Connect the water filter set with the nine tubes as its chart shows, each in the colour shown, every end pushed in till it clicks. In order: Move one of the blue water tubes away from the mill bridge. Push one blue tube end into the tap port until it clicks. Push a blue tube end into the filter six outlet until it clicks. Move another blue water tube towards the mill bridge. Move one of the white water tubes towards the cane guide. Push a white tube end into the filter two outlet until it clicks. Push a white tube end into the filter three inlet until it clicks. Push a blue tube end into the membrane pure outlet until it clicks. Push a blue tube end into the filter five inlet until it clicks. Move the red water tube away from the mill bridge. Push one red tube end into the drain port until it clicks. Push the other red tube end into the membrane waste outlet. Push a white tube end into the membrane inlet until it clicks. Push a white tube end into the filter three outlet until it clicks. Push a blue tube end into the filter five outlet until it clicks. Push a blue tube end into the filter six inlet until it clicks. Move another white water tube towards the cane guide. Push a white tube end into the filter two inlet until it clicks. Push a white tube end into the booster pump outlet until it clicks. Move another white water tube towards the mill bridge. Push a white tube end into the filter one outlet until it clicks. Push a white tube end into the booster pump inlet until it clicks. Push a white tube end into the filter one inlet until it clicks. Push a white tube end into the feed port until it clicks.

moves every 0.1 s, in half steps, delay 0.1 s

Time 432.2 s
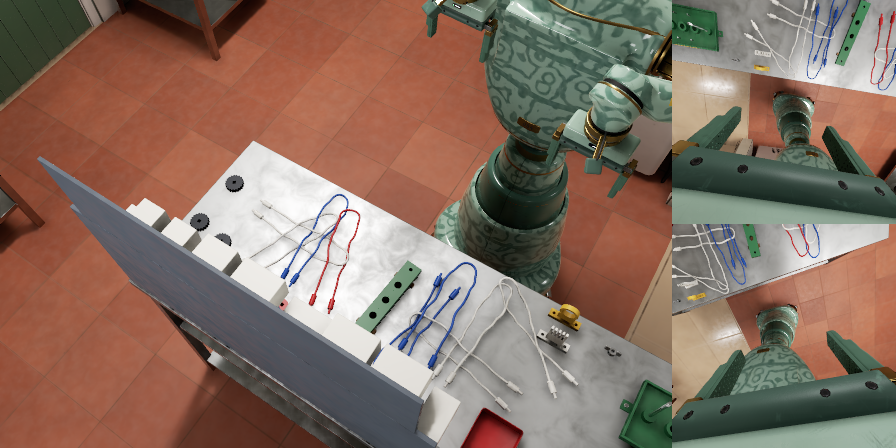C560 R546724478500600500421500561110e504692533 L596736407501600500421500561110e667696407

hold
B501498500
B504493501
R499500502 L499500502 B509486503
L495500502 B513478504
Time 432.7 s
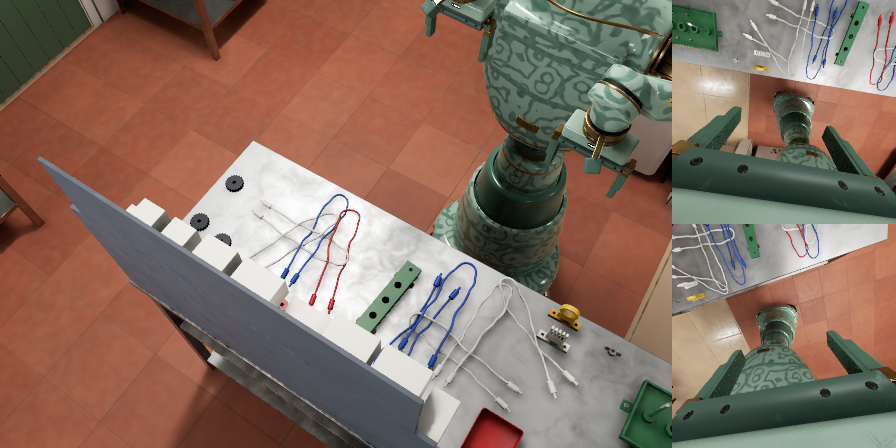C560 R543723478499600500421500561110e500692532 L594736408500600500421500561110e664696408

B517472504
R495500502 B520466505
B523461506
B526457507
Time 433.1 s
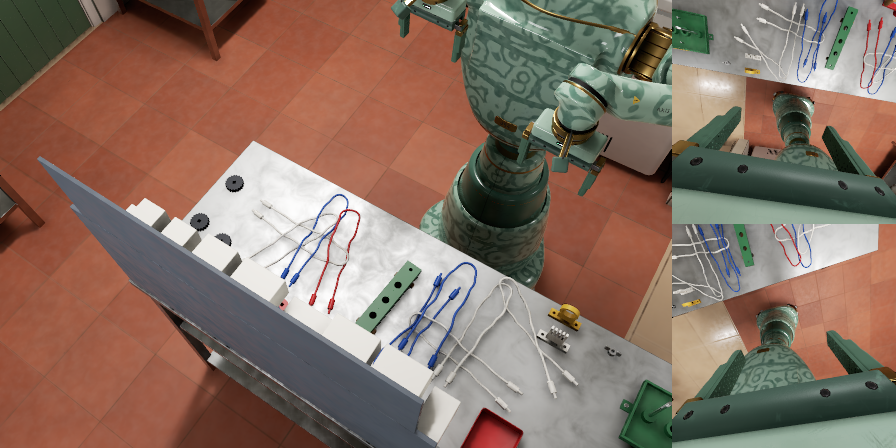C560 R528724479500600500420500559110e484692533 L579736409500600500420500560110e649696410

B527455507
B528453508
B528452508
B528454507
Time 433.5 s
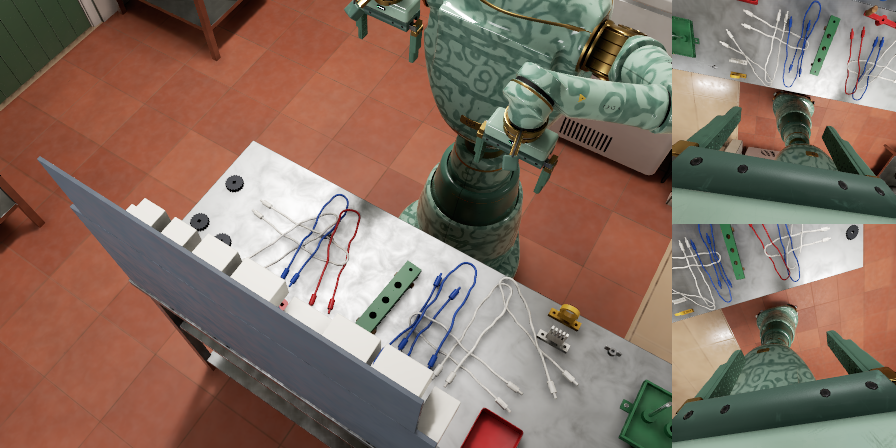C560 R509724479500600500418500558110e467692532 L561736410501600500419500558110e635696413

B526456507
B524460507
B521465506
B518470505
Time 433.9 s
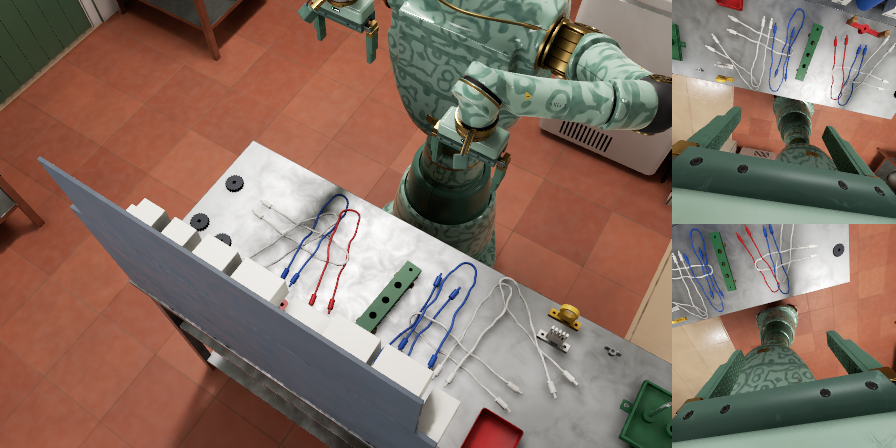C560 R487724480500600500417500556110e442692531 L541736412501600500417501556110e612696416

B514476503
B510483502
B506491501
hold
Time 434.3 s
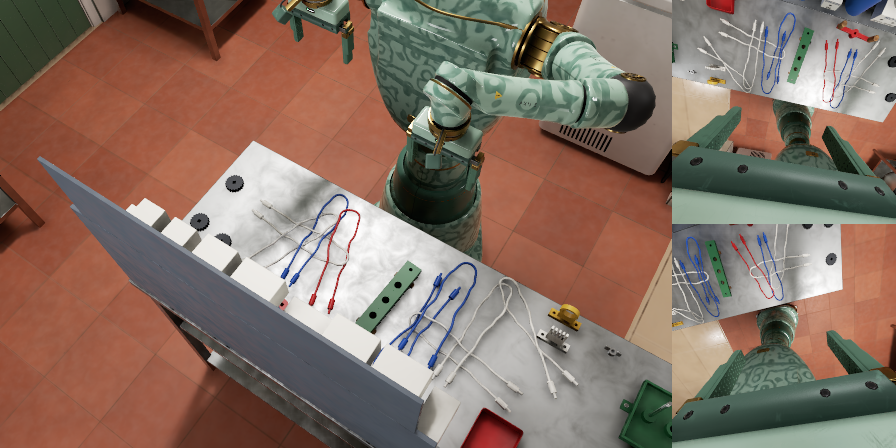C560 R478724480500600500417500556110e434692531 L533736412501600500417501556110e605696417

hold
hold
hold
hold
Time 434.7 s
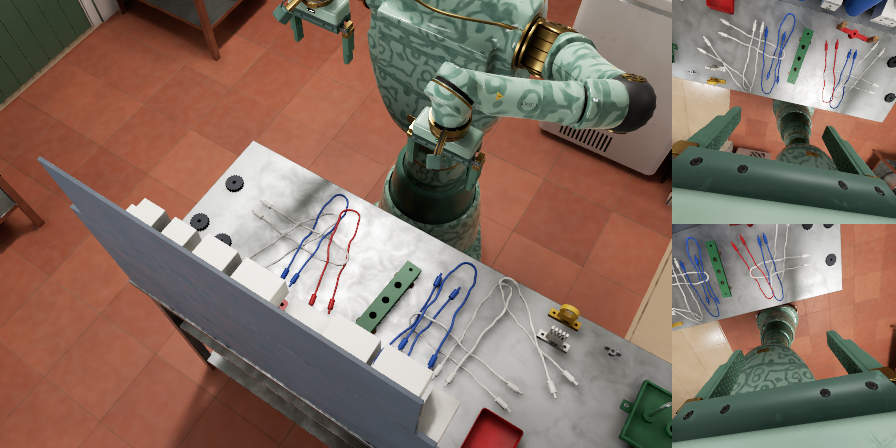C560 R479724479500600500417500556110e433692531 L533736412501600500417500556110e604696417

hold
hold
R502500501 L502500501
R500506500e500504500 L500506500e501502503
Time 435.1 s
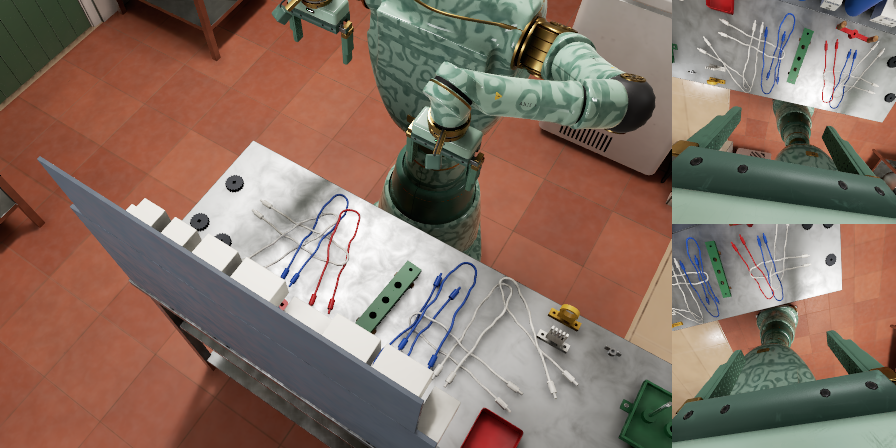C560 R479724479500600500417500556110e433692531 L534736412501600500417500556110e604696417

R498516499e499512502 L500516500e501506503
R500528500e498524499 L500528500e501516503
R500538500e496536498 L498538499e500526500
R500550500e493544497 L498550499e501536498
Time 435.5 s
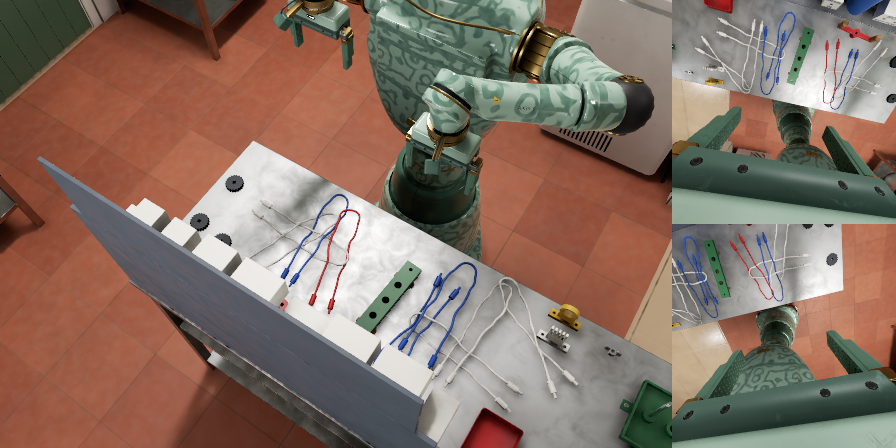C560 R479728479500600500417500555110e433695531 L533740412501600500417500556110e604698417

R498554499e492548494 L498554499e502538496
R500548500e492546494 L500550500e503534499
R500544500501500498500e493544492 L503544499e503526504
R502542501e493542492 L500544496e501526503
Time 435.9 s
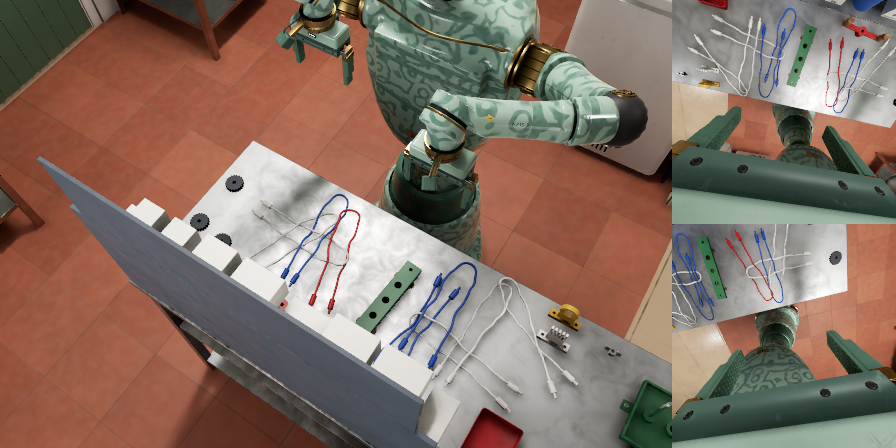C560 R478740479500600500417500556110e431707529 L533753411501600500417500556110e605707417

R499540502e495540493 L498546495503500499500e495534496
R500540500e493542492 L495552493504500497500e490544489
R500538500e494540490 L494550490504500497500e489546486
R500538500e494540490 L494550490e489546486
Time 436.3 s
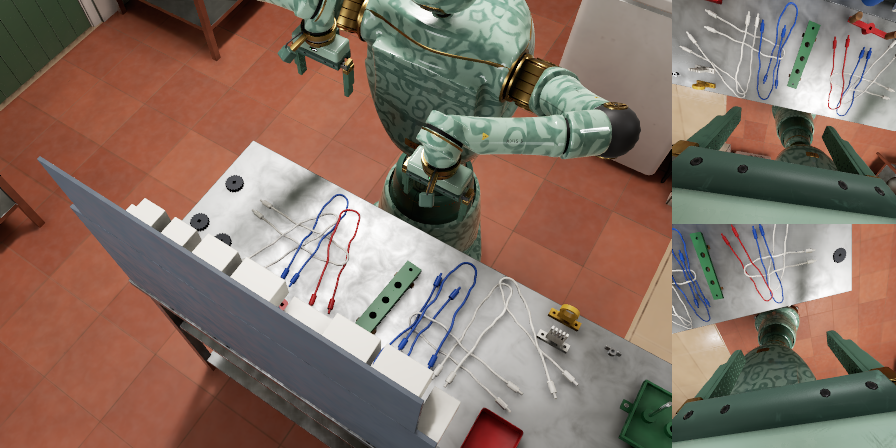C560 R478748479500600500417500555110e429713528 L532762410502600502417501556110e604712416

R501538503e493540492 L494552490503500499500e490548484
R501538503e494540490 L495552493504500497500e490548484
R500538500e494540490 L494552490504500497500e489546486
R500542500e493542488 L494556490504500497500e488550483
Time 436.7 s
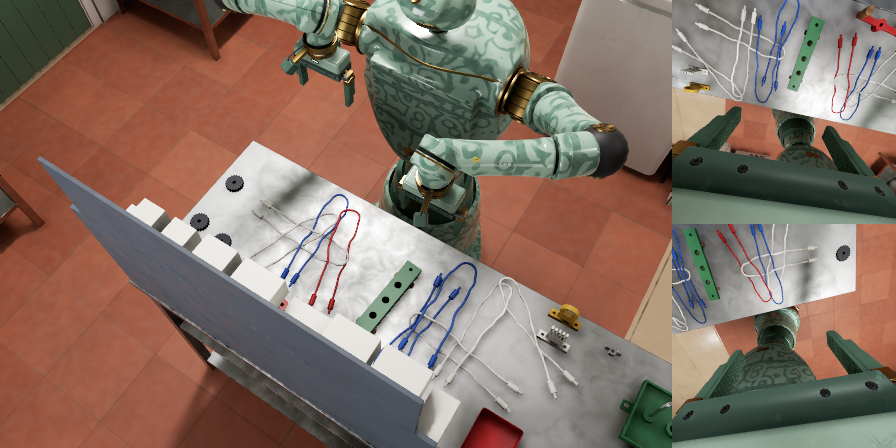C560 R478757479500600500417500555110e428724526 L531774408504600505417500556110e601725412

R502540501e493542488 L494556490504500497500e488550483
R502538501e493542488 L494556490505500498500e488550483
R501542503e491544487 L492558489505500498500e487552481
R501538503e492540489 L492554489504500497500e486550482
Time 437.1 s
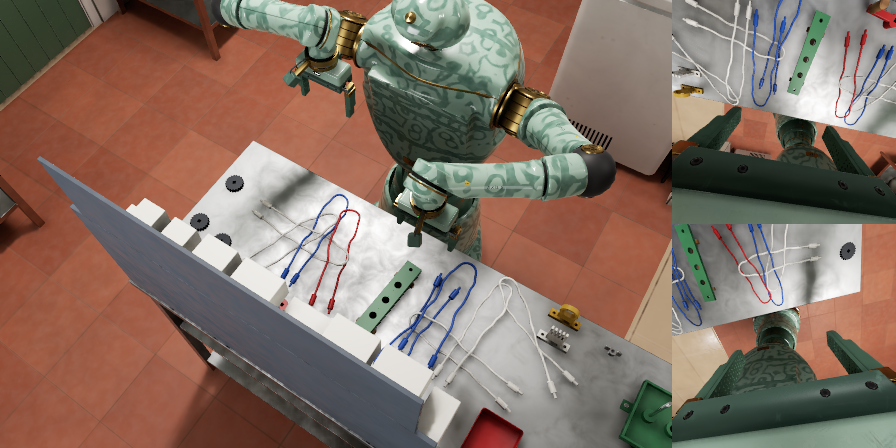C560 R478765479500600500417500556110e426731524 L529785406505600508417500556110e599733409

R503528504e496536489 L495544491504500497500e489544486
R502518505499500502500e498526490 L498528495e494532490
R503508504 L499512497
hold
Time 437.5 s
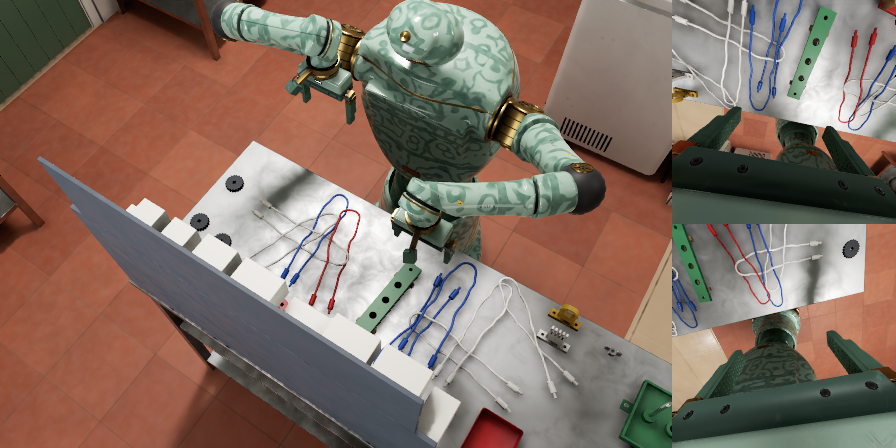C560 R478770479500600500417500556110e425738522 L528793404507599510417500556110e597742406

hold
hold
L500502500
L500504500500500500460
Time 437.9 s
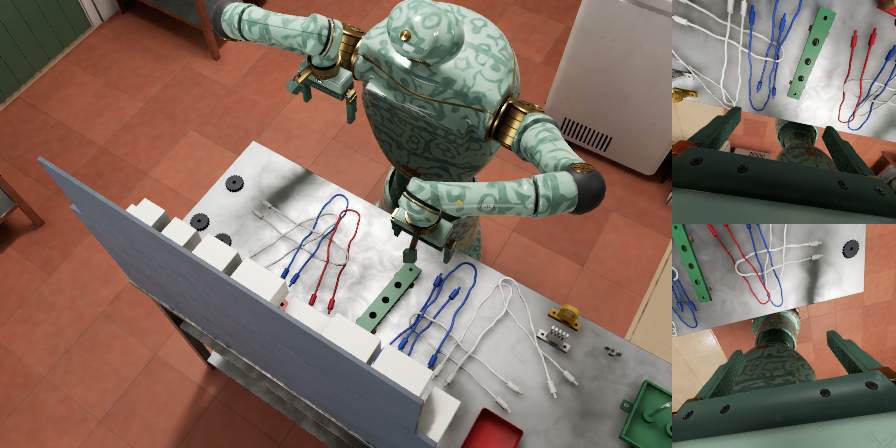C560 R479770479500600500417500555110e425738522 L528793404507599510417500556110e597742406

L494518488499502502460
L483538474497506501460
R500500500 L474560457497508501460
L467576449496510503470
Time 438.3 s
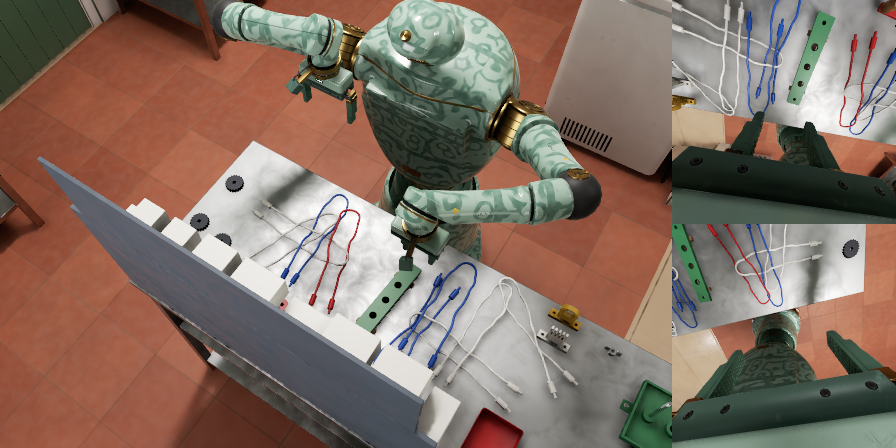C560 R479770479500600500417500556110e425738522 L525801399506599508419500559030e594747403

L467582444496510505500
L466584442493512505500
L464584441493512505500
L463584442494512504500
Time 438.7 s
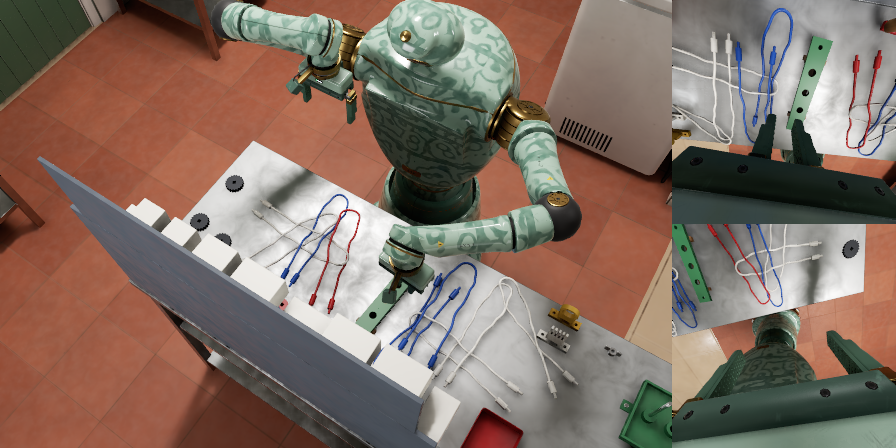C560 R479770479500600500417500556110e425738522 L519816389505600506423500564022e589756399

L463584442494512504500
L466584442494512504500
L467582444493510505500
L468576447495510506500
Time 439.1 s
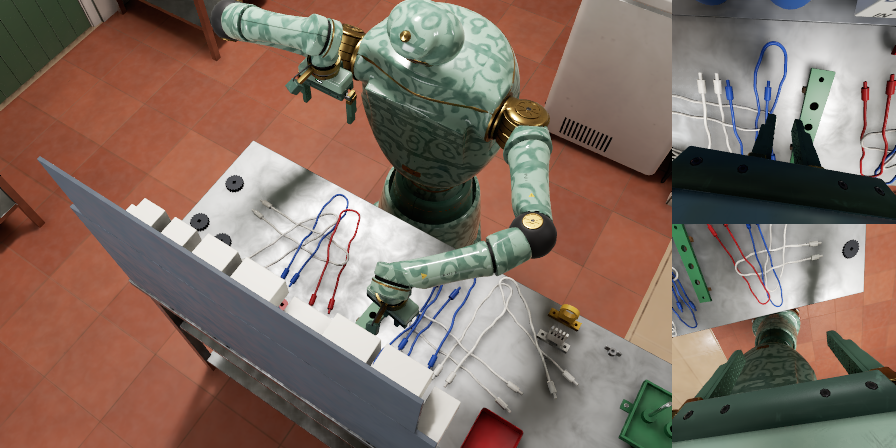C560 R479770479500600500417500556110e425738522 L512834377503600503429500571022e580768396

L473564454496508505500
L481546466496506503500
L488524483495504502500
L496508494
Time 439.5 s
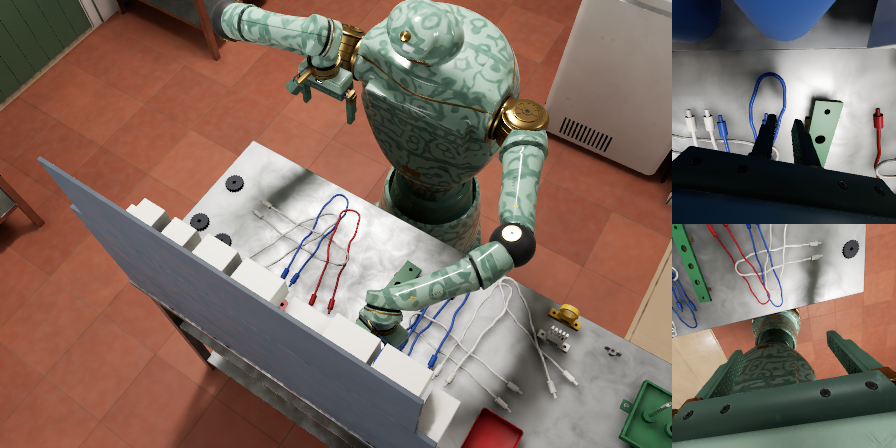C560 R479770479500600500417500556110e425738522 L506846368501600501433500574022e572779396

hold
hold
L500516500500500500495
L501536503502500501500
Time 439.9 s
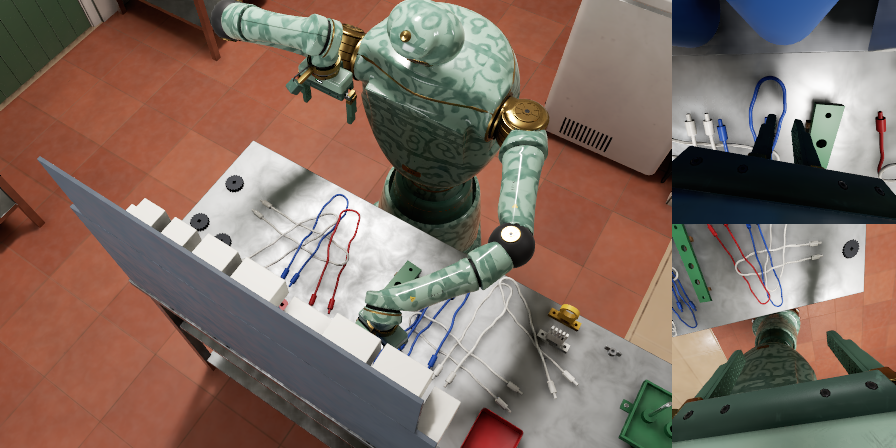C560 R479770479500600500417500555110e425738522 L506847368501600499433501575017e572780397

L500548504
L501548503
L501540503
L502528501
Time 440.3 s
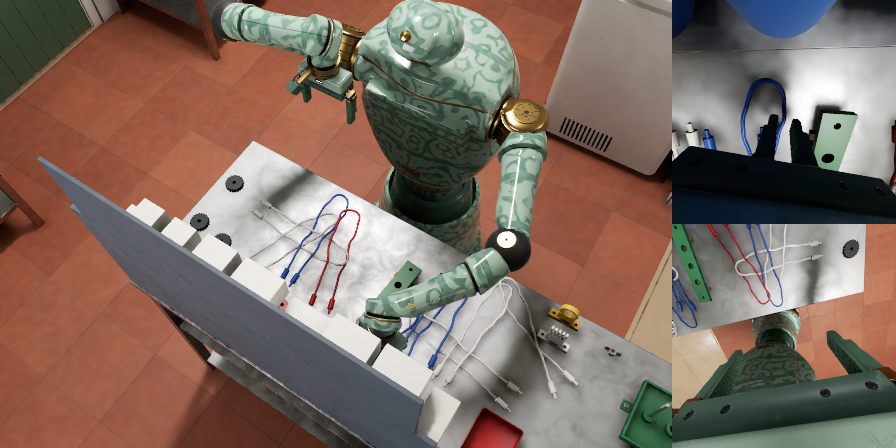C560 R479770479500600500417500556110e425738522 L506856369500600501433500575017e571785397

L500514500499500502500
hold
hold
L502500501500500500483
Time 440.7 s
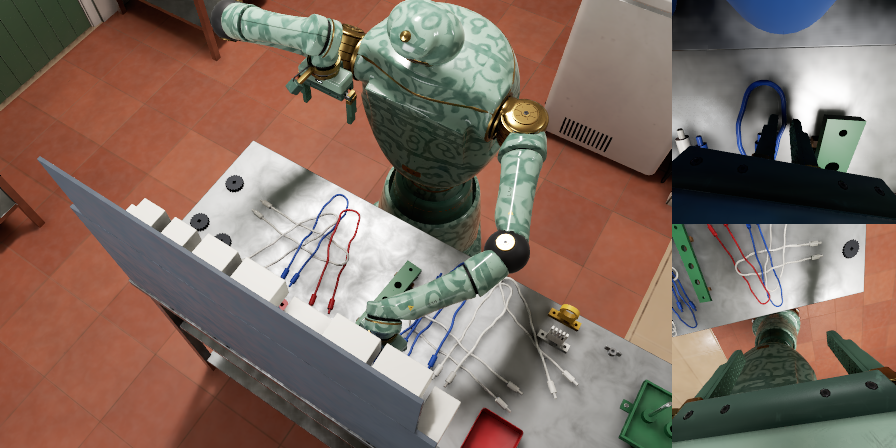C560 R479770479500600500417500556110e425738522 L506859369500600500433500575017e571787397

hold
hold
hold
hold
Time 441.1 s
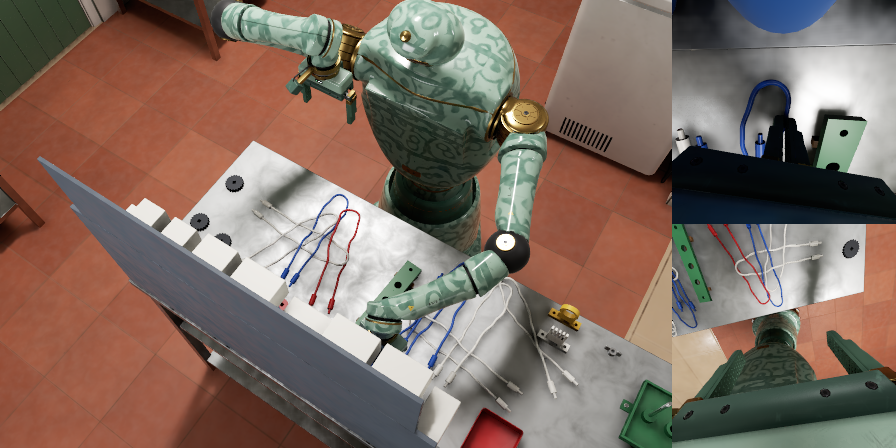C560 R479770479500600500417500556110e425738522 L506859369500600500433499575005e571787397

hold
L499476502
L501452503
L502436505496500503500
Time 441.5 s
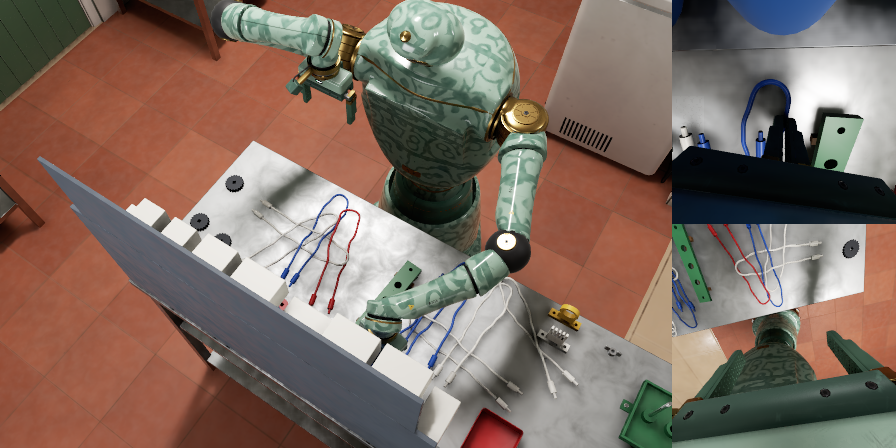C560 R479770479500600500417500556110e425738522 L506855369500600500433500575005e572784397

L503430508493500505500
L506426510489500510500
L510424511484500515500e552452494
L511422514481500516500
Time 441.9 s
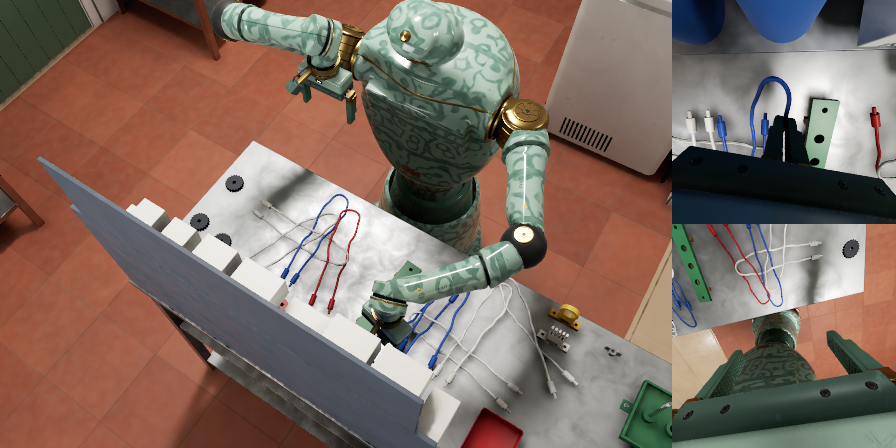C560 R479770479500600500417500556110e425738522 L507842370494600493433501575005e578778396

L511420514481500516500
L511416514481500516500
L511414514482500514500
L511414514485500513500
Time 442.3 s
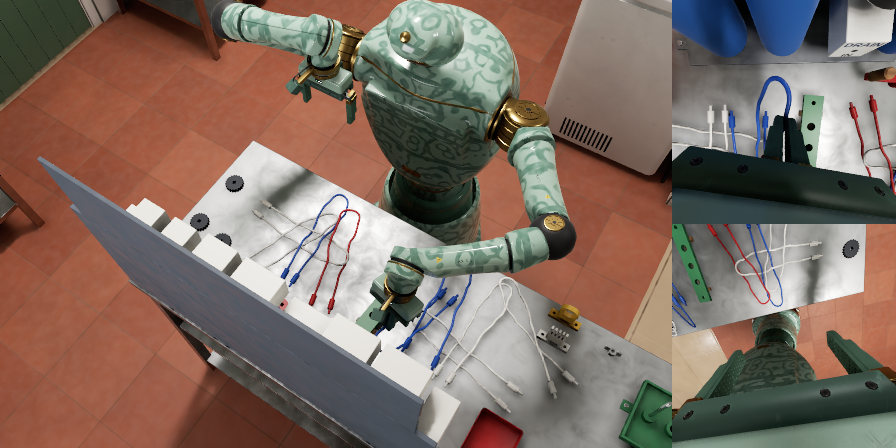C560 R479770479500600500417500556110e425739522 L509823373481596478433504574005e592767396

L511412514488500512500
L511408514489500508500
L511408514490500506500
L512406512493500505500
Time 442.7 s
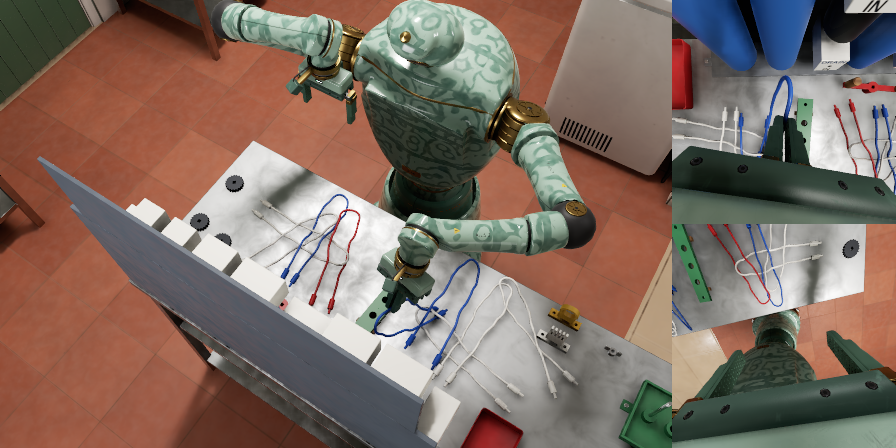C560 R479770479500600500417500556110e425739522 L512804376475592469433506574005e598760399

L510406511493500505500
L509404513494500504500
L509404513494500504500
L509404513493500505500
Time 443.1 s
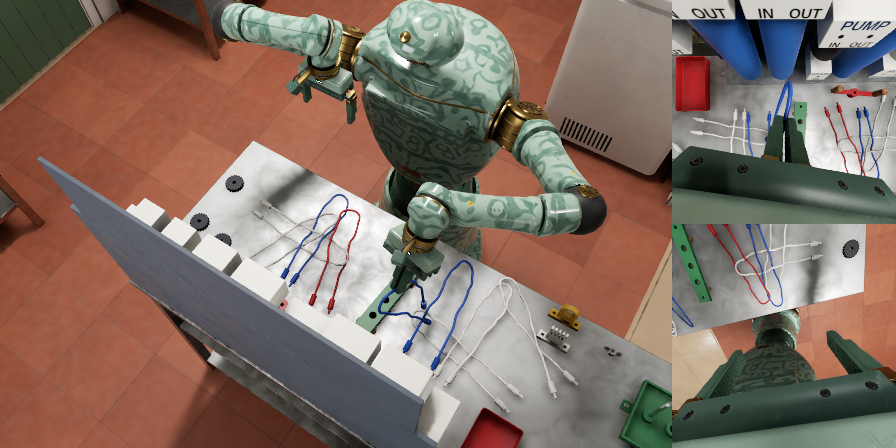C560 R479770479500600500417500556110e425739522 L513787378472590466432507573005e600753401

L510406516493502505500
L506406520492510503500
L500412527490520497500
L494434531488528492500
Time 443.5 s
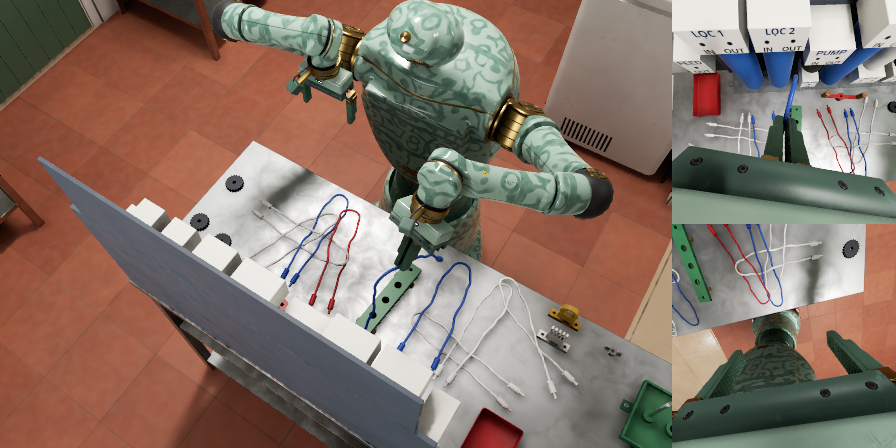C560 R479770479500600500417500556110e425739522 L515765382467587462438510578005e601743406

L490456531487534489500
L488474525488536488500
L488486525491536487500
L489494523491534487500
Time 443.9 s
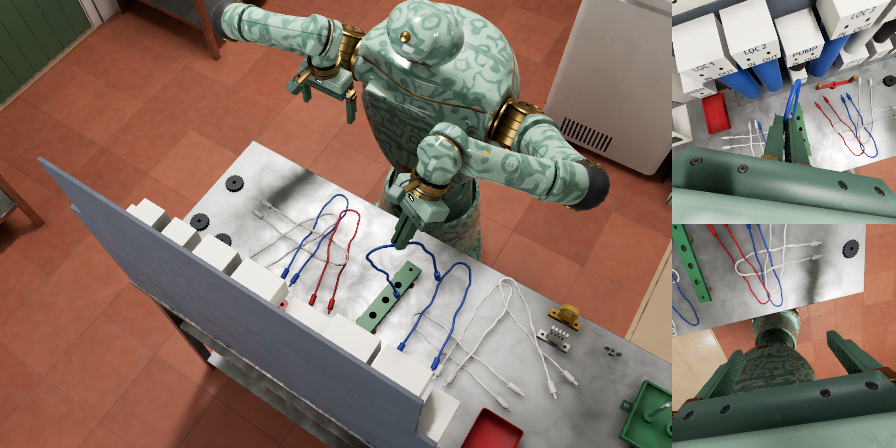C560 R479770479500600500417500556110e425739522 L512759387465586464460521589005e598741407

L487496523491534487500
L488498521489536486500
L488500521489536486500
L490500520491536487500
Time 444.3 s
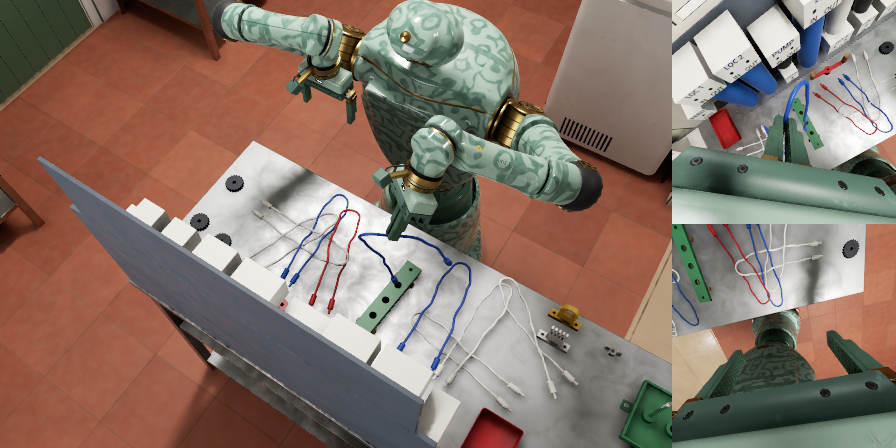C560 R479770479500600500417500556110e425739522 L510758392465587467487531594005e595741406

L490500520491536487500
L489500519491534487500
L490500517491534487500
L491498518491536487500
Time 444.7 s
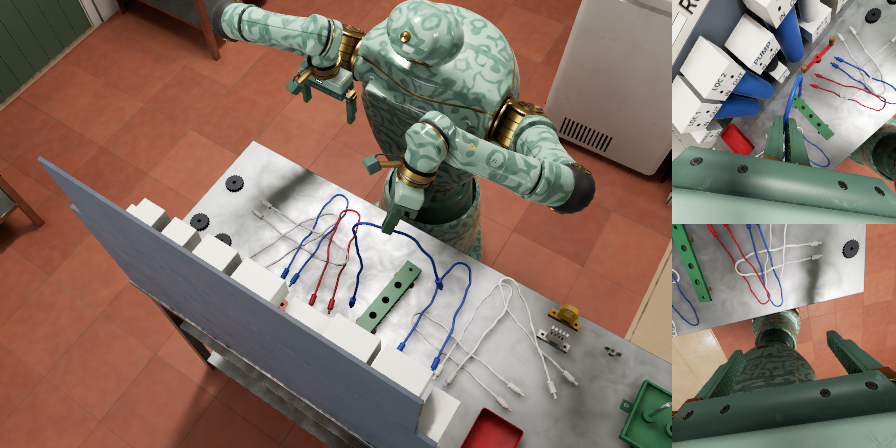C560 R479770479500600500417500556110e425739522 L508758395465589470511536593005e592742406

L491500518489536486500
L491500518489534486500
L491500518491534487500
L491498518491536487500
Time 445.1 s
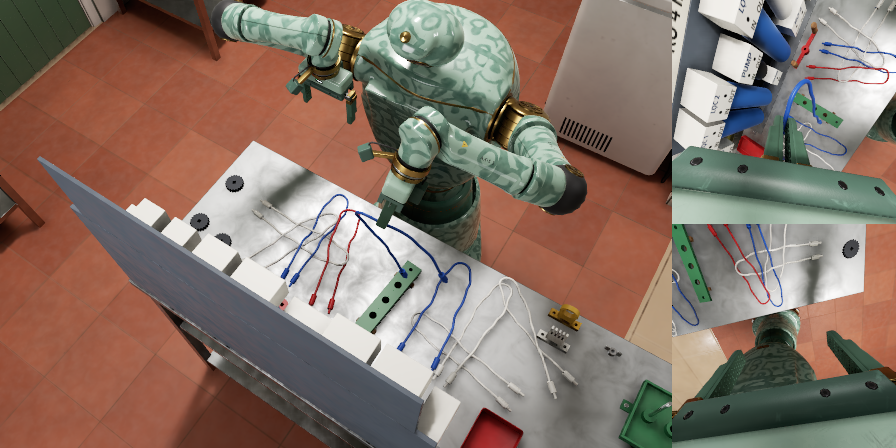C560 R479770479500600500417500556110e425739522 L506759399467590472538540583005e589742405

L492498516491536487500
L492500516491534487500
L492500516489534486500
L492500516489534486500
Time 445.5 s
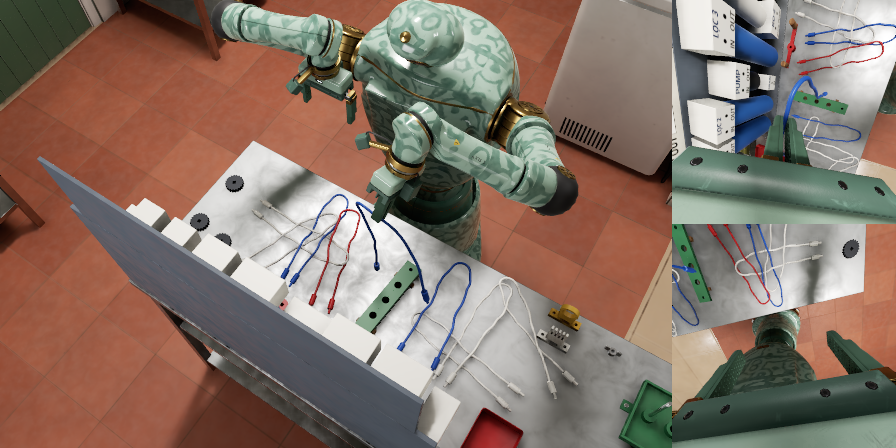C560 R479770479500600500417500556110e425739522 L504759402469592475564540565005e584742405

L492500516489536486500
L492500516491536487500
L492498516491536487500
L492498516489536486500
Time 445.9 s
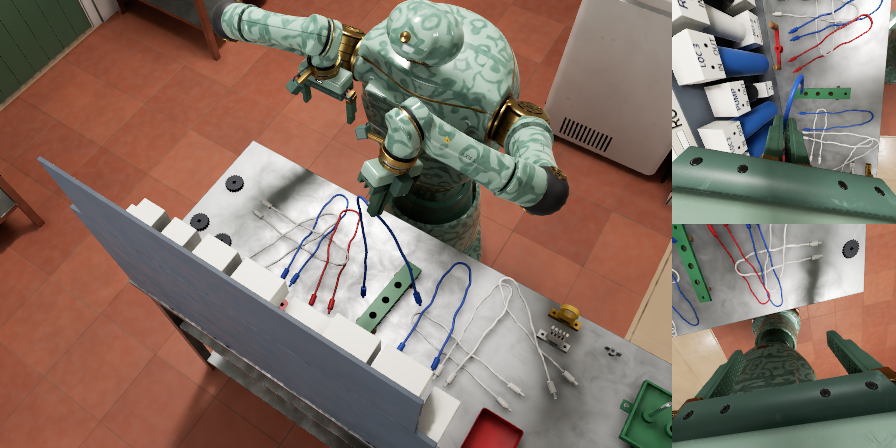C560 R479770479500600500417500556110e425739522 L502759405471593476581537546005e581743406

L492498516491532487500
L495500511495520493500
hold
hold
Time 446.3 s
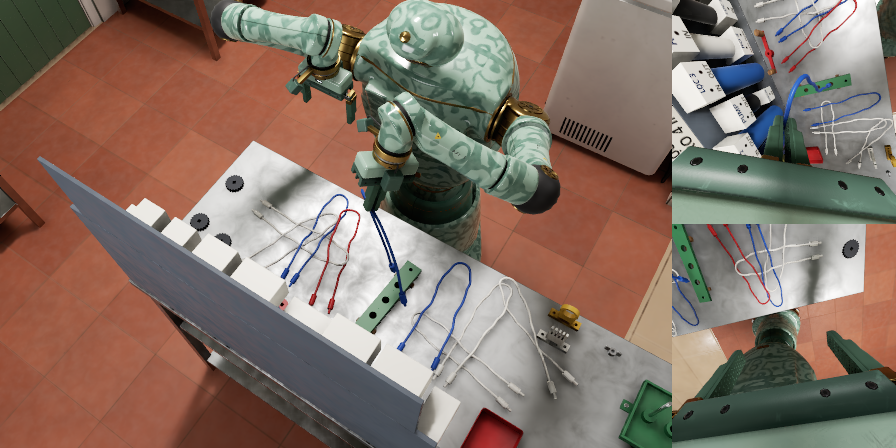C560 R479770479500600500417500556110e425739522 L501759407473593476590533528005e577743406

L502498501500500500500
hold
L500498504499504497500
L496500509495518493500
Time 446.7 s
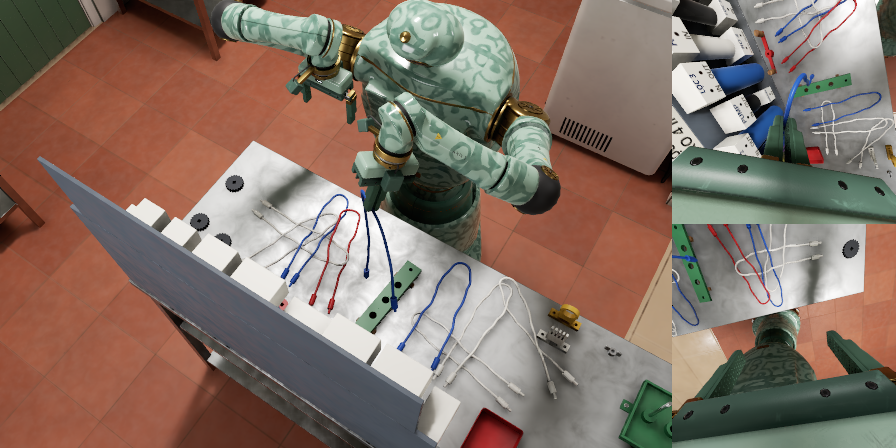C560 R479770479500600500417500556110e425739522 L501759408474594477591532527005e577742406

L493500514490530489500
L491500518489534486500
L491498518491534487500e485492508
L491498518491536487500e486488511
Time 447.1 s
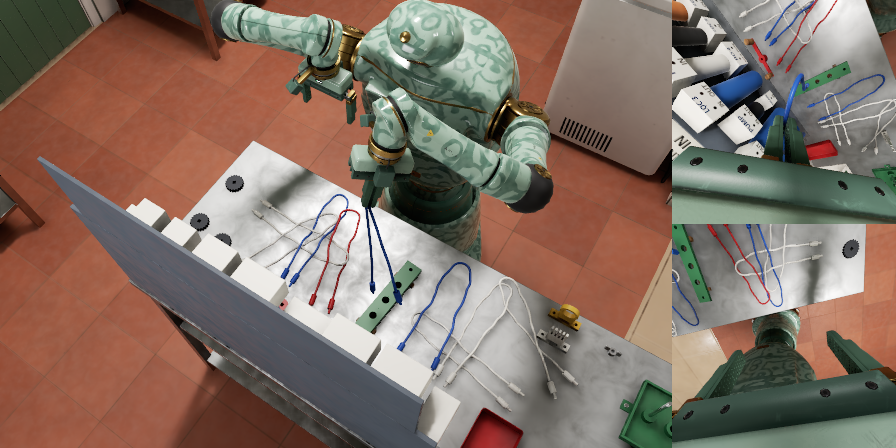C560 R479770479500600500417500556110e425739522 L499759411477594476597525503005e573742407

L491498518491536487500e486488511
L489498519489534486500e484484515
L488498521489536486500e487486514
L490500522491536487500e486490511
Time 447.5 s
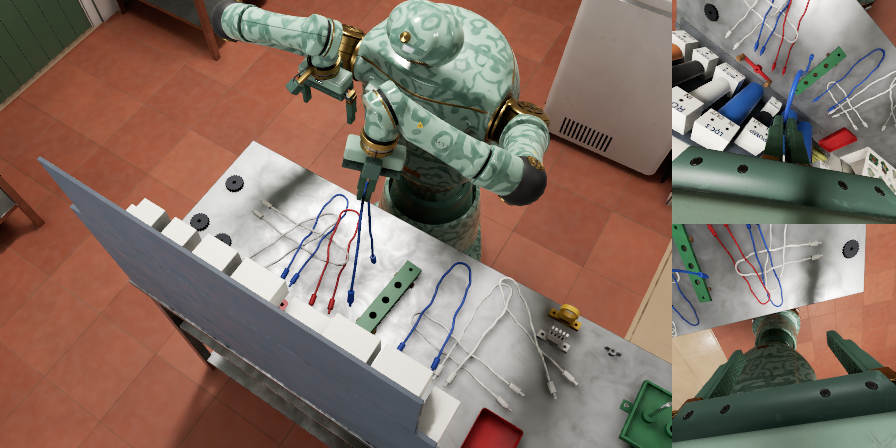C560 R479770479500600500417500556110e425739522 L497759414480595475597515479005e571739409

L490502520491536487500e486490511
L490508522491534487500e482496509
L489520523491534487500e484500506
L491538524494532486500e487510498
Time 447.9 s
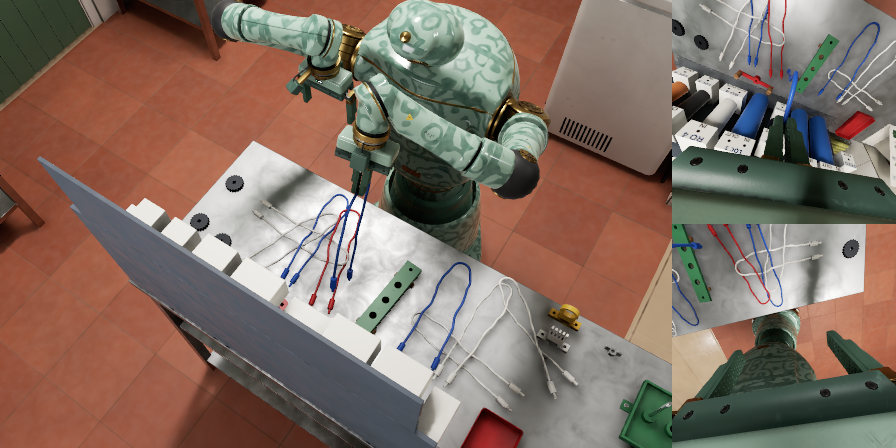C560 R479770479500600500417500556110e425739522 L494760418483595474589504454005e567738412

L494554522497528488500e487522489
L499568515502518492500
L505578509505510494500
L513582506507504495500
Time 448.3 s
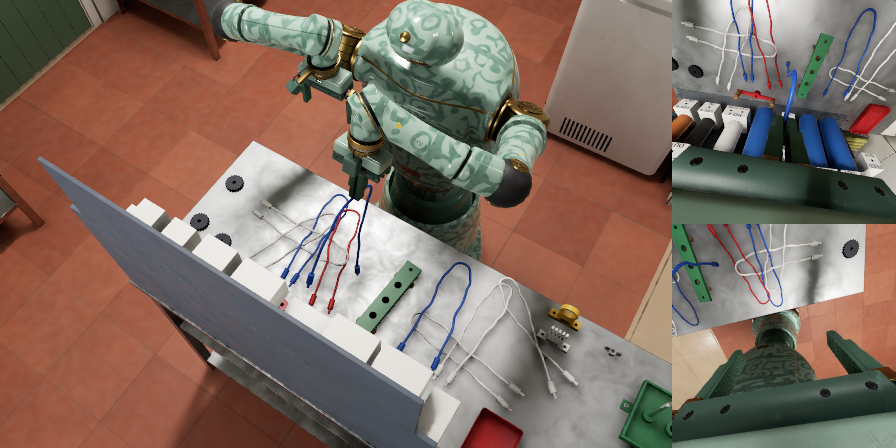C560 R479770479500600500417500556110e425739522 L493773422486596476580497440005e565742410

L518582509506500496500
L524580514506500496500
L532580516506500496500
L540578519506500496500
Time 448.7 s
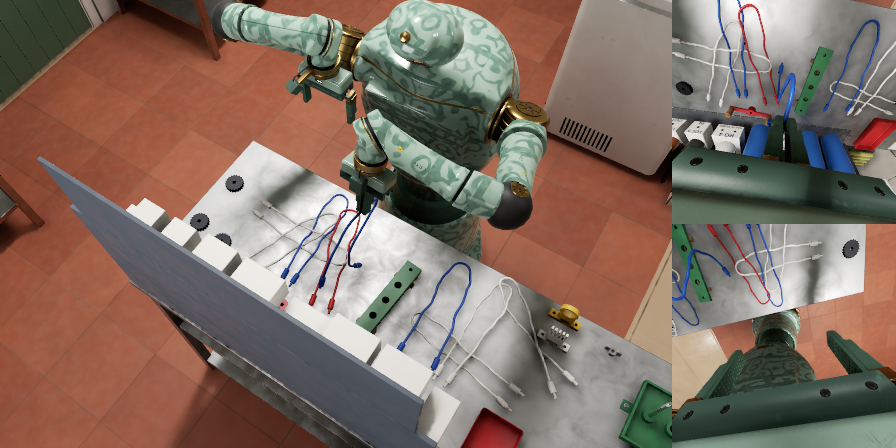C560 R479770479500600500417500556110e425739522 L498790424488597480579497439005e566752404

L544578523509500495500
L549578528509500495500e523552480
L548576530507500495500e522552482
L545574531507500495500e519554484
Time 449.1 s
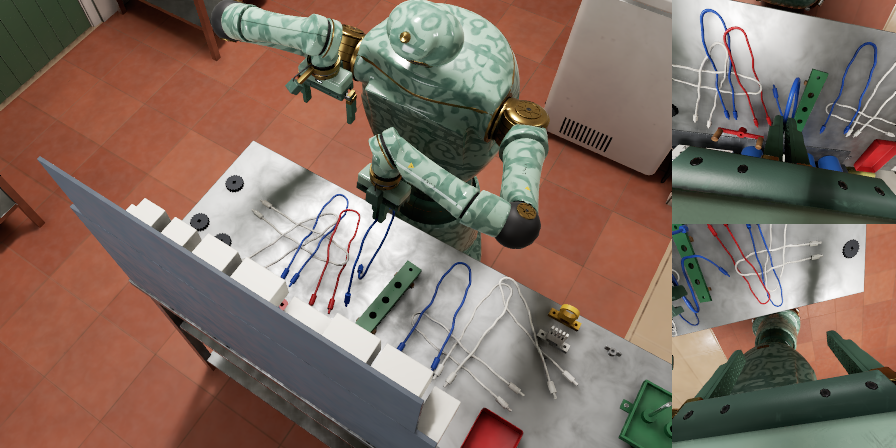C560 R479770479500600500417500556110e425739522 L508809430491599486579498439005e572766398

L542574533509500495500
L537574533509500495500
L533576533507500495500
L530576534507500495500
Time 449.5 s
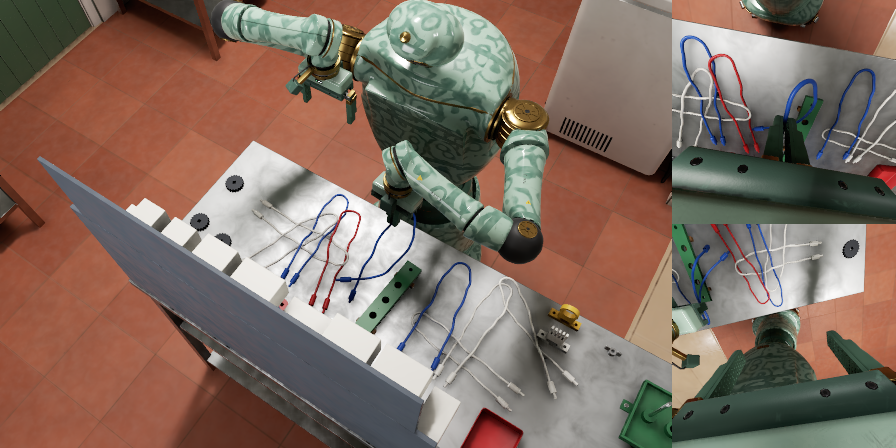C560 R479770479500600500417500556110e425739522 L515822436494599491579499439005e575774396

L528574534509500495500
L526574533509500495500
L526574533508500497500
L525570532506500496500
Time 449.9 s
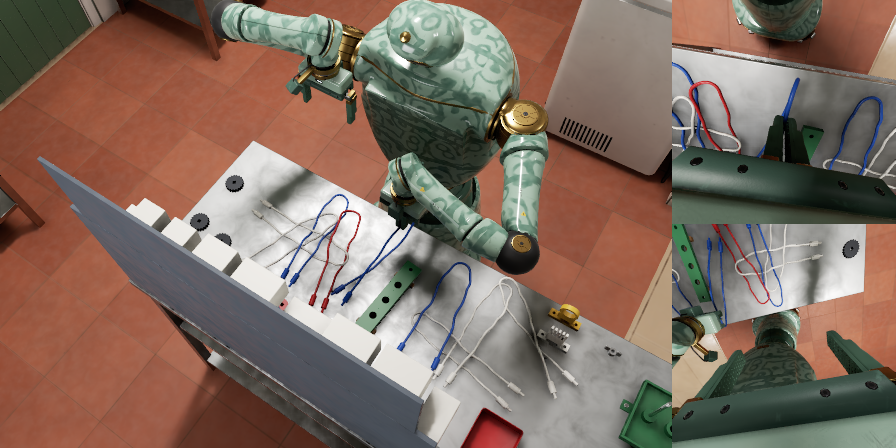C560 R479770479500600500417500556110e425739522 L521839443498600497579500439005e576786396

L522564528505500498500e506560510
L517558524503500499500e506558510
L514554518e508552511
L510548516e506544512
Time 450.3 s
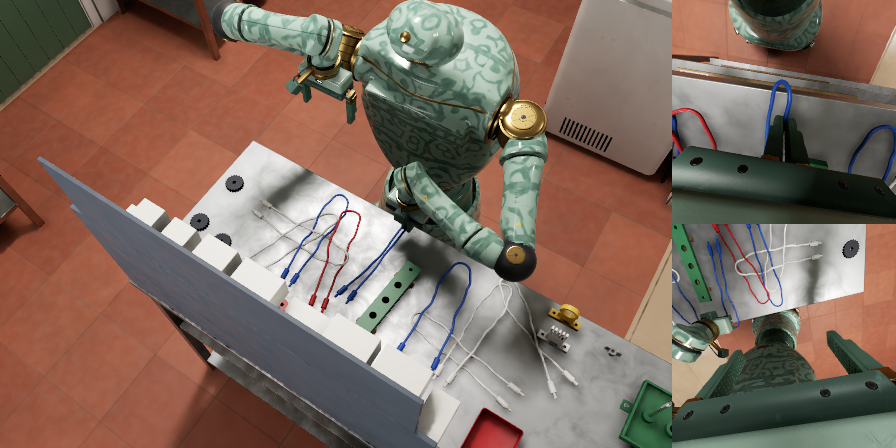C560 R479770479500600500417500556110e425739522 L525852448499600500579500439005e577799397

L509538513500500500515
L505520507
hold
hold
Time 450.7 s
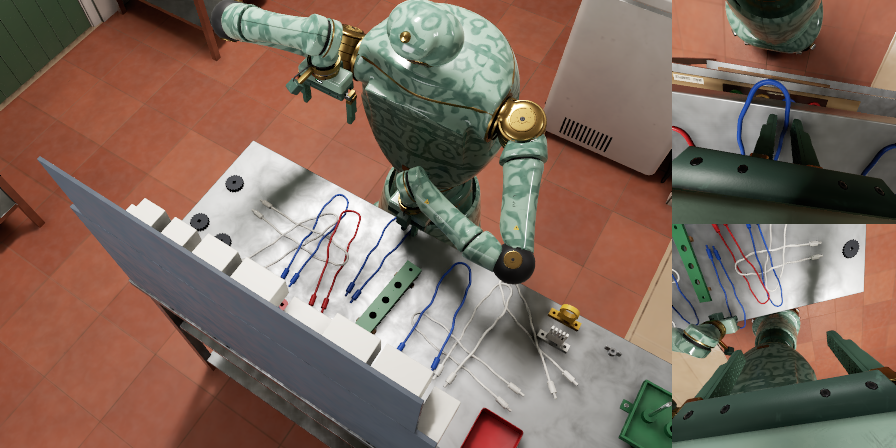C560 R479770479500600500417500556110e425739522 L526858450500600500579500439020e578806399

L500492500
L497470496
L494450490500494500500
L491446487500482500500
L492454485500470500500
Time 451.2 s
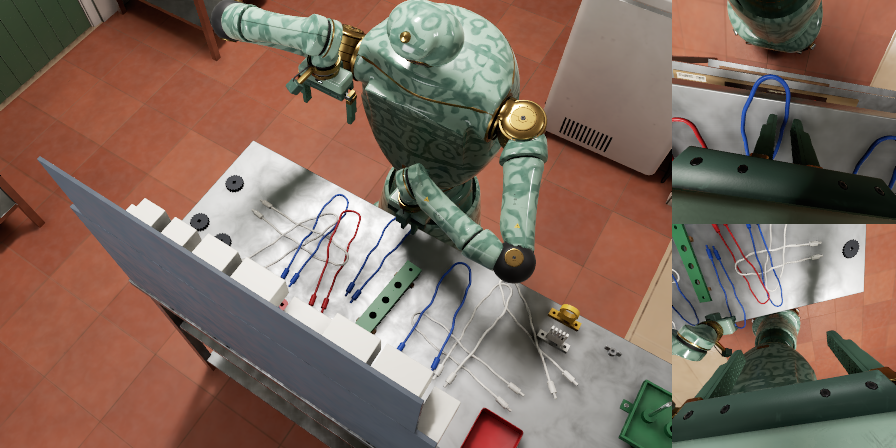C560 R479770479500600500417500556110e425739522 L526853449499600500580501440020e577801398

L494466484500464500500
L495476487500462500500
L496480489500462500500
L496482489500466500500
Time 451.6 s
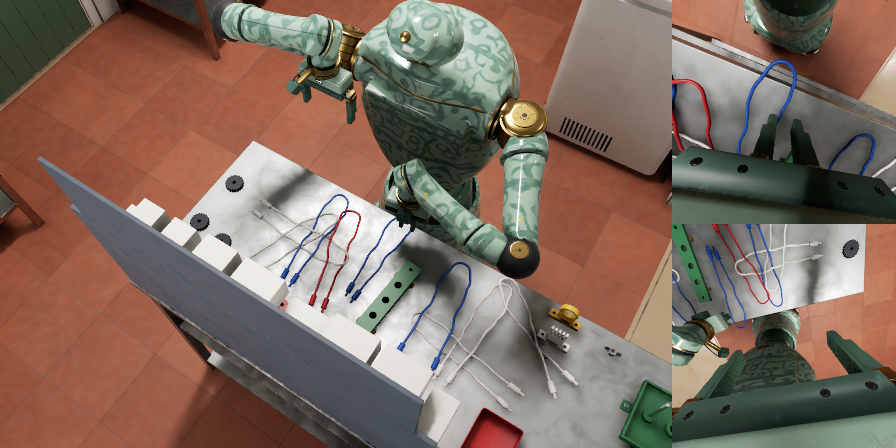C560 R479770479500600500417500556110e425739522 L524845446499600500592501461020e577792396

L498488495
L501496498500494500500
hold
hold
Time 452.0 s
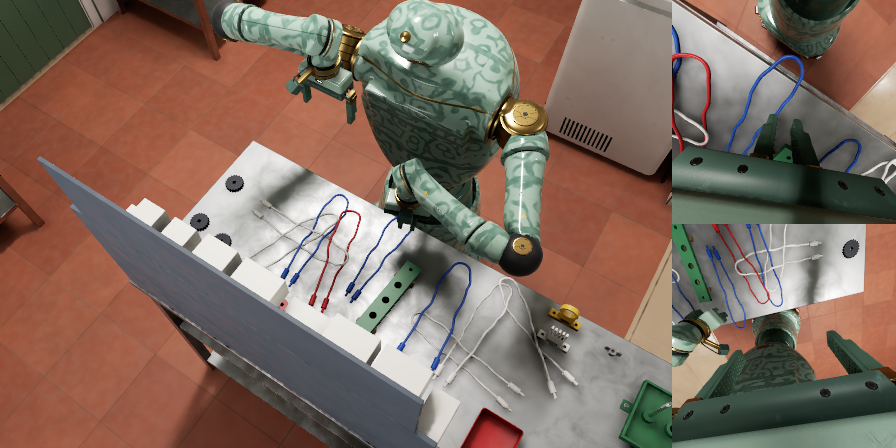C560 R479770479500600500417500556110e425739522 L524843445499600500597501476020e578788396

L497492496500486500500
L495482491500470500500e504486497
L497478488500462500500
L497480488502460501500
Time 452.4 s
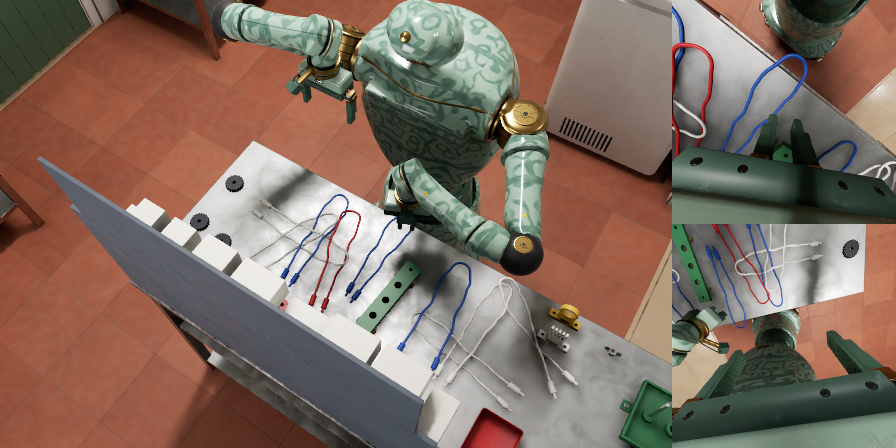C560 R479770479500600500417500556110e425739522 L523842444499600500599501486020e578787396

L496480489502460501500
L496480489500462500500
L496480489500462500500
L496480489500462500500
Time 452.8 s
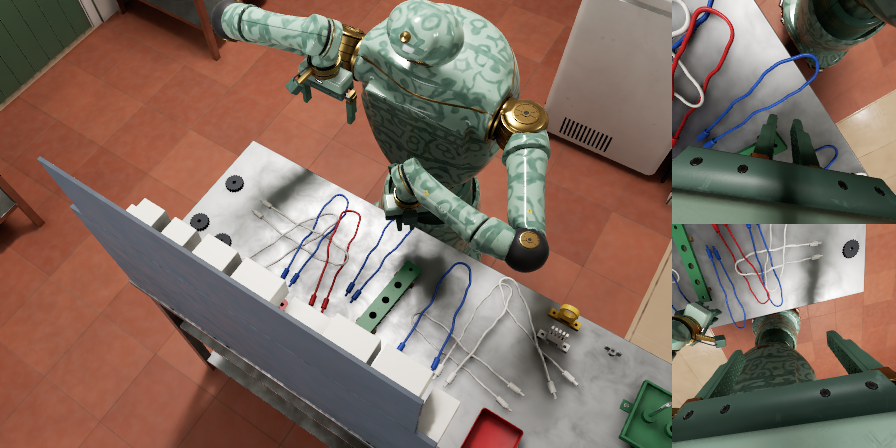C560 R479770479500600500417500556110e425739522 L523837441499600500599501515020e579781395

L496480489500462500500
L495480487500462500500
L496480489501462498500
L496480489500462500500
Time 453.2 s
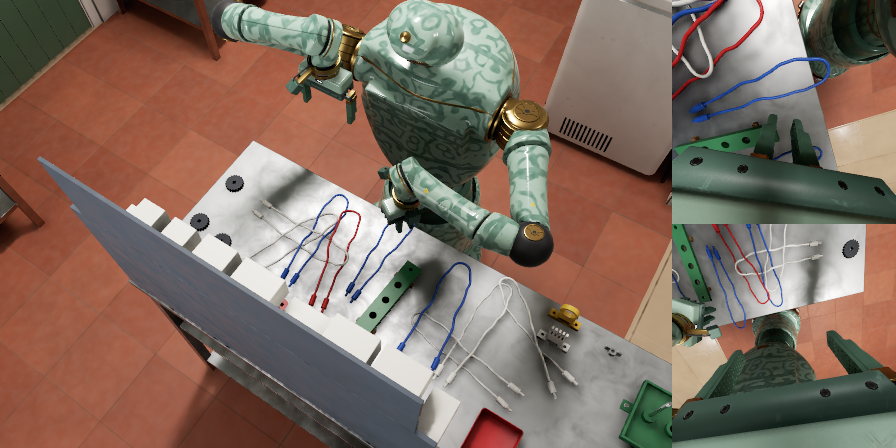C560 R479770479500600500417500556110e425739522 L521833438499600500589500545020e581774395

L496478489500462500500
L497478488502462501500
L496478489500462500500
L498478490500464500500
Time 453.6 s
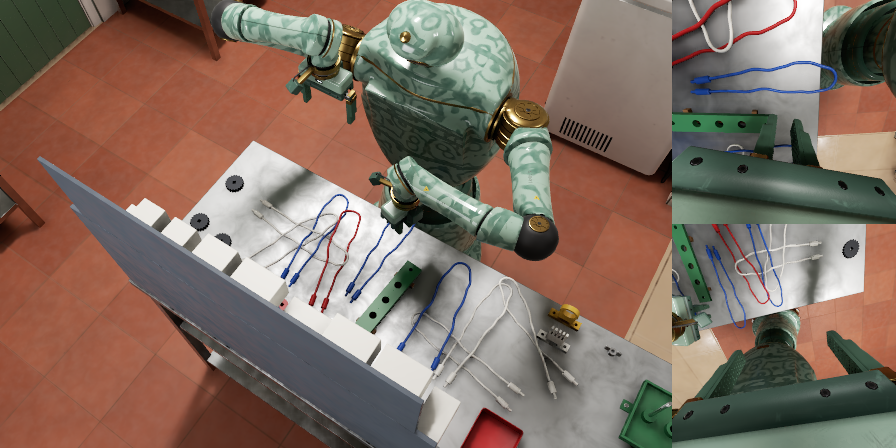C560 R479770479500600500417500556110e425739522 L521829435499600501573500568020e582768396

L497478492500462500500
L499478493500462500500
L501480494500462500500
L502480496500462500500
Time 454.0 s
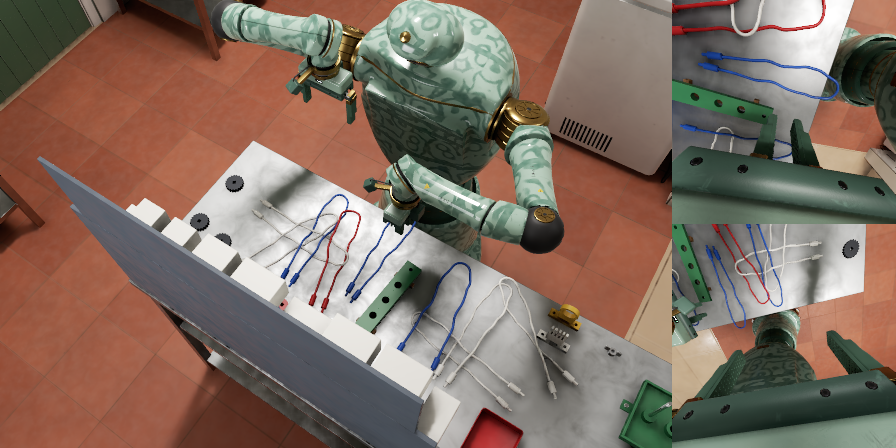C560 R479770479500600500417500556110e425739522 L520825434500600500555500584020e583764397

L501478498500462500500
L501478498500462500500
L503480499502462501500
L503482499502462501500e508482506
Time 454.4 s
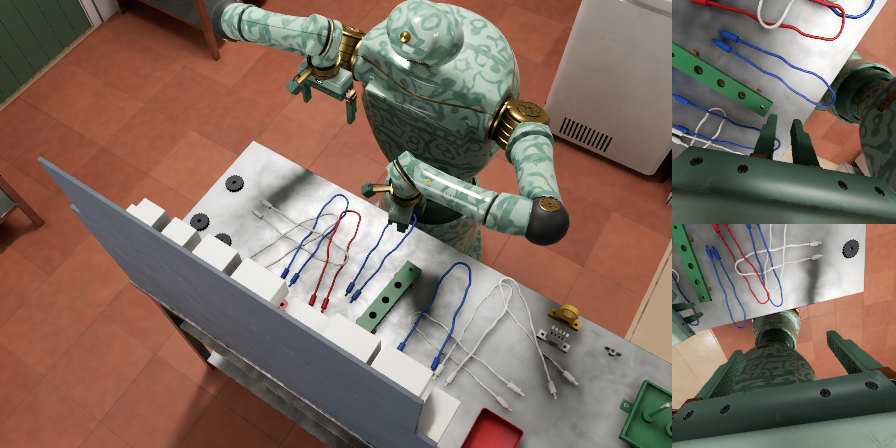C560 R479770479500600500417500556110e425739522 L520821433500600500530500595020e584758398

L504482500500462500500e506484505
L504482497500462500500e510478507
L503480499500462500500e506474510
L504482500500462500500
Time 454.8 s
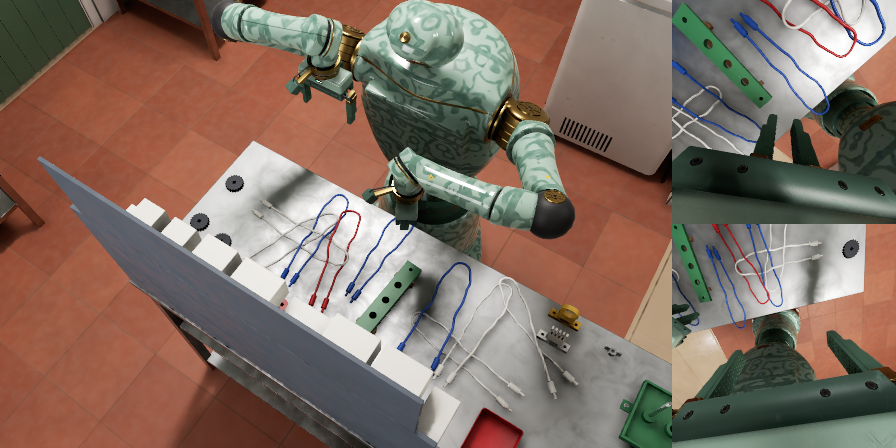C560 R479770479500600500417500555110e425739522 L521817432499600500502500600020e586754400

L503482499500462500500
L503482499500462500500
L503480499500462500500
L503480499500462500500
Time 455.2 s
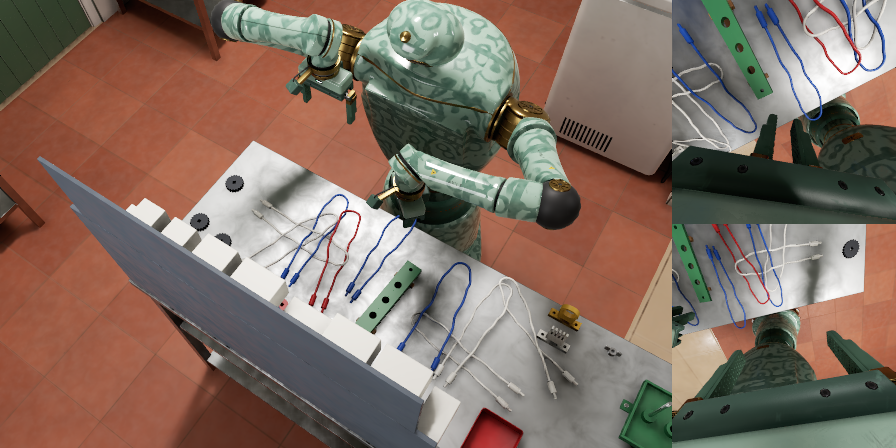C560 R479770479500600500417500556110e425739522 L521813432499600500474500597020e587748402

L504482500502462501500
L503482499502462501500
L503480499500462500500
L503480499500462500500
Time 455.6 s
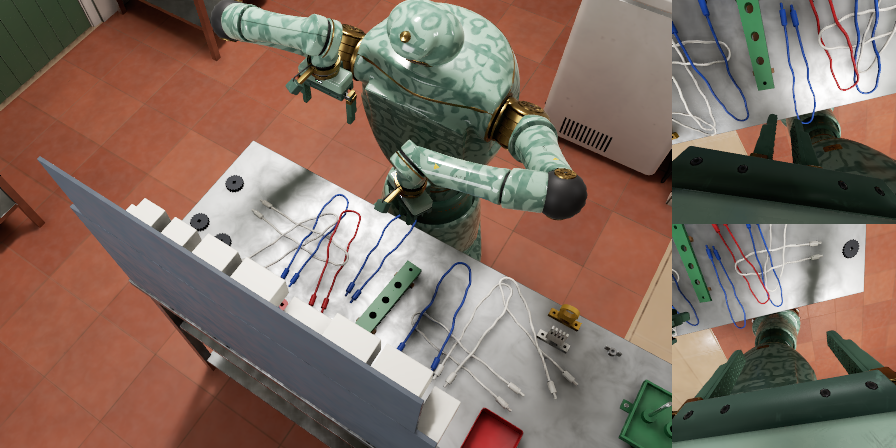C560 R479770479500600500417500556110e425739522 L522810432499600500449499586020e589744405

L504480500501462498500
L504480500500462500500
L503480499500464500500
L503482499500466500500
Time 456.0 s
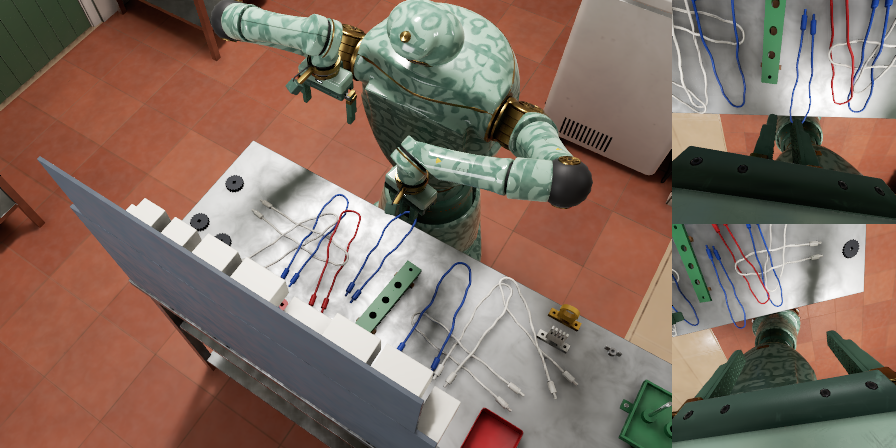C560 R479770479500600500417500556110e425739522 L523805431499600500424500566020e591737409

L502488501500478500500
hold
hold
hold
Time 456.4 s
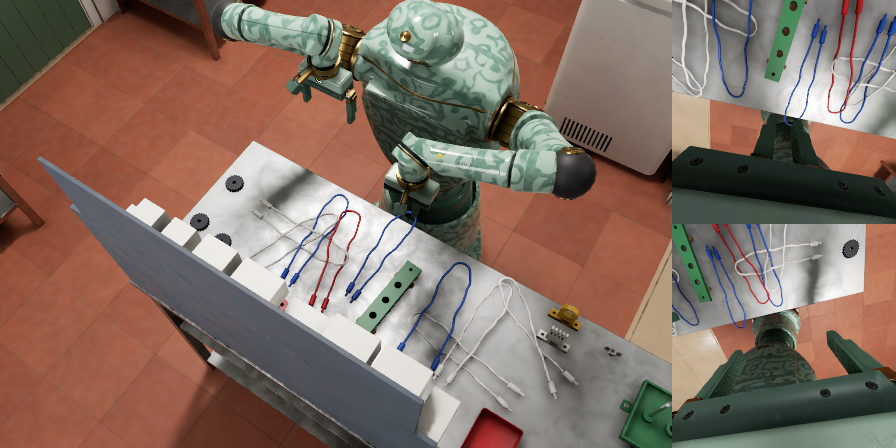C560 R479770479500600500417500556110e425739522 L523803431500600500417500555020e592735410

R502518483496500503463 L500502491496502503508
R500538462493500505500 L500506482494500504500
R499558442490500506500 L501512470490500506500
R498566430488500507500 L502514463487500509500
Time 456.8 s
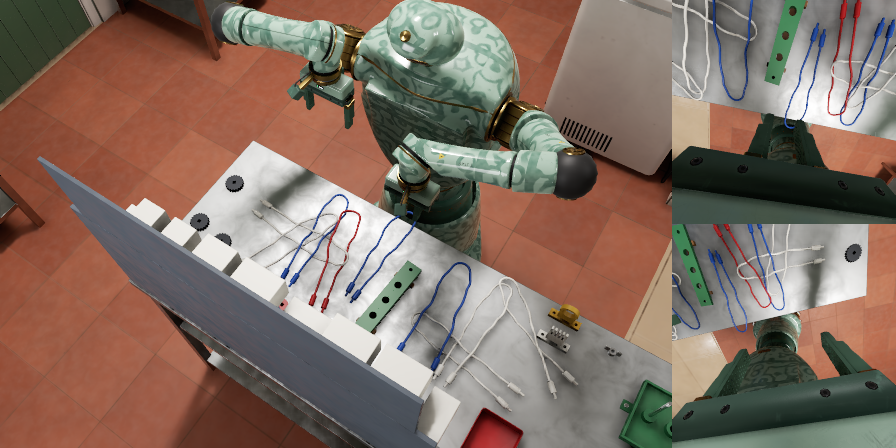C560 R479774476498600497417500555080e425740519 L523804429498600498417500555028e592736409

R500574427485498508500 L502516463486500511500
R501576425485498508500 L502516463487500509500
R500576422484500510500 L501516461487502509500
R498576421484500510500 L501516461485502508500
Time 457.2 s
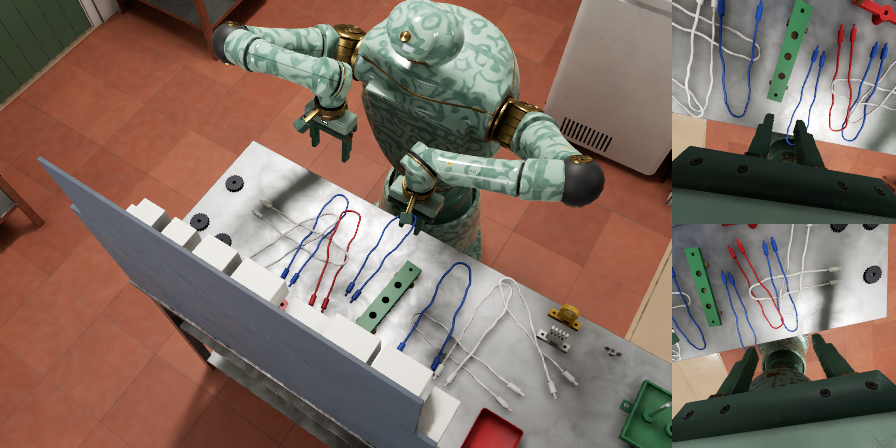C560 R479791459492599487416500555073e426748507 L523808420491599487417499556028e597740407

R500576422484498510500 L501518461484500510500
R501576423485498508463 L499522460486500511508
R505576425485498508500 L499532455487500509500
R508576424485496508500 L499542451487500509500
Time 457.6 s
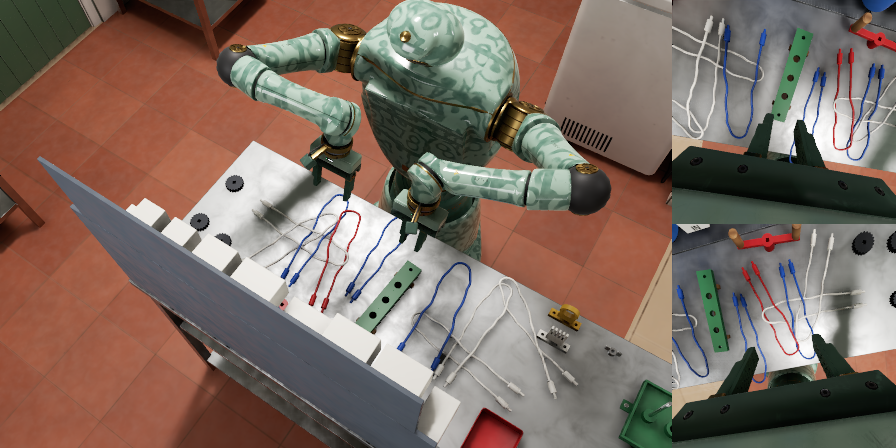C560 R479807442486596477416500554046e429755496 L523812412484596478417499556036e601746405

R509576425485494508500 L498550448487500509500
R514578425485494508500 L496558445487502509500
R516576425485494508500e528554451 L495566442487502509500
R518578426485494508500 L496572438487500509500
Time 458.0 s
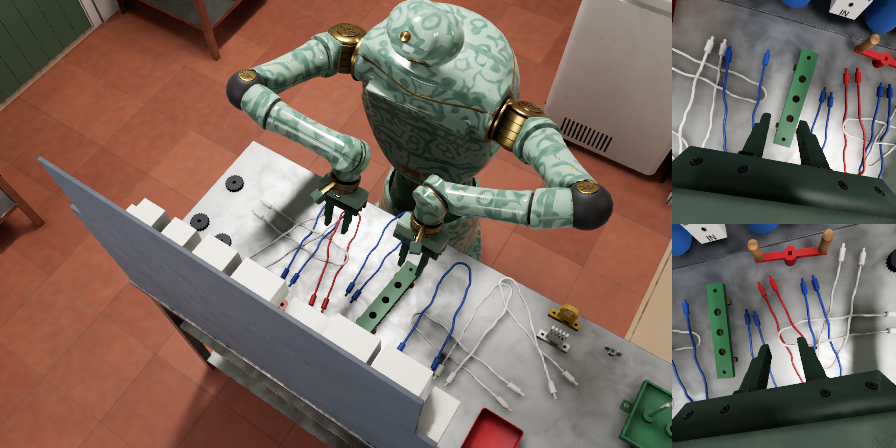C560 R481822429482593469414500551036e433762488 L522822402479593470418499557036e603753402

R519576427485494508500 L496572438487500509500
R518570431485492508500 L495566442487502509500
R515556445488494507500 L497554454488502507500
R510542460491496505500 L498540468
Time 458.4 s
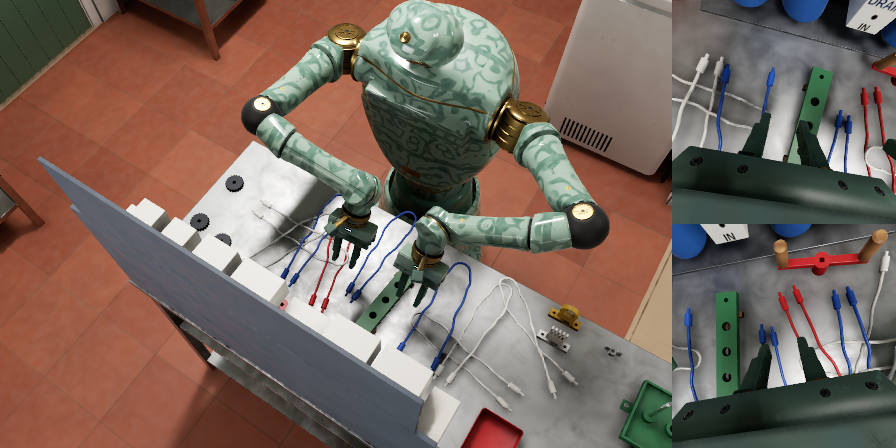C560 R485838414478589460412500547036e440773479 L521837390473589463418499558036e604765398

R506522478 L499522484496500503500
hold
R500498500497500501500 L500498500
hold
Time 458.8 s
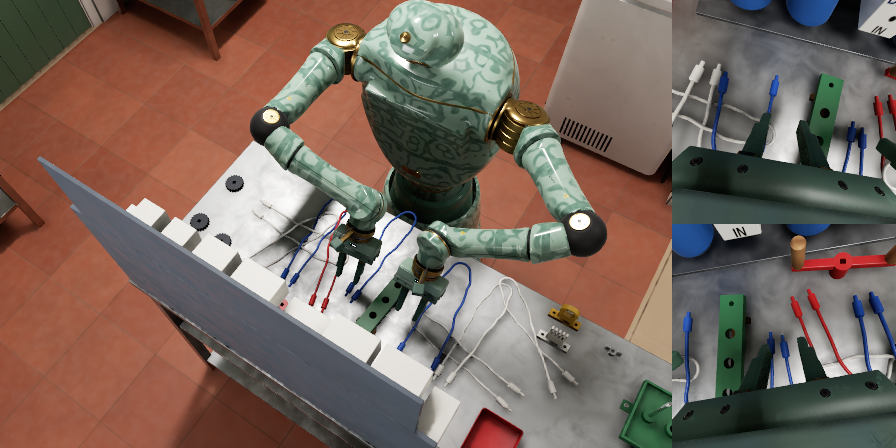C560 R487843408477587456411500546036e444777476 L521843385471587460418499558036e604769397

hold
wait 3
R499498502 L499498502
hold
hold
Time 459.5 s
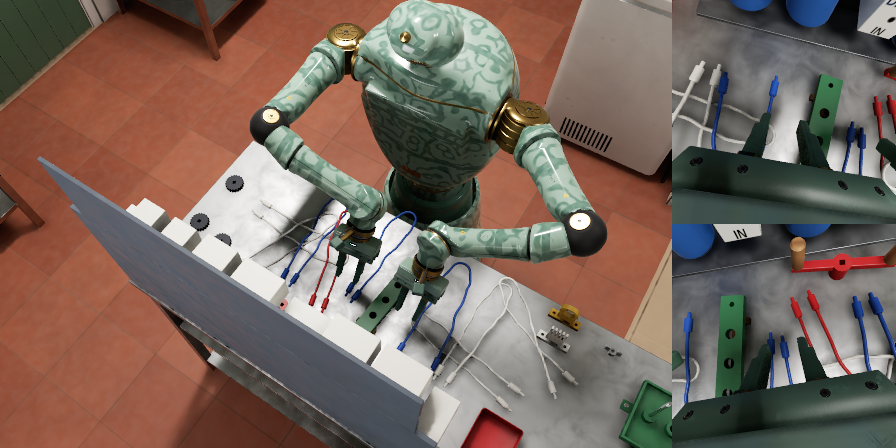C560 R487843408477586455411500546036e443777476 L521842385471587460418499558036e604769397

hold
R508516511500500500483
R516534521501502498500
R524550529
R522552528499504497500e511518492
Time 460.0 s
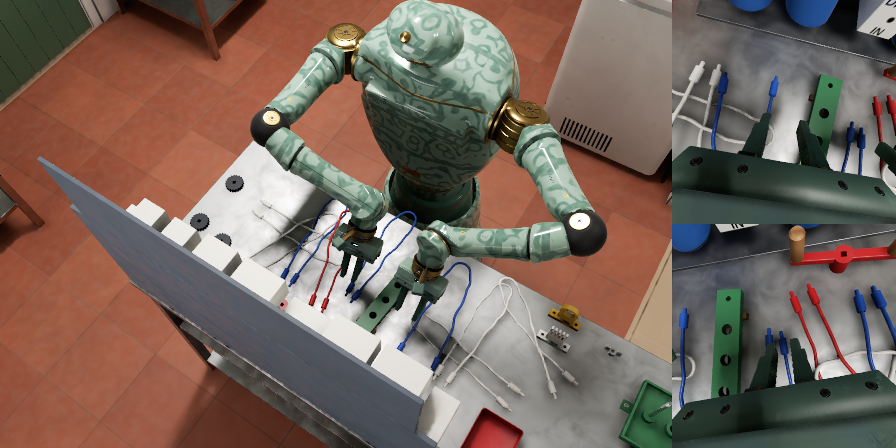C560 R489848411477587456412500547019e444780475 L521842385471587460418499558036e604769397

R515548520
R505534507500500500511
R504520500500500500500
R508506497500500500490
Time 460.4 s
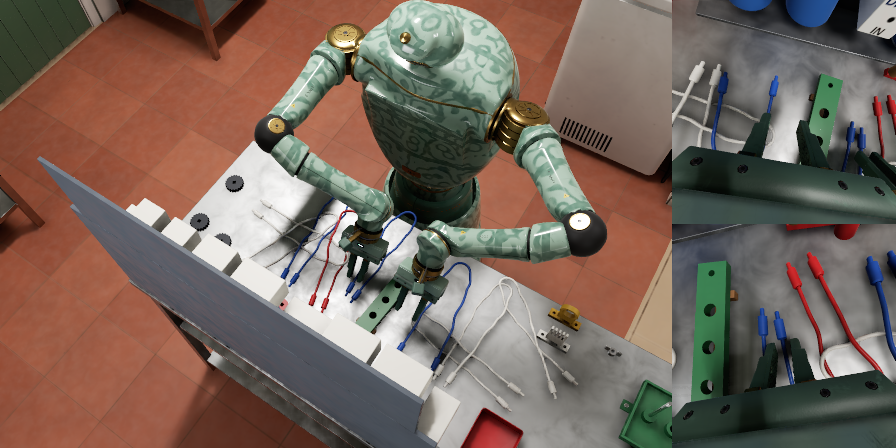C560 R492857414477587456412501547030e446783474 L521842385471587460418499558036e604769397

R504498500
R495498502
R486498493
R485498480
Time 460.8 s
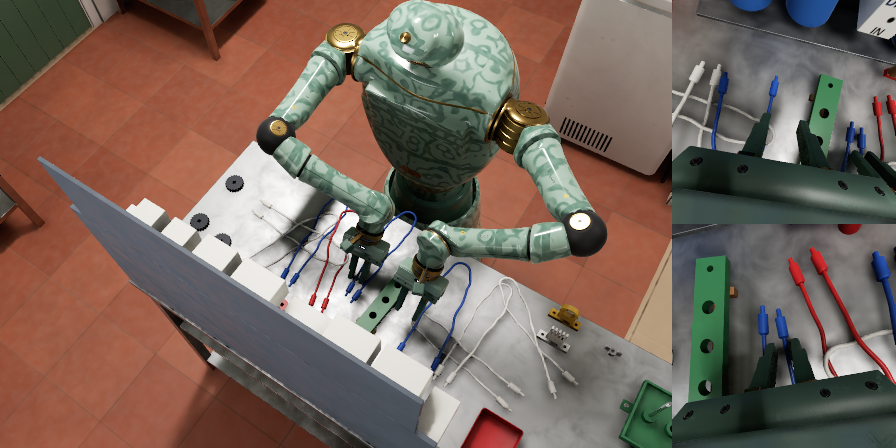C560 R492857414477587456412501548020e446783474 L521842385471587460418499558036e604769397

R486498473
R489500477
R491500487
hold
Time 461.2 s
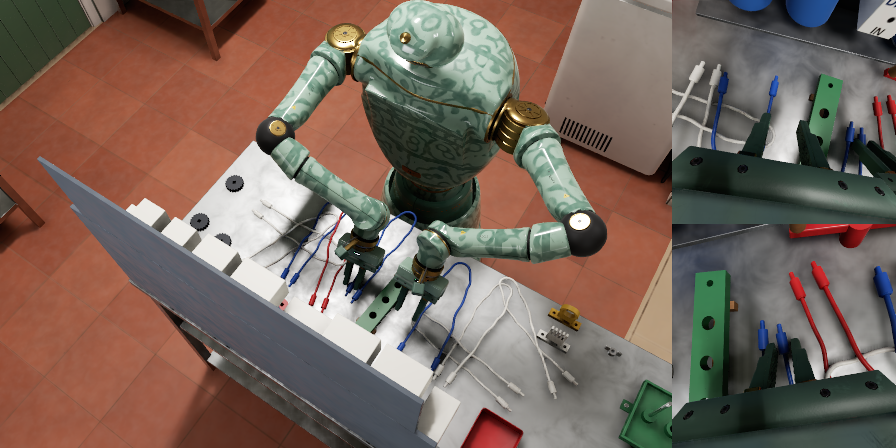C560 R489857409477587456412501548020e446784474 L521842385471587460418499558036e604769397

R500498500
R502498501500500500480
hold
hold
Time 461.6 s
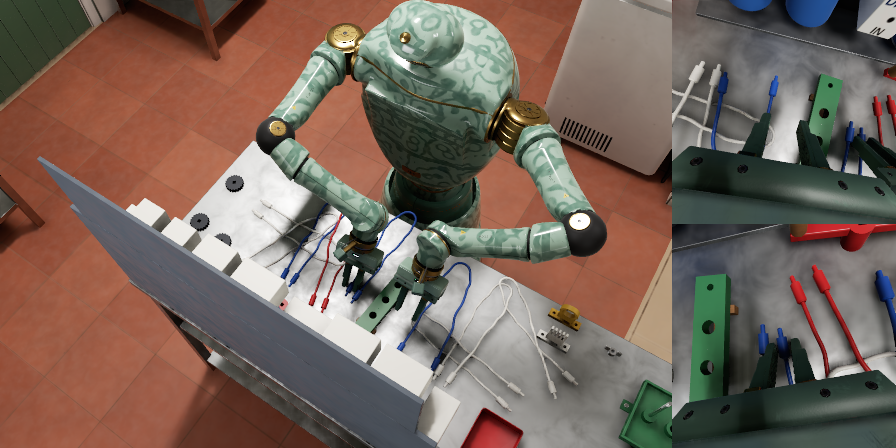C560 R489857409477587456412501548012e446784474 L521842385471587460418499558036e604769397

hold
R500496500
R499478502498500499500
R498458504497500496500
R491460509492500485500
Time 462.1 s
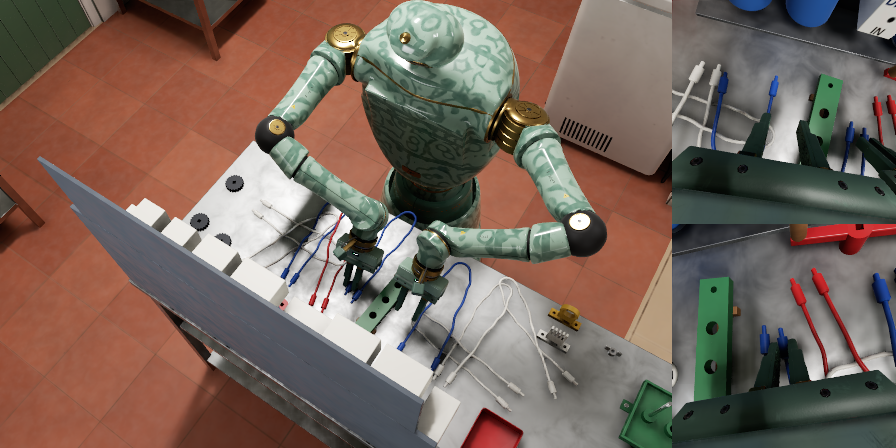C560 R488854409478587455412502548012e446783474 L521842385471587460418499558036e604770397

R485474513485500475500
R481486516483500470500
R481490516483500470500 L496498505
R481492516482500469500 L480500515
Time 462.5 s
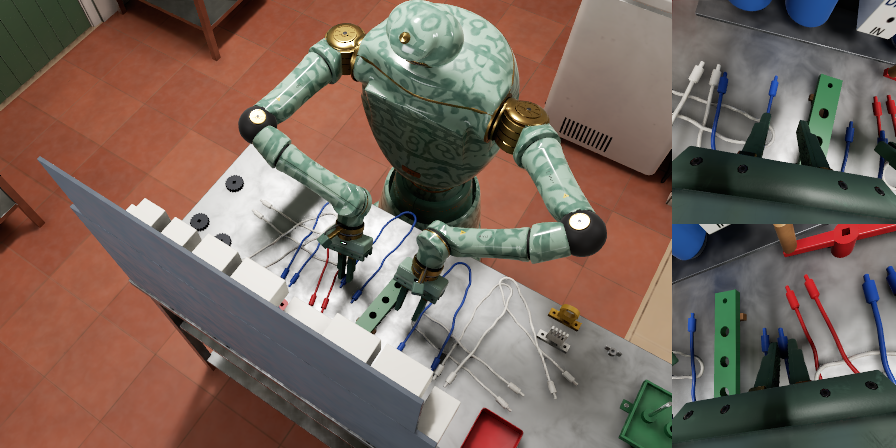C560 R485849411493585447414522547012e435783482 L520842385471587460418499558036e604770397

R481492517482500469500 L458500528
R481492517482500469500 L434502546
R481490516482500469500 L420502557e397484497
R481490516482500469500 L414502559499500502500
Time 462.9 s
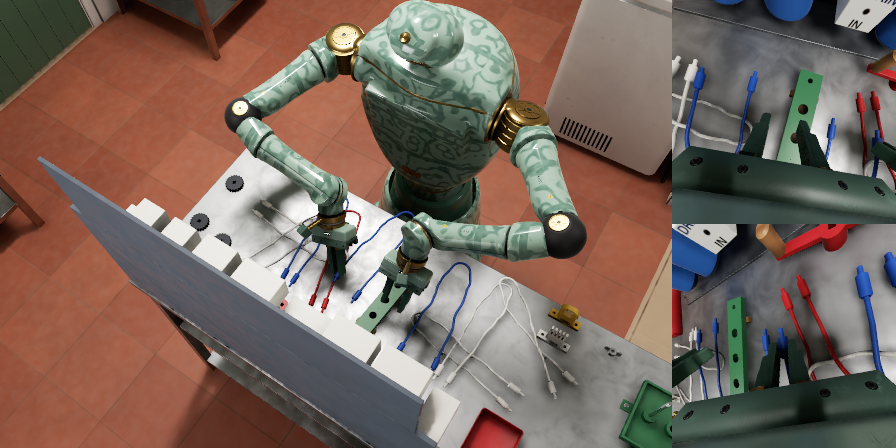C560 R481847415513575436423549542012e422793500 L508843394471587460418499558036e589768396

R481490517482500467500 L415500557
R481492517482500469500 L430502549
R483490516483500472500 L450502536
R490492511488500483500 L473500518
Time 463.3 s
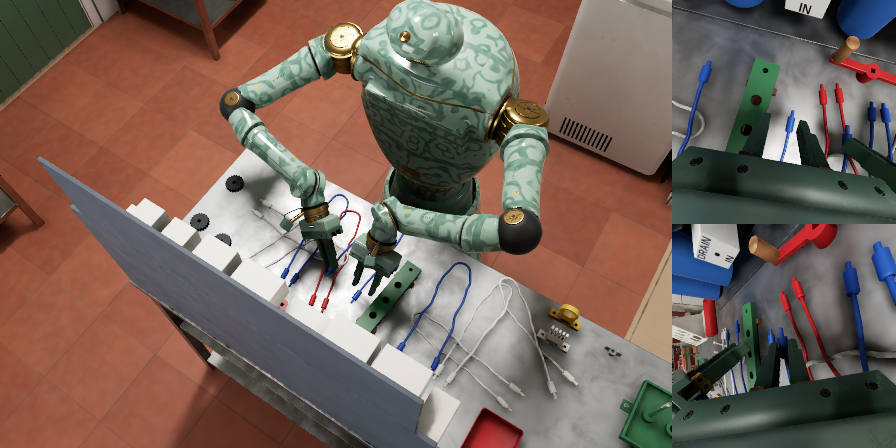C560 R476845418528562427437569535012e416801515 L493844403471586459418499558036e570767398

R498496504496500494500 L492498507
hold
hold
hold
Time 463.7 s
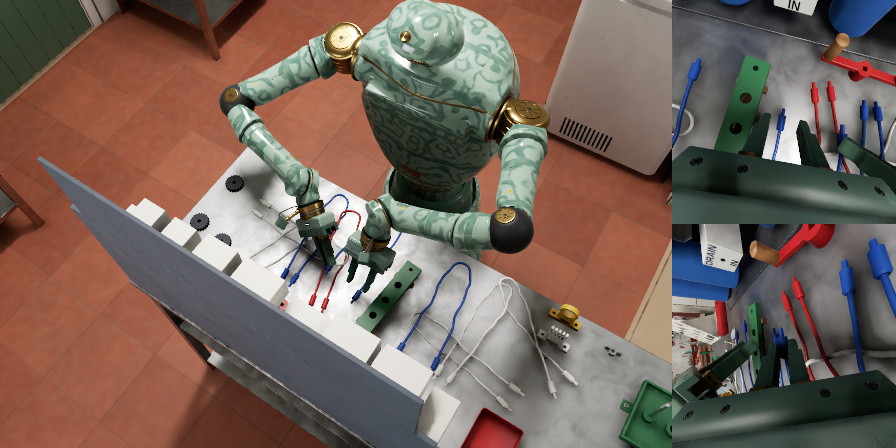C560 R476845419530560426439572534012e416802517 L492843404470586459418499558036e569767398

L500518500498500499492
L498538499498498499500
R500500500 L497552501
L497552501
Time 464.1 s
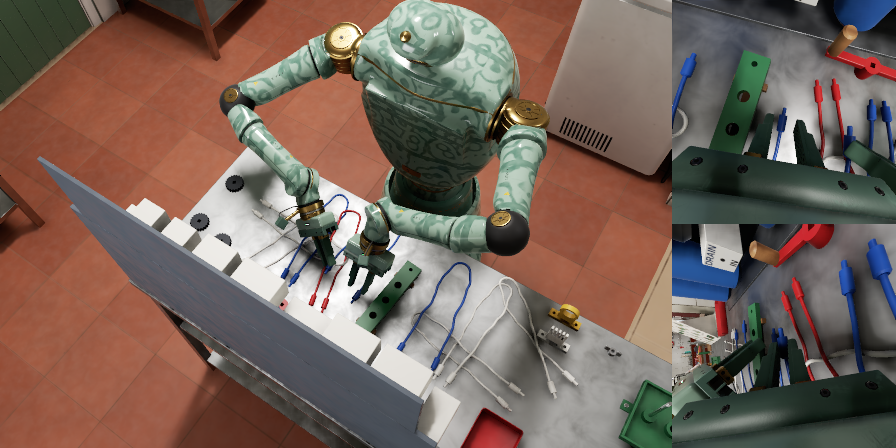C560 R476845419530560426439571534012e416802517 L491849404471586459418500557028e568770398

L501546503
L501534503
L502518501
L500504500497500501500
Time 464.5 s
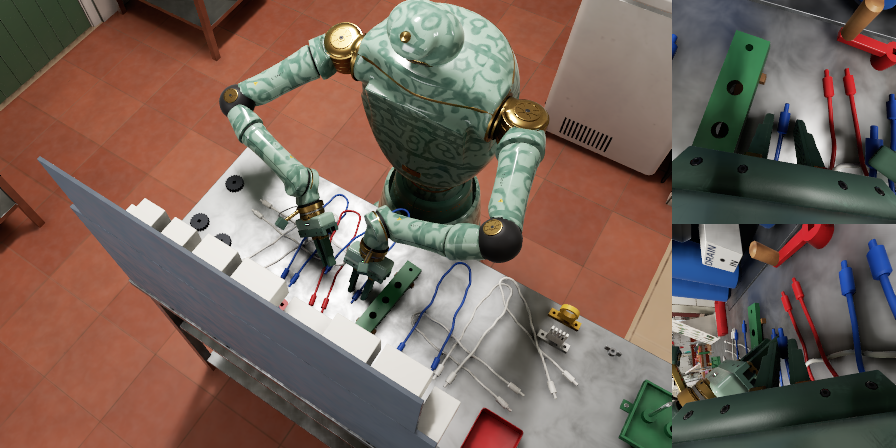C560 R476845419530560426439571534012e416802517 L491858404471586459418500557028e566777398

hold
L501500503500500500472
L502500501
hold
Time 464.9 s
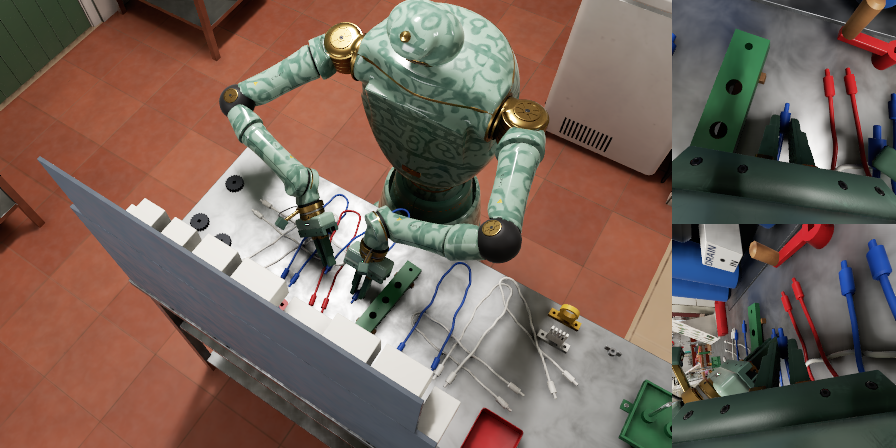C560 R476845419530560426439571534012e416802517 L491858404471586458418500557012e565777398

L500498500
hold
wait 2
R501484503 L502476501
R500468504 L500450504e504460502
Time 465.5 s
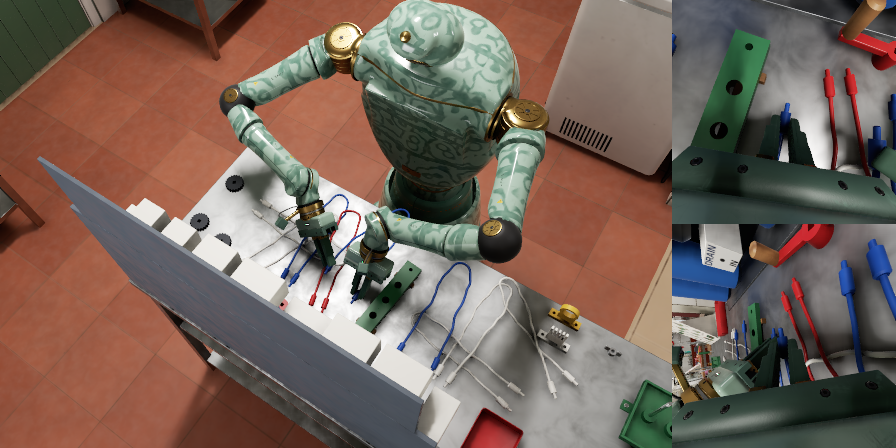C560 R476845419530560426439571534012e416802517 L491857404471586458418500557012e565777398

R498454517505498503500 L503428517504500500500e506440505
R493446532511498505500 L507420532509500500500e513440506
R492434549514496507500 L509412546513500500500
R490432562519494507500 L511414556516500499500
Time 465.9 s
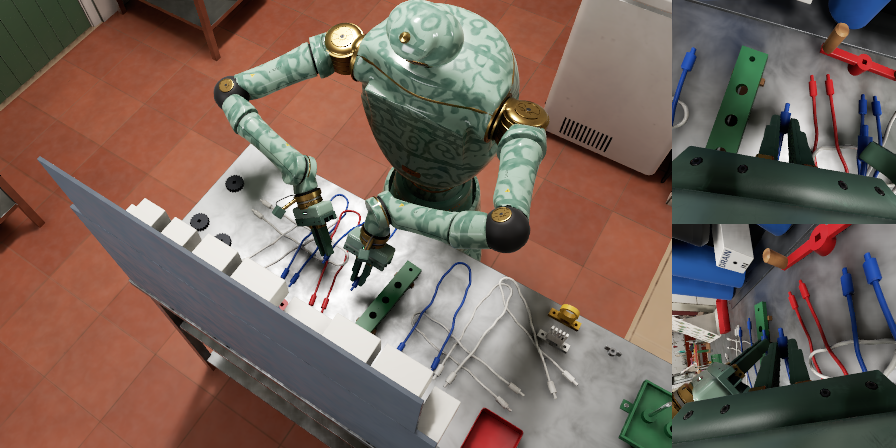C560 R475833425529565430436567537012e413791519 L492840410470588463418496557012e568764399

R488430567521494508500 L510412562517500497500
R486428566522496510500 L508414562519500498500
R474424559522496515500 L500418551517500502500
R459422545520498518500 L488426534513500504500
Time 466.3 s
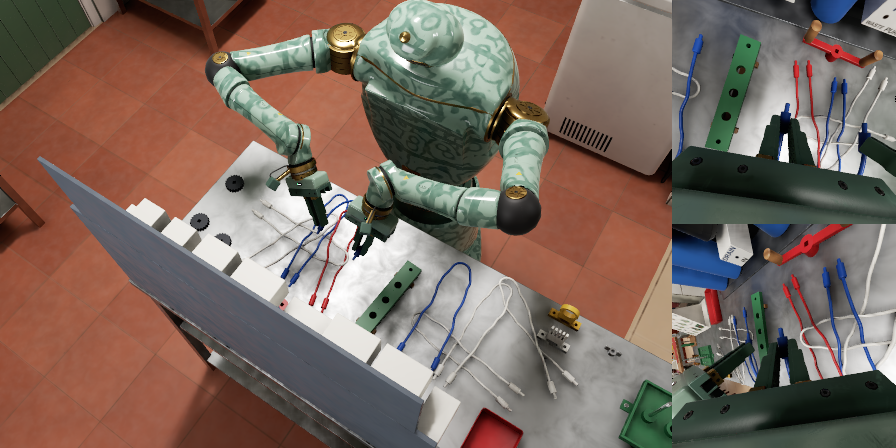C560 R470818438525577441430556543012e411777526 L494823422471592473418490556012e571752403

R438428519515500520500 L466450506507498508500
R418436494508504524500 L446476479502498514500
R410448470503506526500 L436502458496498518500
R409454459499508526500 L432514443490496520500
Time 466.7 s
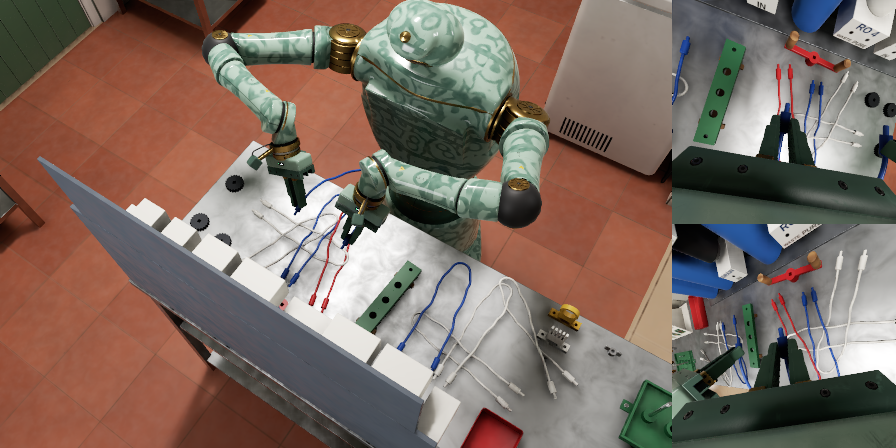C560 R457806438513583446423543548012e411768529 L486816420465590476418483555012e570751403

R411458455497508525500 L434520439490496520500
R412460456497508525500 L436520443491496518500
R429470464497508521500 L447514453490498515500
R446476474498506514500 L462510464492498512500
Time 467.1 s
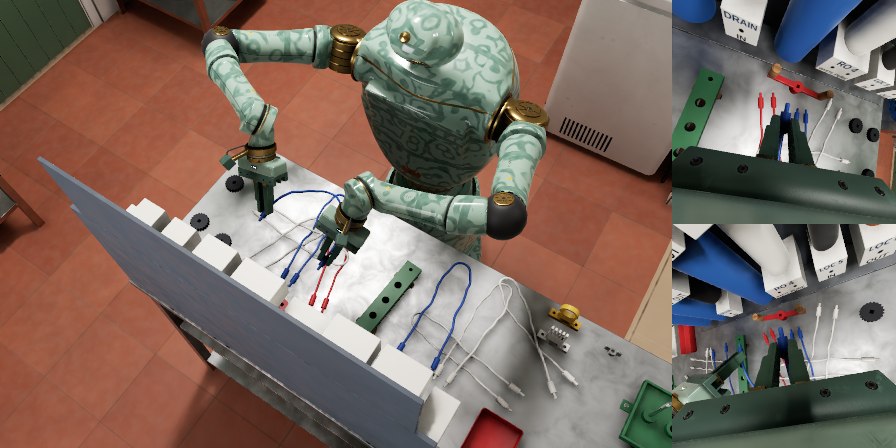C560 R439798429496583444419530551012e413763527 L472820408455584470419476553012e565759402

R471486486498504508500 L480506482
R491494496
R499498502499500502500
hold
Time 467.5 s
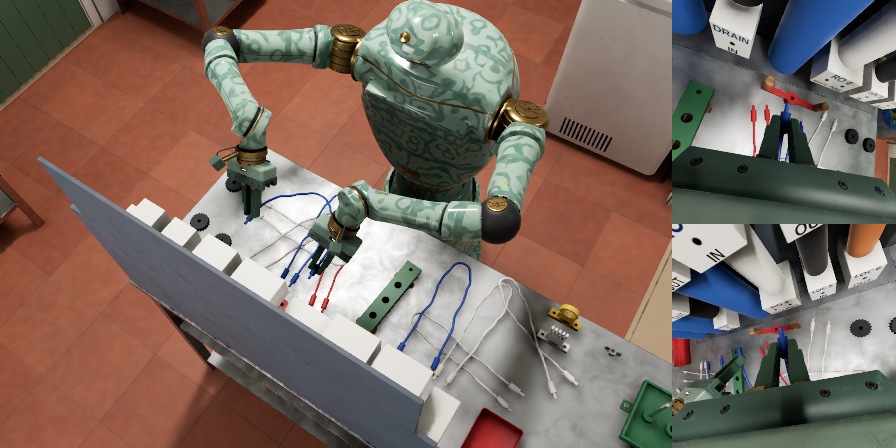C560 R434796427490582444419526553012e414761525 L468821405452581467420474554012e563762401

hold
hold
B500499500
B500494500
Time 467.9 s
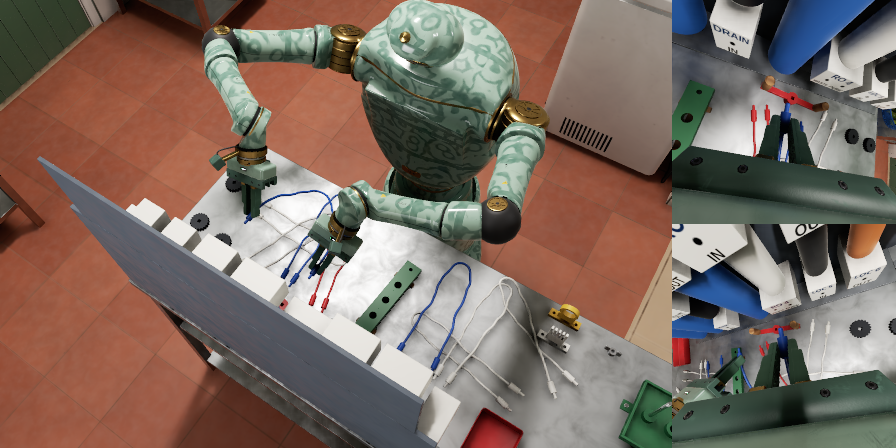C560 R434796427490582444419526552012e414761525 L468822405452581467420474554012e563762401

B500485500
B500475500
B500466500
B501458500
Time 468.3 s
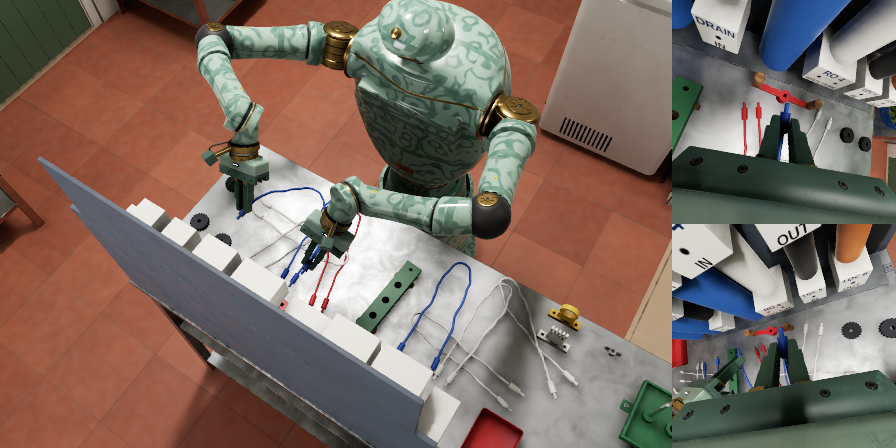C560 R426796432490582444419526552012e406761531 L460822410452581467420474554012e555762407

B501451500
B500446500
B500441500
B500440500
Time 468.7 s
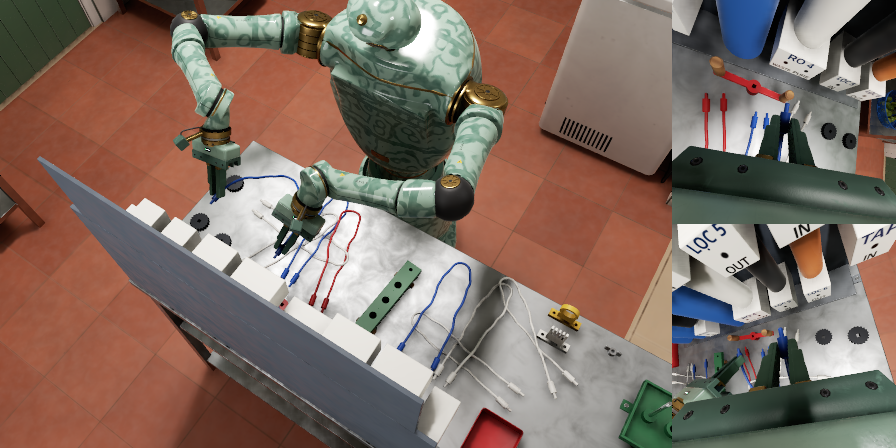C560 R408796444490582444419526552012e387761543 L442822422452581467420474554012e536762419

B500439500
B501442499
B501445499
B500451500
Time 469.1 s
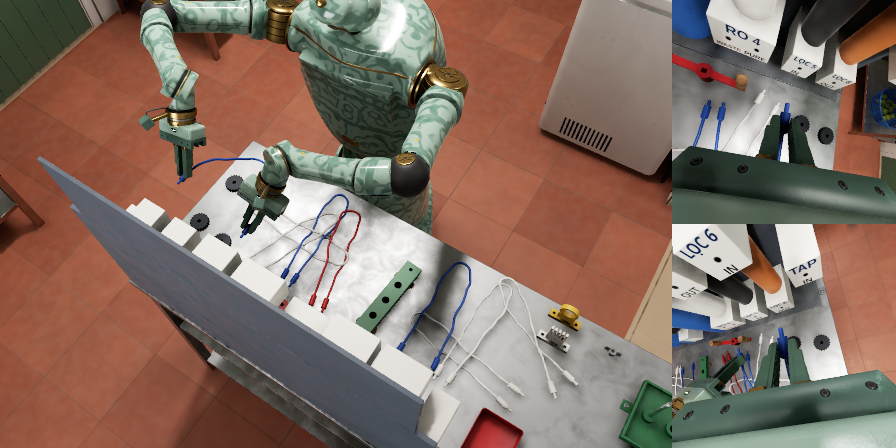C560 R389796456490582443419527552012e372761553 L423821434452581467420474554012e520762429

R503498499 B500458500
B500466500
B500475500
B500485500
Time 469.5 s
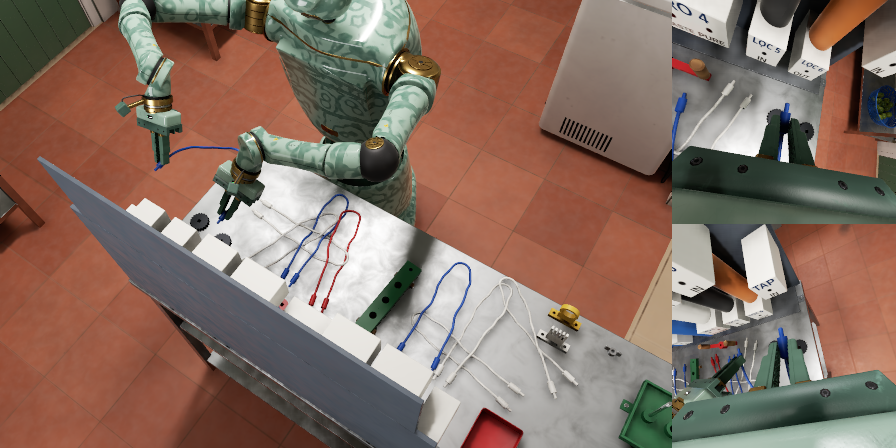C560 R375796465490582443419527552012e357761563 L409822444452581467420475554012e505762439

hold
hold
hold
hold
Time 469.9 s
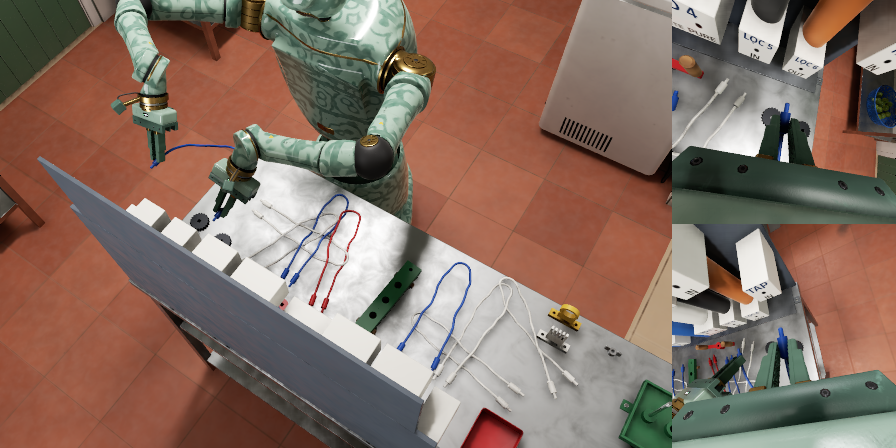C560 R374796466490582444419526552012e353761565 L408822445452581467420474554012e502762441

hold
hold
hold
hold
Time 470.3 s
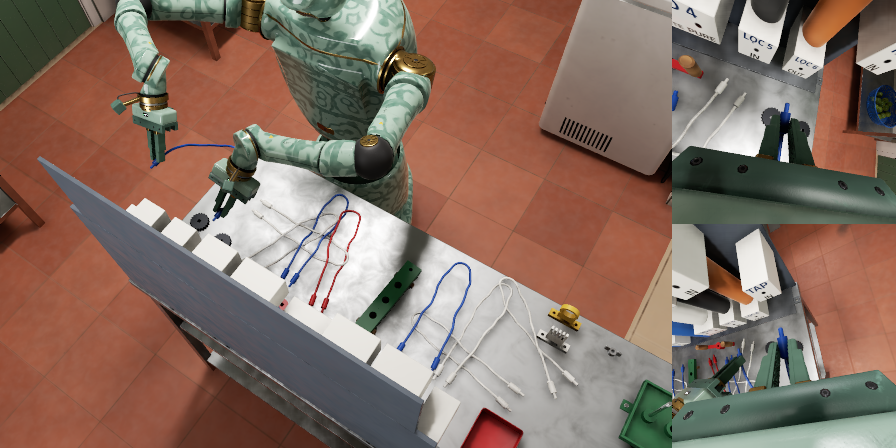C560 R374796467490582444419526552012e353761565 L408822445452581467420474554012e502762441

R493504488 L493486488
R484512473 L484470473
R477520456 L477456456
R472522447 L470452446
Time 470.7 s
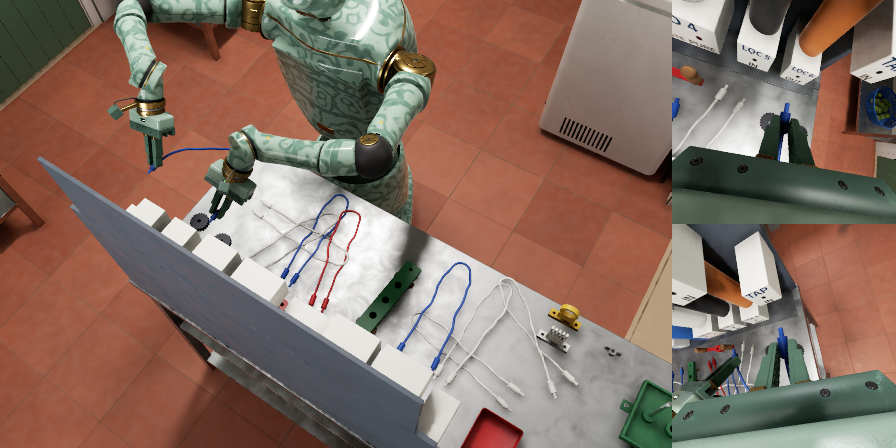C560 R371799461490582444419526553012e354762561 L405817439452582467420474554012e502761442

R470522443 L470476443
R471520449 L472512447499500502500
R482514467 L483548465
L494570486
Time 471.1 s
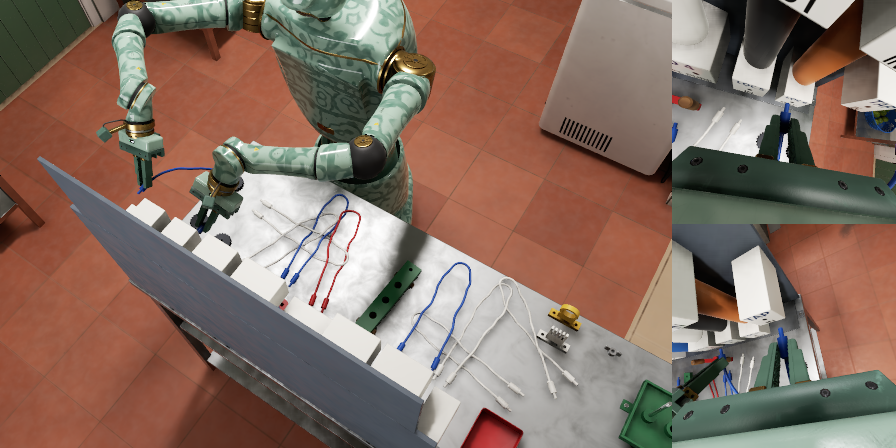C560 R365803452491582444419526553012e356764554 L399816429452582468420474554012e499764442

L500566500
R502496501 L501548503
L501526503
hold
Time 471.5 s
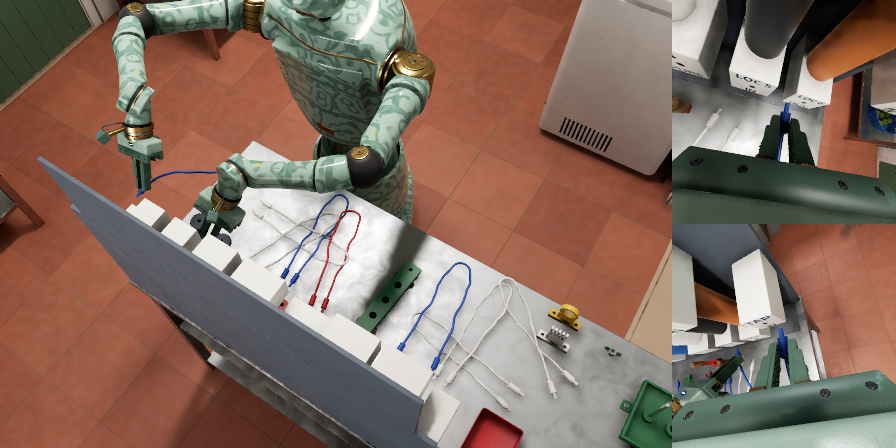C560 R365803451490582444419526553012e356765553 L399828429452581467420474554012e497771441

R501498503
hold
hold
hold
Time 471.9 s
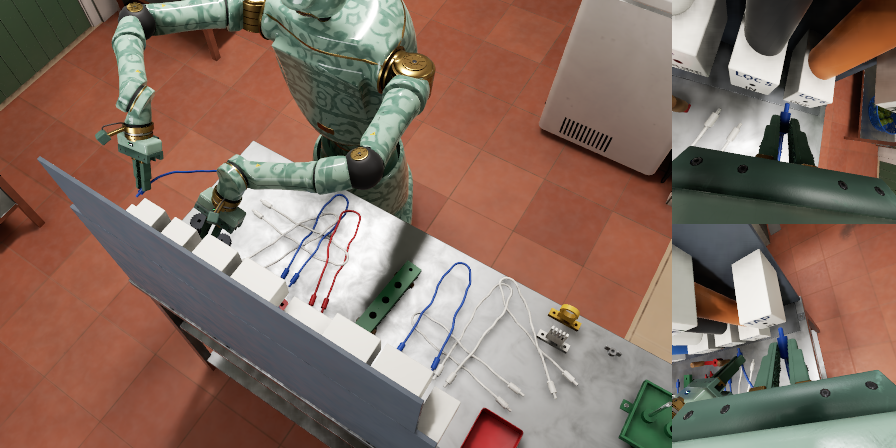C560 R365803451490582444419526553012e356765553 L399829429452581467420474554012e497772441

hold
R511508490 L486508506
R521518479 L471520515501500498500
R526526473 L461528517
R525524472503500499500 L459526516501500498500e456514523
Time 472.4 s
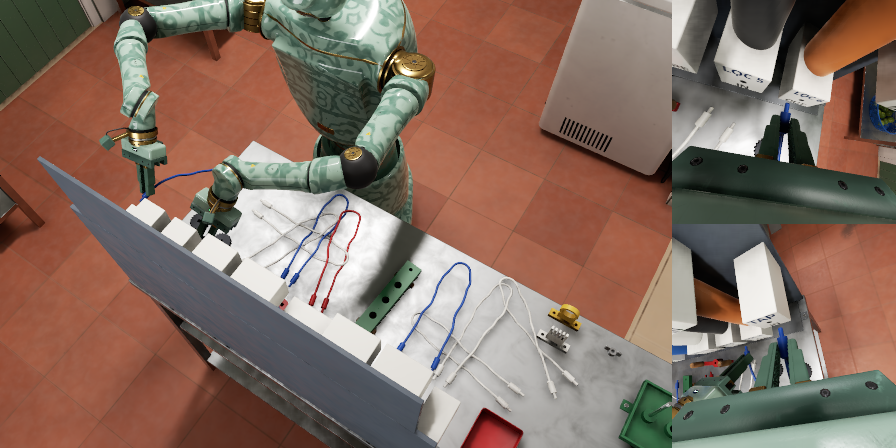C560 R369807447490582444419526552012e357766549 L394832431453582468419475554012e492775444

R515518474 L466516506e464510520
R505510476 L478508496
R498504481 L485504490502500501500
R494498486 L487500489
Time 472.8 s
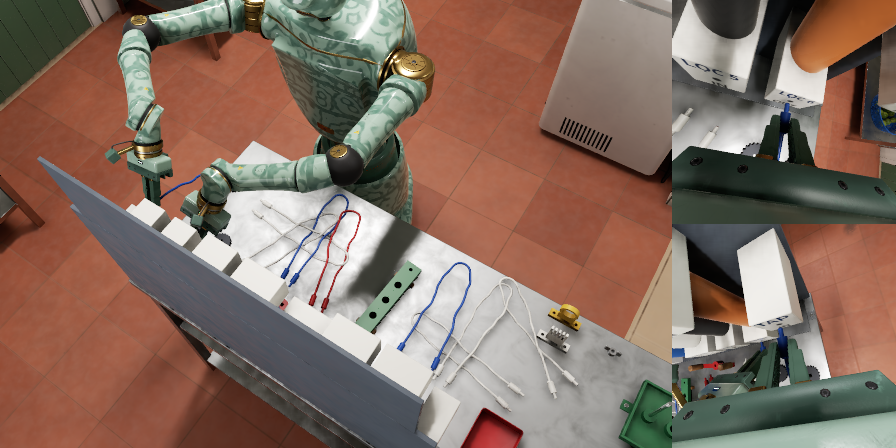C560 R370810442491583445419526553012e360767544 L388835431453582468419475553012e486776447

R492496489 L491498487
R493498488 L493500483
R494498488
hold
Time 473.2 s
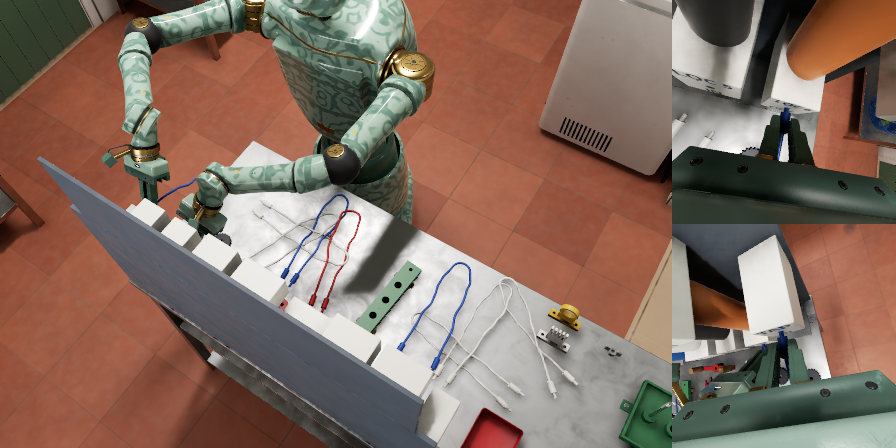C560 R369809440491583445419526553012e361767542 L387835429453583469420474553012e484778448

R497498496497500501500
hold
hold
hold
R494498490 L494498486
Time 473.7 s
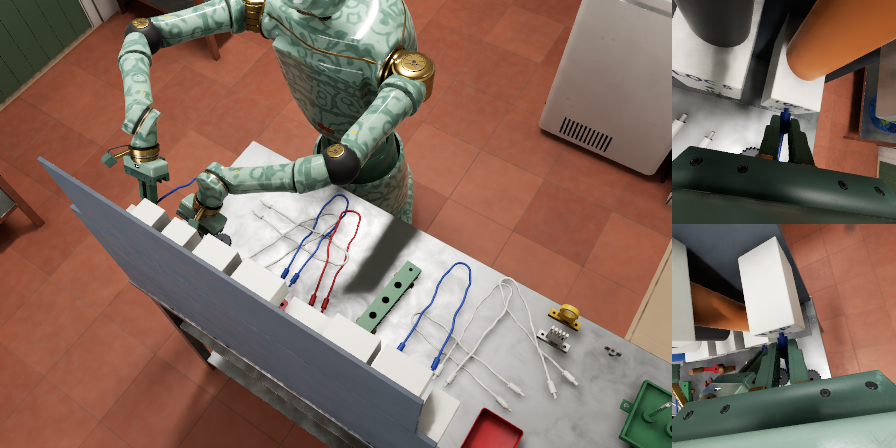C560 R369810440491583445419526553012e361767542 L387835429453583469420474553012e484778448

R492498485 L492498480
R489498481 L489500477
R488498479 L487500476
R487498481 L490500480
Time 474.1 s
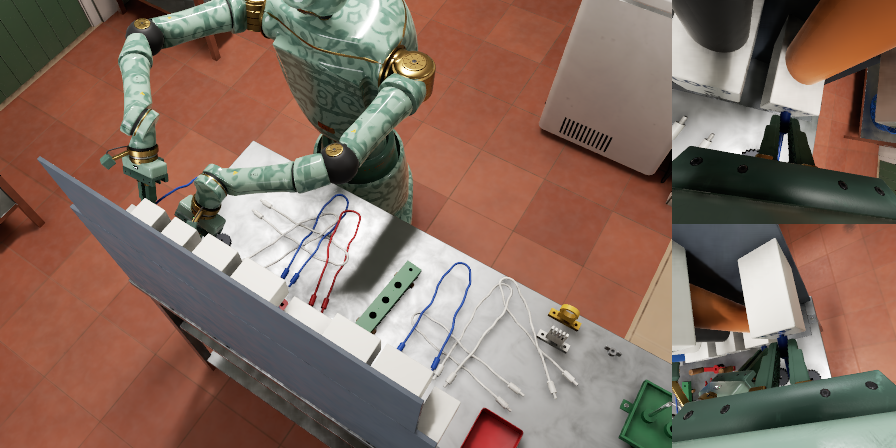C560 R368809439491584446420526553012e362767540 L386835428454583470419474553012e483779449

hold
L491500482
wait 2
R496498494 L495498491499500502500
R500498500 L503496499503502499500
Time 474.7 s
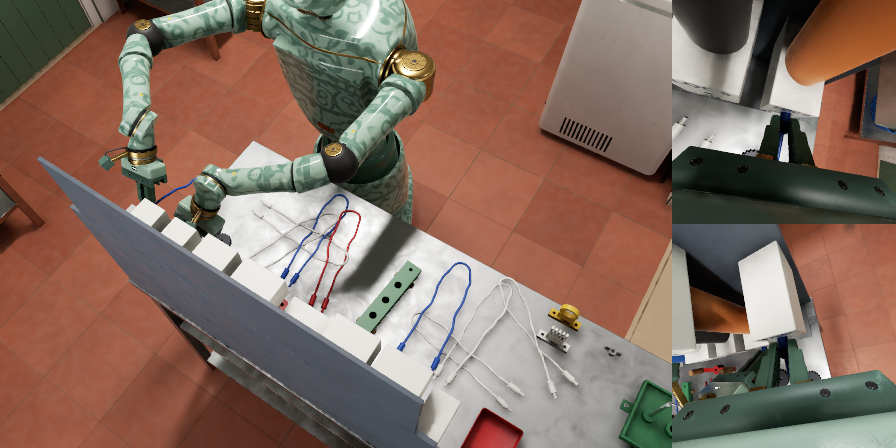C560 R368809439491584446419526553012e362767540 L386835428454584471419474553012e483779449

R504498502 L504496502503502499500
R505498504 L505496504
hold
hold
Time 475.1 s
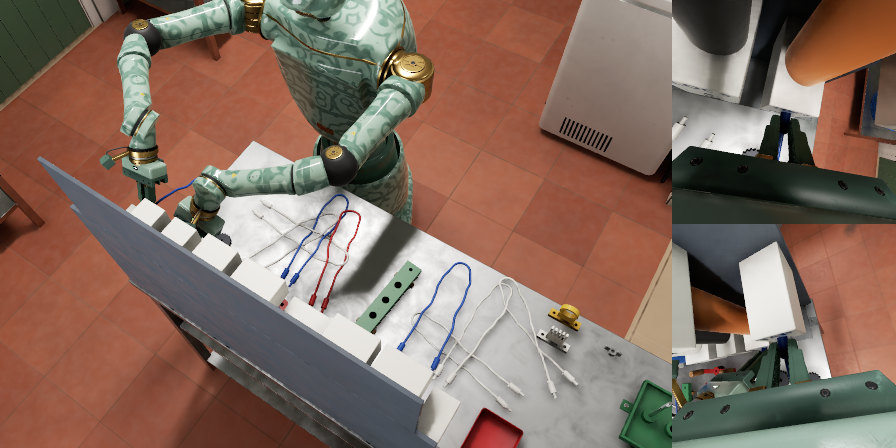C560 R368810439490583444419526553012e361767541 L386835428454584472420474554012e483779448

R501498498 L504494497498502499500
R500498496500500500515 L503492493497502501514
R498498495 L503492493
L503494495499500502500
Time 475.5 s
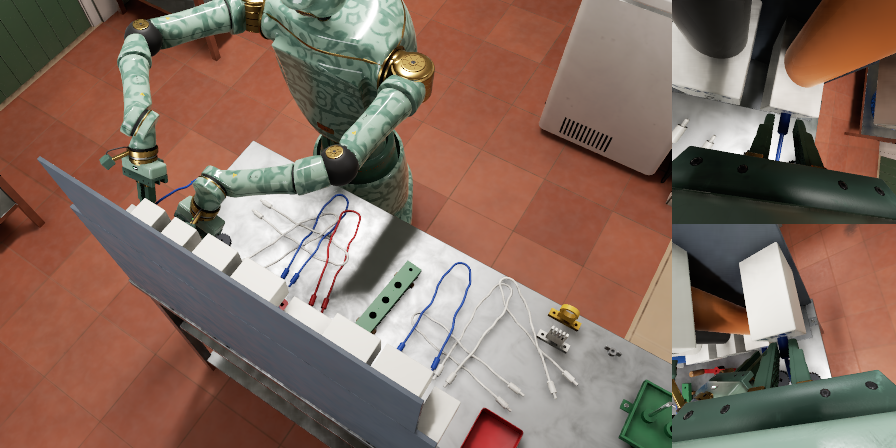C560 R368809438490583445419526553027e361767541 L386834427454584472420474555026e484779448

hold
R500494504 L501496503
R503478517 L511480510
R506462529500500500505 L524462518500500500496
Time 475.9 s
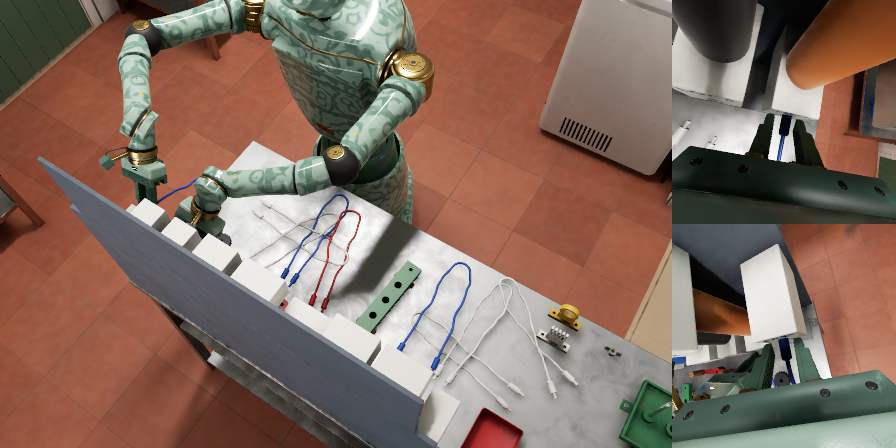C560 R368809439490583444419526553027e361767541 L387834427453584472421474555026e484779448

R513460546501500503500 L539456534502502496500
R517472557503500504500 L550466553504504491500e534454485
R522500566506500505500 L557490572507506486500
R524526569507500508500 L560512584510506480500
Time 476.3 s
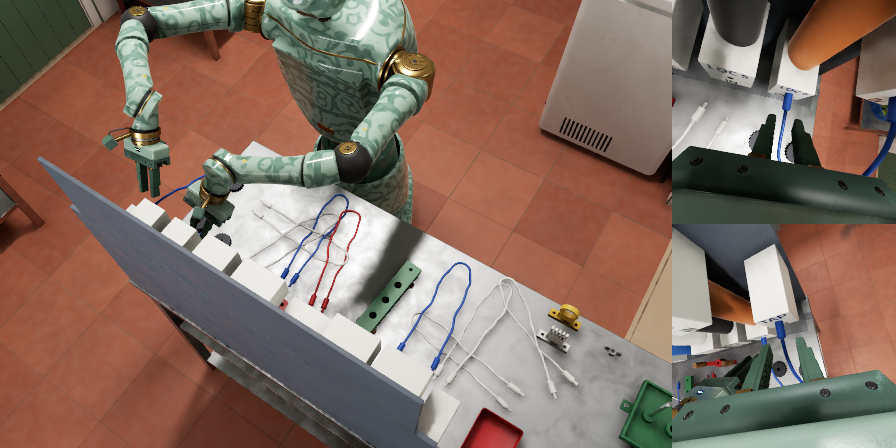C560 R370802448489583445419524553032e359763548 L395826435456586474421476556022e491771445

R526538570507500508500 L563522590510508478500
R525540572507500508500 L565524591509508476500
R525540572507500508500 L565524591509508476500
R525540572507500508500 L564524593511508477500
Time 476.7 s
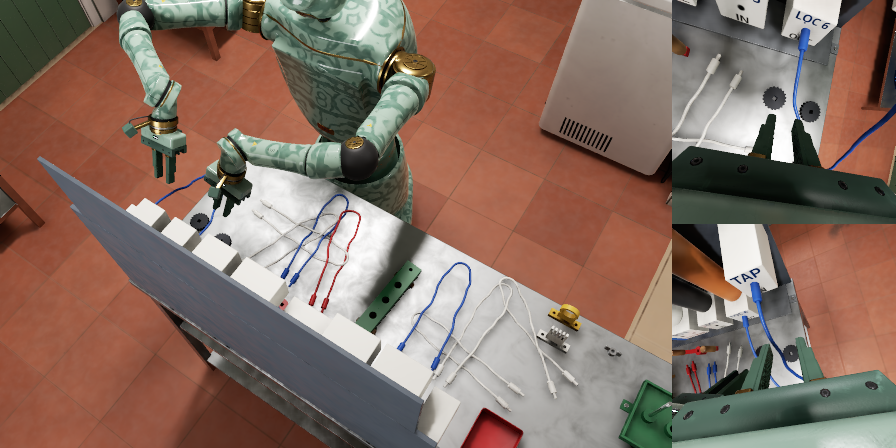C560 R376811465483584449417516554032e354763559 L409831456469594483421485559022e494765444

R526538570507500508500 L562524592510508478500
R526538570507500508500 L564524593510506478500
R525538572507502508500 L566524594511506477500
R525540572507502508500 L564522593511508477500
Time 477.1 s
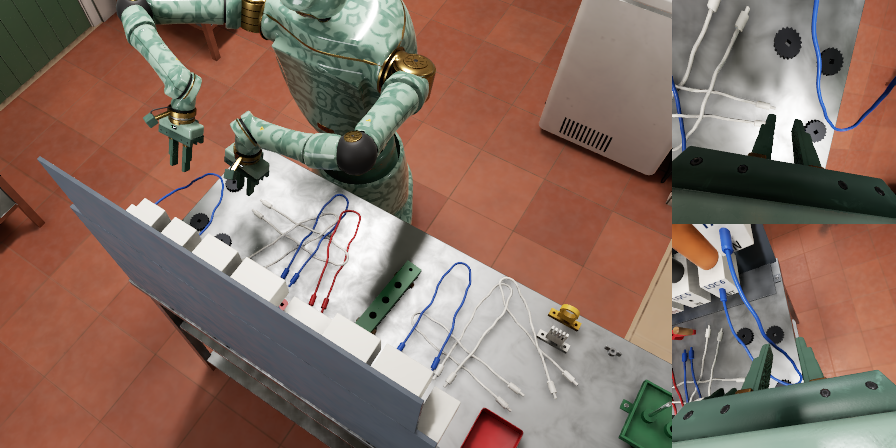C560 R381819480478585453417509555032e353764565 L422836475483598491422492562022e493762445

R527538568507500508500 L561522589510508478500
R524536565507500508500 L559522586510508478500
R519528553505500507500 L549516570509506482500
R515520538505500504500 L536512550506504487500
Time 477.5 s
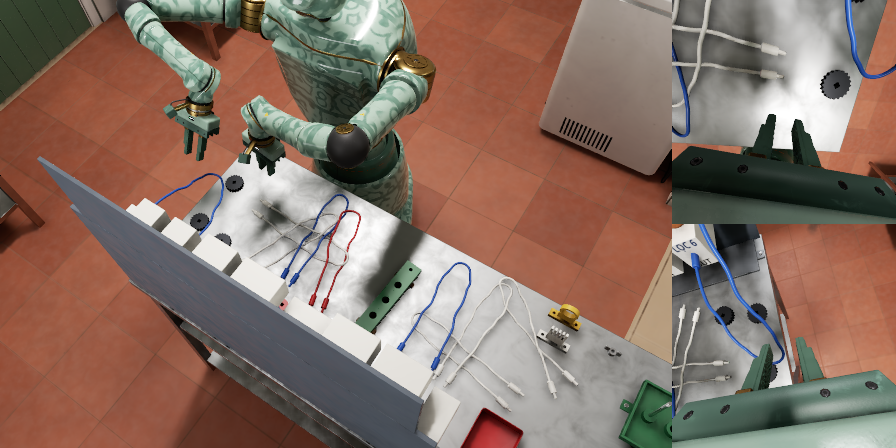C560 R386826493473586456417502555032e352765569 L434840492496600498425499566022e489760448

R508510521 L520506527503502493500
L508502511
R502500501502500501500
hold
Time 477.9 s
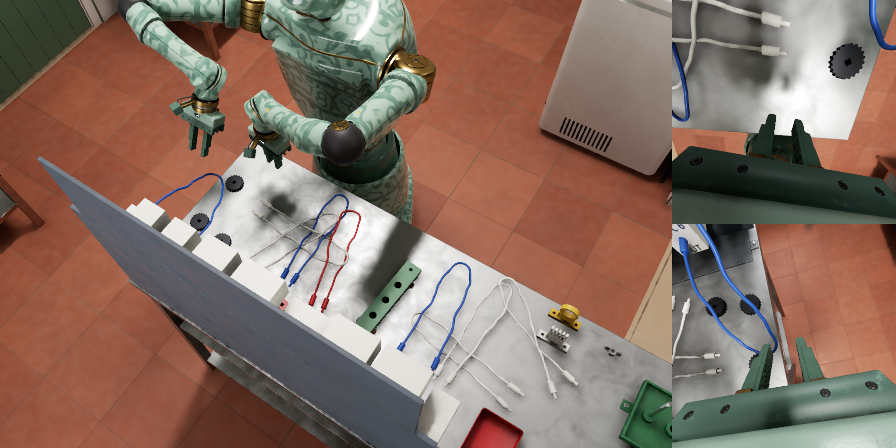C560 R387827495472586457417500555032e352766569 L437840495499600499426500567022e487760449

R500498500
hold
B500508500
B501521500
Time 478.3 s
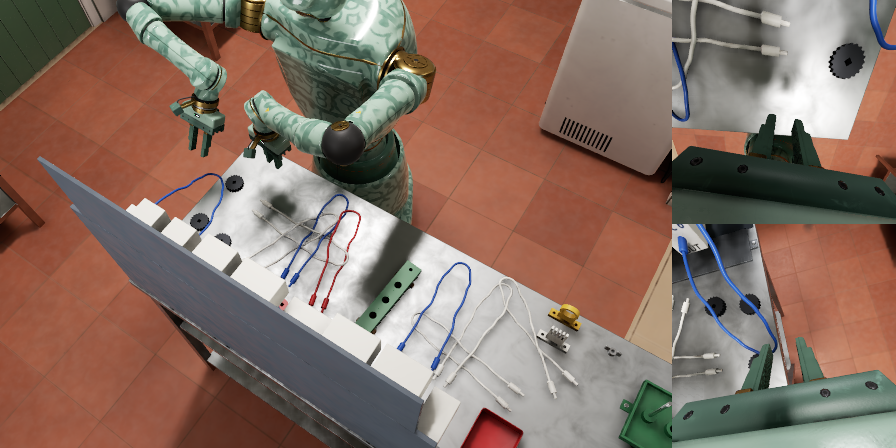C560 R387827495472586457417500555032e352765569 L437840495499600499426500567022e487760449

B502536500
B502548500
B502556500
B502558500
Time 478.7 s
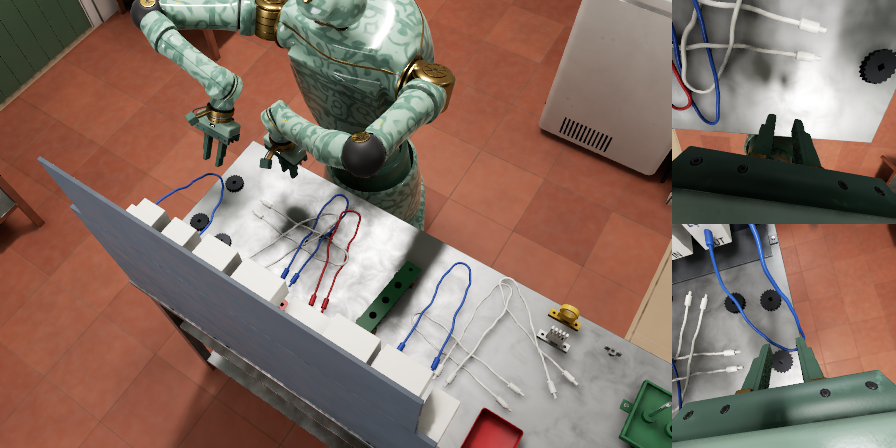C560 R400827486472586458417500555032e363765561 L450840485499600499426500567022e498760441

B503558500
L502500501 B503552500
B502541501
B501526501
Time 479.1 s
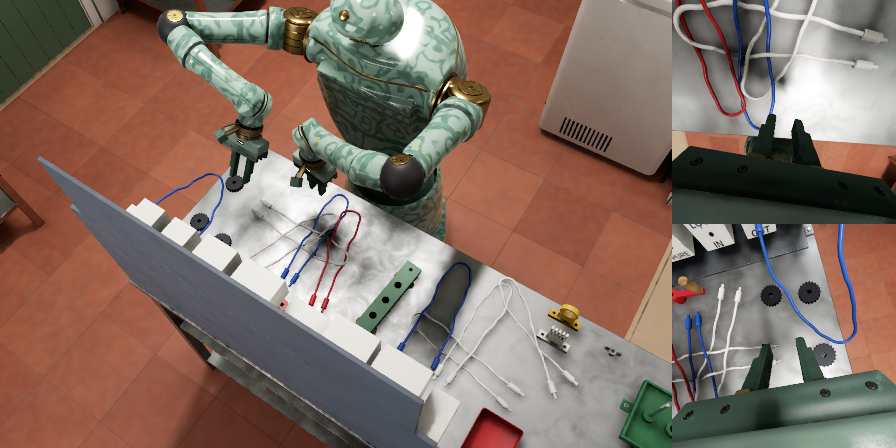C560 R419827472472586458417500555032e381765547 L468841471499600499426500567022e517760427

hold
hold
hold
hold
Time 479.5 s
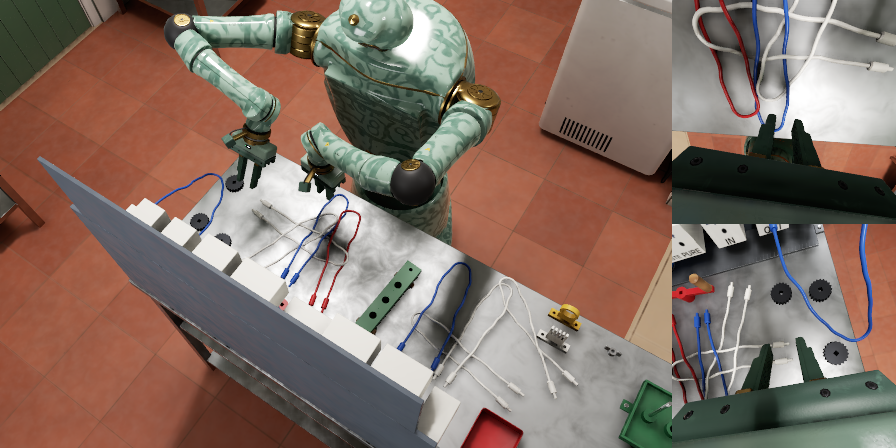C560 R422827470472586457417500555032e387765543 L471841469499600499426500567022e522760423

hold
hold
hold
hold
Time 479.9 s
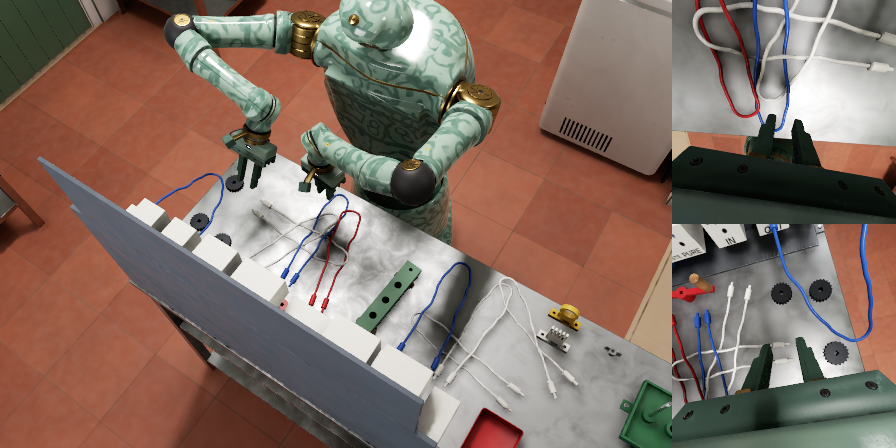C560 R422827469472586457417500555032e387765543 L472840469499600499426500567022e523760423

hold
R505510504 L505510504
R506520510 L506520510
R508524511 L508524511
R506520510 L507520508
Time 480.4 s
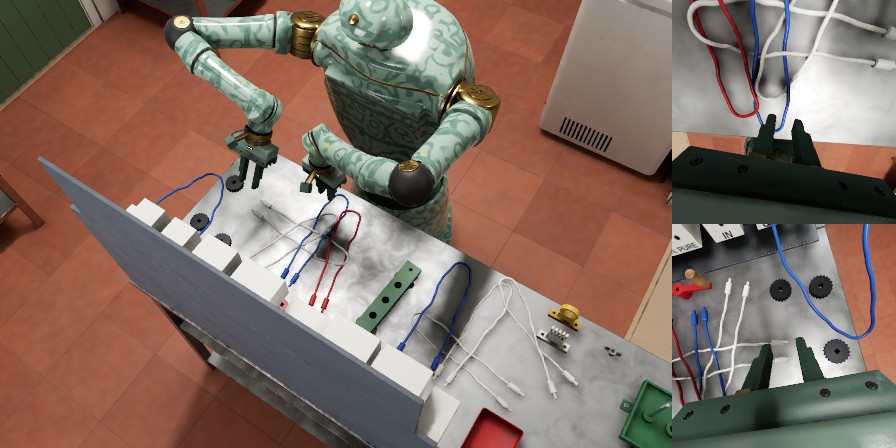C560 R423830471472586457417500555032e386766543 L472843470499600499426500567022e522761424

R506512505 L505512504
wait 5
R502500501
L502500501
hold
hold
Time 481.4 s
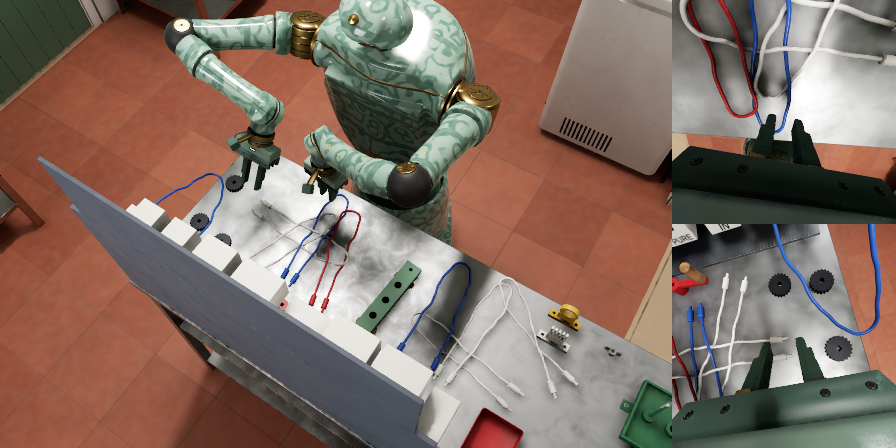C560 R424833471472586457417500555032e386768542 L473846471499600499426500567022e521763423

hold
L499518502500500500494
L499538502
L498550504
L498552504
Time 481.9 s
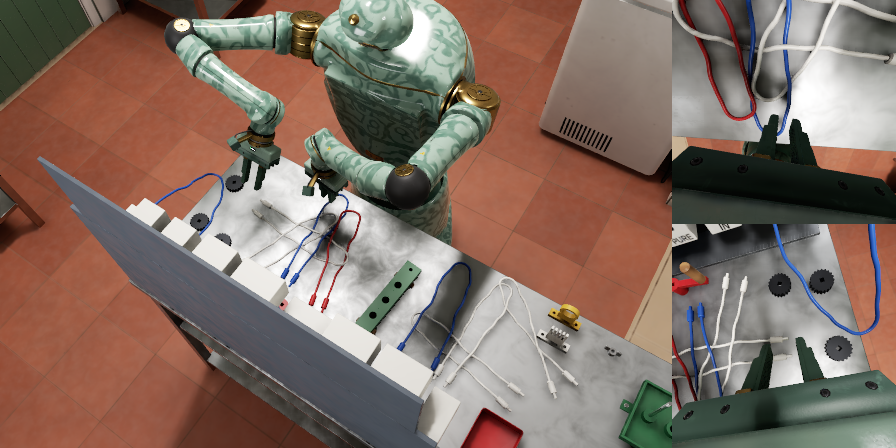C560 R424833471472586457417500555032e386768542 L473851471499600499426500567016e519768424

L499544502
L500530500
L500514500
hold
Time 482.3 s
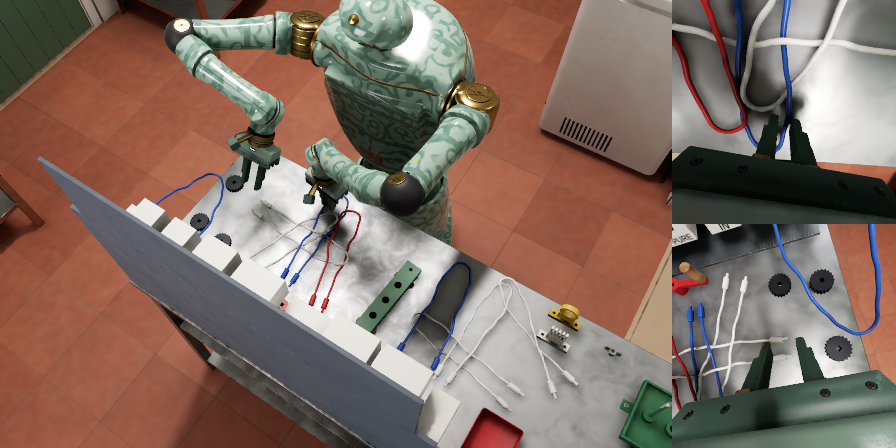C560 R424833471472586457417500555032e386768542 L473859472499600499426500567016e518772424

hold
L502500501500502500484
hold
hold
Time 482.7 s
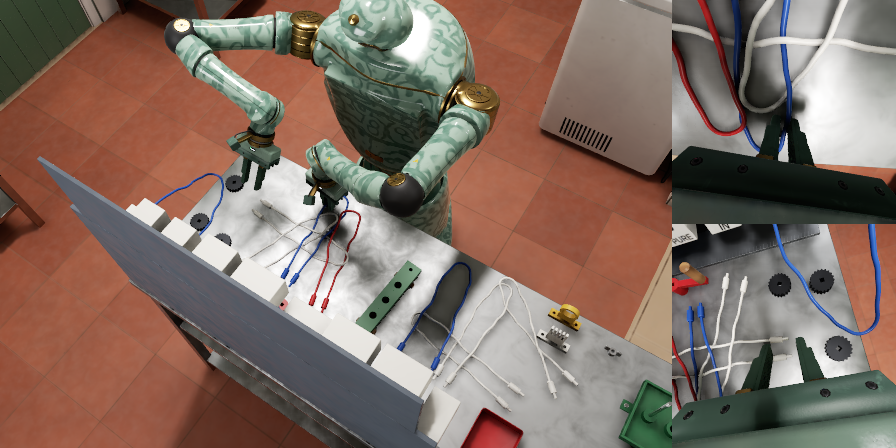C560 R424832471472586457417500555032e386768542 L473859472499600499426500567005e518773424

hold
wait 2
L500478500
L502456501
L503438499
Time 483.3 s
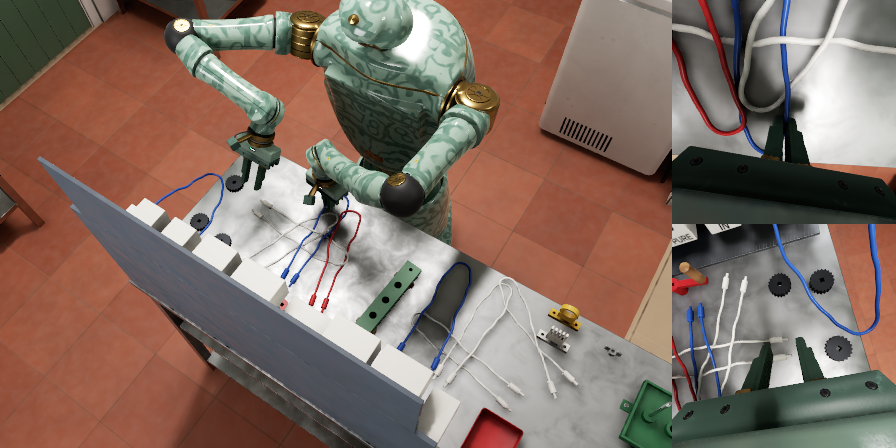C560 R424833471472586457417500555032e386768542 L473858472499600499426500567005e518772424

L501434498
L499428497
L497422496501498498500e519454502
L497420496
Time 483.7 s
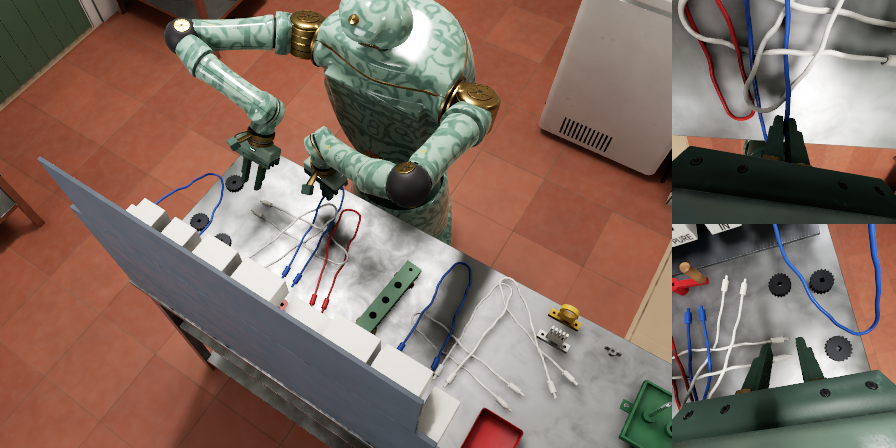C560 R424833471472586457417500555032e386768542 L473842471499600499426500567005e522759424

L498420495501500498500
L498418495
L497416496
L497416496497500501500
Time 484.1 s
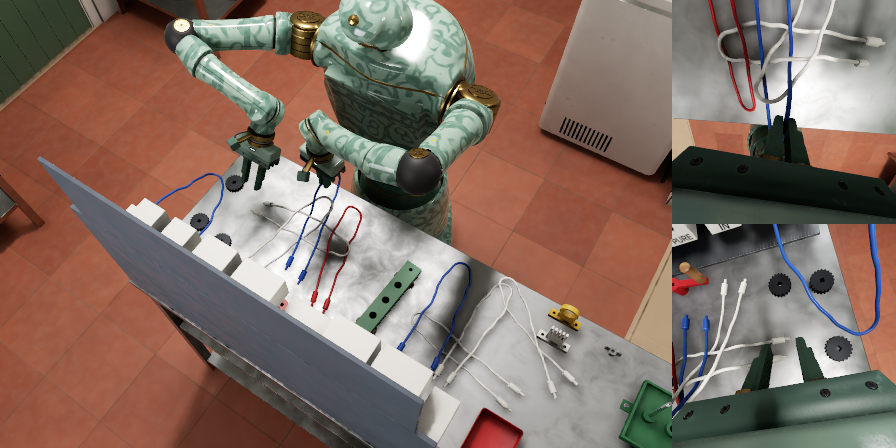C560 R424832471472586457417500555032e386768542 L472825470500600500426500567005e527749426

L497414496494500504500
L497412496491500505500
L497410496490500506500
L497406496488500506500
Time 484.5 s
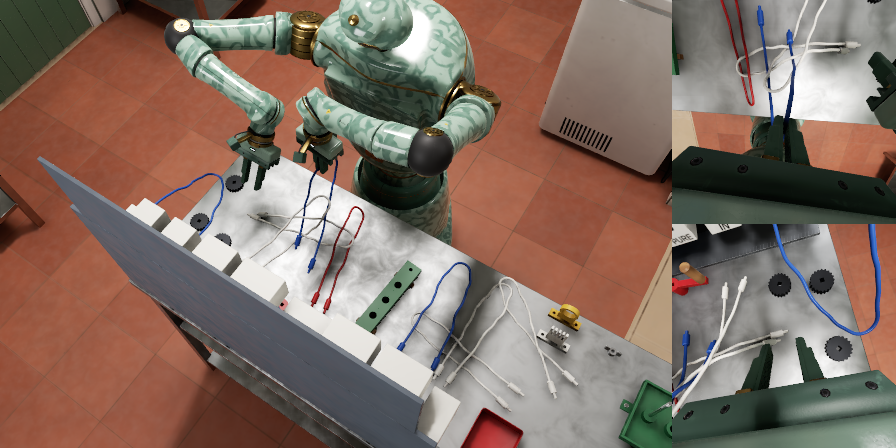C560 R424833471472586457417500555032e386768542 L471810469498600496426501567005e531740429

L499408497488500506500e524452529
L497406496488500507500e524456529
L498406495488500507500
L499406493488500507500
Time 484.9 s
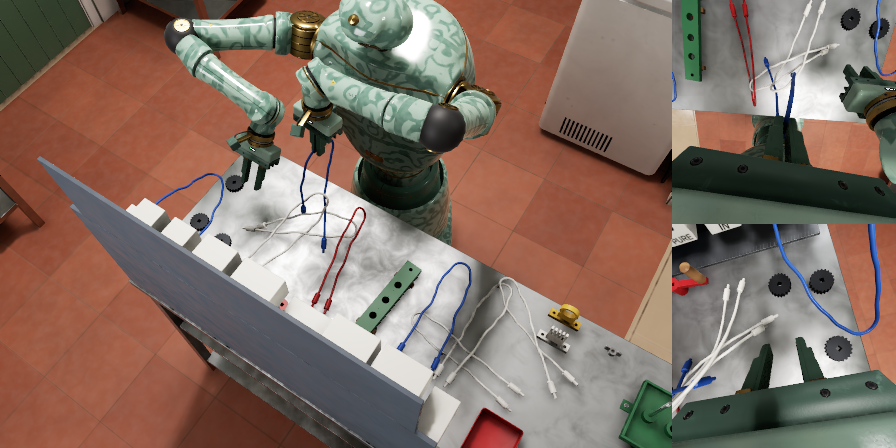C560 R424833471472586457417500555032e386768542 L471788467492599487426503567005e537727437

L503408488488500507500e524468525
L513412473485498508500e530482508
L527422453485498508500
L541446433486498506500
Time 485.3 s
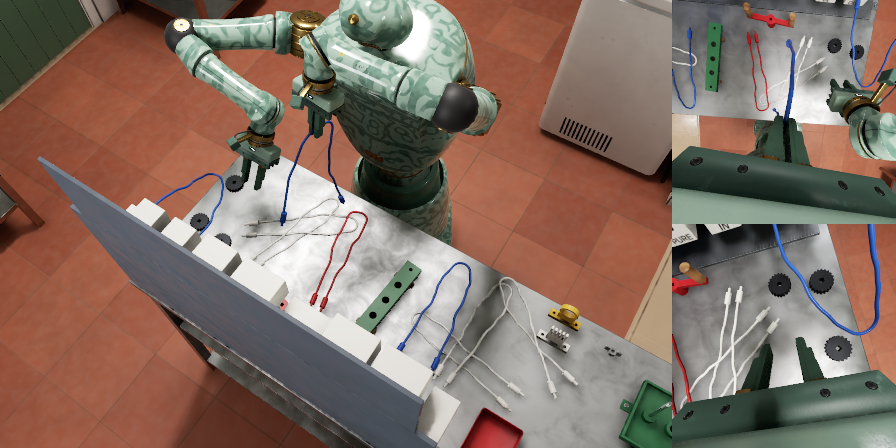C560 R424832471472586457417500555032e386768542 L471771464487597479425504566005e542723440

L551466416486498506500
L558488408488496506500
L561500405488496506500
L562504403489496504500
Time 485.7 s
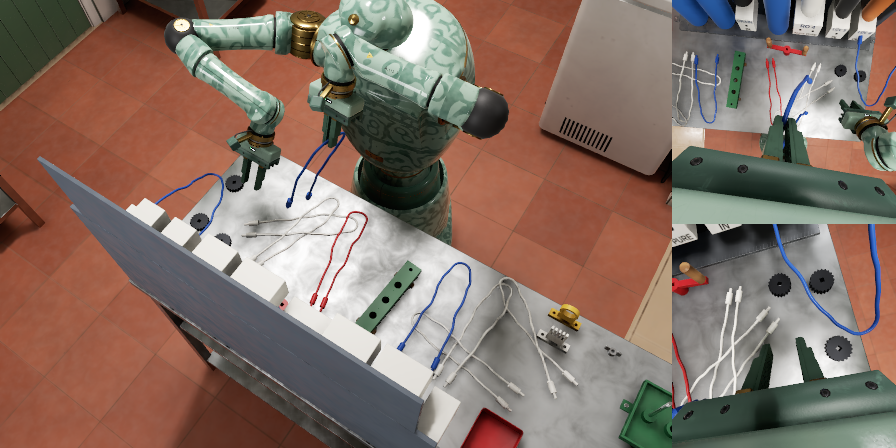C560 R424832471472586457417500555032e386768542 L481763448482594471424506565005e556724435

L560504407489496504500e572544461
L560506407491496505500
L559512409491496505500
L553530421
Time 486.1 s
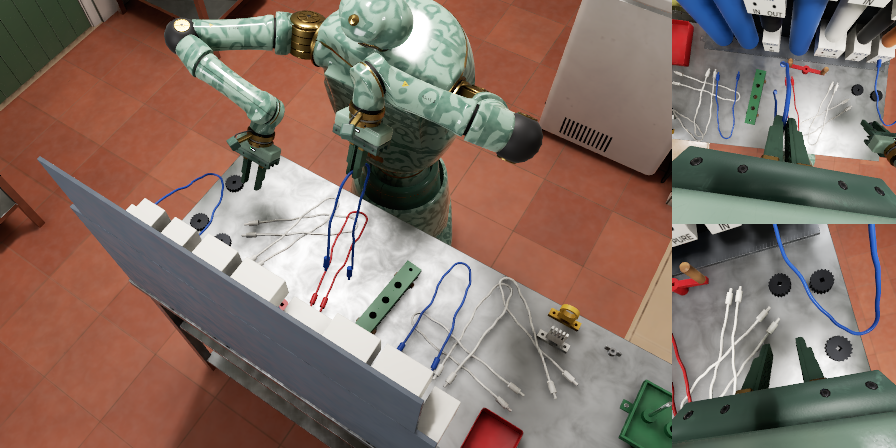C560 R424833471472586457417500555032e386768542 L494764428480591464422508562005e572733427

L542550440498498499500
L525568466504498497500
L514578489506498496500
L505582507509500495500
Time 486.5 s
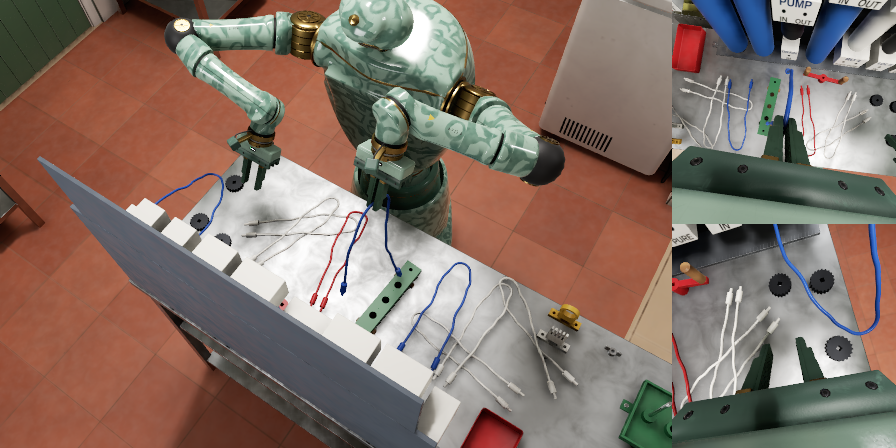C560 R424832471472586457417500555032e386768542 L503776415480591463421508561005e583746421

L501580516510500494500
L499578526510500494500
L496576536511500496500e484530483
L497574547511500496500
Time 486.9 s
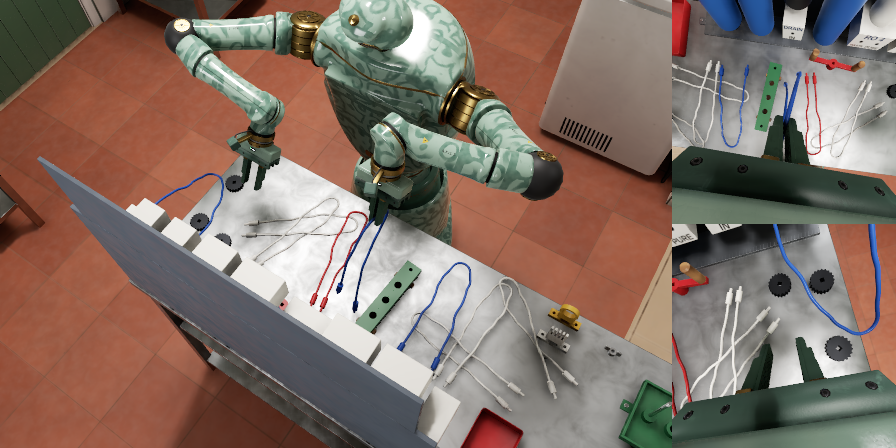C560 R424832471472586457417500555032e386768542 L503791418484593468421507561005e582750418

L497572556512500494500
L497570561512500493500
L499568562514500494500
L505568560514500494500
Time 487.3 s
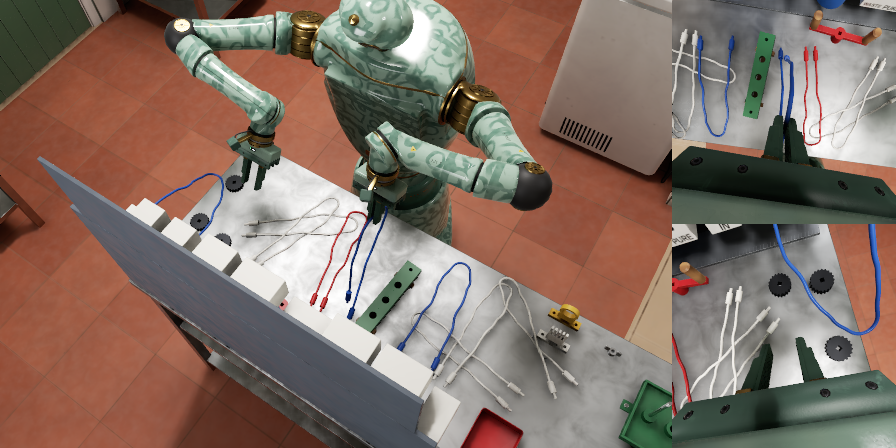C560 R424832471472586457417500555032e386768542 L502806429488596476421506562005e577754415

L511568556514500494500
L515570552517502493500
L520572547518502491500
L527572542520500492500
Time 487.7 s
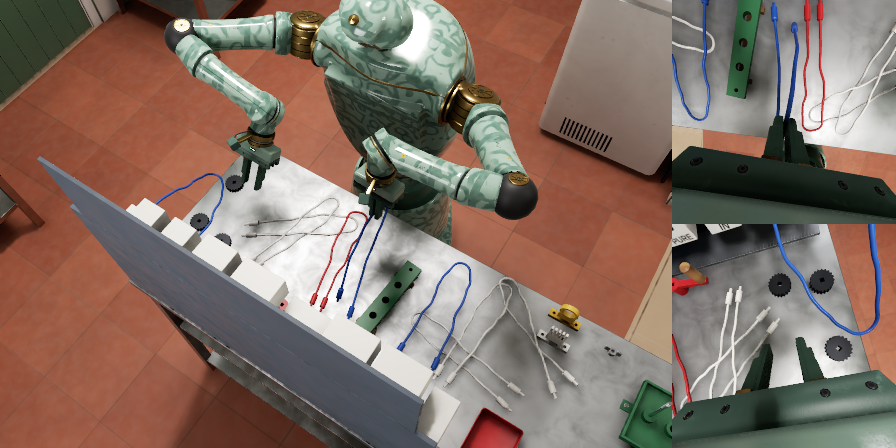C560 R424832471472586457417500555032e386768542 L504821440493599486422503562005e571760412

L529568536518500491500e502556487
L520542523512500494500e503538493
hold
hold
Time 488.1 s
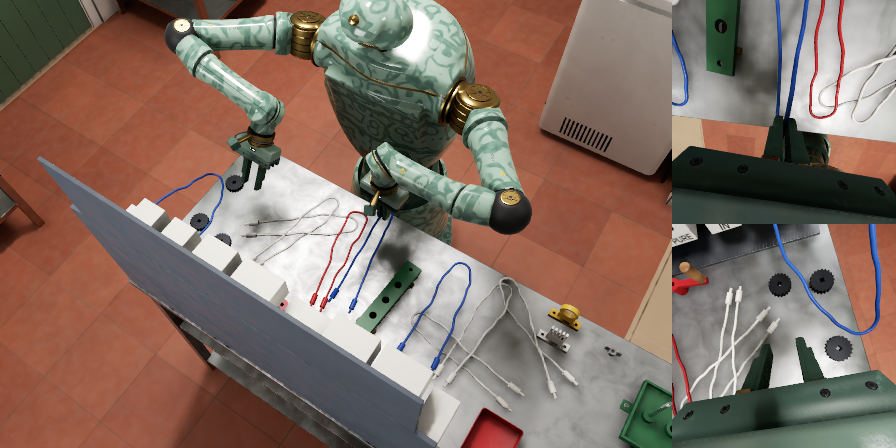C560 R424833471472586457417500555032e386768542 L509834448499600498422501563005e570769410

L500500500
L500500500
hold
L501502503
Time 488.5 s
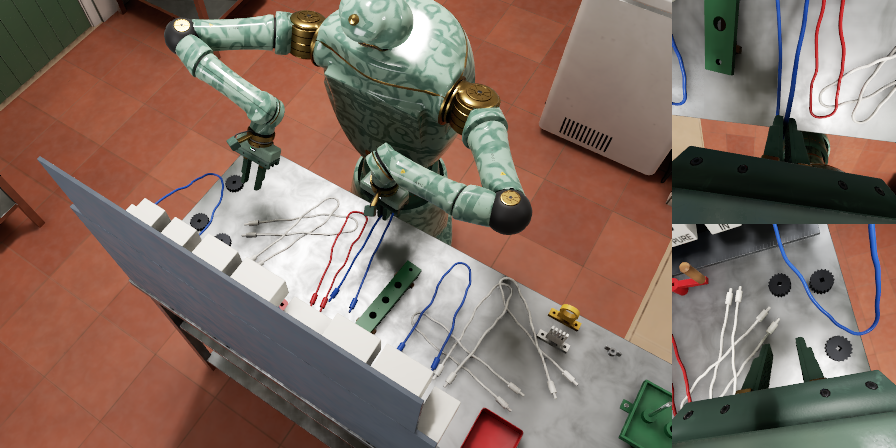C560 R424833471472586457417500555032e386768542 L509834448499600498422500563005e570769410

L512526512508500497500
L524552525515500492500
L530566530515500492500
L524562529512500494500
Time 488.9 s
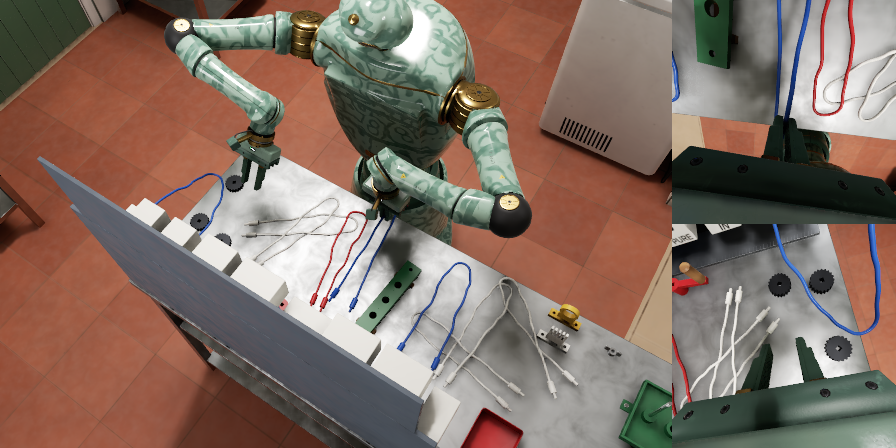C560 R424833471472586457417500555032e386768542 L512840450502600503422499563005e571773410

L519556525508500497500
L516552521505500498500
L512546517
L508540515500500500515
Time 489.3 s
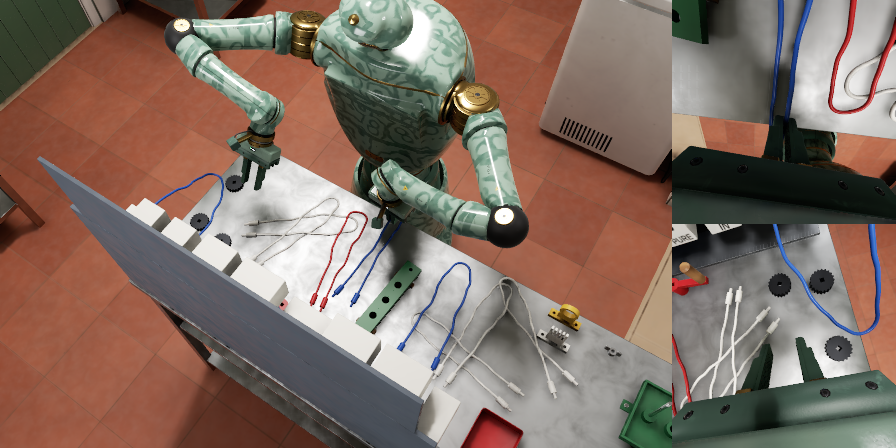C560 R424832471472586457417500555032e386768542 L516852455505599510422498562005e571783409

L506526510
L503506504
L498476495
L494448488
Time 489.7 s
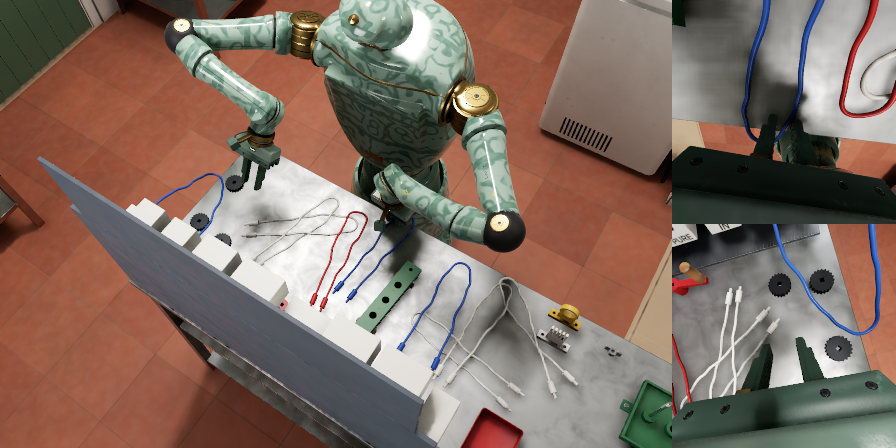C560 R424833471472586457417500555032e386768542 L517858457505599510422498562020e571786409

L488424474495498502500
L482410458492498503500
L479404448491496505500
L480402444488496506500e523438511
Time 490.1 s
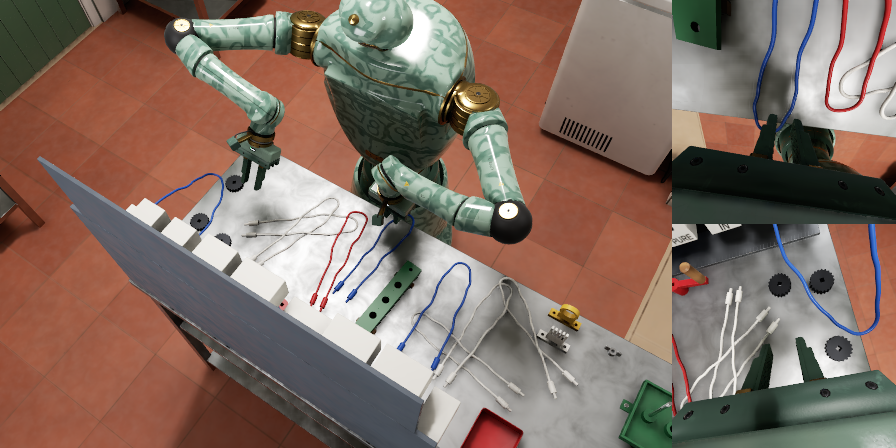C560 R424833471472586457417500555032e386768542 L514841450503600506421499562020e574772410

L487398449488496506500e524444514
L492392456492494503500
L500392471495494502500
L509392482497494501500
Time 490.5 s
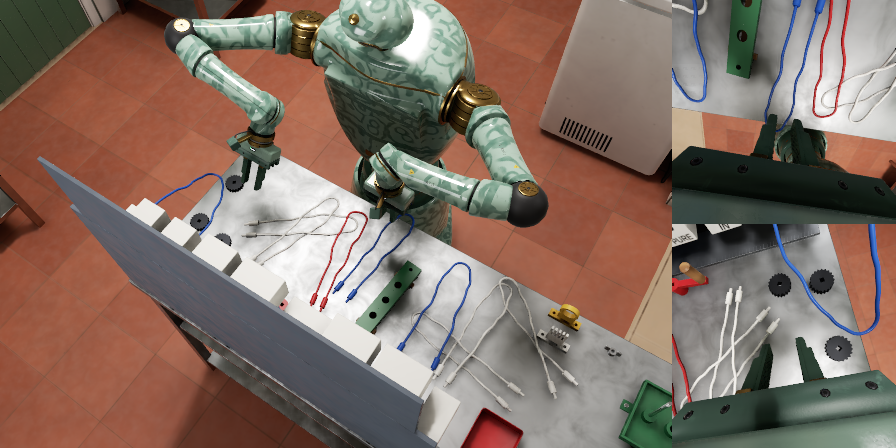C560 R424833471472586457417500555032e386768542 L512823441500600500419500559020e578764412

L511410490
L509432495
L505462498501498498500
hold
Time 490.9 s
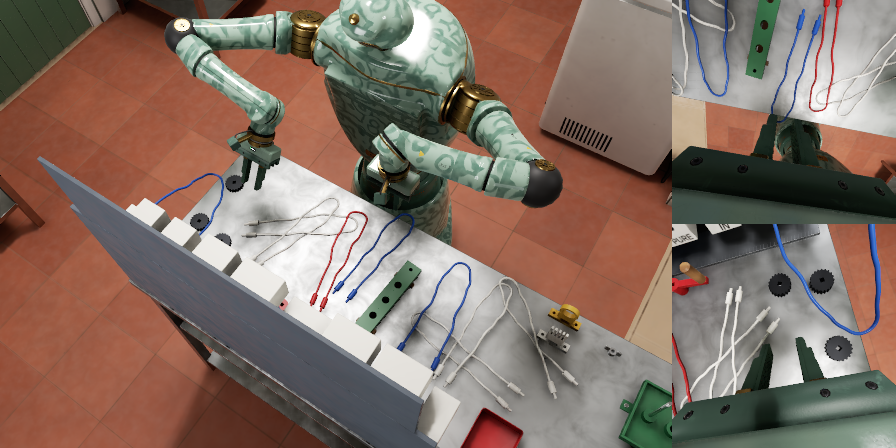C560 R424832471472586457417500555032e386768542 L513805438499600499418500557020e583753417

hold
hold
R498498504 L482516514500504500503
R496498505 L465532527500508500500
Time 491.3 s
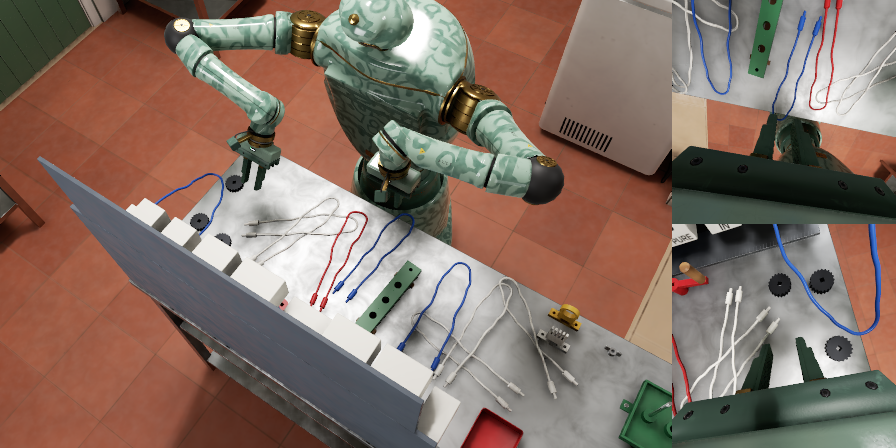C560 R424833471472586457417500555032e386768542 L513803438500600499417500556020e583752417

R492498507 L444550542500510500500
R489498508 L434560550499512502500
R489496508 L428566557499514502500
R491496509 L428568558500516500500
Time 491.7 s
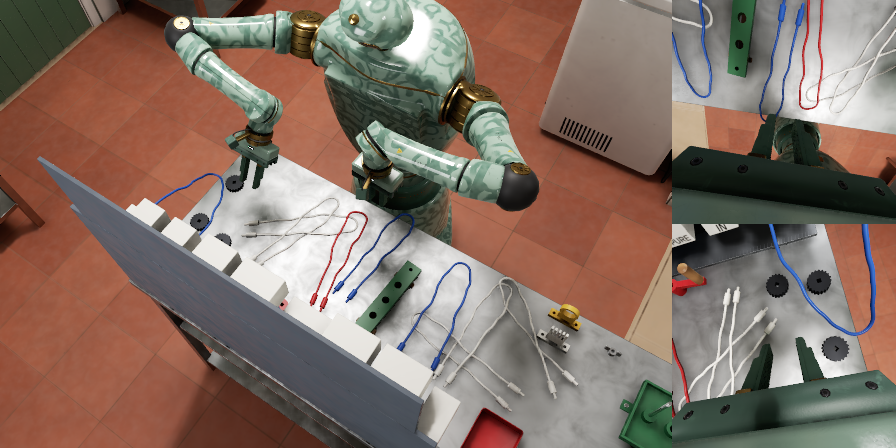C560 R422832472472586457417500555032e386768544 L503812446500600499421501562023e568754414

R491496509 L428568558500516500500e389542496
R491498509 L426568558501516503500
R489496508 L426568558501514503500
R489496508 L428566557499514502500
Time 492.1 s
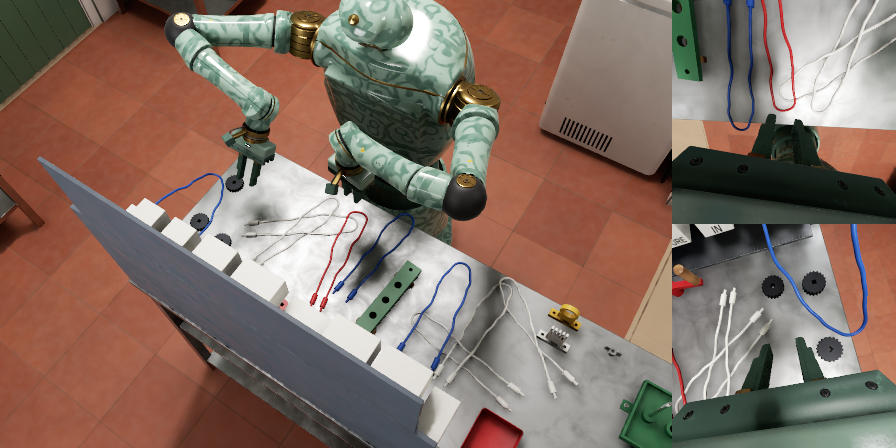C560 R420832474472586458417500555032e385768548 L488827458500600499429501570023e544761414

R491496509 L428566557499514502500
R491498509 L430564553501514503500
R492498507 L443554544501512503500e435552529
R496498505 L460538532499508502500e456542523
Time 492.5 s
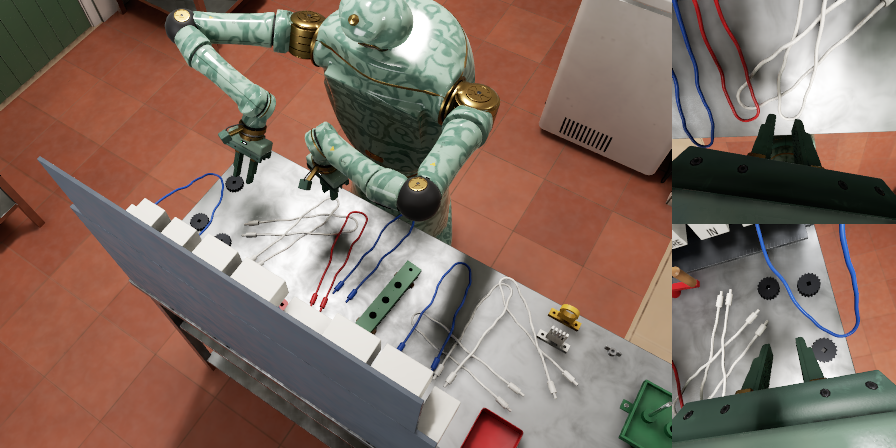C560 R418831476472586457417500555032e385769552 L472842471501600499437501578023e521773421

L478520518499504502500e476524513
L490506506e494508504
Le501502498
hold
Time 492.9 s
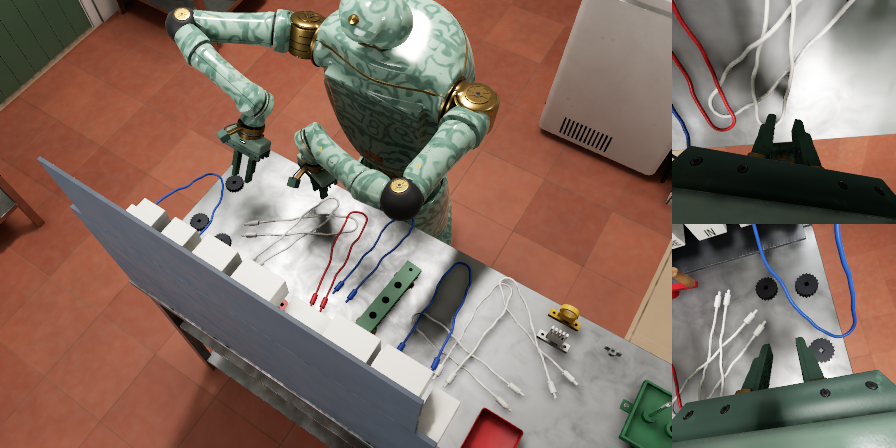C560 R417831476472586457417500555032e385769553 L468846474500600499439501579023e517776423

hold
R499498502 L500520500500500500494
L501542498
L499558497
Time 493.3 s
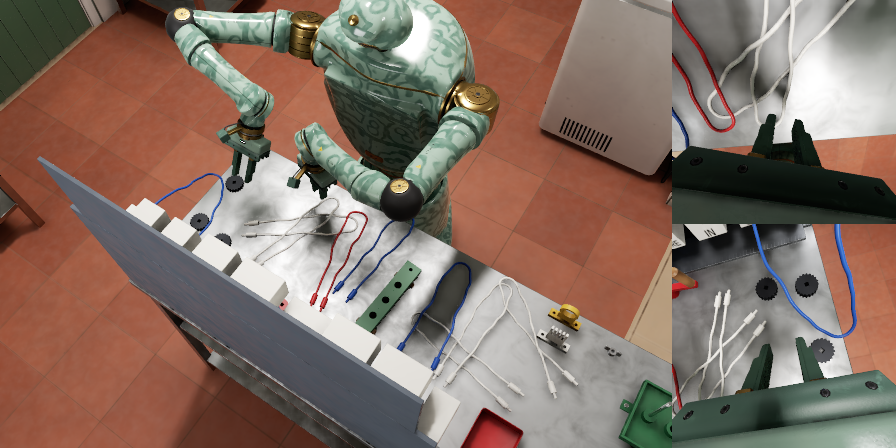C560 R417831476472586457417500555032e385769553 L468847474500600499439501579018e517777423

L499558497
L500548500
L500532500
L500516500
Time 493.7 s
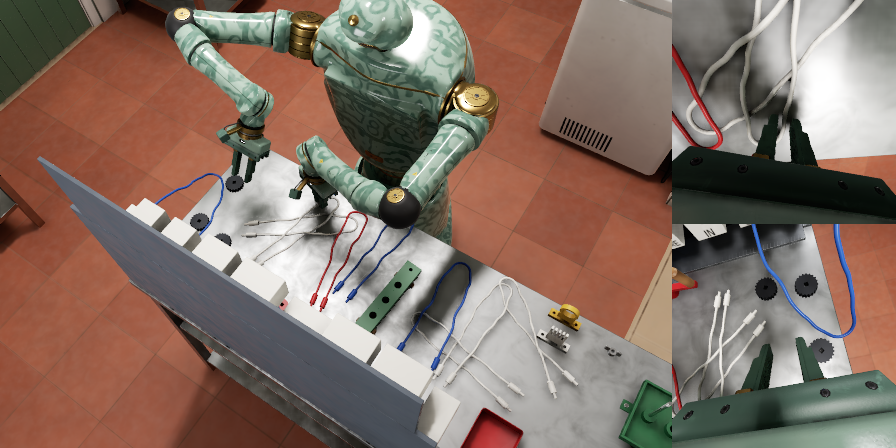C560 R417831476472586457417500555032e385769553 L467859474500600499439501580016e517786424

R500500500 L501514498500500500483
hold
L498500499500500500504
R500500500
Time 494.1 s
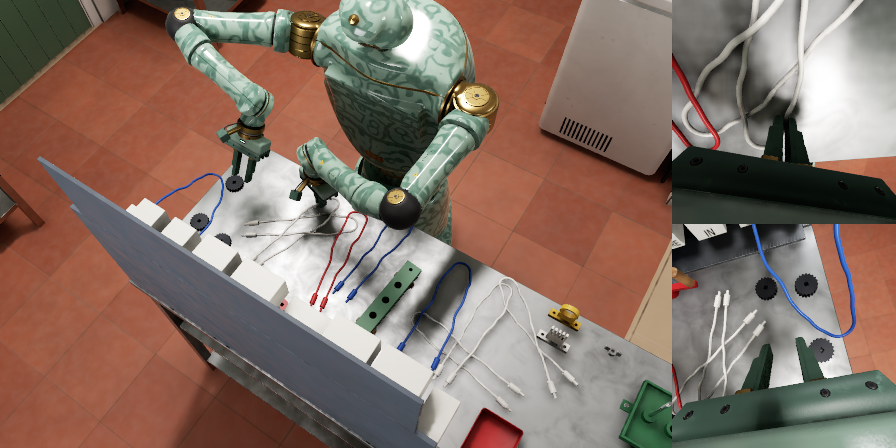C560 R417831477472586457417500555032e385769553 L467859474500600500439500580005e517786423

hold
hold
hold
L502500501499500502491
L504498502
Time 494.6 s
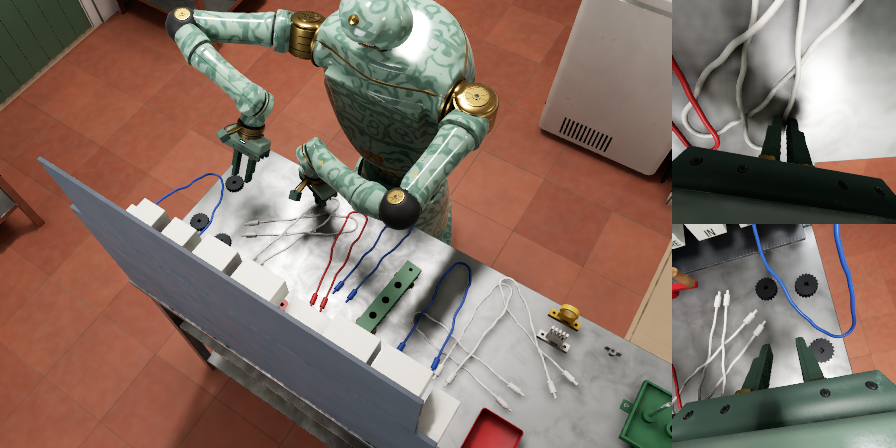C560 R417831476472586457417500555032e385769553 L467859473500600500439500580009e517786423

hold
hold
L500500500
hold
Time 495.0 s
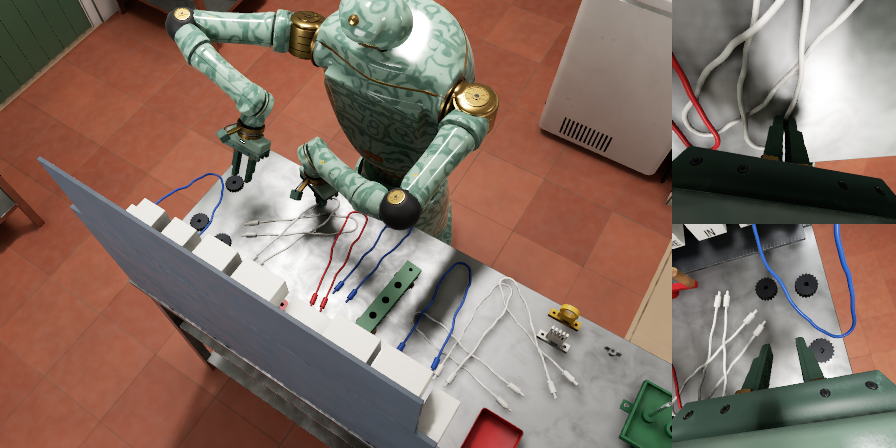C560 R417831476472586457417500555032e385769553 L467859474499600499439500580005e517786423

hold
hold
L502496501
L502476501
L499454502
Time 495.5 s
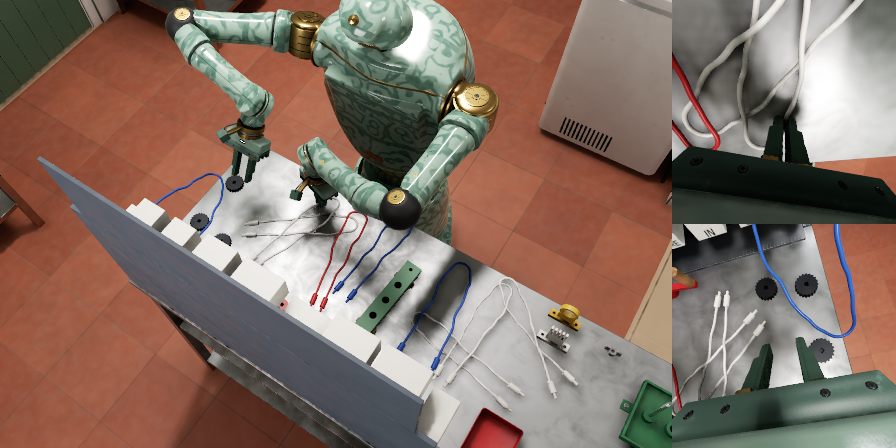C560 R417831476472586457417500555032e385769553 L468858473499600499439500580005e517785423

L497440501
L497432501
L497426496501500498500
L494422495502500496500
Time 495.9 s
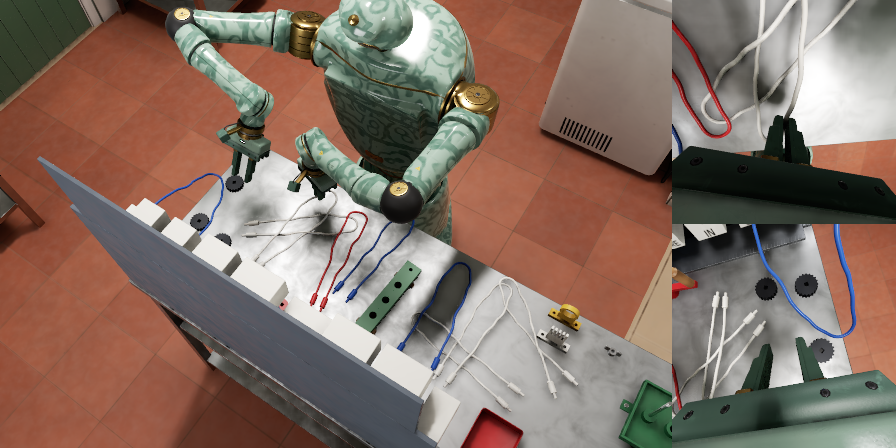C560 R417831476472586457417500555032e385769553 L467846473499600499439500580005e518774423

L492420494e507452503
L492420494501500498500
L492418494
L493416492
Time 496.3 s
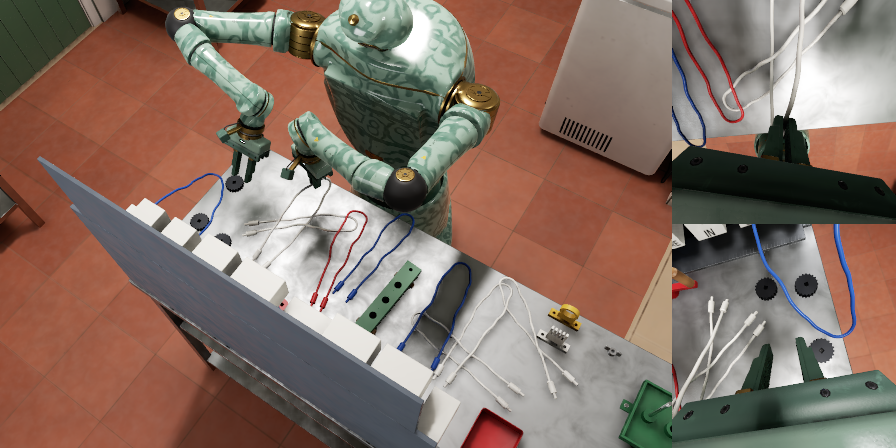C560 R417831476472586457417500555032e385769553 L465831472500600501439500580005e519766424

L492414494497500501500
L492412494496500503500
L494410495495500506500
L493406492492500507500e516448517
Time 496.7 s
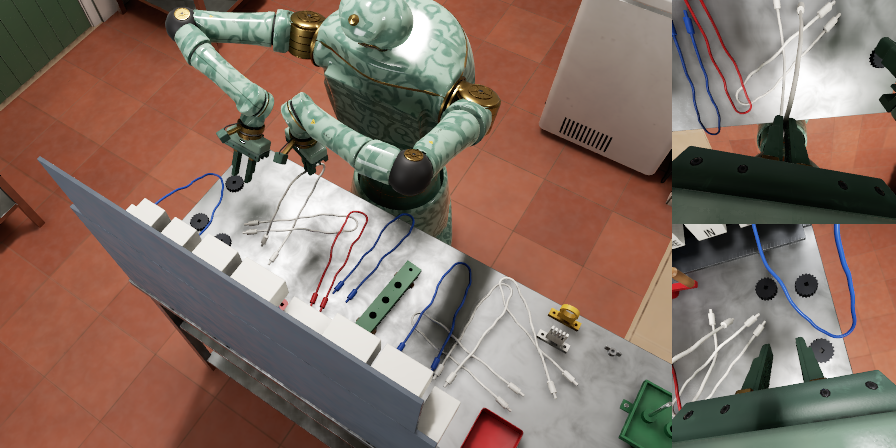C560 R417831476472586457417500555032e385769553 L464813470500600499439500580005e521754427

L493406492491500509500e517448519
L492408494491500509500e517446524
L492404494491500509500e518446527
L494404495491500509500
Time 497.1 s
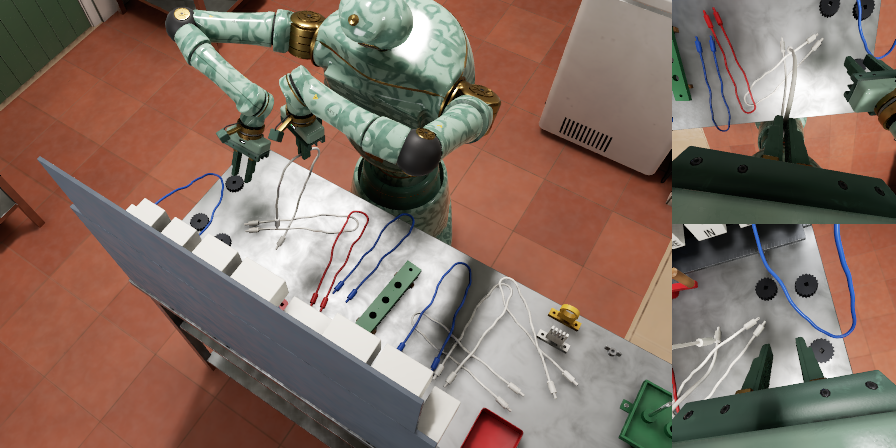C560 R417831476472586457417500555032e385769553 L462791468493599493439501579005e526739432

L495406491491500509500
L499406488490500511500
L512410475490498511500
L531420459491496509500
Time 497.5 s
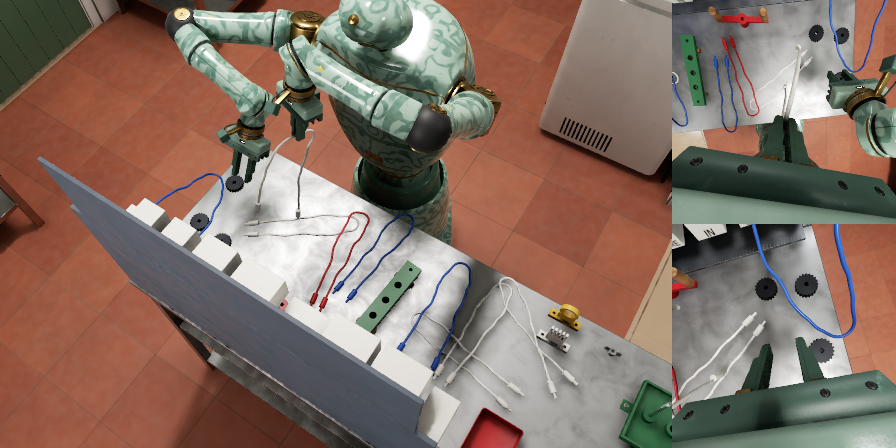C560 R417831476472586457417500555032e385769553 L461774466487598488439502579005e530732437

L553444441494496508500
L569466431495494506500e579500465
L580486425494494504500e584512458
L584496423496494500500
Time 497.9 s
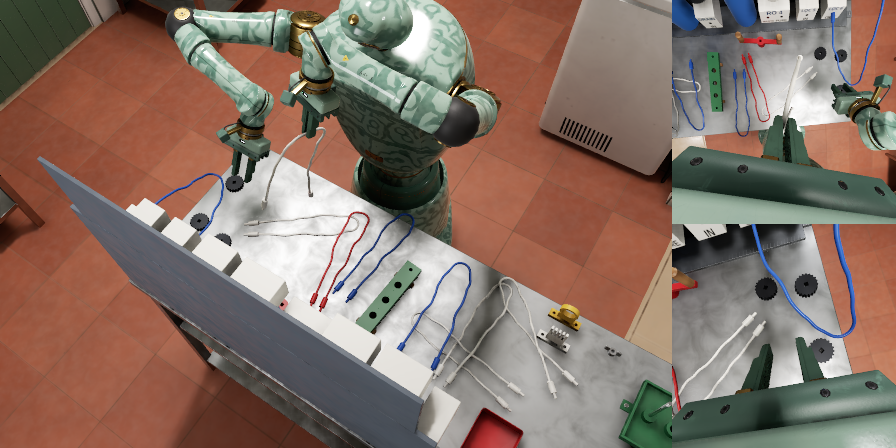C560 R417831476472586457417500555032e385769553 L472761453480596482436501577005e548729432

L584502423497494501500
L584504423497492501500
L584504423497492501500
L584502423496492500500
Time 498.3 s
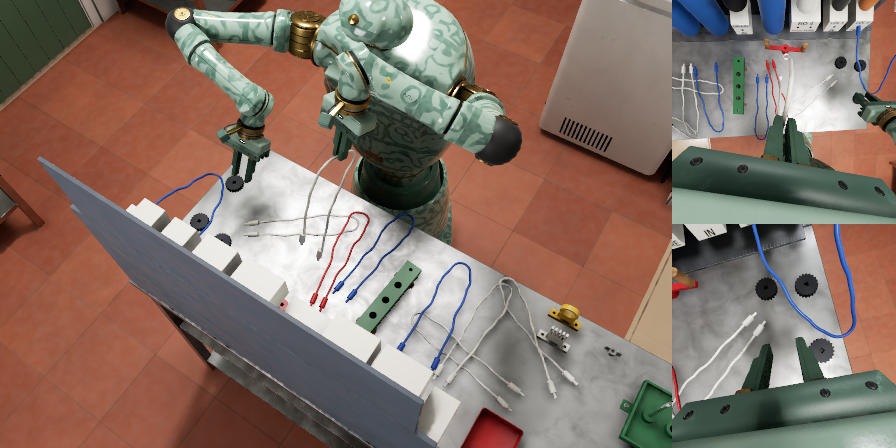C560 R417831476472586457417500555032e385769553 L487761439480596479433502575005e563732426

L584502423495492502500e583540484
L585502423495494502500e578546486
L584502423497494501500
L584502423497492501500
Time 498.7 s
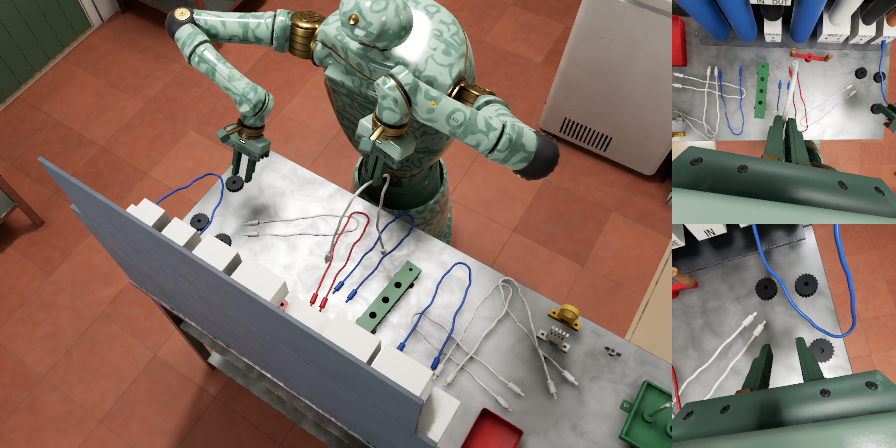C560 R417831476472586457417500555032e385769553 L505762423479595476430502571005e581741423

L584502423495492502500
L584502423495492502500
L584502423497492501500
L584502423497492501500
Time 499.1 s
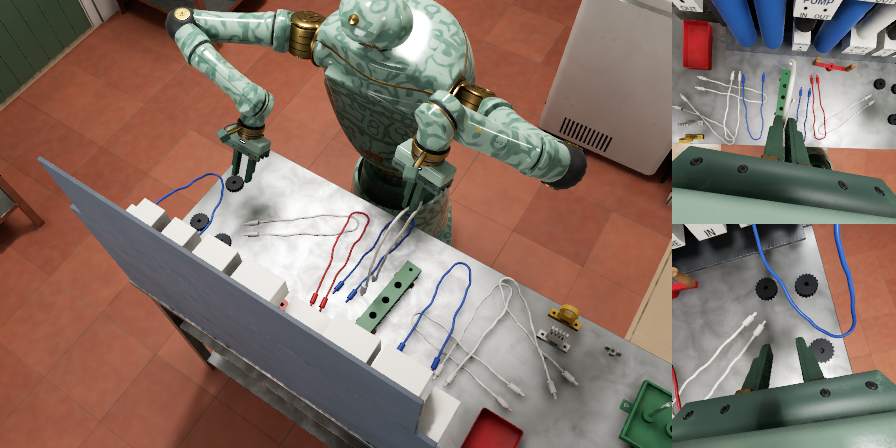C560 R417831476472586457417500555032e385769553 L524762405478594472426502567005e598751424

L585502421495494502500
L585502421495494502500
L585502421495492502500
L582502422495492502500
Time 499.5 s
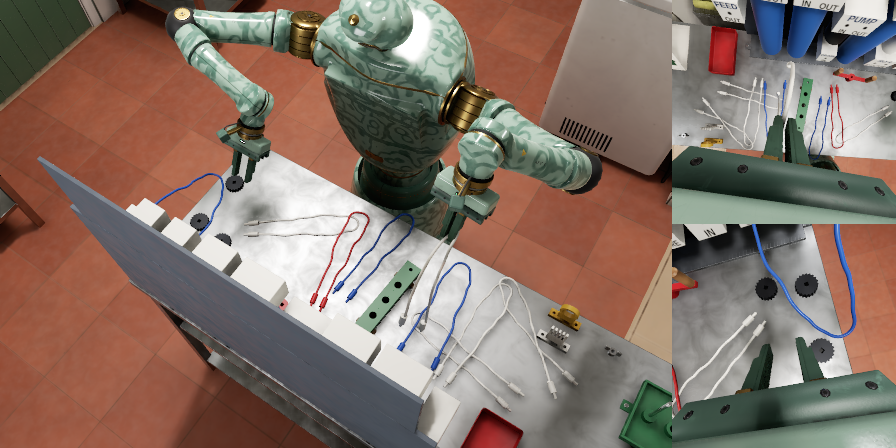C560 R417831476472586457417500555032e385769553 L540762390478593470424503564005e605757426

L584502423495492502500
L584502423497492501500
L585500421497492501500
L582502422495492502500
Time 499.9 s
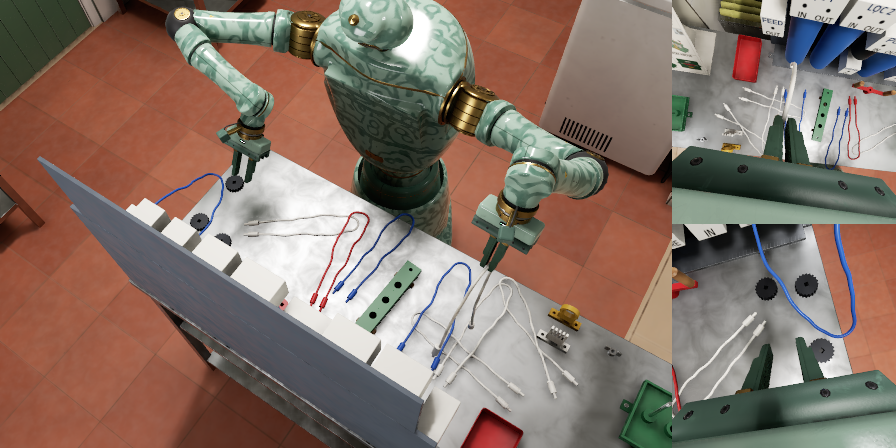C560 R417831476472586457417500555032e385769553 L559763372478592467420502560005e609763427

L579514427
L573522435496494500500
L544518459498494499500
L517506484
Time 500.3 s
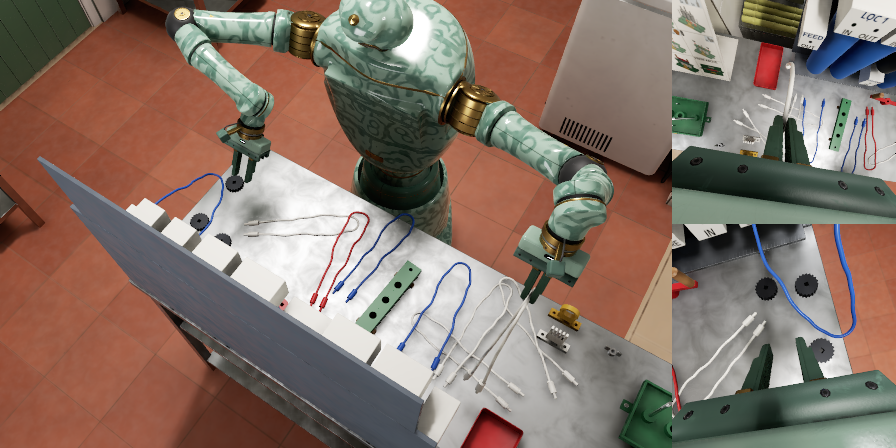C560 R417831476472586457417500555032e385769553 L573765359478591465418502557005e609765426

hold
hold
hold
hold
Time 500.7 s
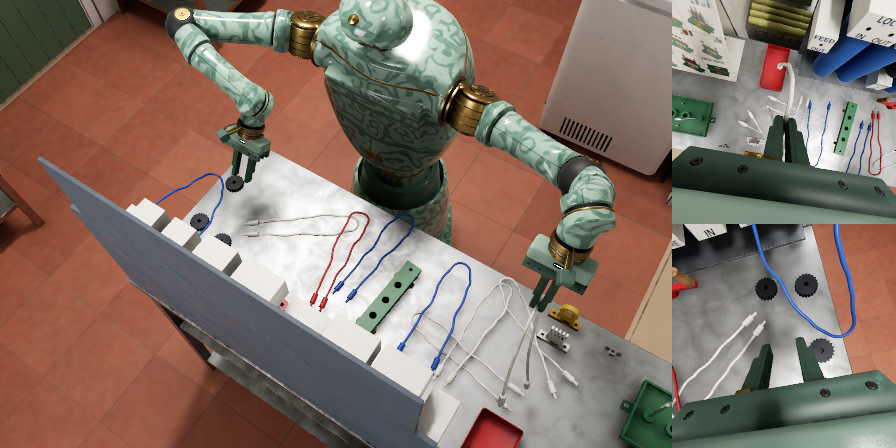C560 R417831476472586457417500555032e385769553 L575766357479591464417503556005e609765426

L500504500
L512532494503500499500
L521562488505498498500
L519580493506498496500
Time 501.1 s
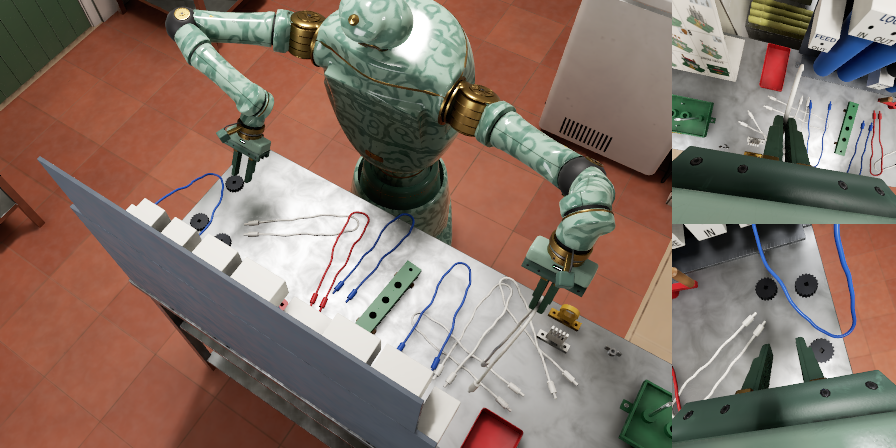C560 R417831477472586457417500555032e385769553 L576769357479591465417503556005e609766426

L506582505507500495500
L499578520509500495500
L498578528511500496500
L498580537512500494500
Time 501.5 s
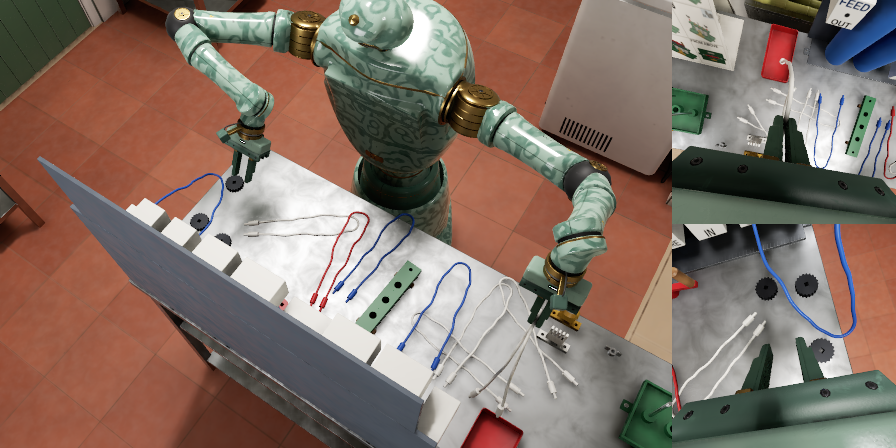C560 R417831476472586457417500555032e385769553 L578788358483594470417503555005e616775430

L498578546512500494500
L497572556511500496500
L497570563511502496500
L501570563512502494500
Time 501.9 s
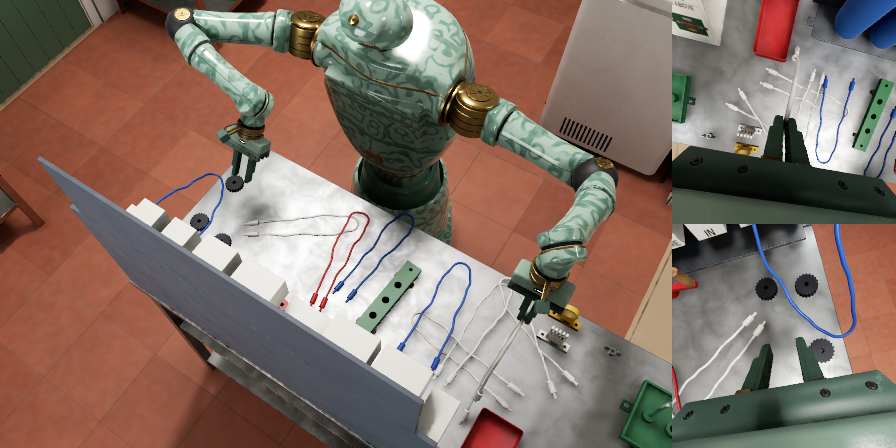C560 R417831476472586458417500555032e385769553 L578802366486596476417502555005e621778435

L505570560512500494500
L509572555512500494500
L513572553512500494500
L520574547512500494500
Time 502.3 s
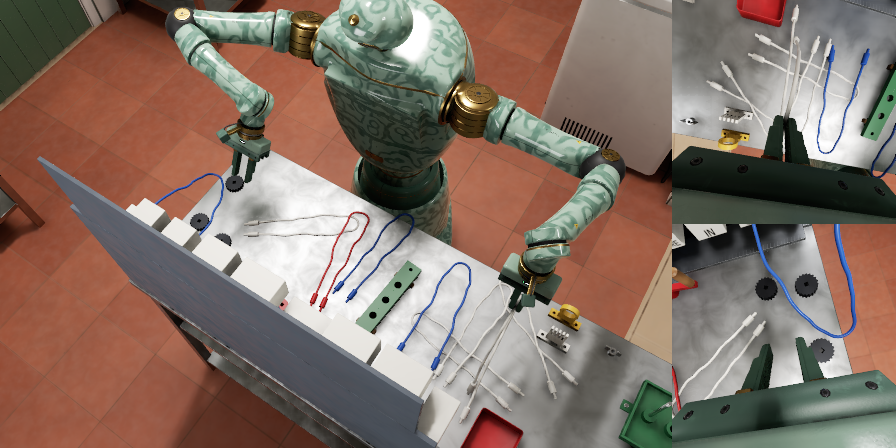C560 R417831476472586458417500555032e385769553 L578817378491598483417501555005e627781443

L524572543512500494500
L526572539512500494500
L527572537510500494500
L527570535510500494500e511508519
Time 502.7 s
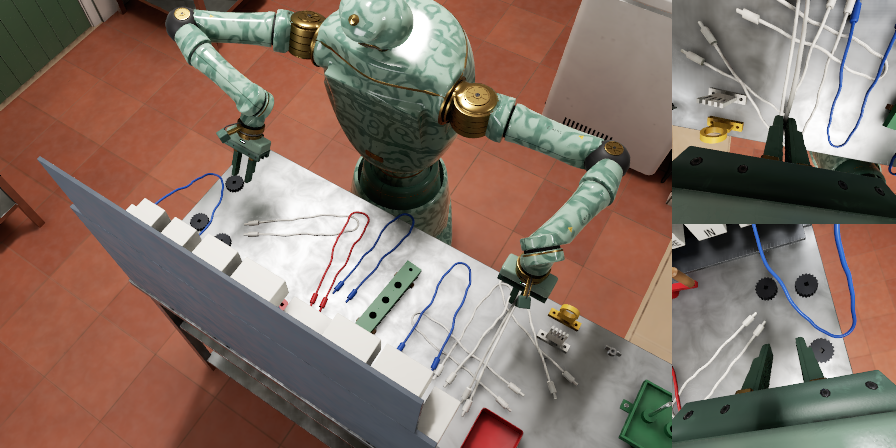C560 R417831476472586457417500555032e385769553 L583835389495600493417500556005e632782450

L527568535510500494500
L523562531
L519556529504500497500
L515546525
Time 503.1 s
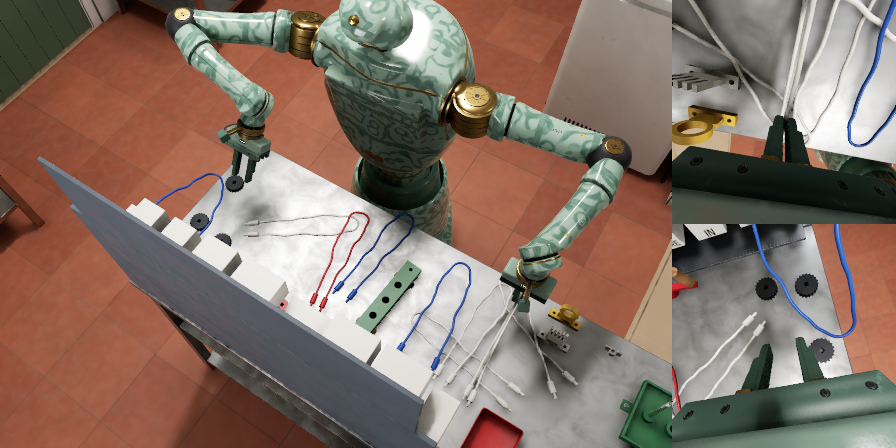C560 R417831476472586458417500555032e385769553 L588847395499600498417500556005e633783453

L513540519502500501515
L508524511
L505512504
hold
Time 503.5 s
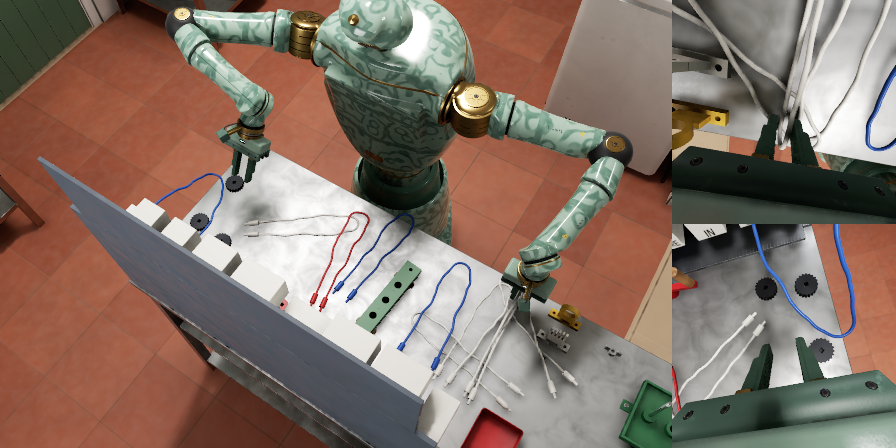C560 R417831476472586457417500555032e385769553 L591855399499600499417500556020e634783455

L497494501
L497474496
L495452491
L493428481e498502495
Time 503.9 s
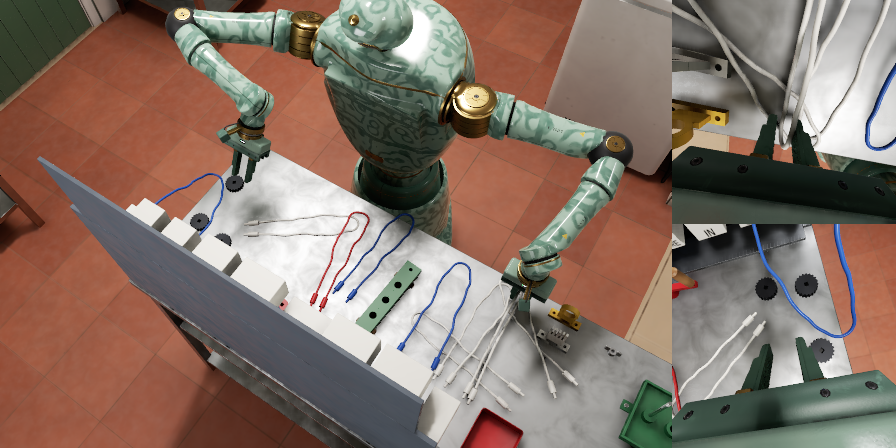C560 R417831476472586457417500555032e385769553 L590852398499600499417500556020e634782455

L493412472e494502486
L496402467e486498473
L499400466
L502398472
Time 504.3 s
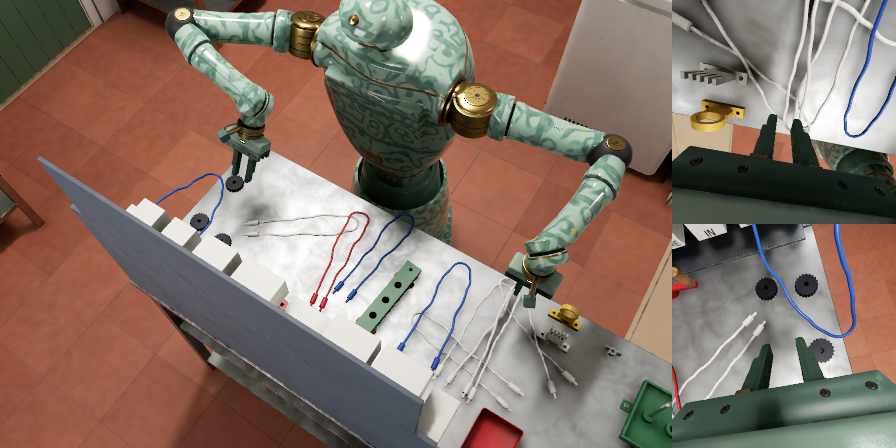C560 R417831476472586457417500555032e385769553 L589837393499600499417500556020e633782452

L506398478
L510400485
L512404488501502498500
L511422492
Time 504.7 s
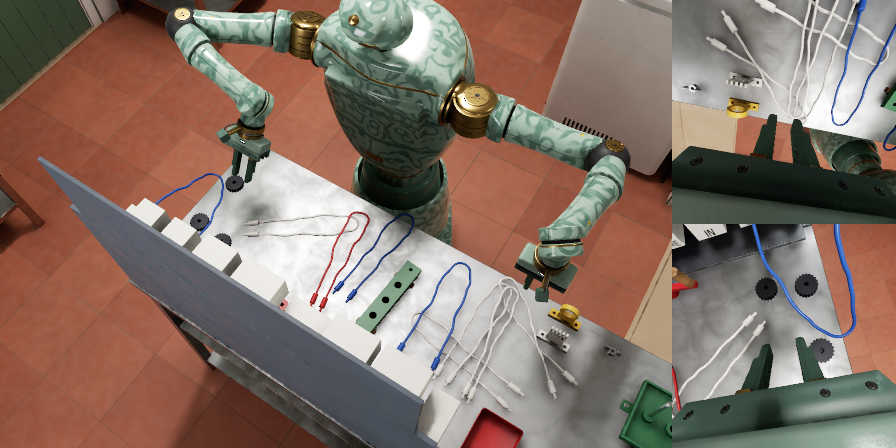C560 R417831476472586457417500555032e385769553 L590816388499600499417499556020e630780447

L507444495
L506468496
hold
hold
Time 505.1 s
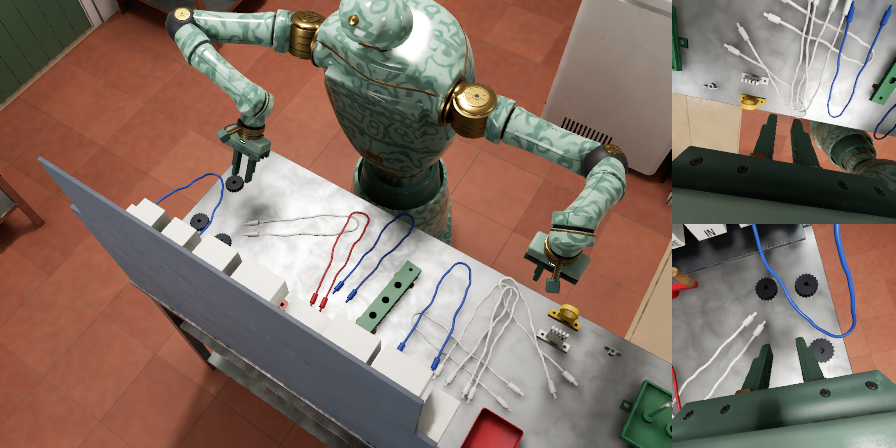C560 R417831476472586457417500555032e385769553 L592803387499600499417500556020e627779443

hold
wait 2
L500498504
hold
hold
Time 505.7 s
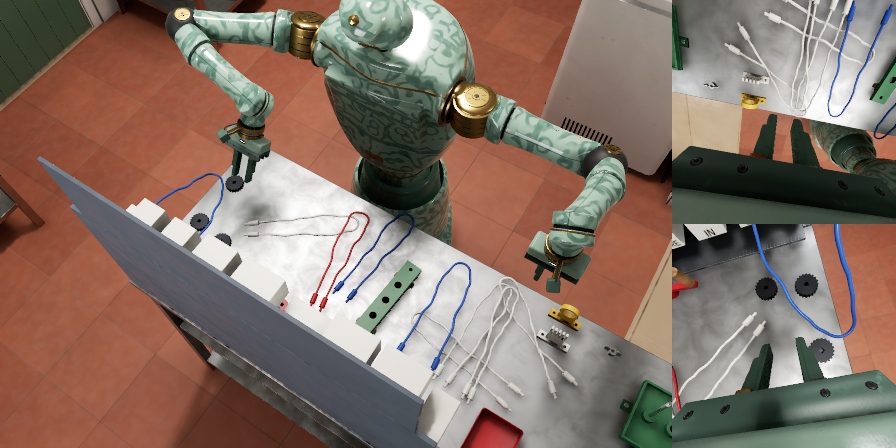C560 R417831476472586457417500555032e385769553 L592803387499600499417500556020e628779443

hold
R498500504 L479510508496500503508
R496502505500502500500 L452520517495502506500
R492504507501504498500 L427528527491504509500
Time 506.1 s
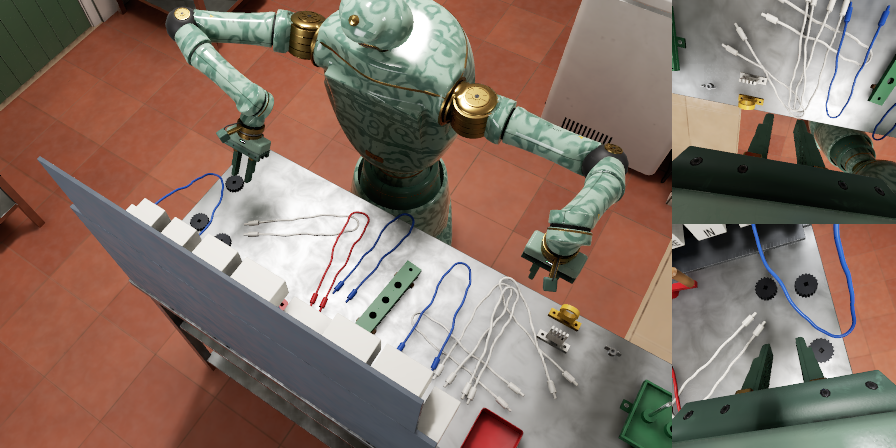C560 R417831477472586458417500556032e385769554 L587805389498600497418500557028e628779444

R489506508 L412534531490504511500
R491508509501504498500 L404538534489504513500
R491508509 L401538535489504515500
R491506509503504499500 L400540537489504515500
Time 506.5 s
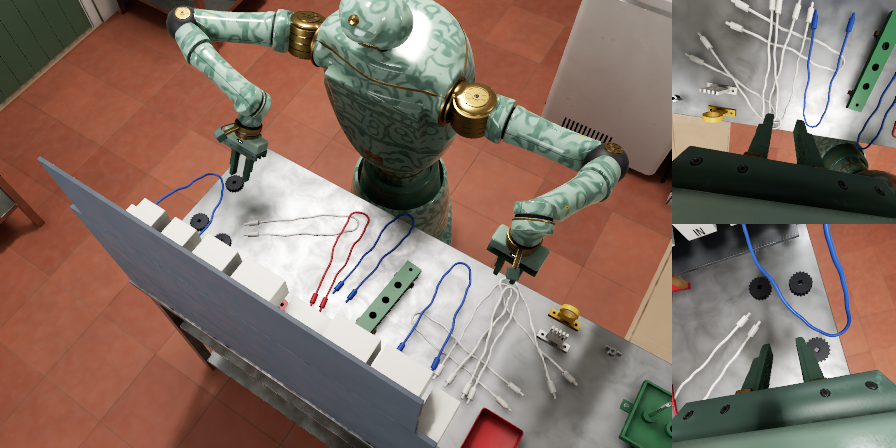C560 R415833478472587459418501558032e385770555 L571812394491599491419498559028e628779445

R489506508503504499500 L400540537489506513500
R489506508501504498500 L401540535489506513500
R489506508500504500500 L401538535487504514500
R490506511500504500500 L402538537489504515500
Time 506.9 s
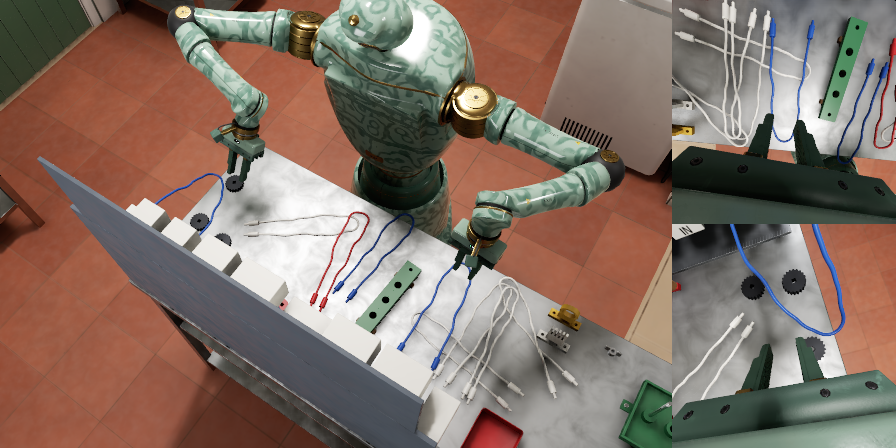C560 R413834480471587461420501560032e385771558 L550821401482597483421496562028e626780441

R491506509501504498500 L400538537489506515500
R491506509501504498500 L400538537489506515500e454506449
R489506508503504499500 L400538537489504513500
R489506508503506499500 L401536535488506512500
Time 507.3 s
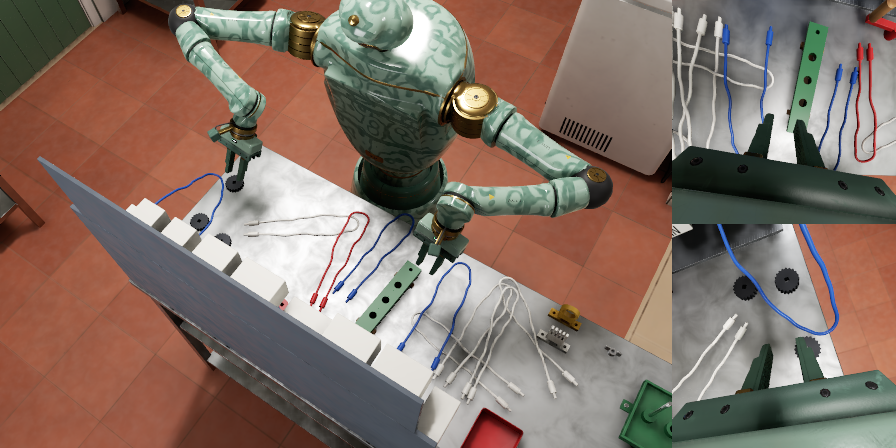C560 R411836482471588462422501562032e385773560 L530829409473593476424495565028e618782432

R488504507500506500500 L400536537489508513500
R487500505500510500500 L398530537490510511500
R487496505500512500504 L398524537491514509508
R484492501500516500500 L396520537493520505500
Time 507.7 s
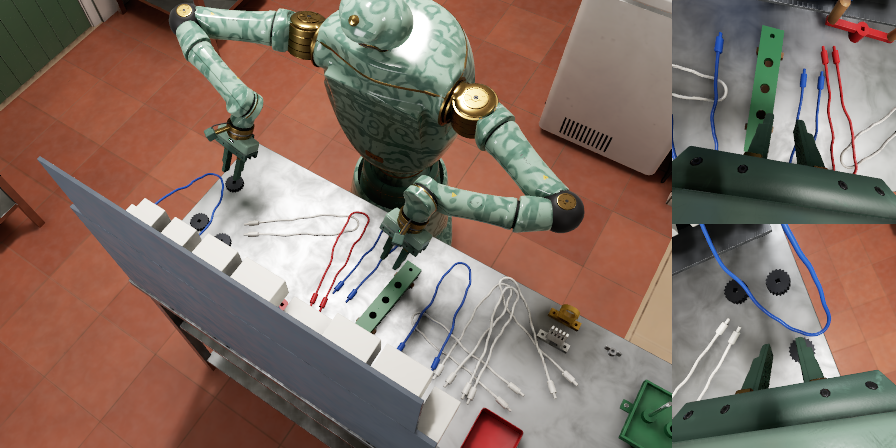C560 R408836483469588465425500567032e385773561 L509836416465589471428494570028e602785419

R480488499500520500500 L395516538496524505500
R479484497500522500500 L392512539496526503500
R478480496499524502500 L393508538496528503500
R478480496499526502500 L395506538497530501500
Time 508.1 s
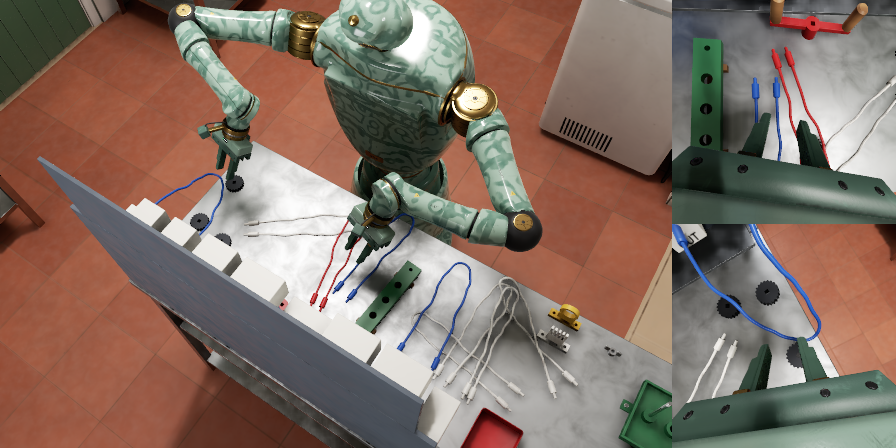C560 R404834482464588469436500577036e385772560 L487839424458587475441495581036e580790411

R478480496499526502500 L394506540497532501500
R478480496500526500500 L393506538496532500500
R478480496500526500500 L393506538495532502500
R478480494499526502500 L395504538496532503500
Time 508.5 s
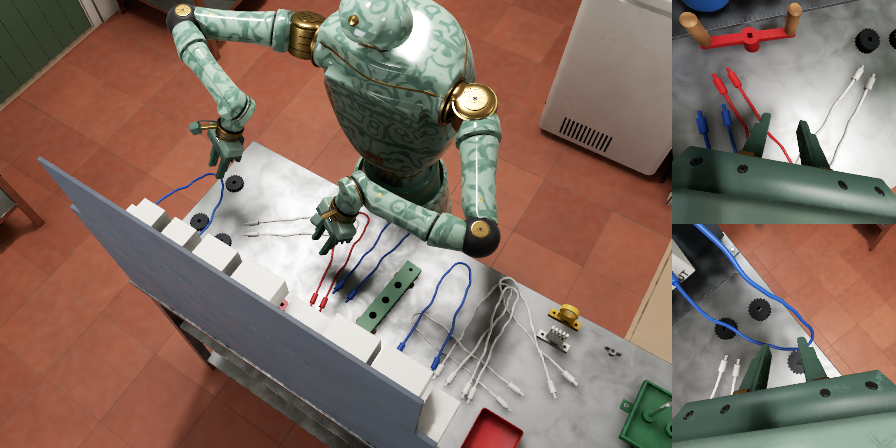C560 R399830481459588477452501588036e385769556 L465841431454587483461497592036e559793409

R480480495499526502500 L395504538497532501500
R479480497499526502500 L395506538497530501500e407506527
R478482496499526502500 L394506540497530501500
R478482496499526502500 L397506539496530503500
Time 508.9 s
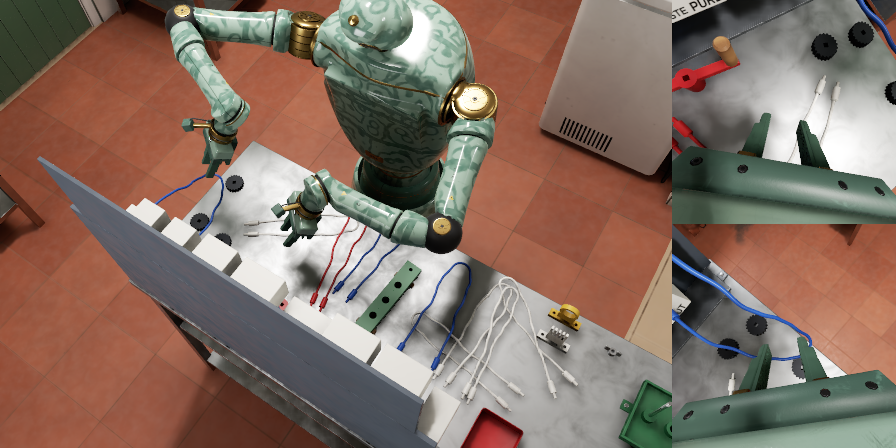C560 R394826480454587485469501595036e385767553 L443842439451587492482499598036e539796413

R480482495500522500500 L403506536497528501500
R486484498500518500500 L419504530497524501500
R489488499499514502500 L442500523497518501500
R496492500499508502500 L470500512
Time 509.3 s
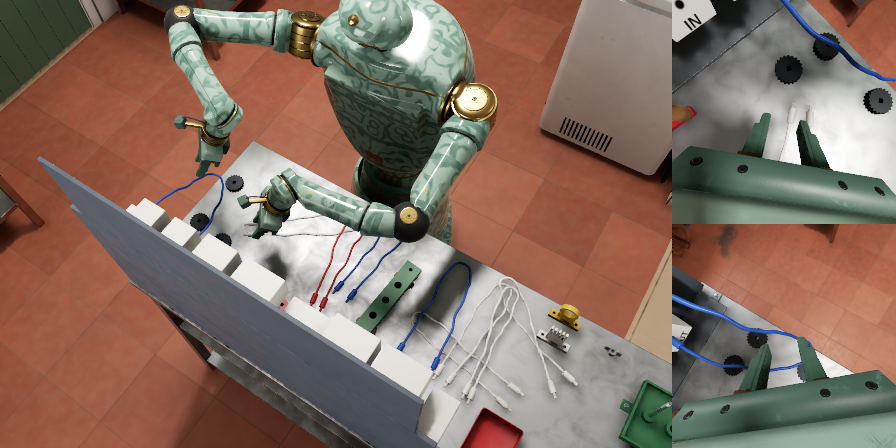C560 R390823479452587492484501599036e386765550 L425844446450587500501501600036e522797422

R500496500
L499498502499500502500
hold
L499502502500500500490
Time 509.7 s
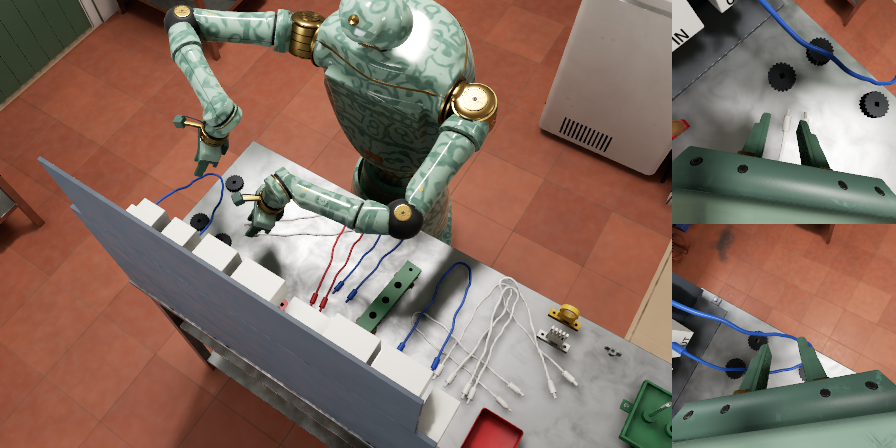C560 R390822479451587493486501599036e386764549 L422844447449586501503501600036e519798424

L498518504500498500500
L498536508
L497550512502496501500
L497552512
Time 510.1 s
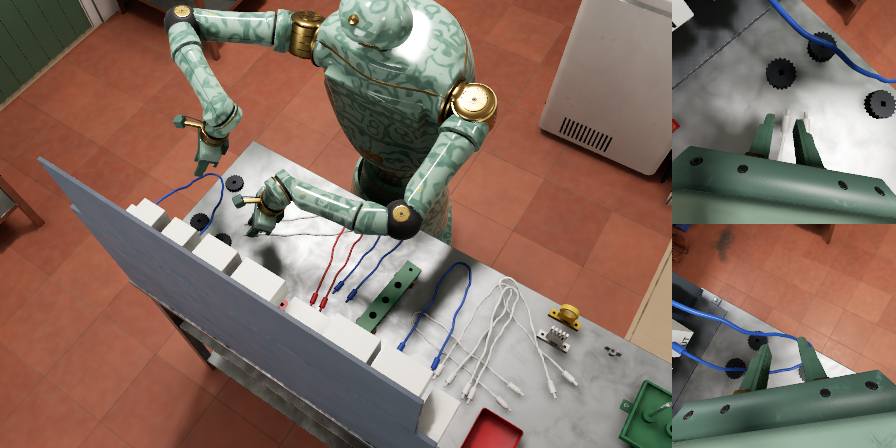C560 R390822479451587492486501599036e386764549 L422850449449586500502501600026e518802425

L498546508
L500532504499498502474
L502518501
L502506501500500500500
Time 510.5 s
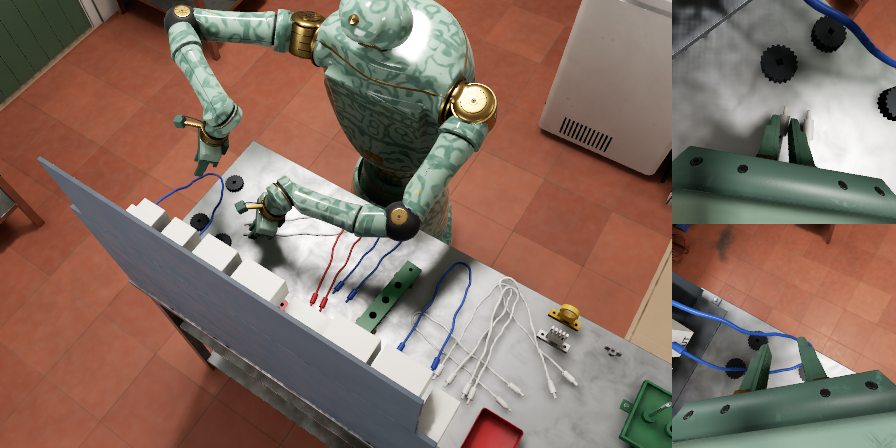C560 R390822479451587492486501599036e386764549 L421857450448586500500501600012e518805427

L504486500504500497500
R504502497 L511464496508500497500
R519510489 L526456488520500501500
R538522476 L541468480531502499500
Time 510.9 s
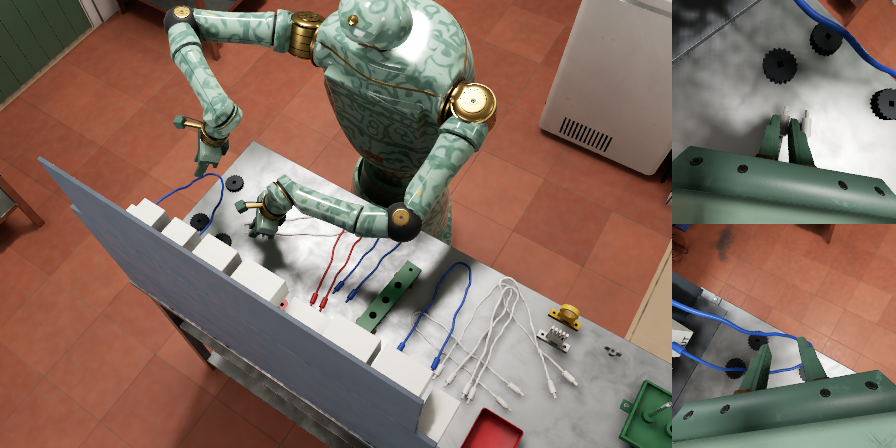C560 R390823479451587492486501599036e386764549 L423852449449586503500497600012e519804426

R559536460502500501500 L549480472540502499500
R573544450 L548484470542502500500
R578546449 L549486472541500502500
R580548449 L549486472539500501500
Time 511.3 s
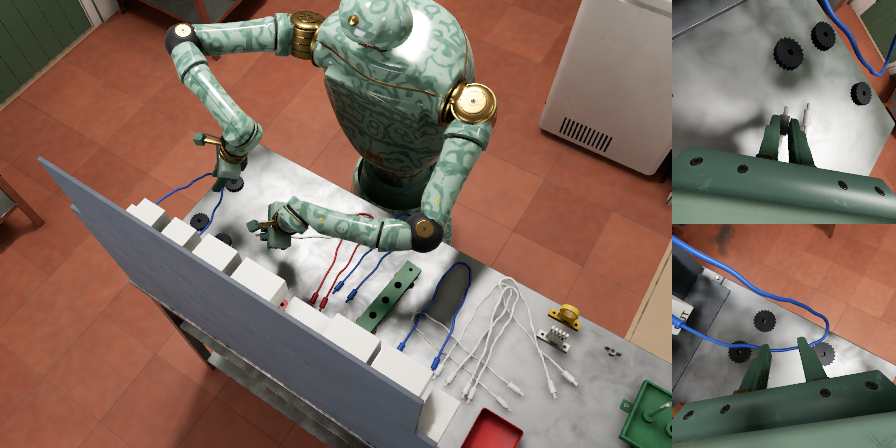C560 R403831470451587493486500599036e388765535 L432848443449582527501470595012e531805419

R580548449 L545486475538500500500
R574546451 L538488476532502498500
R561538461 L524492487521502499500
R545528471
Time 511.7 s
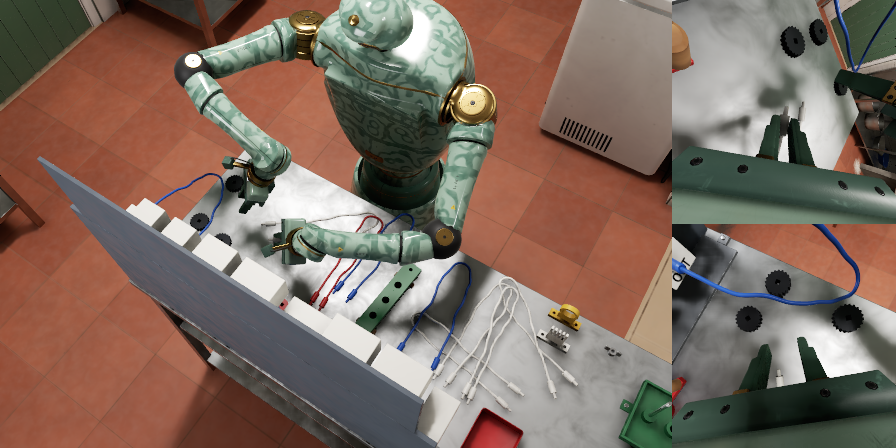C560 R420842459451587493487500599036e397772512 L441846438449572547501446584012e541809417

R525514485 L502498501
hold
hold
hold
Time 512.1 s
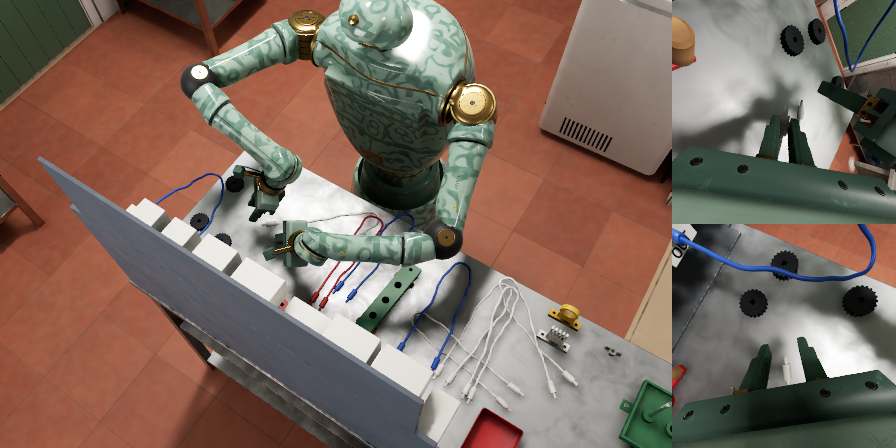C560 R424844457452587493486500599036e400773508 L441845438449572547501446584012e541809417

R518516500499504502492e513500482 L514500494
R537534498499508502500e526508464 L525500485
R548546497502510501500 L522498486
R548552497500510500500 L509498495
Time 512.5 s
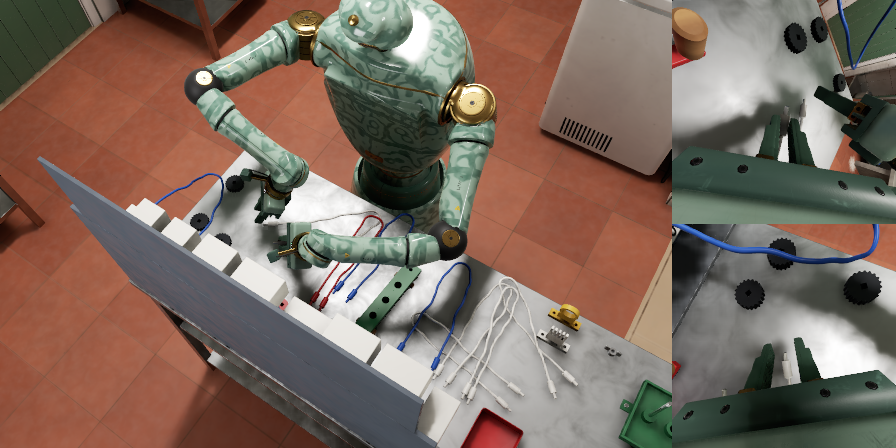C560 R428848457451587495490501599028e402774505 L444846436449572547501446584012e544809416

R532548498e528522469
R513538500e517512484
R504520502500500500500
hold
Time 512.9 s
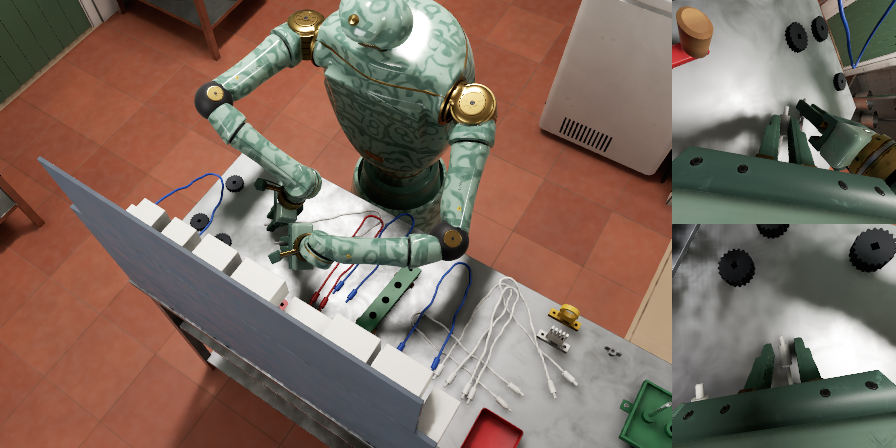C560 R434858456451587497494500600028e408779498 L445845436449572547501446584012e545809416

hold
R500500500500500500472
hold
hold
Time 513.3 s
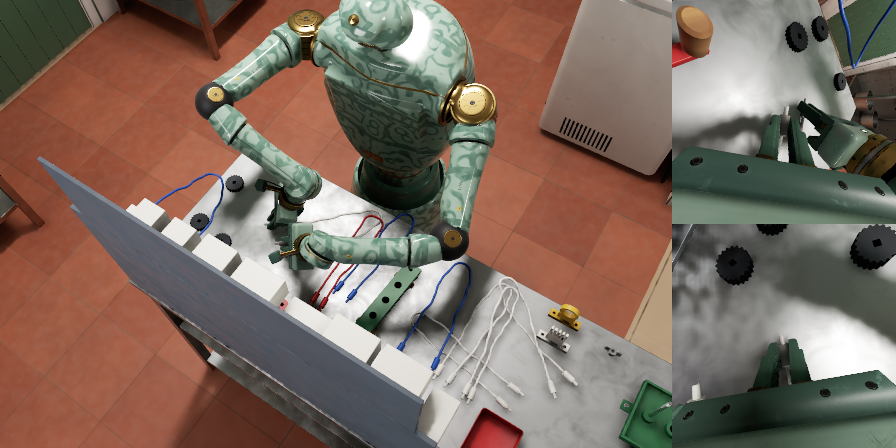C560 R434858456451587497494500600012e408779498 L445845436449572547501446584012e545809416

hold
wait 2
L503504490487502500500
L502508481472506502500
L502510477466508501500
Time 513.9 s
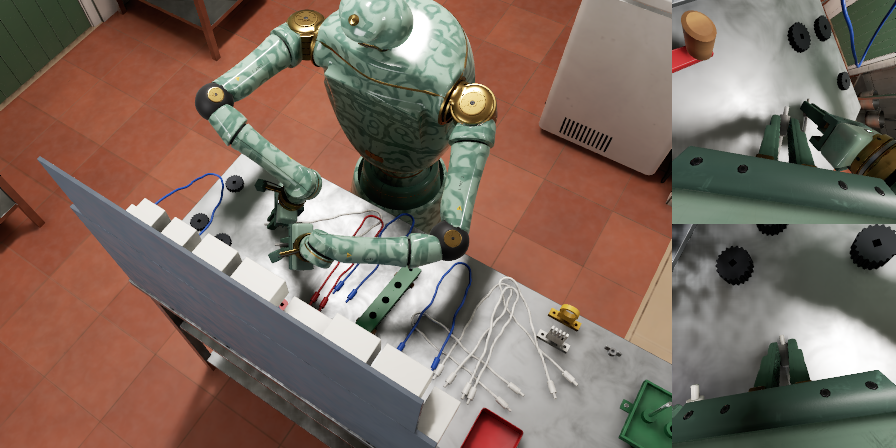C560 R434858456451587497494500600012e408779498 L445846434450575543503451587012e545809416

L503510475466508501500
L503508475466508501500
L503508475465508503500
L502508477465506503500
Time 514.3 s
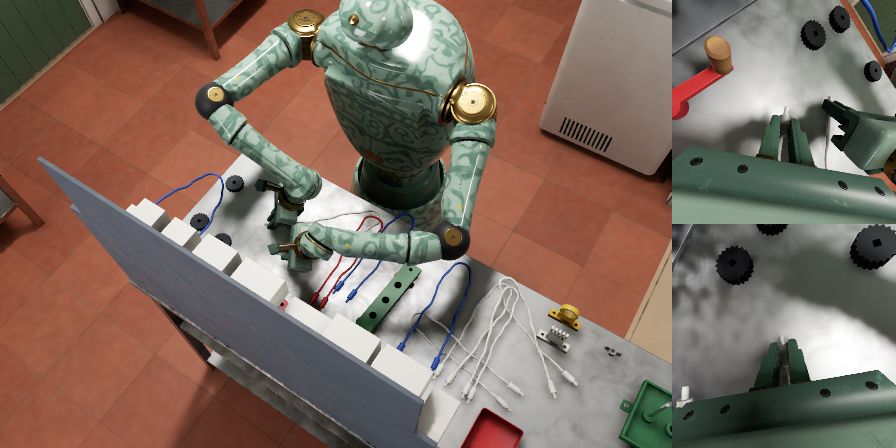C560 R434858456451587497494500600012e408779498 L445849429451583527509474596012e545807415

L502510477468506502500
L501516479471506501500
L502524481475506501500
L503528490487504500500
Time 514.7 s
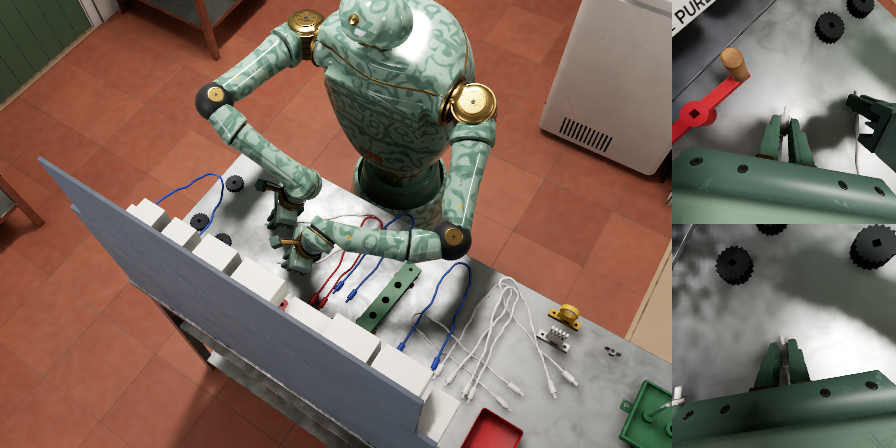C560 R434858456451587497494500600012e408779498 L446852424450586510514496599012e546806414

R499500502500500500510 L502526496496502500510
R499500502500500500505 L500516500498500499505
R500500500
hold
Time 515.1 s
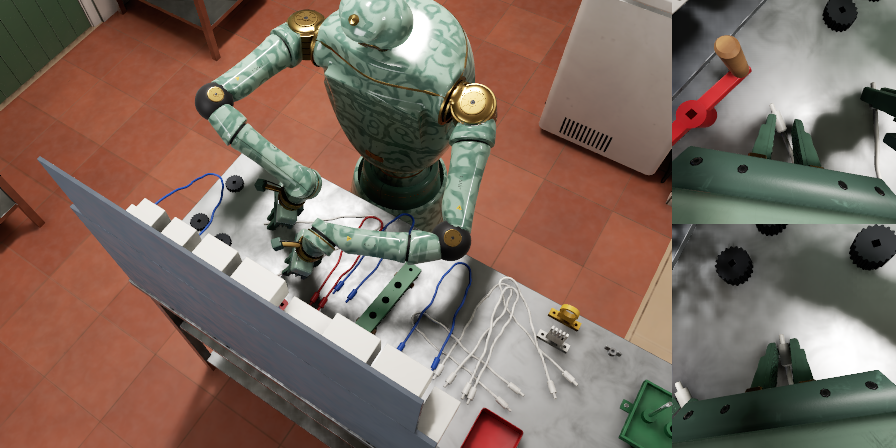C560 R434858456451587497494500600017e408779498 L446856423450586507515501599017e546808415

L501500503
hold
hold
hold
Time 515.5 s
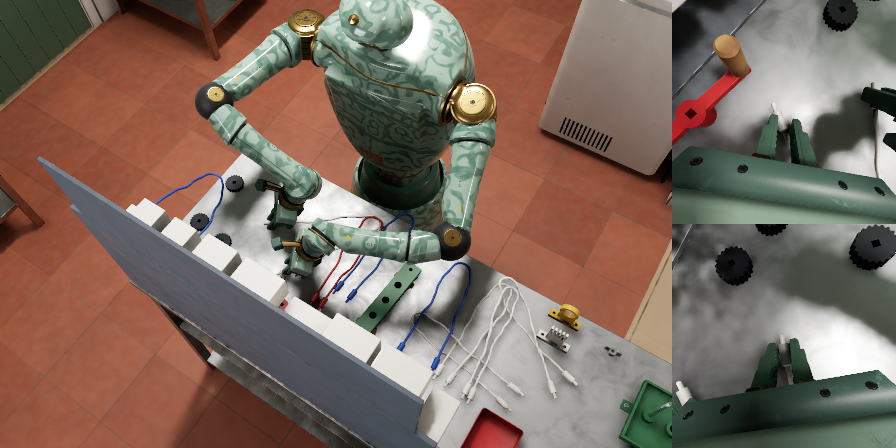C560 R434858456451587497494500600017e408779498 L446856423450586507515501599017e546808415

hold
hold
L501498498
hold
hold
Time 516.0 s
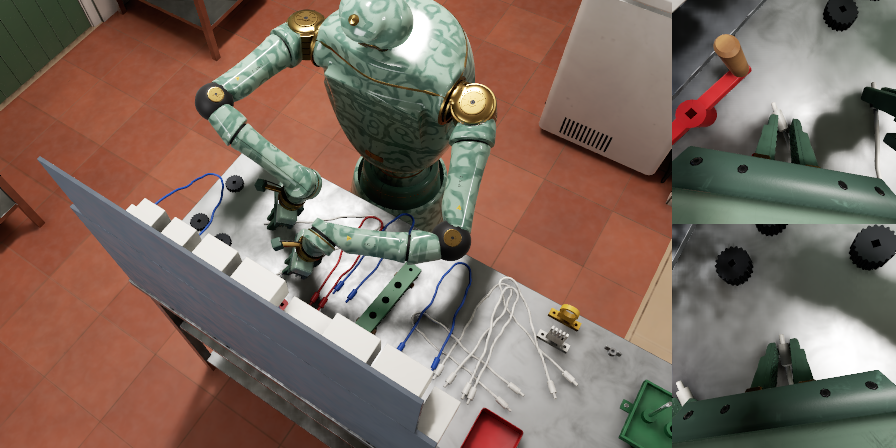C560 R434858456451587497494500600017e408779498 L446856423450587507515501599017e546808415

L500500500
hold
R502500501500498500503 L500498500502500501507
R508500502500486500500 L500488500
R513500502500474500480 L500480500500498500508
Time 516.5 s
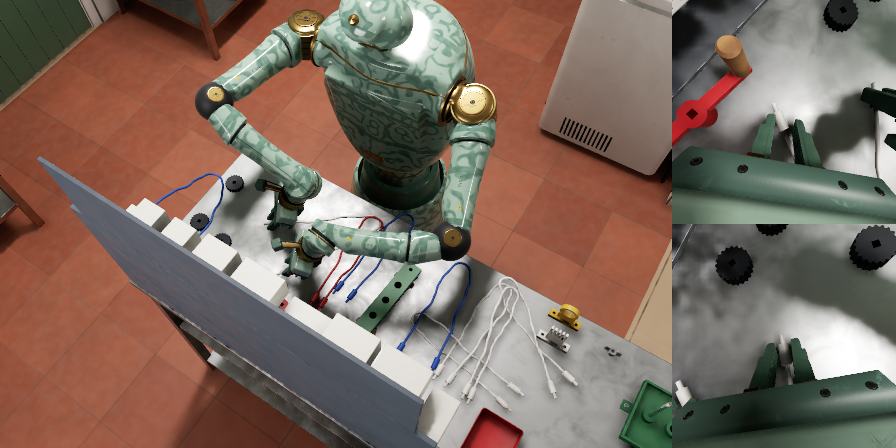C560 R434858456451587495490500600020e408779498 L446856423450586508515500599024e546808415

R512500503500478500500 L499482502499484502500
L498492499499470502500
L496498498500464500500
L495498497500464500500e489490499
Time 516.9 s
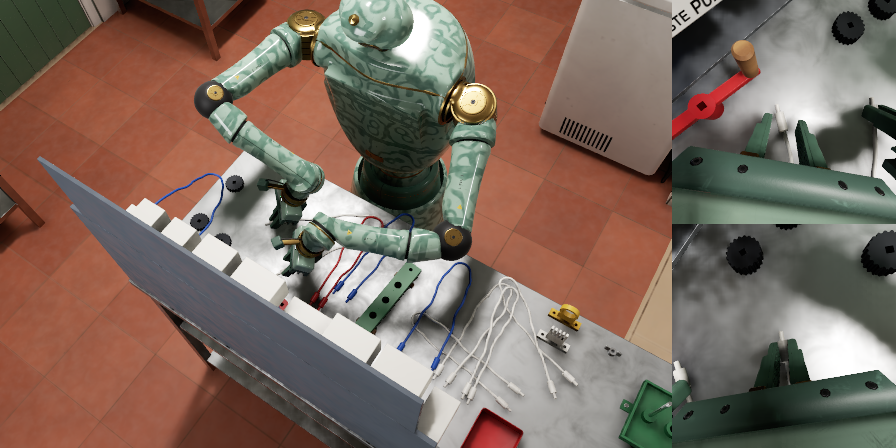C560 R436858457451587490480500598012e408778498 L446853423449586500501501600032e546807415

L496498498500464500500
L497496496500466500500
L498498499500480500500
hold
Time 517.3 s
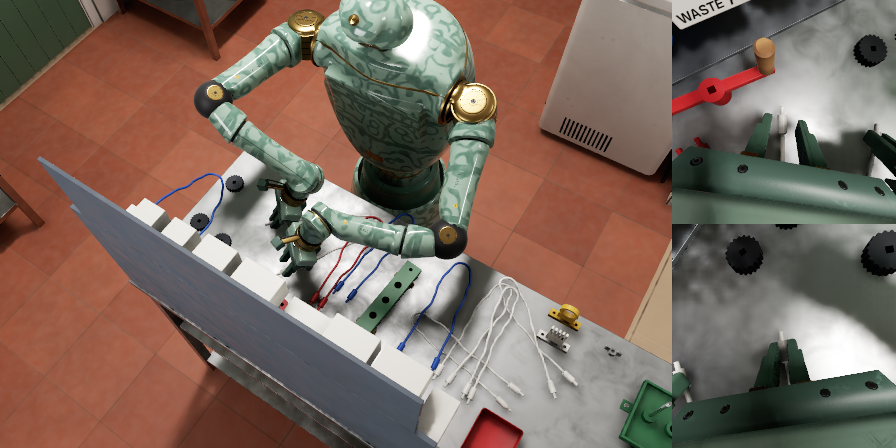C560 R436858457451587490481500598012e408778498 L445853422451586488476500597032e543806415

L502500501500498500500
hold
hold
R502500501500500500510 L500508500500500500497
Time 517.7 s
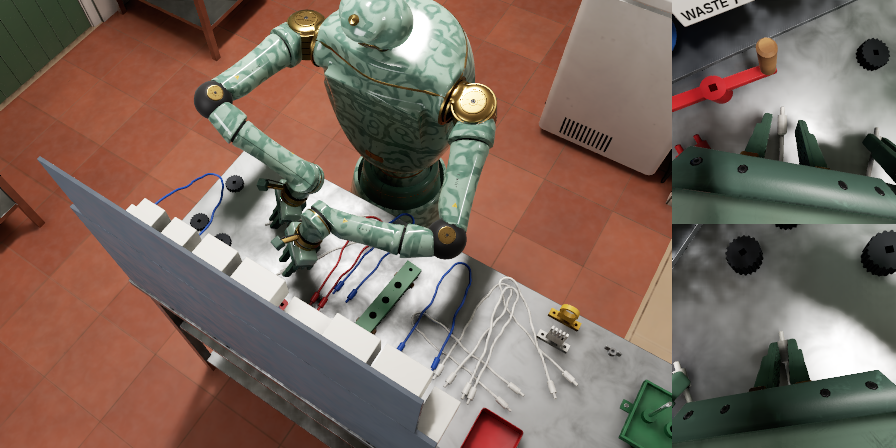C560 R436858457451587490481500598012e408778498 L445853422451586487475500597032e543806415

R502500501500500500508 L502518501
R506500501 L504524502500498500500
R510500503 L504520502
R510500503 L502512501
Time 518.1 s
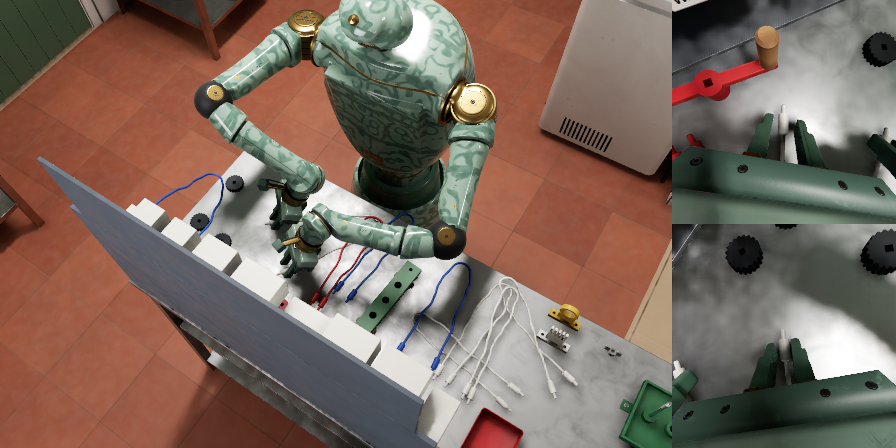C560 R436858457451587490481500598020e408778498 L445857422451586486474500596029e543808416

hold
hold
R502500501500498500480 L502498501500500500471
hold
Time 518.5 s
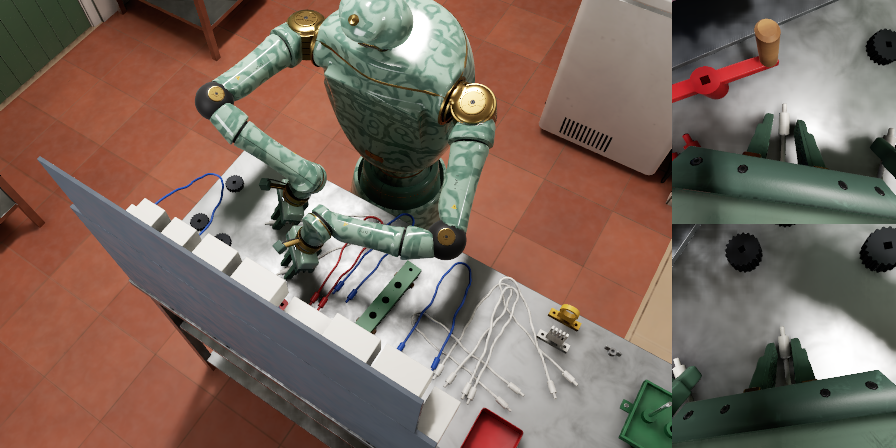C560 R437858457451587490481500598020e408778498 L445858422451586486474500596027e543808416

R502500501501500498500 L500498500
hold
hold
hold
R484492501500486500500 L499492506500486500500
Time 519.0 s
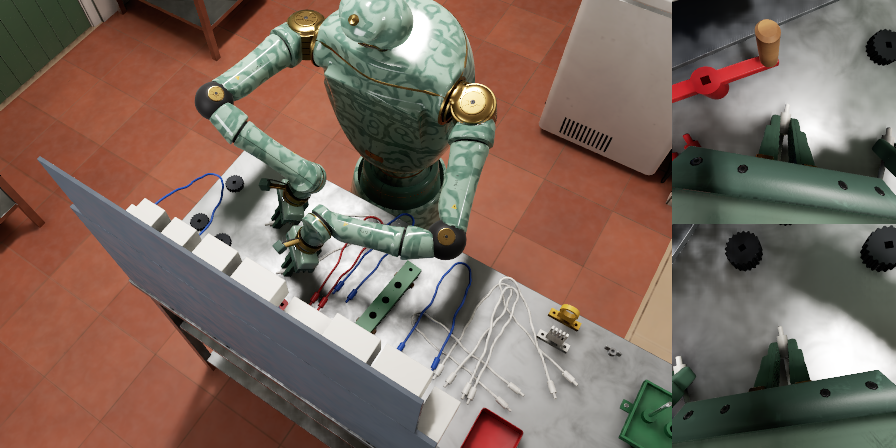C560 R437858457452587490481500598012e408778498 L445858422451586486474500596012e543808416

R464484501500470500500 L498484513500472500500
R455478501500464500500 L498480519500466500500
R456478499499462502500 L500478518500466500500
R461476497499462502500 L504476515500466500500
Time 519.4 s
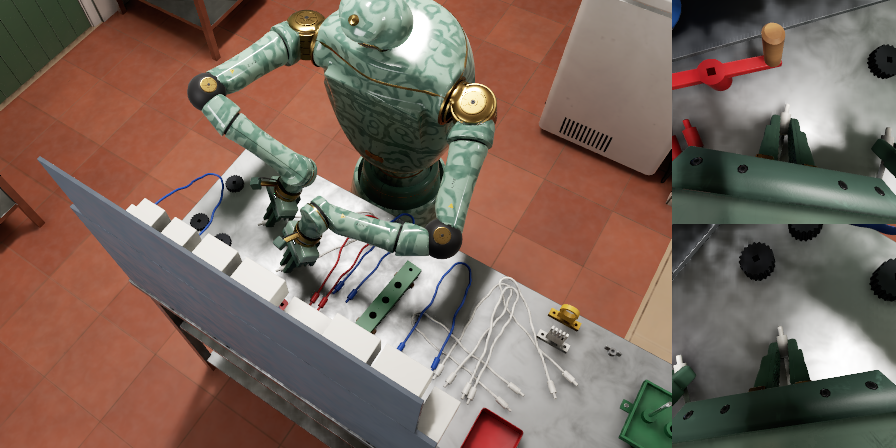C560 R430855457455587481461500592012e401773506 L445855425454586478456500590012e539807417

R466476497500462500500 L506476516500466500500
R471474495500462500500 L507474517500466500500
R475470492500462500500 L510470516500466500500
R480464490500464500500 L514464513500466500500
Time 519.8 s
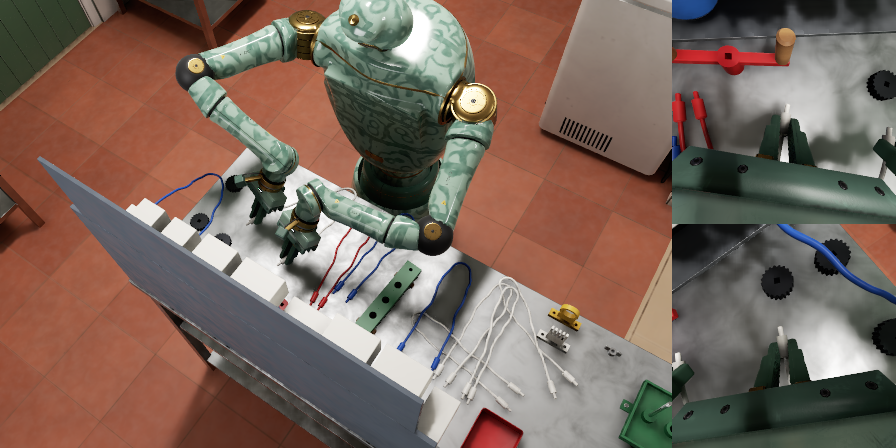C560 R424851456461587470439500580012e396770514 L446851427460586468437500578012e535805417

R482456491500466500500 L514456513501470498500
R490436493500472500500 L515436511501476498500
R498414495500480500500 L516414508500482500500
R504398495501490498500 L518398504500488500500
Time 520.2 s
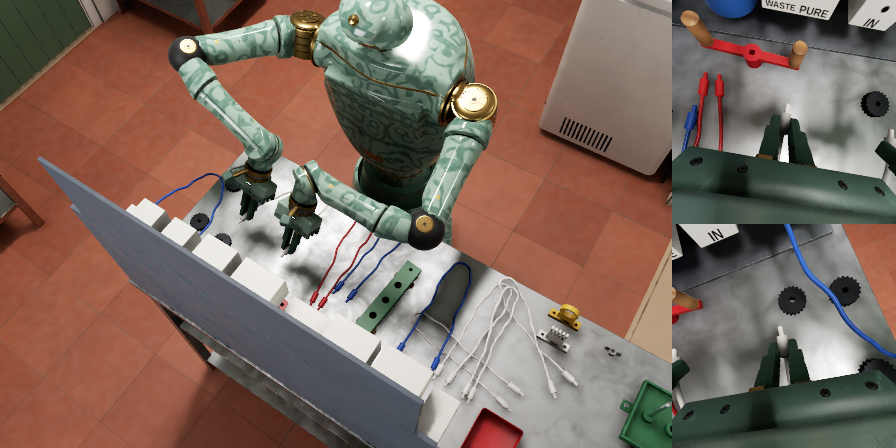C560 R420839454470587460421500561012e392762527 L449839430469586460421500562012e530794417

R509390495501494498500 L519390502
R509388495500496500500 L517388502501496498500
R511390496500496500500 L517388502
R511388496 L517386502502496501500
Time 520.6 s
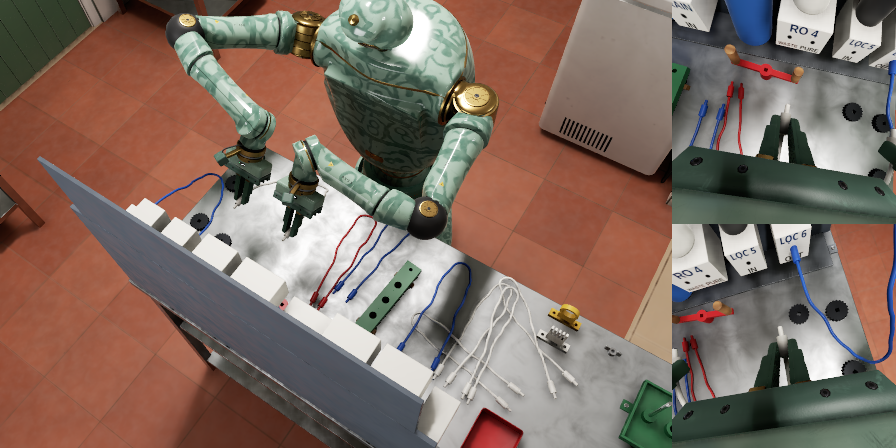C560 R421816452472587459418500557012e394750532 L452817430471586458418500558012e530776416

R510390494500498500500 L519388498502496501500
R511392485500496500500 L526390488500496500500e523422507
R515398478 L532396475e531438504
R518410467500498500500 L541410455500498500500e546456496
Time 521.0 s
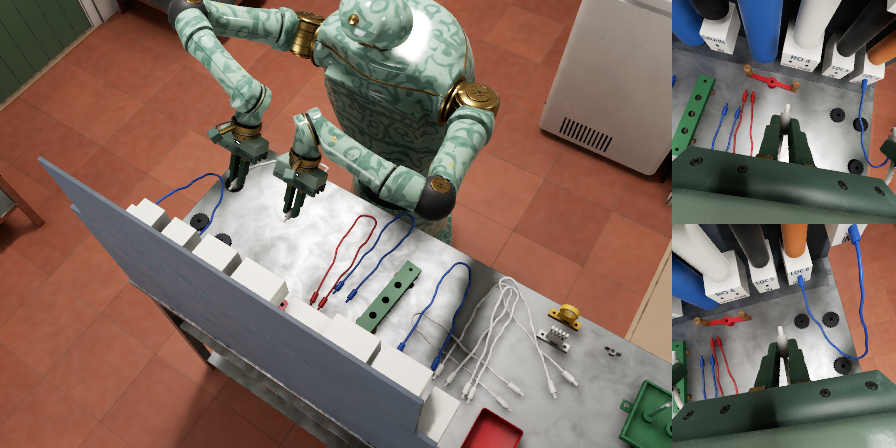C560 R423794450473587458417500555012e399740534 L457794428471586458417499556012e536760417

R521424457 L551424440e555470491
R521440448499498502500 L557438427498498499500e562488486
R520448445497498501500 L559448419497498501500
R520458445 L559456418
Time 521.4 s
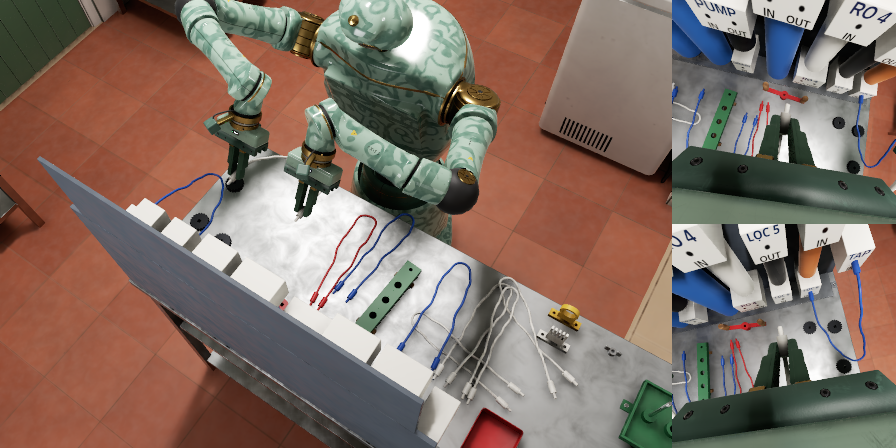C560 R427779441473587458416500554012e407734526 L467779415472586457416500555012e548757414

R520460445 L556460420497500501500
R517468455 L547468434
R513476468 L535476455
R505486485 L518486477
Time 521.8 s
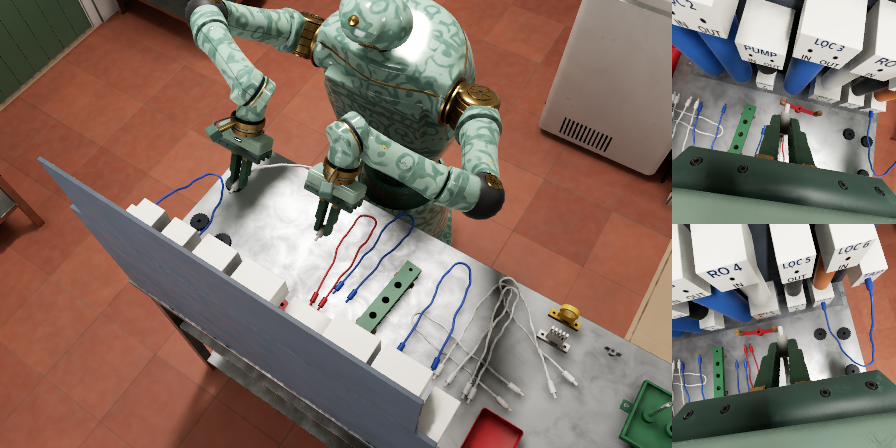C560 R431772430473587458416500554012e414732518 L478771400471585457416499555012e557758413

L506494492
hold
hold
hold
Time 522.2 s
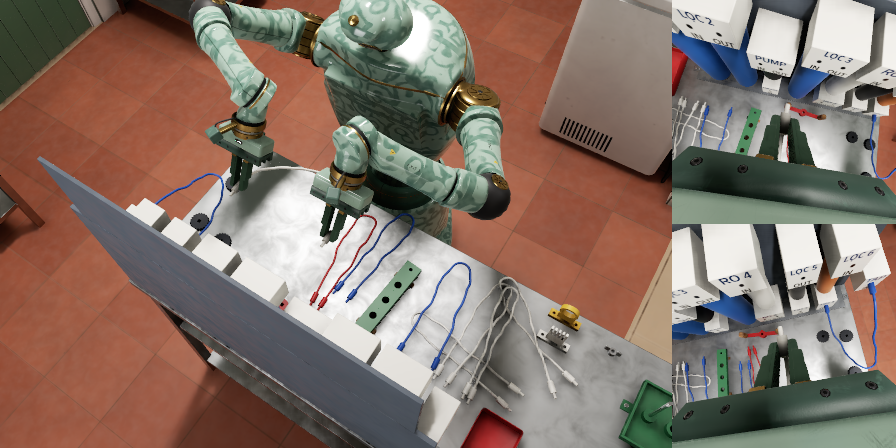C560 R431771429473586457416500554012e415732518 L479770398471585456416500555012e558758413

B500502500
B500509500
B500521500
B500534499
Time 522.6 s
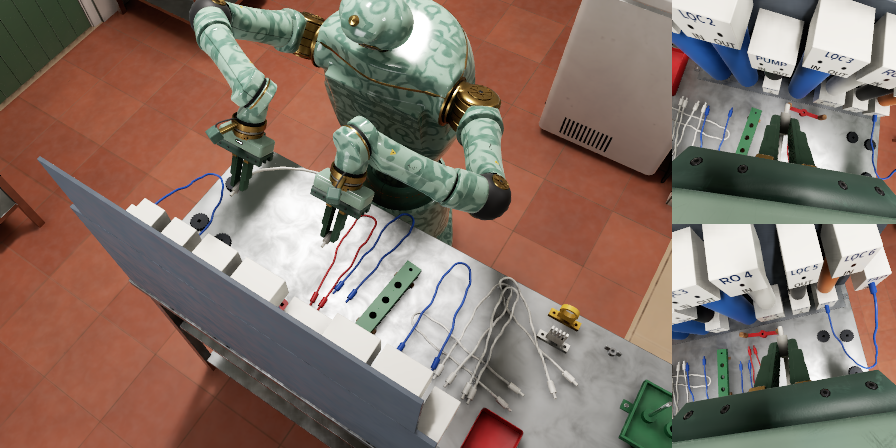C560 R433771428473586457416501554012e418732515 L481770397471585456416500555012e561758410

B499545499
B499551499
B500553499
B500551499
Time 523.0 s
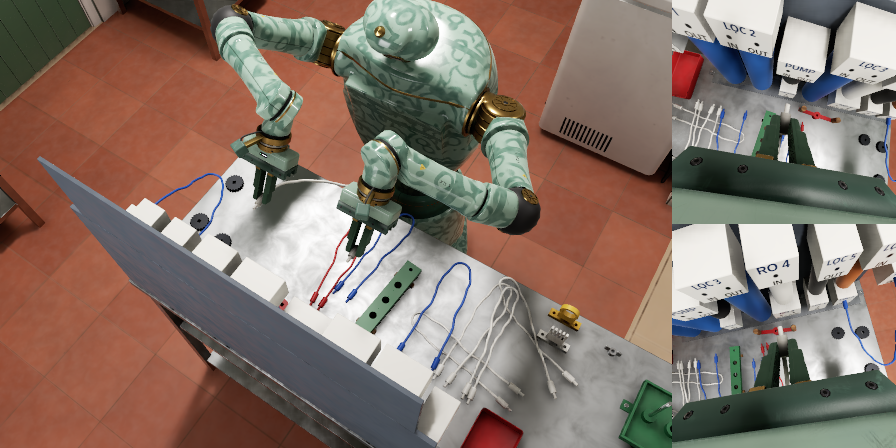C560 R447771419473586458416500554012e430732508 L495770388471585456416500555012e573758402

B499545499
B499535499
B500522500
hold
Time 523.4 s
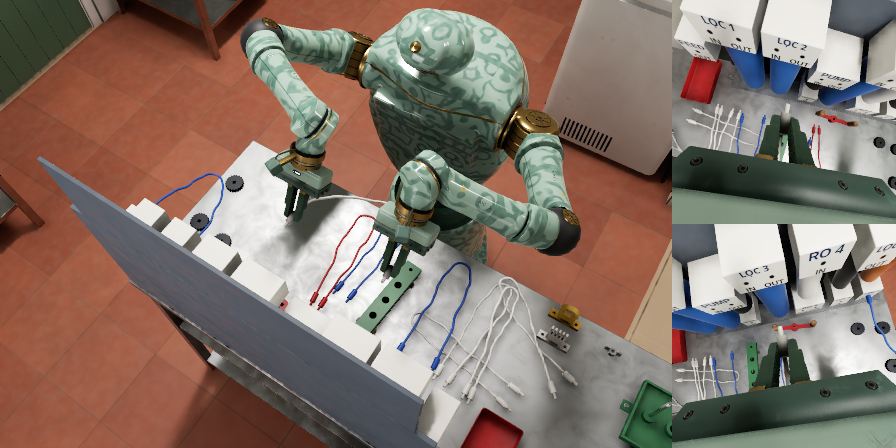C560 R463771409473586458416500555012e446732498 L510771377471585457417499555012e589758392

hold
hold
hold
R504498500
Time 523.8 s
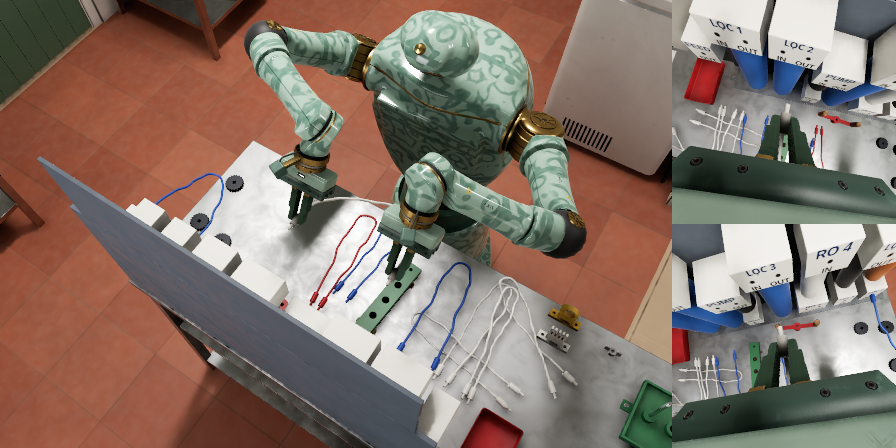C560 R463771408473586458416501555012e447732496 L511770376471585456417500555012e590758391

hold
hold
hold
hold
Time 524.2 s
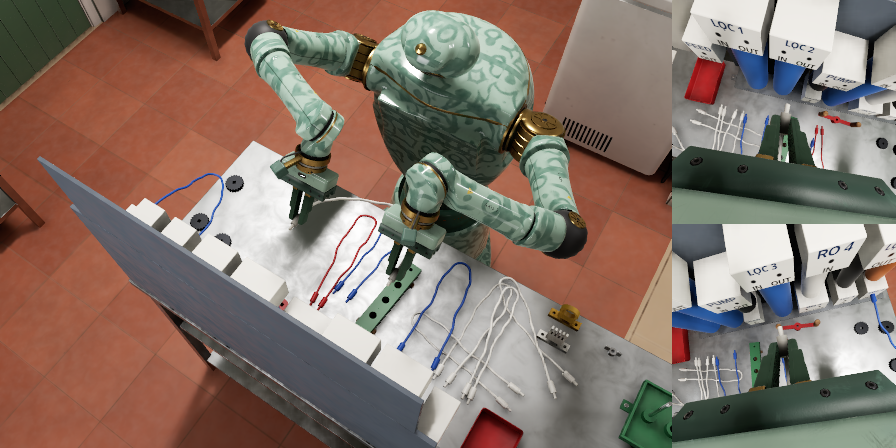C560 R464771408473586458416500555012e447732496 L511770376471585456417500555012e591758391

R492498485 L492498485
R479498465 L481498466
R470500446 L470500448
R468500438 L466500442
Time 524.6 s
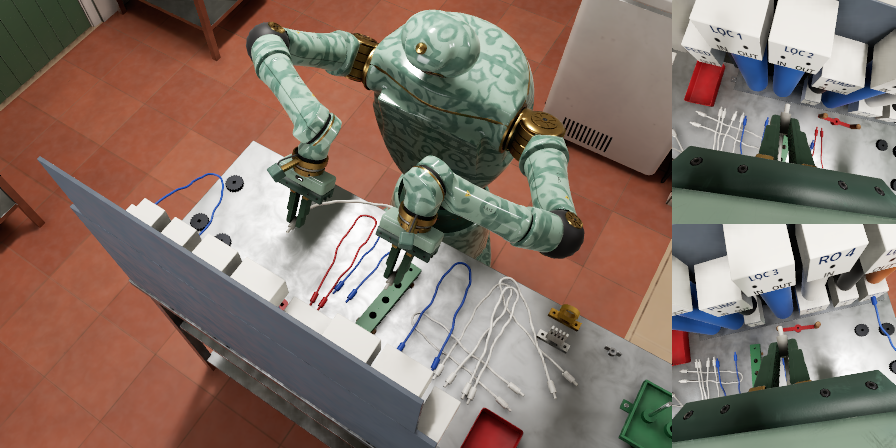C560 R461770403473587458416500555012e449734492 L509770372471586457417500555012e586759391

R470498446497498501500 L470498448
R477496460 L479496461
R487496481 L489496481
L495496496497500501500
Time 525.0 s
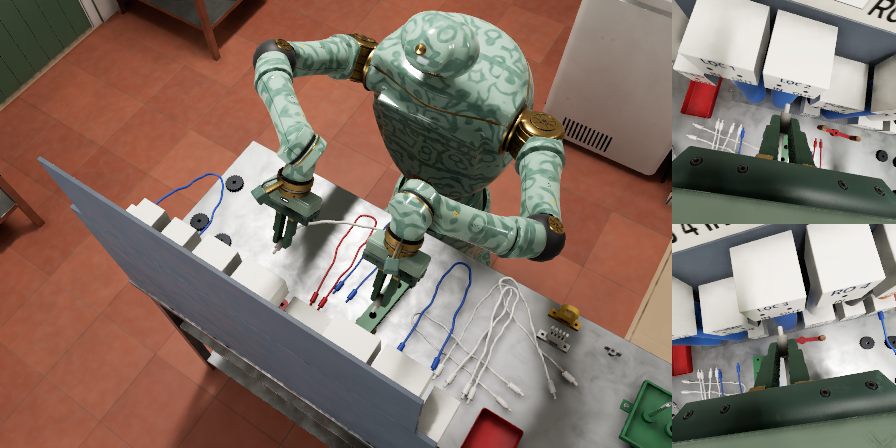C560 R456771393473587458416501554012e452736486 L503770362471586457417500555012e581761391

L500498500
hold
hold
hold
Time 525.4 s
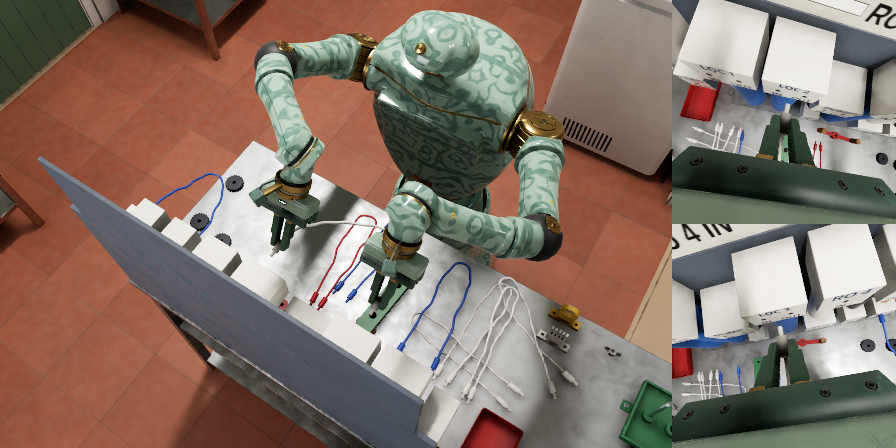C560 R455771392473586457416501554012e453736486 L503770361471585456417500555012e580761391

hold
hold
hold
hold
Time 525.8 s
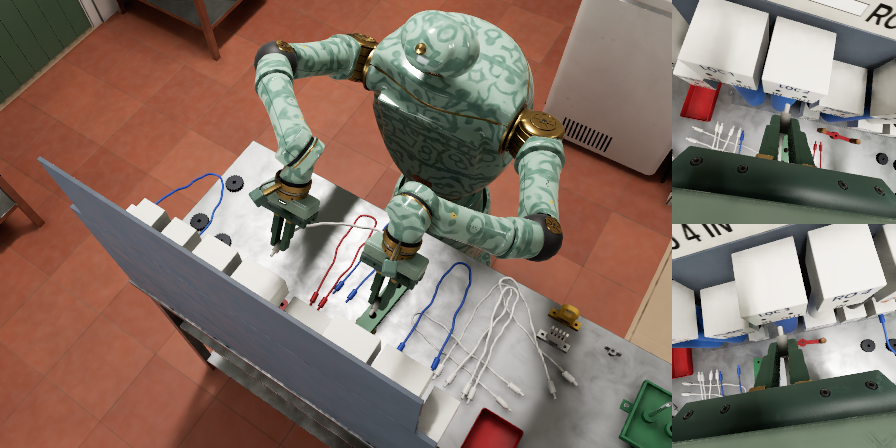C560 R455771392473586457416501554012e453736486 L503770361471585456417500555012e580761391

hold
L501498503
hold
hold
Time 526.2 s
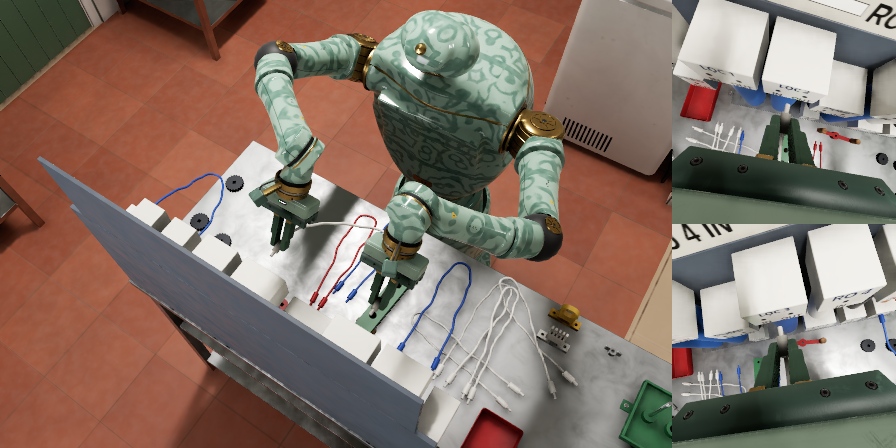C560 R455771392473586457416501554012e453736486 L503770361471585456417500555012e580761391

hold
hold
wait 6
R507512490 L488512503
R515526478499502502500 L473526505
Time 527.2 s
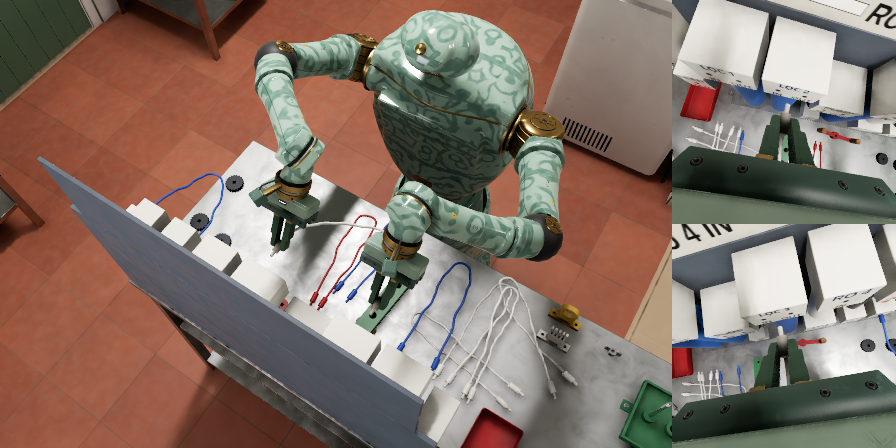C560 R455771392473586457416501554012e453736486 L503770361471585456417500555012e580761391

R518536471 L467536504
R517534473 L467534504
R509524476 L472524498e472522502
R500512478499500502500 L477512491
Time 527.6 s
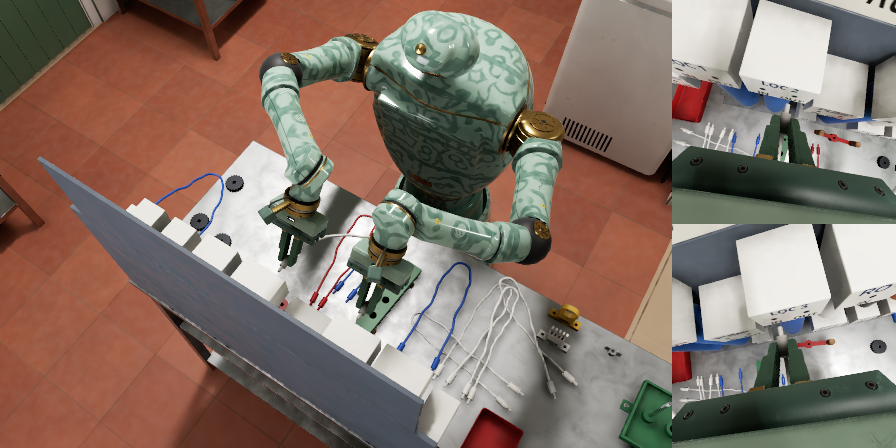C560 R459778387472586457416500555012e455740481 L496778362471585456416500555012e576765391

R493504481 L485506489
R492500485 L490500489
R492498489 L492498489
R492498489 L492498489
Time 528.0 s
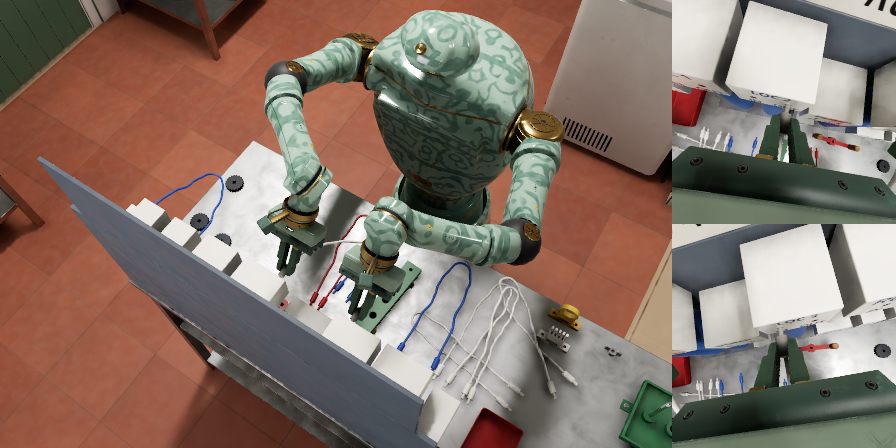C560 R458779383472586458416500555012e458742477 L493779359471585457417500555012e572767392

L495498491
hold
R497498496
hold
hold
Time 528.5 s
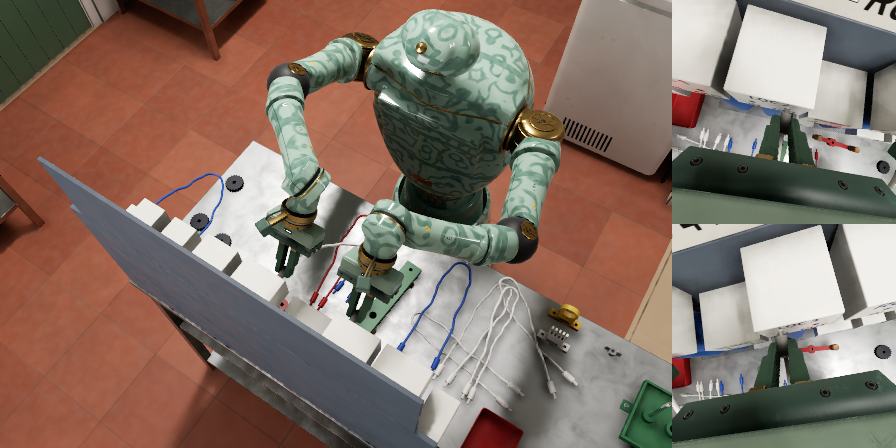C560 R457779382472586458416500555012e459743476 L492779358471585457417500555012e570767393

hold
R493498492 L495498491
R489498486 L491498487
R486498482 L488498483497500501500
R485498480 L487498481
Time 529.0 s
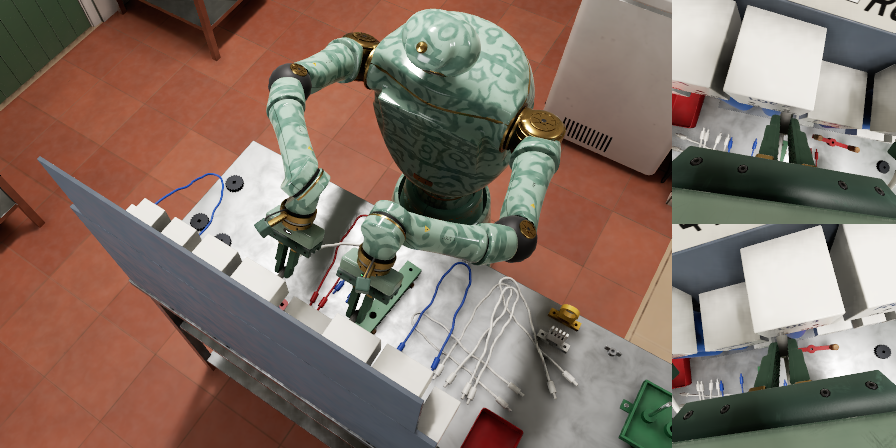C560 R457779382472587459417500555012e460744474 L492779358472586457417500555012e568767393

R487498481 L490498484
hold
hold
R496498494 L496498494
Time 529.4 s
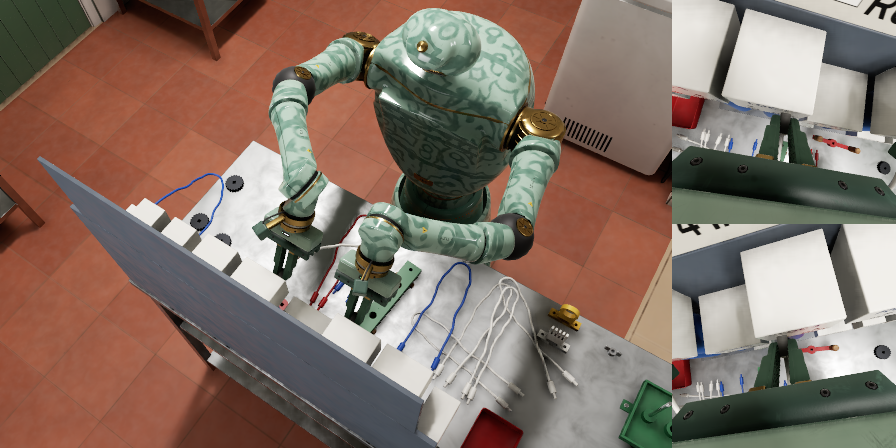C560 R456779381472587459417499555012e461744473 L491779357472586457417501555012e568767394

R500498500 L502498501
R503498504 L503498504
R502498505 L504498506
R502498505
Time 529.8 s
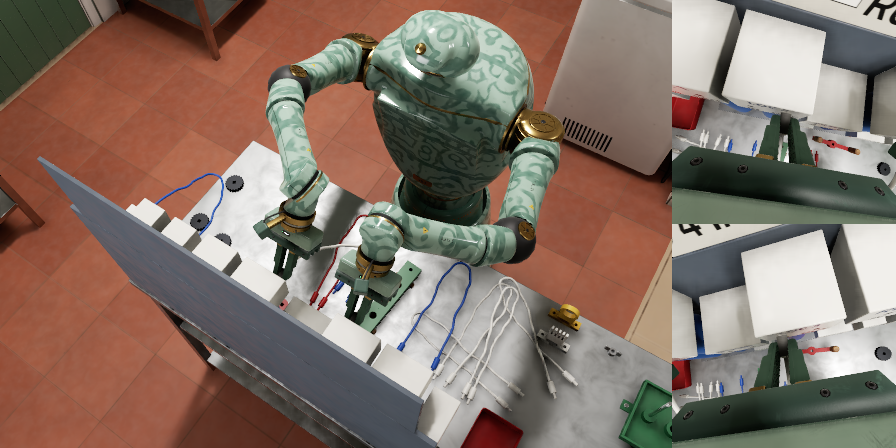C560 R456779381472586458416500555012e459743475 L491779357471585456417500555012e569767393

hold
hold
R505496503501500498500 L503494508500500500500
R505494503502498496514 L502494510500500500515
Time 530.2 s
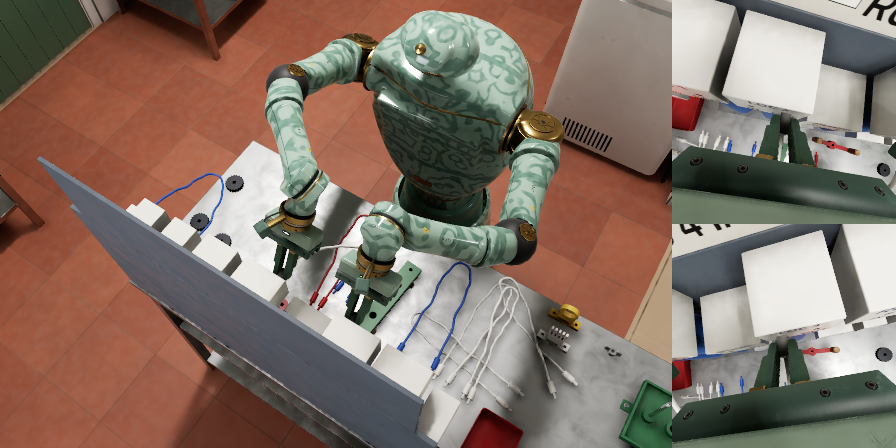C560 R456779381472586457416500555012e459743476 L491779357471585456417500555012e570767392

R507494503
hold
hold
R500496500 L502496501
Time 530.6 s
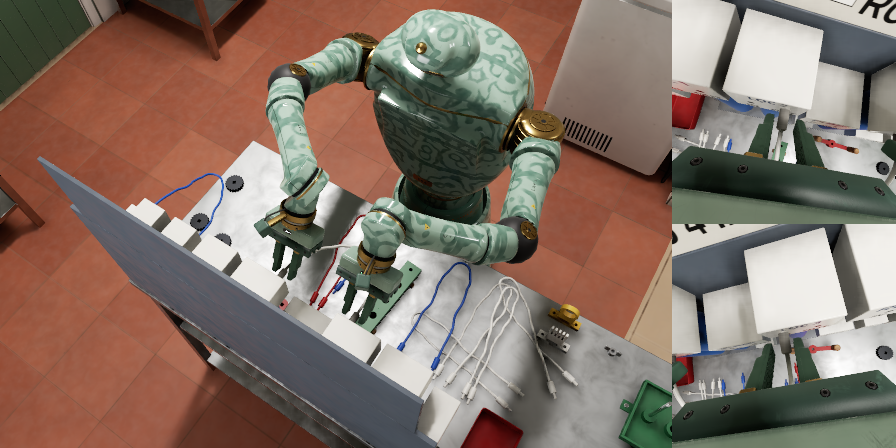C560 R457779381473586457416501554026e459743475 L491778358471585456417500555027e570767393

R507476512 L509476513
R518458527 L517458528
R532460549504500497500 L532460549505500498500
R544478565507500495500 L545478568510500494500
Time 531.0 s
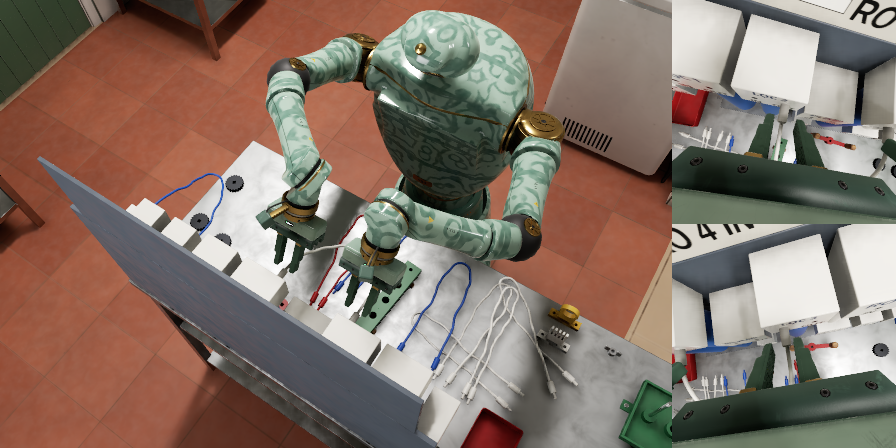C560 R459773384473586457416501554026e459740477 L494773362471585456417500555027e571764393

R552504581513500491500 L554506581513500491500
R560528588517500488500 L559528590517500488500
R562540592519500489500 L562540592519500487500
R561542591519500489500 L562542592522500486500
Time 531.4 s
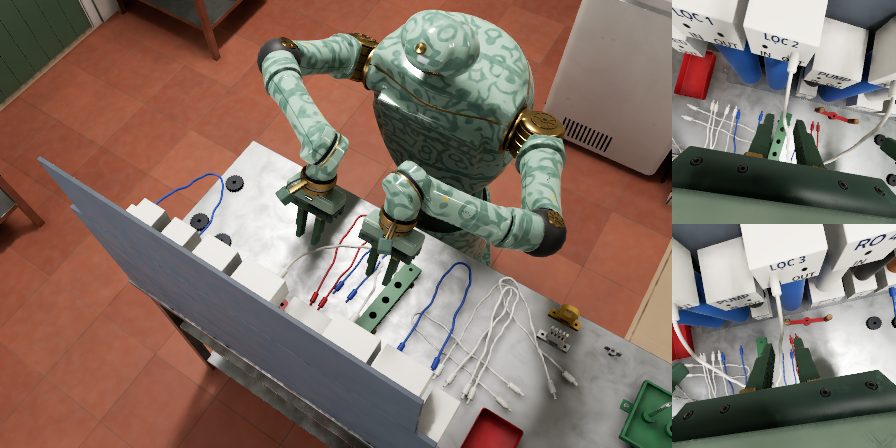C560 R470775401479591465416501554026e455735486 L505775379476590464417500555027e581758392

R560544593519500487500 L561544594522500486500e543490498
R555546593519500489505 L557546594519500487504
R544558590515502492500 L541558591514500489500
R529570583510502494500 L526570585511500492500
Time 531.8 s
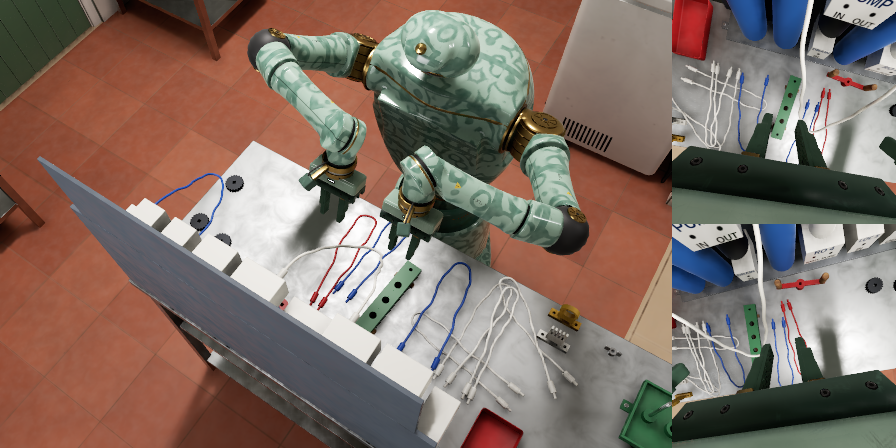C560 R482785420485596476416501554031e449734492 L517785398483596475417500555031e591756391

R508584571504500497500e476518513 L505584573506500496500e485532490
R491592560499500502500e450542521 L488592563499500502500e468544489
R478594551494502504500 L475596552494502504500e456550490
R469594543491502505504 L468594544490502506505e446550496
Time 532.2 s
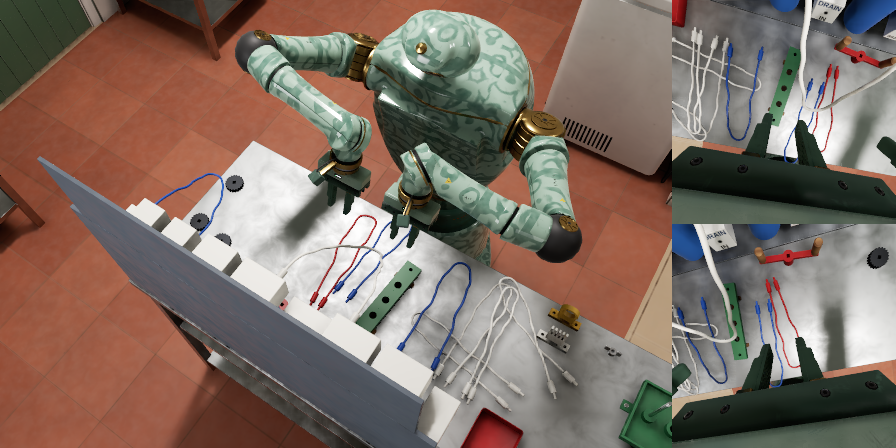C560 R482805435485596476416501555031e438743498 L516805413484596476417500555031e586763390

R465596536489502508500 L461596539489502508500e440558500
R462596533487502509500 L459596536489500510500e442564501
R458596527486500511500 L455596529486500511500e438568508
R456594523486500511500 L453594524484502510500e440572514
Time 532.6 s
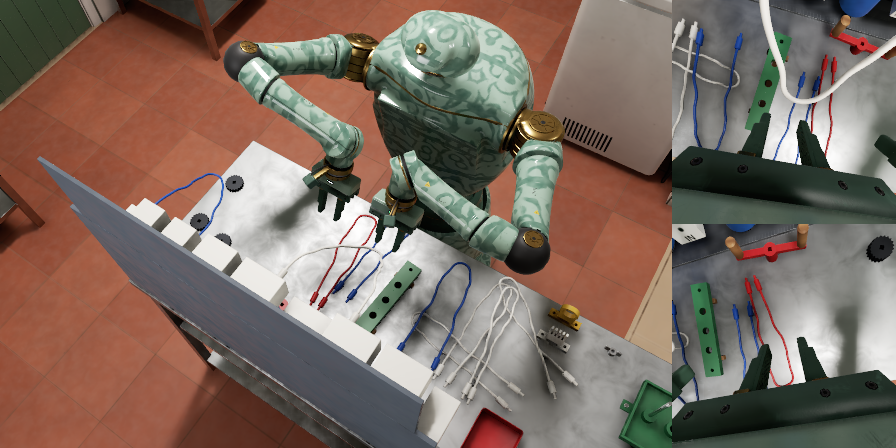C560 R474825441479592467417501555035e430752501 L507825420478592467417500555036e574776390

R459596516486502511500 L456598517486502511500e450582516
R464596505487504509500 L462600506489502510500e469590514
R468588484490506506500 L467594482489504508500
R465572461493506505500 L466580459493506505500
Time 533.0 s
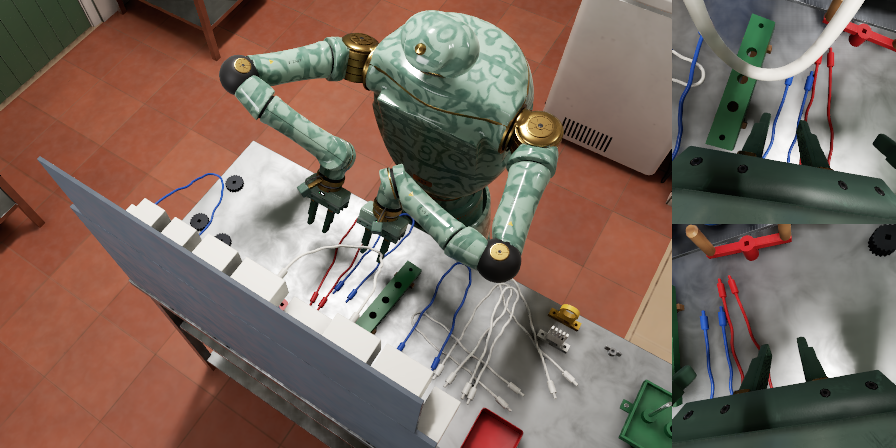C560 R467843443474588460418501557035e427761501 L500843423473588461418500557036e567789392

R458530440 L460538436
R453490431499502502500 L453492427
R461464442 L459464438
R476460462 L473460458
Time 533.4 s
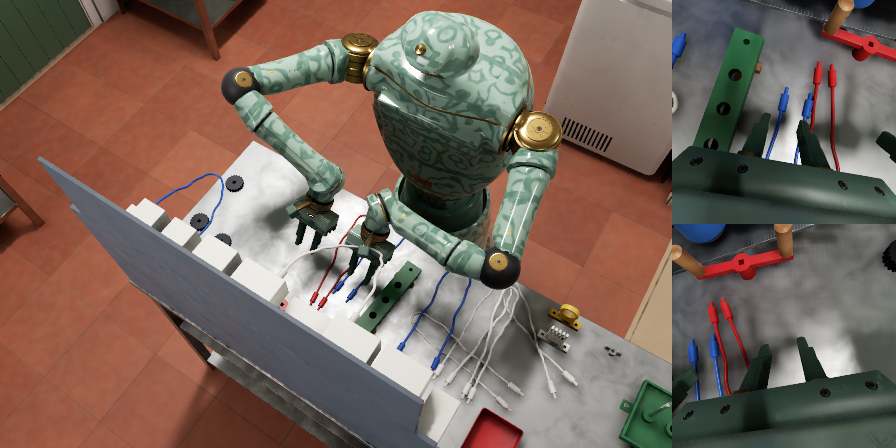C560 R459848431471587460419501559035e427767498 L491849410471587459419500558036e568799393

R489470481 L489470477
R496488494
hold
hold
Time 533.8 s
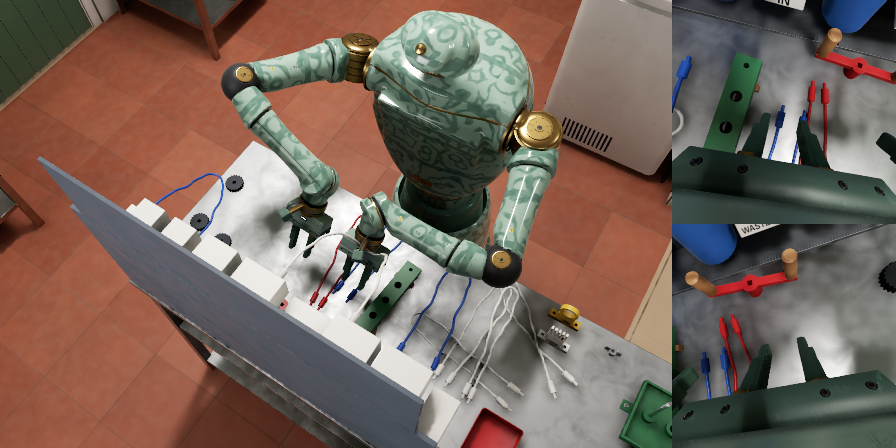C560 R456843427471587459419501559035e427764498 L489844406470586459419500558036e568796393

L499516497500502500492
L498534495500504500500
L498548495498504499500
L498548495498504499500
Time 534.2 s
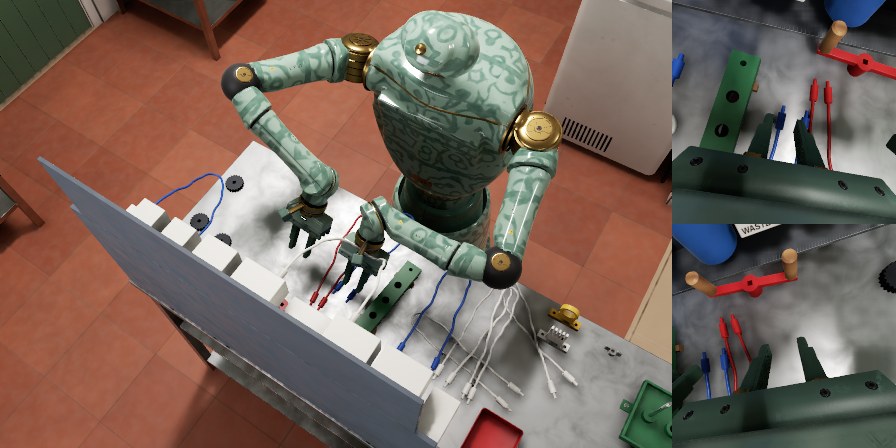C560 R456843427471587459419501559035e427764498 L488850405470586460420500560028e569800393

L501542498
L502530501
L502514501
hold
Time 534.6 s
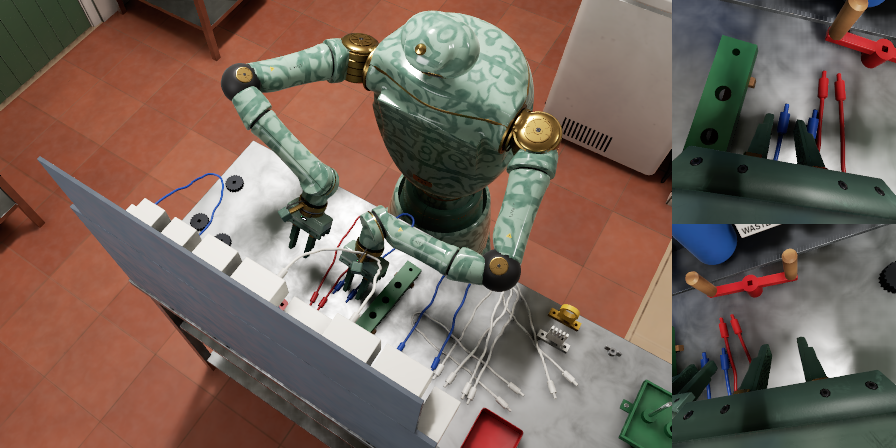C560 R456843427471587459419501559035e427764498 L488857405470586460420500561028e570804394

L500500500
L500500500500500500472
hold
hold
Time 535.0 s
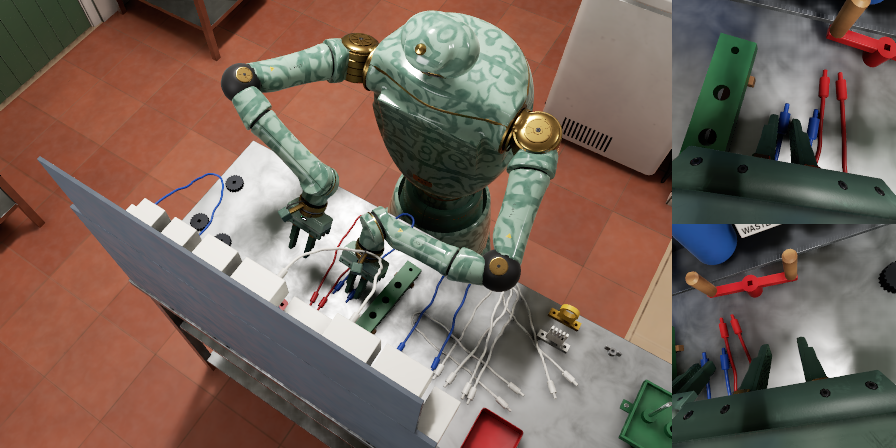C560 R456843427471587459419501559035e427764498 L488857405470586460420500561013e570804394

hold
L500494500
L502476501501500503500
L504458502505500504500
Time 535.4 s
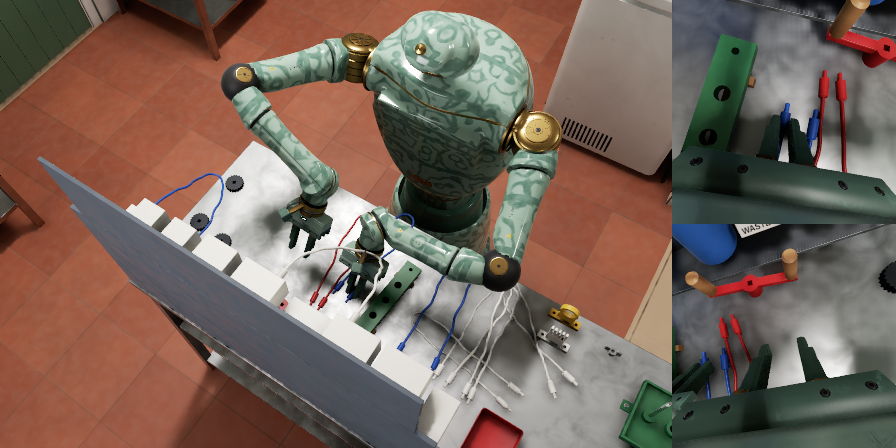C560 R456843427471587459419501559035e427764498 L488856405469586460420500561012e570804394

L510460498509500513500
L514472494516500523500
L520484490520500527500
R504498497 L520490490522500528500
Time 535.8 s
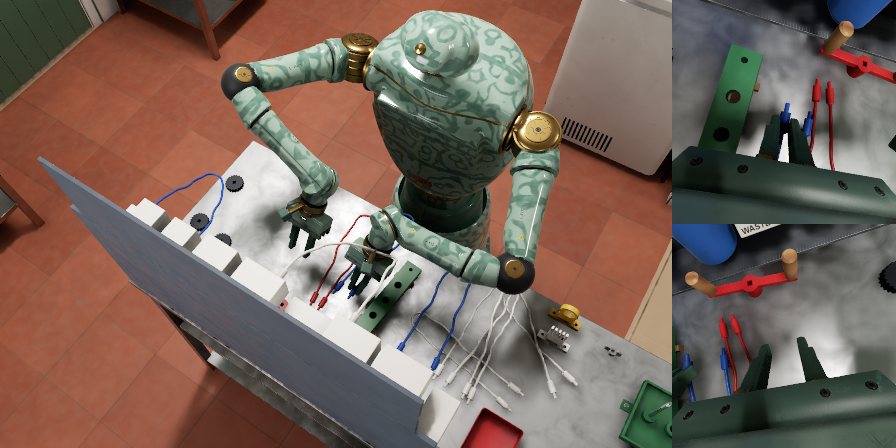C560 R456843427471587459419501559035e427764498 L490850404459585467421486560012e576803392

R519500489 L520492492521500530500
R538502476 L520492492521500530500
R561502461 L520490490521500530500
R574502451 L520490490521500530500
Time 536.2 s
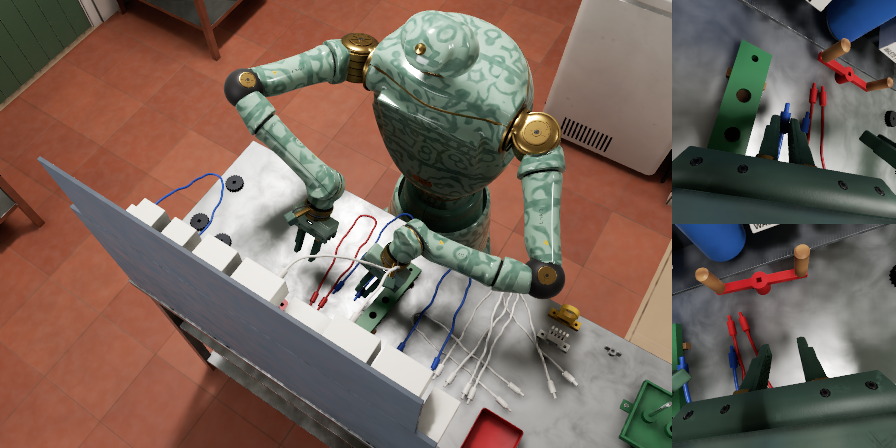C560 R462843424471587459419501559035e430764494 L494848402442579479426461555012e593807391

R579502447 L522490491521502530500
R575502450 L522490491521502530500
R564502460 L520488492519500529500
R547500471 L518488491518500527500
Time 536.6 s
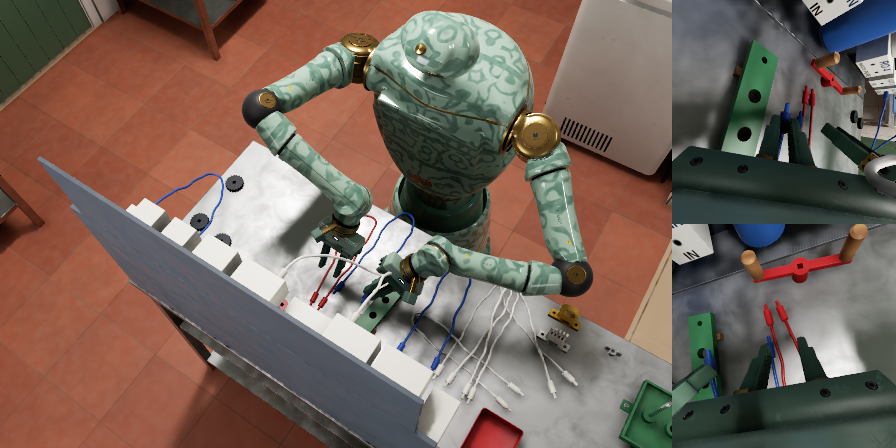C560 R479844412471587460419500559035e444766476 L499846399425565492439436547012e612811394

R525498485 L512492494512500517500
hold
hold
R499500502
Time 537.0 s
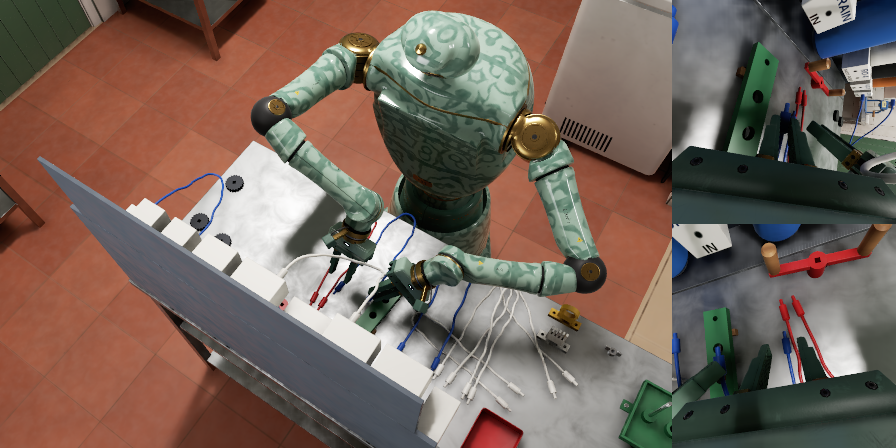C560 R482844410471587460419501559035e446766474 L501845398420560495444429543012e617811395

hold
R505504504500500500482
R517516519
R532530535500502500500
R540542546500504500500
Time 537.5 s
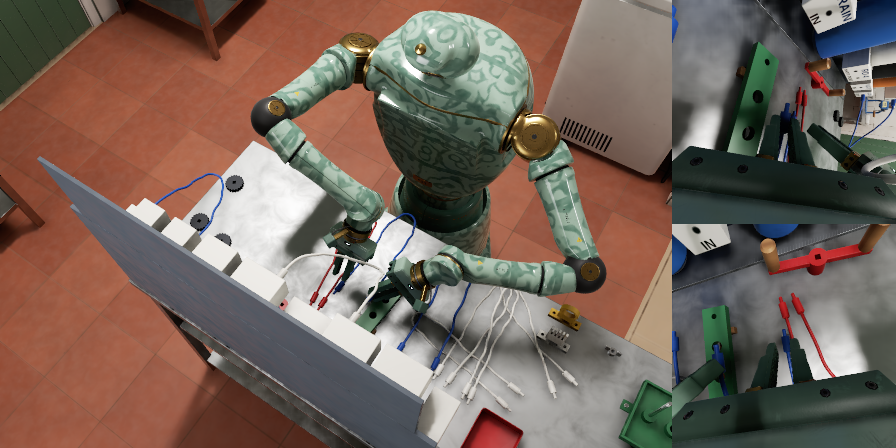C560 R484846412471587459419501559017e446767473 L501845398420560495444429543012e617811395

R537546542500504500500
R525544527
R507536512500502500520
R493520510
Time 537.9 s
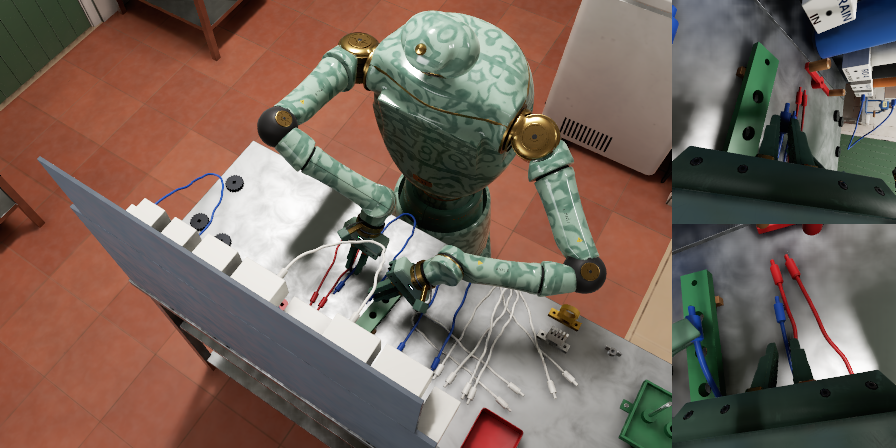C560 R491856420471587460421501561017e450773470 L501845398420560495444429543012e617811395

R489504510500500500491
R495506506
R501506494
R498504481
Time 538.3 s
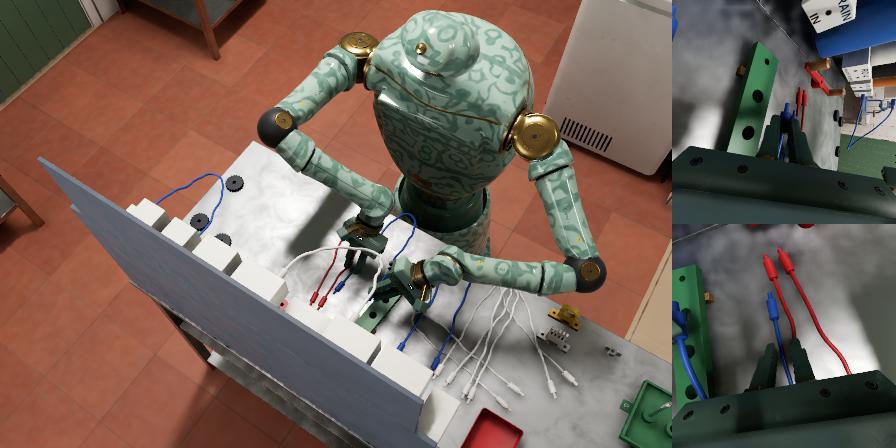C560 R489857421470587460421501561020e449772470 L501845399420560495444429543012e617811395

R488504474
R480504473
R475504473e490514506
R478504472
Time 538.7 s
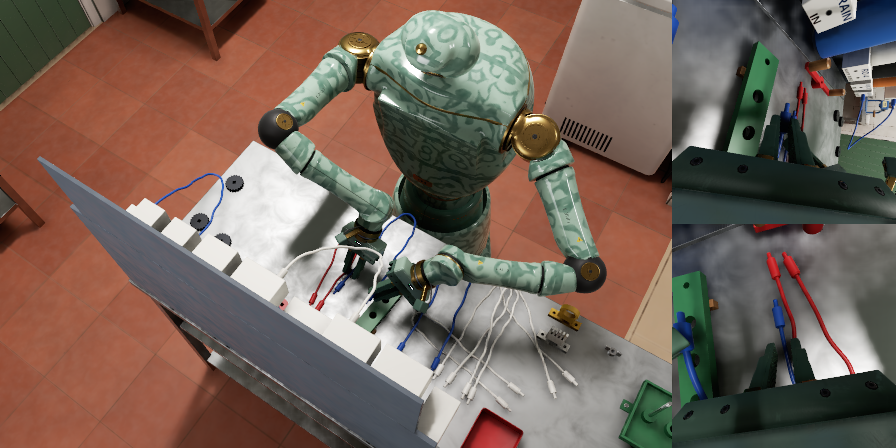C560 R488857417470587460421501561020e449773470 L501845399420560495444429543012e617811395

R476504471
R477504474
R480504477
R486504487500500500480
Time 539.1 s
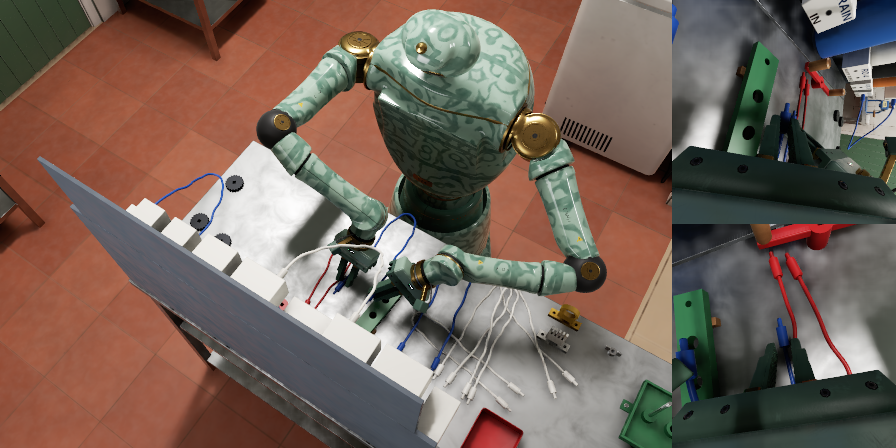C560 R484857411470587460421501561020e448774471 L501845399420560495444429543012e617811396

hold
R497504496
hold
hold
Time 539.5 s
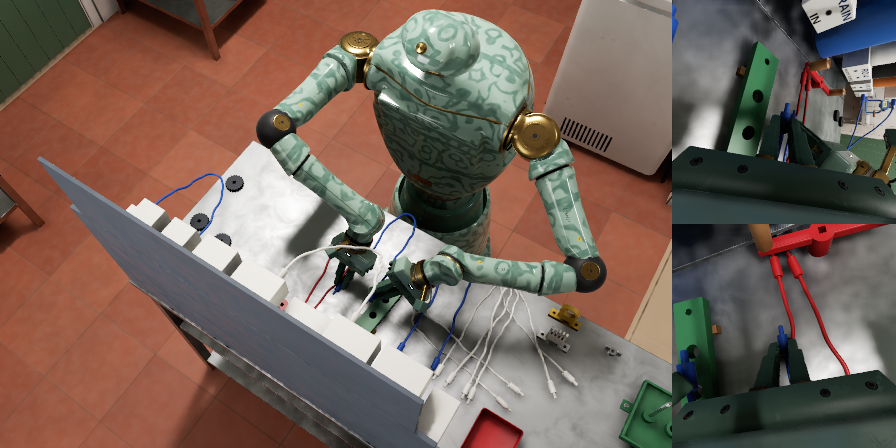C560 R482857410470587461421500561012e448774471 L501845399420560495444429543012e617811396

hold
R498480499 L500486500
R503456504501500498500 L504472506501502498500
R518440527508498493500 L517466528507508495500
R536440555518498486500 L534468554513514491500
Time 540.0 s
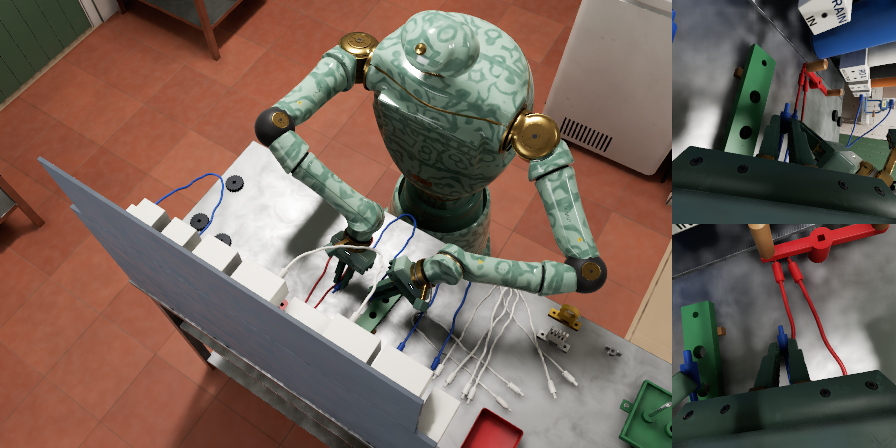C560 R482853410470587461421501561012e447772472 L501842399421561495444429543012e617809395

R552448576524496483500 L547476578519520487500
R559458586527496480500 L553482588521522484500
R555458593529494476500 L553480592523524480500
R545454597526494473500 L546476593519524478500
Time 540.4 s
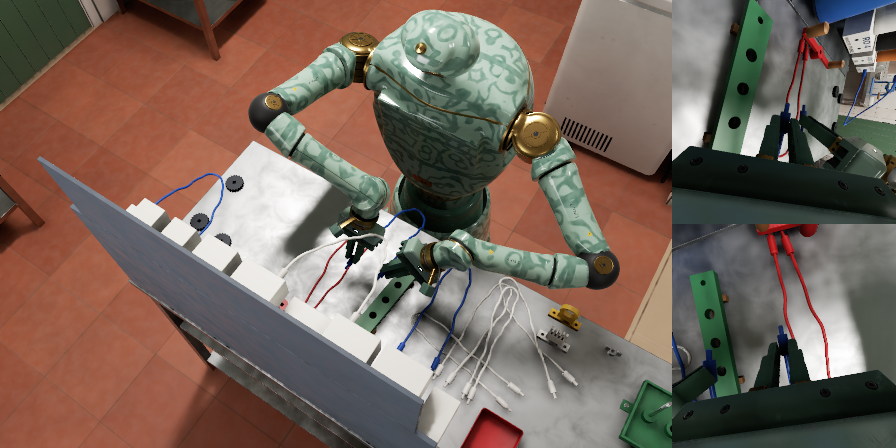C560 R492842424481595473420501559012e445764476 L510837413426566512443429542012e622803394

R521448594518494471500e443500559 L529470587515520474500e469462481
R494446590508494469500 L511464579506514469500
R465446578498494468500 L490458562495510469500
R444448566491496469500 L474456545488504470500
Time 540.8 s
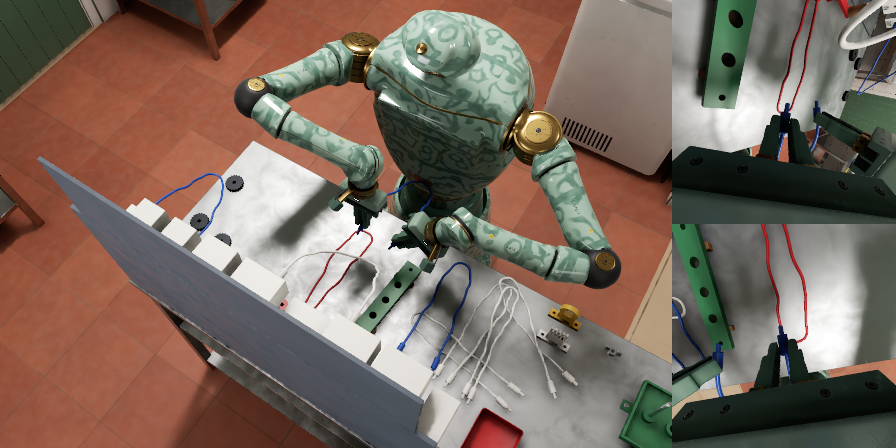C560 R495830445504599484418513556012e429764495 L516830431444578528435438544012e611793389

R435448557488498470500 L466454535486500469500
R429448555485498471500 L463452531483500470500
R430448553483498472500 L461454530483500472500
R435450548484498473500 L464456529483500474500
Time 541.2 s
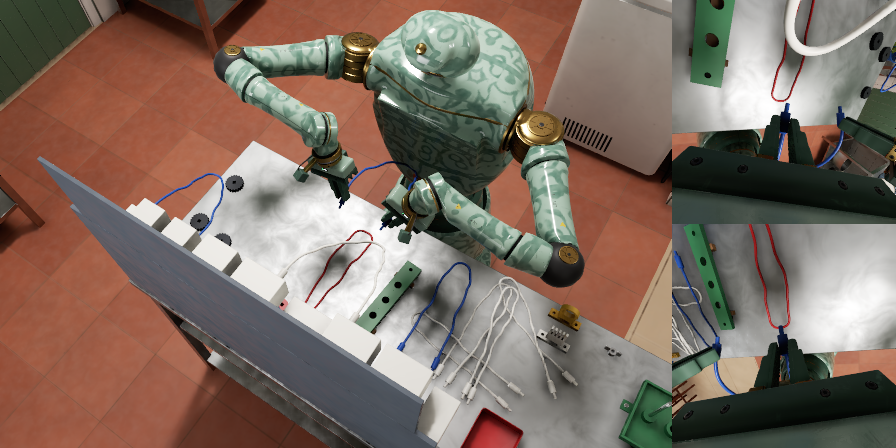C560 R481819456525593475422535552012e418770529 L509820438462591519424458550012e586775388

R446458538486498478500 L472464522485500480500
R459470529490498484500 L480472515489500486500
R479484516495498491500 L490486506495498491500
R493492505 L498494504
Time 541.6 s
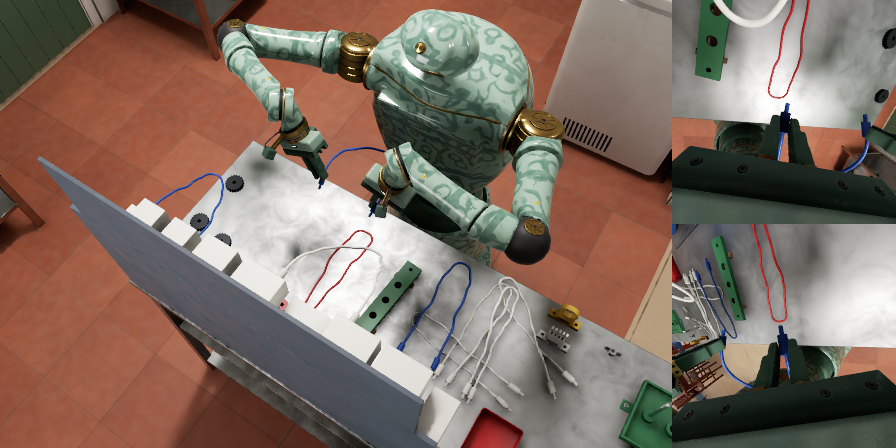C560 R470812464538586467427550547012e419774547 L503814442475596510419474553012e574763392

R500498500500500500500 L502498501500500500500
hold
hold
B500499500
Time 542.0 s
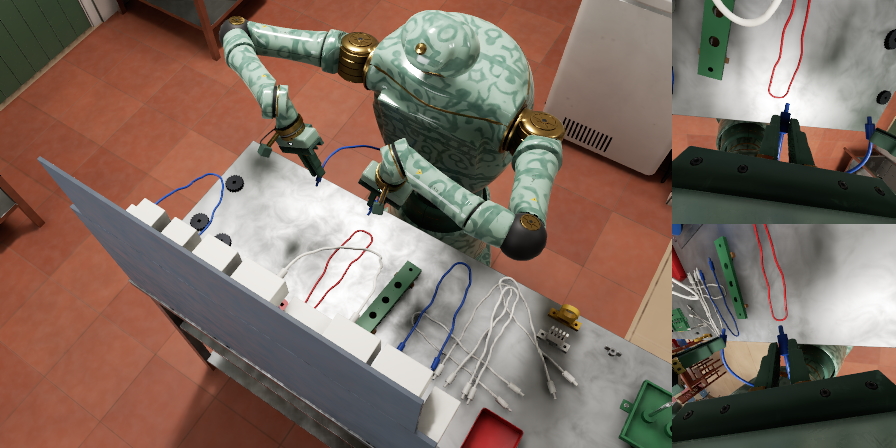C560 R470811464538586467428550547012e419774548 L503813442476597509419475553012e573763392

B500491500
B500479499
L496500505 B500467499
B501458499
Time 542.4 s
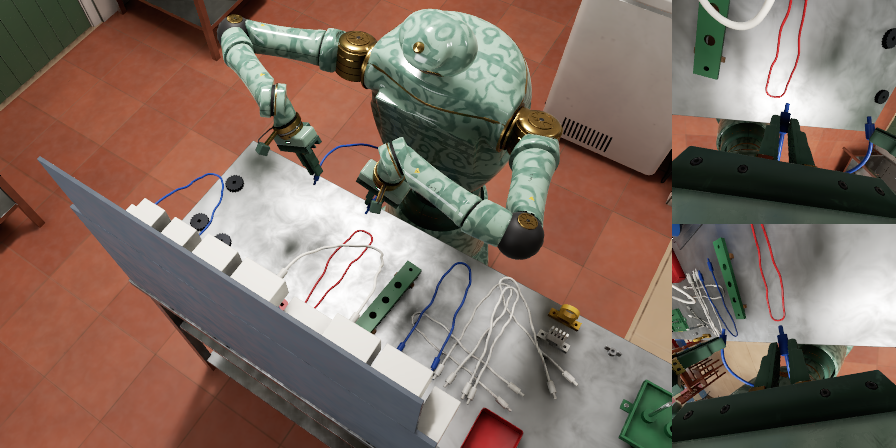C560 R467811466538586467427550547012e415774550 L501813444476596510419474553012e570763395

B501452499
B500451498
B500452498
B500459499
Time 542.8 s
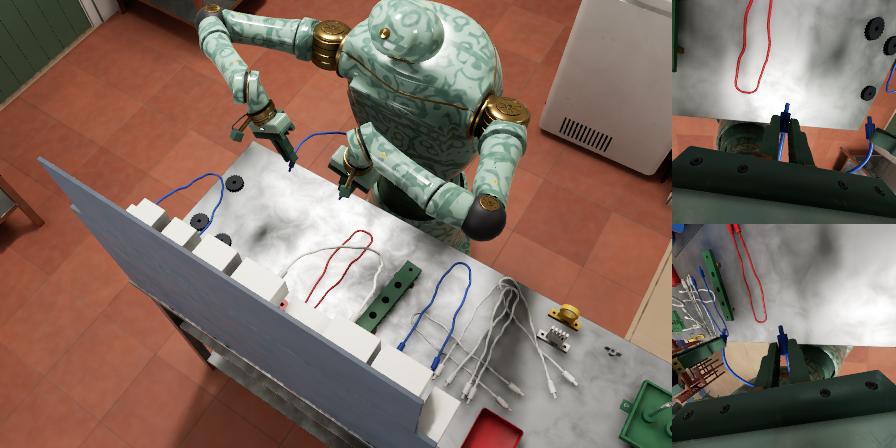C560 R448811479538586467428550548012e396774564 L481813457476597510419475554012e549763408

B501469499
B500482499
hold
hold
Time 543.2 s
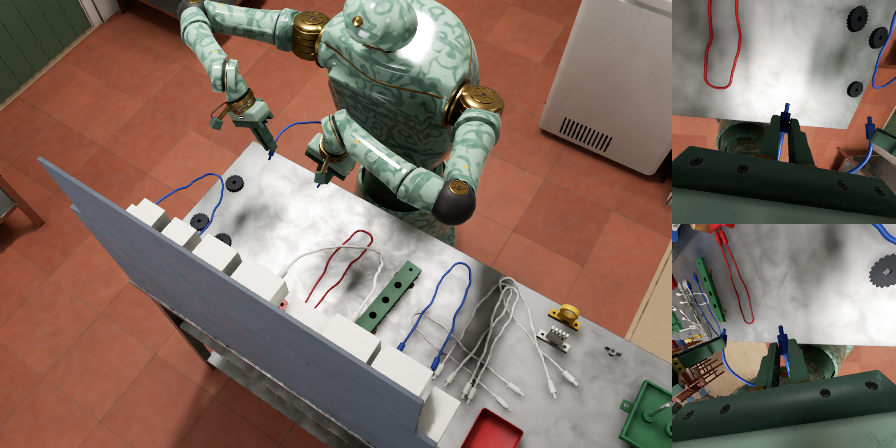C560 R439812485538586466428551548012e389774569 L472813463476597510419475554012e542763412

hold
hold
hold
hold
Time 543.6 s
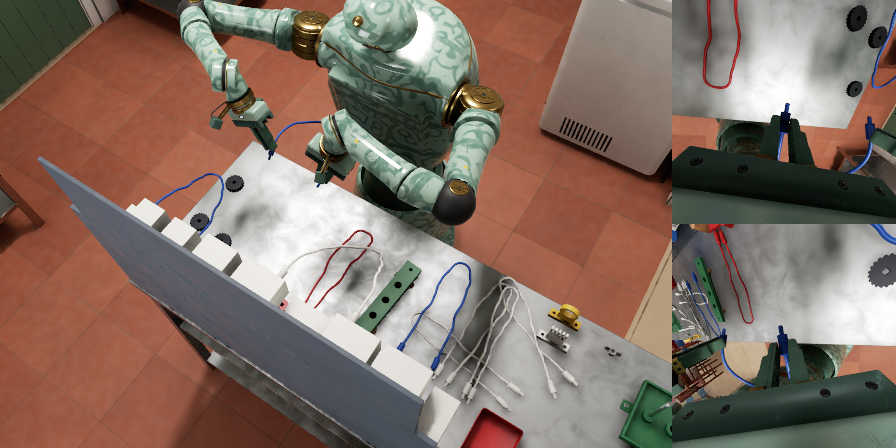C560 R439811485538586467428550548012e389774569 L472813463476597510420475554012e542763413

hold
hold
hold
R487496481496502503500 L487496481496498503500
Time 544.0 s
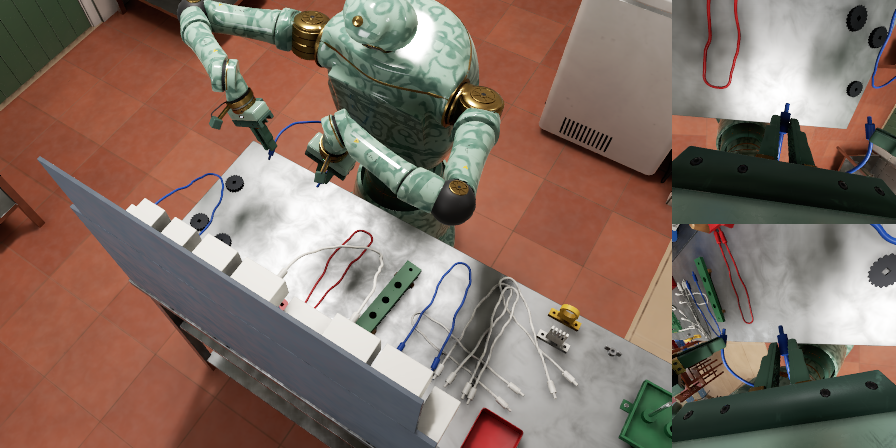C560 R439811485538586467428550548012e389774569 L472813463476597510420475554012e542763413

R473494458493506505500 L474494457491498505500
R459494434489508508500 L459492434487496509500
R448492419485510508500 L449492420483494512500
R444490413484510510500 L447490412483494512500
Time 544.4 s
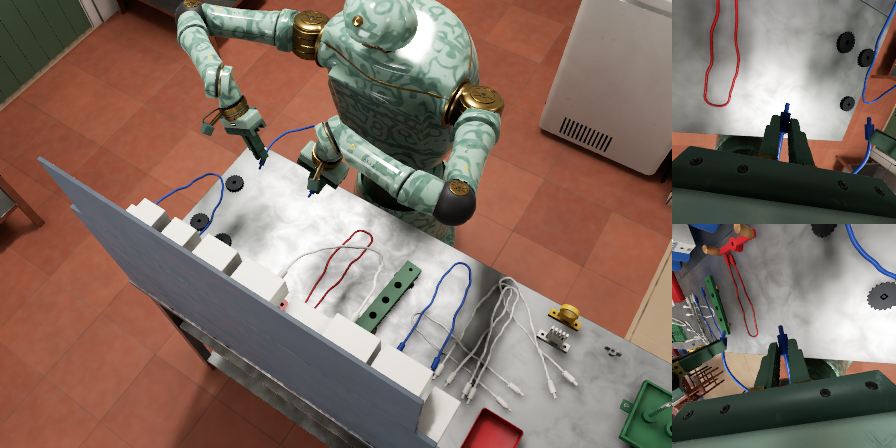C560 R433811475533586461428550548012e388774565 L466812453472596503420475554012e542763413

R443488411483512512500 L443488411482494514500
R441488410482512514500e500490453 L444488409481494513500e490522497
R441488410481512511500 L444488409481494513500e484520501
R439486409481512511500 L443488411481494513500e483516503
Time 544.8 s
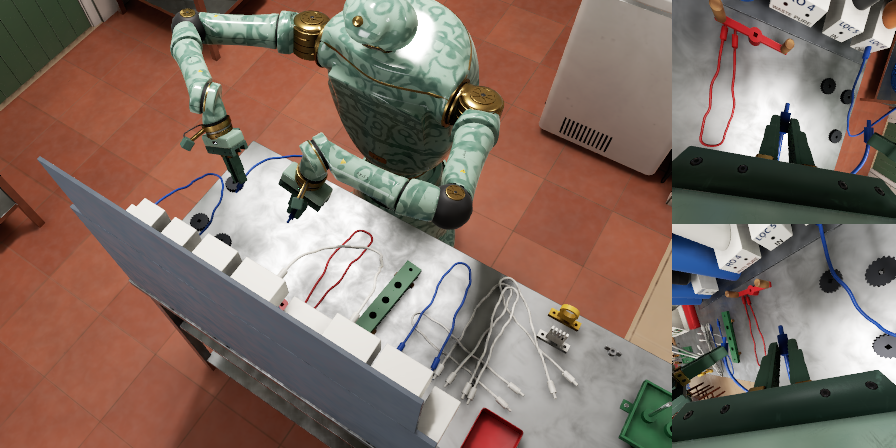C560 R421809456523583449428550548012e387773555 L454811434464593490419475554012e541766412

R440488412483512512500 L443488411480494515500e480516504
R440492412483512512500 L443490411480494515500e480520504
R442502412483512512500 L445498411482494514500e478524505
R450532427484510510500 L454524425483494512500e479536503
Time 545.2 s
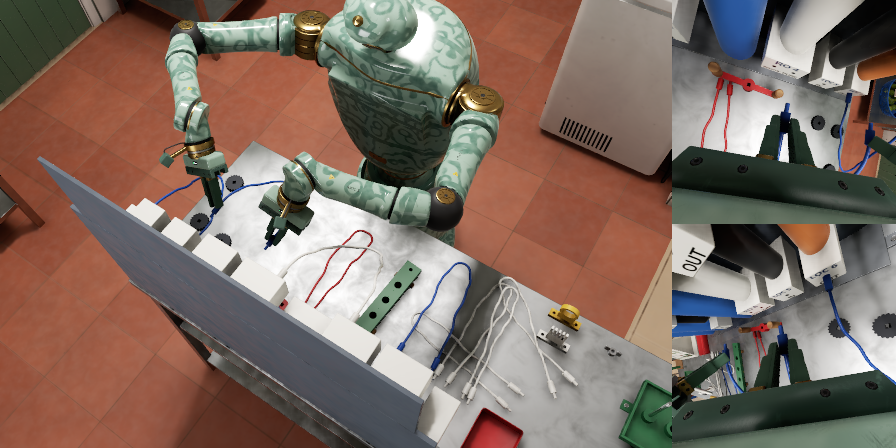C560 R409807437513578438428550547012e388772544 L442809416457587476419475553012e537770413

R463562447488508507500 L466550446487496509500
R479582470 L481568471
R492586489496504503500 L492572489
R500576500 L500564500499500502500
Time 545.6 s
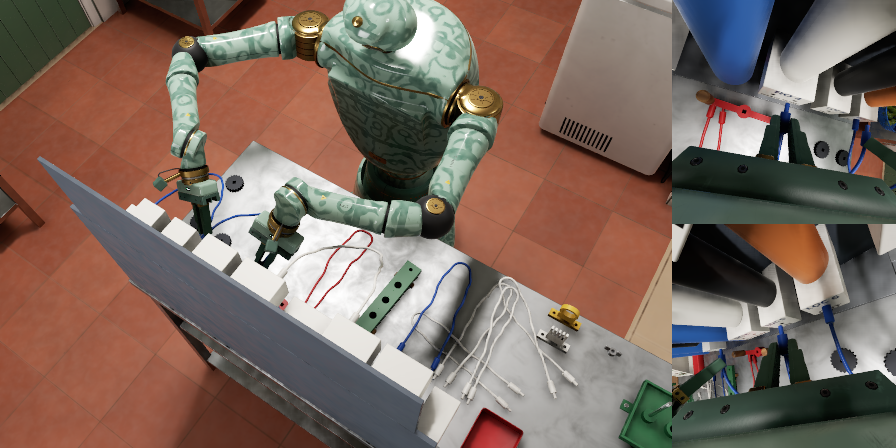C560 R402823427507574433428550548012e389781537 L436822406454583470419475553012e533780413

R501554503 L501546503
R501528503 L501524503
hold
hold
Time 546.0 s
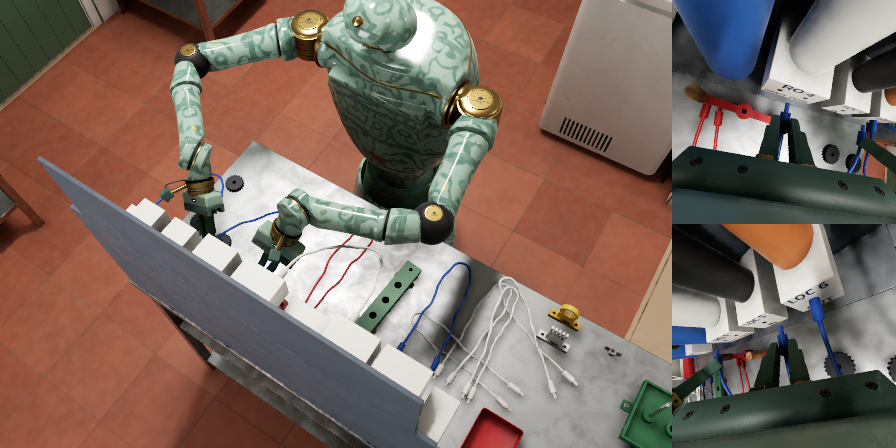C560 R402831428506573432428550548012e389784537 L436829406454583469419474553012e533784413

R502500501
R502500501
hold
hold
R510500494500498500500 L491506505
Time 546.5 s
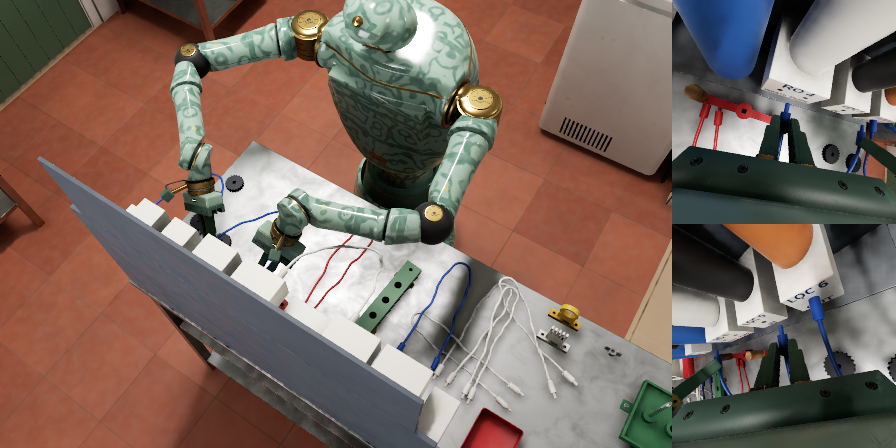C560 R402831428506573432428550548012e389784537 L436829406454583469419474553012e533784413

R520506481501496498500 L475516510
R529512472 L463524513
R531512468503498499500 L460524514
R523508471 L466518506
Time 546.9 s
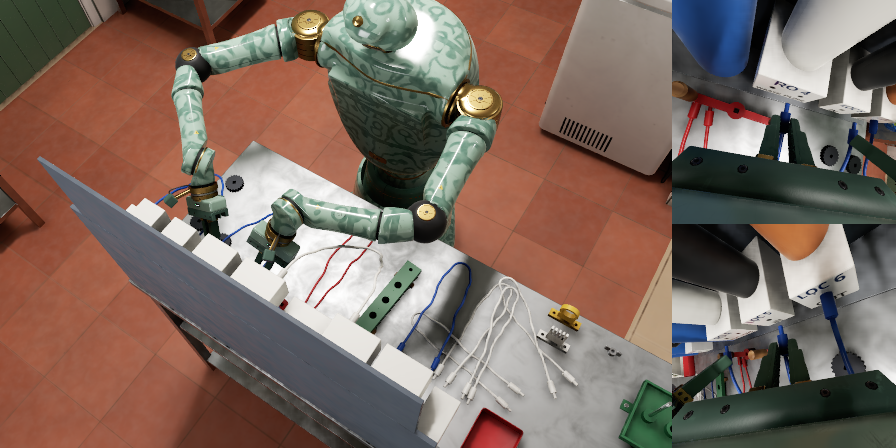C560 R406832424508574433427551547012e390785533 L431832407454583470419475553012e529786416

R509502476500498500500 L476510495
R498500481 L483502490
R494498486 L488498488
R493498488500500500500 L493498488
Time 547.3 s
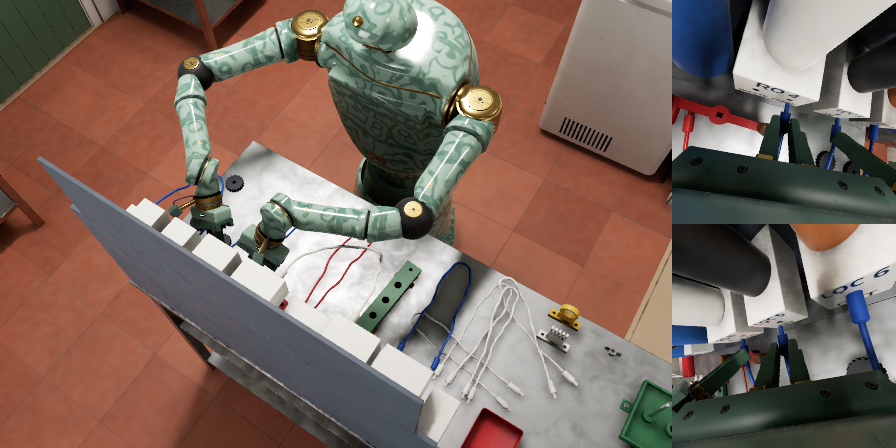C560 R408834419509574434427550546012e392786527 L425835407454583470419475553012e523788419

R493498488 L493498488
R494498490 L495498491500500500500
L496498494
hold
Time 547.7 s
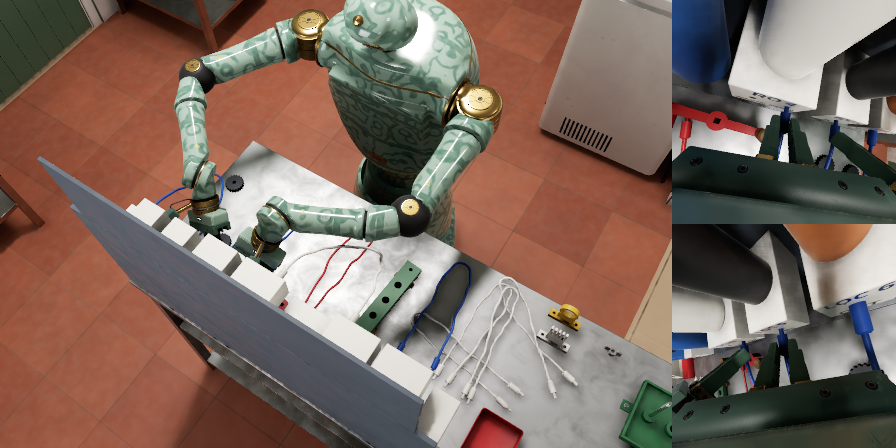C560 R407834417510575434427550546012e393786525 L424835405454584470419475553012e522788420

L499498497
hold
R496498494 L496498494
R493498488 L493498488499500502500
R490498484 L490498484
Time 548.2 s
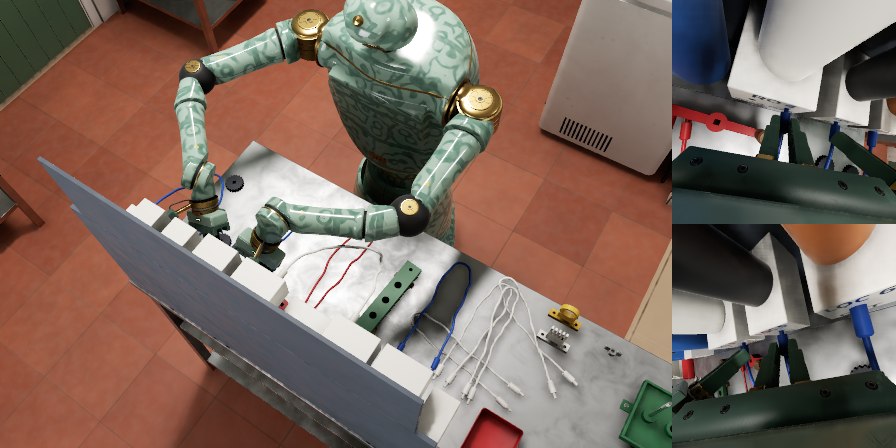C560 R407834416510575435427550547012e393786524 L424835405454584470419475553012e521788420

R489498481 L489498481
R489498481 L489498481
hold
L493498488
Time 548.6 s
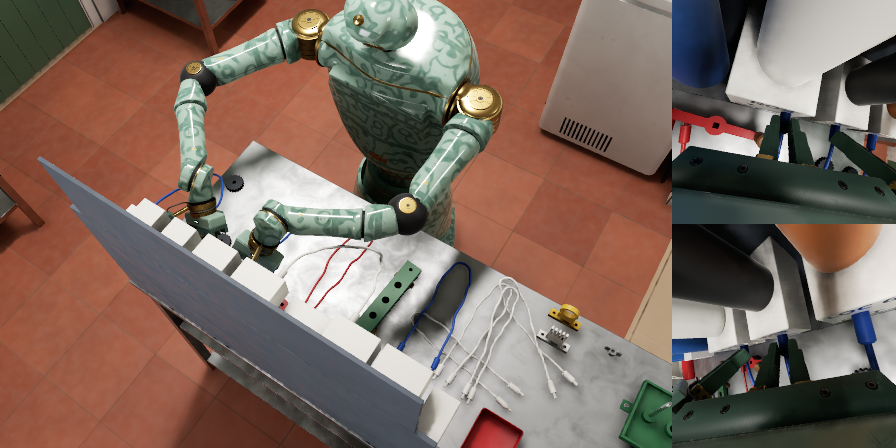C560 R406834415510576435427550547012e394786522 L423835404455584471419475553012e520788421

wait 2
R496498494 L496498494
R500498500497500501500 L500498500
R503498504 L503498504
R505498504 L505498504
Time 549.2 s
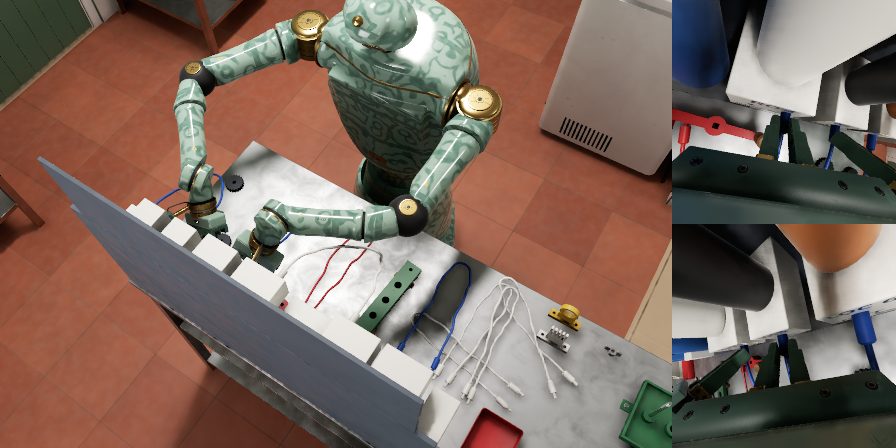C560 R406834415510575435427550546012e393786523 L423835404454584470419474553012e521788420

hold
hold
R500496500 L502494501
R499496497500500500514 L500490500500500500515
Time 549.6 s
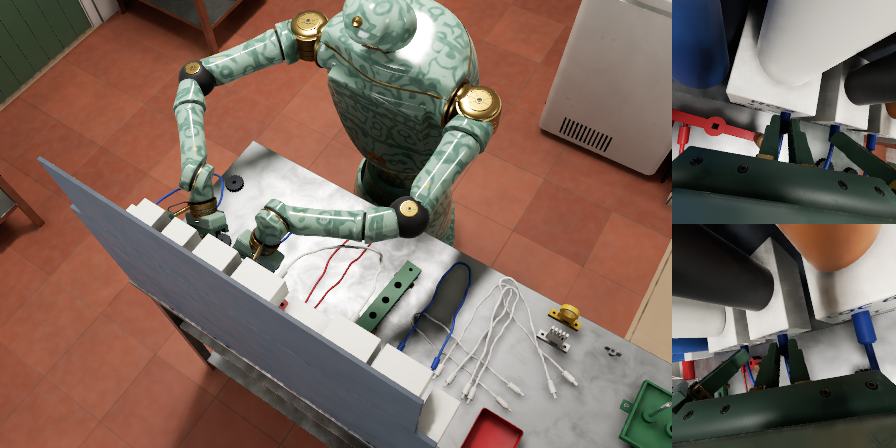C560 R406834415510575434427550546012e393786524 L423835404453583470420474553012e522789420

R497496496500500500500
hold
hold
R501498503 L502496501
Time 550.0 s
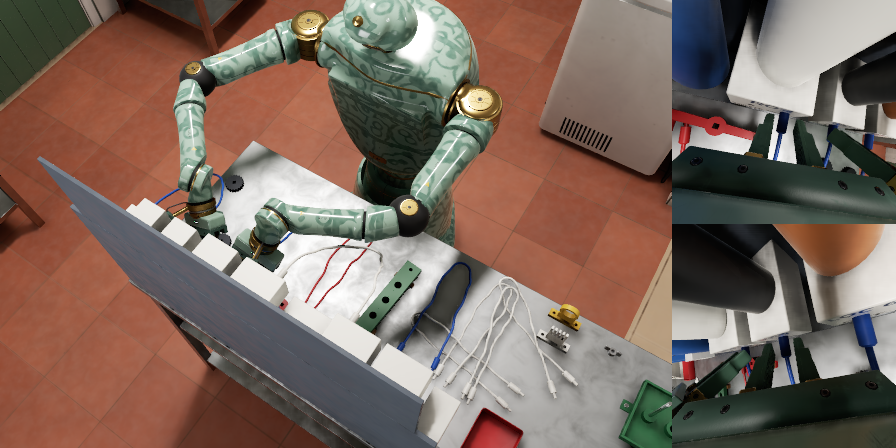C560 R406834415510575435427550546026e393786523 L423834404453583470420474553027e521788420

R499482515 L512480508
R499466530500500500509 L524464516500500500495
R507460546503500504500 L541458526502502496500e535468479
R519470553505500507500 L556470536504506491500
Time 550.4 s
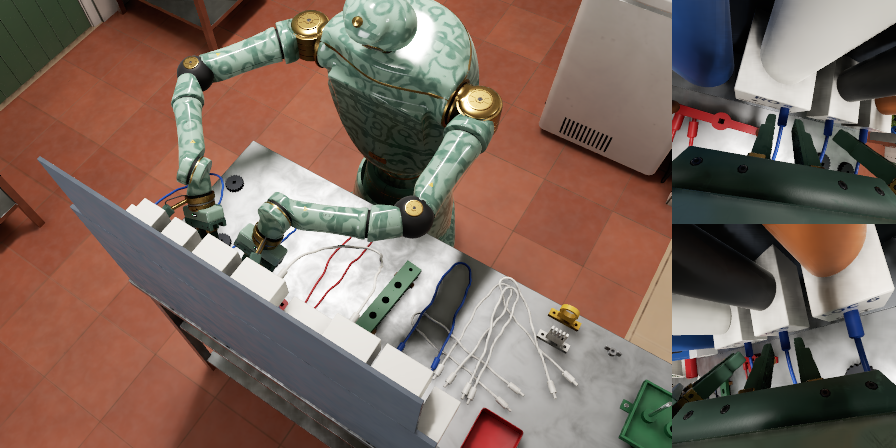C560 R405829419510575435427550547036e392784526 L426829406453583470420474554022e524786419

R535492552509500513500 L571496545505508485500
R547514549511498519500 L581522552508510479500
R555524546514498522500 L585534554509512476500
R557524547515500520500 L588536553510512474500
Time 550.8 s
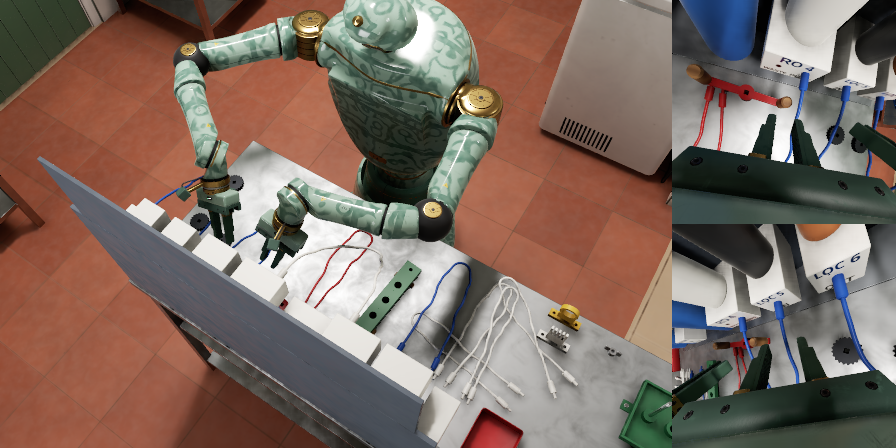C560 R414829431500580440421537549035e390778532 L443830416462590477421482559022e535782413

R559522548515500520500 L589538556510512474500
R557522547514500522500 L589538556510512474500
R557522547514498522500 L589536556510514474500
R557524547515498520500 L589536554510514474500
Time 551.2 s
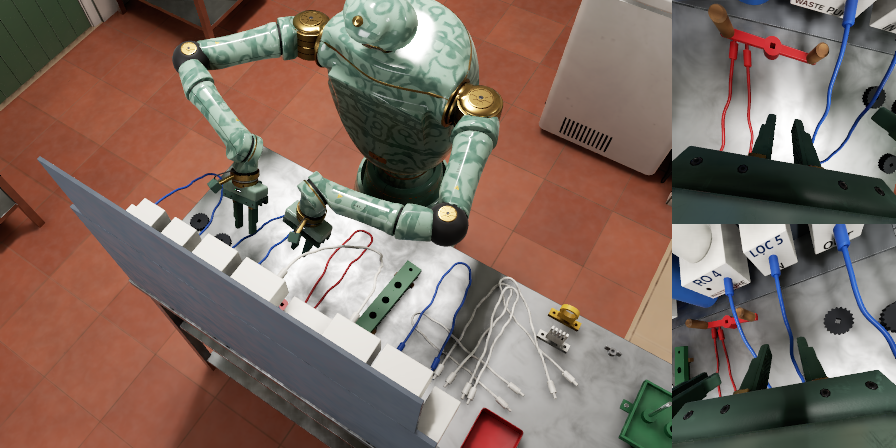C560 R425833439489584447417522551035e391775529 L459836426475596485424490564022e540782411

R555522546515500520500 L588536553510512474500
R551520542513500519500 L580532550509510476500
R543516536512500517500 L567526541508508479500
R530510525508500511500 L550518530507508486500
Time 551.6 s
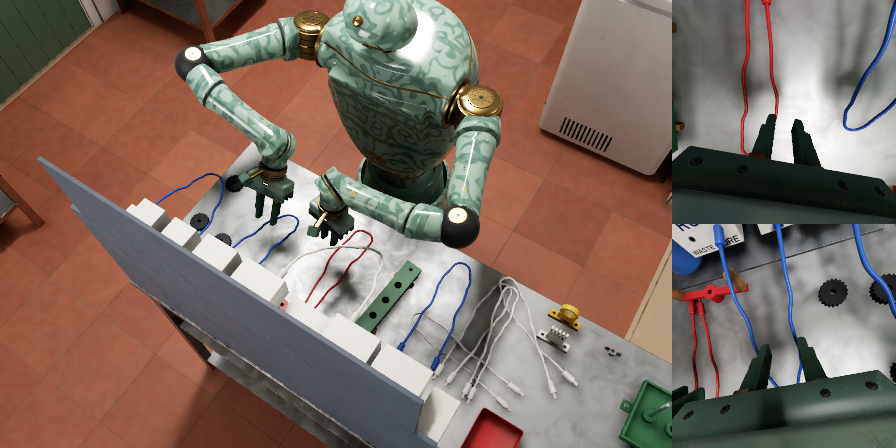C560 R437838449476586455415504552035e396770519 L477844437491599493429499570022e547781409

R515504514504500506500 L527510517504504491500
R506502505
L501500503
hold
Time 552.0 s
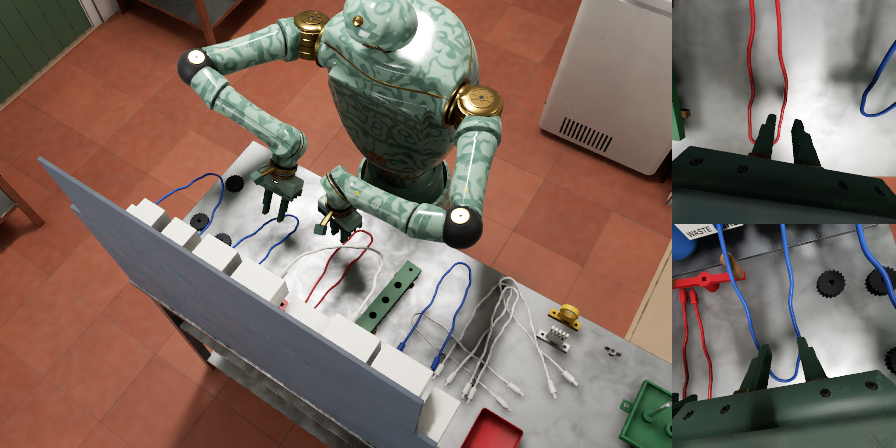C560 R439839451474586457415500552035e398769516 L481845439495600495430500571022e548781409

hold
hold
L500520500500500500495
L501540498
L503556499
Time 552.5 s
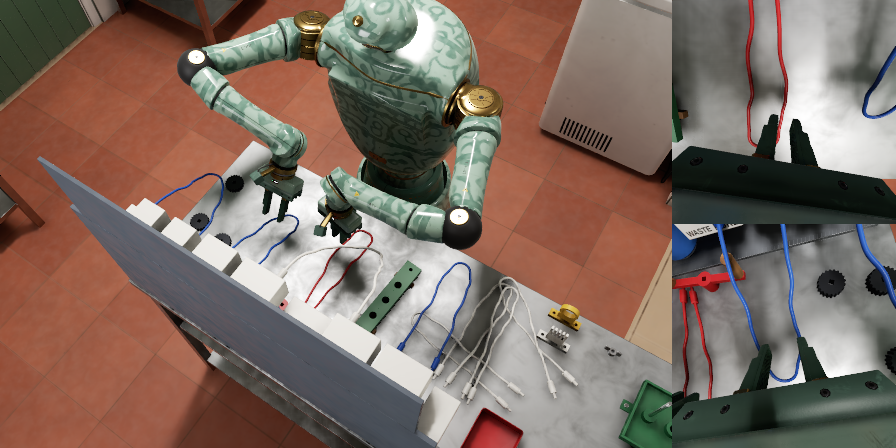C560 R439839451474586457415501552035e398769516 L481849439495600495430500571017e547784409

L503556499
L502546501
L500530500
L500516500
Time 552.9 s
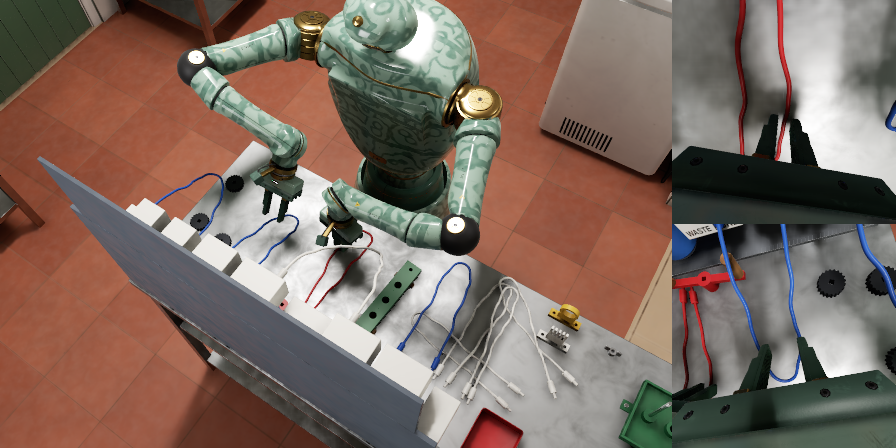C560 R439839451474586457415501552035e398769516 L481859439495600495430500571017e547790409

hold
hold
L502504501500502500483
hold
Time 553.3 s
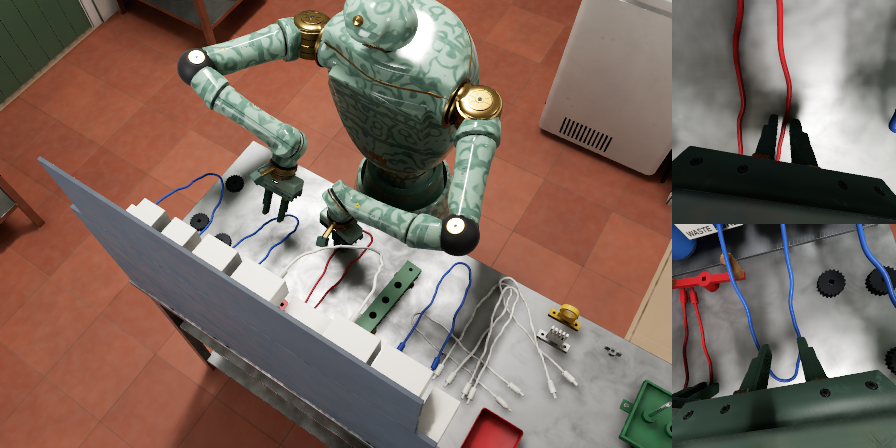C560 R439839451474586457415501552035e398769516 L481859439495600495430500571015e547791409

L501504503500500500500
hold
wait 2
L507490512501500498500
L514476527504500497500
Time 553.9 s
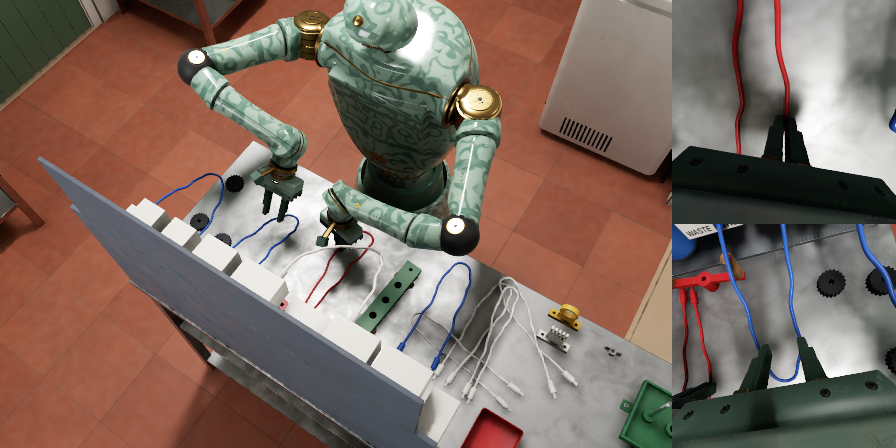C560 R439839451474586457415501552035e398769516 L481859439495600495430500572005e547791409

L520474541507500495500
L530482554510500489500
L534492563511500487500
L535498566513500486500
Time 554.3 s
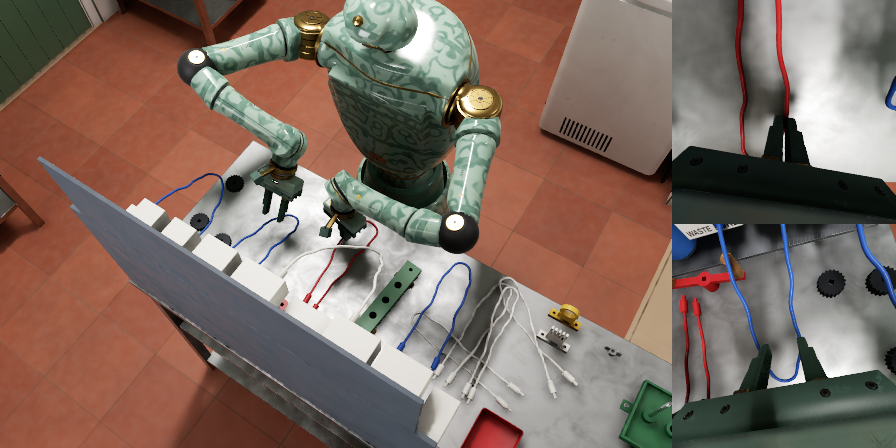C560 R439839451474586457415500552035e398769516 L486855449500600500430500572005e545786409

L537500566514500485500
L537500566513500486500e485506504
L535504561512500488500
L532510558512500488500
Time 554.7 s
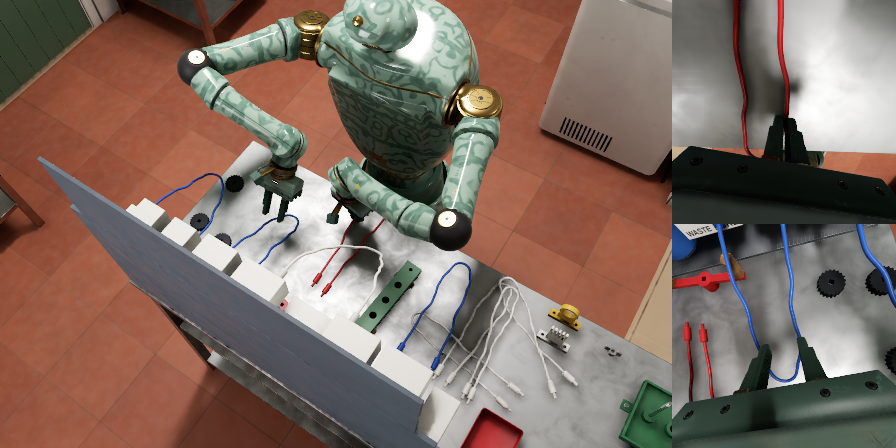C560 R439839451474586457415501552035e398769516 L493855460509599508430500572005e542786410

L527514546509500491500
L518518535505500494500
L510512520
hold
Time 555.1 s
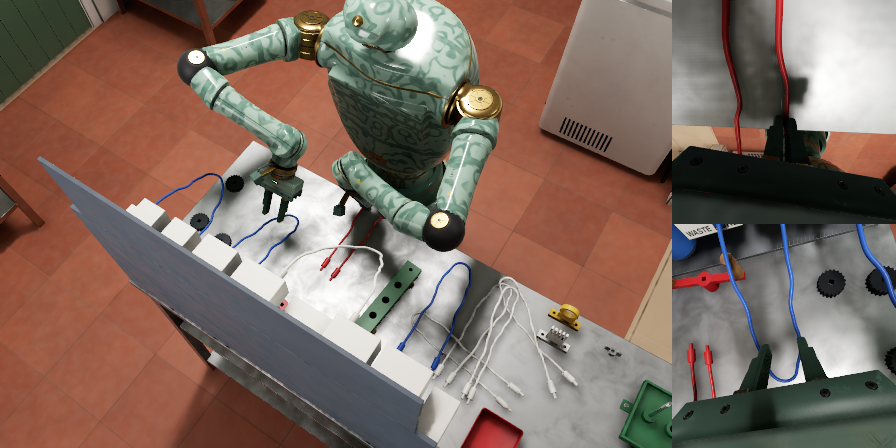C560 R439839451474586457415500552035e398769516 L498858471515598514430501572005e539789412

hold
hold
hold
R504496502501498498500 L502502501502500501517
R507494503 L500498500
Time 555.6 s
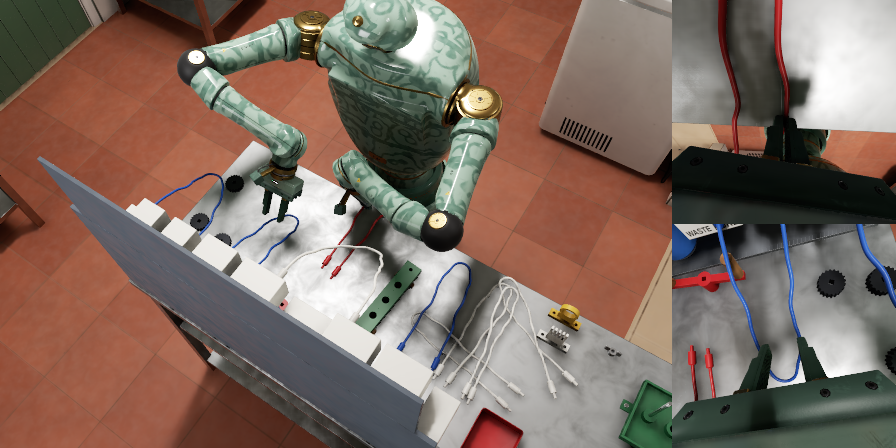C560 R439839451474586457415501552035e398769516 L498858471515598514430500572005e539789412

L496478494
L491454482497500501514
R503500499 L481448462490498506500
R509504495 L475454441483494512500e524462492
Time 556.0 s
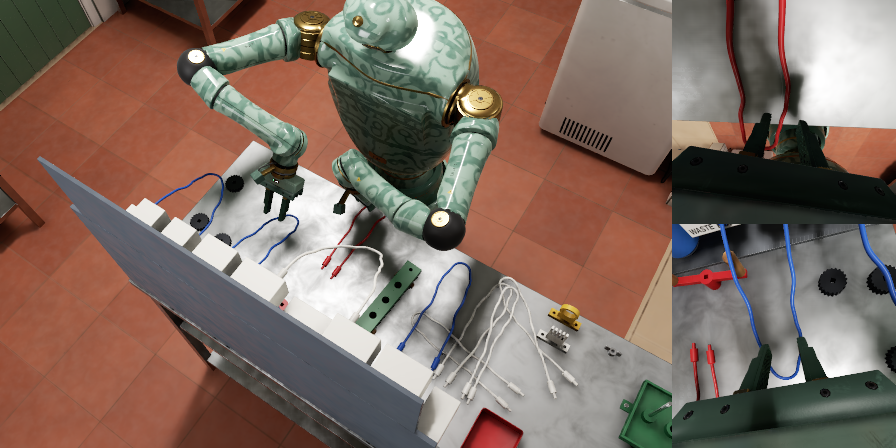C560 R440838451475587457414501551035e398769516 L498854470515598514430500572036e540786411

R512506493 L470472428478492518500
R515506492 L468486418474490523500
R515506492 L468494418471490524500
R513506491500498500500 L470494419470490526500
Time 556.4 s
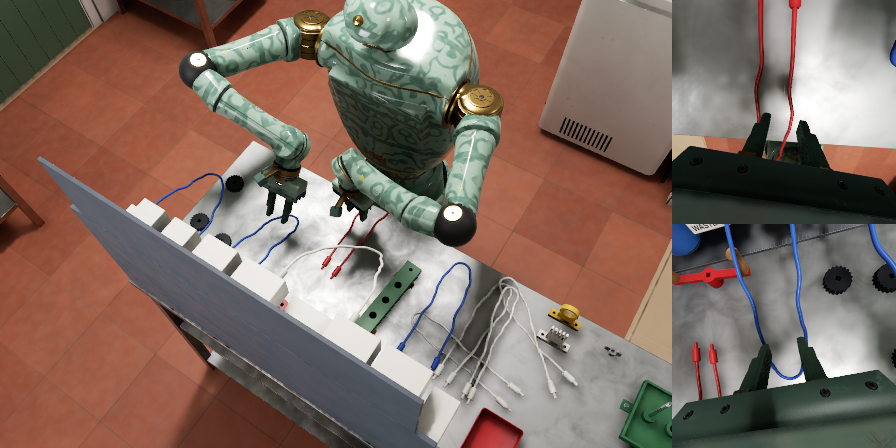C560 R442840450475587457414501551035e399769514 L491847455502600500426501568036e545780409

R513506491 L470494419470490526500
R515504492 L470494419470490526500
R515504492 L468492418468490525500
R512506493 L472492420471490524500
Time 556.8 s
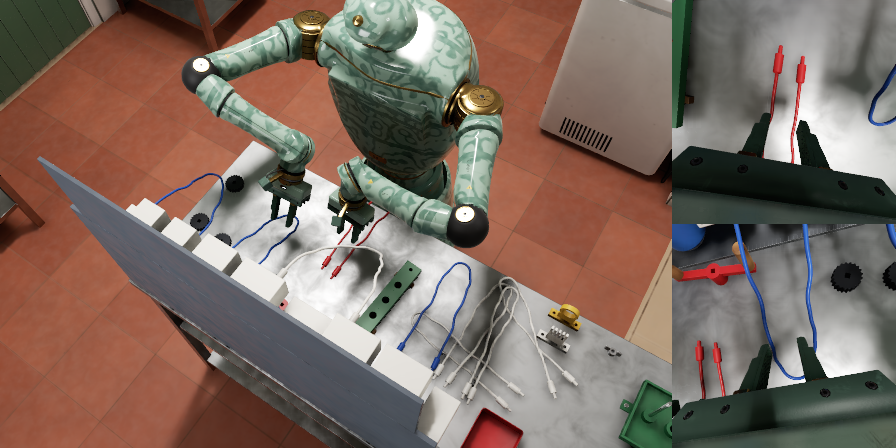C560 R445841448475587457414501551035e402770510 L484846436484596477421501561036e552780408

R512506494 L475492428474492523500
R512504494500498500500 L479494441478494518500
L487496467486496511500
L494498488
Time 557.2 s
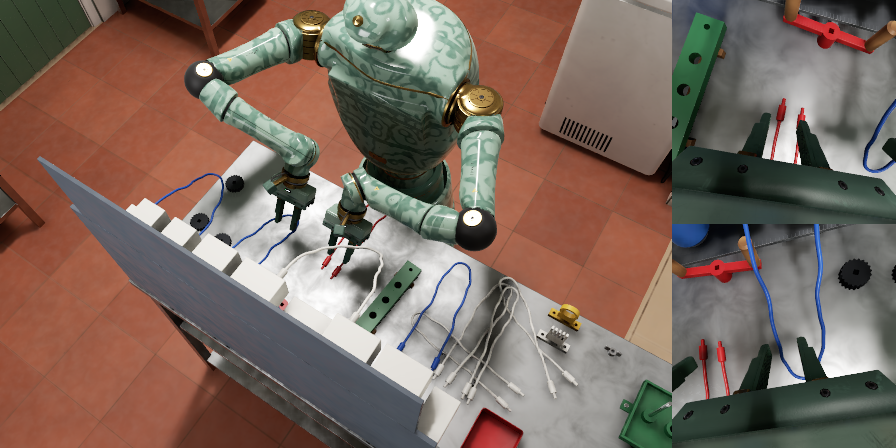C560 R447842446476587457414501550035e403771508 L479845423473588461418500557036e555782407

hold
hold
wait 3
L500500504
hold
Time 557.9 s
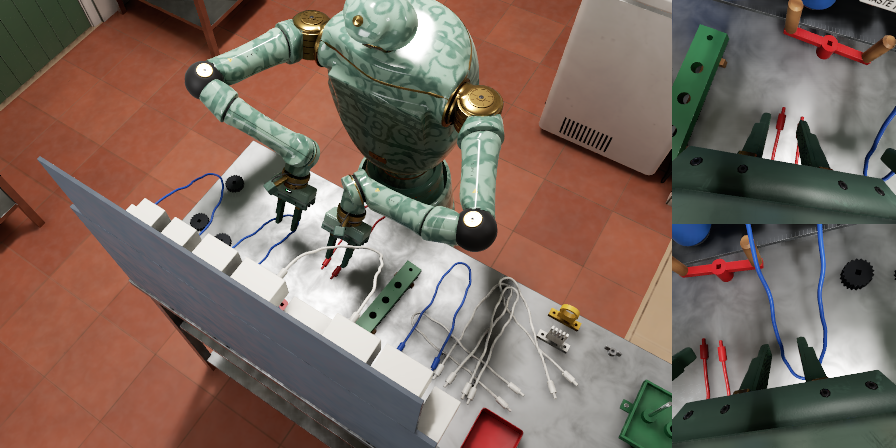C560 R447842446476587457413501550035e403771508 L479845422472587459417500556036e555782407

hold
L500498500
hold
L500508500500500500492
L500524500
L501540498500502500500
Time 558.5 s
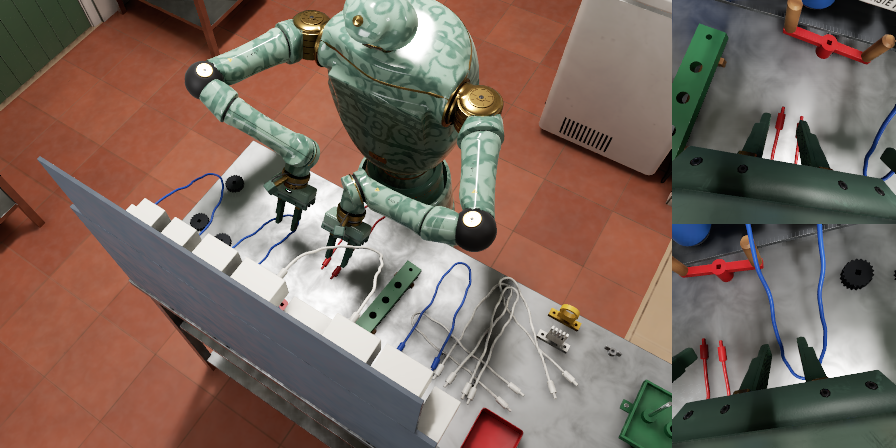C560 R447842446476587457413501550035e403771508 L479845422472587459417500556031e555782408

L499546497
L501544498500502500500
L500534500
L502522501
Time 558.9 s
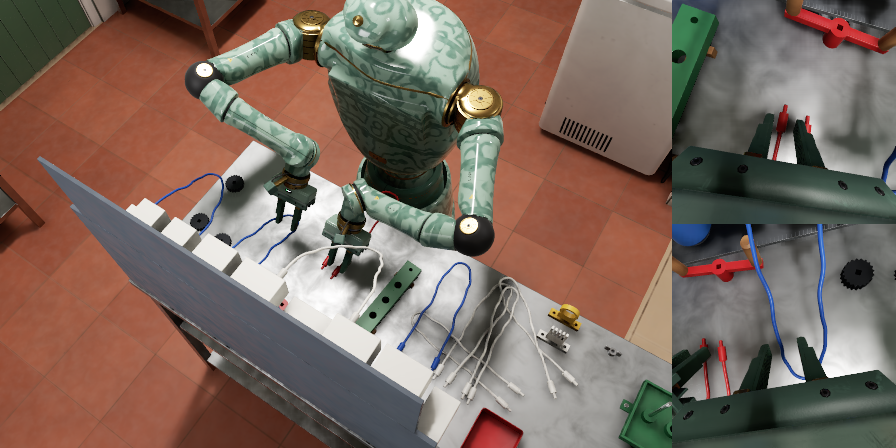C560 R447842446476587457413501550035e403771508 L478855421472587459418500557028e555790408

hold
hold
hold
L500498500500500500472
hold
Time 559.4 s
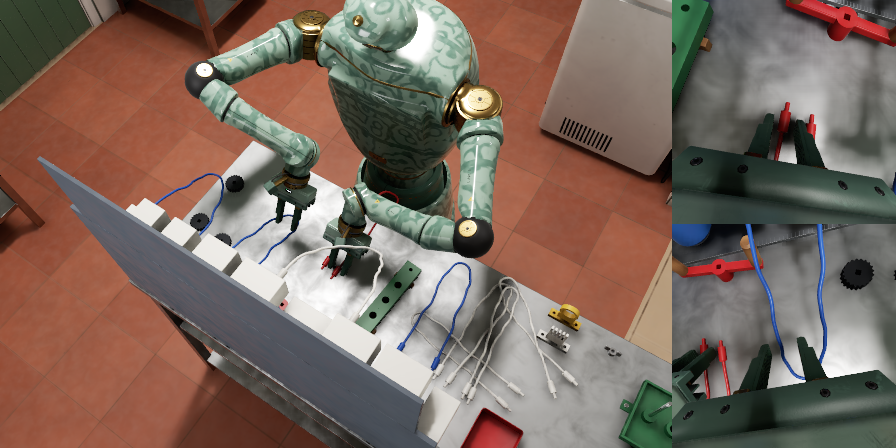C560 R447842446476587457413501550035e403771508 L479857421471587459418500557028e555791408

L499498502
hold
L500488500
L502468501501500503500
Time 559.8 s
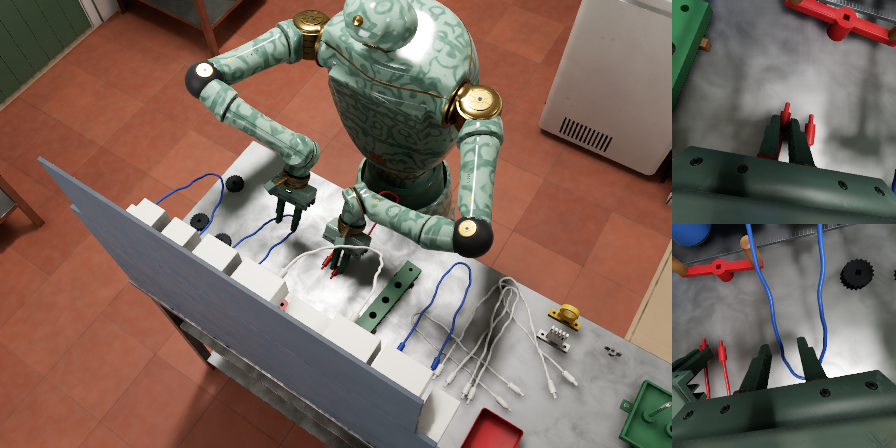C560 R447842446476587457413501550035e403771508 L478857422472587459418500557012e555791408

L505458498505500509500
L511466496511500519500
L516478494518500527500
L517486493521500530500
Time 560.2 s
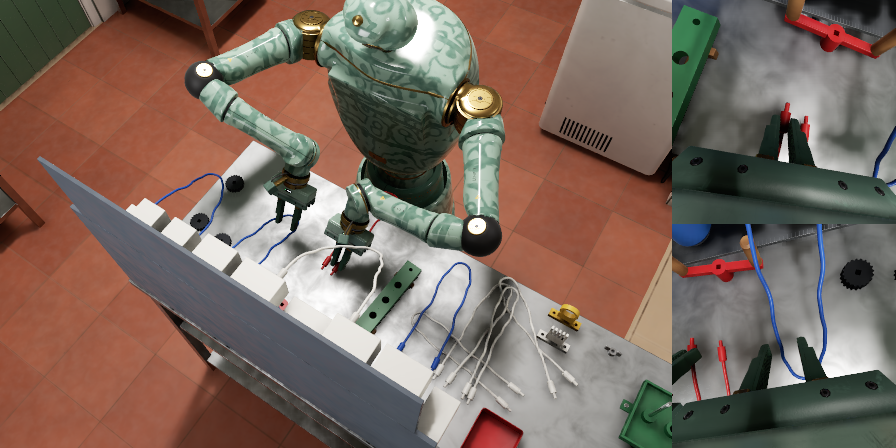C560 R447842446476587457413501550035e403771508 L479851421466586463418492557012e560788407

R512500494 L518490491520500532500
R529502481 L517492493518500531500
R552502465 L517492493518500531500
R569502453 L518490491519500529500
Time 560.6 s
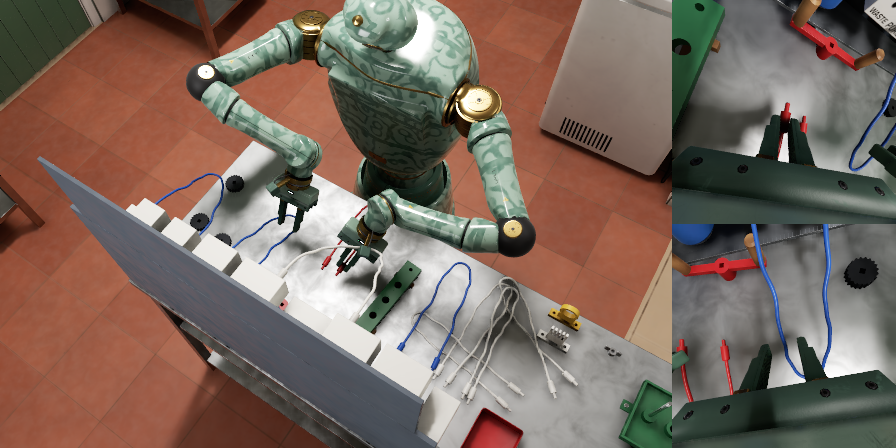C560 R451843443476587457413501550035e407771502 L483848419446580476423464553012e583793410

R581502448 L519488493521500530500
R581502446500500500500 L519490493520500532500
R573502453 L517490493518500531500
R558500463 L518488491519500529500
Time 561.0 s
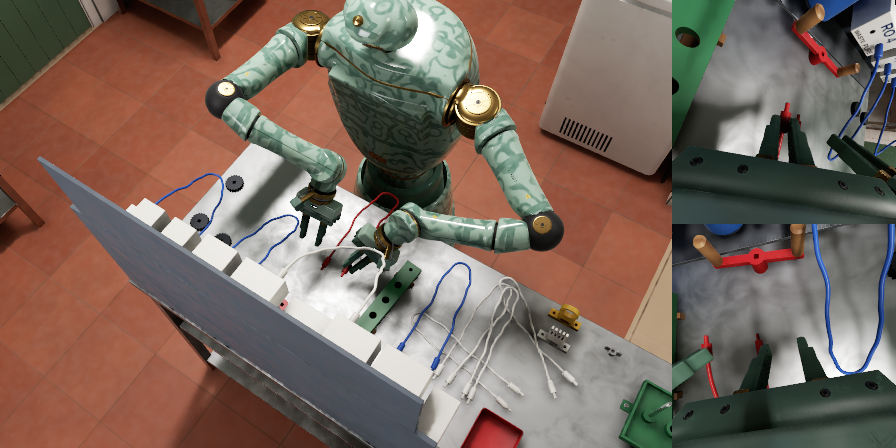C560 R465843434476587457414501550035e419772492 L486846418431571486432444547012e595794414

R535500477 L514490494514500522500
L508494497507500512500
R503498499
L499500502500500500500
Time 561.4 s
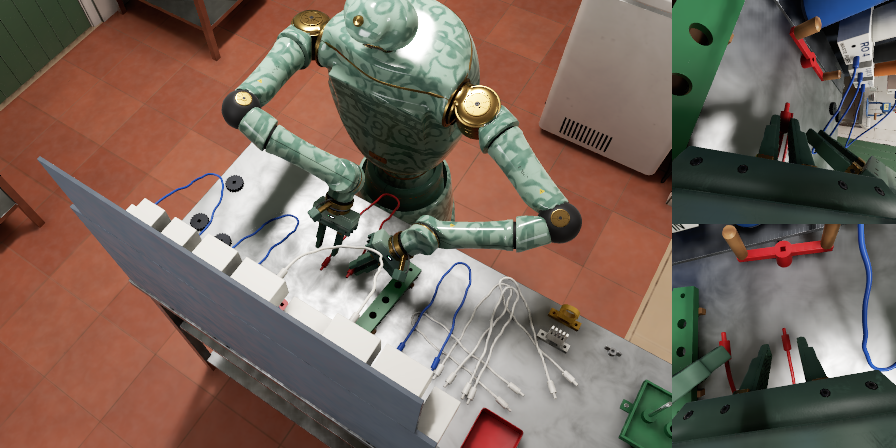C560 R474844428476587457414500550035e427773486 L489845416421560492442429540012e603794418

hold
L499498502
R498510499500500500493
R497526496500502500500
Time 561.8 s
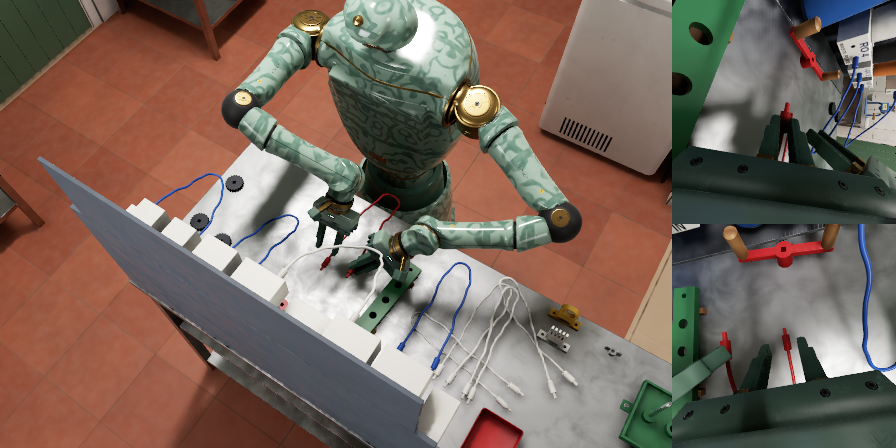C560 R474844428476587457413501550035e427774486 L489845416421560492442429540012e603794418

R496542494500504500500
R496550494498504499500
R495548496
R496538498
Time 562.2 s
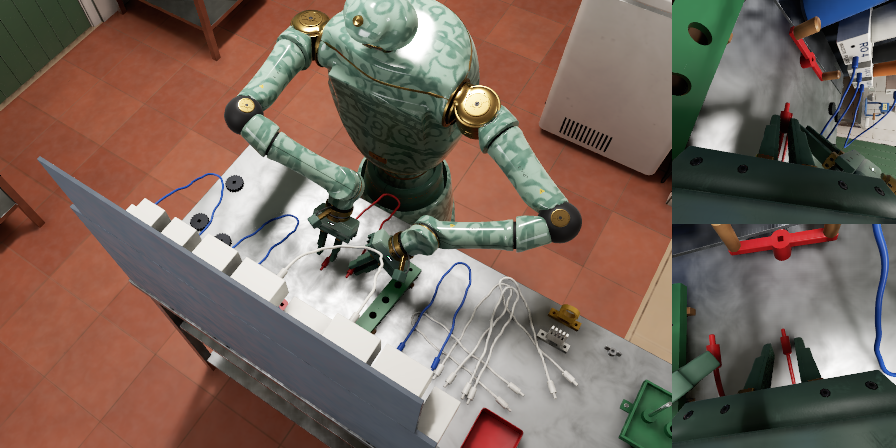C560 R473851427475587458415501552028e428778485 L489845416421561492442429540012e603794418

R500524500
hold
R501502503
R499500502
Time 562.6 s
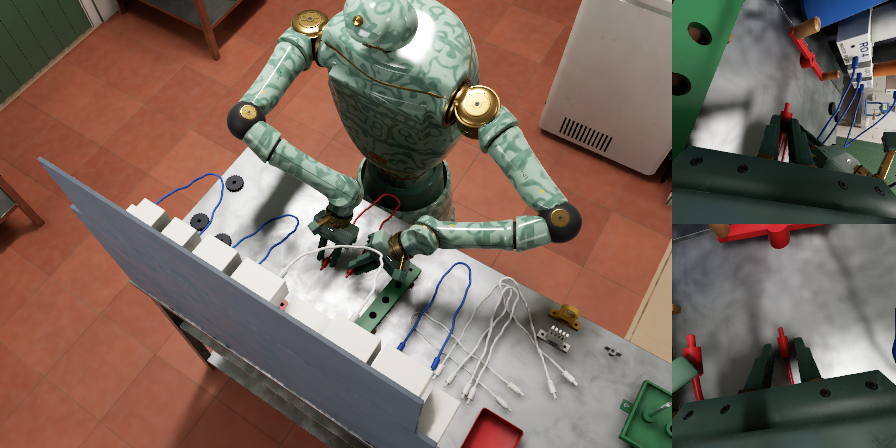C560 R473857427475587457415501552028e428782485 L489845416421561492442429540012e603794418

R499500502500500500471
R500498500
hold
hold
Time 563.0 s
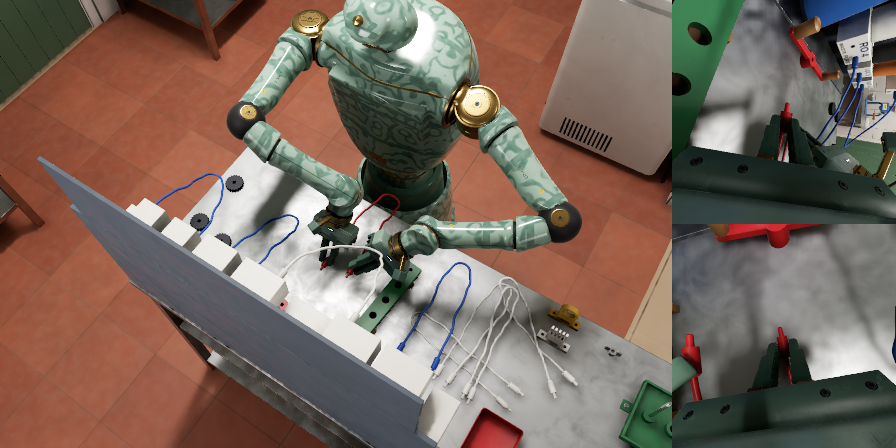C560 R473857427475587457415501552013e428782485 L489845416421561492442429540012e603794418

hold
hold
R502474501 L502484501
R504450506503500499500 L504470506501502498500
R511438528510500494500 L515466525507508495500
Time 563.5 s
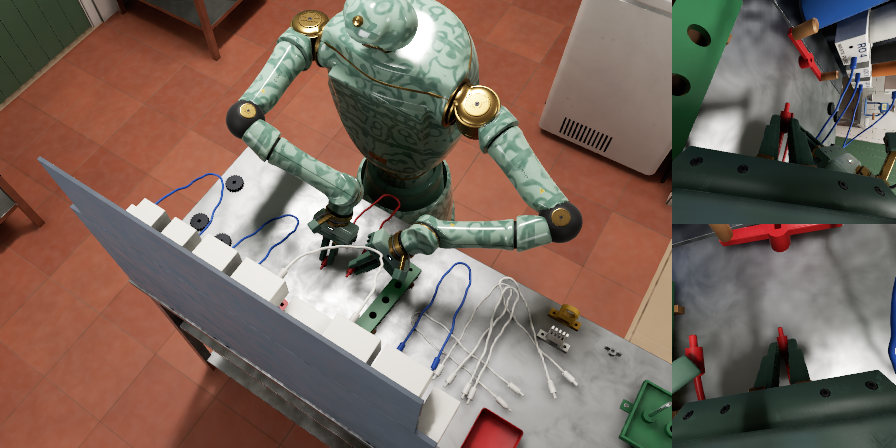C560 R473852427476587458415501552013e428779485 L489842416421561492442430541012e604793418

R521444550519502487500 L527470546515516492500
R529452565528502483500 L536476559519522487500
R531458570531502482500 L540480566521526484500
R529460574532502480500 L541478566522526482500
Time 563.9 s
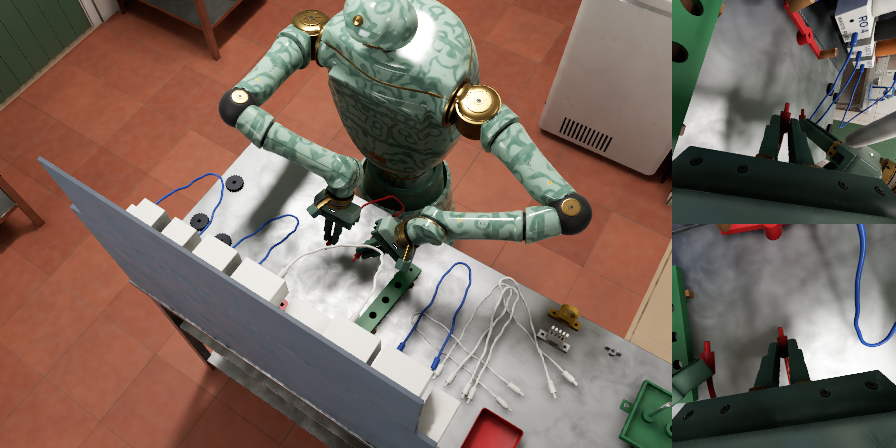C560 R477843437483594471415502553013e425773487 L495837425425566507441430540012e607788420

R527454573529502481500 L544472565519526478500
R521444568526500483500 L544460552511522472500
R511436556521500488500 L543450536502518468500
R501432540515500492500e485472517 L536444517494510466500
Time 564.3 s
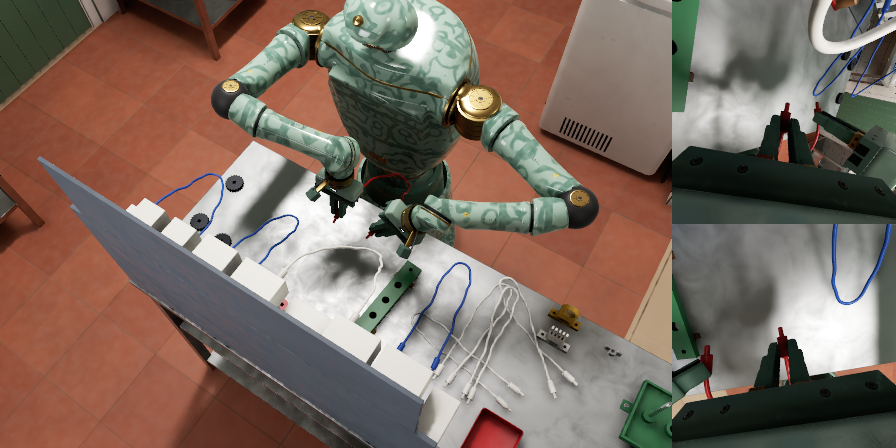C560 R482831452496599490416502554012e420767491 L505829437443578526435438544012e609783421

R492432525509502495500e487470518 L530440503488504465500e473450483
R488430516e489464519 L524436492482502465500
R484428515 L522432486479502465500
R482420514 L521424484477500469500
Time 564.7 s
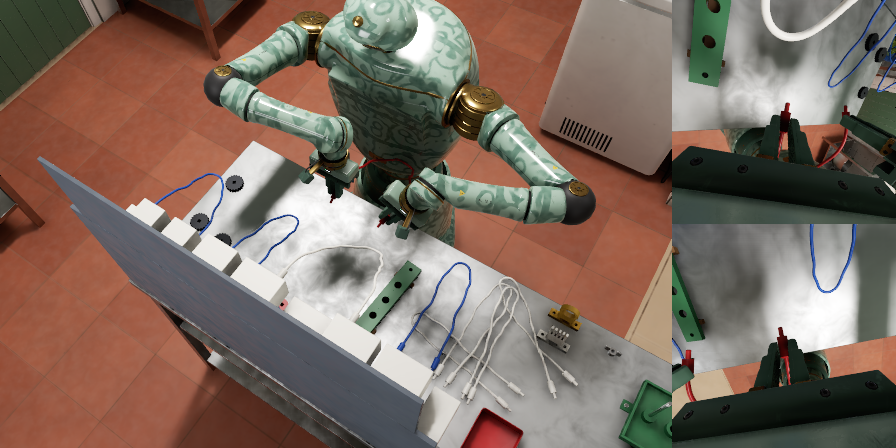C560 R479816456498600494416501555012e417760496 L511816436464592517424460551012e603772417

R480410510499500502500 L520412481478500472500
R476402508498500504500 L517402479477498474500
R472396507496500505500 L515396478477498474500
R472394507496500505500 L513394477476498475500
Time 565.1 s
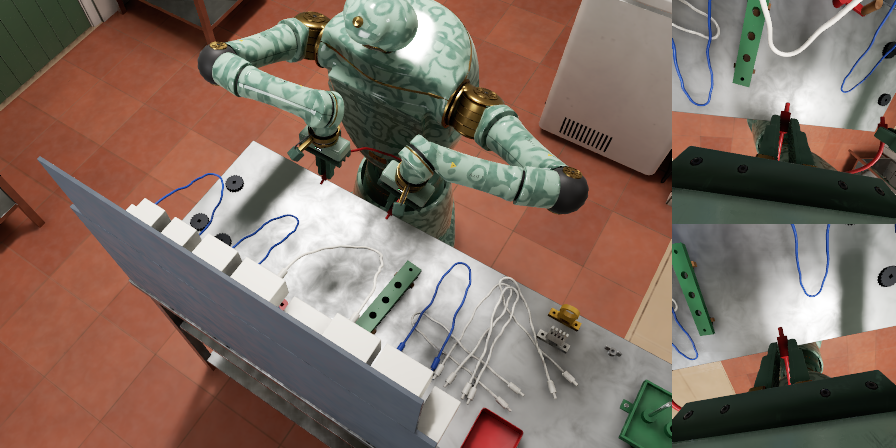C560 R475799458496600492416501555012e417751501 L514799432479598504419481555012e597761417

R470394503494500504500 L509394476475500477500
R463400493493500505500 L504398464473500478500e465402541
R452416479490502506500 L493414450471498482500e470388563
R443458453487502509500 L475454428472498489500e467432535
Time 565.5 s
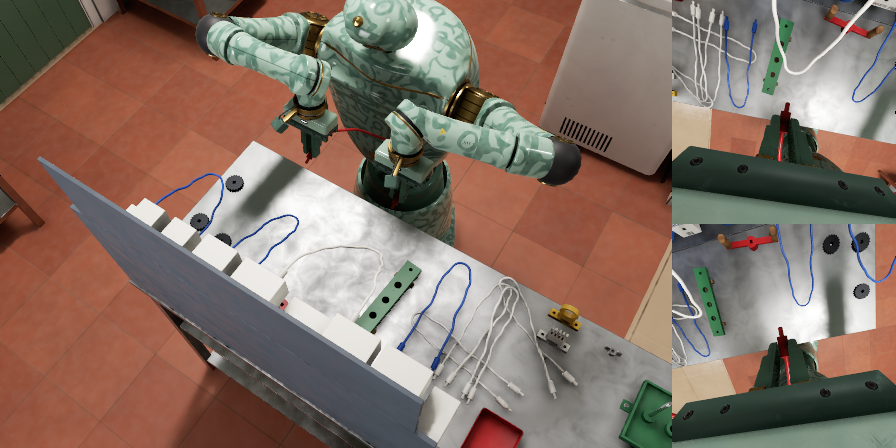C560 R467778457493599488416501555012e418738510 L515779426495599486417504556012e589743422

R438504430483500512500 L459498414472500498500e460494492
R439540415483500512500 L449538407478502505500
R441556414484500510500 L445554411482502509500
R449560422484500510500 L447558421484502510500
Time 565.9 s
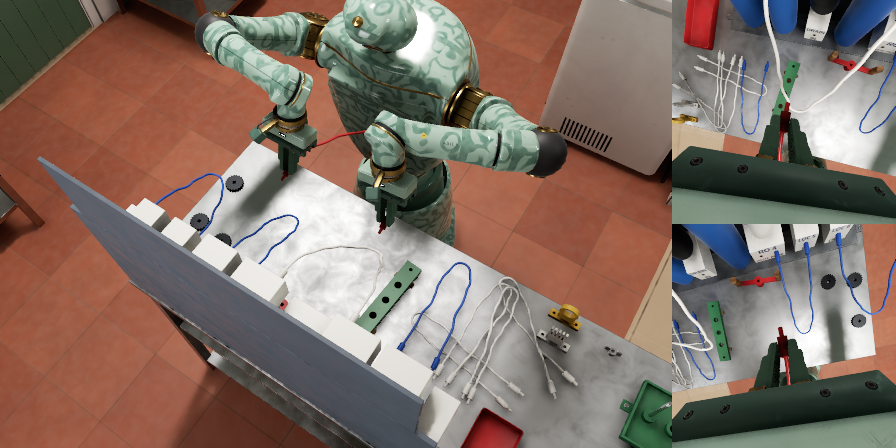C560 R455780442486596478417500555012e417737511 L507780408497596471418514555012e582737424

R450560425484500510500 L448558424483502512500
R449562422484500510500e490550471 L449560422483502512500
R447564421484500510500e493552468 L448560419484502510500
R449564422484500510500e497550470 L448560419484504510500
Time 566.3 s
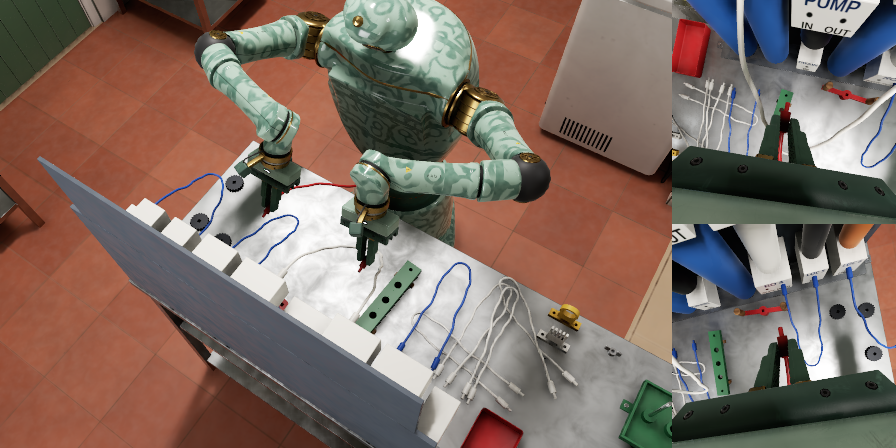C560 R442794424478592467417500555012e415749503 L495794390489591460417514554012e573750414

R450564425484500510500e499554469 L449562422484504510500e484536483
R455570432487500509500 L454570429484502510500
R463582442488500507500 L460580441487502509500
R478590463491498505500 L473594463e483582476
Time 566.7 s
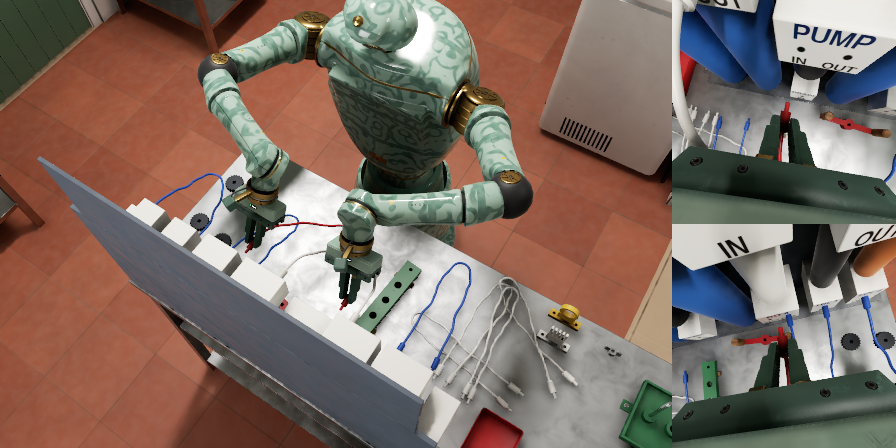C560 R434806411473588460417500556012e415757499 L486807377484587453417515554012e568755412

R491592482 L488596483496502505500
R500580496 L498584495496500503500
R502560501 L500560500
R503530504 L499532502
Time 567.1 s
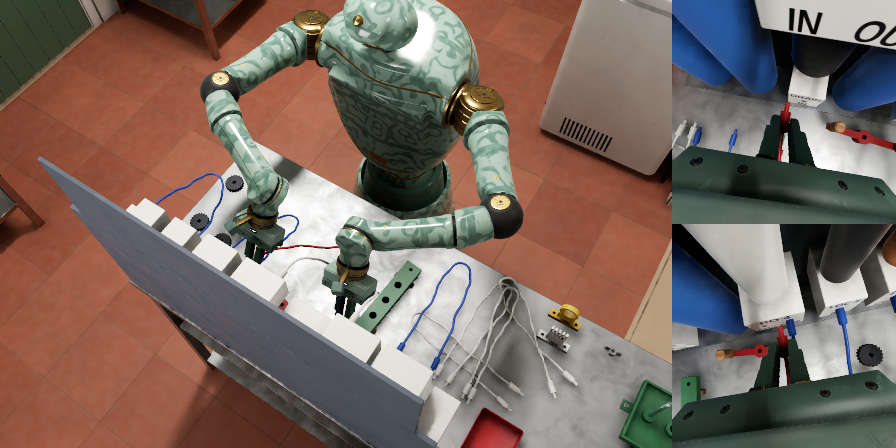C560 R431824407472586457416500555012e414768496 L484825373482585450417514555012e566769408

R501510503
hold
R502500501
R502500501
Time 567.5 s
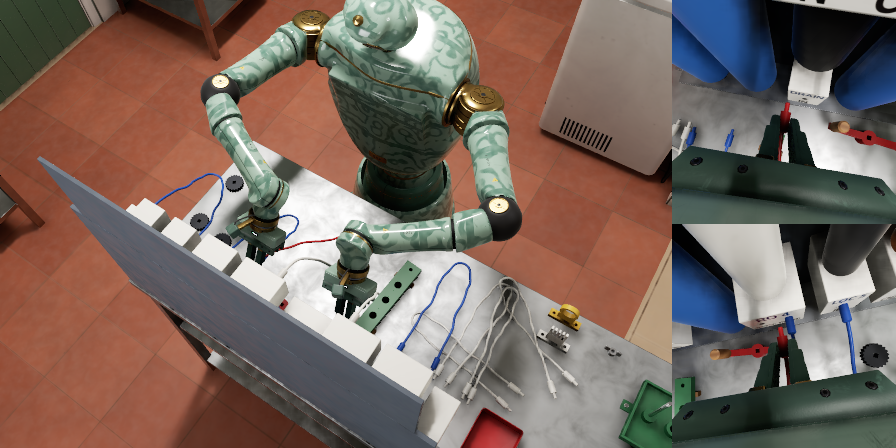C560 R432826407473586457416501555012e414770496 L484827374482585450417514555012e566771408

hold
hold
hold
hold
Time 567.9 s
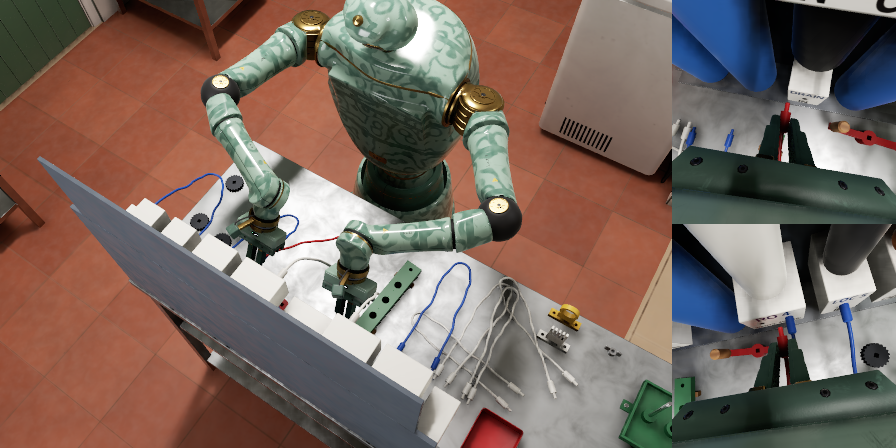C560 R432826407473586457416501555012e414770496 L484828374482585450417514555012e566771408

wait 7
L502500501
hold
hold
hold
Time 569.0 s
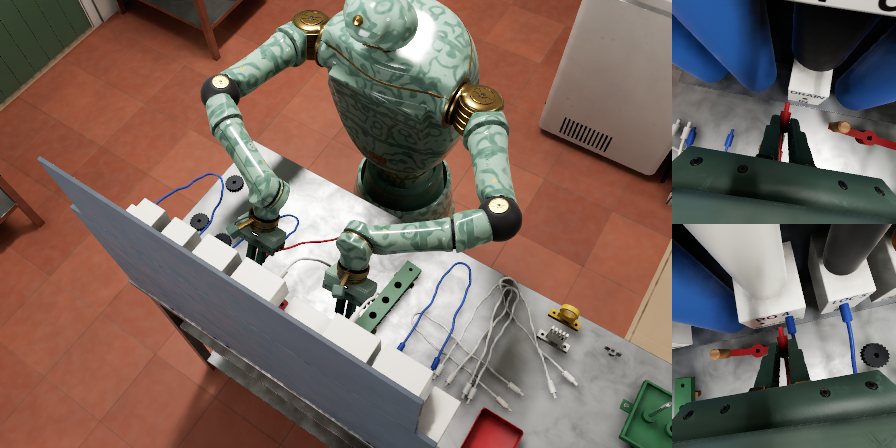C560 R432826407473586457416501555012e414770496 L484828374482585450417514555012e566771408

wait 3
R511512492499502502500 L489514504
R519526483 L479530508501500498500
R525534476498500504500 L472540509503500499500
R523532475 L471536506503500499500
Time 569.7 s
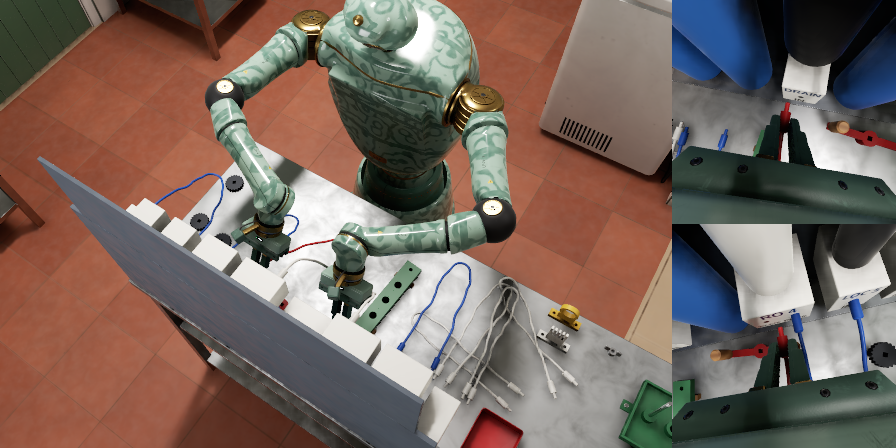C560 R434830405471586457417500556012e417772493 L481832374483585451418515555012e563773407

R516522476 L476526500
R503512479 L481514493
R494502484 L486504487500502500500
R494498486 L490500489
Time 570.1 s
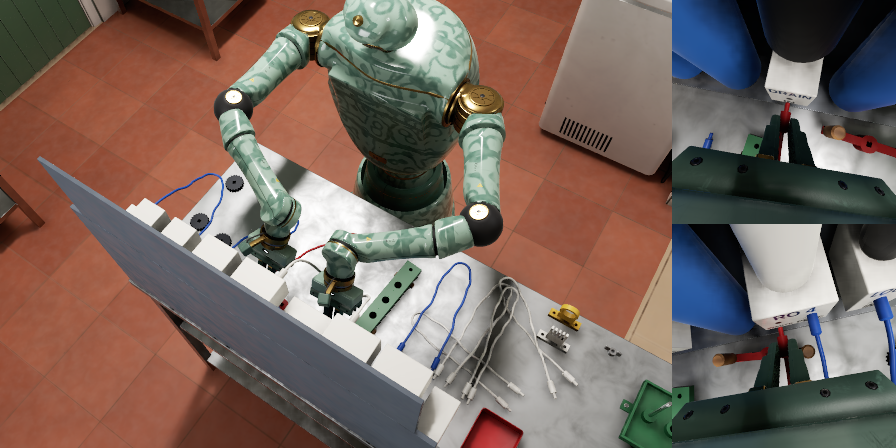C560 R436835400471585457417500555012e421775489 L476837374483586452418514555012e557776408

R493498488 L493498488
R492498489 L492498489
hold
L496498494
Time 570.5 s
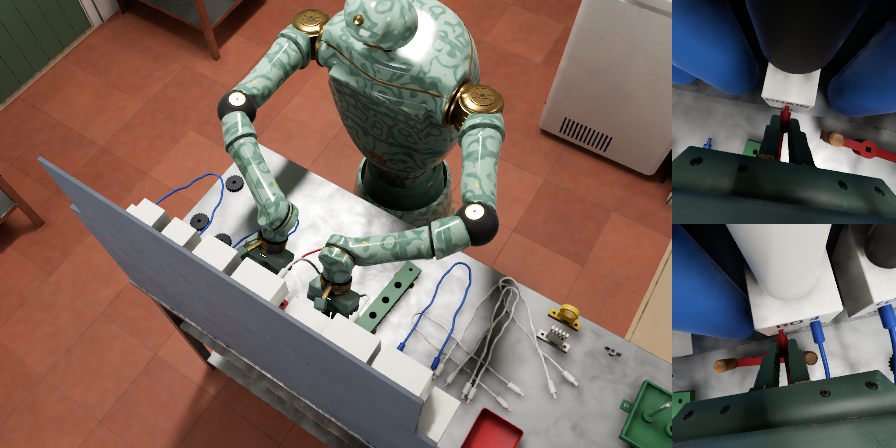C560 R435835398471586457417500555012e423776488 L474837371483587453418514555012e555777408

R497498496
hold
R495498496497502501500 L497498496
R495496493 L495498493
R490496489 L491498487
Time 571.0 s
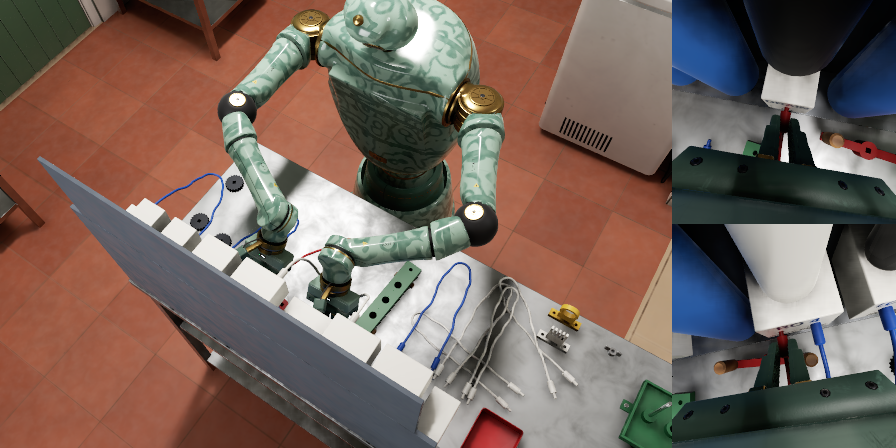C560 R435835397471585457417500556012e423777488 L474837371483587453418514555012e555777408

R488496483 L488498483
R486496482 L487498481
R488496483
L491498487
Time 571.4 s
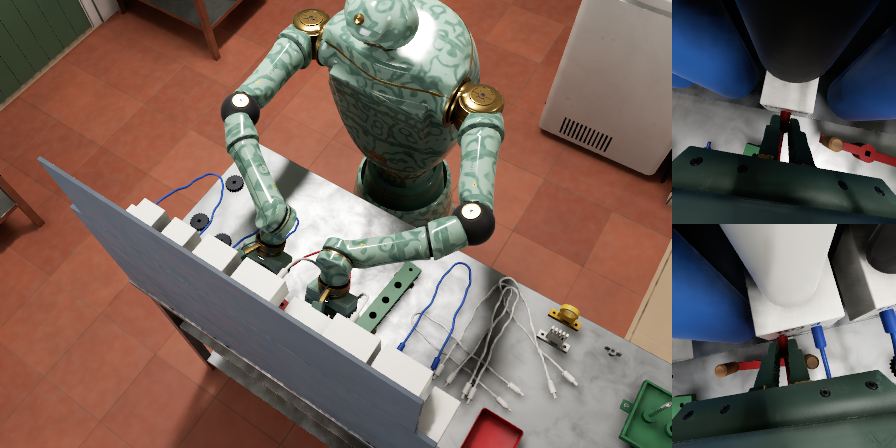C560 R434835396471586458417500556012e425777487 L474837370484587454418514556012e553777408

hold
hold
hold
hold
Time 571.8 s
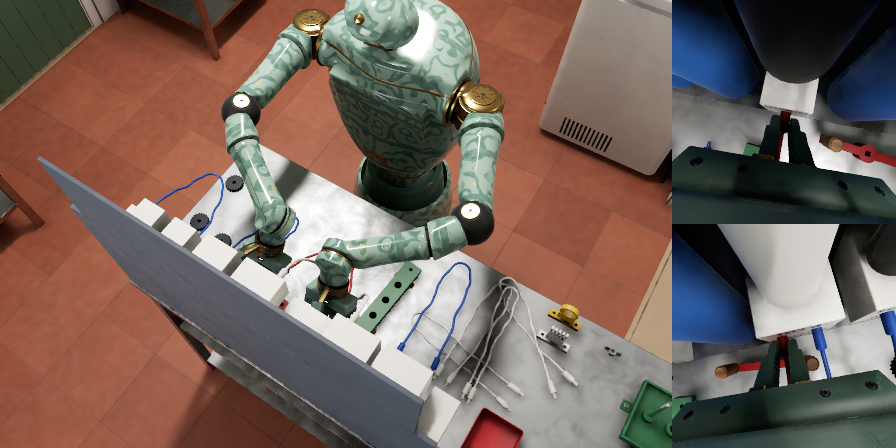C560 R434835396471586458417500556012e425777487 L473837370484587454418514555012e552777408

R495498496 L496498494
R499498502 L500498500
R501498503 L501498503
R502496505 L502498505
hold
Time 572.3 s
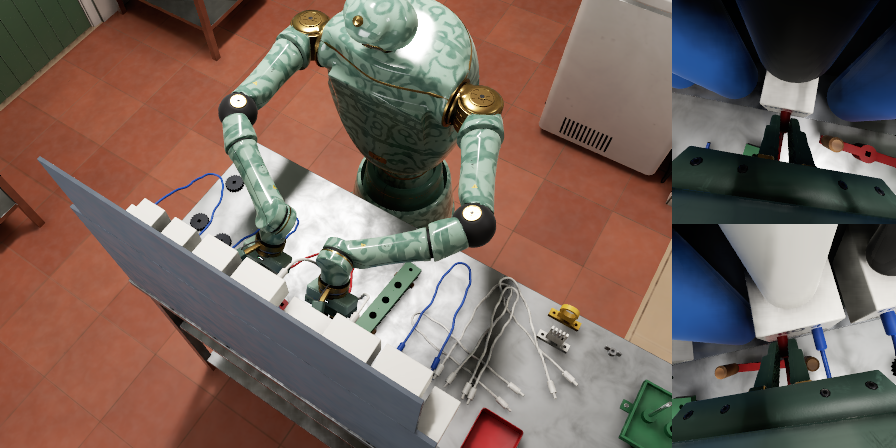C560 R434835396471585457417500556012e424777487 L474837370483586453418514555012e554777408

hold
R499496502 L500498500
R496496498500500500514 L497498496500500500515
R497496496
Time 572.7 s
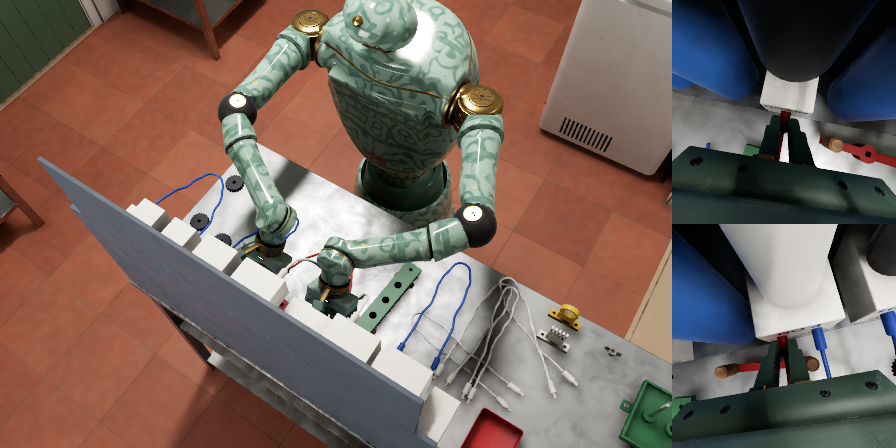C560 R434835396471585456417500556012e424777487 L474837370483586452418514555012e554777408

L497498496
L500498500
R503496504 L501494503
R507478512 L505476513
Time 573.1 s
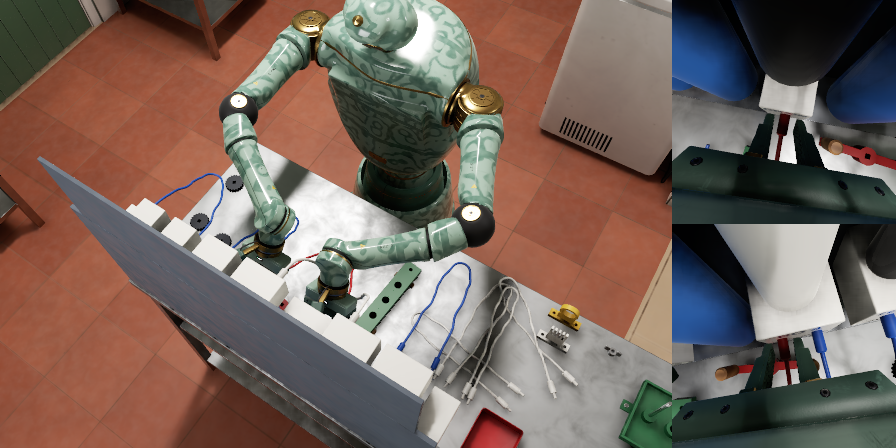C560 R434834396471585456417500556026e424777487 L473837370483586452418514555027e553777408

R514458522e483476512 L508456524e513468502
R519442529 L512436530501500503500e521456501
R522438533 L515424529503500504500
R522438533 L514410522505498507500
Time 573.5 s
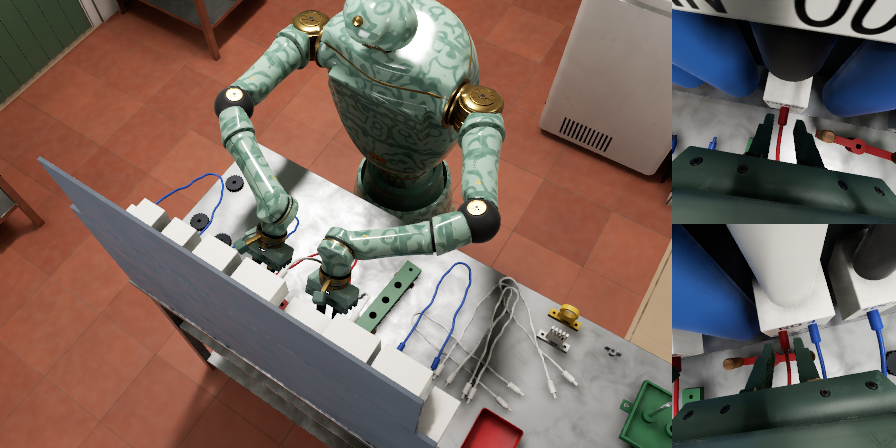C560 R436826400471585456417500556026e421770490 L475827374482586452418513556027e558770408

R522442533503500499500 L510404516506498510500
R522444533 L511402514508500511500
R525446536504500497497 L516404519508500511500
R538448549510500494500 L526410534510500507500
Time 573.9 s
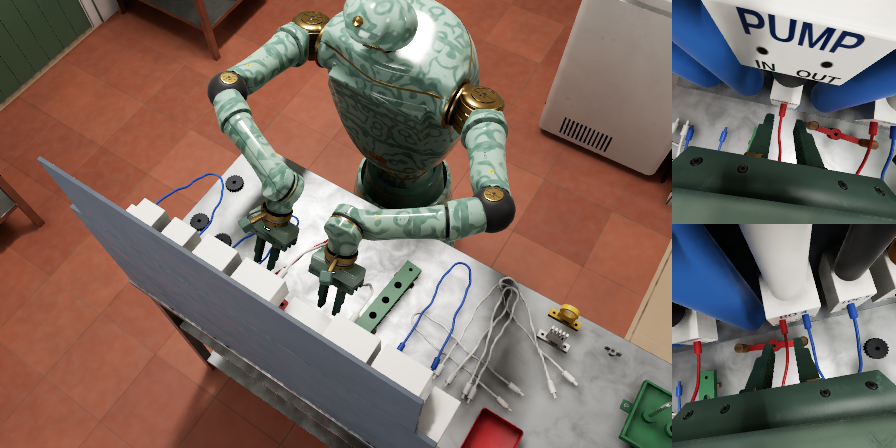C560 R441814407471585457417500555026e420761494 L477808377476587456417505555027e564761410

R552452563513502491500 L538424551510500503500
R567462572517502488500 L549446568510500498500
R575474576519500487500 L555470580512500494503
R578490573521500488500e511484501 L560498584513500491500
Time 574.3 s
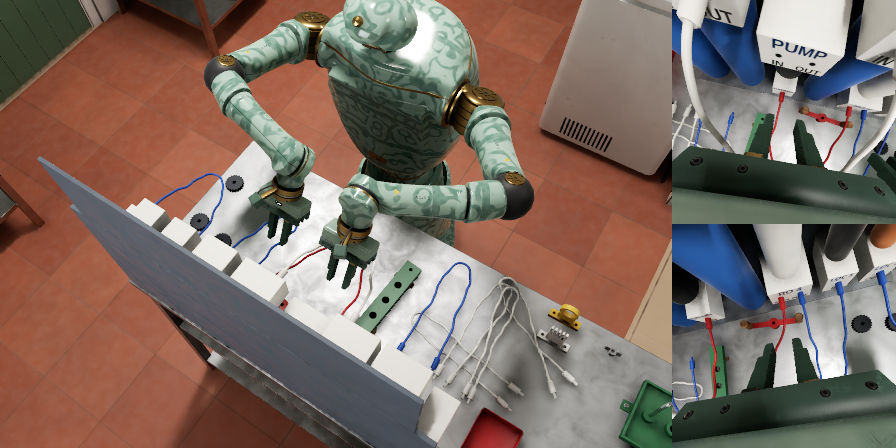C560 R450805418476590463417500556023e420755496 L484794386474588461417500555027e570755412

R580500569522500486500e512498493 L563520586514500489500
R578508564520500485500 L564532584513500491500
R574510558519500487500 L559536580513500491500
R560508546516500490500 L548530567511498492500
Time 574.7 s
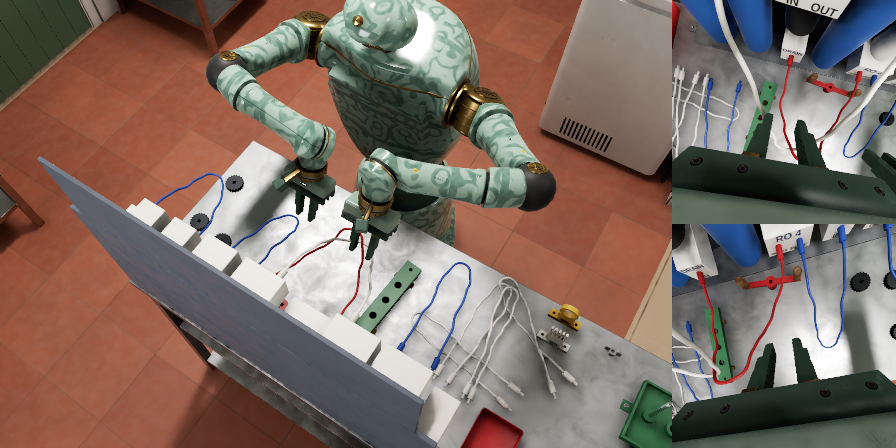C560 R466804432484596476417500556023e422753495 L497796404479593469417500556030e580753414

R544506534512500493500 L535524548510498494500
R524504520 L518514527
L508506511
hold
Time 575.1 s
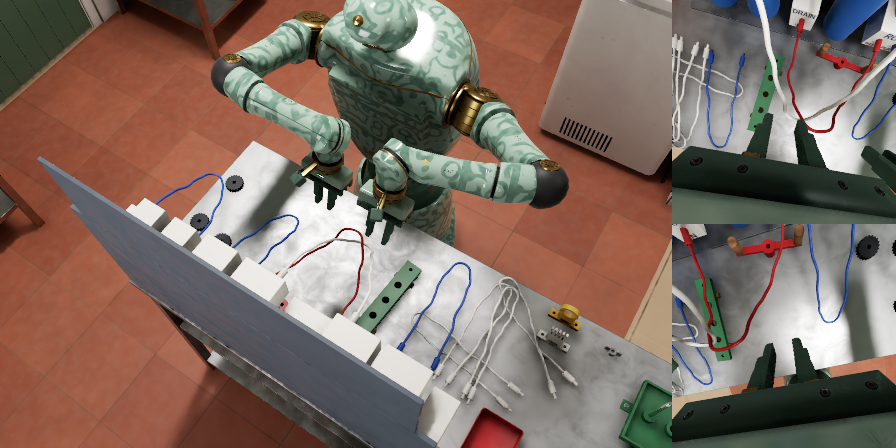C560 R475806439489598484417500556023e425753493 L504801414483595474416500555030e585753415

hold
hold
B500503500
B500508500
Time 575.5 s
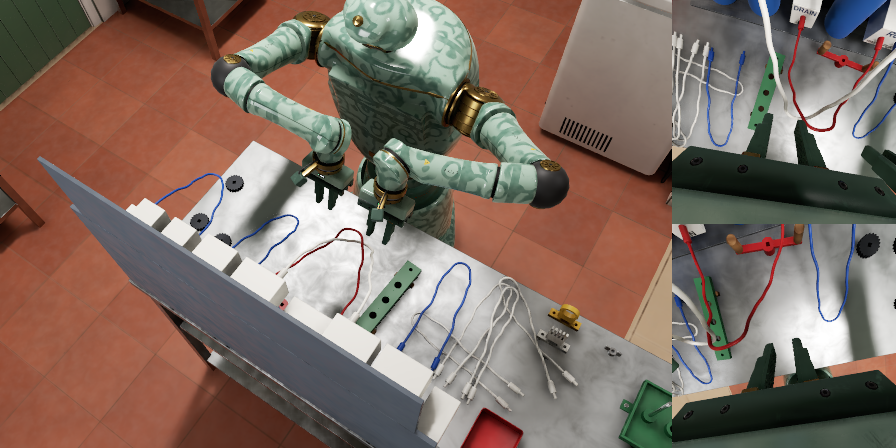C560 R475806439489598485417500556023e425753493 L504801414483595474416500555030e585753415

B500515500
L503500499 B499522500
B499527500
B500533500
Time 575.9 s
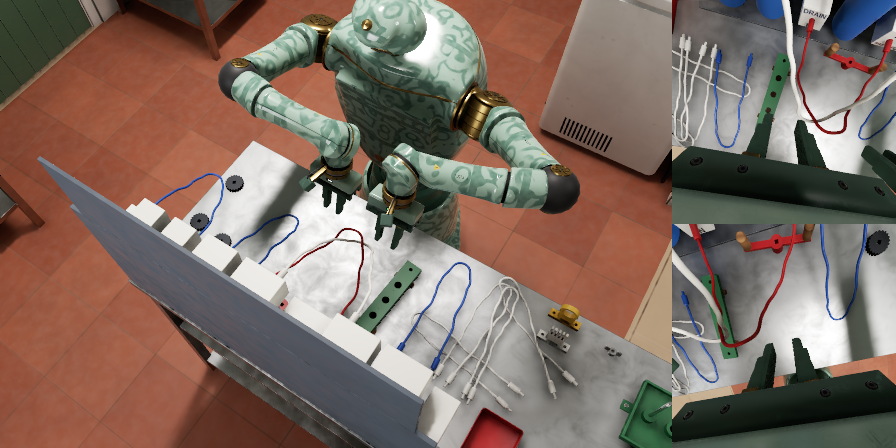C560 R483806435489598485417500556023e432753489 L512801409483595474416500555030e592753411

B500538499
B499544499
B499548500
B499552500
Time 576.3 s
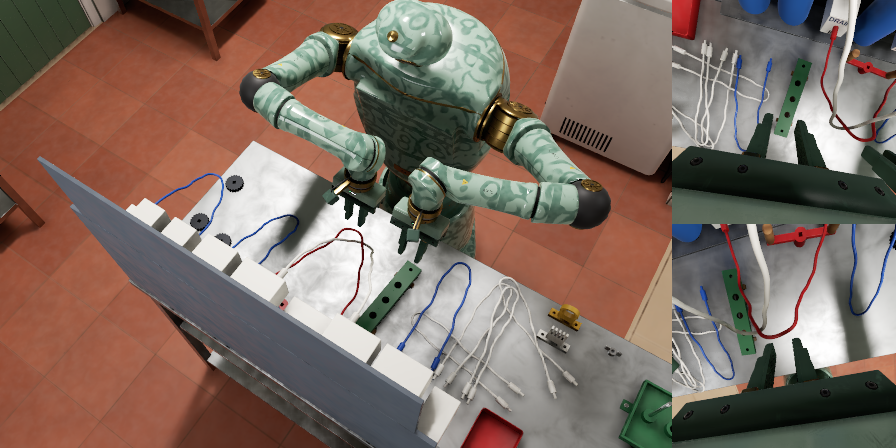C560 R495806426490598485417500556023e442753482 L524802401483595474416500555030e603753404

B499555500
B499558499
B499559500
B499561500
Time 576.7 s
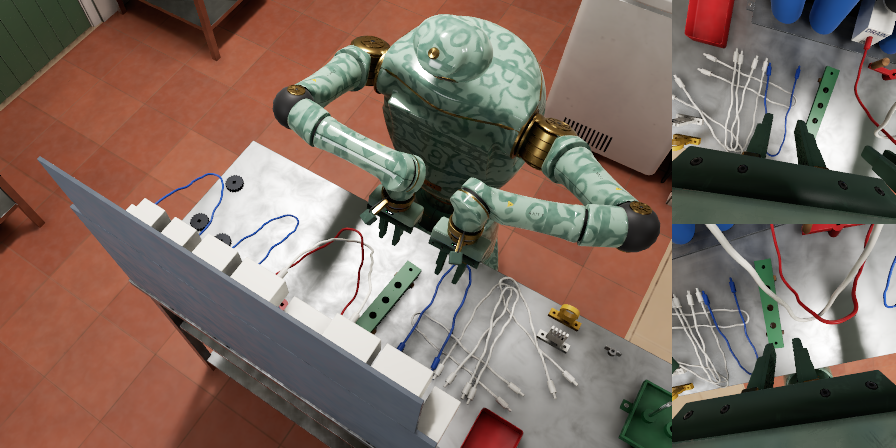C560 R514806413489598485417500556023e461753469 L543802388483595474417500555030e621753391

B499561500
B499560499
B498561499
B498559500
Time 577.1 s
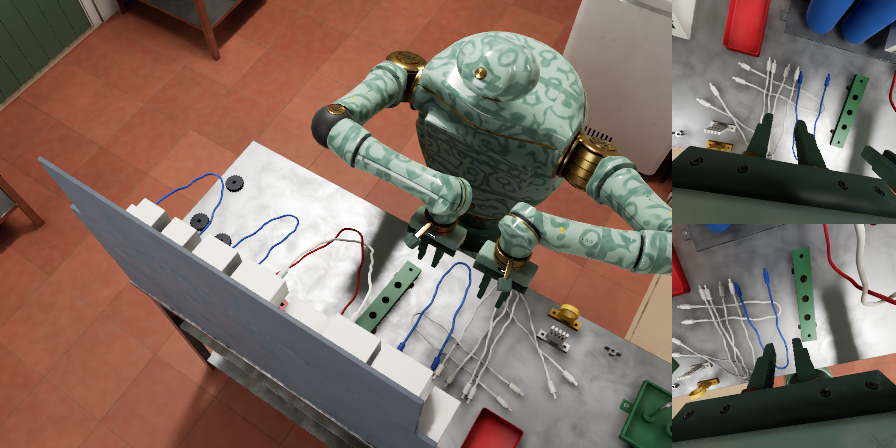C560 R535806399489598485417500556023e482753455 L564802374483595474417500555030e642753377

B499557500
B499554500
B499550499
B499546499
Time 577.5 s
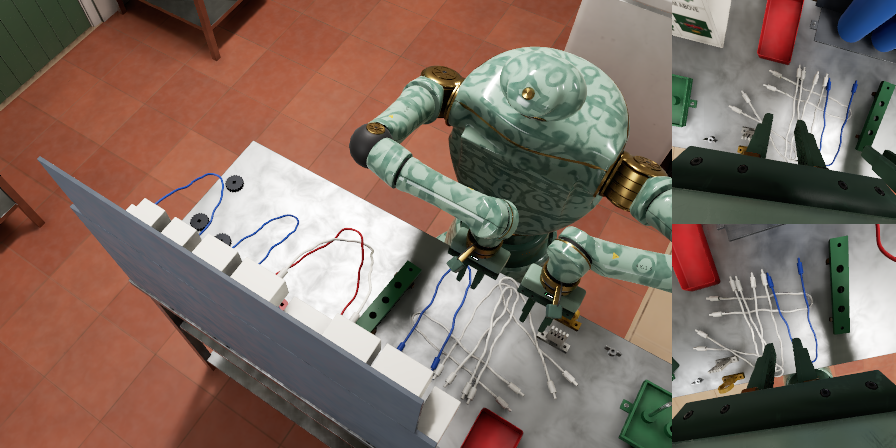C560 R557806385489598485417500556023e506753439 L586802360483595474417500555030e667753361

B500542500
B500537500
B499531500
B499525500
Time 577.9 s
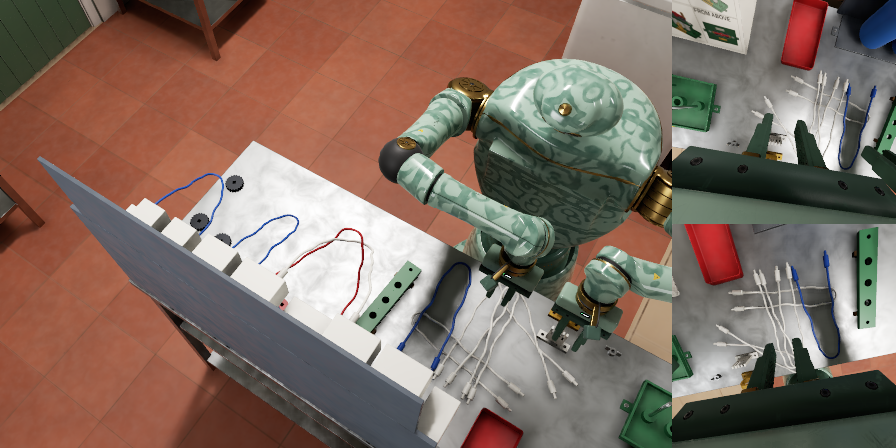C560 R569806377489598485417500556023e517753432 L598802351483595474417500555030e677753353

B500519500
B500513500
B500506500
hold
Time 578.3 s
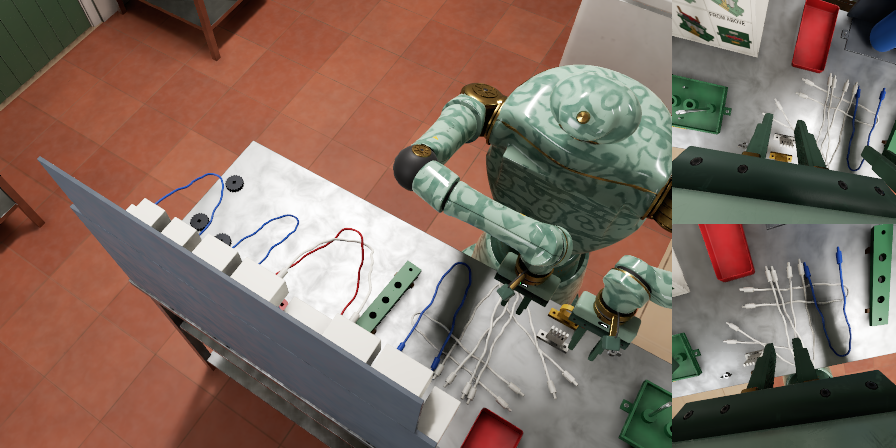C560 R575806373489598485417500556023e524753427 L604802347483595475417500555030e684753349

hold
hold
hold
R493516488496498503512 L498512495497500501500
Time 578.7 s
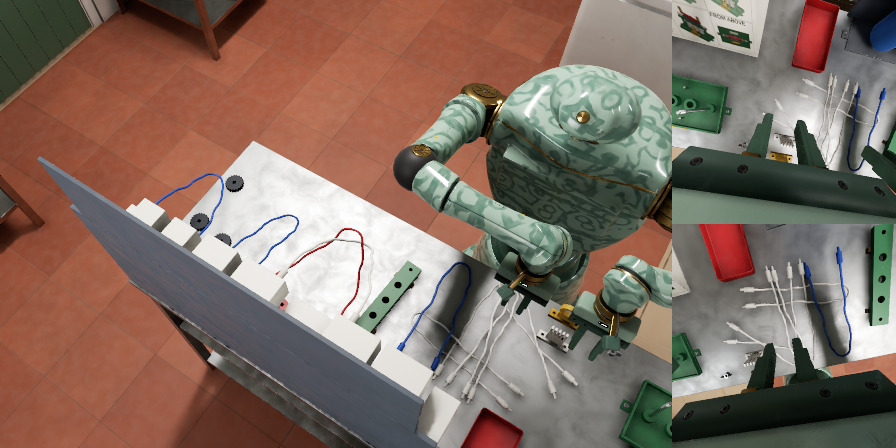C560 R575806373489598485417500556023e524753427 L604802347483595474417500555030e684753349

R483534476491498505500 L495526487495500502500
R473554460488496506500 L491542478493500505500
R466562450486494506500 L491550473492500507500
R464568445485494508500 L490556471490500506500
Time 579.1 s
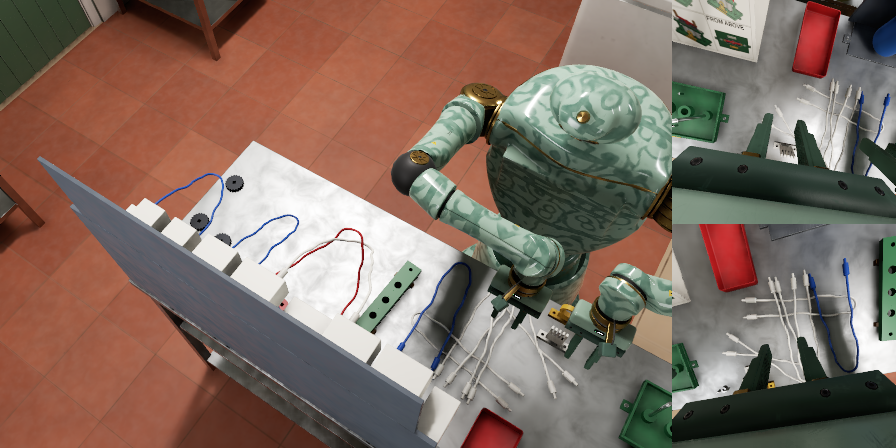C560 R571814367487597479416500554035e523757426 L602808344481594471417500555030e684756347

R464572445482494509500 L490558471490500506500
R464572445482494509500 L490558471490500506500
R462572444482494509500 L491556469489500508500
R464568445482494509500 L490554471489500508500
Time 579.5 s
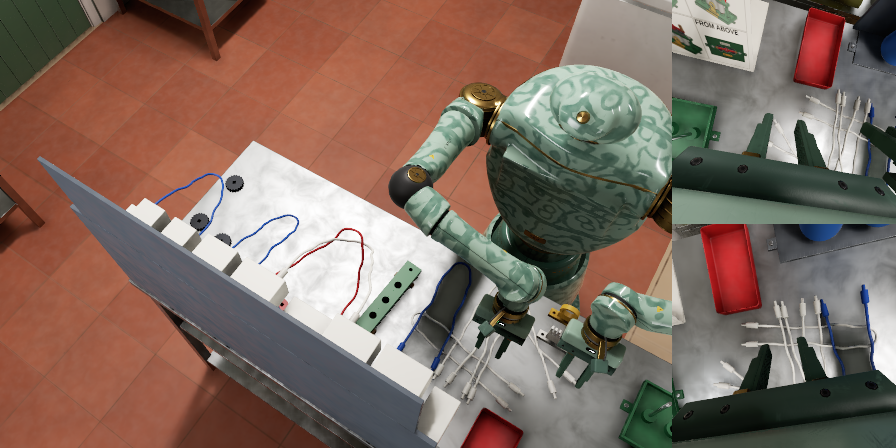C560 R563829355482593467414501551035e522766424 L600820338477591465417500555030e684764345

R467564449484494510500e499554493 L491550473490500506500
R473552458485496508500 L492542479491500505500
R481538471488498506500 L494530484494500504500
R489518486 L497514492
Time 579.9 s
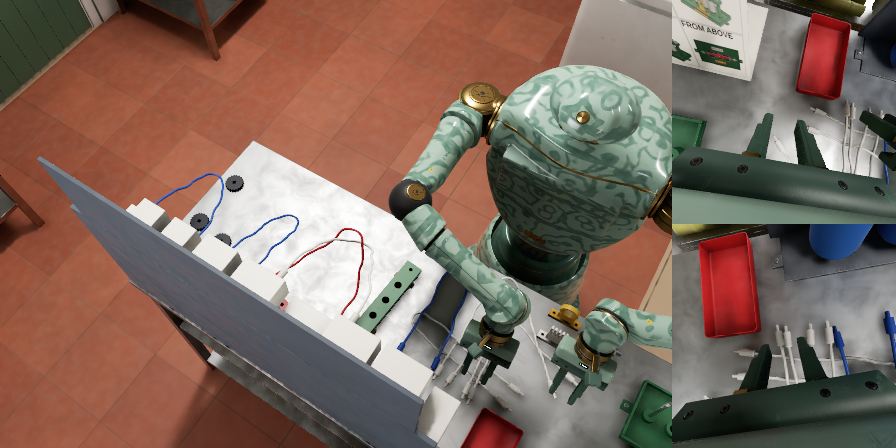C560 R557843345478587457412501548035e522778422 L598831332473587459417500555030e684773343

R497504496497498501500
R500498500
hold
hold
hold
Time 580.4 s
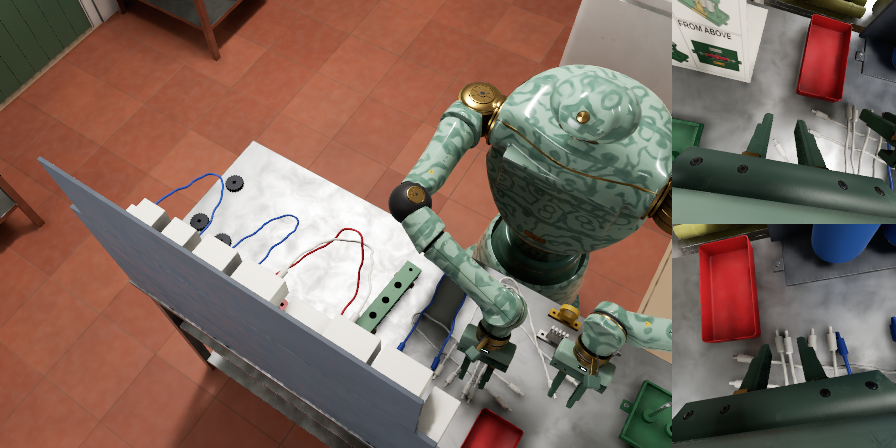C560 R556844344478587456412501547035e522778422 L598831332473587459417500555030e684773343

hold
L502498501
hold
L500498500
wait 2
R488512488500502500478
R474528472500504500500
R465542461499506502500
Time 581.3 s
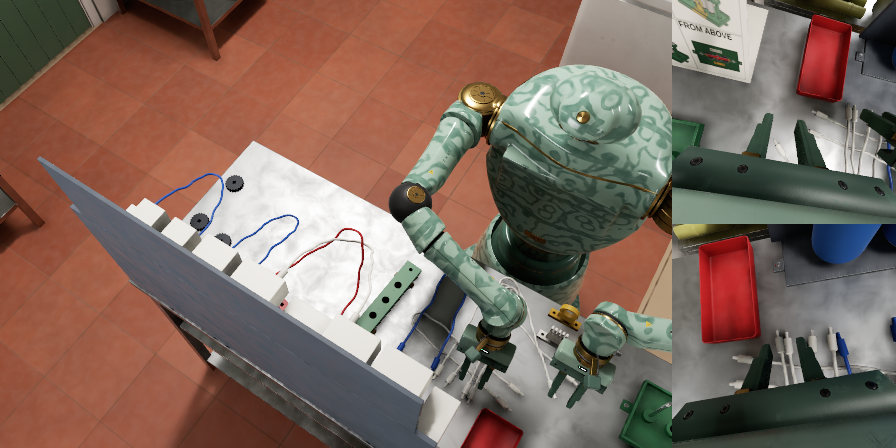C560 R555845342477587456412501548013e523781422 L598831332473587459417500555030e684773343

R464544459499506502500
R475544473499504502500
R489538490
R502526505
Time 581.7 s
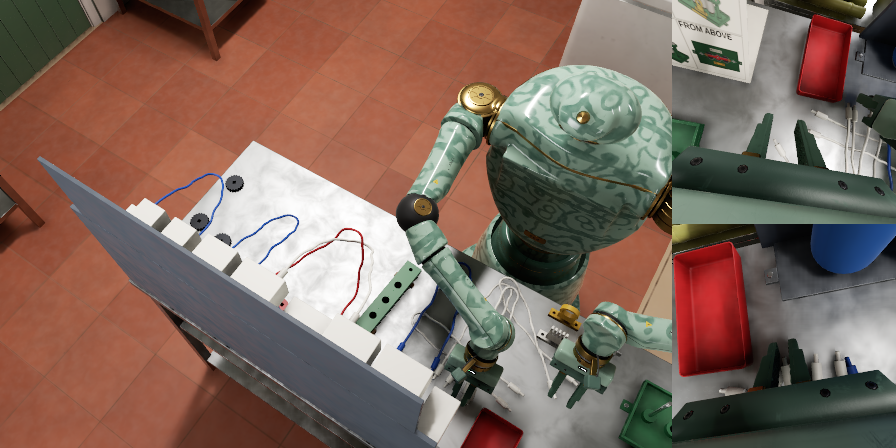C560 R549855335475587457414500551013e527787420 L598831332473587459417500555030e684773343

R509512513500500500517
R511502510
R508500502500502500529
R508500497
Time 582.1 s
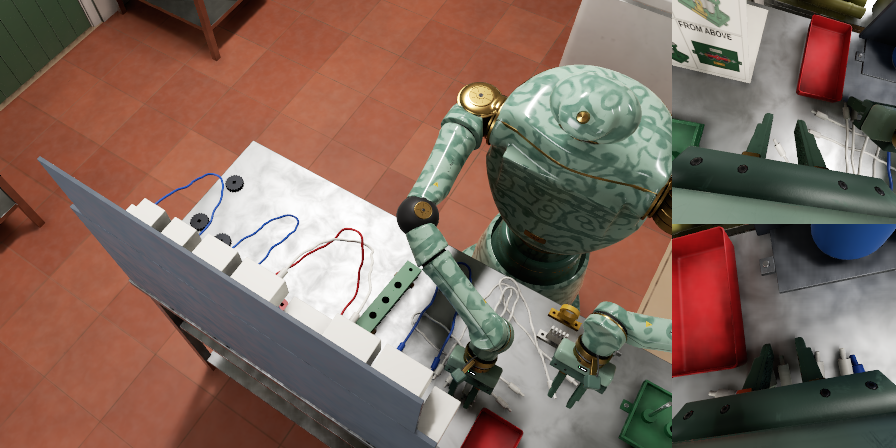C560 R550857337475587457414500551030e527788420 L598831332473587459417500555030e684773343

R506500496500500500500
R505498498
hold
hold
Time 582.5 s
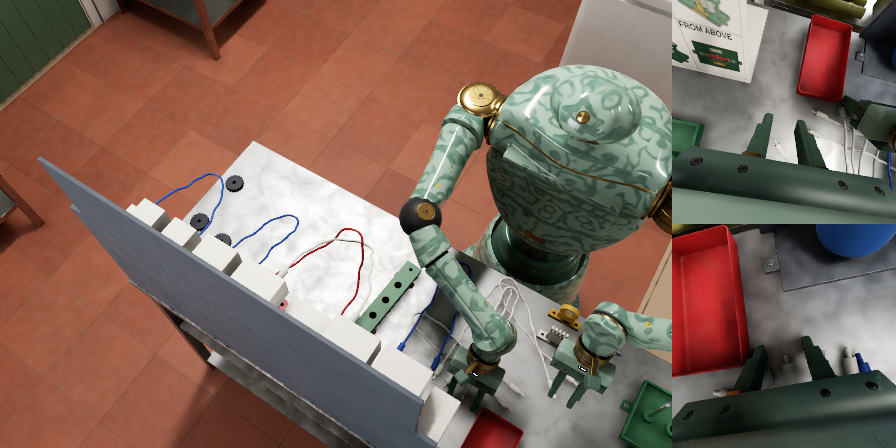C560 R551857336475587457414500551047e528788419 L598831332473587459417500555030e684773343

hold
hold
hold
R499498502500500500473
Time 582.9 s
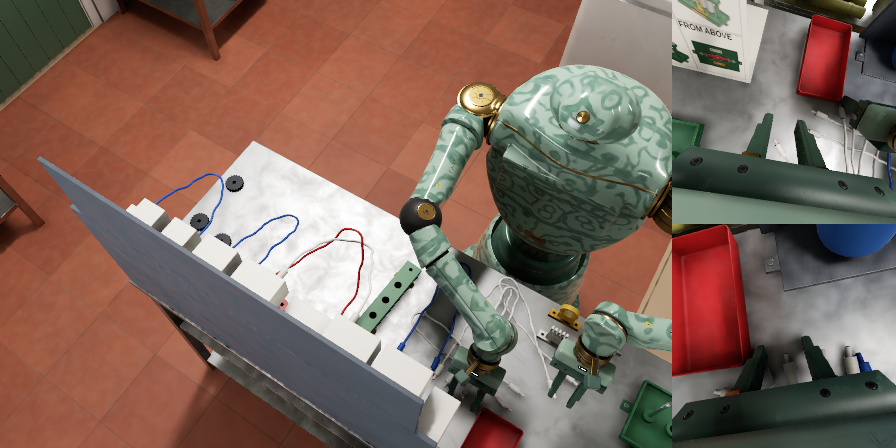C560 R551857336475587457414500551047e528788419 L598831332473587459417500555030e684773343

R500500504
R505500513
R511500523
R515498525
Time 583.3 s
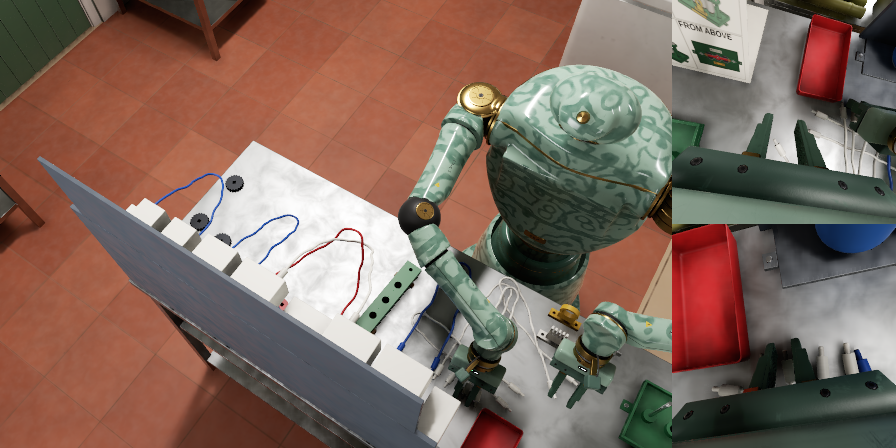C560 R552858339475587457414501551020e527788420 L598831332473587459417500555030e684773343

R517498526
R517500526499500502500
R513502524
R508500515500500500500
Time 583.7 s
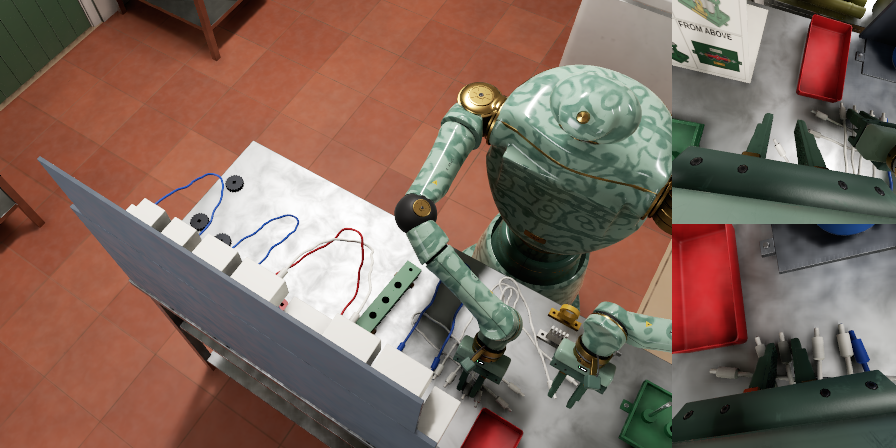C560 R555858343474586456414500551020e525787420 L598831332473587459417500555030e684773343

hold
hold
R500500500500500500480
hold
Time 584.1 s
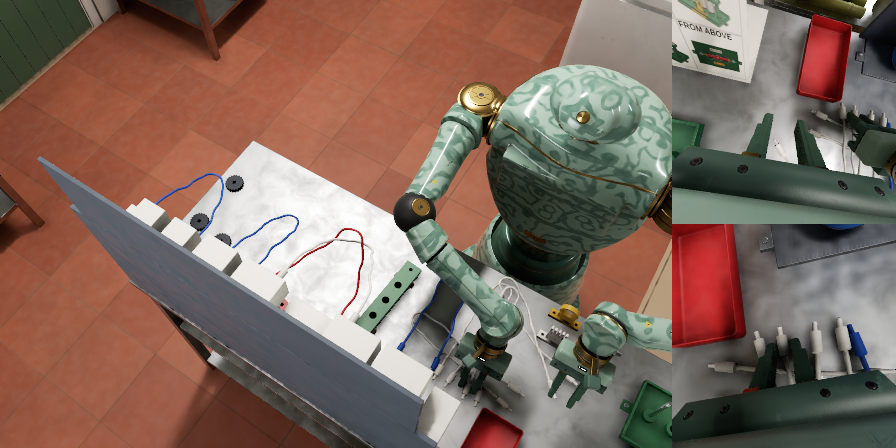C560 R556858344475586456414500551020e525786421 L598831332473587459417500555030e684773343

hold
hold
R502496501
R501478503
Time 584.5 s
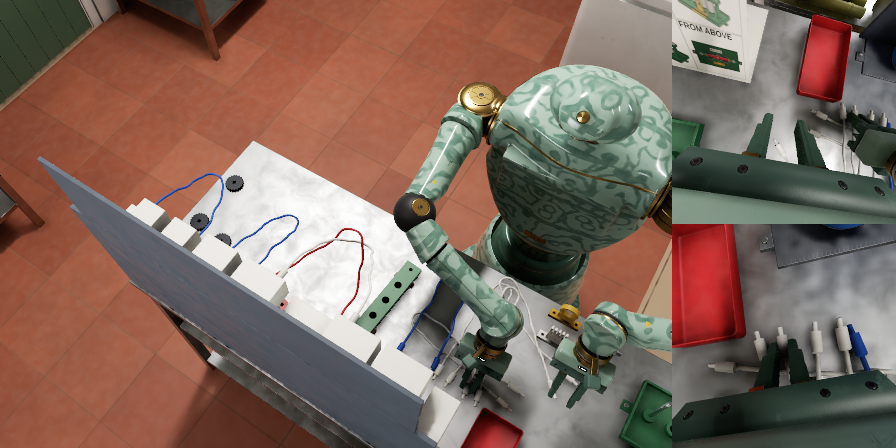C560 R556857344475586456414500551013e525786421 L598831332473587459417500555030e684773343

R498460504499500497500e485484508 L497500501500498500506
R485458513493500488500 L481504507500494500500
R472470522486500478500 L461512512500490500500
R462480528484500473500 L436520518500486500500
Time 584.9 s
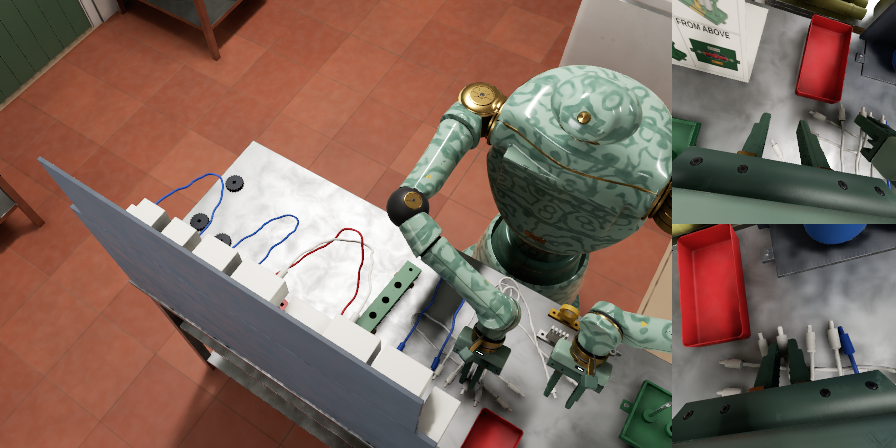C560 R554851346479586453414507551012e521784423 L595832332474587458415500553036e682773343

R461488530483500472500 L421524522500480500500
R464490529483502472500 L415528524499478502500
R464490529483502472500 L415528526497478501500
R464488529483500472500 L415526524498480499500
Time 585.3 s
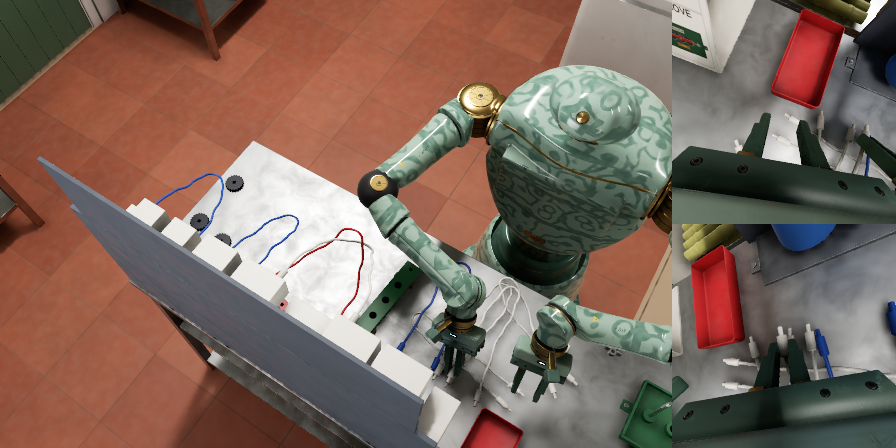C560 R545848353498582442420533549012e502790441 L577839337481587454408500539036e655773341

R464488529483500472500 L420524524500480500500
R466488528483500474500 L436520518499484502500
R471488524486500478500 L454514513499488502500
R482492514491500487500 L476506508
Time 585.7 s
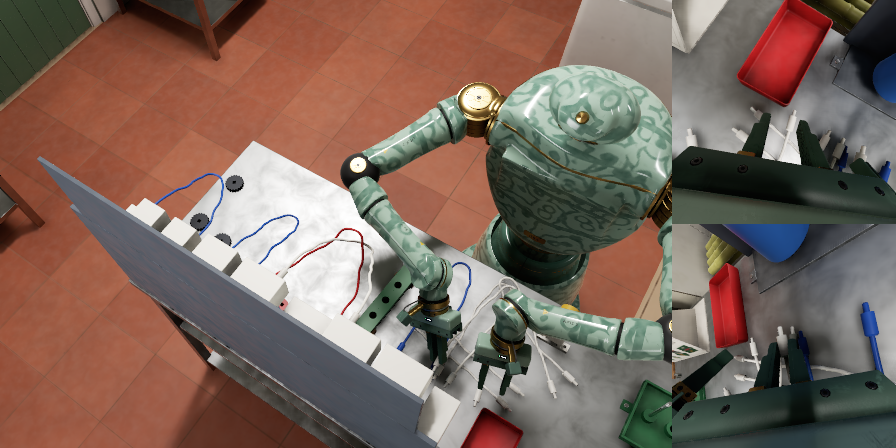C560 R538845358512573433428553545012e494795457 L563843341487587452404501527036e637775346

hold
hold
hold
hold
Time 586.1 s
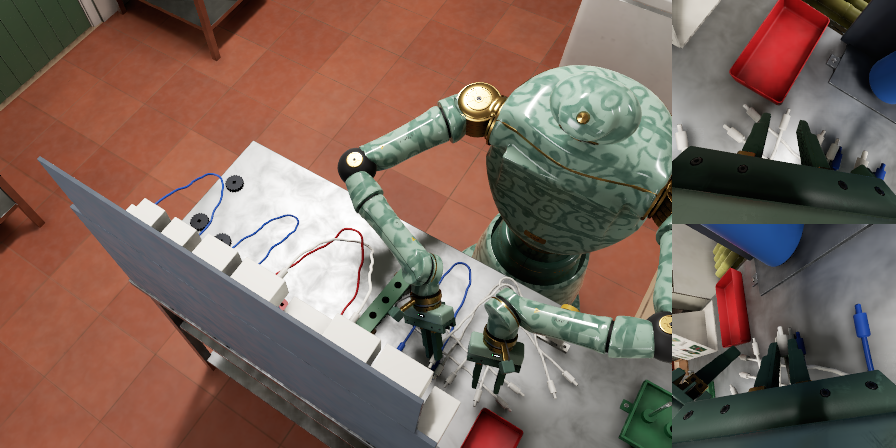C560 R537845359514572432429555544012e494796459 L562843341487587452404500527036e635775346

L496518498502508501489
L493538497502514501500
L491552496502518501500
L490552497499516502500e503534499
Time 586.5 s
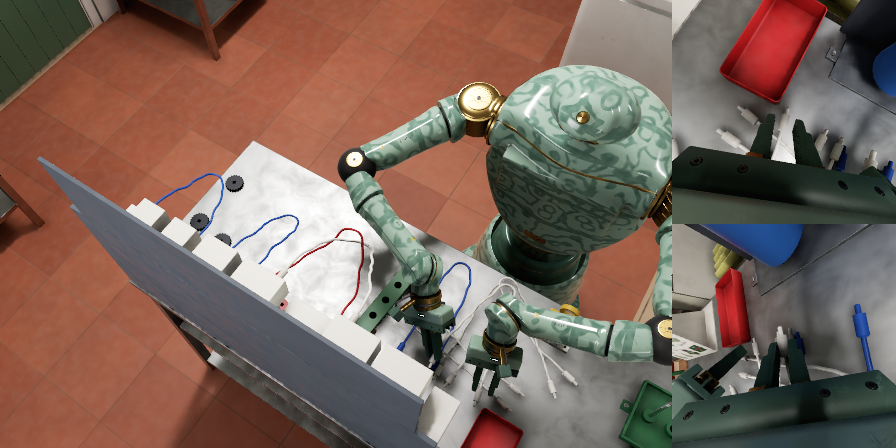C560 R537845359514572432429555544012e494796459 L560850341483587454406500535025e636781345

L496546500499510502500
L499532502500504500475
L502518501
L503508499
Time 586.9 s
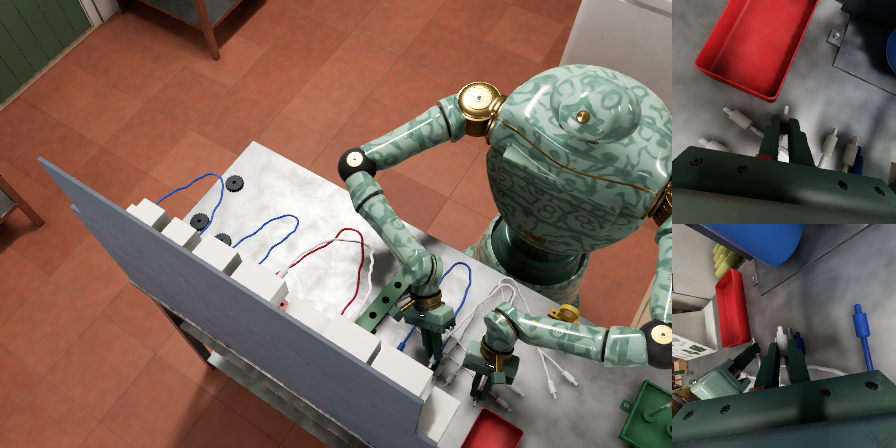C560 R537845359514572432429555544012e494796459 L560857341480587454408500539012e636785346

hold
hold
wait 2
L503508499500500500510
L503508499500500500507
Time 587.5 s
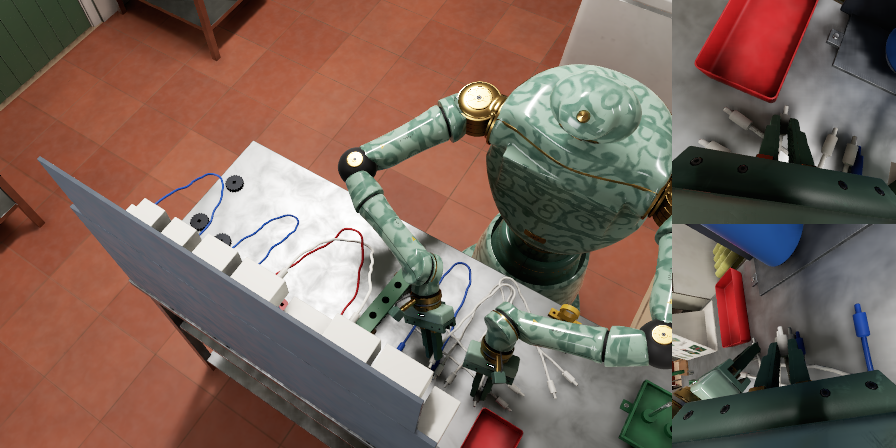C560 R537845359514572432429555544012e494796459 L560857341480587454408499539012e636785345

hold
hold
L501496503
L501498503
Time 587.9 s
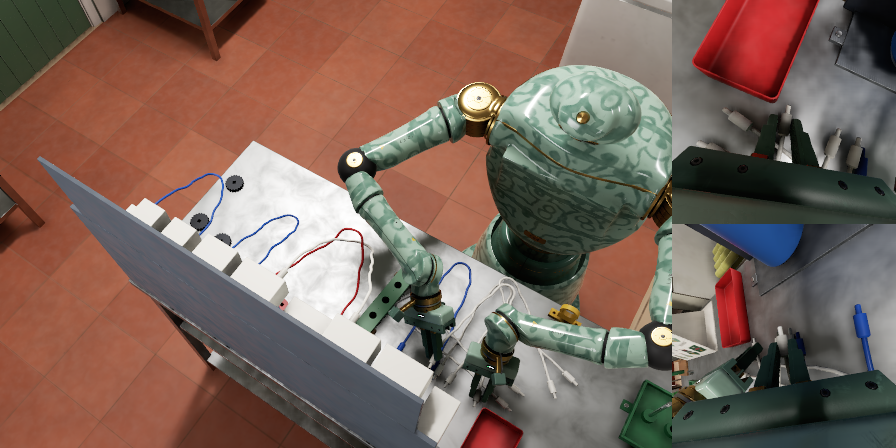C560 R537845359514572432429555544012e494796459 L560858340480587454408499539019e636785345

L500502504500498500500
hold
L499500502500498500500
L500500500500500500481
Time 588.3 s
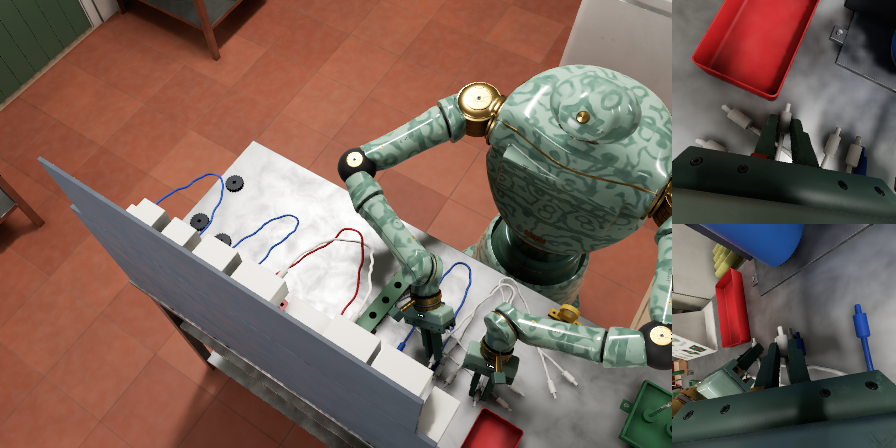C560 R537845359514572432429555544012e494796459 L560858341481587454408499538019e636786346

hold
hold
hold
hold
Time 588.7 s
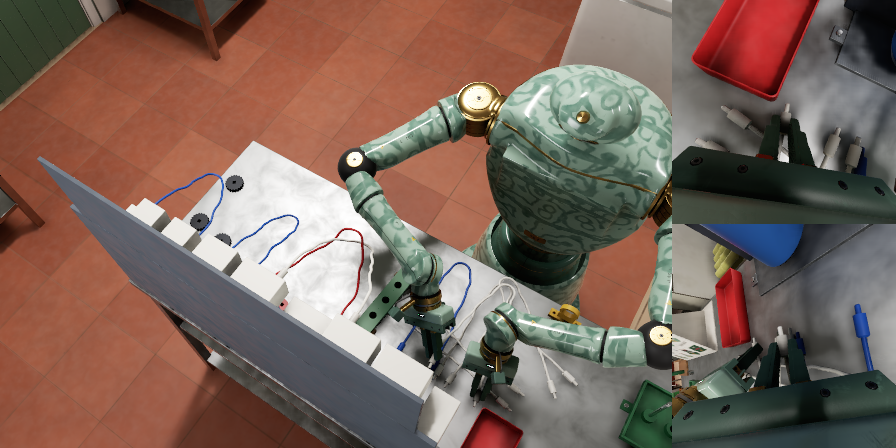C560 R537845359514572432429555544012e494796459 L560858341480587454408499538012e636786346

hold
R502486501 L501476503
R501470503 L501450503
R501450507 L504424506501502503500
R501438512502502501500 L506412512503506504500
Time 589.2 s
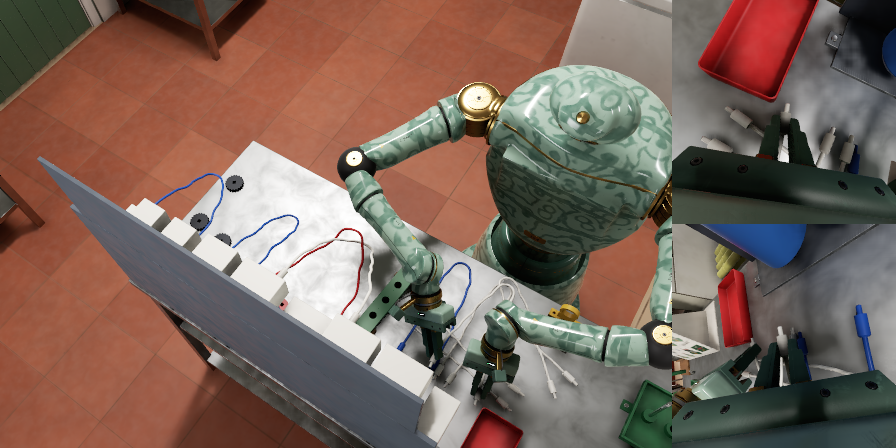C560 R537841359514572432429555544012e493793459 L560852341480587454408499538012e638780345

R501426516503502504500 L507402517504510506500
R499420520 L511398519504512506500
R500416522503502504500 L512396521504512506500
R500416522503502504500 L511396523505514509500
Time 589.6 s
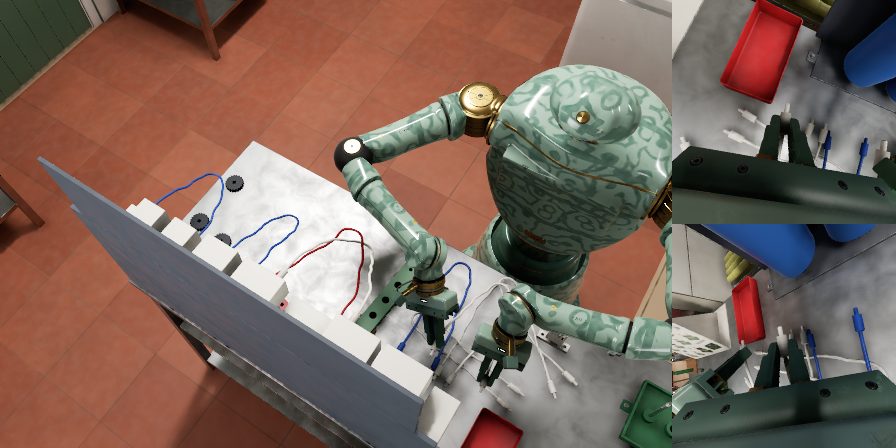C560 R537826362512573433428553545012e491783461 L562831344473586458411494545012e645769344

R499416521 L509396522505514509500
R496416522 L506396520503512508500
R487414527498502499500 L499394521502508510500
R477414529496504498500 L493396523502506510500
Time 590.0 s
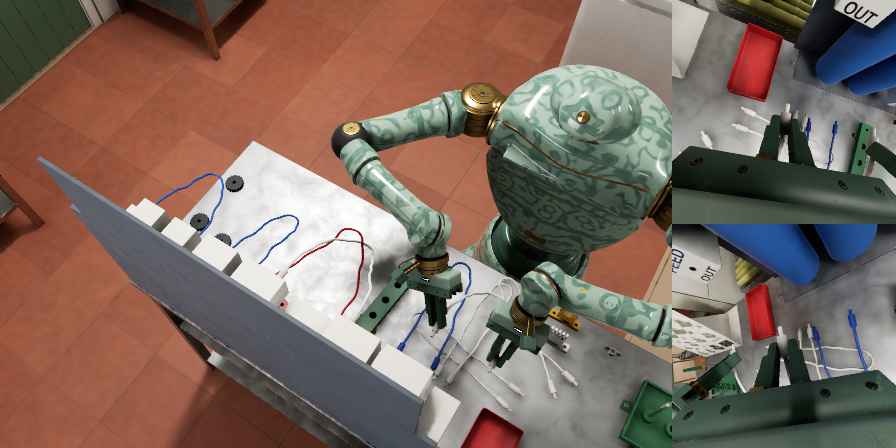C560 R536810366510574433428552546012e491776464 L563812348465586462415488552012e651762344

R469410532494504495500 L487394523501504512500
R462410533492502494500 L481396522500502513500
R457414535493502492500 L476398522500500513500
R457420535493502492500 L477404520500500513500
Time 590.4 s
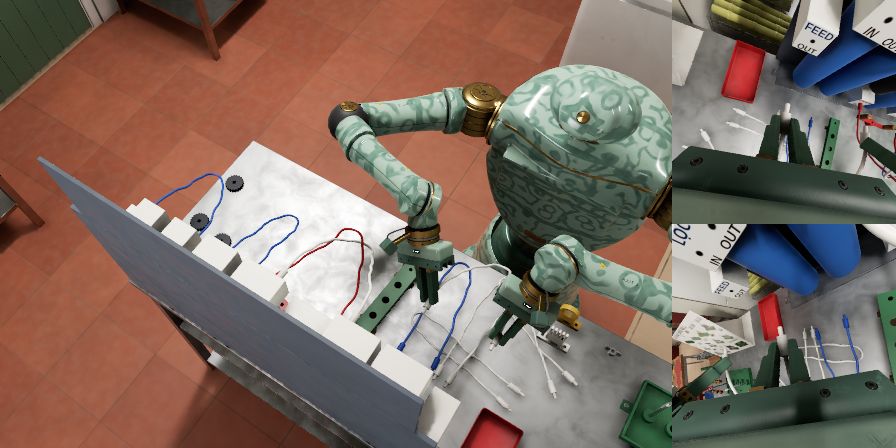C560 R528790373511570429431556546012e489769475 L560788353456582464418480554012e652749348

R466434528492502494500 L481422516499498511500
R477452520494502495500 L486444511498498508500
R487474509 L493470505500500504500
hold
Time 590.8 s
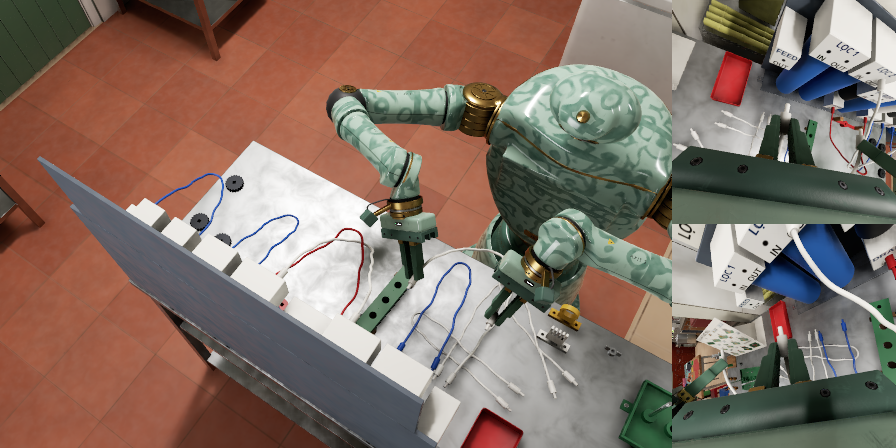C560 R522778378512566426434561544012e489767481 L556774355451579463419475553012e650744351

R500498500 L500498500
hold
hold
hold
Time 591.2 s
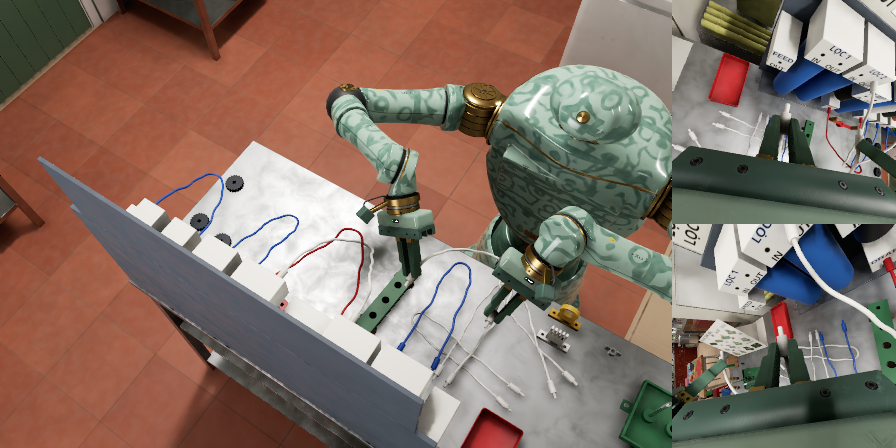C560 R521777379513566426434561544012e489767482 L556773356450579464420474554012e650744351

B500495500
B500487501
B501479501
B501471502
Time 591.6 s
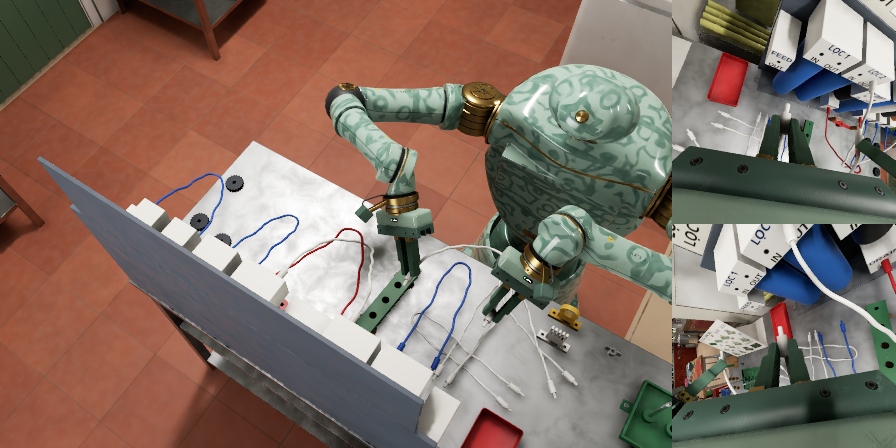C560 R520777379512566426434561544012e487767483 L554773356450579464420474554012e648744353

B501464502
B501457503
B502451503
B502446503
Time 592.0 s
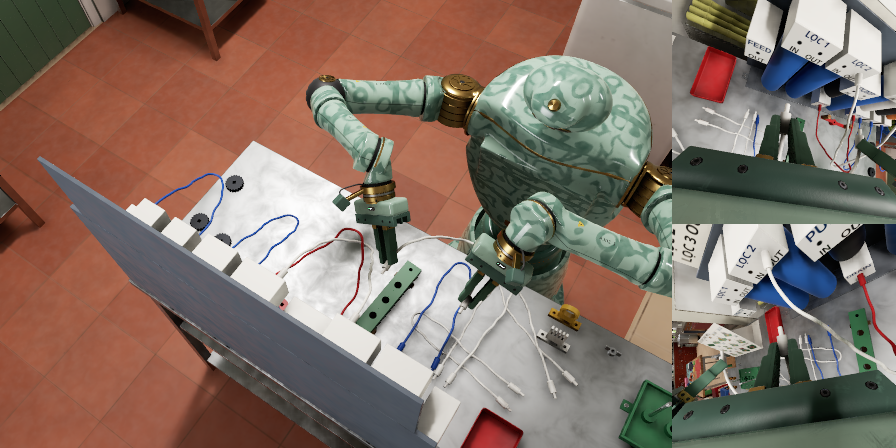C560 R506777388513566426434561544012e470767492 L541773365450579463419474553012e633744364

B502443503
B502440504
B502438504
B502436503
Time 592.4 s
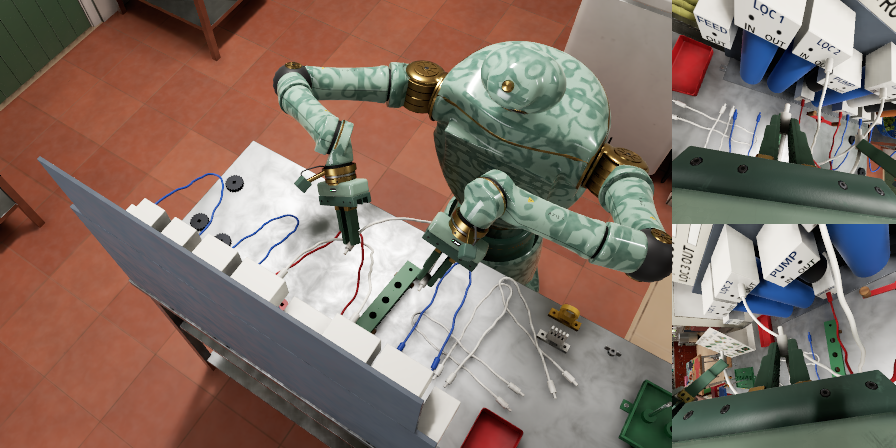C560 R486777400514566426434561543012e449767504 L521773378451579463419474552012e613744377

B502436503
B502438504
B502442504
B502446503
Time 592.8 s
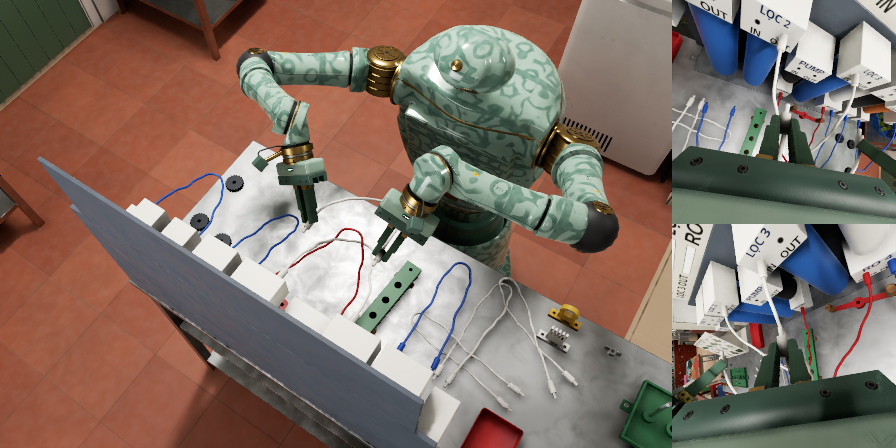C560 R467777412515566426433561542012e432767514 L502773390451579462418474552012e597744388

B502449503
B501455502
B501461502
B501469502
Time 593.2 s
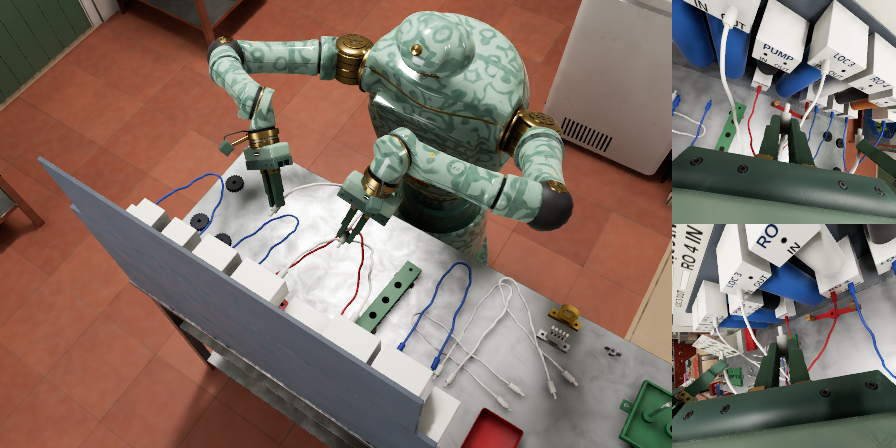C560 R450777422515566427433561542012e414767523 L485773400452579462418474551012e580744399

B501477502
B500485501
hold
hold
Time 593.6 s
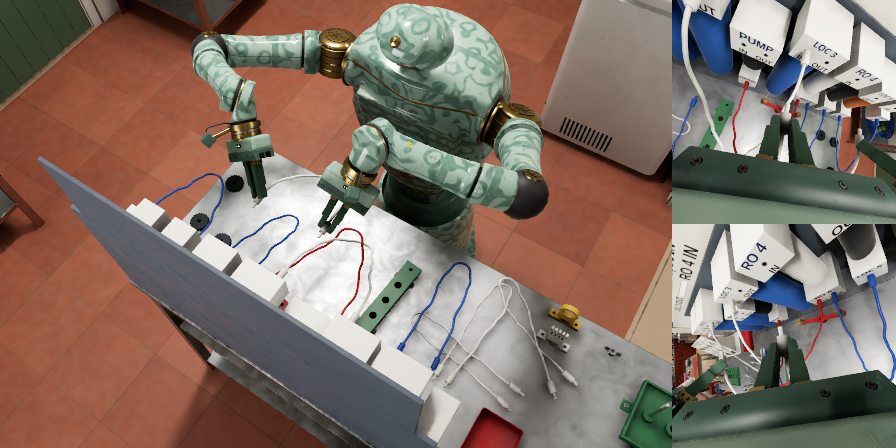C560 R441777427516566427433561541012e405767528 L477773405452579462418474550012e572744405

hold
hold
hold
hold
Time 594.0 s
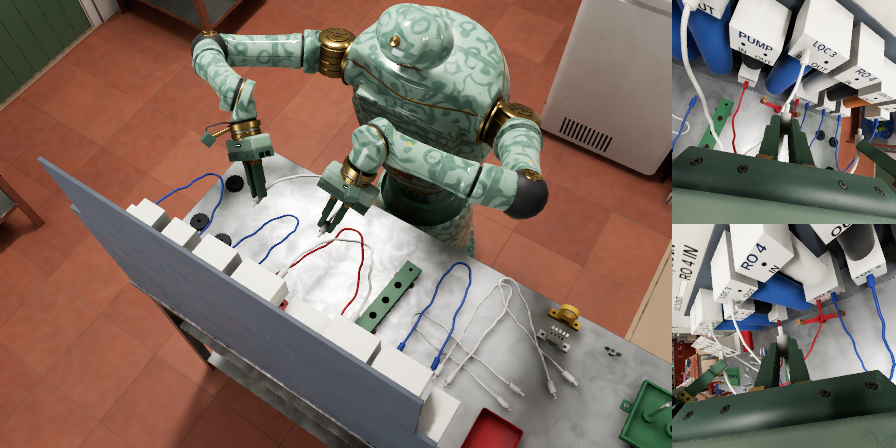C560 R442777427515566427433561541012e405767528 L477773405452579462418474550012e571744405

hold
hold
R487498489 L487498489
R473498478500502500500 L472498475500502500500
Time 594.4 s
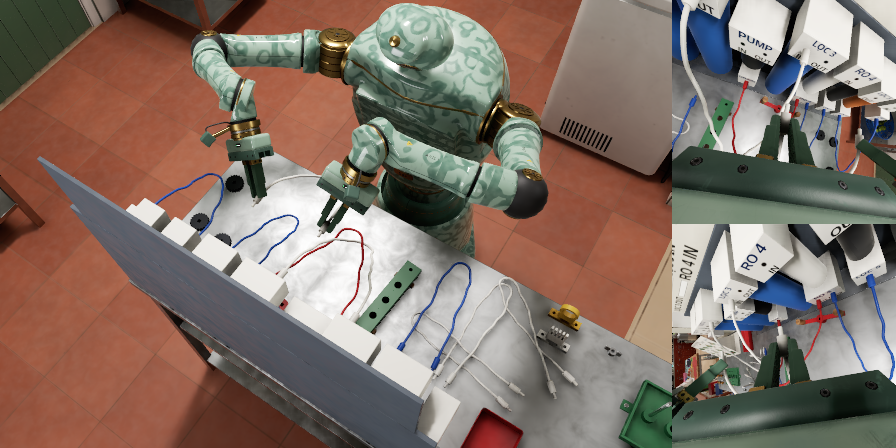C560 R441777427515566427433561541012e405767528 L477773405452579462418474550012e571744405

R457500464 L454500462
R449500458500504500500 L445500454499504502500
R444498455498504499500 L442498450
R447496457497504501500 L446498452497504501500
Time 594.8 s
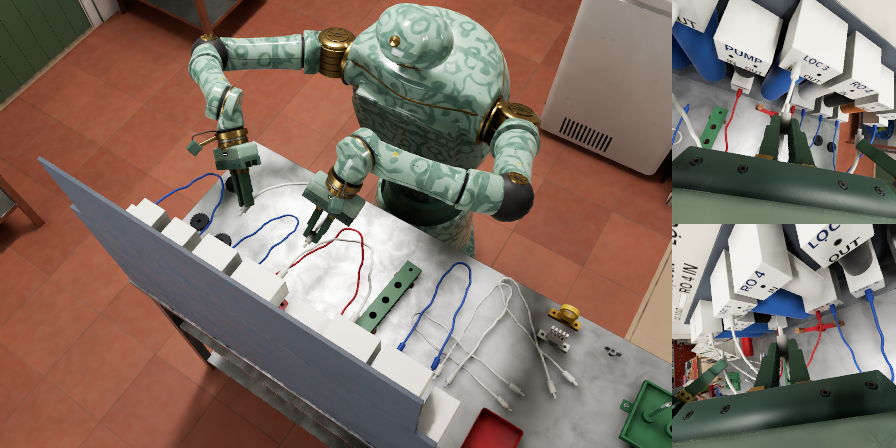C560 R434777420515567427433561543012e405767524 L468773398451579463418474552012e564747405

R457496464497504501500 L455496461
R470498475 L466498473499502502500
R485498489 L484496488
hold
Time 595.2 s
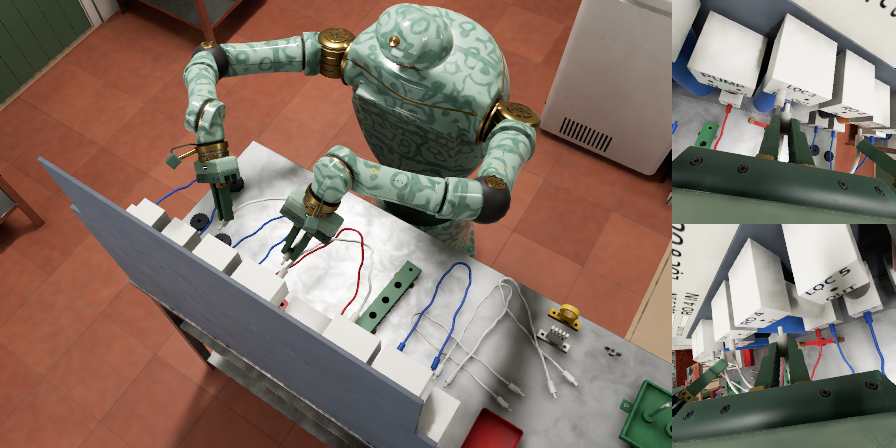C560 R424777412513566426434562543012e406768519 L459773389451579464419474553012e555750406

hold
hold
hold
hold
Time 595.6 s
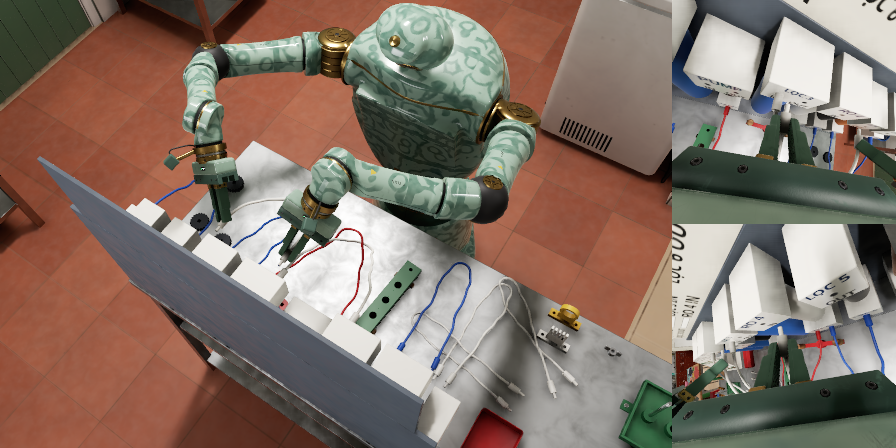C560 R424777412513566426434562543012e406768519 L458773389450579464420474554012e555751406

hold
R499498502
R499498502
hold
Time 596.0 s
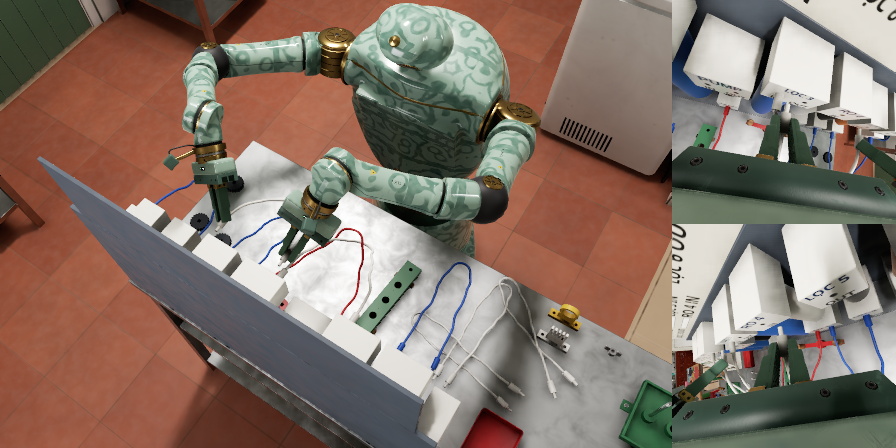C560 R424777412513566426434562543012e406768519 L458773389450579464420474554012e555751406

hold
R516500490500502500500 L488508507501500498500
R528502478 L471518515
R536504471 L463526518
R535504468499500502500 L461524517500500500500
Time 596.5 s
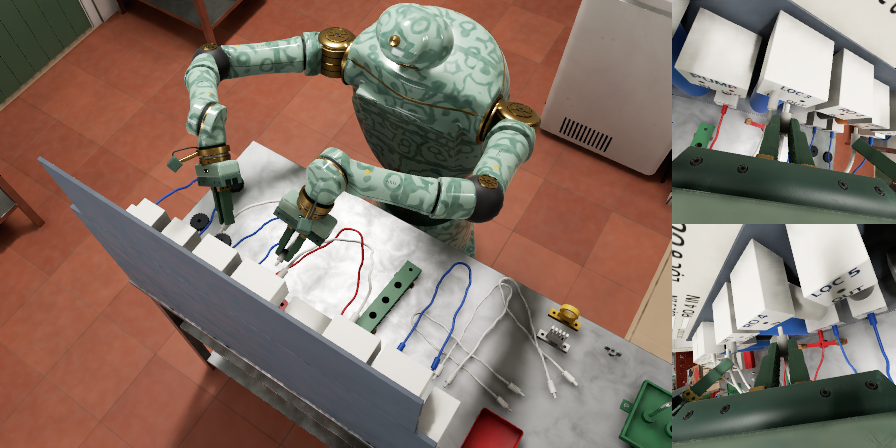C560 R426777410512566426435562544012e407767517 L455775390451579464419474553012e552751407

R523502471 L468516507
R507500477 L478508496500500500500
R498498481 L485504489
R494498486 L490500489
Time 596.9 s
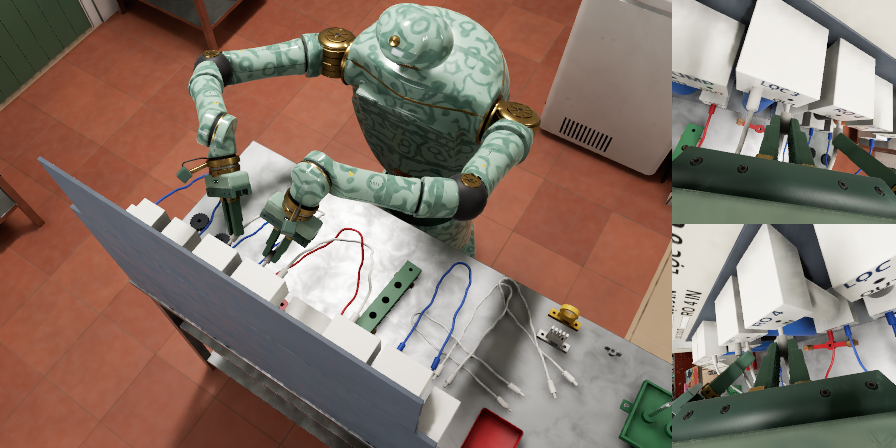C560 R431778403512566426434561544012e409767510 L448779391451580464419475553012e545754410

R493498488 L492498489
R492498489 L494498488
L495498491
hold
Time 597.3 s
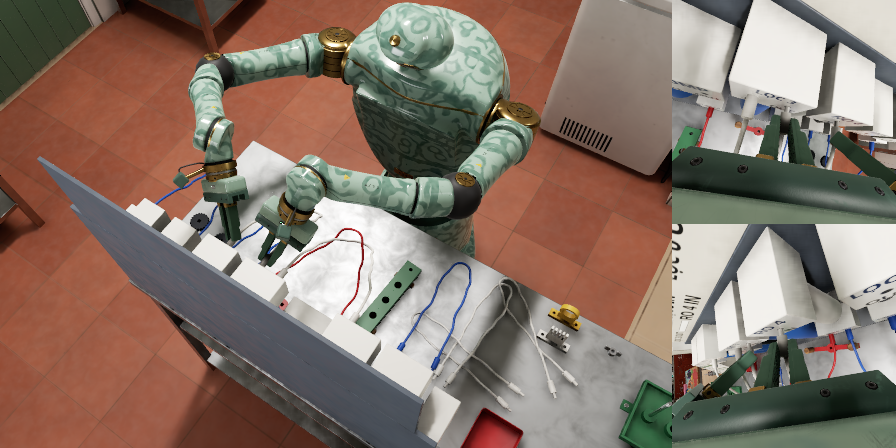C560 R430778401512566426434561544012e410767508 L447779390452580465419475553012e543754411

hold
hold
R495496491 L495498491
R491496487 L492498485
R490496484 L489498481
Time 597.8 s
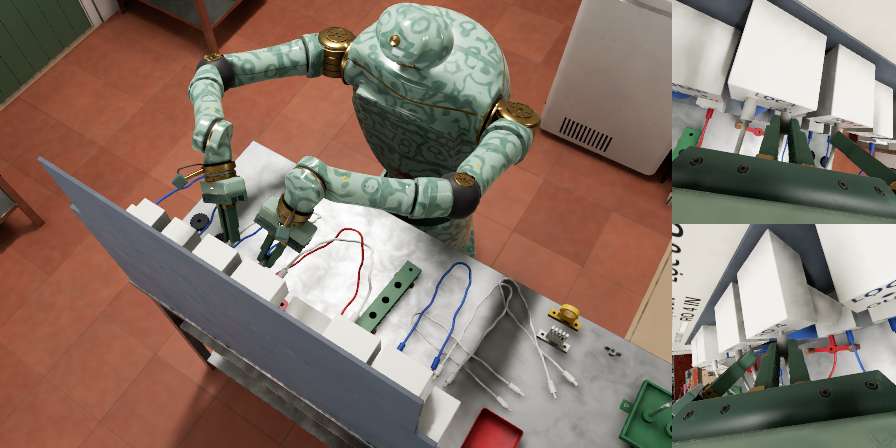C560 R429778400512566426434561544012e410767508 L446779389452580465419475553012e542755411

R487498481 L488498479
hold
hold
hold
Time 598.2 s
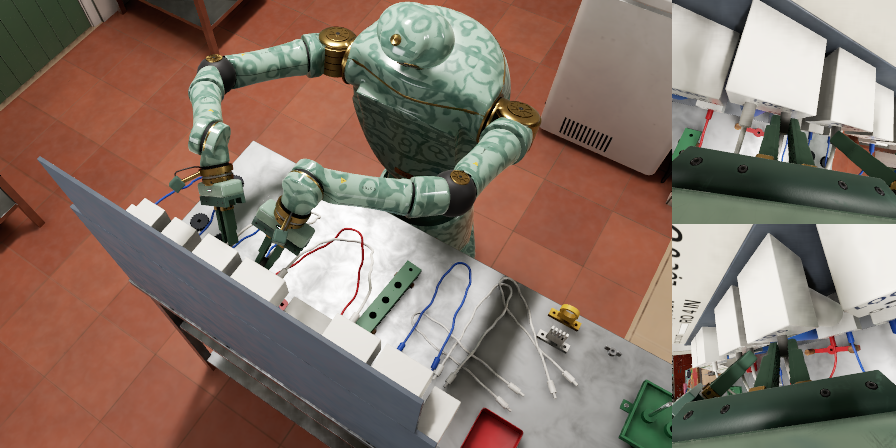C560 R428778399512567427434561544012e411767506 L445779388452581465419475553012e541755412

hold
R498498495 L496498494
R502498501 L503500499
R503498504 L504498502
R504498506 L505498504
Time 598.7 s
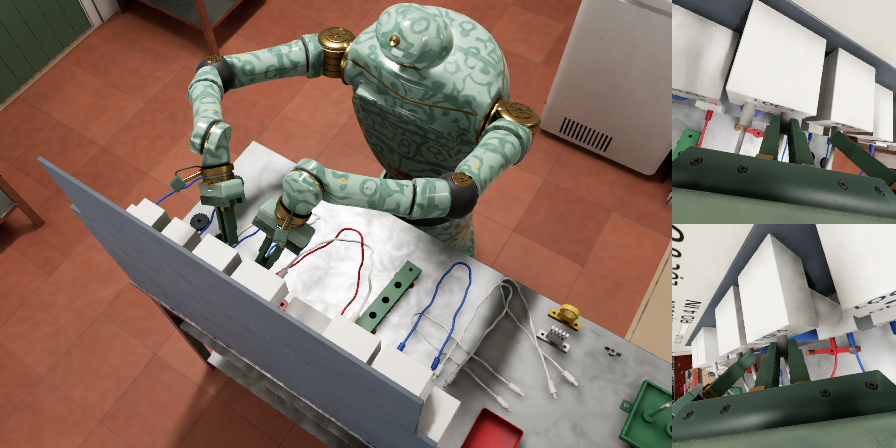C560 R428778399512566426434561544012e410767507 L445779388451580465419474553012e542755411

hold
hold
R504494502501498498500 L502498501
R504492502501496498514 L500496500502500501515
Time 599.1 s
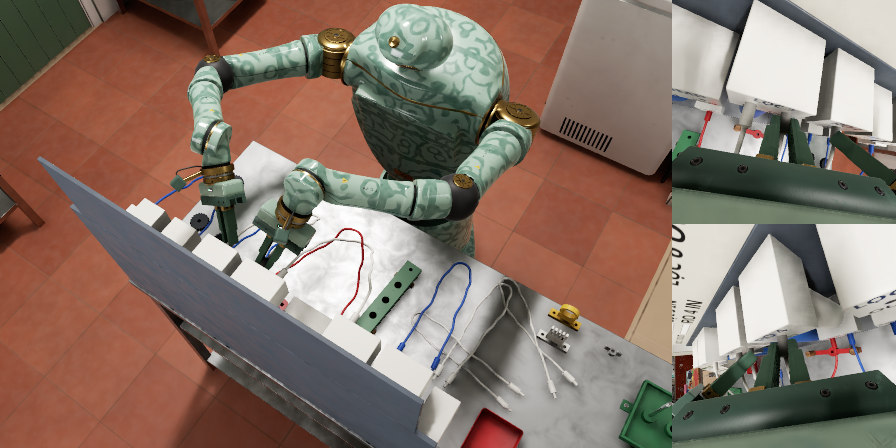C560 R429778399512565425434561544012e410767508 L445779388451580464419474553012e542755411

hold
hold
hold
R501496503 L504496502
R498484517 L514482509
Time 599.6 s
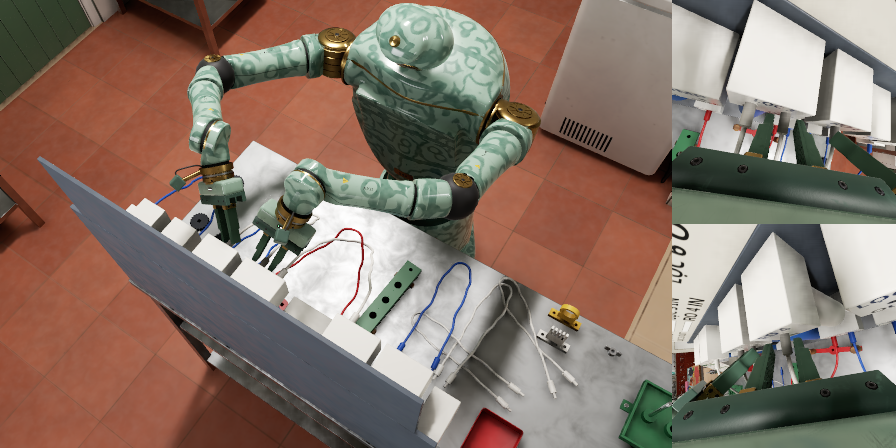C560 R429778399513566426434562543026e410767507 L445779388451580465420474553027e542755411

R499470535500498500505 L524464518500500500509
R508468553505498503500 L543460530502500496500
R522476560513498506500 L560468537502502492500
R547498556522496510500 L575492538506502487500
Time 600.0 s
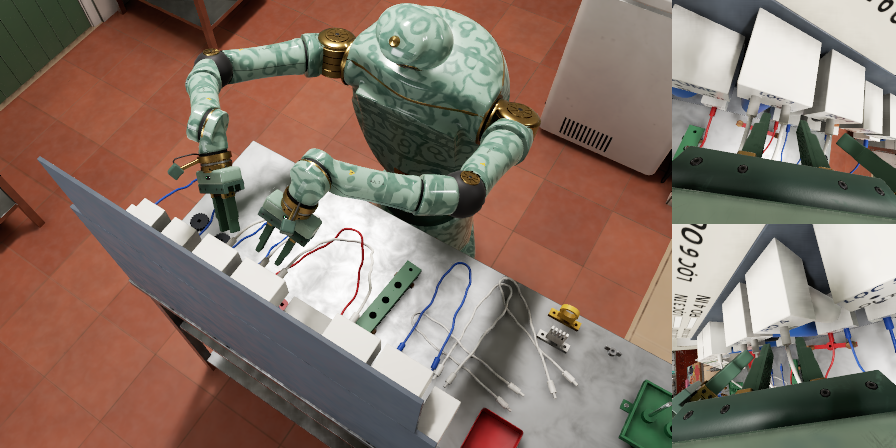C560 R429772407513567427433560544031e409763513 L452773392452581465419475553036e549750410

R565516549528494516500 L582514537509500482500
R573526546532494517500 L584528538510500478500
R573526546532496516500 L586530539510502478500
R574526549532494516500 L585528541510502478500
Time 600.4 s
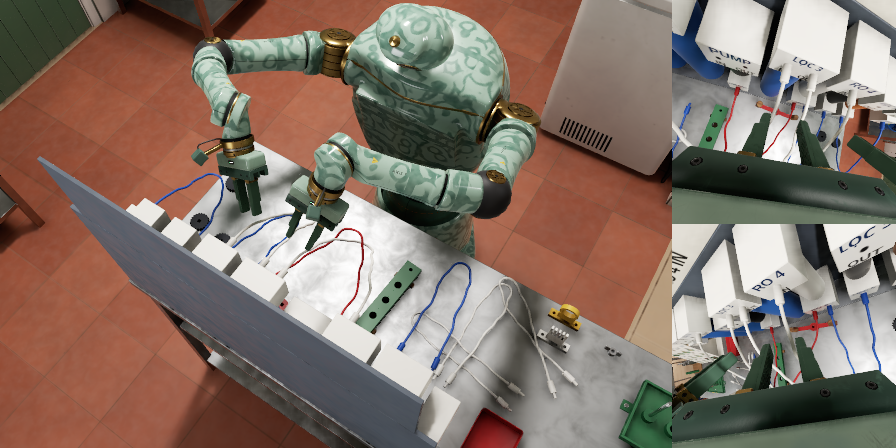C560 R442776417507581442426543551031e412755512 L468776400461587470417482553036e560747406

R574526549532494517500 L587528540510500478500
R572526548532494517500 L587528540511500477500
R572524548532494516500 L587528540511500477500
R571522547532494516500 L585528541510500478500
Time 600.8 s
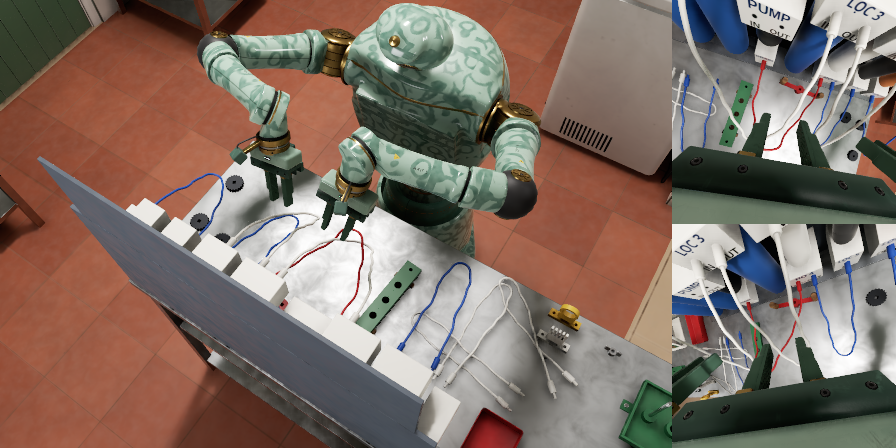C560 R455781426500591459420525555031e417749508 L484781407472593475416489553036e568744405

R567522545531496515500 L581526539510502478500
R555518538525496512500 L568520530509502482500
R542514529518496509500 L550516524507500486500
R523506518509498504500 L529510514
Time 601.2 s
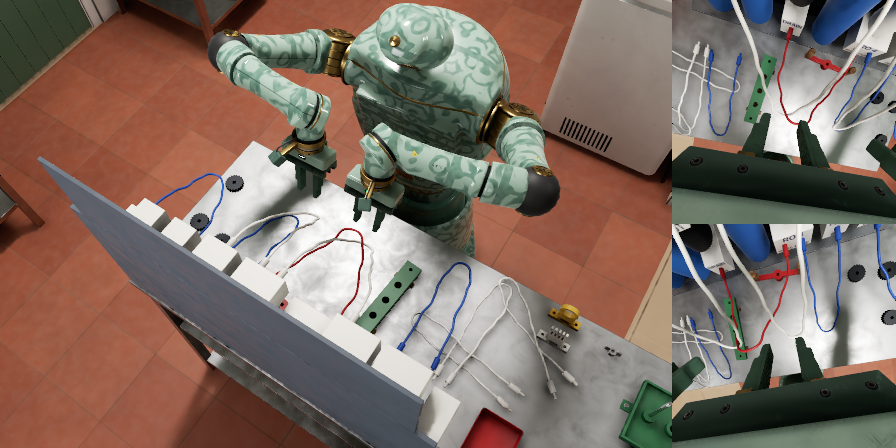C560 R470786436490597480416503555031e426741499 L501786415486597482415498553036e578742405

hold
hold
L499498502
hold
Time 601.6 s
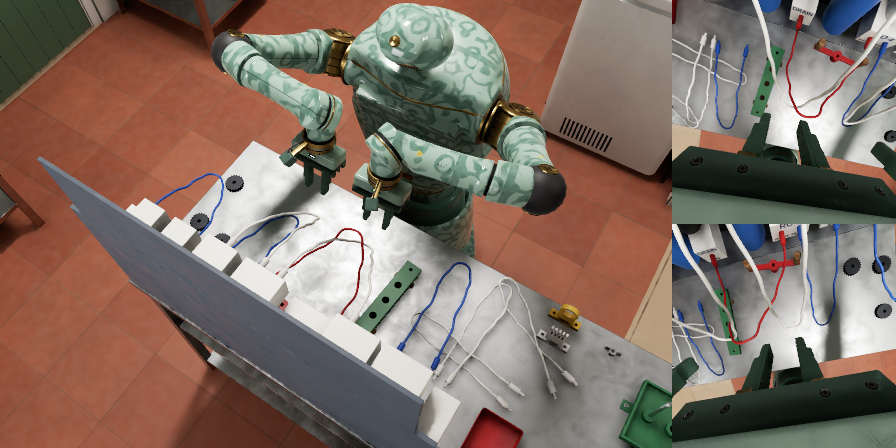C560 R472786437489598482416501555031e427740499 L503787416489598483415499553036e579741405

hold
hold
L499500502
hold
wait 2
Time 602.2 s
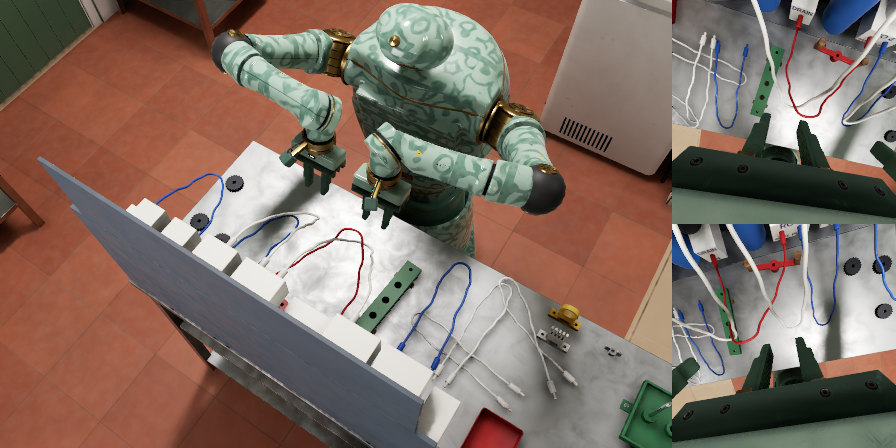C560 R472786437489598482416501555031e427740499 L503787416489598483415499553036e579741405

B500502500
B500510500
B500521500
B499532500
B499541500
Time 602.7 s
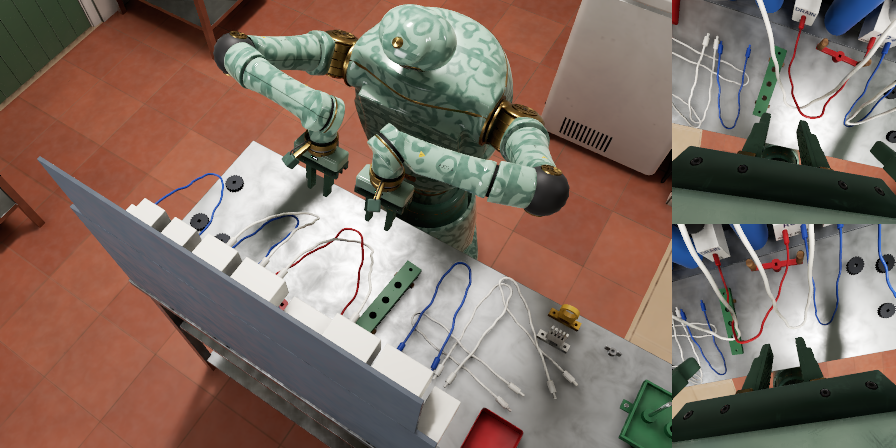C560 R474786435490598482416501555031e431740497 L506787414489598483415500553036e582741403

L504498500 B499549500
B499554500
B498558500
B498558500
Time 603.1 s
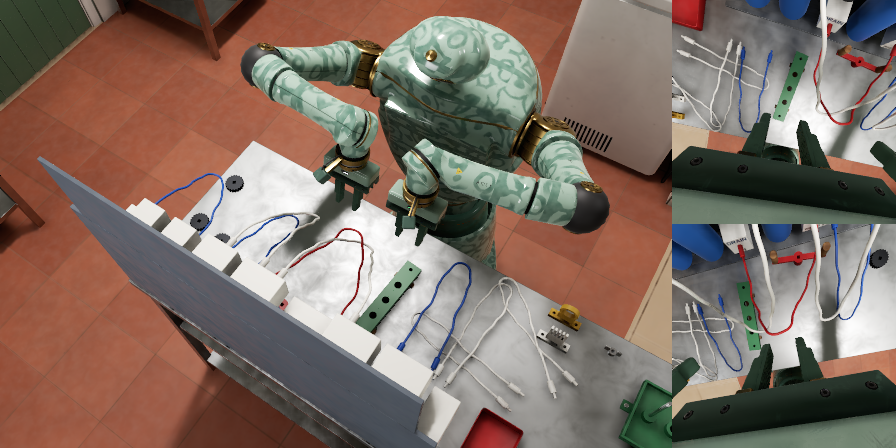C560 R494786423489598482416501555031e452740483 L526787402489598483415499553036e604741390

B499557500
B499552500
B499546500
B499537500
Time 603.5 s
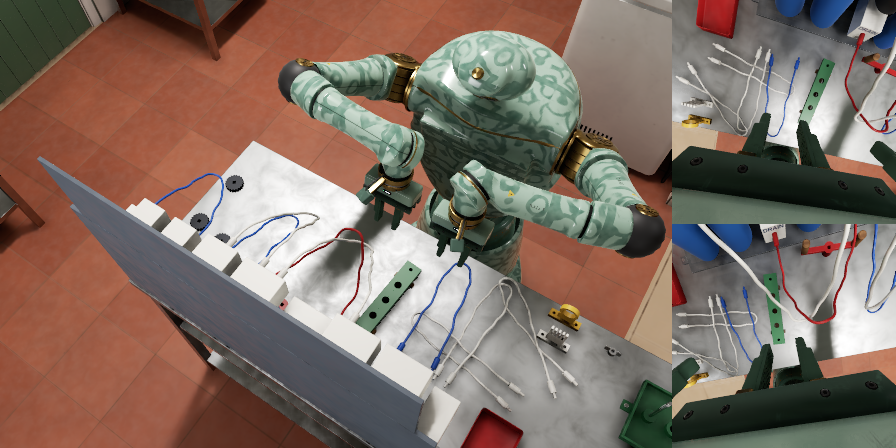C560 R512786413489598482416501555031e467740474 L544787392489598483415499553036e619741381

B499526500
R496500503500500500500 B500515500
hold
hold
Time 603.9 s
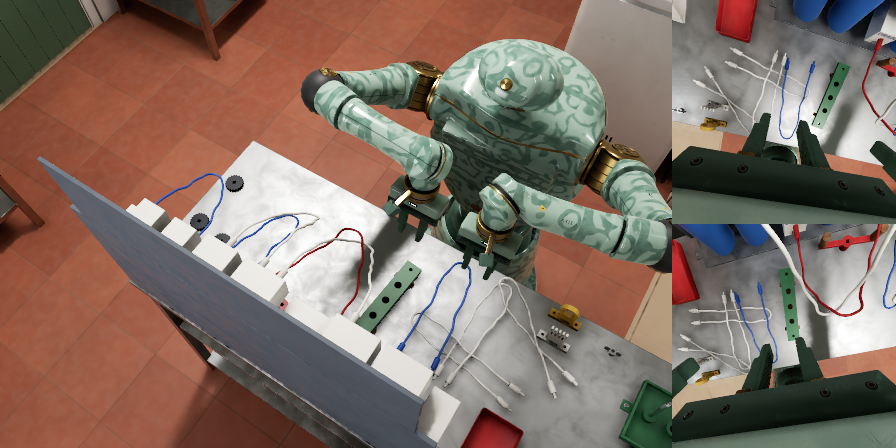C560 R522786406489598482416500555031e477740468 L554787385488598483415499553036e629741375

hold
hold
hold
hold
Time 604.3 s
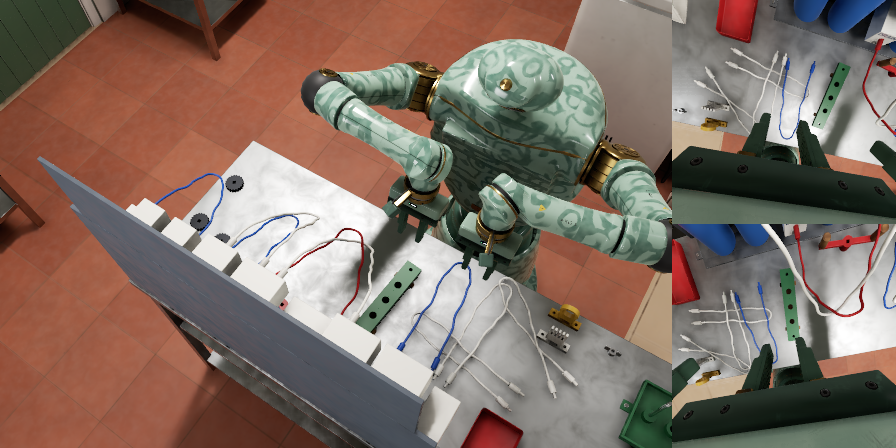C560 R522786406489598482416500555031e478740468 L554787385489598483415499553036e629741375

hold
hold
hold
R503506504 L495520491497500501500
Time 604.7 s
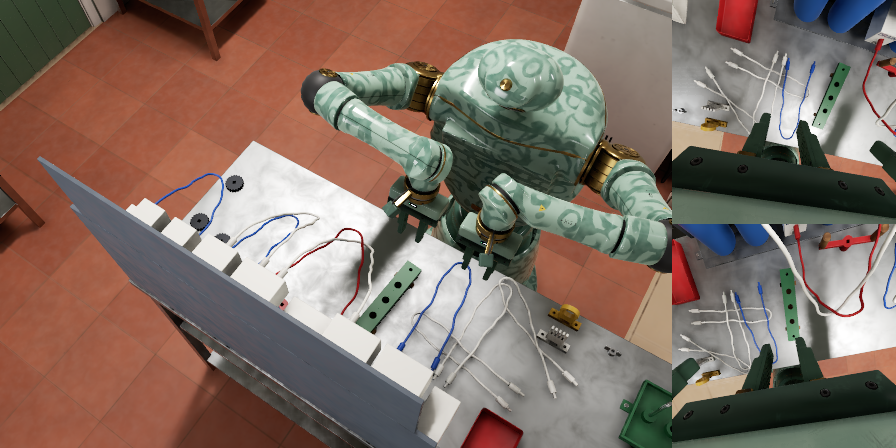C560 R522786406489598482416500555031e478740468 L554787385489598483415499553036e629741375

R504516506 L487544481494498504500
R505524509497500501500 L480568468491496505500
R506528510 L475582459488496506500
R507532512499500502500 L473588458488498507500
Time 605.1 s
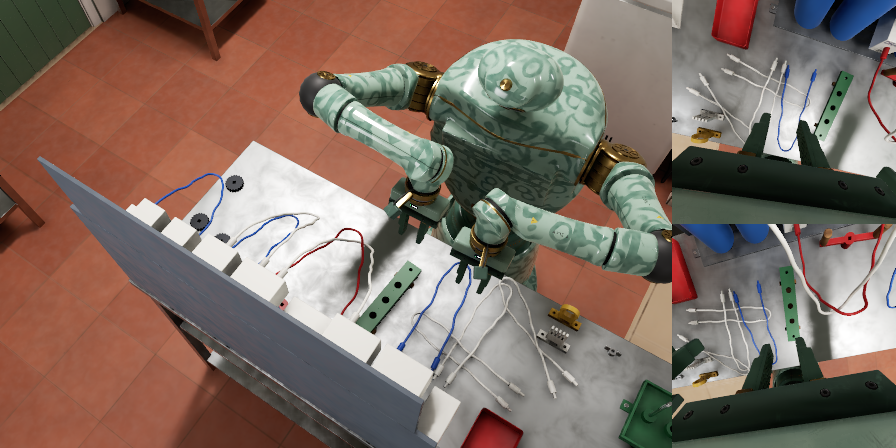C560 R523790408489598481416501555031e477742468 L550798380487597478414500551036e628746372

R507534512499500502500 L473590458487498509500
R509534513497500501500 L472592456487496509500
R509532513497500501500 L472590456487496509500e483574481
R507532512 L472590458485498508500
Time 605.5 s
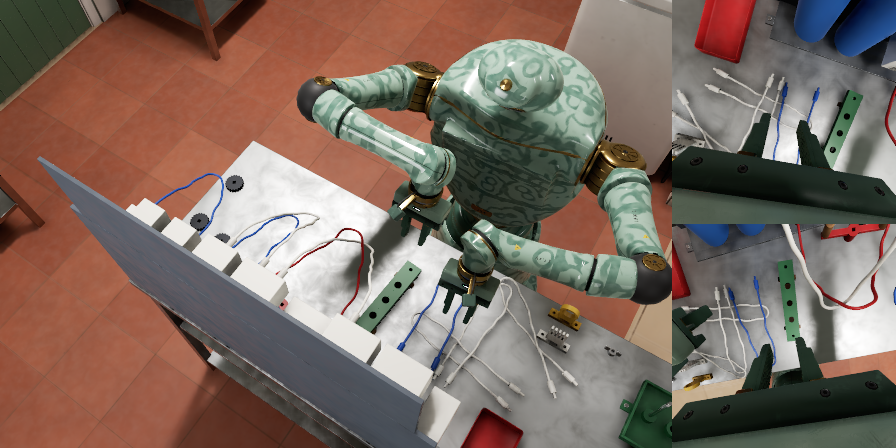C560 R524797410488597480416501555031e475745467 L545817371483594469413500549036e624759367

R508532511499500502500 L472592456485498508500
R507532512499500502500 L472590458488496507500
R507530512497500501500 L474584461488496507500
R506524510497500501500 L480566468488498506500
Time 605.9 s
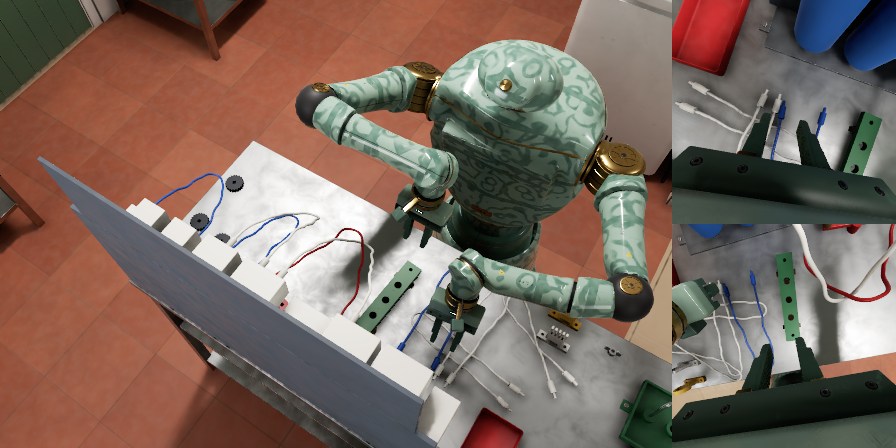C560 R526804412487597479416500554031e474748466 L539836362479590461412500547036e620774365

R505518507 L487548476491500505500
L493526488496500505500
R501502503
hold
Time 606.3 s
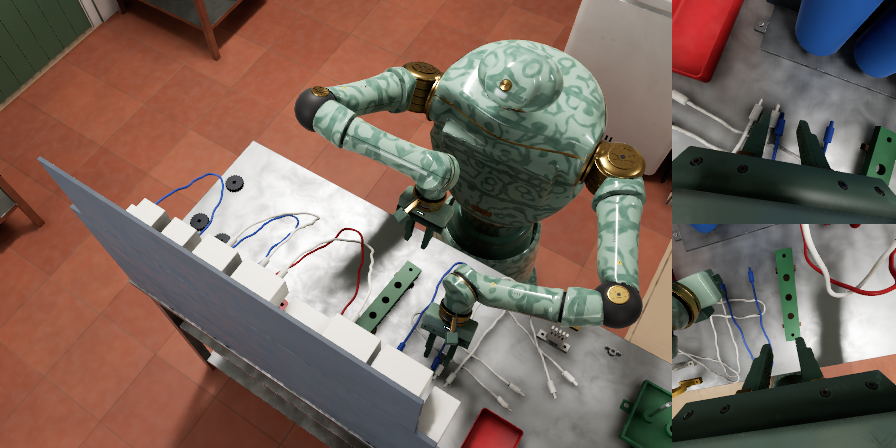C560 R527807413486597478416501554031e473750465 L536845358477587456411500546036e618782365

hold
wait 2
L501498498
hold
hold
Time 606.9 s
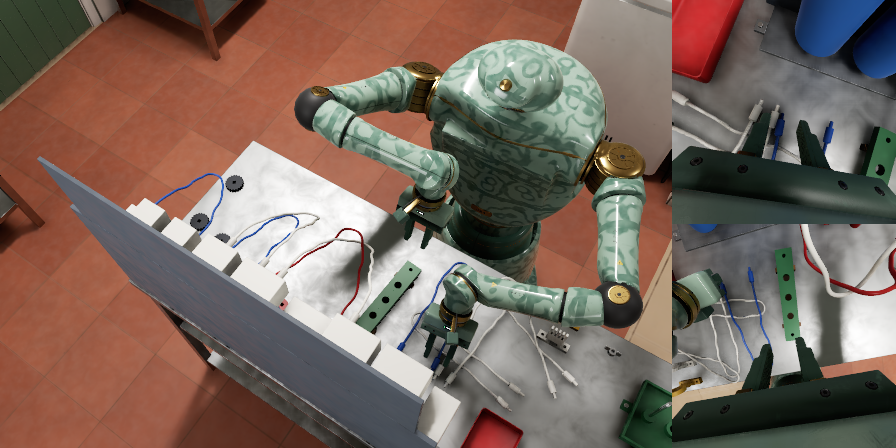C560 R527807414487597478416501554031e473750465 L536845358477587456411500546036e618782365

hold
L488514488500502500478
L476530475498506499500
L467542471498508499500
L468546474499508502500
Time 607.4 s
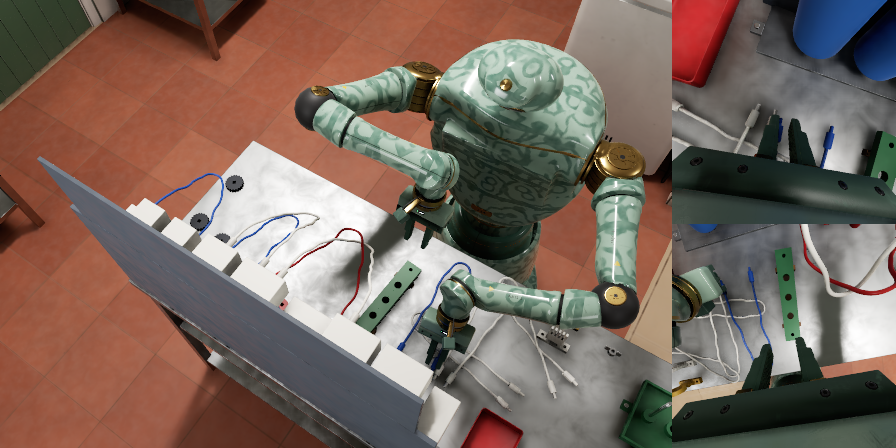C560 R527807414486597478416501554031e473750465 L534848355476587456412500548014e617785365

L481542484
L495534496
L502518501
L502508501500502500518
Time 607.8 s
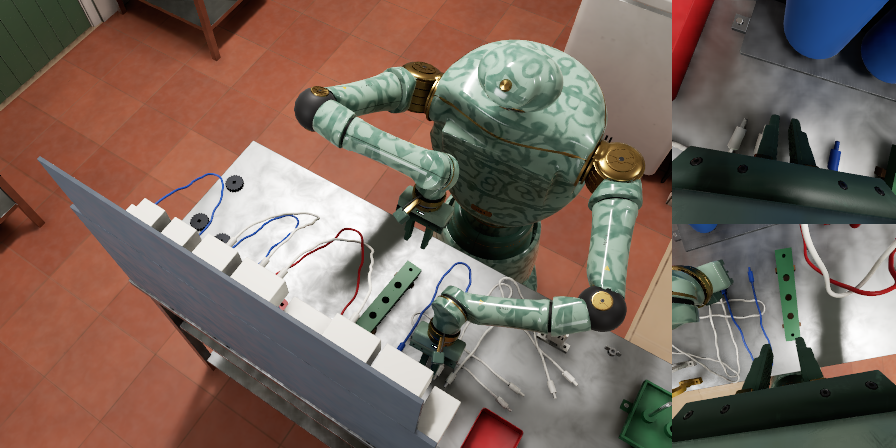C560 R527807413487597478416501554031e473750465 L530856352474587457414500551014e614791366

L508500497
L514498494
L512498494
hold
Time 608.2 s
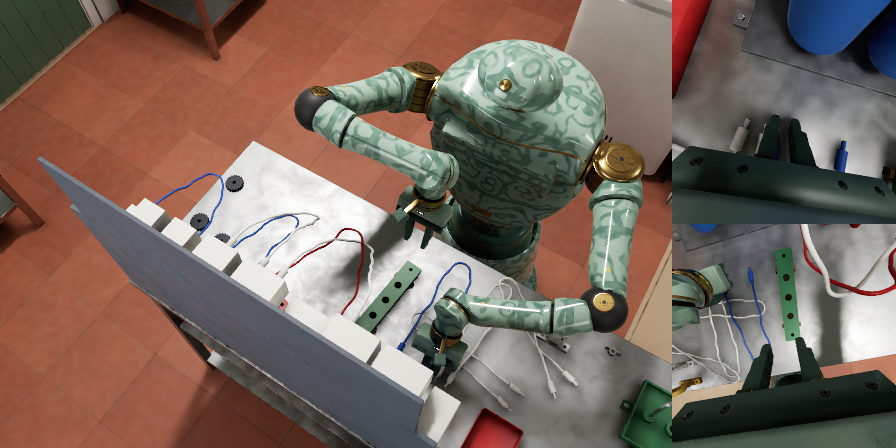C560 R527807414487597478416501554031e473750465 L531858351474587457414500552014e615791366

hold
hold
hold
hold
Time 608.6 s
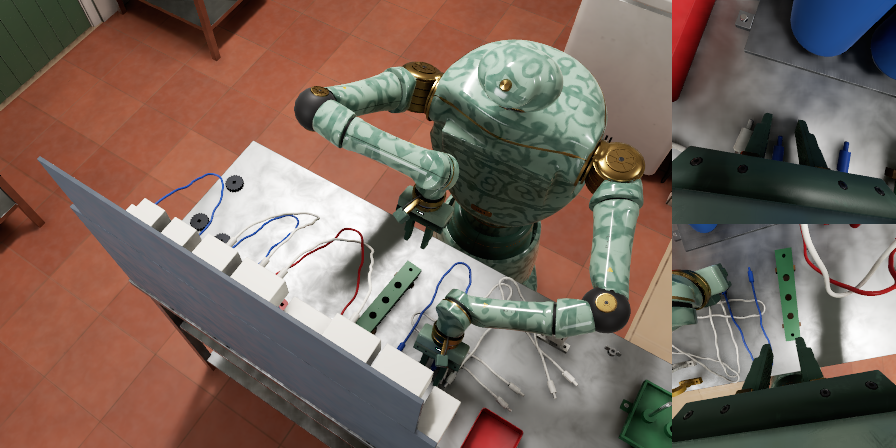C560 R527807414487597478416501554031e473750465 L532858351474587457414500552032e616791366

L502498501498492499486
L505498503498488499500
L510498511
L513498524
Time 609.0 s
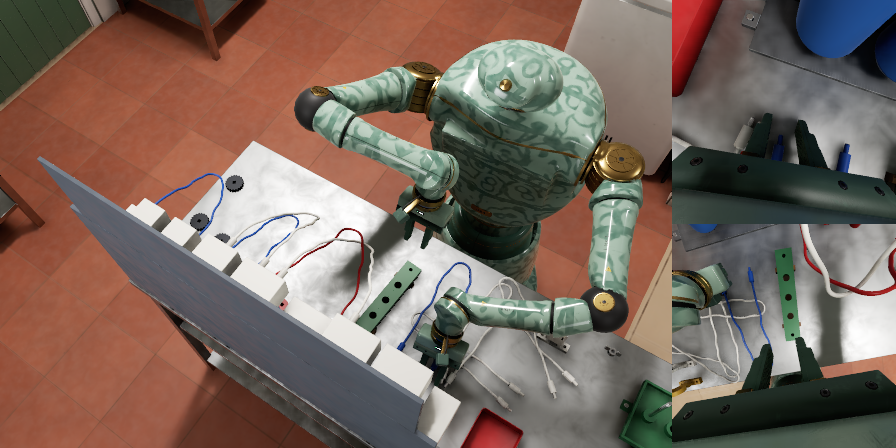C560 R527807414487597478416501554031e473750465 L532857351477586455412500547032e615791366

L517500530500498500500
L518500533
L516500532e507492499
L513498528e505490498
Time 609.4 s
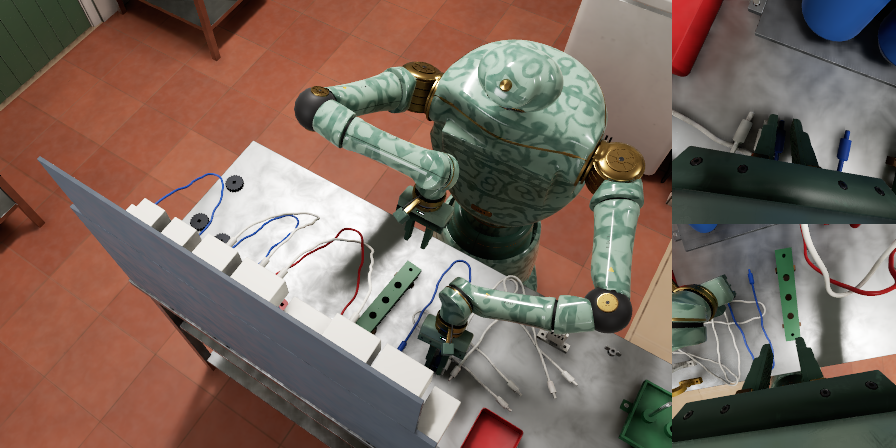C560 R527807414487597478416501554031e473750465 L536857357477586455411500546018e617791366

L509498518
hold
hold
L500500500500500500482
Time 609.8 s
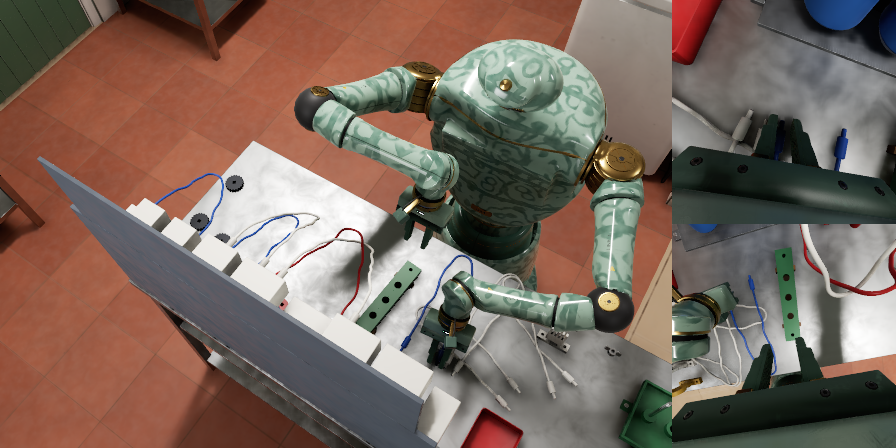C560 R527807413487597478416501554031e473750465 L537857360477586455411500546018e617790365

hold
hold
hold
L502496501
L502478501501500503500
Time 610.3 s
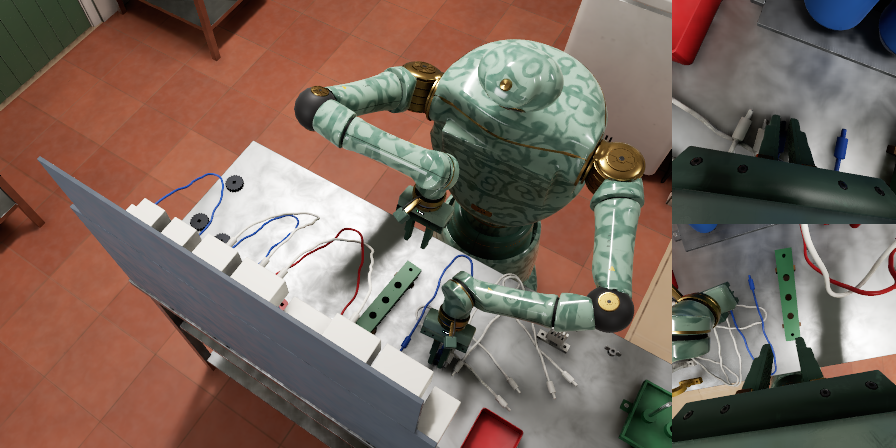C560 R527807414487597478416501554031e473750465 L537857360477586455411500546012e617790365

R503502499 L502460501502500505500
R511514487 L502460501506500516500
R517530473 L504472502509500527500
R526546455 L504486500511500532500
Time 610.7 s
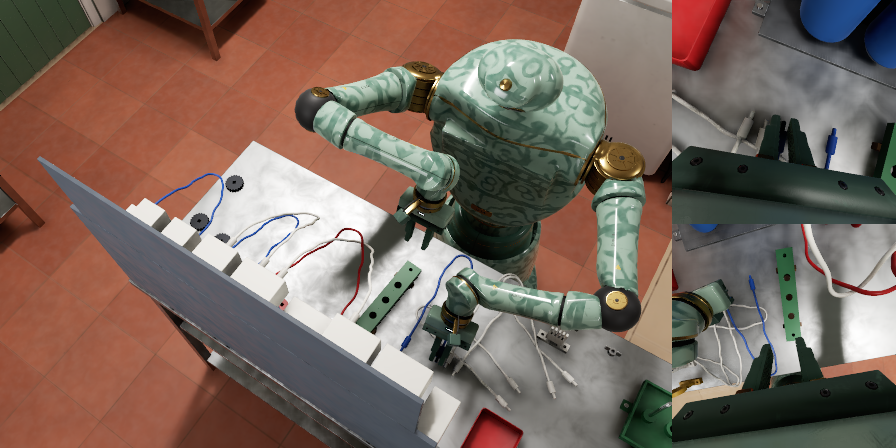C560 R528809412487597478416501554031e475752462 L537851360470586458412492546012e624788364

R529558443499500502504 L504490502512502535500
R522562435496500503500 L504492502512502535500
R510564429493500505500 L504492502512500535500
R491560427488500506500 L504492502512500535500
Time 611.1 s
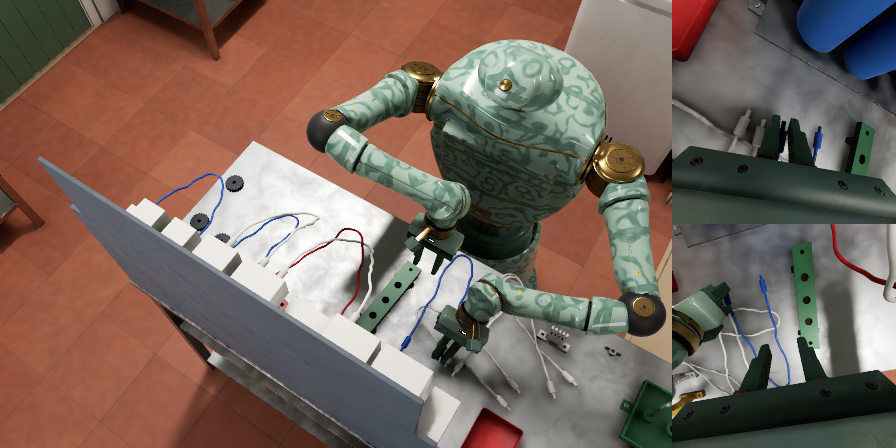C560 R533820401486596478416500555035e480757453 L538849360452580464416470545012e634792364

R474558425485500508500 L504492502512500535500
R461554424484500510500 L504490502512502535500
R457552424481502511500e506544483 L506490501512502535500
R455548427481502511500 L506490501510500534500
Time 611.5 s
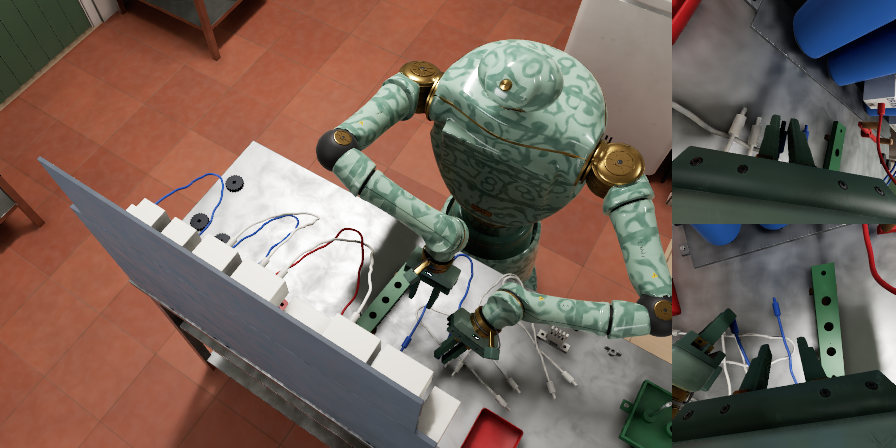C560 R529833386480593470416500555035e484764447 L539847360434569471426446541012e646798366

R457546433484500510500 L506490501509500531500
R464534445487500509500 L504494502507500519500
R474526461488500506500 L502498501503500508500e510500503
R484512479
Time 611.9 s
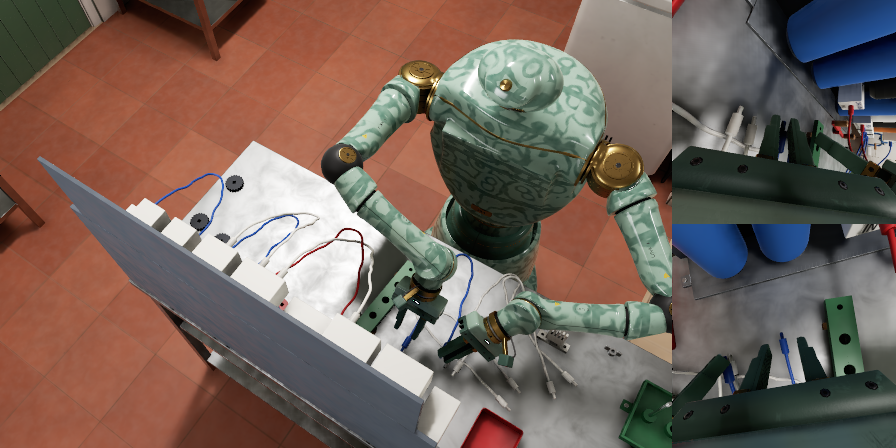C560 R520843371473588460417500556035e487773443 L540846360421556475439430536012e655802369

R493504492
hold
R502498501499500502500
hold
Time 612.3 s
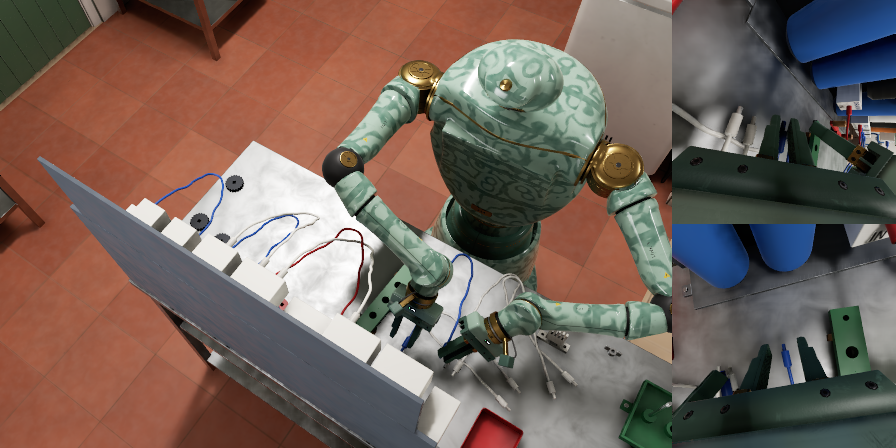C560 R519844369473587458417501556035e487774443 L540846360421556475439429536012e655802369

hold
R511486523
R522470546 L499498502499500497500
R532456568 L494502499495502487500
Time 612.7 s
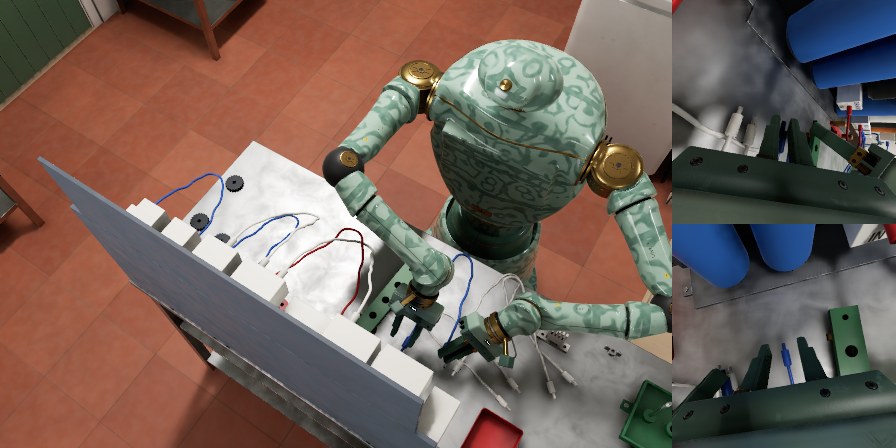C560 R519843370472587458417500555035e486773443 L540846360421556475439429536012e655802369

R538448583 L487506498491504473500
R538444592503500499500e487456523 L485506495485504466500
R533442593506500496496 L485506495484504464500
R511440592512500493500 L487506496486504464500
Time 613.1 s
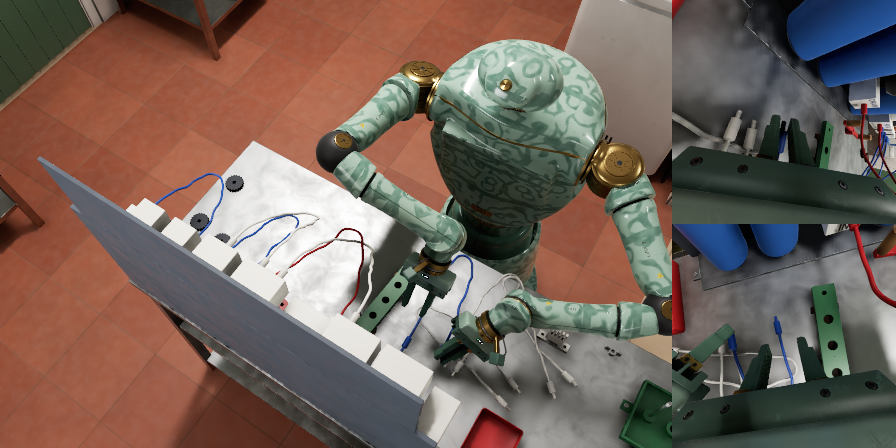C560 R527833386473587458417501555035e483764448 L537847359430566473430442542012e647798366

R491442589519500489500 L487506496486504464500
R482452575519500487500 L486504493486504464500
R482464556517500488500 L485504495486504464500e431464496
R490478531 L487504494486504464500e429464499
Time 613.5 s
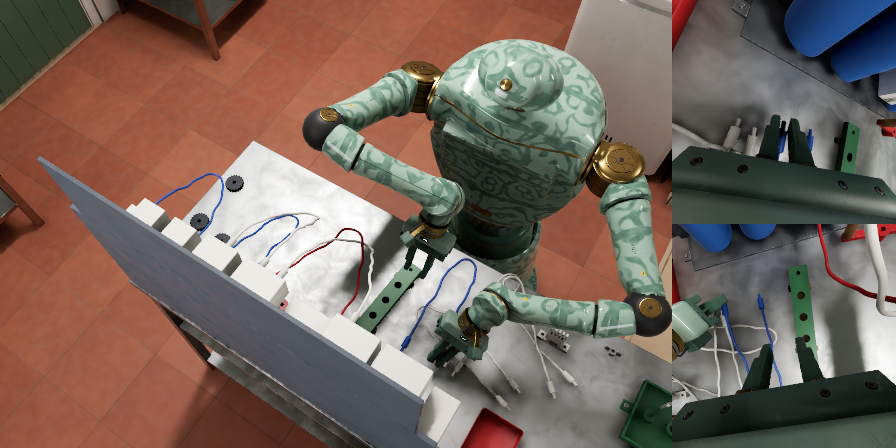C560 R526821404479592466416501555031e476756458 L534848358447578468420466549012e634792364

R497492512505500498500 L487506494485504466500
L487512494486504469500
L488520497489504472500
L491528500493502483500
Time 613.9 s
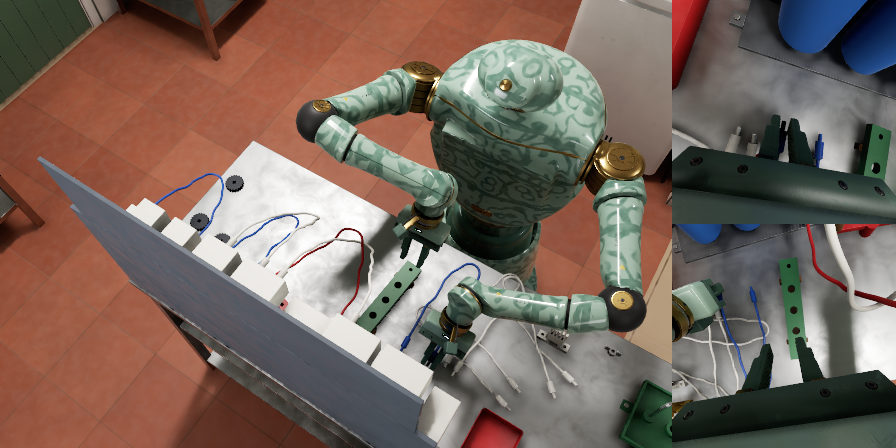C560 R525819407481594471416500555031e474755461 L531851356468586460417494555012e617786365

L495530502496502494520
R502498501 L499520502
L499506502500500500500
hold
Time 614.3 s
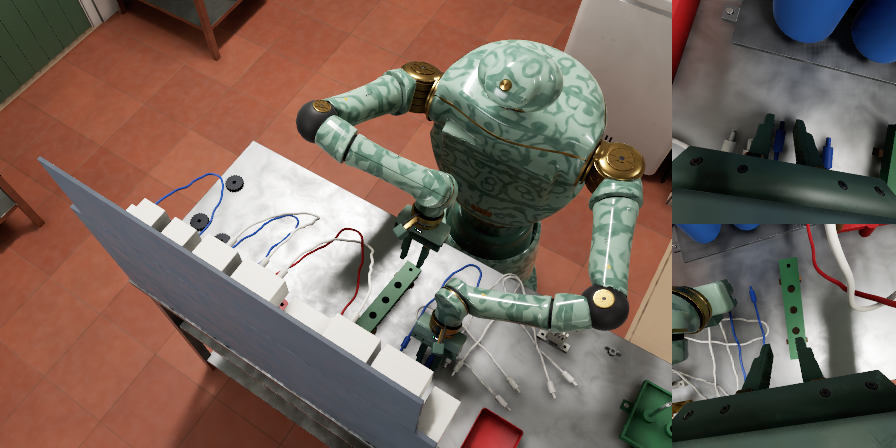C560 R525819407481594471416500555031e474755461 L530856356472586458417500556032e614788366

L501498503
L508488511
L514478518
L514472522
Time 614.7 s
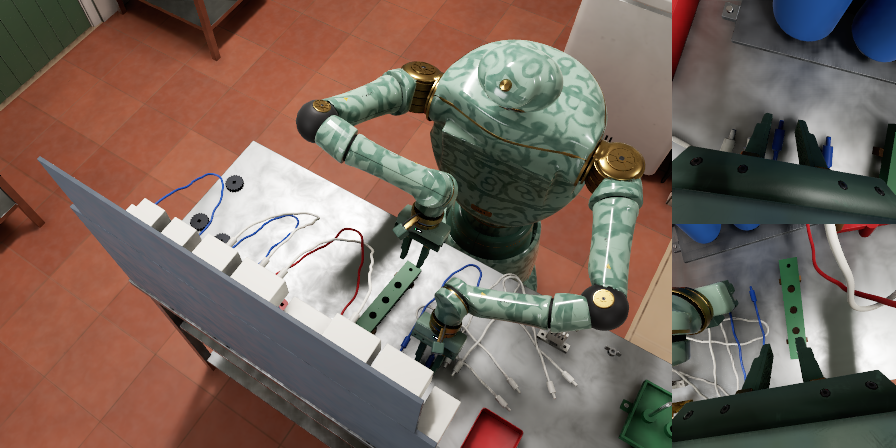C560 R525819407481594471416500555031e474755461 L531855358472587458417500556032e615787366

L513476519
L508486511
L503494504
hold
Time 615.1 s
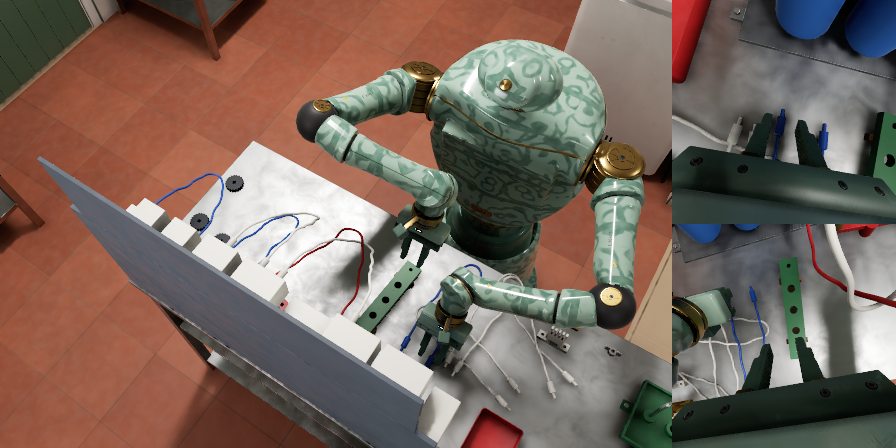C560 R525819407481594471416500555031e474755461 L533851361472586458417500556032e616785365

hold
L503512504500498500496
L506528505500496500500
L505534504
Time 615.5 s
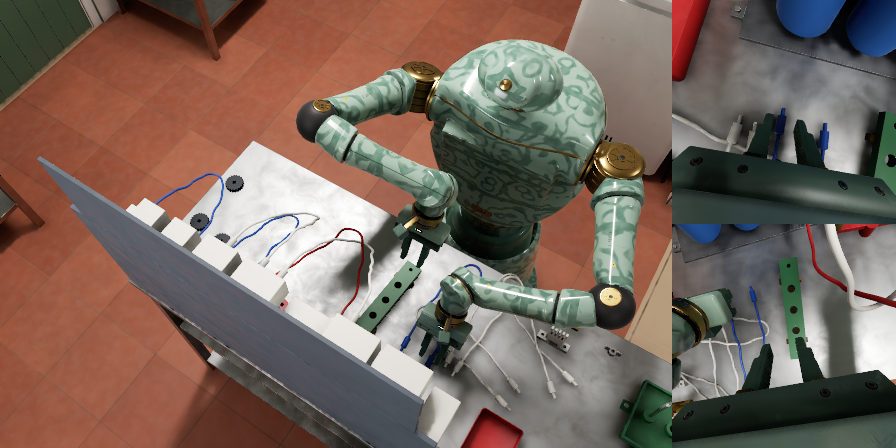C560 R525819407481594471416500555031e474755461 L534853361473587458416500554028e616786365

L504528502
L502514501
hold
hold
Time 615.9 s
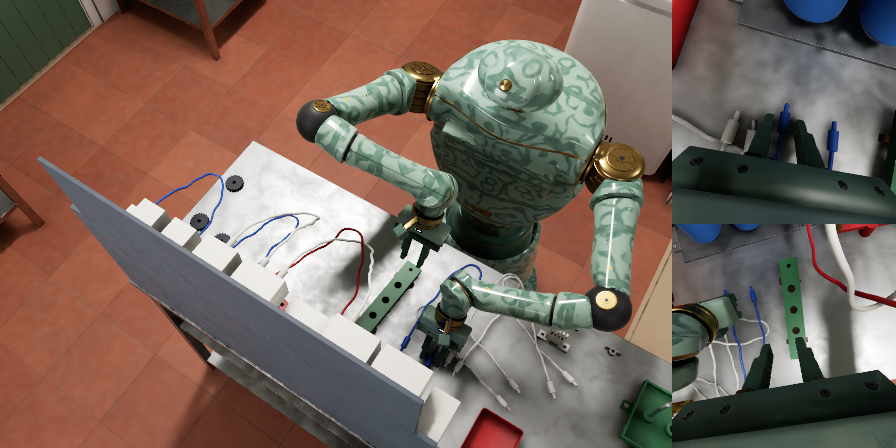C560 R525819407481594471416500555031e474755461 L534857362473587458416500554028e616789366

L500500500500500500472
hold
hold
L501498503
L501494503
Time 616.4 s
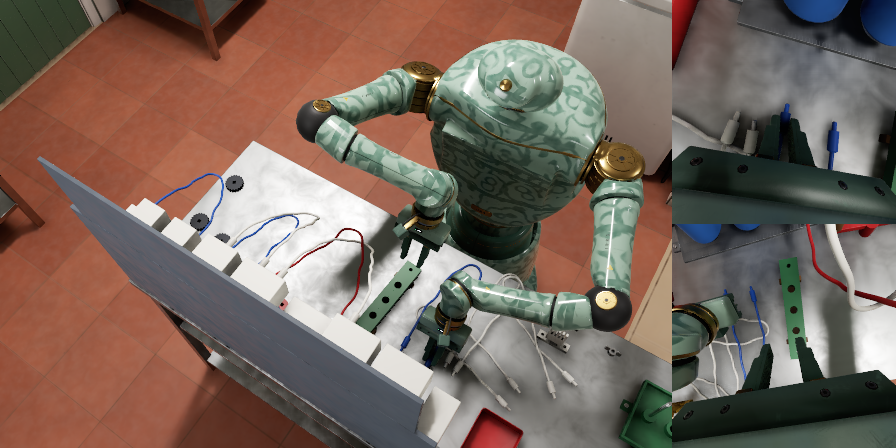C560 R525819407481594471416500555031e474755461 L534858361473587458416500554012e616789366

L502476501
L502460501502500505500e511472496
L504462500508498515500e532482493
L507472499513498524500
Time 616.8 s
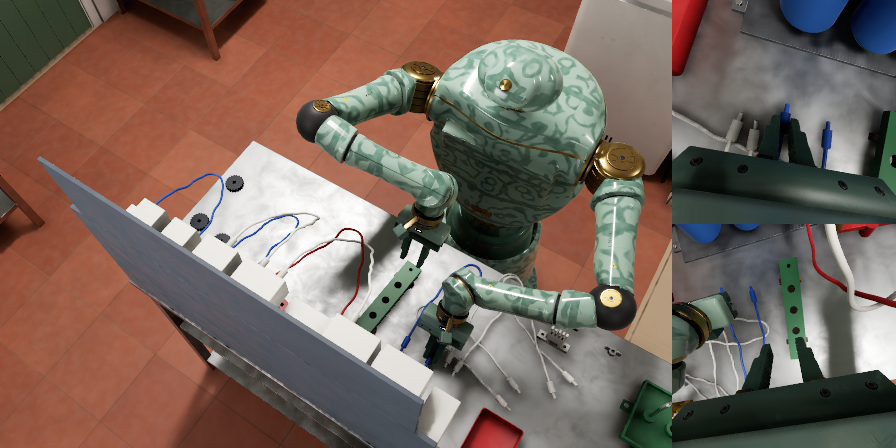C560 R525819407481594471416500555031e474755461 L534851362469586460416495554012e619785365

L508484497516500532500
R504502497 L508490497515500534500
R512512484 L510492498515498534500
R521528466 L510492498516498532500
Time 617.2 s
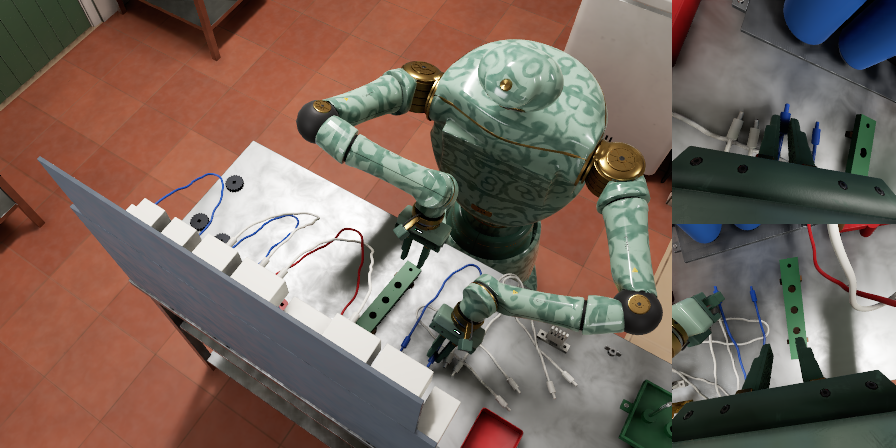C560 R525819407481594471416500555031e474755461 L536849361453582467418473551012e630788364

R529544445 L510492498518500533500
R527554429496500503504 L508490497516500532500
R508560419491498505500 L510490498515498534500
R485560415486498506500 L510490498515498534500
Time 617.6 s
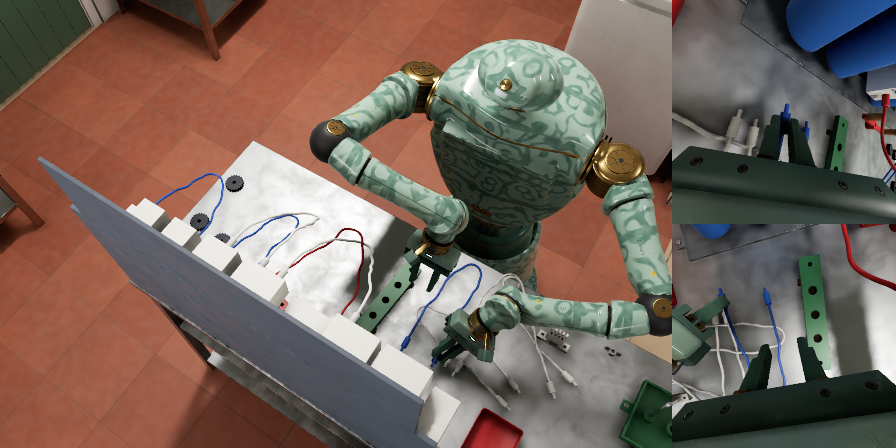C560 R530831392480593469416500554035e482763449 L538847360433571477428447545012e646795365

R469556416482496509500 L510488498516500532500
R464552423484496510500 L511490496515500529500
R467542435487496509500 L508494497508500520500
R474530452488498506500
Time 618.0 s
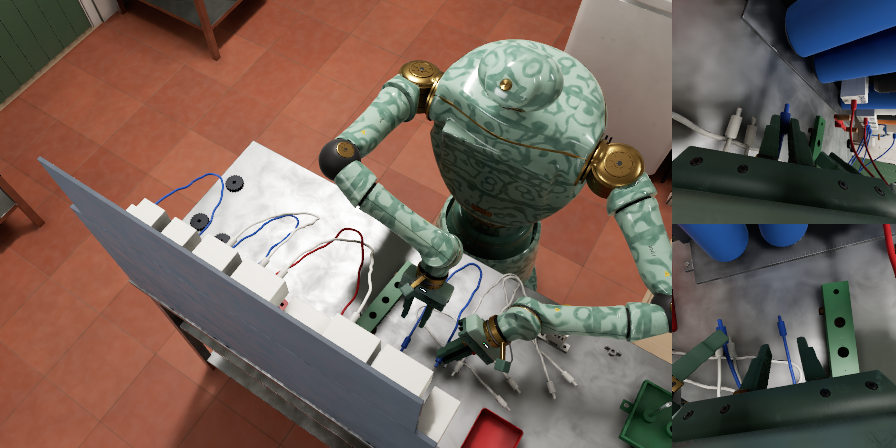C560 R525841378476589461415500553035e485769445 L540846360421559482439430539012e653799368

R485516475
hold
hold
hold
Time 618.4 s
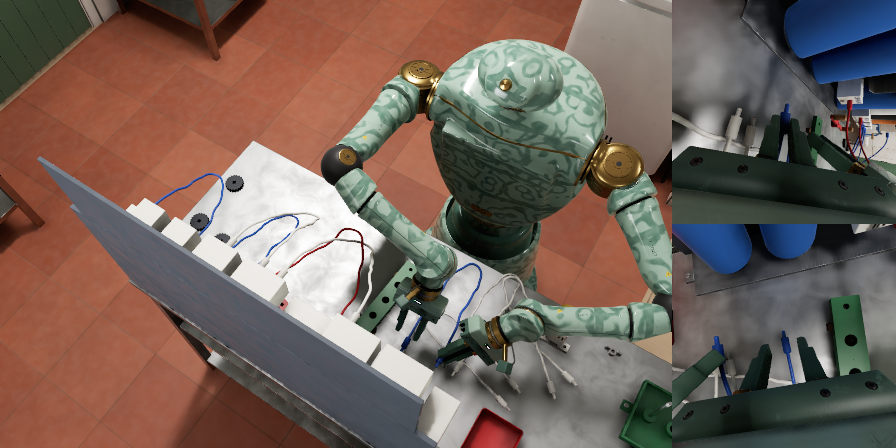C560 R522844373475587457415501552035e486773444 L540845360420558482441429539012e655800368

R499516497499500502493e498518499
R495536496
R495550496498500499500
R495550496
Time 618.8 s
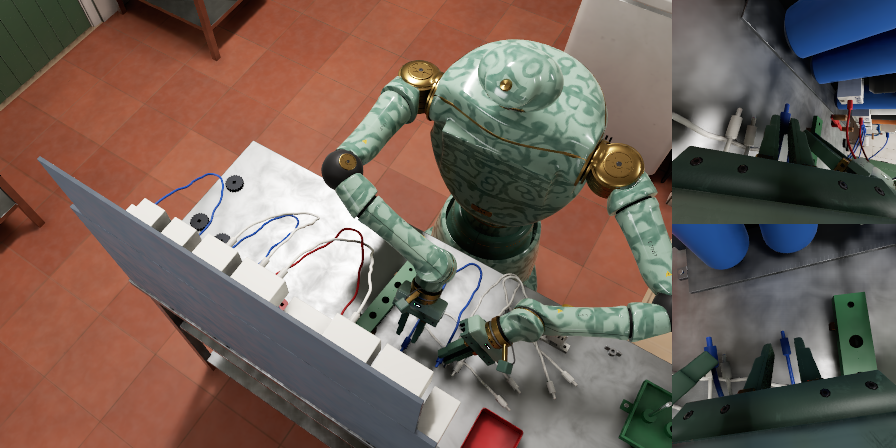C560 R522851372474586457415501552028e486778443 L540846359420558482441429539012e655800368

R499544497
R501530498500498500500
R502516501
hold
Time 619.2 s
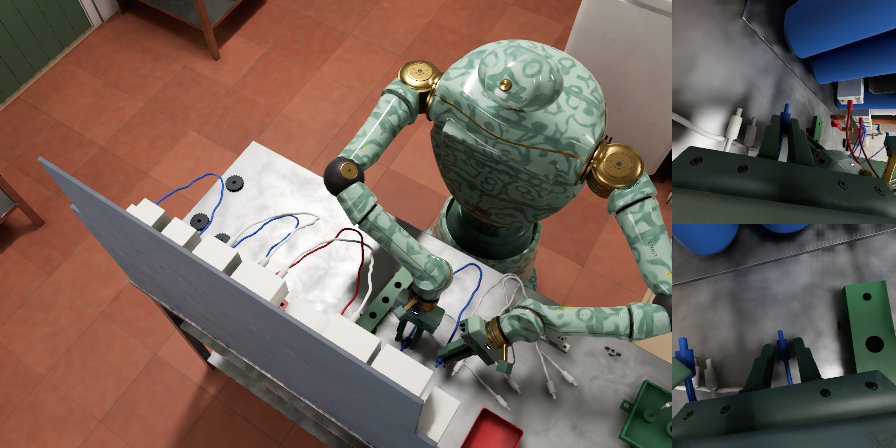C560 R521858371475587457414501552028e487782443 L540845360420558482441430539012e655800368

hold
R500498500500500500471
hold
hold
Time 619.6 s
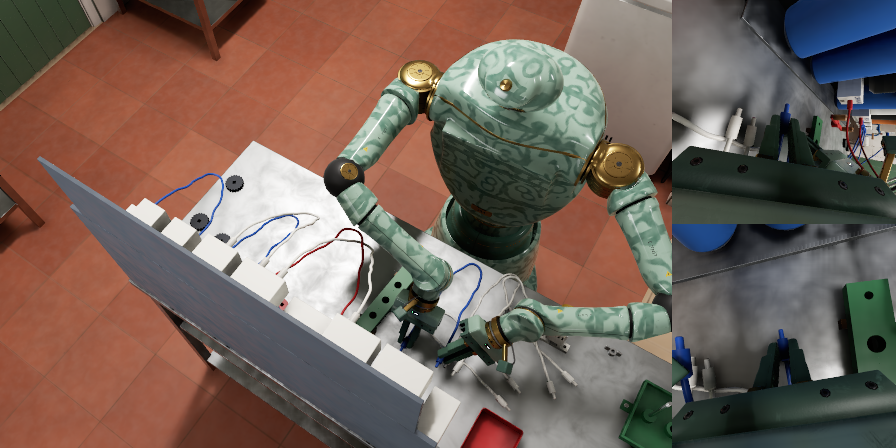C560 R521858371475587457414501552013e487783442 L540845360420558482441430539012e655800368

R502498501
hold
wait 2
R501474503 L504482500
R501446503 L507462499e509466495
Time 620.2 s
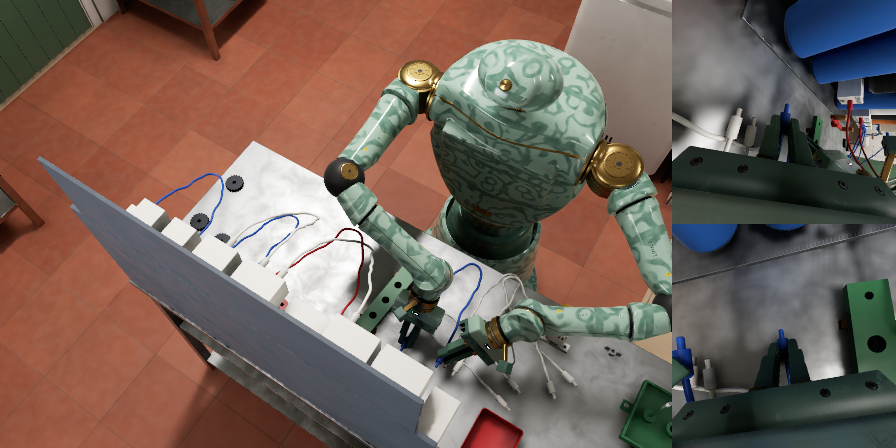C560 R522856371475587457414501552012e487782443 L540844359420558482441429539012e655799368

R506418505498502499500 L513436500500500496500e512450494
R510404507 L520422501497502492500e513442495
R511412510499502497500 L521428503496502489500
R511430510499500497500 L518440504498502490500
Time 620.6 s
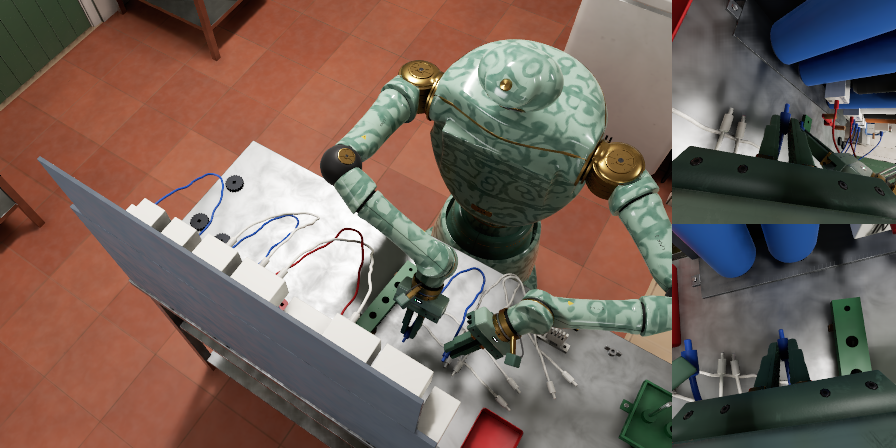C560 R523840372475586456415502552012e486773444 L543832359422560482438432540012e657791368

R510440507497500496500 L514444507498502490500
R509440509 L515446505497502492500
R509440509499502497500 L515446505497502492500
R510440507499502497500 L513446504497502492500
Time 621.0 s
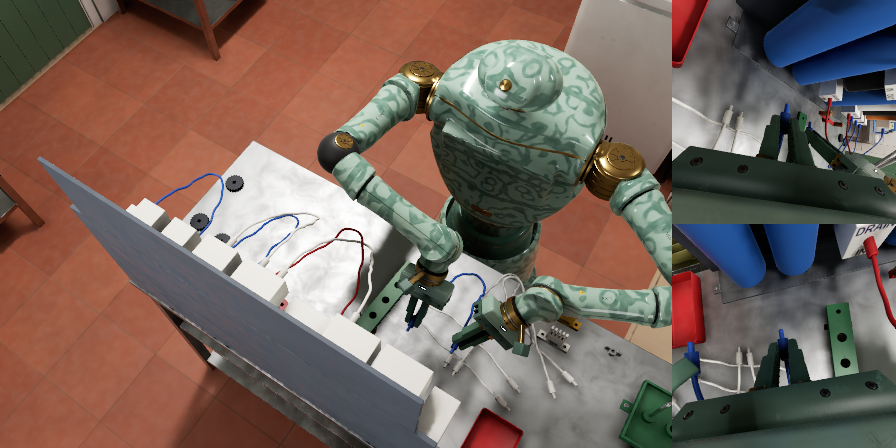C560 R525826374477586455415505553012e485763447 L546820360426565482434437542012e660781368

R510440507499502497500 L513446504495502491500
R509440509499502497500 L513446504497502492500
R509440509499502497500 L515446505497502492500
R510440507497500496500 L515446505497500492500
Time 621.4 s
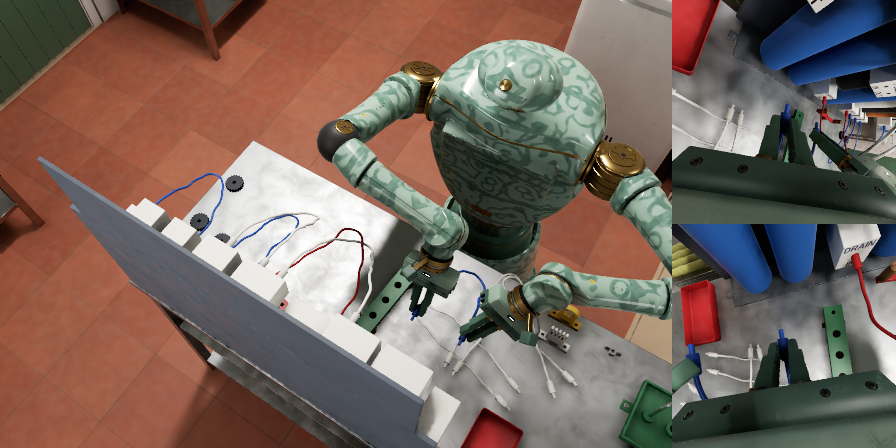C560 R527814376478586454416507554012e485756449 L549808361430569481431443545012e660775369

R510440507e501476512 L515446505498500490500e497482501
R509440509498502499500 L513446504498502490500e502462505
R509440509498502499500 L513448504497502492500
R510440507497502496500 L516446503495502491500
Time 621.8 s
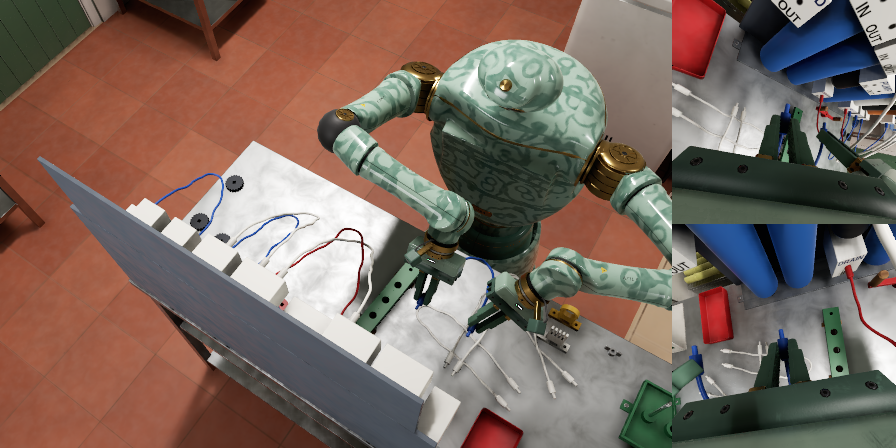C560 R528803377479586453416509554012e486752451 L552799361434572480429447546012e660770369

R510440507 L515446505495502491500
R508438511497500496500 L513444504497502492500
R500420518496500494500 L509428509496500489500
R486406529494502490500 L500414518494500486500
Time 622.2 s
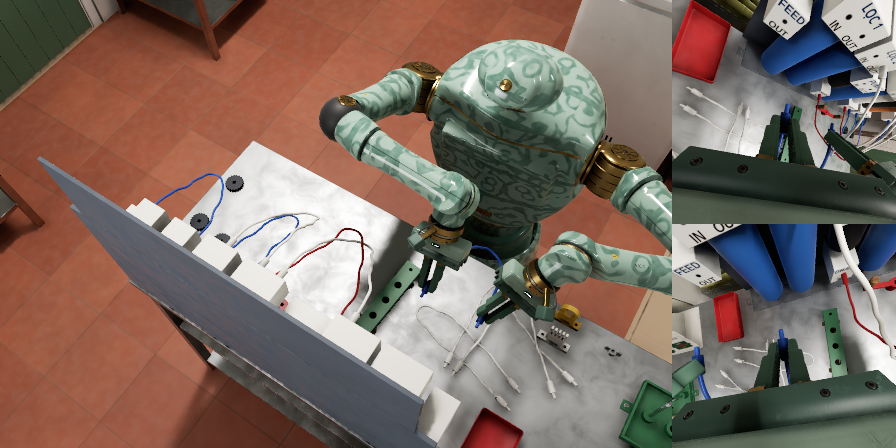C560 R530790379481585452417512554012e487745454 L555787362438576479426453548012e660763371

R458420542488502488500 L475426530492500489500
R431448551485502484500 L449452538492500494500
R413478552486500482500 L428478539494498499500
R407492551486500482500 L424490539495498502500
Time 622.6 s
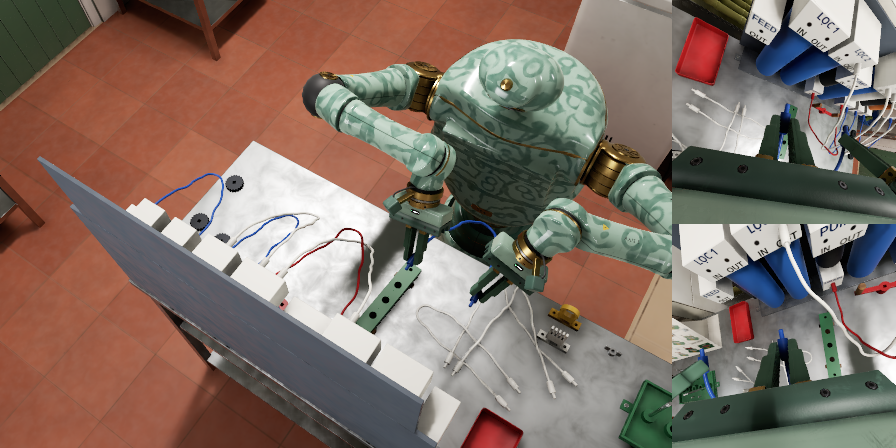C560 R517775388490582444420527554012e473743471 L546774369444579475423461550012e647749372

R407498551486500482500 L423494541495498502500
R408496553486502482500 L425494542493498501500
R409496552486502482500 L425494542492498503500
R414496550487500485500 L429496537494498504500
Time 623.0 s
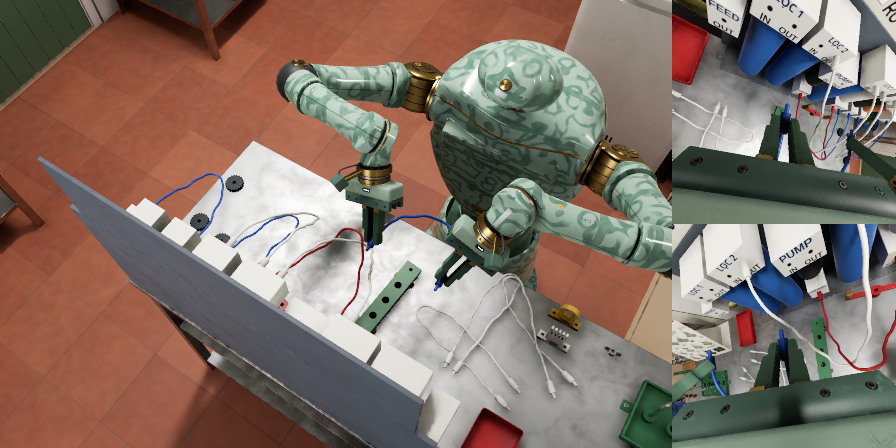C560 R500775398498577436424540551012e462752486 L532773376444577471422463551012e634744373

R430496540490500489500 L441496530496498503500
R449496529493500492500 L458496522
R475498515495500496500 L481496513497500501500
R493498505
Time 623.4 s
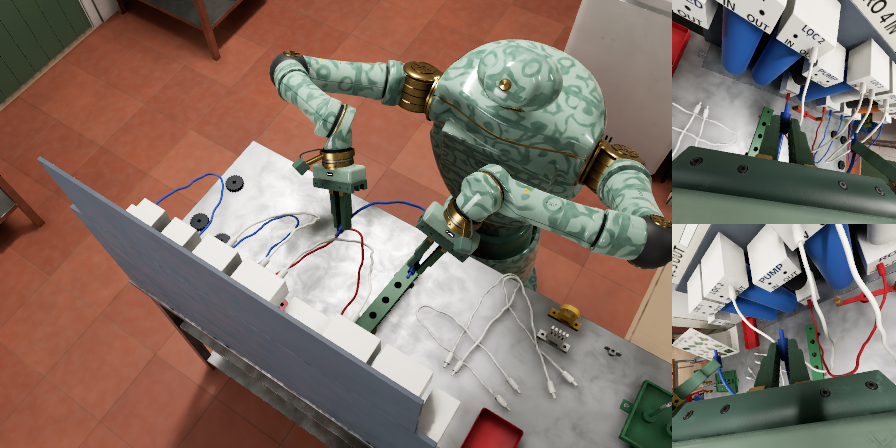C560 R486774405504572431428550548012e456762504 L521773382443576468422463551012e621740377

L502500501
hold
hold
hold
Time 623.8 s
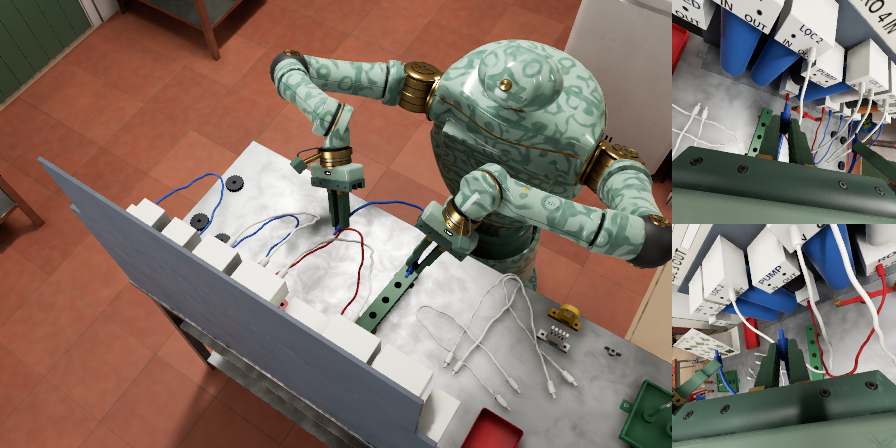C560 R486774405504572431428550548012e456762504 L521773382443576468422463551012e620740377

hold
B500499500
B500494500
B500487500
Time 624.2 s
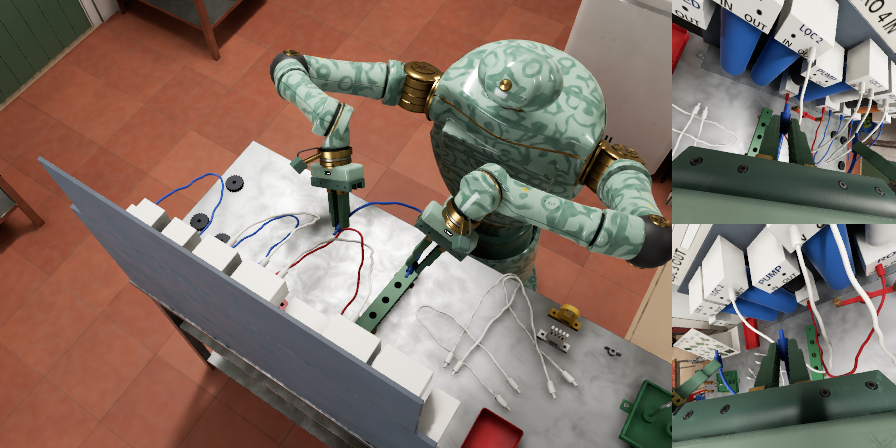C560 R486774405504572431428550548012e456762504 L521773382443576468422463551012e620740377

B500480501
B499473501
B499467500
B499460500
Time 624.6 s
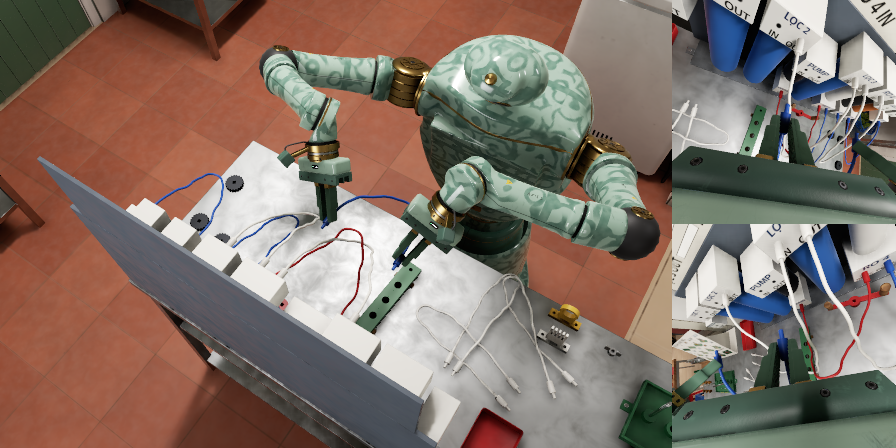C560 R477774411504572431427550548012e446762511 L511773388443576468422463551012e611740383

B499455501
B499449501
B500446501
B499443501
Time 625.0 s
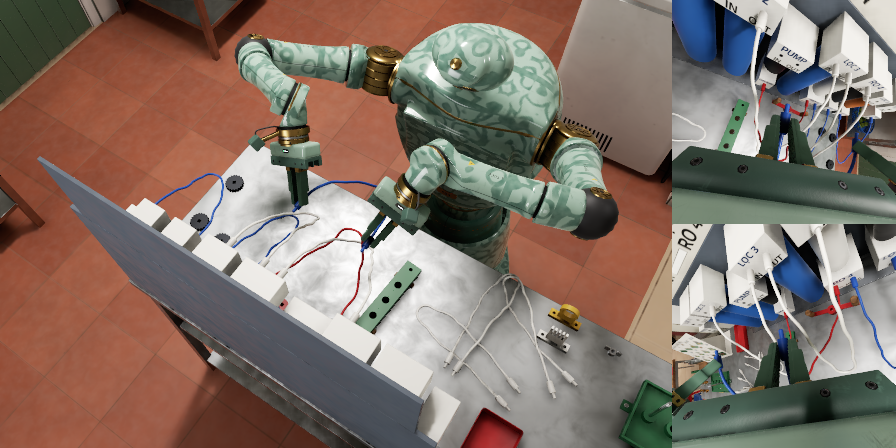C560 R459774422504572431427550547012e429762521 L494773399443576468422463551012e594740394

B499440501
B499439500
B499438501
B499439501
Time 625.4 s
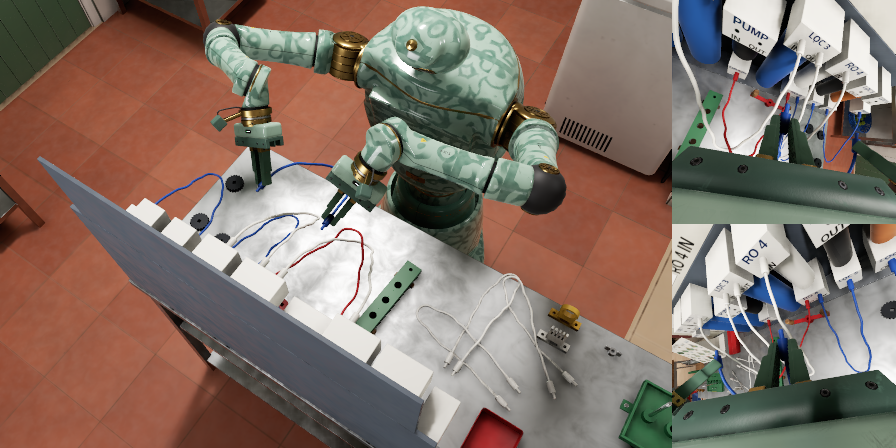C560 R441774434504572431427550547012e413762532 L476773411443576467422463551012e579740405

B499441501
B499443501
B499448500
B499451500
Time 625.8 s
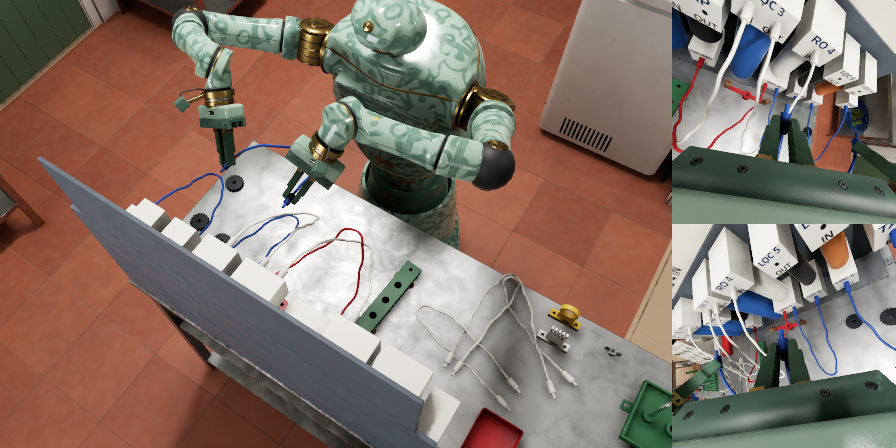C560 R421774448505572431427550547012e392762545 L456773424443576467422463550012e558740419

B499455501
B499461501
B500468500
B500475500
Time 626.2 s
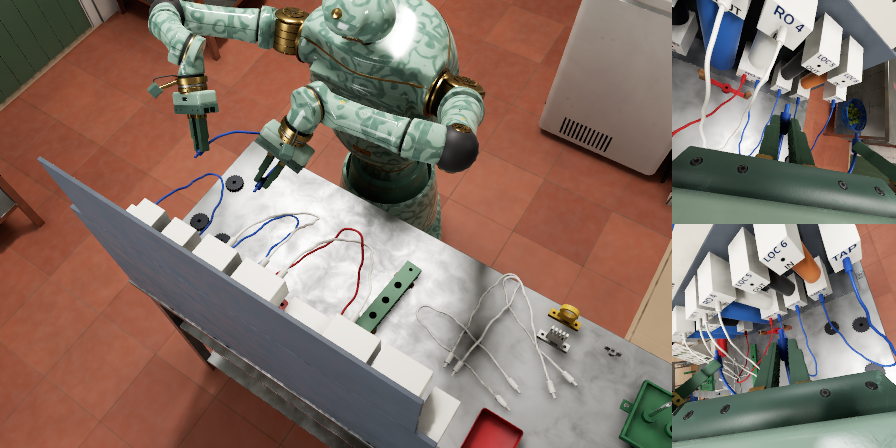C560 R406774457505572431427550547012e377762555 L441773434444576467422463550012e543740429

B500481500
B499488500
hold
hold
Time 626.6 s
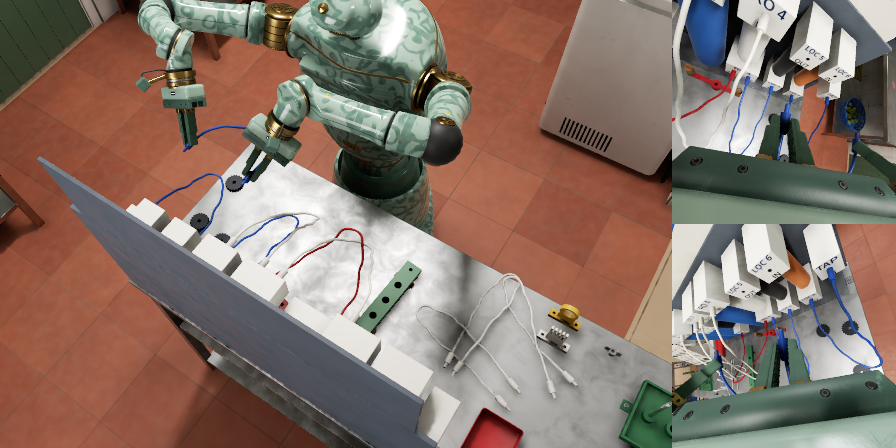C560 R400774461505572431427550547012e369762560 L435773438444576467422463550012e535740434

hold
hold
hold
hold
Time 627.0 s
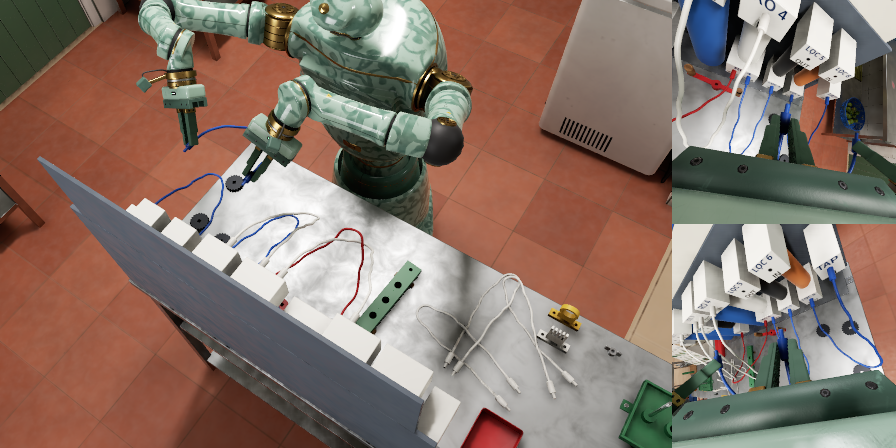C560 R400774461505572431427550547012e369762560 L435773438443576467422463550012e535740434

hold
hold
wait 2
R487504485 L487504485
R472510466 L472510466
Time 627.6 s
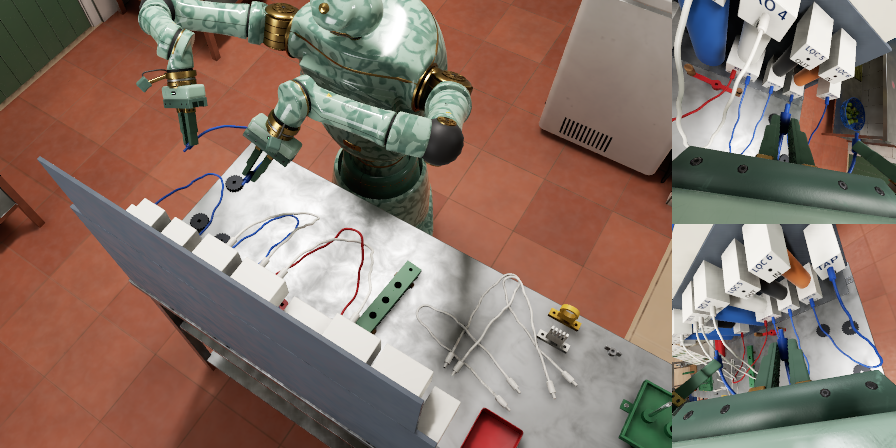C560 R400774461505572431427550547012e369762559 L435773437443576467422463550012e535741433

R454518447 L456518448
R446520436500502500500 L446520436
R444520436 L445520434499502502500
R446520436 L447518435
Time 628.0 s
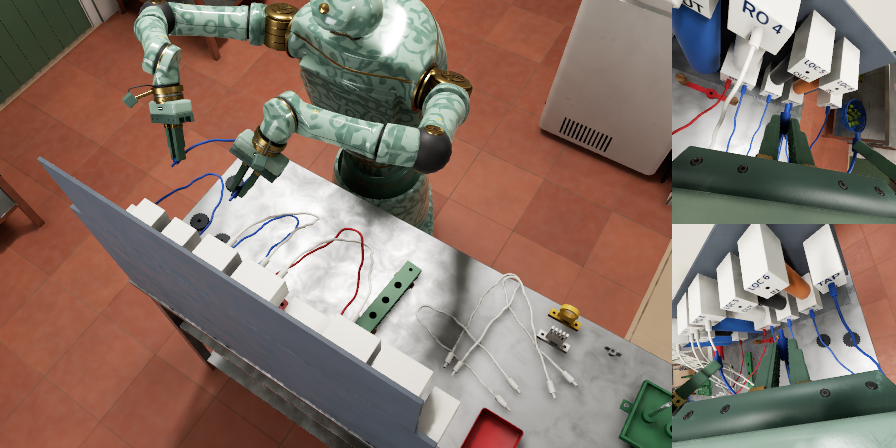C560 R392777451505573431427550547012e370764553 L427776428444576468422463550012e529745432

R456516448 L457516446
R467512462 L468510460
R482504482 L484504481
L495498496
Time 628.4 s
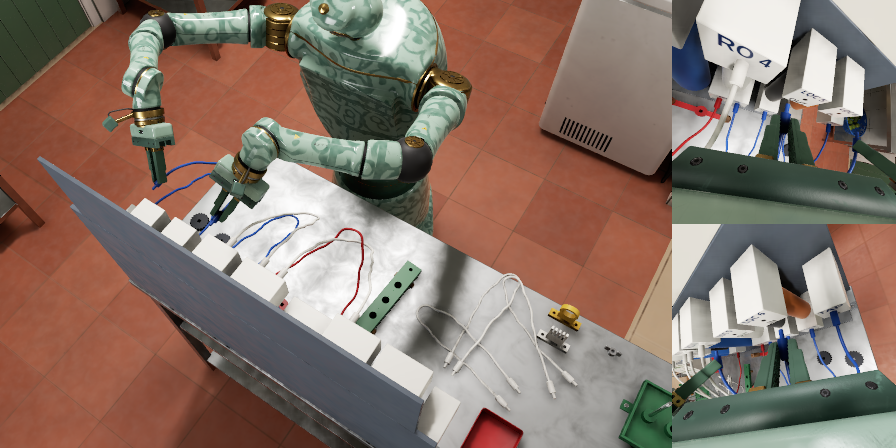C560 R383781440505573431428550548012e371765545 L418780416443576468422463551012e521752432

hold
hold
hold
hold
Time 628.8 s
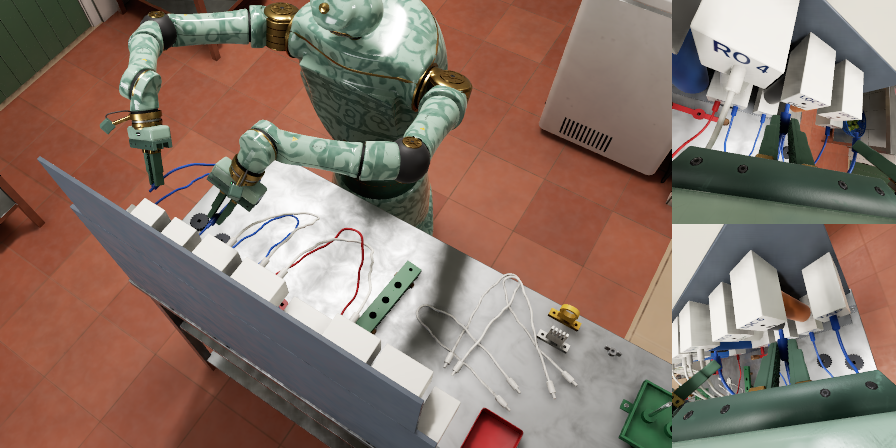C560 R382782439504572431428550548012e371766545 L417780416443576468422463551012e520752432

R502498501
hold
hold
hold
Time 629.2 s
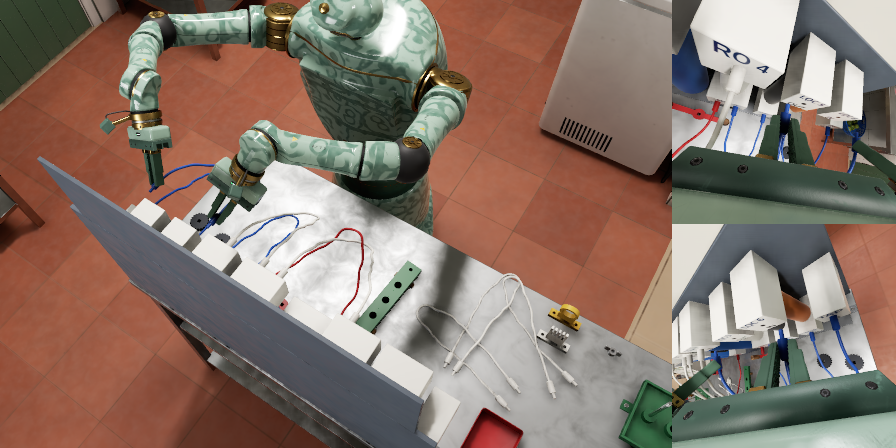C560 R382782439504572431428550548012e371766545 L417780416443575468422463551012e520752432

hold
hold
R514502489 L487506509503502499500
R527508475 L470514517506502496500
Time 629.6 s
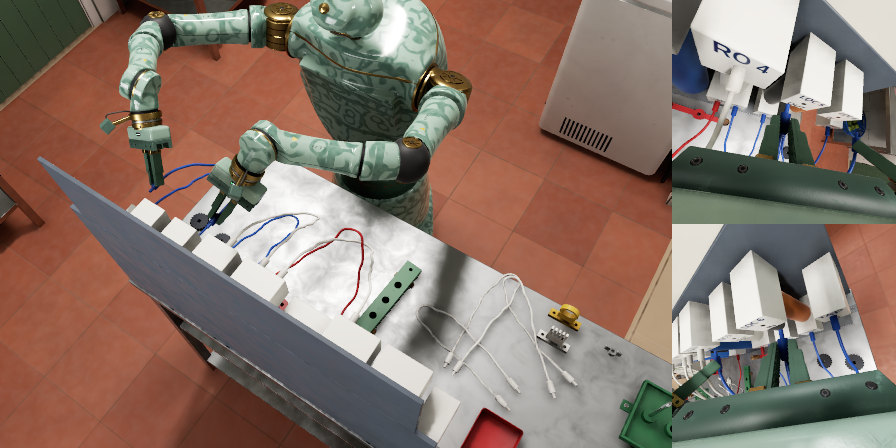C560 R383782438504572431428550548012e371765544 L416781416443576469422463551012e519753432

R535514468498500499500 L461520521507502495500
R531512468 L460518519509502495500
R520506472 L467512509505502498500
R508502475 L478504496503502499500
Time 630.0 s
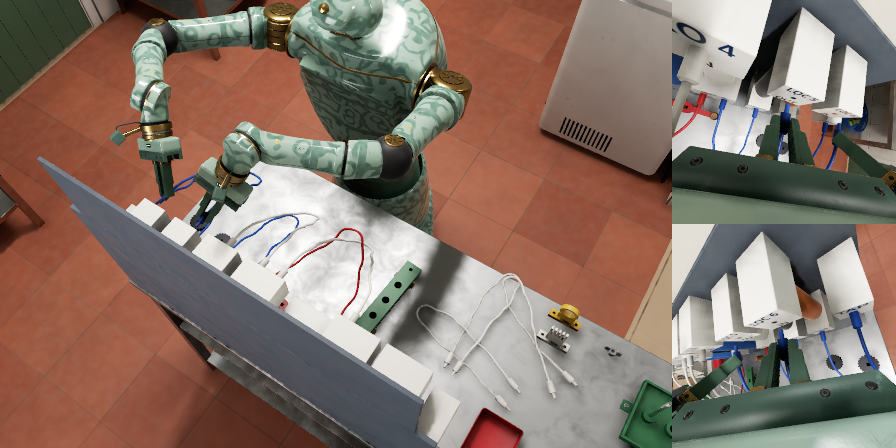C560 R389784431505572431428551547012e373766538 L408785419445579474422463550012e510755436

R498502481 L487500489
R494500486 L492500489
R492498489 L492498489
R494496490 L494498490
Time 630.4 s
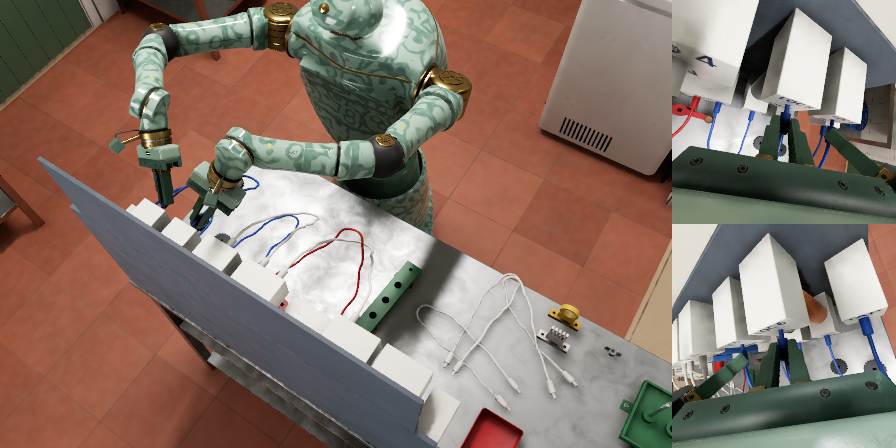C560 R388785428505572431428551547012e374766535 L406785417445580474422463550012e507756437

R495496493 L495498491
L496498494
hold
hold
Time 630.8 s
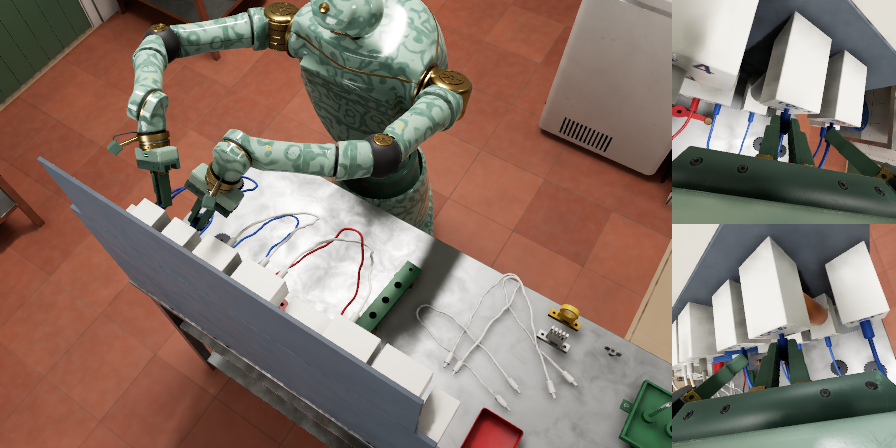C560 R387785427505572431428550548012e374766534 L405785416446580475422463550012e506757438

R495496493 L495498493
R491496487 L491498487
R488496483 L488498483
R486496482 L487498481
R488496483 L489498481
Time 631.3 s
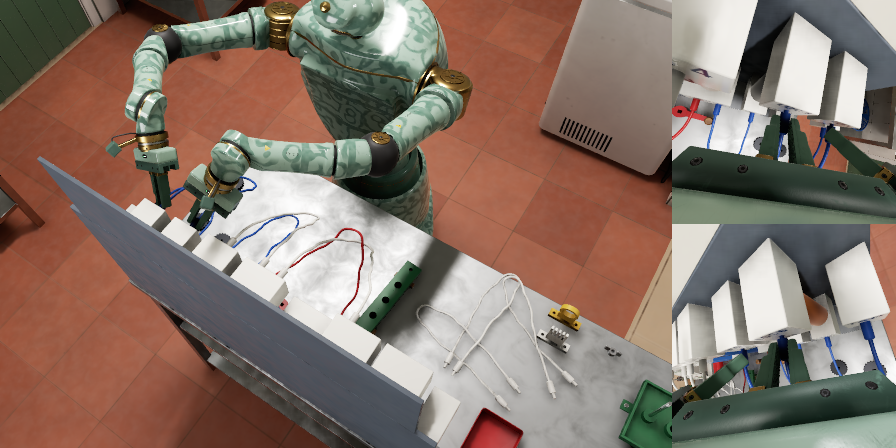C560 R387785426506573432428550548012e375766532 L405785415446581475422463550012e503757439

L493498488
hold
hold
R495496496 L496498494496500505500
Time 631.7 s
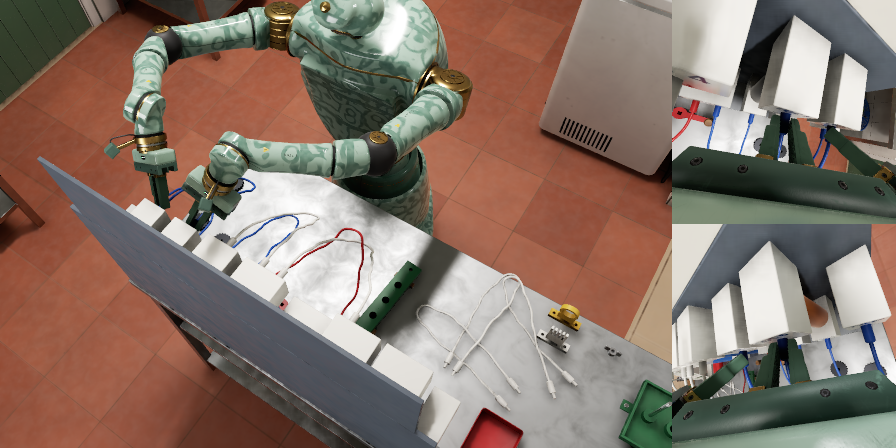C560 R386785426506573432428550548012e375766532 L404785415446581476422463551012e503757439

R500496500495502502500 L500498500
R503496504 L503498504
R502496505 L505498504499500502500
hold
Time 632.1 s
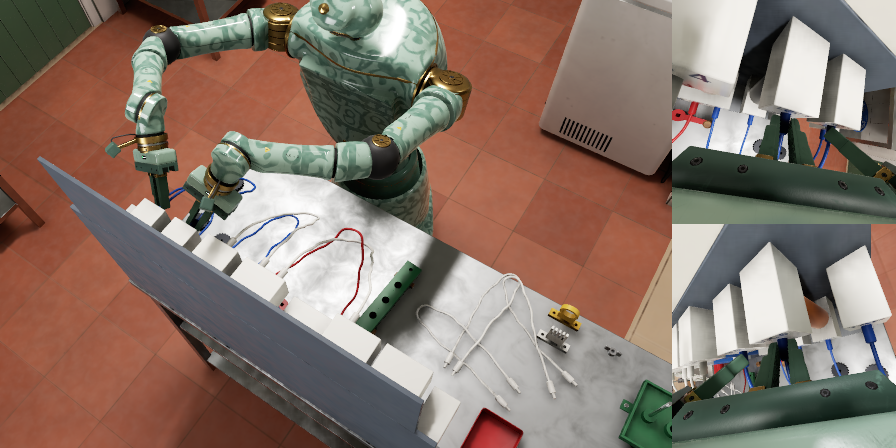C560 R386785426505572430428551547012e374766533 L404785415445579474423463551012e505757437

R503496504
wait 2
R502494501501498498500 L499494502500502500500
R502494501502498496514 L498492499500502500514
R503494499501498498500 L498490499
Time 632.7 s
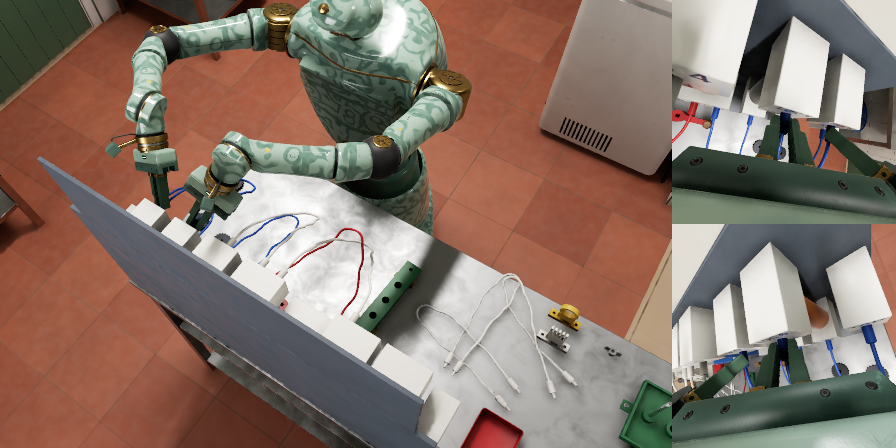C560 R386785426506572431428551547017e375766533 L404785415445580475423463552012e505757438

hold
hold
R500496504 L504496502
R500482518 L514480507
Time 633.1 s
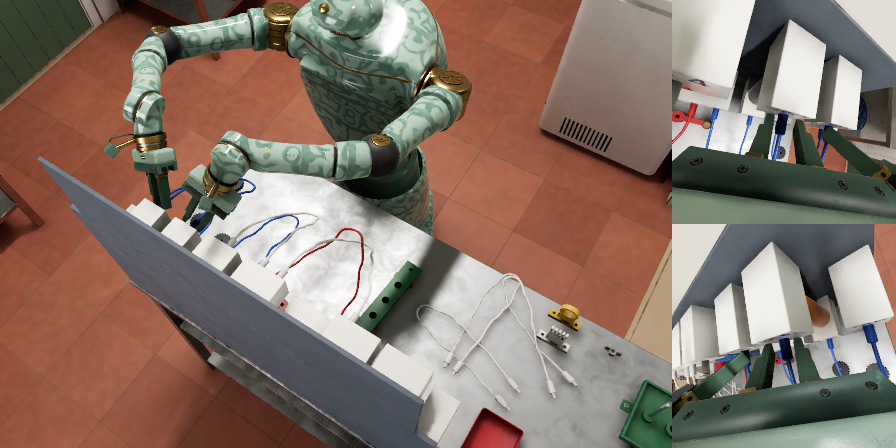C560 R387784426506572431428551547026e375766533 L404784415444579475423463552026e505757438

R501468536500500500505 L528464516500500500495
R509462555505500503500 L546458529502496496500
R520470569513498506500 L561468540503492488500e541456498
R534492578523496509500 L571490550507486481500e541452502
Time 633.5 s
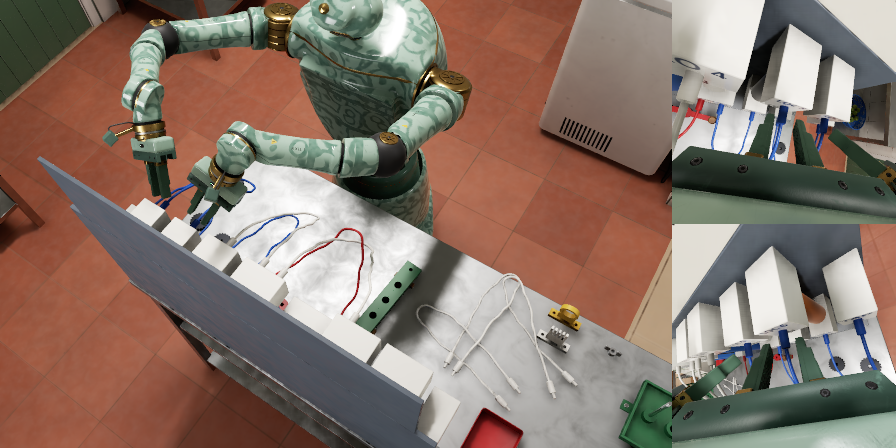C560 R387778434505574433427549548031e373762539 L411777419446580474422464550026e512750437

R544512583531494510500 L576512559509480476500e534454507
R550520586534494512500 L581522563511478472500
R550522586536494513500 L582524564512478470500
R551520584536494513500 L581524563512476470500
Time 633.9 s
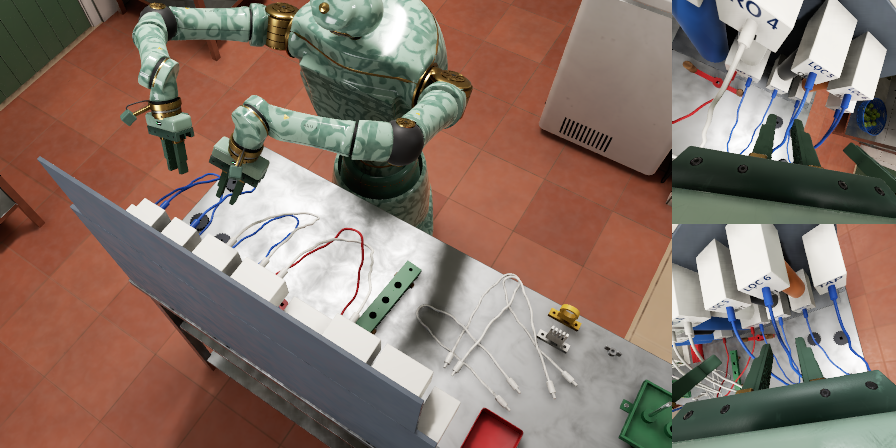C560 R395780449502584446423535553031e373757544 L425779429461588473412473539021e517744438

R551520584536494513500 L580524565511476472500
R550520586533494514500 L580522565511478472500
R547518582533496514500 L579520562511478472500
R539514567529496509500 L564516551509482476500
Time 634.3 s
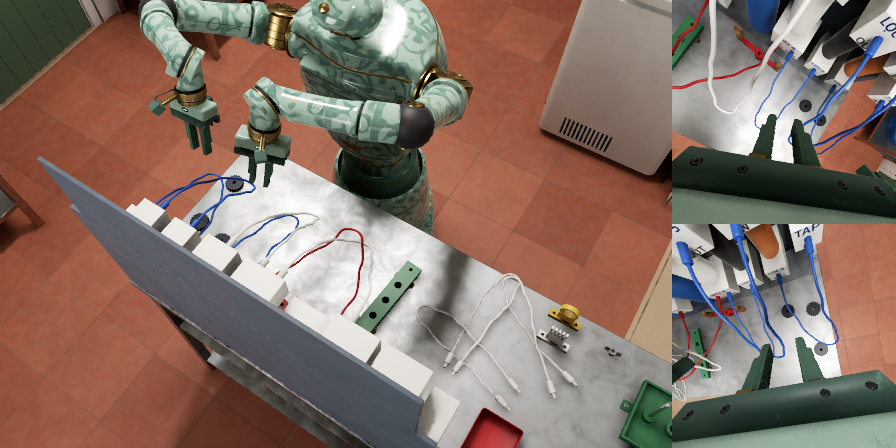C560 R405784466495594467418515555031e375751547 L441784442482595475403488523021e522735441

R529510550522496506500 L548512539509486482500
R516506527512498503500 L525508523
R506502512 L509502509
hold
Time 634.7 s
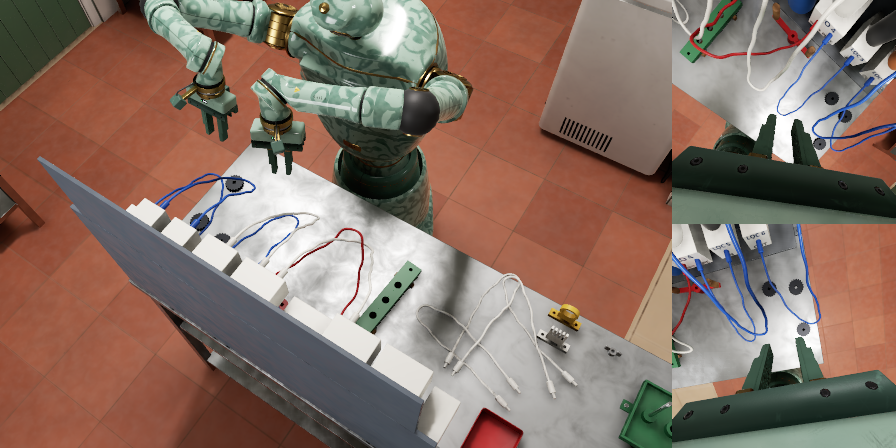C560 R411786477490598481416502555031e377747547 L451786450496598479401499513021e524730445

hold
hold
B500504500
B500512499
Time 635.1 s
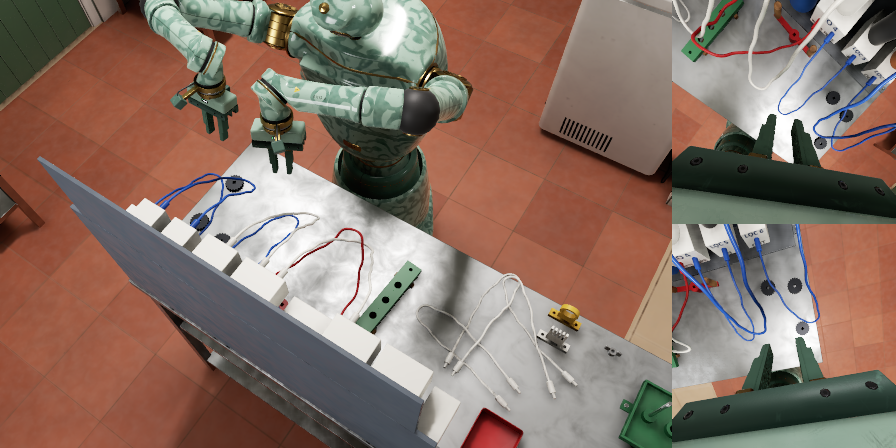C560 R411787477490598482417502555031e377747547 L451786450497598479401500513021e524730445

B501521499
B501530499
B501538498
B501545498
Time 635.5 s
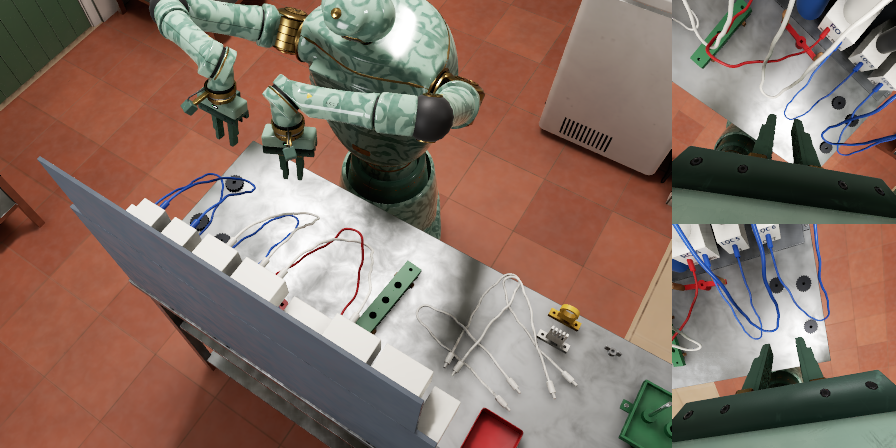C560 R419787472490598482417502555031e384747543 L459787445497598479401500513021e530730440

B502552498
B502558497
R503498499 B502563497
B502566497
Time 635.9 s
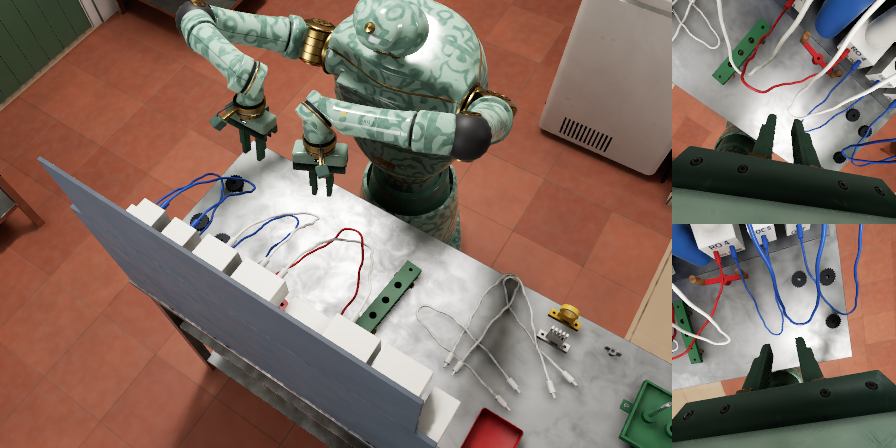C560 R440787458490598482417502556031e407747528 L480787431497598479401500514021e552730425

B502569497
B502570497
B502569497
B502568497
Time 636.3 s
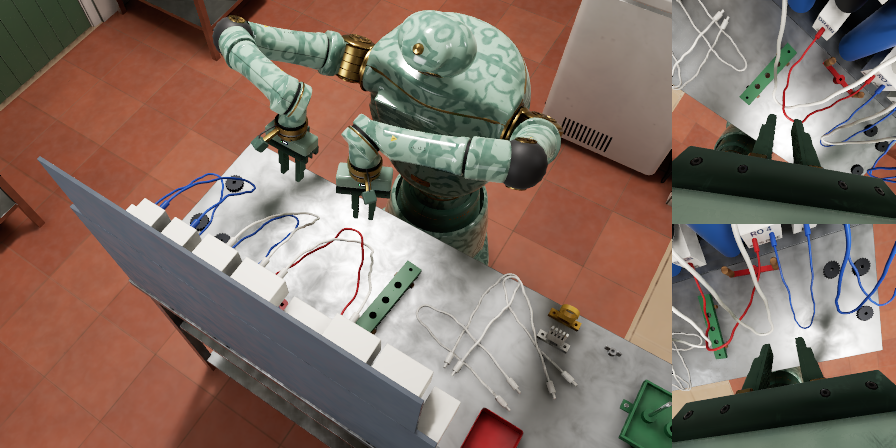C560 R463786443490598482418502557031e430747513 L503786415497598479401500515021e575730408

B502565497
B502561497
B502558498
B501551498
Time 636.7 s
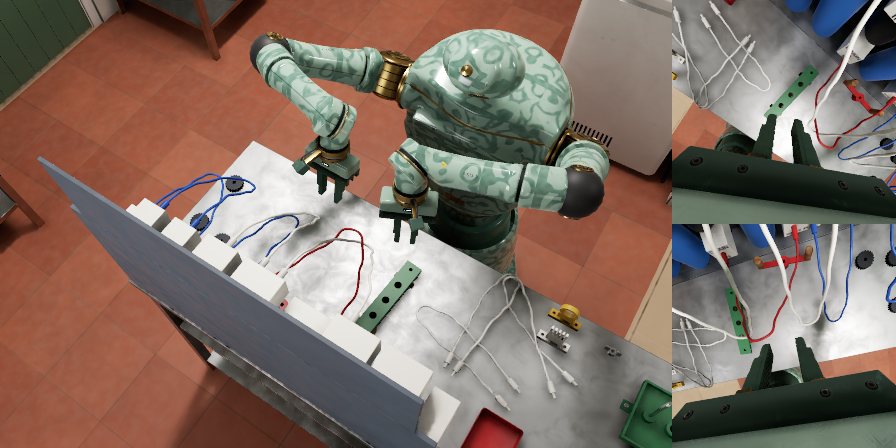C560 R484786428489598482418502557031e452747499 L523786401496598479401500515021e596730393

B501543498
B501536498
B501528499
B501520499
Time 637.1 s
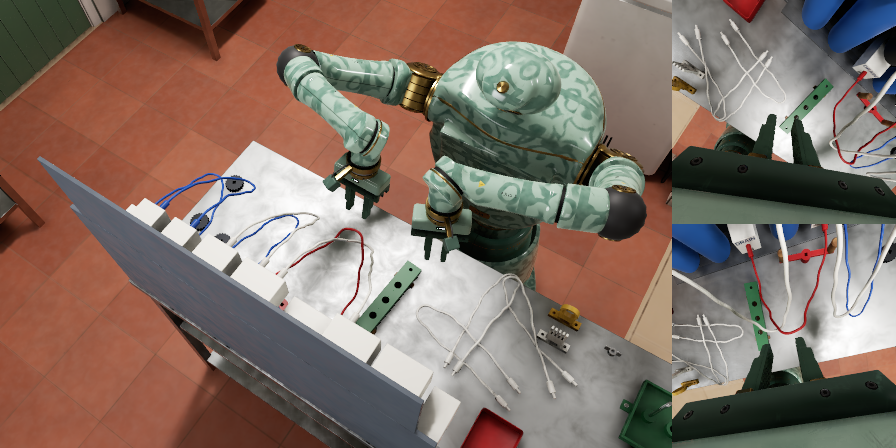C560 R496786420489598482418502558031e465747491 L536786392496598480401499516021e608730384

B500510500
hold
hold
hold
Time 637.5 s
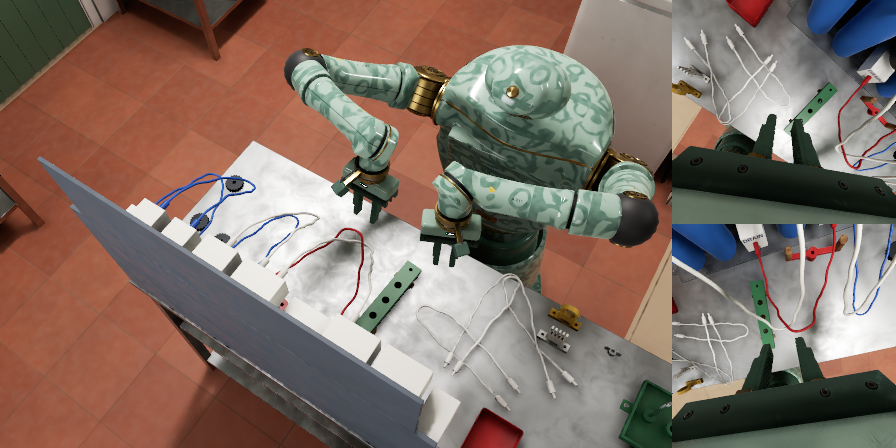C560 R498786419489598482418502558031e467747489 L538786391496598479401500516021e610730383

hold
R505500503 L504522500502488501500
R505502507 L505546503504476502500
R508506506 L505560503507468503500
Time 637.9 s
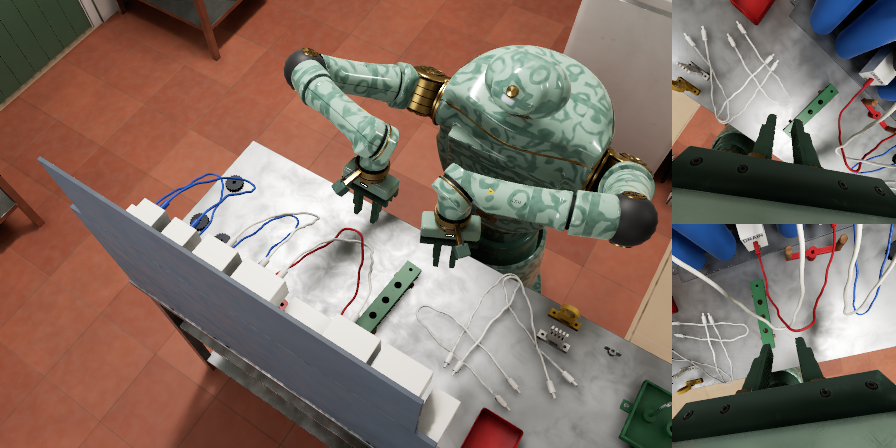C560 R499787419489598482418502558031e467747490 L538791391498598480400499507021e610731382

R510506507500498500500 L505562503507466503500
R512506508 L506564501507464503500
R510504507 L505564503507464503500
R510504507 L505562503507464503500
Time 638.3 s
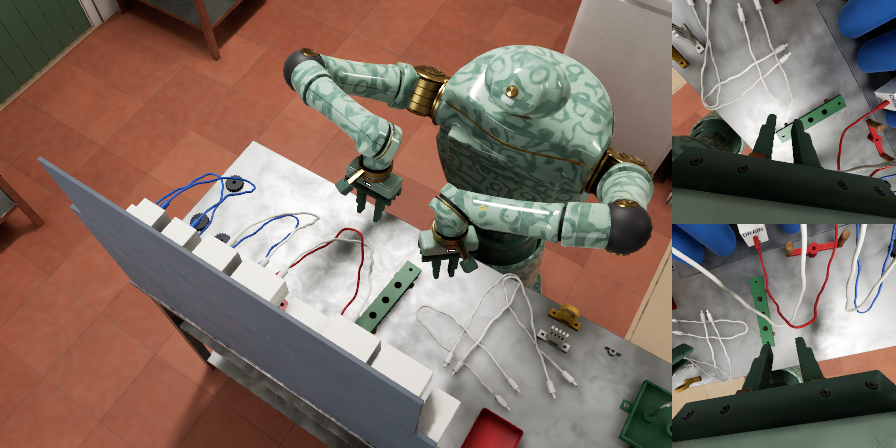C560 R500788420490598482418502557031e466747490 L539803391500599484401497485021e608734381

R510504507500498500500 L505562503505464503500
R510504507 L505562503505464503500
R510504507 L505562503507464503500
R510506507 L506562501507464503500
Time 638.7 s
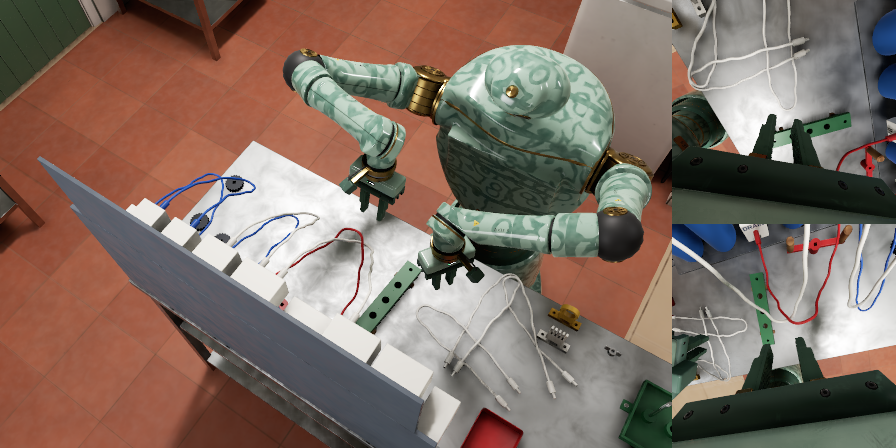C560 R502789422490598482417502556031e466748490 L540818392502599490410497456021e605738378

R510506507502498501500 L506562501507464503500
R510504507 L505562503507464503500e486514498
R510504507 L505564503507466503500e479494516
R510504507 L505564504507466503500e469482532
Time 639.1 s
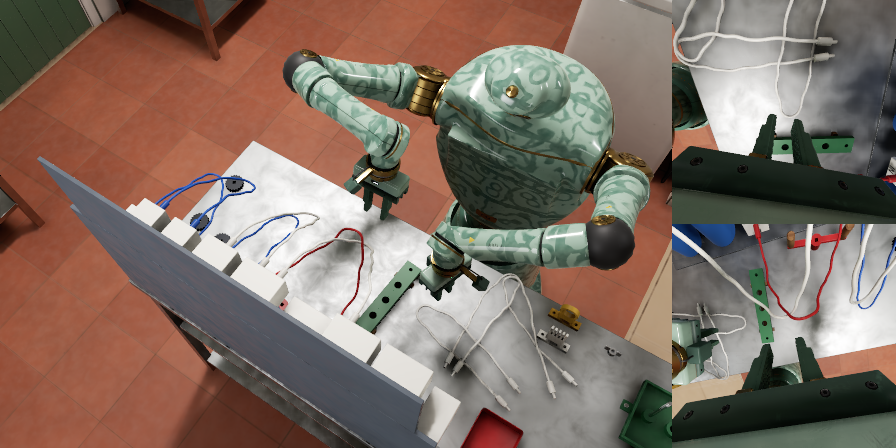C560 R504790423489598482417501556031e466748490 L541830392502600495423498436021e603741377

R509506509500498500500 L504560502505464504500e463486536
R510506507 L502556501505468504500e464490534
R508504506 L504548500505474504500e470498526
L503526499504484502500e482500514
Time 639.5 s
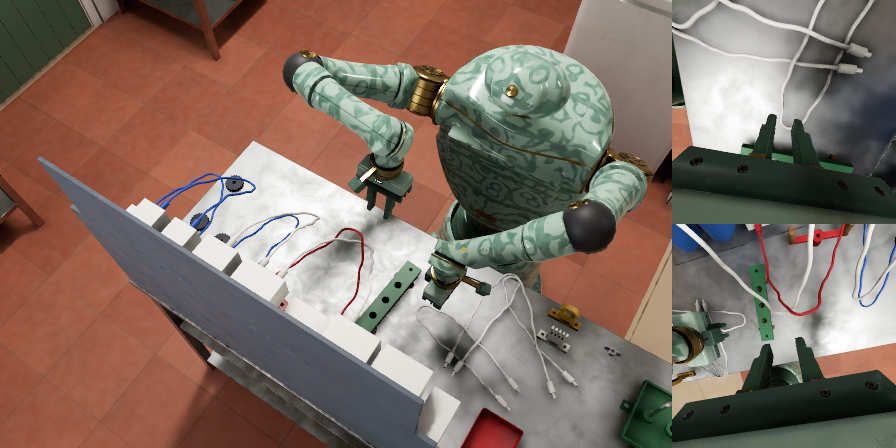C560 R506792424489598482416501555031e466748489 L542844392500600499442500419021e594739385

L502508501
hold
hold
L502516501499500502495
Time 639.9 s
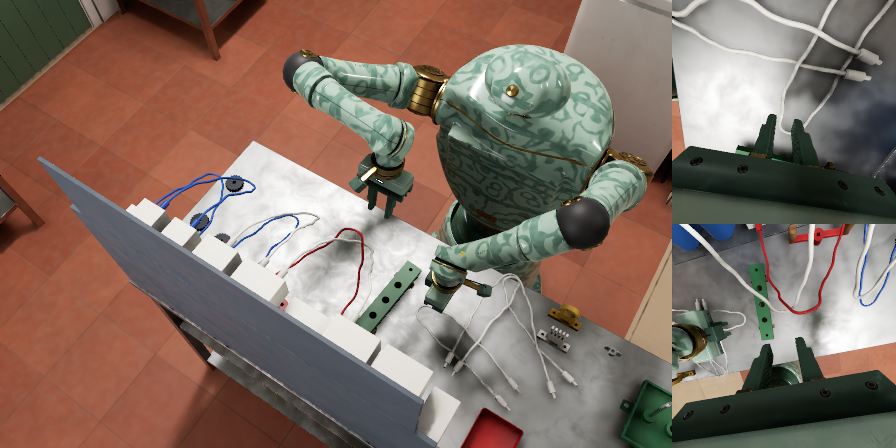C560 R506792424490598482416501555031e466748489 L542845392500600500444500417021e594739386

R502500501 L504532502
L505544504
L505544504e474520508
L504536502
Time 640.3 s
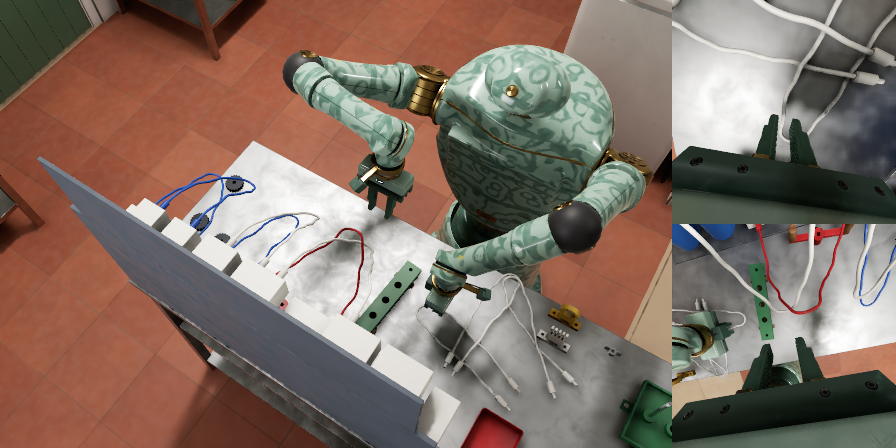C560 R506792424490598482416501555031e466748489 L543853393500600500444500417016e591742385

L502524501
L502512501
L500504500
hold
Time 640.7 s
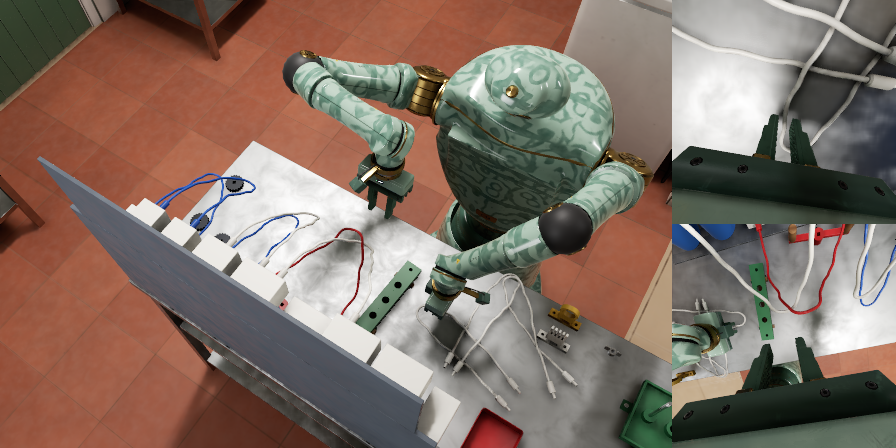C560 R506792424490598482416501555031e466748489 L543857393500600500444500417016e588744386

L500498500500502500483
hold
L502500501500500500500
hold
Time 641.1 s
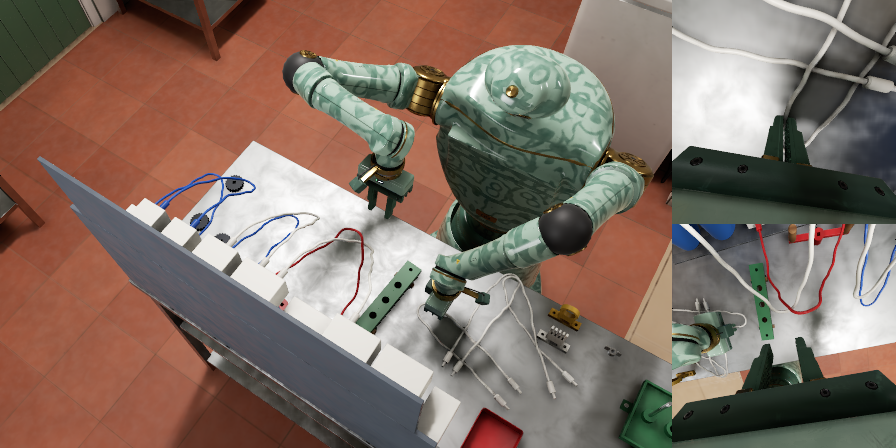C560 R506792424490598482416501555031e466748489 L543857393500600500444500417005e588745386

hold
L500498500
hold
hold
hold
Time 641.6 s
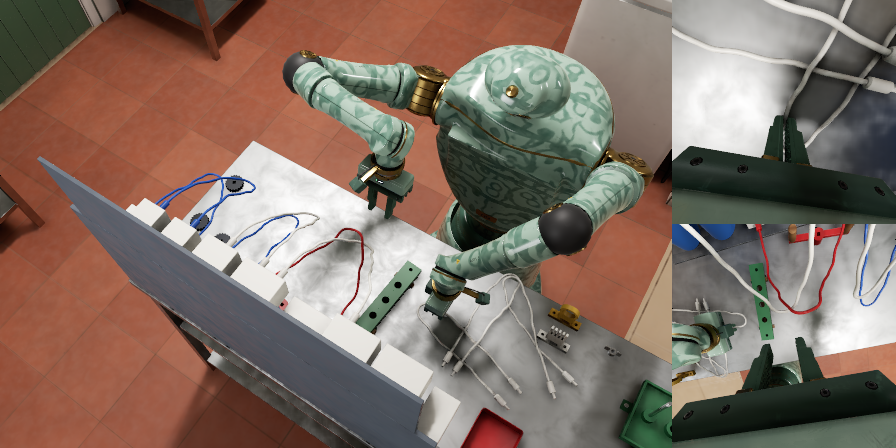C560 R506792424490598482416501555031e466748489 L543857393500600500444500417005e588745386

L501478503
L501456503
L504442502498504499500
L504436500497510501500
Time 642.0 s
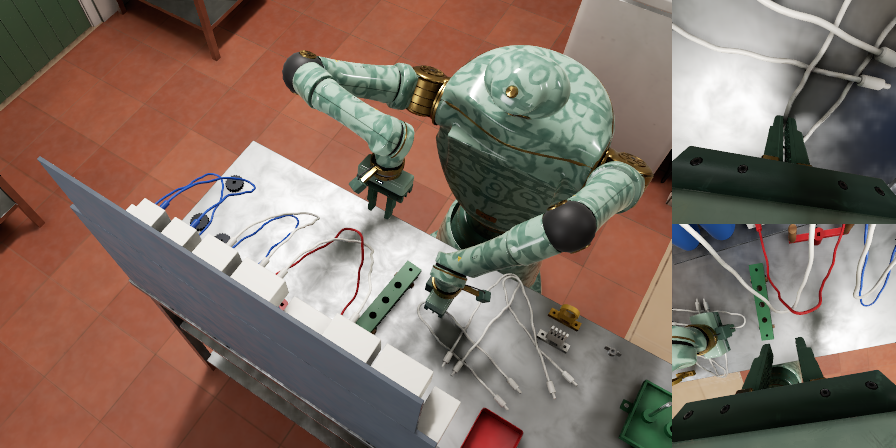C560 R506792424490598482416501555031e466748489 L543853393499600500444499417005e590742386

L504430495495518502500
L505426494492524503500
L506424492490528502500
L504424491490530502500
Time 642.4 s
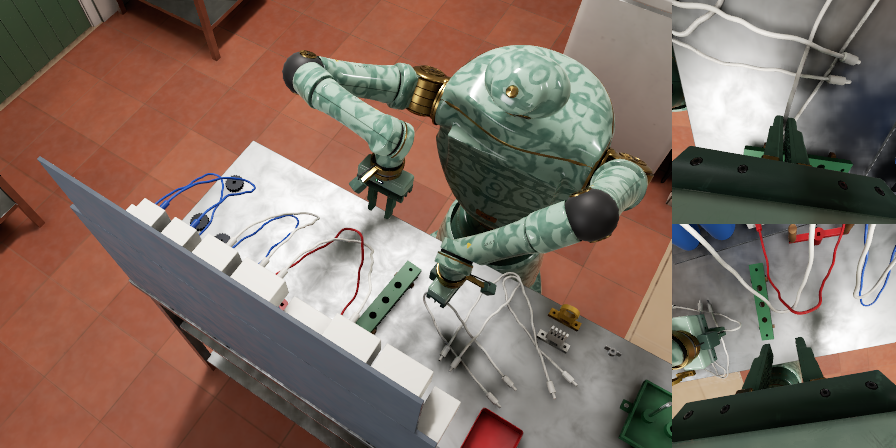C560 R506792424490598482416501555031e466748489 L544837392497600495433494426004e600731388

L503424490488532503500
L503422490488532503500
L502420492486534502500e546480497
L500422491486534502500e545488490
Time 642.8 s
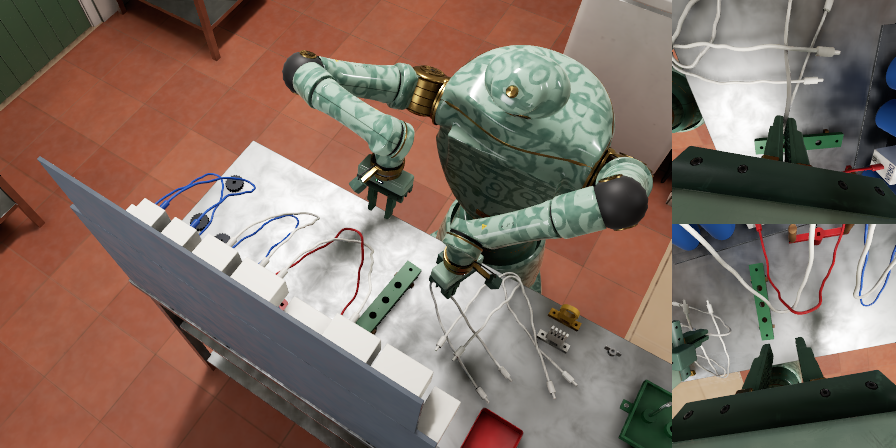C560 R506792424490598482416501555031e466748489 L544823389493599489419488442004e607726389

L500426491484532501500e540496486
L497428492485532499500e534496490
L495430493483532498500e527492500
L494430495482534500500e522494500
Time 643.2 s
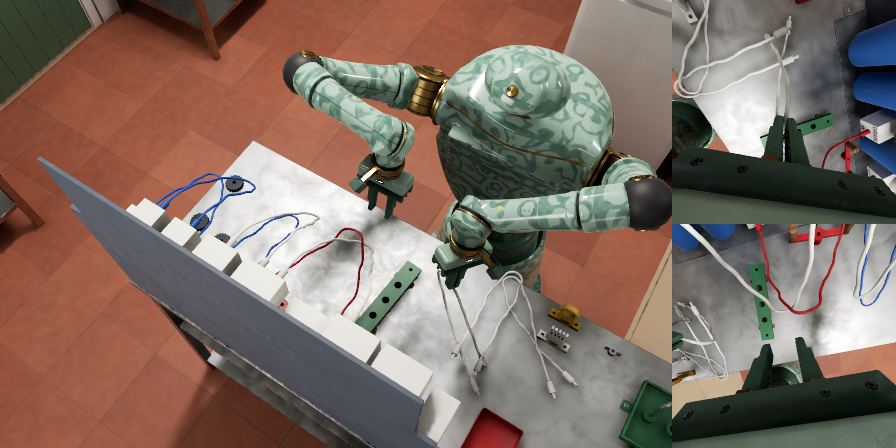C560 R506792424490598482416501555031e466748489 L544805387488597479407482468004e618724387

L493432497482532500500e521500492
L494432495482532500500e517498497
L491434496481532498500e513496500
L490432497481532498500e508502497
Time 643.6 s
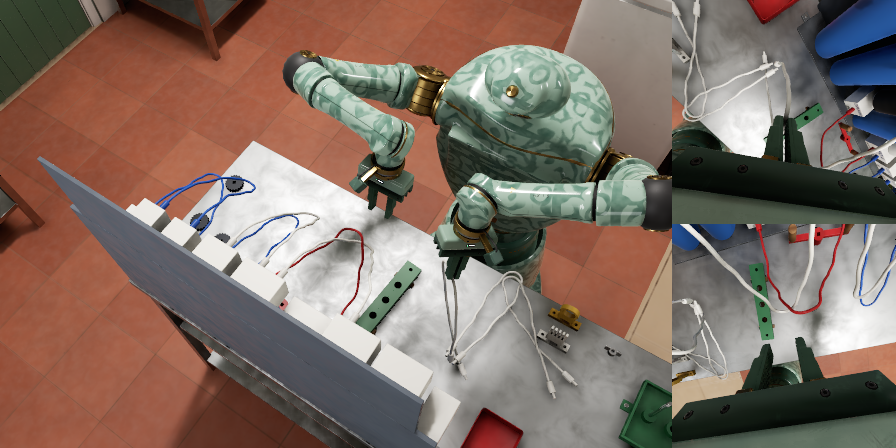C560 R506792424490598482416501555031e466748489 L542792386482594472403479490004e621723386

L487434500481530498500e503506493
L485434499479530497500e497508492
L483434503478530496500e491500500
L480434504478530496500
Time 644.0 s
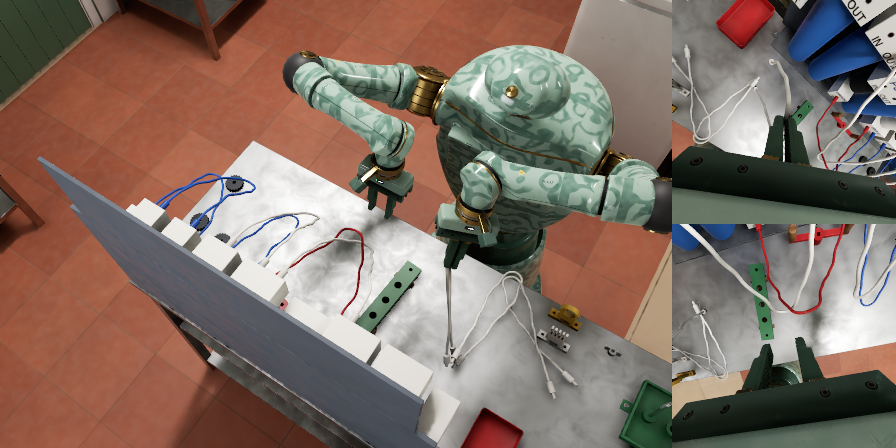C560 R506792424490598482416501555031e466748489 L539778386477590464403481516004e622724385

L480436506478528496500
L480436506478528494500
L480442506480526495500e486500506
L484450506484524497500e484508497
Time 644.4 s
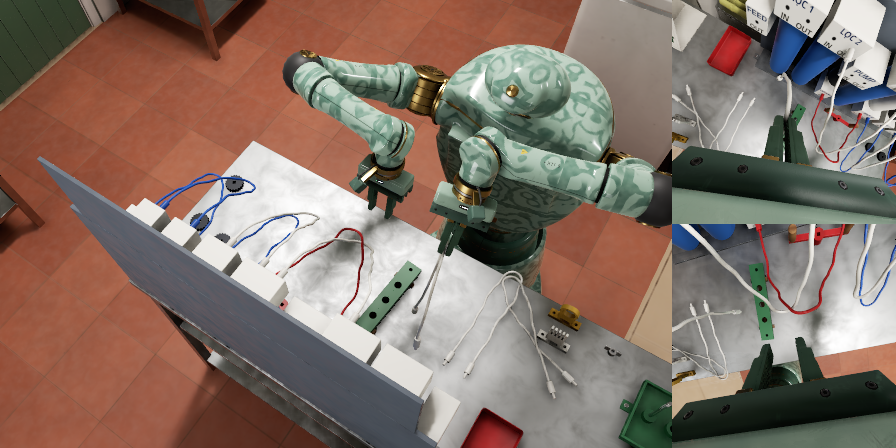C560 R506792424490598482416501555031e466748489 L535765386471585455408489538004e620722388

L490472502490514497500e489508495
L497490501e494502499
hold
hold
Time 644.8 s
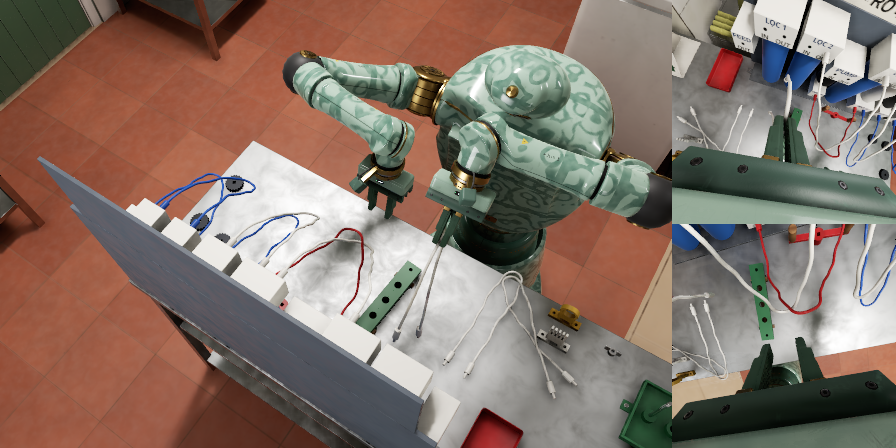C560 R506792424490598482416501555031e466748489 L533758387468582453413494549004e618723387

hold
hold
hold
hold
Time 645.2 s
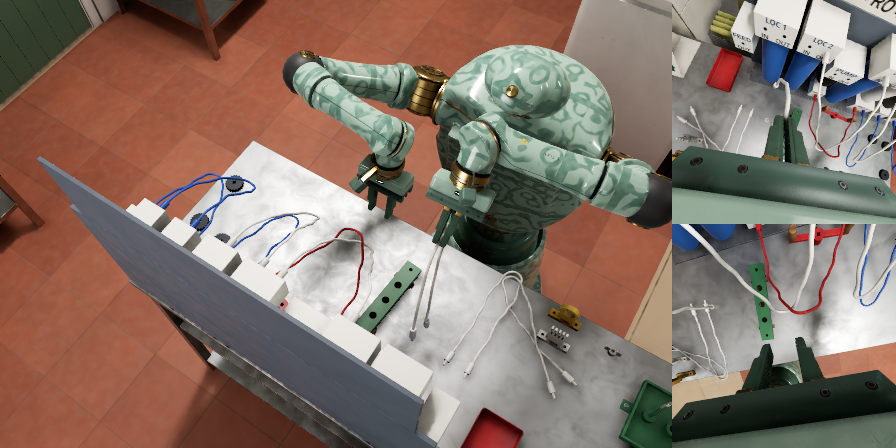C560 R506792424490598482416501555031e466748489 L533758387468582453413494549004e618723387

hold
hold
hold
hold
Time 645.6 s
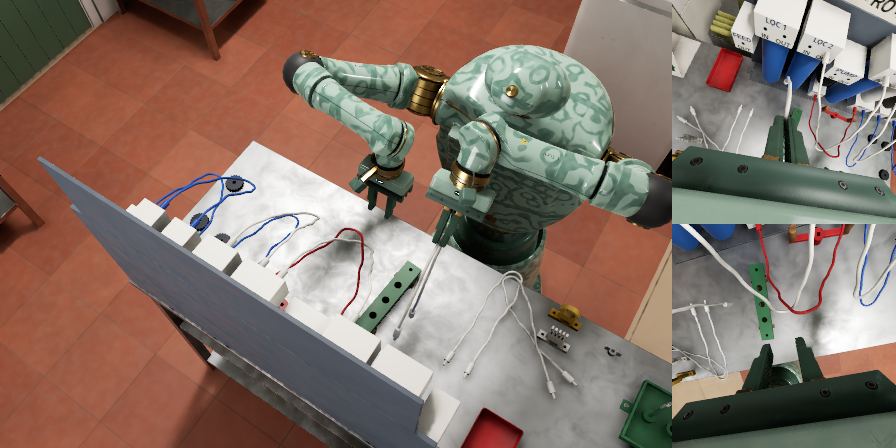C560 R506792424490598482416501555031e466748489 L533758387468582453413494549004e618723387

hold
hold
hold
hold
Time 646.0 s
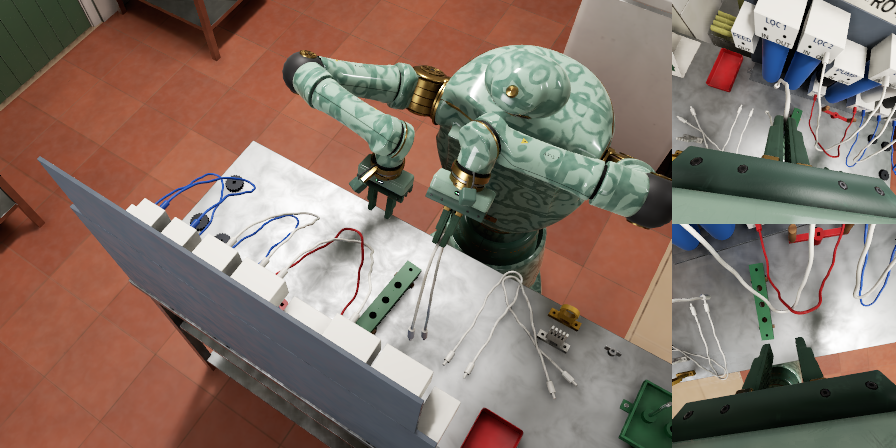C560 R506792424490598482416501555031e466748489 L533758387468582453413494549004e618723387

hold
hold
hold
hold
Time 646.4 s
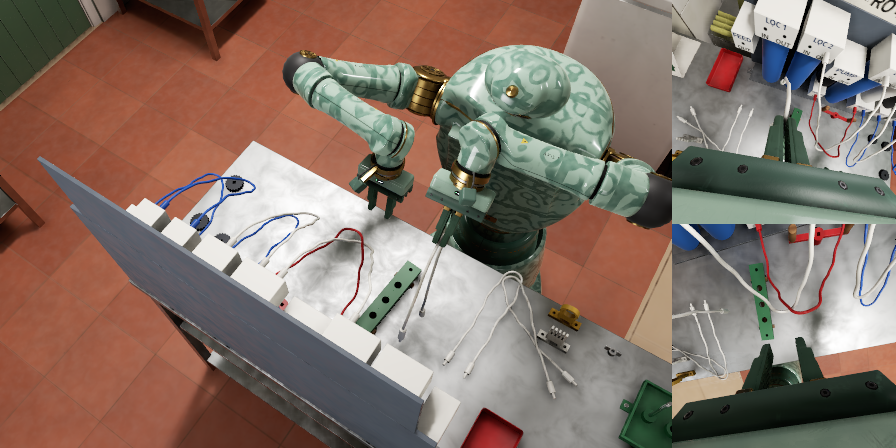C560 R506792424490598482416501555031e466748489 L533758387468582453413494549004e618723387

hold
hold
hold
hold
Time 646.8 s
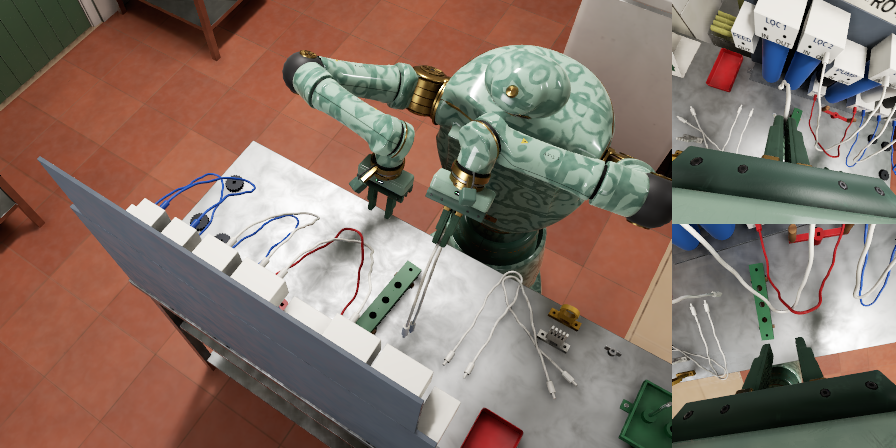C560 R506792424490598482416501555031e466748489 L533758387468582453413494549004e618723387

hold
hold
hold
hold
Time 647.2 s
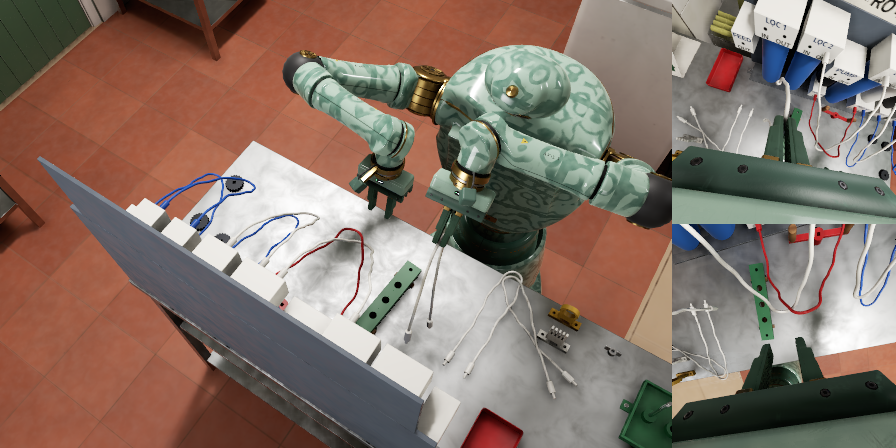C560 R506792424490598482416501555031e466748489 L533758387468582453413494549004e618723387

hold
L501522503503500499500
L501548503507502499500
L501568503512502497500
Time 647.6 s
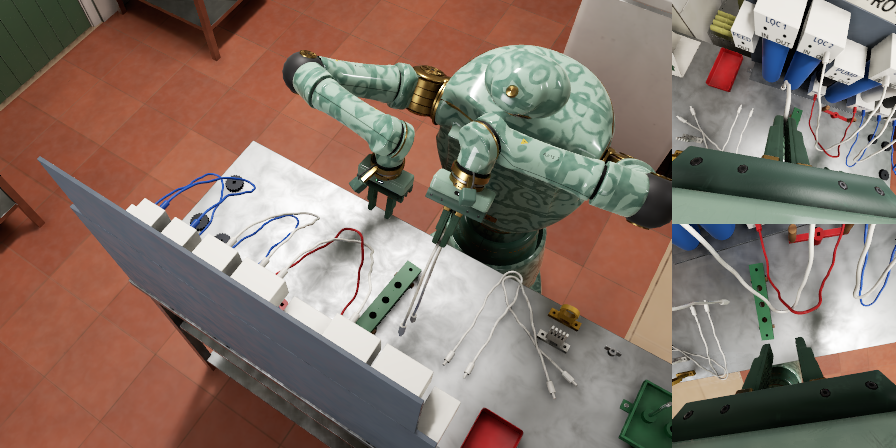C560 R506792425490598482416501555031e466748489 L533760387468582453413494549004e617724387

L501574503515502496500
L505576504513502495500
L510578507513500495500
L518578509513500495500
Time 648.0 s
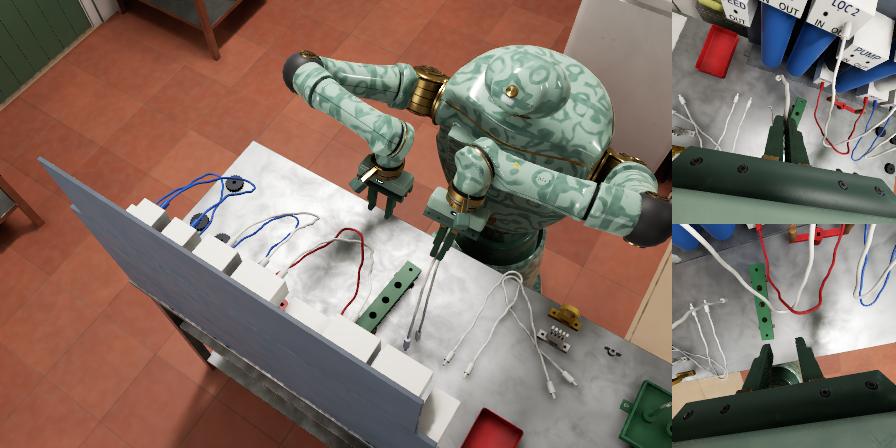C560 R506792424490598482416501555031e466748489 L533777388470588462413492549004e617731379

L526576510513502495500
L539576512514502494500e516538466
L549572514513500491500e519536469
L556568518511500490500
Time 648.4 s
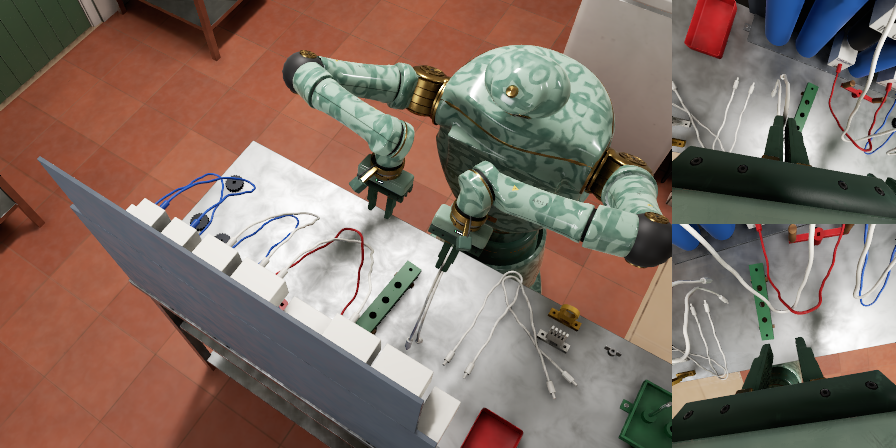C560 R506792424490598482416501555031e466748489 L538792390473591470413490549004e619737374

L559566520511500490500
L558564523511500490500
L554568526513500486500
L546572529514500485500
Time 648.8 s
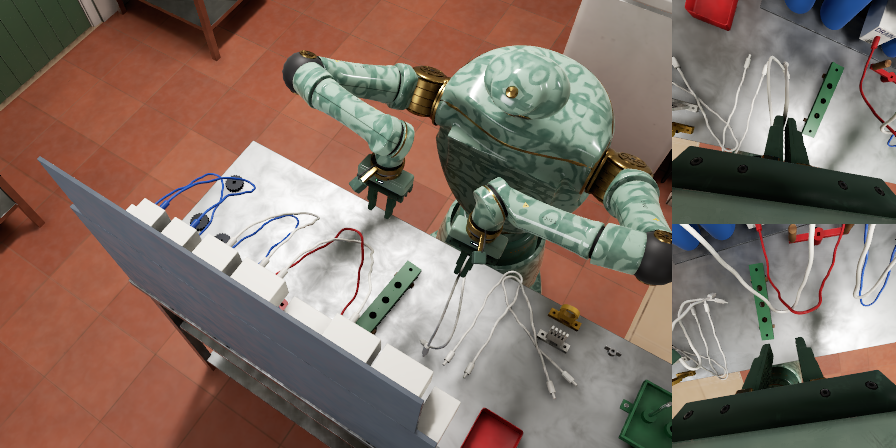C560 R506792424490598482416501555031e466748489 L552808394480596479413492548004e624744368

L539572534516500485500
L531570537516500485500
L526570539516500485500
L520570541517500484500
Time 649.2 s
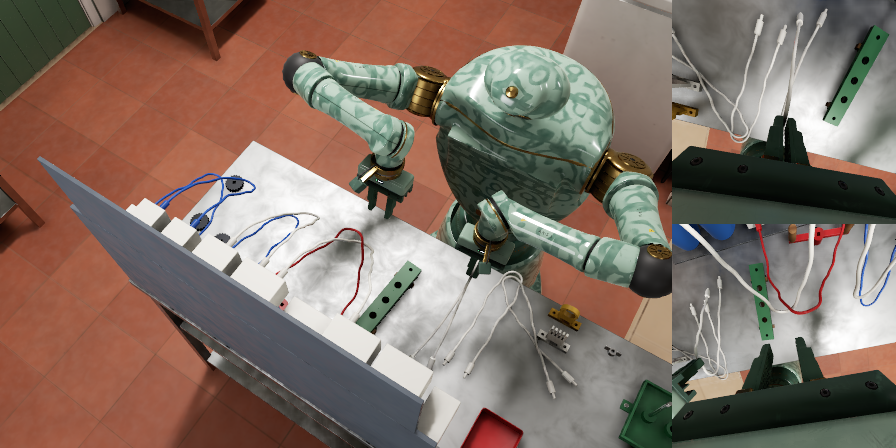C560 R506792424490598482416501555031e466748489 L559821400489599489412496548004e622749366

L515570543517500484500e463550489
L514570544519500484500e462558491
L515568543516500485500e466556493
L515564538512500488500
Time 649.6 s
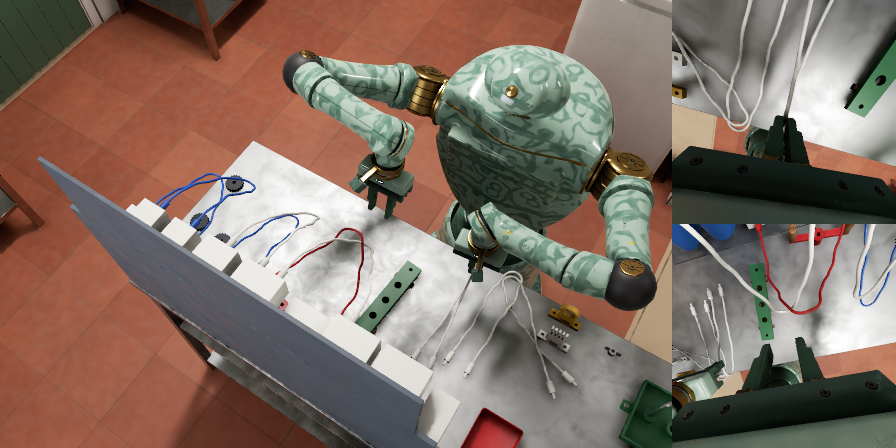C560 R506792424490598482416501555031e466748489 L562836409501600501412501547004e614759364

L512558530510500494500
L512554526506500496500
L512548521
L510542516
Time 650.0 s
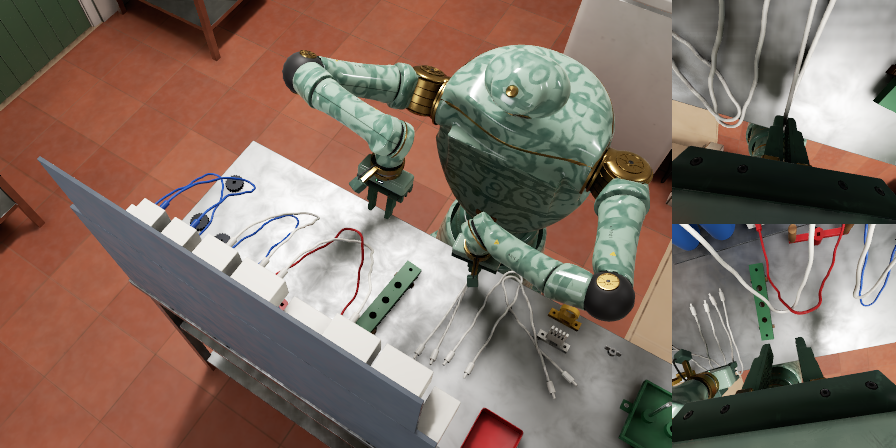C560 R506792424490598482416501555031e466748489 L565849416508599508412503548004e609769363

L509538513500500500516
L506524510
hold
L502500501
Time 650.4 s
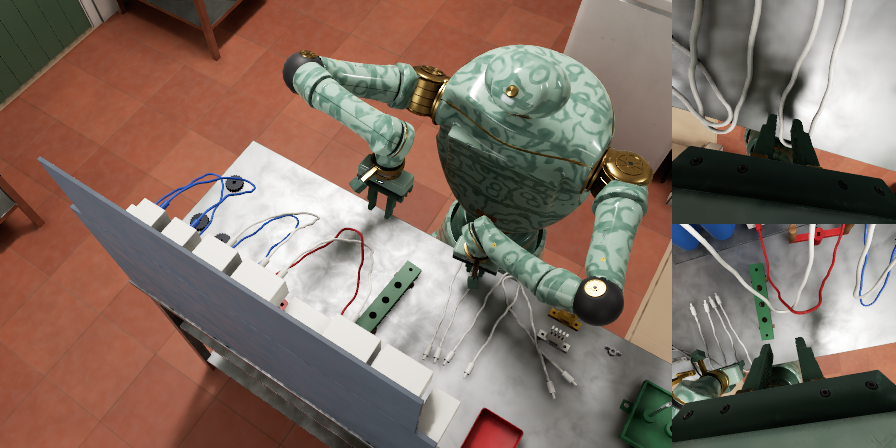C560 R506792424490598482416501555031e466748489 L567857419508599508412503548020e607775363

L501494498
L498474495
L494448490
L491422478496502503500
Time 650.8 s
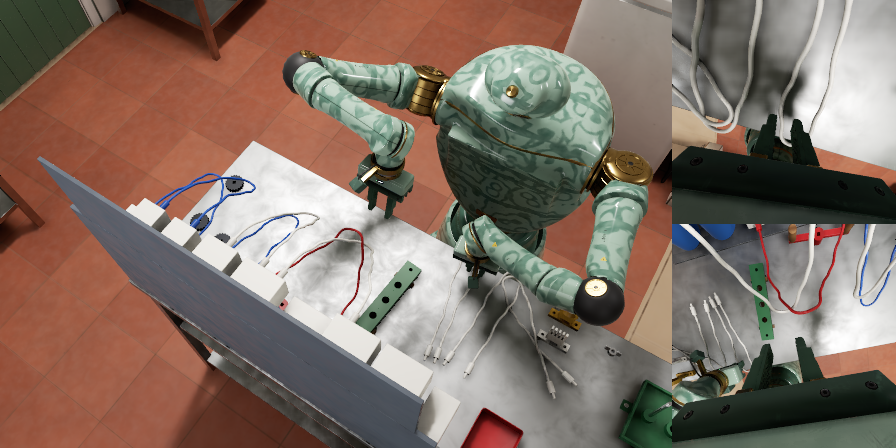C560 R506792424490598482416501555031e466748489 L567855418508599508412503548020e607773363

L490408466495504506500e538438500
L489400459491504509500e546436502
L489400457491506509500
L492396461492506507500
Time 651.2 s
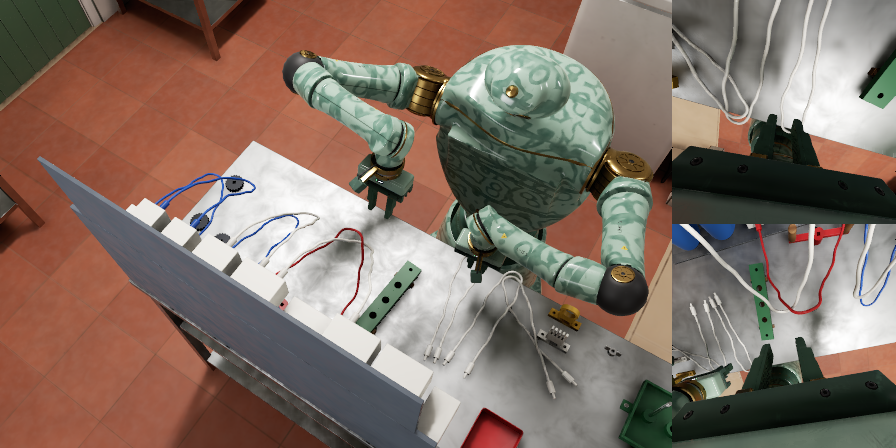C560 R506792424490598482416501555031e466748489 L564837412504600505413501549020e614760364

L499396471494506504500
L506394478496506503500
L511396487497508501500
L512414493
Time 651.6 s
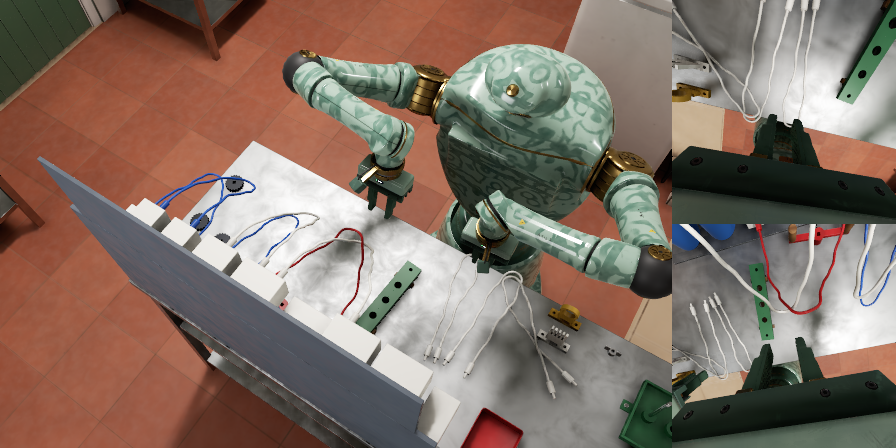C560 R506792424490598482416501555031e466748489 L564815405499600500415500553020e624747367

L509438495501504498500
L505466498
hold
hold
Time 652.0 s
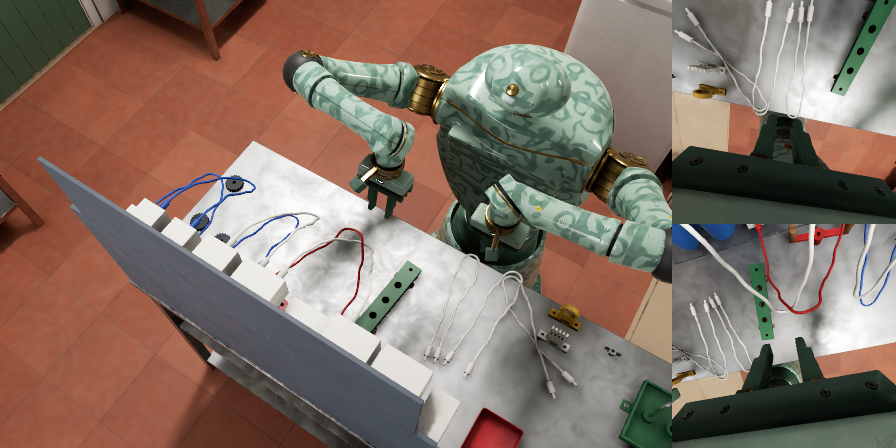C560 R506792424490598482416501555031e466748489 L565801404500600500417500556020e630740370

hold
hold
R507520495496500503504 L495516493494500504516e495514493
R513544486494498504500 L488536483488498507500
R518568477490498506500 L483554476481496511500
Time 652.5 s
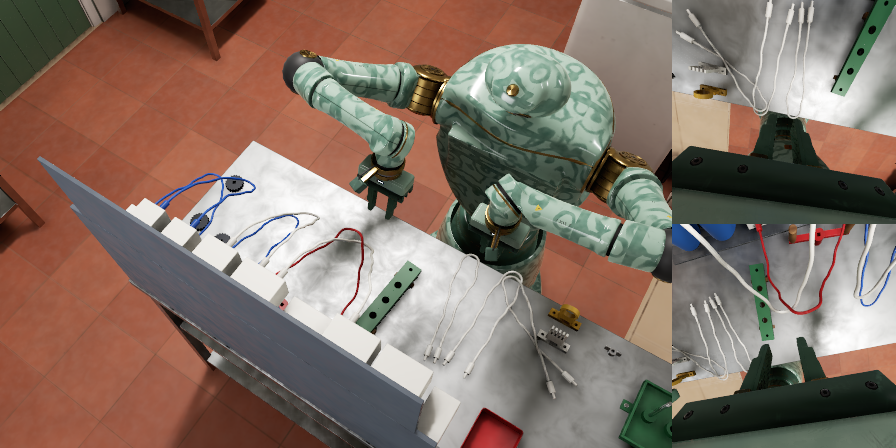C560 R507795424488597481416501555035e465750487 L565804403498600497417500556036e629742369

R521580475488498507500 L479564470478496514500
R526590475487496509500 L477570469477498516500
R527592471485496508500 L475572468477498516500
R525592470485498508500 L476572466475496515500
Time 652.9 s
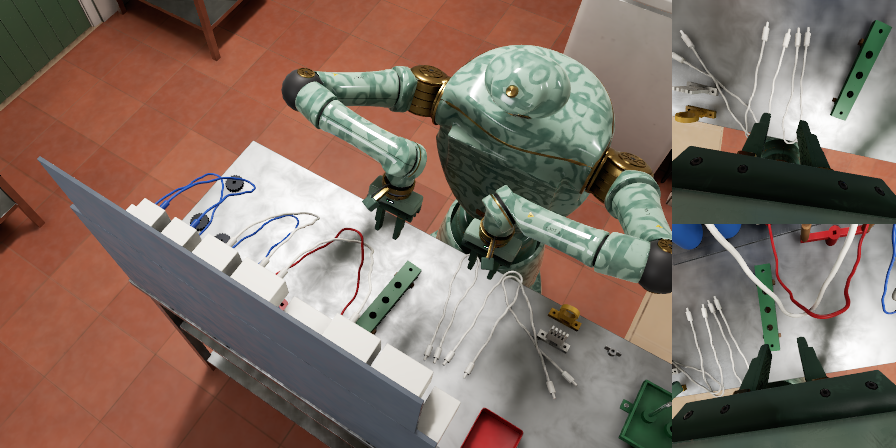C560 R511809419484595474415501553035e465755481 L561816397491598484416501554036e625747367

R524594469484498510500 L474572466474496517500e466542488
R518592462484494510500 L471570459474496517500
R508586451487492509500 L464566450477494516500
R488568437488490506500 L457556437481490511500
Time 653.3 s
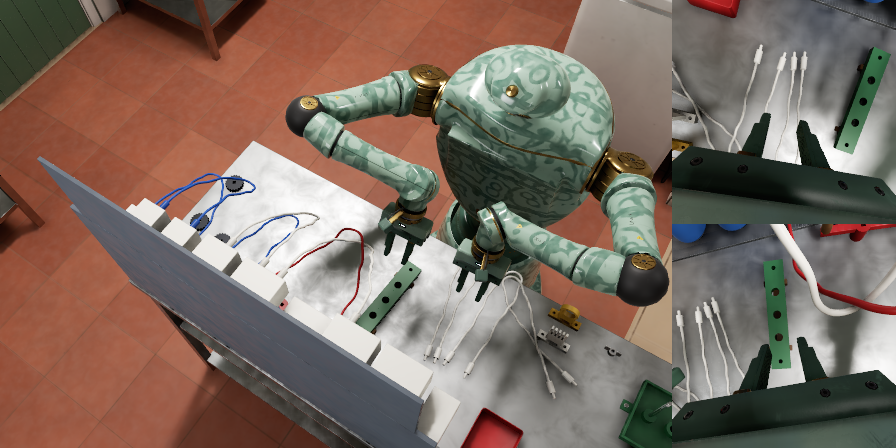C560 R516829412479591463414501551035e467764469 L555831390481592467414501552036e618755364

R471552426489488504500 L453546427487488509500
R458534422492488503500 L452534424490486506500
R453522422495488502500 L454526425494486504500
R458512435497490501500 L463516438496490503500
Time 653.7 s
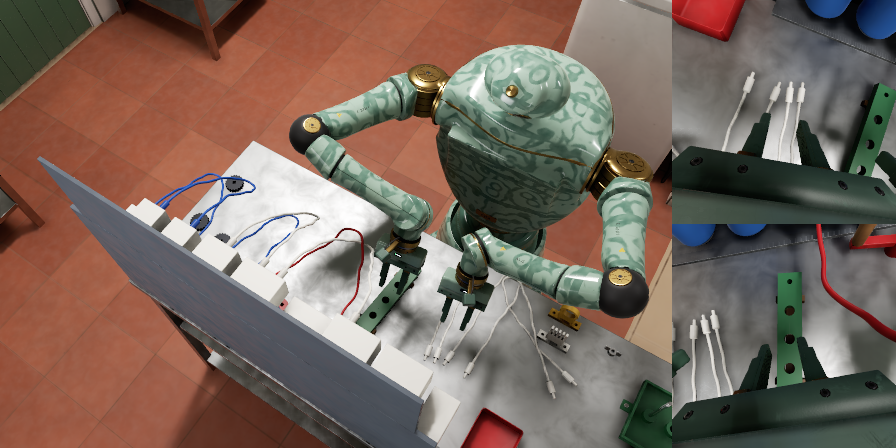C560 R512841398480588456410501544035e468772465 L546841376479587456410500544036e613764363

R467508453497492501500 L473510454496492503500
R483502476 L487502476
R493498492 L495500493
hold
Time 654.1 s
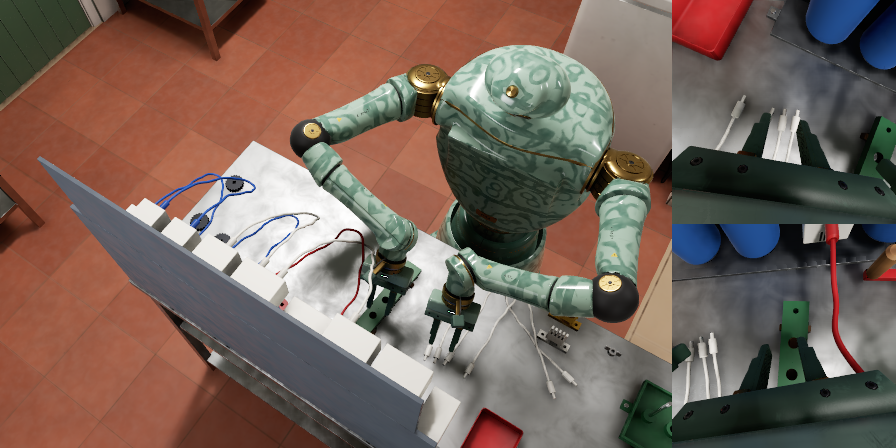C560 R505843387482587454408501539035e468775464 L540844366481586453408500539036e611768363

hold
hold
L507518512502500501480
L511538523
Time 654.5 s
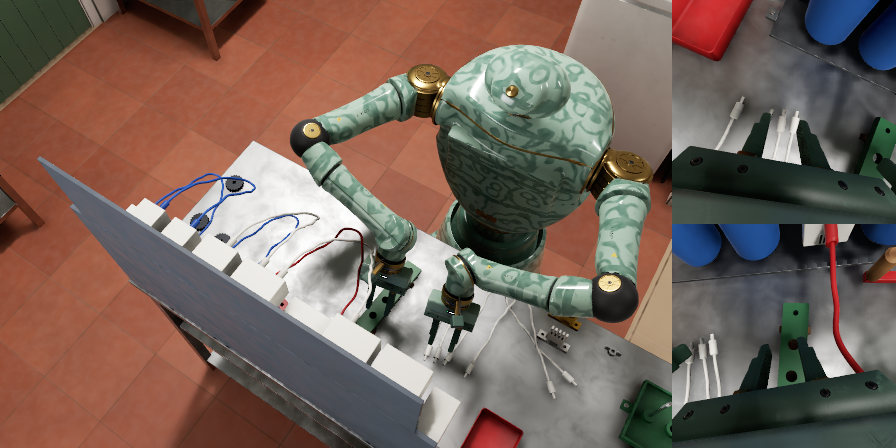C560 R505843387482587454408501539035e468775464 L540844366480586453408500539036e611769363

L513546528
L511540528
L507522517
hold
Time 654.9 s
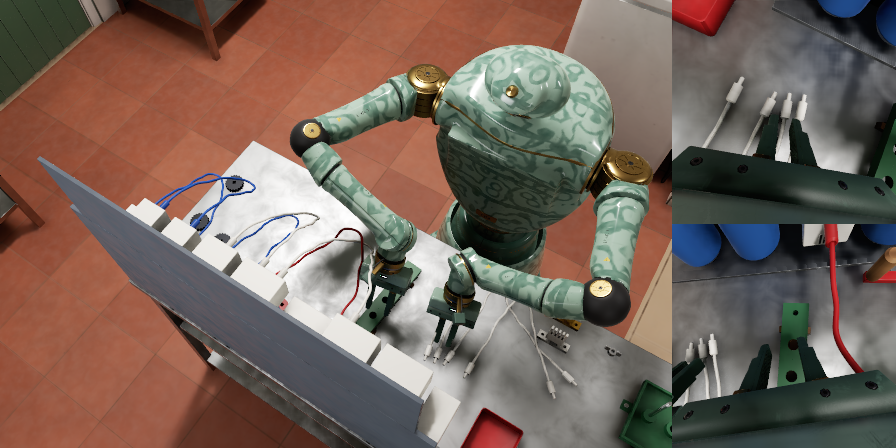C560 R505843387481587454408501539035e468775464 L542853371480586454408500539016e609773363

hold
hold
L500508500
L500518500500502500500
L502524501
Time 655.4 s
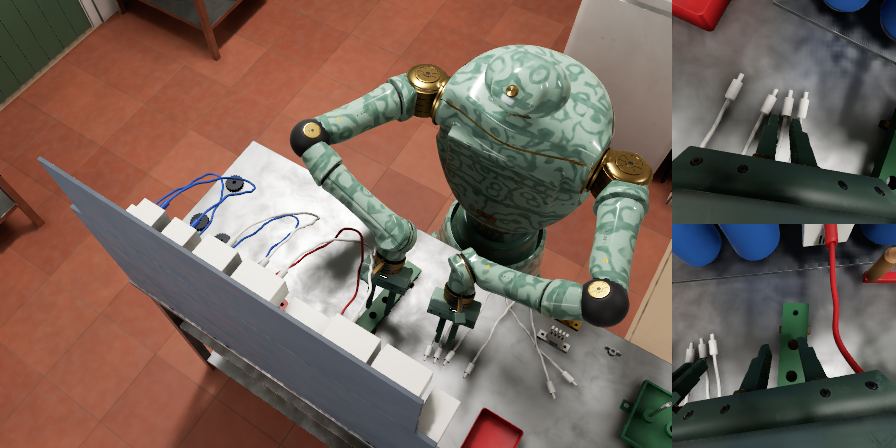C560 R505843387481587454408501539035e468775464 L542855372480587454408500539016e609775363

L502520501500500500521
L502512501
hold
L499500502500500500483
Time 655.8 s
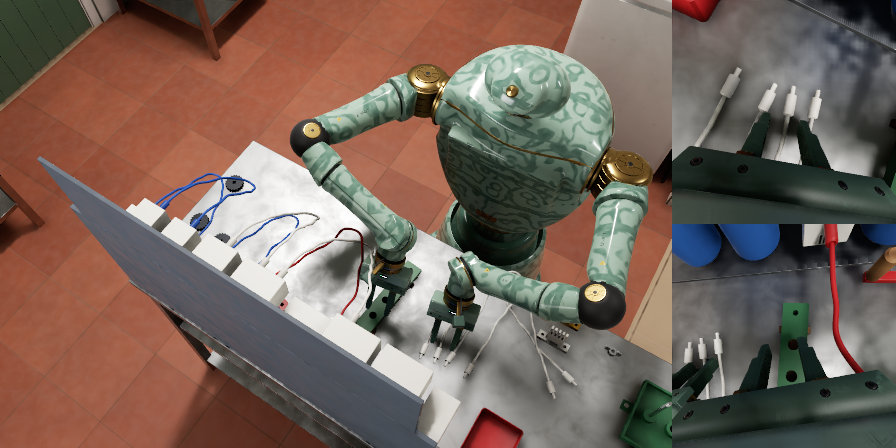C560 R505843387481587454408501539035e468775464 L542858372480587454408500539037e608777363

L496500500
L491500491
L488500479
L487500472
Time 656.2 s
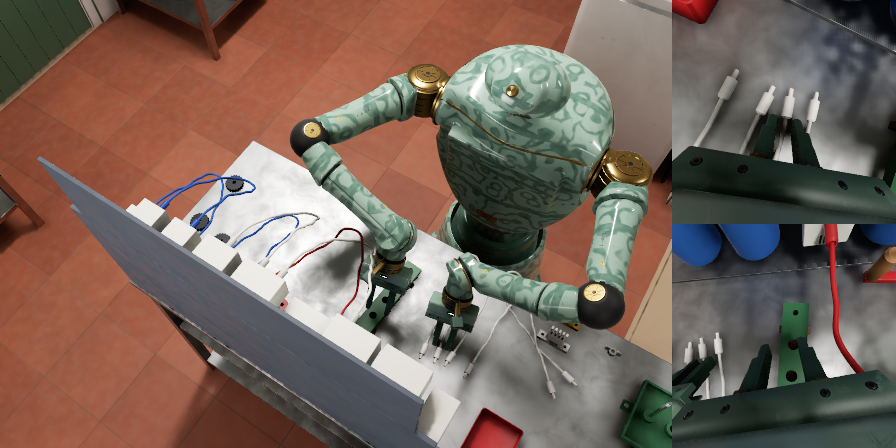C560 R505843387481587454408501539035e468775464 L541858370480587454408500539020e608778363

L489500472
L493500481
hold
hold
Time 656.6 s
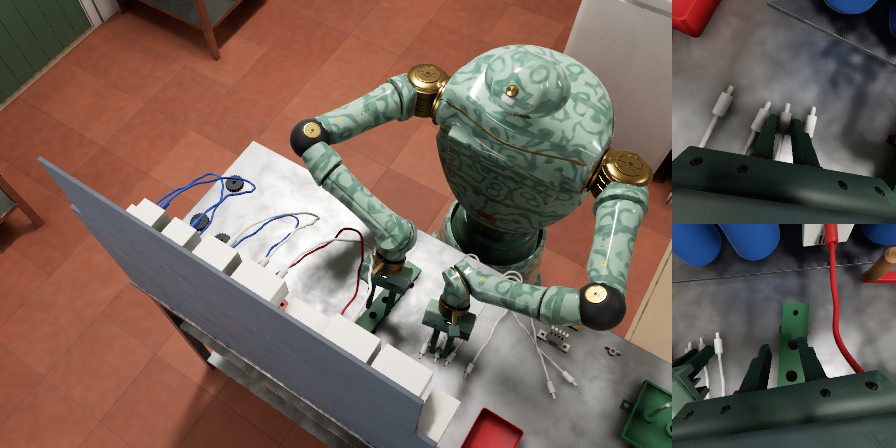C560 R505843387481587454408501539035e468775464 L539858366480587454408500539020e609778362

L500500500500500500480
hold
hold
hold
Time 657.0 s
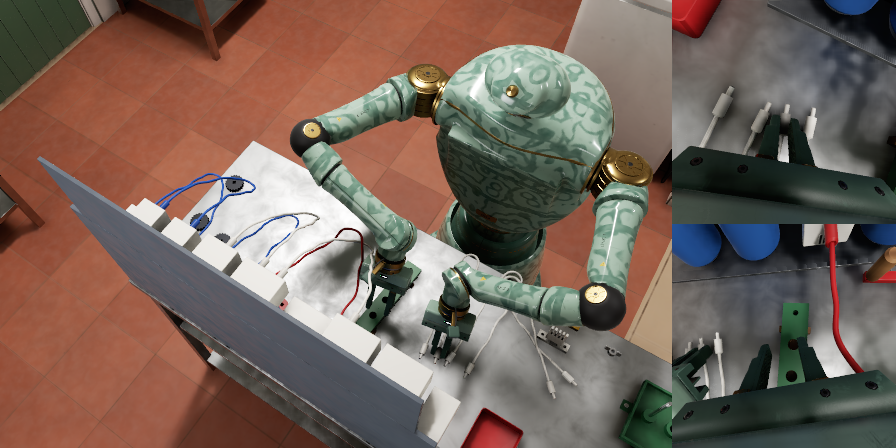C560 R505843387481587454408501539035e468775464 L539858366481587454408500539012e609778362

L500488500
L502468501501502503500
L508454497503502508500
L522454491509504518500
R514500494 L530462483513504524500
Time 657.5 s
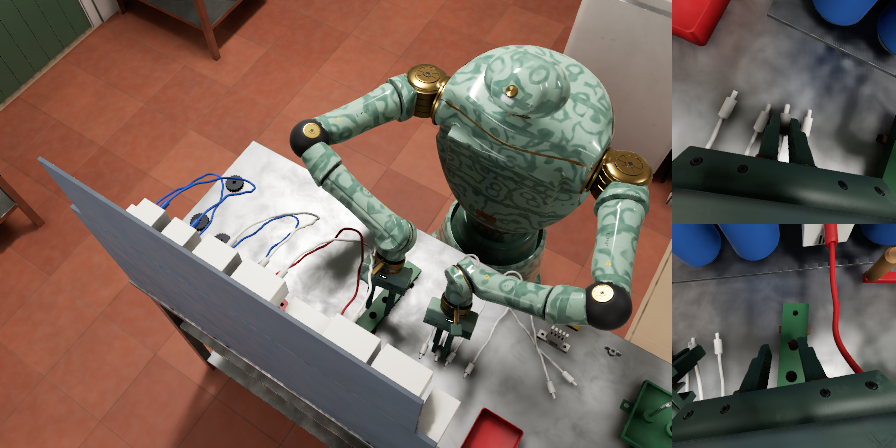C560 R505843387482587454408501539035e468775464 L540853366478587455408497540012e612775361

R535500477 L536468480515506529500
R558502461 L536474480515506529500
R578502449e552512428 L536474480514506531500
R590502441 L535474482514504531500
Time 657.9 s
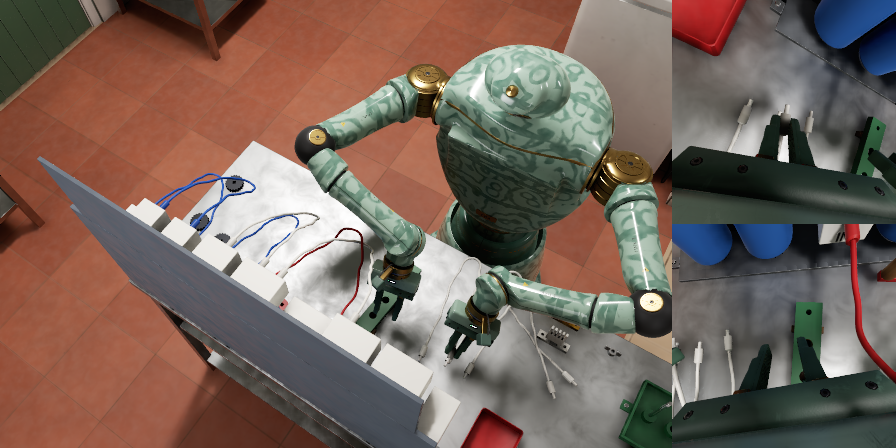C560 R511843383482587454408501539035e472775458 L546846362460585465412476542012e634777358

R592502438497500501500 L535472482514506531500
R581500446 L535472483515506529500
R566500460 L533474482512506526500
R541500475 L523480489508504520500
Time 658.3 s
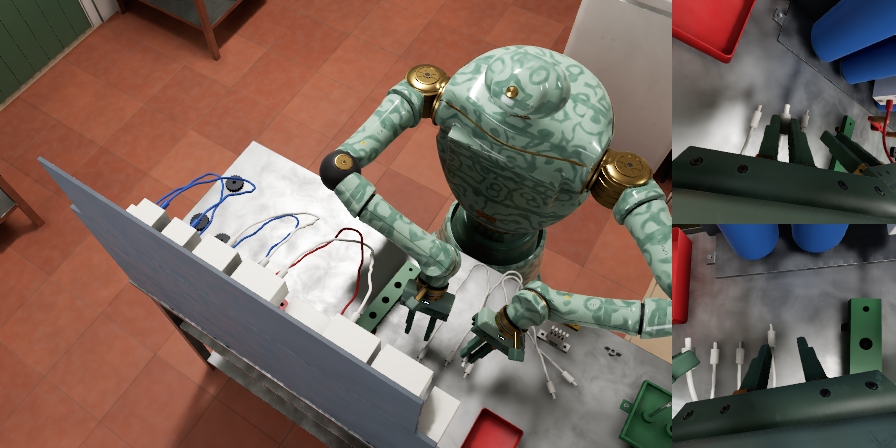C560 R531844370481587454408501539035e489778440 L555840357439576476423451541012e660781362

R519500489
R504498497
L500500500
hold
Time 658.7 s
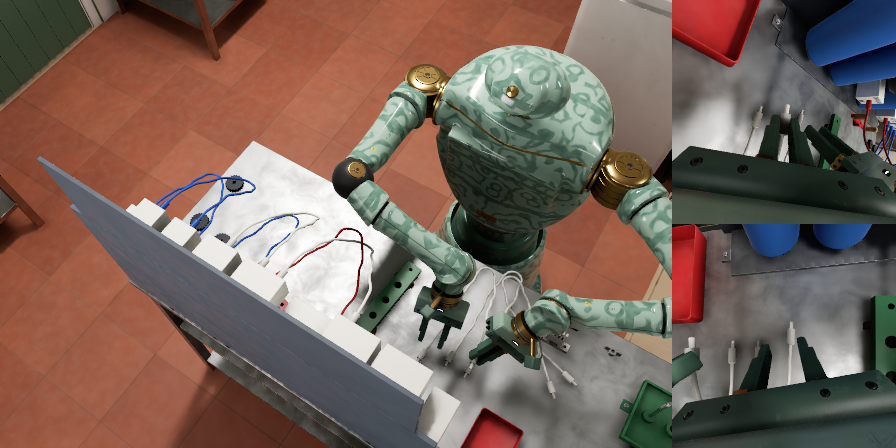C560 R535844367481586453408501539035e492778438 L557838356434572479427445541012e663782363

hold
hold
R491516496500514500493
R485534490500528500500
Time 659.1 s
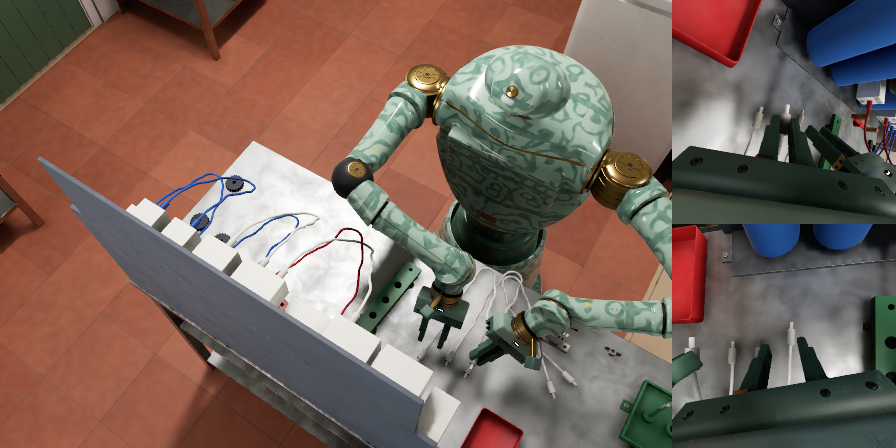C560 R535844367481586453408501540035e492778438 L557838356434573479427445541012e664782363

R483544485500534500500
R484546488499532502500 L500498500502500501500
R490542493499522502500 L499498502
R496536498e514512494
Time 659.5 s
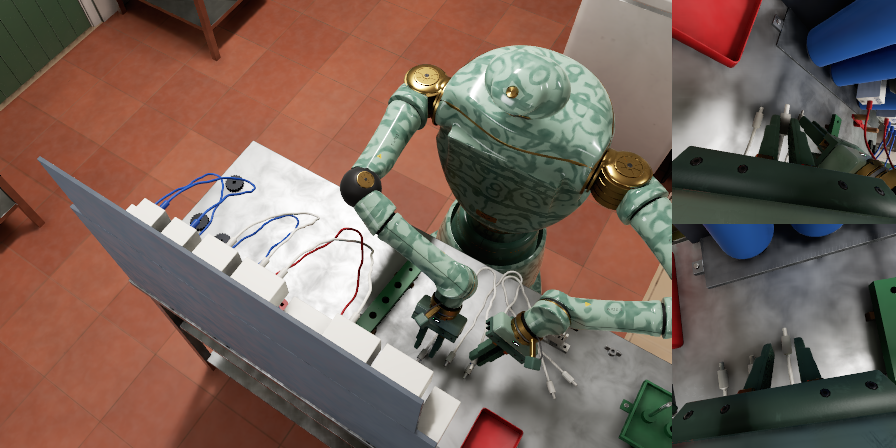C560 R532853365472586459418501558028e497783435 L557838356434573479427445540012e664782363

R499522502e506502496
R499506502
hold
hold
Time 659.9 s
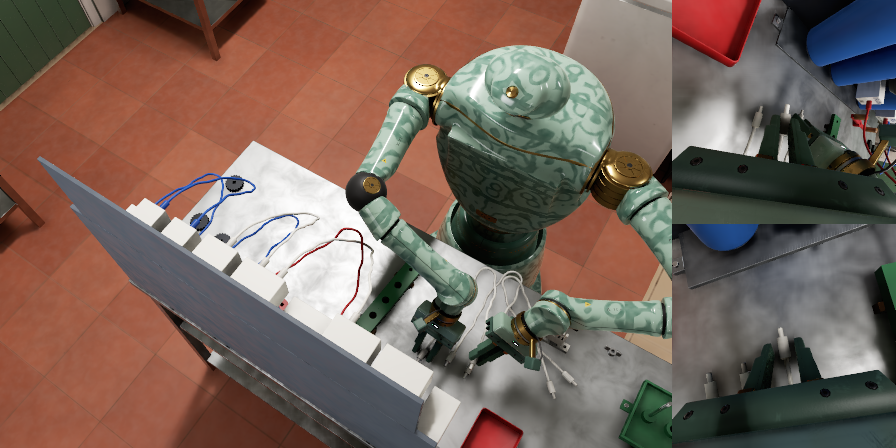C560 R531858364470586460421501561028e499785434 L557838356434573480427445540012e664782363

R500498500500500500471
hold
hold
hold
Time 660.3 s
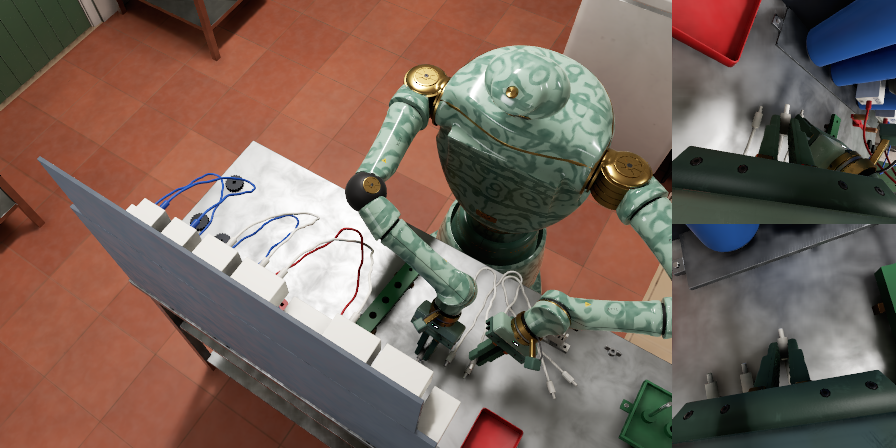C560 R531858364470586460421501561012e499785434 L557838356434573479427445540012e664782363

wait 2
R500474504 L507474499499500497500
R499446506 L513448495497502496500
R498420513501498503500 L516426494496502494500e514456509
R501408516503498504500 L515420496496502494500e509454509
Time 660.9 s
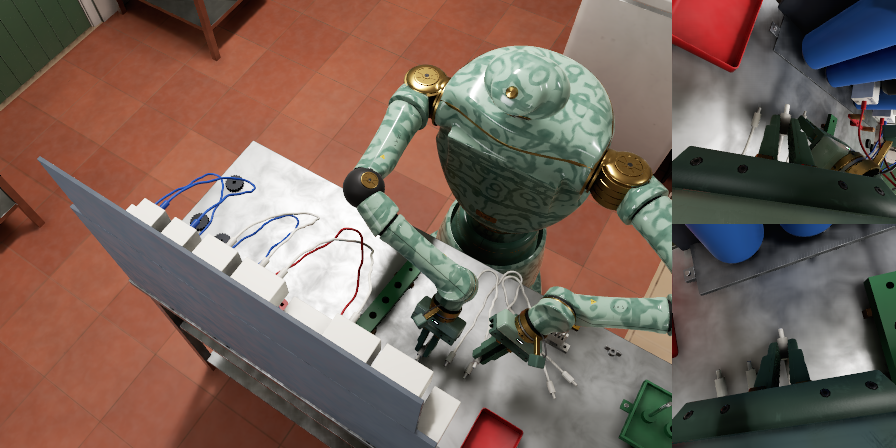C560 R531851365470586459421501561012e498781434 L559831355435573479426447541012e665779363

R503396521503500504500 L512414499496502494500e509454509
R504392524503500504500 L511414501496502494500
R506388525503498504500 L508410502495502493500
R505388527503498504500 L507410503495502491500
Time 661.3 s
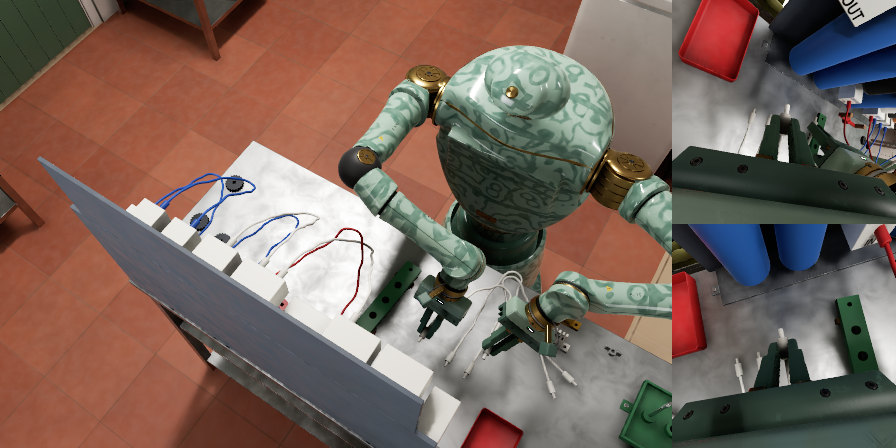C560 R531826370468586460420498559012e496762439 L561811354439576477424452544012e667768366

R498390528503498504500 L503410504495502491500
R491390529503498504500e495434533 L495410502495502493500
R479392530503498504500e491440538 L482410505495502493500
R466396530503500504500 L472412507495504491500
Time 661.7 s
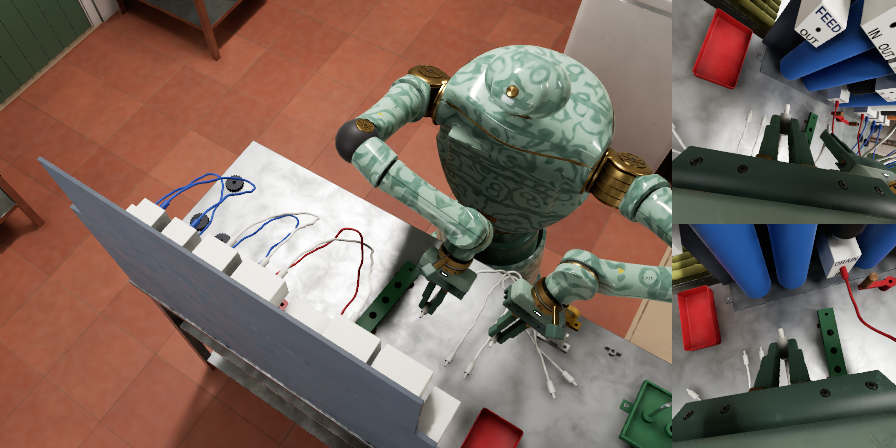C560 R530806375466586461419495558012e495751444 L561795355442578476422457547012e666761367

R452404530503500504500 L461416508494504490500
R441410530503498504500 L450418507494502490500
R430420531503498504500 L440426509495502493500
R419434530502498505500 L436438509495502493500
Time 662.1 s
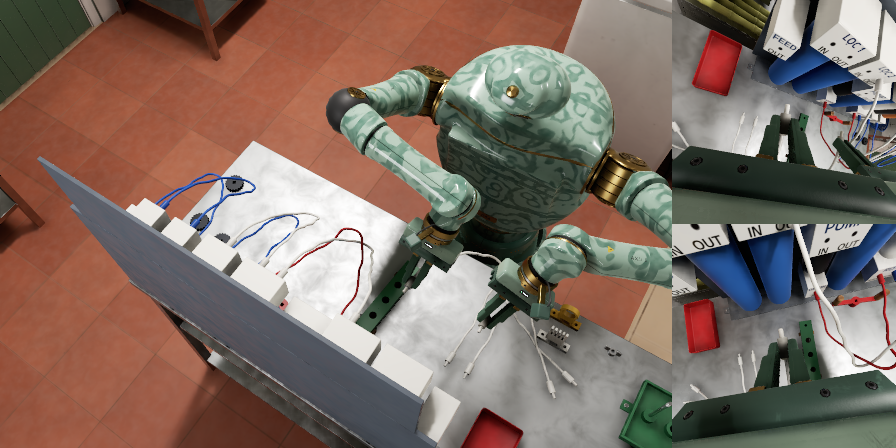C560 R519787380465585462418492557012e491740454 L552778356448581474421465550012e654749367

R409452527502498505500 L430454507495502493500
R404464525503498504500 L427466505495502493500e421462517
R400478523 L426478507495502496500
R399488520501500503500 L427486505495502497500
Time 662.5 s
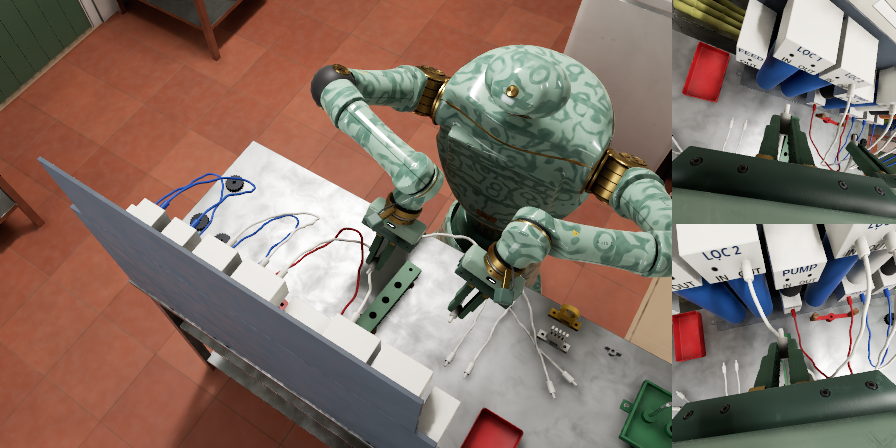C560 R497777386463585462418489556012e481736470 L535769357452583472420471552012e633738371

R403498513 L429496499496502498500
R407506504501500503500 L432502494496500498500
R416520491 L438512486
R428530479 L445520480498500499500
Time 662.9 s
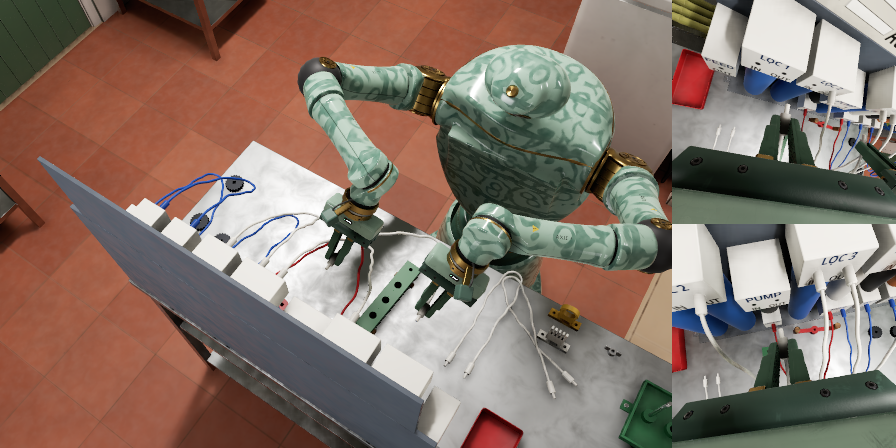C560 R478779387462585463418487555012e475741476 L521769356454584471420474553012e617738374

R444532473e485534484 L456522477
R458526476 L467520480
R478516485 L484512488
hold
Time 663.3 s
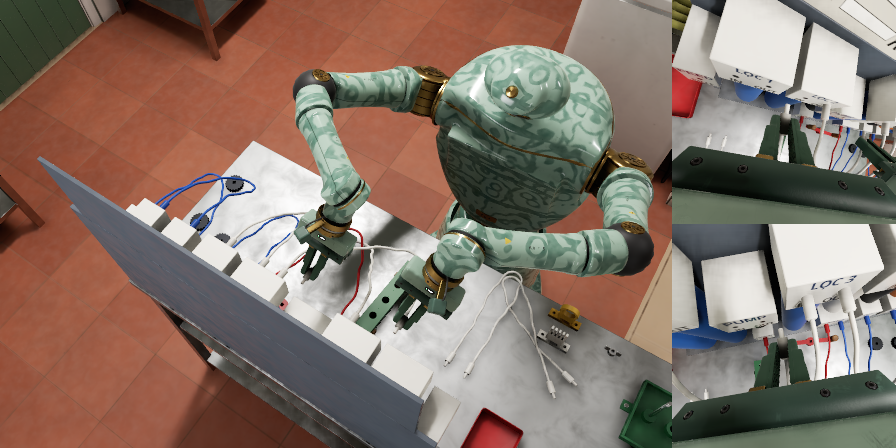C560 R468785382462585463418487556012e472746473 L513773353454584471420474554012e610742374

R504498502 L502498501
hold
L500500500
hold
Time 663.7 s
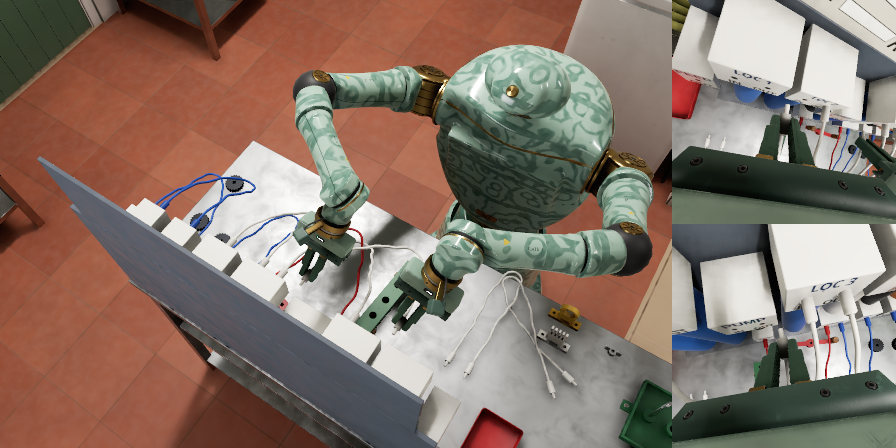C560 R468785382461584463418487556012e472746473 L513773353454584471420474554012e610742374

hold
hold
hold
hold
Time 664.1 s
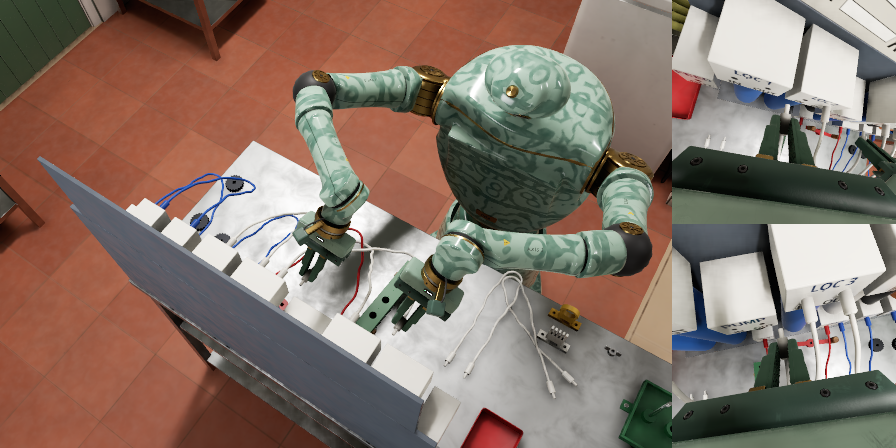C560 R468785382461584463418487556012e472746473 L513773352454584471420474554012e610742374

hold
hold
R508514493500498500500 L486508506
R515528483 L472518513
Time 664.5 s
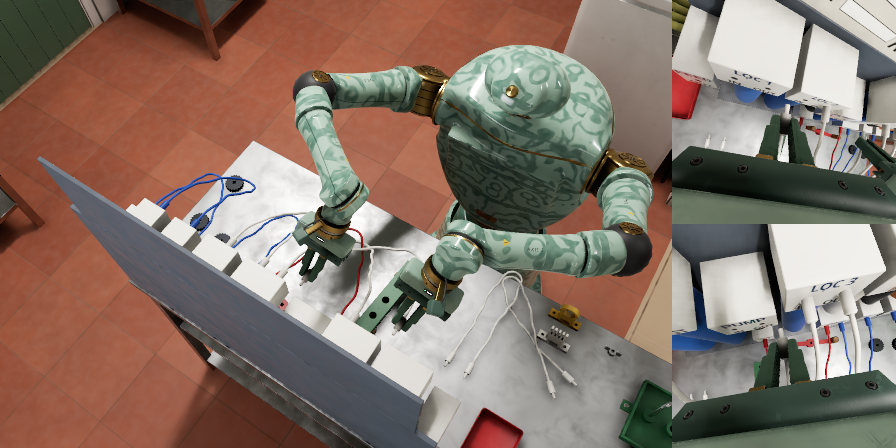C560 R469785382462584463418487555012e472747473 L512774353454584471420474554012e609742374

R517538475501498503500 L461526517
R515536474 L462524515
R509524477 L469518505497498501500
R501512480 L478508496
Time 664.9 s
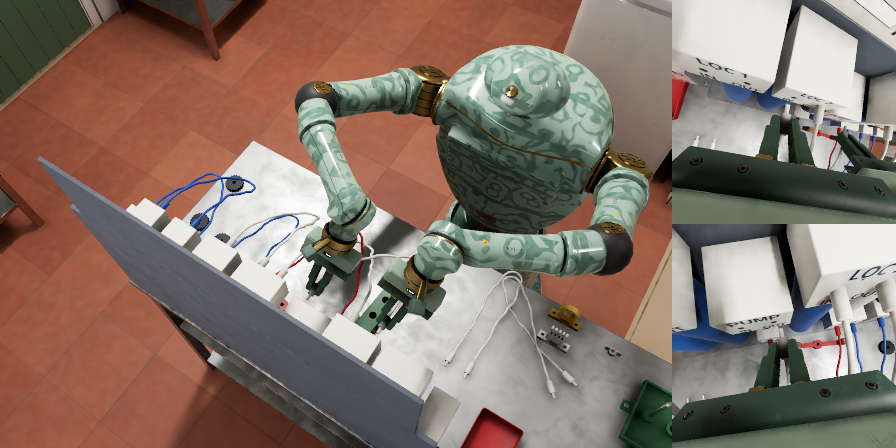C560 R472792377461584463417486554012e473749468 L505779355454584471419475554012e603744376

R495504482 L485502490
R494500486 L491498487
R493498488 L493498488
R492498489 L494498488
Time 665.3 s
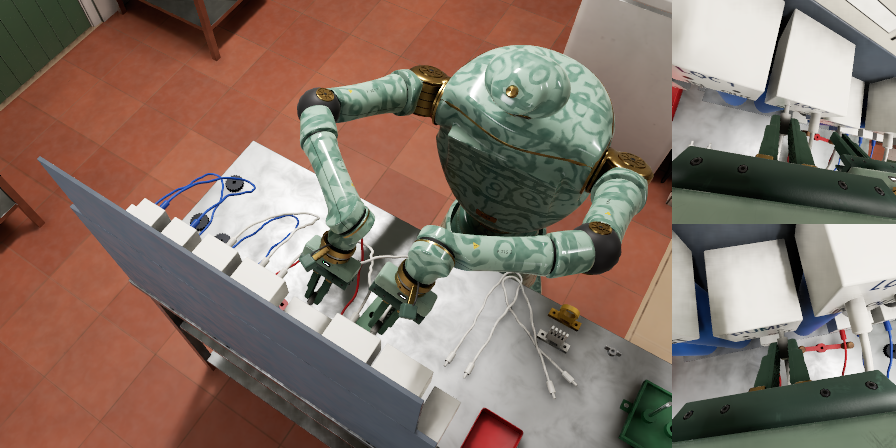C560 R471794373461584463417486554012e475750465 L502779353454583470419475553012e599746377

L495500491
R495498493
hold
hold
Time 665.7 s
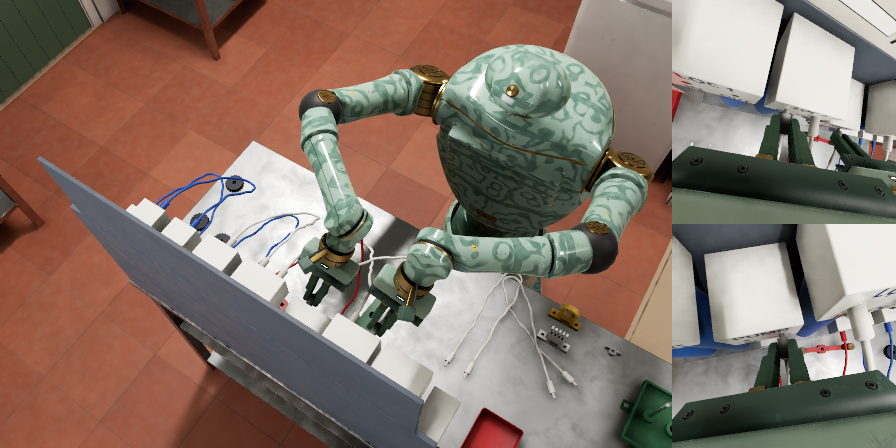C560 R470794372461585463417486554012e475751464 L501779352454583470419475553012e598747377

R493498492 L495498491
R489498486 L492498485
R488498483 L489498481
R485498480 L487500481
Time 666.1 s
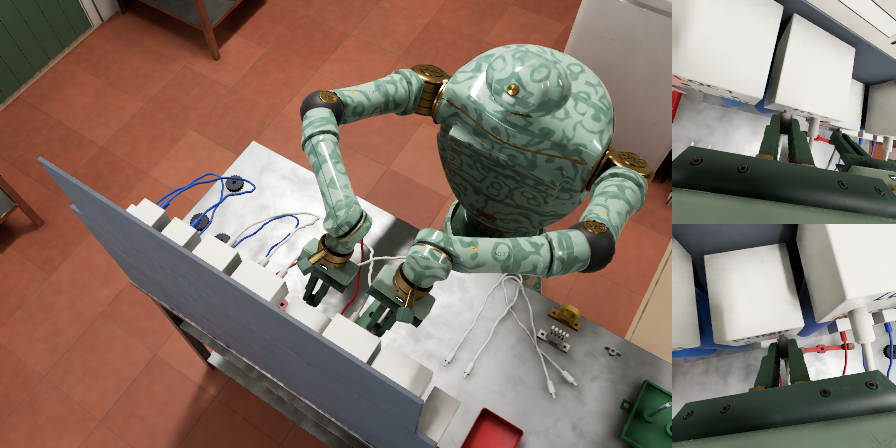C560 R470794372462585464417486554012e476751462 L501779352455584471419475553012e596748378

R486498482496498503500 L487500481
hold
hold
R495498496 L496500494498500504500
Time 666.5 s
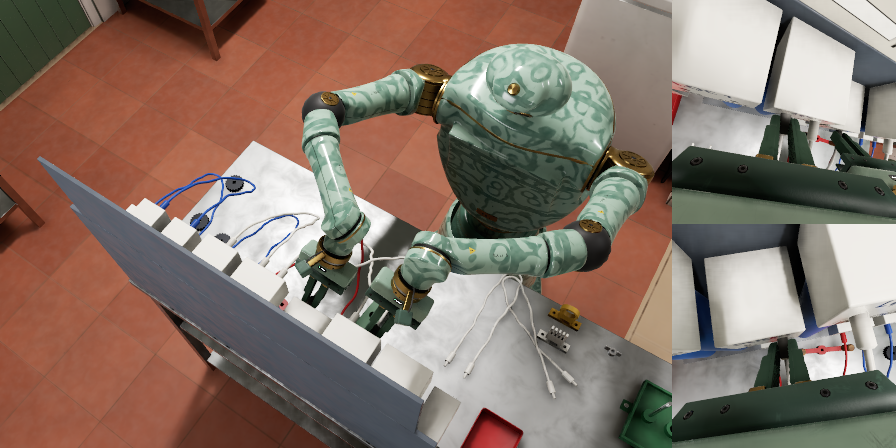C560 R469794371462585464417486554012e477751462 L501779351455584471419475553012e595748378

R500498500 L500500500
R503498504 L504500502
R502498505 L503500504
hold
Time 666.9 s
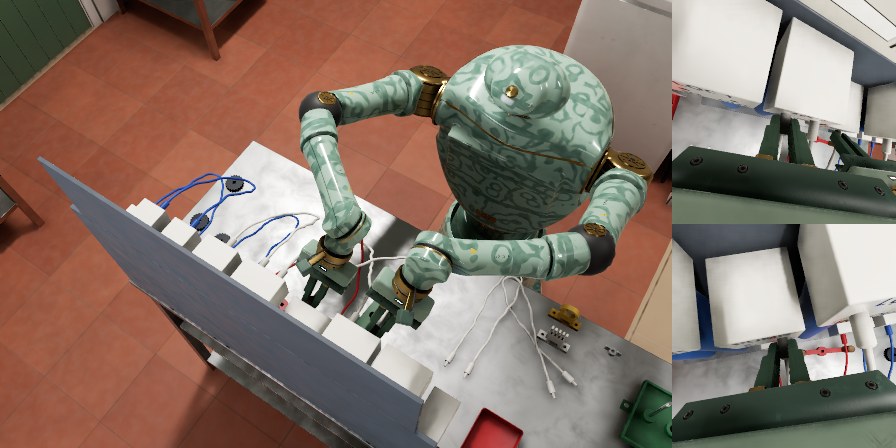C560 R469794371461584463417486554012e476751463 L501779351453583470420474554012e597747377

R503496504
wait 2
R500496500 L502496501500502500500
R497496496500500500514 L501496498502502501514
L500496496
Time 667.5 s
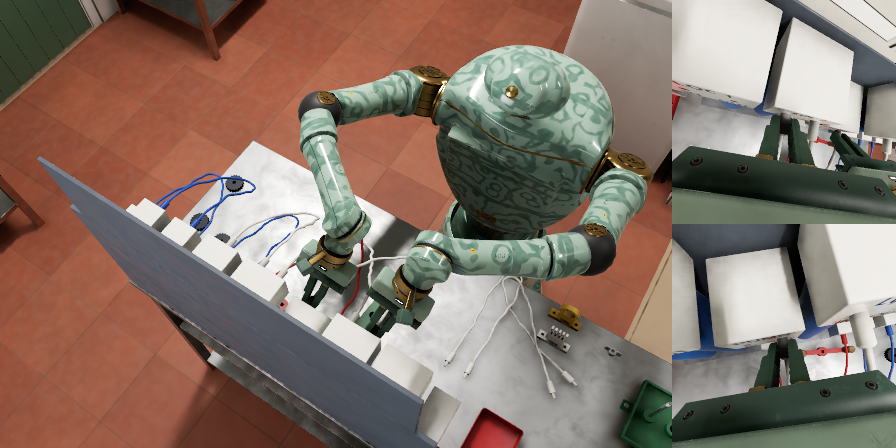C560 R469794371461584463417486554012e476751463 L501779351453583470420474554012e597747377

hold
L500498500
R503496504 L503494504
R511478510 L513476511
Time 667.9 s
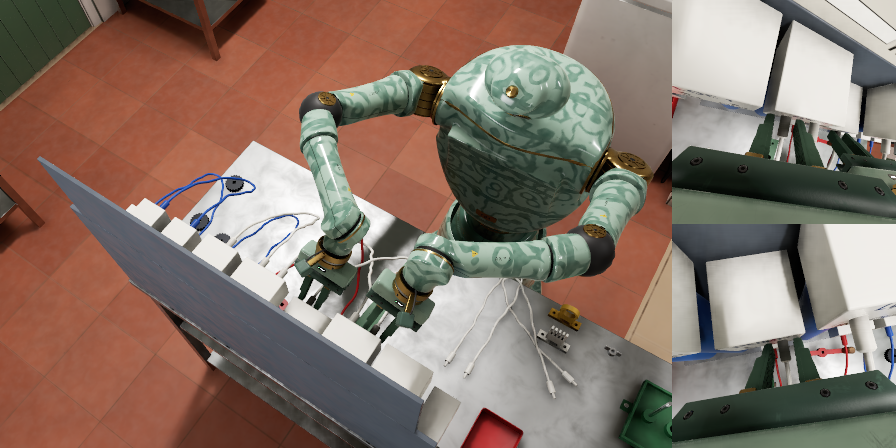C560 R469793371461584463417486554026e476751463 L501779350453583471420473554026e597748377

R521458521 L528460520500500500496
R534448536502500496500 L553458532501498494500e541458502
R540454546503500493500 L569470542503496488500e549454504
R535470543502502492500 L569490542507496486500
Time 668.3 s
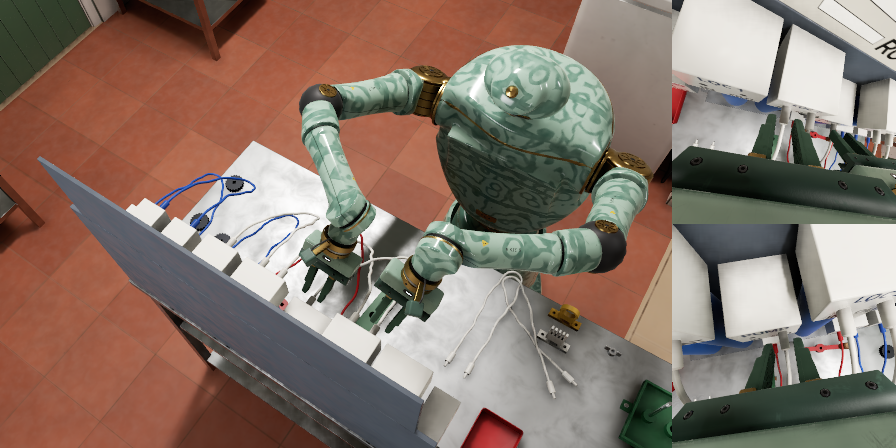C560 R472787374462585463417486554026e476747466 L506773354454584471420474554022e602743377

R527488535503502490500 L561508536508496484500
R522496528504500491500 L554516530508494484500
R522496528504500491500 L553516532508494484500
R525494532503500493500 L555514533507496486500
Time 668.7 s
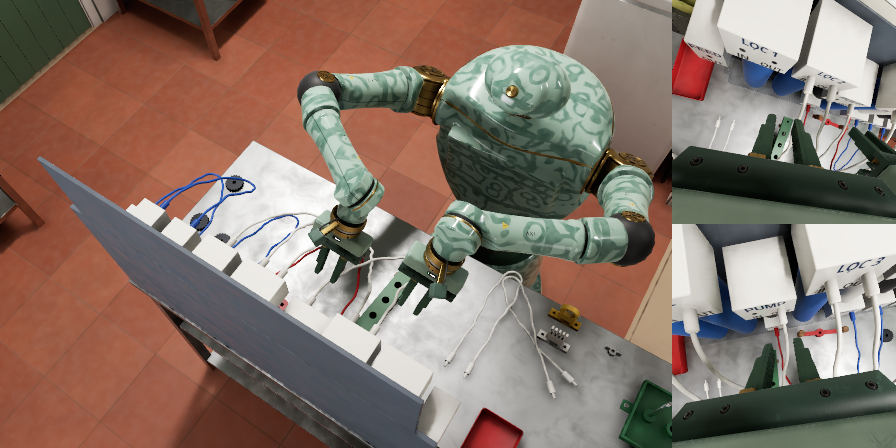C560 R479783383468588465416491554026e475743472 L520773362465590473415481549022e612736377

R525494532503500493500 L555514533505496485500
R523496531504500491500 L555516533506496483500
R523496531504502491500 L559518535508494484500
R531496542505502489500 L575528543511490481500
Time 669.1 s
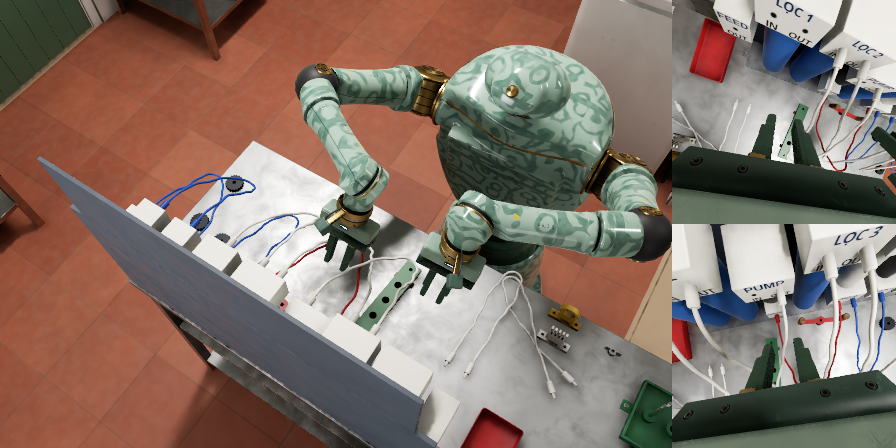C560 R483782388472590467416494554026e474743475 L530776368474593476412488547022e617734377

R541496553506500487500 L594540549515486478500
R543500558509500486500 L599556548519482478500
R540502555510500489500 L595566539522480482500
R533506542508500493500 L575562525519482487500
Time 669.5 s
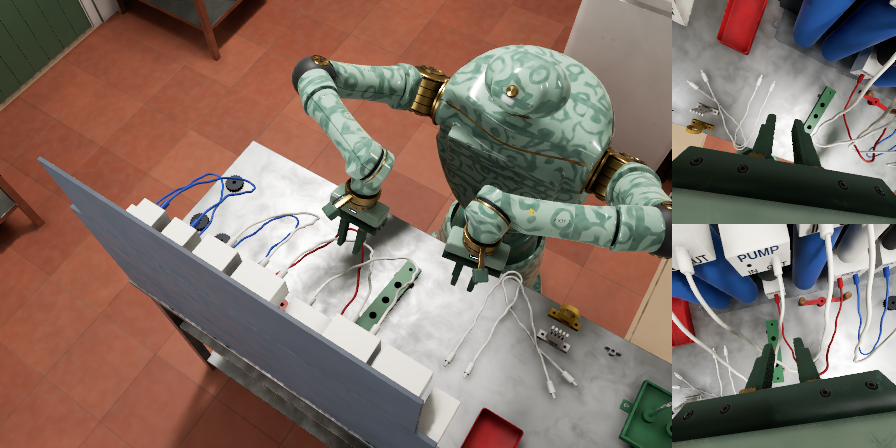C560 R491781399479593471416499554026e472742480 L548784377488598483407496537022e626731377

R525508532507502495500 L555552515517484493500
R518506527504500495500 L543548512514486494500
R517506526504500495500 L541550511513486495500
R524510534506500496500 L553564514518480495500
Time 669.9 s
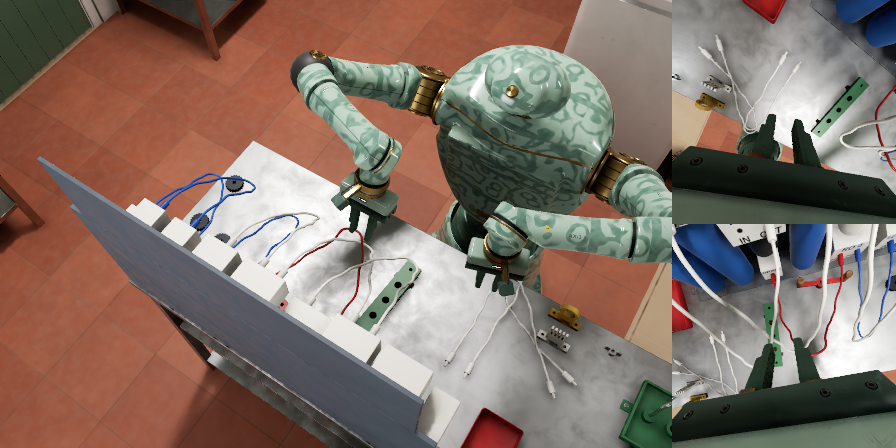C560 R496783406484595475416500555026e471742484 L562797381496600495403498524022e636736373

R529512541509500495500 L567580517522476495500
R528510538507500495500 L571588518520474496500
R525508532506500496500 L564586520517474497500
R518508527505500498500 L559584521514476498500
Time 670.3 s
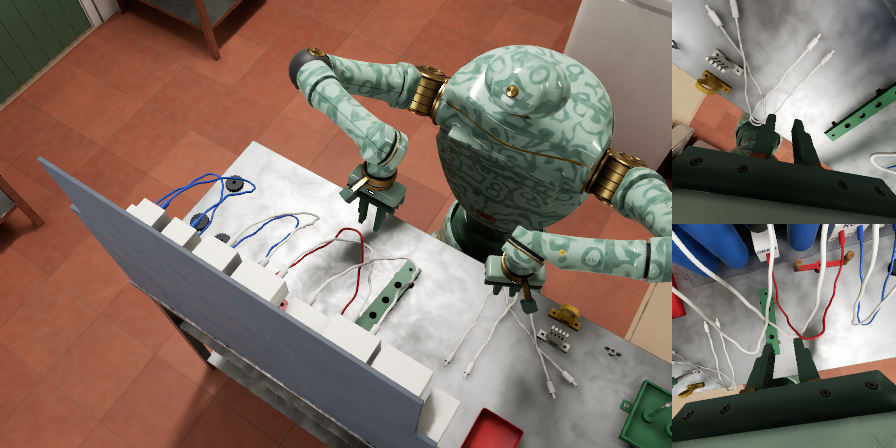C560 R501785413486597479416500555026e470742486 L573811384499600506400498509022e644743369

R514506522504500497500 L554582521510478498500
R512504517 L549580523507478499500
R509504513 L544576523504478500500
R506504510 L544576523504480500500
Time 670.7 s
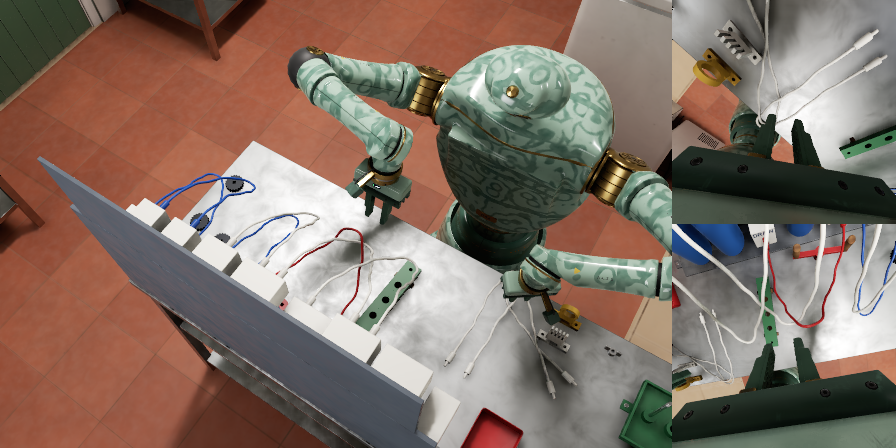C560 R504786418488597481416500555026e469743487 L585829389498599514400499492022e653752366

R506502510 L543574521504480500500
R505502507 L537562520504482500500
R504502506e499500502 L528546516502486501500e528546498
Re497506496 L515526510e518534495
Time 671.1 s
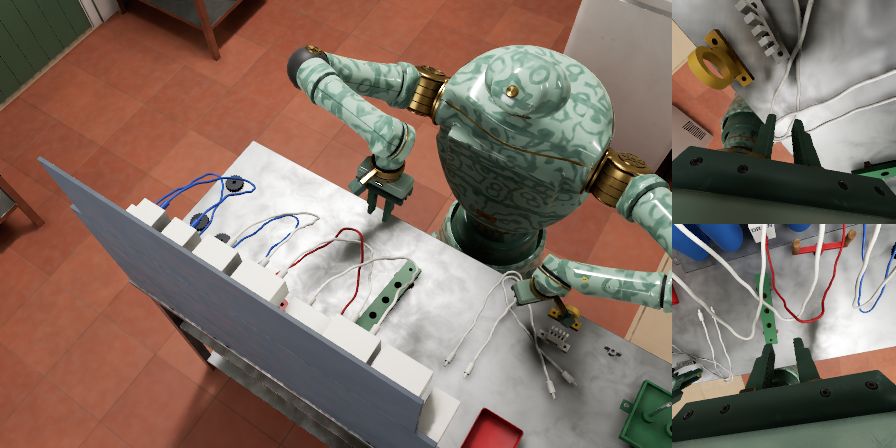C560 R506787420488597481416500555026e469743488 L593844393496598517403500478022e660762364

L507510503500498500500
hold
L500498500
L499500502500500500497
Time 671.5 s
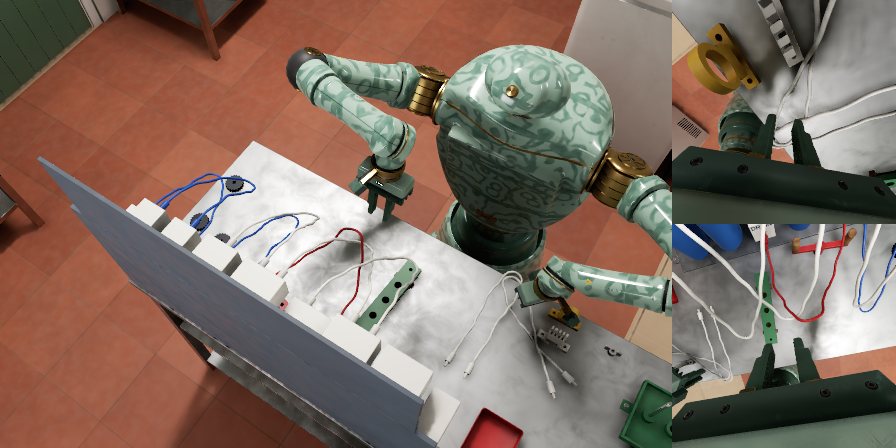C560 R506787420488598481416500555026e469744487 L595848394495598517403500475022e662766364

L503516508
L508534515
L508544520e495536491
L507544519e497546492
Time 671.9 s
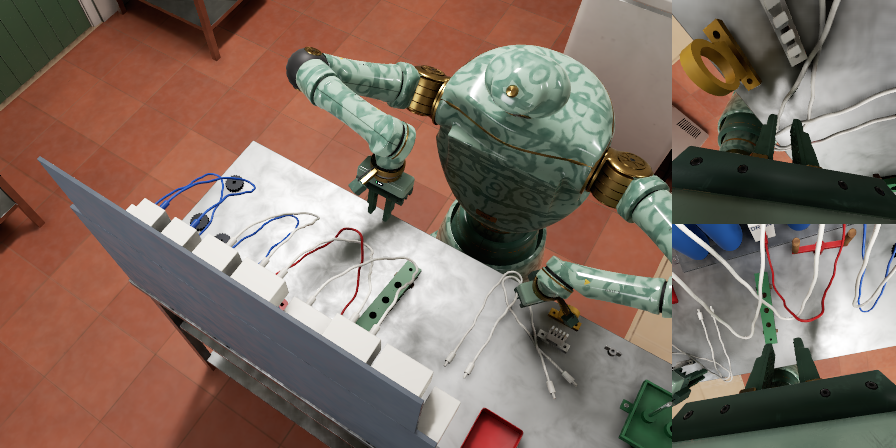C560 R506787420488598481416500555026e468744487 L596852396495598517403500475019e661770363

L505538513
L503530508
L501516503
L501512503500500500480
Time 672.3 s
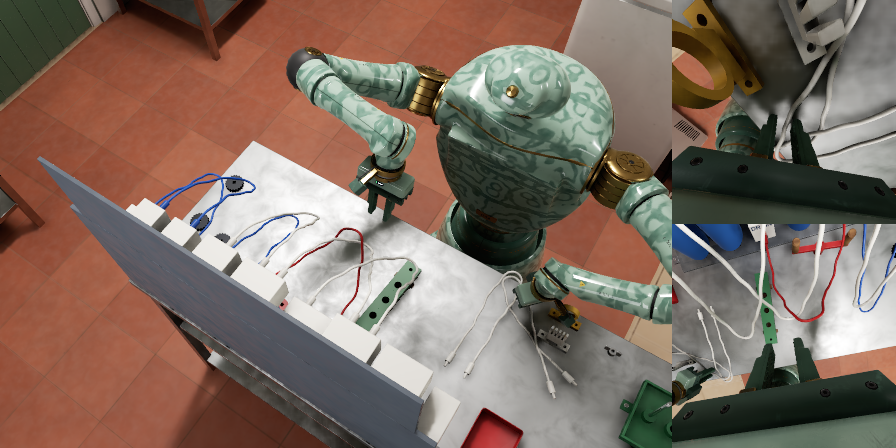C560 R506787420488598481416500555026e469744487 L597859399495598517403500475020e660775362

hold
hold
hold
hold
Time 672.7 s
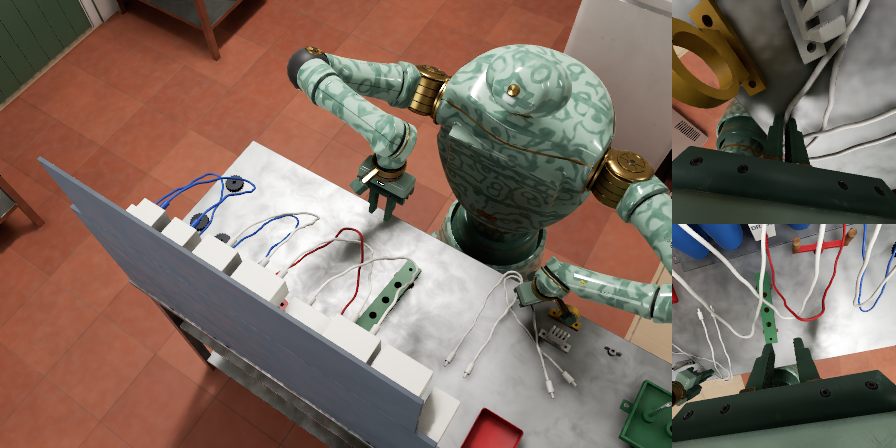C560 R506787420488598481416500555026e469744487 L598859399496599517403500475005e660775362

hold
L493490497
L492468494
L493446492500502500500
L494436490498506499500
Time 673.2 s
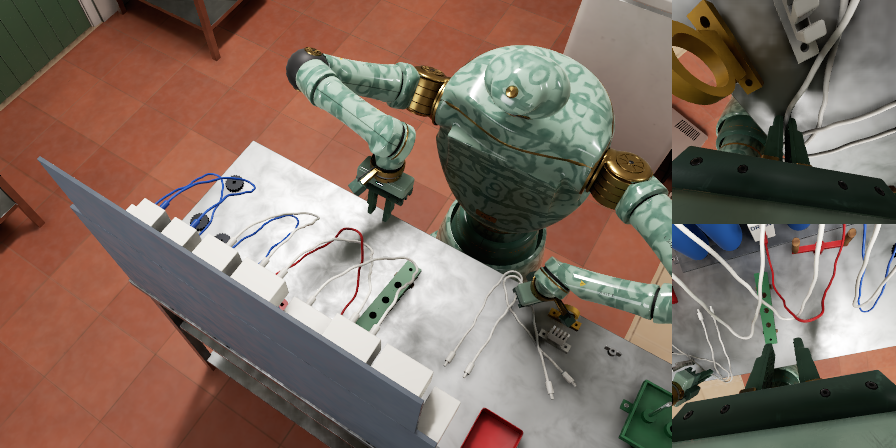C560 R505788420488598481416500555026e468744487 L596855398495598517403500475005e661772363

L488432488496510500500
L485430486494514499500
L485428486495516497500
L483426485495516497500
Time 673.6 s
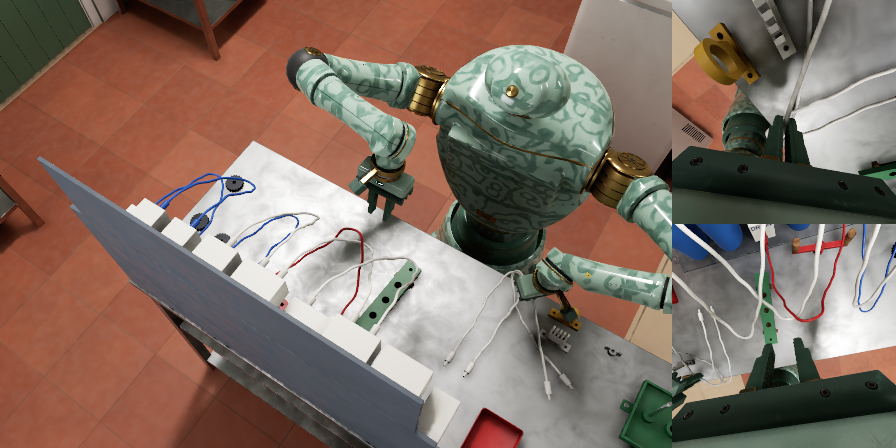C560 R506787420488598481416500555026e468744487 L594842395496599514402499481005e661765364

L481426484494516499500
L478426485491518500500
L476426486489518499500
L473424487489520499500
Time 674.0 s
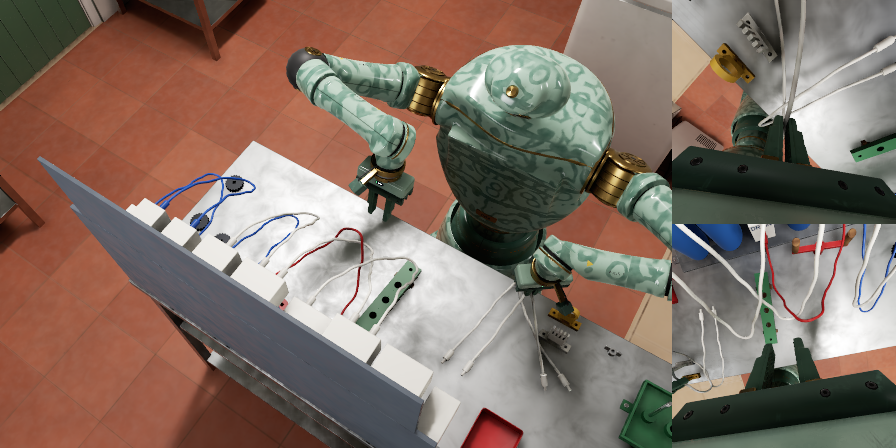C560 R506787420488598481416500555026e469744487 L589825391498600509400499495005e658753367

L470422488487520500500
L468422489484520501500
L463422489481522502500
L460422490481524502500
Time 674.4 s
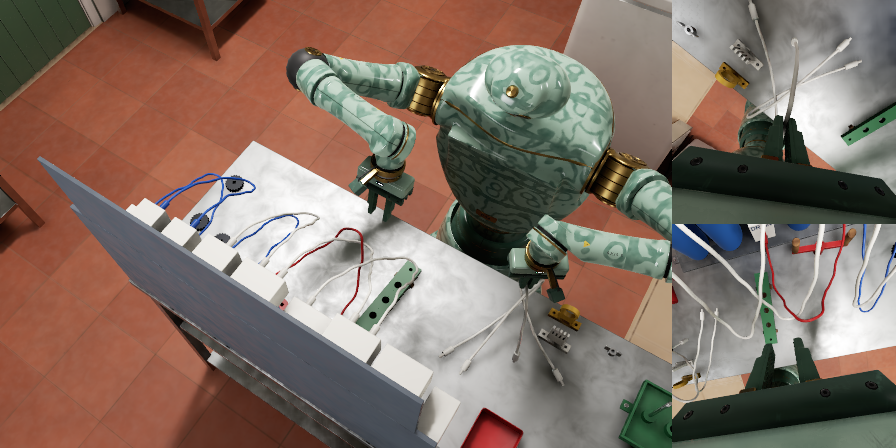C560 R506787420488598481416500555026e469744487 L583809389499600499401499510005e652742370

L458420491480522504500
L458420491480522506500
L455420492480522506500
L451418492480520506500
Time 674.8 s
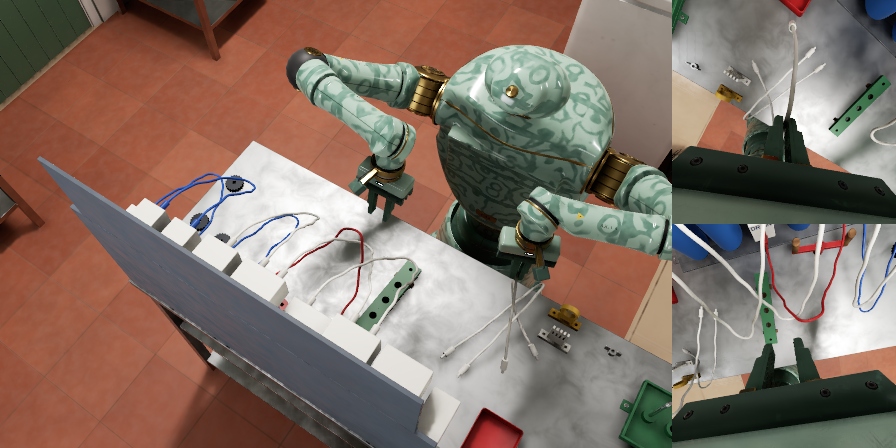C560 R506787420488598481416500555026e469744487 L574792386494599485404498527005e646733375

L448418493479518508500
L445420494478518509500
L443418495478518509500e459484511
L441418494475516510500e456490508
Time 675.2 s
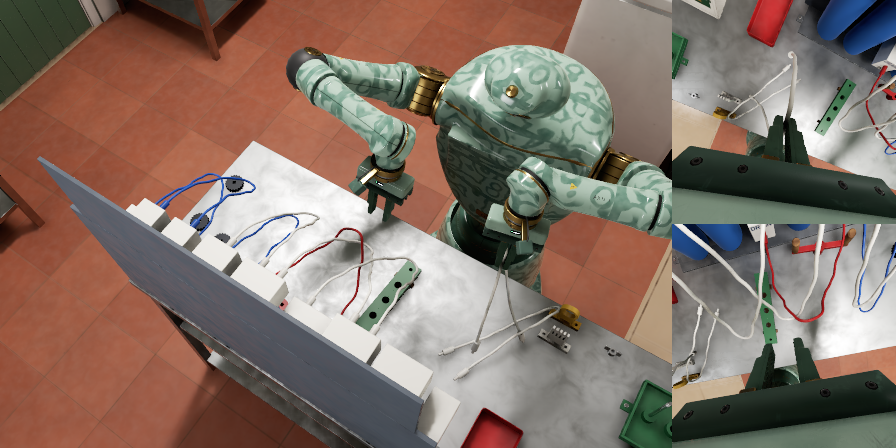C560 R506787420488598481416500555026e469744487 L564777385488596474408499538005e641728380

L441420494477516511500
L443422495477516511500
L453434497481512511500
L463450498485510508500
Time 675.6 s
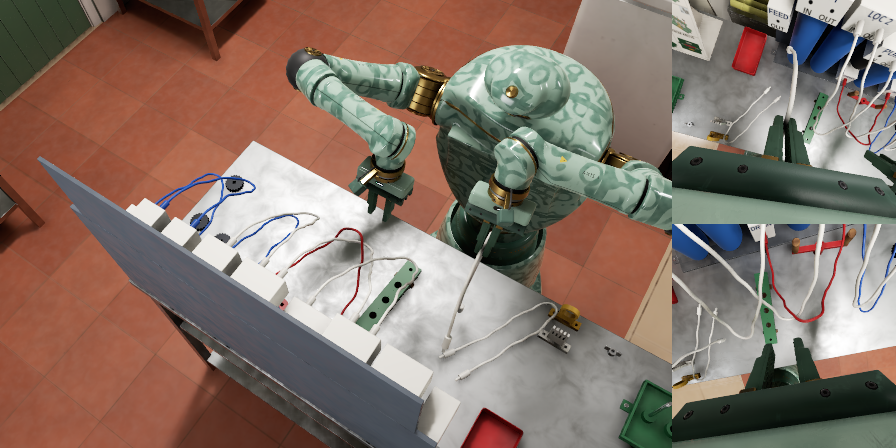C560 R506787420488598481416500555026e469744487 L550759383476588460414500550005e630724384

L480474499
L493492501
L500498500
hold
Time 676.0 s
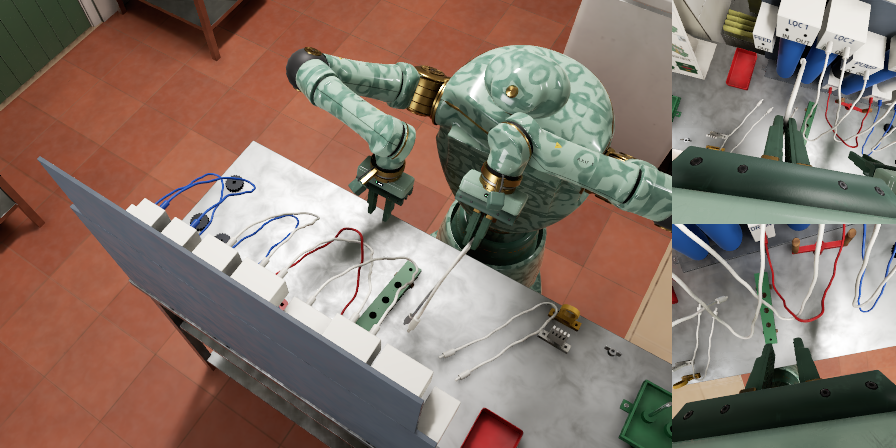C560 R506787420488598481416500555026e469744487 L546754383473586457415500553005e629723385

hold
hold
hold
L502500501
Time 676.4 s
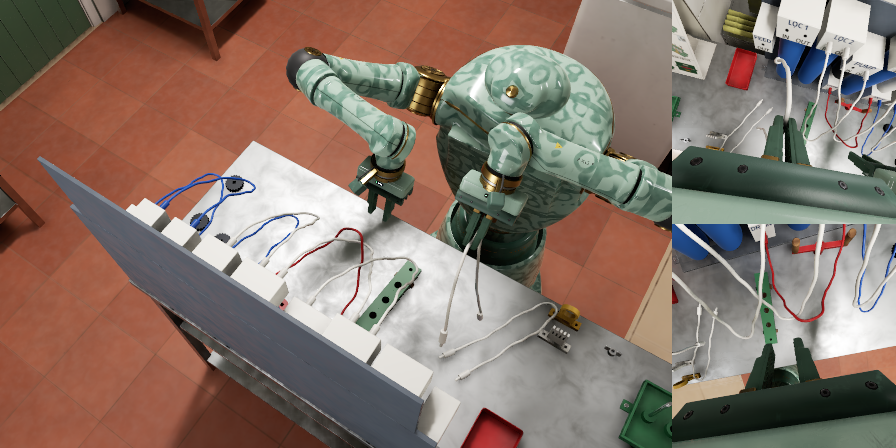C560 R506787420488598481416500555026e469744487 L546754383473586457415500553005e629723385

hold
hold
hold
hold
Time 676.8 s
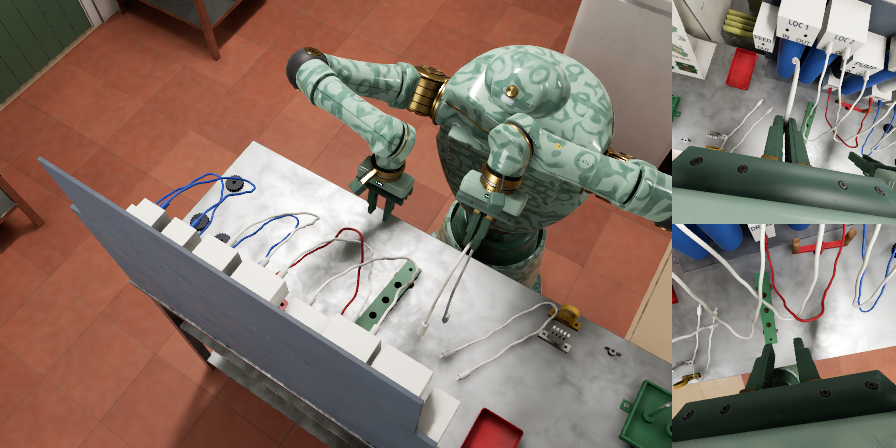C560 R506787420488598481416500555026e469744487 L546754383473586457415500553005e629723384

hold
hold
hold
hold
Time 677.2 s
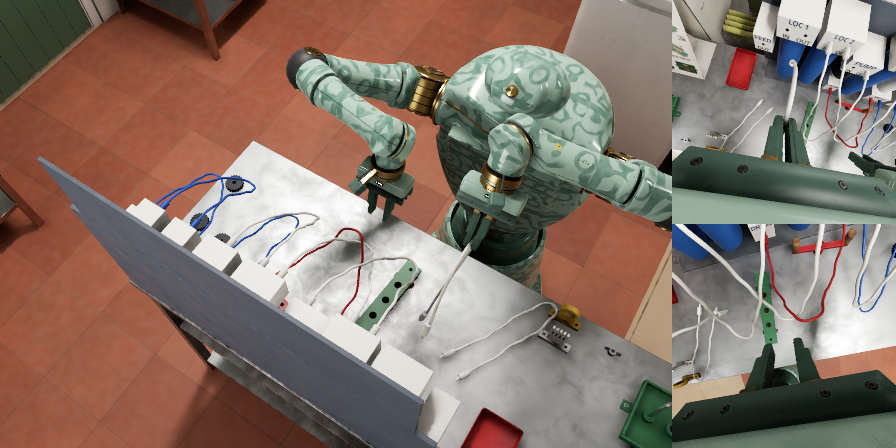C560 R506787420488598481416500555026e469744487 L546754383473586457415500553005e629723384

hold
hold
hold
hold
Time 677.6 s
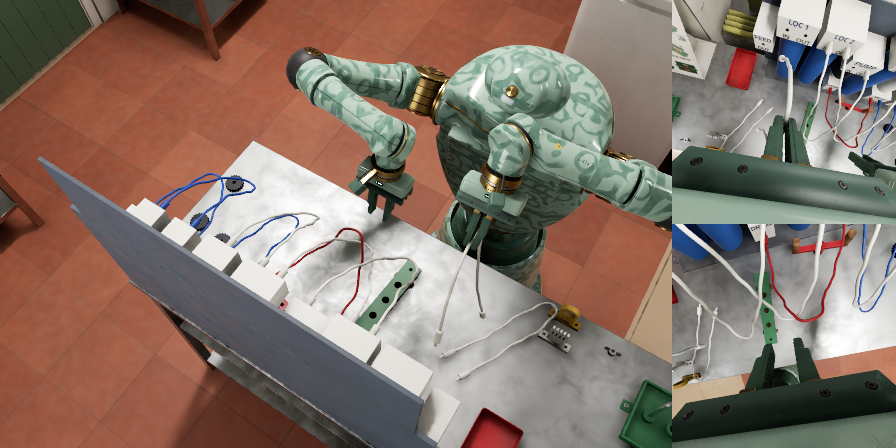C560 R506787420488598481416500555026e469744487 L546754383473586457415500553005e629723384

hold
hold
hold
hold
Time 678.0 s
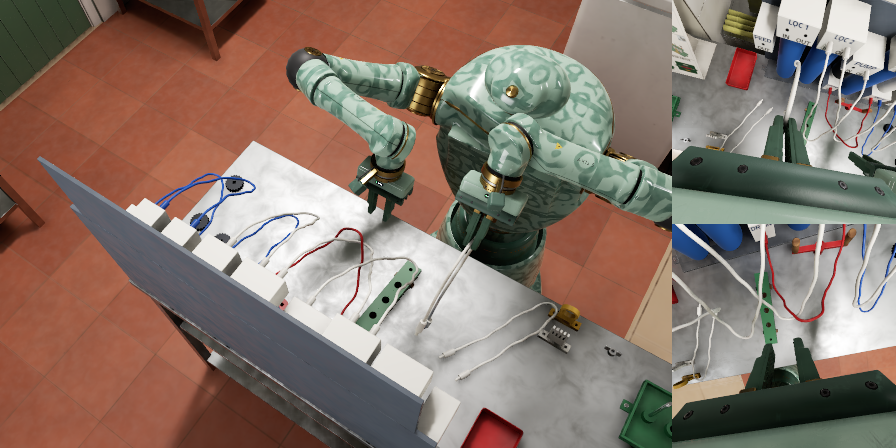C560 R506787420488598481416500555026e469744487 L546754383473586457415500553005e629723384

hold
hold
hold
hold
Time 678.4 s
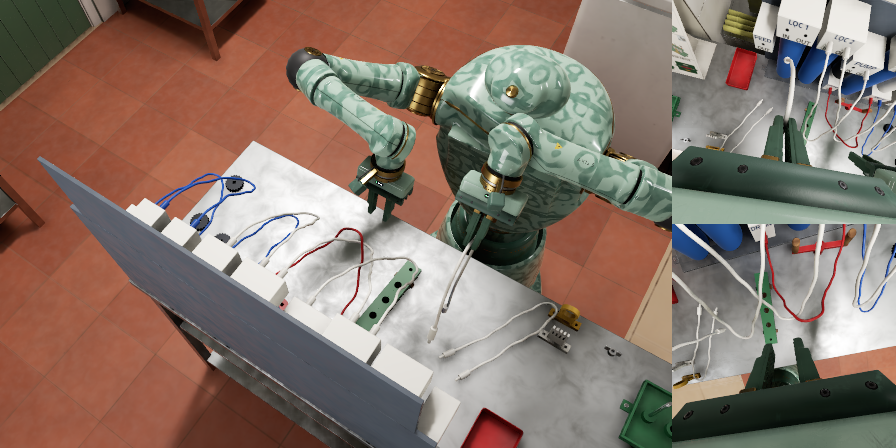C560 R506787420488598481416500555026e469744487 L546754383473586457415500553005e629723384

hold
hold
hold
hold
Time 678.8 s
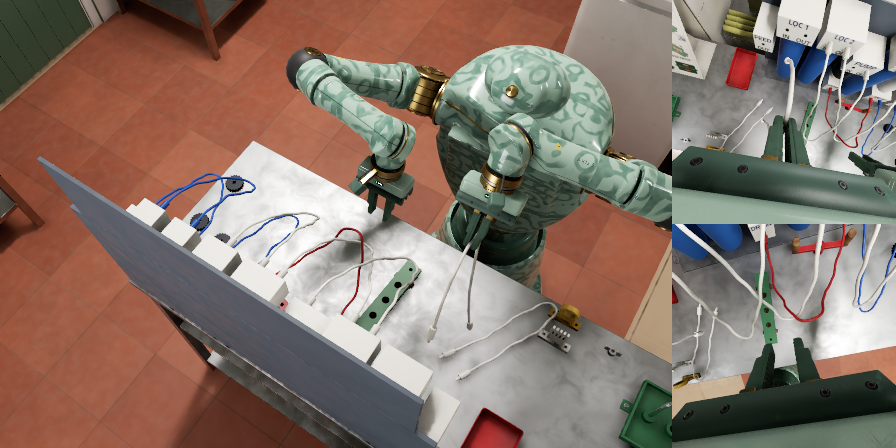C560 R506787420488598481416500555026e469744487 L546754383473586457415500553005e629723384

hold
hold
hold
hold
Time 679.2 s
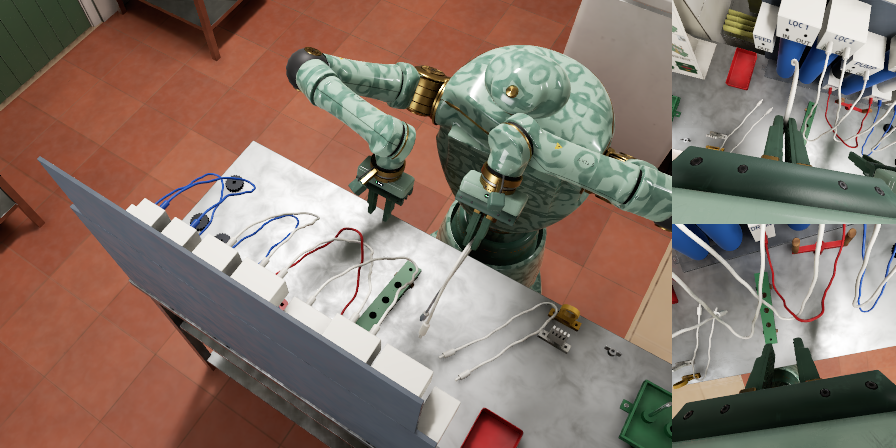C560 R506787420488598481416500555026e469744487 L546754383473586457415500553005e629723384

hold
hold
hold
hold
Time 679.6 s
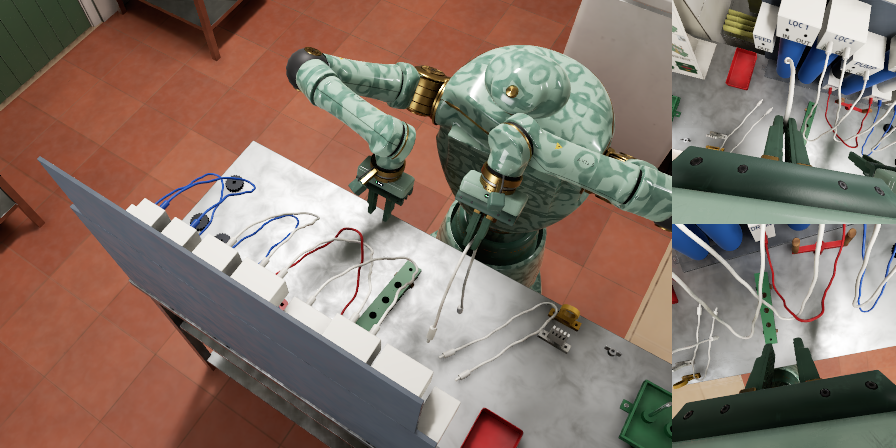C560 R506787420488598481416500555026e469744487 L546754383473586457415500553005e629723384

hold
hold
hold
hold
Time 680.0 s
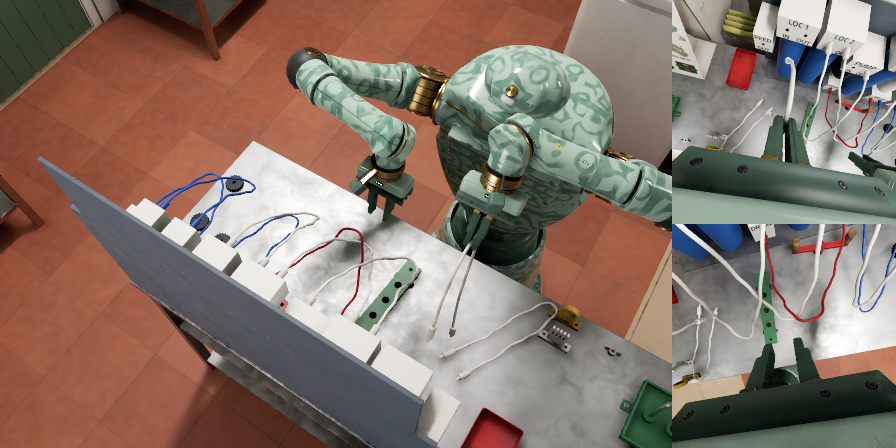C560 R506787420488598481416500555026e469744487 L546754383473586457415500553005e629723384

hold
hold
hold
hold
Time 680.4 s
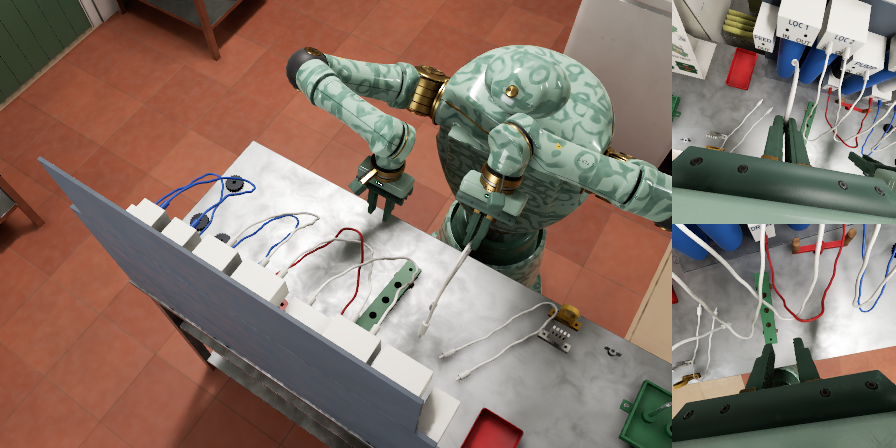C560 R506787420488598481416500555026e469744487 L546754383473586457415500553005e629723384

hold
hold
hold
hold
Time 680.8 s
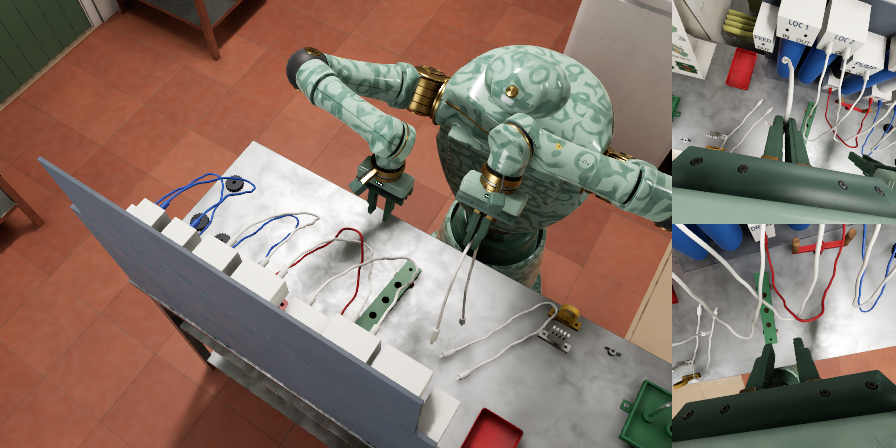C560 R506787420488598481416500555026e469744487 L546754383473586457415500553005e629723384

hold
hold
hold
hold
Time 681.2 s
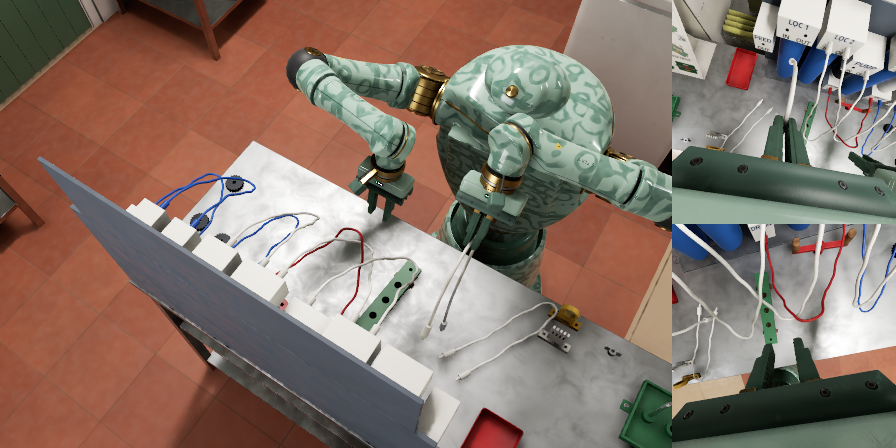C560 R506787420488598481416500555026e469744487 L546754383473586457415500553005e629723384

hold
hold
hold
hold
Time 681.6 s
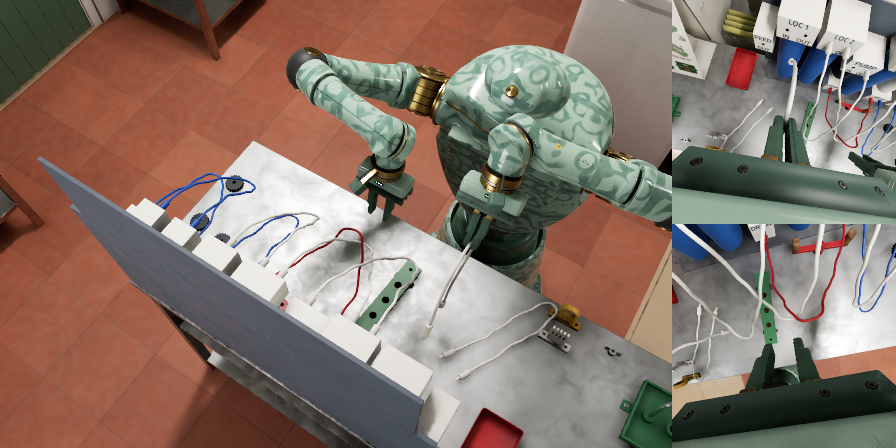C560 R506787420488598481416500555026e469744487 L546754383473586457415500553005e629723384

hold
hold
hold
hold
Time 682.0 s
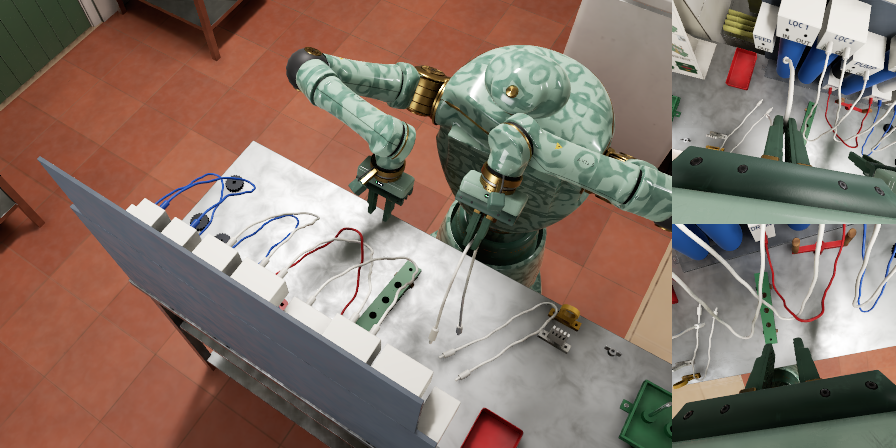C560 R506787420488598481416500555026e469744487 L546754383473586457415500553005e629723384

hold
hold
hold
hold
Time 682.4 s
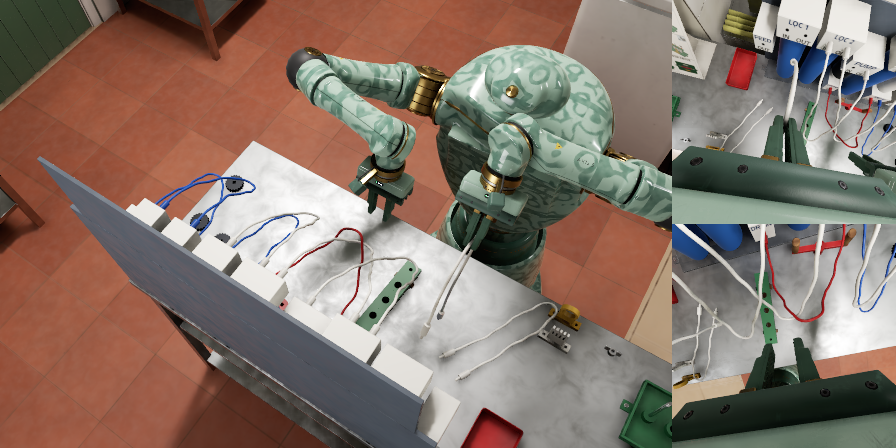C560 R506787420488598481416500555026e469744487 L546754383473586457415500553005e629723384

hold
hold
hold
hold
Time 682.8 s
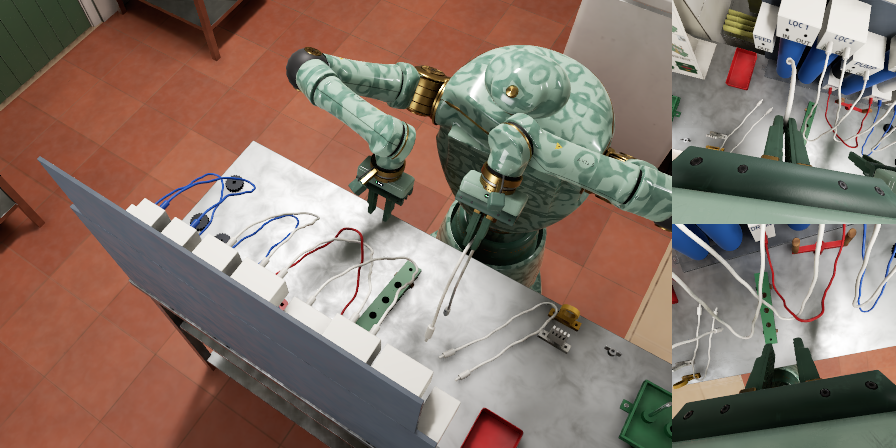C560 R506787420488598481416500555026e469744487 L546754383473586457415500553005e629723384

hold
hold
hold
hold
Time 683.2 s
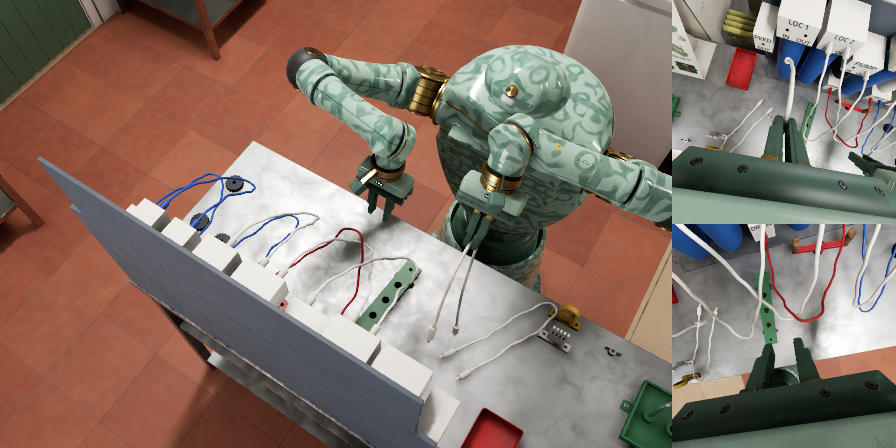C560 R506787420488598481416500555026e469744487 L546754383473586457415500553005e629723384

hold
hold
hold
hold
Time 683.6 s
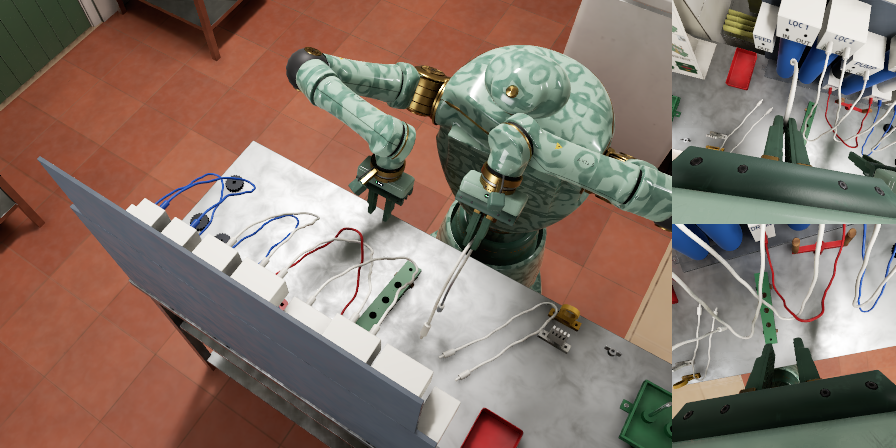C560 R506787420488598481416500555026e469744487 L546754383473586457415500553005e629723384

hold
hold
hold
hold
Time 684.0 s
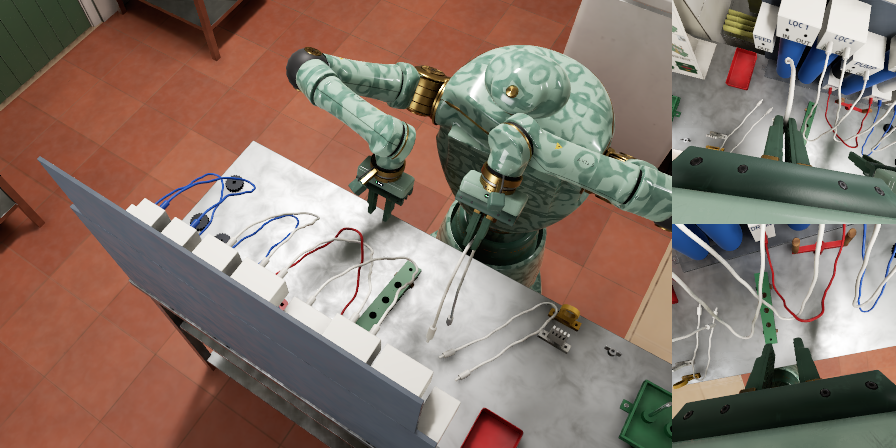C560 R506787420488598481416500555026e469744487 L546754383473586457415500553005e629723384

hold
hold
hold
hold
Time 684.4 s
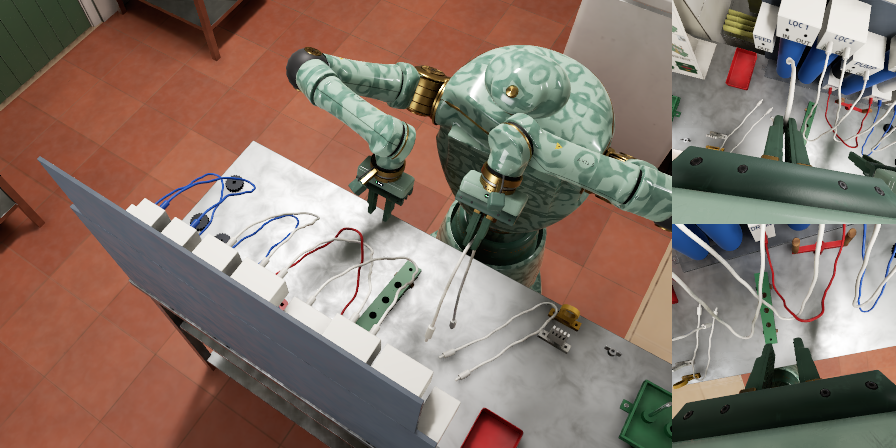C560 R506787420488598481416500555026e469744487 L546754383473586457415500553005e629723384

hold
hold
hold
hold
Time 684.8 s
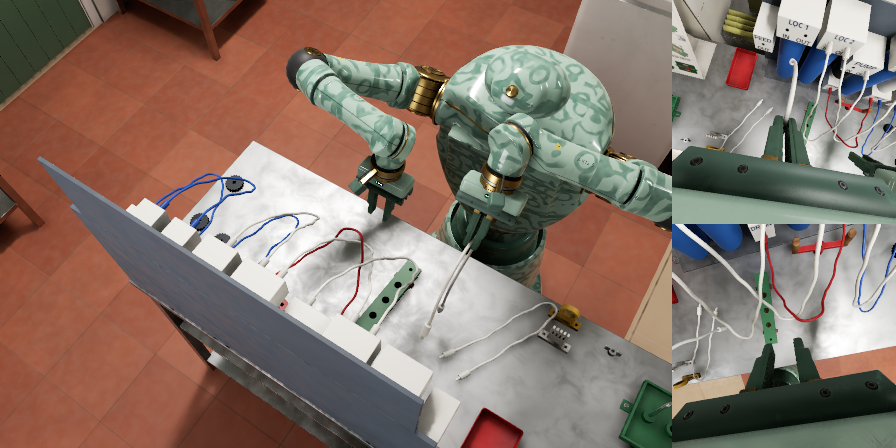C560 R506787420488598481416500555026e469744487 L546754383473586457415500553005e629723384

hold
hold
hold
hold
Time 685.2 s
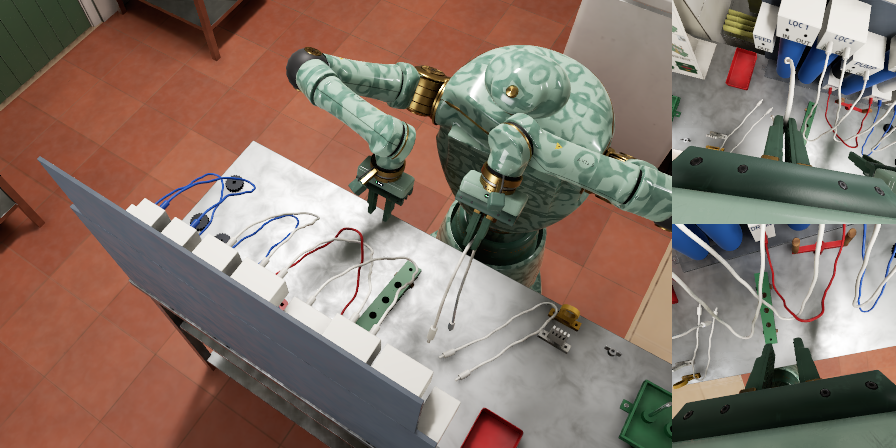C560 R506787420488598481416500555026e469744487 L546754383473586457415500553005e629723384

hold
hold
hold
hold
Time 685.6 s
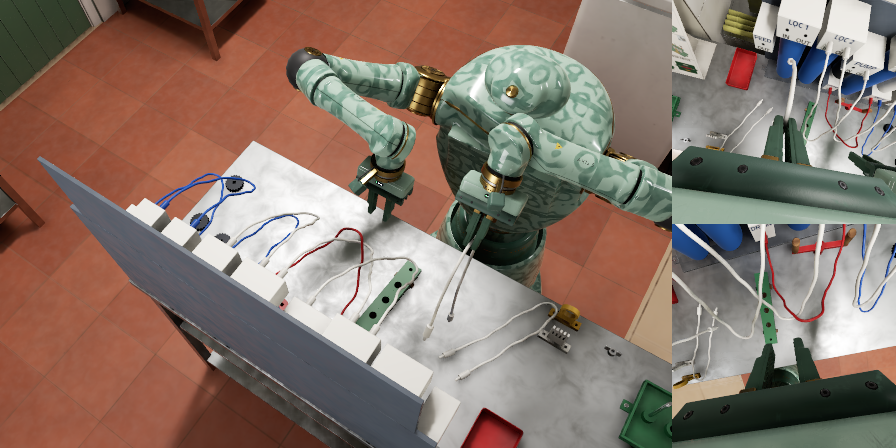C560 R506787420488598481416500555026e469744487 L546754383473586457415500553005e629723384

hold
hold
hold
hold
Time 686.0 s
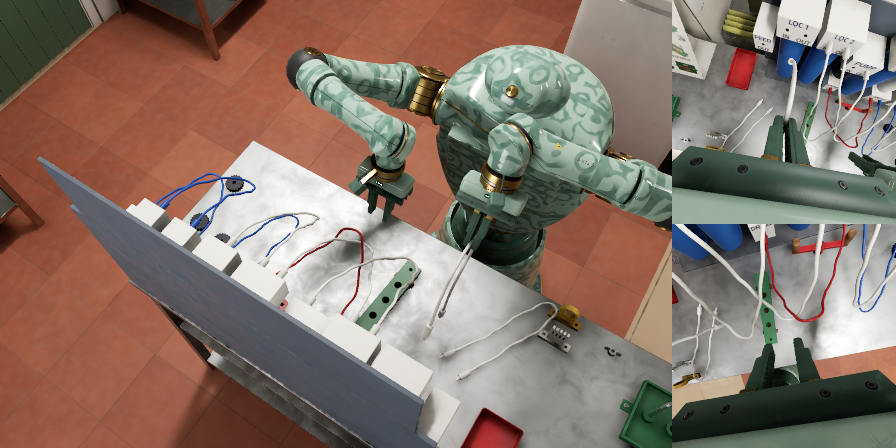C560 R506787420488598481416500555026e469744487 L546754383473586457415500553005e629723384

hold
hold
hold
hold
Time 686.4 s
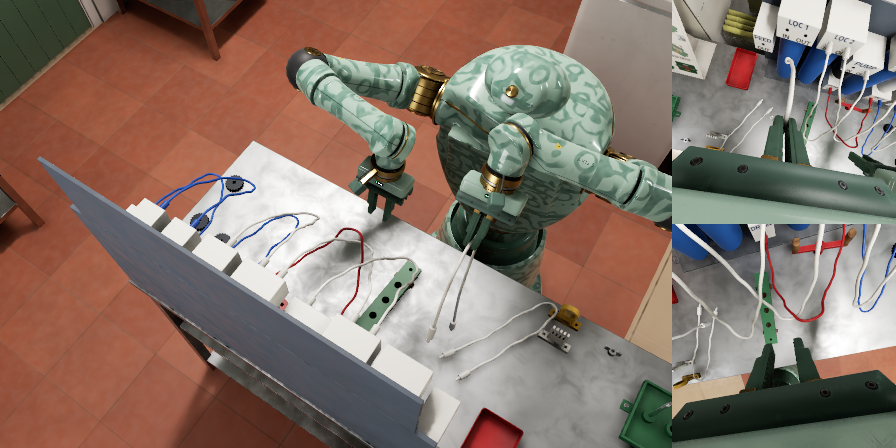C560 R506787420488598481416500555026e469744487 L546754383473586457415500553005e629723384

hold
L502524496503502499500
L503550488506504496500
L504568482508506493500
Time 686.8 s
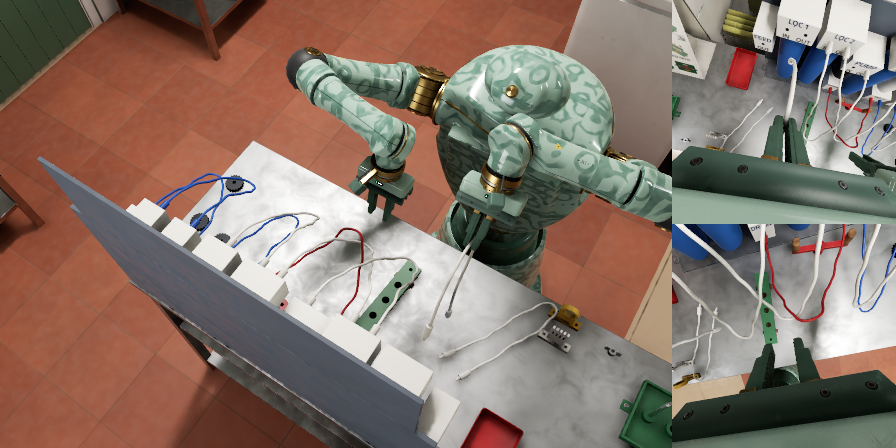C560 R506787420488598481416500555026e469744487 L546758383473587458416500554005e629726382

L502572481510508494500
L502576486510508494500
L504578491511506492500
L506580501513504491500
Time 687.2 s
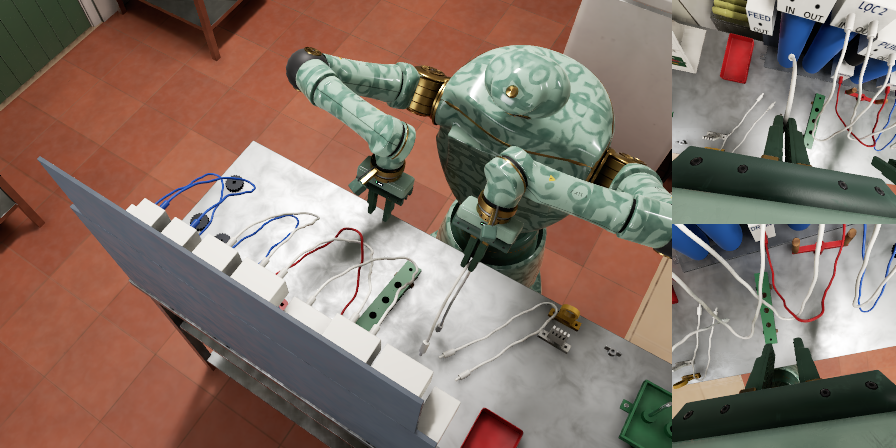C560 R506787420488598481416500555026e468744487 L547771379475590464418500558005e629732376

L507580512513504491500e491542472
L509580528514504489500
L510578538514504489500
L511572547514502489500
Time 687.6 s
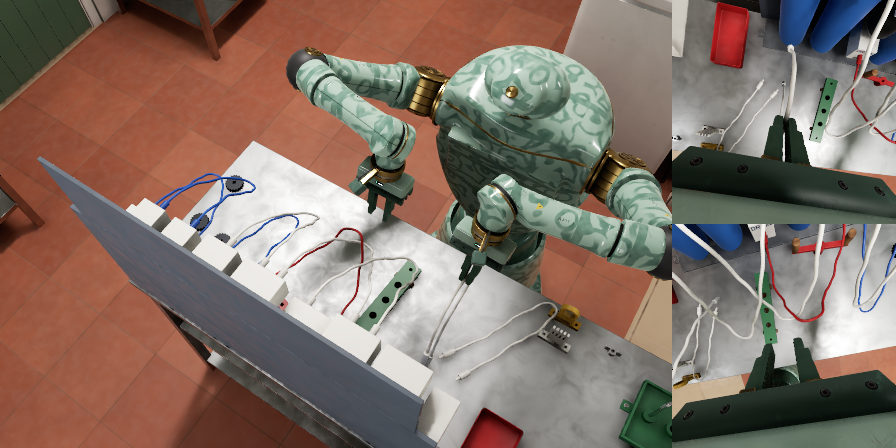C560 R506787420488598481416500555026e469744487 L549790382481595475420500560005e626741370

L514572553517502488500
L514574553517502488500
L516574550517500488500
L518574546517500488500
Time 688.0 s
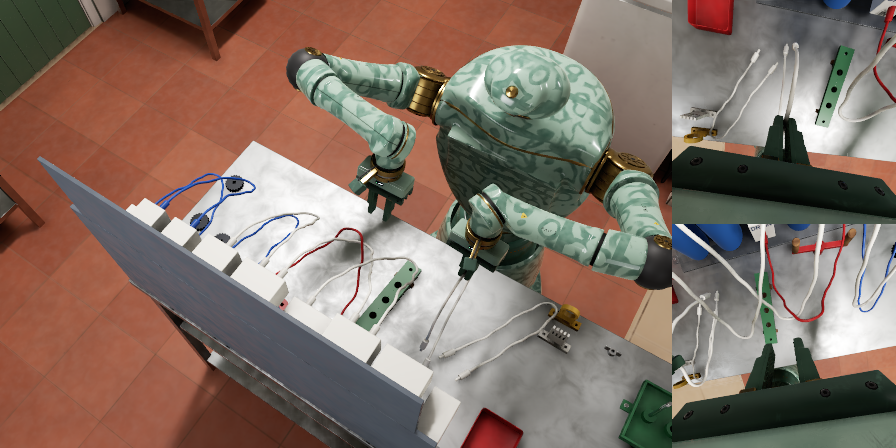C560 R506787420488598481416500555026e468744487 L551806393489598486421500561005e621747368

L519574544517500488500
L519574538517500488500e479548483
L522574537518500486500e482554482
L523574535518500486500
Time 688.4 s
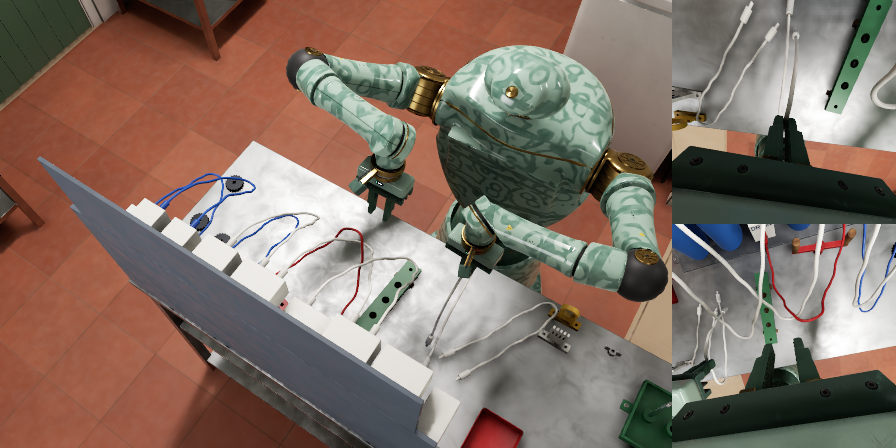C560 R506787420488598481416500555026e469744487 L555822402499600499421500561005e617756364

L524574534518500486500
L524576534517498488500
L522574533517498488500
L521570530514500489500
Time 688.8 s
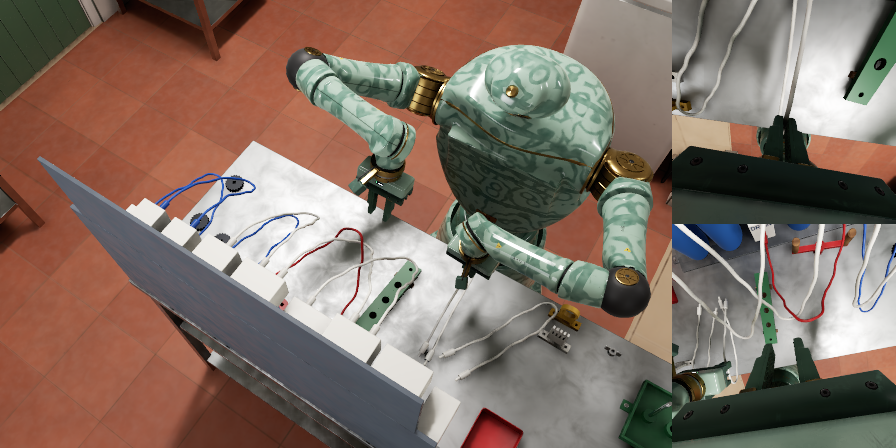C560 R506788420488598481416500555026e469744487 L560838409508599511420500560005e613767362

L520564527511500492500
L516558523507500495500
L516552519
L513546515503500499500
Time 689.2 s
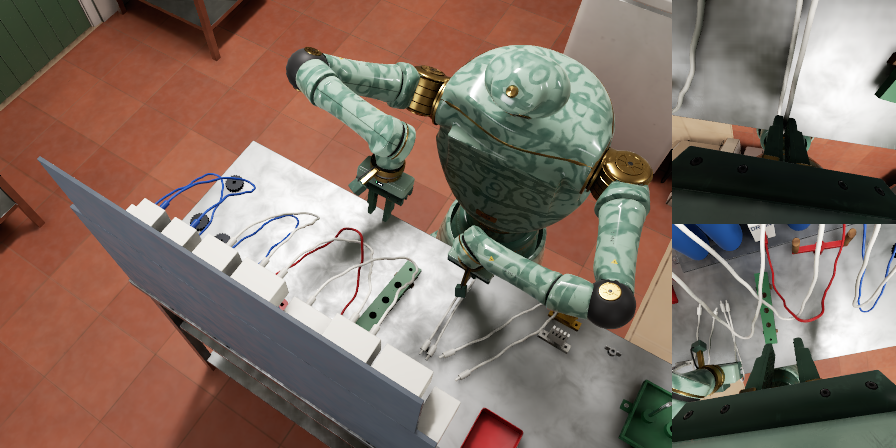C560 R506787420488598481416500555026e469744487 L564851414514597518420500561005e611777362

L511540514e501540498
L505524509e501526498
L503508504500500500515
hold
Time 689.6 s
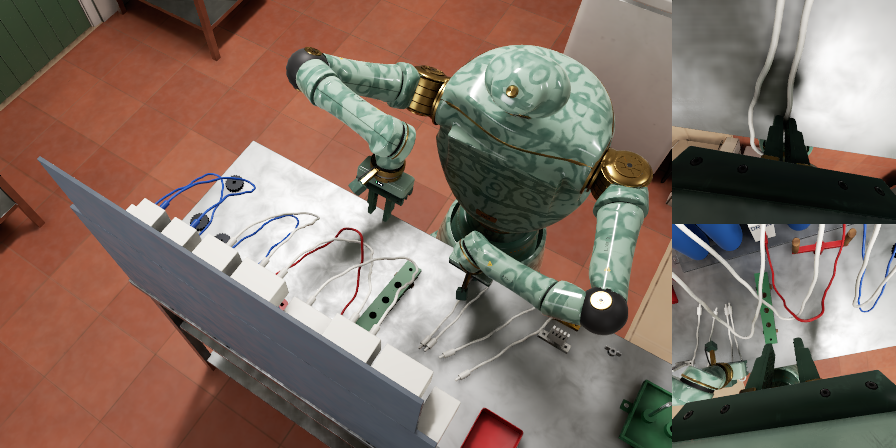C560 R506788420488598481416500555026e469744487 L565858416514597519420500560005e611782362

hold
L500498500
L500494500
L497476496
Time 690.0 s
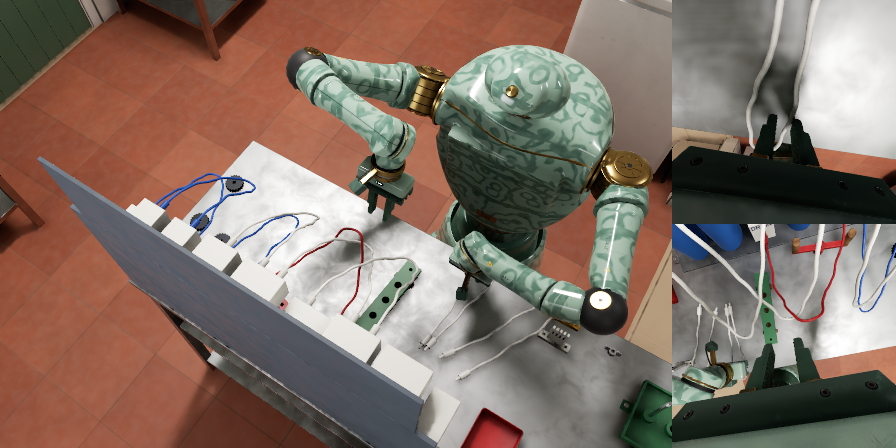C560 R506787420488598481416500555026e469744487 L565858416514597519420500561020e611782362

L494456490500498500516
L487436476496498505500
L482424463489498508500
L475420450483498512500
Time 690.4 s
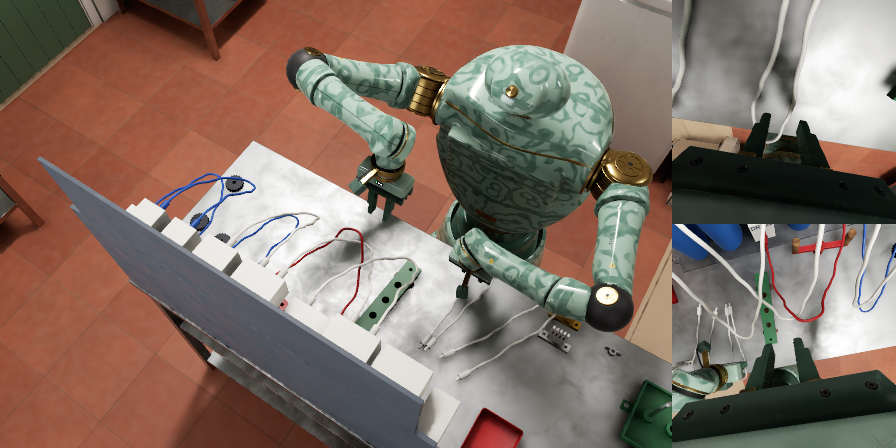C560 R506787420488598481416500555026e469744487 L564850414513598518420500560036e612776361

L470420441478496514500
L470422437476496517500
L470424437476496517500
L472426438477498516500e523460507
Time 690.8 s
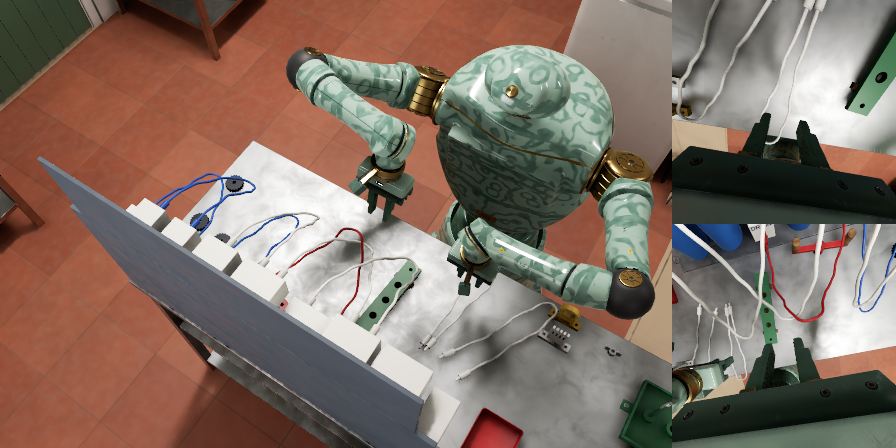C560 R506788420488598481416500555026e469744487 L557832400501600502418499558036e619759363

L472428442478498514500
L478442454481498513500
L485458466487498509500
L492478480493498505500
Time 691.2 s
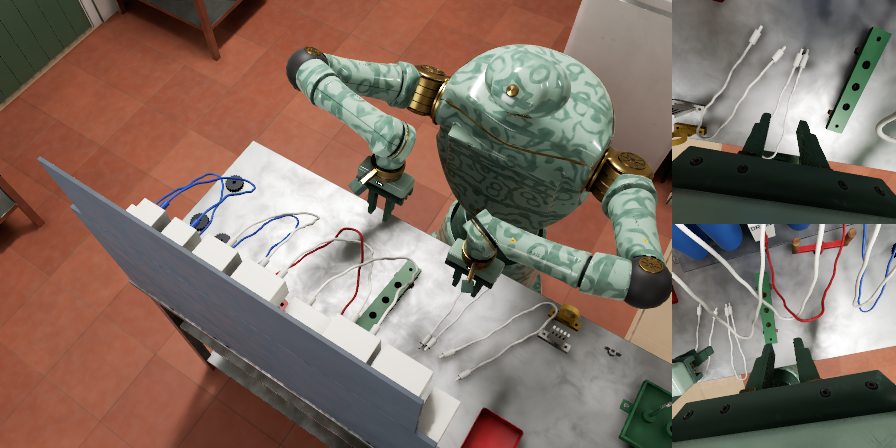C560 R506787420488598481416500555026e469744487 L553819390492599489418500557036e621754364

L496492494
hold
hold
L496522494494504504500
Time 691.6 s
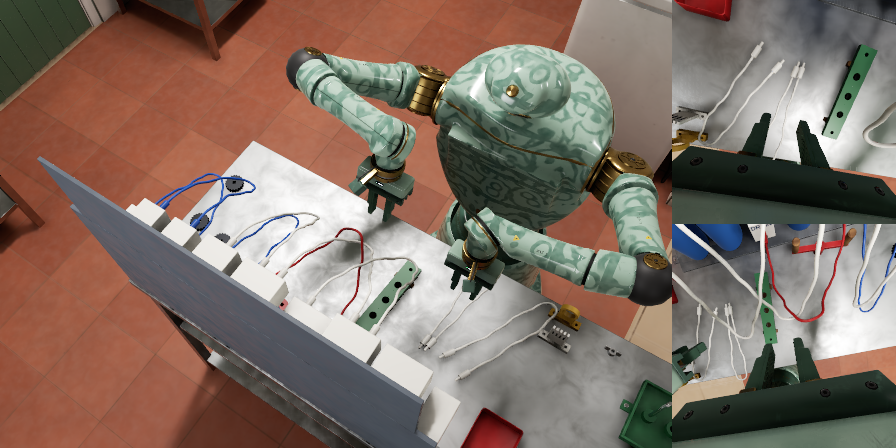C560 R506788420488598481416500555026e469744487 L551816387490598486417499556036e622753364

L489546486487508509500
L483568481481512516500
L477580478478516518500
L478586476477516520500
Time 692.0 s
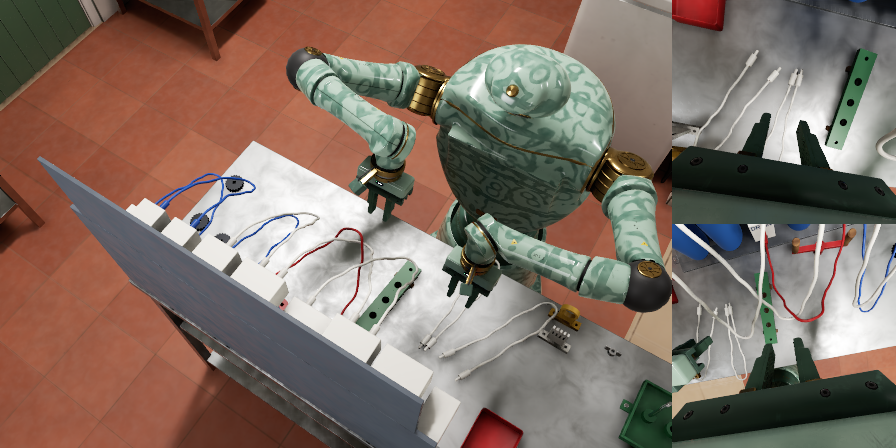C560 R506787420488598481416500555026e469744487 L548827384481596477421499561036e621762362

L477584478477516520500
L482568482481514517500
L486550487485510513500
L495526493490506506500
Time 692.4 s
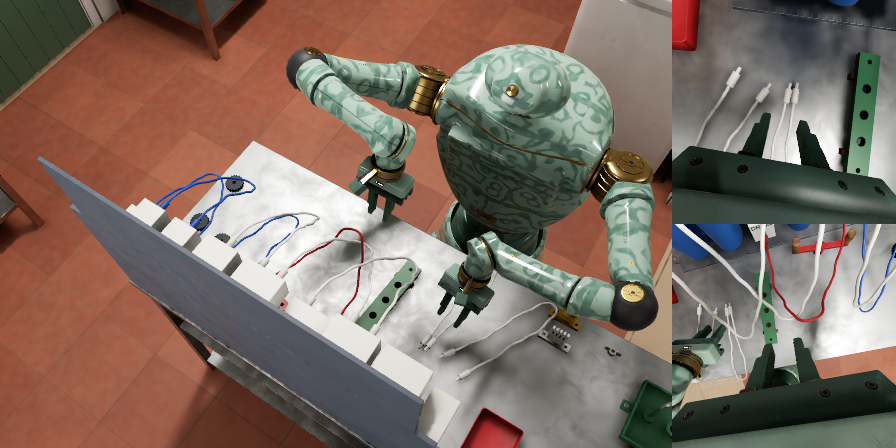C560 R506787420488598481416500555026e469744487 L544842380468589467427499569036e620773360

L498508499496502503500
hold
hold
L510516507500500500481
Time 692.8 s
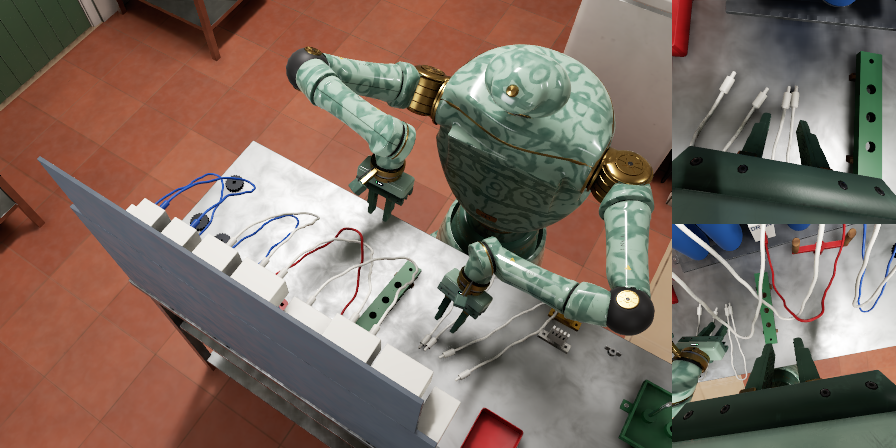C560 R506787420488598481416500555026e469744487 L543845379465587465429500571036e620777359

L519532516
L525544523
L523546522
L515542514
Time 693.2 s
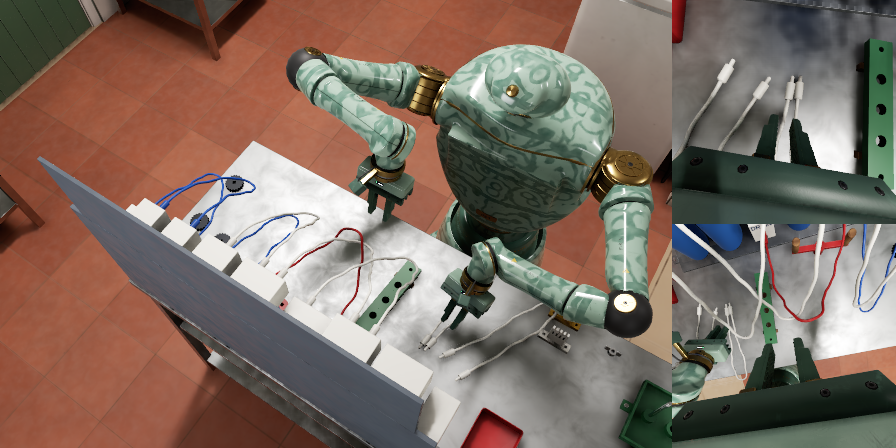C560 R506787420488598481416500555026e469744487 L546851382465587465429500571017e621780359

L506534505
L502518501
L502506501500500500539
hold
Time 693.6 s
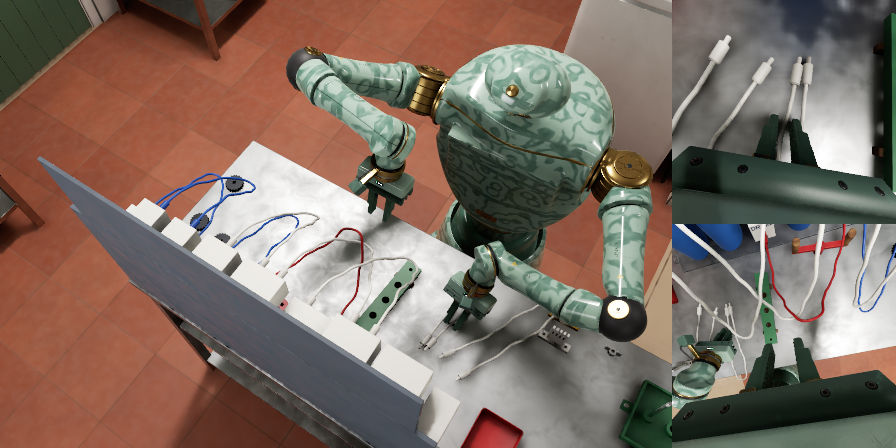C560 R506787420488598481416500555026e469744487 L548858384465587465429500571017e620786359

L499498502
hold
hold
L502500501500500500465
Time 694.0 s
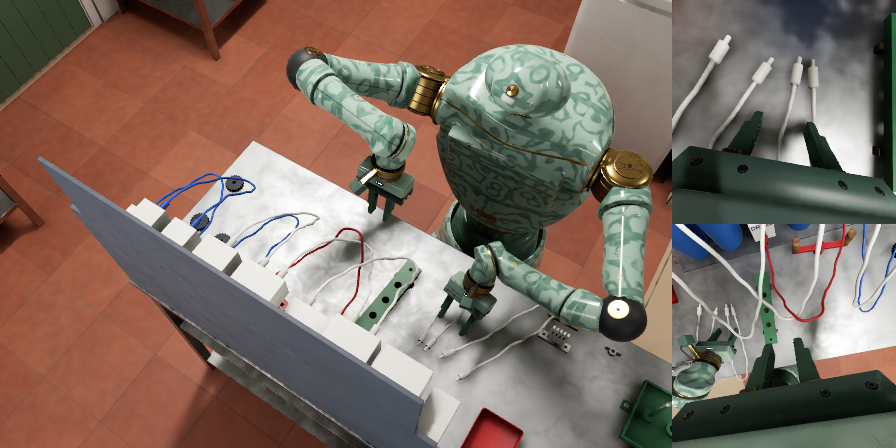C560 R506787420488598481416500555026e469744487 L548858384465587465429500571056e620786359

hold
hold
L500498500
L498498499
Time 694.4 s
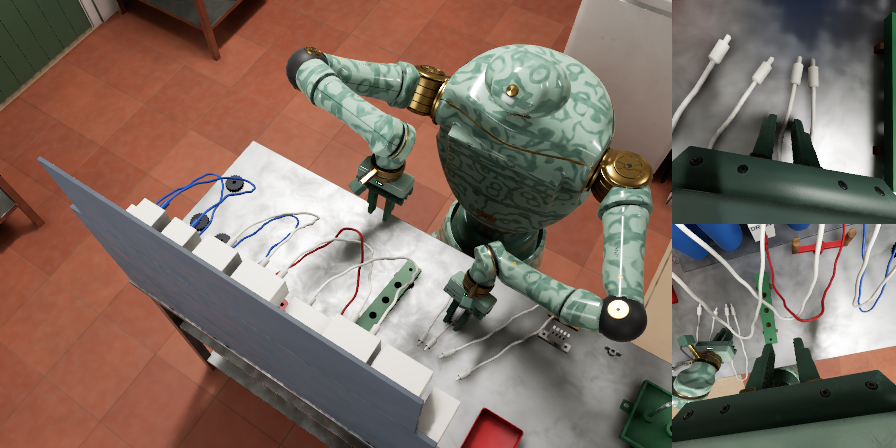C560 R506787420488598481416500555026e469744487 L548858384465587465429500571021e620786359

L488498492
L479498483
L475500479
L475500479
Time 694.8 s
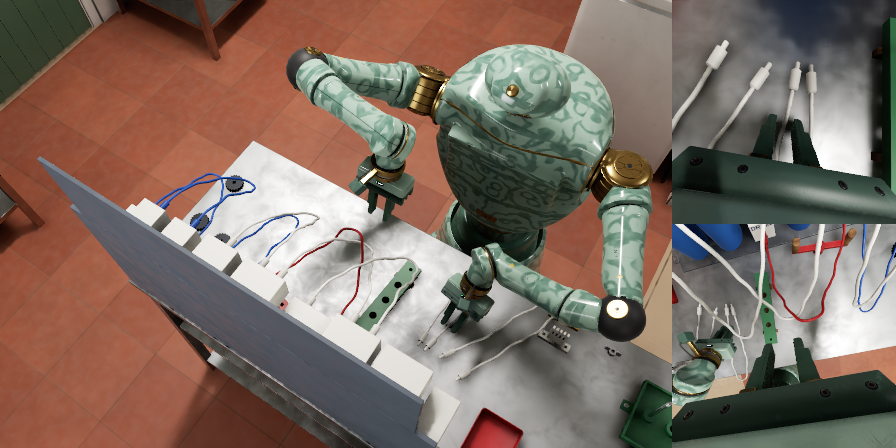C560 R506787420488598481416500555026e469744487 L546858382465587465429500571021e620786359

L476498480
L475498477
L477498478
L479498479
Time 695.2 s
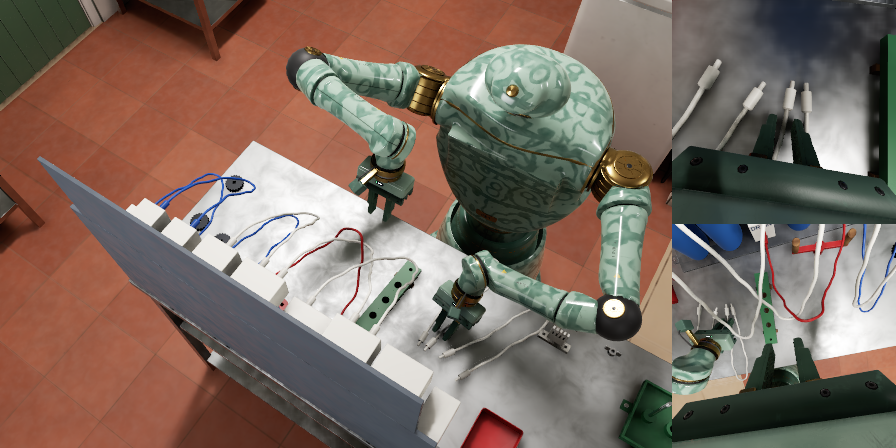C560 R506787420488598481416500555026e469744487 L541858377465587465429500571021e618786360

L481498480
L483500481
L488500488
L495498496
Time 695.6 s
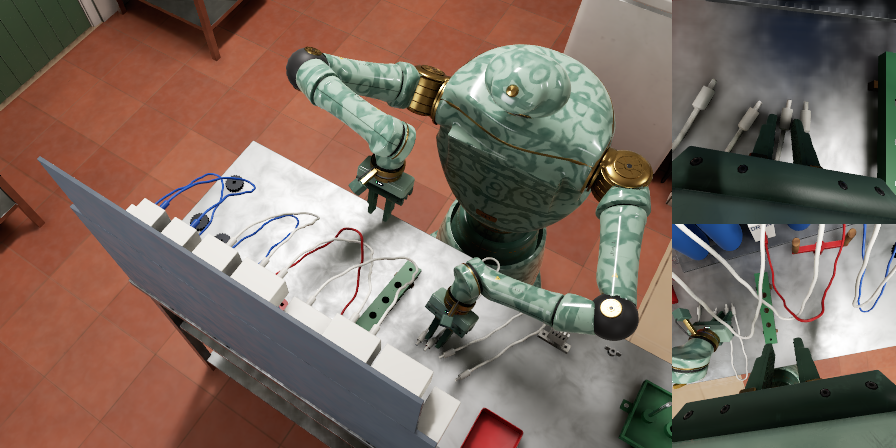C560 R506787420488598481416500555026e469744487 L537858373465587465429500571021e617786360

hold
L502498501499500502479
hold
hold
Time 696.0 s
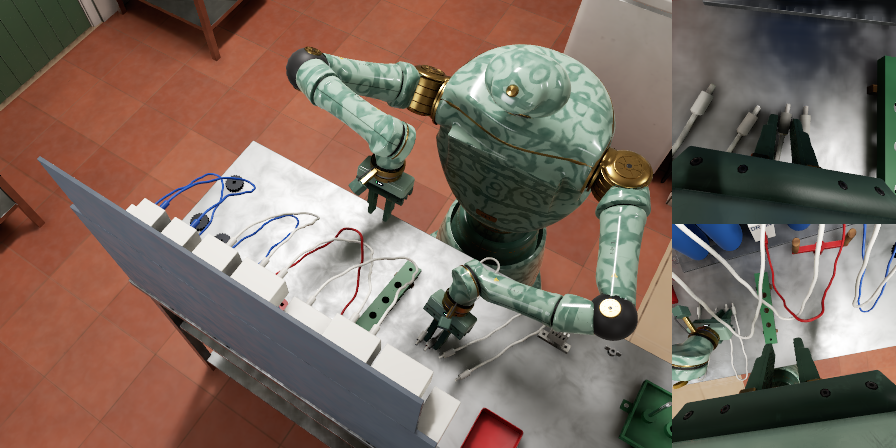C560 R506787420488598481416500555026e469744487 L536858372465587465429500571013e617787360

hold
R504498500500500500509 L499496502
R519498484498502504500 L502478501
R538496467496504505500 L508458497
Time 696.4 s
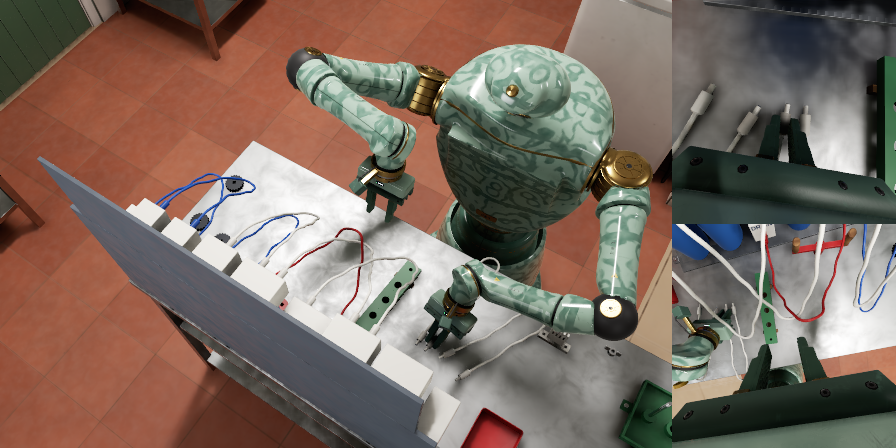C560 R506787420488597481416500555035e469744487 L536857372464586465429500571012e617787360

R561494447493506505500 L534456481
R574494433490508506500 L559466464
R580502425489508508500 L578476453
R579512423487508509500 L583480451e598480494
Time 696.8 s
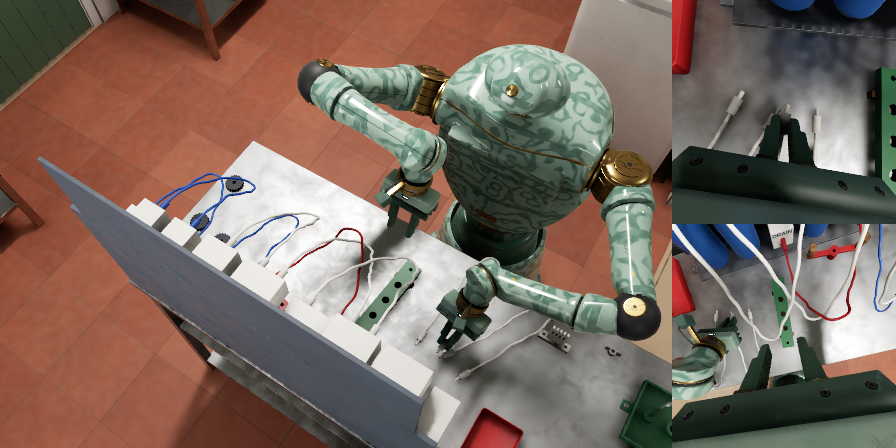C560 R521787406482595476420499559035e479739469 L546849366464586465429500571012e630781358

R571534425487508509500 L583484451e599484501
R557554432487508509500 L577486455
R543574438487508509500 L564488464501500498500
R530586448487508509500 L545490475
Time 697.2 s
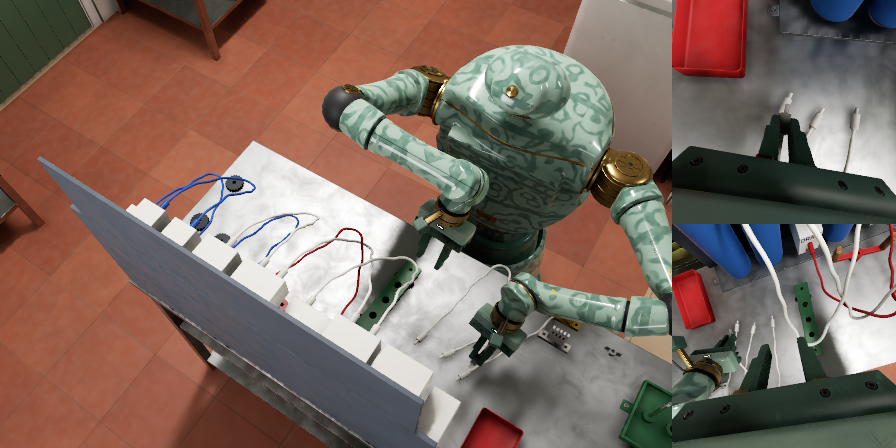C560 R533795393475592471423499564035e489740456 L561846357464586465429500571012e646779358

R521592452489506508500 L524494487
R514592456489504508500 L507498495
R508592460490504506500
R501590465490504506500
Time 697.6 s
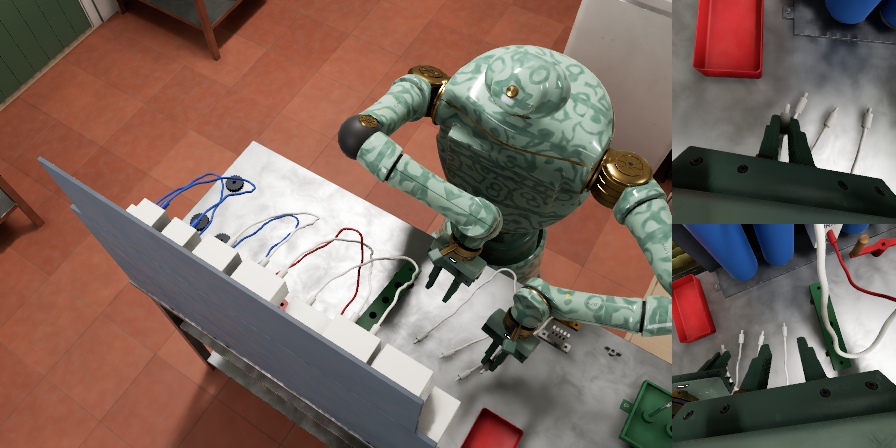C560 R538817382467588465426499567035e498751442 L565845355465587465429500571012e654779360

R492588474e505560471
R483582481496502503500
R475576488
R470570492
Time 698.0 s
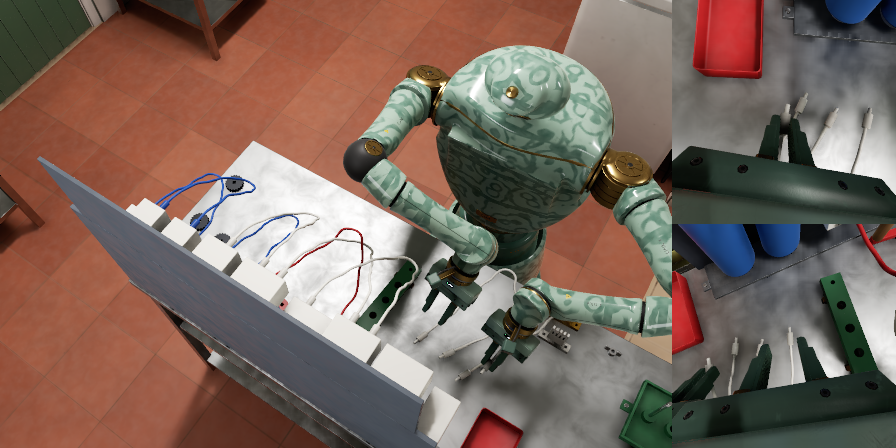C560 R535834377465586464427499569035e498762437 L565845355465587465429500571012e654779360

R474560494 L501498503
R478548496
R487528498
hold
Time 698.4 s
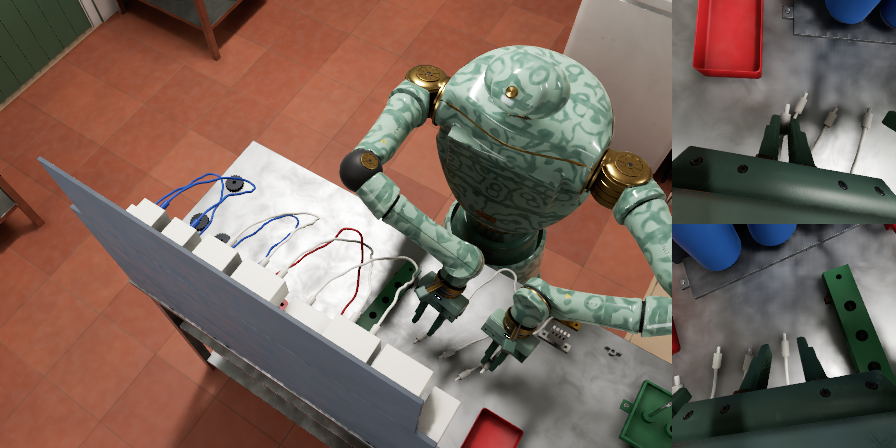C560 R531845376465586463427500569035e496769437 L565845355465587465429500571012e654779360

hold
hold
R503516499498508499493
R505536498498516499500
R507548499498518499500
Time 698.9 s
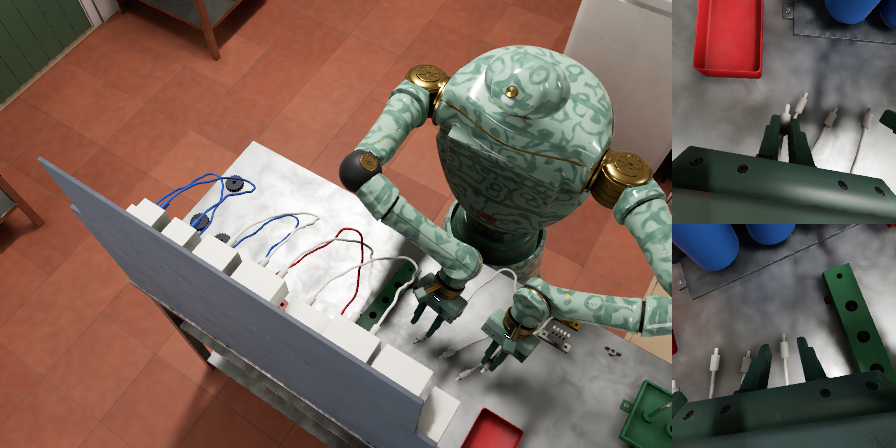C560 R531846376464586464429500570034e497770436 L565845355465587465429500571012e654779360

R507550499498516499500
R504542502500510500500
R502530501500504500500
R500516500
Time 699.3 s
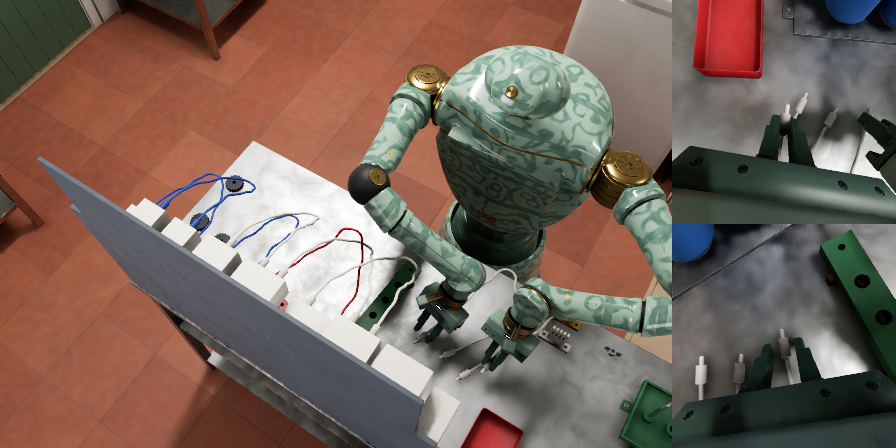C560 R532856376461586468437501578028e501777433 L565845355465587465429500571012e654779360

hold
hold
R501498503500500500471
hold
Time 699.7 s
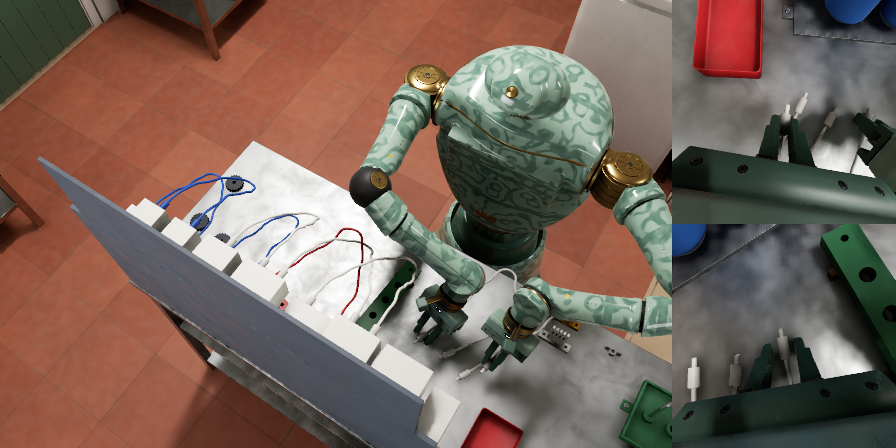C560 R532858376461586467437501578026e501778433 L565845355465587465429500571012e654779360

hold
hold
R500500500
hold
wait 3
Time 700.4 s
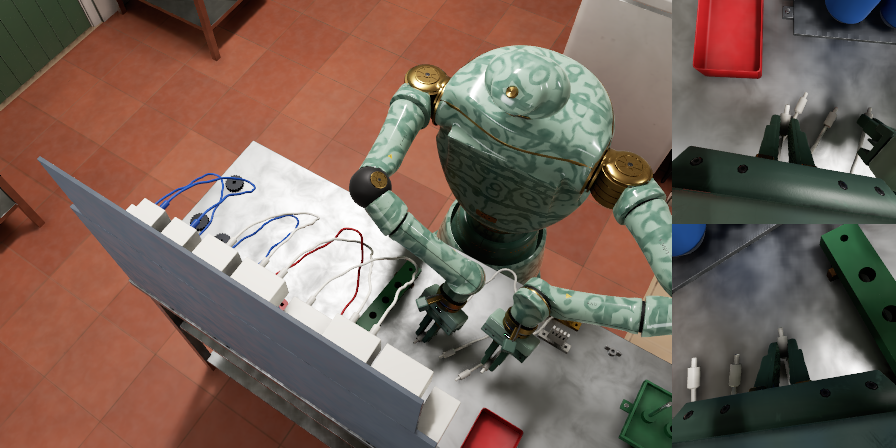C560 R532858376461586468437501578012e501778433 L565845355465587465429500571012e654779360

R504474500500498500500e496490503 L503476499500498500500
R509446500 L504450495
R513422502500496500500 L506428496500498500500
R513410502500496500500 L508418497500498500500
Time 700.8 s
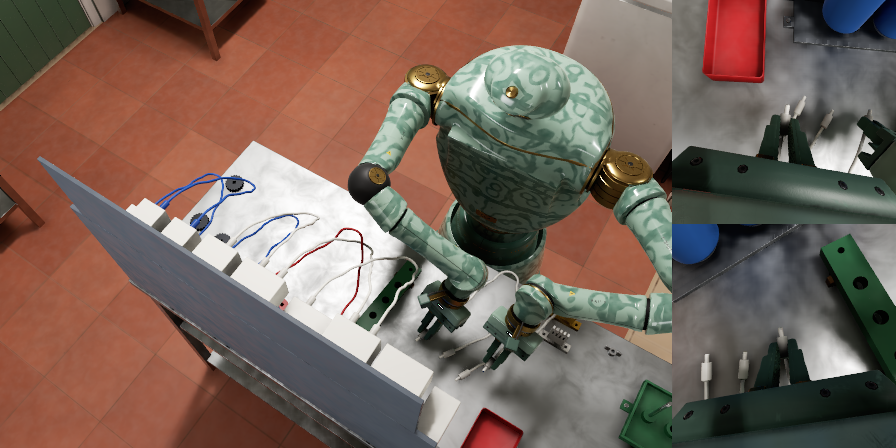C560 R533851375461586467436501577012e501775433 L566839354465587465429500570012e655776360

R512400503500494500500 L510410498500496500500
R510392503500494500500 L509402500500494500500
R510388503500492500500e499436520 L510400503
R510386503500492500500e500438522 L510398503500496500500e509472509
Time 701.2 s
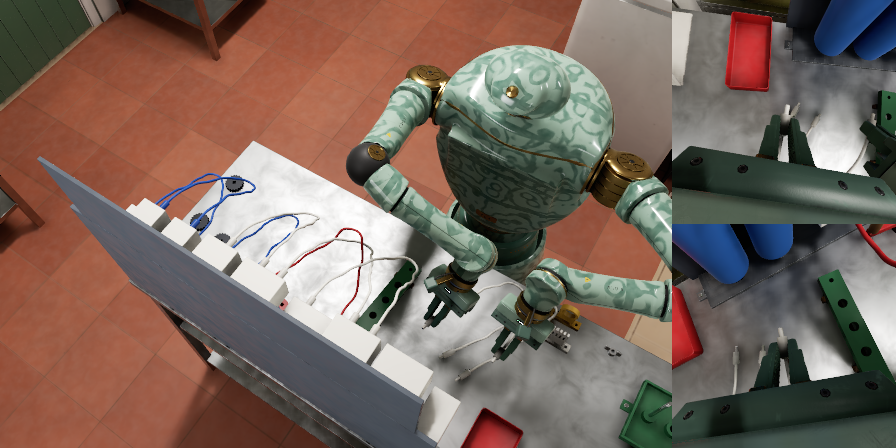C560 R535827376463586465432501574012e500758437 L568817354466587463426499568012e659765363

R507388503499492502500e503438526 L508398502500494500500e503446517
R503388504499492502500e501438529 L504400502501494498500e497430521
R489390508500492500500 L493398501499494497500
R477392511500490500500 L482398500498492499500
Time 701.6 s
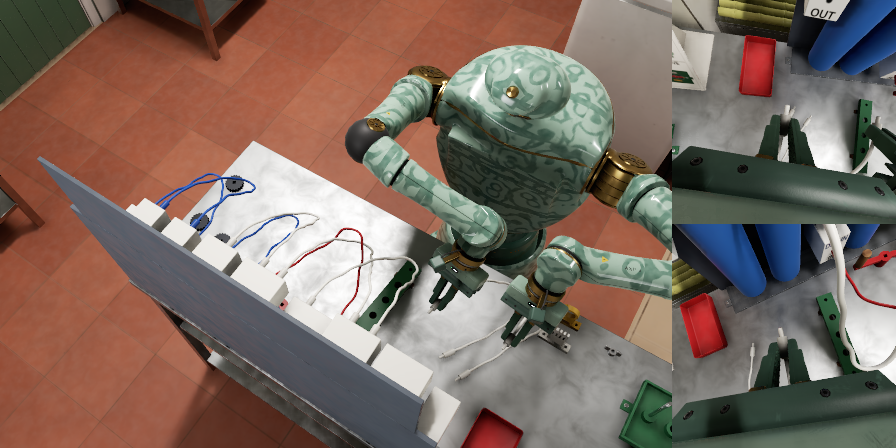C560 R535803376465586462428501569012e499745444 L568796354468587462424500565012e658754366

R463398513500488500500 L470402499500492500500
R448404515500488500500 L458408500500492500500
R434416517500488500500 L447416499500492500500
R422430516500488500500 L439428497497492501500
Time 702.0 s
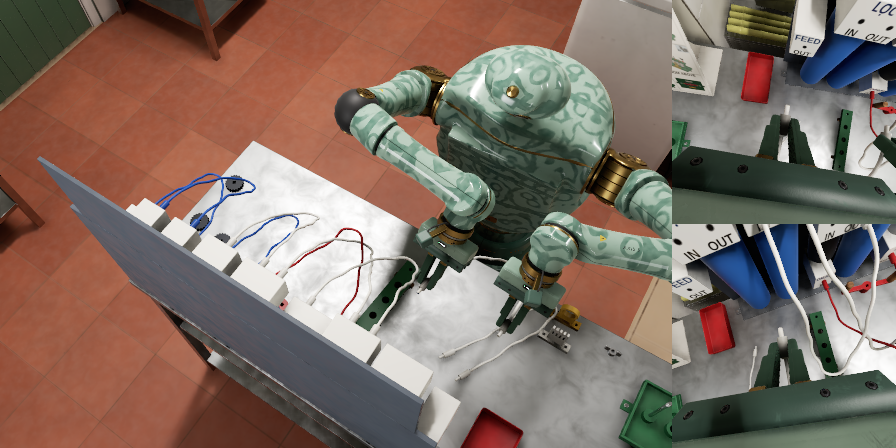C560 R527785379468585459423501563012e495738452 L562779353470587461421500561012e651745369

R414448512500490500500 L431446496497494501500
R407464509499492502500 L425462495499494502500
R403480504499492502500 L423476494499496502500
R403490503500494500500 L424488492497496501500
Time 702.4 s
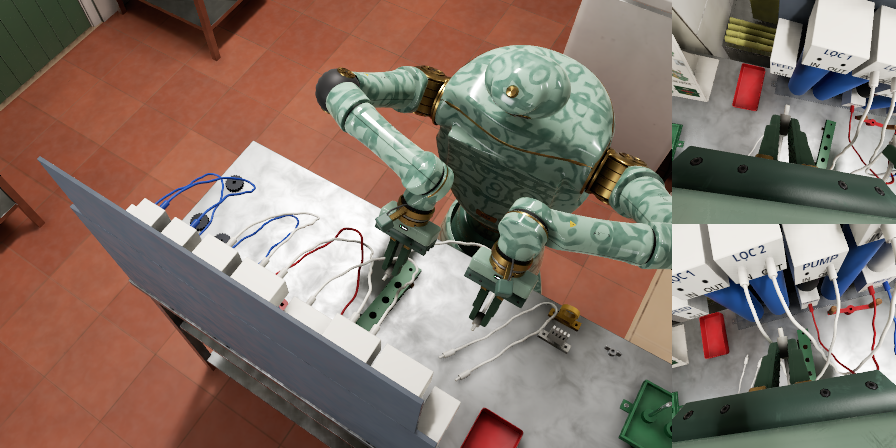C560 R505775381471585456418501557012e483737466 L545768352472587459417500556012e631736373

R408506498500496500500 L429496486
R414518494 L438502481499498502500
R423530490499498502500 L449508478
R434536486 L458510476
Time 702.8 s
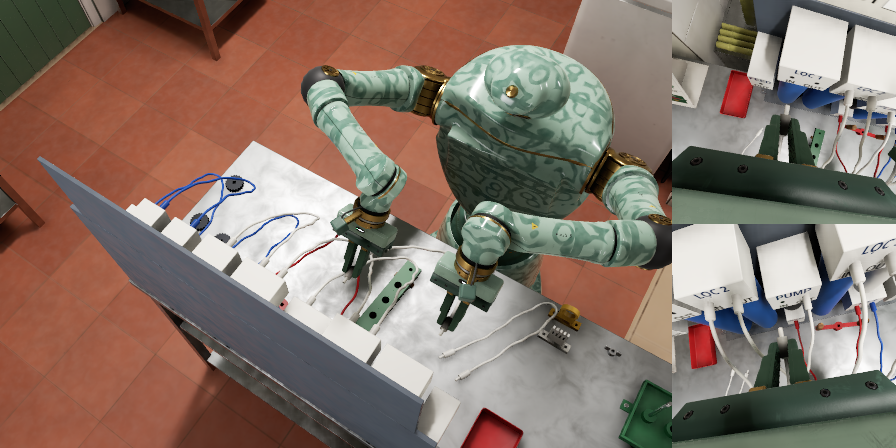C560 R489778380472585456417501555012e478740470 L533768349473587458416500555012e620736374

R444536487 L467512477
R456530490 L471510482
R475516497 L485506490
hold
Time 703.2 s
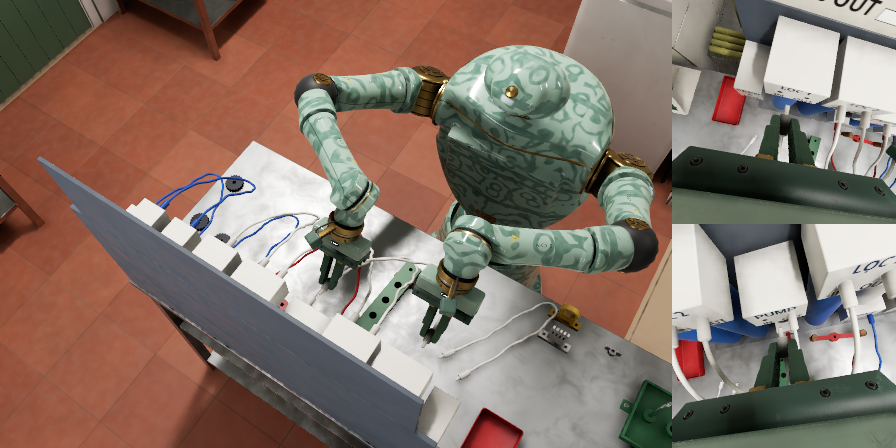C560 R477785377472585456416500555012e473747471 L525771345473587458417500555012e611740375

R502498501
hold
hold
hold
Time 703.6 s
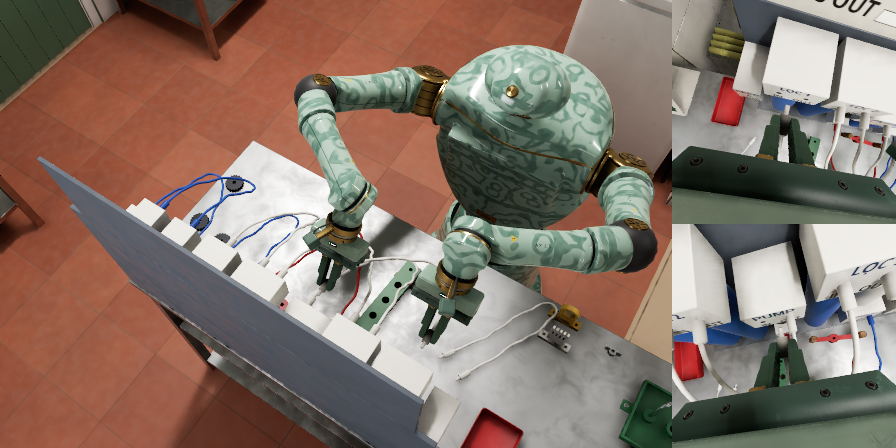C560 R477785377471585456416500555012e473747471 L525771345472586458417500555012e611740375

hold
hold
hold
hold
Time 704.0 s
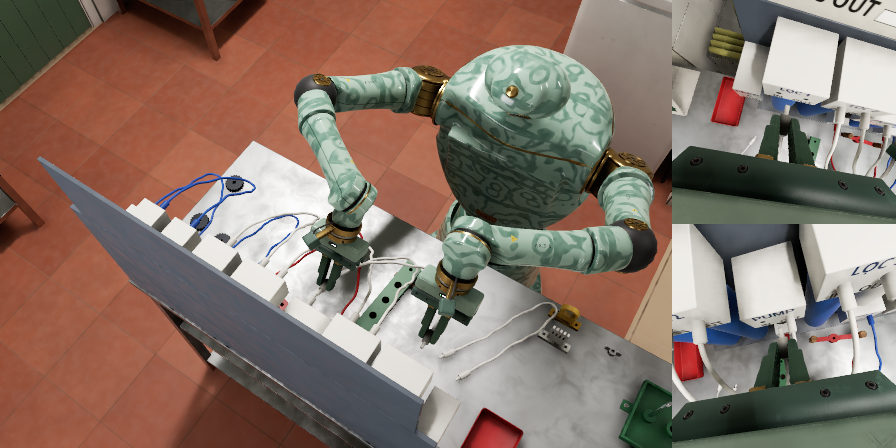C560 R478785377471585456416500555012e473747471 L525771345472586458417500555012e611740375

hold
hold
hold
hold
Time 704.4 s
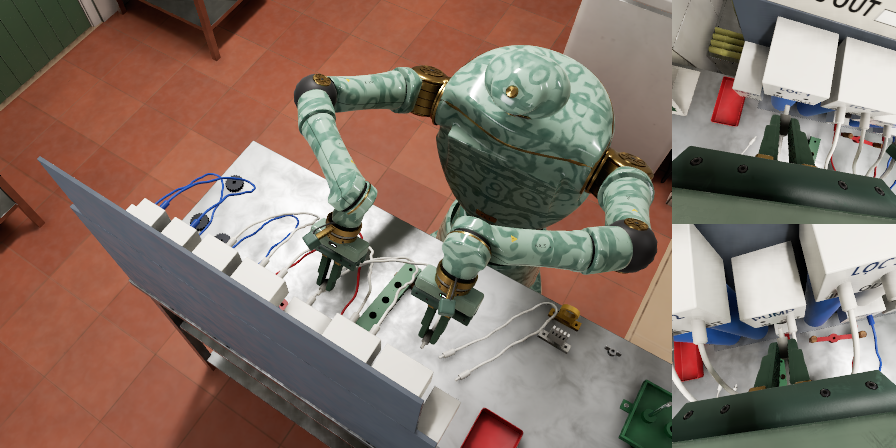C560 R478785377471585456416500555012e473747471 L525771345472586458417500555012e611740375

hold
hold
hold
hold
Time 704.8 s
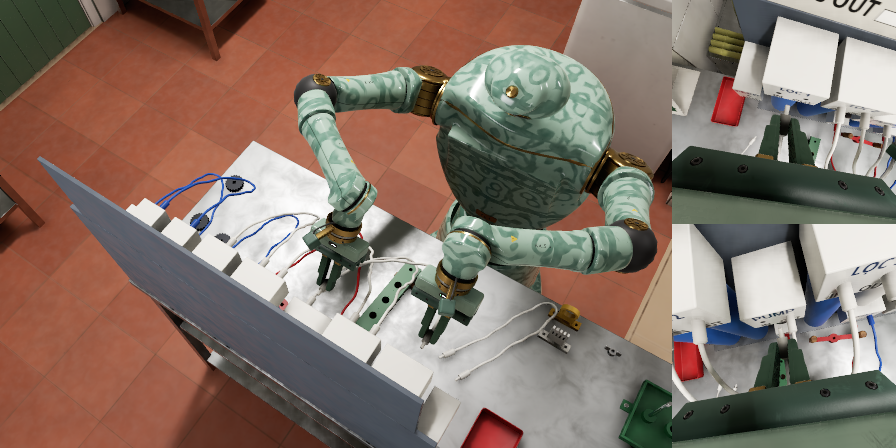C560 R478785377471585456416500555012e473747471 L525771345472586458417500555012e611740375

hold
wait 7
R509512491503500499500 L487512505504500497500
R517526479506500496500 L474524508506500496500
R520536472506500496500 L467534509507500495500
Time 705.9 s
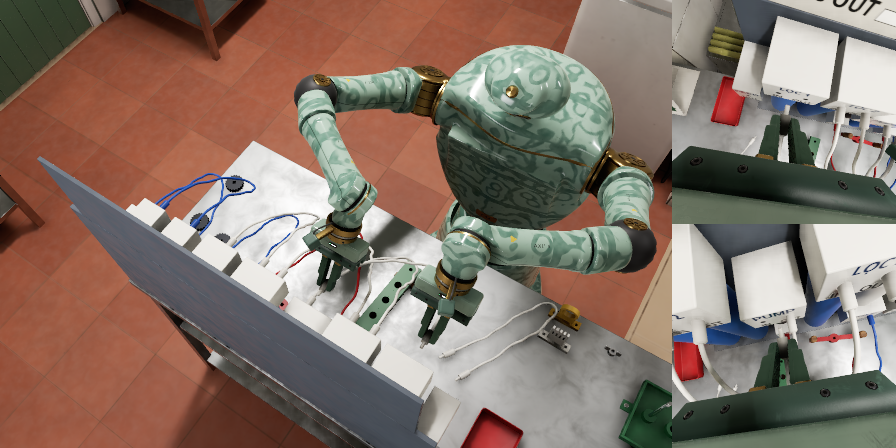C560 R478786376472585456416500555012e473747470 L525772345473587459417500555012e610740375

R519534469506500496500 L467532509507500495500
R512522475 L472522502
R501512479503500499500 L479512492501500498500
R495504482 L487504489
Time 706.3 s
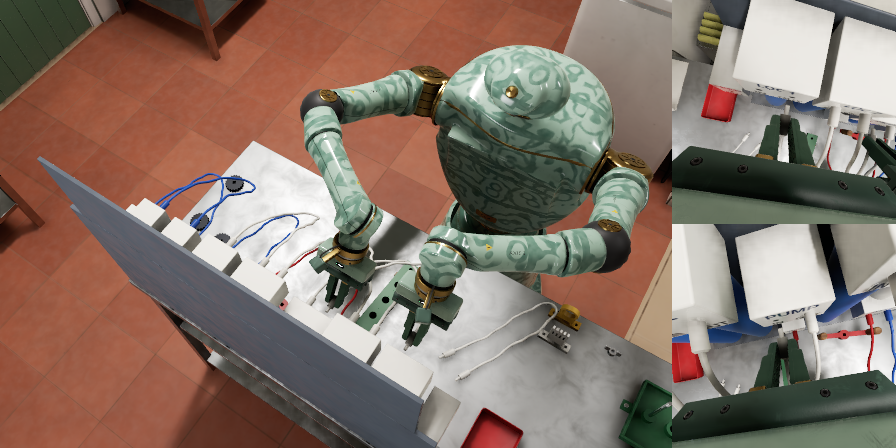C560 R482793370474588460416500555012e477750462 L518778346476590463417501555012e601744377

R494500486 L491500487
R493498488 L493498488
R492498489 L494498490
L495498491
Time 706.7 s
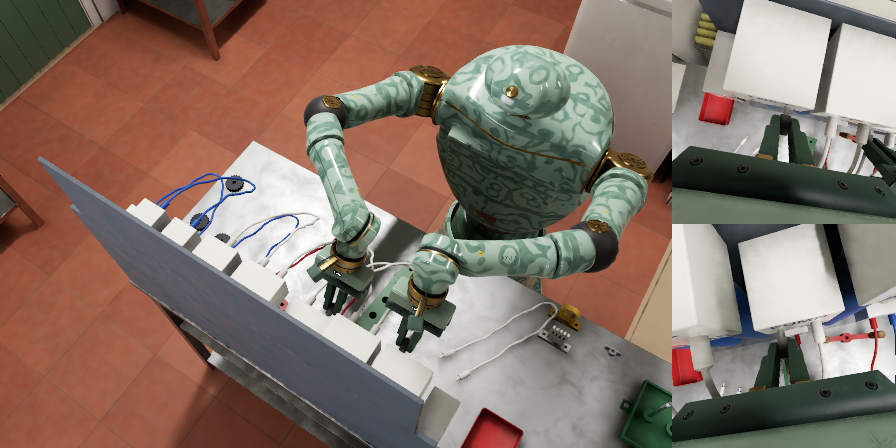C560 R480794367474589461416500555012e479751459 L515779344477590464417501555012e597746378

R496496494 L497498492499500502500
hold
hold
hold
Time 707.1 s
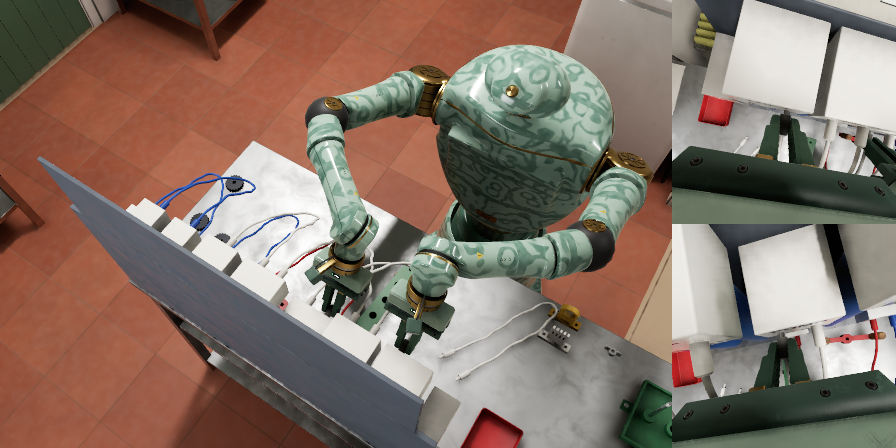C560 R480794366474589462417500555012e479751458 L515779343477590464417500555012e597746378

R495496491 L497498492
R491496487 L494498486
R488496483 L491498482
R487496481 L488498479
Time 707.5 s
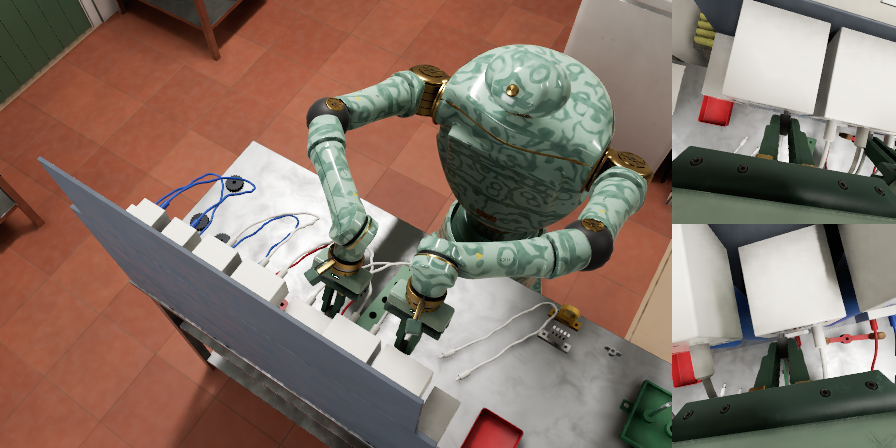C560 R479794366475589463417500555012e480751457 L515779343477591465417501555012e595747379

hold
R493498488
hold
hold
R498498495 L497498492
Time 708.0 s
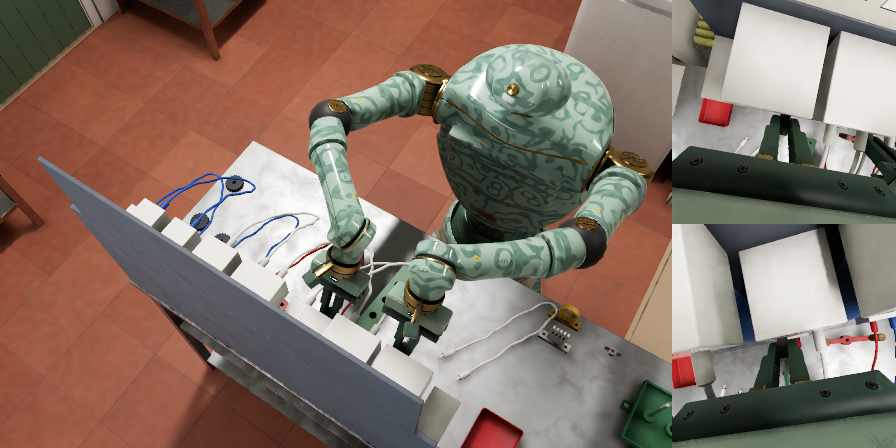C560 R479794365475589463417499555012e480751456 L514779342477591465417501555012e593748380

R502498501 L501498498
R503496504 L504498502
R505496504 L505498503
hold
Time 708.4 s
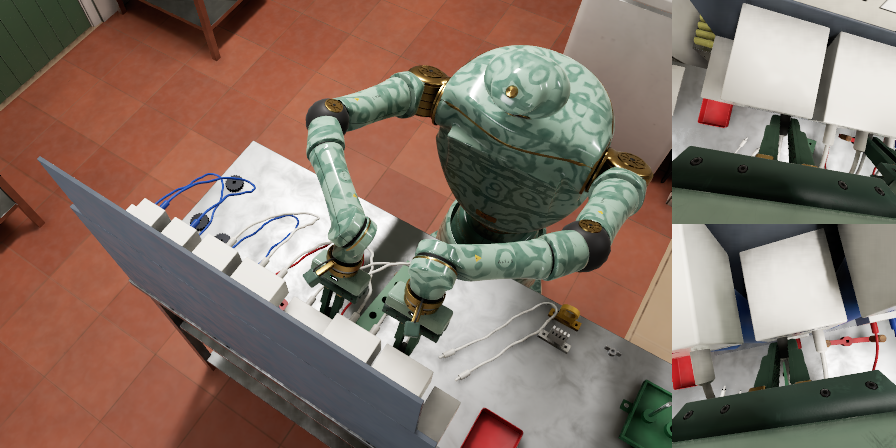C560 R479794365474588461416500555012e479751458 L514779342477590464417501555012e595747378

R505496504498500499500
hold
hold
R504494502 L503494504500500500500
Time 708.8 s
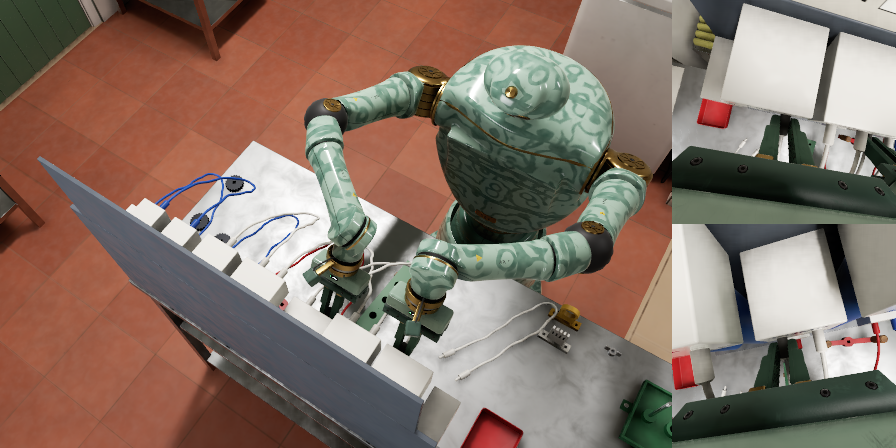C560 R479794365474588460416500555012e479751458 L514779342476590464417500555012e596747378

R504494502501500498514 L501492503500502500514
hold
R502494501
hold
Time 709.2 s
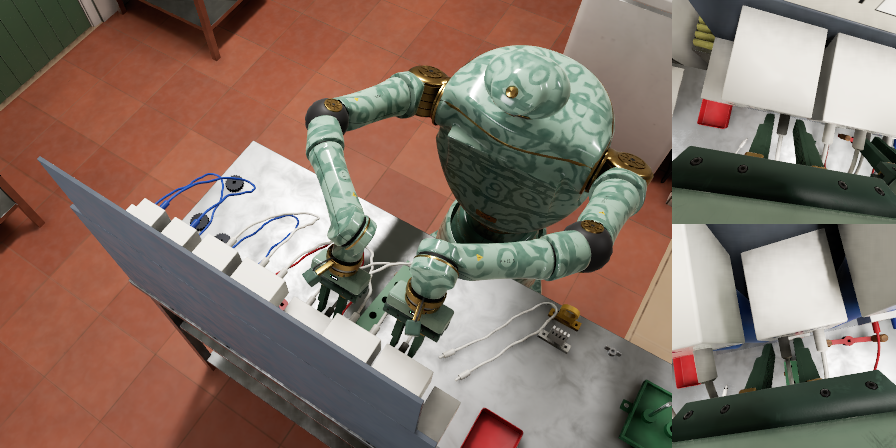C560 R479793365475588461416501555026e479751458 L514778342476590464417500556026e596746378

R501496503 L502496501
R507478512 L506476510
R516456523498500499505e497482516 L516454523500500500505
R534442536501502498500e501472521 L531450537502502501500
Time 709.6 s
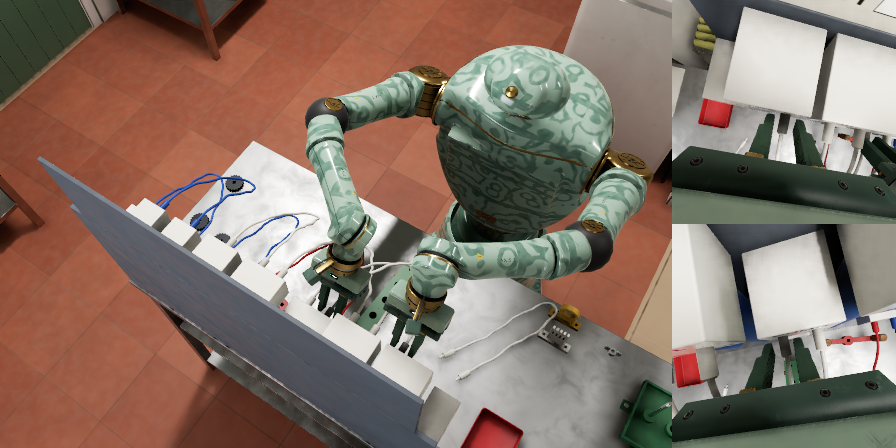C560 R479792366475589461416501555026e479750459 L514777342476590464417500556026e596746379

R550444548503504499500 L548462548503504499500
R568454557505508498500 L567488554504508497500
R582466564506512496500 L580508560504510497500e596474475
R592476566507514495500 L588522562504510495500
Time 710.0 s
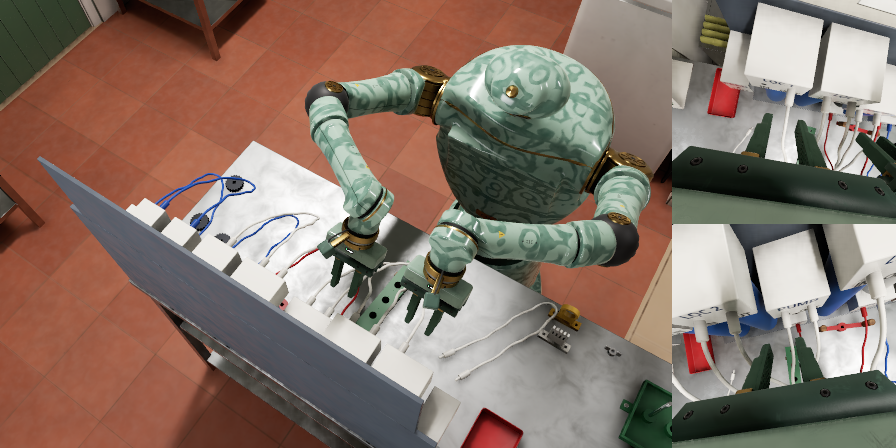C560 R491780376475589463419501558031e480741465 L525770353475590466420500559031e613738375

R593486565508514493500 L592530558505510494500
R594500558509516491500 L590536552508512493500
R595512552510518494500 L588540544510512494500
R597518548510518494500 L588544538511512492500
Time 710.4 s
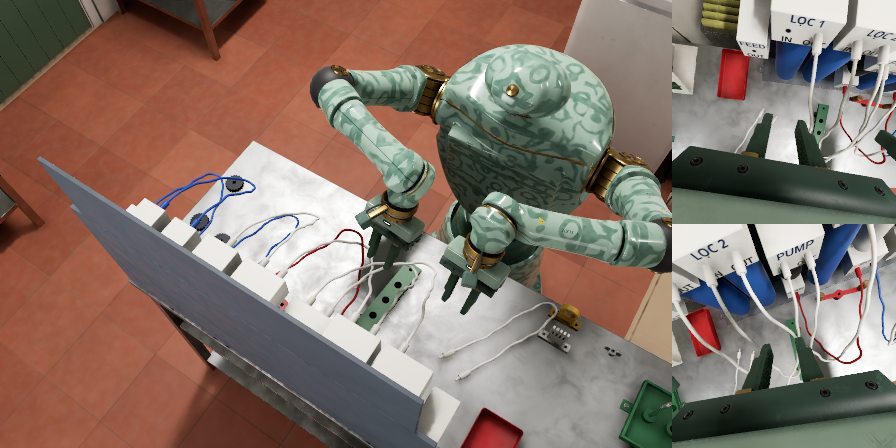C560 R508778388475592469425502566031e483736466 L542775363475592470424500565031e627737372

R591520546508516493500 L586542534509512491500
R575520538508514493500 L568536528508510493500
R555516529507510495500 L550528522507508495500
R531508515504506495500 L528516511
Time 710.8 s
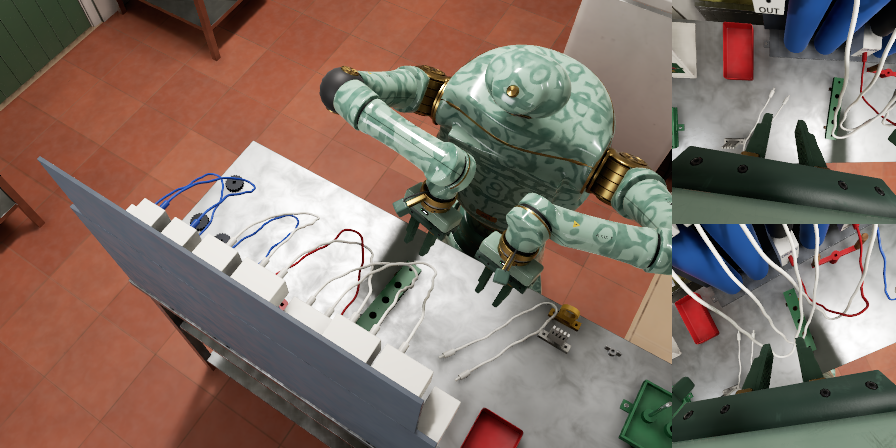C560 R527782398476594477434501575031e489734462 L560784370476595477430500571031e644742369

hold
hold
hold
B500501500
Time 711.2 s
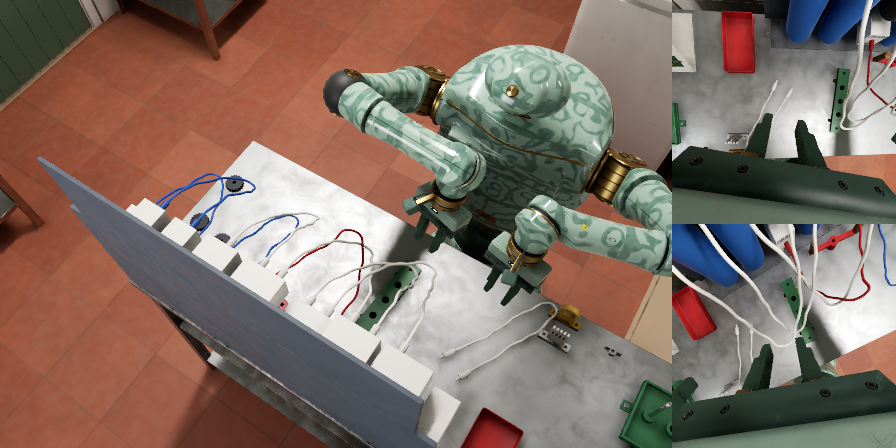C560 R529783399477595479435501576031e490734461 L562785371477595479431500572031e645742369

B499507500
B498518500
B498529500
B497539500
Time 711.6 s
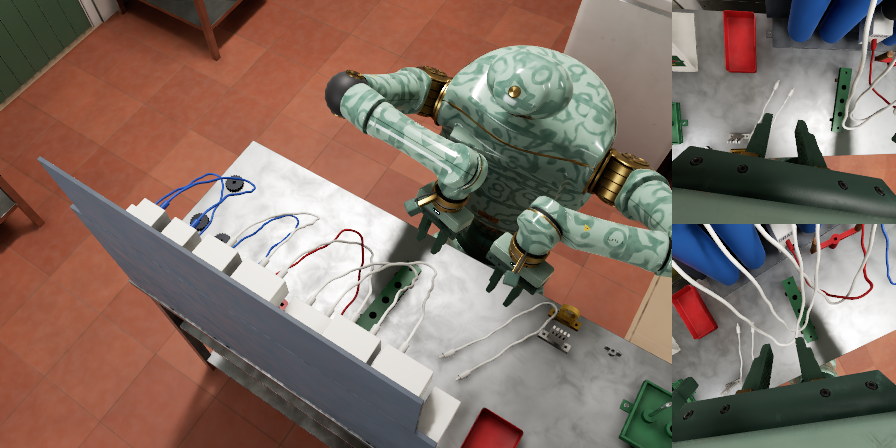C560 R532783398478595479435502576031e493734460 L564785370478595479431500572031e648742368

L503500499500500500500 B496546500
B496549499
B496548500
B496544500
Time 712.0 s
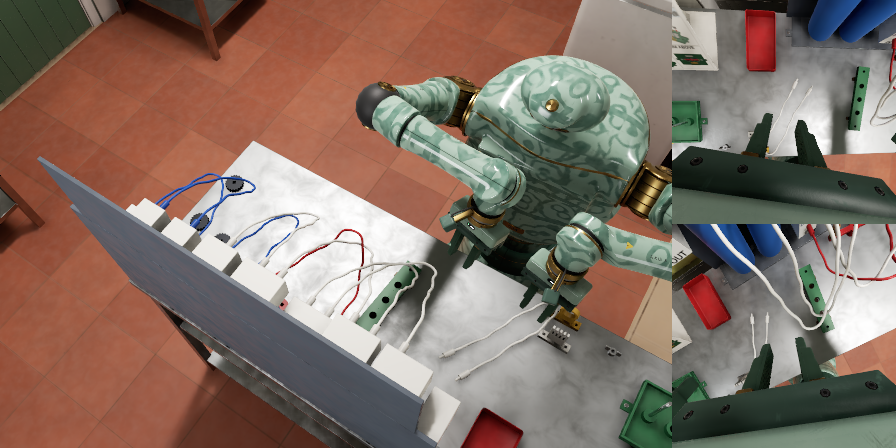C560 R550783387477595479435501576031e513734448 L583785360478595479431500572031e668742356

B497535500
L498498504 B498524500
B499511500
hold
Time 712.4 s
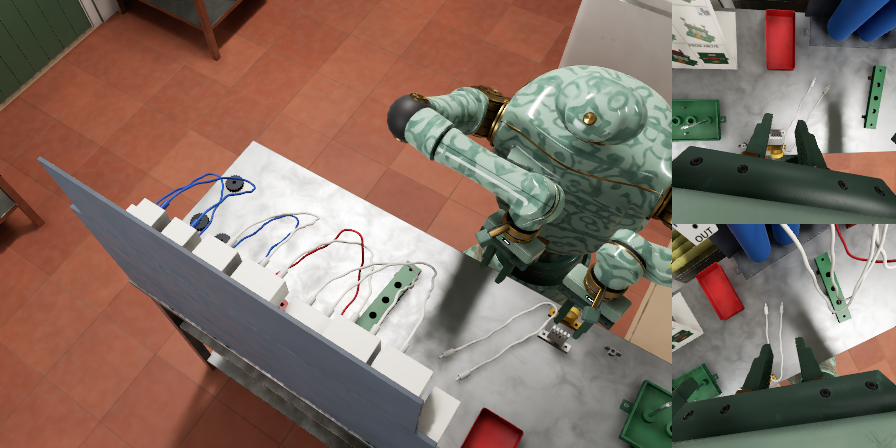C560 R562783381477595479435501576031e521734443 L594785353477595479431500572031e677742351

hold
R495522496498506504504 L494514495498504504504
R492548485497510507500 L490534484495508506500
R484576479495516511500 L482552478493512510500
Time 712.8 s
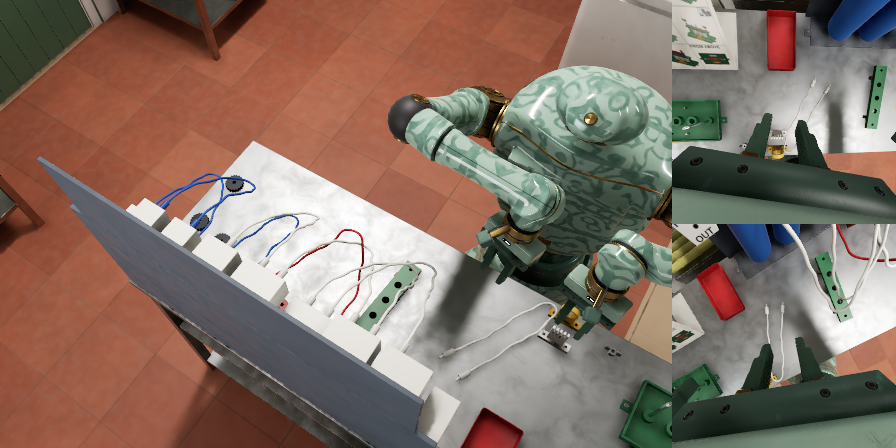C560 R561784381476595479436501577033e522735443 L594786353477595479431500573036e677743351

R478590476492520512500 L475562474490516511500
R477600474491522514500 L473568474489518513500
R478602472491522514500 L474570472489518513500
R477602474491520514500 L475572473490516511500
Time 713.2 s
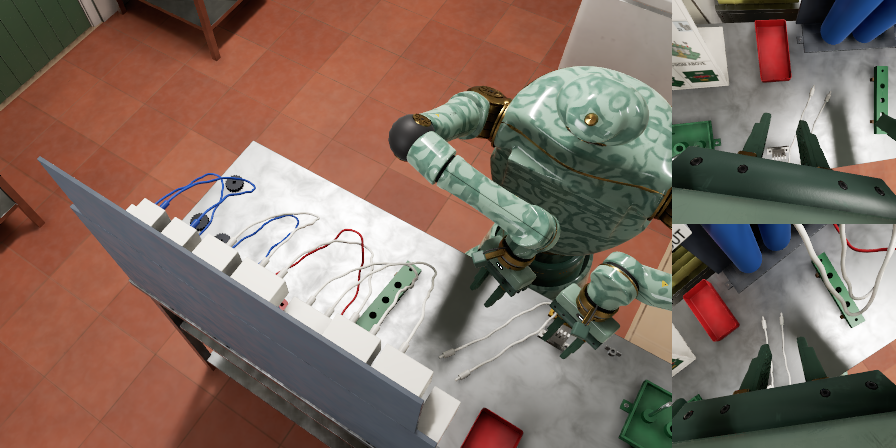C560 R557802376466591479447500585035e522742436 L589798348468591476439499580035e678754346

R476600475492518512500 L475572473492514512500
R475596477494514508500e501562465 L479570474494510508500e504536491
R477590478496508505500 L481570475495506506500e496552489
R476588482496504503500 L483568476
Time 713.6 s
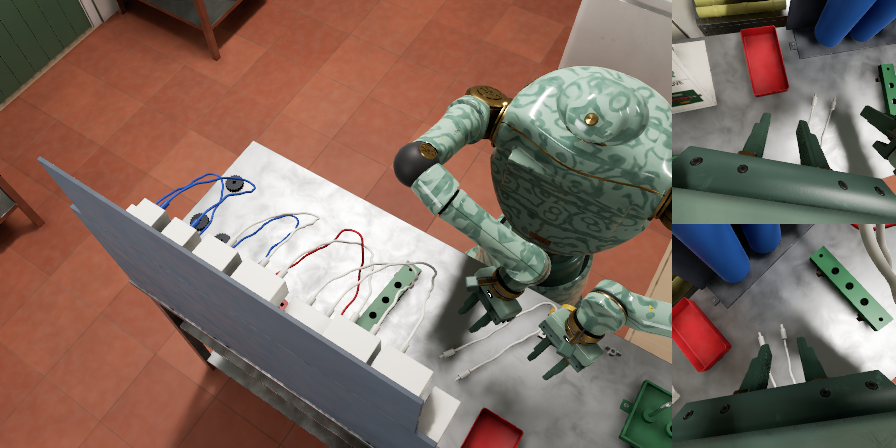C560 R552826370456587480459501591035e524756426 L583815341458587475448500586035e677768342

R477582482 L486568478
R481568484 L489556481
R485550490 L492542489
R491526496 L496522494
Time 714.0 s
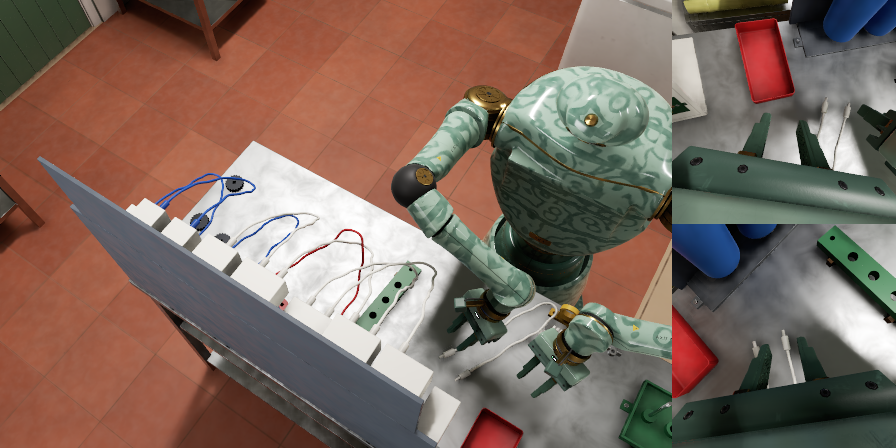C560 R548841366455587479460501592035e523765423 L581828338457587475449500586035e676775340

R498508499 L498508499
hold
hold
hold
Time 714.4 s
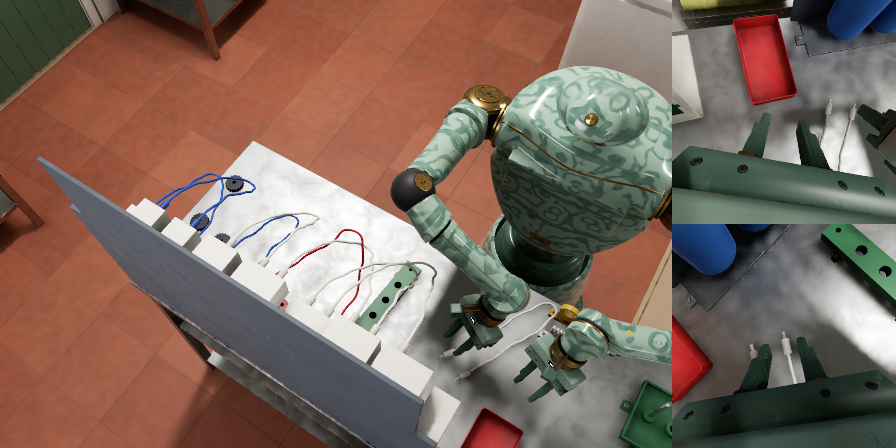C560 R547844366455587479460501592035e523767423 L580831337457587474449500586035e675777340

hold
R498518499500498500493
R499536497
R499550497502498501500
R499552497502496501500
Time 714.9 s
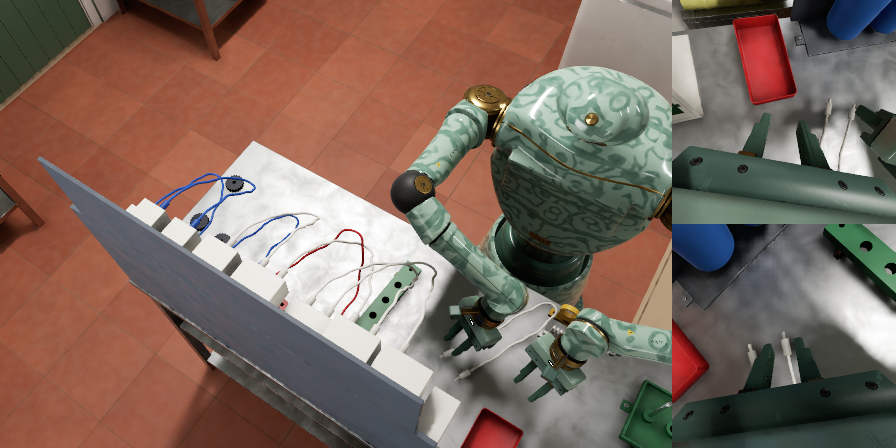C560 R547849365455587479459501591028e524771422 L580831337457587474449500586035e675777340

R500544500
R499532502
R499514502
R502504501
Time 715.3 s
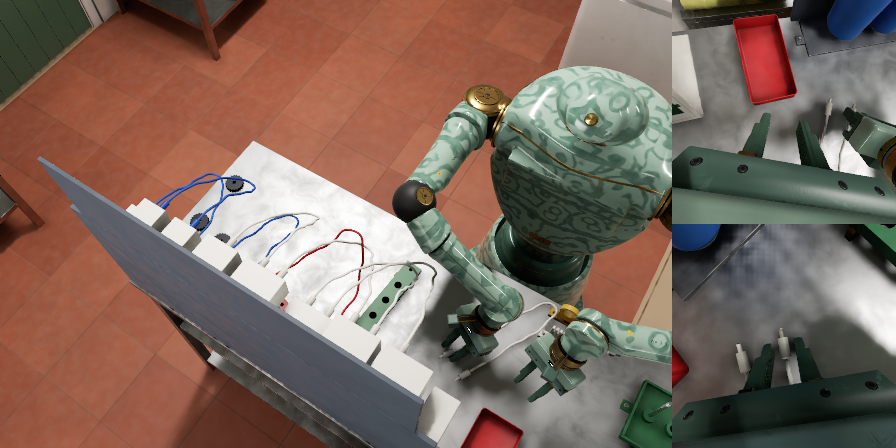C560 R547858365455587479458500591028e524776421 L580831337457587474449500586035e675777340

R502500501
R500500500500500500471
hold
hold
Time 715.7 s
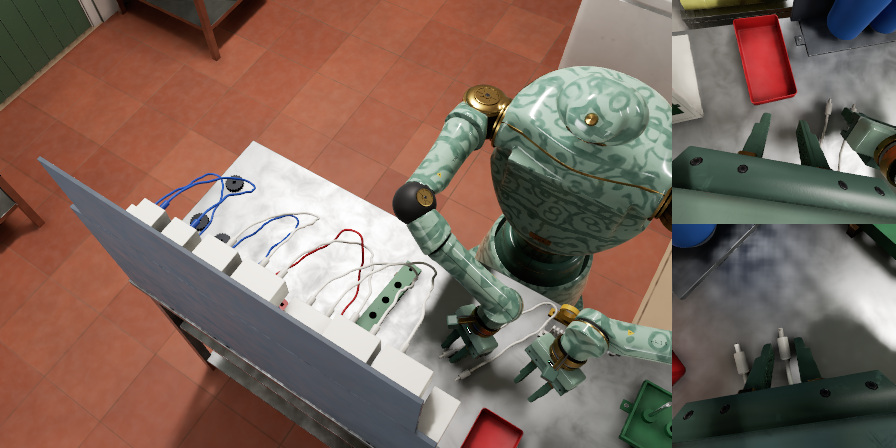C560 R547858365455587479458500591015e524776421 L580831337457587474449500586035e675777340

hold
R501496503
R500480504496500500500
R497466507490502497500 L498500504
R489470515481502493500 L482508514
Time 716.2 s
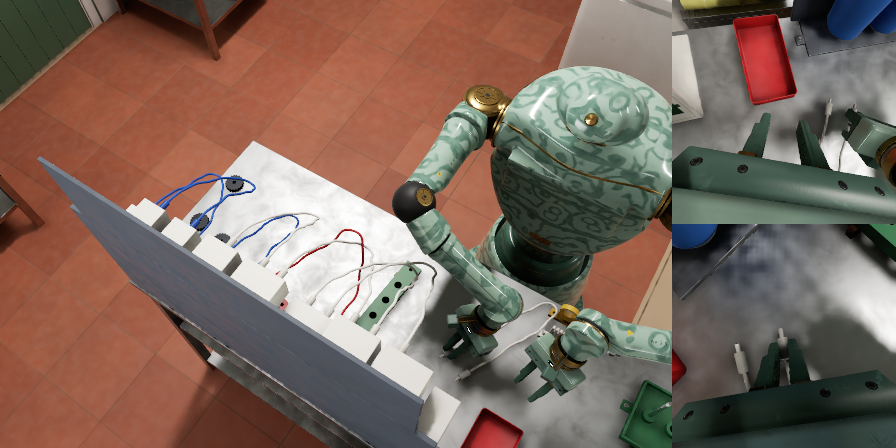C560 R547857365455587478458501591012e524775421 L580831337457587474449500586035e675777340

R482486523474502490500 L461518526
R478496527470504488500 L439530539
R478498527468504487500e440518556 L426536549
R480496528468504487500 L421540553500502500500
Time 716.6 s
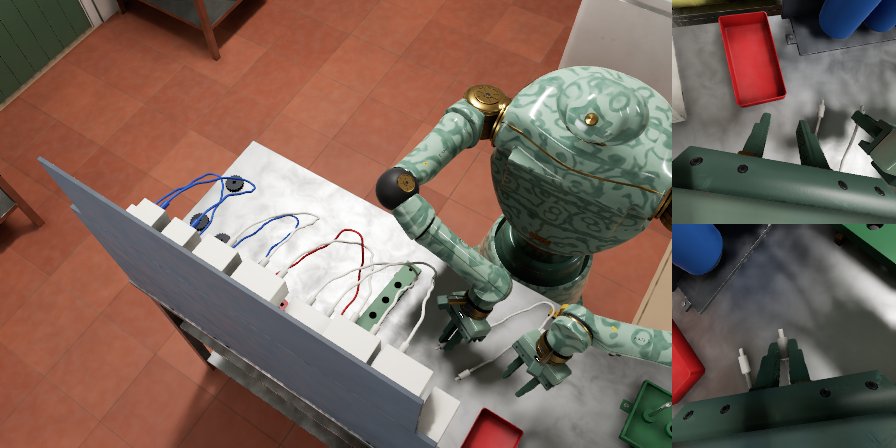C560 R544853369460584464460520590012e514773429 L572834341457587474449500586035e667779340

R481496526468502487500 L426536553
R485496522472502489500e480474533 L444526542
R498496513475500492500e528404487 L463518527
R495492511480502495500e582350453 L476512517
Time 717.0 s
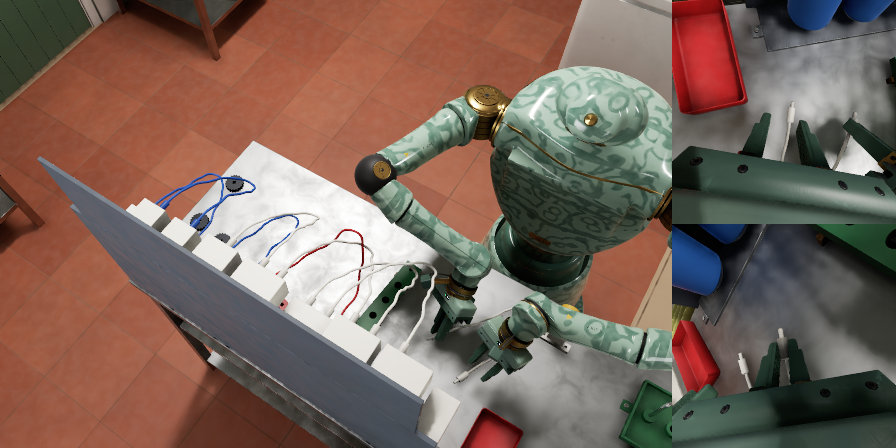C560 R540852374468578447465543583012e504774440 L558842352457587475449500586035e649783342

R485494513491504496500e575386465 L487508509
Re536450489
hold
hold
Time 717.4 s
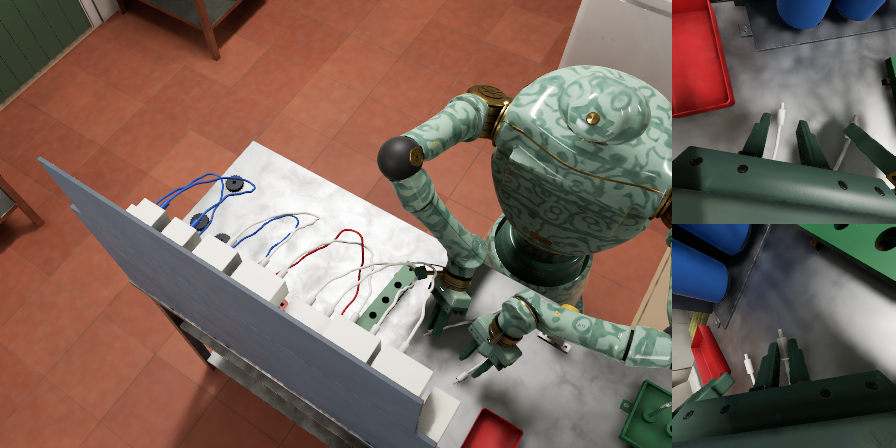C560 R538851376470574440467551580012e516753434 L554844354457587475449500586035e645784343

hold
hold
L502496501
hold
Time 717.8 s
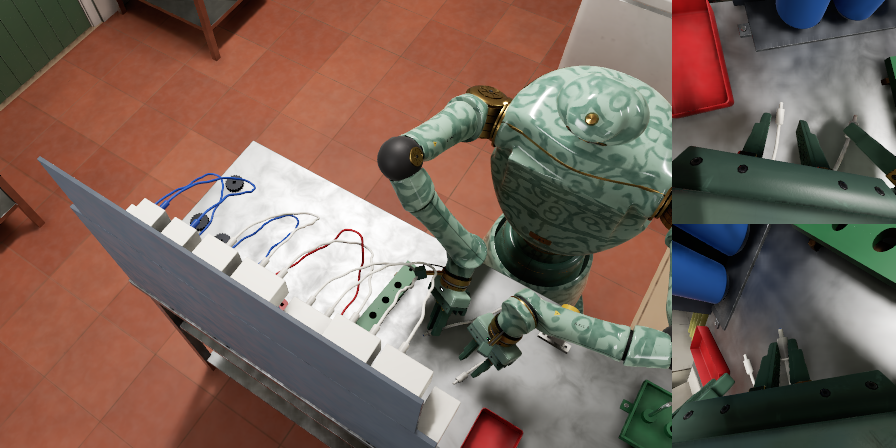C560 R538851376469574441468550580012e516753433 L554844354457587475449500586035e645784343

R503498499
hold
hold
hold
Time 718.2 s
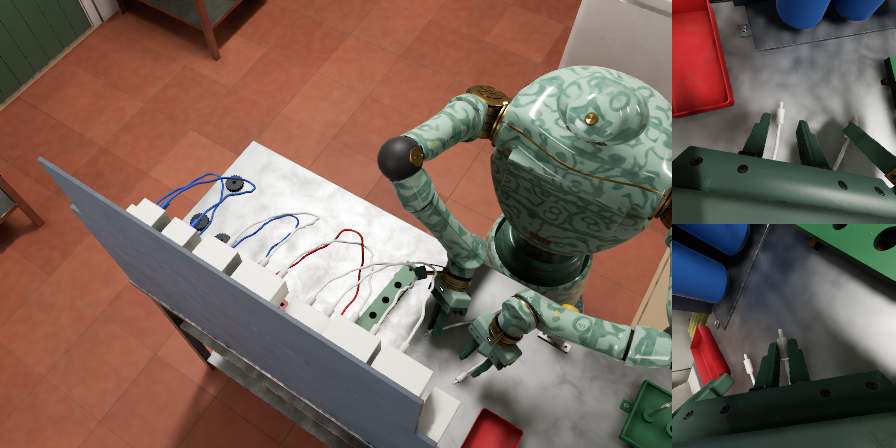C560 R538851376469574441468550580012e517753433 L554844354457587475449500586035e645784343

L497518496500494500493
L493536492500490500500
L490550493500488500500
L490552493500488500500
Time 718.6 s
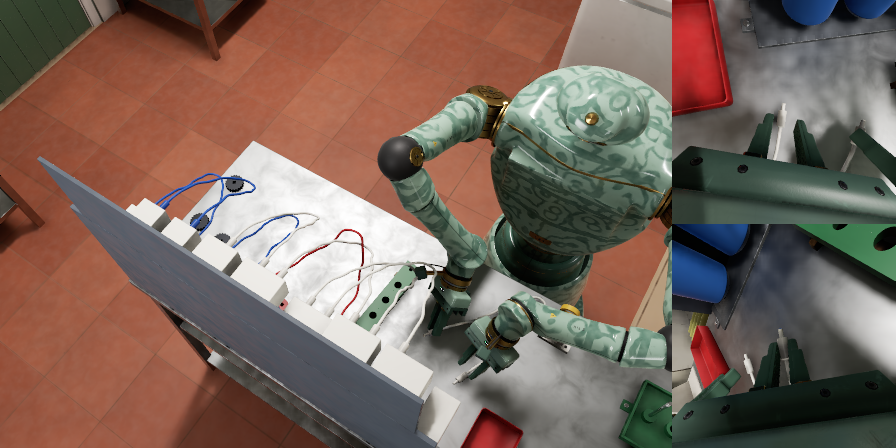C560 R538851376469574441468550580012e517753433 L553850352459587473444500583028e643788344

L494546495500492500500
L498532499
L502518501
hold
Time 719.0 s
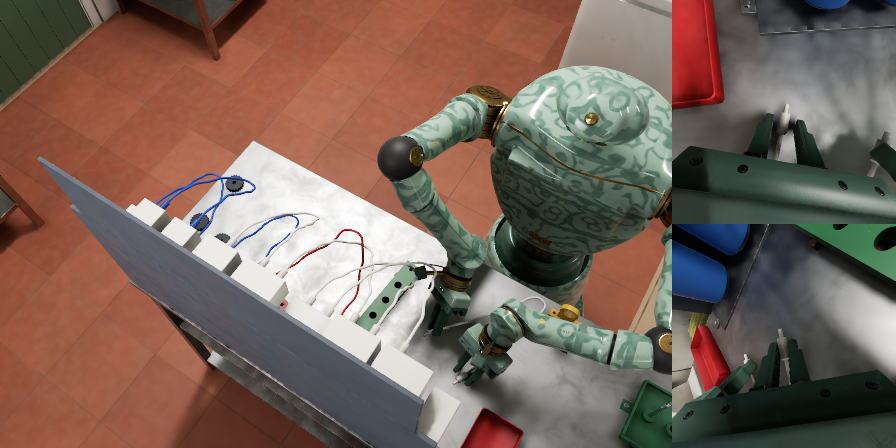C560 R538851376469574441468550580012e517753433 L552857352460587471442500581028e641792345

hold
L500498500499500502471
Le498492499
L502498501500500500500
hold
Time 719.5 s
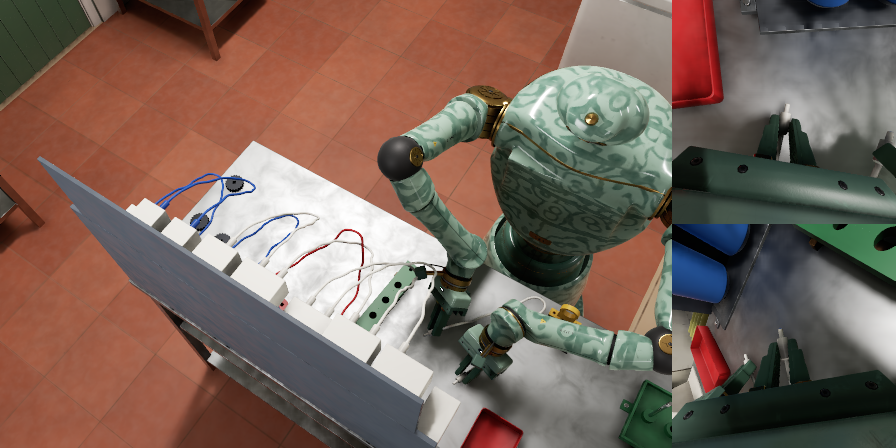C560 R538851376469574441468550580012e517753433 L552858352459587471442500581013e641792345

hold
hold
R509496495502496501500 L512478494505492507500
R517494488504492502500e504502497 L524458487511484514500
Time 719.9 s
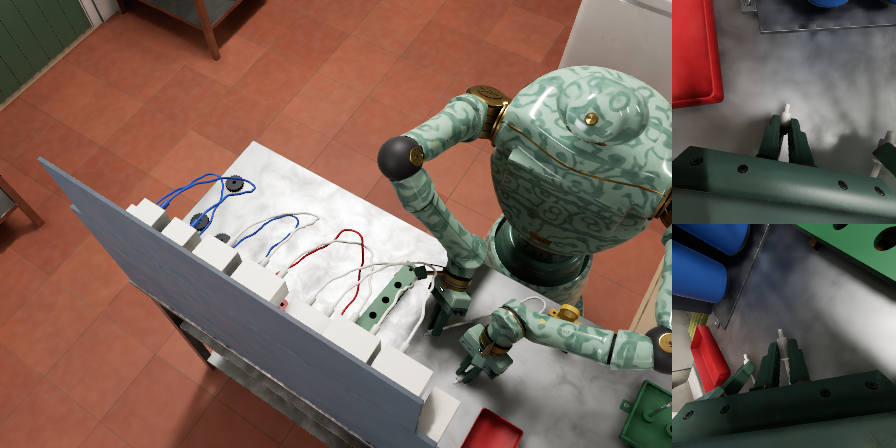C560 R539851376470575441467550580012e517753433 L553856351459586471440498580012e643791345

R527486482505488504500e500504496 L533446482516478519500
R530482479505484504500 L535448482517474519500
R533476478506482505500 L534452481516472521500
R538472476506480505500 L535456482516472521500
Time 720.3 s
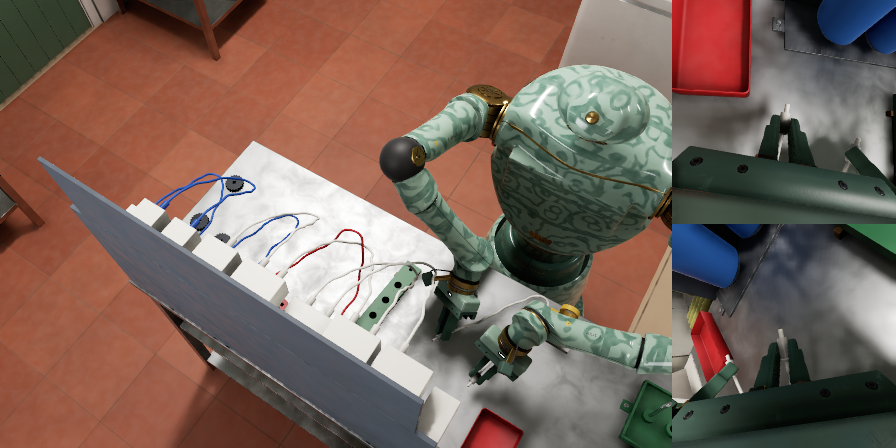C560 R544849372473576440458547578012e518753433 L559847348453584473430482569012e652788342

R539464474506480505500 L533456482516474521500
R536456475508478506500 L533454482516474521500
R528438478508476506500 L529444485515476520500
R523418480508476506500 L523434489513480519500
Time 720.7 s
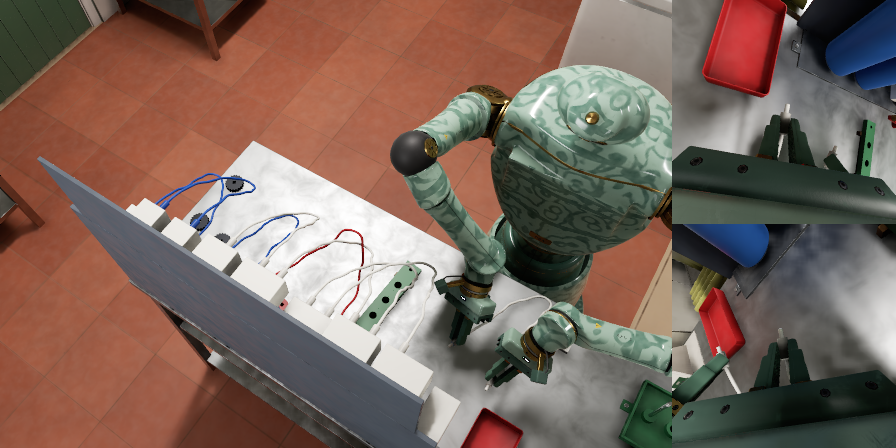C560 R552839366480578441443539572012e524744433 L566836343444578472422462549012e667786340

R513400486506480505500 L512428497509488513500
R504392491507482503500e495446557 L505428503505496507500
R496386494507482503500e476464564 L500426504503498504500
R494388495507482503500e477474558 L497430505503500504500
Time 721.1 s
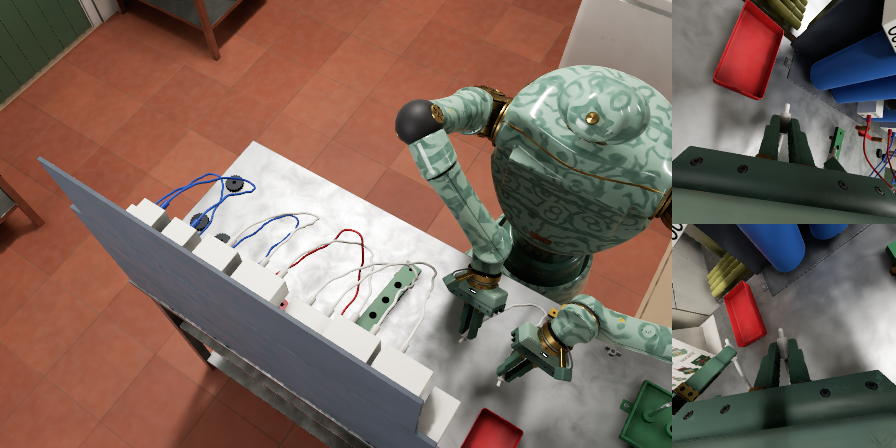C560 R553820364484580442433534565012e525734440 L568823343441576473422454543012e671782340

R490386493505484504500e476482550 L495428502503500504500
R485390490505486504500e482486542 L494430499503500504500
R475398488505488503500 L487434494503502504500
R466400484505488503500 L481440489502504501500
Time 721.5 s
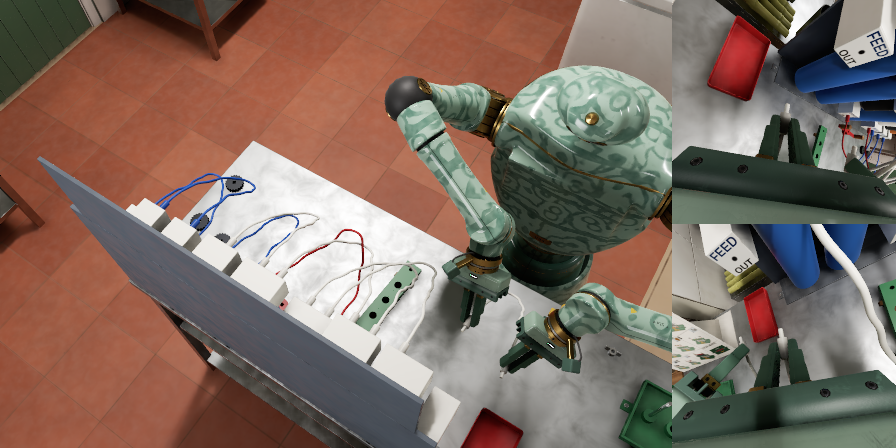C560 R550797362488581443425530559012e520729451 L567808343439575474423451541012e671774340

R456404481503490504500 L476444482502506501500
R450410478501492503500 L472446480499506502500
R443424475502494501500 L467456475499506502500
R437436470502494501500 L464462469499506502500
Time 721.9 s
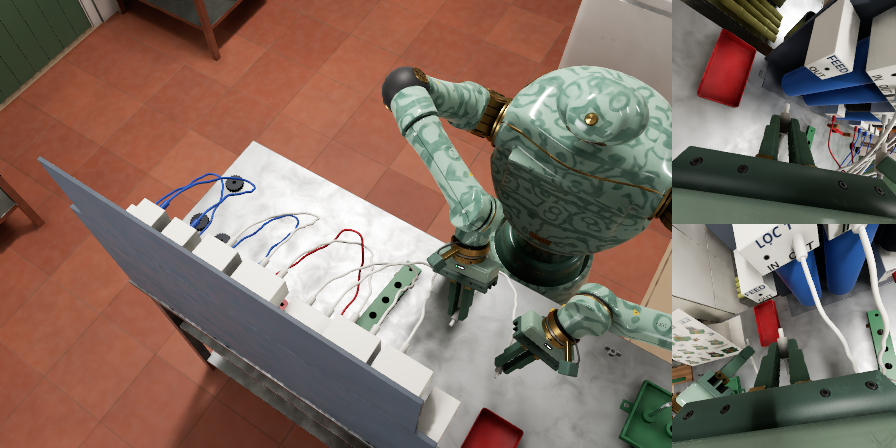C560 R539776357491583445420527554012e519728456 L561796338437575478425451545012e666769341

R432466465 L460478463500506500500
R431488463 L459492460500506500500
R438502463 L464502463
R449506471 L473504469499502502500
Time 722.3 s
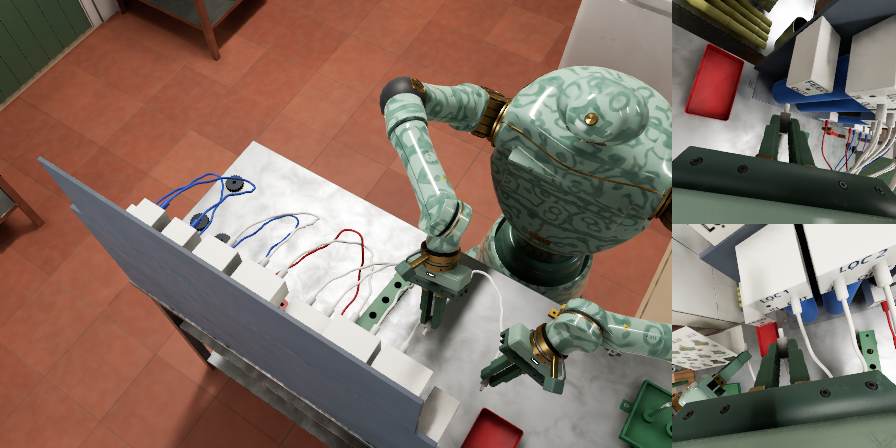C560 R525772349491583445420527553012e518732451 L552794330437575481427450547012e658769341

R472504484 L486502482
R493500497499500502500 L495500496
R501498503
hold
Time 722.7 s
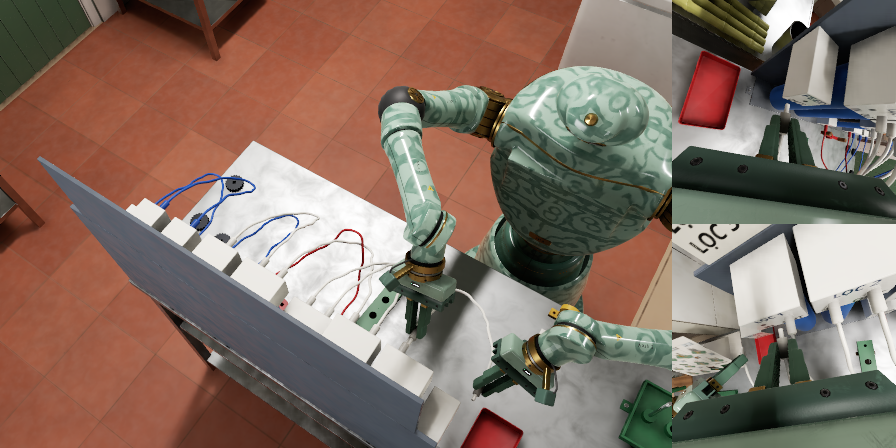C560 R521773347491583445419526553012e517734449 L550794328436574481428450548012e656770342

hold
L502498501500502500500
L501498503
hold
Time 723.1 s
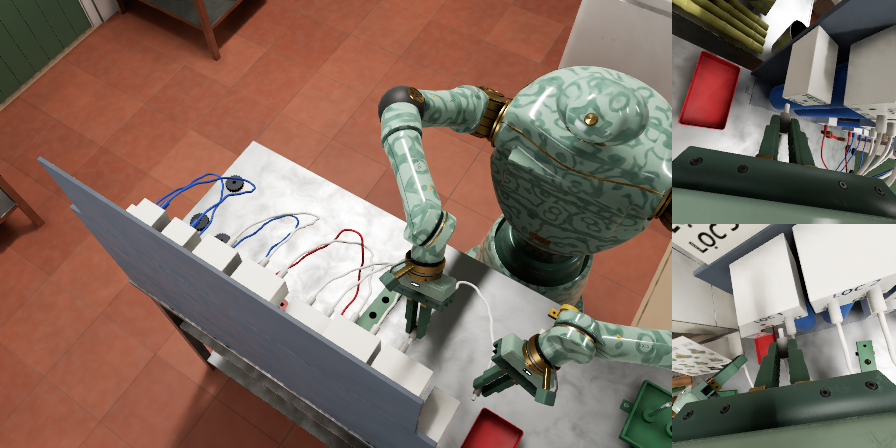C560 R521773347491583445419526553012e517734449 L550794328436574481428450548012e656770341

hold
hold
L502498501
hold
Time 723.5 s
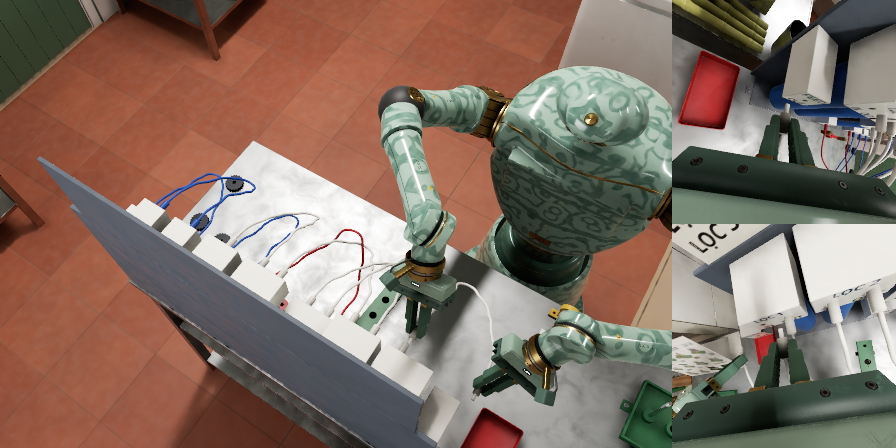C560 R521773347491583445419526553012e517734449 L550794328436574481428450548012e656770341

hold
hold
hold
hold
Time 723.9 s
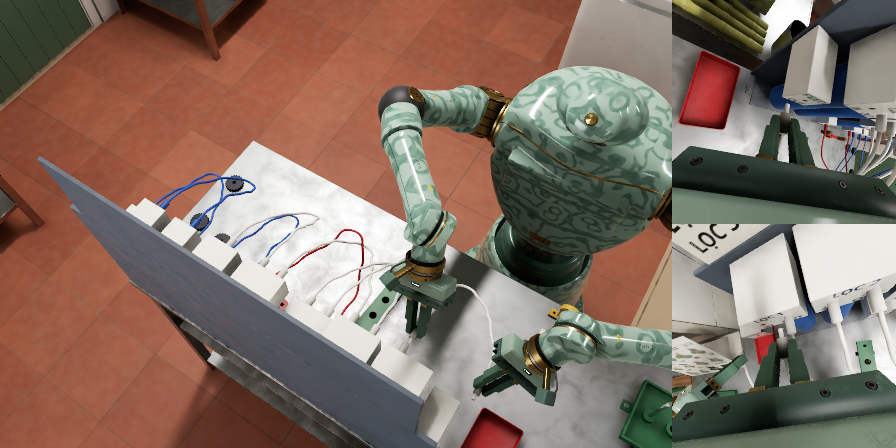C560 R521773347491583445419526553012e517734449 L550794328436574481428450548012e656770341

hold
hold
hold
R511510490 L484504510
R524520478 L467508518
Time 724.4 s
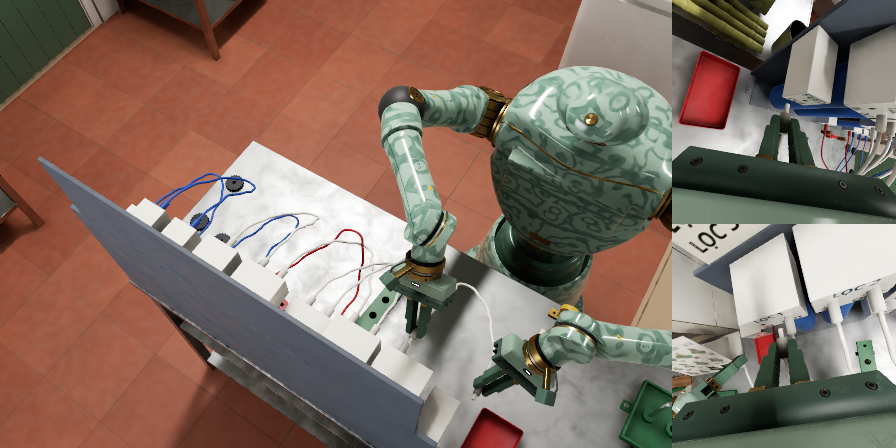C560 R521773347491583445419526553012e517734449 L550794328436574481428450548012e656770341

R529526472 L459512520501498498500
R529524472499500502500 L460512519
R519516474 L467508509
R505508476500500500500 L476504500
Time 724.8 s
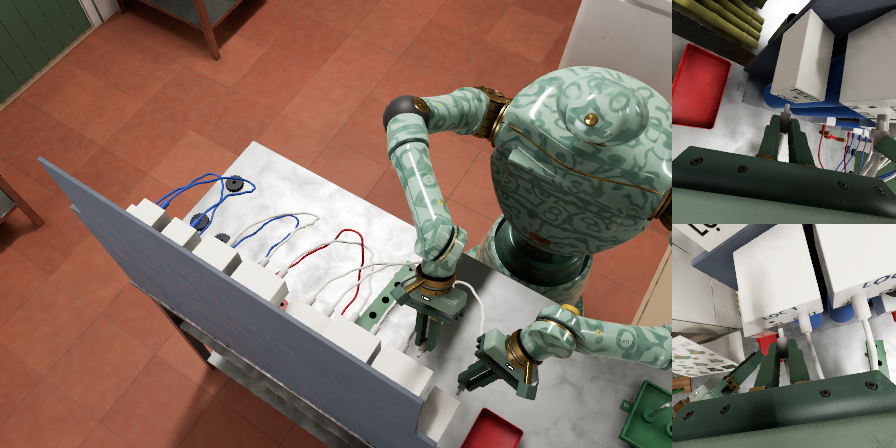C560 R526778341490583445419526553012e520735444 L543797331437575481427451548012e648770343

R496502480 L485500490
R493498488 L488500488
R494498490 L492498489
R494498490 L494498490e496498503
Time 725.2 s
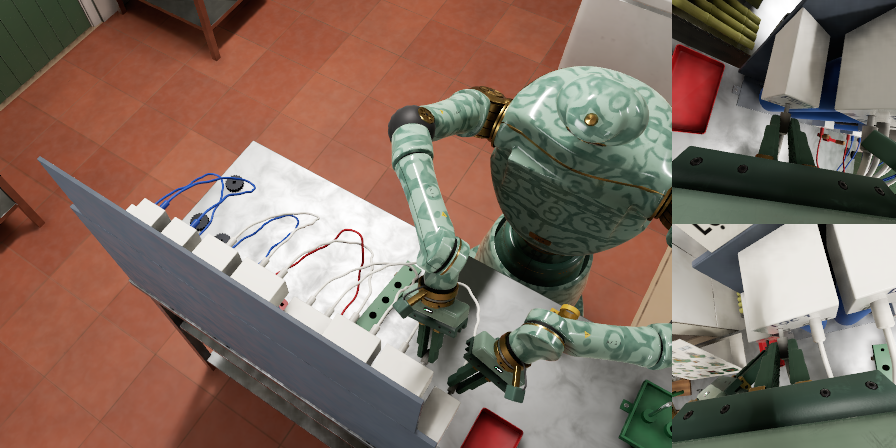C560 R526779337491583445419526553012e522738439 L538797330437575481427451548012e644771344

R493498492 Le499494502
hold
L498498495
hold
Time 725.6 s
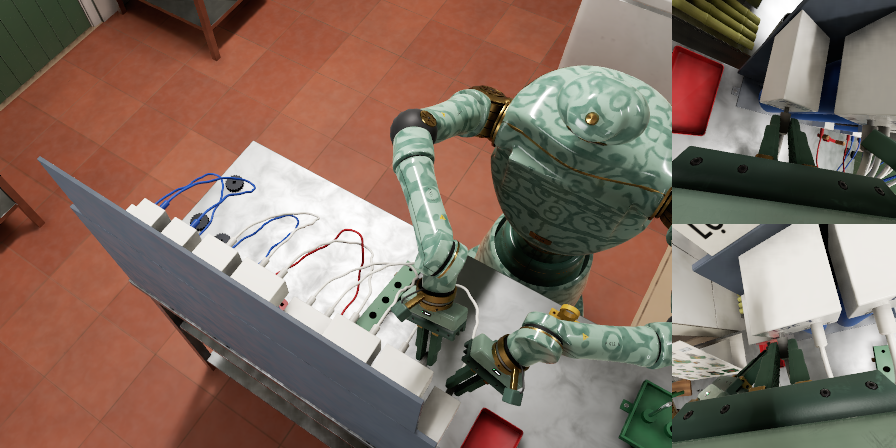C560 R526779336491583446419526553012e523738438 L538797329437575482427451548012e643770345

hold
R493496492 L495496491
R490496489 L492496485
R488496483 L491498482
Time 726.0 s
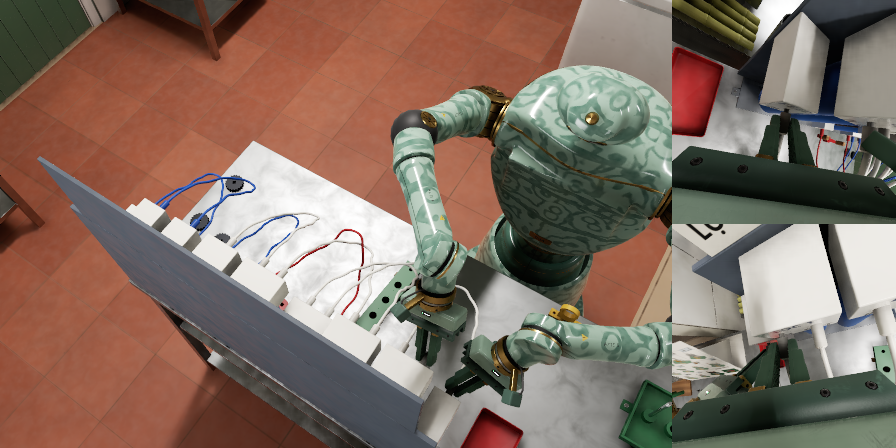C560 R525779336491584446419526553012e523739438 L537797328437576482427451548012e643770345

R486498482 L489498481
R486498482 L489498481
hold
hold
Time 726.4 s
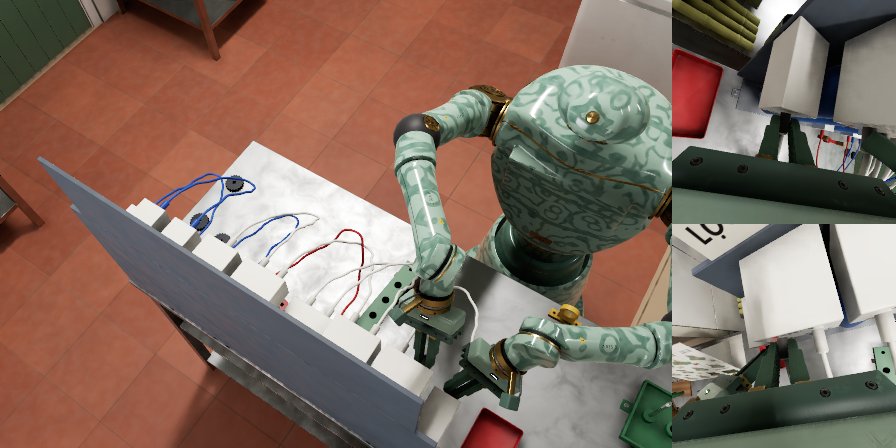C560 R525779335491584447419525553012e524740436 L537797327437576482427451548012e641771345

hold
R495498496 L498498495
R499498502 L502498501
R500498504 L504498502
R502498505 L505498504
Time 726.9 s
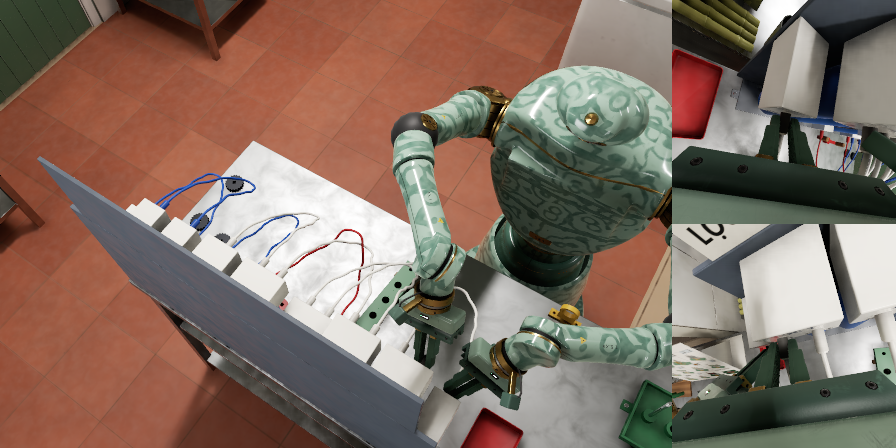C560 R525779335491583445419526553012e523739437 L537797327437575481427451548012e642771345

hold
hold
R497496501 L501496498500500500500
R497496496500500500514 L500496496500500500514
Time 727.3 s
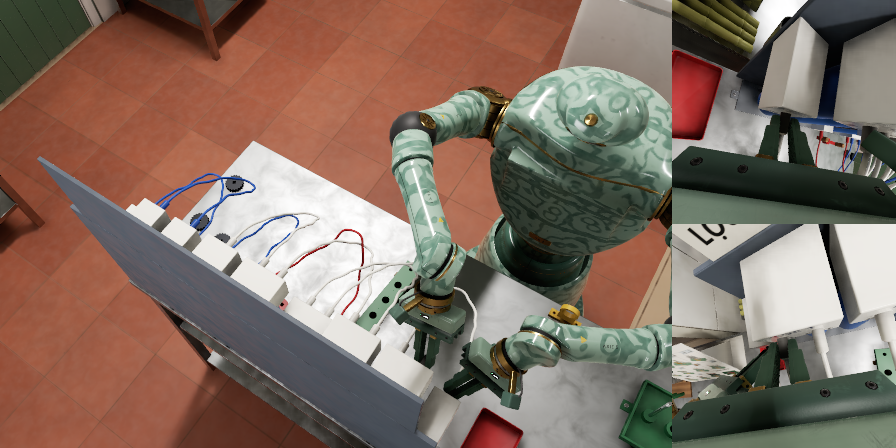C560 R525779335491583445419526553012e523739437 L537797327436575481428450548012e643771345

R495496496 L498496495
hold
hold
R502496505 L505496504
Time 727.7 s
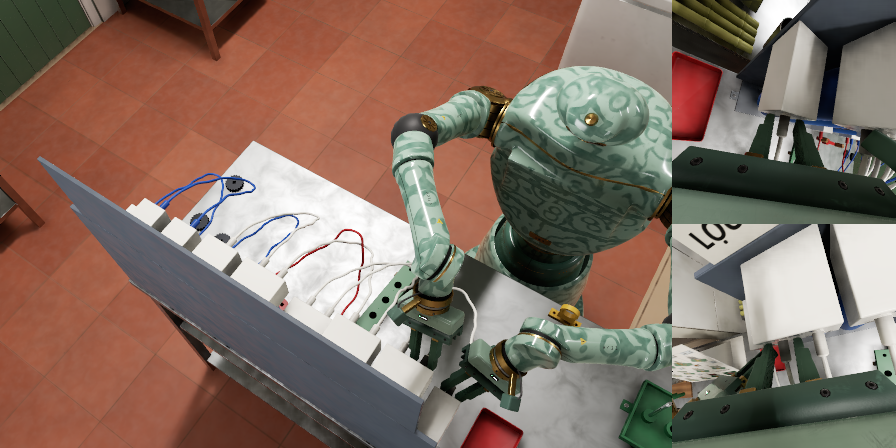C560 R524779334491583445419526553026e523739437 L536797327436575481428450548026e642771345

R504478515 L517480506
R508458530 L533464514
R518450551503500499500 L551454529503502499500
R529454569509498495500e498458550 L562456547507504495500
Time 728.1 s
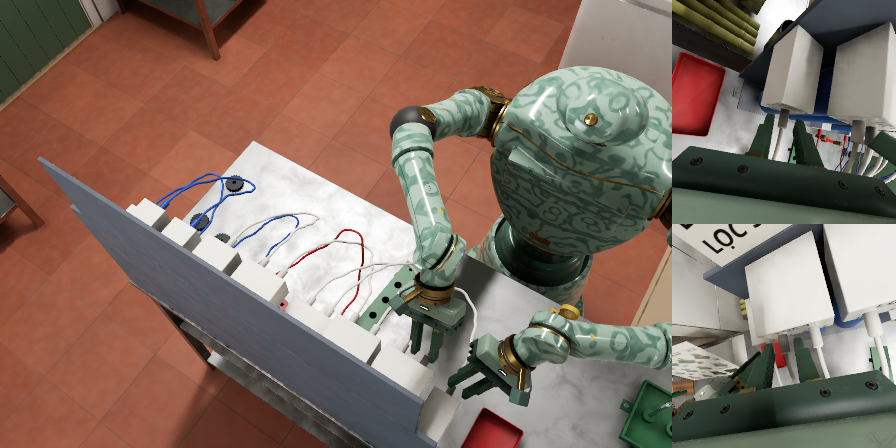C560 R526772340491583445419526553026e522735442 L543791330436575482428450548026e648768344

R540470583513496491500 L566468567512508493500
R551488593516494490500 L567480583516510490500
R556514591517494488500 L560488587516512490500
R557534585516496490500 L554494586514510489500
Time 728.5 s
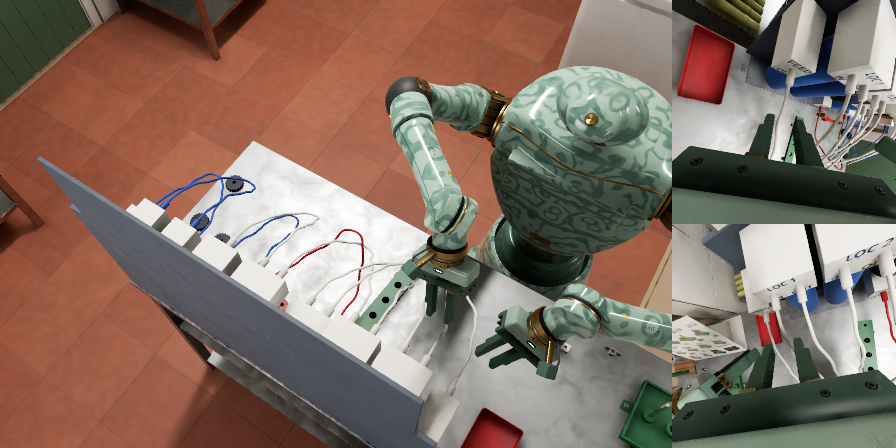C560 R533768355497588452419526553026e521729451 L554787343439579491428450548026e656764343

R556548578516496490500 L550498581514510489500
R556552573515496492500 L547500578513510491500
R554556572515496492500e485502526 L544498579513508491500
R552554567515496492500e487502523 L542500575512508493500
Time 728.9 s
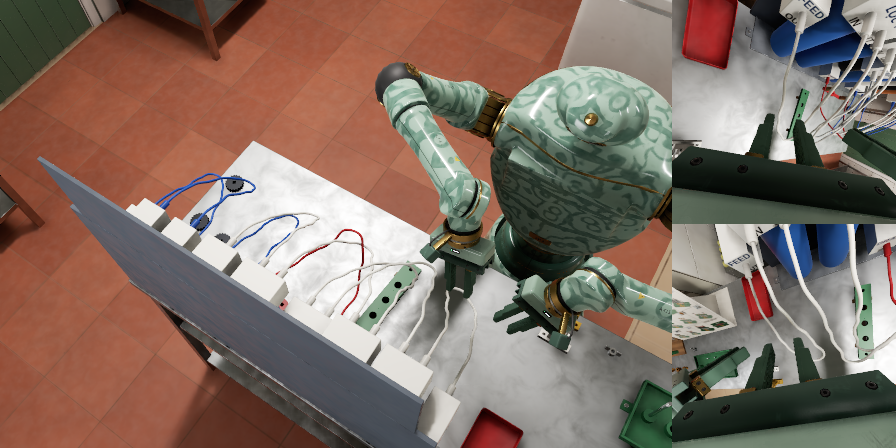C560 R545778371503592461419525553026e516729460 L564786359444583502428450548026e663761343

R545546559512496493500e488504516 L534500563510508494500
R535534543510496494500e490504511 L526500548507506495500
R519520525 L514500527504504495500
hold
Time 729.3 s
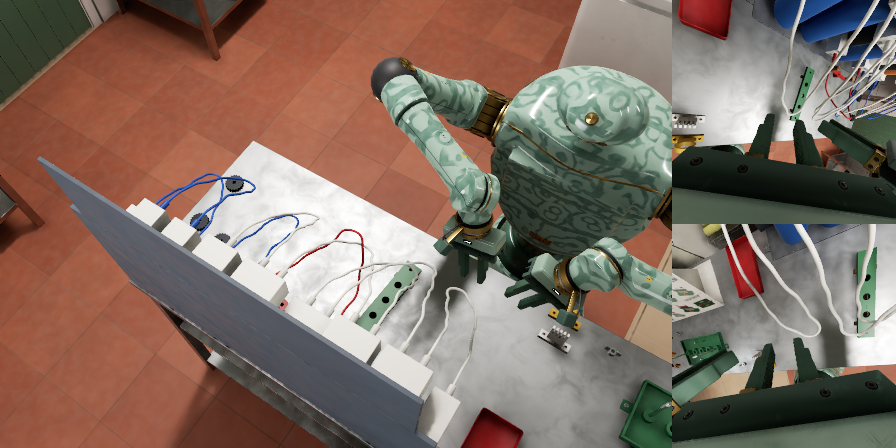C560 R553787382508594468419525553026e514729464 L571786370447585509428450548026e666758343

L501500503
hold
hold
hold
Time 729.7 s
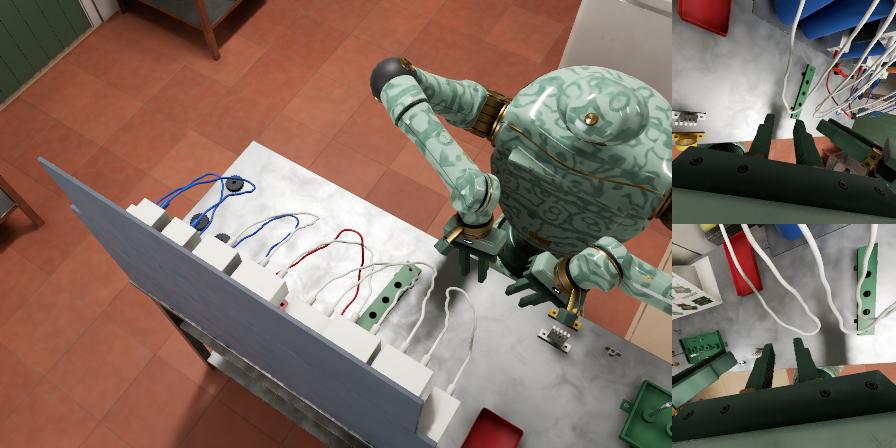C560 R553787382509594468419525553026e514729464 L571786371448585509428450548026e666758343

hold
hold
hold
hold
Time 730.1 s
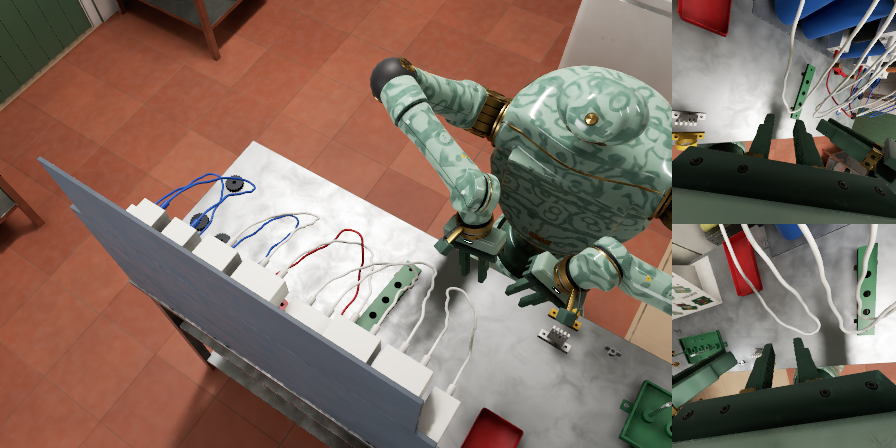C560 R553787382509594468419525553026e514729464 L571786371448585510428450548026e666758343

hold
hold
hold
hold
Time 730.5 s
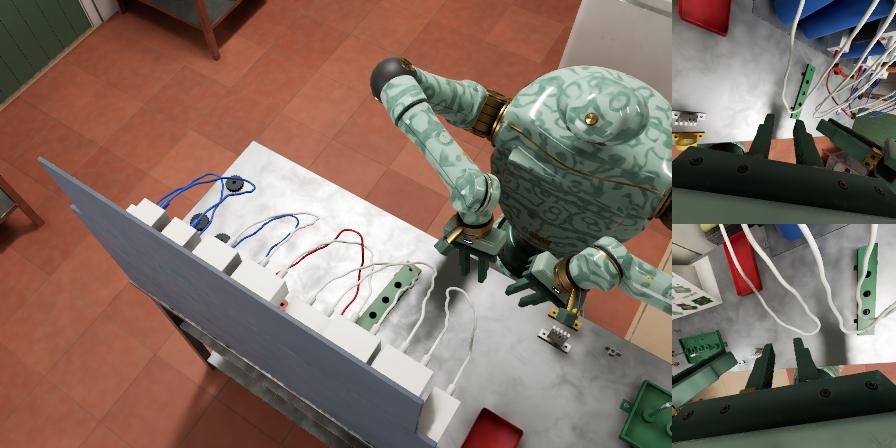C560 R553787382509594468419525553026e514729464 L571786371448585510428450548026e666758343

done
